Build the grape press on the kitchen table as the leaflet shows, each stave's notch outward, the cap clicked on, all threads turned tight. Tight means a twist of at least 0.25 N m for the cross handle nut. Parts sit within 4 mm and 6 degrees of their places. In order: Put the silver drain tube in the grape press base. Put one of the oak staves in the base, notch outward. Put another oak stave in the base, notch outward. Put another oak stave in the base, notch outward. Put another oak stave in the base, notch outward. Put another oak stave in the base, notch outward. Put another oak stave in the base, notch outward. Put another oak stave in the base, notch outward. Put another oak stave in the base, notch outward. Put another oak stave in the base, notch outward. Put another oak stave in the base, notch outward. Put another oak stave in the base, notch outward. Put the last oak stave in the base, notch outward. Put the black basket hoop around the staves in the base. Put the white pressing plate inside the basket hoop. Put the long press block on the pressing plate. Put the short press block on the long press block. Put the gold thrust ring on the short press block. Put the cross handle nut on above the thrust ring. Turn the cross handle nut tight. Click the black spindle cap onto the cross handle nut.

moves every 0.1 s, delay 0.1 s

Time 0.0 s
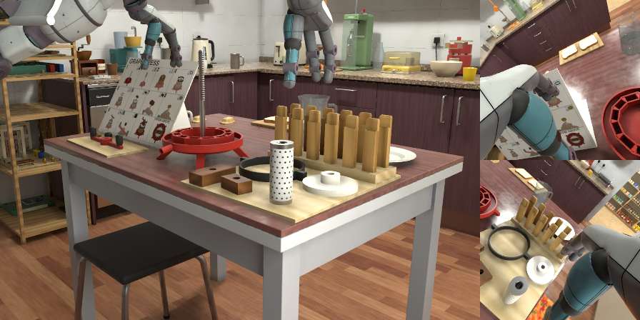C514 R532518485500600501553499585119t521486652i530630654m506630655e493396374 L443519615501600500447501415119t522514652i530370654m506370654e324515592

hold
R500497500e501502496 L500497500e502502498
R500490500e504504488 L500489500e507503495
R500482500501500499500e506503482 L500480499501500500500e509498491
R500476499e507500480 L500473499e509491490
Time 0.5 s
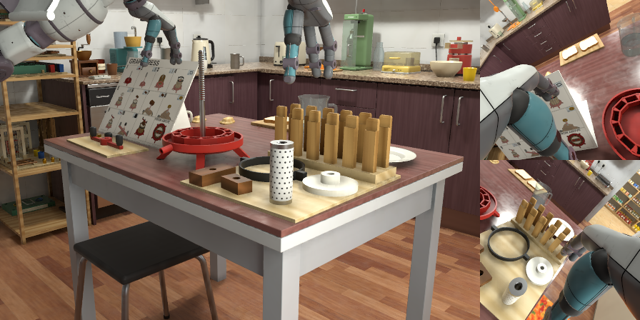C514 R532513486501600501553498585119t521486652i530630654m506630655e494397369 L442514615501600501447501415119t522514652i530370654m506370654e326515590

R500470499e505497480 L500469499501500500500e510486490
R500472500e505496483 L500472500e508485491
R500476501500500500500e506497486 L500476500e506484491
R500480500e507498487 L500479501500500500500e503483491
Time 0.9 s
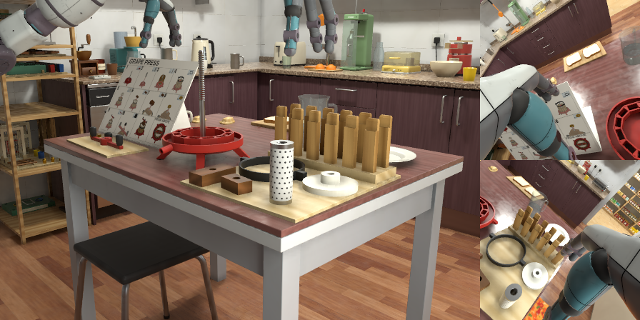C514 R532501485501600502553498585119t521486652i530630654m506630655e497395362 L442501615501600502447502415119t522514652i530370654m506370654e330508586

R500480500e507498487 L501479500e502482490
R500479500e508500488 L500479499e502482489
R500479500e509502487 L500480499501500500500e502482488
R500482499e510506487 L500482500e502483486
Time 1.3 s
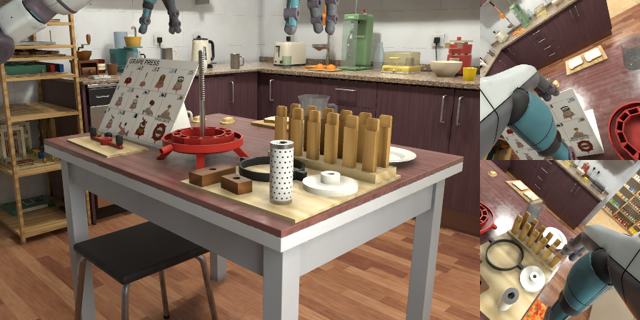C514 R532492485501600502553498585119t521486652i530630654m506630655e500395357 L442491615502600502447503415119t522514652i530370654m506370654e331500581

R500485500e511512487 L500487500500500500500e502485484
R500490501e514519488 L500493500499500501500e502488482
R500499501499500501500e513524492 L500503501e503496483
R500504500e508519497 L501508500499500501500e503504489
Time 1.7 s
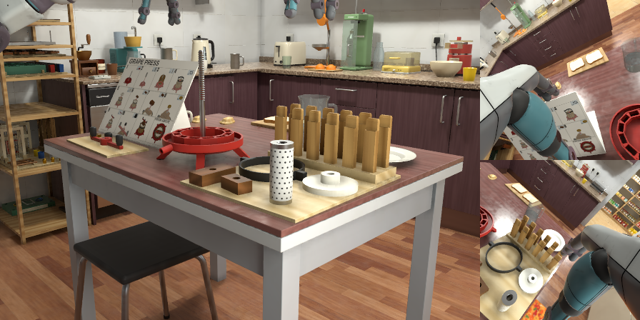C514 R532487485500600502553498585119t521486652i530630654m506630655e505403352 L442487615501600501447502415119t522514652i530370654m506370654e332495574

R500505500499500500500
L500499501
hold
hold
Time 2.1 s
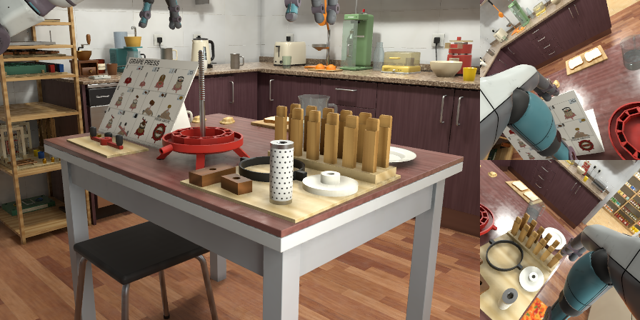C514 R532489485500600501553499585119t521486652i530630654m506630655e506405352 L443490615500600500447500415119t522514652i530370654m506370654e333497573

B502498500
B510493499
B520486498
B530478497
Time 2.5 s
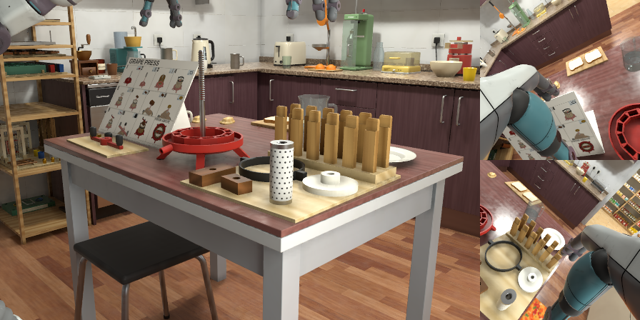C514 R535488486501600501553498585119t521486652i530630654m506630655e510405353 L446488616501600501446501416119t522514652i530370654m506370654e338497575

B538473496
B543469495
R503501501 B545467495
B545468496
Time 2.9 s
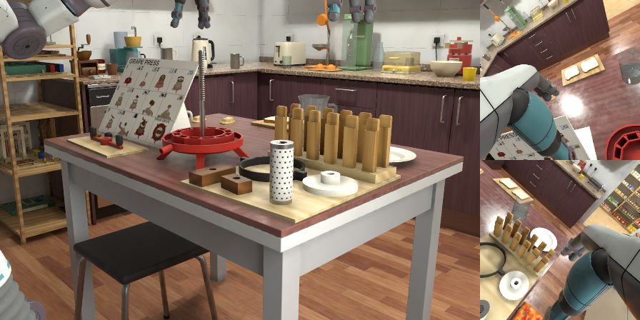C514 R558489493500600501554499584119t521486652i530630654m506630655e530405359 L471490624500600500445500416119t522514652i530370654m506370654e360497584

B542470496
B535474496
B527480497
B518487498
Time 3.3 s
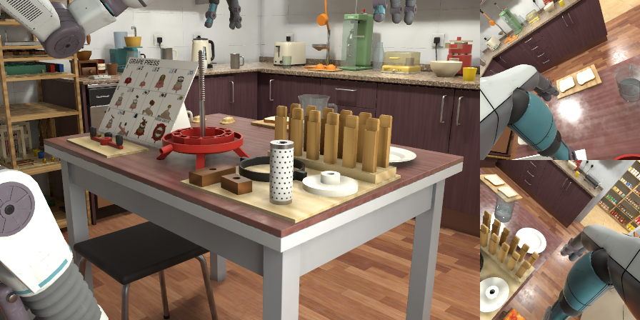C514 R578490498500600501555500583119t521486652i530630654m506630655e547405365 L492490630500600500444500417119t522514652i530370654m506370654e380497591

B508495499
hold
hold
hold
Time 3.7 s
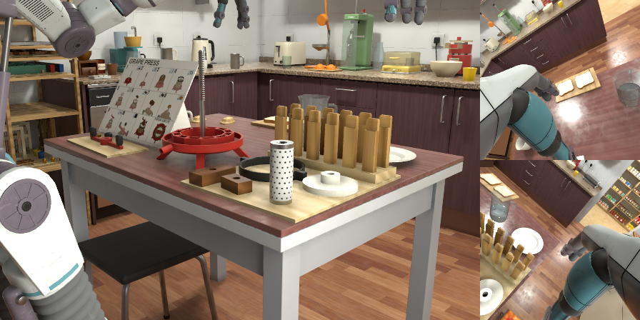C514 R578488498500600501555499583119t521486652i530630654m506630655e549405366 L493489631500600501444501417119t522514652i530370654m506370654e382497592

hold
hold
hold
hold
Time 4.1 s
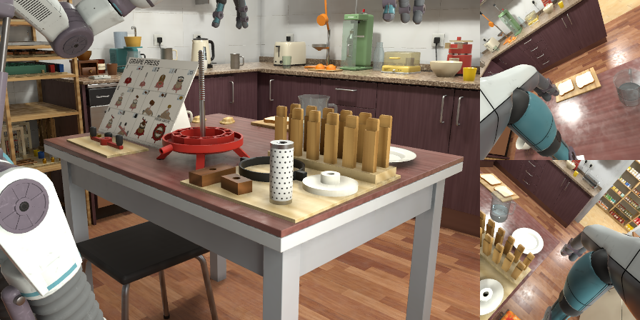C514 R579489499500600501555499583119t521486652i530630654m506630655e549405366 L494490631500600500444500417119t522514652i530370654m506370654e382497592

hold
hold
hold
hold
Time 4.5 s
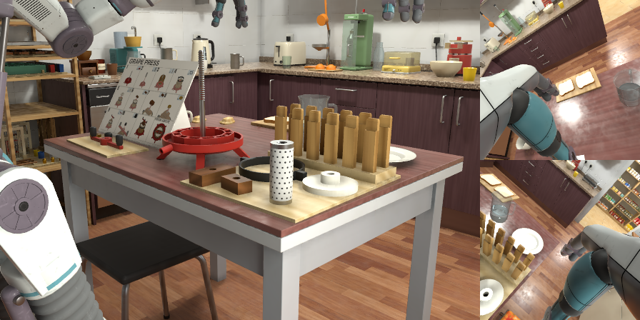C514 R579488498501600501555499583119t521486652i530630654m506630655e549405366 L493489631500600501444501417119t522514652i530370654m506370654e382497592

Ri502500500m501500500
Ri503500500m502500500
Ri503500500m503500500
hold
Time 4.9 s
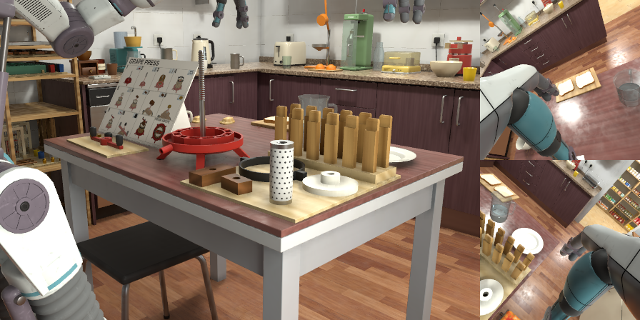C514 R579489499500600501555499583119t521486652i533629654m508630655e549405366 L493489631500600501444501417119t522514652i530370654m506370654e382497592

hold
hold
hold
R490505501501494503500t500501500i500496501m500499500 L490500504500499500500
R478511503503486506500t500504501i500492501m500495500 L478500509500498500500
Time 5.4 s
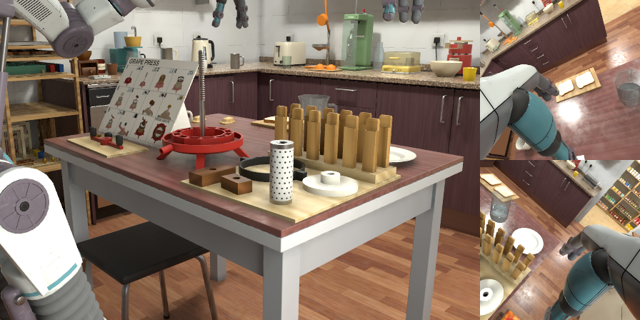C514 R578489499500600501554499584119t521486652i533629654m509630655e549405365 L493489631500600501444501417119t522514652i530370654m506370654e381497592

R467516505505479510500t500507501i500490501m500492500 L466500515500497500500
R459520507505474513500t500510501i501490500m500489500 L458499519500497500500
R457526508504471516500t500511501i501490500m500489500 L452499521500496500500
R458530509503468517500t500511500i500490500m500489500 L450500522499496500500
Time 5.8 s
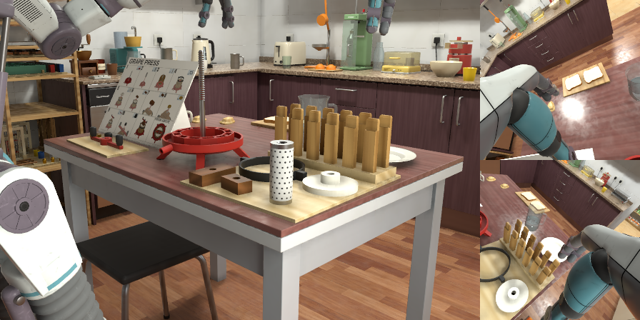C514 R563497501484599504524500597103t522495653i534617655m509621654e552417364 L477489638501600501448501415119t522514652i530370654m506370654e367498593

R463532509501469517500t500511500i500496500m500489500 L454500521499496500500
R471532508499473515500t500504500i500496500m500495500 L460500519500496501500e466496500
R476532507498476513500t500504500i500497500m500495500e513581528 L463500517500497501500
R478535507496476513500t500503500i500499500m500499500e511575537 L461499517500497500500
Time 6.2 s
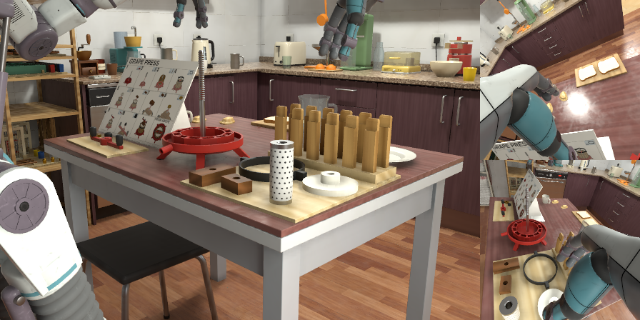C514 R547510504463593494482499598083t522506653i534609655m509610654e560451373 L458489646500600501453501412119t522514652i530370654m506370654e352497592

R479542507494473513500t500516500i499494500m500493499e511569549 L457500518500496500500
R480547508493471513500t500501500i500499500m500499500e508567557 L454500520500496500500
R480551507492472513500t500506500i500497500m500496500e502564560 L450502523499496500500
R479549505491474511500t500494500i500502500m500502501 L446500525499496500500
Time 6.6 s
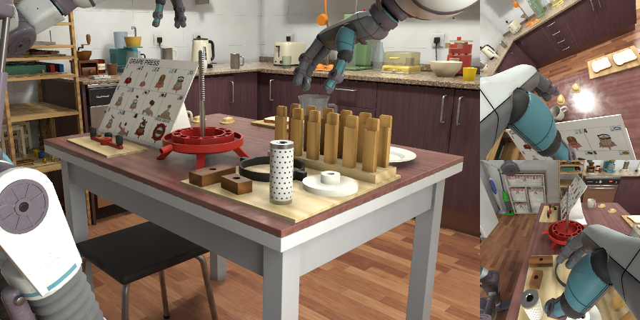C514 R538528505453583471446499584071t522514654i533605655m509605654e562479395 L439489654501600501458501409119t522514652i530370654m506370654e336496590

R482537499494483506500 L443499525500495500500
R486525494497492502500i500502500 L443500523500495500500
R493511493 L446498520500496500500
L452498519500496501500
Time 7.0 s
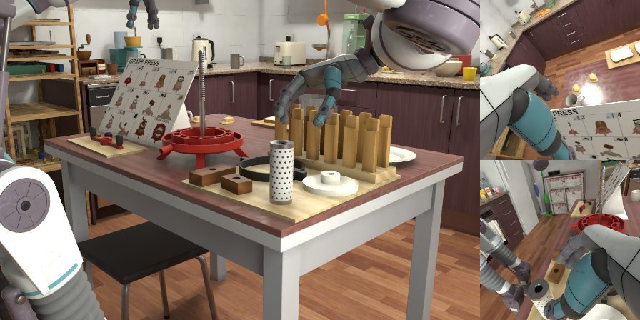C514 R532542504454577455430499571077t522510654i533607655m509607655e561489403 L415489665501600500464500407119t522514652i530370654m506370654e320492586

L465501515500497501500
R501502501499500500500 L478501512500498500500
L489501506
R500500501
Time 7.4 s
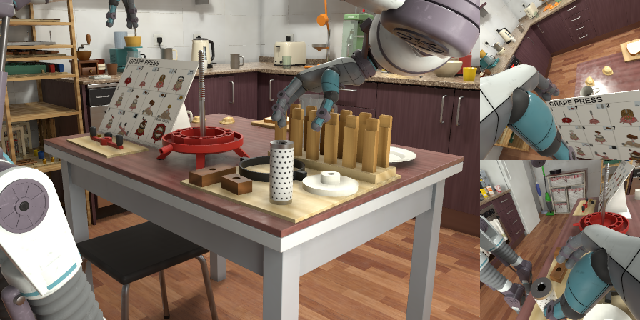C514 R531543504454577455430500571077t522509654i533607655m509607655e561489403 L401489671501600500468500405119t522514652i530370654m506370654e313490583

hold
hold
R496507495
R491515491500501500500
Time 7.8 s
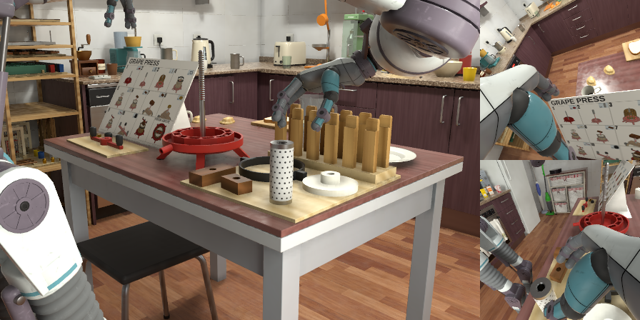C514 R531543504454577455430500571077t522509654i533607655m509607655e560489402 L401489671501600500468500405119t522514652i530370654m506370654e313490583

R489519489
R489519489
R489519489500501501500
R488518489
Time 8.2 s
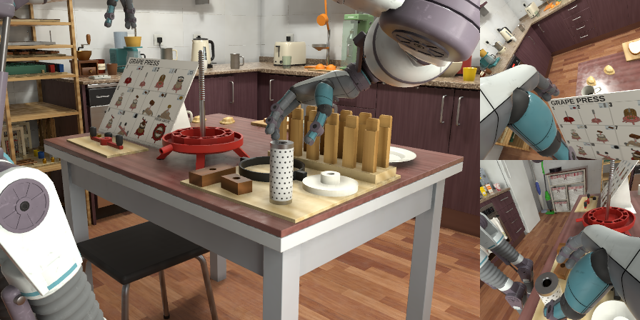C514 R526551499454576455430500572077t522509654i533607655m509607655e559490398 L401489671501600500468500405119t522514652i530370654m506370654e313490583

R490516490
R492513492
R495507496
R498503499
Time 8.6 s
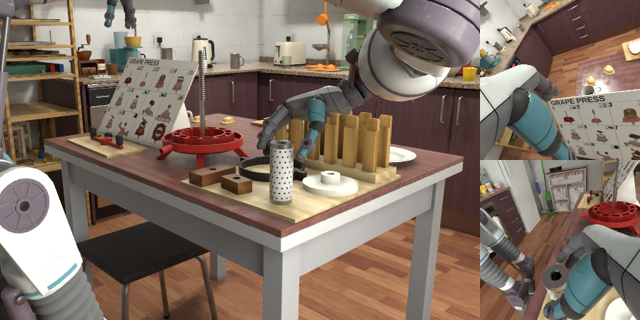C514 R522557495453576455431500572077t522509654i533607655m509607655e558491395 L401489671501600500468500405119t522514652i530370654m506370654e313490583

hold
hold
Rt500501500m500498500
Rt500504500i500496500m500495500
Rt500508500i500493500m500491500
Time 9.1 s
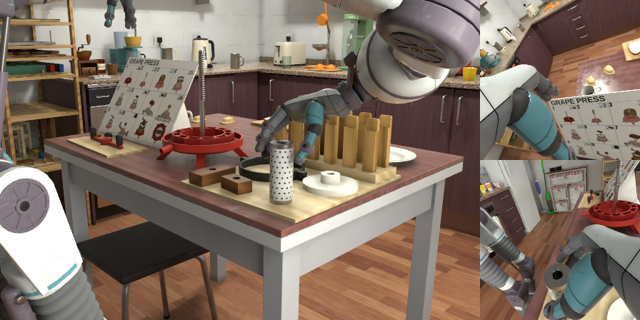C514 R522558495453576455431500572075t522510654i533607655m509605655e558491396 L401489671500600500468500405119t522514652i530370654m506370654e313490583

Rt500510500i500490500m500489500
Rt500510500i500489500m500489500
Rt500509500i500489500m500489500
Rt500509500i500488500
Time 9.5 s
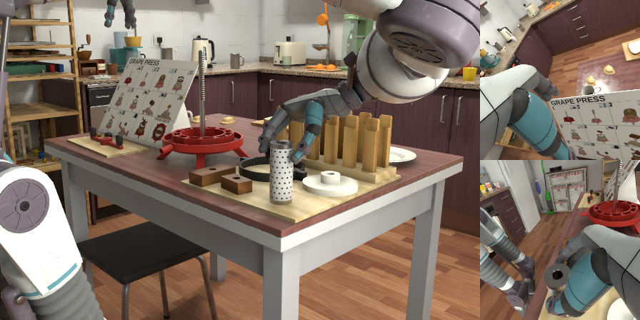C514 R522558495453576455431500572051t522522654i533594655m509592655e558491396 L401489671500600500468500405119t522514652i530370654m506370654e313490583

Rt500509500i500494500m500494500
Rt500497500i500494500m500495500
Rt500505498i500497499m500495498
Rt500514497i499493498m500492497
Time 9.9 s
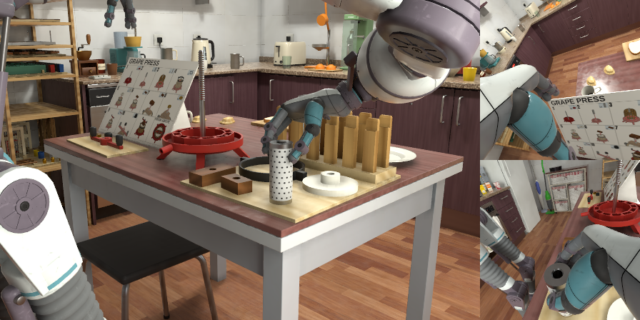C514 R522558495453576455431500572043t522523654i533586655m509586655e558491396 L401489671500600500468500405119t522514652i530370654m506370654e313490583

Rt501524495i499492498m500491497
Rt502521496m500491497
Rt502522495i499490498m500489496
Rm499488496
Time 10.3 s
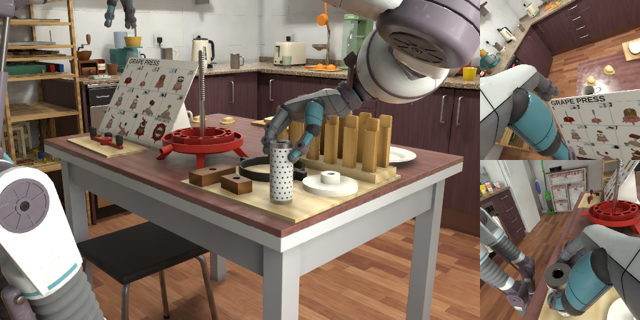C514 R522558495453576455431500572040t522526653i533585654m509587655e558491396 L401489671500600500468500405119t522514652i530370654m506370654e313490583

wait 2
R500489499
R500477500
R498468505500502499500e506484496
R495463510500506500500e506483496
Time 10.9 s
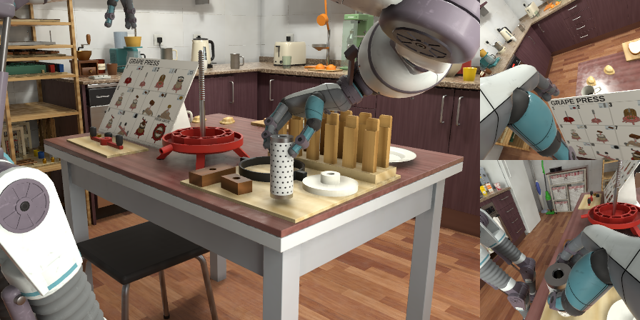C514 R522551495453576456431500572040t522526653i533585655m508587655e559487394 L401489671500600500468500405119t522514652i530370654m506370654e313490583

R492456519500511500500e506483494
R488452526500515500500e505483494
R486450529500518500500
R486447531501519500500
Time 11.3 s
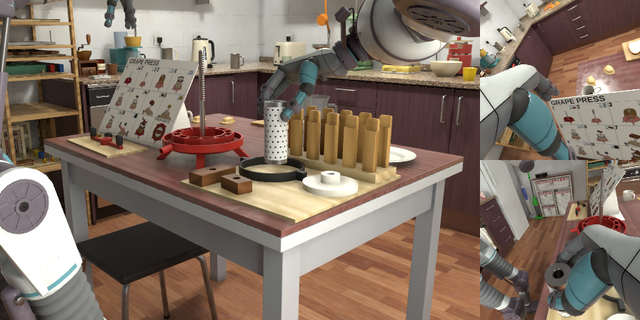C514 R518532505447577464445501583039t522526653i533585655m508587655e561480392 L401489671500600500468500405119t522514652i530370654m506370654e313490583

R485449530500519501500
R485450532500519501500
R484453535501519500500
R482456539501519500500
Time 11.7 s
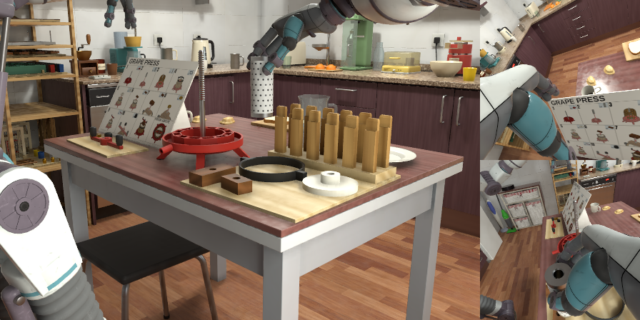C514 R511510519439576480470501595039t522526653i533585655m508587655e563475394 L401489671500600500468500405119t522514652i530370654m506370654e313490583

R479462543501520500500
R477468547501520500500e507504530
R475472550501519500500
R475475551501519500500
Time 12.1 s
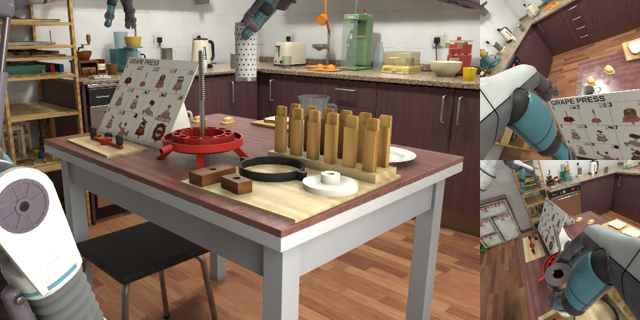C514 R502495538436577498497501600039t522526653i533585655m508587655e566477407 L401489671500600500468500405119t522514652i530370654m506370654e313490583

R475476552501519500500
R474476552501519499500
R474477552501520499500
R474477552501520499500
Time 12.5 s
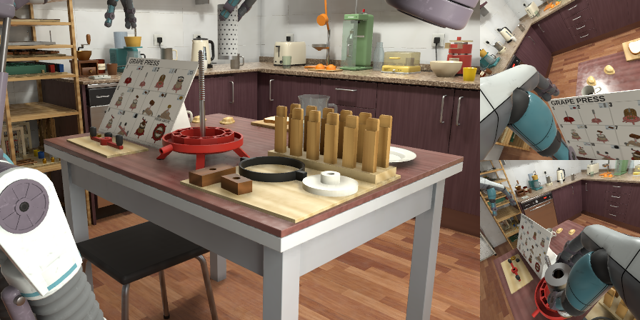C514 R491484561437577515524501597039t522526653i533585655m508587655e566482433 L401489671500600500468500405119t522514652i530370654m506370654e314490583

R473476553502519499500
R473477552501519499500
R476481547501517499500
R480489539501514499500
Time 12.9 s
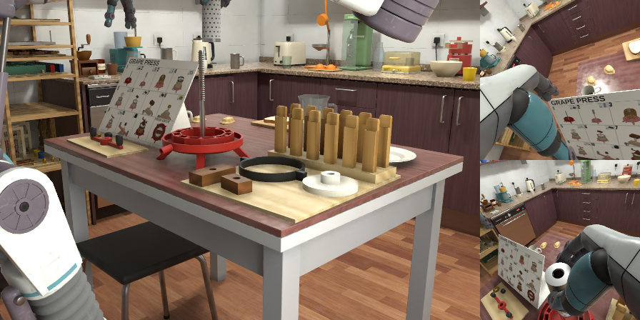C514 R480475584444576531550501587039t522526653i533585655m508587655e560485464 L401489671500600500468500405119t522514652i530370654m506370654e314490583

R488503522501509499500
R496514507e495506505
R501513500
hold
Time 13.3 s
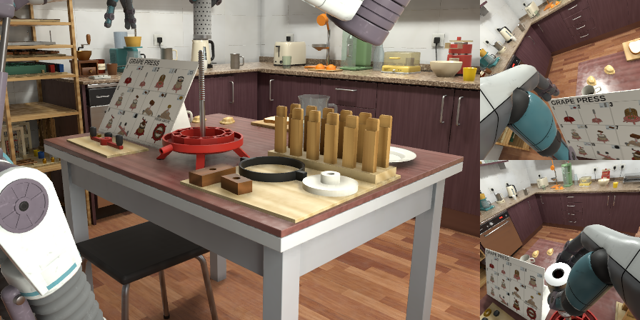C514 R476477592448577538558500581039t522526653i533585655m508587655e556487470 L401489671500600500468500405119t522514652i530370654m506370654e313490583

hold
hold
hold
hold
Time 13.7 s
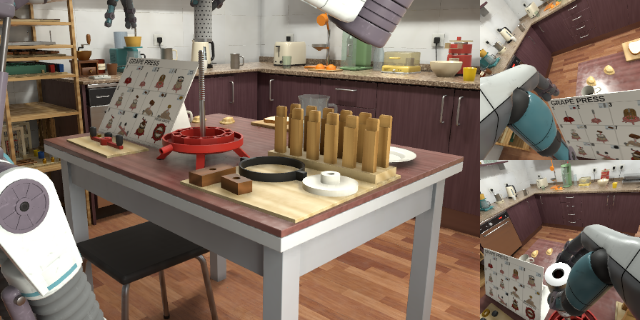C514 R476477592448577538558499581039t522526653i533585655m508587655e556487470 L401489671500600500468500405119t522514652i530370654m506370654e313490583

R500500499
R499502499
R497505499 L500500500
R497505499
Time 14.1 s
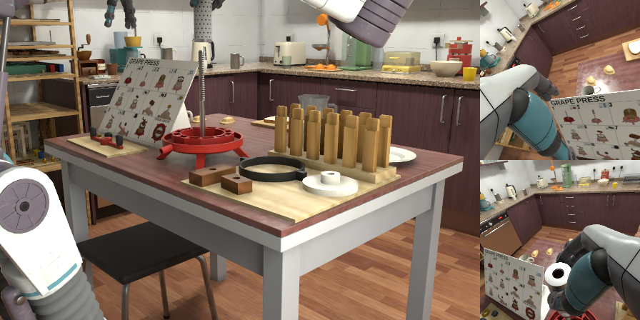C514 R476478592448577538558499581039t522526653i533585655m508587655e556488470 L401489671500600500468500405119t522514652i530370654m506370654e313490583

R497505499
R498504499
R498505499500500499500
R498505500
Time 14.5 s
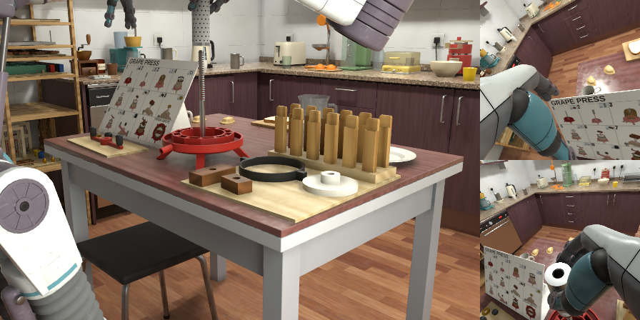C514 R475480592448577538558499581039t522526653i533585655m508587655e556489470 L401489671500600500468500405119t522514652i530370654m506370654e313490583

R498505500
R499505500
R500505500
R500505500
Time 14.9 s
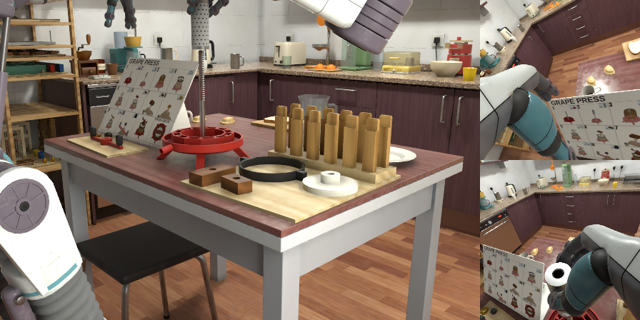C514 R474483592449577538558499581039t522526653i533585655m508587655e555490469 L401489671500600500468500405119t522514652i530370654m506370654e313490583

R500504499
hold
hold
R500500500
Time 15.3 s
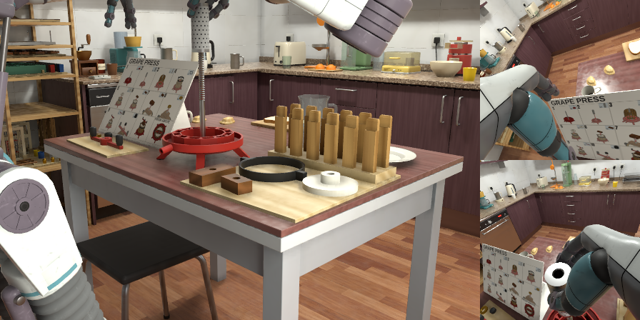C514 R474484592449577538558499581039t522526653i533585655m508587655e555491469 L401489671500600500468500405119t522514652i530370654m506370654e313490583

hold
R500506500
R500517500
R500529500
R500538500e496517486
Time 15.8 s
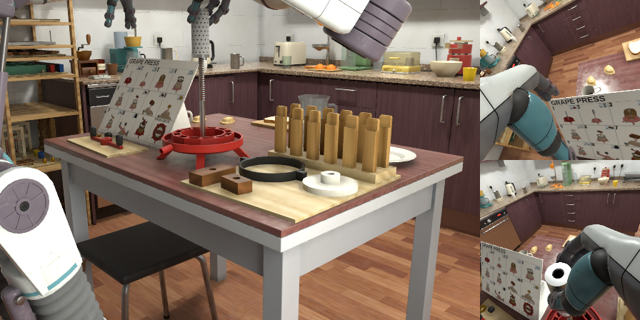C514 R474491592449577538558499581039t522526653i533585655m508587655e554495466 L401489671500600500468500405119t522514652i530370654m506370654e313490583

R500543500e496518484
R499544500e494520484
R499544500e492521484
R499545500e492520485
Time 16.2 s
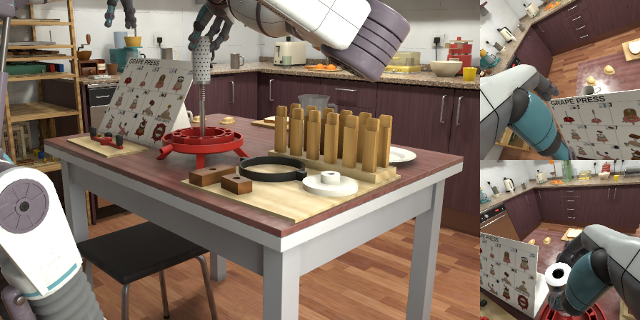C514 R474510592449577538558499581039t521526653i533585654m508587655e552503460 L401489671500600500468500405119t522514652i530370654m506370654e313490583

R499546501e491520486
R498545501e491520487
R498544501e490518488
R498545501e489518488
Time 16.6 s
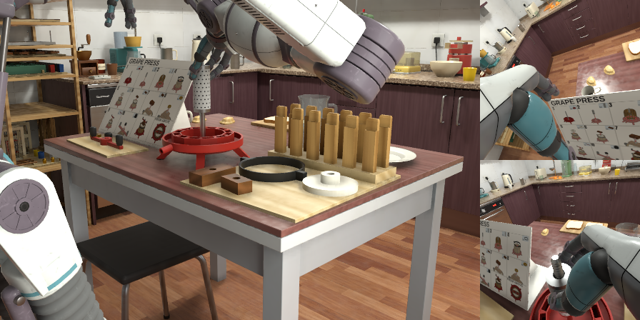C514 R474530592449577538558499581039t520526653i533585654m508587655e548511454 L401489671500600500468500405119t522514652i530370654m506370654e313490583

R498539501e490516490
R498531501e492512493
R498519501
R498507501
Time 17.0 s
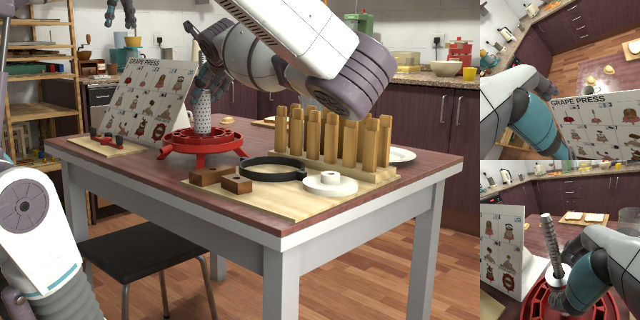C514 R474543592449577538558499581039t520526653i533585654m508587655e545516450 L401489671500600500468500405119t522514652i530370654m506370654e313490583

hold
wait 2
R498500501
R499503501
R499504500t504521496m500487496
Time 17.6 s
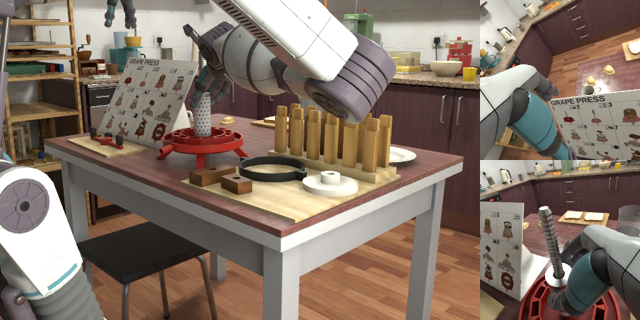C514 R474544592449577538558499581039t520526653i533585654m508587655e544517450 L401489671500600500468500405119t522514652i530370654m506370654e313490583

R499504499
R500504499
R500505499
R500504499
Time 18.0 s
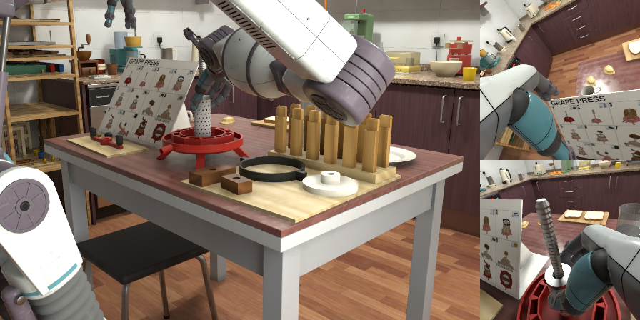C514 R474547591449577538558499581039t521526653i533585654m509587655e544518449 L401489671500600500468500405119t522514652i530370654m506370654e313490583

R500502499
R500502499500499500500
R500499500500500500500
hold
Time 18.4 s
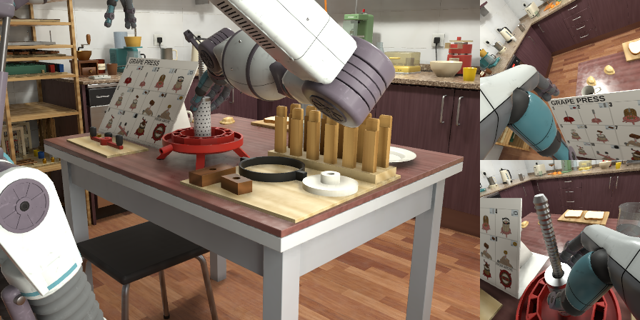C514 R474547591449577538558498582039t522526653i533585654m509586655e544518448 L401489671500600500468500405119t522514652i530370654m506370654e313490583

hold
hold
hold
hold
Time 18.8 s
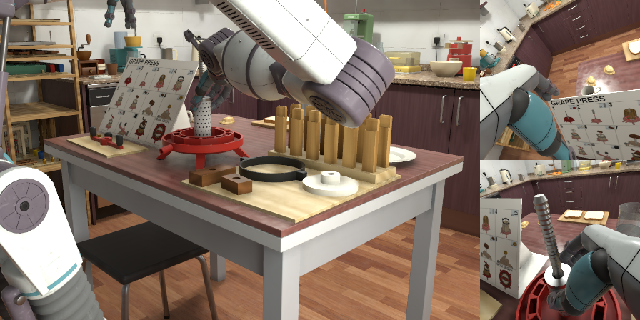C514 R474547591449577538558498581042t522525653i533586655m509588655e544518448 L401489671500600500468500405119t522514652i530370654m506370654e313490583

R499500500t501511498i499495499m500494498
Rt500501500i500500501m500499500
Rt500499500i500501500m500501500
hold
Rt500499500i500501499m500501500
Rt500499500
Rt500495500i500505500m500505500
Rt500492500i500511500m500510499
Rt500490500i500512500m500513499
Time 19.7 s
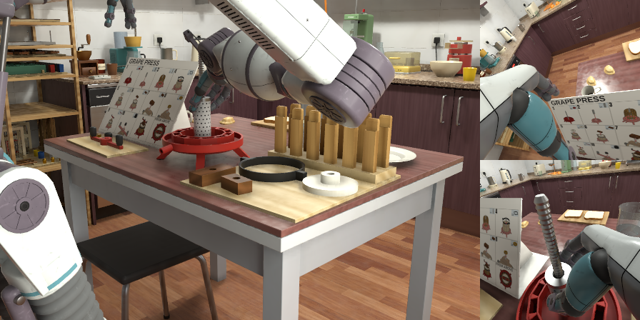C514 R474547591449577538558498581052t522520653i534592655m509593655e543518448 L401489671500600500468500405119t522514652i530370654m506370654e313490583

Rt500494500i500509500m500509500
Rt500498500m500504500
hold
R503496498
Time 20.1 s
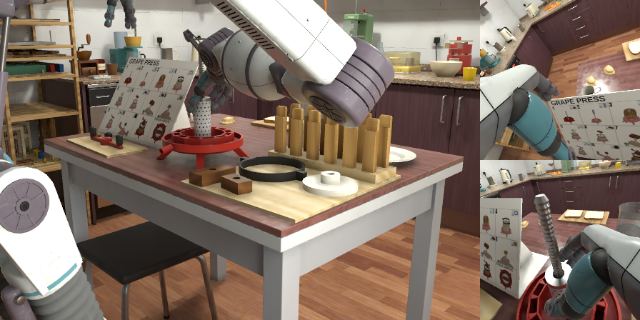C514 R474547591449577538558498581066t522515653i534601655m509602654e543518448 L401489671500600500468500405119t522514652i530370654m506370654e313490583

R509488494
R514479490
R518475487
R521476486499500499500e519477489
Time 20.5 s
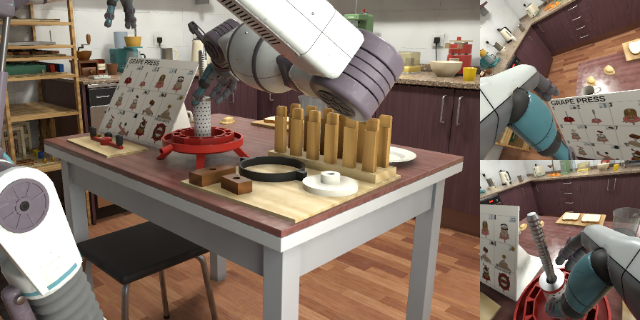C514 R479539587449577538558498581066t522515653i534601655m509602654e548513444 L401489671501600500468500405119t522514652i530370654m506370654e313490583

R528480487496501496500
R537484489493502492500
R547489489489504487500
R555492488487505484500e518468502
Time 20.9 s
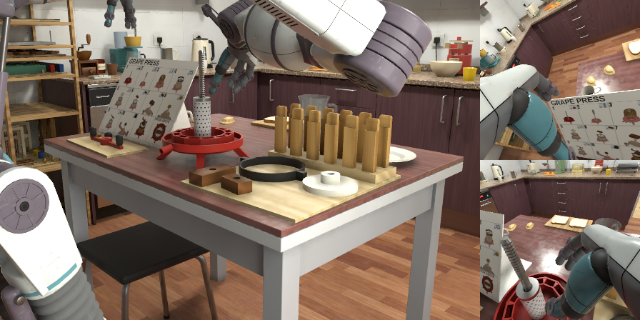C514 R496533582460586533561499579066t522515653i534601655m509602654e556502442 L401489671501600500468500405119t522514652i530370654m506370654e313490583

R558493488486505483500e517467504
R558493489485505483500e514470506
R558494489484506484500e511474509
R556496490484506485500e509477510
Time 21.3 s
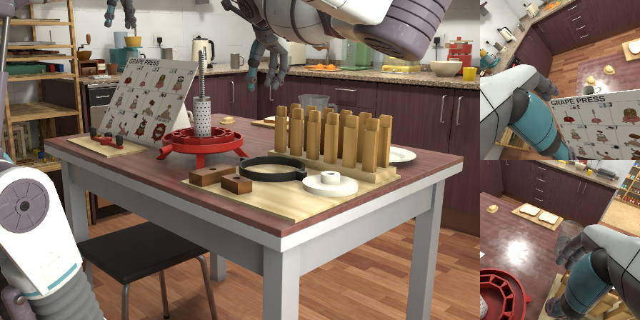C514 R522530576484597516568499574066t522515653i534601655m509602654e562489443 L401489671500600500468500405119t522514652i530370654m506370654e313490583

R552500490485505486500e506482510
R539505493489504489500e503490507
R520514496494502494500e500499504
R507516499497501497500
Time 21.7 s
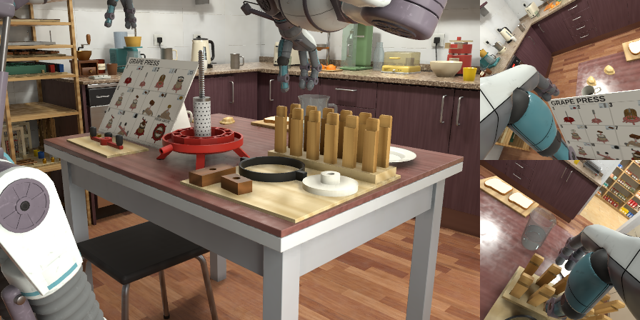C514 R539533572499600501572501570066t522515653i534601655m509602654e564485445 L401489671500600500468500405119t522514652i530370654m506370654e313490583

R502509500
R500501500500500499500
hold
hold
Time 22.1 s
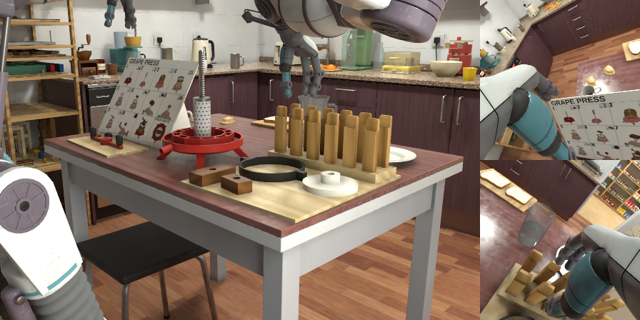C514 R539535572500600500572500570066t522515653i534601655m509602654e564485446 L401489671500600500468500405119t522514652i530370654m506370654e313490583

R500505501t500505500i500497500m500497500
R501510501501500500500t500508500i500493500m500493500
R501512501t500511500i500490500m500490500
R500510501501499500500t500511500i500489500m500489500
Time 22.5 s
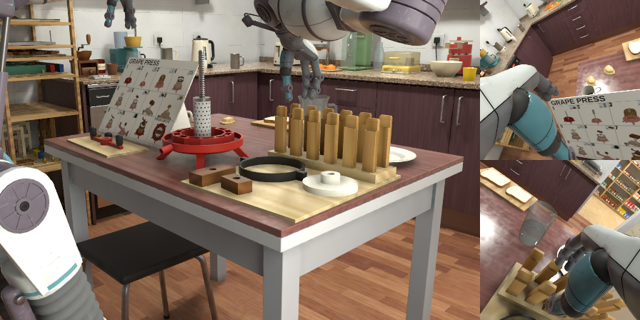C514 R539538572500600501572500570053t522522653i534595655m509596654e563487445 L401489671500600500468500405119t522514652i530370654m506370654e313490583

R499510501t500510500i500489500m500489500
R500511500501500500500t500509500i500493500m500489500
R500511500t500502500i500495500m500495500
R501511500t500503500i500496500m500496500
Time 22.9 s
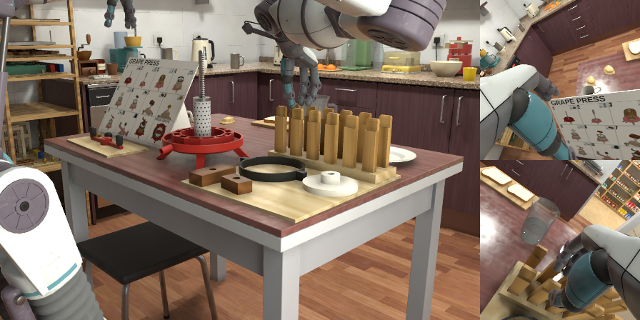C514 R539543572500600502571499570031t522532653i534584655m509583654e562489444 L401489671500600500468500405119t522514652i530370654m506370654e313490583

R500511501t500502499i500498499
R500511501t501514497i499493499m500493498
R500510500t499502500i500499500m500499500
R500509500t500506499i500497500m500497499e500500499
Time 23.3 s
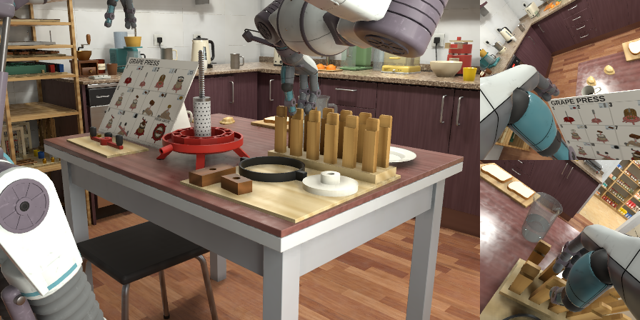C514 R539547573500600501571499570018t522540652i533579654m509578653e562491444 L401489671500600500468500405119t522514652i530370654m506370654e313490583

Rt499495502i501503501m500503501
R500501500
hold
Rt500498500 L500500500
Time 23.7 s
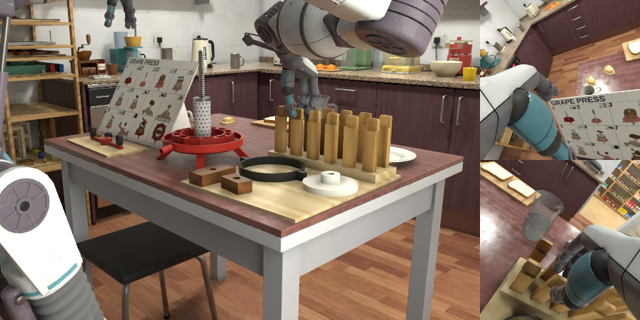C514 R539549573500600502571499570025t521535654i534581655m509581654e562491444 L401489671500600500468500405119t522514652i530370654m506370654e313490583

Rt500503500i500497500m500499500
Rt500507500i500494500m500495500
Rt500506500i500494500
Rt500506500i500494500m500495500
Rt500505500i500494500m500495500
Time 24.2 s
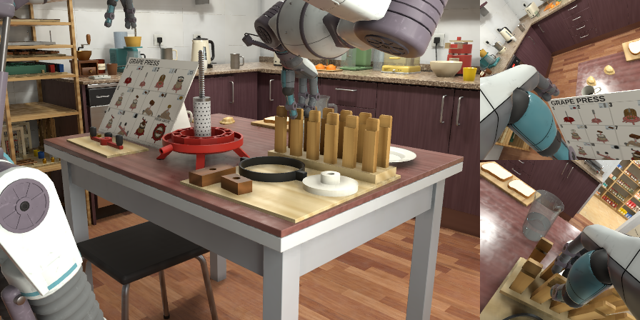C514 R539549573500600502571499570015t521541654i534576655m509577654e562491444 L401489671500600500468500405119t522514652i530370654m506370654e313490583

Rt500505500i500494500m500495500
Rt500505500i500493500m500495500
Rt500501499i499498499m500498500
Rt501507497i499496498m500498498
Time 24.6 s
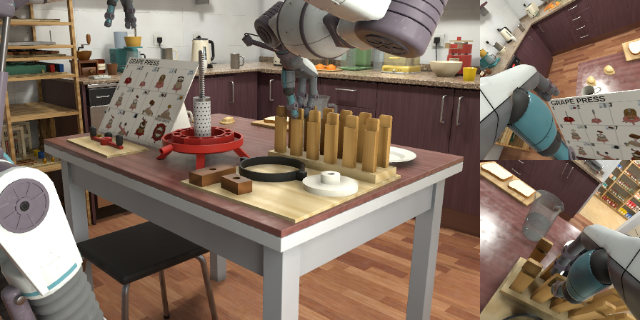C514 R539548573500600502571499570007t521544654i535570656m509572655e562491444 L401489671500600500468500405119t522514652i530370654m506370654e313490583

R500501500t501514495i498494497m499496497
Rt502519494i498492497m499494497
Rm499493497
Rt502516495
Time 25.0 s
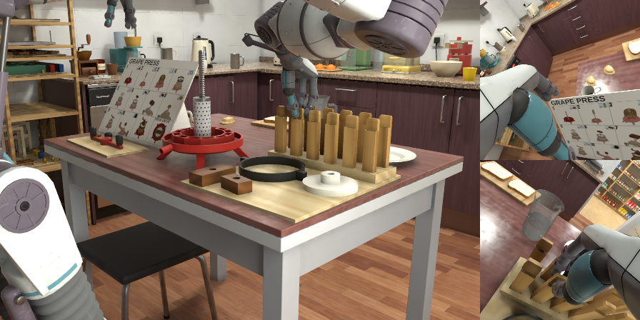C514 R539549573500600502571499570005t521546653i533570655m509572654e562491444 L401489671500600500468500405119t522514652i530370654m506370654e313490583

Ri499491497
hold
R500498500
R500489500
R499479499
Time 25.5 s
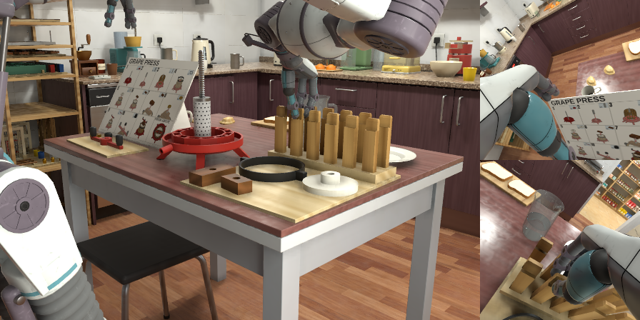C514 R539548573500600502571499570005t521546653i534570655m509572654e562490444 L401489671500600500468500405119t522514652i530370654m506370654e313490583

R494475495500498500500
R486477490500496500500
R472481479500494500500e505492488
R459486470500491500500e505494484
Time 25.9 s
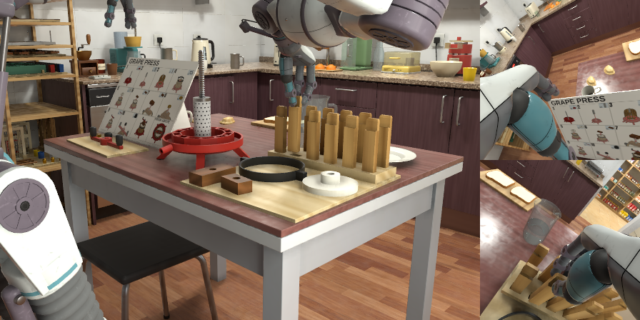C514 R535538570500600502568498573005t521546653i534570655m509572654e564487441 L401489671500600500468500405119t522514652i530370654m506370654e313490583

R450488467500489500500e503497485
R446488470500488500500e501500492
R442486482500487500500e498503507
R439488494499487500500e494507524
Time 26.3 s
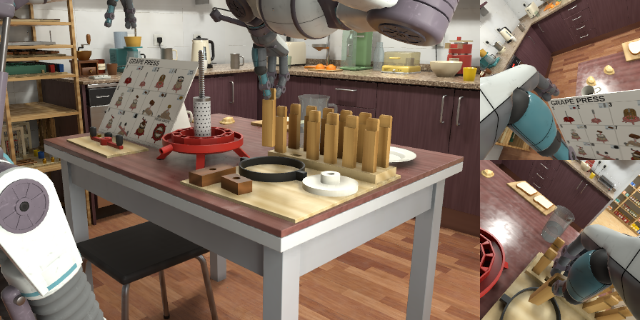C514 R513532556501600504555497583005t521546653i534570655m509572654e564487438 L401489671501600500468500405119t522514652i530370654m506370654e313490583

R439487508499488500500e490509540
R440487518499488500500e487510550
R440488523500488500500e483510554
R443489524500488501500e481508554
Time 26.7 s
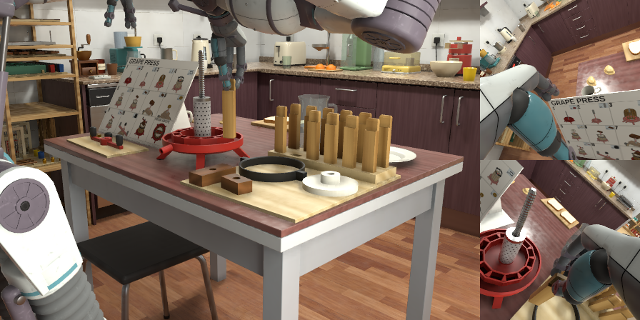C514 R487527560501600503539497592005t521546653i534570655m509572654e558491458 L401489671500600500468500405119t522514652i530370654m506370654e314490583

R454494525500490500500e481506546
R466503524500492500500e483507535
R484508521e489506519
R497513516e495506506
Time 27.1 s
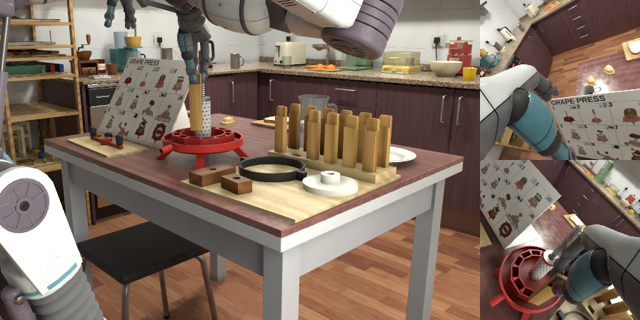C514 R469526571501600503526496596005t521546653i534570655m509572654e551494474 L401489671500600500468500405119t522514652i530370654m506370654e313490583

R503509509
R502503503
hold
R500500499
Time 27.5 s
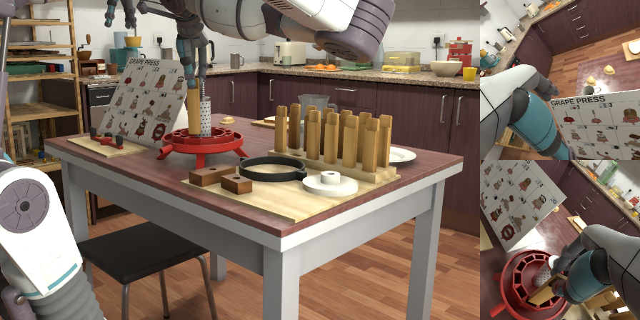C514 R469529574501600503526497596005t521546653i534570655m509572654e551495474 L401489671500600500468500405119t522514652i530370654m506370654e313490583

hold
R499501500501503500500
R499502499501507500500
R499503499
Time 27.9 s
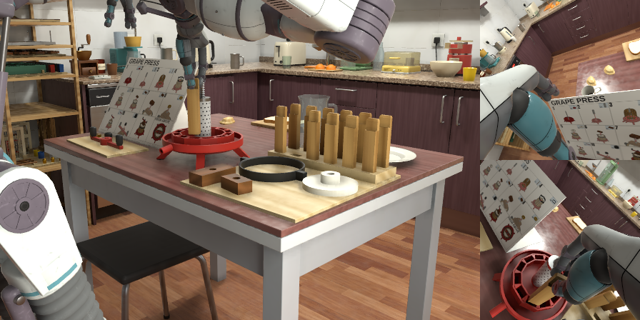C514 R469529574501600504529496595005t521546653i534570655m509572654e550496475 L401489671500600500468500405119t522514652i530370654m506370654e313490583

R499505500500502500500
R499506500
R500506500
R500505500
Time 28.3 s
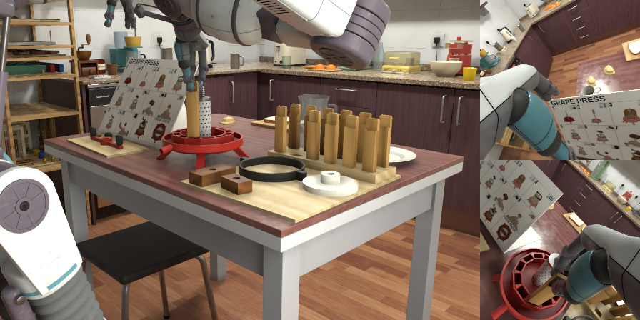C514 R469531574501600504533496594005t521546653i534570655m509572654e549497474 L401489671500600500468500405119t522514652i530370654m506370654e313490583

R500506500
R500506500
R500505500
R500505500
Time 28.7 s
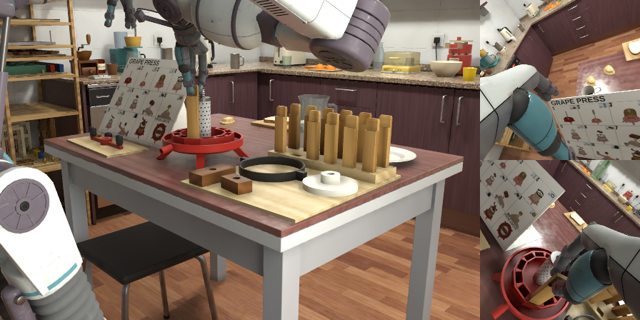C514 R469534574501600504533496594005t521546653i534570655m509572654e549499474 L401489671500600500468500405119t522514652i530370654m506370654e313490583

R500506500
R500506500
R500506500
R500506500
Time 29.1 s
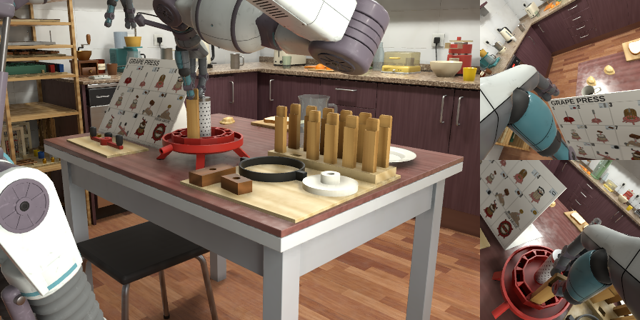C514 R469536574501600504533496594005t521546653i534570655m509572654e548500473 L401489671500600500468500405119t522514652i530370654m506370654e313490583

R500506500e501499500
R500505500e501499500
R500504501
R500503500
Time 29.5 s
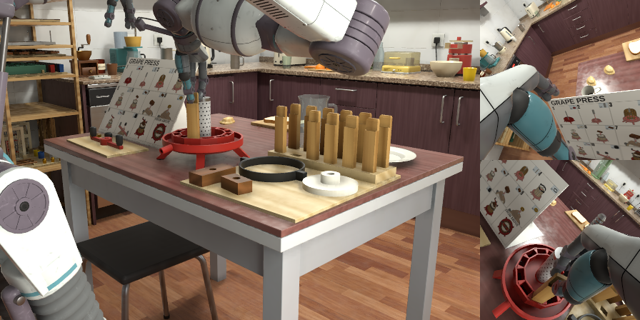C514 R469538574501600505533495594005t521546653i534570655m509572654e548500473 L401489671500600500468500405119t522514652i530370654m506370654e313490583

hold
hold
hold
R500502500t502509497i499495498m500496498
Rt500501500i500499500m500499500
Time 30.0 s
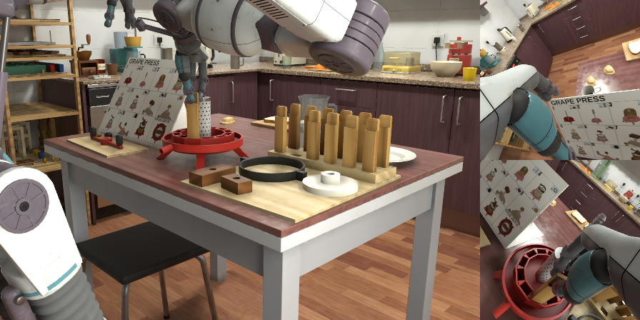C514 R469538574501600505533495594005t521546653i534570655m509572654e548500473 L401489671500600500468500405119t522514652i530370654m506370654e313490583

R500501500t500499500i500501500m500501500
hold
R500501500t500500499i500501500m500501500
Rt500499500i500501500m500501500
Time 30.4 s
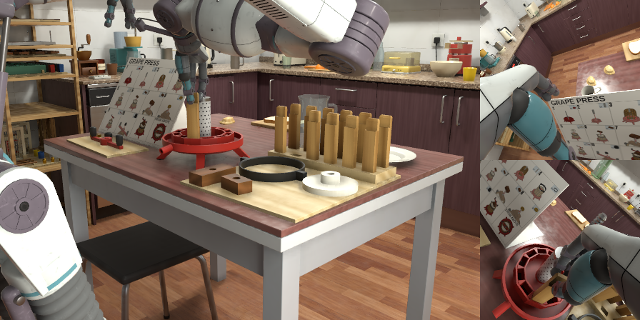C514 R469539574501600504533496594009t521544653i534572655m509574654e548500473 L401489671500600500468500405119t522514652i530370654m506370654e313490583

Rt500496500i500505500m500505500
R500498500t501491500i499510499m500509500
R500490500
R500480498m500504500
R498472492i500502500
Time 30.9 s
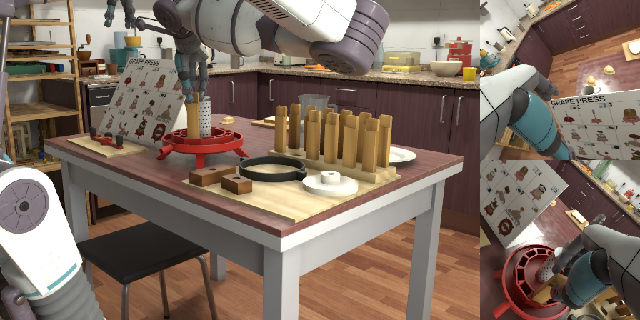C514 R469536574501600505533495594025t521536653i534581654m509582654e549499474 L401489671500600500468500405119t522514652i530370654m506370654e313490583

R499470484m500499500e507486501
R513473476499503500500e514485487
R530482471499507500500e519486471
R546495478499509501500e521489461
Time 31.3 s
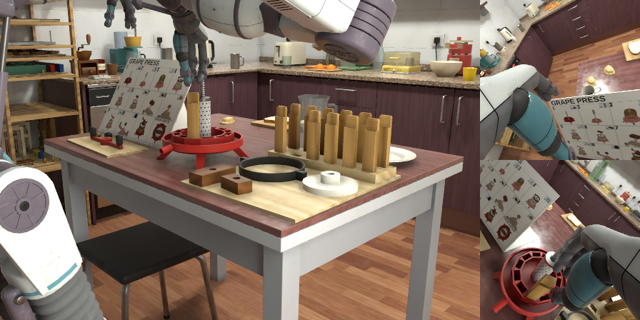C514 R472524566501600505536496593027t521535653i534582654m509581654e554493468 L401489671501600500468500405119t522514652i530370654m506370654e313490583

R557504489499510501500e520489458
R562509497498510500500e517489459
R562509501499509500500e514488462
R562510501499509500500e512489465
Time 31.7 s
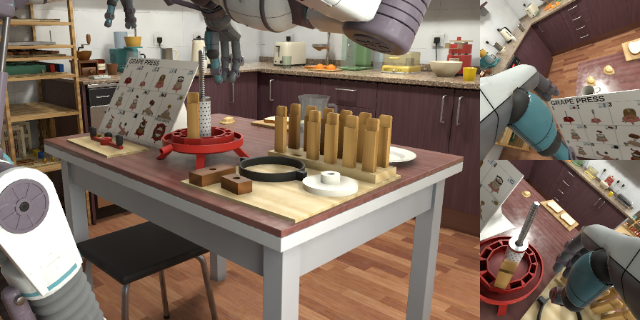C514 R496525562500600503549497587026t521535653i534582654m509581654e562488450 L401489671501600500468500405119t522514652i530370654m506370654e313490583

R562511500500510500500e510491469
R562509501500510500500e508490472
R562510501500510500500e506491475
R562510501500510500500e504492478
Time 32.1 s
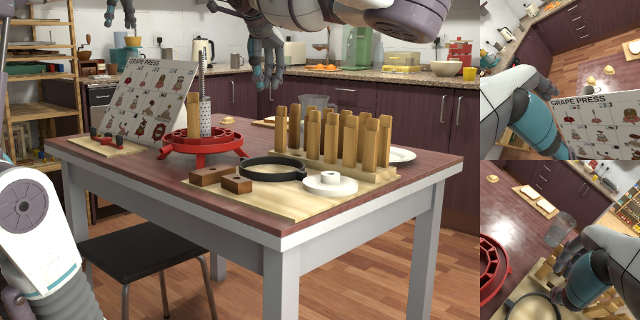C514 R523530562500600502561498580026t521535653i534582654m509581654e565484438 L401489671501600500468500405119t522514652i530370654m506370654e313490583

R558513500500509500500e503495482
R548518501500507500500e501499486
R534525500500505500500e499504491
R518527501501503499500e497508495
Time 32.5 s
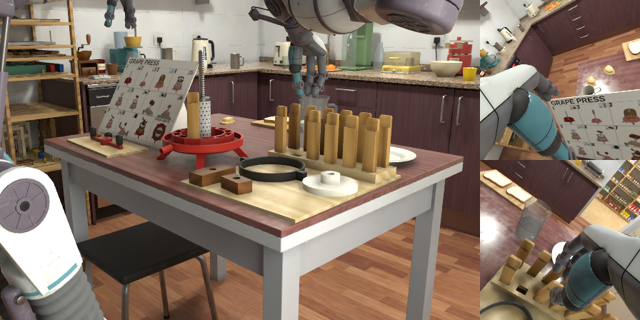C514 R546537563499600501570500572026t521535653i534582654m509581654e566483432 L401489671500600500468500405119t522514652i530370654m506370654e313490583

R505527501e496510498
R499523501e497509500
R498519500
R498512499500500500500
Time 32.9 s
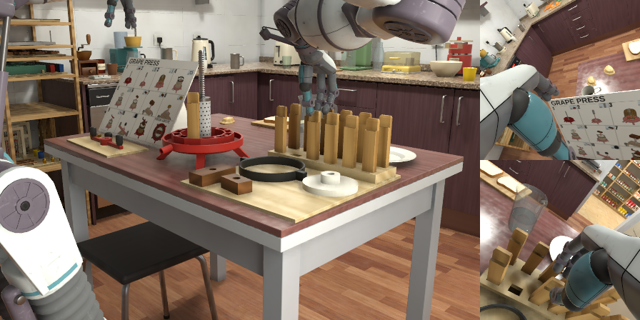C514 R549547563500600502571499570026t521535653i534582654m509581654e564487432 L401489671500600500468500405119t522514652i530370654m506370654e313490583

hold
R500500500
R500501500
Rt500501500m500499500
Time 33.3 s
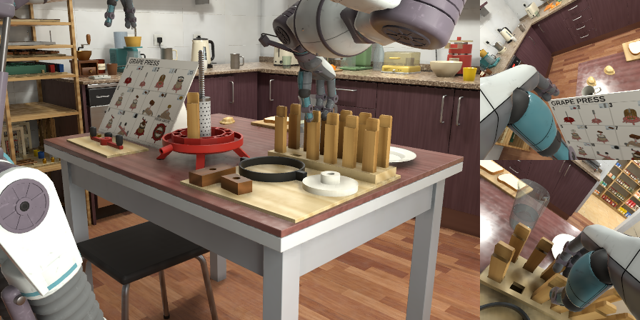C514 R549549563500600502571499570026t521535653i534582654m509581654e564487432 L401489671500600500468500405119t522514652i530370654m506370654e313490583

Rt500504500i500497500m500496500
R501499499
Rt500504500i500496500m500496500
Rt500503500i500496500m500496500
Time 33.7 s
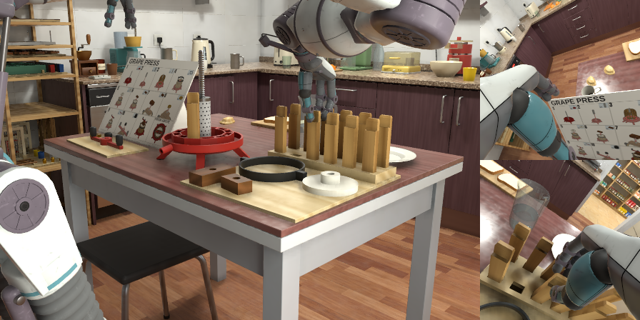C514 R549549563500600502571499570019t522538653i534579654m509577654e564487431 L401489671500600500468500405119t522514652i530370654m506370654e313490583

Rt500503500m500496500
Rt500503500i500496500m500496500
Rt500503500i500496500m500496500
Rt500503500i500496500m500496500
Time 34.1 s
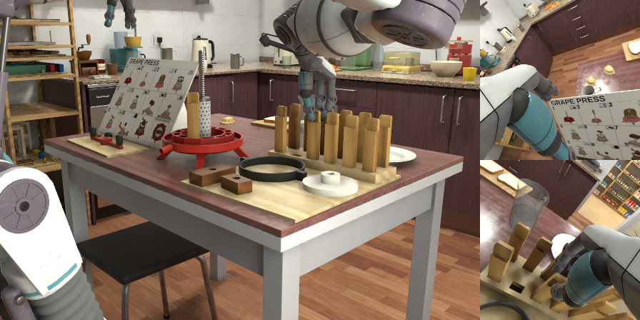C514 R549549563500600502571499570011t522542653i534574654m509573654e564487431 L401489671500600500468500405119t522514652i530370654m506370654e313490583

Rt499503500i500496500m500496500
Rt499504500i500496500m500495500
Rt500499500i500496500m500501500
Rt500504499i499499500m500499499
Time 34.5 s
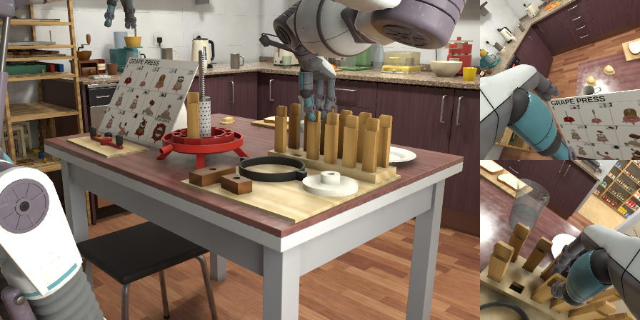C514 R549549563500600502571499570007t521542654i534571655m509570655e564487431 L401489671500600500468500405119t522514652i530370654m506370654e313490583

R500501500t501510497i499497499m500496498
Rt502517495i499496498m500492497
Ri499494497m499492496
Rt501516495i499492497m499491496
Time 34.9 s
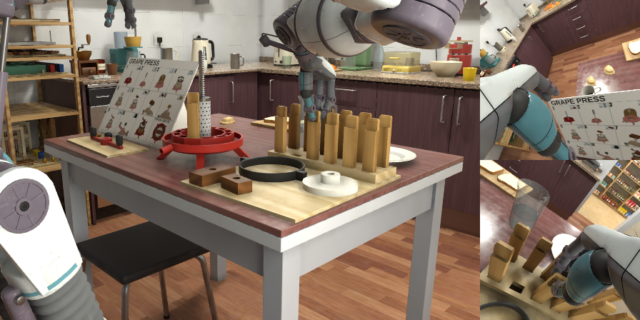C514 R549549563500600502571499570005t522545653i534571654m509570654e564487431 L401489671500600500468500405119t522514652i530370654m506370654e313490583

R500498500
R500489500
R499479500500499500500
R492475501500496500500
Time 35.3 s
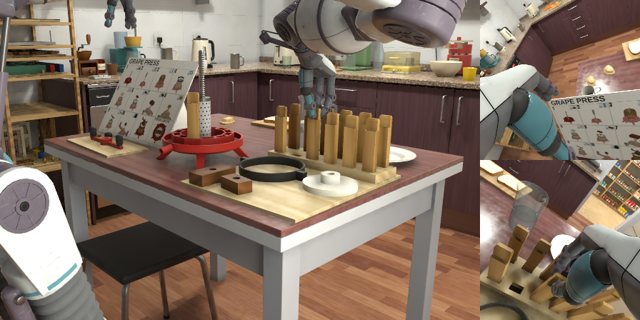C514 R549544563500600502571499571005t522545653i534570654m509569654e565486431 L401489671500600500468500405119t522514652i530370654m506370654e313490583

R481476501500492500500
R463480503500485500500
R449484505500478499500e502494507
R440487505500474499500e501495510
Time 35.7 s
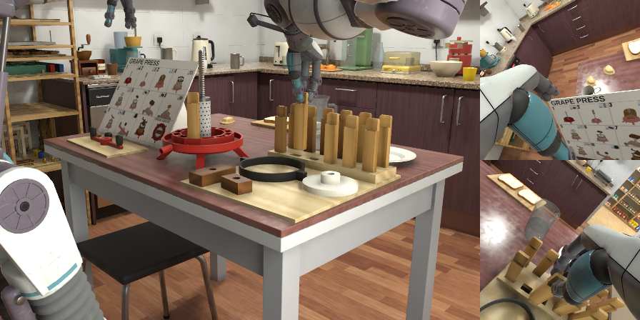C514 R535536564500600502554498584005t522544653i534570654m509569654e566483433 L401489671500600500468500405119t522514652i530370654m506370654e313490583

R438486505501473500500e500497513
R436487505500472501500e500499516
R436487505500472501500e499500521
R437485505501472501500e498499524
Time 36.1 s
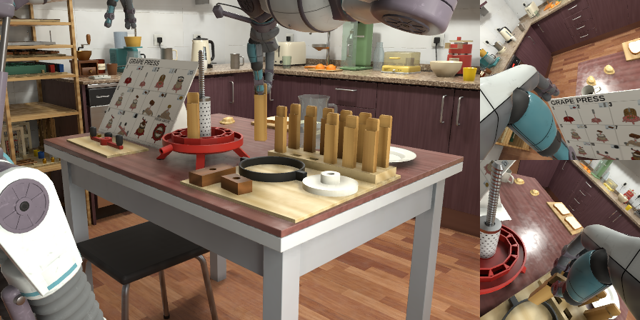C514 R507530566501600503515497599005t522544653i534570654m509569654e566482441 L401489671500600500468500405119t522514652i530370654m506370654e313490583

R438486505501473501500e496499527
R444489505501476501500e495499528
R453492506500480501500
R468502510500487501500
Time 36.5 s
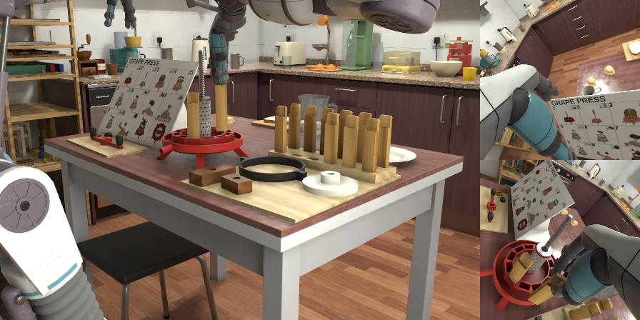C514 R483525568500600504480496598005t522544653i534570654m509569654e564482453 L401489671500600500468500405119t522514652i530370654m506370654e313490583

R483510515500494501500
R493513515500498501500
R496508512
R499503506
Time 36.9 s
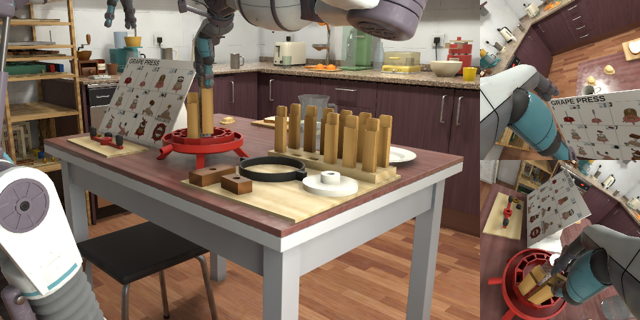C514 R478529574499600504474496597005t522544653i534570654m509569654e561485459 L401489671500600500468500405119t522514652i530370654m506370654e313490583

hold
R500500500
hold
hold
R501500501499498500500
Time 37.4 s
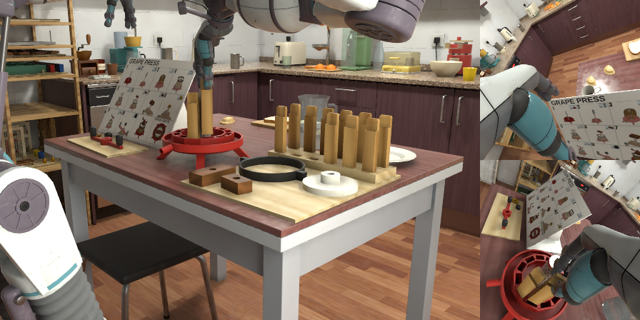C514 R478529574499600504474495597005t522544653i534570654m509569654e561486459 L401489671500600500468500405119t522514652i530370654m506370654e313490583

R501500502498496500500
R500501502498497499500
R500504500
R500506499
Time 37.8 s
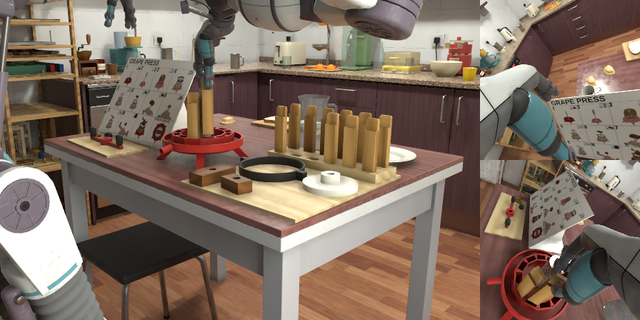C514 R478530575499600502471498596005t522544653i534570654m509569654e560485461 L401489671500600500468500405119t522514652i530370654m506370654e313490583

R500506500
R500506500
R500506500
R500506500
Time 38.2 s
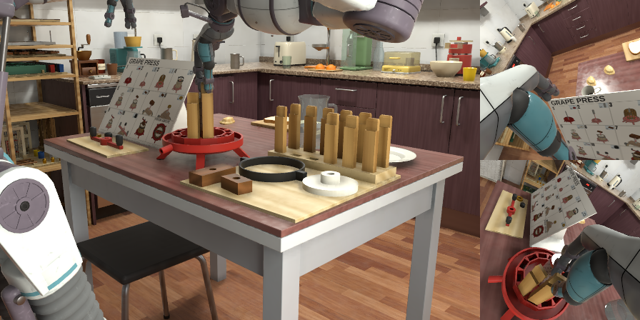C514 R478532575499600502471498596005t522544653i534570654m509569654e560486460 L401489671500600500468500405119t522514652i530370654m506370654e313490583

R500505500
R500505500
R500506500
R500506500
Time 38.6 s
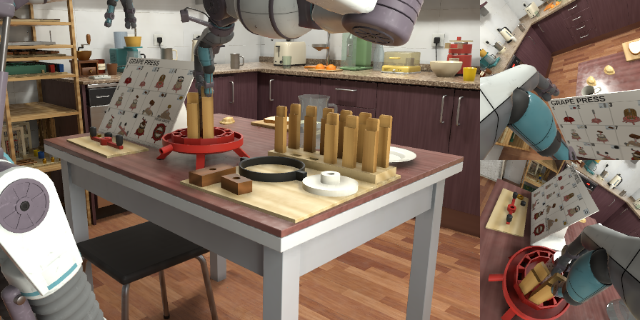C514 R478535575499600502471498596005t522544653i534570654m509569654e560487460 L401489671500600500468500405119t522514652i530370654m506370654e313490583

R500505500
R500505500
R500506500
R500506500
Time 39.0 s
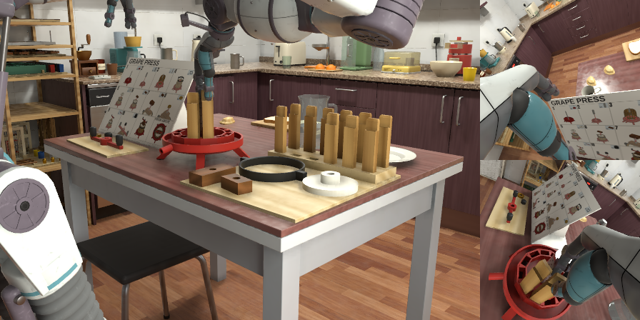C514 R478537575499600502471498596005t522544653i534570654m509569654e559489460 L401489671500600500468500405119t522514652i530370654m506370654e313490583

R500504500
Re501498501
hold
hold
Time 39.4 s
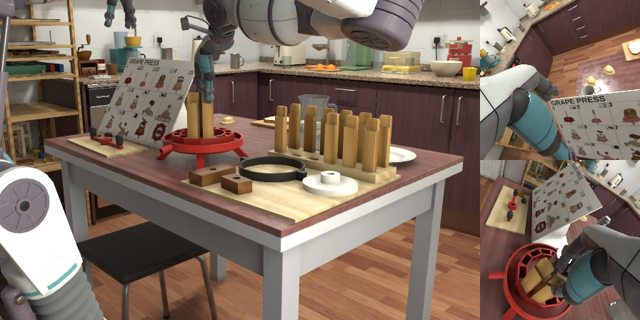C514 R478538575499600502471498596005t522545653i534570654m509569654e559488460 L401489671500600500468500405119t522514652i530370654m506370654e313490583

hold
Rt501509497i499496498m500496498
Rt500501500i500499500m500499500
R500500500t500499500i500501500m500501500
hold
Rt500499500i500501500m500501500
Ri500501500m500501500
Rt500496500i500505500m500505500
R499499500t500491500i500508500m500510500
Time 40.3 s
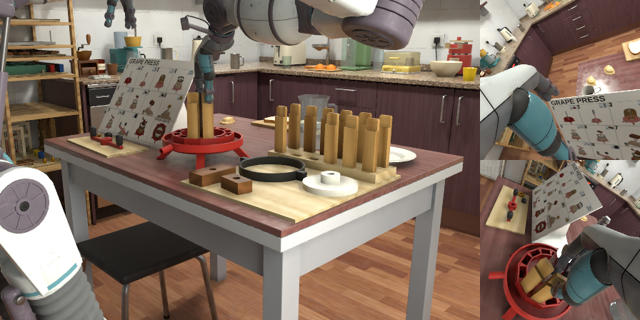C514 R478538575499600502471498596009t522542653i534572654m509572655e559488460 L401489671500600500468500405119t522514652i530370654m506370654e313490583

R500490500t500492500i500508500
R501479499t500496500
R502470493m500504500
R508470488500502500500m500503500
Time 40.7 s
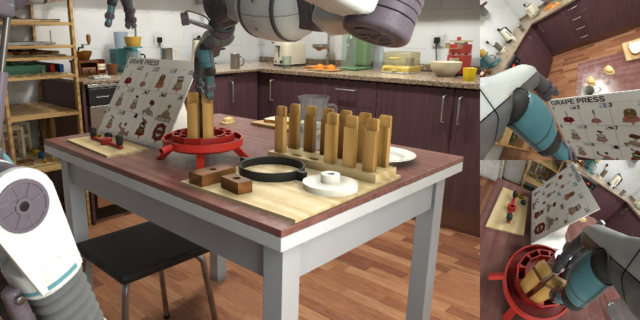C514 R479533574499600502471498596026t521534653i534580654m509581655e561485459 L401489671500600500468500405119t522514652i530370654m506370654e313490583

R526481491499510500500m500501500
R546494499499519501500e508491479
R558503506499525501500m500499500e506495480
R561507511500527500500e503499484
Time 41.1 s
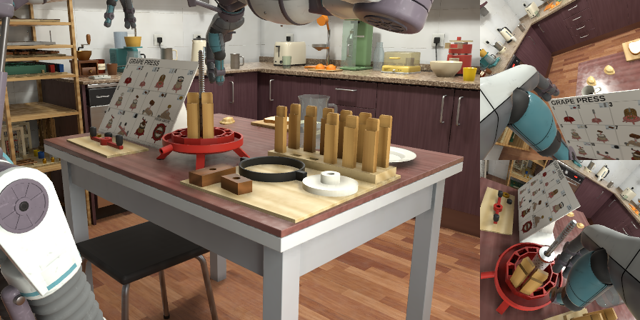C514 R493526572499600502490498600026t522535653i534581654m509582655e564481451 L401489671501600500468500405119t522514652i530370654m506370654e313490583

R561509512500527499500e501502489
R560508513500527499500e501503493
R560508512500527499500e500503498
R561508512500527499500e499503501
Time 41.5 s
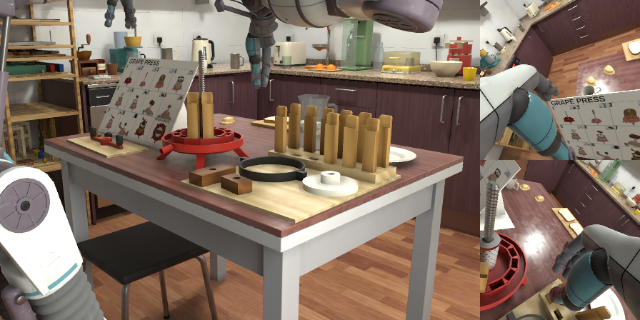C514 R519529577498600501530499595026t522535653i534581654m509581654e565482448 L401489671500600500468500405119t522514652i530370654m506370654e313490583

R562508512500528499500e498503505
R559510512500527499500e497504508
R545517510500520499500
R529524507500513499500
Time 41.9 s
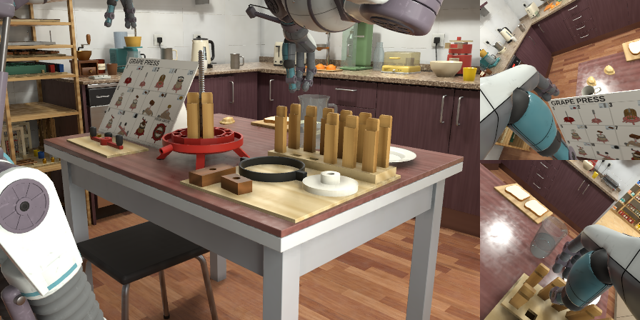C514 R545533582498600502565500576026t522535653i534581654m509581654e564484450 L401489671500600500468500405119t522514652i530370654m506370654e313490583

R514528503500507499500
R504527502
R499523501
R498520500501500499500
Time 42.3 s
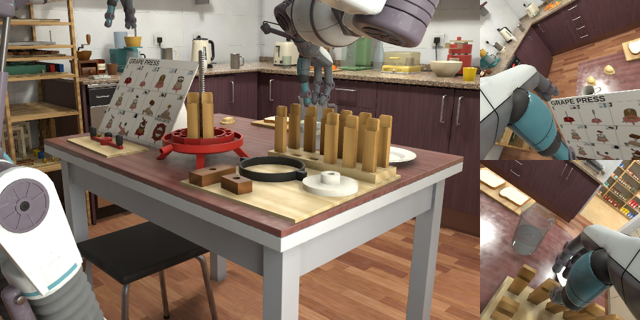C514 R550545583498600501571500570026t522535653i534581654m509581654e561489451 L401489671500600500468500405119t522514652i530370654m506370654e313490583

R499511500
hold
hold
hold
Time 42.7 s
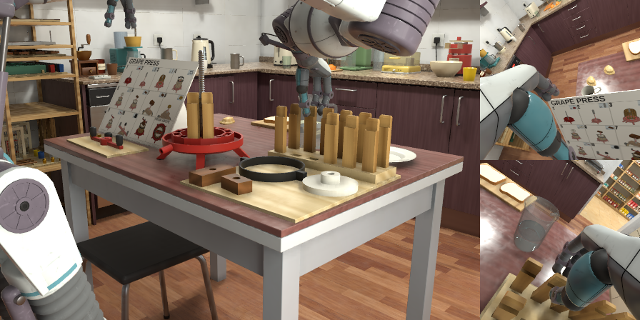C514 R550548583499600502571499570026t522535653i534581654m509581654e561490450 L401489671500600500468500405119t522514652i530370654m506370654e313490583

Rt500502500i500499500m500498500
Rt500505500i500496500m500495500
Rt500505500
Rt500505500i500495500m500495500
Rt500505500i500495500m500495500
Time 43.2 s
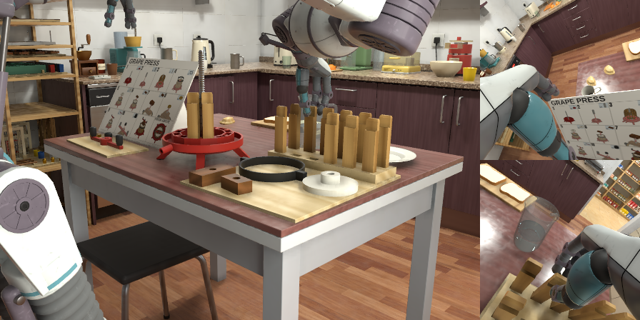C514 R550549583499600502571499570017t522539653i534577654m509577654e561490450 L401489671500600500468500405119t522514652i530370654m506370654e313490583

Rt500505500i500495500m500495500
Rt500505500i500495500m500495500
Rt500505500i500495500m500495500
Rt499500500i500497500m500499500
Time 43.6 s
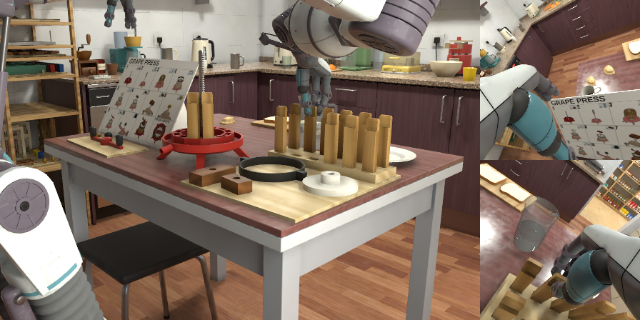C514 R550548583499600502571499570008t522544654i534572655m509572655e561490450 L401489671500600500468500405119t522514652i530370654m506370654e313490583

Rt500507498i499498499m500498499
Rt501513495i498496498m499495497
Rt502518494i498494497m499492496
Ri498493497
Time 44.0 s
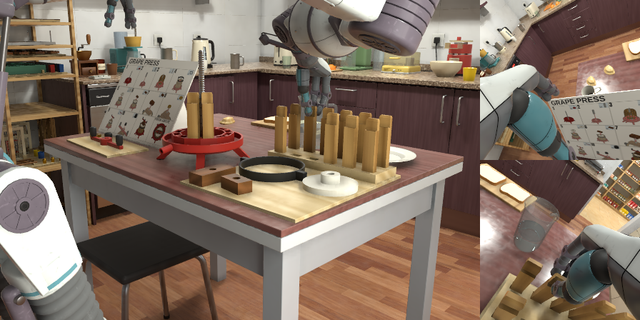C514 R550549583499600502571499570006t522545653i534571655m509571655e561490450 L401489671500600500468500405119t522514652i530370654m506370654e313490583

Ri499491497m500492496
hold
hold
R500489500e503493502
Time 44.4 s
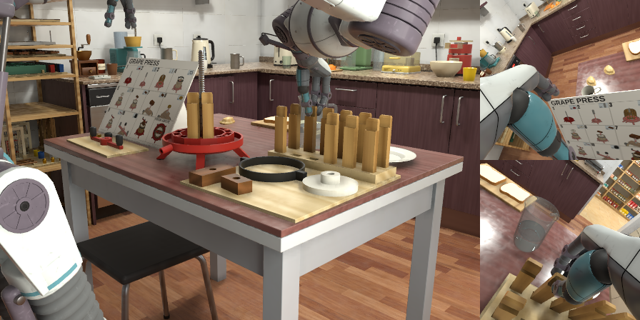C514 R550549583499600502571499570005t522545653i534571654m509571654e561490450 L401489671500600500468500405119t522514652i530370654m506370654e313490583

R500478500e505488502
R501470500500501500500
R500466500499502500500
R500456500499505500500
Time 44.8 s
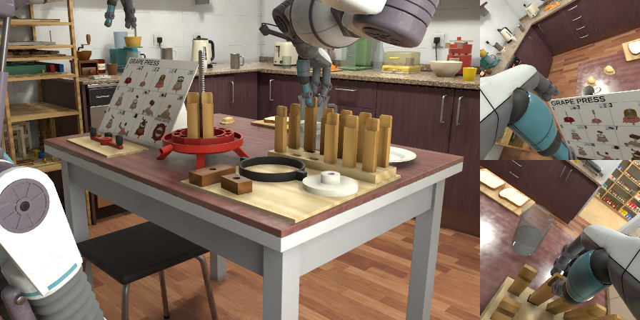C514 R550539583500600502572499569005t522545653i534571654m509571654e563485451 L401489671500600500468500405119t522514652i530370654m506370654e313490583

R499447501500509500500e504481513
R499440502500511500500e504477517
R496438503499511500500e502477523
R485442508499512500500e497481534
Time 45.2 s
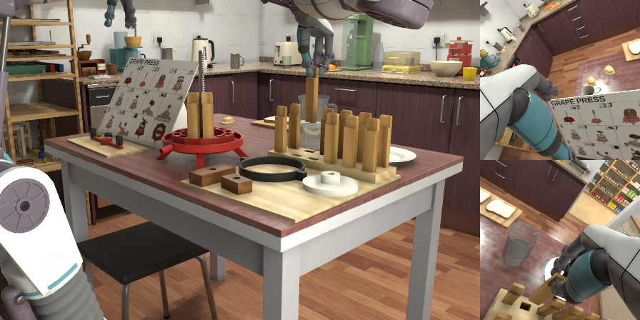C514 R550515583500600503580499560005t522545653i534571654m510571654e564477458 L401489671500600500468500405119t522514652i530370654m506370654e313490583

R471451515499514500500e490484546
R457468523499514499500e482491556
R447484528499513499500e476494561
R442496530498512500500e476482560
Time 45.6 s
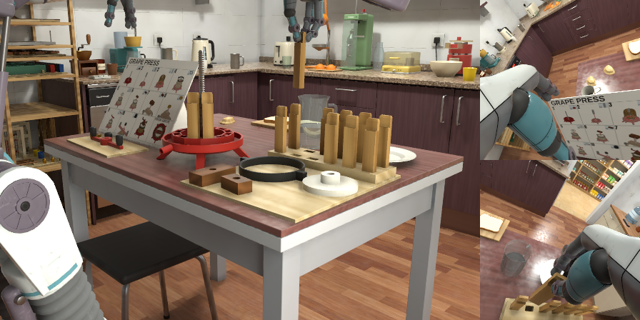C514 R536498590500600503590499543005t522545653i534571654m510571654e558473479 L401489671500600500468500405119t522514652i530370654m506370654e314490583

R442498530499511499500e478462557
R442497527500511499500e476451554
R440500522500511500500e472451552
R439499516499511500500e468451548
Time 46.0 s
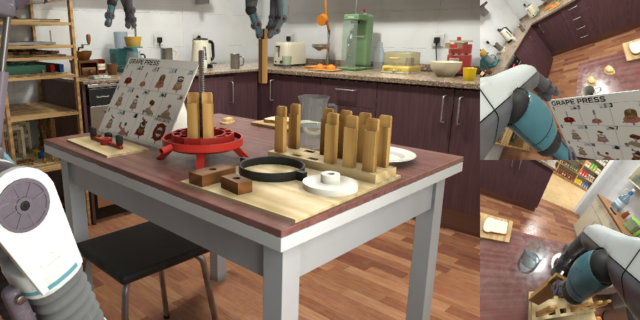C514 R511497602501600502596499526005t522545653i534571654m510571654e547455503 L401489671500600500468500405119t522514652i530370654m506370654e314490583

R437498509499511500500e465451544
R437498500500511500500e463450538
R437500493500511500500e461450534
R438498490500511501500e456448531
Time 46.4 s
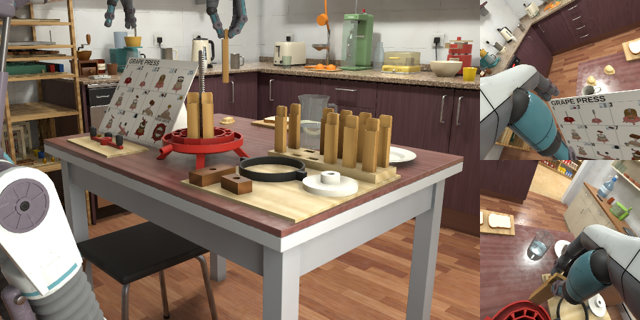C514 R484498605502600502600498510005t522545653i534571654m510571654e531433520 L401489671500600500468500405119t522514652i530370654m506370654e314490583

R438500489499511501500e452453529
R439506489499511501500e453477529
R442517490499512501500e458507528
R459535493499513501500e468529523
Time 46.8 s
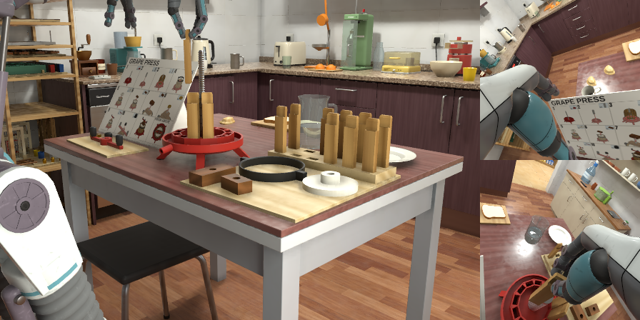C514 R457500600502600502600498492005t522545653i534571654m510571654e511423532 L401489671500600500468500405119t522514652i530370654m506370654e314490583

R478549497499512500500e478540516
R496556497499510501500e494558507
R507551496500507501500e506559498
R513536496e509535494
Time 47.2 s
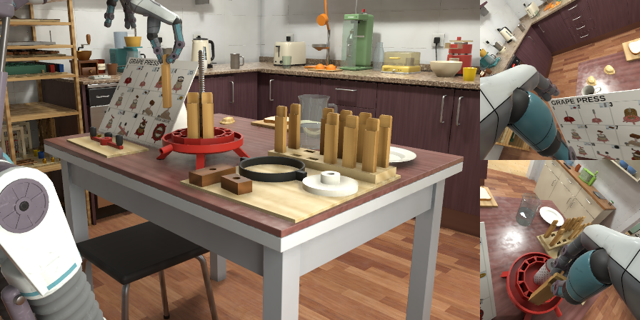C514 R449520598502600501597498475005t522545653i534570654m510571654e507445536 L401490671500600500468500405119t522514652i530370654m506370654e313490583

R513521496500501500500e508507495
R508510497e505496498
hold
hold
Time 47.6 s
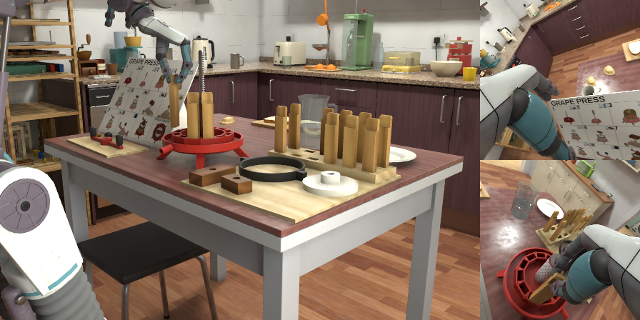C514 R454529597502600501596499474005t522545653i534570654m510571654e509446535 L401489671500600500468500405119t522514652i530370654m506370654e313490583

hold
R503502499501500500500e502496499
R505503497e503491498
R506503497e503489498
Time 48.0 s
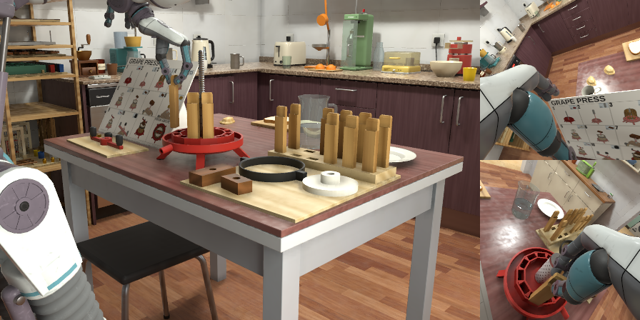C514 R455529597502600501596499474005t522545653i534570654m510571654e510444535 L401489671500600500468500405119t522514652i530370654m506370654e313490583

R505502498e502489499
R503502498500499500500
R501500500
hold
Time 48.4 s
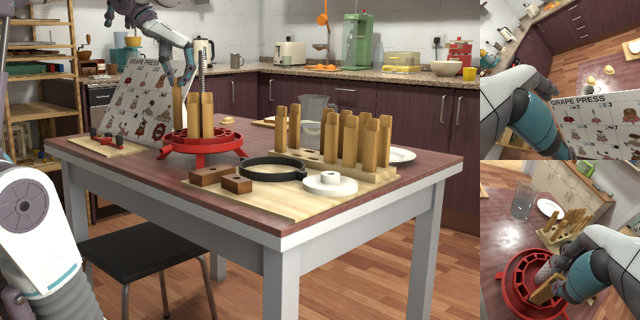C514 R456530596502600502597499475005t522545653i534570654m510571654e510442534 L401489671500600500468500405119t522514652i530370654m506370654e313490583

hold
hold
hold
R500501500
R500503500
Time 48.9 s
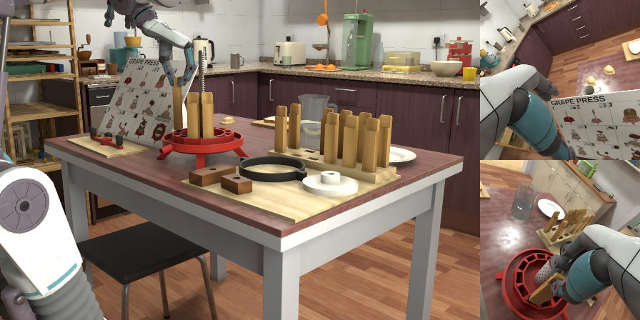C514 R456530596502600502597499474005t522545653i534570654m510571654e510442534 L401489671500600500468500405119t522514652i530370654m506370654e313490583

R500505500
R500505500
R500505500
R500506500
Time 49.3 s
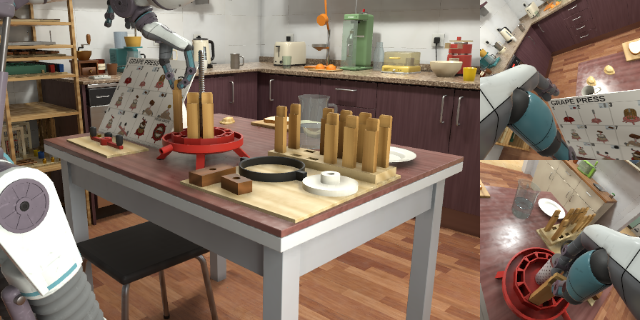C514 R456532596502600502597499474005t522545653i534570654m510571654e510443534 L401489671500600500468500405119t522514652i530370654m506370654e313490583

R500506500
R500506500
R500505500
R500505499
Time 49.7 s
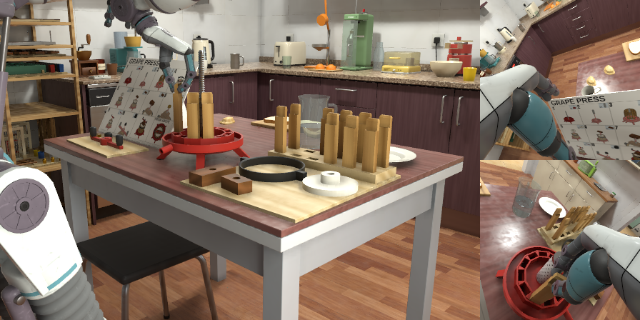C514 R456535596502600502597499474005t522545653i534570654m510571654e510445534 L401489671500600500468500405119t522514652i530370654m506370654e313490583

R500505500
R500506500
R500506500
R500505500e500508499
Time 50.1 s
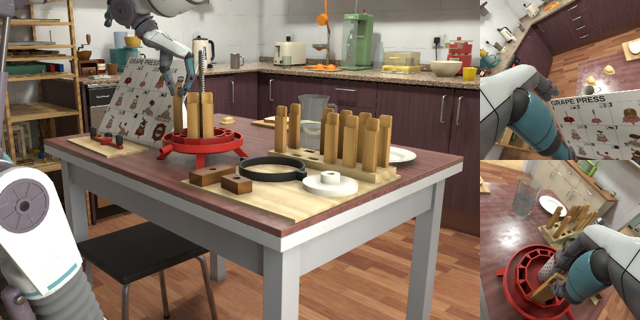C514 R456538596502600502597499474005t522545653i534570654m510571654e510447534 L401489671500600500468500405119t522514652i530370654m506370654e313490583

R500505500e501509499
Re500506500
hold
hold
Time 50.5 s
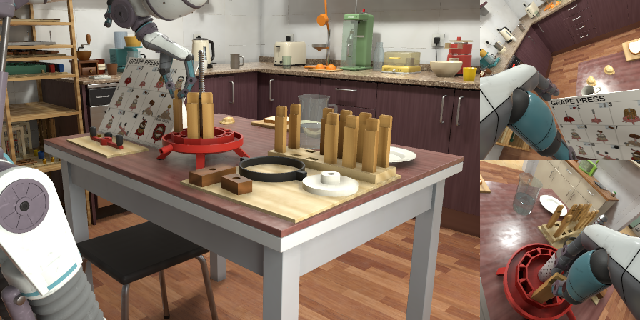C514 R456538596502600502597499474005t522545653i534570654m509571654e510449534 L401489671500600500468500405119t522514652i530370654m506370654e313490583

hold
Rt502512496i499495498m499494498
Rt501504499i500498499m500498499
R501500500t500499500i500501500m500501500
hold
Rt500499500i500501500m500501500
Ri500501500m500501500
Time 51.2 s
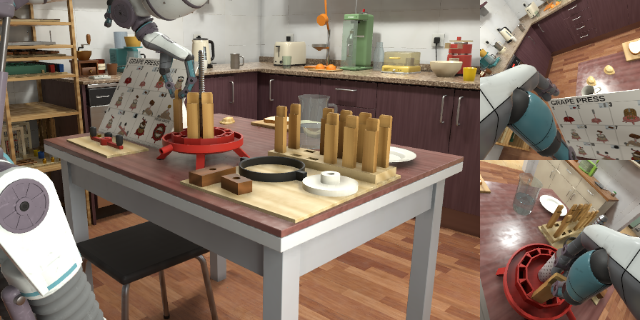C514 R456538596502600502597499475009t522543653i534572654m510572654e510449534 L401489671500600500468500405119t522514652i530370654m506370654e313490583

Rt500497500i500503500m500503500
R500499500t500493500i500507500m500507500
R499490500t500491500i500508500m500508500
R498479501t500494500e499483501
R492471503i499503500e498489502
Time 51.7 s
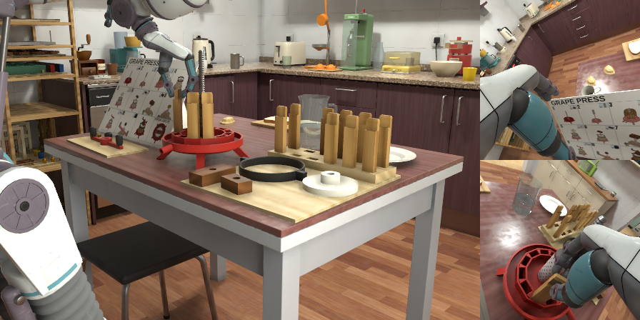C514 R456536596502600502597499474023t522536653i534579654m510579654e510446534 L401489671500600500468500405119t522514652i530370654m506370654e313490583

R486469507e495506502
R487474523500496500500e489516505
R495476542500491500500e483502508
R514483546500487500500e492489504
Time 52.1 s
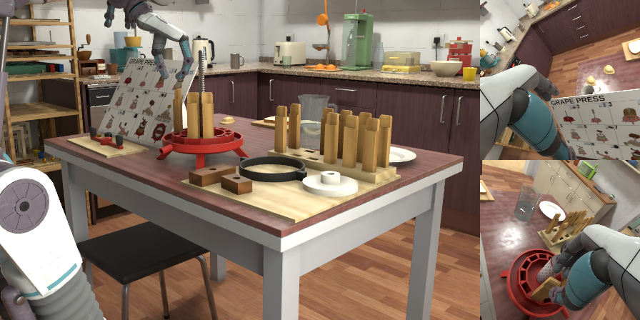C514 R452523603501600502598499479026t522535653i533581654m510581654e506447536 L401489671500600500468500405119t522514652i530370654m506370654e313490583

R535487542500485500500e510485496
R552491529501485500500e525476488
R561495517501486500500e535476481
R564494505502486500500e544481473
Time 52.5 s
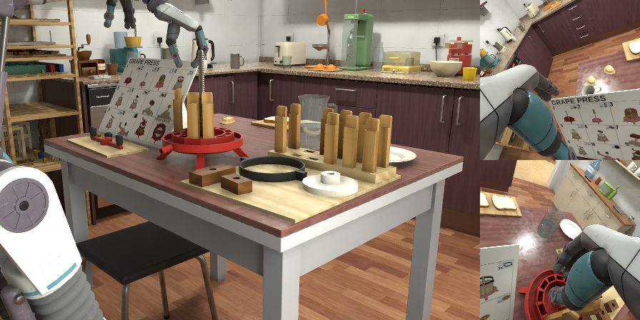C514 R468518619502600501600498499026t522535653i533581654m510581654e514438532 L401490671501600500468500405119t522514652i530370654m506370654e313490583

R564499495501486501500e550488467
R562502484501486500500e553490461
R558503475501487500500e552491455
R555503468500487500500e552498450
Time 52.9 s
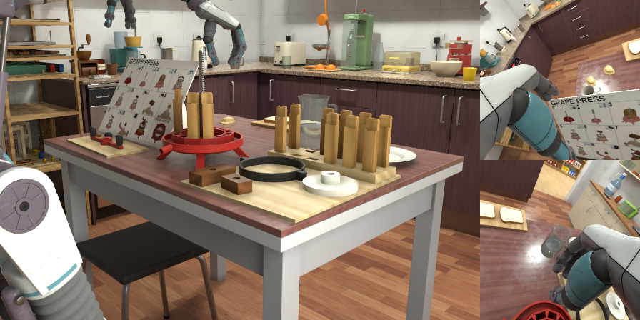C514 R494518615501600502598498520026t522535653i533581654m510581654e535434516 L401489671501600500468500405119t522514652i530370654m506370654e313490583

R554503466500487501500
R553506465500487501500
R553504466500488500500e540497442
R553505465500488500500e535496441
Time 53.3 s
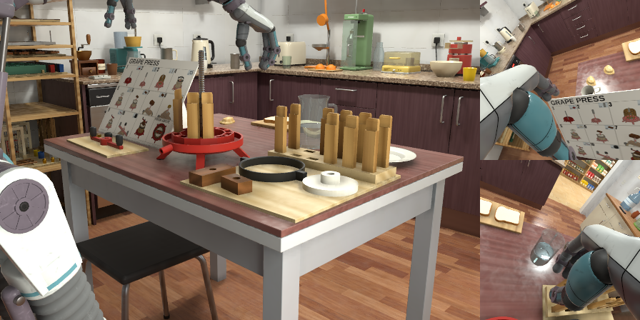C514 R518519601501600502592498539026t522535653i533581654m510581654e555434492 L401489671501600500468500405119t522514652i530370654m506370654e313490583

R552508465500487501500e532499439
R551513465500487501500e529503440
R551515466500487500500e524505441
R550521468500488500500e519509444
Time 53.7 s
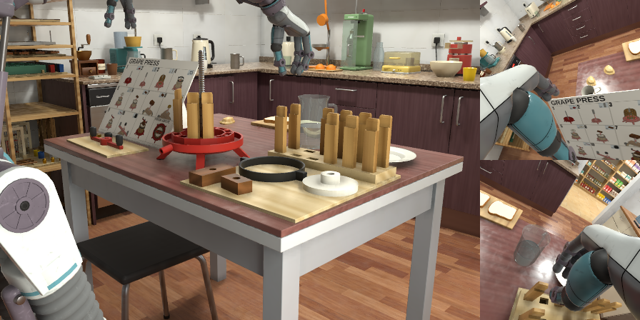C514 R540523586500600502583499556026t522535653i533581654m510581654e567434467 L401489671501600500468500405119t522514652i530370654m506370654e313490583

R547525471500488501500e514510450
R536533476500490501500e509513464
R525536484500493500500e505516478
R512533493e501516493
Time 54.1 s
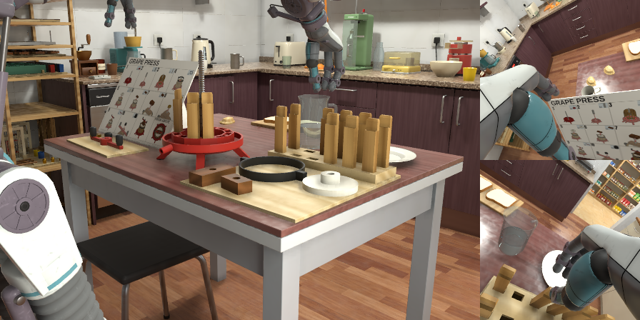C514 R558536574500600502572499569026t522535653i533581654m510581654e572440451 L401489671501600500468500405119t522514652i530370654m506370654e313490583

R504529499e500514502
R499524501e499512505
R499520500e499510504
R500508501501500500500e499504502
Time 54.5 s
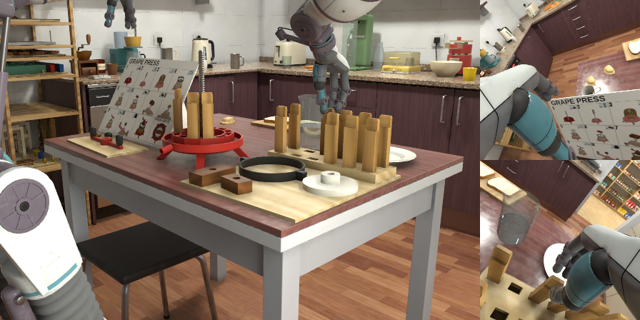C514 R560547573500600501571499570026t522535653i533581654m510581654e571445452 L401489671500600500468500405119t522514652i530370654m506370654e313490583

hold
R500501500
hold
hold
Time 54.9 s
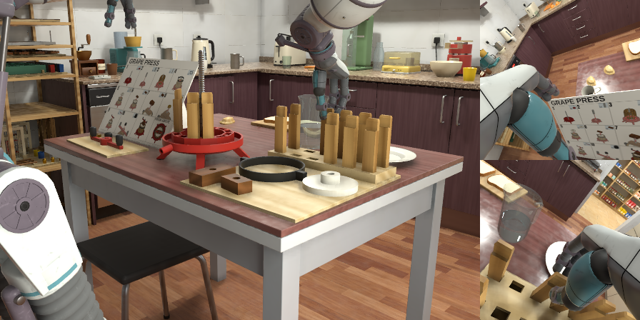C514 R560549573500600502571499570026t522535653i533581654m510581654e571445452 L401489671500600500468500405119t522514652i530370654m506370654e313490583

hold
Rt500505500i500497500m499496500
Rt500506500i500496500m499495500
Rt500506500i500496500m500495500
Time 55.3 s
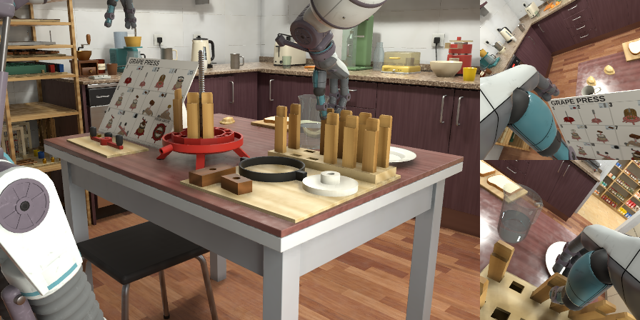C514 R560549573500600502571499570020t522538653i533579654m509578655e571445452 L401489671500600500468500405119t522514652i530370654m506370654e313490583

Rt500505500i500496500m500495500
Rt500504500i500496500m500495500
Rt500504500i500496500m500495500
Rt499505500i500495500m500495500
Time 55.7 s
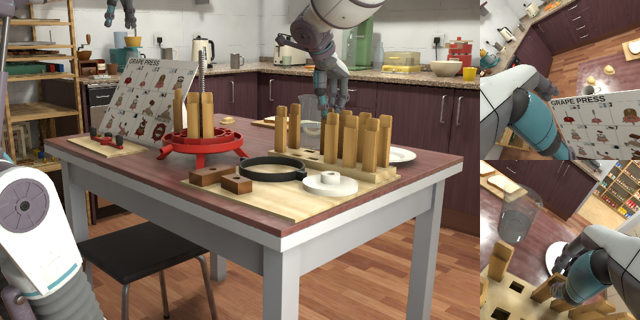C514 R560549573500600502571499570009t522543653i533574654m509572655e571445452 L401489671500600500468500405119t522514652i530370654m506370654e313490583

Rt499505500i500495500m500495500
Rt500501500i501500500m500499500
Rt501507497i500498499m500497498
Rt501514495i499496498m499494497
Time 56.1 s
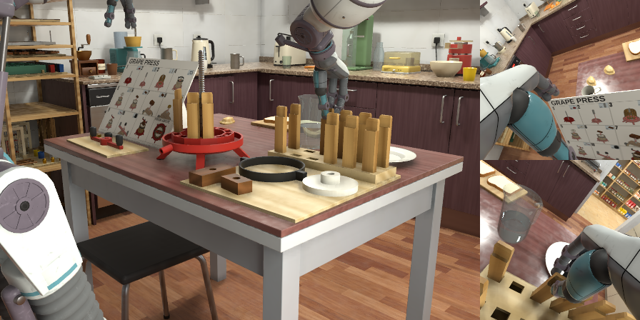C514 R560549573500600502571499570007t522544654i534573655m509571655e571445452 L401489671500600500468500405119t522514652i530370654m506370654e313490583

Rt501518493i498493497m499492495
Rt501516494i498493497m499492496
Ri499492497
hold
Rt502516495
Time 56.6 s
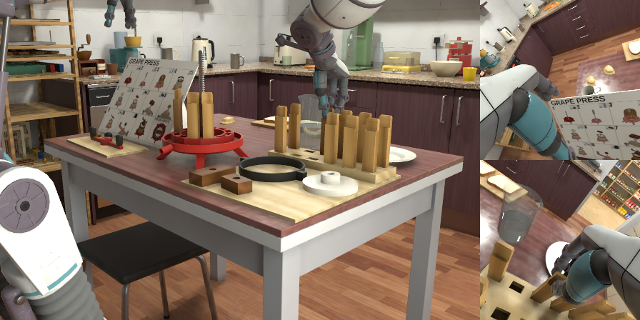C514 R560549573500600502571499570005t522546653i533572654m509570654e571445452 L401489671500600500468500405119t522514652i530370654m506370654e313490583

hold
R500494500
R500485500
R498477499500498500500
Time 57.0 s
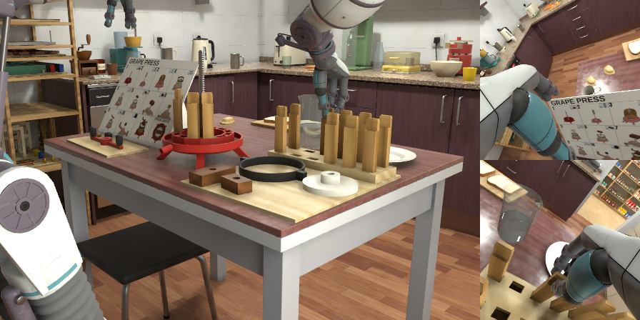C514 R560547573500600502571499570005t522546653i534572654m509570654e571444452 L401489671500600500468500405119t522514652i530370654m506370654e313490583

R493475496500496500500e502486491
R482478491500488500500e503485485
R465484483500477500500e503488477
R453488477500469500500e503490472
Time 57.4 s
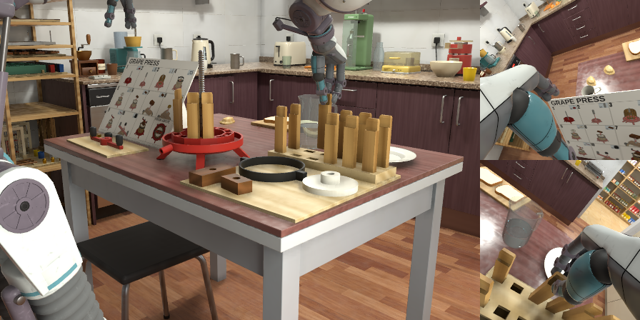C514 R554538570500600502561498579005t522546653i534572654m509570654e573439445 L401489671501600500468500405119t522514652i530370654m506370654e313490583

R447488475500465500500e502489474
R444489479500464500500e501487483
R442488488501463501500e499482498
R442488500500462501500e497475516
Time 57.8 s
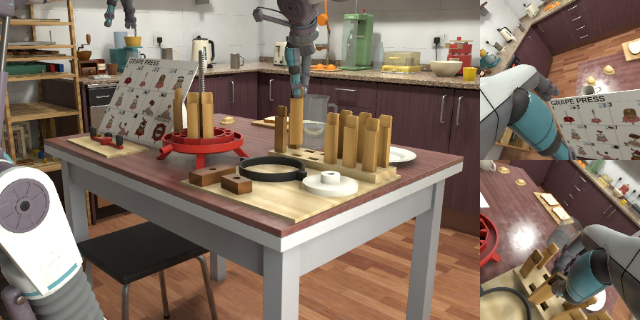C514 R531532561501600503514497599005t522546653i534572654m509570654e573433438 L401489671501600500468500405119t522514652i530370654m506370654e313490583

R442488511500462501500e493467535
R448488518500465502500
R457490520500471502500
R464492520500476501500e488485540
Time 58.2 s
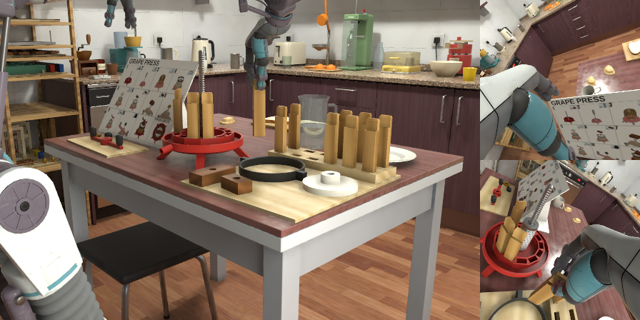C514 R508527566499600504462496592005t522546653i534572654m509570654e569419455 L401489671500600500468500405119t522514652i530370654m506370654e313490583

R465493519500477501500e494510531
R465494518500477501500
R470498517500481502500
R478506516
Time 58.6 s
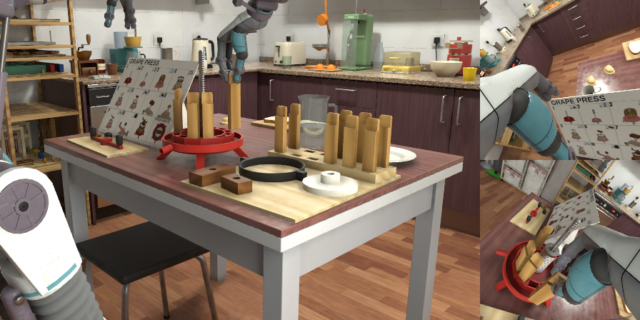C514 R493525574498600503433496574005t522546653i534572654m509570654e566425468 L401489671500600500468500405119t522514652i530370654m506370654e314490583

R485513513500498501500e493508521
R490511510e493502517
R493505507
hold
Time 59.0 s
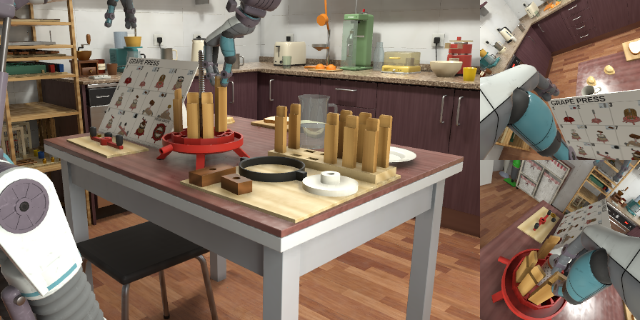C514 R487528579497600503430496571005t522546653i534572654m509570654e563427475 L401489671500600500468500405119t522514652i530370654m506370654e313490583

hold
hold
hold
R500501500500498499500
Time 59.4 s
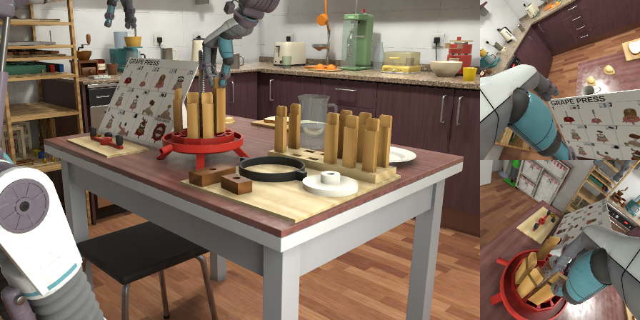C514 R486529579497600503430495571005t522546653i534572654m509570654e563427475 L401489671500600500468500405119t522514652i530370654m506370654e313490583

R500501501500494499500
R500502501499494499500
R501503500499497500500
R500505500500499500500
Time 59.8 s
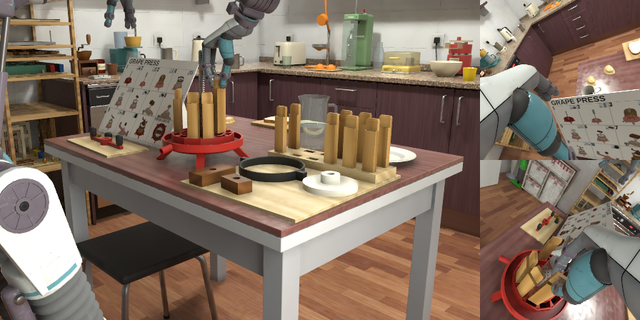C514 R486530579498600502426497567005t522546653i534572654m509570654e564431476 L401489671500600500468500405119t522514652i530370654m506370654e313490583

R500506500
R500505500
R500505500
R500506500
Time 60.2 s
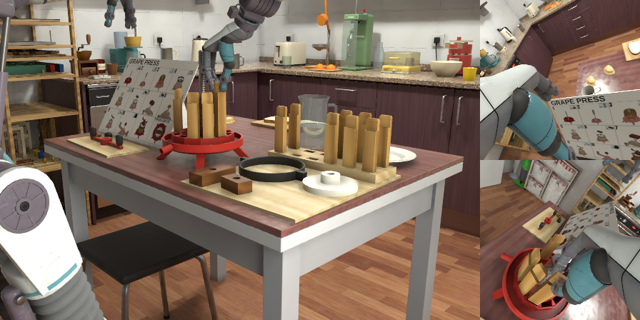C514 R487532579498600502425497566005t522546653i534572654m509570654e564432476 L401489671500600500468500405119t522514652i530370654m506370654e313490583

R500506500
R500505500
R499505500e499500503
R499506500e499500503
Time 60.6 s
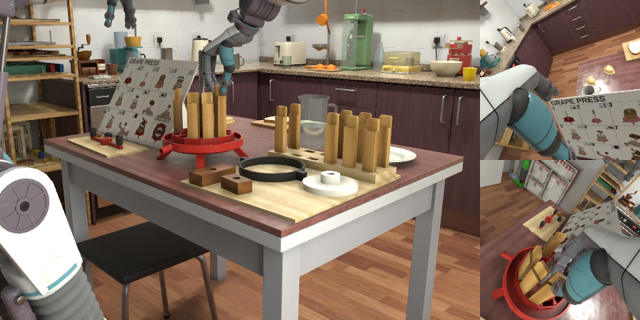C514 R487534580498600502425497566005t522546653i534572654m509570654e563433477 L401489671500600500468500405119t522514652i530370654m506370654e313490583

R500506500e499502502
R500506500
R500505500
R500506500
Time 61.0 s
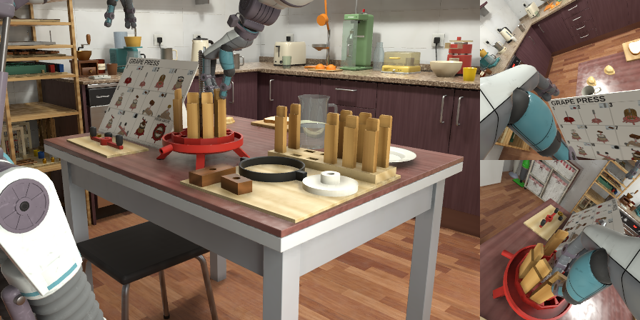C514 R487537580498600502425497566005t522546653i534572654m509570654e563434477 L401489671500600500468500405119t522514652i530370654m506370654e313490583

R500505500
R500503500
R500501500
hold
hold
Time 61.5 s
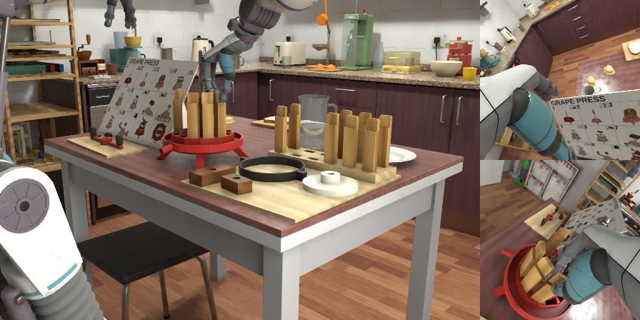C514 R487539580498600502425497566005t522546653i534572654m509571654e563435477 L401489671500600500468500405119t522514652i530370654m506370654e313490583

Rt501510497i499495498m500495498
R500500500t500502500i500499500m500499500
Rt500499500i500501500m500501500
hold
Rt500500499i500501500m500501500
Rt500499500i500501500m500501500
Rt500496500i500505500m500504500
R500499500t500491500i500509500m500509500
R500490500
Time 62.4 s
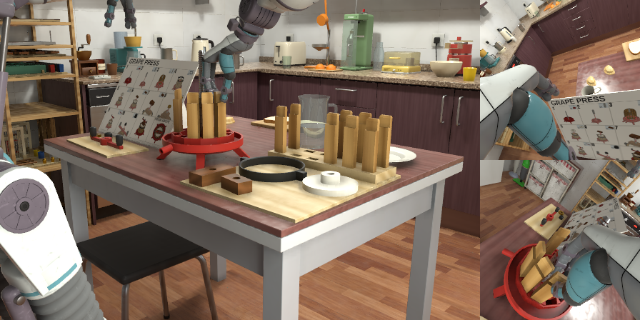C514 R487539580498600502425497566013t522542653i534576654m509574655e563435477 L401489671500600500468500405119t522514652i530370654m506370654e313490583

R501480499i500504500
R505472495e504484488
R511471490500501500500m500502500e506482481
R526479487499509500500m500500499e508481472
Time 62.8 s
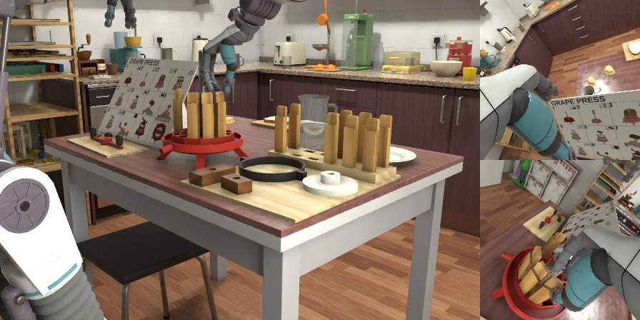C514 R488530578498600503425497567026t522535653i534582654m509581655e565429472 L401489671501600500468500405119t522514652i530370654m506370654e313490583

R541491484499518500500m500500499e509479466
R553500484499525500500m500499500e512489459
R557506484499529500500e514507454
R559506485500530500500e512516453
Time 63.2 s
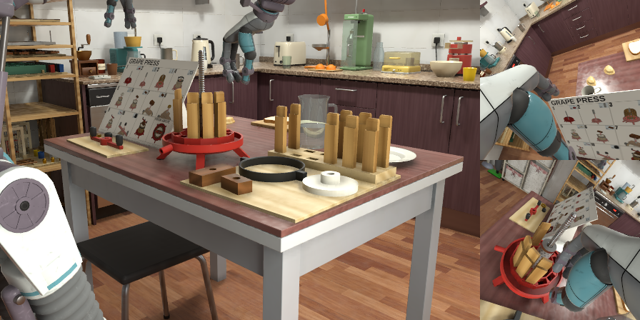C514 R507526571498600502448497585026t522535653i534582654m509581654e570426455 L401489671501600500468500405119t522514652i530370654m506370654e313490583

R558505486500531499500
R558506486500531499500
R558507486500531499500m500501500
R559506486500531499500e503515468
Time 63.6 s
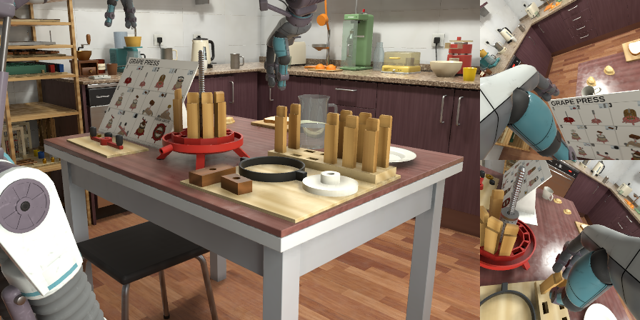C514 R532529565498600502491498600026t522535653i534582654m509581654e573432437 L401489671501600500468500405119t522514652i530370654m506370654e313490583

R559506486500531499500e502512474
R559506486500531499500e501511479
R559508485499531499500e501511483
R559505487499531499500e500507489
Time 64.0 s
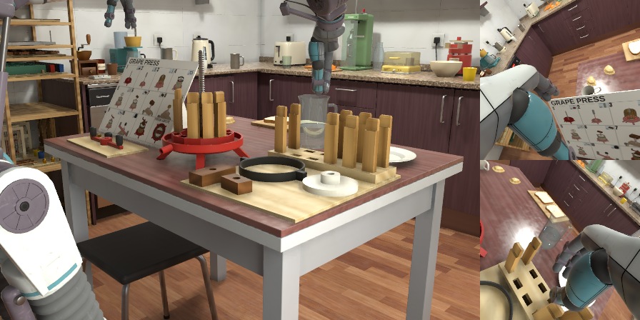C514 R557532558498600502537499593027t522535653i534582654m509582654e574437427 L401489671500600500468500405119t522514652i530370654m506370654e313490583

R556508487499530499500e500507495
R541516490500523499500e500508501
R525524494500514499500
R512527498
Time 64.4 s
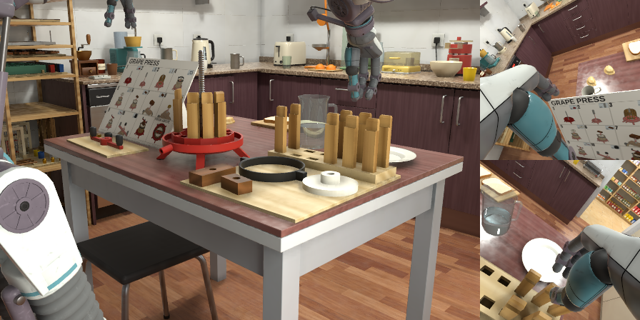C514 R578537553498600502569499572027t522535653i534582654m509582654e574441426 L401489671500600500468500405119t522514652i530370654m506370654e313490583

R503525501
R499522501500500499500
R499518501
R500510500
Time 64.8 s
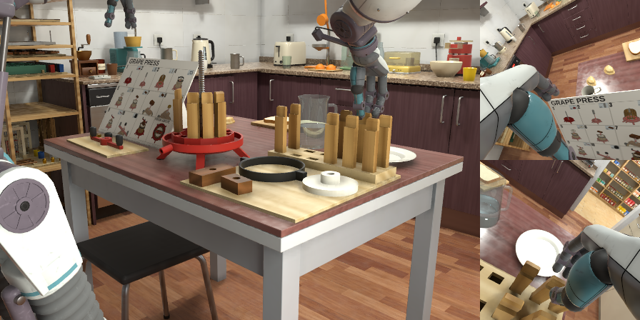C514 R580547553499600502571499570027t522535653i534582654m509582654e574445429 L401489671500600500468500405119t522514652i530370654m506370654e313490583

R500504500
hold
hold
R500499500t500501500m500498500
R500498500t500504500i500496500m500495500
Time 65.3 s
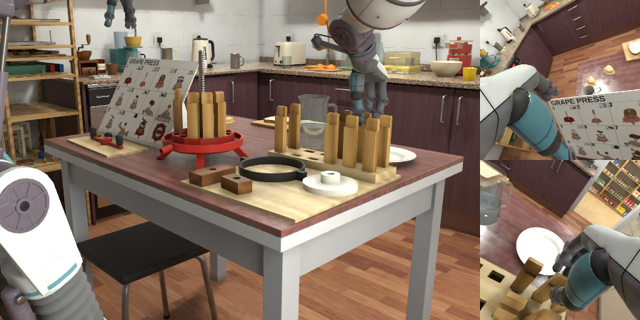C514 R580549553499600502571499571027t522535653i534582654m509582654e574446429 L401489671500600500468500405119t522514652i530370654m506370654e313490583

hold
Rt500504500m500495500
Rt500503500i500496500m500495500
Rt500503500i500496500m500495500
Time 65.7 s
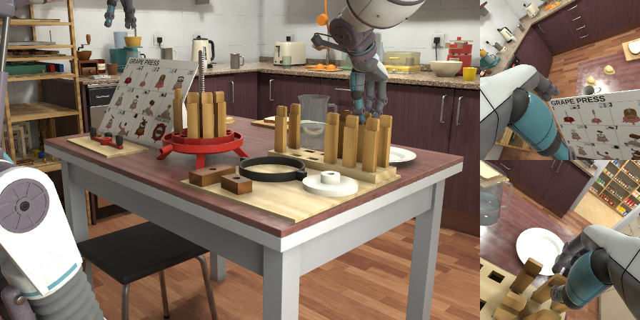C514 R580549553499600502571499571018t522539653i534578654m509576654e574446429 L401489671500600500468500405119t522514652i530370654m506370654e313490583

Rt500503500i500496500m500495500
Rt499503500i500496500m500495500
Rt499503500i500496500m500495500
Rt500504500i500496500m500495500
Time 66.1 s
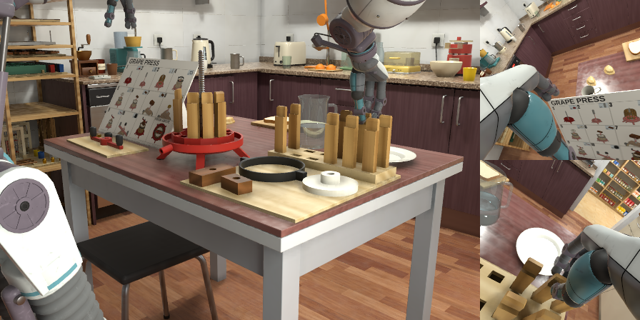C514 R580549553499600502571499571009t522542653i534573654m509570655e574446429 L401489671500600500468500405119t522514652i530370654m506370654e313490583

Rt500499500i499496500m500500499
Rt500501500i499500500m500498499
Rt500507498i499498499m500496498
Rt501514496i499496498m499493497
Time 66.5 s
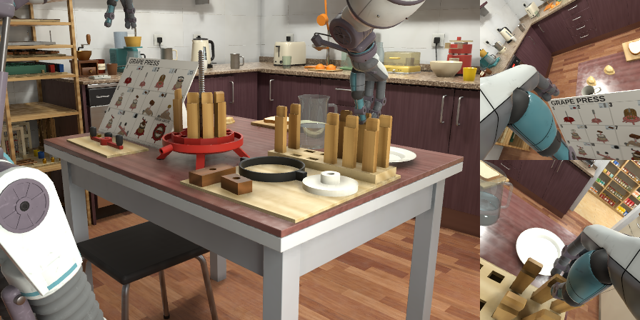C514 R580549553499600502571499571008t521541654i533571655m509569655e574446429 L401489671500600500468500405119t522514652i530370654m506370654e313490583

Rt502518494i499493497m499492496
Rm499492496
R500498500m499491496
R500489500e500492499
R500479500
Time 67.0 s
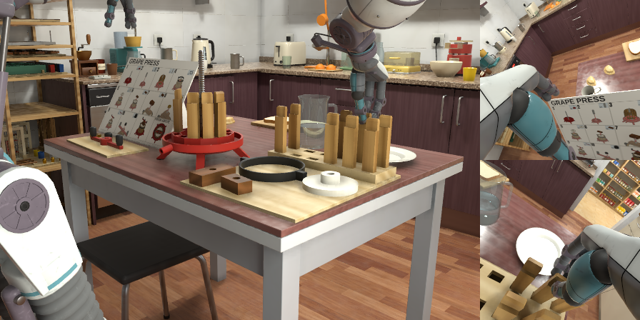C514 R580548553499600502571499571005t522544653i533570654m509568654e574444429 L401489671500600500468500405119t522514652i530370654m506370654e313490583

R500470500500498500500
R500466499499495500500
R500456500499488500500e500481484
R500447500500481500500e498476480
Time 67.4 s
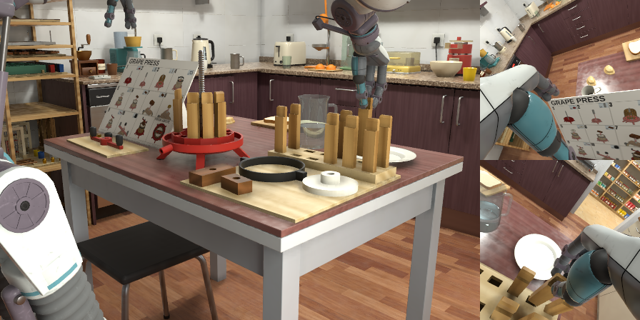C514 R580534553500600502567499575005t522544653i534570654m509568654e573438423 L401489671501600500468500405119t522514652i530370654m506370654e313490583

R500441500500477500500e497477478
R500436501500476501500e497478480
R496439501499474501500t501515495e497481486
R491440504500472501500e498485492
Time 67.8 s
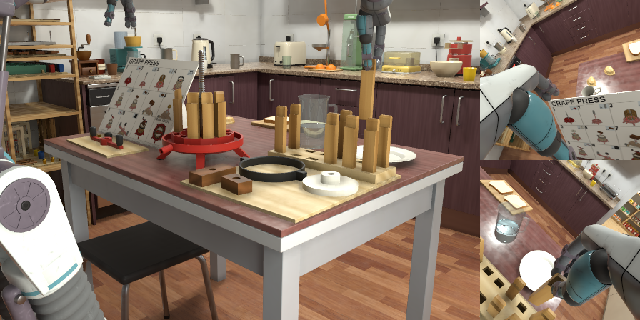C514 R579509553500600502538499592005t522544653i534570654m509568654e572429415 L401489671500600500468500405119t522514652i530370654m506370654e313490583

R477446511501470501500e499487502
R460464516500469501500e501492515
R449476522500470501500e501494525
R443489524500473501500e501496531
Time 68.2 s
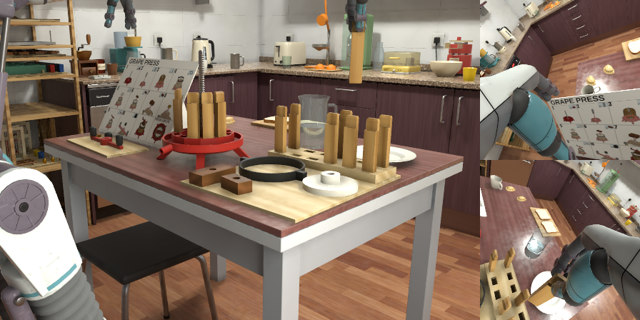C514 R567489558500600503495497600005t522544653i534570654m509568654e572425420 L401489671500600500468500405119t522514652i530370654m506370654e313490583

R441499524500475501500e501499535
R440503524500475501500e501502539
R440502524500475501500e499503542
R441507523500474501500e498506545
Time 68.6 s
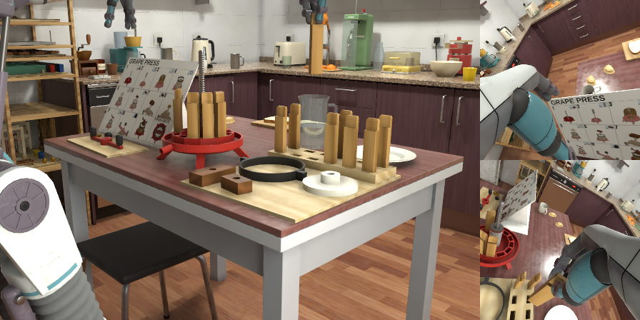C514 R542488568499600502458498591005t522544653i534570654m509568654e572425436 L401489671500600500468500405119t522514652i530370654m506370654e313490583

R443515522501474501500e496511547
R446527521500473502500e495519549
R453535519500473502500e492524549
R459544517500475501500e490530547
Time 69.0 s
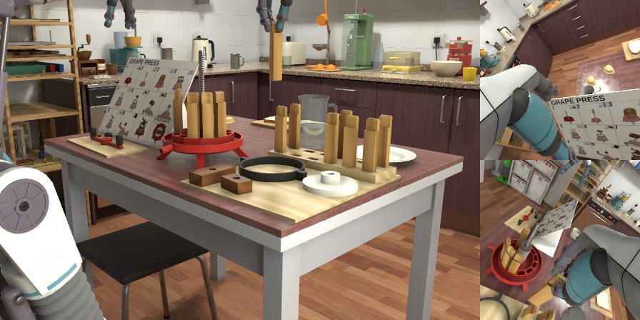C514 R518496577498600502426497567005t522544653i534570654m509568654e570431457 L401489671500600500468500405119t522514652i530370654m506370654e313490583

R462548515501476501500t500515495e488533545
R464549513501477501500e486533543
R469542511501480501500e486528537
R475533509500485501500
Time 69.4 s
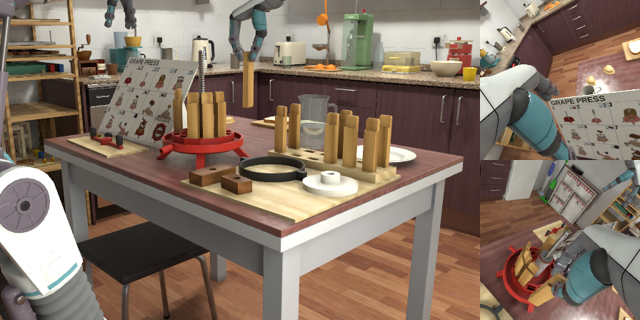C514 R502517584496600501407496537005t521544653i534570654m509568654e564445475 L401489671500600500468500405119t522514652i530370654m506370654e314490583

R480526507500492500500
R483520505500497500500
R486513503
R489507502
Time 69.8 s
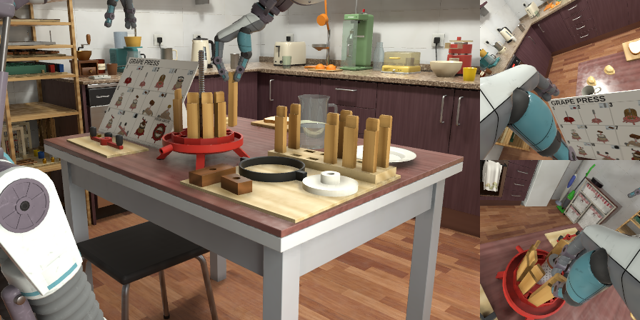C514 R493527587495600501404495526005t521544653i534570654m509568654e561451482 L401489671500600500468500405119t522514652i530370654m506370654e313490583

R493503502
hold
hold
hold
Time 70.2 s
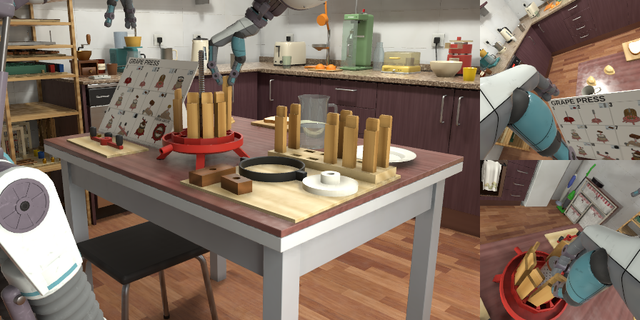C514 R491529587495600501404495527005t521544653i534570654m509568654e560451483 L401489671500600500468500405119t522514652i530370654m506370654e313490583

R500500499501499499500
R500500500501495499500e498497505
R499501500500491499500
R499503500500493499500
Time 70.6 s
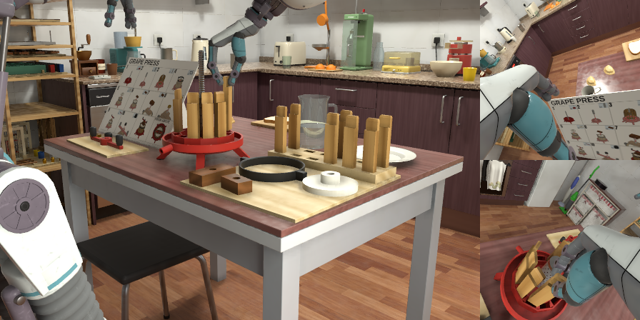C514 R491529587497600501402496520005t521544653i534570654m509568654e559451485 L401489671500600500468500405119t522514652i530370654m506370654e313490583

R499505501
R500506500
R500506499
R500505499
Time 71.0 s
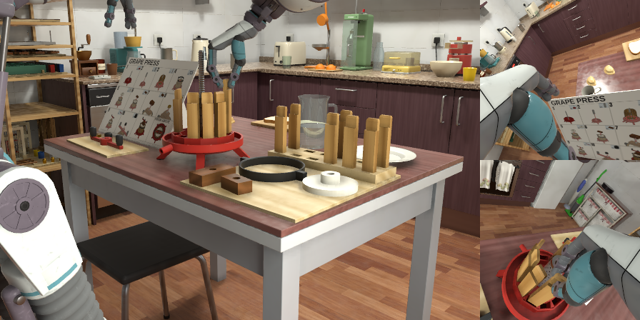C514 R491531587497600501402497518005t521544653i534570654m509568654e559453485 L401489671500600500468500405119t522514652i530370654m506370654e313490583

R499505500
R499506501
R500506500
R501505500
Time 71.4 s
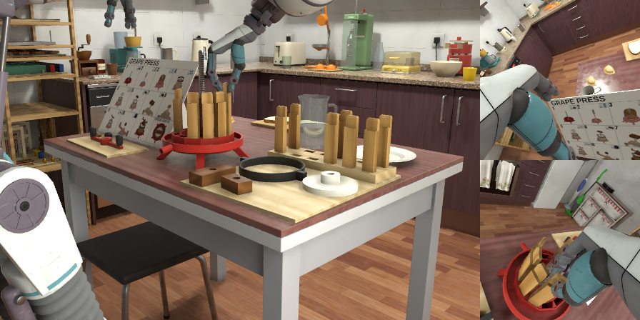C514 R490534587497600501402497518005t521544653i534570654m509568654e558454486 L401489671500600500468500405119t522514652i530370654m506370654e313490583

R501505500
R500506500
R500506500
R500506500
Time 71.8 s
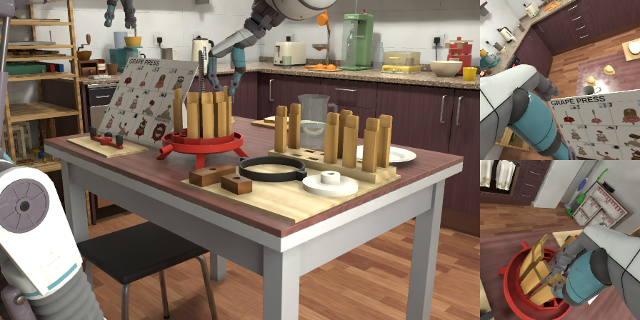C514 R491536587497600501402497518005t521544653i534570654m509568654e558456486 L401489671500600500468500405119t522514652i530370654m506370654e313490583

R500505500e499499502
R499505500t499515495i499494498m500492496
R500504500
hold
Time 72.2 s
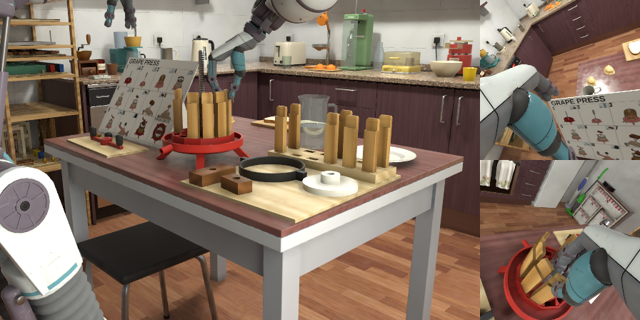C514 R490539587497600501402497518005t521544653i534570654m509568654e558456486 L401489671500600500468500405119t522514652i530370654m506370654e313490583

hold
R500501500
hold
Rt499508497i499497499m499495498
R500500500t500501500i500499500m500499500
Rt500499500i500501500m500501500
hold
Rt500500499i500501500m500501500
Rt500499500i500502500m500501500
Rt500496500i500505500m500505500
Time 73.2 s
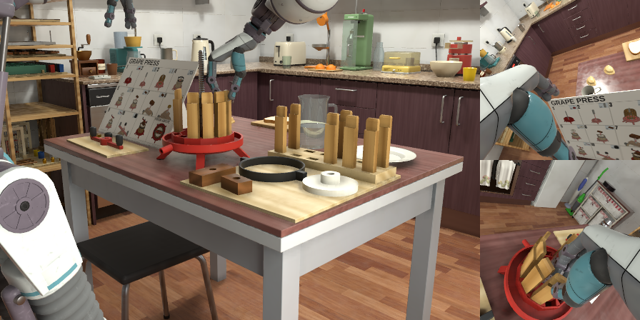C514 R491539587497600501402497518009t521542653i534572654m509570655e558456486 L401489671500600500468500405119t522514652i530370654m506370654e313490583

Rt500491500i500509500m500513499
R500495500t500492500m500511499
R500485500t500496500m500508500
R502474499m500507501
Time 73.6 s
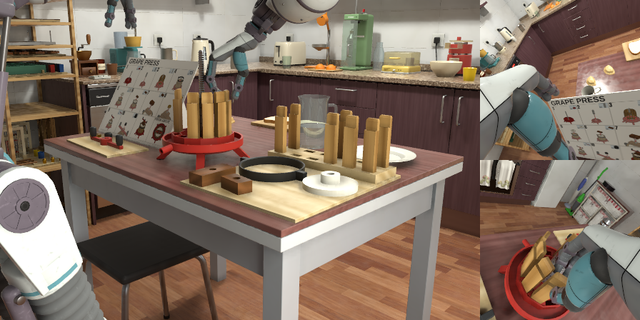C514 R491536587497600501402497518025t521534653i534581654m509578653e558455485 L401489671500600500468500405119t522514652i530370654m506370654e314490583

R509467497e506481493
R521472490500506499500m500503501e512480481
R535485481499518499500m500499500e520484459
R547498472499529500500e525488441
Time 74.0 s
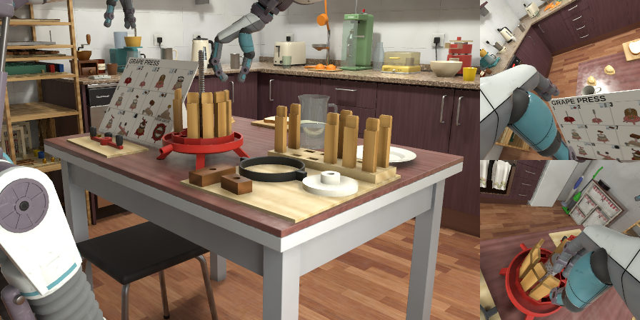C514 R500525583499600501405498530028t521534653i534581654m509583655e564448476 L400489671501600500468500405119t522514652i530370654m506370654e313490583

R552503468500536501500m500498500e524486432
R552506466500539500500e520483431
R551506466500539500500e514481435
R549506468500538500500
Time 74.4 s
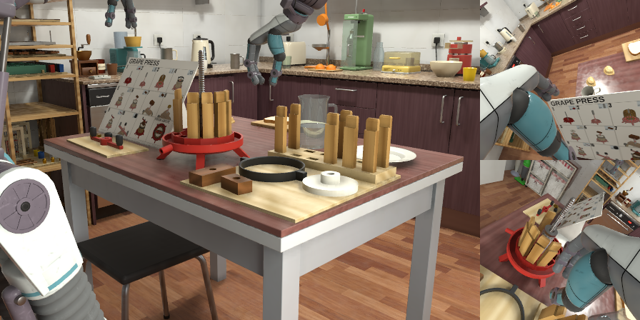C514 R523528569499600501435498576027t521534653i534581654m509582655e572441447 L401489671501600500468500405119t522514652i530370654m506370654e313490583

R547504470500536500500
R545505471500535500500e502498450
R546506470499535500500e500516448
R549506469499537499500e498521450
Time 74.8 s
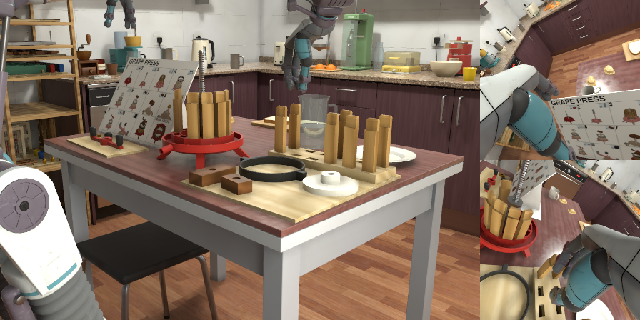C514 R542529556498600502483498599027t521534653i534581654m509581655e573440424 L401489671501600500468500405119t522514652i530370654m506370654e313490583

R552507467500538499500e496514455
R552506468500539499500
R552506468500539499500
R551508469499538499500
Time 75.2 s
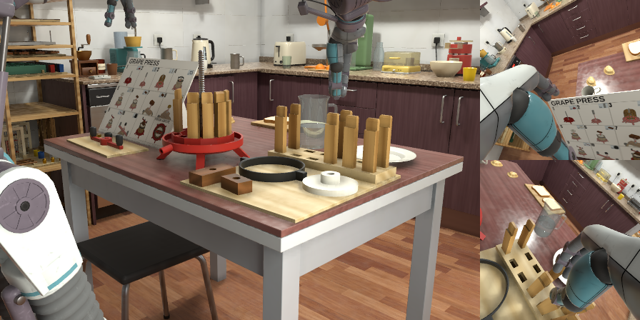C514 R565532542498600502540499592027t521534653i534581654m509581655e571445407 L401489671501600500468500405119t522514652i530370654m506370654e313490583

R544515473499533499500
R533522480499525498500e499505497
R518528489499514498500
R506527498
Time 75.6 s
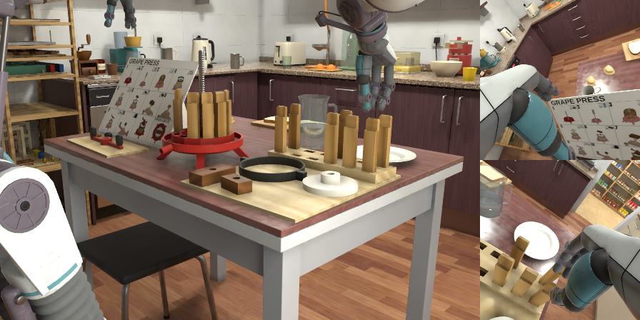C514 R579540533499600503571499571027t521534653i534581654m509581655e571448403 L401489671501600500468500405119t522514652i530370654m506370654e313490583

R500525501
R500520501
R500511501
R500504500
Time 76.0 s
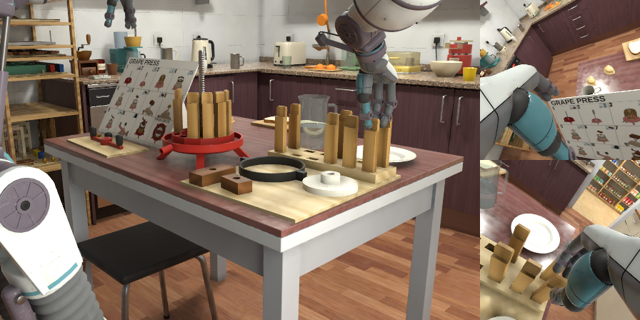C514 R579549533499600502571499571027t521534653i534581654m509581655e571451406 L401489671500600500468500405119t522514652i530370654m506370654e313490583

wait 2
Rt500501500m500498500
R501499500t500504500i500497500m500495500
Rm500495500
Ri500497501m500495500
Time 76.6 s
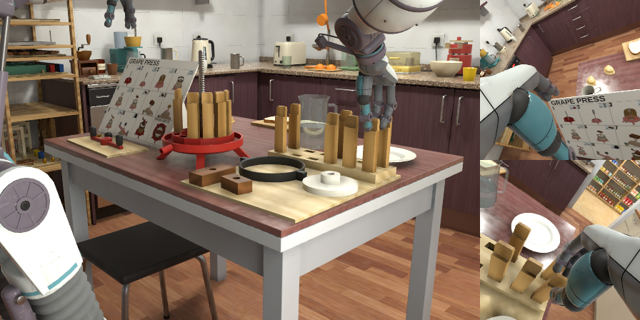C514 R579549533500600502571499571022t521536653i534580654m509578655e571451406 L401489671500600500468500405119t522514652i530370654m506370654e313490583

Rt500503501i500497501m500495500
Rt500503500i500496500m500495500
Rt500504500i500494500m500495500
Rt500505500i500494500m500495500
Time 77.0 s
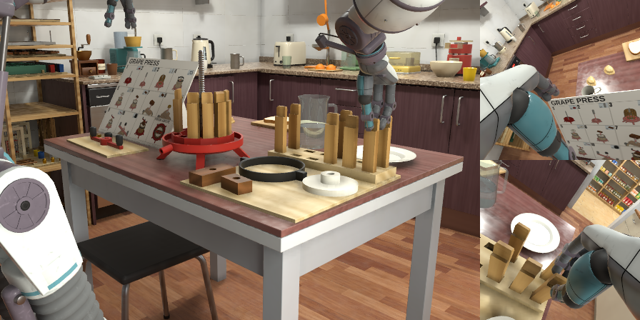C514 R579549533500600502571499571014t521540653i534576655m509572655e571451406 L401489671500600500468500405119t522514652i530370654m506370654e313490583

Ri500494500m500495500
Rt500505500i500494500m500494500
Rt500500499m500500499
Rt501508498i499497499m499497498
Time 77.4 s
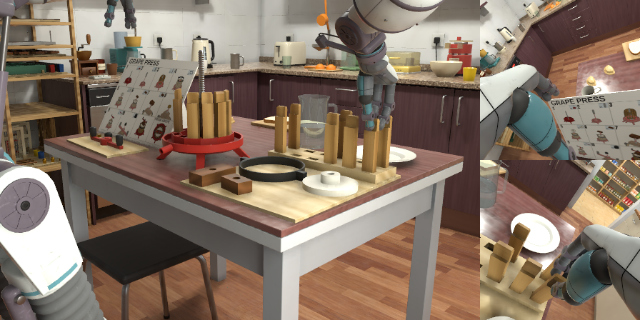C514 R579548533500600502571499571007t521542654i534570656m509568656e571451406 L401489671500600500468500405119t522514652i530370654m506370654e313490583

Rt501515495i499495497m499494496
Rt502520494i498494497m499491496
Rt502518494i498492497
hold
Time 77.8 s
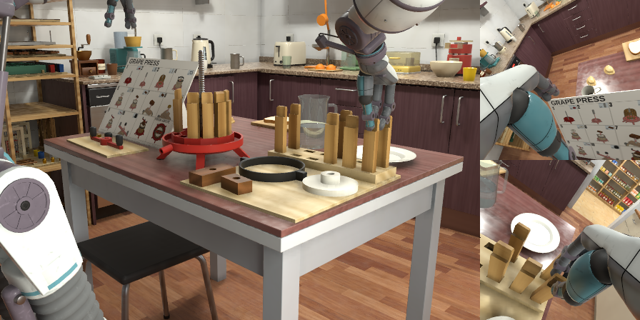C514 R579549533500600502571499571005t521544653i534569655m509569655e571451406 L401489671500600500468500405119t522514652i530370654m506370654e313490583

R500498500
R500489500
R500479500
R500471500500497500500
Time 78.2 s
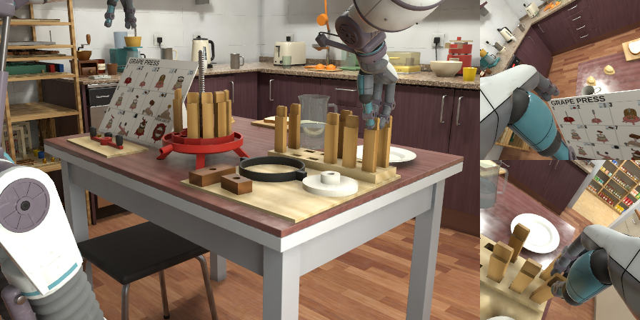C514 R579546533500600502571499571005t521544653i533570655m509569655e571450404 L401489671500600500468500405119t522514652i530370654m506370654e313490583

R499467500499493501500e499486489
R500457500499483500500e497483483
R500448500500474500500e495483478
R499444501500470501500e495484479
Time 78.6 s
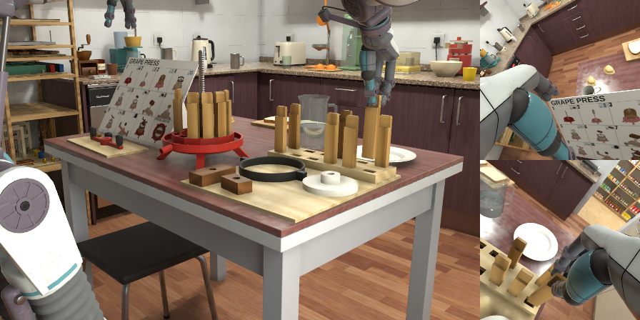C514 R579529533500600501557499582005t521544653i533570655m509569655e569443397 L401489671501600500468500405119t522514652i530370654m506370654e313490583

R498447500500470501500e497487488
R494450505500468501500
R488456512500466501500
R479462521501464501500
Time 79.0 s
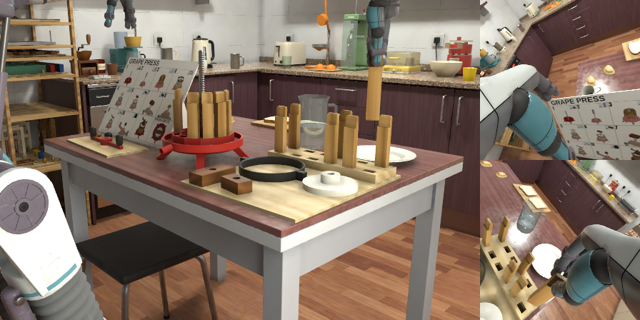C514 R577507534500600501514499599005t521544653i533570655m509569655e569439395 L401489671500600500468500405119t522514652i530370654m506370654e313490584

R467475530500463501500
R458487537500463501500
R454495541500463501500e509497559
R452499542500464501500e506498565
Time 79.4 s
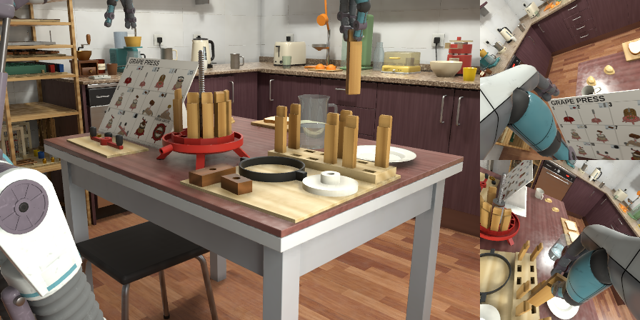C514 R562497547500600502461498592005t521544653i533570655m509569655e573437414 L401489671500600500468500405119t522514652i530370654m506370654e314490583

R451500543500465501500e503502569
R451502542499466501500e499506573
R452501542500466501500e494507575
R452499542500465501500e488505577
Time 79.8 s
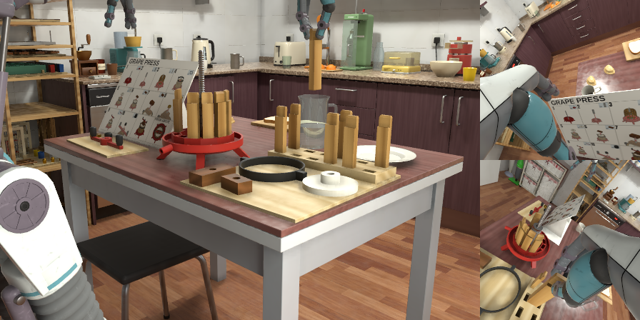C514 R542498565498600501420498560005t521544653i533570655m509569655e572439445 L401489671500600500468500405119t522514652i530370654m506370654e314490583

R451502542500465501500e482506580
R451507541500465500500t501516495e476509581
R453512541500465500500e469510580
R455520539500465500500e462512579
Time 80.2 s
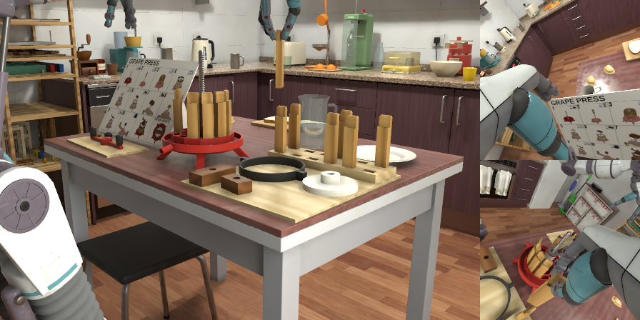C514 R521499583497600501401497510005t521544653i533570655m509569655e562442479 L401489671500600500468500405119t522514652i530370654m506370654e314490583

R457528537500465500500e455514576
R459532536500465500500e449516572
R460535534500465499500e442516569
R462537529500468499500e441516560
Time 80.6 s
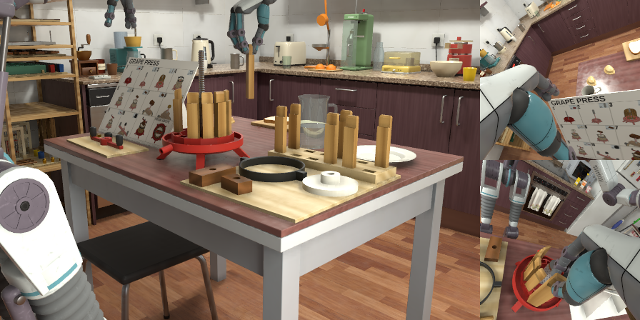C514 R502511599495600499409495458005t521544653i533570655m509569655e541450511 L401489671500600500468500405119t522514652i530370654m506370654e314490583

R464536522500474499500e448515545
R471532510500482498500
R481525497501491498500
R492514492
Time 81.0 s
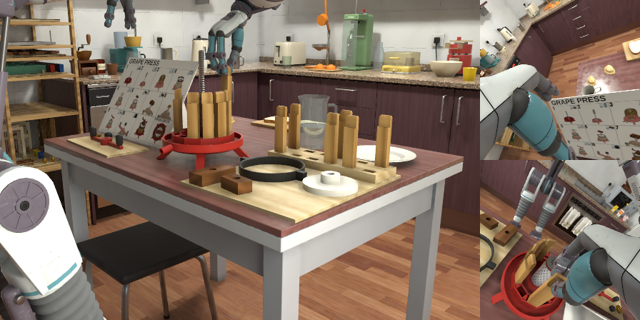C514 R487526606496600497429495430005t521544653i533570655m509569655e525456524 L400490671500600500468500405119t522514652i530370654m506370654e313490583

hold
R501503498
hold
hold
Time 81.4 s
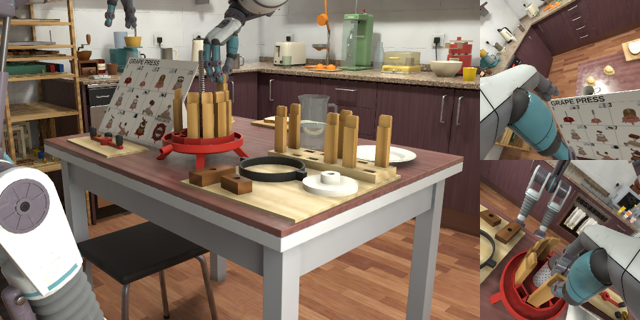C514 R487528604497600498429497429005t521544653i533570655m509569655e526457523 L401489671500600500468500405119t522514652i530370654m506370654e314490583

hold
hold
R499500499499498500500
R498502499499496500500
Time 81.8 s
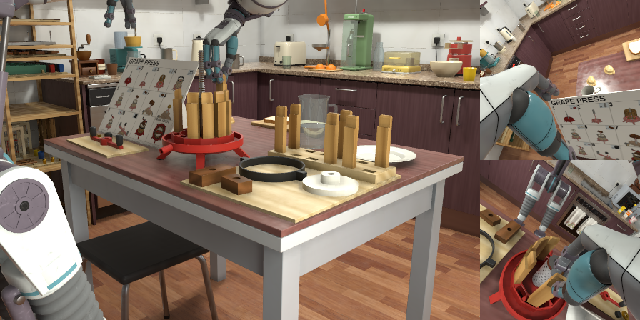C514 R486529605497600498429496429005t521544653i533570655m509569655e526457523 L401489671500600500468500405119t522514652i530370654m506370654e313490583

R498504500499497500500
R499505501
R499505501
R500505500
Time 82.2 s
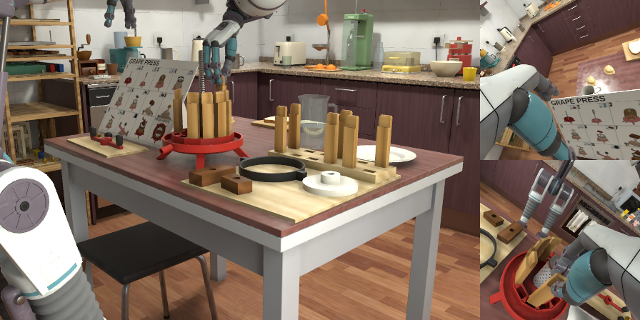C514 R486530605497600497432495427005t521544653i533570655m509569655e524458524 L401489671500600500468500405119t522514652i530370654m506370654e313490583

R500505499
R500506499
R500506500
R500506500
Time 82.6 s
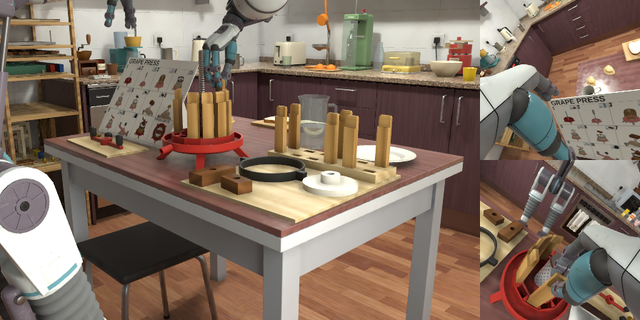C514 R486533604497600497432495427005t521544653i533570655m509569655e524460524 L401489671500600500468500405119t522514652i530370654m506370654e313490583

R500505500e498499501
R500506500e498499502
R500505500
R500507499
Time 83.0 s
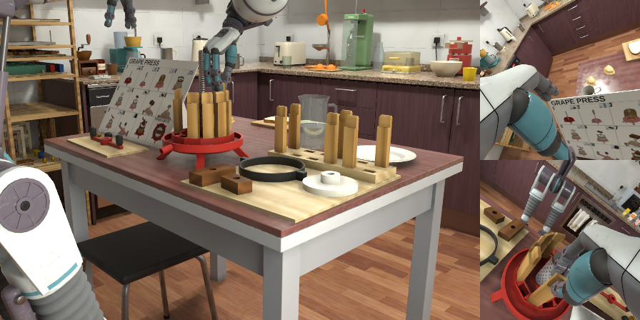C514 R486535604497600497432495427005t521544653i533570655m509569655e523460524 L401489671500600500468500405119t522514652i530370654m506370654e313490583

R500505500
R500505501
R500506500
R500504500
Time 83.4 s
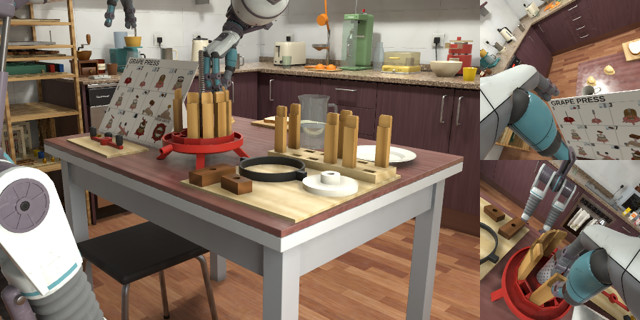C514 R486538604497600497432495427005t521544653i533570655m509569655e522462525 L401489671500600500468500405119t522514652i530370654m506370654e313490583

R500501500
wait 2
Rt500513496i499492497m499492497
R500500500t500506499i500497499m500497499
Rt500499500i500501500m500501500
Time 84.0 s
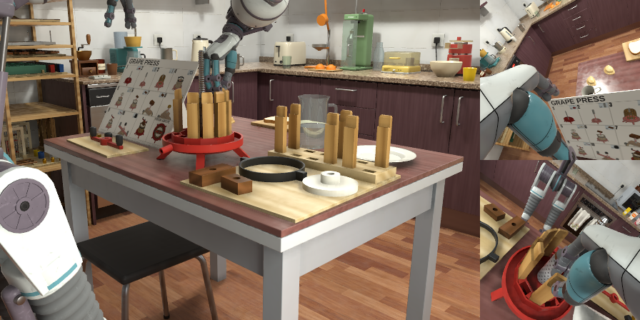C514 R486538604497600497432495427006t521543653i534570655m509569655e522462524 L401489671500600500468500405119t522514652i530370654m506370654e313490583

hold
Ri499501500m500501500
Rt500499500i500501500m500501500
Rt500498500i500502500m500502500
R500498500t500494500i500507500m500508500
R500490501t500491500i500510500m500511500
R502479502t500494500
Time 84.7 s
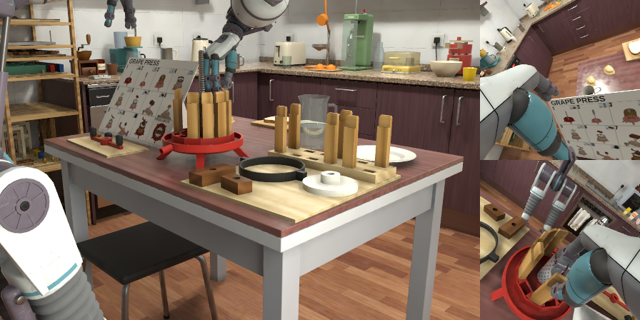C514 R486538604497600497432495427016t521539653i533575655m509575655e523461524 L401489671500600500468500405119t522514652i530370654m506370654e313490583

R507471506t500498500
R514471507e499482504
R529480498e511484494
R545490486501500499500i500499499m500499499e526491481
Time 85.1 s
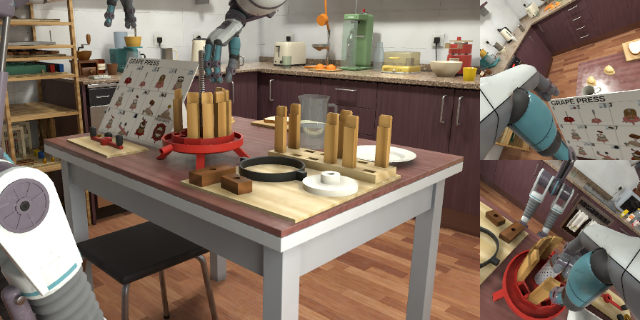C514 R490526606497600497432496427027t521535653i533582655m509582655e525454524 L401489671501600500468500405119t522514652i530370654m506370654e313490583

R554500475e536497472
R556500470501501500500e537496467
R555502468e535498466
R554501469501501499500e531497466
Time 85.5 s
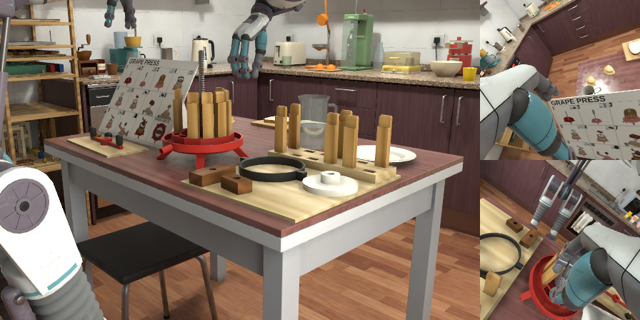C514 R513525595498600499431497427026t521535653i533581654m509581654e541453510 L401489671501600500468500405119t522514652i530370654m506370654e313490583

R553504469e528498467
R554502469500501500500e526497468
R555504469500501500500e523498469
R555503469e521498470
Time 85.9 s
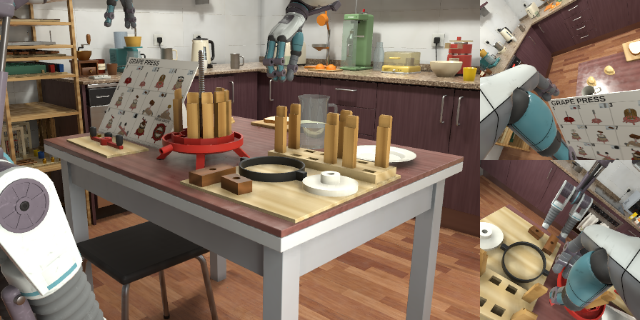C514 R537527582498600500430498428025t521535653i533581654m509581654e552452496 L401489671501600500468500405119t522514652i530370654m506370654e313490583

R555501469501501499500e518497471
R553503469e516498472
R549505472501501499500e513499477
R542511475e509503483
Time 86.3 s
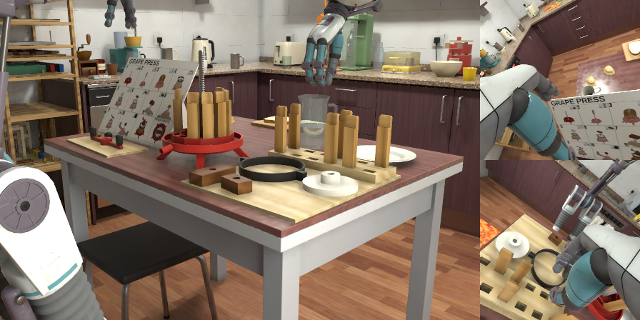C514 R560527569498600502429500429025t521535653i533581654m509581654e560451484 L401489671501600500468500405119t522514652i530370654m506370654e313490583

R527514486
R511517495
R501514499
hold
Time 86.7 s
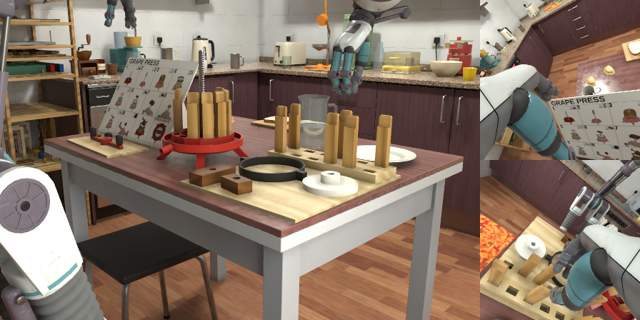C514 R570534563499600502429500429025t521535653i533581654m509581654e560454482 L401489671500600500468500405119t522514652i530370654m506370654e313490583

hold
hold
hold
R500500501
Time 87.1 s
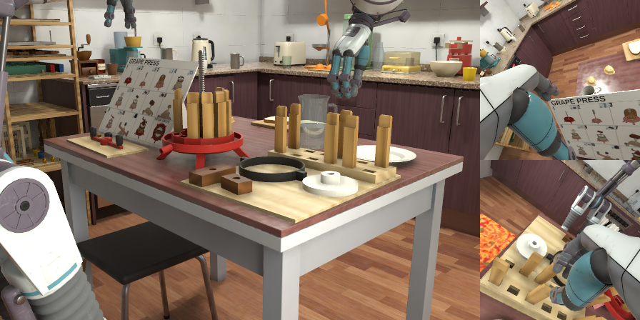C514 R570534563499600502429501429025t521535653i533581654m509581654e560454482 L401489671500600500468500405119t522514652i530370654m506370654e313490583

R500500502
hold
hold
hold
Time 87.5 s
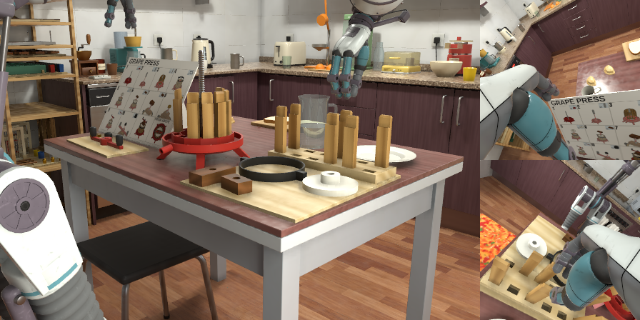C514 R570534563499600502429501429025t521535653i533581654m509581654e560454482 L401489671500600500468500405119t522514652i530370654m506370654e313490583

R500509500499501499500
R499519500498501499500
R498525500
R499524500e496509505
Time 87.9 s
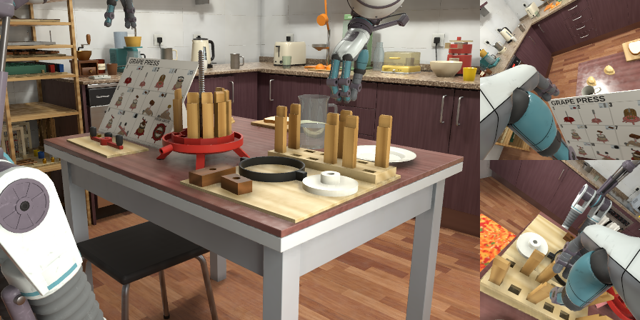C514 R570540563500600500429500430025t521535653i533581654m509581654e559458484 L401489671500600500468500405119t522514652i530370654m506370654e313490583

R500521500e496507505
R500517499e497508504
R500511499
hold
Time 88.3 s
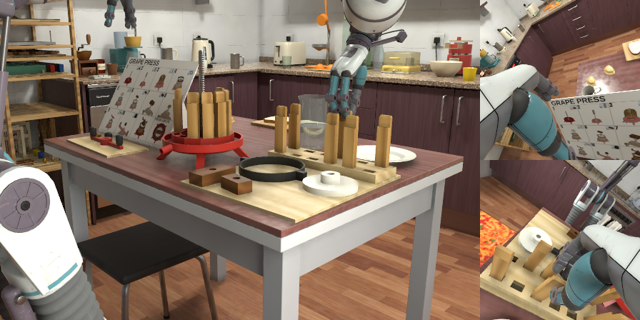C514 R570548563500600500429500430025t521535653i533581654m509581654e557461486 L401489671500600500468500405119t522514652i530370654m506370654e313490583

hold
R500500500
hold
hold
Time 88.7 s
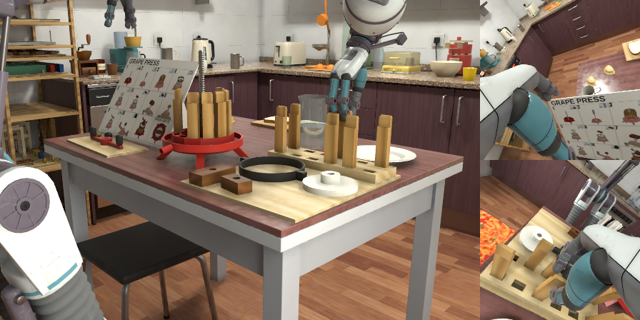C514 R570549563500600500429500430025t521535653i533581654m509581654e557461486 L401489671500600500468500405119t522514652i530370654m506370654e313490583

hold
R500500499
hold
hold
hold
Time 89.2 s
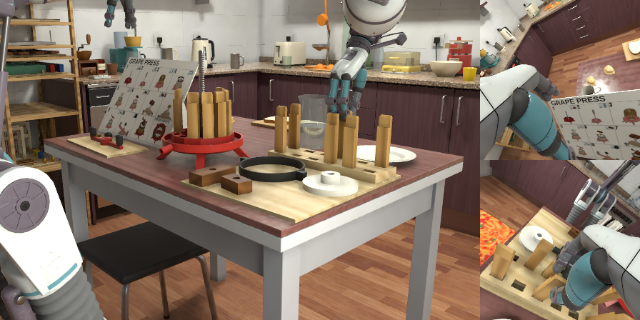C514 R570548563500600500429500430025t521535653i533581654m509581654e557461485 L401489671500600500468500405119t522514652i530370654m506370654e313490583

Rt500504500i500498500m500497500
Rt500505500i500497500m500496500
Rt500505500i500497500m500496500
Rt500505500i500496500m500496500
Rt500505500m500496500
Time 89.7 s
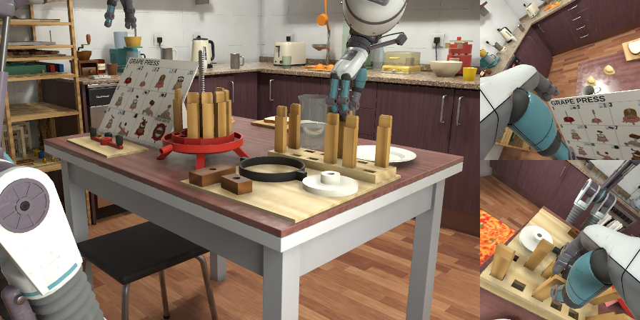C514 R570548563500600500429500430017t521540653i533578654m509577654e557461485 L401489671500600500468500405119t522514652i530370654m506370654e313490583

Rt500505500i500496500m500496500
Rt500505500i500496500m500495500
Rt500505500i500496500m500495500
Rt500500499i500496500m499500500
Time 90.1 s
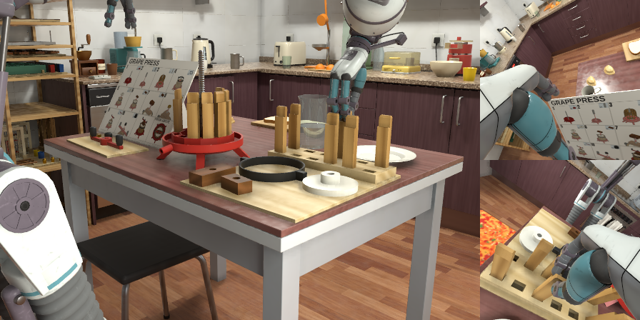C514 R570548563500600500429500430008t521544654i533573654m509572655e557461485 L401489671500600500468500405119t522514652i530370654m506370654e313490583

Rt500504498i500500499m500499499
Rt501511497i499497499m500496498
Rt502517495i499496498m500493497
Rt502517495i499493498m499492497
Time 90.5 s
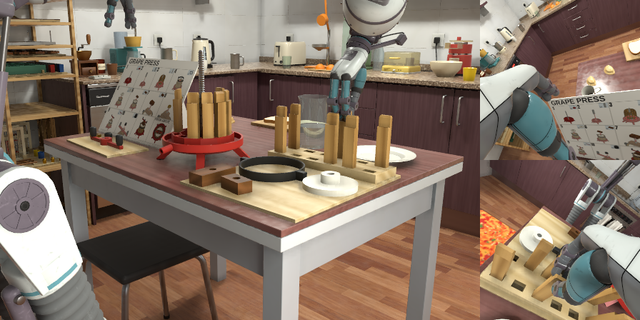C514 R570549563500600500429500430006t521546653i533573654m509572654e557461485 L401489671500600500468500405119t522514652i530370654m506370654e313490583

hold
hold
R500489500
R500478501
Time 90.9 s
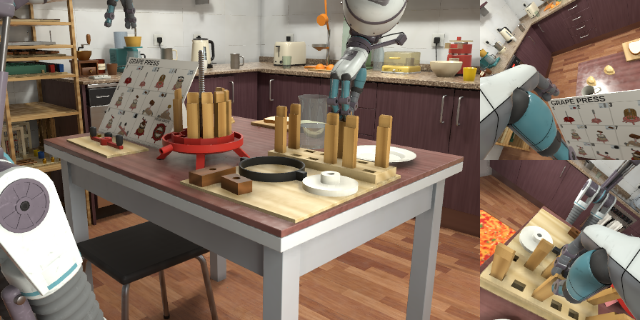C514 R570547563500600500429500430005t522547653i534573654m509572654e558460485 L401489671500600500468500405119t522514652i530370654m506370654e313490583

R498471505500502500500
R494470510499504500500e500486504
R487467522499509500500e495485513
R482463534500513500500e490486521
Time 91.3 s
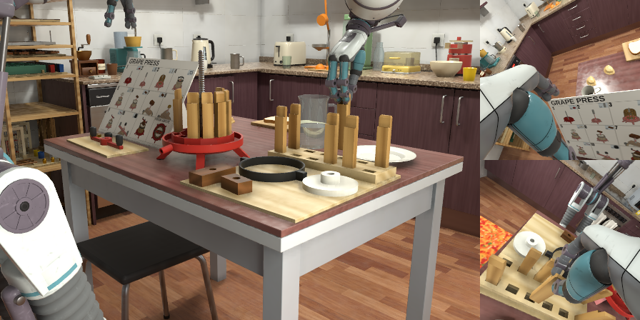C514 R567534568501600499424500435005t522547653i534573654m509572654e558454487 L401489671500600500468500405119t522514652i530370654m506370654e313490583

R479461540500516500500e486487525
R477460542500517501500e485487527
R477460542500517501500e484486527
R477459542500517500500e483485526
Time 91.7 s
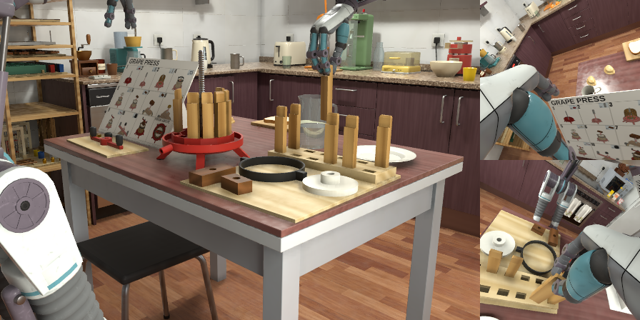C514 R557516586500600499410499456005t522547653i534573654m509572654e551448498 L401489671500600500468500405119t522514652i530370654m506370654e313490583

R476459542500517500500e481484526
R473463543501517500500e480485525
R468471543501518500500e480489523
R462479543501518500500e482492520
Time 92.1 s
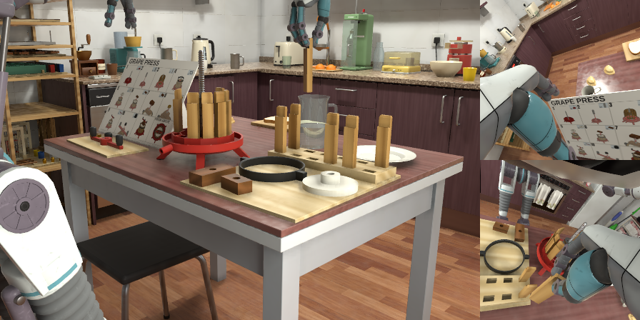C514 R546500604499600499402499481005t522547653i534573654m509572654e542442510 L401489671500600500468500405119t522514652i530370654m506370654e314490583

R455489540501518500500e487496514
R450497535501518501500e494500507
R445500527501517501500e504501497
R441501518501517500500e511500489
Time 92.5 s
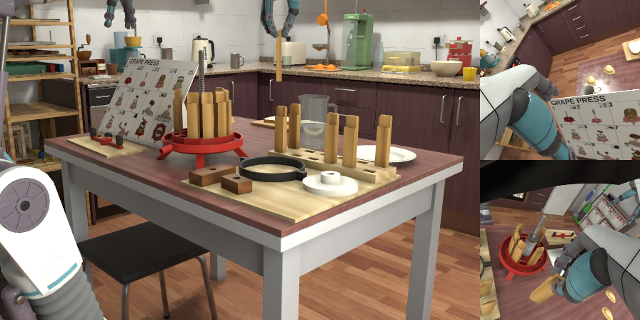C514 R524497620498600498400499508005t522547653i534573654m509572654e537441514 L401489671500600500468500405119t522514652i530370654m506370654e313490583

R439505507502518500500e518501482
R439507500502518501500e519500478
R440517492502518502500t501515495i499492497m500492496e519502479
R441525487502517501500e518503481
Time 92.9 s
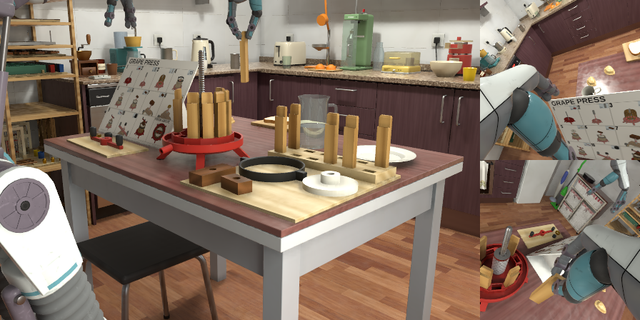C514 R498501621499600499406499534005t522547653i534573654m509572654e544440508 L401489671500600500468500405119t522514652i530370654m506370654e313490583

R444527484502517501500e515501483
R445529483502517502500e510497488
R446530482502517502500e504492494
R447530481501516501500e499486501
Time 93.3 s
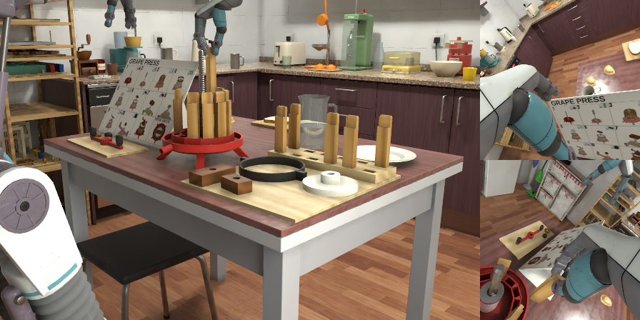C514 R474513615498600501418498557005t522547653i534572654m510572654e547438504 L401489671500600500468500405119t522514652i530370654m506370654e313490583

R454527482501514501500e494482506
R463526484501512501500
R482522486501507500500
R499521485501503500500
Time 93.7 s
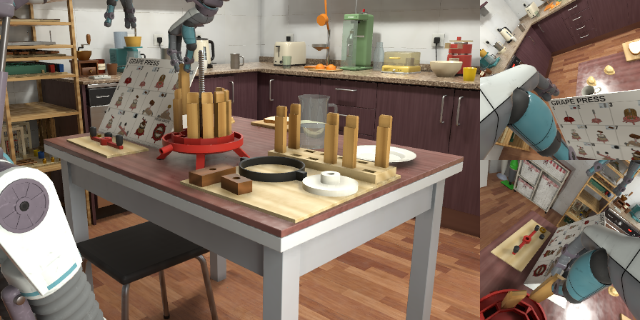C514 R458523609498600502429497571005t522547653i534572654m510572654e544430507 L401489671501600500468500405119t522514652i530370654m506370654e313490583

R508516487
R509509490
R505503494
R501501498
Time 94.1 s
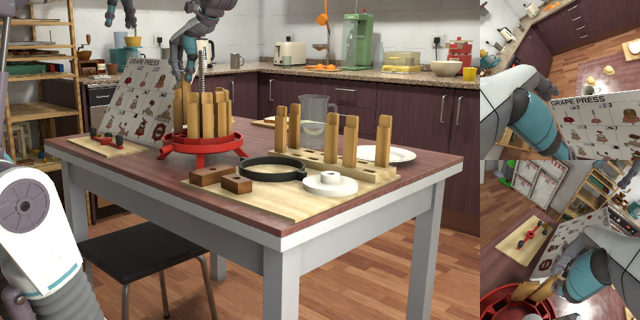C514 R462528605498600503430496571005t522547653i534572654m510572654e547432504 L401489671500600500468500405119t522514652i530370654m506370654e314490583

hold
hold
hold
R500502498500498500500
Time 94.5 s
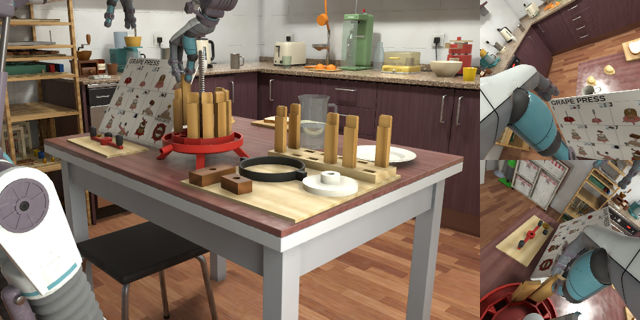C514 R461528605498600503430497571005t522547653i534572654m510572654e547432504 L401489671500600500468500405119t522514652i530370654m506370654e313490583

R499503497501497499500
R499505498
R499505499
R499506500e498501502
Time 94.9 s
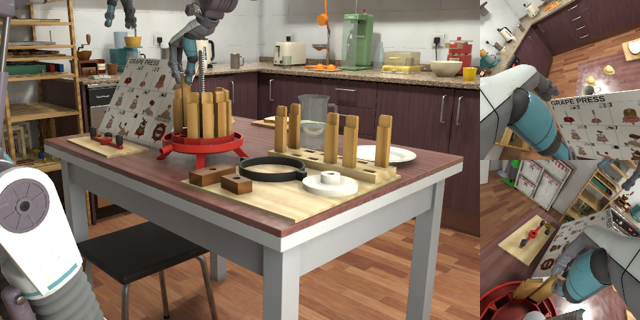C514 R461530604499600503428497569005t522547653i534572654m510572654e547433504 L401489671500600500468500405119t522514652i530370654m506370654e313490583

R500506500e498501502
R500505500e499502502
R500506499e500504501
R500506500e499504501
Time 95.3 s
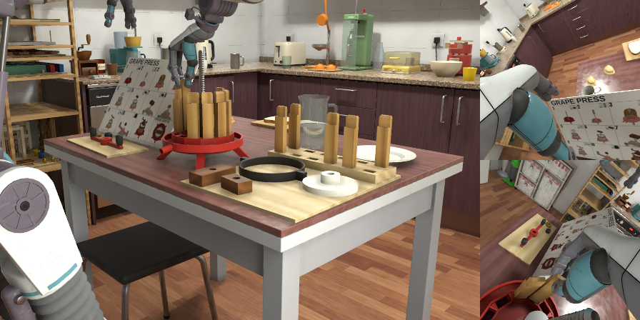C514 R461532604498600503428497569005t522547653i534572654m510572654e546434504 L401489671500600500468500405119t522514652i530370654m506370654e313490583

R500505500e499502501
R500506500e499503502
R500507500e500504502
R500504501e499503501
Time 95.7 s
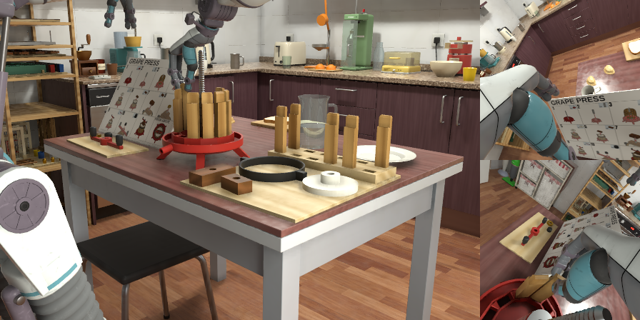C514 R461535604498600503428497569005t522547653i534572654m510572654e546436505 L401489671500600500468500405119t522514652i530370654m506370654e313490583

R500504500e499503501
R500505500e499503501
R500507499e499504501
R500506500e499503501
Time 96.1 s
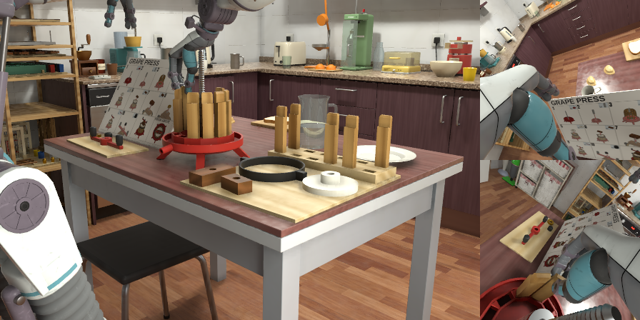C514 R461537604499600503428497569005t522547653i534572654m510572654e546437505 L401489671500600500468500405119t522514652i530370654m506370654e313490583

R500504500e499503501
Re500502501
hold
hold
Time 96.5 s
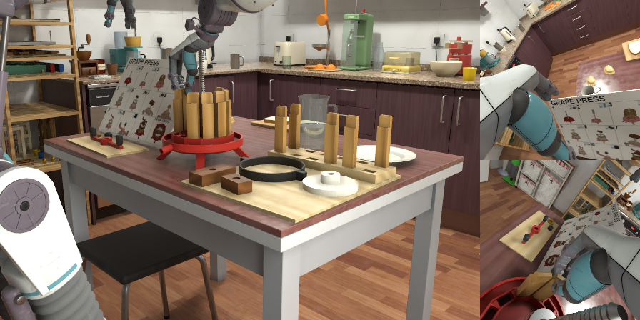C514 R461538604498600503428497569005t521547653i534572654m510572654e546437505 L401489671500600500468500405119t522514652i530370654m506370654e313490583

hold
Rt501508497i499496499m499495498
Rt500501500i500499500m500499500
Rt500499500i500501500m500501500
hold
Rt500500499i500502500m500501500
Rm500501500
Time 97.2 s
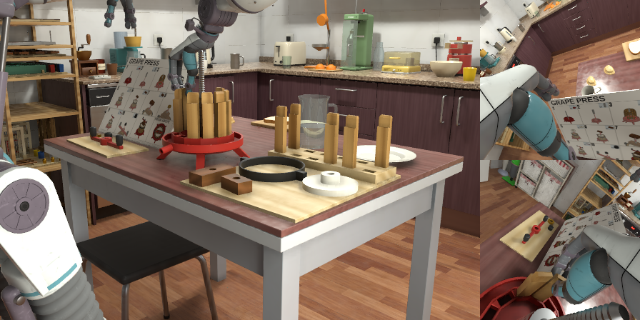C514 R461538604498600503428497569008t521544653i534573654m510573654e546438505 L401489671500600500468500405119t522514652i530370654m506370654e313490583

R500499500t500496500i500505500m500505500
R500498500t500489500i500508500m500510499
R500489500m500508500
R499479501t500494500m499504500
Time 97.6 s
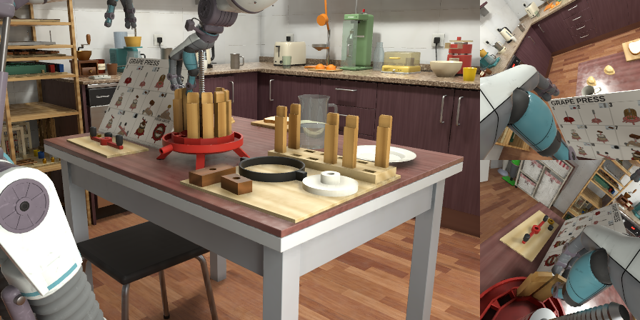C514 R461538604498600503428497569021t521538653i534579654m510580654e546437505 L401489671500600500468500405119t522514652i530370654m506370654e313490583

R495471506i500501500e497484502
R494469512499502500500i500499500e493480506
R507473525499512500500e490474508
R526482533499523500500e490469507
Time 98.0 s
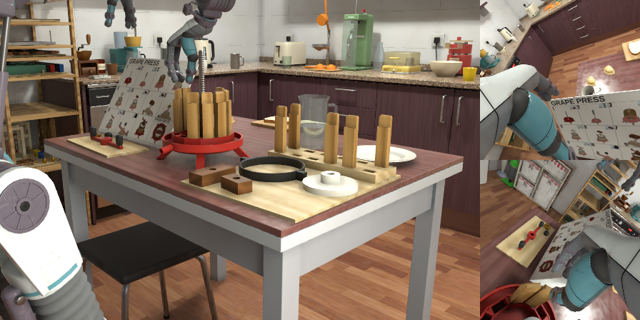C514 R460525608499600503431497572027t521535653i534581654m509582654e544428507 L401489671500600500468500405119t522514652i530370654m506370654e313490583

R542490522500529500500e501478494
R552495506500531500500e519503478
R558498492500532500500e528515467
R561504481500533500500
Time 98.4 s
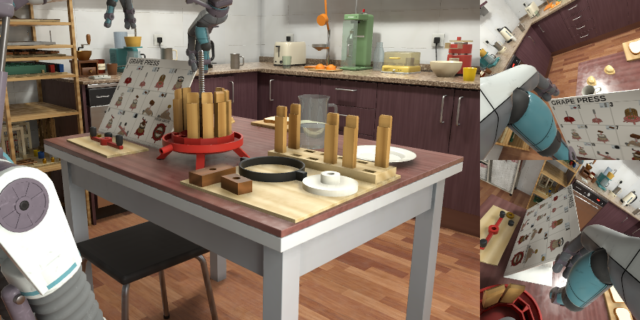C514 R478521615499600502467498594026t521535653i534581654m509582654e549426500 L400489672501600500468500405119t522514652i530370654m506370654e313490583

R560504476501533499500
R555509471500533499500e523510465
R551514466499533499500e520511467
R550515463499533499500e518512468
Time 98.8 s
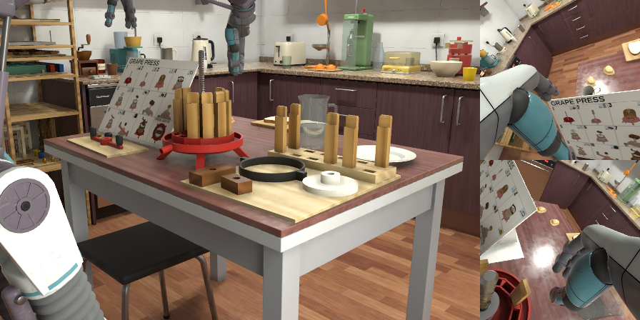C514 R503524604499600502515498599026t521535653i534581654m509582654e560431484 L401489671501600500468500405119t522514652i530370654m506370654e313490583

R549516461500533500500e516513469
R549517460500532500500e513513472
R542521466499528499500e509513479
R531527474499521499500e505516489
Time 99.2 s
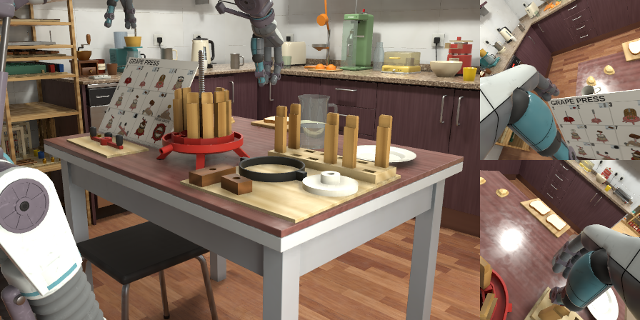C514 R524530588498600503559499581026t521535653i534581654m509582654e566436471 L401489671501600500468500405119t522514652i530370654m506370654e313490583

R517532485499513499500e502518497
R506531494e499517504
R501525500e497512506
R500522500
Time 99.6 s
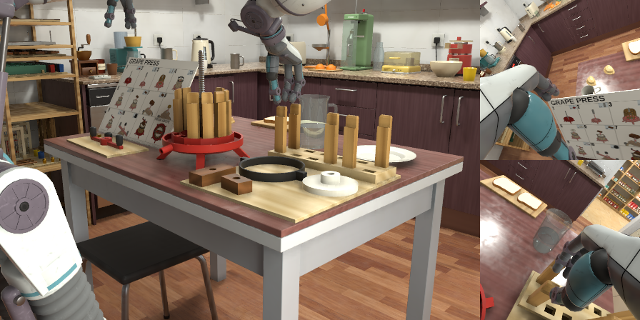C514 R530542583499600502571499570026t521535653i534581654m509582654e566443471 L401489671501600500468500405119t522514652i530370654m506370654e313490583

R499514499
R500506499
hold
hold
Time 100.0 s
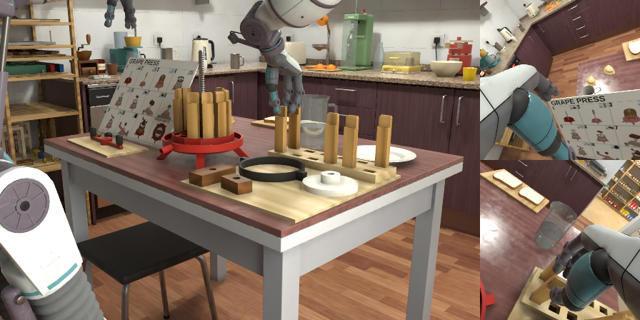C514 R530547583500600502571499570026t521535653i534581654m509582654e565445472 L401489671500600500468500405119t522514652i530370654m506370654e313490583

R498502499i500501500
R497503499t500504500i500497500m500496500
hold
Rt500504500m500496500
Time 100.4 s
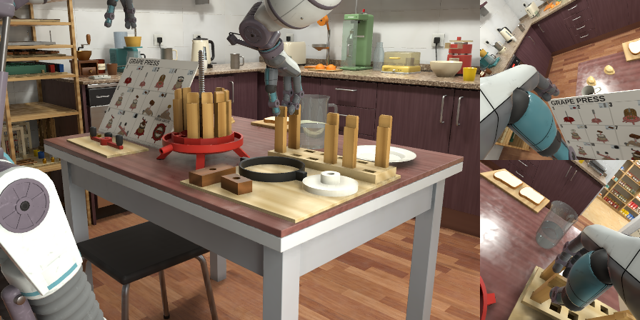C514 R529548583500600502571499570021t521537653i534579654m509579654e565446472 L401489671500600500468500405119t522514652i530370654m506370654e313490583

Rt500504500i500496500m500496500
Rt500504500m500496500
Rt500504500i500496500m500496500
Rt500504500i500496500m500496500
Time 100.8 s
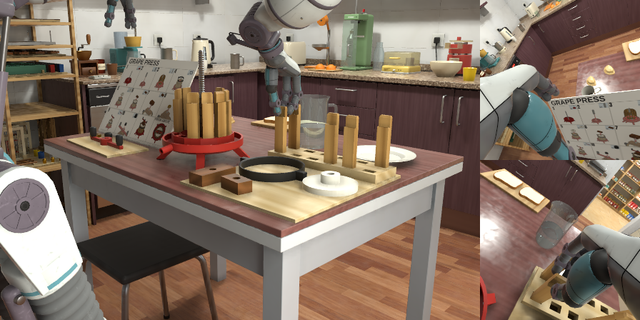C514 R529548583500600502571499570013t521542653i534575654m509574654e565446472 L401489671500600500468500405119t522514652i530370654m506370654e313490583

Rt500504500i500496500m500496500
Rt500504500i500496500m500496500
Rt500499500i500496500m501500500
Rt500505498i499499499m500498499
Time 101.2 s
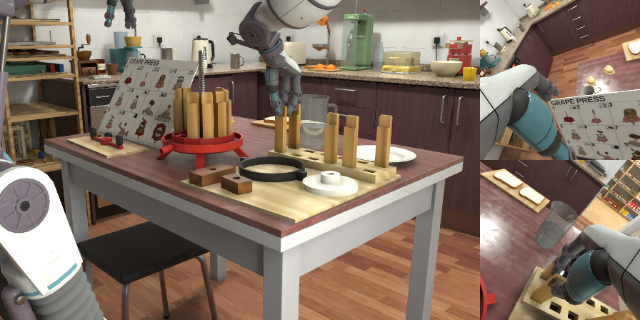C514 R529548583500600502571499570008t522543654i534571655m509571655e565446472 L401489671500600500468500405119t522514652i530370654m506370654e313490583

Rt501512496i498497498m500496497
Rt502518494i498495497m499493496
Rt502515495m499493497
Ri499493498
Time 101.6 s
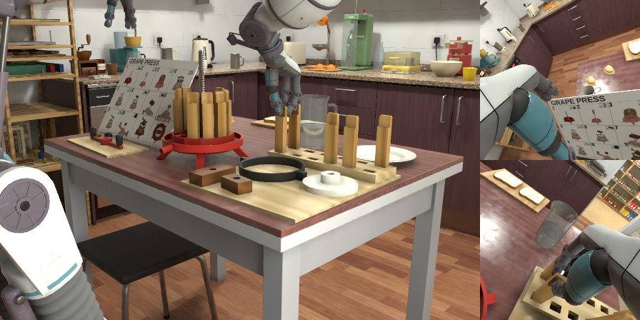C514 R529548583499600502571499570005t522546652i533572654m509571654e565446472 L401489671500600500468500405119t522514652i530370654m506370654e313490583

R500498500
R500490500
R499480499
R495474497e502485497
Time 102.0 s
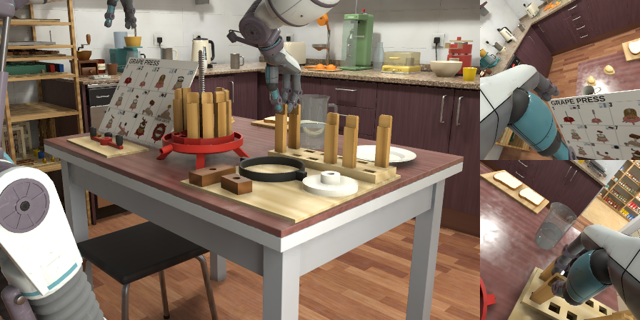C514 R529544583500600502571499570005t522546652i533572654m509571654e566444471 L401489671500600500468500405119t522514652i530370654m506370654e313490583

R487474493e501484498
R474477486e500488500
R461479480e498491503
R452481475e497493508
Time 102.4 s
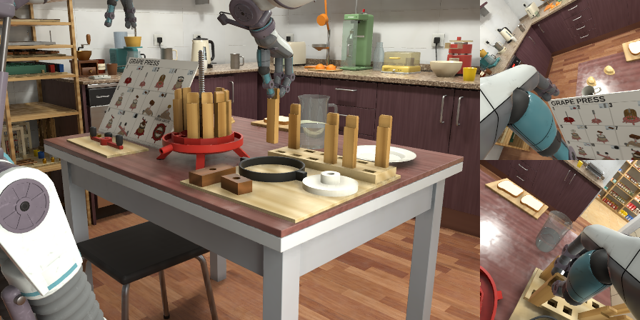C514 R519534577499600502571499570005t522546652i533572654m509571654e566439471 L401489671500600500468500405119t522514652i530370654m506370654e313490583

R449480474e495492512
R448481473e493492516
R447480474500500499500e490492521
R445482477e486495529
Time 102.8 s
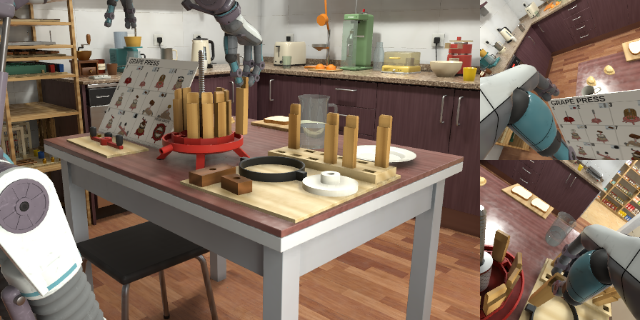C514 R496525565500600504571497570005t522546652i533572654m509571654e563435476 L401489671500600500468500405119t522514652i530370654m506370654e313490583

R443486482e481497538
R440491490e475500547
R439495499t500513496e468504554
R443500513e462507555
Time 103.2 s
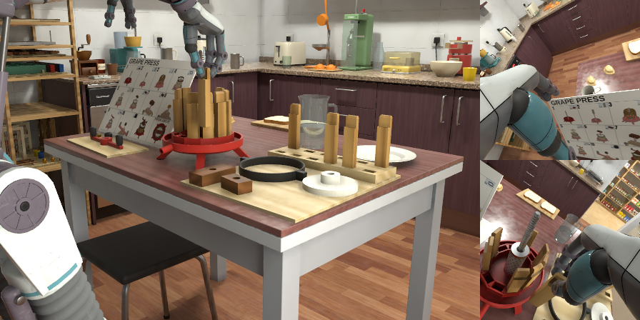C514 R471520560500600504571497570005t522546652i533572654m509571654e553435495 L401489671500600500468500405119t522514652i530370654m506370654e314490583

R451505525e462509550
R469507533499499500500e471508535
R488511533e483508520
R503513526e494507507
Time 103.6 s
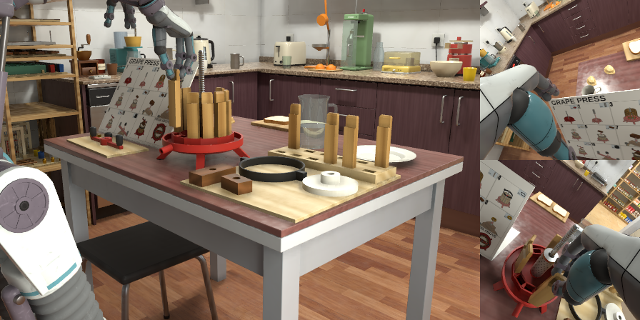C514 R457524573501600501571498571005t521546653i533572654m509571654e540439512 L401489671500600500468500405119t522514652i530370654m506370654e313490583

R510514517e501507499
R511512511e503506496
R509508508
R505503505501500500500
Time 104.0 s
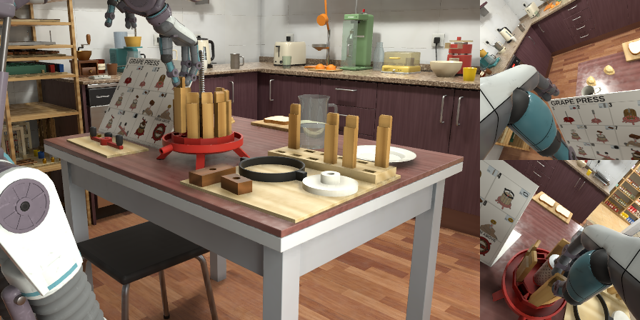C514 R461528579501600502571498571005t521546653i533572654m509571654e541441511 L401489671500600500468500405119t522514652i530370654m506370654e313490583

hold
hold
hold
hold
R500501499501498499500
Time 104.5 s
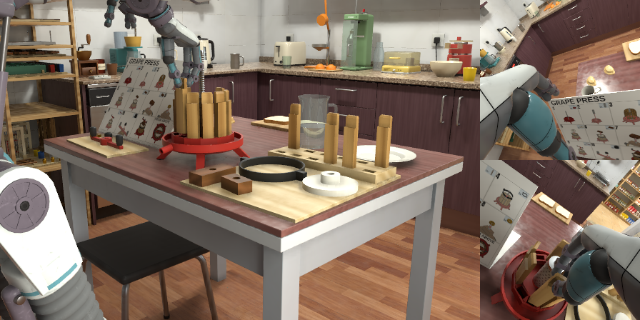C514 R461529579501600502571498571005t521546653i533572654m509571654e541441511 L401489671500600500468500405119t522514652i530370654m506370654e313490583

R499501499502497499500
R499503499
R499505500
R500506500
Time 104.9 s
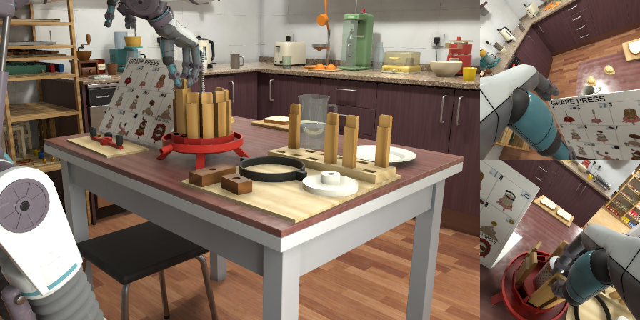C514 R461530579501600504569496573005t521546653i533572654m509571654e541442511 L401489671500600500468500405119t522514652i530370654m506370654e313490583

R500506500
R500506500
R500506500
R500505500
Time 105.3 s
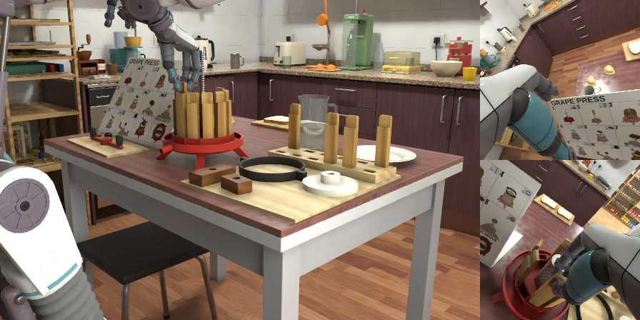C514 R461532579501600504569496572005t521546653i533572654m509571654e541444511 L401489671500600500468500405119t522514652i530370654m506370654e313490583

R500505500
R500506500e499500502
R500506500
R500505500
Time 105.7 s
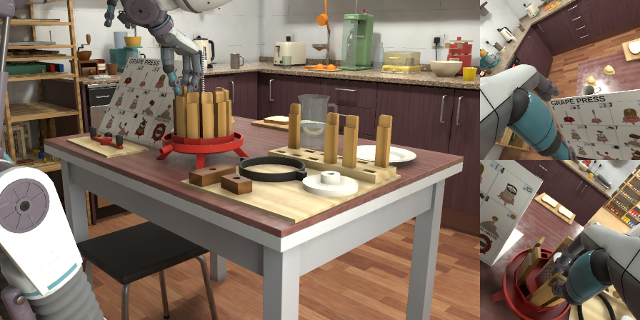C514 R461535579501600504569496573005t521546653i533572654m509571654e540445511 L401489671500600500468500405119t522514652i530370654m506370654e313490583

R500505500
R500506500
R500506500
R500505500
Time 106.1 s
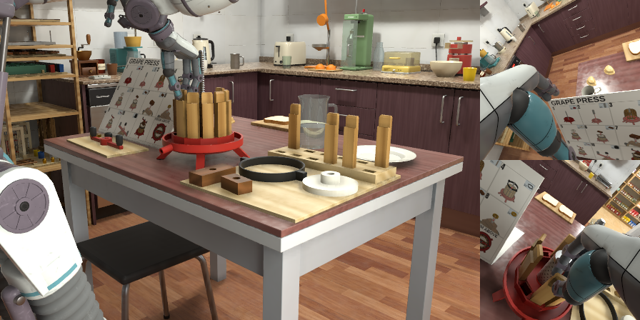C514 R461537579501600504569496572005t521546653i533572654m509571654e540447512 L401489671500600500468500405119t522514652i530370654m506370654e313490583

R500504501
hold
hold
hold
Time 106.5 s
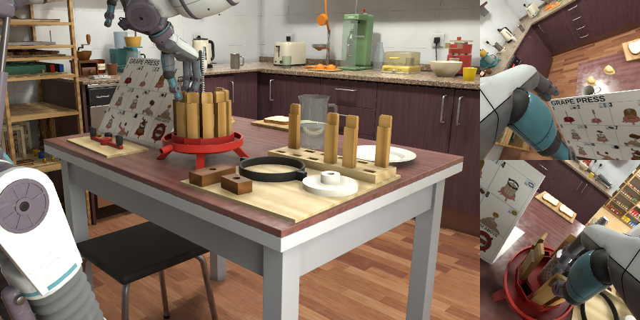C514 R461538579501600504569496572005t521546653i533571654m509571654e540447512 L401489671500600500468500405119t522514652i530370654m506370654e313490583

hold
Rt500507498i500496499m500496498
R500502500t500501500i500499500m500499500
Rt500499500i500501500m500501500
hold
R500501500t500500499i500501500m500501500
Rt500499500i500502500m500501500
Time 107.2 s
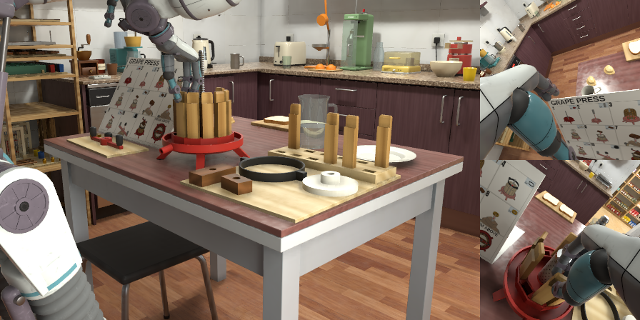C514 R461539579501600504569496572009t521544653i533573654m509572654e540447512 L401489671500600500468500405119t522514652i530370654m506370654e313490583

Rt500496500i500505500m500505500
R500498500t500491500i500508500m500509500
R500490499m500507500
R499480498t501495500e501486499
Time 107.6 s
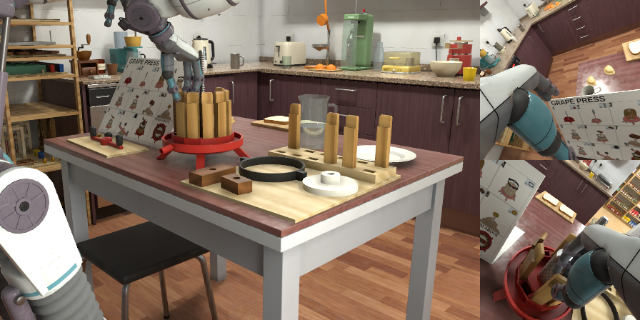C514 R461537579501600504569496572023t521537653i533580654m509580654e540447511 L401489671500600500468500405119t522514652i530370654m506370654e313490583

R495472494m500501500e500481500
R492468487e501481499
R501473473e511485488
R517480464e522486474
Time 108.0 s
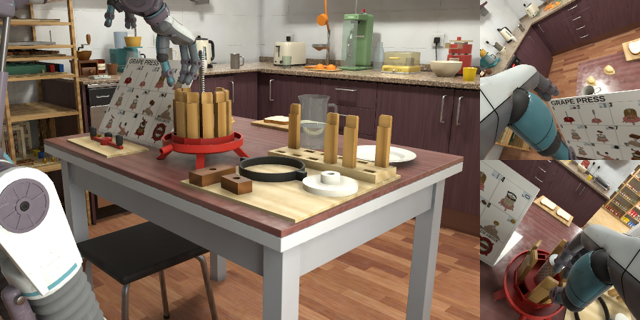C514 R459524573501600505569496572026t522535653i533581654m509581654e542439509 L401489671501600500468500405119t522514652i530370654m506370654e313490583

R538489469e532488460
R555496481e537490449
R562501488499501501500e537493443
R563503491e533494441
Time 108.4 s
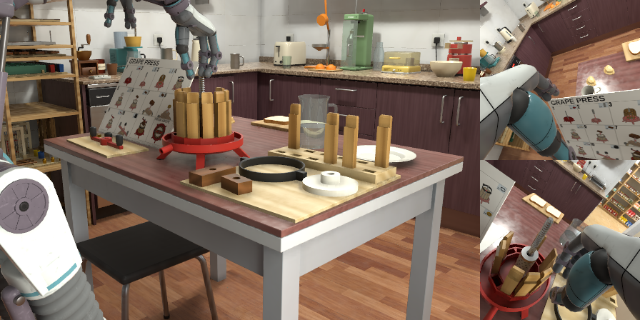C514 R480522563501600504569496572026t522535653i533581654m509581654e557434488 L401489671501600500468500405119t522514652i530370654m506370654e313490583

R561505490e529497440
R561507489499501500500e524499441
R561507488e520499442
R562507488e517500443
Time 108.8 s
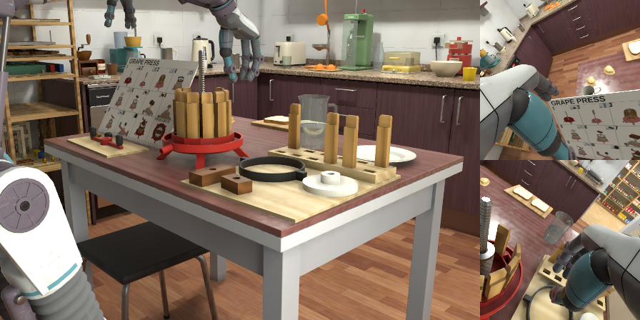C514 R507524559501600503570497572026t522535653i533581654m509581654e568433463 L401489671501600500468500405119t522514652i530370654m506370654e313490583

R561508488e514502445
R561508488e510502448
R561507489500501500500e507501451
R561507488e504502455
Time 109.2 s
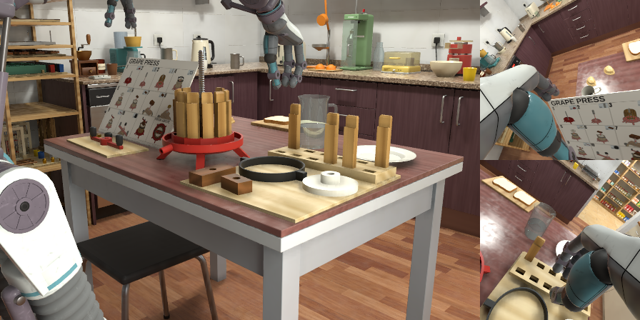C514 R534528554500600503570498571026t522535653i533581654m509581654e573434441 L401489671501600500468500405119t522514652i530370654m506370654e313490583

R560507488e502503459
R560507488500501500500e501503463
R561508488e500503468
R561508489e500503472
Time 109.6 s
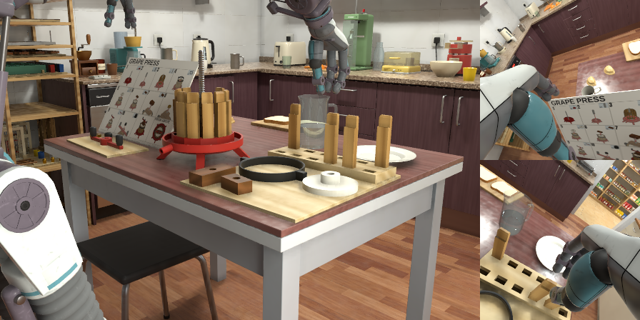C514 R560531548500600502571498571026t522535653i533581654m509581654e573435425 L401489671501600500468500405119t522514652i530370654m506370654e313490583

R561507489500500500500e499502476
R558508489500501501500e499502482
R548514491e499504490
R534525493e500509499
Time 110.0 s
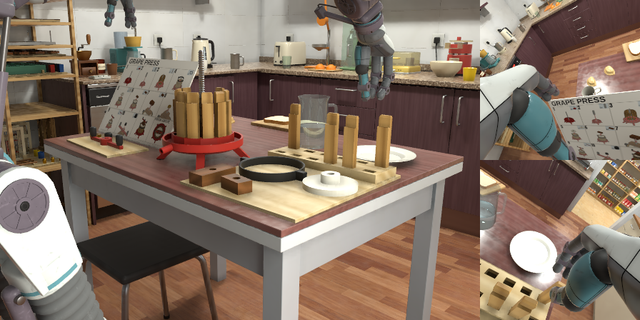C514 R584536544499600502571500570026t522535653i533581654m509581654e573436417 L401489671500600500468500405119t522514652i530370654m506370654e313490583

R518527498e501509504
R505527500
R499524500
R499517501
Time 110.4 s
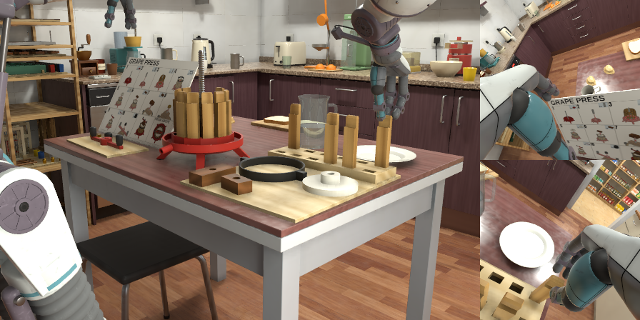C514 R589547543499600502571499570026t522535653i533581654m509581654e573440420 L401489671500600500468500405119t522514652i530370654m506370654e313490583

R499511500
hold
hold
hold
R501499501i500499500m500499500
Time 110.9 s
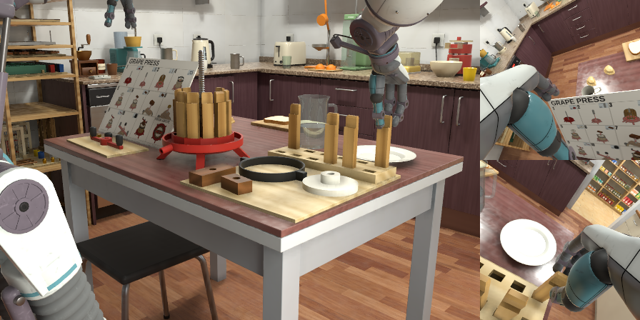C514 R589549543499600502571499570026t522535653i533581654m509581654e573442420 L401489671500600500468500405119t522514652i530370654m506370654e313490583

R503498502499499499500t500504500i500496500m500496500
hold
Ri500496500m500496500
Rt500503500i500496500m500496500
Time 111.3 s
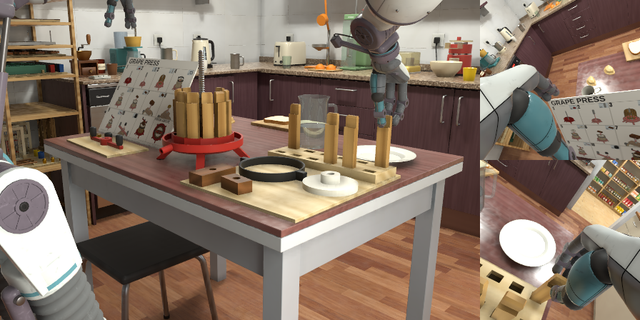C514 R590549544500600501571499571018t522539653i533577654m509577654e573441421 L401489671500600500468500405119t522514652i530370654m506370654e313490583

Ri500496500m500496500
Rt500503500i500496500m500495500
Rt500503500i500495500m500495500
Rt500503500i500495500m500495500
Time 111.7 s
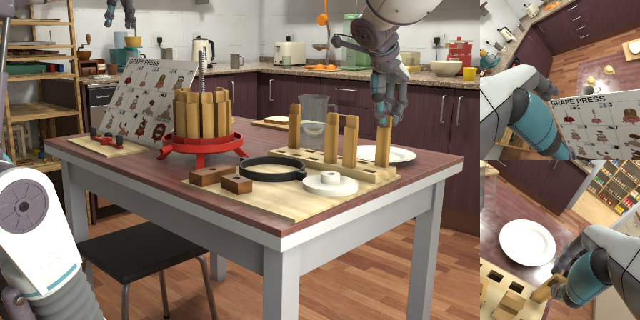C514 R590549544500600501571499571010t522542653i534573655m509572654e574441421 L401489671500600500468500405119t522514652i530370654m506370654e313490583

Rt499503500i500495500m500495500
Rt499499500i500499500m501500500
Rt500506499i499498499m500498499
Rt501512496i499496498m500496497
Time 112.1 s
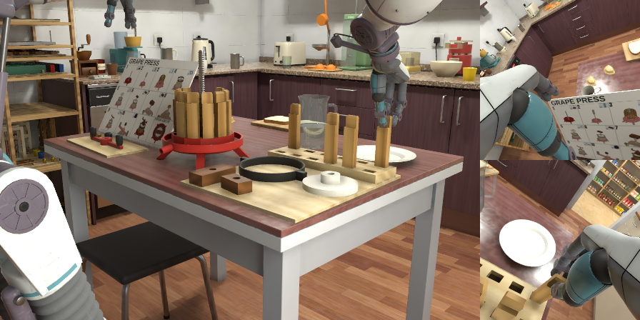C514 R590549544500600501571499571008t521541653i534570655m509570655e573441421 L401489671500600500468500405119t522514652i530370654m506370654e313490583

Rt502517494i499493497m499493496
Rt502515495
Rt501515496i499492498m499492497
R500498500
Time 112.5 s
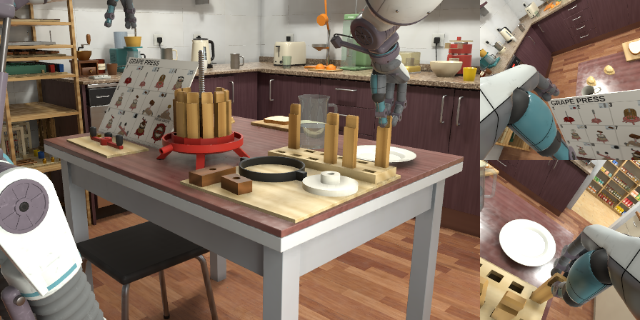C514 R590549544500600501571499571005t522544653i534569654m509569654e574441421 L401489671500600500468500405119t522514652i530370654m506370654e313490583

R500489500
R499479500t502515495e499490494
R497471504500496500500e499486494
R493467509500491500500e499485496
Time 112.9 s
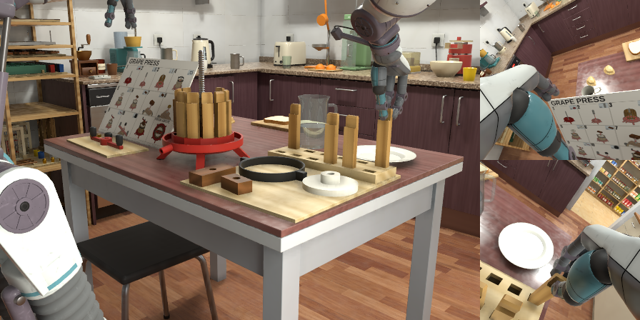C514 R589541544501600502569498572005t522544653i534569655m509569655e573438419 L401489671501600500468500405119t522514652i530370654m506370654e313490583

R486464518500482501500e499484500
R481458527500473501500e499479506
R479457531500470500500
R479459530500471500500
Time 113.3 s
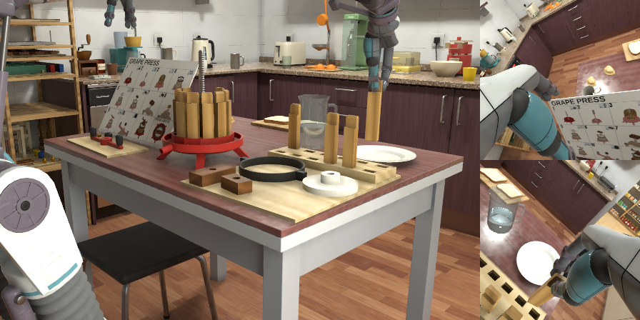C514 R582524554500600502540498591005t522544653i534569655m509569655e573430421 L401489671500600500468500405119t522514652i530370654m506370654e313490583

R479459530500471501500
R478459530500470501500
R476461531500469501500e501503524
R470465535500467502500
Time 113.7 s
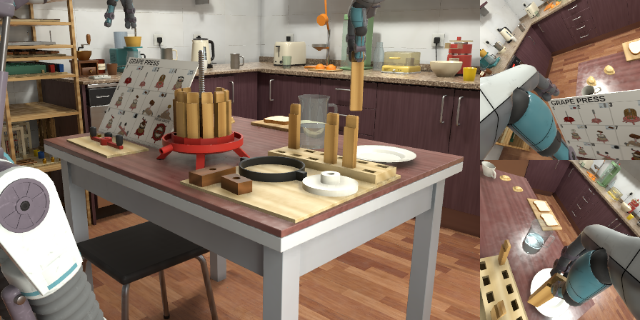C514 R572506567500600502497498600005t522544653i534569655m509569655e573426430 L401489671500600500468500405119t522514652i530370654m506370654e314490583

R464472538500465502500
R457481541500464501500
R450493539500464501500e492512558
R444500535500464501500e489513559
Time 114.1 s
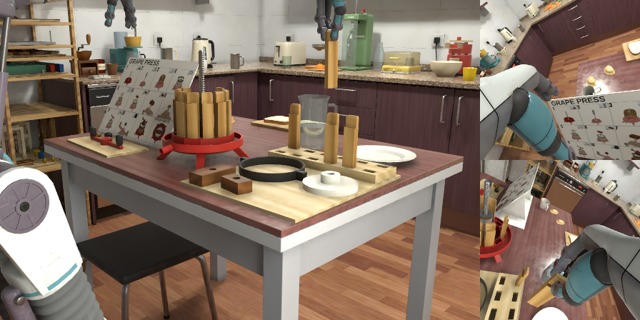C514 R554498583499600501447499585005t522544653i534569655m509569655e571431451 L401489671500600500468500405119t522514652i530370654m506370654e314490583

R442501530500465501500e486513557
R440510522500465501500e484516556
R441518517500464501500e481518554
R444526513500464501500e478521553
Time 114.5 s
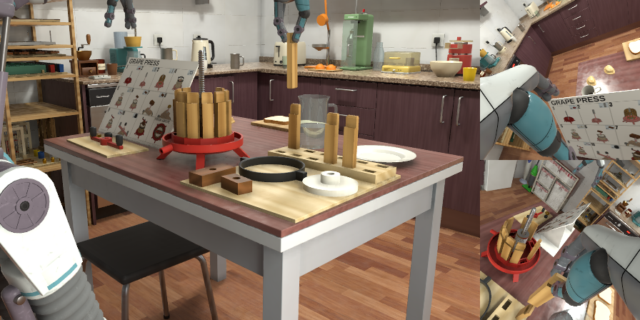C514 R529502593498600501411498546005t522544653i534569655m509569655e564437475 L401489671500600500468500405119t522514652i530370654m506370654e314490583

R445532510499465501500e475523551
R447536508499466501500e472523550
R449536507500467500500e470521547
R456531505500472500500e472518540
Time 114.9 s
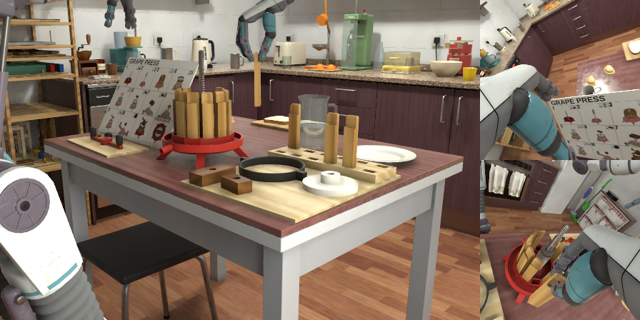C514 R506517597497600500400497495005t522544653i534569655m509569655e553447496 L401489671500600500468500405119t522514652i530370654m506370654e314490583

R464526502499479500500e476514531
R474522499499488500500
R481518497500495500500
R486512496
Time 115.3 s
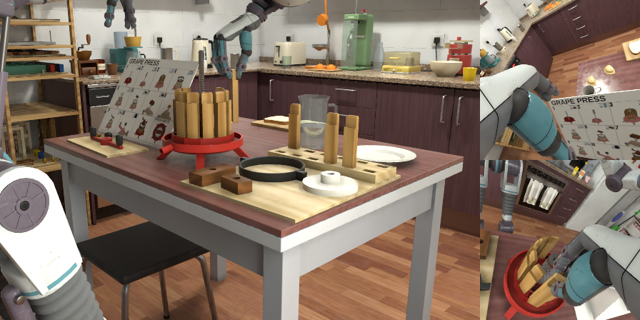C514 R493527597498600499403497474005t522544653i534569655m509569655e546452504 L401489671500600500468500405119t522514652i530370654m506370654e313490583

R489507496
R494503498
hold
hold
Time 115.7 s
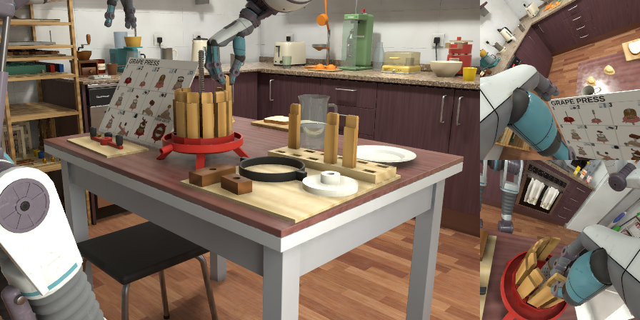C514 R490529596498600499403497474005t522544653i534569655m509569655e545454504 L401489671500600500468500405119t522514652i530370654m506370654e313490583

hold
hold
R500500501500498501500
R500501501499497502500
R500503501
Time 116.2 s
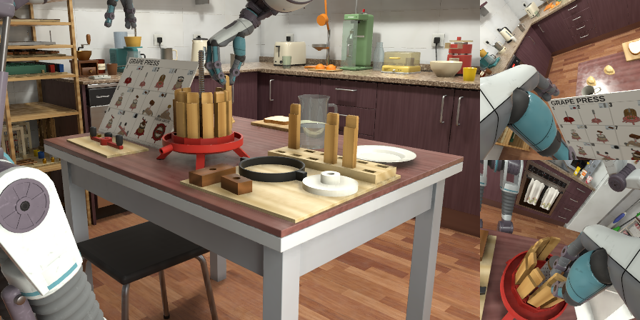C514 R490529597496600499404496473005t522544653i534569655m509569655e545455505 L401489671500600500468500405119t522514652i530370654m506370654e313490583

R500505501
R500505500t503515495i498492496
R500506499
R500506500
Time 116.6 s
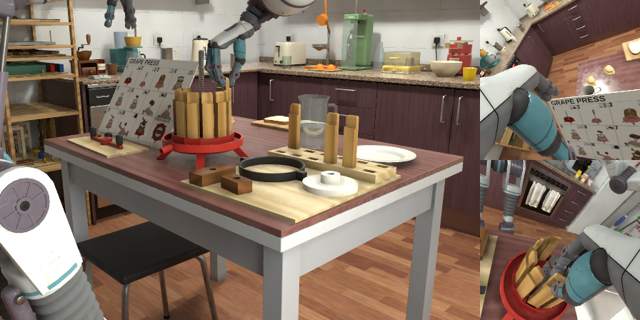C514 R490531597496600498404495472005t522544653i534569654m509569654e544456506 L401489671500600500468500405119t522514652i530370654m506370654e313490583

R500506500e499499501
R500507500
R500509500
R501500501
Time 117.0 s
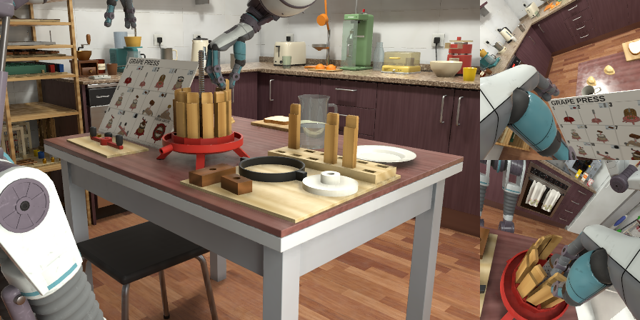C514 R490532597496600498404495472004t522544653i534569654m509569654e544456506 L401489671500600500468500405119t522514652i530370654m506370654e313490583

R501498500
hold
hold
hold
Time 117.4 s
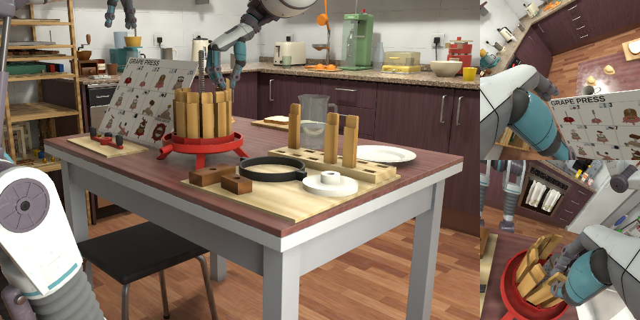C514 R491532597496600498404495472005t523544653i534569654m509569654e544456506 L401489671500600500468500405119t522514652i530370654m506370654e314490583

hold
hold
R500496500
R500492499
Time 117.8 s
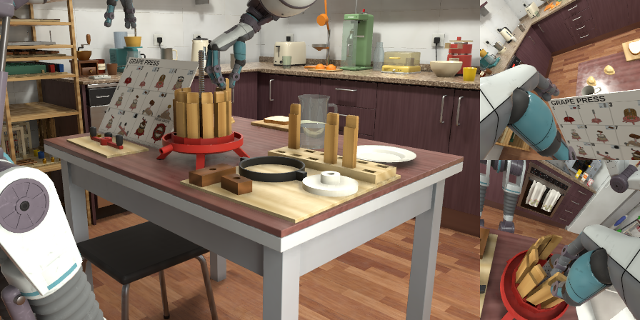C514 R490532597496600498404495472005t523544653i534569654m509569654e544456506 L401489671500600500468500405119t522514652i530370654m506370654e313490583

R500493499
hold
Rt501515495
hold
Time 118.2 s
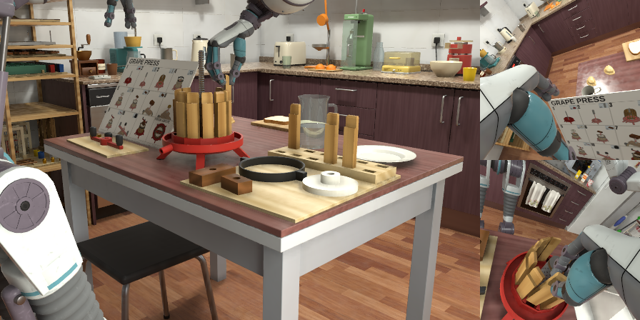C514 R490530597496600498404495472005t523544653i534569654m509569654e544455506 L401489671500600500468500405119t522514652i530370654m506370654e313490583

hold
R500503499503499500500
R500505498505498500500
hold
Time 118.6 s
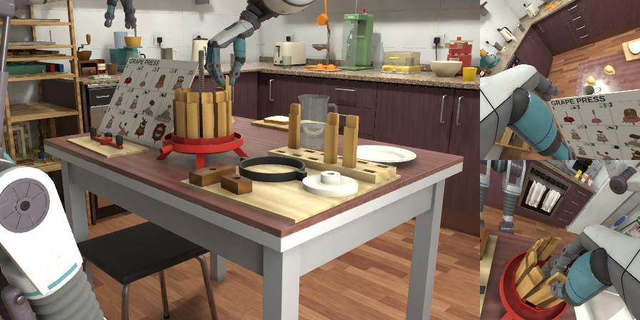C514 R490531597496600501404496471005t523544653i534569654m509569654e545455504 L401489671501600500468500405119t522514652i530370654m506370654e313490583

R501500500501500500500
hold
hold
hold
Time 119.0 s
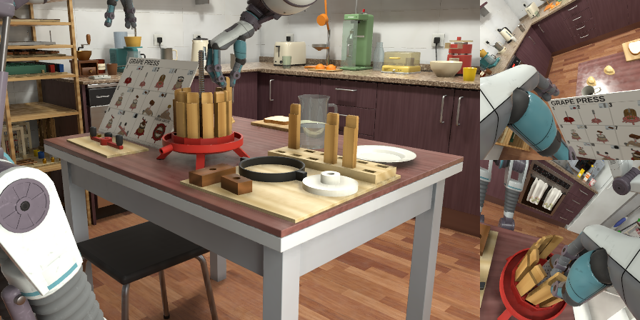C514 R491531597496600502405497470005t523544653i534569654m509569654e546456504 L401489671500600500468500405119t522514652i530370654m506370654e313490583

Rt500515495i499493498
R500500499
hold
R499502499
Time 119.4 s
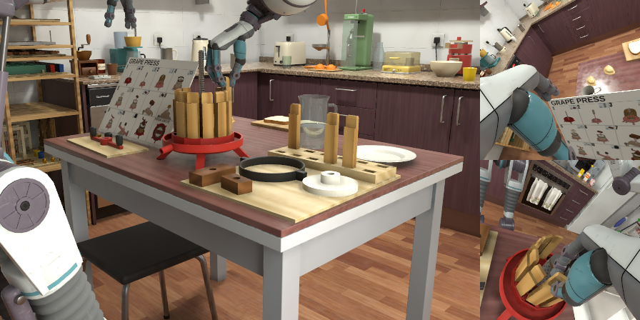C514 R491531596496600502405497470005t523544653i534569654m509569654e546456504 L401489671500600500468500405119t522514652i530370654m506370654e313490583

R499504500
R500506500
R500506500
R500505500501500500500e499499500
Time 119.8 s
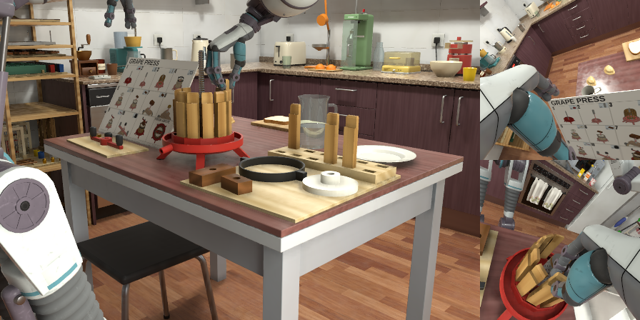C514 R490533596496600502405497470005t523544653i534569654m509569654e546457504 L401489671500600500468500405119t522514652i530370654m506370654e313490583

R500505500e499498500
R500504500e499501501
R500507499
R500506500
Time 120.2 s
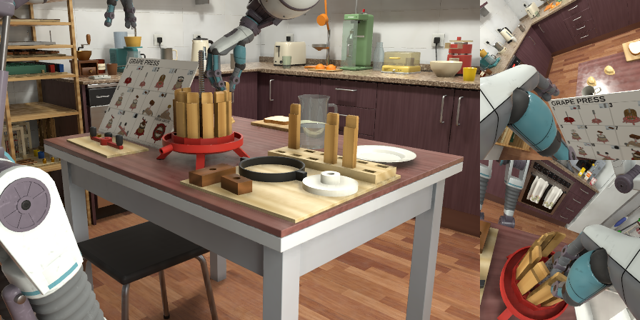C514 R490535596496600503405497470005t523544653i534569654m509569654e545458504 L401489671500600500468500405119t522514652i530370654m506370654e313490583

R500504501
R500506500
R500506499
R500506500
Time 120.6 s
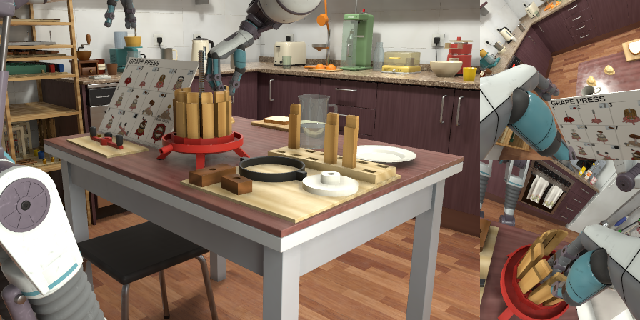C514 R490538596496600503405497470005t523544653i534569654m509569654e545459504 L401489671500600500468500405119t522514652i530370654m506370654e313490583

R500506500
R500505500
hold
hold
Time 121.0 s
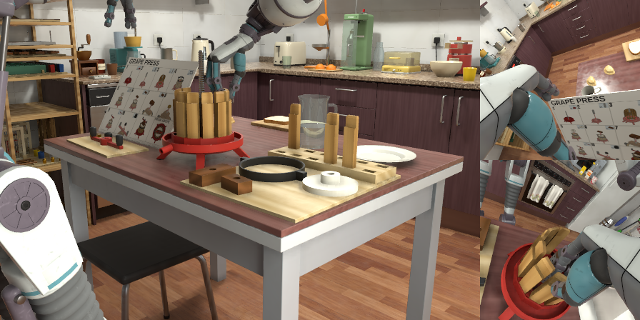C514 R490539596496600503405497470005t523544653i534569654m509569654e545460504 L401489671500600500468500405119t522514652i530370654m506370654e313490583

Rt500511496i499495498m499494497
R500501500t500504499i500498499m500498499
Rt500499500i500501500m500501500
hold
Rt500499500i500501500m500501500
Ri500501500m500501500
Rt500497500i500503500m500503500
R501499500t500493500i500509500m500509500
R501491500t499489500i500509500m500510500
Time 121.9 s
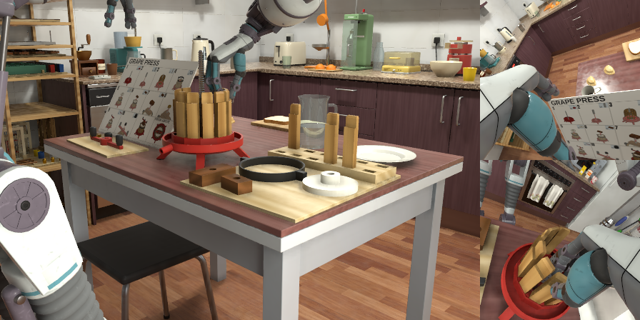C514 R490539596496600503405497470011t522541653i534572654m509572655e545460504 L401489671500600500468500405119t522514652i530370654m506370654e313490583

R502480500t499490500e503487499
R507471501t499497500m500506500e504482499
R514469501500502500500t500502500e507483496
R524480494499512500500m500501500e518488480
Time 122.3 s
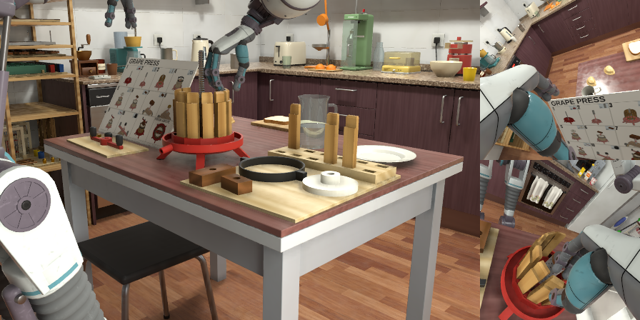C514 R493530597496600503404497471029t521531653i534581654m509581654e547453502 L401489671501600500468500405119t522514652i530370654m506370654e313490583

R532492485499523500500e529492461
R537499477500531500500e535494445
R538502473500536500500e536494437
R537504471500538500500e533493435
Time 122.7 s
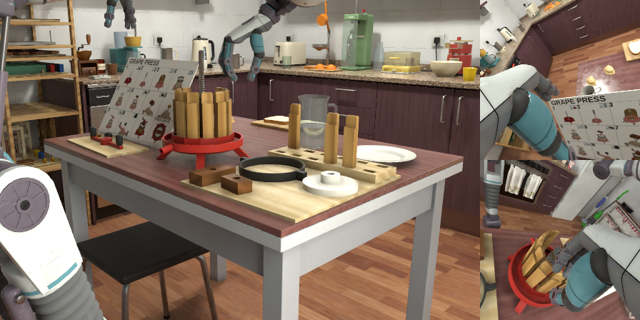C514 R506527590498600503400498507027t522534653i534581654m509582654e560450482 L401489671501600500468500405119t522514652i530370654m506370654e313490583

R535505471499538500500e528490436
R535503473500538501500e522486438
R536504473500538501500e517483441
R536505473500538500500e512481446
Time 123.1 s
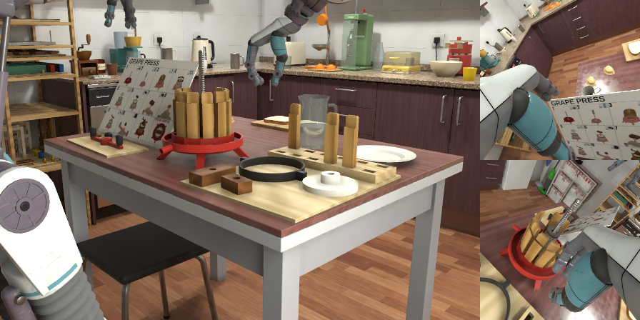C514 R522528578500600503420498560027t522534653i534581654m509582654e570444456 L401489671501600500468500405119t522514652i530370654m506370654e313490583

R535505473500537500500e509479453
R532503476500534500500e506479460
R528504478500531500500e503485466
R528502480500529500500e502500465
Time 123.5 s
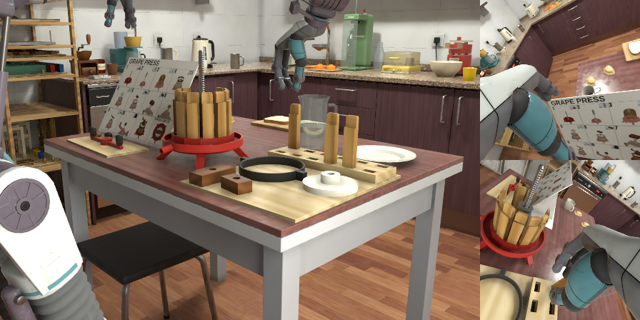C514 R537530567500600502462498592027t522534653i534581654m509582654e573436438 L401489671501600500468500405119t522514652i530370654m506370654e313490583

R529504478500530500500e502520460
R530507476500532500500e501533459
R534504475500534499500e499526463
R537502474500537499500e498514470
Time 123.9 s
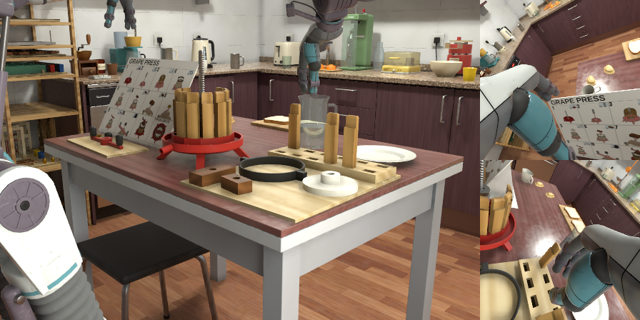C514 R549532557499600502507498600027t522534653i534581654m509582654e573445422 L401489671501600500468500405119t522514652i530370654m506370654e313490583

R536504473500538499500e497510476
R535506474500537499500e498508483
R530512479500531499500e498508492
R523524483499524500500e499510500
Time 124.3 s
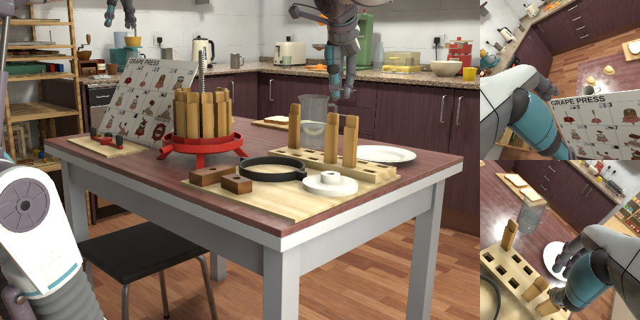C514 R564533546499600503558498582027t522534653i534581654m509582654e572449413 L401489671501600500468500405119t522514652i530370654m506370654e313490583

R514527491499514499500e500509505
R505528497
R500525500
R500519501500500499500
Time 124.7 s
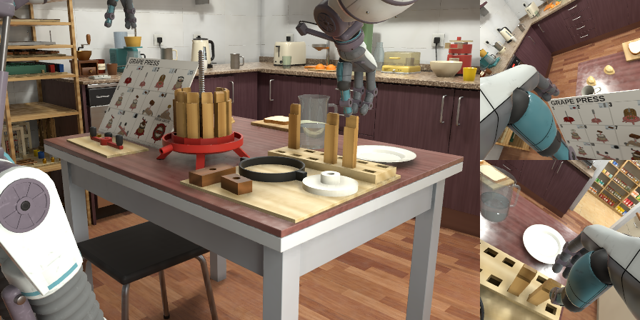C514 R569545543500600502571499571027t522534653i534581654m509582654e572453416 L401489671500600500468500405119t522514652i530370654m506370654e313490583

R500512500
hold
hold
L500500500
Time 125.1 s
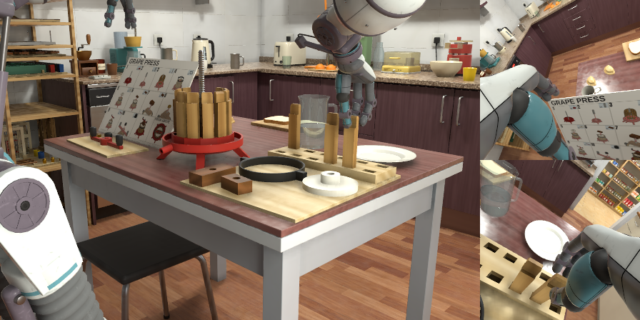C514 R569549543500600502571498570027t522534653i534581654m509582654e572454416 L401489671500600500468500405119t522514652i530370654m506370654e313490583

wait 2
Rt500502500i499497500m500497500
Rt500504500i499496500m500495500
Ri500495500m500495500
Rt500503500i500495500m500495500
Rt500503500i500495500m500495500
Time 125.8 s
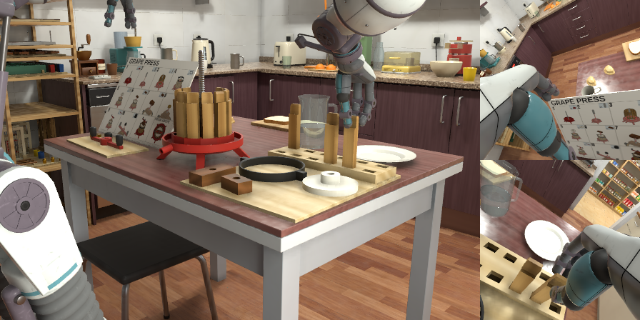C514 R569549543500600502571498570019t522538653i534576654m509577654e572454416 L401489671500600500468500405119t522514652i530370654m506370654e313490583

Rt500503500i500495500m500495500
Rt500503500i500495500m500495500
Rt499503500i500495500m500495500
Rt499503500i500495500m500495500
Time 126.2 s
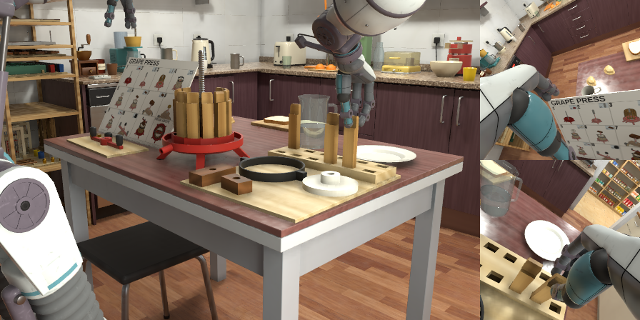C514 R569549543500600502571498570009t522541653i534570655m509571655e572454416 L401489671500600500468500405119t522514652i530370654m506370654e313490583

Rt500499500i500499500m500495500
Rt501505499i499498499m500498499
Rt501511497i499496498m500496497
Rt501518494i498493497m499495496
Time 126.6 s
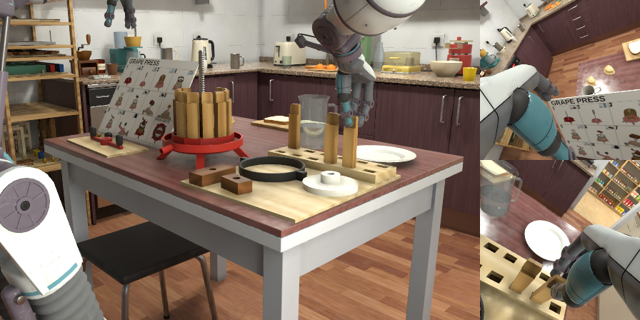C514 R569549543500600502571498570007t522541653i533568655m509568655e572454416 L401489671500600500468500405119t522514652i530370654m506370654e313490583

Rt501516495
Rt501516495i498492497m499493497
hold
Rm500492497
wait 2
R500489500
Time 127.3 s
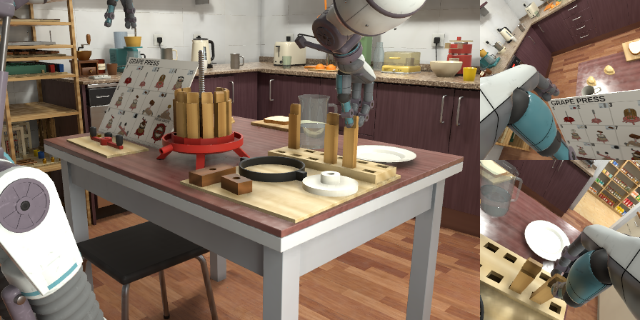C514 R569549543500600502571498570005t521543653i533568654m509568654e572454416 L401489671500600500468500405119t522514652i530370654m506370654e313490583

R499478500
R500469500500497500500
R500465500500492500500e500484489
R500455500500483500500e499479482
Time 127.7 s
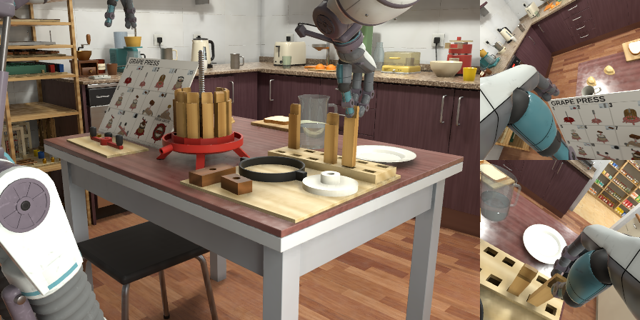C514 R569539543501600502569498573005t521543653i533568654m509568654e572450413 L401489671500600500468500405119t522514652i530370654m506370654e313490583

R500447500500474501500e497477476
R500443500500470501500
R500442500500470501500
R500446502500469501500
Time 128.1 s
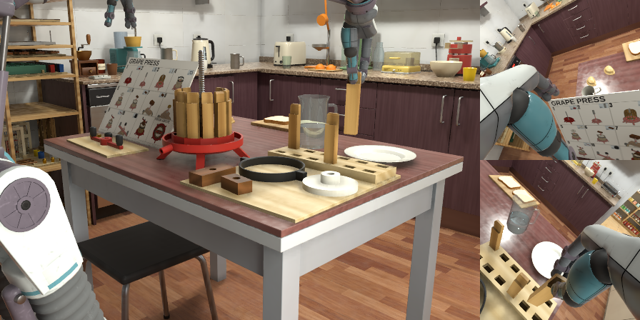C514 R569516543500600502537498593005t521543653i533568654m509568654e571441403 L401489671501600500468500405119t522514652i530370654m506370654e313490583

R499448507500469501500
R497452514500468501500
R492460527500465501500e506489535
R488471540500463501500e508492555
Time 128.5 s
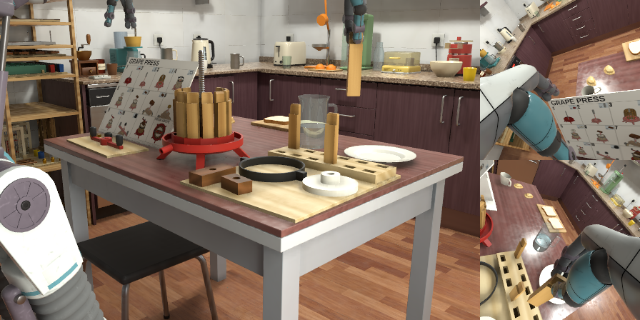C514 R568495547500600502491498600005t521543653i533568654m509568654e572437409 L401489671500600500468500405119t522514652i530370654m506370654e313490583

R484484553500463501500e506498572
R481495561499464501500e502503584
R479498564500465501500e495505590
R479501561500467501500e488508591
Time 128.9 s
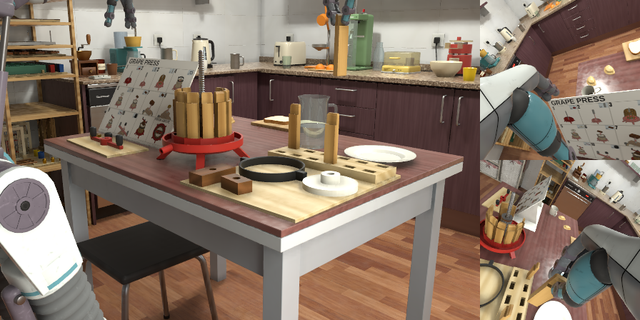C514 R561488569499600502440498580005t521543653i533568654m509568654e573437443 L401489671500600500468500405119t522514652i530370654m506370654e314490583

R481498557500469500500e480506587
R482500552500471500500e474504584
R480501547500473500500e469503579
R478501544500474499500e463501576
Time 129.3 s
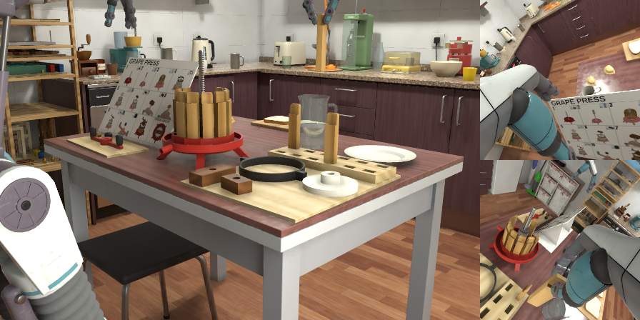C514 R553489593496600501411496545005t521543653i533568654m509568654e562440480 L401489671500600500468500405119t522514652i530370654m506370654e314490583

R475500542500473499500e456498575
R465500537500471499500e450497572
R454503532500468498500e445498568
R447507524500466498500e445499558
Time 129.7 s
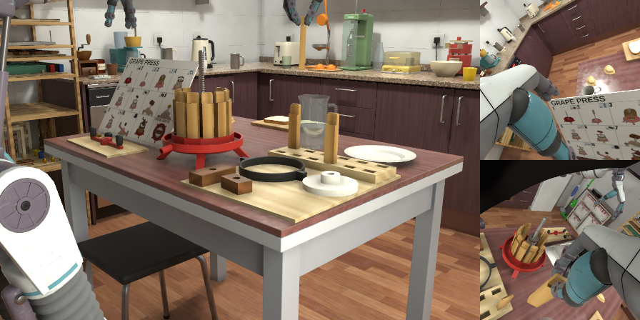C514 R539489610495600501400495503005t521543653i533568654m509568654e541439510 L401489671500600500468500405119t522514652i530370654m506370654e314490583

R442516515499465498500e448504548
R443526507499465498500e455510538
R446532503499465499500e460512530
R449537500499466499500e464515524
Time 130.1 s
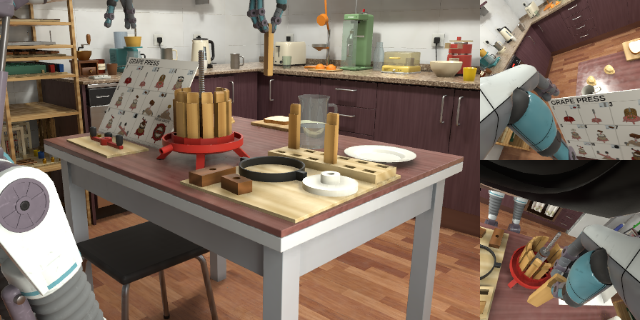C514 R515497616496600499412496453005t521543653i533568654m509568654e522443527 L401489671500600500468500405119t522514652i530370654m506370654e313490583

R449540498499466499500e466517521
R449538498500466499500e466515519
R450537498500467500500e465515517
R456534497499471500500e469514514
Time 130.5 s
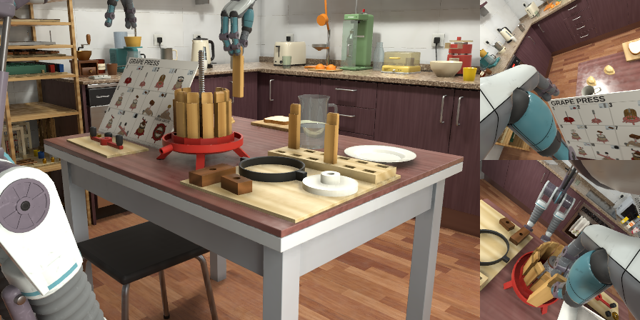C514 R493513616497600498447497415005t521543653i533568654m509568654e507450535 L401489671500600500468500405119t522514652i530370654m506370654e314490583

R464530496499477499500e478512510
R477524492500486499500e494509502
R488520487500494500500
R496513485
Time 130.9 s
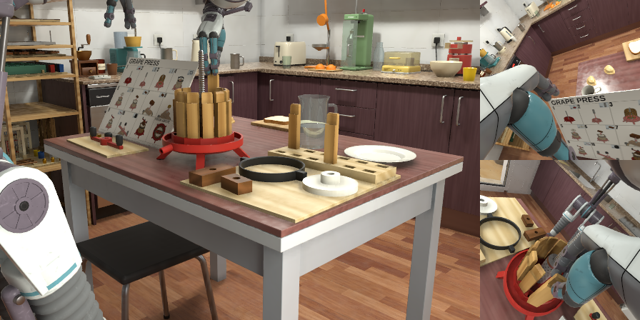C514 R479526613499600496474496404005t521543653i533568654m509568654e503454537 L401489671501600500468500405119t522514652i530370654m506370654e313490583

R498508487i499493498m499492496
R499503493
hold
R499501500
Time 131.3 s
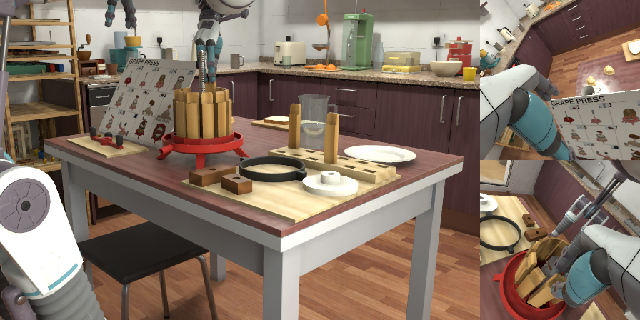C514 R478529609499600496474496403005t521543653i533568655m509568654e508456534 L401489671500600500468500405119t522514652i530370654m506370654e314490583

hold
hold
R500499499500499499500
R499500499499498498500
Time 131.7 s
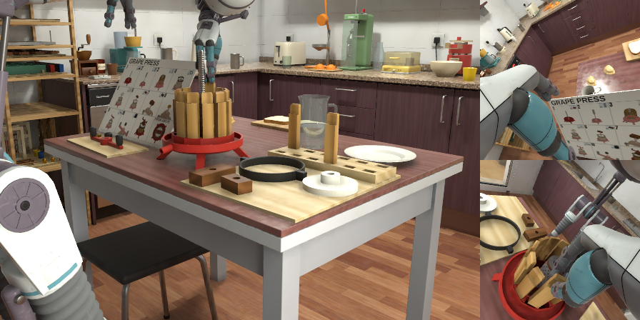C514 R478529609499600496474496404005t521543653i533568655m509568654e507456534 L401489671500600500468500405119t522514652i530370654m506370654e313490583

R499502499
R499505500
R500506500
R500506500
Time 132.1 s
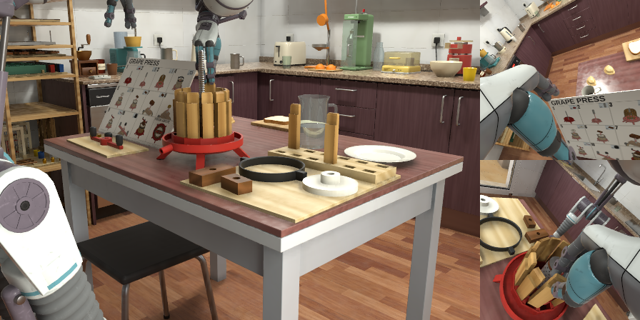C514 R477531608501600495476495403005t521543653i533568655m509568654e506457535 L401489671500600500468500405119t522514652i530370654m506370654e313490583

R500505500
R500505500
R500505500
R500505500
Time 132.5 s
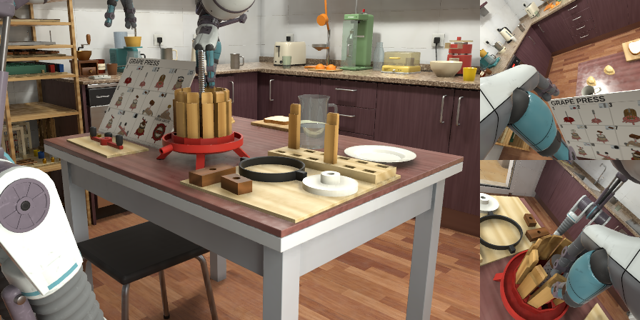C514 R478533608501600495475495403005t521543653i533568655m509568654e506458535 L401489671500600500468500405119t522514652i530370654m506370654e313490583

R500505500
R500506500
R500506500
R500506500
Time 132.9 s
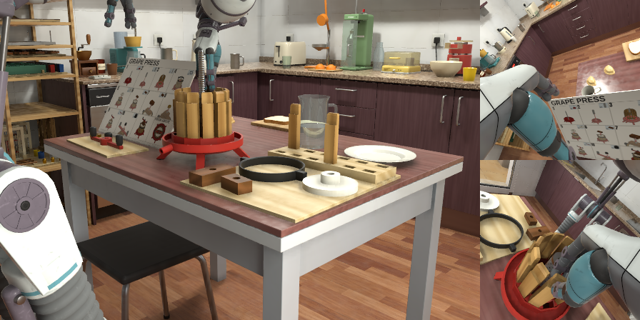C514 R478536608501600495476495403005t521543653i533568655m509568654e505460535 L401489671500600500468500405119t522514652i530370654m506370654e313490583

R500505500
R499505500e498499501
R499505500
R500505500
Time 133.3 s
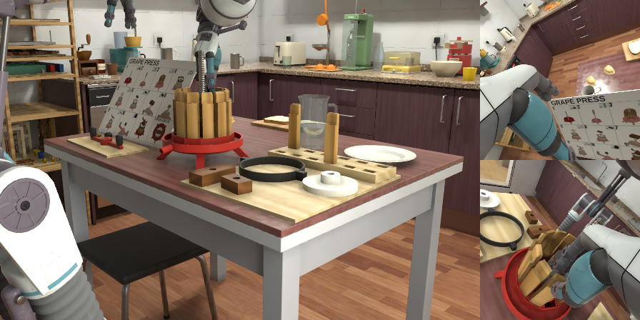C514 R478538608501600495475495403005t521543653i533568655m509568654e504460535 L401489671500600500468500405119t522514652i530370654m506370654e313490583

hold
hold
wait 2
Li501500500
Li502500500m501500500
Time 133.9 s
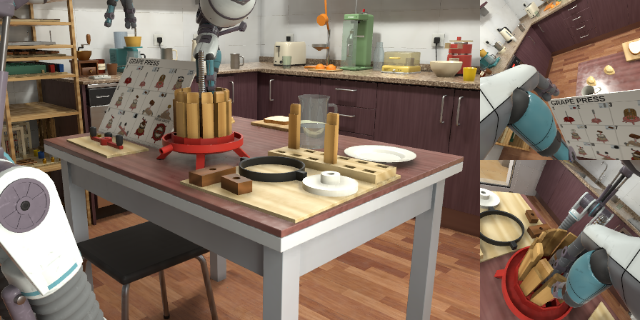C514 R478539608501600495476496403005t522543653i533568655m509568654e504461535 L401489671500600500468500405119t522514652i530371654m506370654e313490583

Li503500500m502500500
Lm503500500
hold
Li501500500
hold
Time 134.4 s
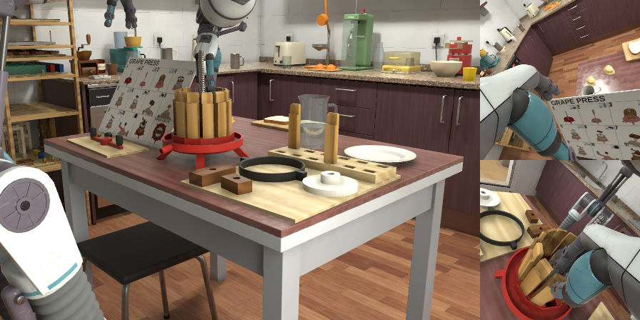C514 R478539608501600495476496403005t522543653i533568655m509568654e504461535 L401489671500600500468500405119t522514652i534371654m509370654e313490583

hold
Rt501509498i500496499m499495498 L500499500t500498501i500505501m500503500
R500500500t500502500i500499500m500499500 Lt500494501i500509501m500506500
Rt500499500i500501500m500501500 Lt500491501i500511500m500509500
Lt500489501i500511500m500511500
Rt500499499i500501499m500501499 Lt500489501i500510500m500511500
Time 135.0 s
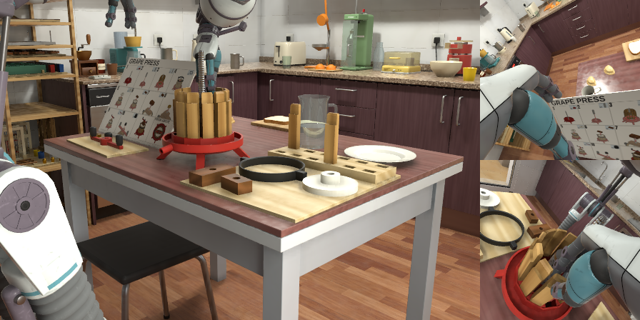C514 R478539608501600495476496403008t522541653i534569655m509569655e504461535 L401489671500600500468500405105t522506653i533383654m509379654e313490583

Ri500501500m500501500 Li500510500m500511500
Rt500496500i499505500m500504500 Li500511500m500511500
R500498500t500492500i500511500m500510500 L501499499500499500500t500499498i500511500m500511500
R500489501t500492501m500511500 L508496493500493501500t500495499i500511500m500511500
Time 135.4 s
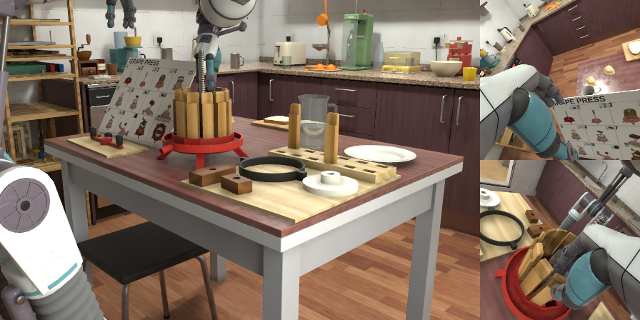C514 R478538608501600495476496403016t521537653i533574655m509574654e504461535 L401489671500600500468500405083t522498654i533396655m509393654e314490583

R501479502t500495500m500508500 L517494484500487501500t500492499i500511500m500511500
R503471508t500499500 L529492472501483502500t500490500i500511500m500511500
R509469514500502500500t500502500 L538493462501483503500t500489500i500511500m500512500
R524471513500511500500e500484502 L544496457500488504500t500489500i500511500m500512500
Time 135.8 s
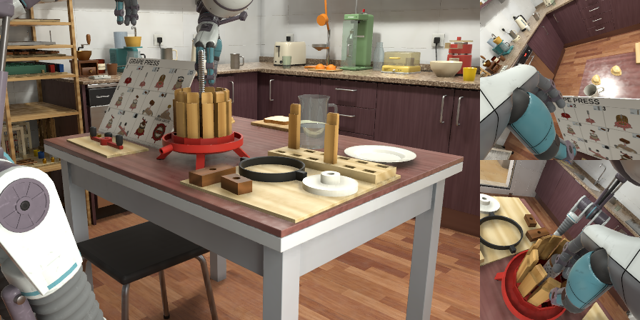C514 R479527612500600495475496403028t521533653i534581655m509581654e503455537 L412486660499600501490501400059t522487653i533410655m509407654e323492587

R542477504500520500500e521485492 L546501455500495504500t500489500i500505500m500511500e533500512
R553481489501526500500e548482476 L548505453500501504500t500489500i500505500m500505500e517483514
R555482474501528500500e567483461 L548506452500505504500t500489500m500505500e508469517
R555482465501529500500e573487450 L547507452499508504500t500489500e509464518
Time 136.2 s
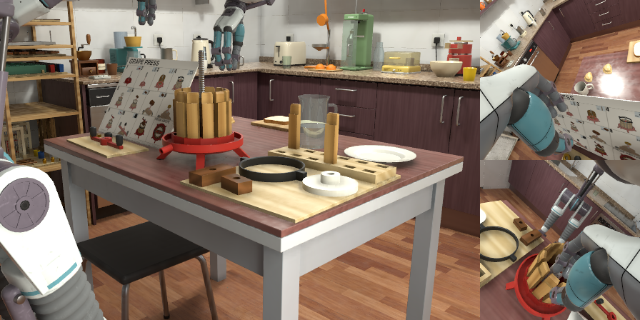C514 R499518609500600496443497418026t521535653i534581655m509581654e520448528 L431487641493600502491501400037t522474653i533418655m509417655e332486593

R552485462501529500500e569493445 L546509452499509503500t500497499i500503499m500503499e514464518
R551484464501529501500e562493441 L545509453499509502500t501486497i499508498m500508497e519464517
R551484464501529501500e555493439 L545510453499509502500t499499500i501500500m501500500e526466516
R552485464500529501500e549494438 L546511453499509503500t500499500i500499500m500500501e534469515
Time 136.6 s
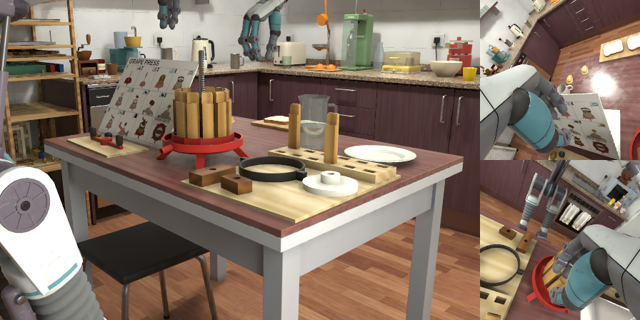C514 R521511593499600498413498450026t521535653i534581655m509581654e547444503 L451491620488599504479501402019t522463652i533423653m509423653e341472600

R552485463500528501500e543499437 L546510453500509503500t500490498i500503499m500503499e539469514
R552484463501528501500e538500436 L546509453500509502500t500500501i500498501m500498501e543467512
R552484464501529500500e533497436 L546509453500509502500e547464510
R551484464500529500500e527494437 L546509454500509502500e552464507
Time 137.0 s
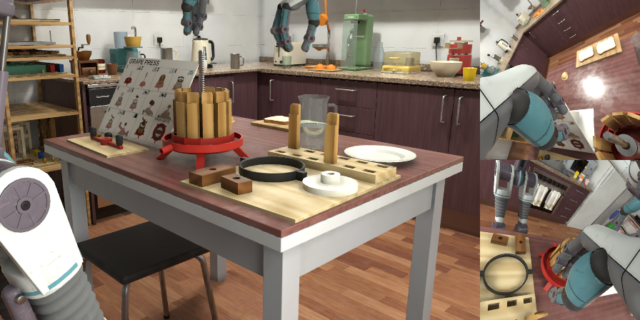C514 R544504578499600499400499491026t521535653i534581655m509581654e564442476 L470496600484599507466501406022t522462653i533420655m509420654e360457605

R551485464500528500500e522493438 L546510455500509503500m500498500e556476502
R551484465501528500500e518492439 L548512458500508503500e559479498
R551484465501528500500e514493441 L550514460501508502500e560485494
R551485464500528499500e510493443 L552516464501508502500e560496489
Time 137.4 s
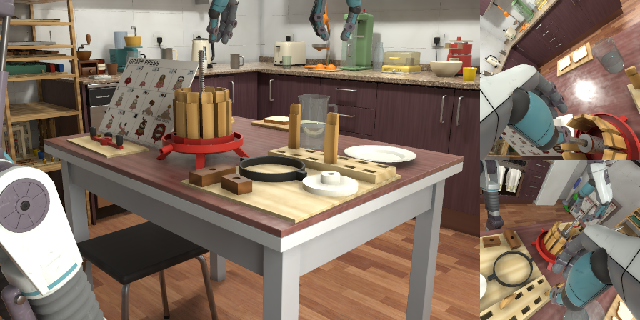C514 R566497562499600500406499533026t521535653i534581655m509581654e572439450 L491501582481598510454500411026t522465653i534419655m509419654e386447605

R551485465500528499500e507494446 L553519466501508502500e559506485
R548485468500526499500e504494451 L553519470501507502500e557508482
R542487471500523499500e502495458 L554521473501507501500e555510479
R532490478500518499500e500496469 L555522475502507501500e553510476
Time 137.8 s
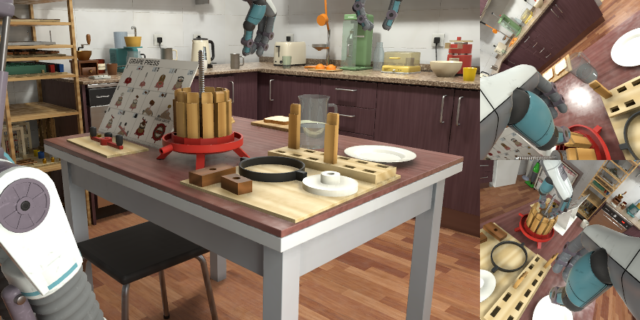C514 R587491548500600500426500567026t521535653i534581655m509581654e573437429 L514510568478597514445499417026t522465653i534419655m509419654e412450597

R521493486500512500500e500497480 L556523475502507501500e552510473
R510497493500506500500 L556523475502508501500e550510471
L555524476502508501500e548511468
L556522476502507501500e545516465
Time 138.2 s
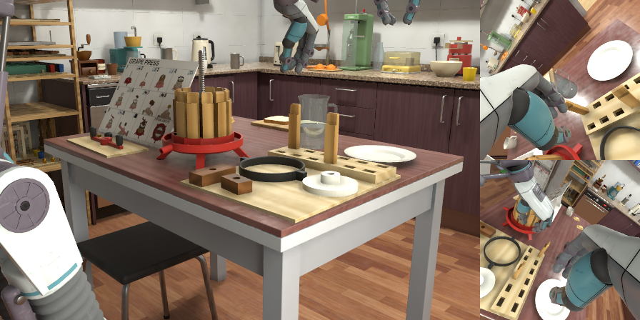C514 R593489544499600500434500575026t521535653i534581655m509581654e573436424 L538520557476595519436499423026t522465653i534419655m509419654e434454584

R500499501 L555522476502507501500e541529461
L550525477502507500500e535535461
L542525481502506500500e528526466
L525524491e514524478
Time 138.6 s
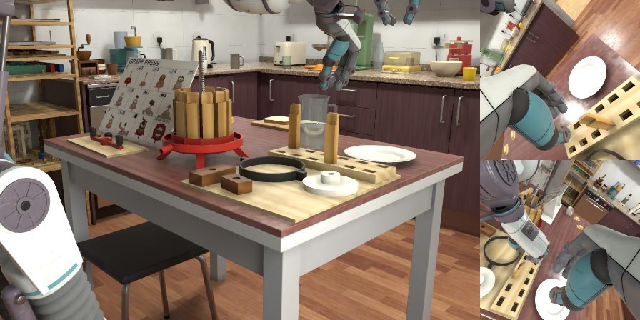C514 R593489544500600500434500575026t521535653i534581655m509581654e573436424 L560529548475594523430499429026t522465653i534419655m509418654e451465567

L507522500501502499500e499527491
L498514504e493519500
hold
L499501502
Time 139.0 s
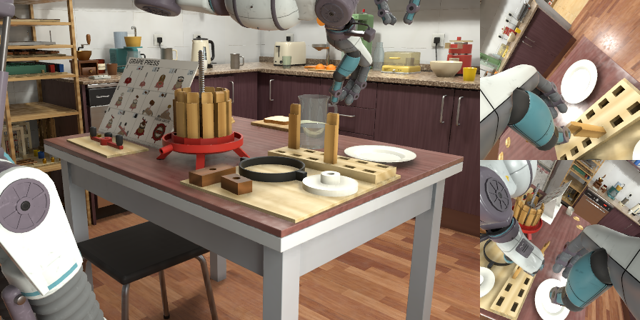C514 R593489544500600500434500575026t521535653i534581655m509581654e573436424 L562535548476594525428500430026t522465653i534419655m509418654e451472564

hold
hold
hold
R500500500
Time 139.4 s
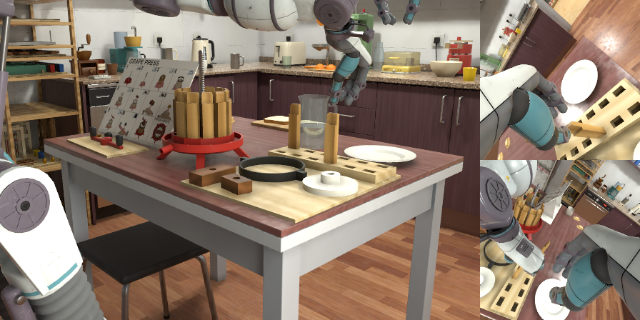C514 R593489544500600500434500575026t521535653i534581655m509581654e573436424 L562536548476594525428500430026t522465653i534419655m509418654e451473564

hold
hold
hold
hold
L498508503
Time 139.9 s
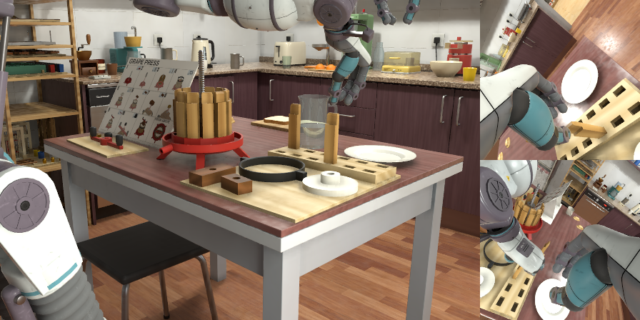C514 R593489544500600500434500575026t521535653i534581655m509581654e573436424 L562536548476594525428500430026t522465653i534419655m509418654e451473564

L496516506500499499500
L495522507
L496521506
L496519505
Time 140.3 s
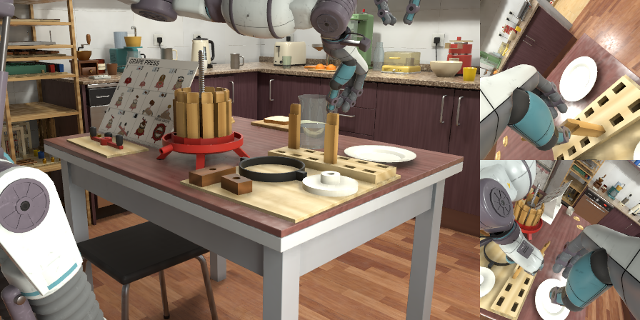C514 R593489544500600500434500575026t521535653i534581655m509581654e573436424 L560543550477594524429501430026t522465653i534419655m509418654e449477565

L496516504e494513500
L497509502500500500500e496510499
hold
R500500500
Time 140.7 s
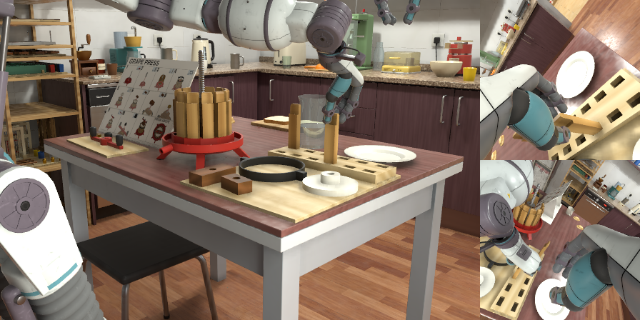C514 R593489544500600500434500575026t521535653i534581655m509581654e573436424 L559548551476594524429500430026t522465653i534419655m509418654e447481565

hold
Lt500497500i500503500m500501500
Lt500494500i500506500m500505500
Li500506500
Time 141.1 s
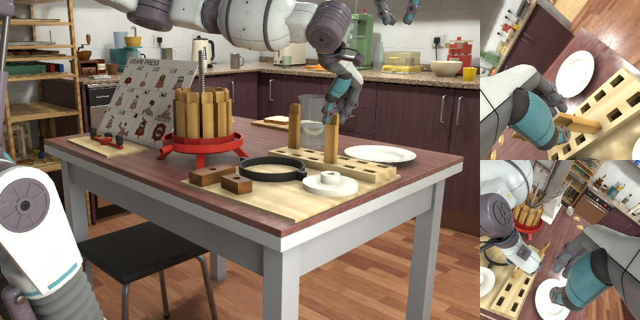C514 R593489544500600500434500575026t521535653i534581655m509581654e573436424 L559548551476594524429500430024t522464654i534420655m509419654e447481565

Lt500495500i500507500m500505500
Lt500495500i500507500m500505500
Lt500495500i500507500m500505500
Lt499495500i500507499m500505500
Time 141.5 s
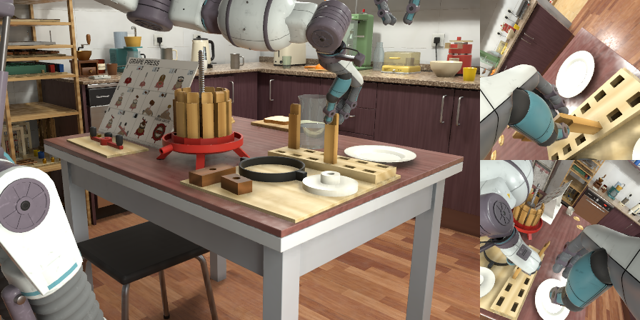C514 R593489544500600500434500575026t521535653i534581655m509581654e573436424 L559548551476594524429500430010t522457654i534428655m509426654e447481565

Lt500500499i500502499m500505500
Lt500500499m500505500
Lt501491498i499505499m500502499
Lt501484496i498508498m499503498
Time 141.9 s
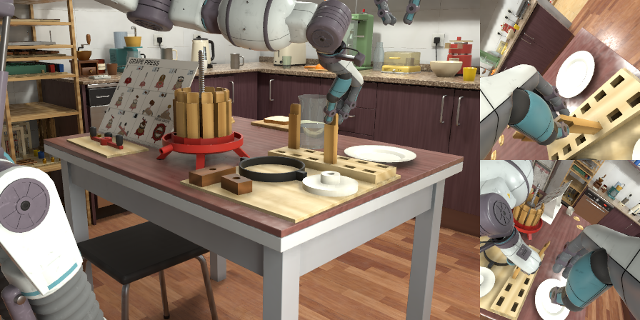C514 R593489544500600500434500575026t521535653i534581655m509581654e573436424 L559548551476594524429500430008t522458654i534430655m509430655e447481565

Lt502479494i498511497m499505497
Lm499507496
Lt502481494i498511496
hold
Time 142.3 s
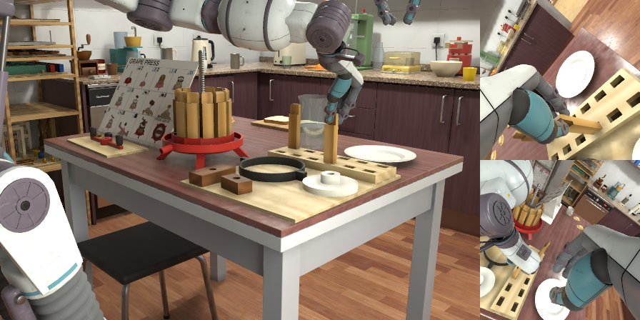C514 R593489544500600500434500575026t521535653i534581655m509581654e573436424 L559548551477594524429500430005t521455654i534431655m509429654e447481565

hold
L500489500
L499479501
L495473506500503500500
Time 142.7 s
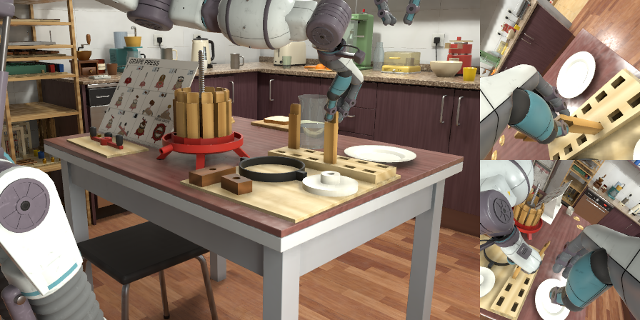C514 R593489544500600500434500575026t521535653i534581655m509581654e573436424 L559543552477594524429501430005t521455654i534431655m509429654e447479566

L488475512499508500500
L477478525500516500500e464484539
L465481537500523500500e446482550
L458483544499527500500e432482553
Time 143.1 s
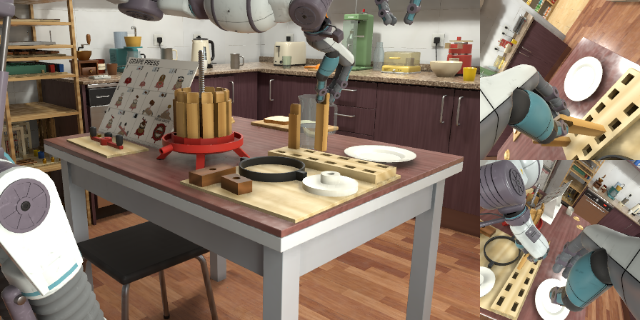C514 R593489544500600500434500575026t521535653i534581655m509581654e573436424 L550534561483594530415501447005t521455654i534431655m509429654e432473581

L455482546499528500500e425481548
L455482546499529500500e423480541
L456482545499529500500e423478534
L456483545499529500500e425477527
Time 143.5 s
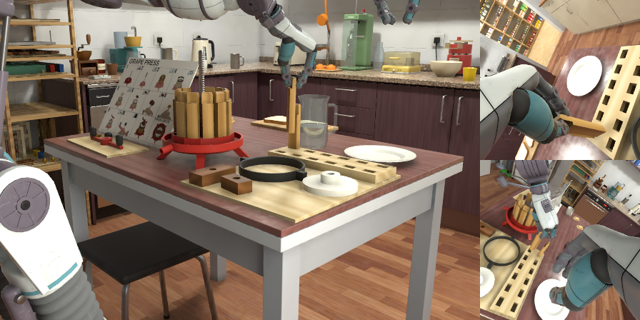C514 R593489544500600500434500575026t521535653i534581655m509581654e573436424 L532526581497594535401502487005t521455654i534431655m509429654e400464599

L456483545498528500500e429476520
L459485543498526500500e438474514
L462489539498524500500e450471509
L465492536499522500500e458477505
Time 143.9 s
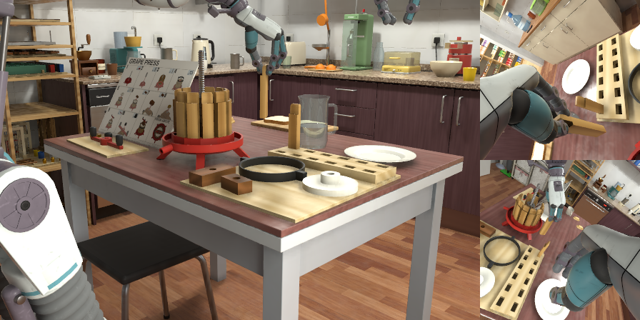C514 R593489544500600500434500575026t521535653i534581655m509581654e573436424 L514520598510594533404501527005t521455654i534431655m509429654e373453606

L467493534499521500500
L467496533498520500500
L466498533498521500500e470518498
L463500535499522500500e473535494
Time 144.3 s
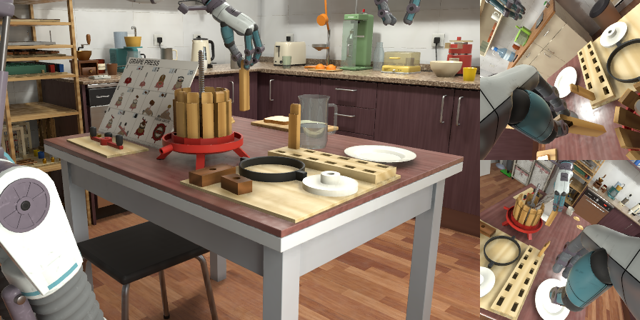C514 R593489544500600500434500575026t521535653i534581655m509581654e573436424 L501517612521594528417502555005t521455654i534432655m509429654e358453606

L458502534499524500500e478542492
L450503527499529501500e480530492
L444506516499534501500e482516495
L448506496499532500500e481507496
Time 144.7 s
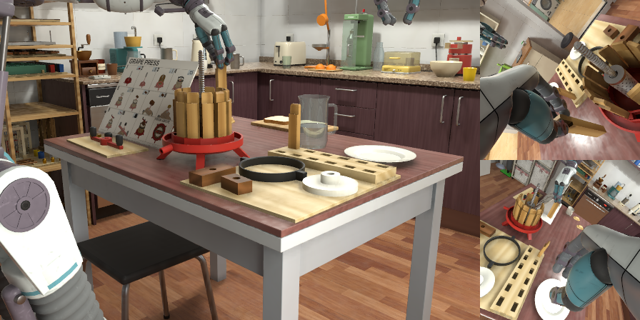C514 R593489544500600500434500575026t521535653i534581655m509581654e573436424 L480518623531594517447502585005t521455654i534432655m509429654e348466603

L457508478499527501500e481505496
L471513478499518502500t504482494m499508496e488505496
L483517486499510502500e495506497
L494516491499505501500e499505498
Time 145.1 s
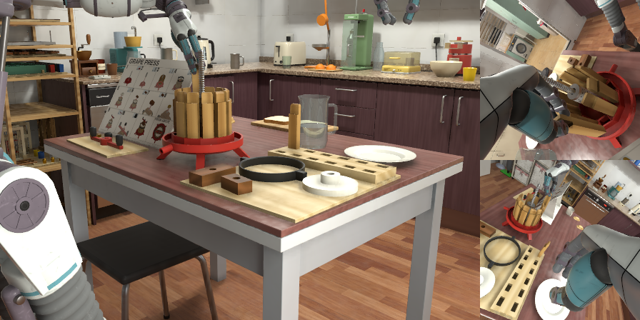C514 R593489544500600500434500575026t521535653i534581655m509581654e573436424 L467523615535594507473503596005t521455654i534431655m509429654e341468601

L500511492
L502505495
L500501498500500501500
hold
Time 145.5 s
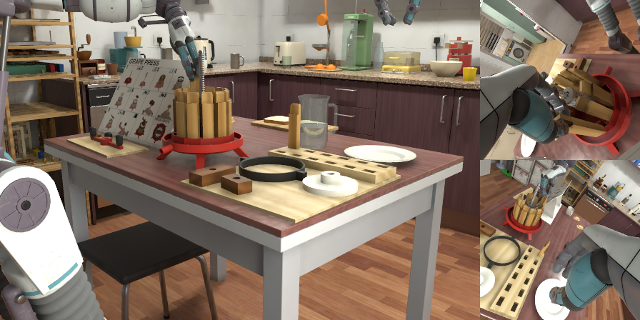C514 R593489544500600500434500575026t521535653i534581655m509581654e573436424 L467526613534594506475503597005t521455654i534431655m508429654e341469601

hold
L502502496500498500500
L504504493500497501500
L504505491500496501500
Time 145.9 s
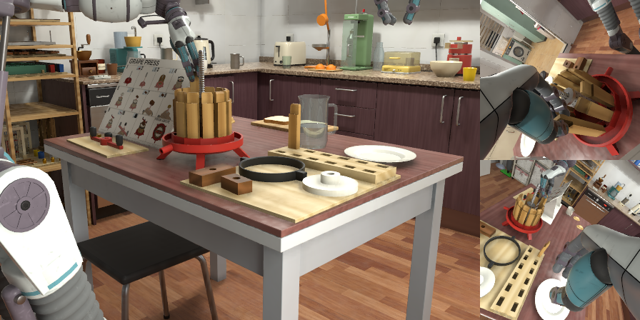C514 R593489544500600500434500575026t521535653i534581655m509581654e573436424 L467527611533594507472503596005t521455654i534431655m508429654e341469601

L504504492501496500500
L503504492501496500500
L503503492500497500500
L501502495
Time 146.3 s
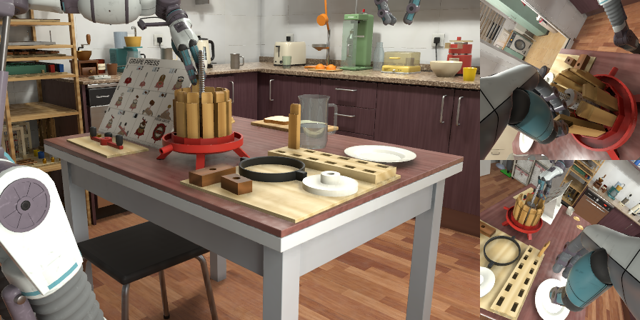C514 R593489544500600500434500575026t521535653i534581655m509581654e573436424 L469529608532594509467502594005t521455654i534431655m508429654e340470600

hold
L500500500500500500500
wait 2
L501499501
L501500501
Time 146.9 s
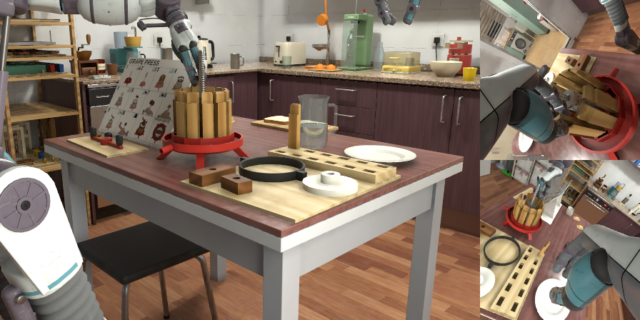C514 R593489544500600500434500575026t521535653i534581655m509581654e573436424 L469529608532594509467502594005t521455654i534431655m508429654e340470600

L500502500501500501500
L500505500
L500505500
L500506500i497512496m500508497
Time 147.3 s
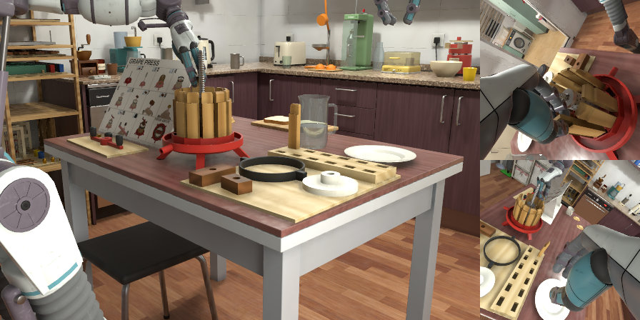C514 R593489544500600500434500575026t521535653i534581655m509581654e573436424 L469530608531594510467501594005t521455654i534431655m508429654e341471600

L500506500
L500506500
L499506500
L500506500
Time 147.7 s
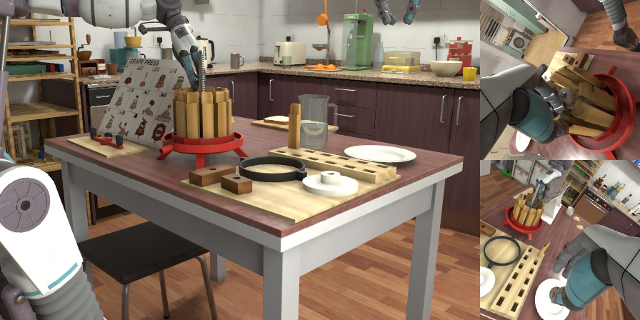C514 R593489544500600500434500575026t521535653i534581655m509581654e573436424 L469533608531594510467501594005t521455654i534432656m509429655e341472600

L500506500
L500505500
L499505500
L500505500
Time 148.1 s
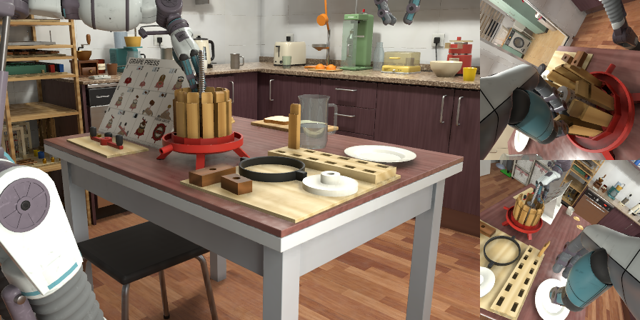C514 R593489544500600500434500575026t521535653i534581655m509581654e573436424 L469535608531594510467501594005t521455654i534432656m509429655e341473600

L500506501e500499501
L500505500
L500503500
hold
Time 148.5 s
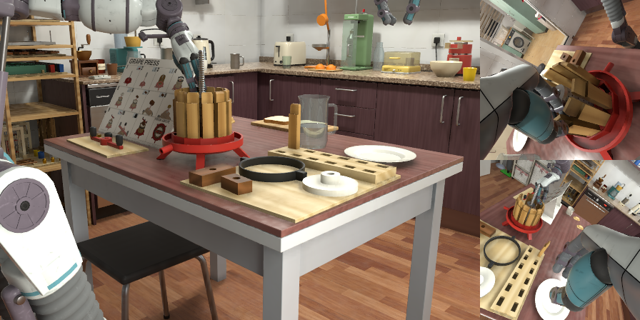C514 R593489544500600500434500575026t521535653i534581655m509581654e573436424 L469537608531594510467501594005t521455654i534432656m509429655e341473600

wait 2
Lt502491497i499506498m500504498
L500501500t501500500i500500501m500501500
Lt500501500i500499500m500499500
hold
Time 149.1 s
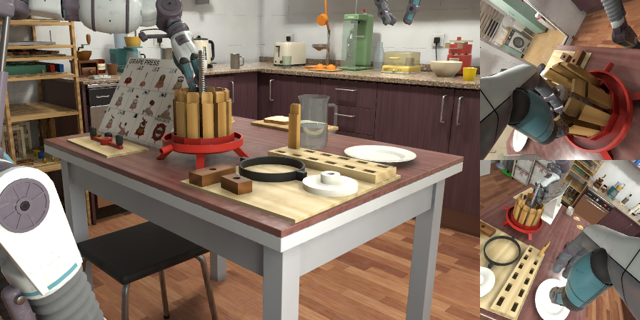C514 R593489544500600500434500575026t521535653i534581655m509581654e573436424 L469537608531594510467501594007t521457654i534431657m509429655e341473600

Lt500500499i500499499m500498500
L500500501t500501500i500498500
Lt500504500i499495500m500495500
L500498500t500507500i499489499m500492500
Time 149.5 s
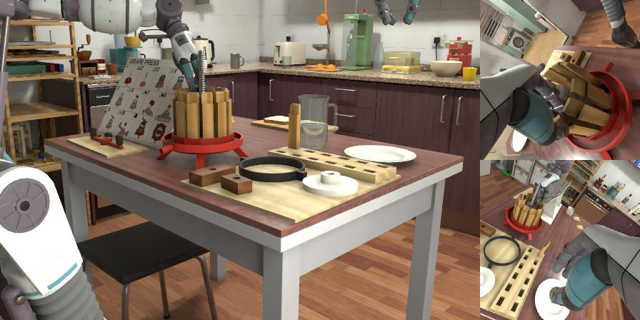C514 R593489544500600500434500575026t521535653i534581655m509581654e573436424 L469538608531594510467501594010t521458654i534429656m509427655e341473600

L498490499t500508500i500489499m500491500
L496481499t500505499i500493499m500492500
L494472504t500502500m500492501
L494468510500498500500m500493500
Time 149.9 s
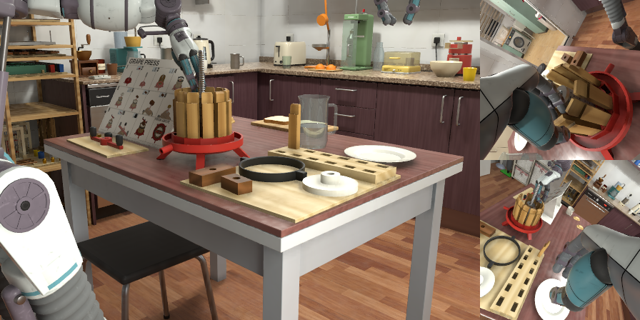C514 R593489544500600500434500575026t521535653i534581655m509581654e573436424 L468532609531594510466501594026t521466653i534418655m509420654e339471600

L504465518500488500500m500498500e495483503
L517469521500477500500m500502500e499482504
L531480511500470500500m500504500e505486504
L542491496501467500500
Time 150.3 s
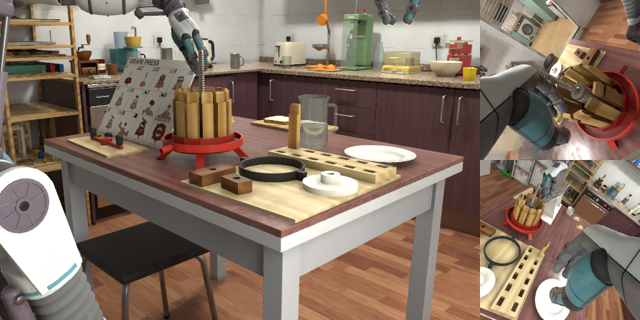C514 R593489544500600500434500575026t521535653i534581655m509581654e573436424 L471519616528595517445501584028t521466654i533418655m509416655e339464602

L545499486501468500500
L545501482501471499500
L544503481501473499500e529505503
L544504480502473499500e536524499
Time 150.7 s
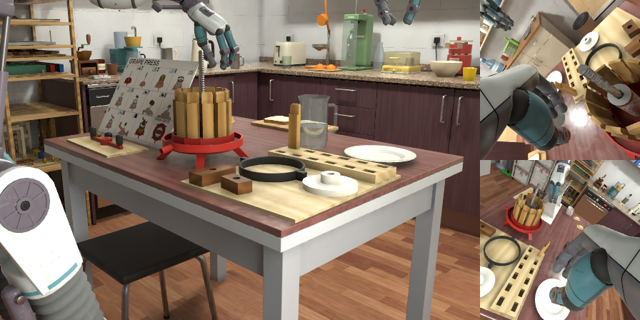C514 R593489544500600500434500575026t521535653i534581655m509581654e573436424 L490518611516595527414500551027t521466654i533418655m509419654e350463604

L545505480502472499500e542539495
L548507479502469499500e552537493
L553506479502466499500
L556507477502464499500
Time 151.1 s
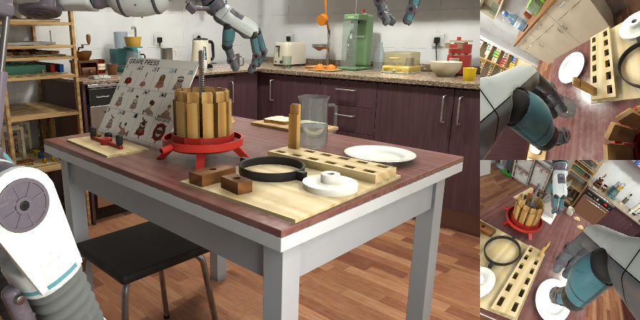C514 R593489544500600500434500575026t521535653i534581655m509581654e573436424 L509521603502595532400499509027t521466654i533418655m509419654e373476601

L557513476502463500500
L556519476503463500500
L553524478503463500500e584517465
L544531482503467500500e572515463
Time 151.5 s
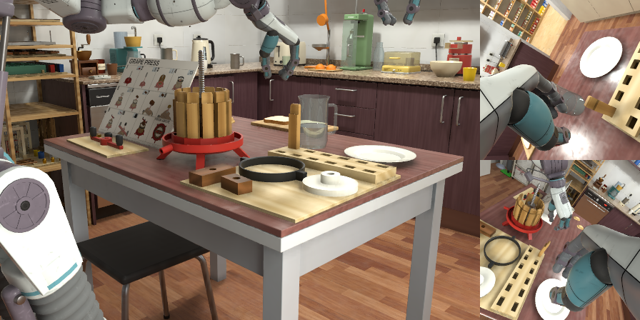C514 R593489544500600500434500575026t521535653i534581655m509581654e573436424 L532527594485595528410499456027t521466654i533418655m509419654e408485590

L529535489503476500500e550515468
L513535496502485500500e526516478
L501530503e507513490
L495525505
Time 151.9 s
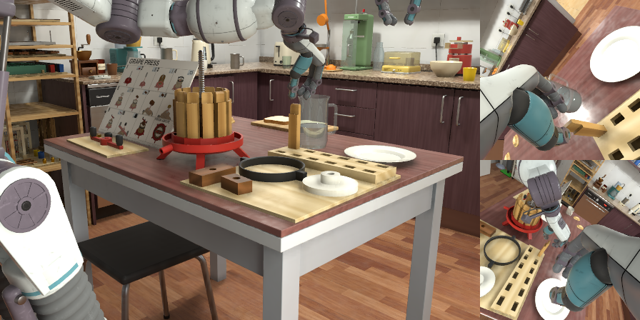C514 R593489544500600500434500575026t521535653i534581655m509581654e573436424 L542541590476594523429499429027t521466654i533418655m509419654e422491580

L494520505
L496515503
L498508501
hold
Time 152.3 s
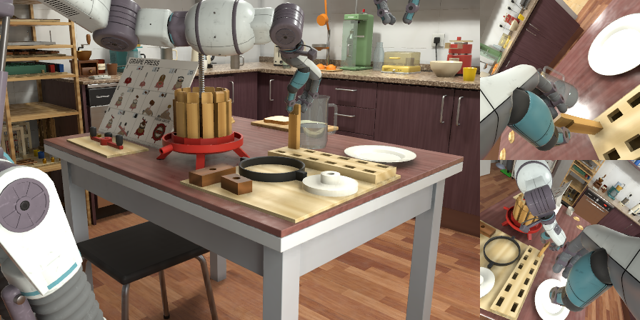C514 R593489544500600500434500575026t521535653i534581655m509581654e573436424 L540548592476594524429500430027t521466654i533418655m509419654e420494580

hold
hold
L500500501t500496500i500503500m500503500
L501499501500499500500t500494500i500505500m500505500
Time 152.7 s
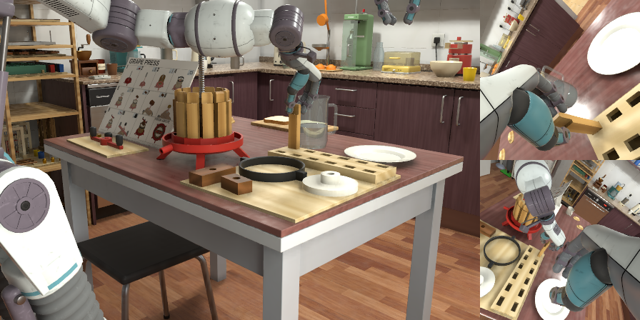C514 R593489544500600500434500575026t521535653i534581655m509581654e573436424 L540548592476594524429500430027t521466654i533418655m509419654e420493580

Lt500494500m500505500
L500500500t500494500i500505500m500505500
Lt500494500i500505500m500505500
Lt500494500i500505500m500505500
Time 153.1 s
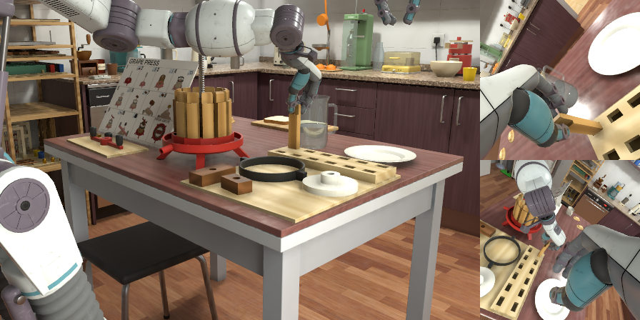C514 R593489544500600500434500575026t521535653i534581655m509581654e573436424 L540548592476594524430500429014t521459654i533424655m509425654e420493580

Lt500494500i500505500m500505500
Lt500499500i500506500m500502500
Lt501495498i500502499m500502499
Lt501488496i499504498m499504498
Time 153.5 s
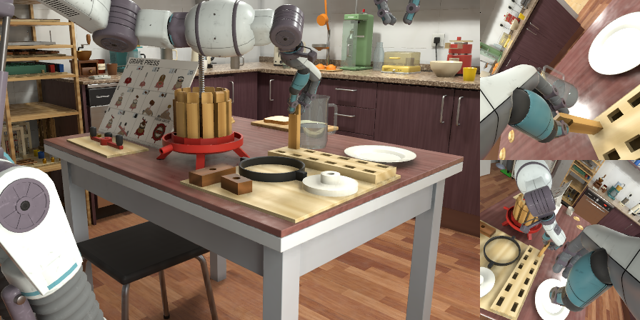C514 R593489544500600500434500575026t521535653i534581655m509581654e573436424 L540548592476594524430500429007t521456654i534429655m509428655e420493580

Lt502481493i499505497m499507496
Li499507497
Lt502483494i499508497m500508496
hold
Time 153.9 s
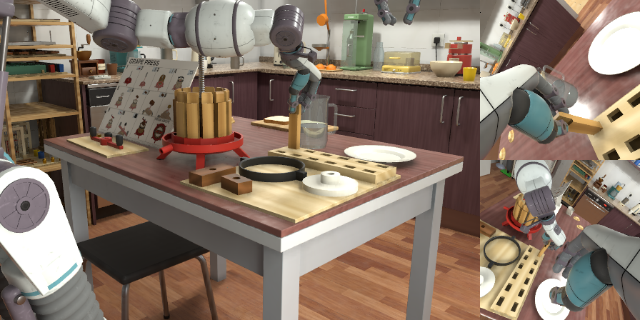C514 R593489544500600500434500575026t521535653i534581655m509581654e573436424 L540548592476594524430500429005t521453653i534428654m509428654e420493580

hold
L500489500
L500479500
L501475500
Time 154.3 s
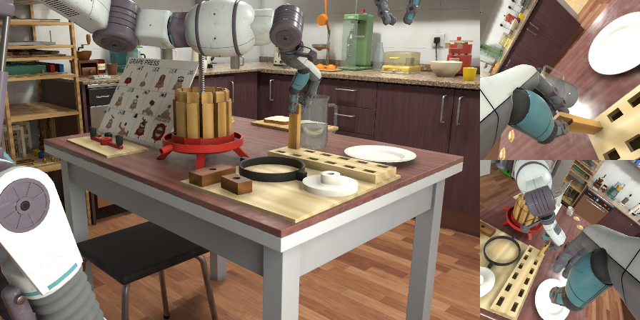C514 R593489544500600500434500575026t521535653i534581655m509581654e573436424 L540545593476594524430500429005t522454653i534428654m510429654e420492581

L500480499
L500488500e501492503
hold
L500500500
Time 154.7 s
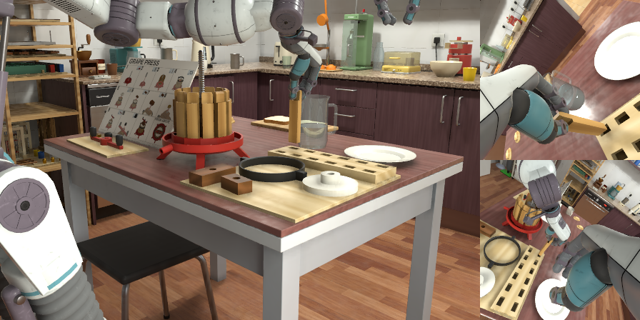C514 R593489544500600500434500575026t521535653i534581655m509581654e573436424 L540538592476594524429500429005t522454653i534428654m510429654e420489582

hold
hold
Le500513494
Le500526486
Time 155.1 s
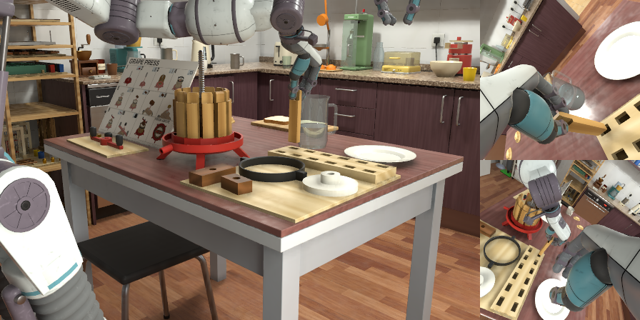C514 R593489544500600500434500575026t521535653i534581655m509581654e573436424 L540538593476594524430500429005t522454653i534428654m510429654e420491581

L500501499e500532481
Le501530480
Le502529478
L500502499e503529477
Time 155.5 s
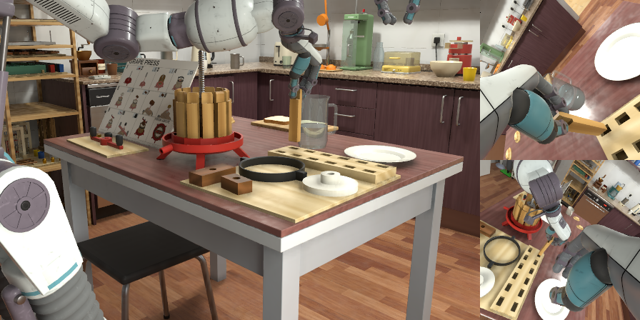C514 R593489544500600500434500575026t521535653i534581655m509581654e573436424 L540538592476594523430500429005t522454653i534428654m510429654e421504572

Le504526476
Le505525474
Le504520478
L500501499
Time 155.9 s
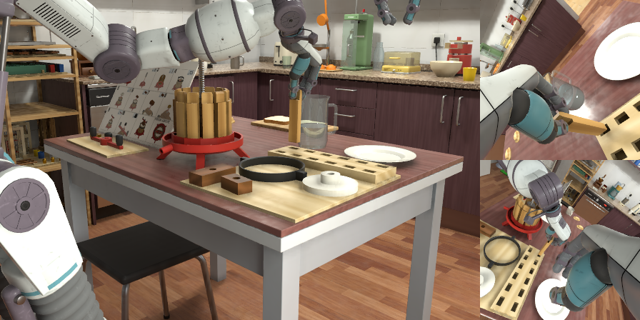C514 R593489544500600500434500575026t521535653i534581655m509581654e573436424 L540538592476594523430500429005t522454653i534428654m510429654e423514562

hold
hold
L491497494501502500500
L481494486501503500500
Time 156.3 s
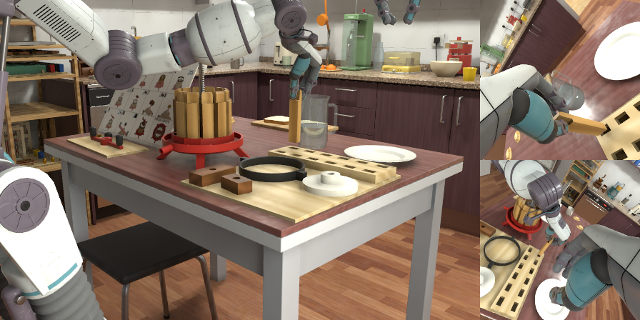C514 R593489544500600500434500575026t521535653i534581655m509581654e573436424 L540538592476594524429500429005t522454653i534428654m510429654e421516562

L469490477500504500500
L460486471500506500500
L453485467500507501500
L450485465500506501500e464514505
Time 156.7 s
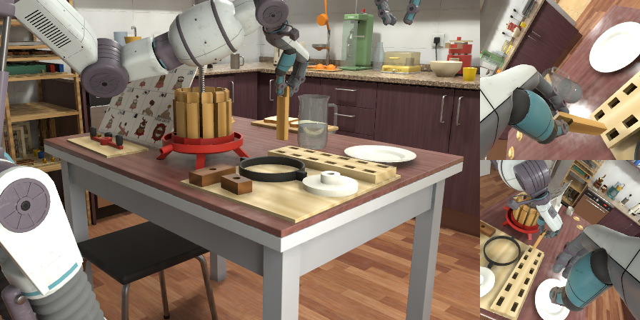C514 R593489544500600500434500575026t521535653i534581655m509581654e573436424 L526533582479594527424502435005t522454653i534428654m510429654e408523563

L450484464500506501500e465511505
L450484464499507502500e467510503
L450484464499507502500e469508502
L448485466499507502500e468508502
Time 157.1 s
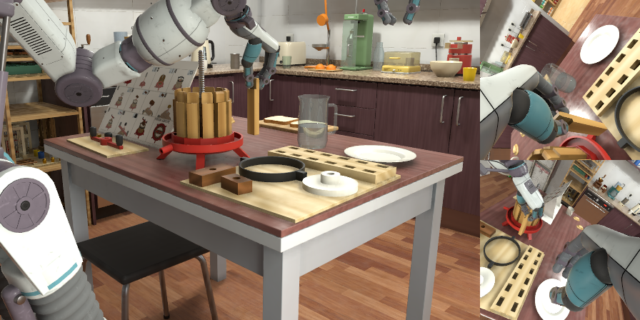C514 R593489544500600500434500575026t521535653i534581655m509581654e573436424 L504526566483594530417503444005t522454653i534428654m510429654e392528565

L444489474499507501500e461507504
L441494485499507501500e451505506
L439496498500507502500e442500508
L440496509500507502500e434493510
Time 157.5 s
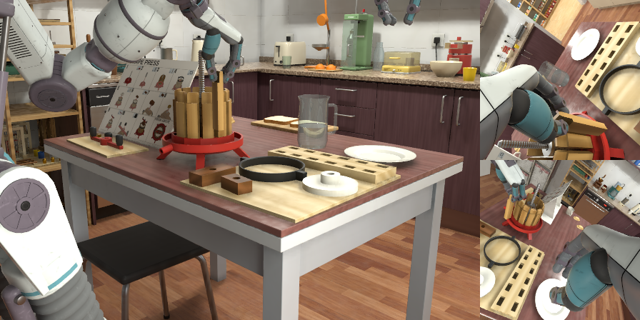C514 R593489544500600500434500575026t521535653i534581655m509581654e573436424 L480522557486594532412503453005t522454653i534428654m510429654e371530567

L443498517499507501500e427488509
L447501523499507501500e423483507
L456502532500508501500e424477507
L466503539500508500500e431471506
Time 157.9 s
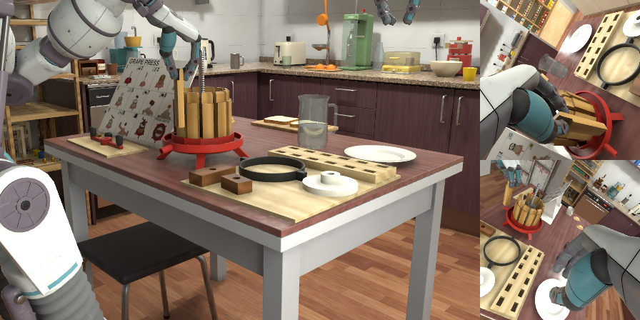C514 R593489544500600500434500575026t521535653i534581655m509581654e573436424 L457522565490593534407503464005t522454653i534428654m510429654e338522570

L482503542499507500500
L496503541499506500500
L505508530500504500500
L507515517
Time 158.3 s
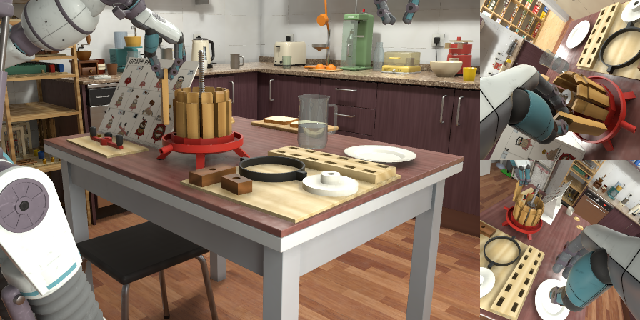C514 R593489544500600500434500575026t521535653i534581655m509581654e573436424 L451523582493594535404502473005t522454653i534428654m510429654e324514573

L509514508
L509508504
L506504501
hold
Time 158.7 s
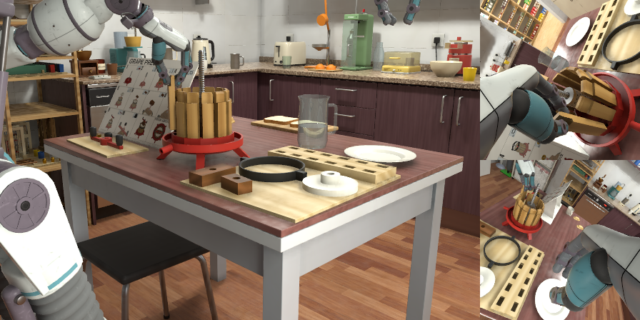C514 R593489544500600500434500575026t521535653i534581655m509581654e573436424 L454528586493594535403502474005t522454653i534428654m510429654e326516572

hold
L500499500500501500500
hold
hold
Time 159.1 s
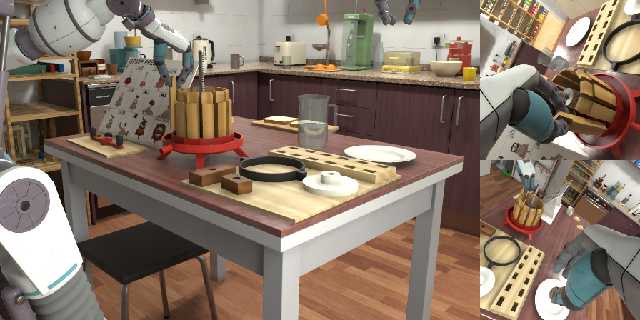C514 R593489544500600500434500575026t521535653i534581655m509581654e573436424 L455528586493593535403502475005t522454653i534428654m510429654e326516572

L503503502500500499500
L507506504500501499500t502484495i498509497
hold
L502501501
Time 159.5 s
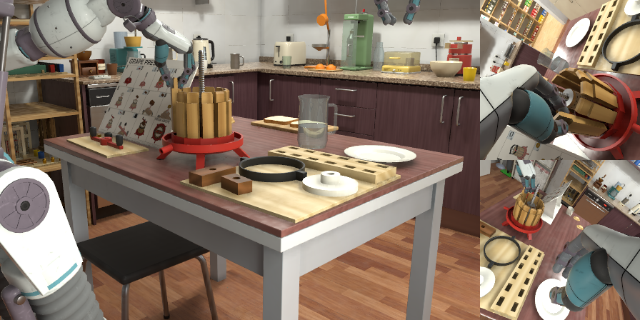C514 R593489544500600500434500575026t521535653i534581655m509581654e573436424 L456530587494594535403503476005t522454653i534428654m510429654e327516572

hold
hold
hold
hold
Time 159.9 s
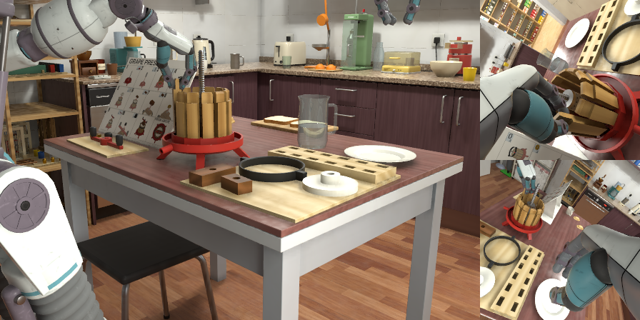C514 R593489544500600500434500575026t521535653i534581655m509581654e573436424 L457530587494594535403503476005t522454653i534429654m510429654e327516572

L500501500
L500503499
L500505499
L500505500
L500505500
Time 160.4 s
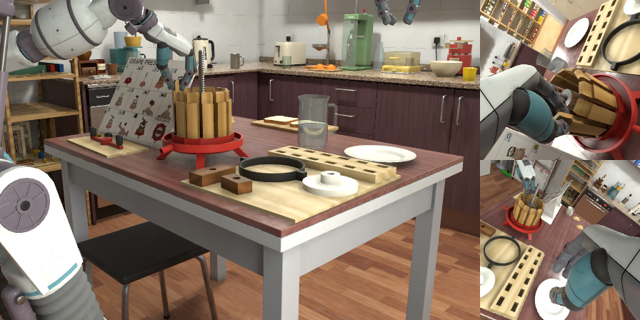C514 R593489544500600500434500575026t521535653i534581655m509581654e573436424 L457531586494594535403503476005t522454653i534429654m510429654e326517571

L500506500
L500506500
L499506500
L499505500
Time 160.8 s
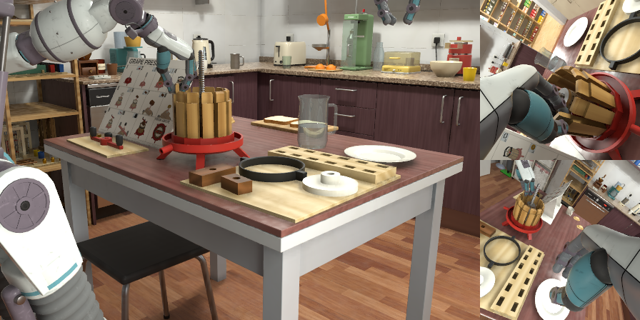C514 R593489544500600500434500575026t521535653i534581655m509581654e573436424 L457534587494594535403503476005t522454653i534429654m510429654e326518570

L500506500
L500506500
L500506500
L500505500
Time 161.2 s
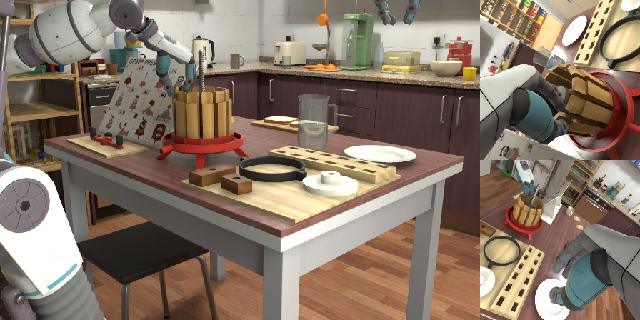C514 R593489544500600500434500575026t521535653i534581655m509581654e573436424 L456536587494594535403503476005t522454653i534429654m510429654e325518569

L500505500
L500505500
hold
L500503500
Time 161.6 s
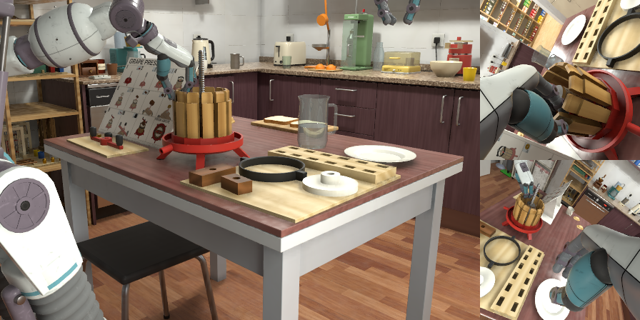C514 R593489544500600500434500575026t521535653i534581655m509581654e573436424 L457538587495594535403503476005t522454653i534429654m510429654e324519568

L500503500
hold
Lt502488496i499507498m499507497
Lt501496499i500502499m500502499
L500501501t500501500i500499500m500499500
hold
Lt500501500i500499500m500499500
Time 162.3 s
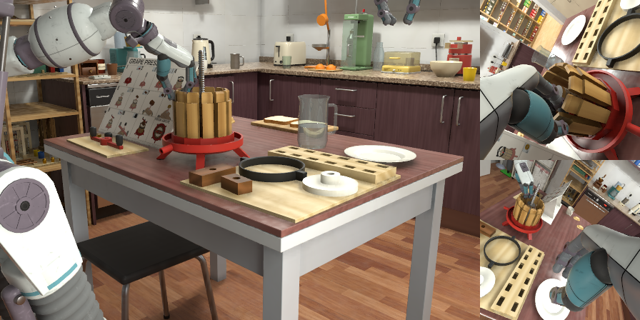C514 R593489544500600500434500575026t521535653i534581655m509581654e573436424 L457538587494594535403503476008t521456653i534427654m510427654e325519568

Li500499500m500499500
Lt500502500i500497500m500497500
Lt500508500i500493500m500493500
L500498499t500510500i500492500m500492500
L500490498t500508500
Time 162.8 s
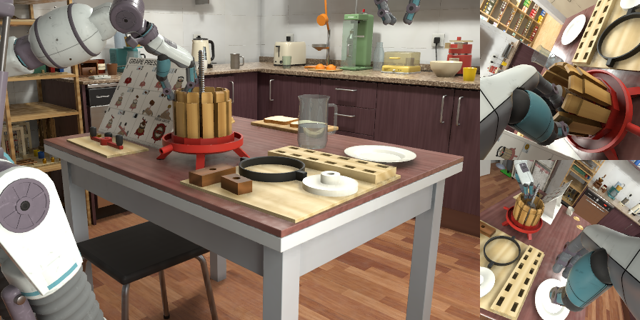C514 R593489544500600500434500575026t521535653i534581655m509581654e573436424 L457538587494594535403503476017t521460653i534423654m510423654e324519568

L500479495i500498500m499495500
L495469491t500501500m499496501
L493466486
L510471481m500500501
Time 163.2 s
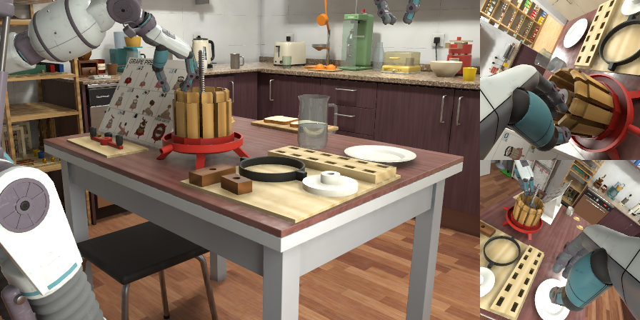C514 R593489544500600500434500575026t521535653i534581655m509581654e573436424 L455528584495593535403504476027t521466653i534419654m509418654e326516571

L530479478m500501500
L534487481499500501500
L526492487
L513495494
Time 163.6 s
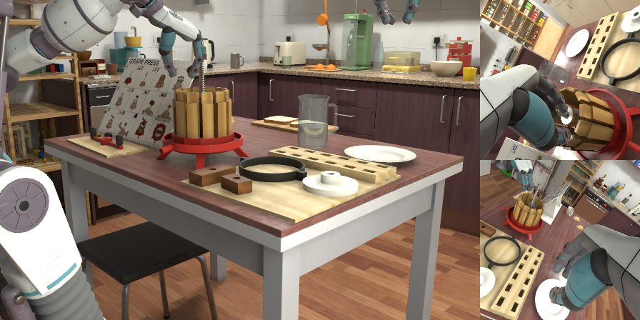C514 R593489544500600500434500575026t521535653i534581655m509581654e573436424 L465520575494594534403503476027t521466653i534419654m509418655e344520574

L503498497
hold
L499500500
hold
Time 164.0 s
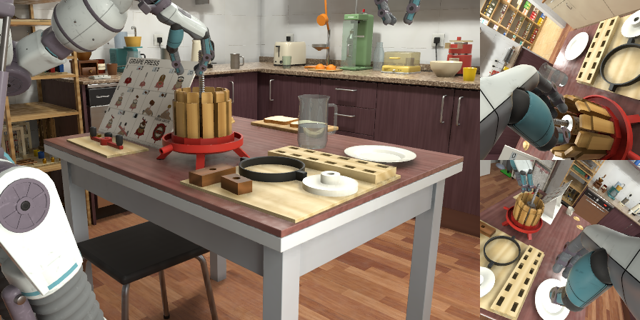C514 R592489544500600500434500575026t521535653i534581655m509581654e573436424 L467520574494594534403503476027t521466653i534419654m509418655e346521574

Lt500505501i499493502m500505497
Lt500519503i497477504m498519482
Lt500534501i493463501m499528459
Lt501539498i491464497m500522451
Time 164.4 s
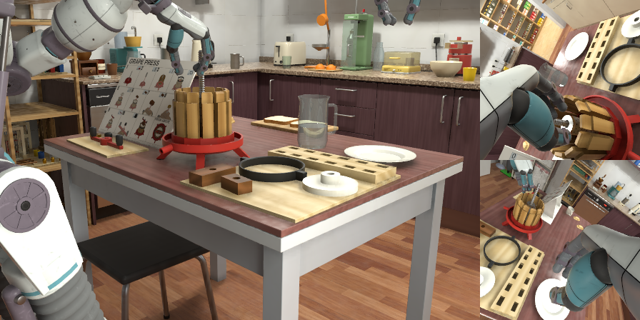C514 R593489544500600500434500575026t521535653i534581655m509581654e573436424 L467520574494594534403503476039t521477656i532404658m507431644e346521574

Lt501531496i493473495m501509462
Li494486496m501501481
Lt500507498m500501493
Lm500499495
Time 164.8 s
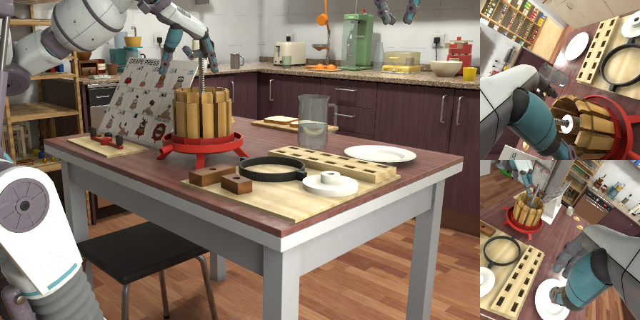C514 R593489544500600500434500575026t521535653i534581655m509581654e573436424 L467520574494594534403503476083t522513652i523371653m508447598e346521574

Lm500499496
Rt500499501i500502501m500499500
Rt500490502i499513503m499491493
Rt500473503i495529503m498478475
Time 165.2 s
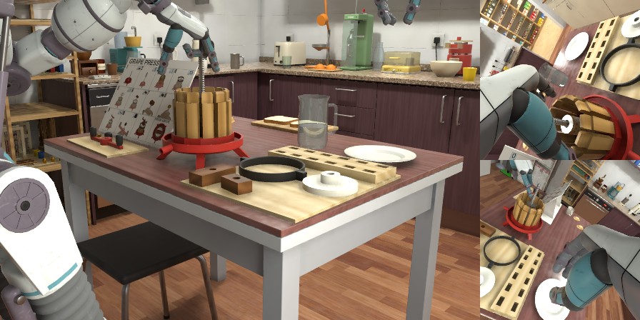C514 R593489544500600500434500575027t521534654i534582655m509581654e573436424 L467520574494594534403503476085t522513652i522370653m508446594e346521574

Rt500462500i491539499m498475455
Rt500462497i492534496m499484450
Rt500475496i495521495m500495469
Ri495509497m502498487
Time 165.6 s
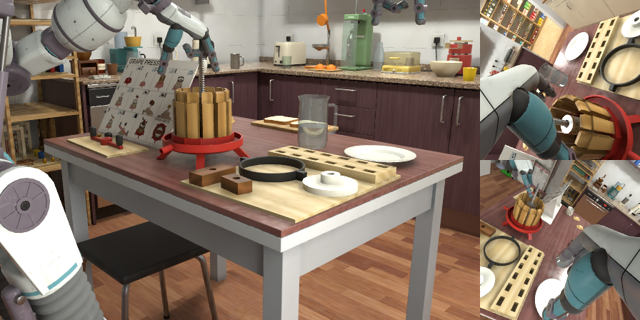C514 R593489544500600500434500575075t521494654i525624655m507554603e573436424 L467520574494594534403503476085t522513652i522370653m508446593e346521574

Rm501500494
Rm501500495
hold
hold
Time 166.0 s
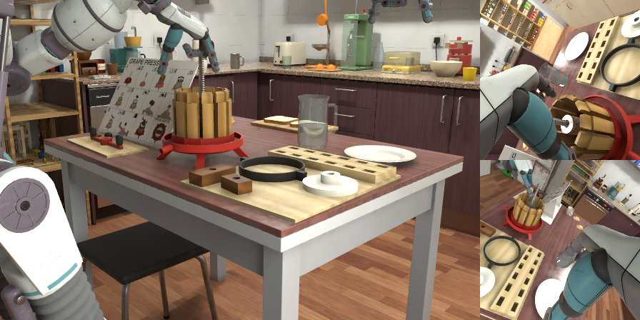C514 R593489544500600500434500575085t521487652i521630653m508555593e573436424 L467520574494594534403503476085t522513652i522370653m508446593e346521574

hold
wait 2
R495508498499505501500t500506502i500498501 L509506498498497499500t500493501i500508502
R489518495498511502500t500510501i500495501 L520512496495493499500t500490501i500512502
R482531492497518504500t500513501i500492502 L533520494491490498500t500488501i500514501
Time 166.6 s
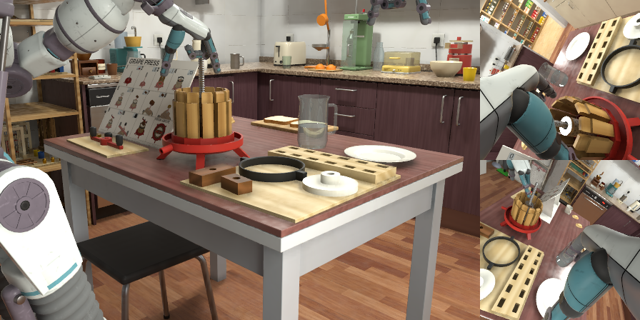C514 R590493543498600498440501580079t521491653i521626654m509555593e573437421 L471522574493595530404503471075t522508653i522377654m508446593e351523573

R477538489497523506500t500512500i500492501 L542525493489486496500t499489500i499512500e539521483
R473545487497526507500t500510500i500493500 L545534492487484495500t499489500i499510500
R470547486498528508500t500510500i500495498e495508466 L543539492487483494500t500489500i500510500
R468548486499530508500t500511500i500497498e494507466 L536547493487482493500t500488500i500511500
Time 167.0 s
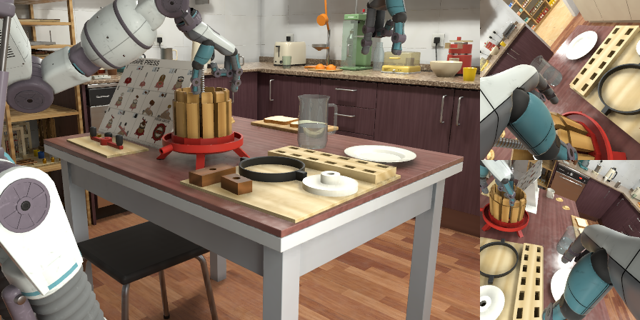C514 R579511538487599495473501596058t521506653i521613656m509554593e572441408 L490536570495599510414500450055t521494653i521392655m508446593e367533563

R469547486500530508500t500511500i500497499e493508468 L530551495488483492500t500488500i500511500
R470546486501528508500t500510500i500494500e493508472 L522550496491486492500t500489500i500511500
R472544486501526508500t500510500i500491500e494507477 L516544497494488493500t500490500i501511500
R475541487502524507500t500509500i500490500e495507482 L509535497496492495500t500491500i501511500
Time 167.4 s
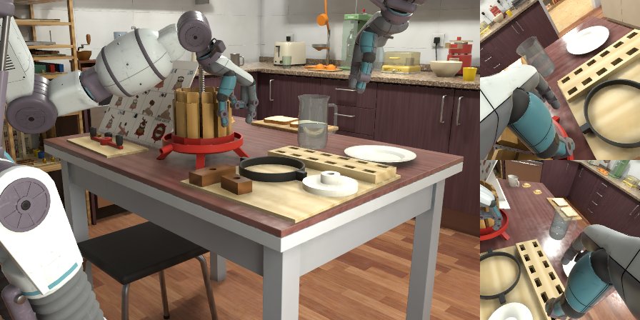C514 R566531532474597503515501599042t521518653i522606655m509554593e569444397 L501557567504600494427499432034t521481653i522406655m508446593e371543549

R477536489502521506500t500508500i500490500e496509485 L504523498t500491500i500505500
R479531490503520505500t500508500i500490500e495513486 L502515500500499498500t500491500i500505500
R480532490502519504500t500507500i500489500 L500512499t500499500i500504500m500499499
R481529490503518504500t500502500i501489500 L500504500t501488498i502517497m500500497
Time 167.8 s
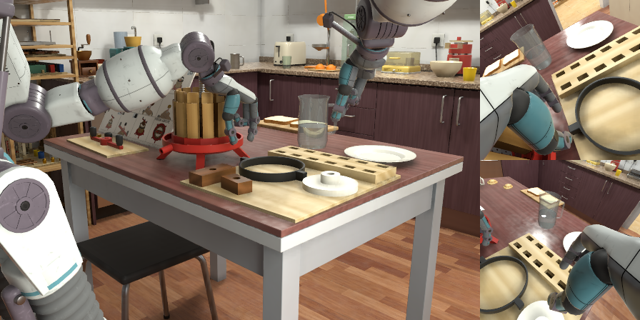C514 R556545528469594514544501590026t521528653i522594655m509554593e567449392 L502564567507599492429499430021t521471653i522413655m508446593e369546545

R481529490503517504500t500502500i501494500 Lt500501500i500502500m500499500
R481531491503517504500t500499500 Lt500498500i500502500m500500501
R480534493504518504500t501510498i501490498m500500498 Li499493501
R480535495504517503500t500501500i500497500m499500500
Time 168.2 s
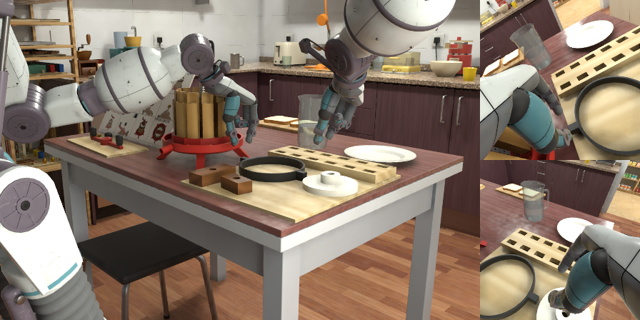C514 R548559525468591526565501576020t521530653i523586655m509554593e566457390 L502565567507599492429500430017t521469653i523418654m508446593e369546545

R484529499503511502500t501506499i501493499m500500499
R490520503t499497501i499503501m500500501
R497510503t500498500
hold
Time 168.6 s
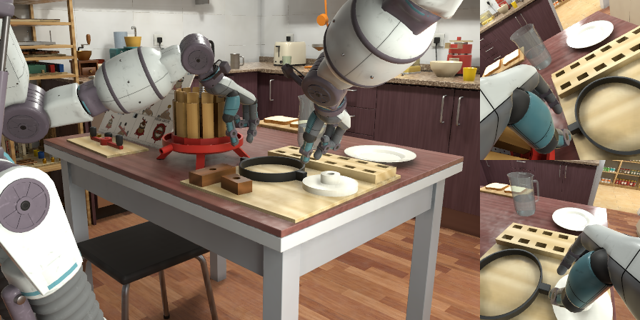C514 R543568526469590532572500569017t522532653i523584655m508554593e566463393 L502565567507599492429500430018t521469653i523415654m508446593e369546545

R500501500
hold
R499502500t500502500i500498500 L500502500t500498500
R497508503t500503500i501496499 L501510500t500499500i500499500
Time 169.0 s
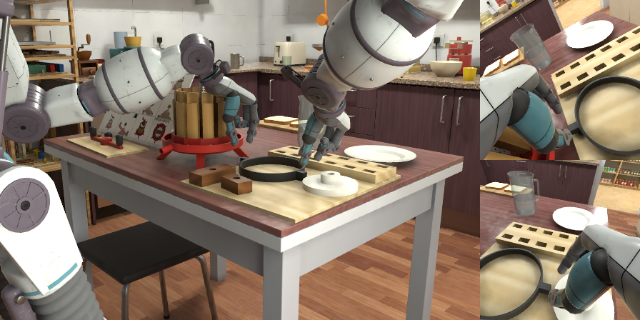C514 R543568526469590532572500569018t521531653i523585655m508554593e566464393 L502565567507599492429500430018t521469653i523415654m508446593e369546545

R495515507501499500500t501511498i502488497m500500497 L501519499500500499500t501490498i501509498m500500498
R493520509t500502500i500499500m500500501 L501524499t500499500i500500501m500500499
R493520509t500505499i500495499m500500499e501513515 L501523499t500499500i500500501m500500501
R493518507t499496501i499506501m500500502 L502520499t501488497i502511497m500500499
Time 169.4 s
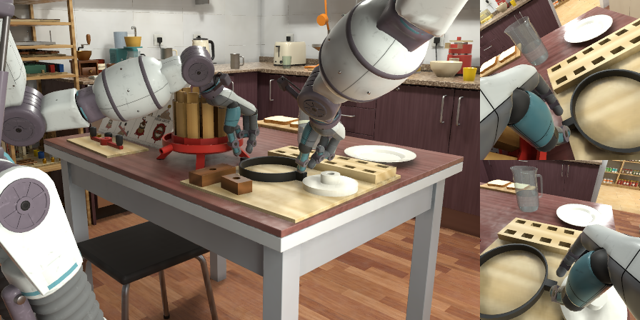C514 R540576529468589532571500570009t522537652i523579654m509554592e566469398 L503574566508599492429500430013t522465652i523417655m508446592e367547542

R495514505 L501516499t500502501i500501500m500500501
R497509502 L500510498t500494499i501508498m500500499
L500503499t499509502i499493502m500500501
Lt499505501
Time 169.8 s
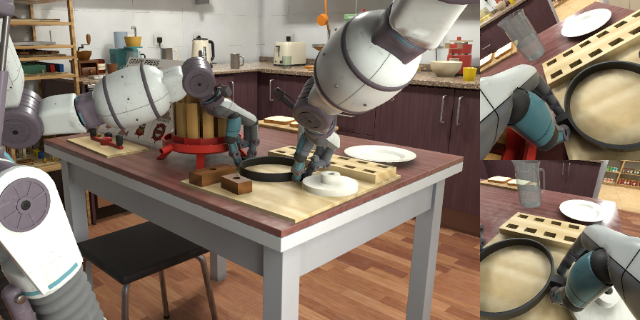C514 R539579530469589532571500570013t522535653i523582654m509554593e566472400 L503579566508599492429500430006t522461652i524423654m509446592e366548540

Rt500498501
Rt500501501 Lt500498500i499500500
Rt500504501i500497501 Lt500494500i500504500
Rt500505500
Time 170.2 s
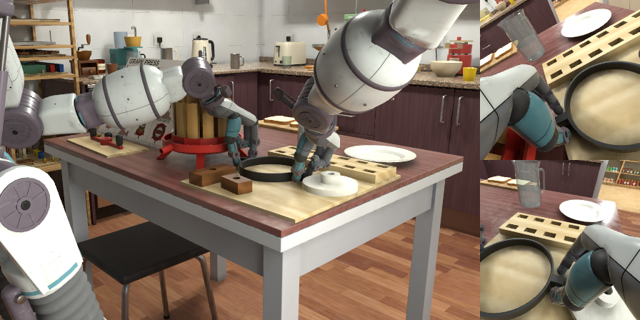C514 R539579530468589532571500570012t522536654i523582655m509554593e566472400 L503578566508599492429500430011t521463653i523419655m509446593e366548540

Rt500506499i500496500 Lt500496500i501504500
Rt500507500i501494500 Lt500496500i501505500
Ri501494500
Rt499504500i501495500 Lt500496500i500504500
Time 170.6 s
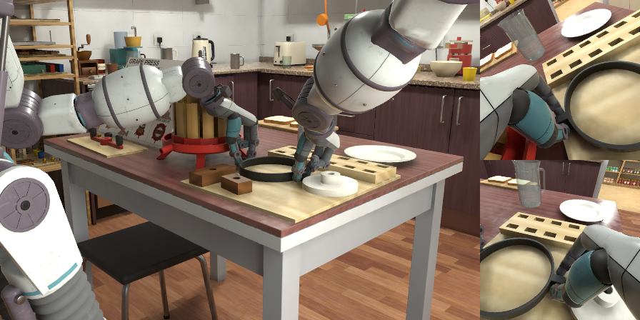C514 R538579530468589532571500570004t522540654i524576655m509554593e566472400 L503578566508599492429500430003t522459653i524424655m509446593e366548540

Rt499499499i501494500 Lt500497499i500503499
Rt499507498i500495499m500500499 Lt501490496i502511496m500500497
Rt500515496i502487496m500500496 Lt502482493i503518493m500501496
Rt501524493i503482493 Lt502480493i503519493
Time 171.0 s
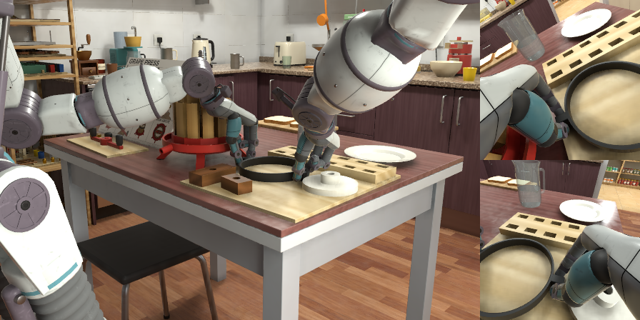C514 R538579530468589532571500570002t522541654i524573655m509554592e566472400 L503579566508599492429500430001t522457652i524426654m509446590e366548540

Rt501524492i503480492m500500496 Lt502481494m500500496
Rt501524492i503479492m500500496 Lm500500496
R501501500i504479492m500500496 Lm500500496
Rm500500496 Lm500500496
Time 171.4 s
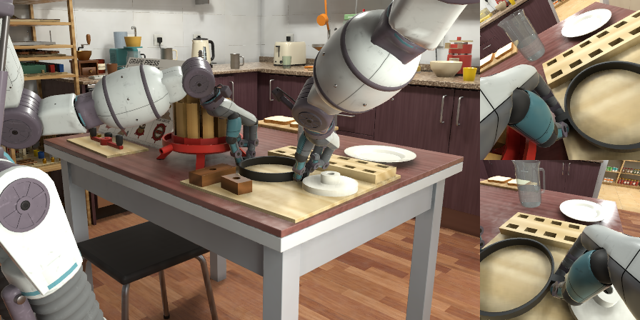C514 R538579530468589532571500570001t522543654i524573655m509555587e566472400 L503578566508599492429500430000t522457652i524426654m509446586e366548540

Rm500500496
Lm500500496
R501498500m500500496 L500497500
R501489500 L500488500m500500497
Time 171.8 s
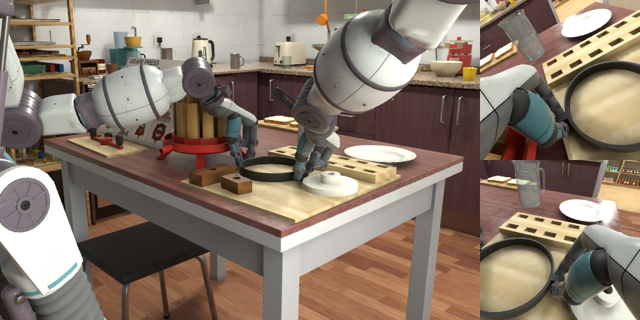C514 R539579530469589532571500570000t523543654i525573655m509555582e566472400 L503578566508599492429500430000t522457652i524426654m509446581e366548540

R500477501m500501497 L500476501
R499462501 L500462501m500499498e508494512
R499451502 L499452502500499500500e511491516
R498444507 L498444507e514489520
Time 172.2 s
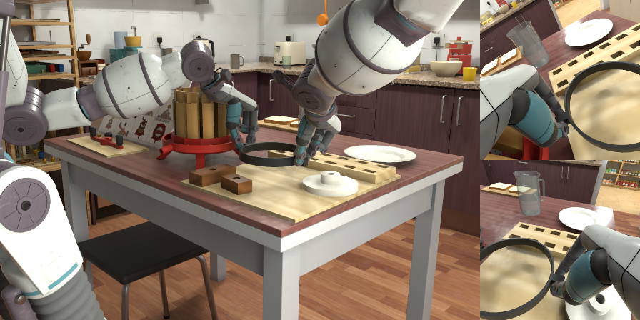C514 R539564531469589533572500570001t522543654i525573655m509556579e567465396 L503563566509599493429501429001t522457652i524426654m509445579e369546544

R497442513 L497442514e515486523
R494445520 L495444521
R493446526e506485513 L494444526
R492448528e507486519 L492447528
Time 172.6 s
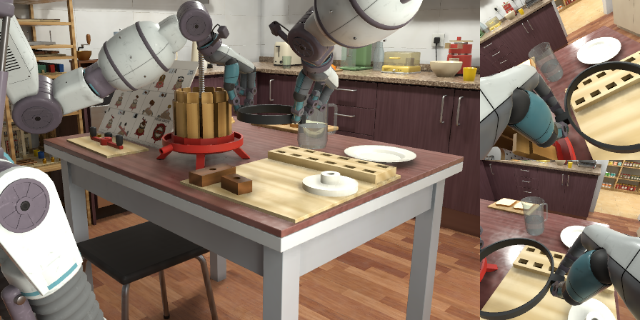C514 R536540539469589533572500570001t522543654i525573655m509556579e568457398 L501539574509599493430501429001t522457652i524426654m509445579e375539555

R492447529 L492447530
R491447530500499500500 L492446530
R491448530 L491447530
R490449530e506486529 L490448530
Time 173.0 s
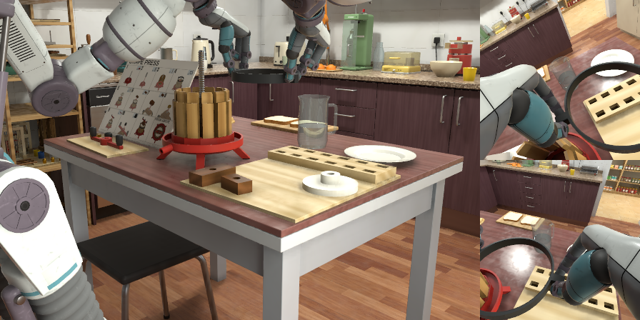C514 R533517552469589533571500570001t523543654i525573655m509556579e571452408 L497516587509599493429501429001t522457652i524426654m509445579e380530566

R486451530e506484533 L486450530
R475456530500499500500 L475456530
R463468528 L463468528
R452480524 L451480524
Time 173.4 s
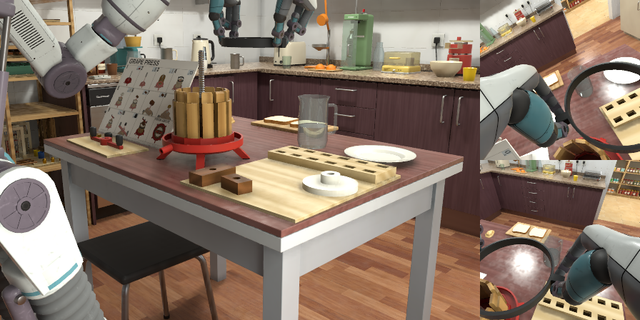C514 R523499564468589532571500570001t523543654i525573655m509556579e573448424 L487498599508599493429501429001t522457652i524426654m509445579e378521576

R444492520e499501552 L444492520
R442502517e496504555 L442503518
R447510516e493509552 L446511516
R460529512t502523492m500500499e492519540 L460530512
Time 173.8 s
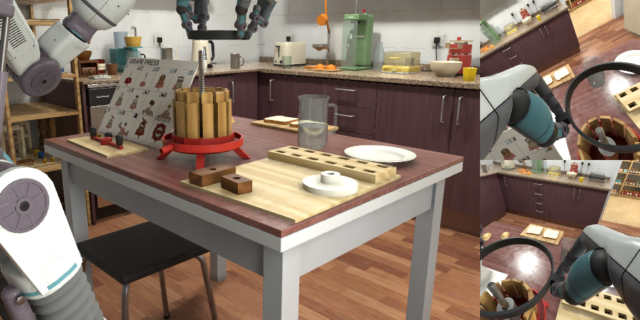C514 R499499572468589532571500570001t523543654i525573655m509556579e572450447 L463498607509599493429501429001t522457652i524426654m509445579e357522575

R476546507e492527524 L476546507
R490553502e494530510 L490553502
R499546500e496526501 L498546500
R501536498e497519498 L501535498
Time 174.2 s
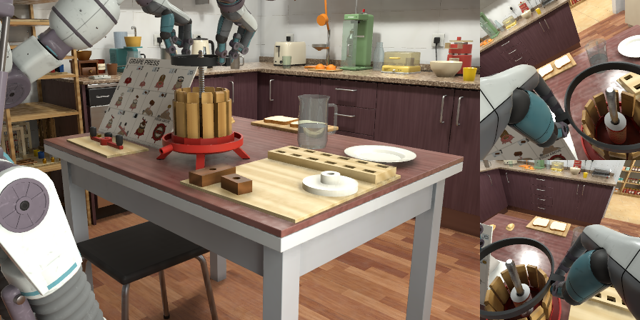C514 R492519574468589532571500571001t523543654i525573655m509556579e569461454 L456518609508599492429501429001t522457652i524426654m509445579e344529565

R500524499e497513498 L500523499
R500510500 L499510500
hold
hold
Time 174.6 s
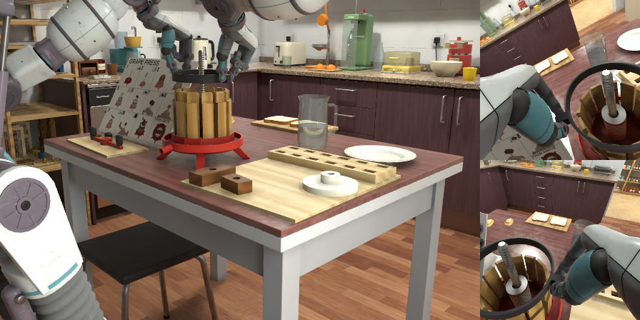C514 R492525574468589532571500571001t523543654i525573655m509556579e568465453 L456524609509599493429501429001t522457652i524426654m509445579e341531562

hold
L501500500
R500502499 L500503500
R499503499 L499505500499500500500
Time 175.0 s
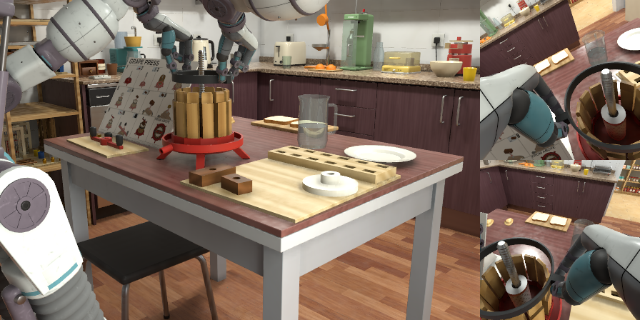C514 R492526574468589532571500571001t523543654i525573655m509556579e568465453 L456525609508599493429501429001t522457652i524426654m509445579e341531561

R499504499499500499500 L499506500
R499504499 L500504500
R499505499499500500500 L500505500499501499500
R499505499 L500506499
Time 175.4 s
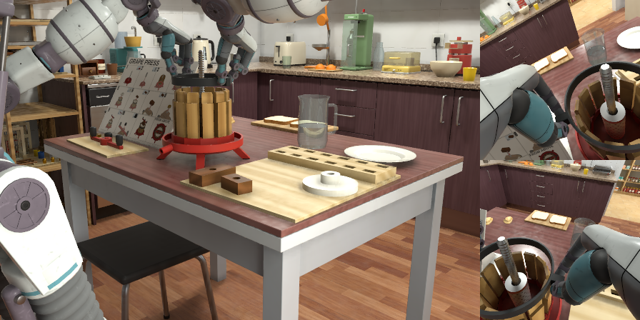C514 R492528574469590531571500570001t523543654i525573655m509556579e568466454 L456527609509599491429500429001t522457652i524426654m509445579e341532560

R500504500 L499506499
R500504500 L499505499
R500505500 L500505500
R500506500 L500506500
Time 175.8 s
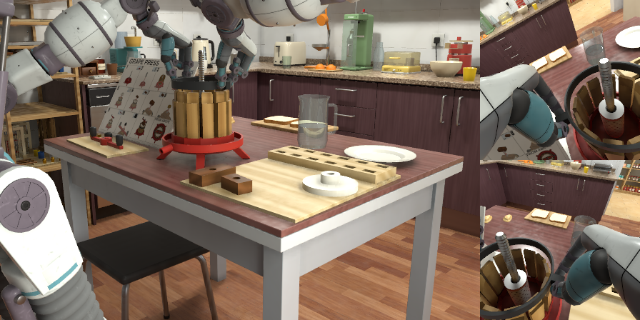C514 R492530574469590531571501570001t523543654i525573655m509556579e568467454 L456530609509599491429500430001t522457652i524426654m509445579e340533559

R500506500 L500506500
R500505500 L500505500
R500505500 L500505500
R500505500 L500505500
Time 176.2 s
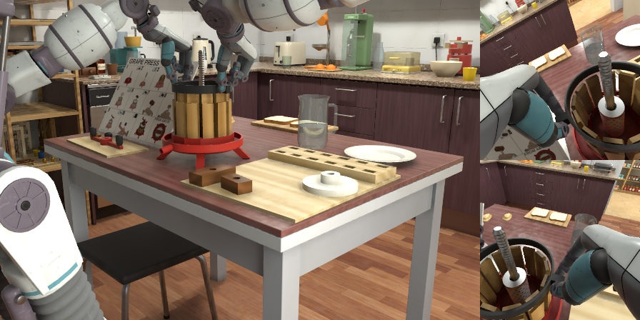C514 R492532574469590531571501570001t523543654i525573655m509556579e567469454 L456532609509599491429500430001t522457652i524426654m509445579e339534558

R499506499e499499503 L500505500
R499505500e499500503 L500505500
R500505500500500500500t503522492 L500506500
R500506500 L500506499
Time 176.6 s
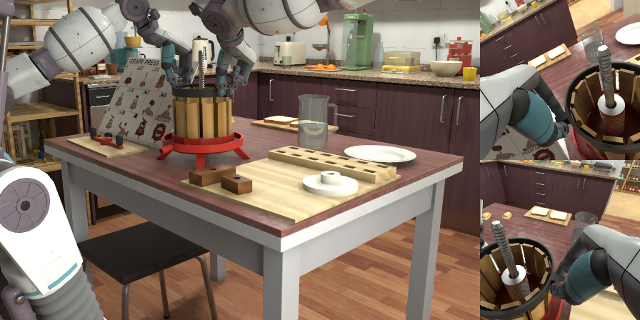C514 R492535574469590531571501570001t523543654i525573655m509556579e567469454 L456535609509599491429500430001t522457652i524426654m509445579e338534557

R500505500 L500505499
R500505500 L500505500
R500505500 L500505500
R500506500 L500506500
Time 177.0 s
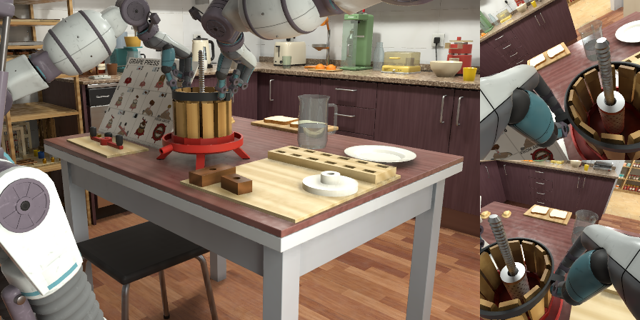C514 R492537574469590531571501570001t523543654i525573655m509556579e567471454 L456537609509599491429500430001t522457652i524426654m509445579e338535556

R500505500 L500505500
R500503500
L500503499
hold
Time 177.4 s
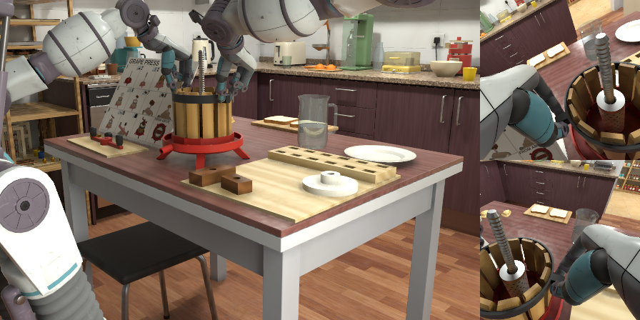C514 R492539574469590531571501570001t523543654i525573655m509556579e567472454 L456538609510599491429501430001t521457652i524426654m509445579e337535555

hold
Rt502516495i502485494 Lt501487496i502513496m500499500
Rt500505499i500495499 L501502500t500496499i500504499m500499500
R500500500t500499500i500501500 Lt500501500i500499500m500501500
L500502500m500501500
Rt500499500 Lt500501500i500499500
Rt500499500i500500499 L500500500
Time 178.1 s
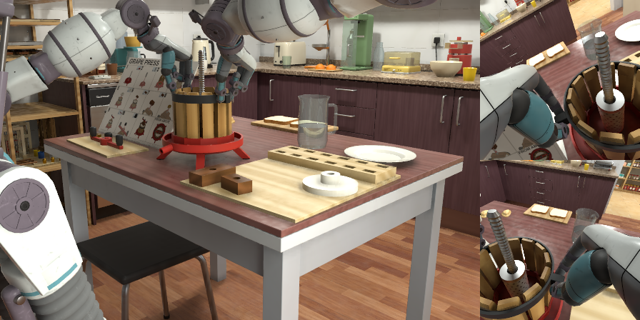C514 R492539574469590531571501570004t523541654i525575655m509556579e567472454 L456538609509599491429500430003t521459653i524424654m509445579e337535555

Rt500497500i500503500 Lt500503500i499497500
R501499500t500493499i499507499m500499505 L500498500t500508500i499493500m500501503
R503492497t499490499i498510499m500498509 L499490501t500509500i499492500m500501508
R507484494t499490500i498510500m500498509e505487492 L498480503t500506500i499495500m500500507
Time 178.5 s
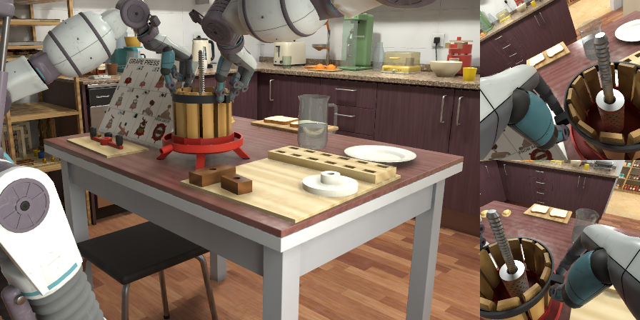C514 R492537573469590531571501570012t523535653i524581654m509554583e567471453 L456537609509599491429500430012t521465653i523418654m509446582e338535556

R511478490500499500500t499490500i498510500m500500508e507481485 L495472505i500499500m500500504
R516479486499496500500t499490500i498510500m500500503e508480476 L491469507500500501500m500500503
R525492479499489499500t500489500i499510500m500500503e510480459 L480467514501500502500m500500503
R534508473499483499500m500500503e509480446 L469468521502501502500
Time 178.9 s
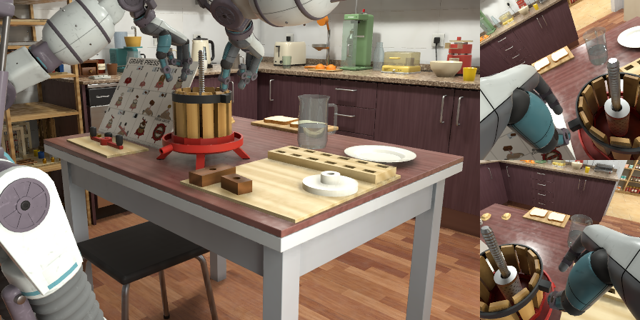C514 R499530567468590528566500575030t522523653i522594654m509554590e571463442 L451524613508599492429500430015t521467653i523417655m509446588e337530562

R541517469499479499500t500495500i500504500m500501503e507480442 L462468526502502502500m500500503
R543518468499477499500e504477447 L459466528502501502500m500500503
R539519470499478500500e502478458 L462471526501501503500
R536515474499480500500e500478470 L466473524501501502500m500499503
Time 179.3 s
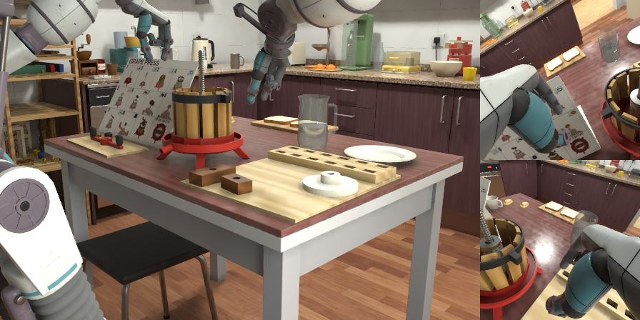C514 R516538553463592515539500592038t522518653i522598655m509555593e573454421 L434510624505600495428500431015t521467653i523417654m509446591e327520568

R532515477499483500500e500480480 L470477522501501502500
R528513481500485500500e500482488 L474480519501501502500
R524512482500487499500e500482494 L477483516501501502500
R523510484500488499500e500488495 L479482515502501501500
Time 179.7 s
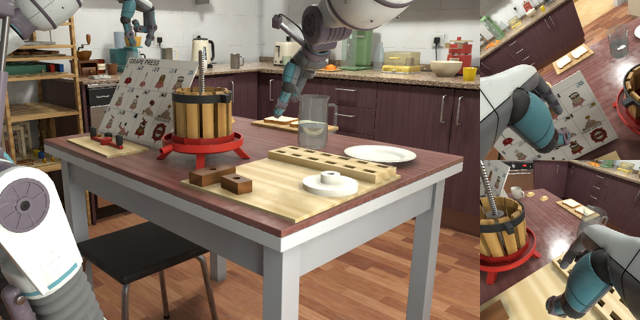C514 R528543544462592507517500599038t522518653i522598654m509555593e573446414 L422501633503600497426500432016t521467653i523417654m509446593e321513572

R524510483499488499500e498504490 L479483515
R524513481499486500500e497517485 L479485515501500502500
R525511481500485500500e497516486 L480482514
R526513479500485499500 L481485513501501501500
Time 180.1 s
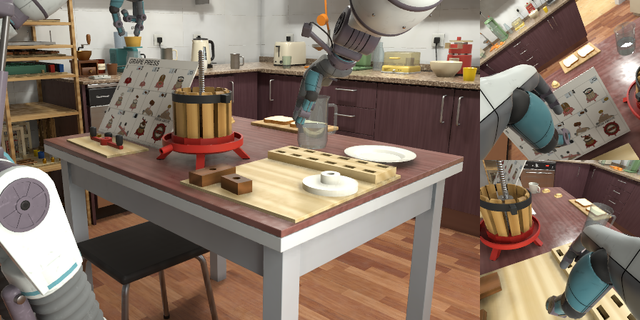C514 R539548536463593499497500600038t522518653i522598654m509555593e572450409 L413493639501600499426500433016t521467653i523417654m509446593e317507574

R531514477500483499500 L482487512501501501500
R535516474500480499500 L485488510
R534520472500480499500 L491493506
R530523474500482499500
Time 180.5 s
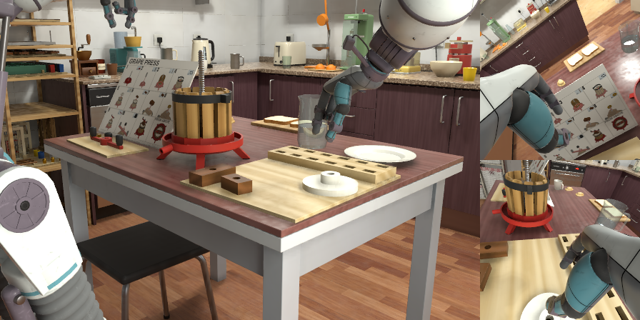C514 R553555524466594490470500595038t522518653i522598654m509555593e570455406 L407489643501600500425500434016t521467653i523417654m509446593e314504575

R518523482500488499500e500508507
R504520491500494500500e500505507
R498512497
R498506499
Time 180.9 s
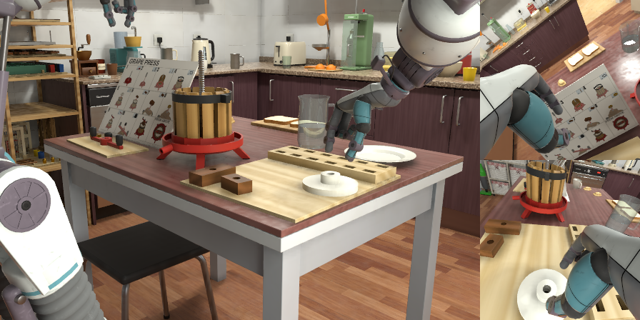C514 R557563519468594486459499591038t522518653i522598654m509555593e570458408 L407488643500600500425500433016t521467653i523417654m509446593e314503575

R499501500
L500500500
Rt500502500i500499500
R498507499t500501500
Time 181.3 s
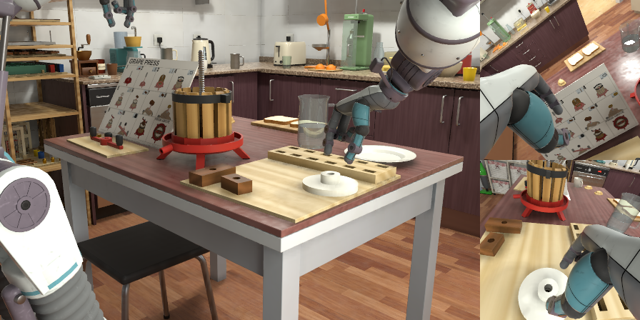C514 R557563519468594486460500591038t522518653i522598654m509555593e570458408 L407489643500600500425500433016t521467653i523417654m509446593e314503575

R496515499t500501500i500498500
R494520498
R493521498
R493520498
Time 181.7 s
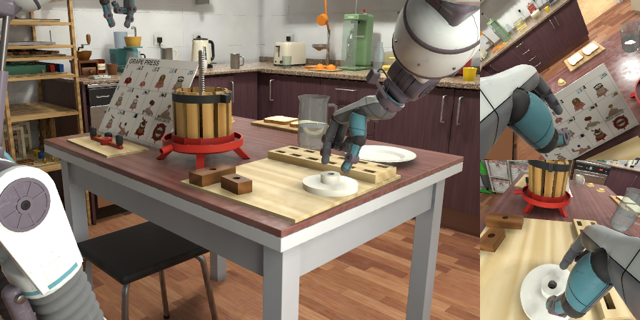C514 R555571518468594486459500591036t522519653i522596655m509555593e570462410 L407489643500600500425500433016t521467653i523417654m509446593e314503575

R494517497
R497510498
hold
hold
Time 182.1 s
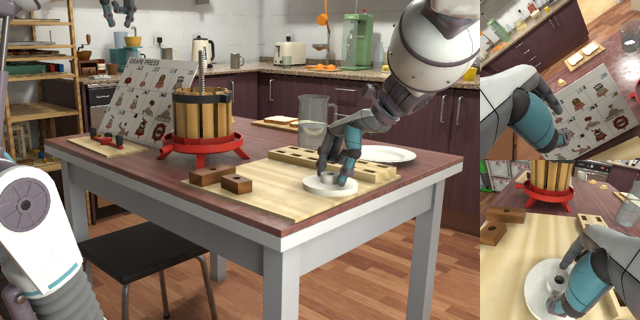C514 R553576517468594486460500591036t522519653i522596655m509555593e570464410 L407489643500600500425500433016t521467653i523417654m509446593e314503575

hold
Rt500501500i500499500
Rt500504500i500496500
Rt500508500i501492500
Rt500510500i501490500
Rt500511500i501490500
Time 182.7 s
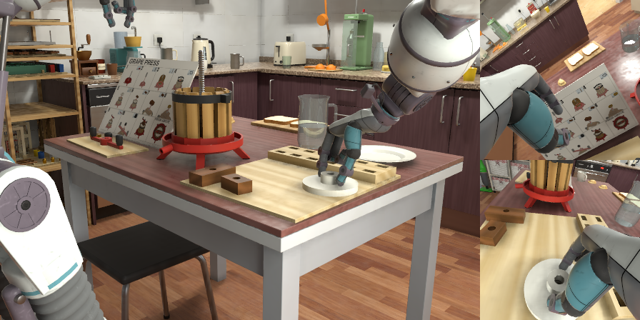C514 R553576517468594486460500591026t522526653i522589655m509555593e570464410 L407489643500600500425500433016t521467653i523417654m509446593e314503575

Rt500502500i500497500
Rt500507498i501491498m500500497
Rt501515496i502484496m500499496
Rt502519495i503481495
Rt502521495i503480495m500500496
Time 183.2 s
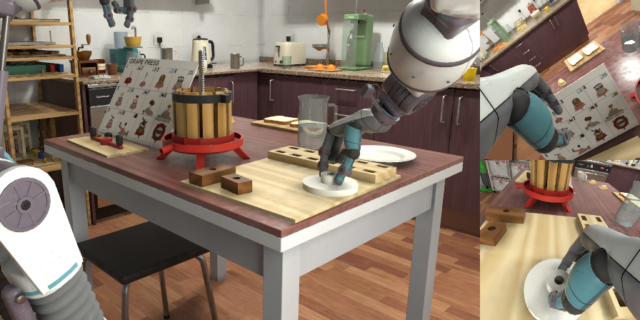C514 R553576517468594486460500591021t522529653i522586654m509554590e570464410 L407489643500600500425500433016t521467653i523417654m509446593e314503575

Rm500500496
Rm500500496
Ri503480495m500500496
hold
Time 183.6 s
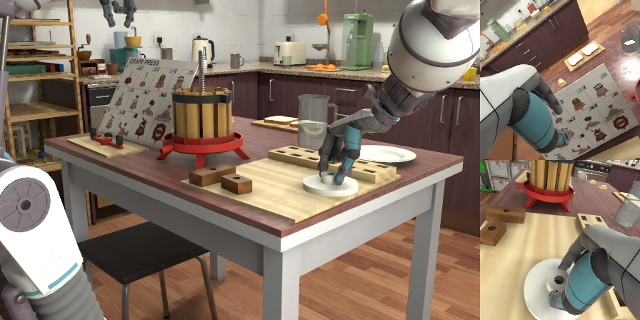C514 R553576517468594486460500591021t522529653i523586654m509554585e570464410 L407489643500600500425500433016t521467653i523417654m509446593e314503575

Rm500500496
hold
R499499500m500500497
hold
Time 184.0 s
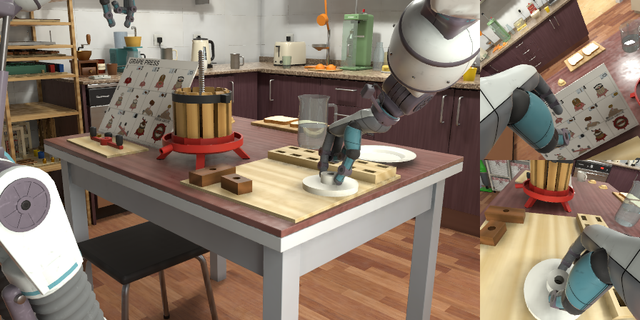C514 R553576517468594486460500591021t522529653i523586654m509554581e570464410 L407489643500600500425500433016t521467653i523417654m509446593e314503575

Rm500501498
hold
hold
R500488500e502492498
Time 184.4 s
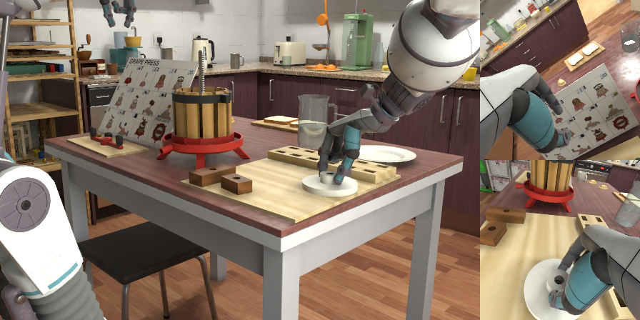C514 R553576517468594486460500591021t522529653i523586654m509555579e570464410 L407489643500600500425500433016t521467653i523417654m509446593e314503575

R500477501e502486494
R498467503500499500500
R494461505500498500500
R489453510500497500500
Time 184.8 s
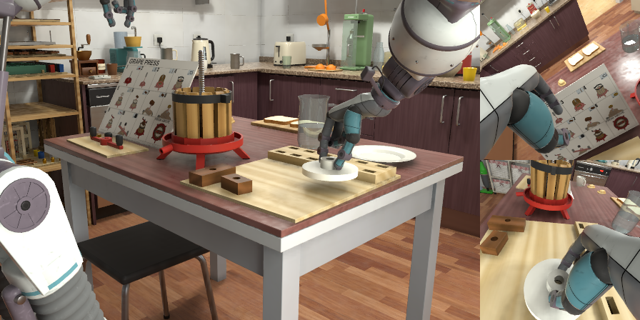C514 R552563519468594486458499591021t522529653i523586654m509555579e570458407 L407488643500600500425500433016t521467653i523417654m509446593e314503575

R485447515500496500500e502482499
R482443518500496500500e503481504
R481442518499496500500e503482505
R481443517499496501500e503485507
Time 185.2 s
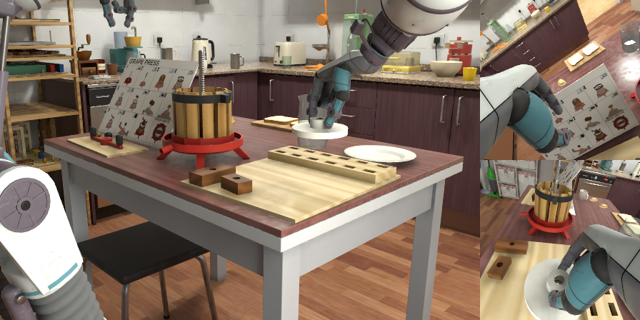C514 R545539525470594484453500589021t522529653i523586654m509555579e571450407 L407489643500600500425500433016t521467653i523417654m509446593e314504575

R482442518500496501500e503484510
R482442518500495501500e502484512
R481442519500495501500e502485515
R480443520500496500500e503484518
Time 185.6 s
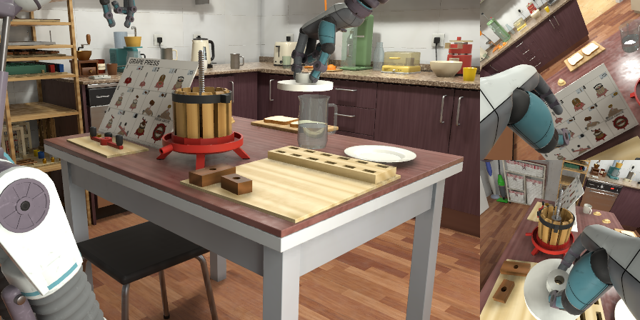C514 R537513533470594483448499585021t522529653i523586654m509555579e572443412 L407488643500600500425500433016t521467653i523417654m509446593e314503575

R477448521499496500500e503485523
R471454528500495501500e503486532
R465462536500495501500e502486541 L500497501501500500500
R459482539499495500500e501492550
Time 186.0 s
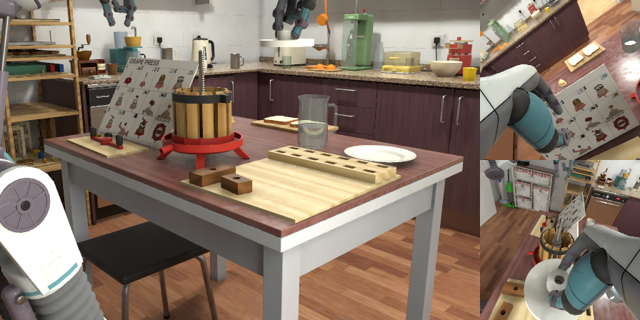C514 R524494545471594480442499581021t522529653i523586654m509555579e573437426 L407489643500600500425500433016t521467653i523417654m509446593e314503575

R456490543500496500500e498494553
R454496544501496501500e495495555
R454499544501496500500e492496556
R454500543501496500500e489498557
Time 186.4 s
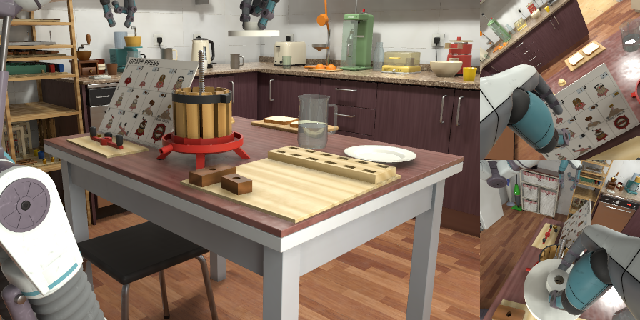C514 R505492564473594478437500577021t522529653i523586654m509555579e571435450 L407489643500600500425500433016t521467653i523417654m509446593e314503575

R454500543501496500500e486499557
R455500544501497500500e483499556
R455501544501497500500e480500555
R458503540501496500500e478501551
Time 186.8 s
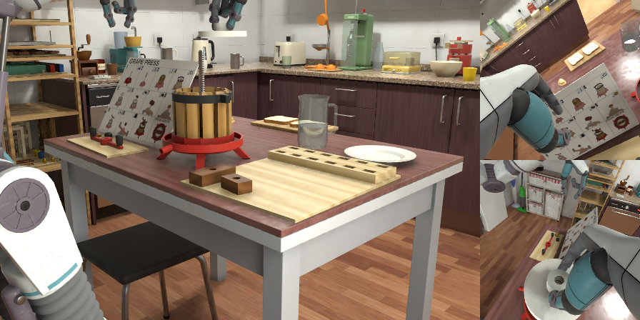C514 R485492582474594476432500573021t522529653i523586654m509555579e564434475 L407489643500600500425500433016t521467653i523417654m509446593e314503575

R464507534501497500500e479504543
R478513522e487507526
R491517509501500501500e495509510
R500512501
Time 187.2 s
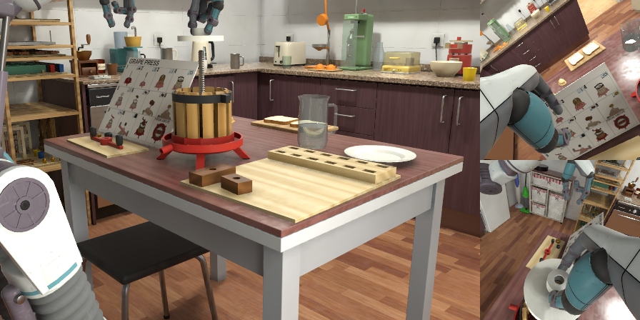C514 R474497593475594475430500571021t522529653i523586654m509555579e557437488 L407489644500600500425500433016t521467653i523417654m509446593e314504575

R502503499
R501500499501500500500
hold
hold
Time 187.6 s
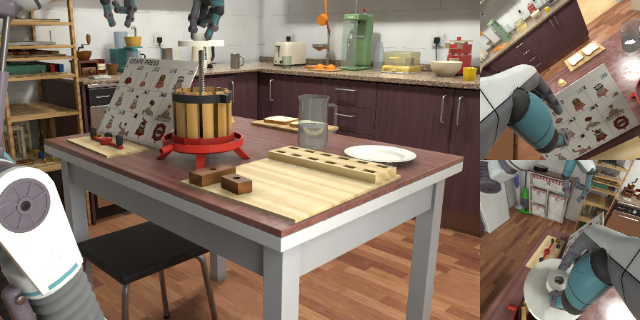C514 R474498592474594476430499571021t522529653i523586654m509555579e558437488 L407489643500600500425500433016t521467653i523417654m509446593e314503575

hold
R500501500
R500503501
R500505501
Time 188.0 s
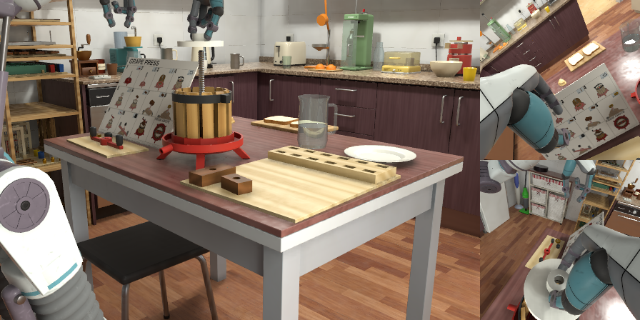C514 R474499593475594476430499571021t522529653i523586654m509555579e557438488 L407489643500600500425500433016t521467653i523417654m509446593e314503575

R500505501499501499500
R499505501
R499505500500500500500
R500506499
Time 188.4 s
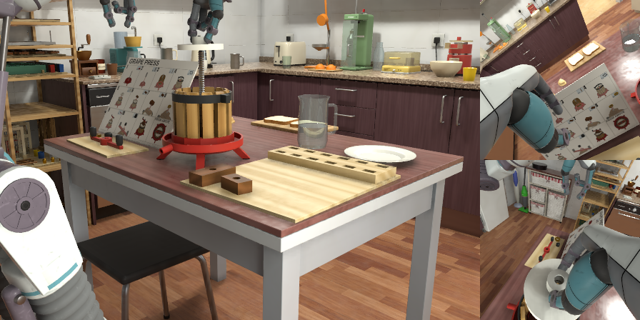C514 R474501593475594476430500572021t522529653i523586654m509555579e557439489 L407489643500600500425500433016t521467653i523417654m509446593e314503575

R501505500
hold
hold
hold
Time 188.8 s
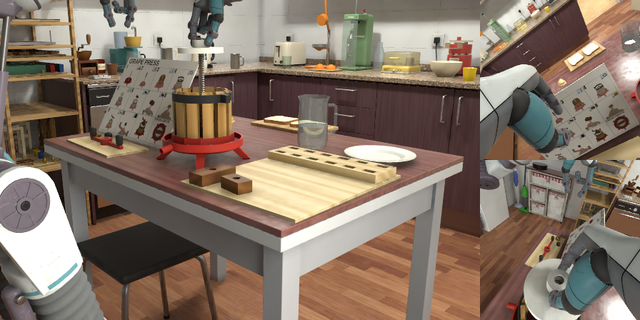C514 R474503593475594476430500572021t522529653i523586654m509555579e557440489 L407489643500600500425500433016t521467653i523417654m509446593e314503575

R500510500
R500521500e499509501
R499530500e499513502
R499532500e499515502
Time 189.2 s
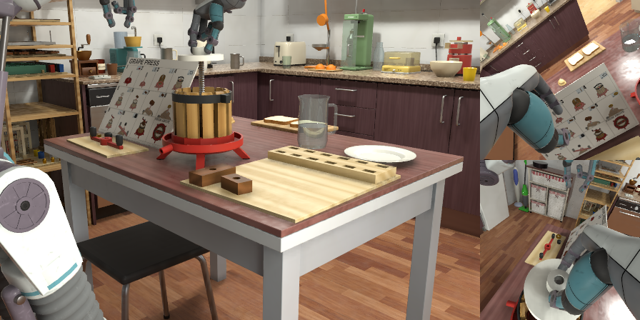C514 R474510593475594476430500571021t522529653i523586654m509555579e557443489 L407489643500600500425500433016t521467653i523417654m509446593e314503575

R499535500e498518502
R499534500t503521495m500501500e497518502
R499531500e497517501
R499529500e497516502
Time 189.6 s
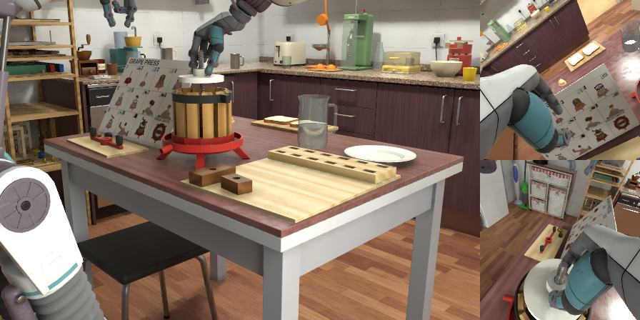C514 R474525593475594476430500571022t522529653i523585654m509556579e556451490 L407489643500600500425500433016t521467653i523417654m509446593e314503575

R499521500
R499513500
R499508500
R499508500
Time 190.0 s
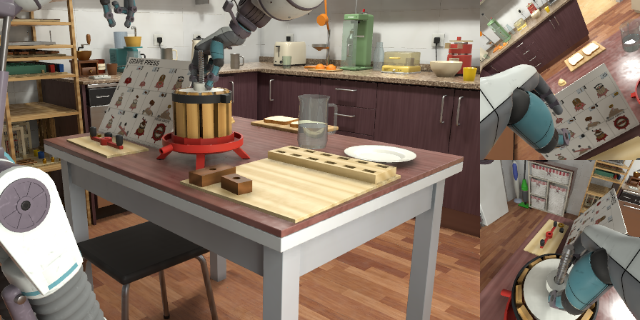C514 R474532593475594476430500572022t522529653i523585654m509556579e555455491 L407489643500600500425500433016t521467653i523417654m509446593e314503575

hold
R499501500
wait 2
Rt502516497i502485497
Rt500505499i500495499
Rt500499500i500501500
hold
Ri500501500
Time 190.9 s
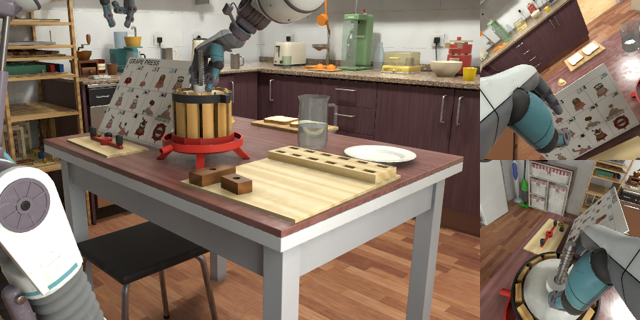C514 R474533593475594476430500572025t522526653i523587654m509556579e555456491 L407489643500600500425500433016t521467653i523417654m509446593e314503575

Rt501500500i500501500
Rt501498500i500503500
R500499500t500493500i499508500m500499504
R502491502t499490500i499509500m500500507
R505481505t499493500m500500507
R507472507t499497500m500500507e501484501
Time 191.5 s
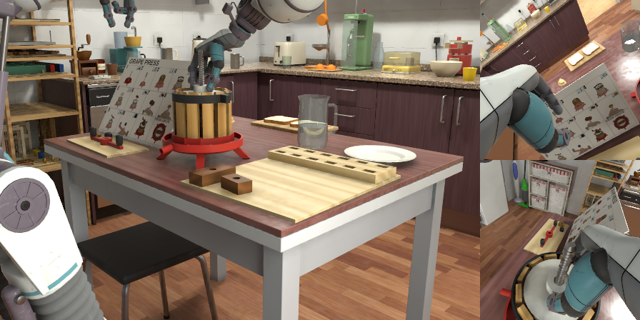C514 R474531593475594476430500571036t522519653i522595654m509555584e555454491 L407489643500600500425500433016t521467653i523417654m509446593e314503575

R508467507t500501500m500499506e501480501
R506458505m500499506e502477500
R502452501e504475497
R497448491500500500500e507472491
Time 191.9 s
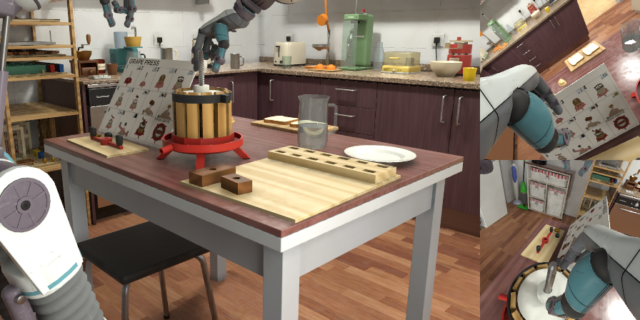C514 R477515596475594476430499572037t522519653i522597654m509554592e556445491 L407489643500600500425500433016t521467653i523417654m509446593e314504575

R493450479501500499500e510470483
R488464462e514475473
R484481447e517483465
R484494440e518489461
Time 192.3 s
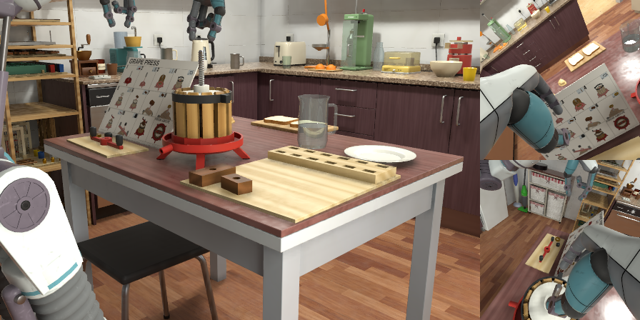C514 R473497584476594477430500572036t522519653i522597654m509555593e562434479 L407489643500600500425500433016t521467653i523417654m509446593e314504575

R488499440e517492459
R500506442499500500500e516499454
R511515447500500500500e515506451
R518532459e512516459
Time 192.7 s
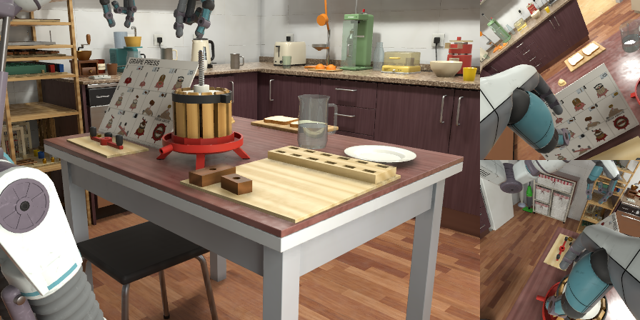C514 R470497559477595478431499572036t522519653i522597654m509555593e569432460 L407489643500600500425500433016t521467653i523417654m509446593e314503575

R520549472e508525472
R519557482e505528481
R517558487e503527485 L500499502
R516560487500500499500e502527487
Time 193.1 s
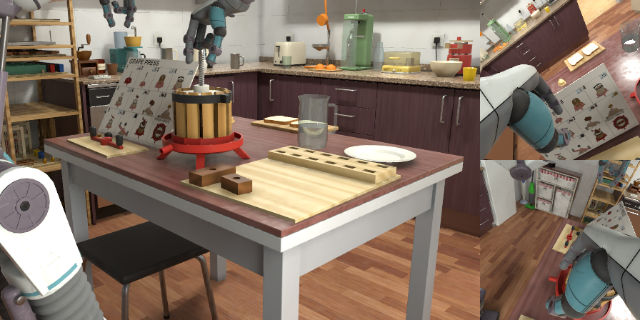C514 R479518547476595478430499572036t522519653i522597654m509555593e572443450 L407488643500600500425500433016t521467653i523417654m509446593e314503575

R516559486e501527488
R517557486e500525488
R516557486e499525490
R513555487e498524492
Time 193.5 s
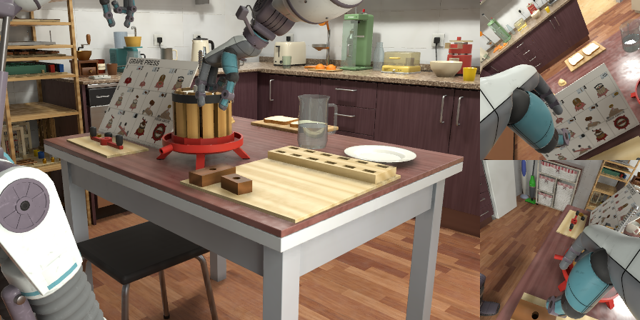C514 R486544541477595478430499572036t522519653i522597654m509555593e571455445 L407488643500600500425500433016t521467653i523417654m509446593e314503575

R509550489e497523494
R504537492e498516497
R499525494
R497512497
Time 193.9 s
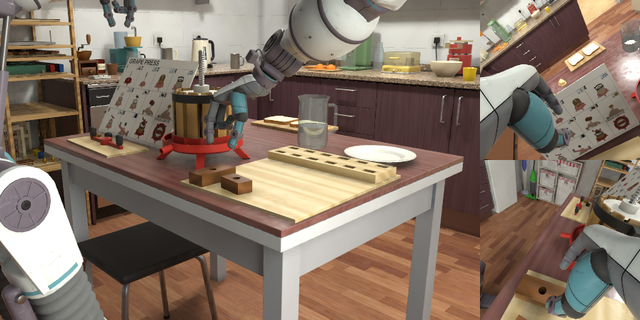C514 R489563537477595478430499572036t522519653i522597654m509555593e570463444 L407489643500600500425500433016t521467653i523417654m509446593e314504575

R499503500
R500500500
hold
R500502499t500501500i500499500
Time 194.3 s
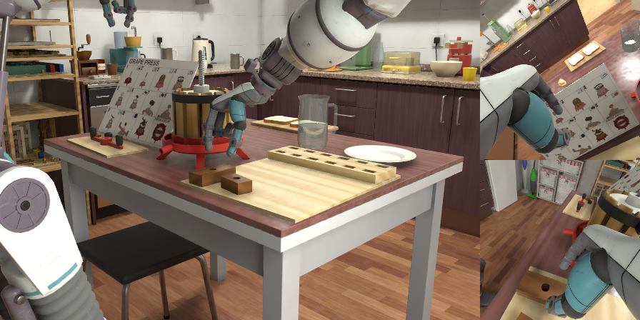C514 R488565536477595478430500572036t522519653i522597654m509555593e570464444 L407489643500600500425500433016t521467653i523417654m509446593e314503575

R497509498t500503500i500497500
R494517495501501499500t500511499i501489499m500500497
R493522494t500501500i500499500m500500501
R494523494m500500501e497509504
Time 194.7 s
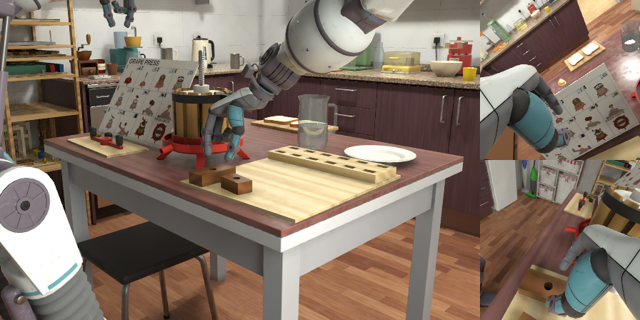C514 R487570535478595479431500572028t522525653i522590654m509555591e570467444 L407489643500600500425500433016t521467653i523417654m509446593e314503575

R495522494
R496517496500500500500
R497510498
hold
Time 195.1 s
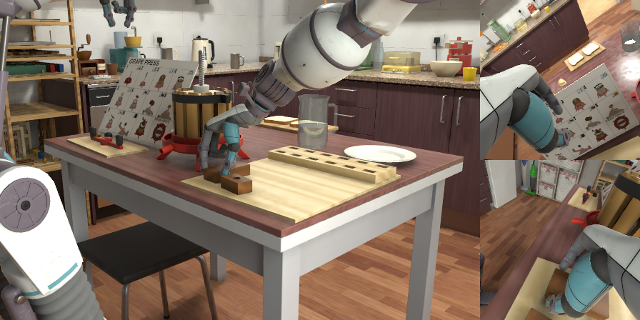C514 R485578533478595479431500572033t522521653i522595654m509555593e568470446 L407489643500600500425500433016t521467653i523417654m509446593e314503575

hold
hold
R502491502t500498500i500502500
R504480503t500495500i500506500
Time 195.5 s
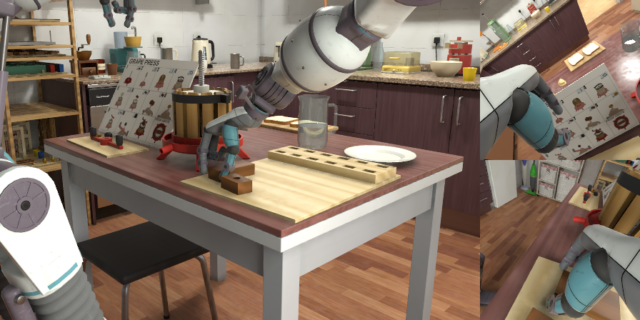C514 R485578533478595479431500572034t522521653i522595654m509555593e569470445 L407489643500600500425500433016t521467653i523417654m509446593e314503575

R506473502t500492500i500509500
R505472495t500489500i500511500e505483490
R502476479t500488500i500511500e506482479
R497483462t500488500i500511500e505486468
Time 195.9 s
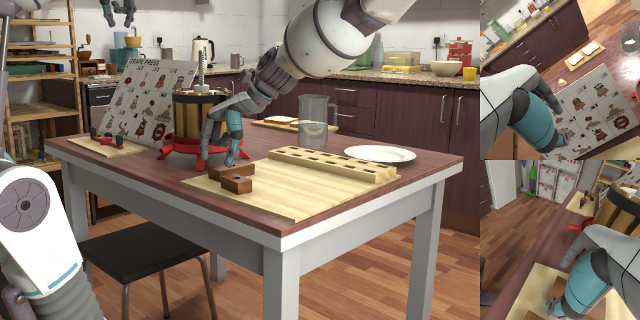C514 R487567532478595479431500573048t522511653i522605654m509555593e571462439 L407489643500600500425500433016t521467653i523417654m509446593e314503575

R494492455t500489500i500511500e504491463
R493498458t500489500i500511500e502495468
R494507473t500489500i500508500
R495513487499499500500t500489499i500510499
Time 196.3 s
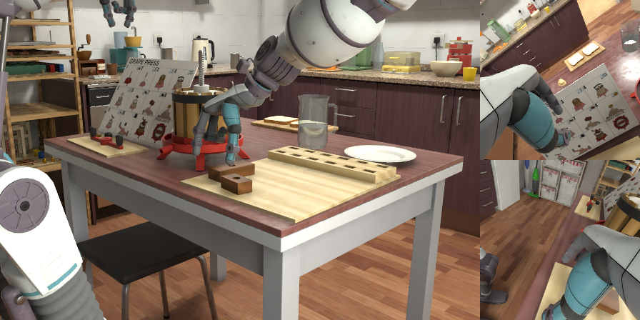C514 R484564514478595480431499573070t522497653i521620655m509555593e572460426 L407488643500600500425500433016t521467653i523417654m509446593e314504575

R497510497t500491498i500509498
R499504500t500495499
hold
Rt500499500
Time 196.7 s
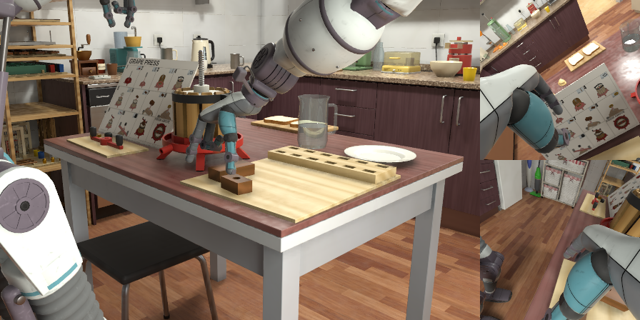C514 R483568513478595479431500572085t521486652i521629653m509555593e572461427 L407489644500600500425500433016t521467653i523417654m509446593e314504575

hold
hold
hold
hold
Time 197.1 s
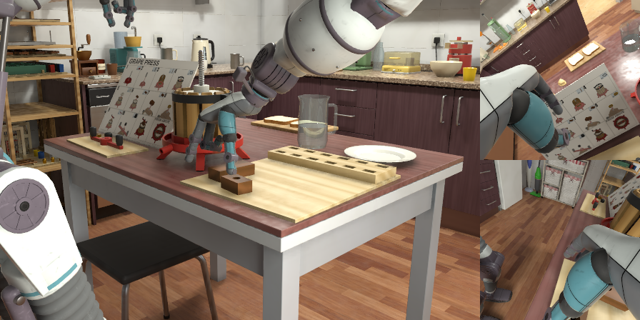C514 R483567512478595479431500572086t521486652i521630653m509555593e572461427 L407489643500600500425500433016t521467653i523417654m509446593e314504575

hold
hold
hold
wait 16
R509496493
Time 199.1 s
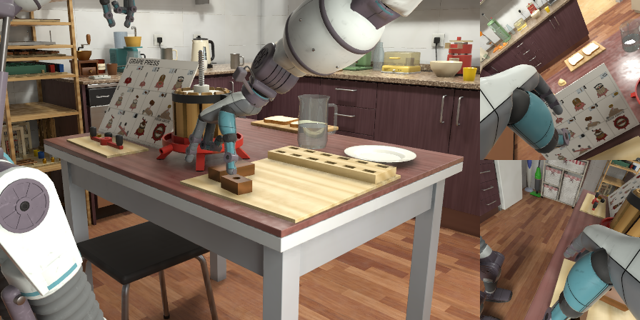C514 R483567513478595479431500572086t521486652i521630653m509555593e572461427 L407489643500600500425500433016t521467653i523417654m509446593e314504575

R519492485
R528489476
R530490472e497488457
R519502478e497494474
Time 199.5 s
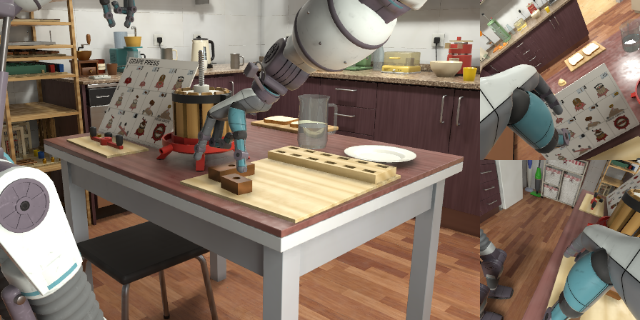C514 R492564505478595479431500572086t521486652i521630653m509555593e571457411 L407489643500600500425500433016t521467653i523417654m509446593e314504575

R505514489e499501493
R499514496
hold
R500500501
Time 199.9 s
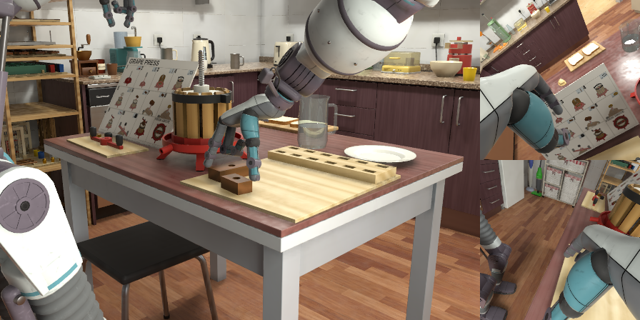C514 R495568500478595479431500572086t521486652i521630653m509555593e571458409 L407489643500600500425500433016t521467653i523417654m509446593e314503575

hold
hold
hold
hold
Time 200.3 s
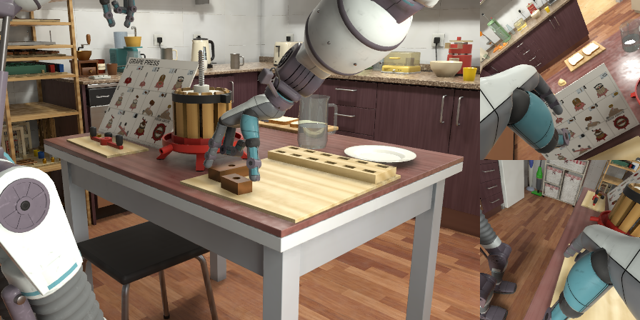C514 R495567500478595479431500572086t521486652i521630653m509555593e571458409 L407488643500600500425500433016t521467653i523417654m509446593e314503575

hold
hold
hold
hold
hold
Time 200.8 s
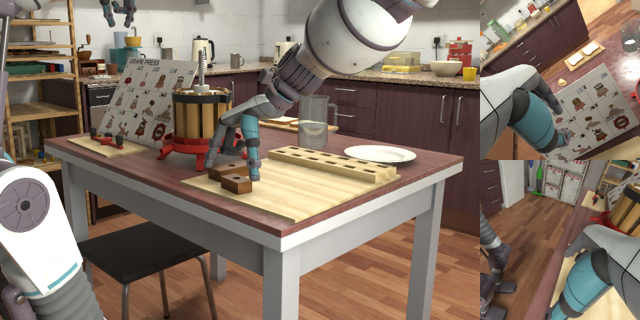C514 R495567500478595479431500572086t521486652i521630653m509555593e571458409 L407489643500600500425500433016t521467653i523417654m509446593e314503575

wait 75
R500500502t500504501i500496501
R501498511500501501500t500508501i500489502
R503496523500502501500t500511501i500487502
R506493538500503500500t500512501i500487501
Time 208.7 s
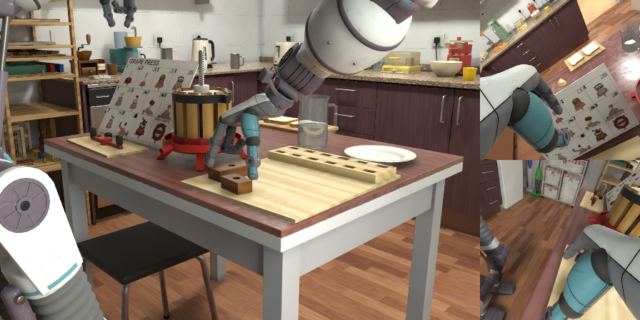C514 R496567505477595479432500573073t522494653i521620654m509555593e571459413 L407488643500600500425500433016t521467653i523417654m509446593e314503575

R507491551500503500500t500511500i500489500e503501539
R507490559500503500500t500511500i500489500e503500546
R507490561500504499500t500511500i500489500e501500546
R507492557500504499500t500511500i500495500e499502543
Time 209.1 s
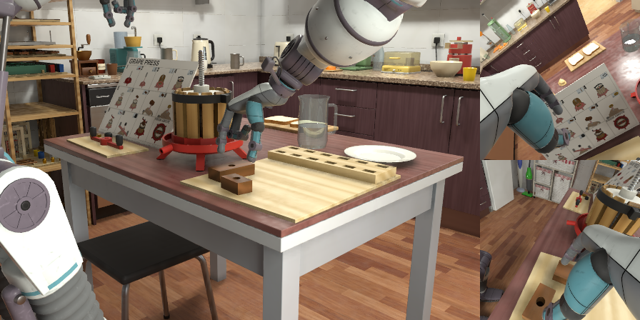C514 R499563529476595479435500576052t522507653i521606655m509555593e572460432 L407489643500600500425500433016t521467653i523417654m509446593e314504575

R506494550501503500500t500504500i500495500e497502537
R501506530501502500500t500503500i500497500
R497515510t500499500i500499500
R497514500t500510499i501490499m500500498
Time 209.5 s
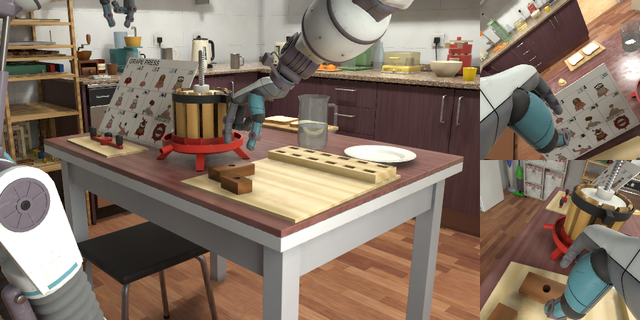C514 R500564544475595480438500578045t522513653i521601655m509555593e571462444 L407489643500600500425500433016t521467653i523417654m509446593e314503575

Rt500501500i500499500m499500500
Rt500502500i500498500
Ri499504500m500500501
hold
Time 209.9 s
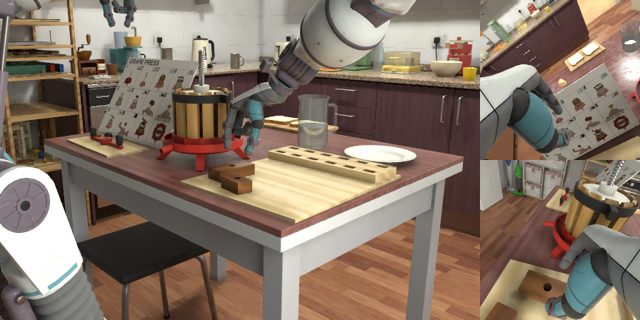C514 R499565544476595481438500578040t522516653i522598655m508555593e570463444 L407489643500600500425500433016t521467653i523417654m509446593e314503575

hold
R498509498500501500500t500501500i500499500
R495517497t500505500i501494500m500500499
R494522496t500502500i500499500m500499500
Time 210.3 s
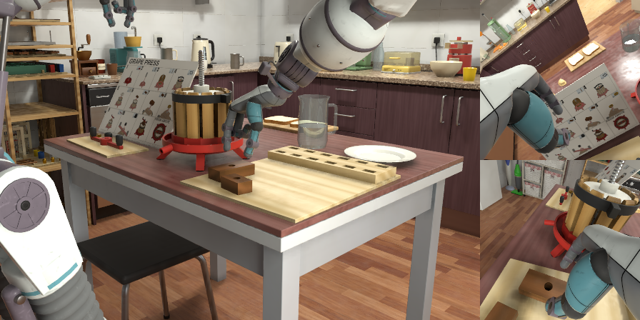C514 R498569543475595481438500579039t522517653i521598654m509555593e570465444 L407489643500600500425500433016t521467653i523417654m509446593e314503575

R495522497m500500501e497509505
R495521496m500500501
R495516497i500501500
R497509498
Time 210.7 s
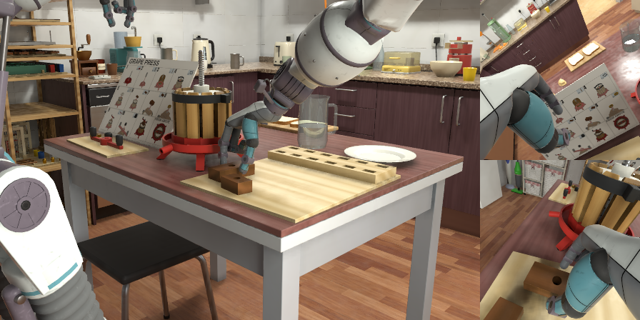C514 R496578541475595481438500579038t522518653i521598654m509554593e569469446 L407489643500600500425500433016t521467653i523417654m509446593e314503575

R499503499
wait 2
Rt500502500i500498500
Rt500505500i500495500
Rt500508500i501492500
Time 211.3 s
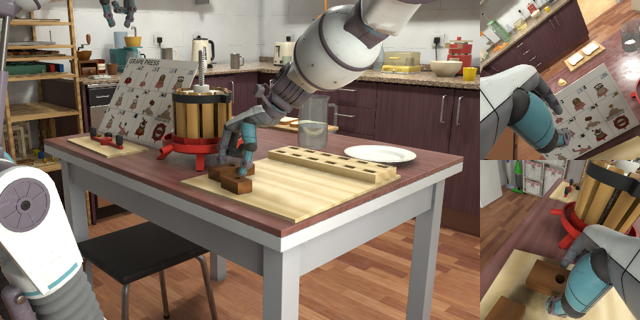C514 R496578541475595481438500579037t522519653i521598654m509554593e569469446 L407489643500600500425500433016t521467653i523417654m509446593e314503575

Rt500511500i501490500
Rt499500500i500499500
Rt500503499i500497499m500500498
Rt501511498i501489498m500499496
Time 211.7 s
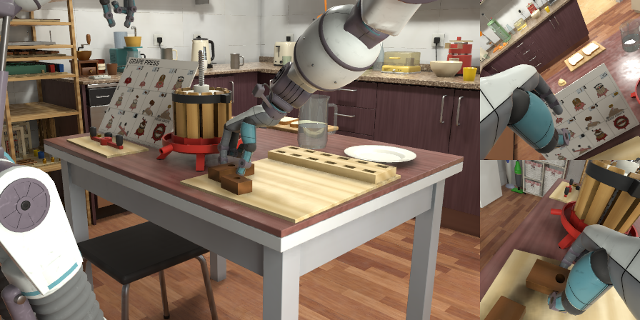C514 R496578541475595481438500579028t521524653i522592654m509554593e569469446 L407489643500600500425500433016t521467653i523417654m509446593e314503575

Rt502520496i503481496
Rm500500496
Rt502521495i503480496m500500496
Rm500500496
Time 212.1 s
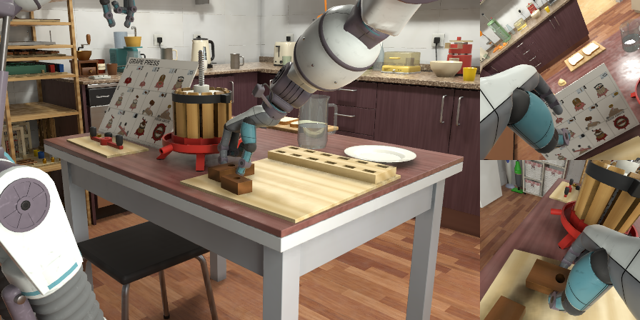C514 R496578541475595481438500579024t521527653i523589654m509554588e569469446 L407489643500600500425500433016t521467653i523417654m509446593e314503575

Rm500500496
Rm500500496
R500498500
R500489500t501519496m500500496
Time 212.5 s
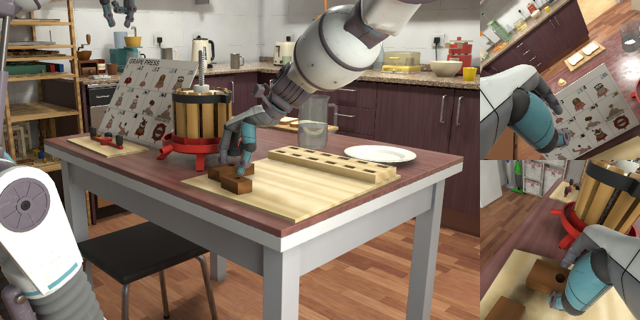C514 R496578541475595481438500579024t522527653i522590654m509554583e569469446 L407489643500600500425500433016t521467653i523417654m509446593e314503575

R500478500500501500500
R500469501500503500500e506479494
R499462503500507500500m500501498e506473494
R498453506499513500500e507466491
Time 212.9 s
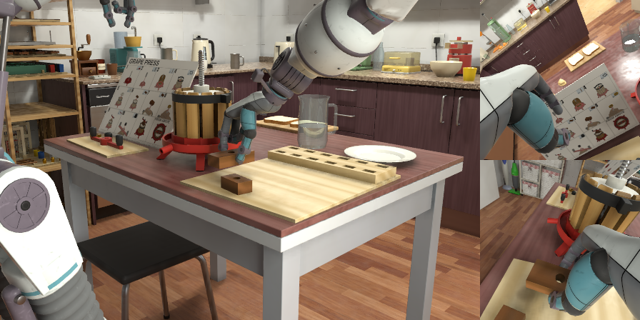C514 R496566542474595483443500582024t521527653i522590654m509554580e571461443 L407489643500600500425500433016t521467653i523417654m509446593e314504575

R497445510499519500500e506460490
R495444510500521500500e505464487
R494443510500520500500e503485479
R495443510500521500500e502501475
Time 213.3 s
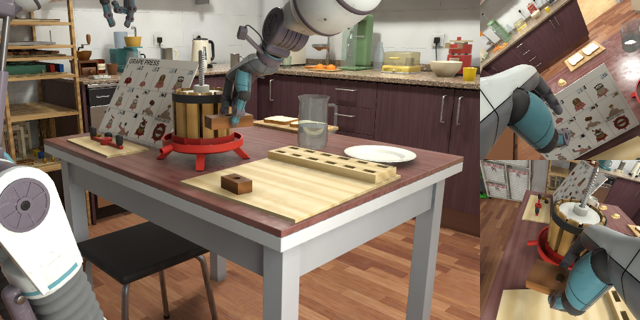C514 R493542546471595490469500595025t521527653i522590654m509555579e573448436 L407489643500600500425500433016t521467653i523417654m509446593e314504575

R497441511500523500500
R496439511500524501500
R495439512500523501500
R492441514500524500500e500483509
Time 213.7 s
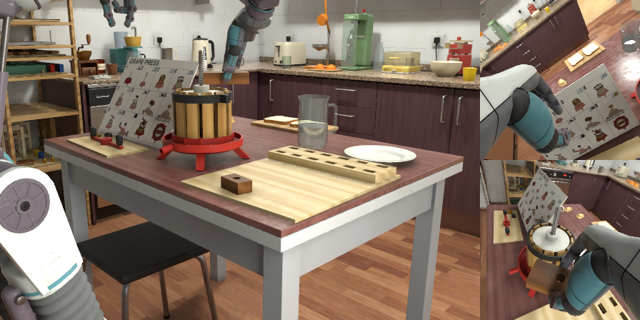C514 R492516551468595501503500600025t521527653i522590654m509555579e573445431 L407488643500600500425500433016t521467653i523417654m509446593e314504575

R490443519500525500500e499480523
R486454530500525500500e496483545
R481470542500526500500e492489567
R477484552500526499500e485494582
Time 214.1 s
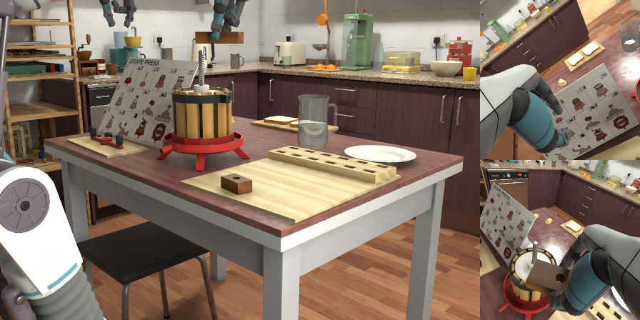C514 R486495564470594513540500592025t521527653i522590654m509555579e572438448 L407489643500600500425500433016t521467653i523417654m509446593e314504575

R475494557500524499500e477497587
R475502554500521499500e472501581
R477508546500519499500e470504571
R484513530500513499500e477507547
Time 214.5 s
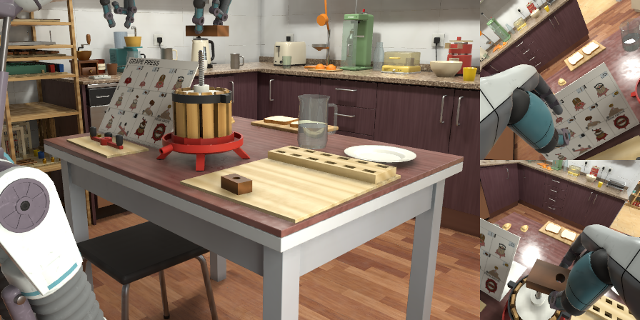C514 R477495587476594522567500574025t521527653i522590654m509555579e561439481 L407489644500600500425500433016t521467653i523417654m509446593e314503575

R492519514500506499500e487510523
R498516503
hold
hold
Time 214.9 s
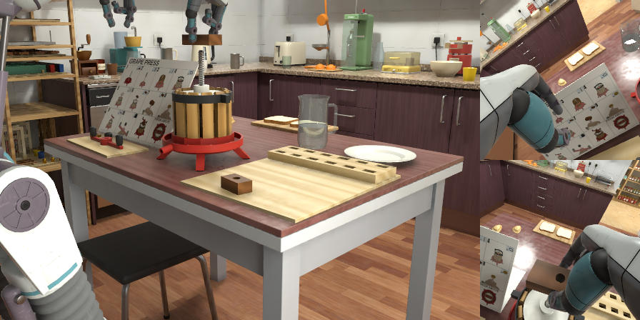C514 R475500591478595523571499570025t521527653i522590654m509555579e558441487 L407489643500600500425500433016t521467653i523417654m509446593e314503575

Rt503520496m500501500
hold
hold
R500501500
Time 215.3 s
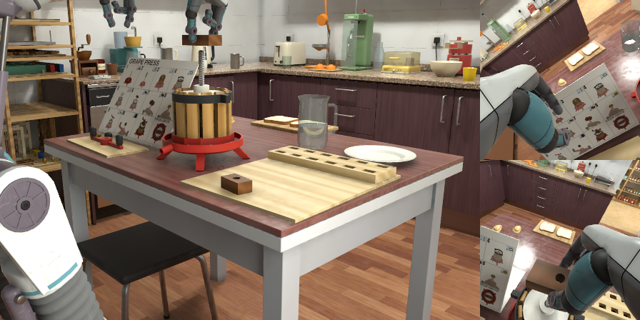C514 R475500591478595523571499570025t522527653i522590654m509556579e558441487 L407489643500600500425500433016t521467653i523417654m509446593e314503575

R500503500
R499505501501501500500
R498505501
R498505500
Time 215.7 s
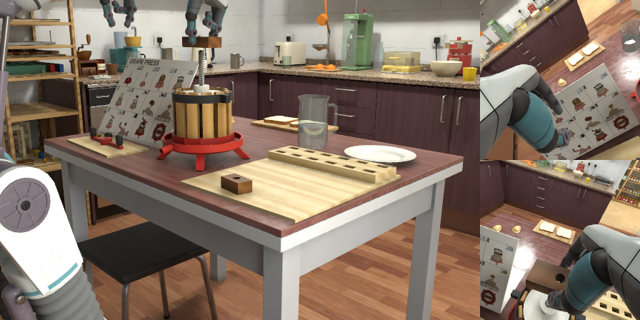C514 R474502591478594524572499570025t522527653i522590654m509556579e558443488 L407489643500600500425500433016t521467653i523417654m509446593e314503575

R499505500
R499506500
R500506500
R500505500
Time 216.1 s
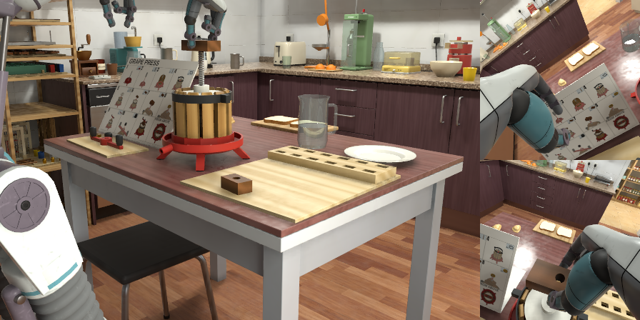C514 R474504591478594524572499570025t522527653i522590654m509556579e557445488 L407489643500600500425500433016t521467653i523417654m509446593e314503575

R500503500
hold
hold
hold
R500510500e500503501
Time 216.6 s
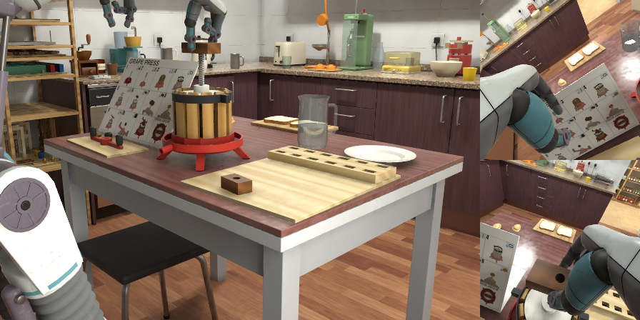C514 R474505591478594524572499570025t522527653i522590654m509556579e557445488 L407489643500600500425500433016t521467653i523417654m509446593e314503575

R500521500e499510502
R500529501e498517501
R500531501e498518501
R499531500e497517501
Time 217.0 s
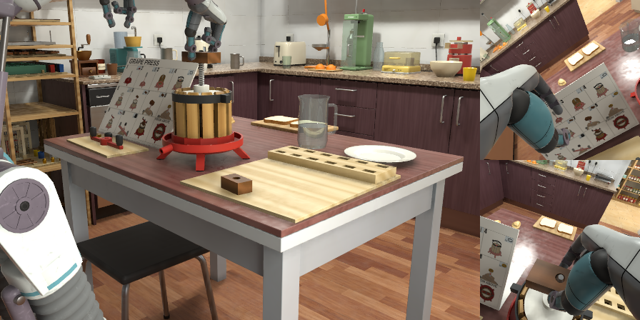C514 R474515591478595524572499570025t522527653i522589654m509556579e557451489 L407488643500600500425500433016t521467653i523417654m509446593e314503575

R499529500e497517501
R500519501e498511500
R500513501e499508500
R499510500e499507500
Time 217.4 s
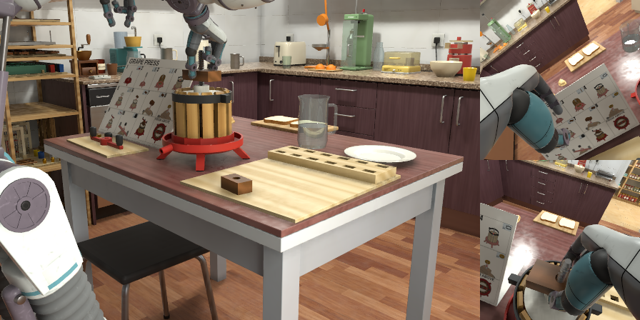C514 R474525591478595524572499570025t522527653i522589654m509556579e556456489 L407489643500600500425500433016t521467653i523417654m509446593e314503575

R499507500e499505500
R500504501e499502501
hold
hold
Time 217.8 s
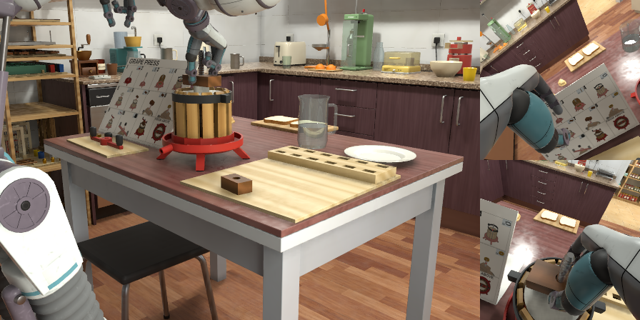C514 R474527591478594524572499570025t522527653i522589654m509556579e556457489 L407489643500600500425500433016t521467653i523417654m509446593e314504575

hold
Rt501515497i502485497
Rt501505499i501495499
Rt500499500i500501500
hold
Ri500501500
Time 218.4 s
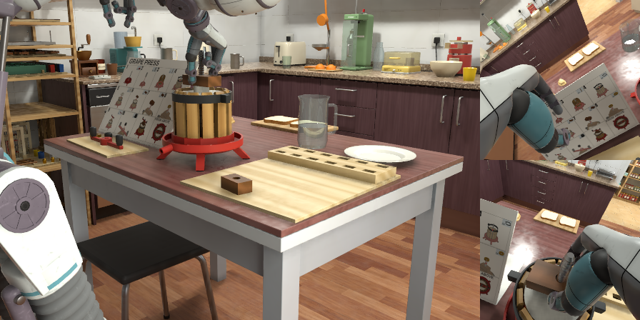C514 R474528591478594524572499570028t521525653i522591654m509556579e556458489 L407489643500600500425500433016t521467653i523417654m509446593e314504575

R500500500t500499500
Rt500498500i499503500
R500498499t500493500i499507500m500499504
R502490497m500500507
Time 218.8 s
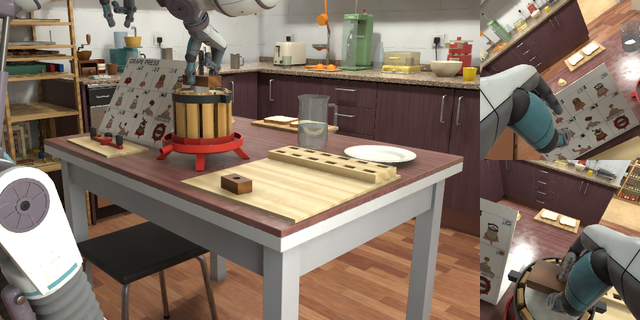C514 R474528592478594524572499570030t521524653i522593654m509556579e556457489 L407489643500600500425500433016t521467653i523417654m509446593e314504575

R506480494t500496500i500503500m500500507
R510472491500498500500m500500508e510481485
R513472487500493500500m500499506e515477476
R522481480499481500500m500499506e524478455
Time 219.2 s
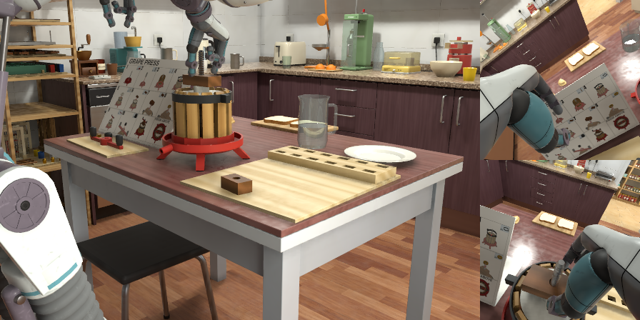C514 R477519589478594524570498572037t521519653i521597654m509555588e560450482 L407489643500600500425500433016t521467653i523417654m509446593e314503575

R530494474498471500500e528482436
R533498473499467500500e525482433
R530498473500467501500e518479441
R526502475499470501500e512481452
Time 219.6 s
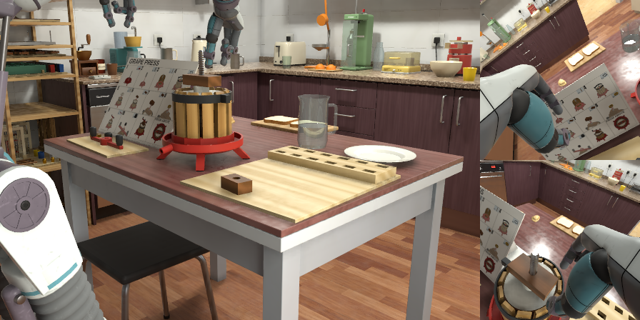C514 R488515577472595512535499594037t521519653i521597654m509554593e570442457 L407488643500600500425500433016t521467653i523417654m509446593e314504575

R521499479500475501500e507480465
R517498481500477501500e503474475
R516502480499478501500e502480482
R515499480499478500500
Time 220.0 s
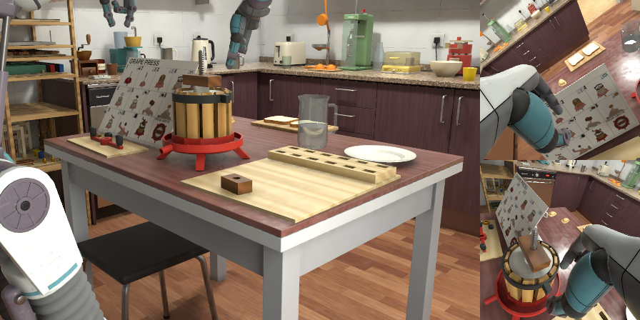C514 R497515567470595501498499600037t521519653i521597654m509554593e572433445 L407489643500600500425500433016t521467653i523417654m509446593e314503575

R511501477499478500500
R509499477500478501500e503519480
R508500475499476501500e502530481
R505504470499472500500
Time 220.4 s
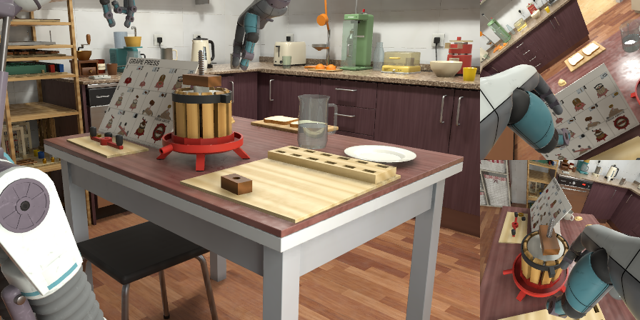C514 R502515557472596491466499594037t521519653i521597654m509554593e573439436 L407489643500600500425500433016t521467653i523417654m509446593e314504575

R501505466500468500500
R497515466499464500500
R494525469499461500500e499518517
R492534473499460500500e497519528
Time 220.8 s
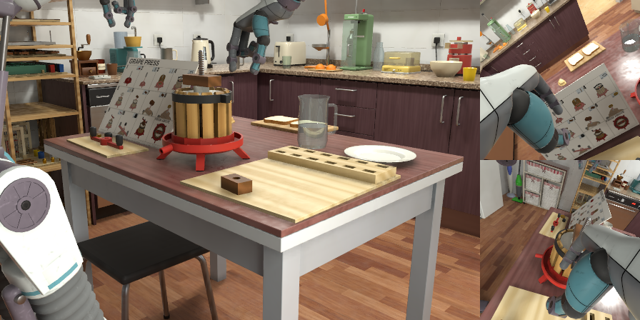C514 R502519542481596480426499567037t521519653i521597654m509554593e573447436 L407489643500600500425500433016t521467653i523417654m509446593e314503575

R490539476499459500500e495521534
R490541477499459500500e493521538
R489543477499459500500e491520539
R489544476500459500500e490520539
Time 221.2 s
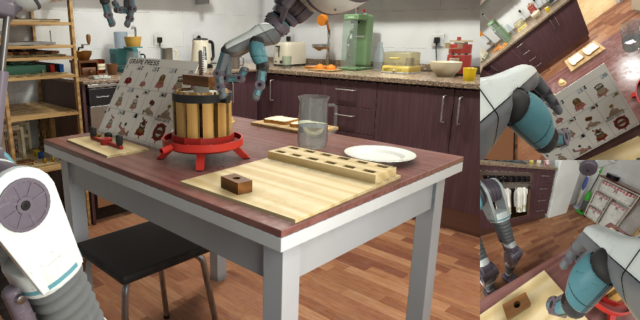C514 R499536531495596474401499514037t521519653i521597654m509554593e570456450 L407489643500600500425500433016t521467653i523417654m509446593e314503575

R489543476500460499500e489518538
R490544476500462499500e488519535
R492542478500466499500e487518530
R496536483499476499500e490516521
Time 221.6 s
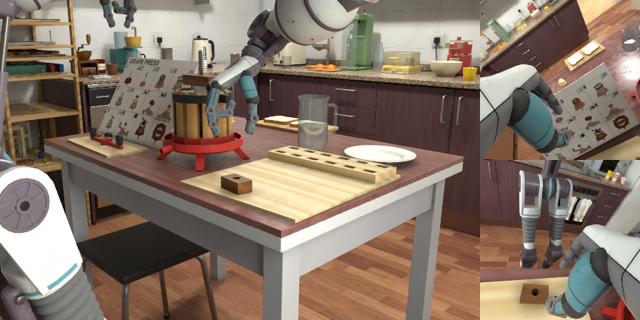C514 R496555521510597477409500458037t521519653i521597654m509554593e566463463 L407489643500600500425500433016t521467653i523417654m509446593e314503575

R499528489499488500500e494513511
R501518495500496500500
hold
hold
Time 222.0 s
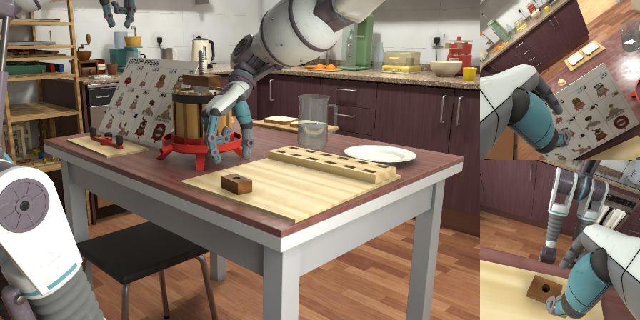C514 R496565517514597479417500444037t521519653i521597654m509554593e564467466 L407488643500600500425500433016t521467653i523417654m509446593e314503575

hold
hold
hold
R502509497t500502500i500498500
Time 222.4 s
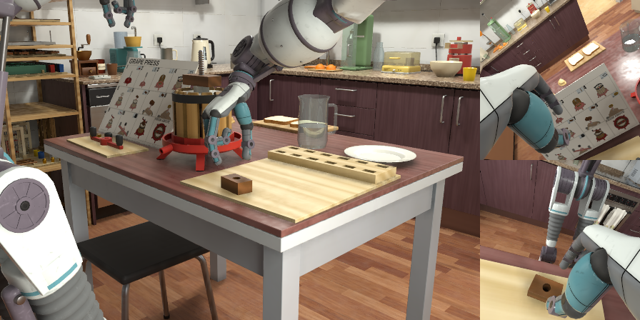C514 R495565517514597479417500444037t521519653i521597654m509554593e564467466 L407489643500600500425500433016t521467653i523417654m509446593e314504575

R503518495t500504500i500497500
R504523493t501516498i502485498m500500497
R504522494500499500500t500502500i500498500m500500501
R503521495t501509499i501491499m500500499
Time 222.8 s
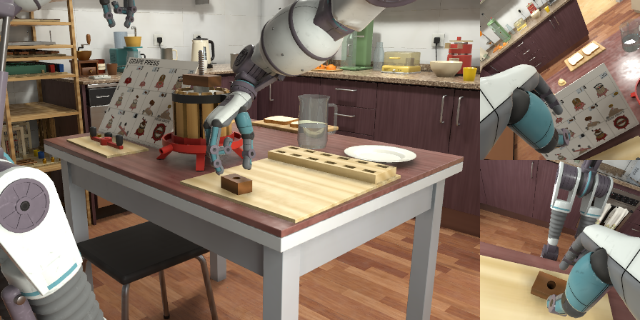C514 R497573515514597478417500444024t522527652i522589654m509554591e564472465 L407489643500600500425500433016t521467653i523417654m509446593e314504575

R502517496t500493501i499507501m500500502e498505501
R501509498
Ri499506501
R500500500
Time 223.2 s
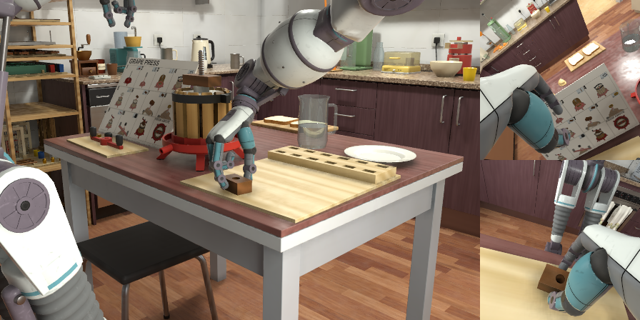C514 R498579514515597478418500443030t522523653i522593654m509554593e563473465 L407489643500600500425500433016t521467653i523417654m509446593e314503575

hold
Rt500503500i500498500
Rt500507500i501495500
Rt500510500i501492500
Rt499511500i501490500
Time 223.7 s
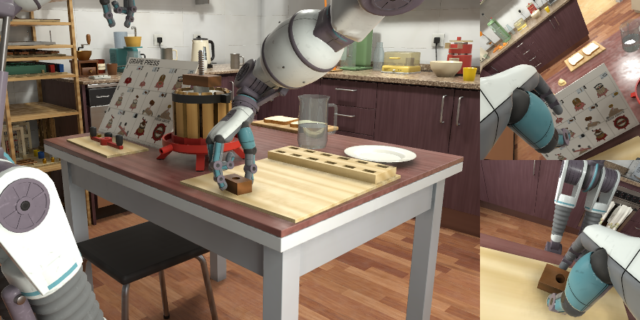C514 R498579514515597479418500443026t522526653i522591655m509554593e563473465 L407489643500600500425500433016t521467653i523417654m509446593e314503575

Rt500501500i500498500
Rt501506498i501493498m500500498
Rt501513496i502485496m500499496
Rt502520495i503481495
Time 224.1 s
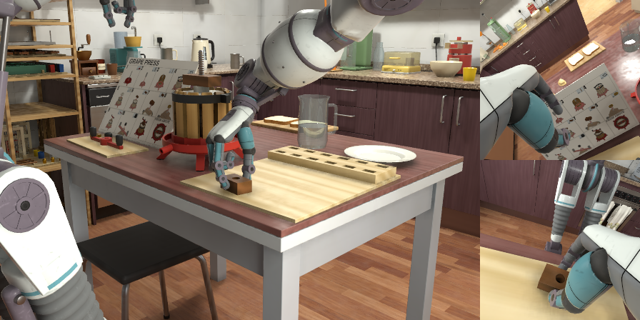C514 R498579514515597479418500443019t522530653i523586654m509554591e563473465 L407489643500600500425500433016t521467653i523417654m509446593e314504575

Rm500500496
Rt502520495i503481495m500500496
Rm500500496
Rm500500496
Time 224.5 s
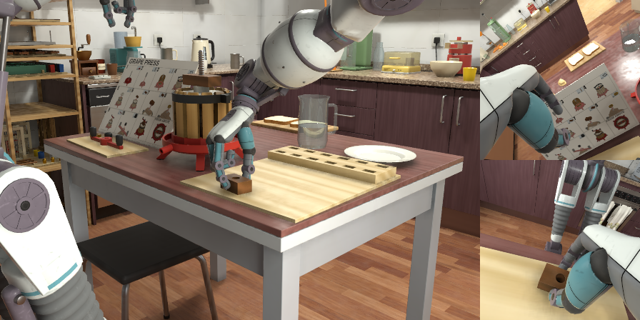C514 R498579514515597479418500443018t522532653i523586654m509554586e563473465 L407489643500600500425500433016t521467653i523417654m509446593e314503575

Rm500500496
R500498500
R500489500m500500496
R500478500500501500500
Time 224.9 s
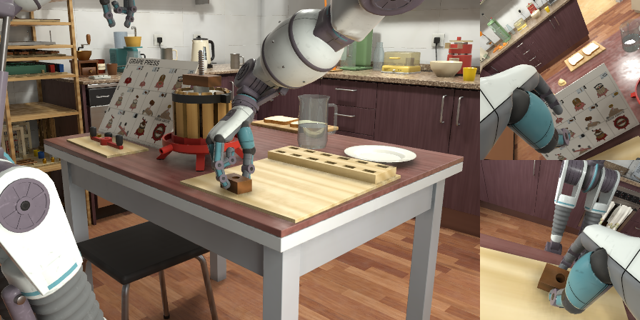C514 R498577514515597479418500443018t522532653i523586654m509554582e563473465 L407489643500600500425500433016t521467653i523417654m509446593e314504575

R499469503500506500500
R498462506499512500500m500502498e508482488
R498454511499523500500e511478480
R498448516500532500500e513476470
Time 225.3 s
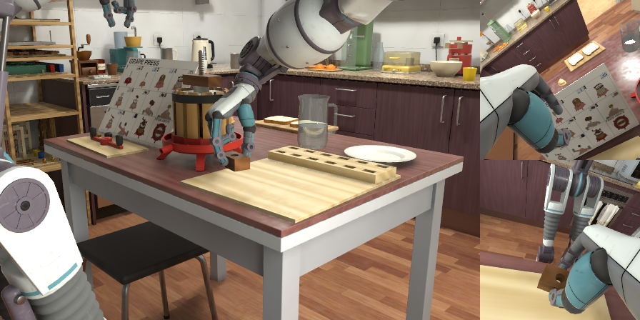C514 R497560517511596476408500460019t522532653i523586654m509556579e567465459 L407489643500600500425500433016t521467653i523417654m509446593e314503575

R497445517500537500500e512476464
R497443518500539500500e511475462
R496442518500539501500e509475461
R496443517500539501500e508476461
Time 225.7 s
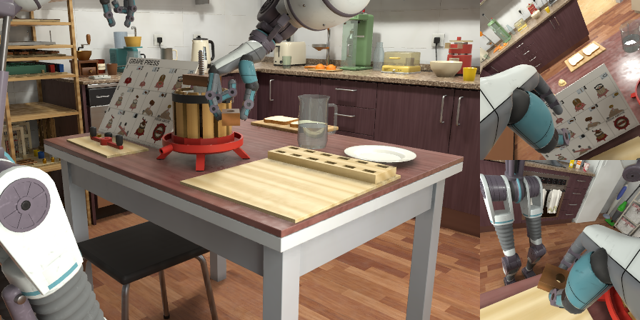C514 R495536524497596474401501515019t522532653i523586654m509556578e572454444 L407489643500600500425500433016t521467653i523417654m509446593e314504575

R497442518500539501500e506474461
R496444517500539501500e504474464
R496445518501539500500e501473469
R495450519501538500500e500474475
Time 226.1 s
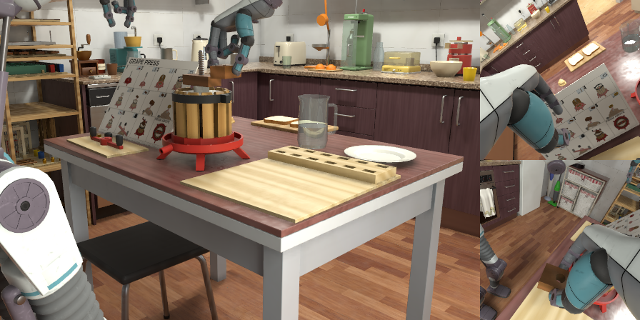C514 R492511532483596479425501567019t522532653i523586654m509556578e574442429 L407489643500600500425500433016t521467653i523417654m509446593e314504575

R493459523501534501500e500477487
R492471526501531501500e499481500
R492479530501530500500e499483510
R491486534501529500500e499484520
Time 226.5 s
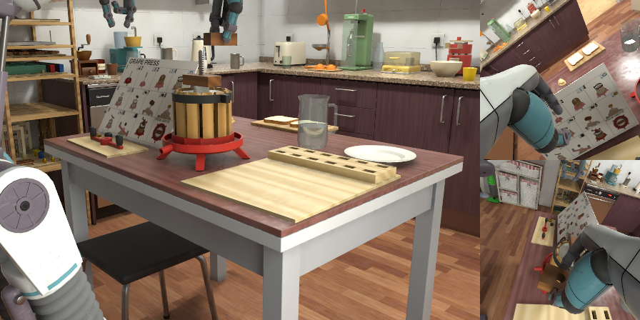C514 R489497543475596490465501594019t522532653i523586654m509556578e573433429 L407488643500600500425500433016t521467653i523417654m509446593e314503575

R489493536501528499500e499497531
R487496539501529499500e499516540
R486498544502531499500e496532550
R485501548502533499500e491532561
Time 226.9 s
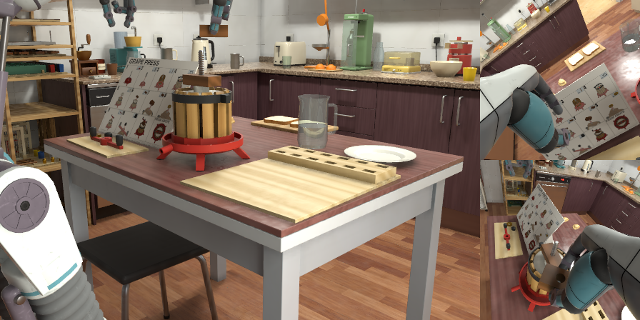C514 R484495560473596501507501600019t522532653i523586654m509556578e572438446 L407489643500600500425500433016t521467653i523417654m509446593e314504575

R483500554502536499500
R481501556502538499500
R481504553501536498500
R483508545501530498500e467504572
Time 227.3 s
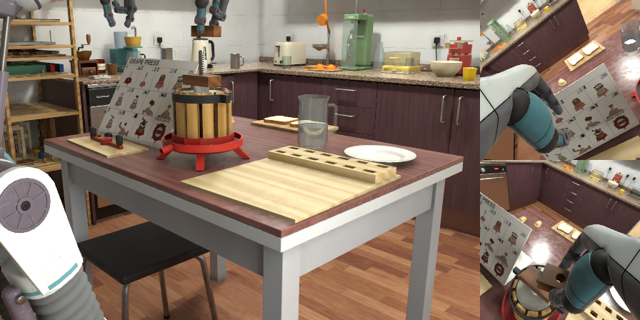C514 R477495583477596515557501582019t522532653i523586654m509556578e563444478 L407489643500600500425500433016t521467653i523417654m509446593e314503575

R489514528501519498500e476506545
R496517511501508498500e488509520
R500512502e496506506
hold
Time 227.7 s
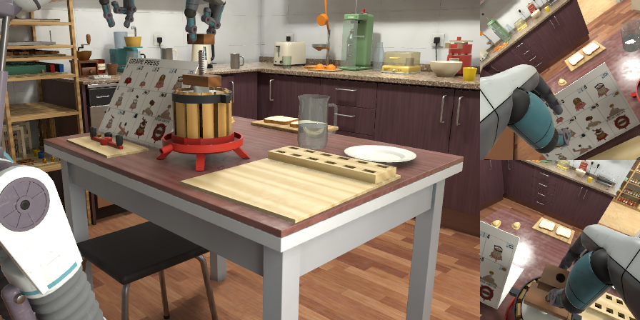C514 R474501591481596519570500571019t522532653i523586654m509556578e556446490 L407489643500600500425500433016t521467653i523417654m509446593e314503575

hold
hold
hold
R500500500
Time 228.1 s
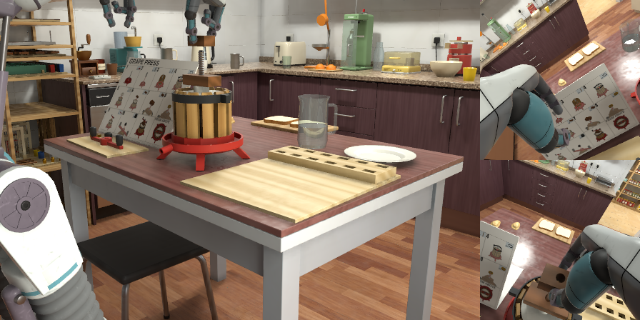C514 R474501591481596519570499571019t522532653i523586654m509556578e556446490 L407489643500600500425500433016t521467653i523417654m509446593e314503575

R501501499500501500500
R500503499500502500500
R499505500500502500500
R499506501
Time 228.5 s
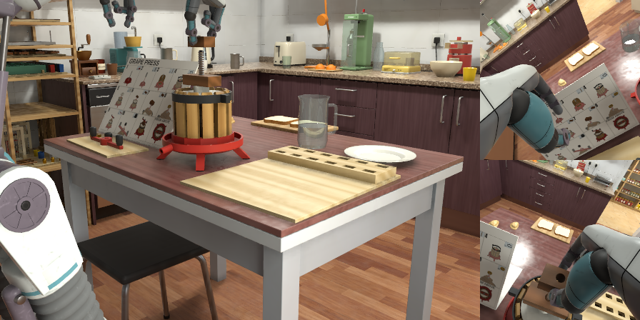C514 R474502591482596520572499570019t522532653i523586654m509556578e556447490 L407489643500600500425500433016t521467653i523417654m509446593e314503575

R499506501500501499500
R500506500
R500505499
R500505499
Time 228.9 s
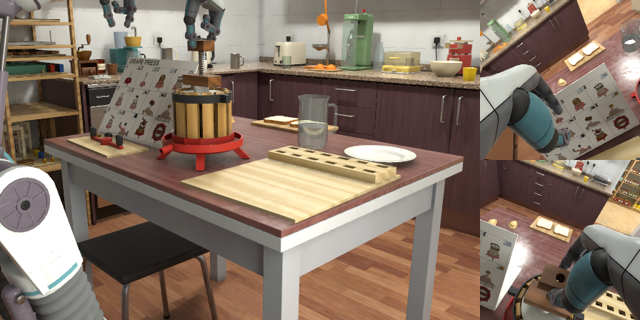C514 R474505591483596520572499569019t522532653i523586654m509556578e555449491 L407489643500600500425500433016t521467653i523417654m509446593e314503575

R500504500
hold
hold
R499510500t503519495
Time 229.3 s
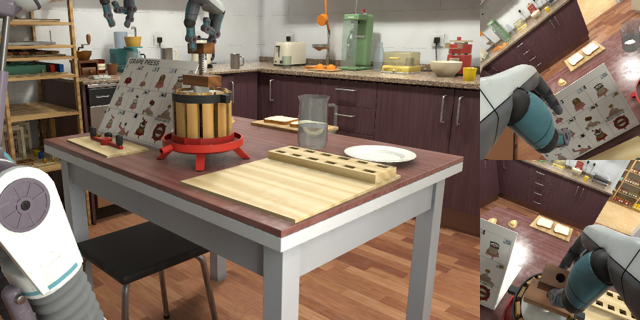C514 R474506591483596520572499569019t522532653i523586654m509556578e555449491 L407489643500600500425500433016t521467653i523417654m509446593e314503575

R500521500e499510500
R500528500e499514500
R500526501e499514500
R500521501e499512499
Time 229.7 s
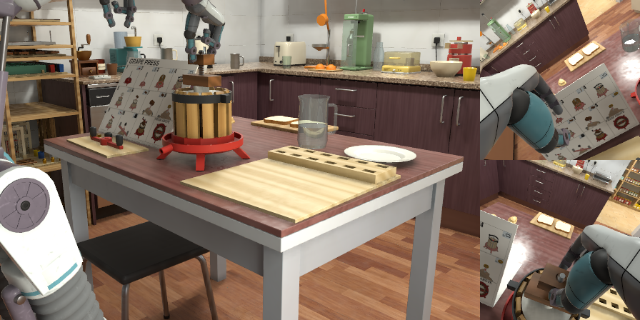C514 R474516591483597520572499569019t522532653i523586654m509556578e555455491 L407489643500600500425500433016t521467653i523417654m509446593e314504575

R500513501e499508499
R499509500e499505500
R499509500e500505500
R500506501e500503500
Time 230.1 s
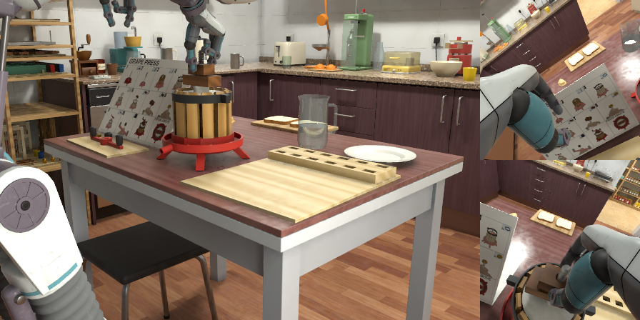C514 R474521591483596520572499569019t522532653i523586654m509556578e554457491 L407489643500600500425500433016t521467653i523417654m509446593e314504575

hold
hold
hold
Lt500501501i499497501
Lt500511503i499486503
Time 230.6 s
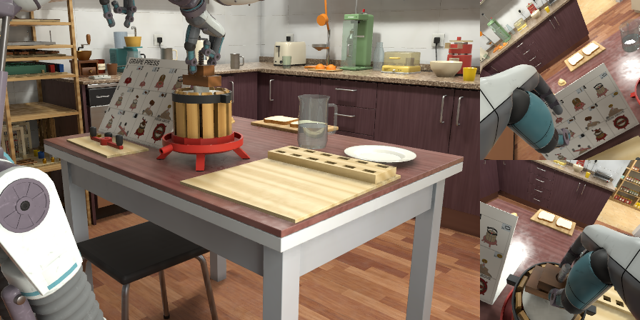C514 R474521591482596520572499569019t523531653i523586654m509556578e554457491 L407489643500600500425500433016t521468653i523416655m509446593e314503575

Lt500527503i499474502
Lt500539499i499462498
Lt501534497i500467496
Lt501522496
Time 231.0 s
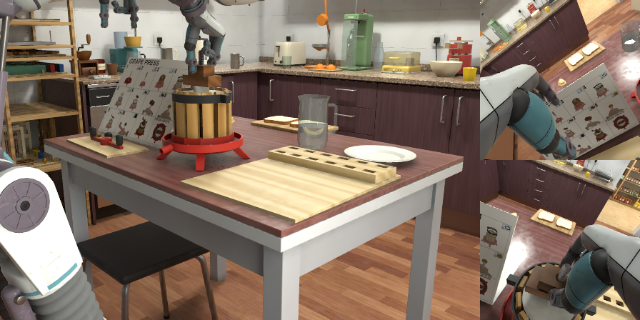C514 R474521591482596520572499569019t523531653i523586654m509556578e554457491 L407489643500600500425500433072t521504654i521378655m509446593e314503575

hold
Lt500504499
hold
hold
hold
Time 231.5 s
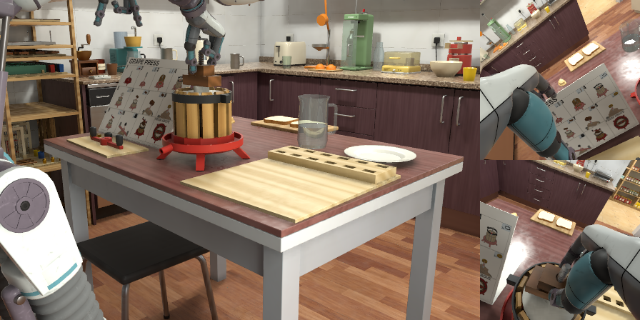C514 R474521591482596520572499569019t523531653i523586654m509556578e554457491 L407489643500600500425500433085t521514652i522372653m509446593e314503575

Rt501510498i501490498 L500500501t500496501i499504501
R500502501t500501500i500499500 L500499501t500493501i499507501
Rt500499500i500501500 Lt500490502i500509501
Lt500489501i500508500
Rt500500499i500501500 Lt500490500i500505498
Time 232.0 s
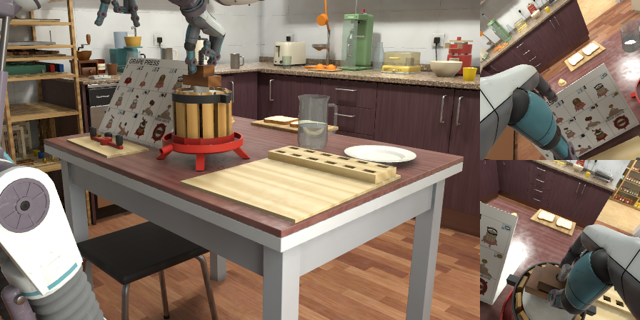C514 R474521591483596520572499569022t522529653i523587654m509556578e554458491 L407488643500600500425500433071t521507653i521385657m509446593e314503575

Rt500499500i500501500 Lt500494499
Rt500496500i499504500 Lt500496499i500503499
R500498500i499505500 L500502500t500494500i500506500
R502490498t500496500i499503500m500499502 L497510502500501500500t500491500i500509497
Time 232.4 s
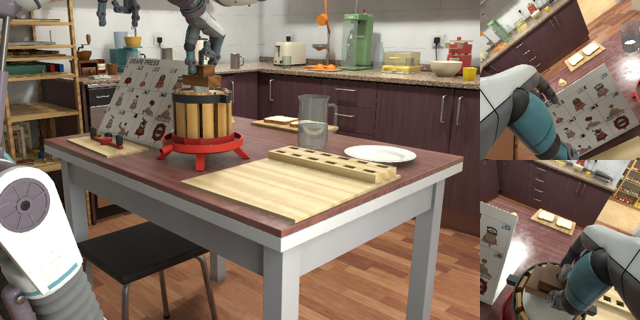C514 R474521591483596520572499569025t522527653i522590654m509556578e554457491 L407488643500600500425500433060t522497654i521389655m509446593e314503575

R504480495m500499507 L492521504t500491498i501511491
R508473493500499500500t499498500i500501500e508483490 L486532506500502500500t500491493i502510486
R513471491499497500500m500500507e512479483 L482541509500503500500t501490486i502508486
R528476487499491499500m500500507e520480466 L476545512500503500500t502490482i501503492
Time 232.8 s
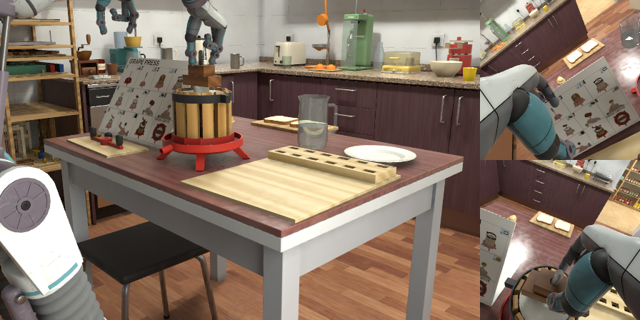C514 R476512589482596520571499570029t522524653i522592654m509555585e558451486 L403499646500600500424500435040t522485650i523404643m509446593e309507569

R543484484498485498500m500500507e527482447 L472547515500504500500t502495489i501502494
R554490480497480498500e528484435 L468544516500504500500t500498496i500500499
R559489478497478498500e525484431 L467540517501503500500t500496500i501504499m500500498
R560492477497478498500e520486432 L472547514500503501500t500499498i500501499m499500500
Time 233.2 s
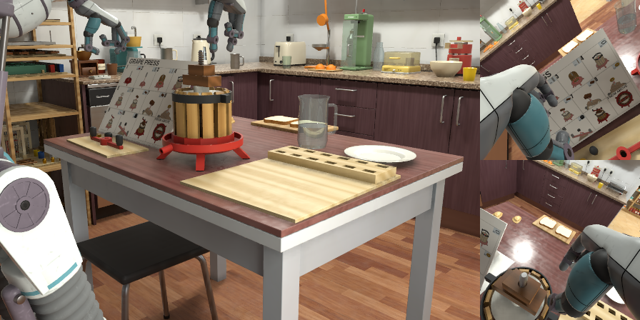C514 R495505582482598513553499585030t521523653i522593654m509555592e569444461 L390518653501600500420500440031t524478636i524407637m509446593e301512559

R559491478498478498500e514488436 L479553510500504501500t500498500i500503499
R559489479499477497500e509488442 L484555509501504501500t501495500i501506498m500500497
R559491478499477497500e505491449 L487558507500503501500t500500498i500499499m500500501
R560491478499478497500e503495456 L489558505500503500500m500500501
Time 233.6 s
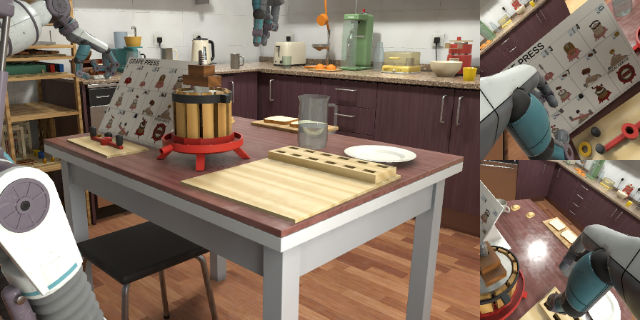C514 R520501572485599504522499598030t521523653i522593654m509555592e573439437 L381541657500600500417500444025t524474636i525412635m508445591e301517553

R560490478499478497500e501497463 L490555505501503500500t500503498m500500502
R559492478499478497500e500501471 L491553504501503501500
R559489479500478497500e499502477 L493545504
R559490478500477497500e499503483 L496535501500501500500
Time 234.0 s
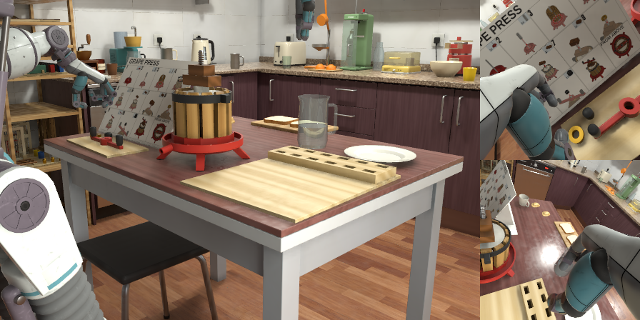C514 R546496562490600500489499599030t521523653i522593654m509555592e573439423 L377564659500600500415500448029t524476633i524408635m508446593e304523549

R559491477500477497500e500504490 L499524500
R559492477500478497500e500504496 L500512500
R558491478500478497500e500503502
R555490480501479497500e500501506
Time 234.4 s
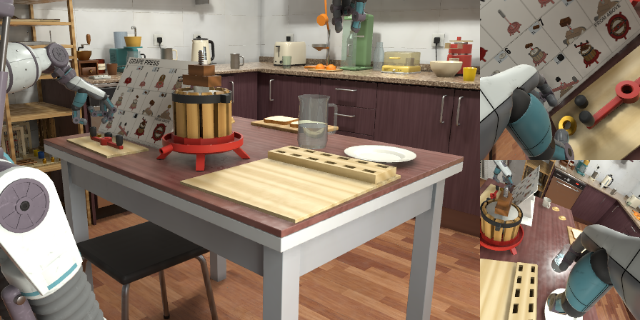C514 R572492552496600499457499590030t521523653i522593654m509555592e573440420 L376573660500600500414500449029t524476633i524408635m508446593e305525548

R549494481500481498500e500501509
R537496486500486498500
R525496491500491498500
R513499495499495499500
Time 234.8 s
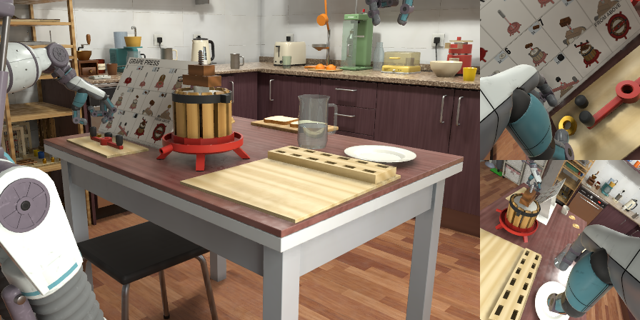C514 R591489545499600501436499577030t521523653i522593654m509555592e573441423 L377573660500600500414500448029t524476633i524408635m508446593e305525547

hold
hold
hold
hold
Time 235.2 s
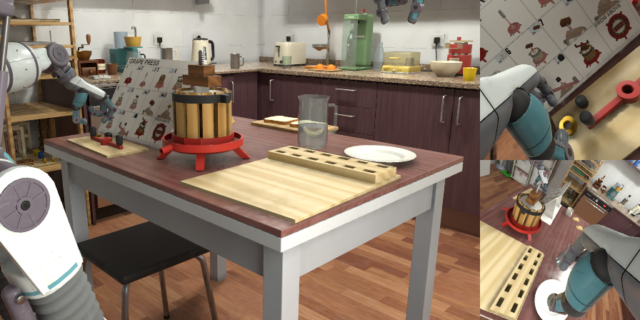C514 R592489544500600500434499575030t521523653i522593654m509555592e573441424 L376573660500600500414500448029t524476633i524408635m508446593e305525547

hold
hold
R500501500
hold
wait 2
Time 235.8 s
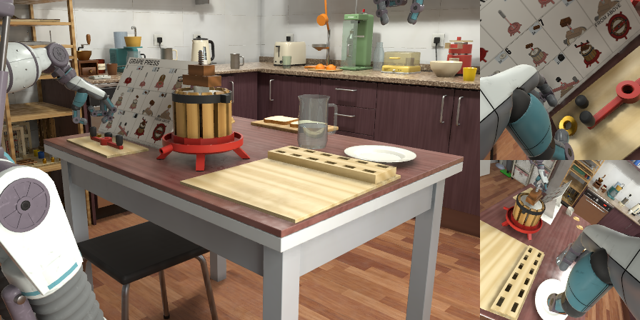C514 R592489544500600500434500575030t521523653i522593654m509555592e573441424 L376573660500600500414500448029t524476633i524408635m508446593e305525547

L499510502
L498520504500500501500
L499524503
L500521501
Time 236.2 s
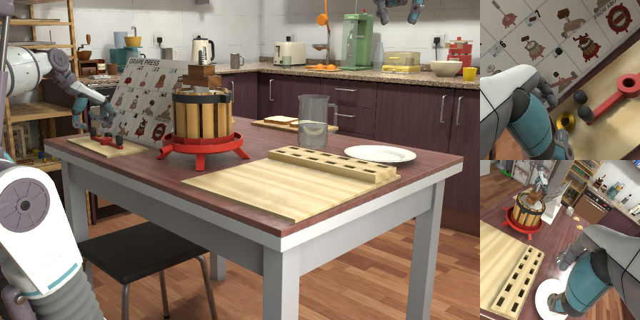C514 R592489544500600500434500575030t521523653i522593654m509555592e573441424 L376579661499600500414499448029t524476633i524408635m508446593e307526548

L501513500
hold
L500499500
hold
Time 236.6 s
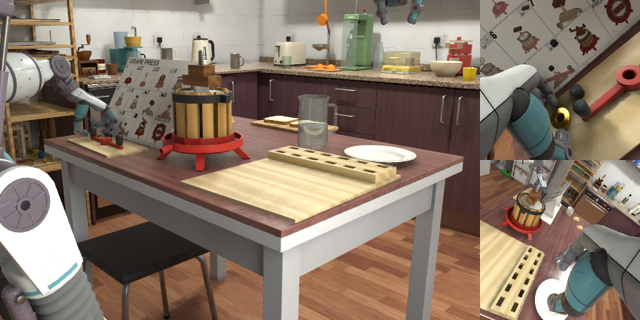C514 R593489544500600500434500575030t521523653i522593654m509555592e573441424 L376583661499600500414499448029t524476633i524408635m508446593e308527547

hold
L500502500
L500505500
L500506500
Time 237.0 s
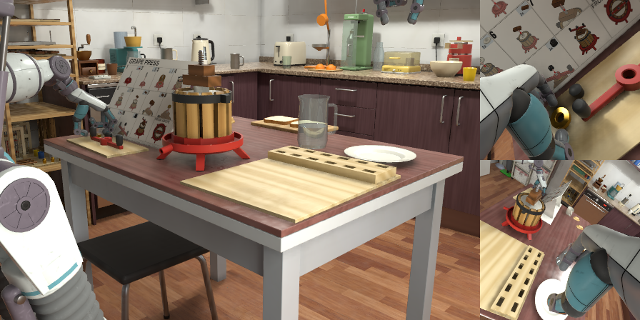C514 R593489544500600500434500575030t521523653i522593654m509555592e573441424 L376584661499600500414499448029t524476633i524408635m508446593e308527547

L500505500
L500500500i500499501
hold
hold
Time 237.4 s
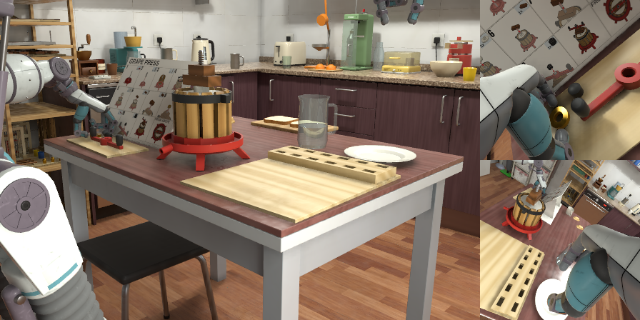C514 R592489544500600500434500575030t521523653i522593654m509555592e573441424 L376584661499600500414500448029t524476633i525408635m508446593e308527547

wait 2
Li499499501
Lt500498500i500502501
Lt500496500i500505501
L499501500i501505500
L499501500t500495500i501505500
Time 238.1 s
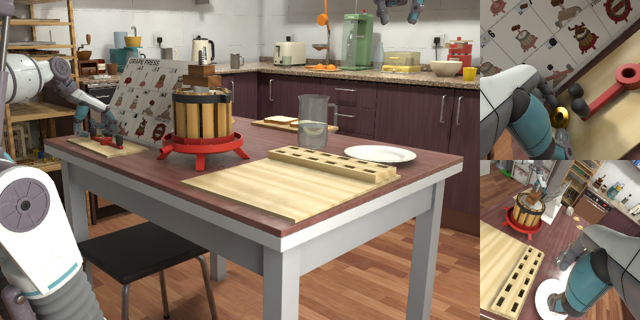C514 R593489544500600500434500575030t521523653i522593654m509555592e573441424 L376584661499600500414500448025t524474634i525411635m508446593e308527547

Li501505500
Lt500497500i500505500
Lt500498500i500505500
Lt500502500i500501500
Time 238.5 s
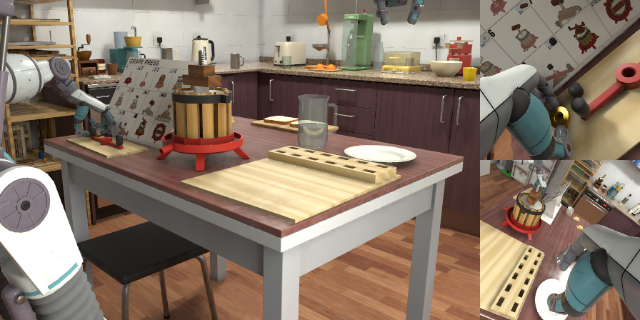C514 R593489544500600500434500575030t521523653i522593654m509555592e573441424 L376584661499600500414500448019t524470634i525416635m508446593e308527547

Lt500500499i500502499m500500498
Lt500498499m500501496
Lt500496499i500504499
Lm500500496
Lt500497499m500500496
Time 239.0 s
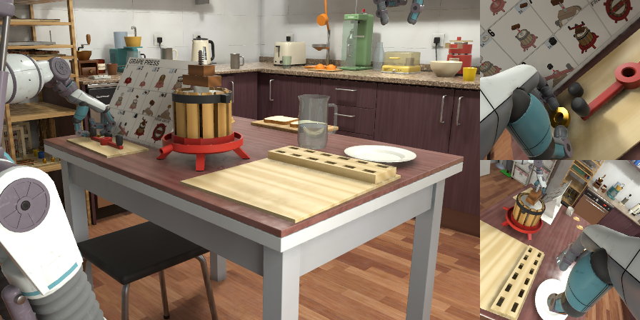C514 R592489544500600500434500575030t521523653i522593654m509555592e573441424 L376584661499600500414499448017t524469633i526417635m508446589e308527547

Lm500500496
Lm500500496
L500497500m500500496
L500489500
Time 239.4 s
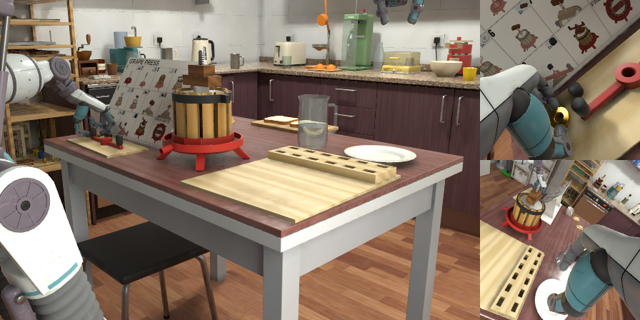C514 R593489544500600500434500575030t521523653i522593654m509555592e573441424 L376584661499600500414499448017t524469633i526417635m508446584e308527547

L501482500m500499497
L502478500
L505476499
L511471498
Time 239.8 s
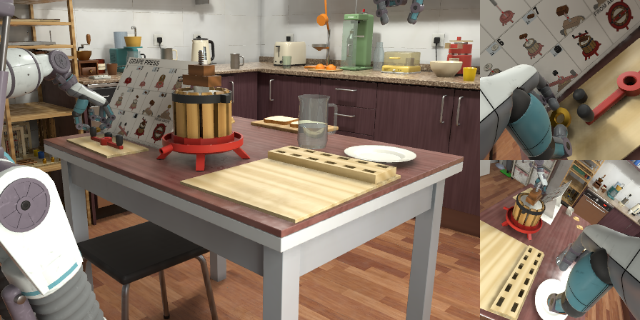C514 R592489544500600500434500575030t521523653i522593654m509555592e573441424 L376576661499600500414499448017t524468633i526417635m508445581e306525548

L518465496
L525456494500499500500
L531450493
L534447492
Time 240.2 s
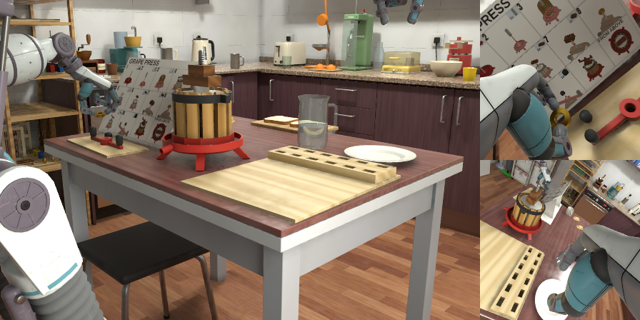C514 R592489544500600500434500575030t521523653i522593654m509555592e573441424 L385559659499600501415500448017t524468633i526417635m508445581e306521552

L534447492499499499500e512494518
L533447492e515494520
L534448492500499500500e517491522
L536448492e520489524
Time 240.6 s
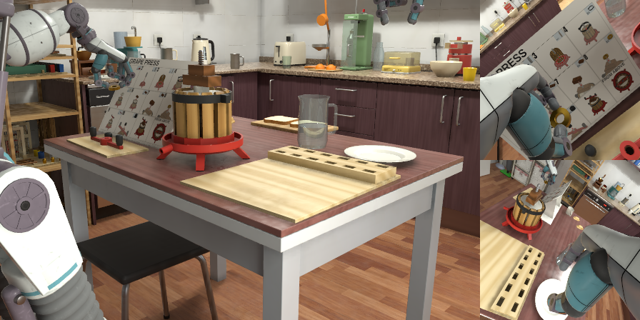C514 R592489544500600500434500575030t521523653i522593654m509555592e573441424 L400536655500600500415500447017t524468633i526417635m508445581e312518561

L539452489e524491524
L544461484499499500500
L549471479
L553482474500499499500
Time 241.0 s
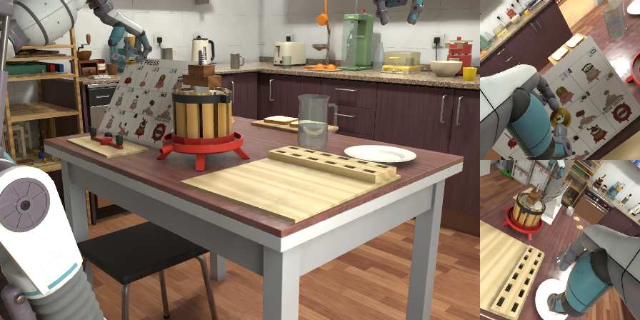C514 R592489544500600500434500575030t521523653i522593654m509555592e573441424 L418517649499600500416499445017t524468633i526417635m508445581e323515570

L553491468
L549492462500499500500
L545489457e532511502
L542487453
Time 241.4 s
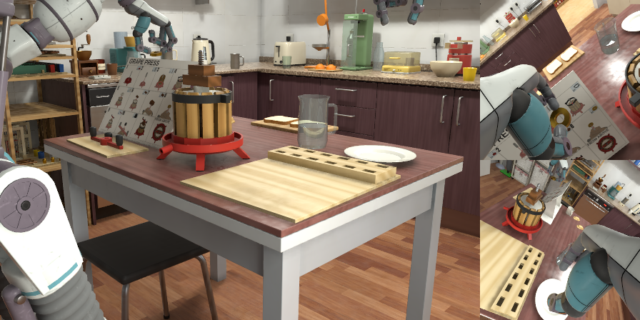C514 R593489544500600500434500575030t521523653i522593654m509555592e573441424 L439512634499600501417500444017t524468633i526417635m508445581e337519573

L540487452
L539485453500499499500
L538485452
L538485452
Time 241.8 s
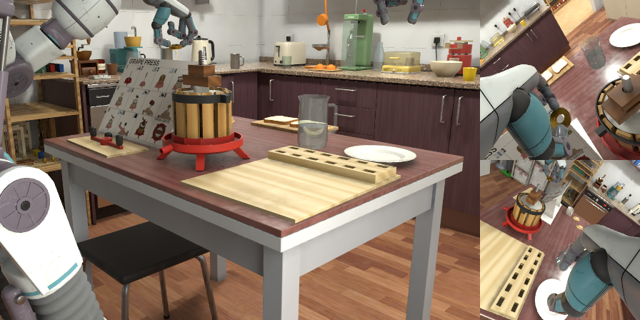C514 R593489544500600500434500575030t521523653i522593654m509555592e573441424 L457506613500600501418501443017t524468633i526417635m508445581e351522573

L537487454499499500500
L534491459
L526498468
L513510484
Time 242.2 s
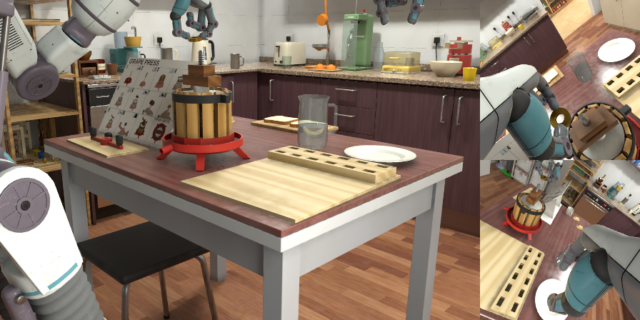C514 R593489544500600500434500575030t521523653i522593654m509555592e573441424 L472502594500600501418500442017t524468633i526417635m508445581e367524573

L502516496500500500500
L498511501
hold
hold
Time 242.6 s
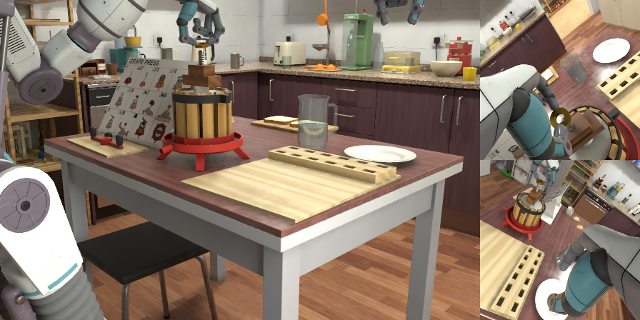C514 R592489544500600500434500575030t521523653i522593654m509555592e573441424 L474506592500600501419500442017t524468633i526417635m508445581e365526571

hold
hold
hold
L499501501493500502500
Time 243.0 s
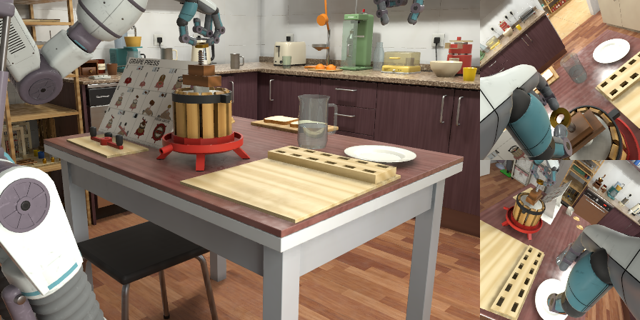C514 R593489544500600500434500575030t521523653i522593654m509555592e573441424 L474506592500600501418500442017t524468633i526417635m508445581e365526571

L499504503485500504500e503489510
L499505503487500503500e496486513
L499505502494500501500e493492508
L500506499e494498502
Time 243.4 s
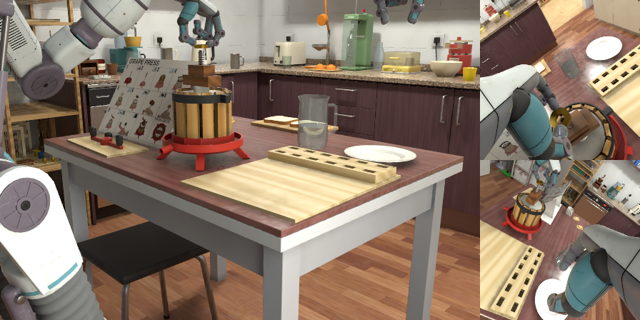C514 R593489544500600500434500575030t521523653i522593654m509555592e573441424 L473508592496599485419488443017t524468633i526417635m508445581e365522575

L500504500e494498501
L499504500i501504498e494498501
L499507499e494499501
L500507500e495499501
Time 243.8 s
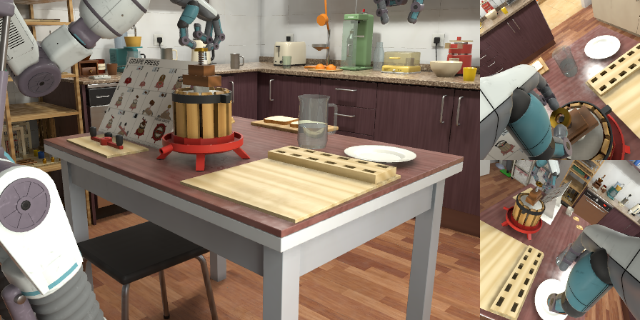C514 R592489544500600500434500575030t521523653i522593654m509555592e573441424 L473510592496599485419488443017t524468634i526417635m508445581e362521575

L501505501e495498501
L500505500e495498501
L499506500e495499500
L500506500
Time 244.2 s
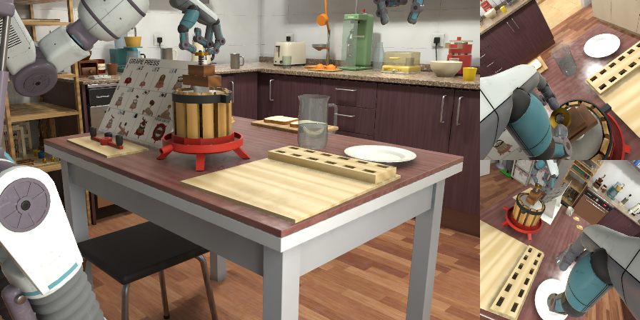C514 R593489544500600500434500575030t521523653i522593654m509555592e573441424 L473513592496599485419488443017t524468634i526417635m508445581e360521576

L500505500
L500506500
L500506500
L500506499
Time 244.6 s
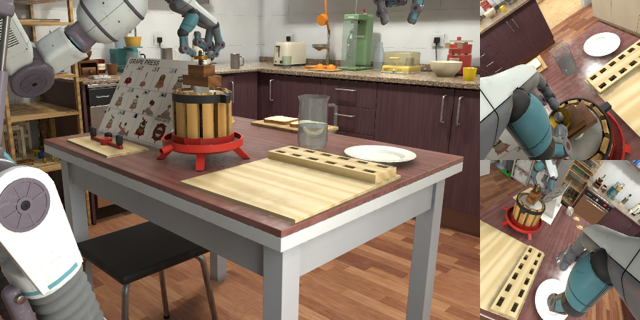C514 R593489544500600500434500575030t521523653i522593654m509555592e573441424 L473515592496599485419488443017t524468634i526417635m508445581e359522575

L500506500
L500506500
L500505500
L500504500
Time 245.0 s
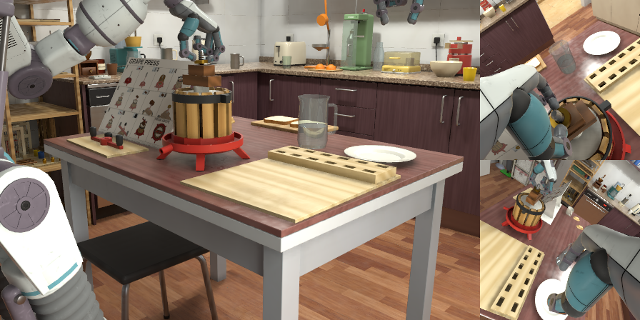C514 R592489544500600500434500575030t521523653i522593654m509555592e573441424 L473518592496599485419488443017t524468634i526417635m508445581e358523574

L500502500
hold
hold
Lt500499499i500503499
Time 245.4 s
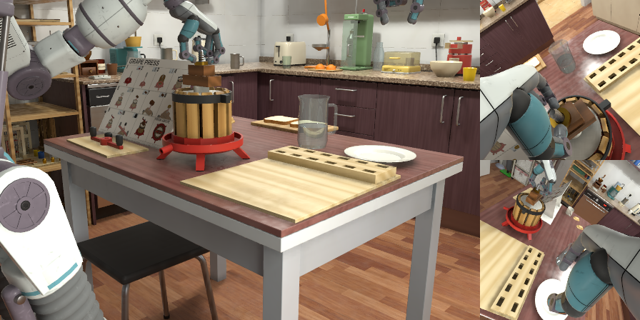C514 R592489544500600500434500575030t521523653i522593654m509555592e573441424 L473518592496599485419488443017t524468633i526417635m508445581e358523574

L500500500t500499500i500501500
Lt500501500i500499500
hold
Lt500502500i500499500
Lt500502500i500499500
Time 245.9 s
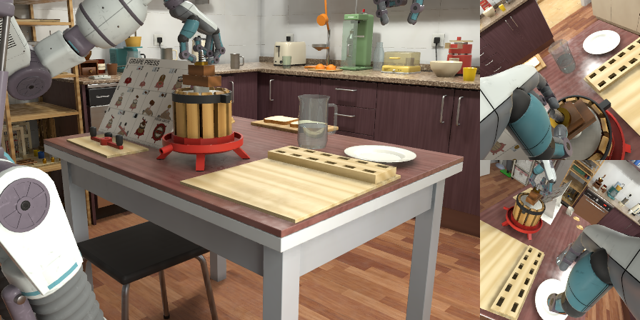C514 R593489544500600500434500575030t521523653i522593654m509555592e573441424 L473518592496599485419488443019t524470633i526416635m508445581e358523574

Lt500504500i500496500
L500499501t500507501i499492500m500501505
L500493502t500505500m500500507
L501485503t500503500m500500508
L502478503m500500507
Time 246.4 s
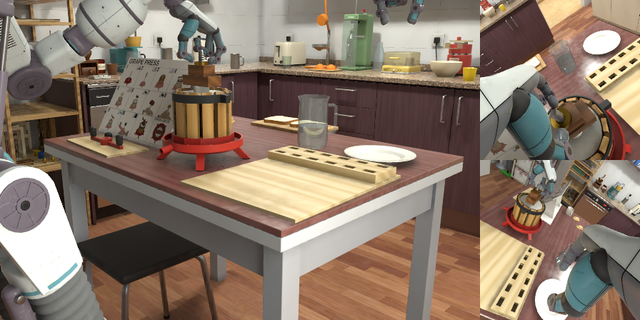C514 R592489544500600500434500575030t521523653i522593654m509555592e573441424 L473516593496599485419488443029t524476634i525408635m508446586e359522575

L502475503m500500505
L501477503
L501483503m500500502
L500491502
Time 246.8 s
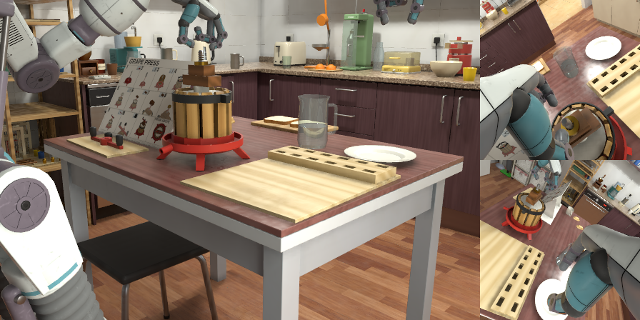C514 R593489544500600500434500575030t521523653i522593654m509555592e573441424 L474507594496599485419488443029t524476633i525408635m508445592e363518579

hold
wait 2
Lt500501501i500498502m500500501
Lt500506510i500491512m499499514
Lt500519518i502477519m498487538
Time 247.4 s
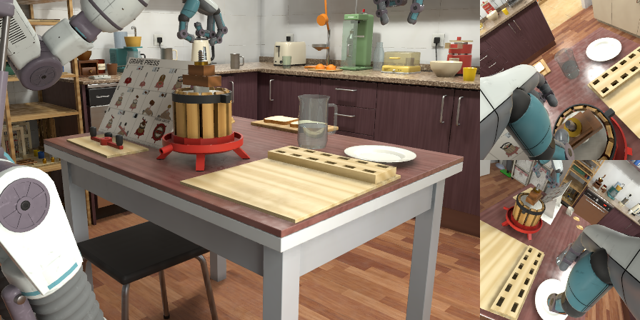C514 R592489544500600500434500575030t521523653i522593654m509555592e573441424 L474505594496599485419488443030t524477634i525406636m508446594e363517579

Lt502531517i504469515m499452556
Lt499530509i508475506m501428546
Lt498518502i507487500m502446524
Lt497507499i505495499m502469502
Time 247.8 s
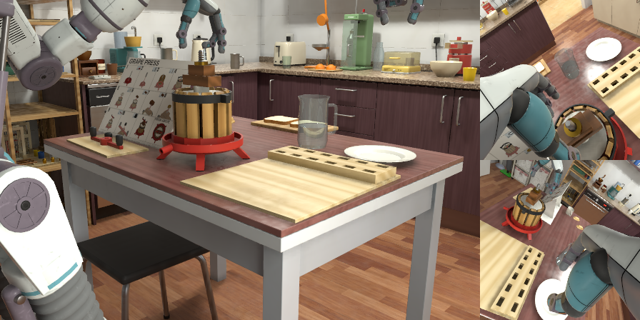C514 R593489544500600500434500575030t521523653i522593654m509555592e573441424 L474505594496599485419488443107t524509653i530373654m507391655e363517579

Lt498503499m501487499
Li501499500
hold
hold
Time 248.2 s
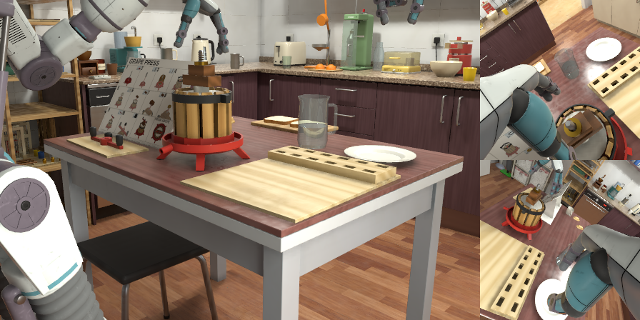C514 R593489544500600500434500575030t521523653i522593654m509555592e573441424 L474505594496599485419488443119t522514652i534369653m509370654e363517579

hold
L490504505t500497501i500506501m500504500
L478508510501499500500t500493501i500509501m500507500
L464513516502498500500t500490501i500511500m500510500
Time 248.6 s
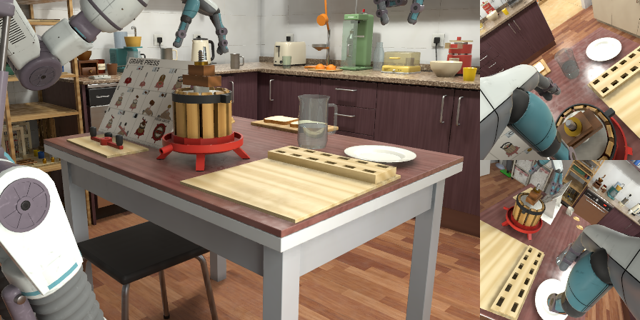C514 R593489544500600500434500575030t521523653i522593654m509555592e573441424 L471506596496599485419488443119t522513652i534374655m509372654e358518578

L453516520503498500500t499489501i500510500m500511500
L447519523503498499500t499490500i500510500m500511500
L445520524503498499500t499490500i500511500m500511500
L444520525503498500500t500489500i500511500m500511500
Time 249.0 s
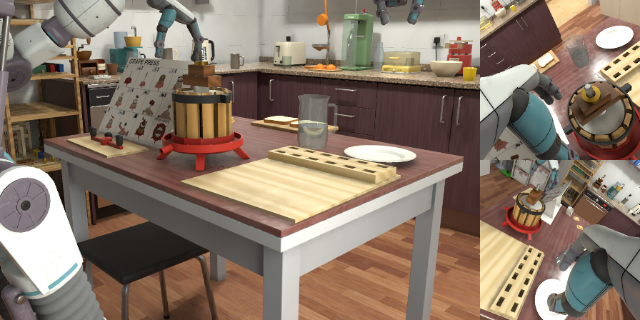C514 R592489544500600500434500575030t521523653i522593654m509555592e573441424 L451514605497599489420492440093t521499653i534387655m509385654e333518573

L444520525503497500500t500489500i500511500m500511500
L445521525503497500500t500489500i500511500m500511500e444493475
L445521525503498500500t500490500i500505500m500511500e447491474
L444521525503498500500t500491500i500505500m500505500e449488473
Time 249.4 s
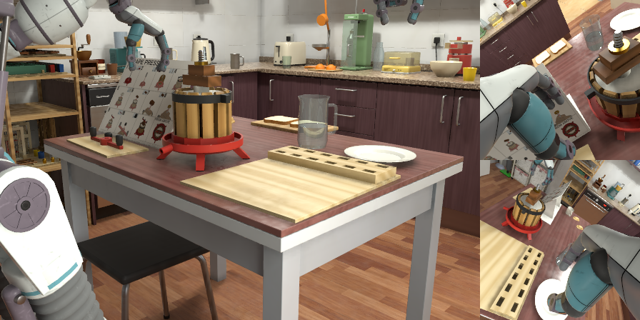C514 R593489544500600500434500575030t521523653i522593654m509555592e573441423 L427522616498600494423495437066t521486653i533401655m509399654e309514562

L444521525503497500500t500498500i500503500m500504500
L446524524503497500500t500498500
L450529522503498500500t500498500m500503500
L460541518502498500500t501488498i500506499m500507498
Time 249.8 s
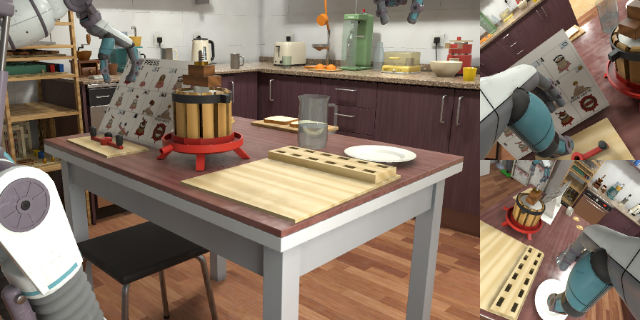C514 R592489544500600500434500575030t521523653i522593654m509555592e573441424 L403532627499600498425498434056t521481653i533404655m509404654e290509550

L472551512502499500500t500499500i500501500m501500500e489511473
L486556506t500501500i500499500m500498500
L496553501
L501541499
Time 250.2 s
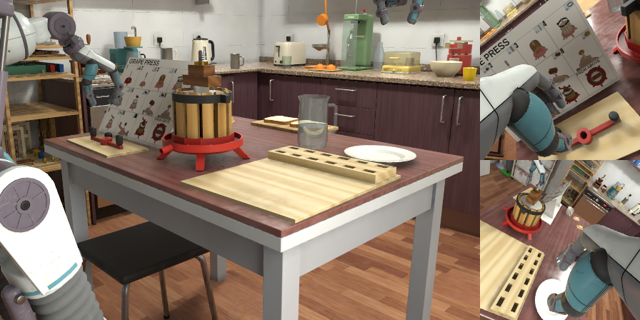C514 R592489544500600500434500575030t521523653i522593654m509555592e573441424 L393554632500600500426500433052t521478653i533406654m509405654e288514541

L502529499
L501514500
hold
hold
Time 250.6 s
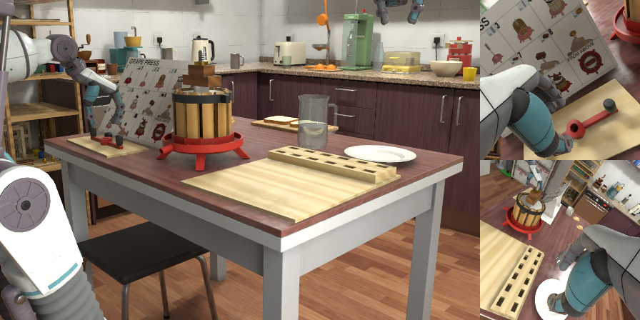C514 R593489544500600500434500575030t521523653i522593654m509555592e573441424 L393564632499600500426500433054t521479653i533405654m509405654e289517539

L500509499500499500500t500499500i500501500m500501500
L500519498t500497500
L501525498t501490499i500504500m500504500
L500524499500499500500t500499500i501500500m501500500
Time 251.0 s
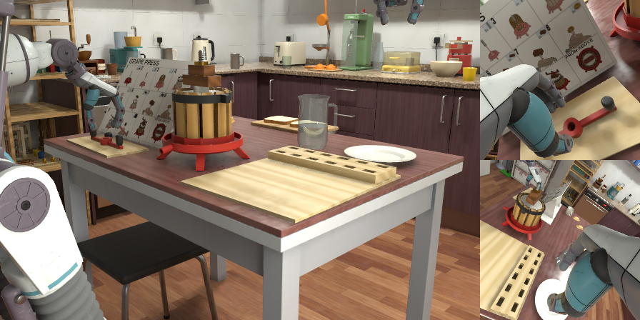C514 R593489544500600500434500575030t521523653i522593654m509555592e573441424 L393570631499600500426499433051t521477653i533406654m509405654e290520537

L500522499i500501500m500501500
L500518499
L500510500
hold
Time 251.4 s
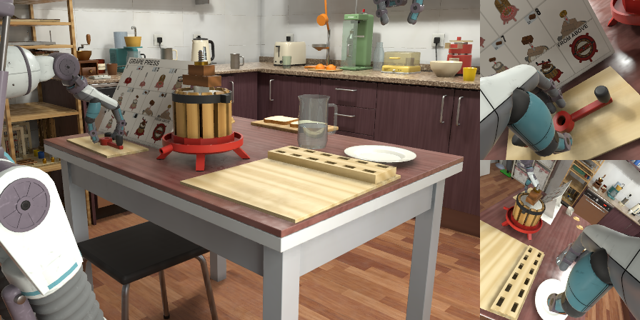C514 R592489544500600500434500575030t521523653i522593654m509555592e573441424 L393578631499600500427499432049t521476653i534407654m509407654e292522535

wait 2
Lt500497500i500503500m500503500
Lt500493500i500506500m500506500
Lt500490500i500509500m500509500
Lt500489500i500511500m500511500
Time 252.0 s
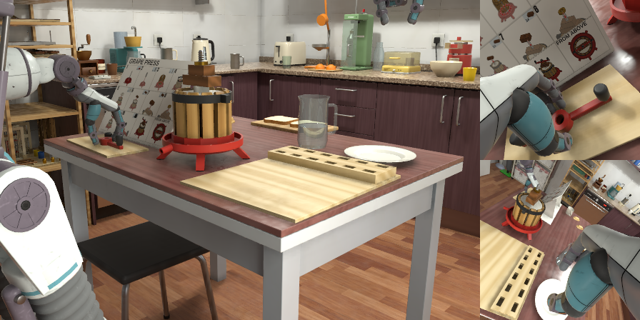C514 R593489544500600500434500575030t521523653i522593654m509555592e573441424 L393579631499600500427499432041t521473653i534411654m509411654e292522535

Lt500499500i500501500m500501500
Lt501493498i500502499m500501499
Lt502485496i499505498m500504498
Lt502481495i499508498m500507497
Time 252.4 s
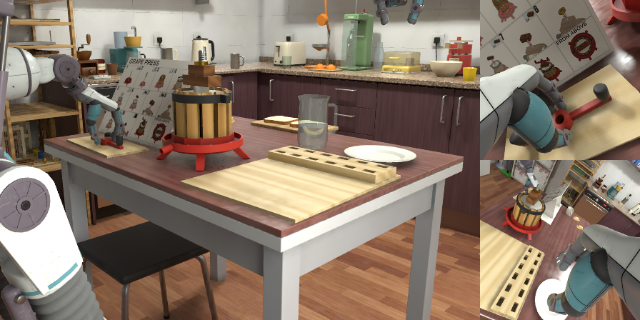C514 R592489544500600500434500575030t521523653i522593654m509555592e573441424 L393579631499600500427499432031t521467653i534415654m509416654e292522535

Lt502484496i499509498
Lt501482495i499512497m500509497
Lt501488498i499509499m500506499
Lm500505499
Li498508498
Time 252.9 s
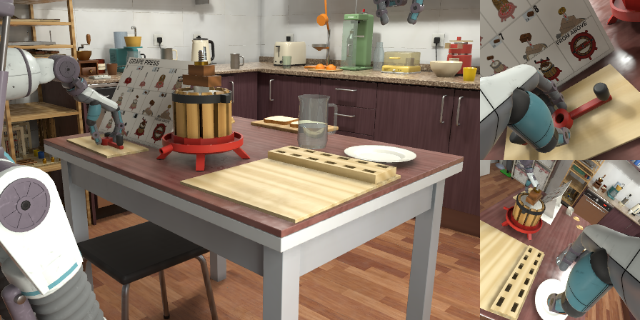C514 R593489544500600500434500575030t521523653i522593654m509555592e573441424 L393579631499600500427500432029t521466653i534416655m509417654e292522535

L500494499
L500483500
L502470501t502486496m500505498
L506461500500499500500t502484496i499509498m500506498e499494509
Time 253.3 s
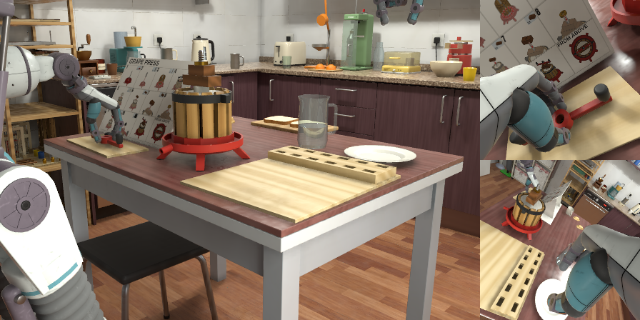C514 R592489544500600500434500575030t521523653i522593654m509555592e573441424 L393574631499600500427500432030t521467653i533416654m509417654e291520537

L513455500500497500500t502482495i499510498m500507498
L520447501500495500500t502481495
L524440502500494500500t502480494i499512497m500509497
L525440501499494500500
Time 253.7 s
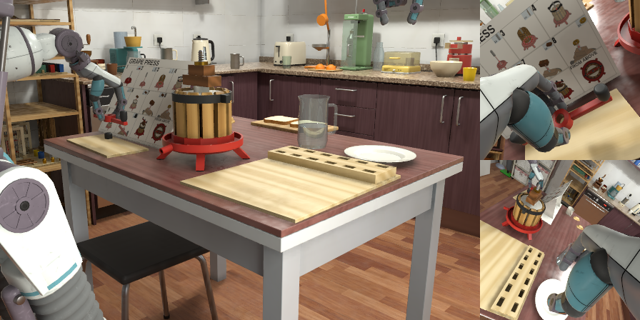C514 R592489544500600500434500575030t521523653i522593654m509555592e573441424 L400553631500600500431500428029t521466653i534416655m509417654e294519544

L525440501499494500500
L525439501500494500500
L525439501500494500500
L525439501500494500500
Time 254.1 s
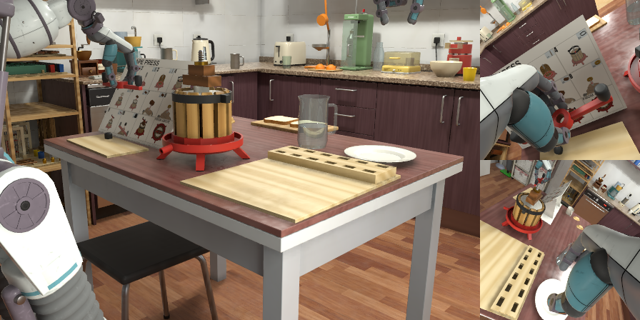C514 R592489544500600500434500575030t521523653i522593654m509555592e573441424 L410527631500600500438500422029t521465653i535416655m509417654e304515558

L527439500500494500500
L530441499500494500500
L537450496500493500500
L547464491500493500500e559496530
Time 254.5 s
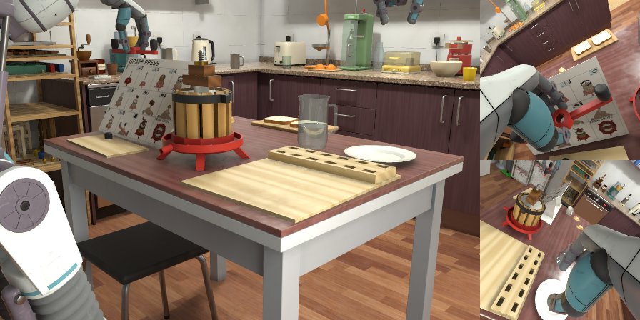C514 R592489544500600500434500575030t521523653i522593654m509555592e573441424 L422502631500600500445500416029t521465653i535416655m509417654e322510575

L554480482500494500500e561502522
L556491471500494500500e547494520
L553498461500494500500t503481495i497513497m499510497e533483521
L547497456500494500500e524472524
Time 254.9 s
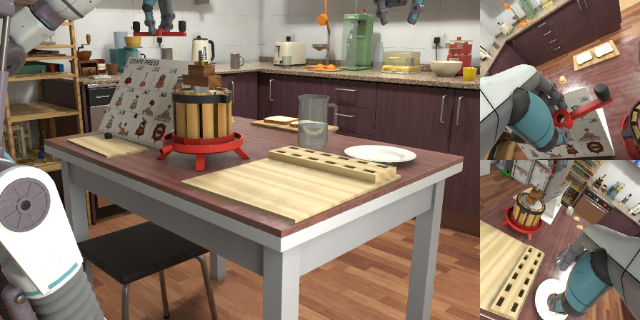C514 R593490544500600500434500575030t521523653i522593654m509555592e573441424 L445495621500600500454499411029t521465653i535416655m509417654e343507584

L544498453500494500500e524465526
L543499452500494499500e528462526
L541501455500494499500e532464523
L538503460499495500500e534466519
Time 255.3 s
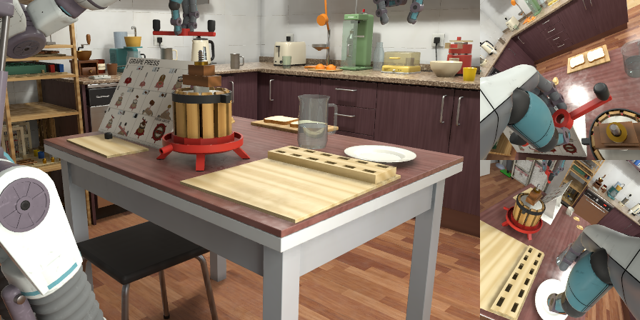C514 R592489544500600500434500575030t521523653i522593654m509555592e573441424 L464494601500600501463501407029t522466653i533416655m508418654e355491595

L527508471499497500500e524472513
L512515486e503481508
L501516497e492491504
L497508501499500499500e493497501
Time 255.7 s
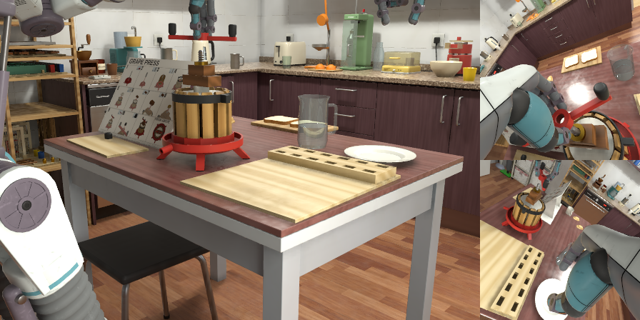C514 R593489544499600500434500575030t521523653i522593654m509555592e573441424 L474500591499600501467500406029t522466653i533416655m508418654e361483599

Le496499500
hold
hold
hold
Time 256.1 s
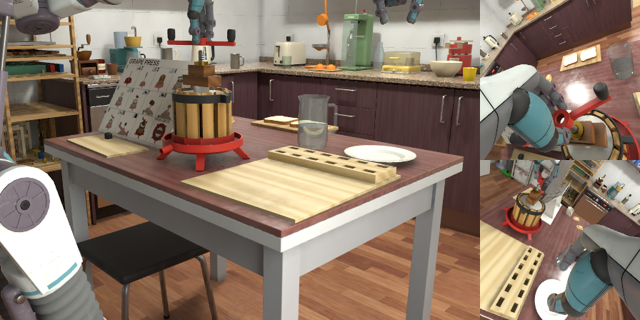C514 R592489544500600500434500575030t521523653i522593654m509555592e573441424 L473501591500600500467500406029t522466653i533416655m508418654e360482599

L500499500
L499501500
L499504499499500499500
L500505498
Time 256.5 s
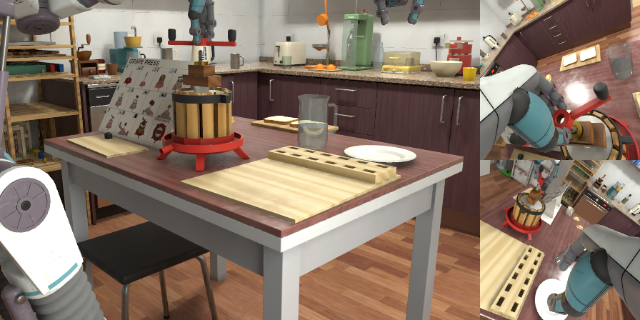C514 R592489544500600500434500575030t521523653i522593654m509555592e573441424 L473501591500600500467500406029t522466653i533416655m508418654e359483599

L500505498
L500505499
L500505500
L500505500
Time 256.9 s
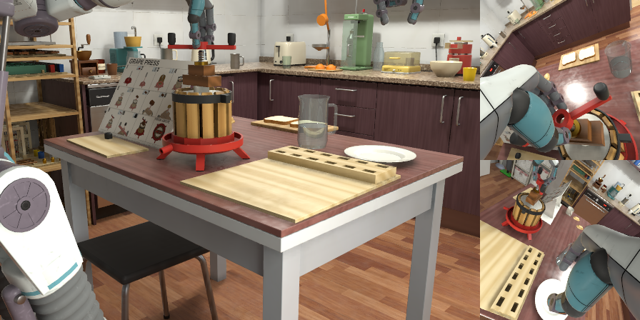C514 R593489544500600500434500575030t521523653i522593654m509555592e573441424 L473504591501600499467499406029t522466653i533416655m508418654e358484598

L500505500
L500505500
L500505500
L500506500
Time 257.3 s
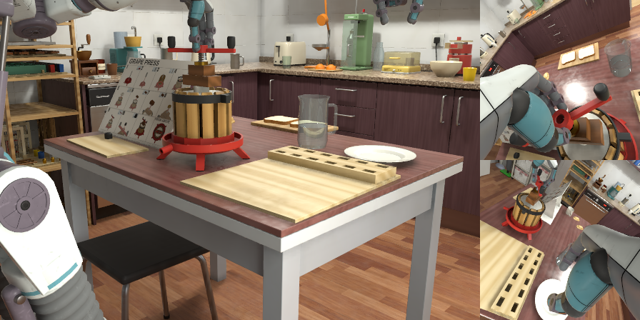C514 R592489544500600500434500575030t521523653i522593654m509555592e573441424 L473505591501600499467500406028t521467653i533417655m508419654e358485598

L501499500
hold
hold
hold
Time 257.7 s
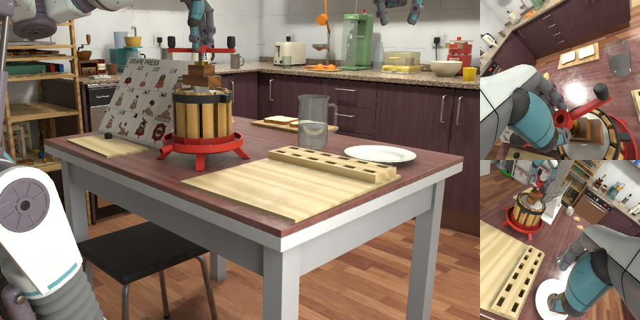C514 R592489544500600500434500575030t521523653i522593654m509555592e573441424 L473505591501600499467499406029t521467653i533417655m508419654e358485598

hold
hold
L500500500500509500500
L500501500500519500500t501479494m500507497
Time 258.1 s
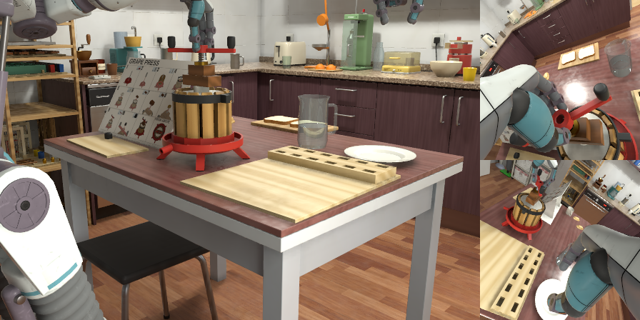C514 R592489544500600500434500575030t521523653i522593654m509555592e573441424 L473505591501600499466500406029t521467653i533417655m508419654e356485598

L500501501500529500500
L500501501499538500500
L500501501499543499500e460486498
L500502501499545499500
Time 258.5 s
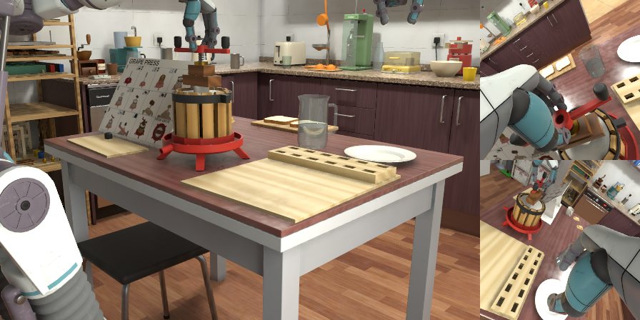C514 R592489544500600500434500575030t521523653i522593654m509555592e573441424 L473506591499600500426499433028t521466653i533417655m508419654e343480598

L500501501499539499500
L500501502498531499500
L500501502498518499500
L500501501499506499500
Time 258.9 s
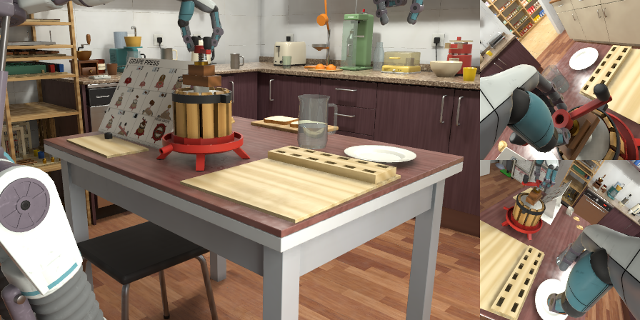C514 R592489544500600500434500575030t521523653i522593654m509555592e573441424 L473506591500600500402500479028t521466653i533417655m508419654e337477597

R500499500
hold
Lt502484496i499510497m500506498
Lt501494499i500504499m500502499
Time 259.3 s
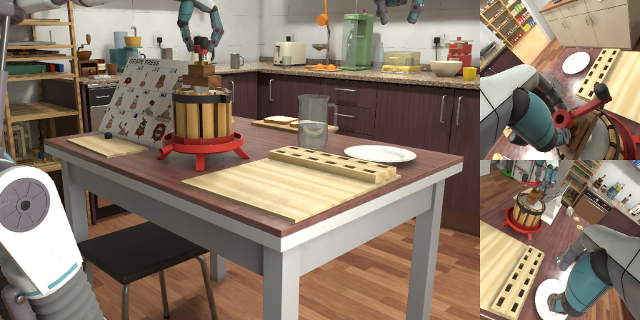C514 R592489544500600500434500575030t521523653i522593654m509555592e573441424 L473506591500600499402500481030t521467653i534416655m508418654e336478597

Lt500501500i500499500m500499500
hold
Li499499500m500499500
Lt500501500m500499500
Lt500502500i500498500m500497500
Lt500507500i500494500m500493500
Lt500510500i500490500m500490501
Lt501511500i500489500m501488501
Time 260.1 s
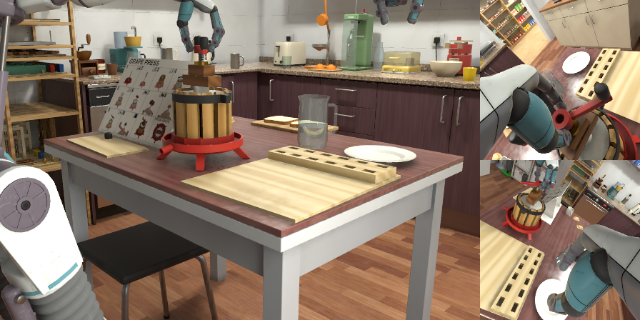C514 R592489544500600500434500575030t521523653i522593654m509555592e573441424 L473506591500600499402500481040t521472653i533411655m508412654e336478597

Lt501511500i500490500m501488501
L500499501501500498500t500511500i500490500m500488500
L500498502501500495500t500511500i500490500m500489500
L500496503502500489500t500511500i500489500m500489500
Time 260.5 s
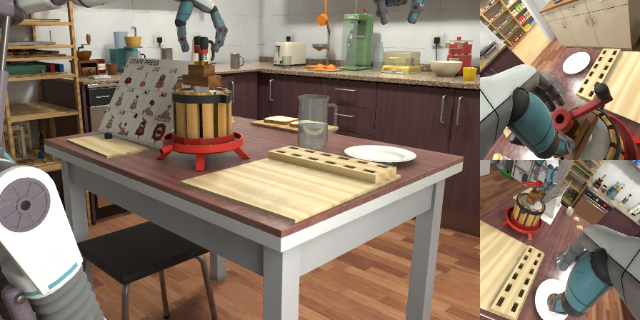C514 R593489544500600500434500575030t521523653i522593654m509555592e573441424 L474505592502600500402502481068t521486653i533398655m509398655e335478596

L501494505503500484500t500511500i500489500m500489500
L501493506504500481500t500512500i500489500m500489500
L501493506505500480500t500512500i500489500m500489500
L501494505504500483500t501508501i500493500m500489500
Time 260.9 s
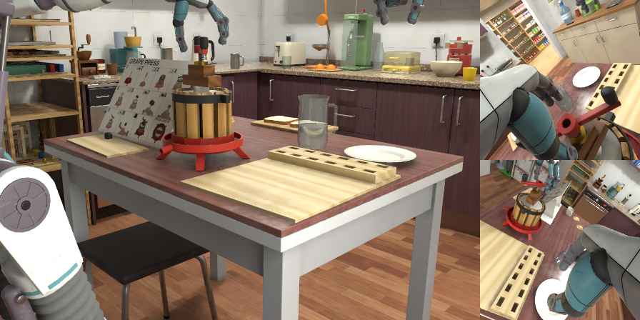C514 R592489544500600500434500575030t521523653i522593654m509555592e573441424 L475502594526597505405526482096t521500653i533384655m509384655e323482591

L501496504503500487500t501509500i500493500m500489500
L504498510502500492500t500509498i500494499m500491499
L508501519
L512501523i500495499e511497506
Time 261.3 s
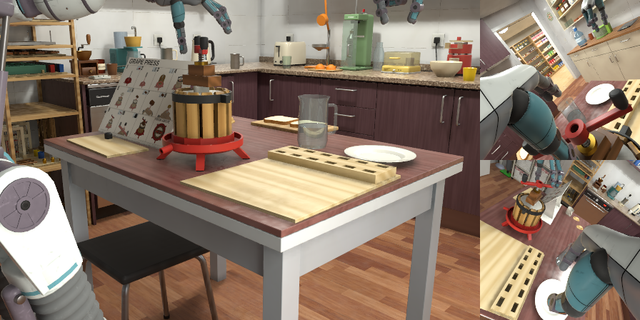C514 R592489544500600500434500575030t521523653i522593654m509555592e573441424 L477500598541591508411542483118t522511653i534374655m509371655e320484589

L516501521i500498500m500499500
L521500516i500499500
L527500510i500499500
L533500501
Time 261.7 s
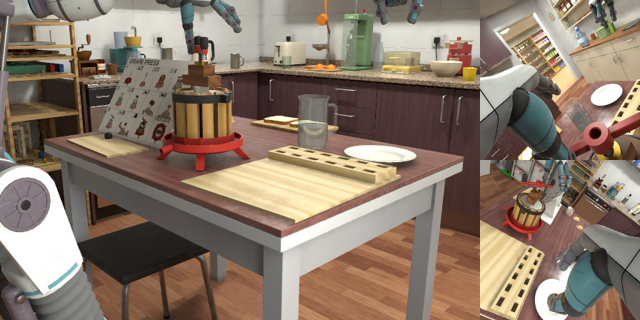C514 R592489544500600500434500575030t521523653i522593654m509555592e573441424 L485501606541591508411541483119t522516651i534372654m509369654e329485592

L539501489t500497501i500498499
L536502475
L525501463t501496501
L507500456t501497501
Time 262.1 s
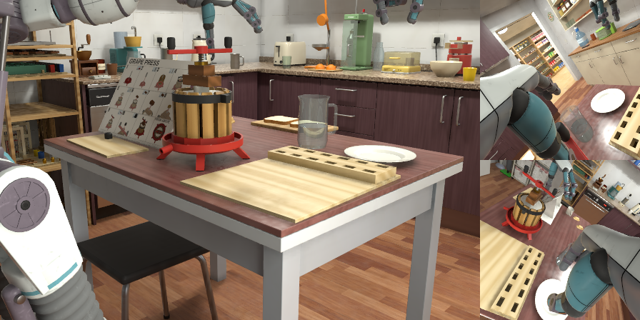C514 R593489544500600500434500575030t521523653i522593654m509555592e573441424 L500501599540591508410541483119t521515651i534370653m509369654e344491593

L488500456
L472501465e475503493
L460501479t502501500
L456501498
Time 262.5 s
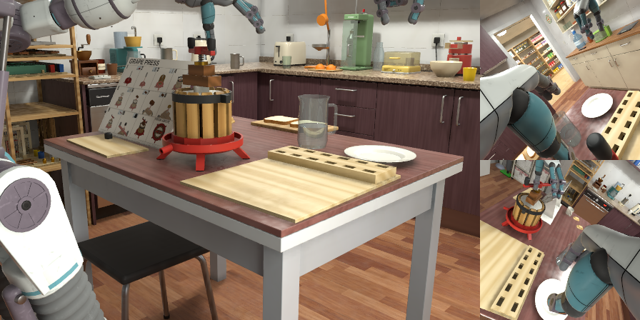C514 R593489544500600500434500575030t521523653i522593654m509555592e573441423 L493501583541591509411542483119t521511653i534370653m509369654e335493590

L459501515t501503499
L469501531
L482501542t499503498
L500502545
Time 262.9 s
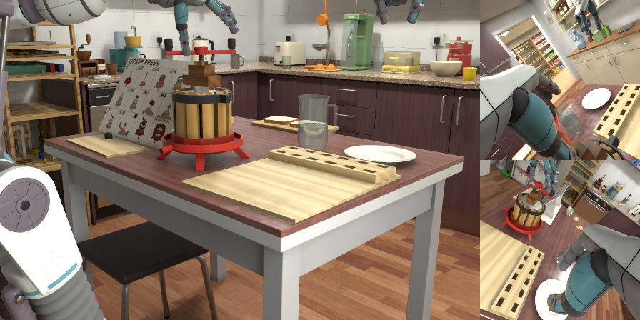C514 R592489544500600500434500575030t521523653i522593654m509555592e573441424 L477502591541591509411542483119t524512652i534370653m509369654e319485588

L518502542t497502499
L533502530t500501499e534503513
L543501515500500500500t499500500e543507512
L544500496t499497500
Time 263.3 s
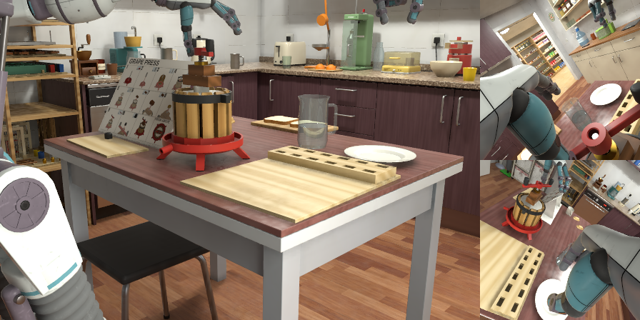C514 R592489544500600500434500575030t521523653i522593654m509555592e573441424 L486502606541591507411541483119t523516650i534370653m509369654e331486593

L539500478t499495501
L526501464t499493501
L510500456t501493502
L492499456t501494502
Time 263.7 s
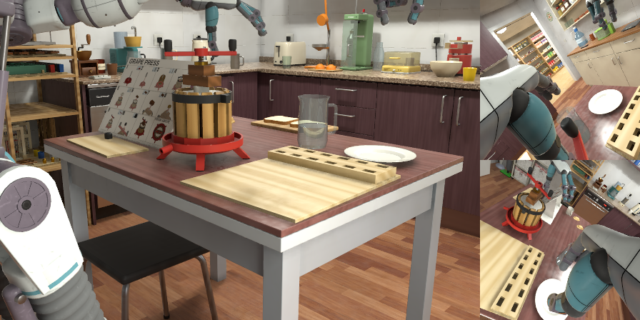C514 R593489544500600500434500575030t521523653i522593654m509555592e573441424 L501503596541591507410541483119t520511651i534370653m509369654e344492593

L475501462t502498501
L463501477t502501500
L456502494e453487493
L458501511t501501500
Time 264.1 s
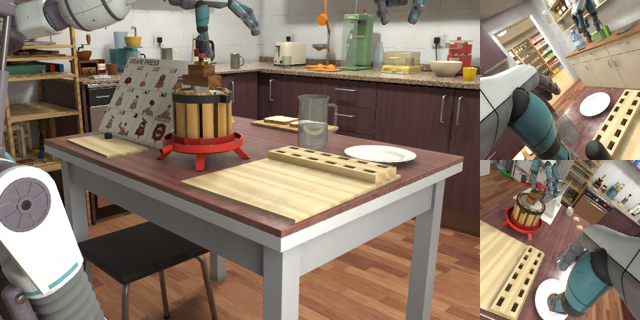C514 R593489544500600500434500575030t521523653i522593654m509555592e573441424 L489503582541591508411542483116t522506653i534370653m509369654e330492589

L465501528t501500500
L480501540
L497502546t499499500
L515502542t498499500
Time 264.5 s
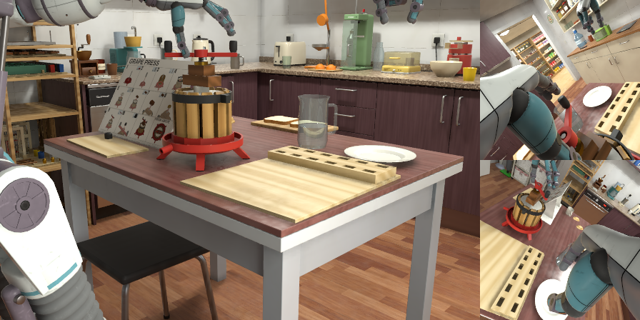C514 R592488544500600500434500575030t521523653i522593654m509555592e573441424 L477503595541591508411542483116t525506653i534370653m509369654e319485588

L531501533t497502499
L541501518t497498500
L544501500t498501499e544511510
L539501481t499499501e539513505
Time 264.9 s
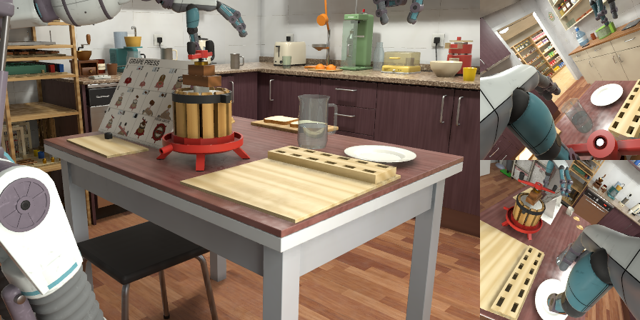C514 R592489544500600500434500575030t521523653i522593654m509555592e573441424 L491504606541591507411541483117t522507652i534370653m509369654e335488593

L529500466t500500501e531516500
L513499457e516516496
L496501454t502500500
L479501462
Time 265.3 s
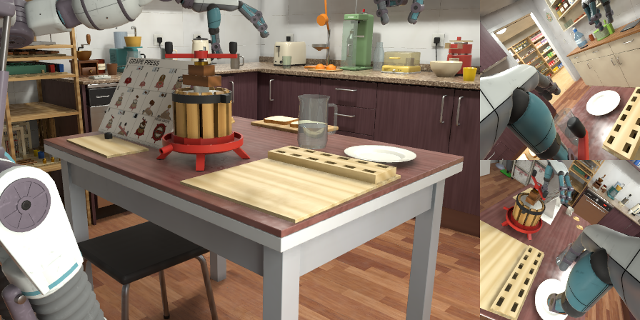C514 R593489544500600500434500575030t521523653i522593654m509555592e573441424 L500504592541591508411541483117t520507653i534370653m509369654e343494592

L464500474t503500500
L457500490t502498501
L456502507t502502499
L464502525
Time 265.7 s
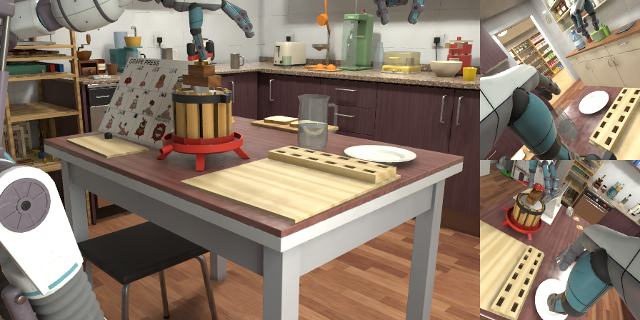C514 R592489544500600500434500575030t521523653i522593654m509555592e573441424 L485504583541591508411542483115t523505653i534370653m509369654e325492588

L477502539t499504499
L494501545e491481504
L512501544t497499501e511489509
L528501535t497499500e529500512
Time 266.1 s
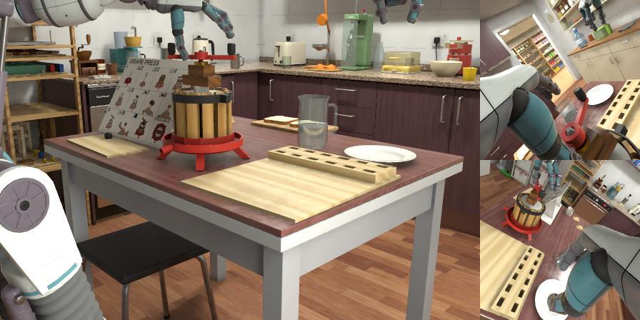C514 R592489544500600500434500575030t521523653i522593654m509555592e573440424 L478505599541591508411542483119t524509652i534370653m509369654e320484589

L540502521e541509512
L544501502t498499500e545514510
L542499484t499497501e542516506
L531501469t500499500e533518500
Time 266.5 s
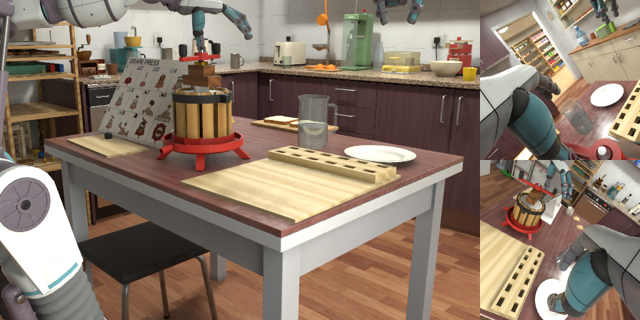C514 R593489544500600500434500575030t521523653i522593654m509555592e573441424 L494505605541591507410541483118t521508652i534370653m509369654e338489593

L517500459e520517496
L499500455t501501499e503514493
L481501459
L467500471t503502500
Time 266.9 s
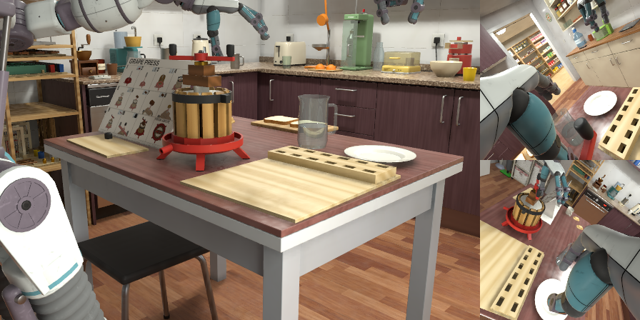C514 R593489544500600500434500575030t521523653i522593654m509555592e573441424 L499506588541591508411542483117t520507652i534370653m509369654e340495591

L457501487t503498501
L459501501t502501500
L468501511t501500500
L479501515t500502500
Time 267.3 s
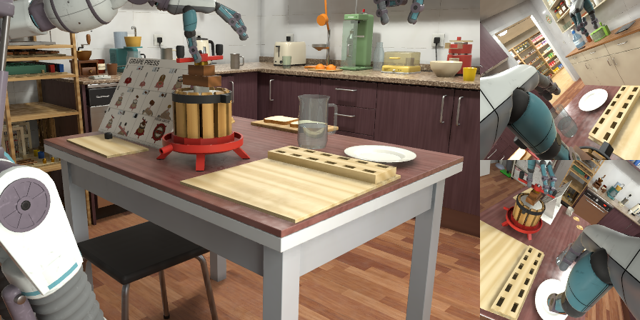C514 R592489544500600500434500575030t521523653i522593654m509555592e573441424 L482506583541591508411542483116t523506653i534370653m509369654e323491587

L488501514t499505499
L495501510t498504500
L498500505t498505499
hold
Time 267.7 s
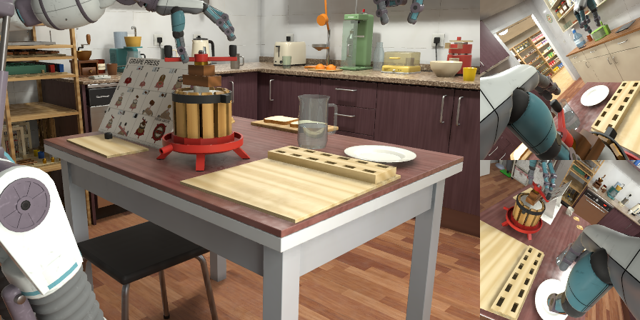C514 R593489544500600500434500575030t521523653i522593654m509555592e573441424 L478506588541591508411542483119t523510652i534370653m509369654e319488587

Lt498503499
Lt498502499
Lt498500499
L500500502
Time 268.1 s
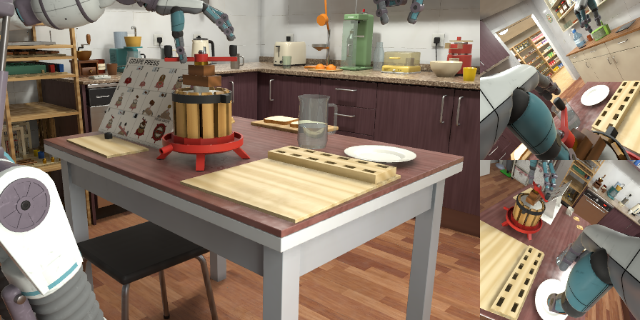C514 R592489544500600500434500575030t521523653i522593654m509555592e573441424 L477506589541591508411542483119t522512652i534370653m509369654e319488587

L499500504t499499500
L498500505t499499500
L497500506t499497501
L498500506t499497500
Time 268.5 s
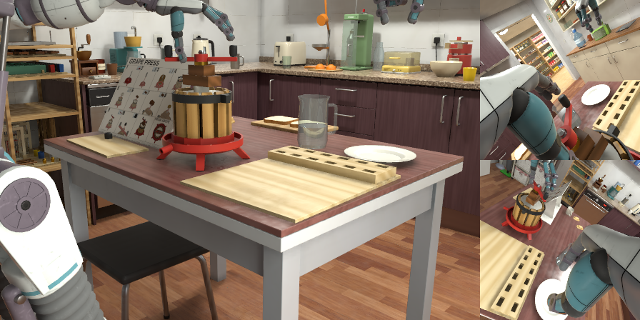C514 R593489544500600500434500575030t521523653i522593654m509555592e573441424 L477506590541591508411542483119t522511652i534370653m509369654e318487587

L499500506t499497500
L499501506t499498500
L499501506
L499500506
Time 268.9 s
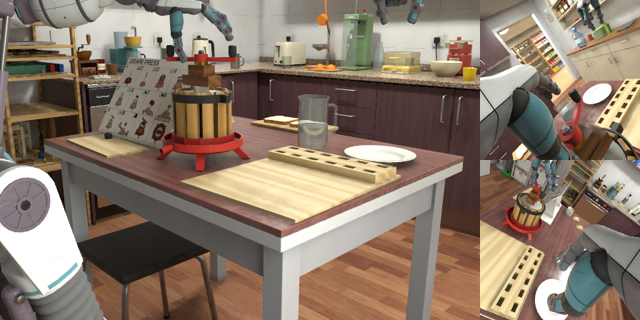C514 R593489544500600500434500575030t521523653i522593654m509555592e573441424 L476506593541591508411542483118t522508652i534370653m509369654e317486587

L500500506
L500500506
L500500505
L500500506
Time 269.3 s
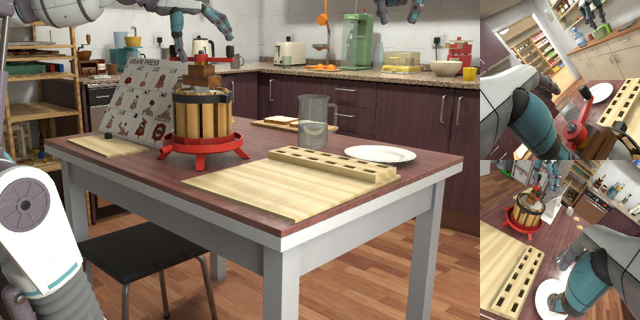C514 R592489544500600500434500575030t521523653i522593654m509555592e573441424 L476506595541591508411542483118t522508652i534370653m509369654e317486587

L501500506
L501500506e501496502
L502501506e501496502
L502500506t497499500
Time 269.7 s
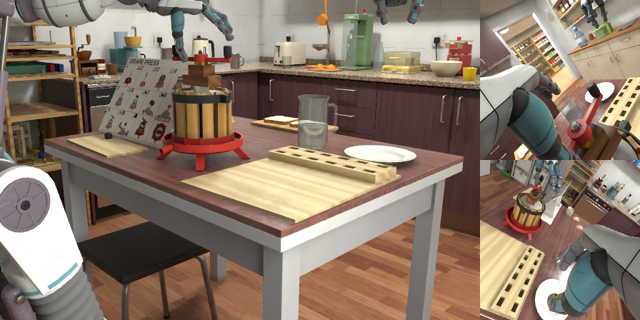C514 R592489544500600500434500575030t521523653i522593654m509555592e573441424 L477506598541591508411542483119t524509652i534370653m509369654e318484588

L502501506
L502501507t495498500
L503501507
L503501507t492497500
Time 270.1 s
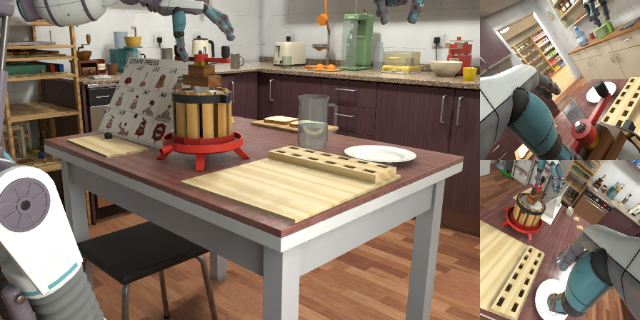C514 R592489543500600500434500575030t521523653i522593654m509555592e573441424 L477506599541591508411541482119t526511651i534370653m509369654e319484588

L503501507
L504501508t490496500
L499501501500500500500t488496500
Lt487495500
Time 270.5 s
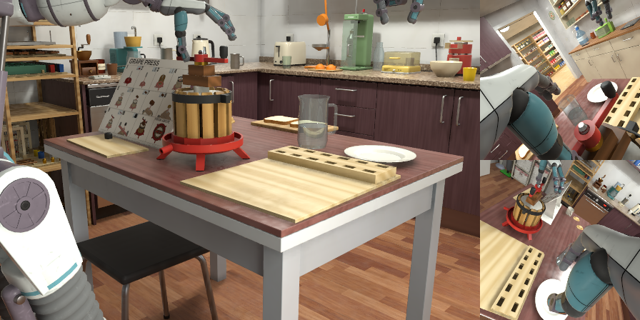C514 R592489543500600500434500575030t521523653i522593654m509555592e573440424 L478506600540591507411541481119t525512651i534370653m509369654e319485588

Lt489495500
hold
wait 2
L501501502502502500500
L501501504
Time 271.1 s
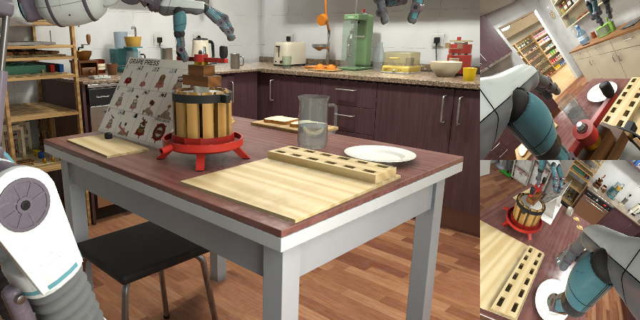C514 R592489543500600500434500575030t521523653i522593654m509555592e573440424 L477506600540591507411541481119t521511651i534370653m509369654e319485588

L502501506
L500501501500500500500
L499501500501501500500
L500501501
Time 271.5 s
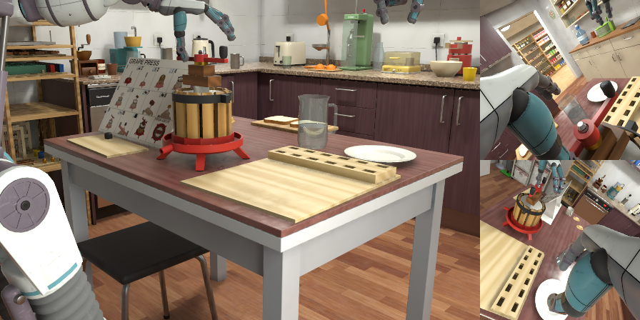C514 R592489543500600500434500575030t521523653i522593654m509555592e573441424 L477506600540591508411541481119t520511651i534370653m509369654e319485588

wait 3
Lt494496500
Lt495496501
L502500504501502499500
L503500506
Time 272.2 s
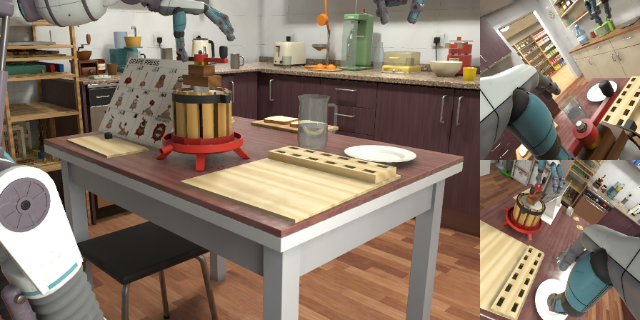C514 R592489544500600500434500575030t521523653i522593654m509555592e573440424 L477506600540591508411541482119t521512651i534370653m509369654e319484588

L503501507
L500501501500500500500t493494501
L499502499
hold
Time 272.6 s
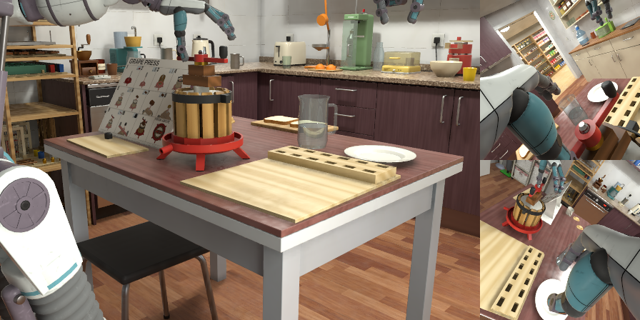C514 R592489544500600500434500575030t521523653i522593654m509555592e573441424 L477506600540591508411541481119t521512651i534370653m509369654e319485588

L500501502
hold
Lt495495500
Lt495495500
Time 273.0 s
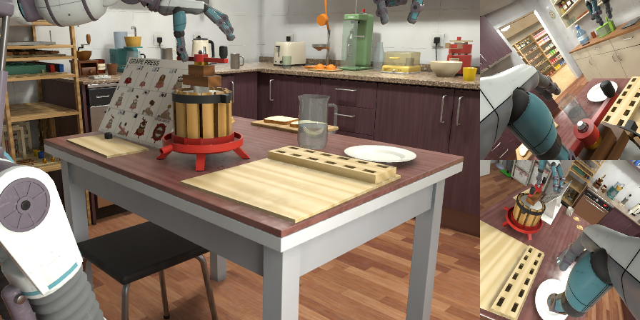C514 R592489543500600500434500575030t521523653i522593654m509555592e573441424 L477506600540591508411541481119t521511651i534370653m509369654e319484588

L501501504501502499500t495494501
L502501505
L504501507t494495501
L500501501500500500500t492495500
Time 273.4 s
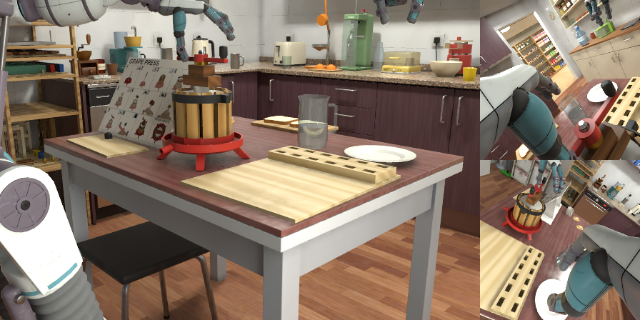C514 R592488543500600500434500575030t521523653i522593654m509555592e573440424 L477506601541591507411541482119t524513651i534370653m509369654e319484588

hold
hold
Lt493495501
hold
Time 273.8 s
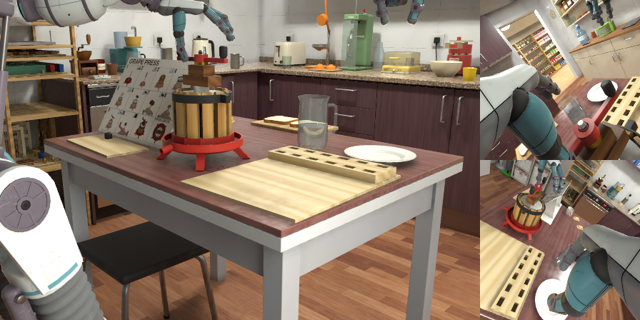C514 R592489544500600500434500575030t521523653i522593654m509555592e573441424 L477506600540591507411541481119t522511651i534370653m509369654e318484588

hold
Lt494496500
L500501504502502500500
L501501506t494495500
L503501507t494493501
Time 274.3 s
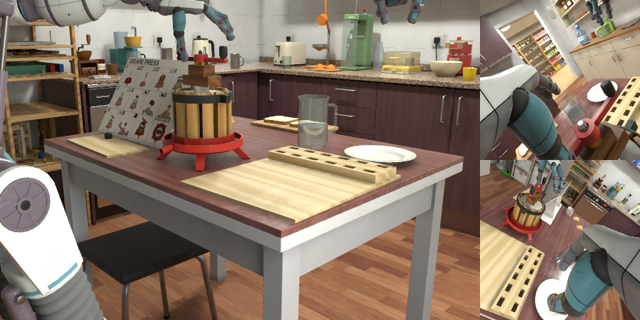C514 R592489543500600500434500575030t521523653i522593654m509555592e573441424 L477506601540591508411541482119t523511652i534370653m509369654e318484588

L500501500500500500500t492493501
Lt490496499
L500501500501502499500t491497499
L501500502t493496500
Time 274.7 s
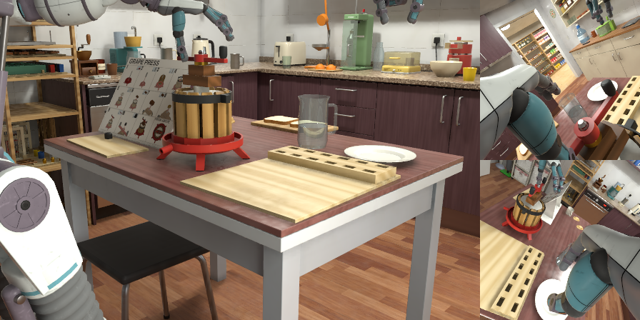C514 R592489544500600500434500575030t521523653i522593654m509555592e573441424 L477506600540591507411541481119t521510652i534370653m509369654e318484588

Lt496494501
Lt498494501
Lt498495501
L502501502t497494501
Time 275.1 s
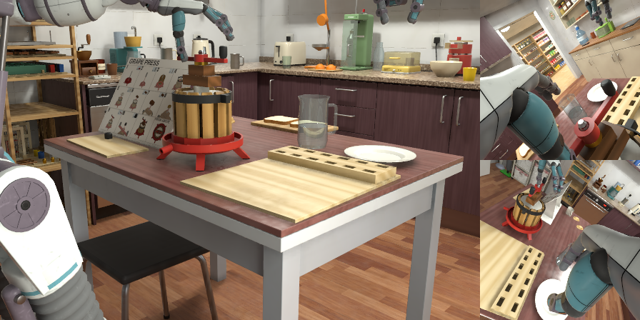C514 R592489544500600500434500575030t521523653i522593654m509555592e573440424 L476506601541591508411541482119t522510652i534370653m509369654e318484588

L503501504t495494501
L504501506t495497499
L501501499t495497499
L500501498t495494501
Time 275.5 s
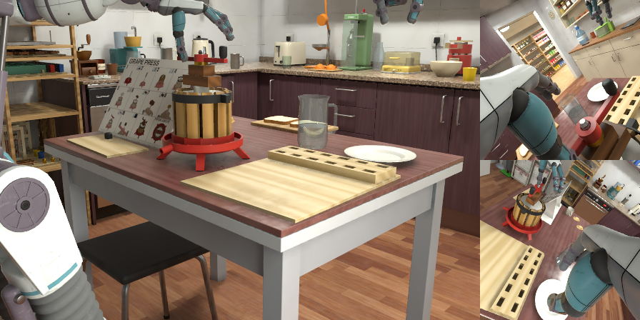C514 R592489543500600500434500575030t521523653i522593654m509555592e573441424 L477506601540591507411541482119t524512651i534370653m509369654e318484588

Lt494496500
Lt496497500
Lt496496500
hold
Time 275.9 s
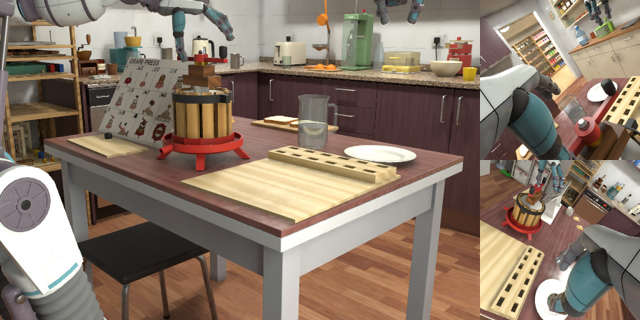C514 R592489544500600500434500575030t521523653i522593654m509555592e573441424 L477506601541591508411541482119t522511651i534370653m509369654e318484588

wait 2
L502500502
L503500503
L504500505
L504500506
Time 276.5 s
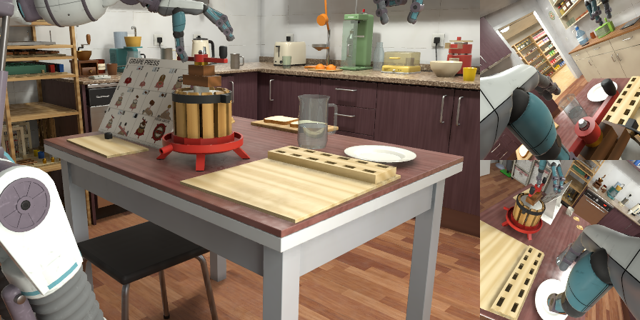C514 R592489544500600500434500575030t521523653i522593654m509555592e573440424 L477506601541591508411541482119t523512651i534370653m509369654e319484588

L505500507t495496501
L500501500t494495501
hold
hold
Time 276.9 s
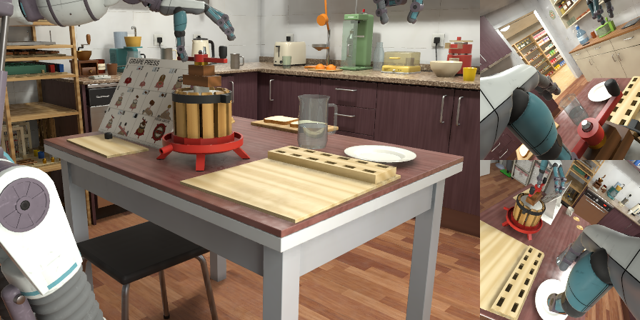C514 R592489544500600500434500575030t521523653i522593654m509555592e573440424 L477506601540591508411541482119t523513651i534370653m509369654e318484588

hold
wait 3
L501501503
L503501505
L504501507t494495500
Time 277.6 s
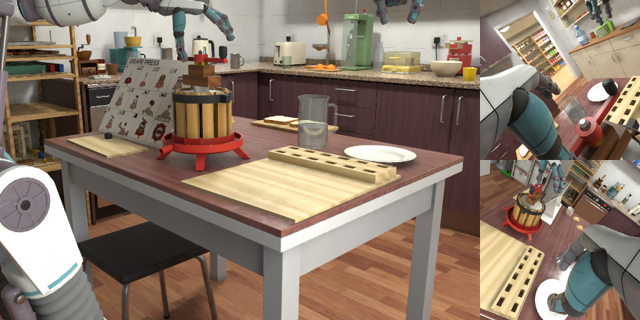C514 R592489544500600500434500575030t521523653i522593654m509555592e573441424 L477506602540591508411541482119t524513651i534370653m509369654e319484588

L500501501500500500500
L499501500501501499500
hold
hold
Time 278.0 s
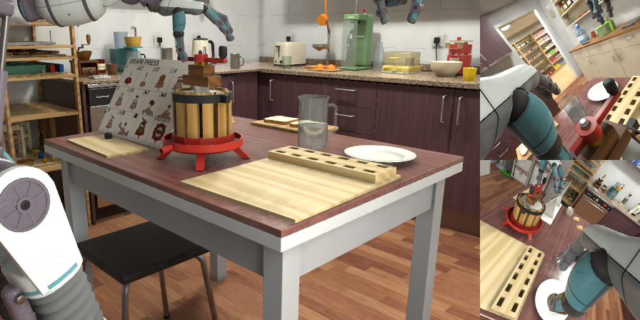C514 R592489544500600500434500575030t521523653i522593654m509555592e573441424 L477506602541591507411541482119t524512651i534370653m509369654e318484588

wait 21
Lt493496500
Lt493496500
Lt493496500
Lt493496500
Lt493496501
hold
Lt493496501
hold
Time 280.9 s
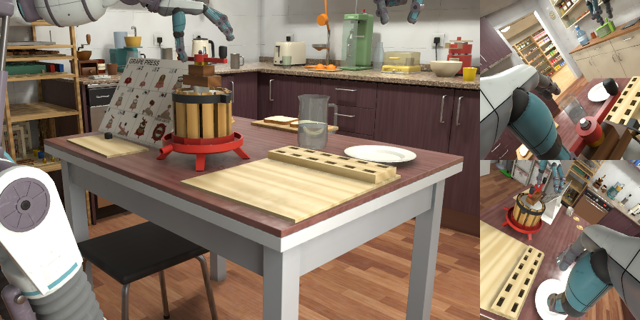C514 R592489543500600500434500575030t521523653i522593654m509555592e573440424 L477506602541591508411541482119t524512651i534370653m509369654e318484588

hold
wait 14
L499500492t497490503i500508501m500504500
L499497482t498491502i500511501m500508500
L499483483i500513501m500510500
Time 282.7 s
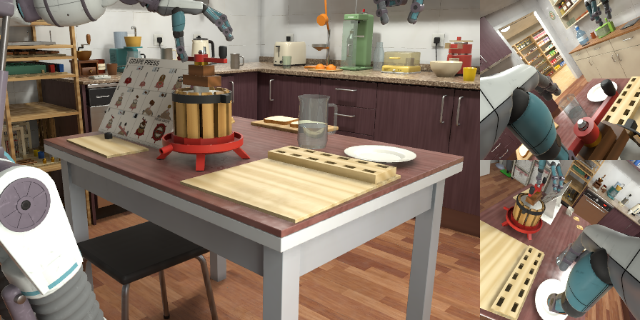C514 R592489544500600500434500575030t521523653i522593654m509555592e573441424 L476506598541591508411542482110t520506653i534377654m509373654e317485587

L498468491501502500500t501499500i500511500m500511500
L487464504500504501500i500511500m500511500
L474472517499507503500t500501500i500511500m500511500
L460483529499510504500i500511500m500511500
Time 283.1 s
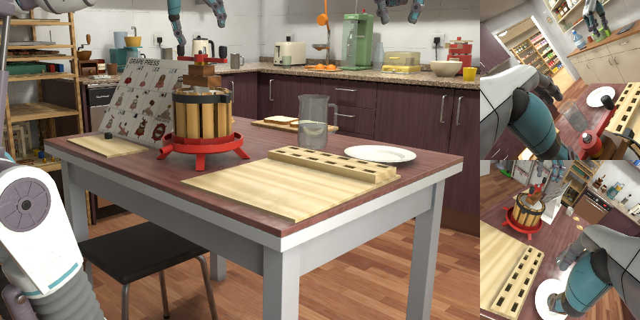C514 R593489544500600500434500575030t521523653i522593654m509555592e573440424 L471493599539592506409540487095t521504653i534391654m509387654e313476589

L450494536499512505500i500511500m500511500
L446499538498513505500i500511500m500511500
L446500538499513506500i500511500m500511500
L446500538499513506500i500505500m500511500
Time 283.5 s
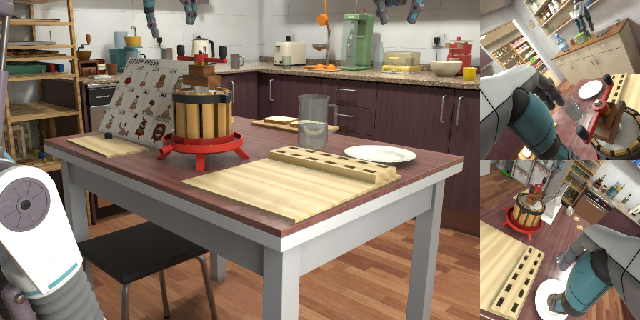C514 R592489544500600500434500575030t521523653i522593654m509555592e573441424 L448491614533594499406533504081t521504653i534405655m509400654e300466584

L447500538499514506500i500505500m500510500
L447502538500514506500i500504500m500505500
L447507537500514507500t500498500i500501500m500499500e498494500
L450518534501514507500t500488501i500504499m500503499e502497502
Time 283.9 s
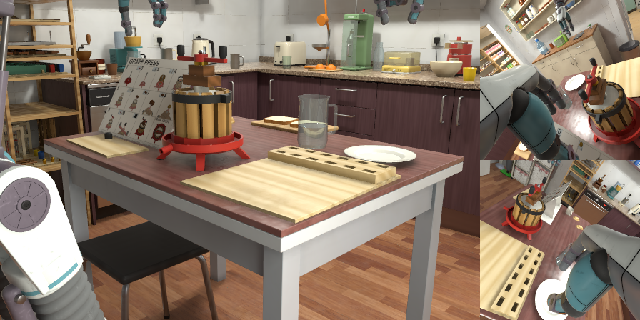C514 R593489544500600500434500575030t521523653i522593654m509555592e573441424 L425492630525597494406526524074t521504653i534410654m509409654e296464582

L455531531501515507500t500498500i500501500m500501500e507504504
L464546525501515508500t500497500m500503500
L471555520502514507500t500498500
L476559517503514507500t500493499
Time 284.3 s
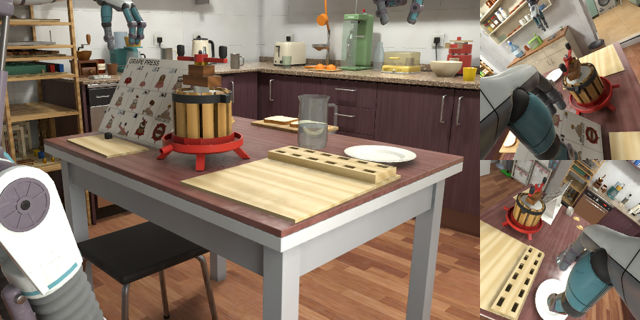C514 R592489544500600500434500575030t521523653i522593654m509555592e573441424 L409509641516598492412517544067t521498653i534411654m509411654e300468583

L477561515503513507500t500490500
L478561513503513506500t500489500e518516506
L478561514503513506500t500489500e518515506
L478560514504513506500t500488500e520516506
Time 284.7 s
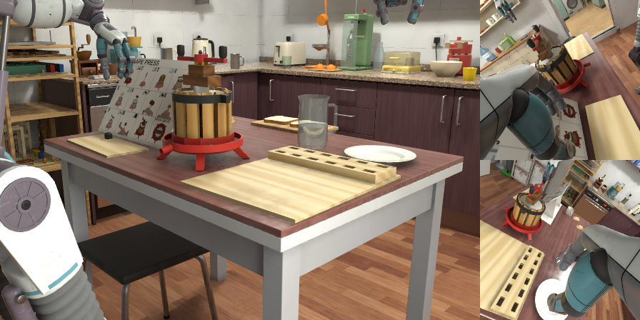C514 R592488544500600500434500575030t521523653i522593654m509555592e573440424 L399535648507600495421509561055t521486653i534411654m509411654e307475586

L479562513504513505500t500488500e521518505
L481557513504512505500t500490499i500504499m500504499e521517504
L483554509503510505500t502478496i499511498m499511497e520517504
L489542505502506503500t500499500i500499500m500499500e514513502
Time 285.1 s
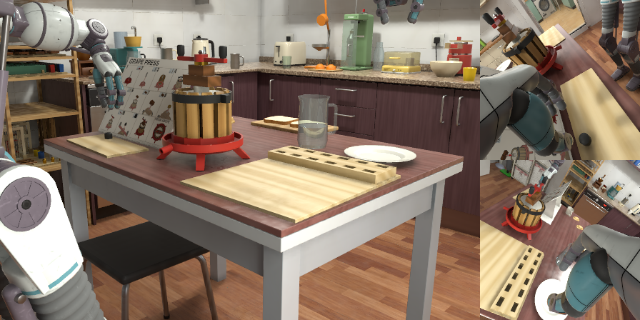C514 R592489544500600500434500575030t521523653i522593654m509555592e573441424 L391559653501600498433502574036t522471652i533415654m509415653e316483588

L495528502502503502500t500502501
L498514500t499508502
L500506499m500497501
hold
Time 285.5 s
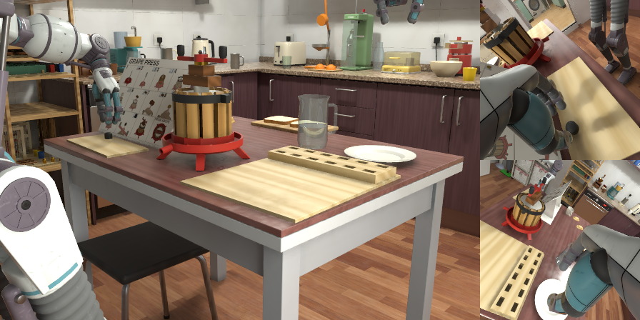C514 R592489544500600500434500575030t521523653i522593654m509555592e573441424 L389567654499600500435500576041t522473653i534411654m509411654e318485588

hold
L501508500t500498500i500501500m500501500
L501516499500499499500t500496500i500500501
L501521499t500490498i500503499m500504499
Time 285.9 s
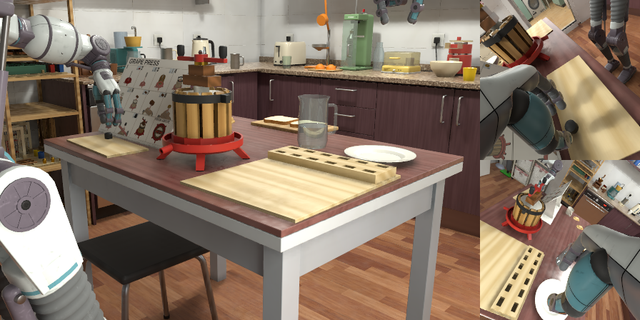C514 R593489544500600500434500575030t521523653i522593654m509555592e573441424 L390570654500600500434500575040t522471653i534411654m509411654e320487587

L500520499t499500500i500501500m500502500
L500518499t500502500i500501500
L501515500t500505501
L501508500
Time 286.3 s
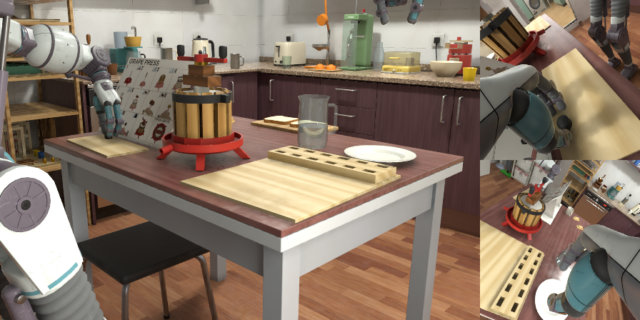C514 R592489544500600500434500575030t521523653i522593654m509555592e573441424 L390578654500600500434500575037t521470653i534413655m509413654e322491587

L500503500
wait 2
Lt500498500i500502500m500501500
Lt500494500i500505500m500505500
Lt500491500i500509500m500508500
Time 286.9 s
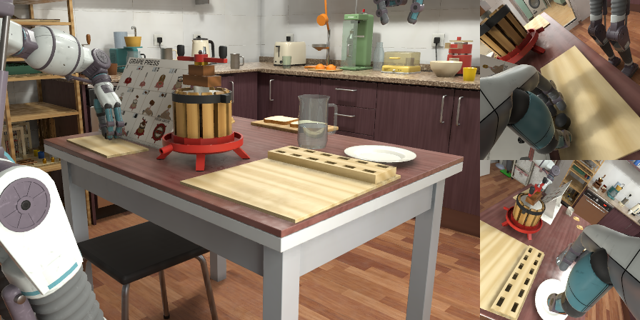C514 R592489544500600500434500575030t521523653i522593654m509555592e573441424 L390579654500600500434500575037t521471653i534414655m509414654e323491587

Lt500489500i500511500m500510500
Lt500498500i500501500m500501500
Lt501490497i499505498m500504498
Lt502481494i499508497m500507497
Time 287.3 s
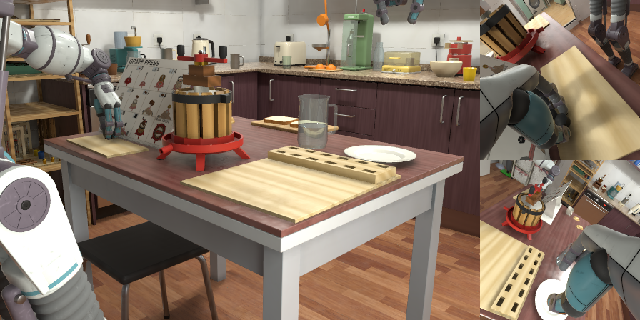C514 R592489544500600500434500575030t521523653i522593654m509555592e573441424 L390579654500600500434500575022t521463654i534421655m509421654e322491587

Lt503475492i498513496m499511496
Lt503478493
Li498514496m499509497
hold
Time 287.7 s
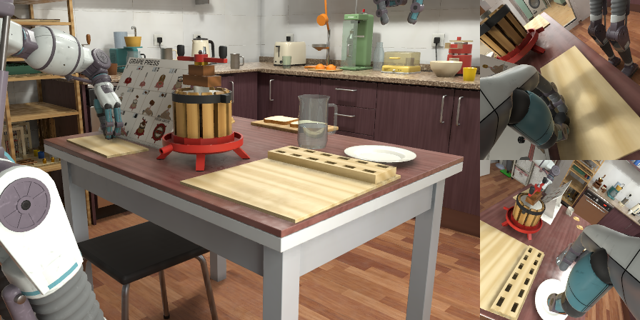C514 R592489544500600500434500575030t521523653i522593654m509555592e573441424 L390579654500600500434500575016t521459652i533421654m508424653e323491587

hold
hold
L500489500
L501477500
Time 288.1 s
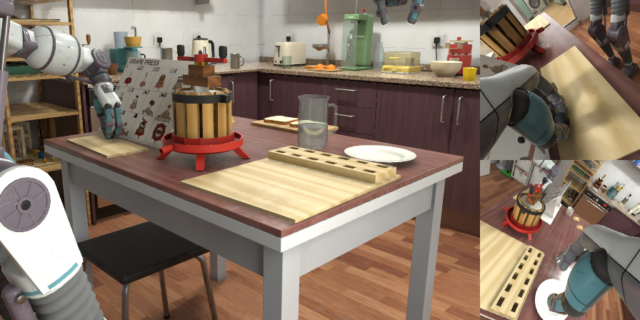C514 R593489544500600500434500575030t521523653i522593654m509555592e573441424 L390579653500600500434500575015t521459652i534422654m508425653e322490587

L503466500500497500500
L508462498500494500500e485483501
L516454497500490500500e482480500
L523447496500486500500e482481499
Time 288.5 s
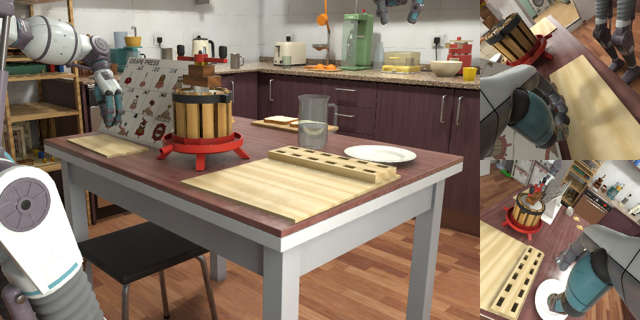C514 R592489544500600500434500575030t521523653i522593654m509555592e573441424 L393563653500600501429499571015t521459652i534422654m508425653e315483587

L525444494499484499500e483482498
L526443494499483499500e485481499
L526442495500483499500e487481500
L526443495500483499500e490482500
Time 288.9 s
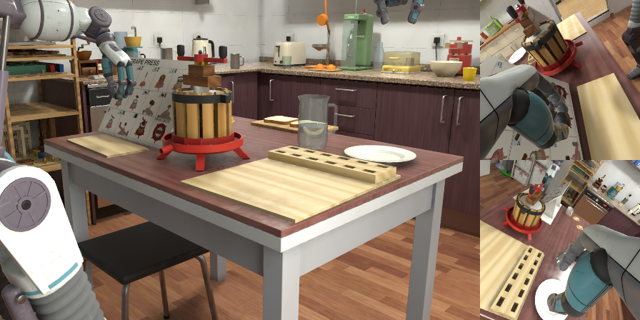C514 R593489544500600500434500575030t521523653i522593654m509555592e573441424 L404539651499600500415499552015t521459652i534422654m508425653e309475587

L526442495500482499500e492483501
L527442495500482499500e495483502
L527445493499483499500e499485504
L530444492500483499500e502485505
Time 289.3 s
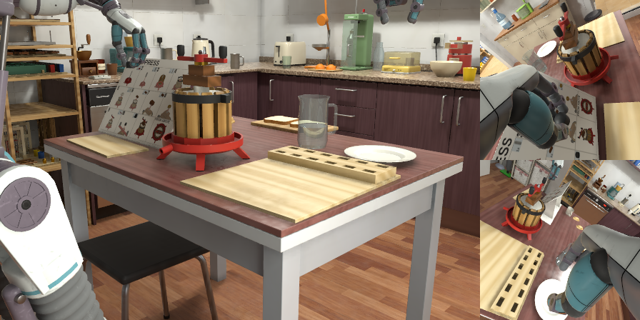C514 R592489544500600500434500575030t521523653i522593654m509555592e573441424 L415514648499600500404499528015t521459652i534422654m508425653e307467588

L536453488500482499500e506488507
L544464482500481499500
L550480475500481500500
L553491469500482499500
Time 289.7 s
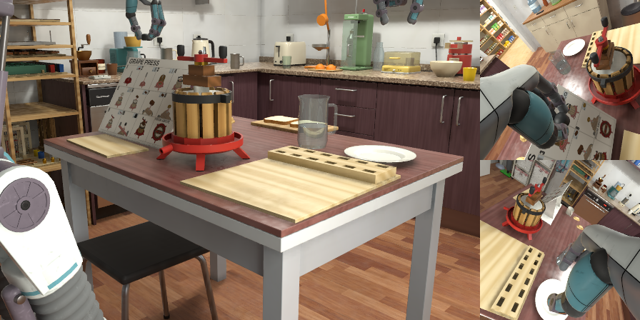C514 R592489544500600500434500575030t521523653i522593654m509555592e573441424 L431495641500600500400500500015t521459652i534422654m508425653e312464591

L551500462500483499500
L547501456501483499500
L543500452501483499500e521504508
L539500448500483499500e524504508
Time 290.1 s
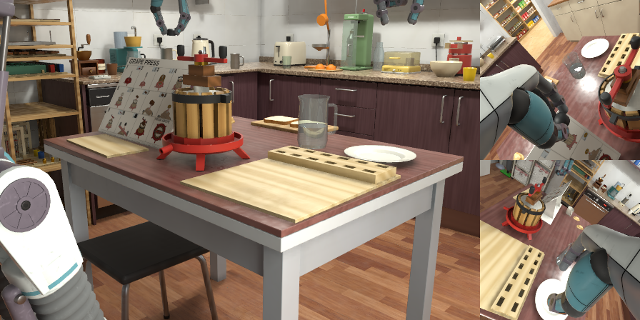C514 R593489544500600500434500575030t521523653i522593654m509555592e573441424 L453494624500600500403500474015t521459652i534422654m508425653e321467595

L535501446500483500500
L532501446501483500500
L529504449501485500500
L525507456500487500500
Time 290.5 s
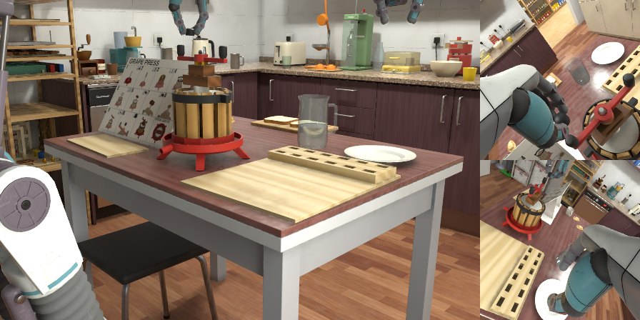C514 R592489544500600500434500575030t521523653i522593654m509555592e573440424 L468495601500600500413500451015t521459652i534422654m508425653e335471599

L516513472500491500500
L507517488
L501513497
hold
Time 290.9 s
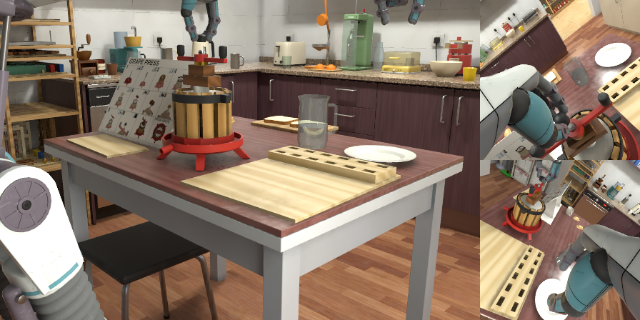C514 R593489544500600500434500575030t521523653i522593654m509555592e573441424 L474501591500600500419500442015t521459652i534422654m508425653e342475599

Li497514495m500509496
L500500500
hold
L500502500
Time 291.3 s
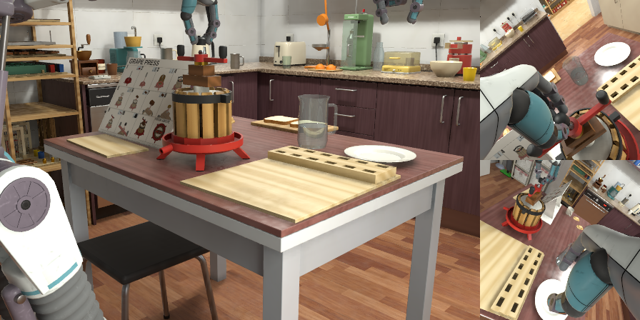C514 R592489544500600500434500575030t521523653i522593654m509555592e573440424 L473501591500600500419500442015t521459652i534422654m508425653e342475599

L499505500
L498506499499500500500e496499500
L499506499t502482494i498513496m500507497
L500505500t502486496i498511497m500505498
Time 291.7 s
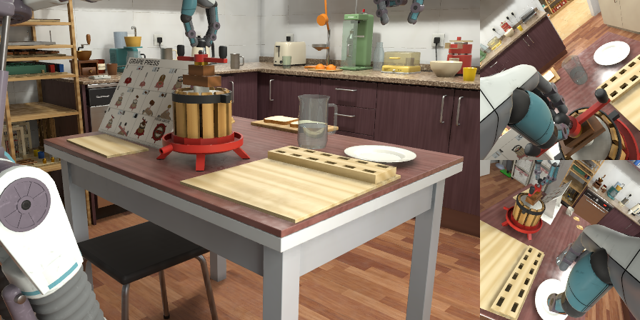C514 R592489544500600500434500575030t521523653i522593654m509555592e573441424 L473503591500600500419500442015t521459652i533422654m508425653e341475599

L500506500
L500506500t502486496
L500506500
L500505500
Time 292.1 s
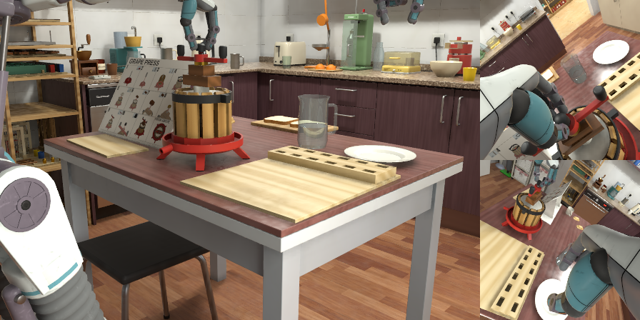C514 R593489544500600500434500575030t521523653i522593654m509555592e573441424 L473505591500600499419500442016t521460653i533422655m508425653e340477598

L500505500
L500506500
L500508500t502483495i498512496m500506497
L500510500t503480494i498513496m500507497
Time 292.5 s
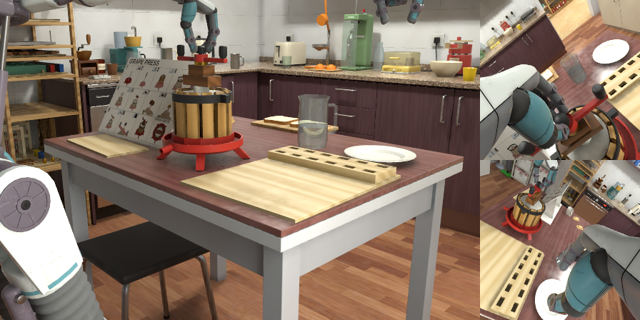C514 R592489544500600500434500575030t521523653i522593654m509555592e573440424 L473507591501600500419500442016t521460653i533422655m508425653e340477598

L499510500t503478493i498514496m500508497
L500500501500500500500t503477492i499512496
hold
hold
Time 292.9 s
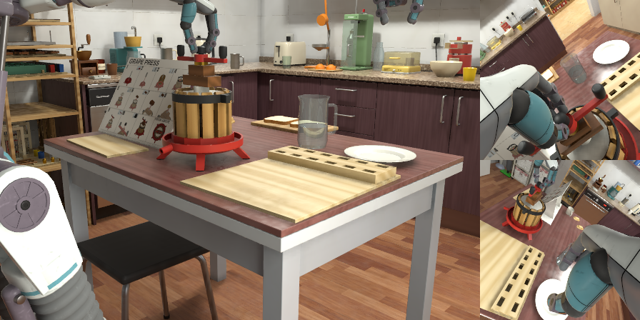C514 R592489544500600500434500575030t521523653i522593654m509555592e573441424 L473507591501600500419501442015t521460653i534423654m508426653e340478598

hold
hold
hold
hold
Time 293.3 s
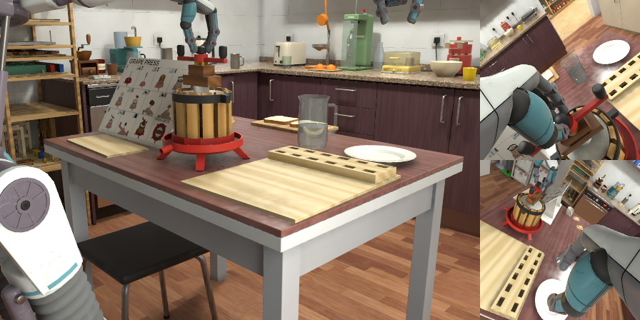C514 R592489544500600500434500575030t521523653i522593654m509555592e573441424 L473506591501600500419501442015t521460653i534423654m508426653e340478598

L500501500
L500500500
L500499500
L500498500t502483495i498509498m500505498
L500498500500501501500t502485495i498508498m500504498
L500497500t502482494i498509497m500505497
L500497500t503479493i498511496m500507497
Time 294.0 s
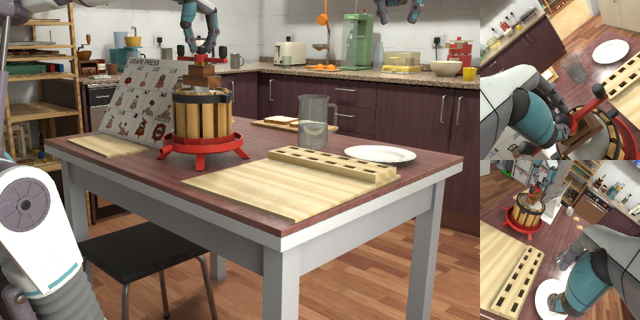C514 R593489544500600500434500575030t521523653i522593654m509555592e573441424 L473506591500600500418500442016t521460653i534422655m509425653e340477598

L500500500t503477492i498513496m500509496
hold
Lt503476491i497513496m499509496
Lt503476492i497514496
hold
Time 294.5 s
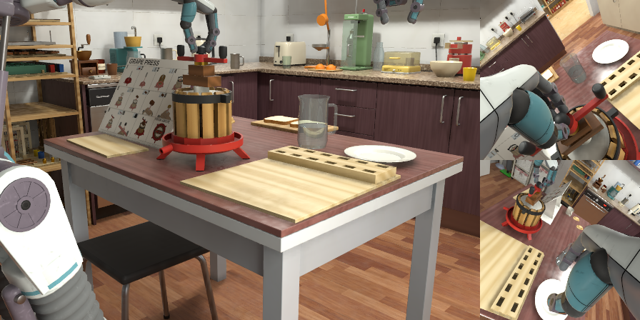C514 R593489544500600500434500575030t521523653i522593654m509555592e573440424 L473506591501600500418500442016t521460653i534422655m508425653e340477598

R500500500
Lt502483495i498510497m500506498
Lt501495498i500503499m500502499
Lt500501500i500499500m500499500
hold
Li500499500m500499500
Lt500500499i500499500m500499500
Lt500503500i500497500m500497500
Lt500508500i499493500m500491500
Lt500512500i499488499m501487500
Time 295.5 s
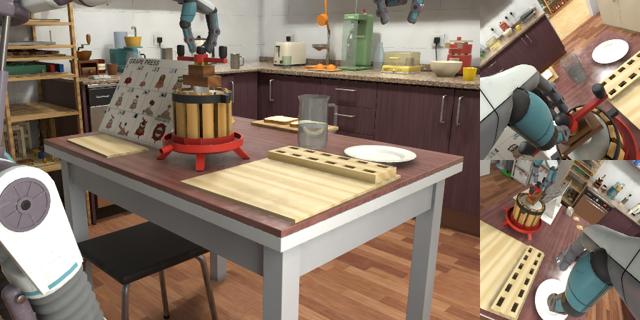C514 R592489544500600500434500575030t521523653i522593654m509555592e573440424 L473506591500600500418500442025t521464653i534418655m508421653e340477598

Lt500512501i500489500m501486501
Lt500509500i500493500
hold
hold
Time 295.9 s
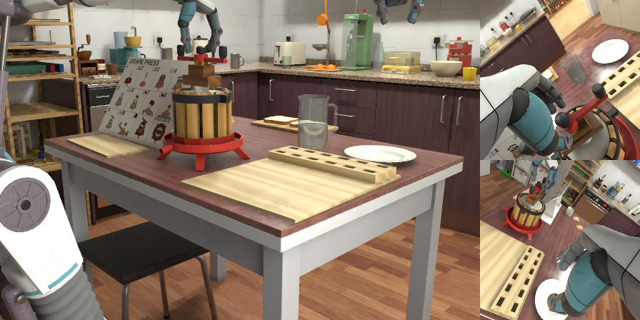C514 R592489544500600500434500575030t521523653i522593654m509555592e573441424 L473506591500600500418500442049t521476653i534407655m509407654e340477598

hold
L500498500
L500489500
L500480500
L499472502
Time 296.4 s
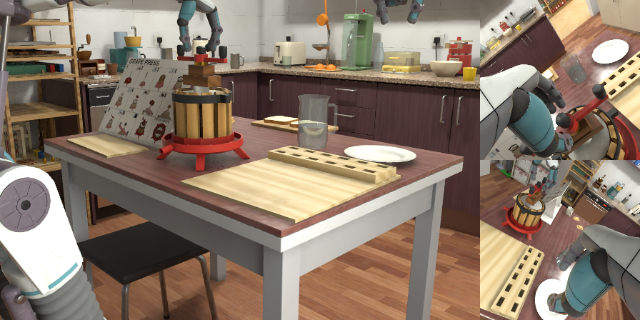C514 R592489544500600500434500575030t521523653i522593654m509555592e573440424 L473503591500600500418500442050t521477653i534407655m509407654e341475599

L496471505
L489474515
L481481527
L472488538
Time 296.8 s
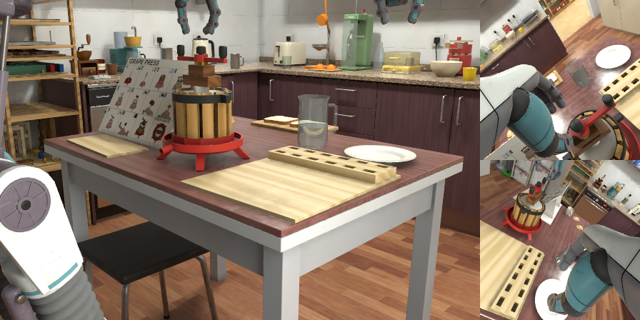C514 R593489544500600500434500575030t521523653i522593654m509555592e573441424 L470492595500600500418500443050t521477653i534407655m509407654e337470599

L467492544e462486492
L465494546e462486491
L466494545
L469496541
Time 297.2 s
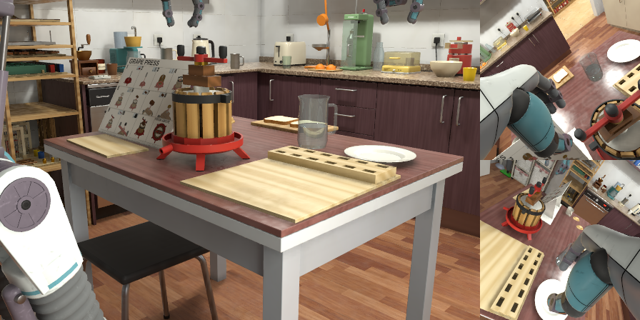C514 R592489544500600500434500575030t521523653i522593654m509555592e573441424 L456488614500600500418500443050t521477653i534407655m509407654e321465596

L474494536500499500500
L481496526
L487499516
L494499508
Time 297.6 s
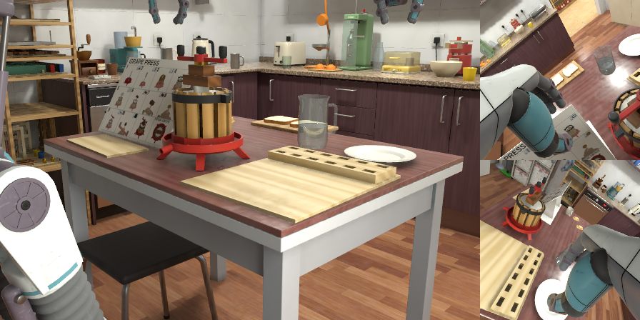C514 R592489544500600500434500575030t521523653i522593654m509555592e573441424 L446486628500600500418500442050t521477653i534407655m509407654e314463593

hold
L501500500
hold
hold
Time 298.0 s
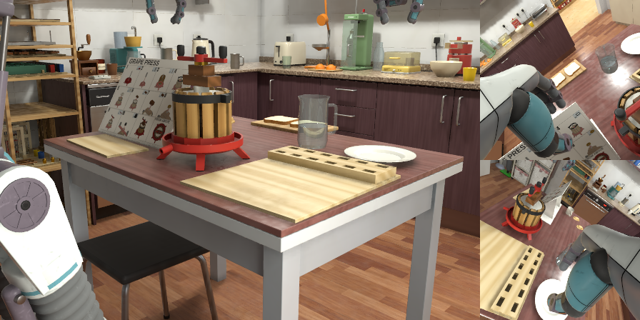C514 R593489544500600500434500575030t521523653i522593654m509555592e573441424 L445486629500600500419500442050t521477653i534407655m509407654e314463593

hold
hold
hold
hold
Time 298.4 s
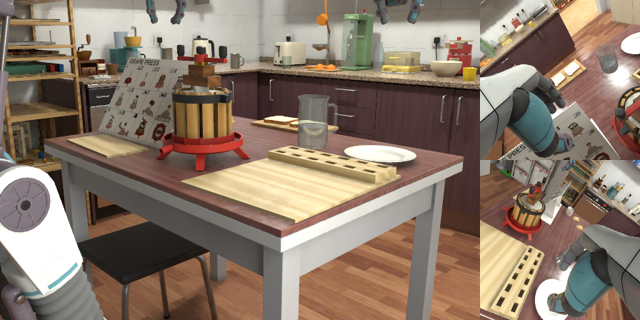C514 R592489544500600500434500575030t521523653i522593654m509555592e573441424 L445486629500600500419500442050t521477653i534407655m509407654e314463593

hold
hold
hold
hold
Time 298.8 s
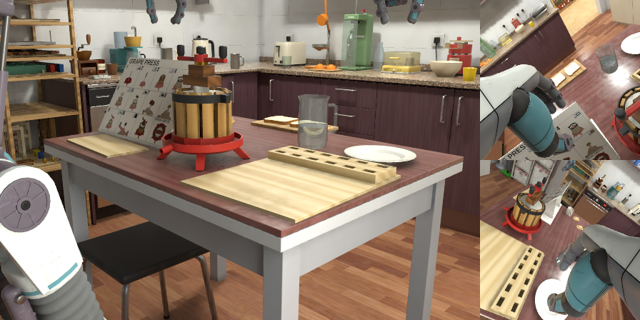C514 R593489544500600500434500575030t521523653i522593654m509555592e573441424 L445486629500600500419500442050t521477653i534407655m509407654e314463593

done
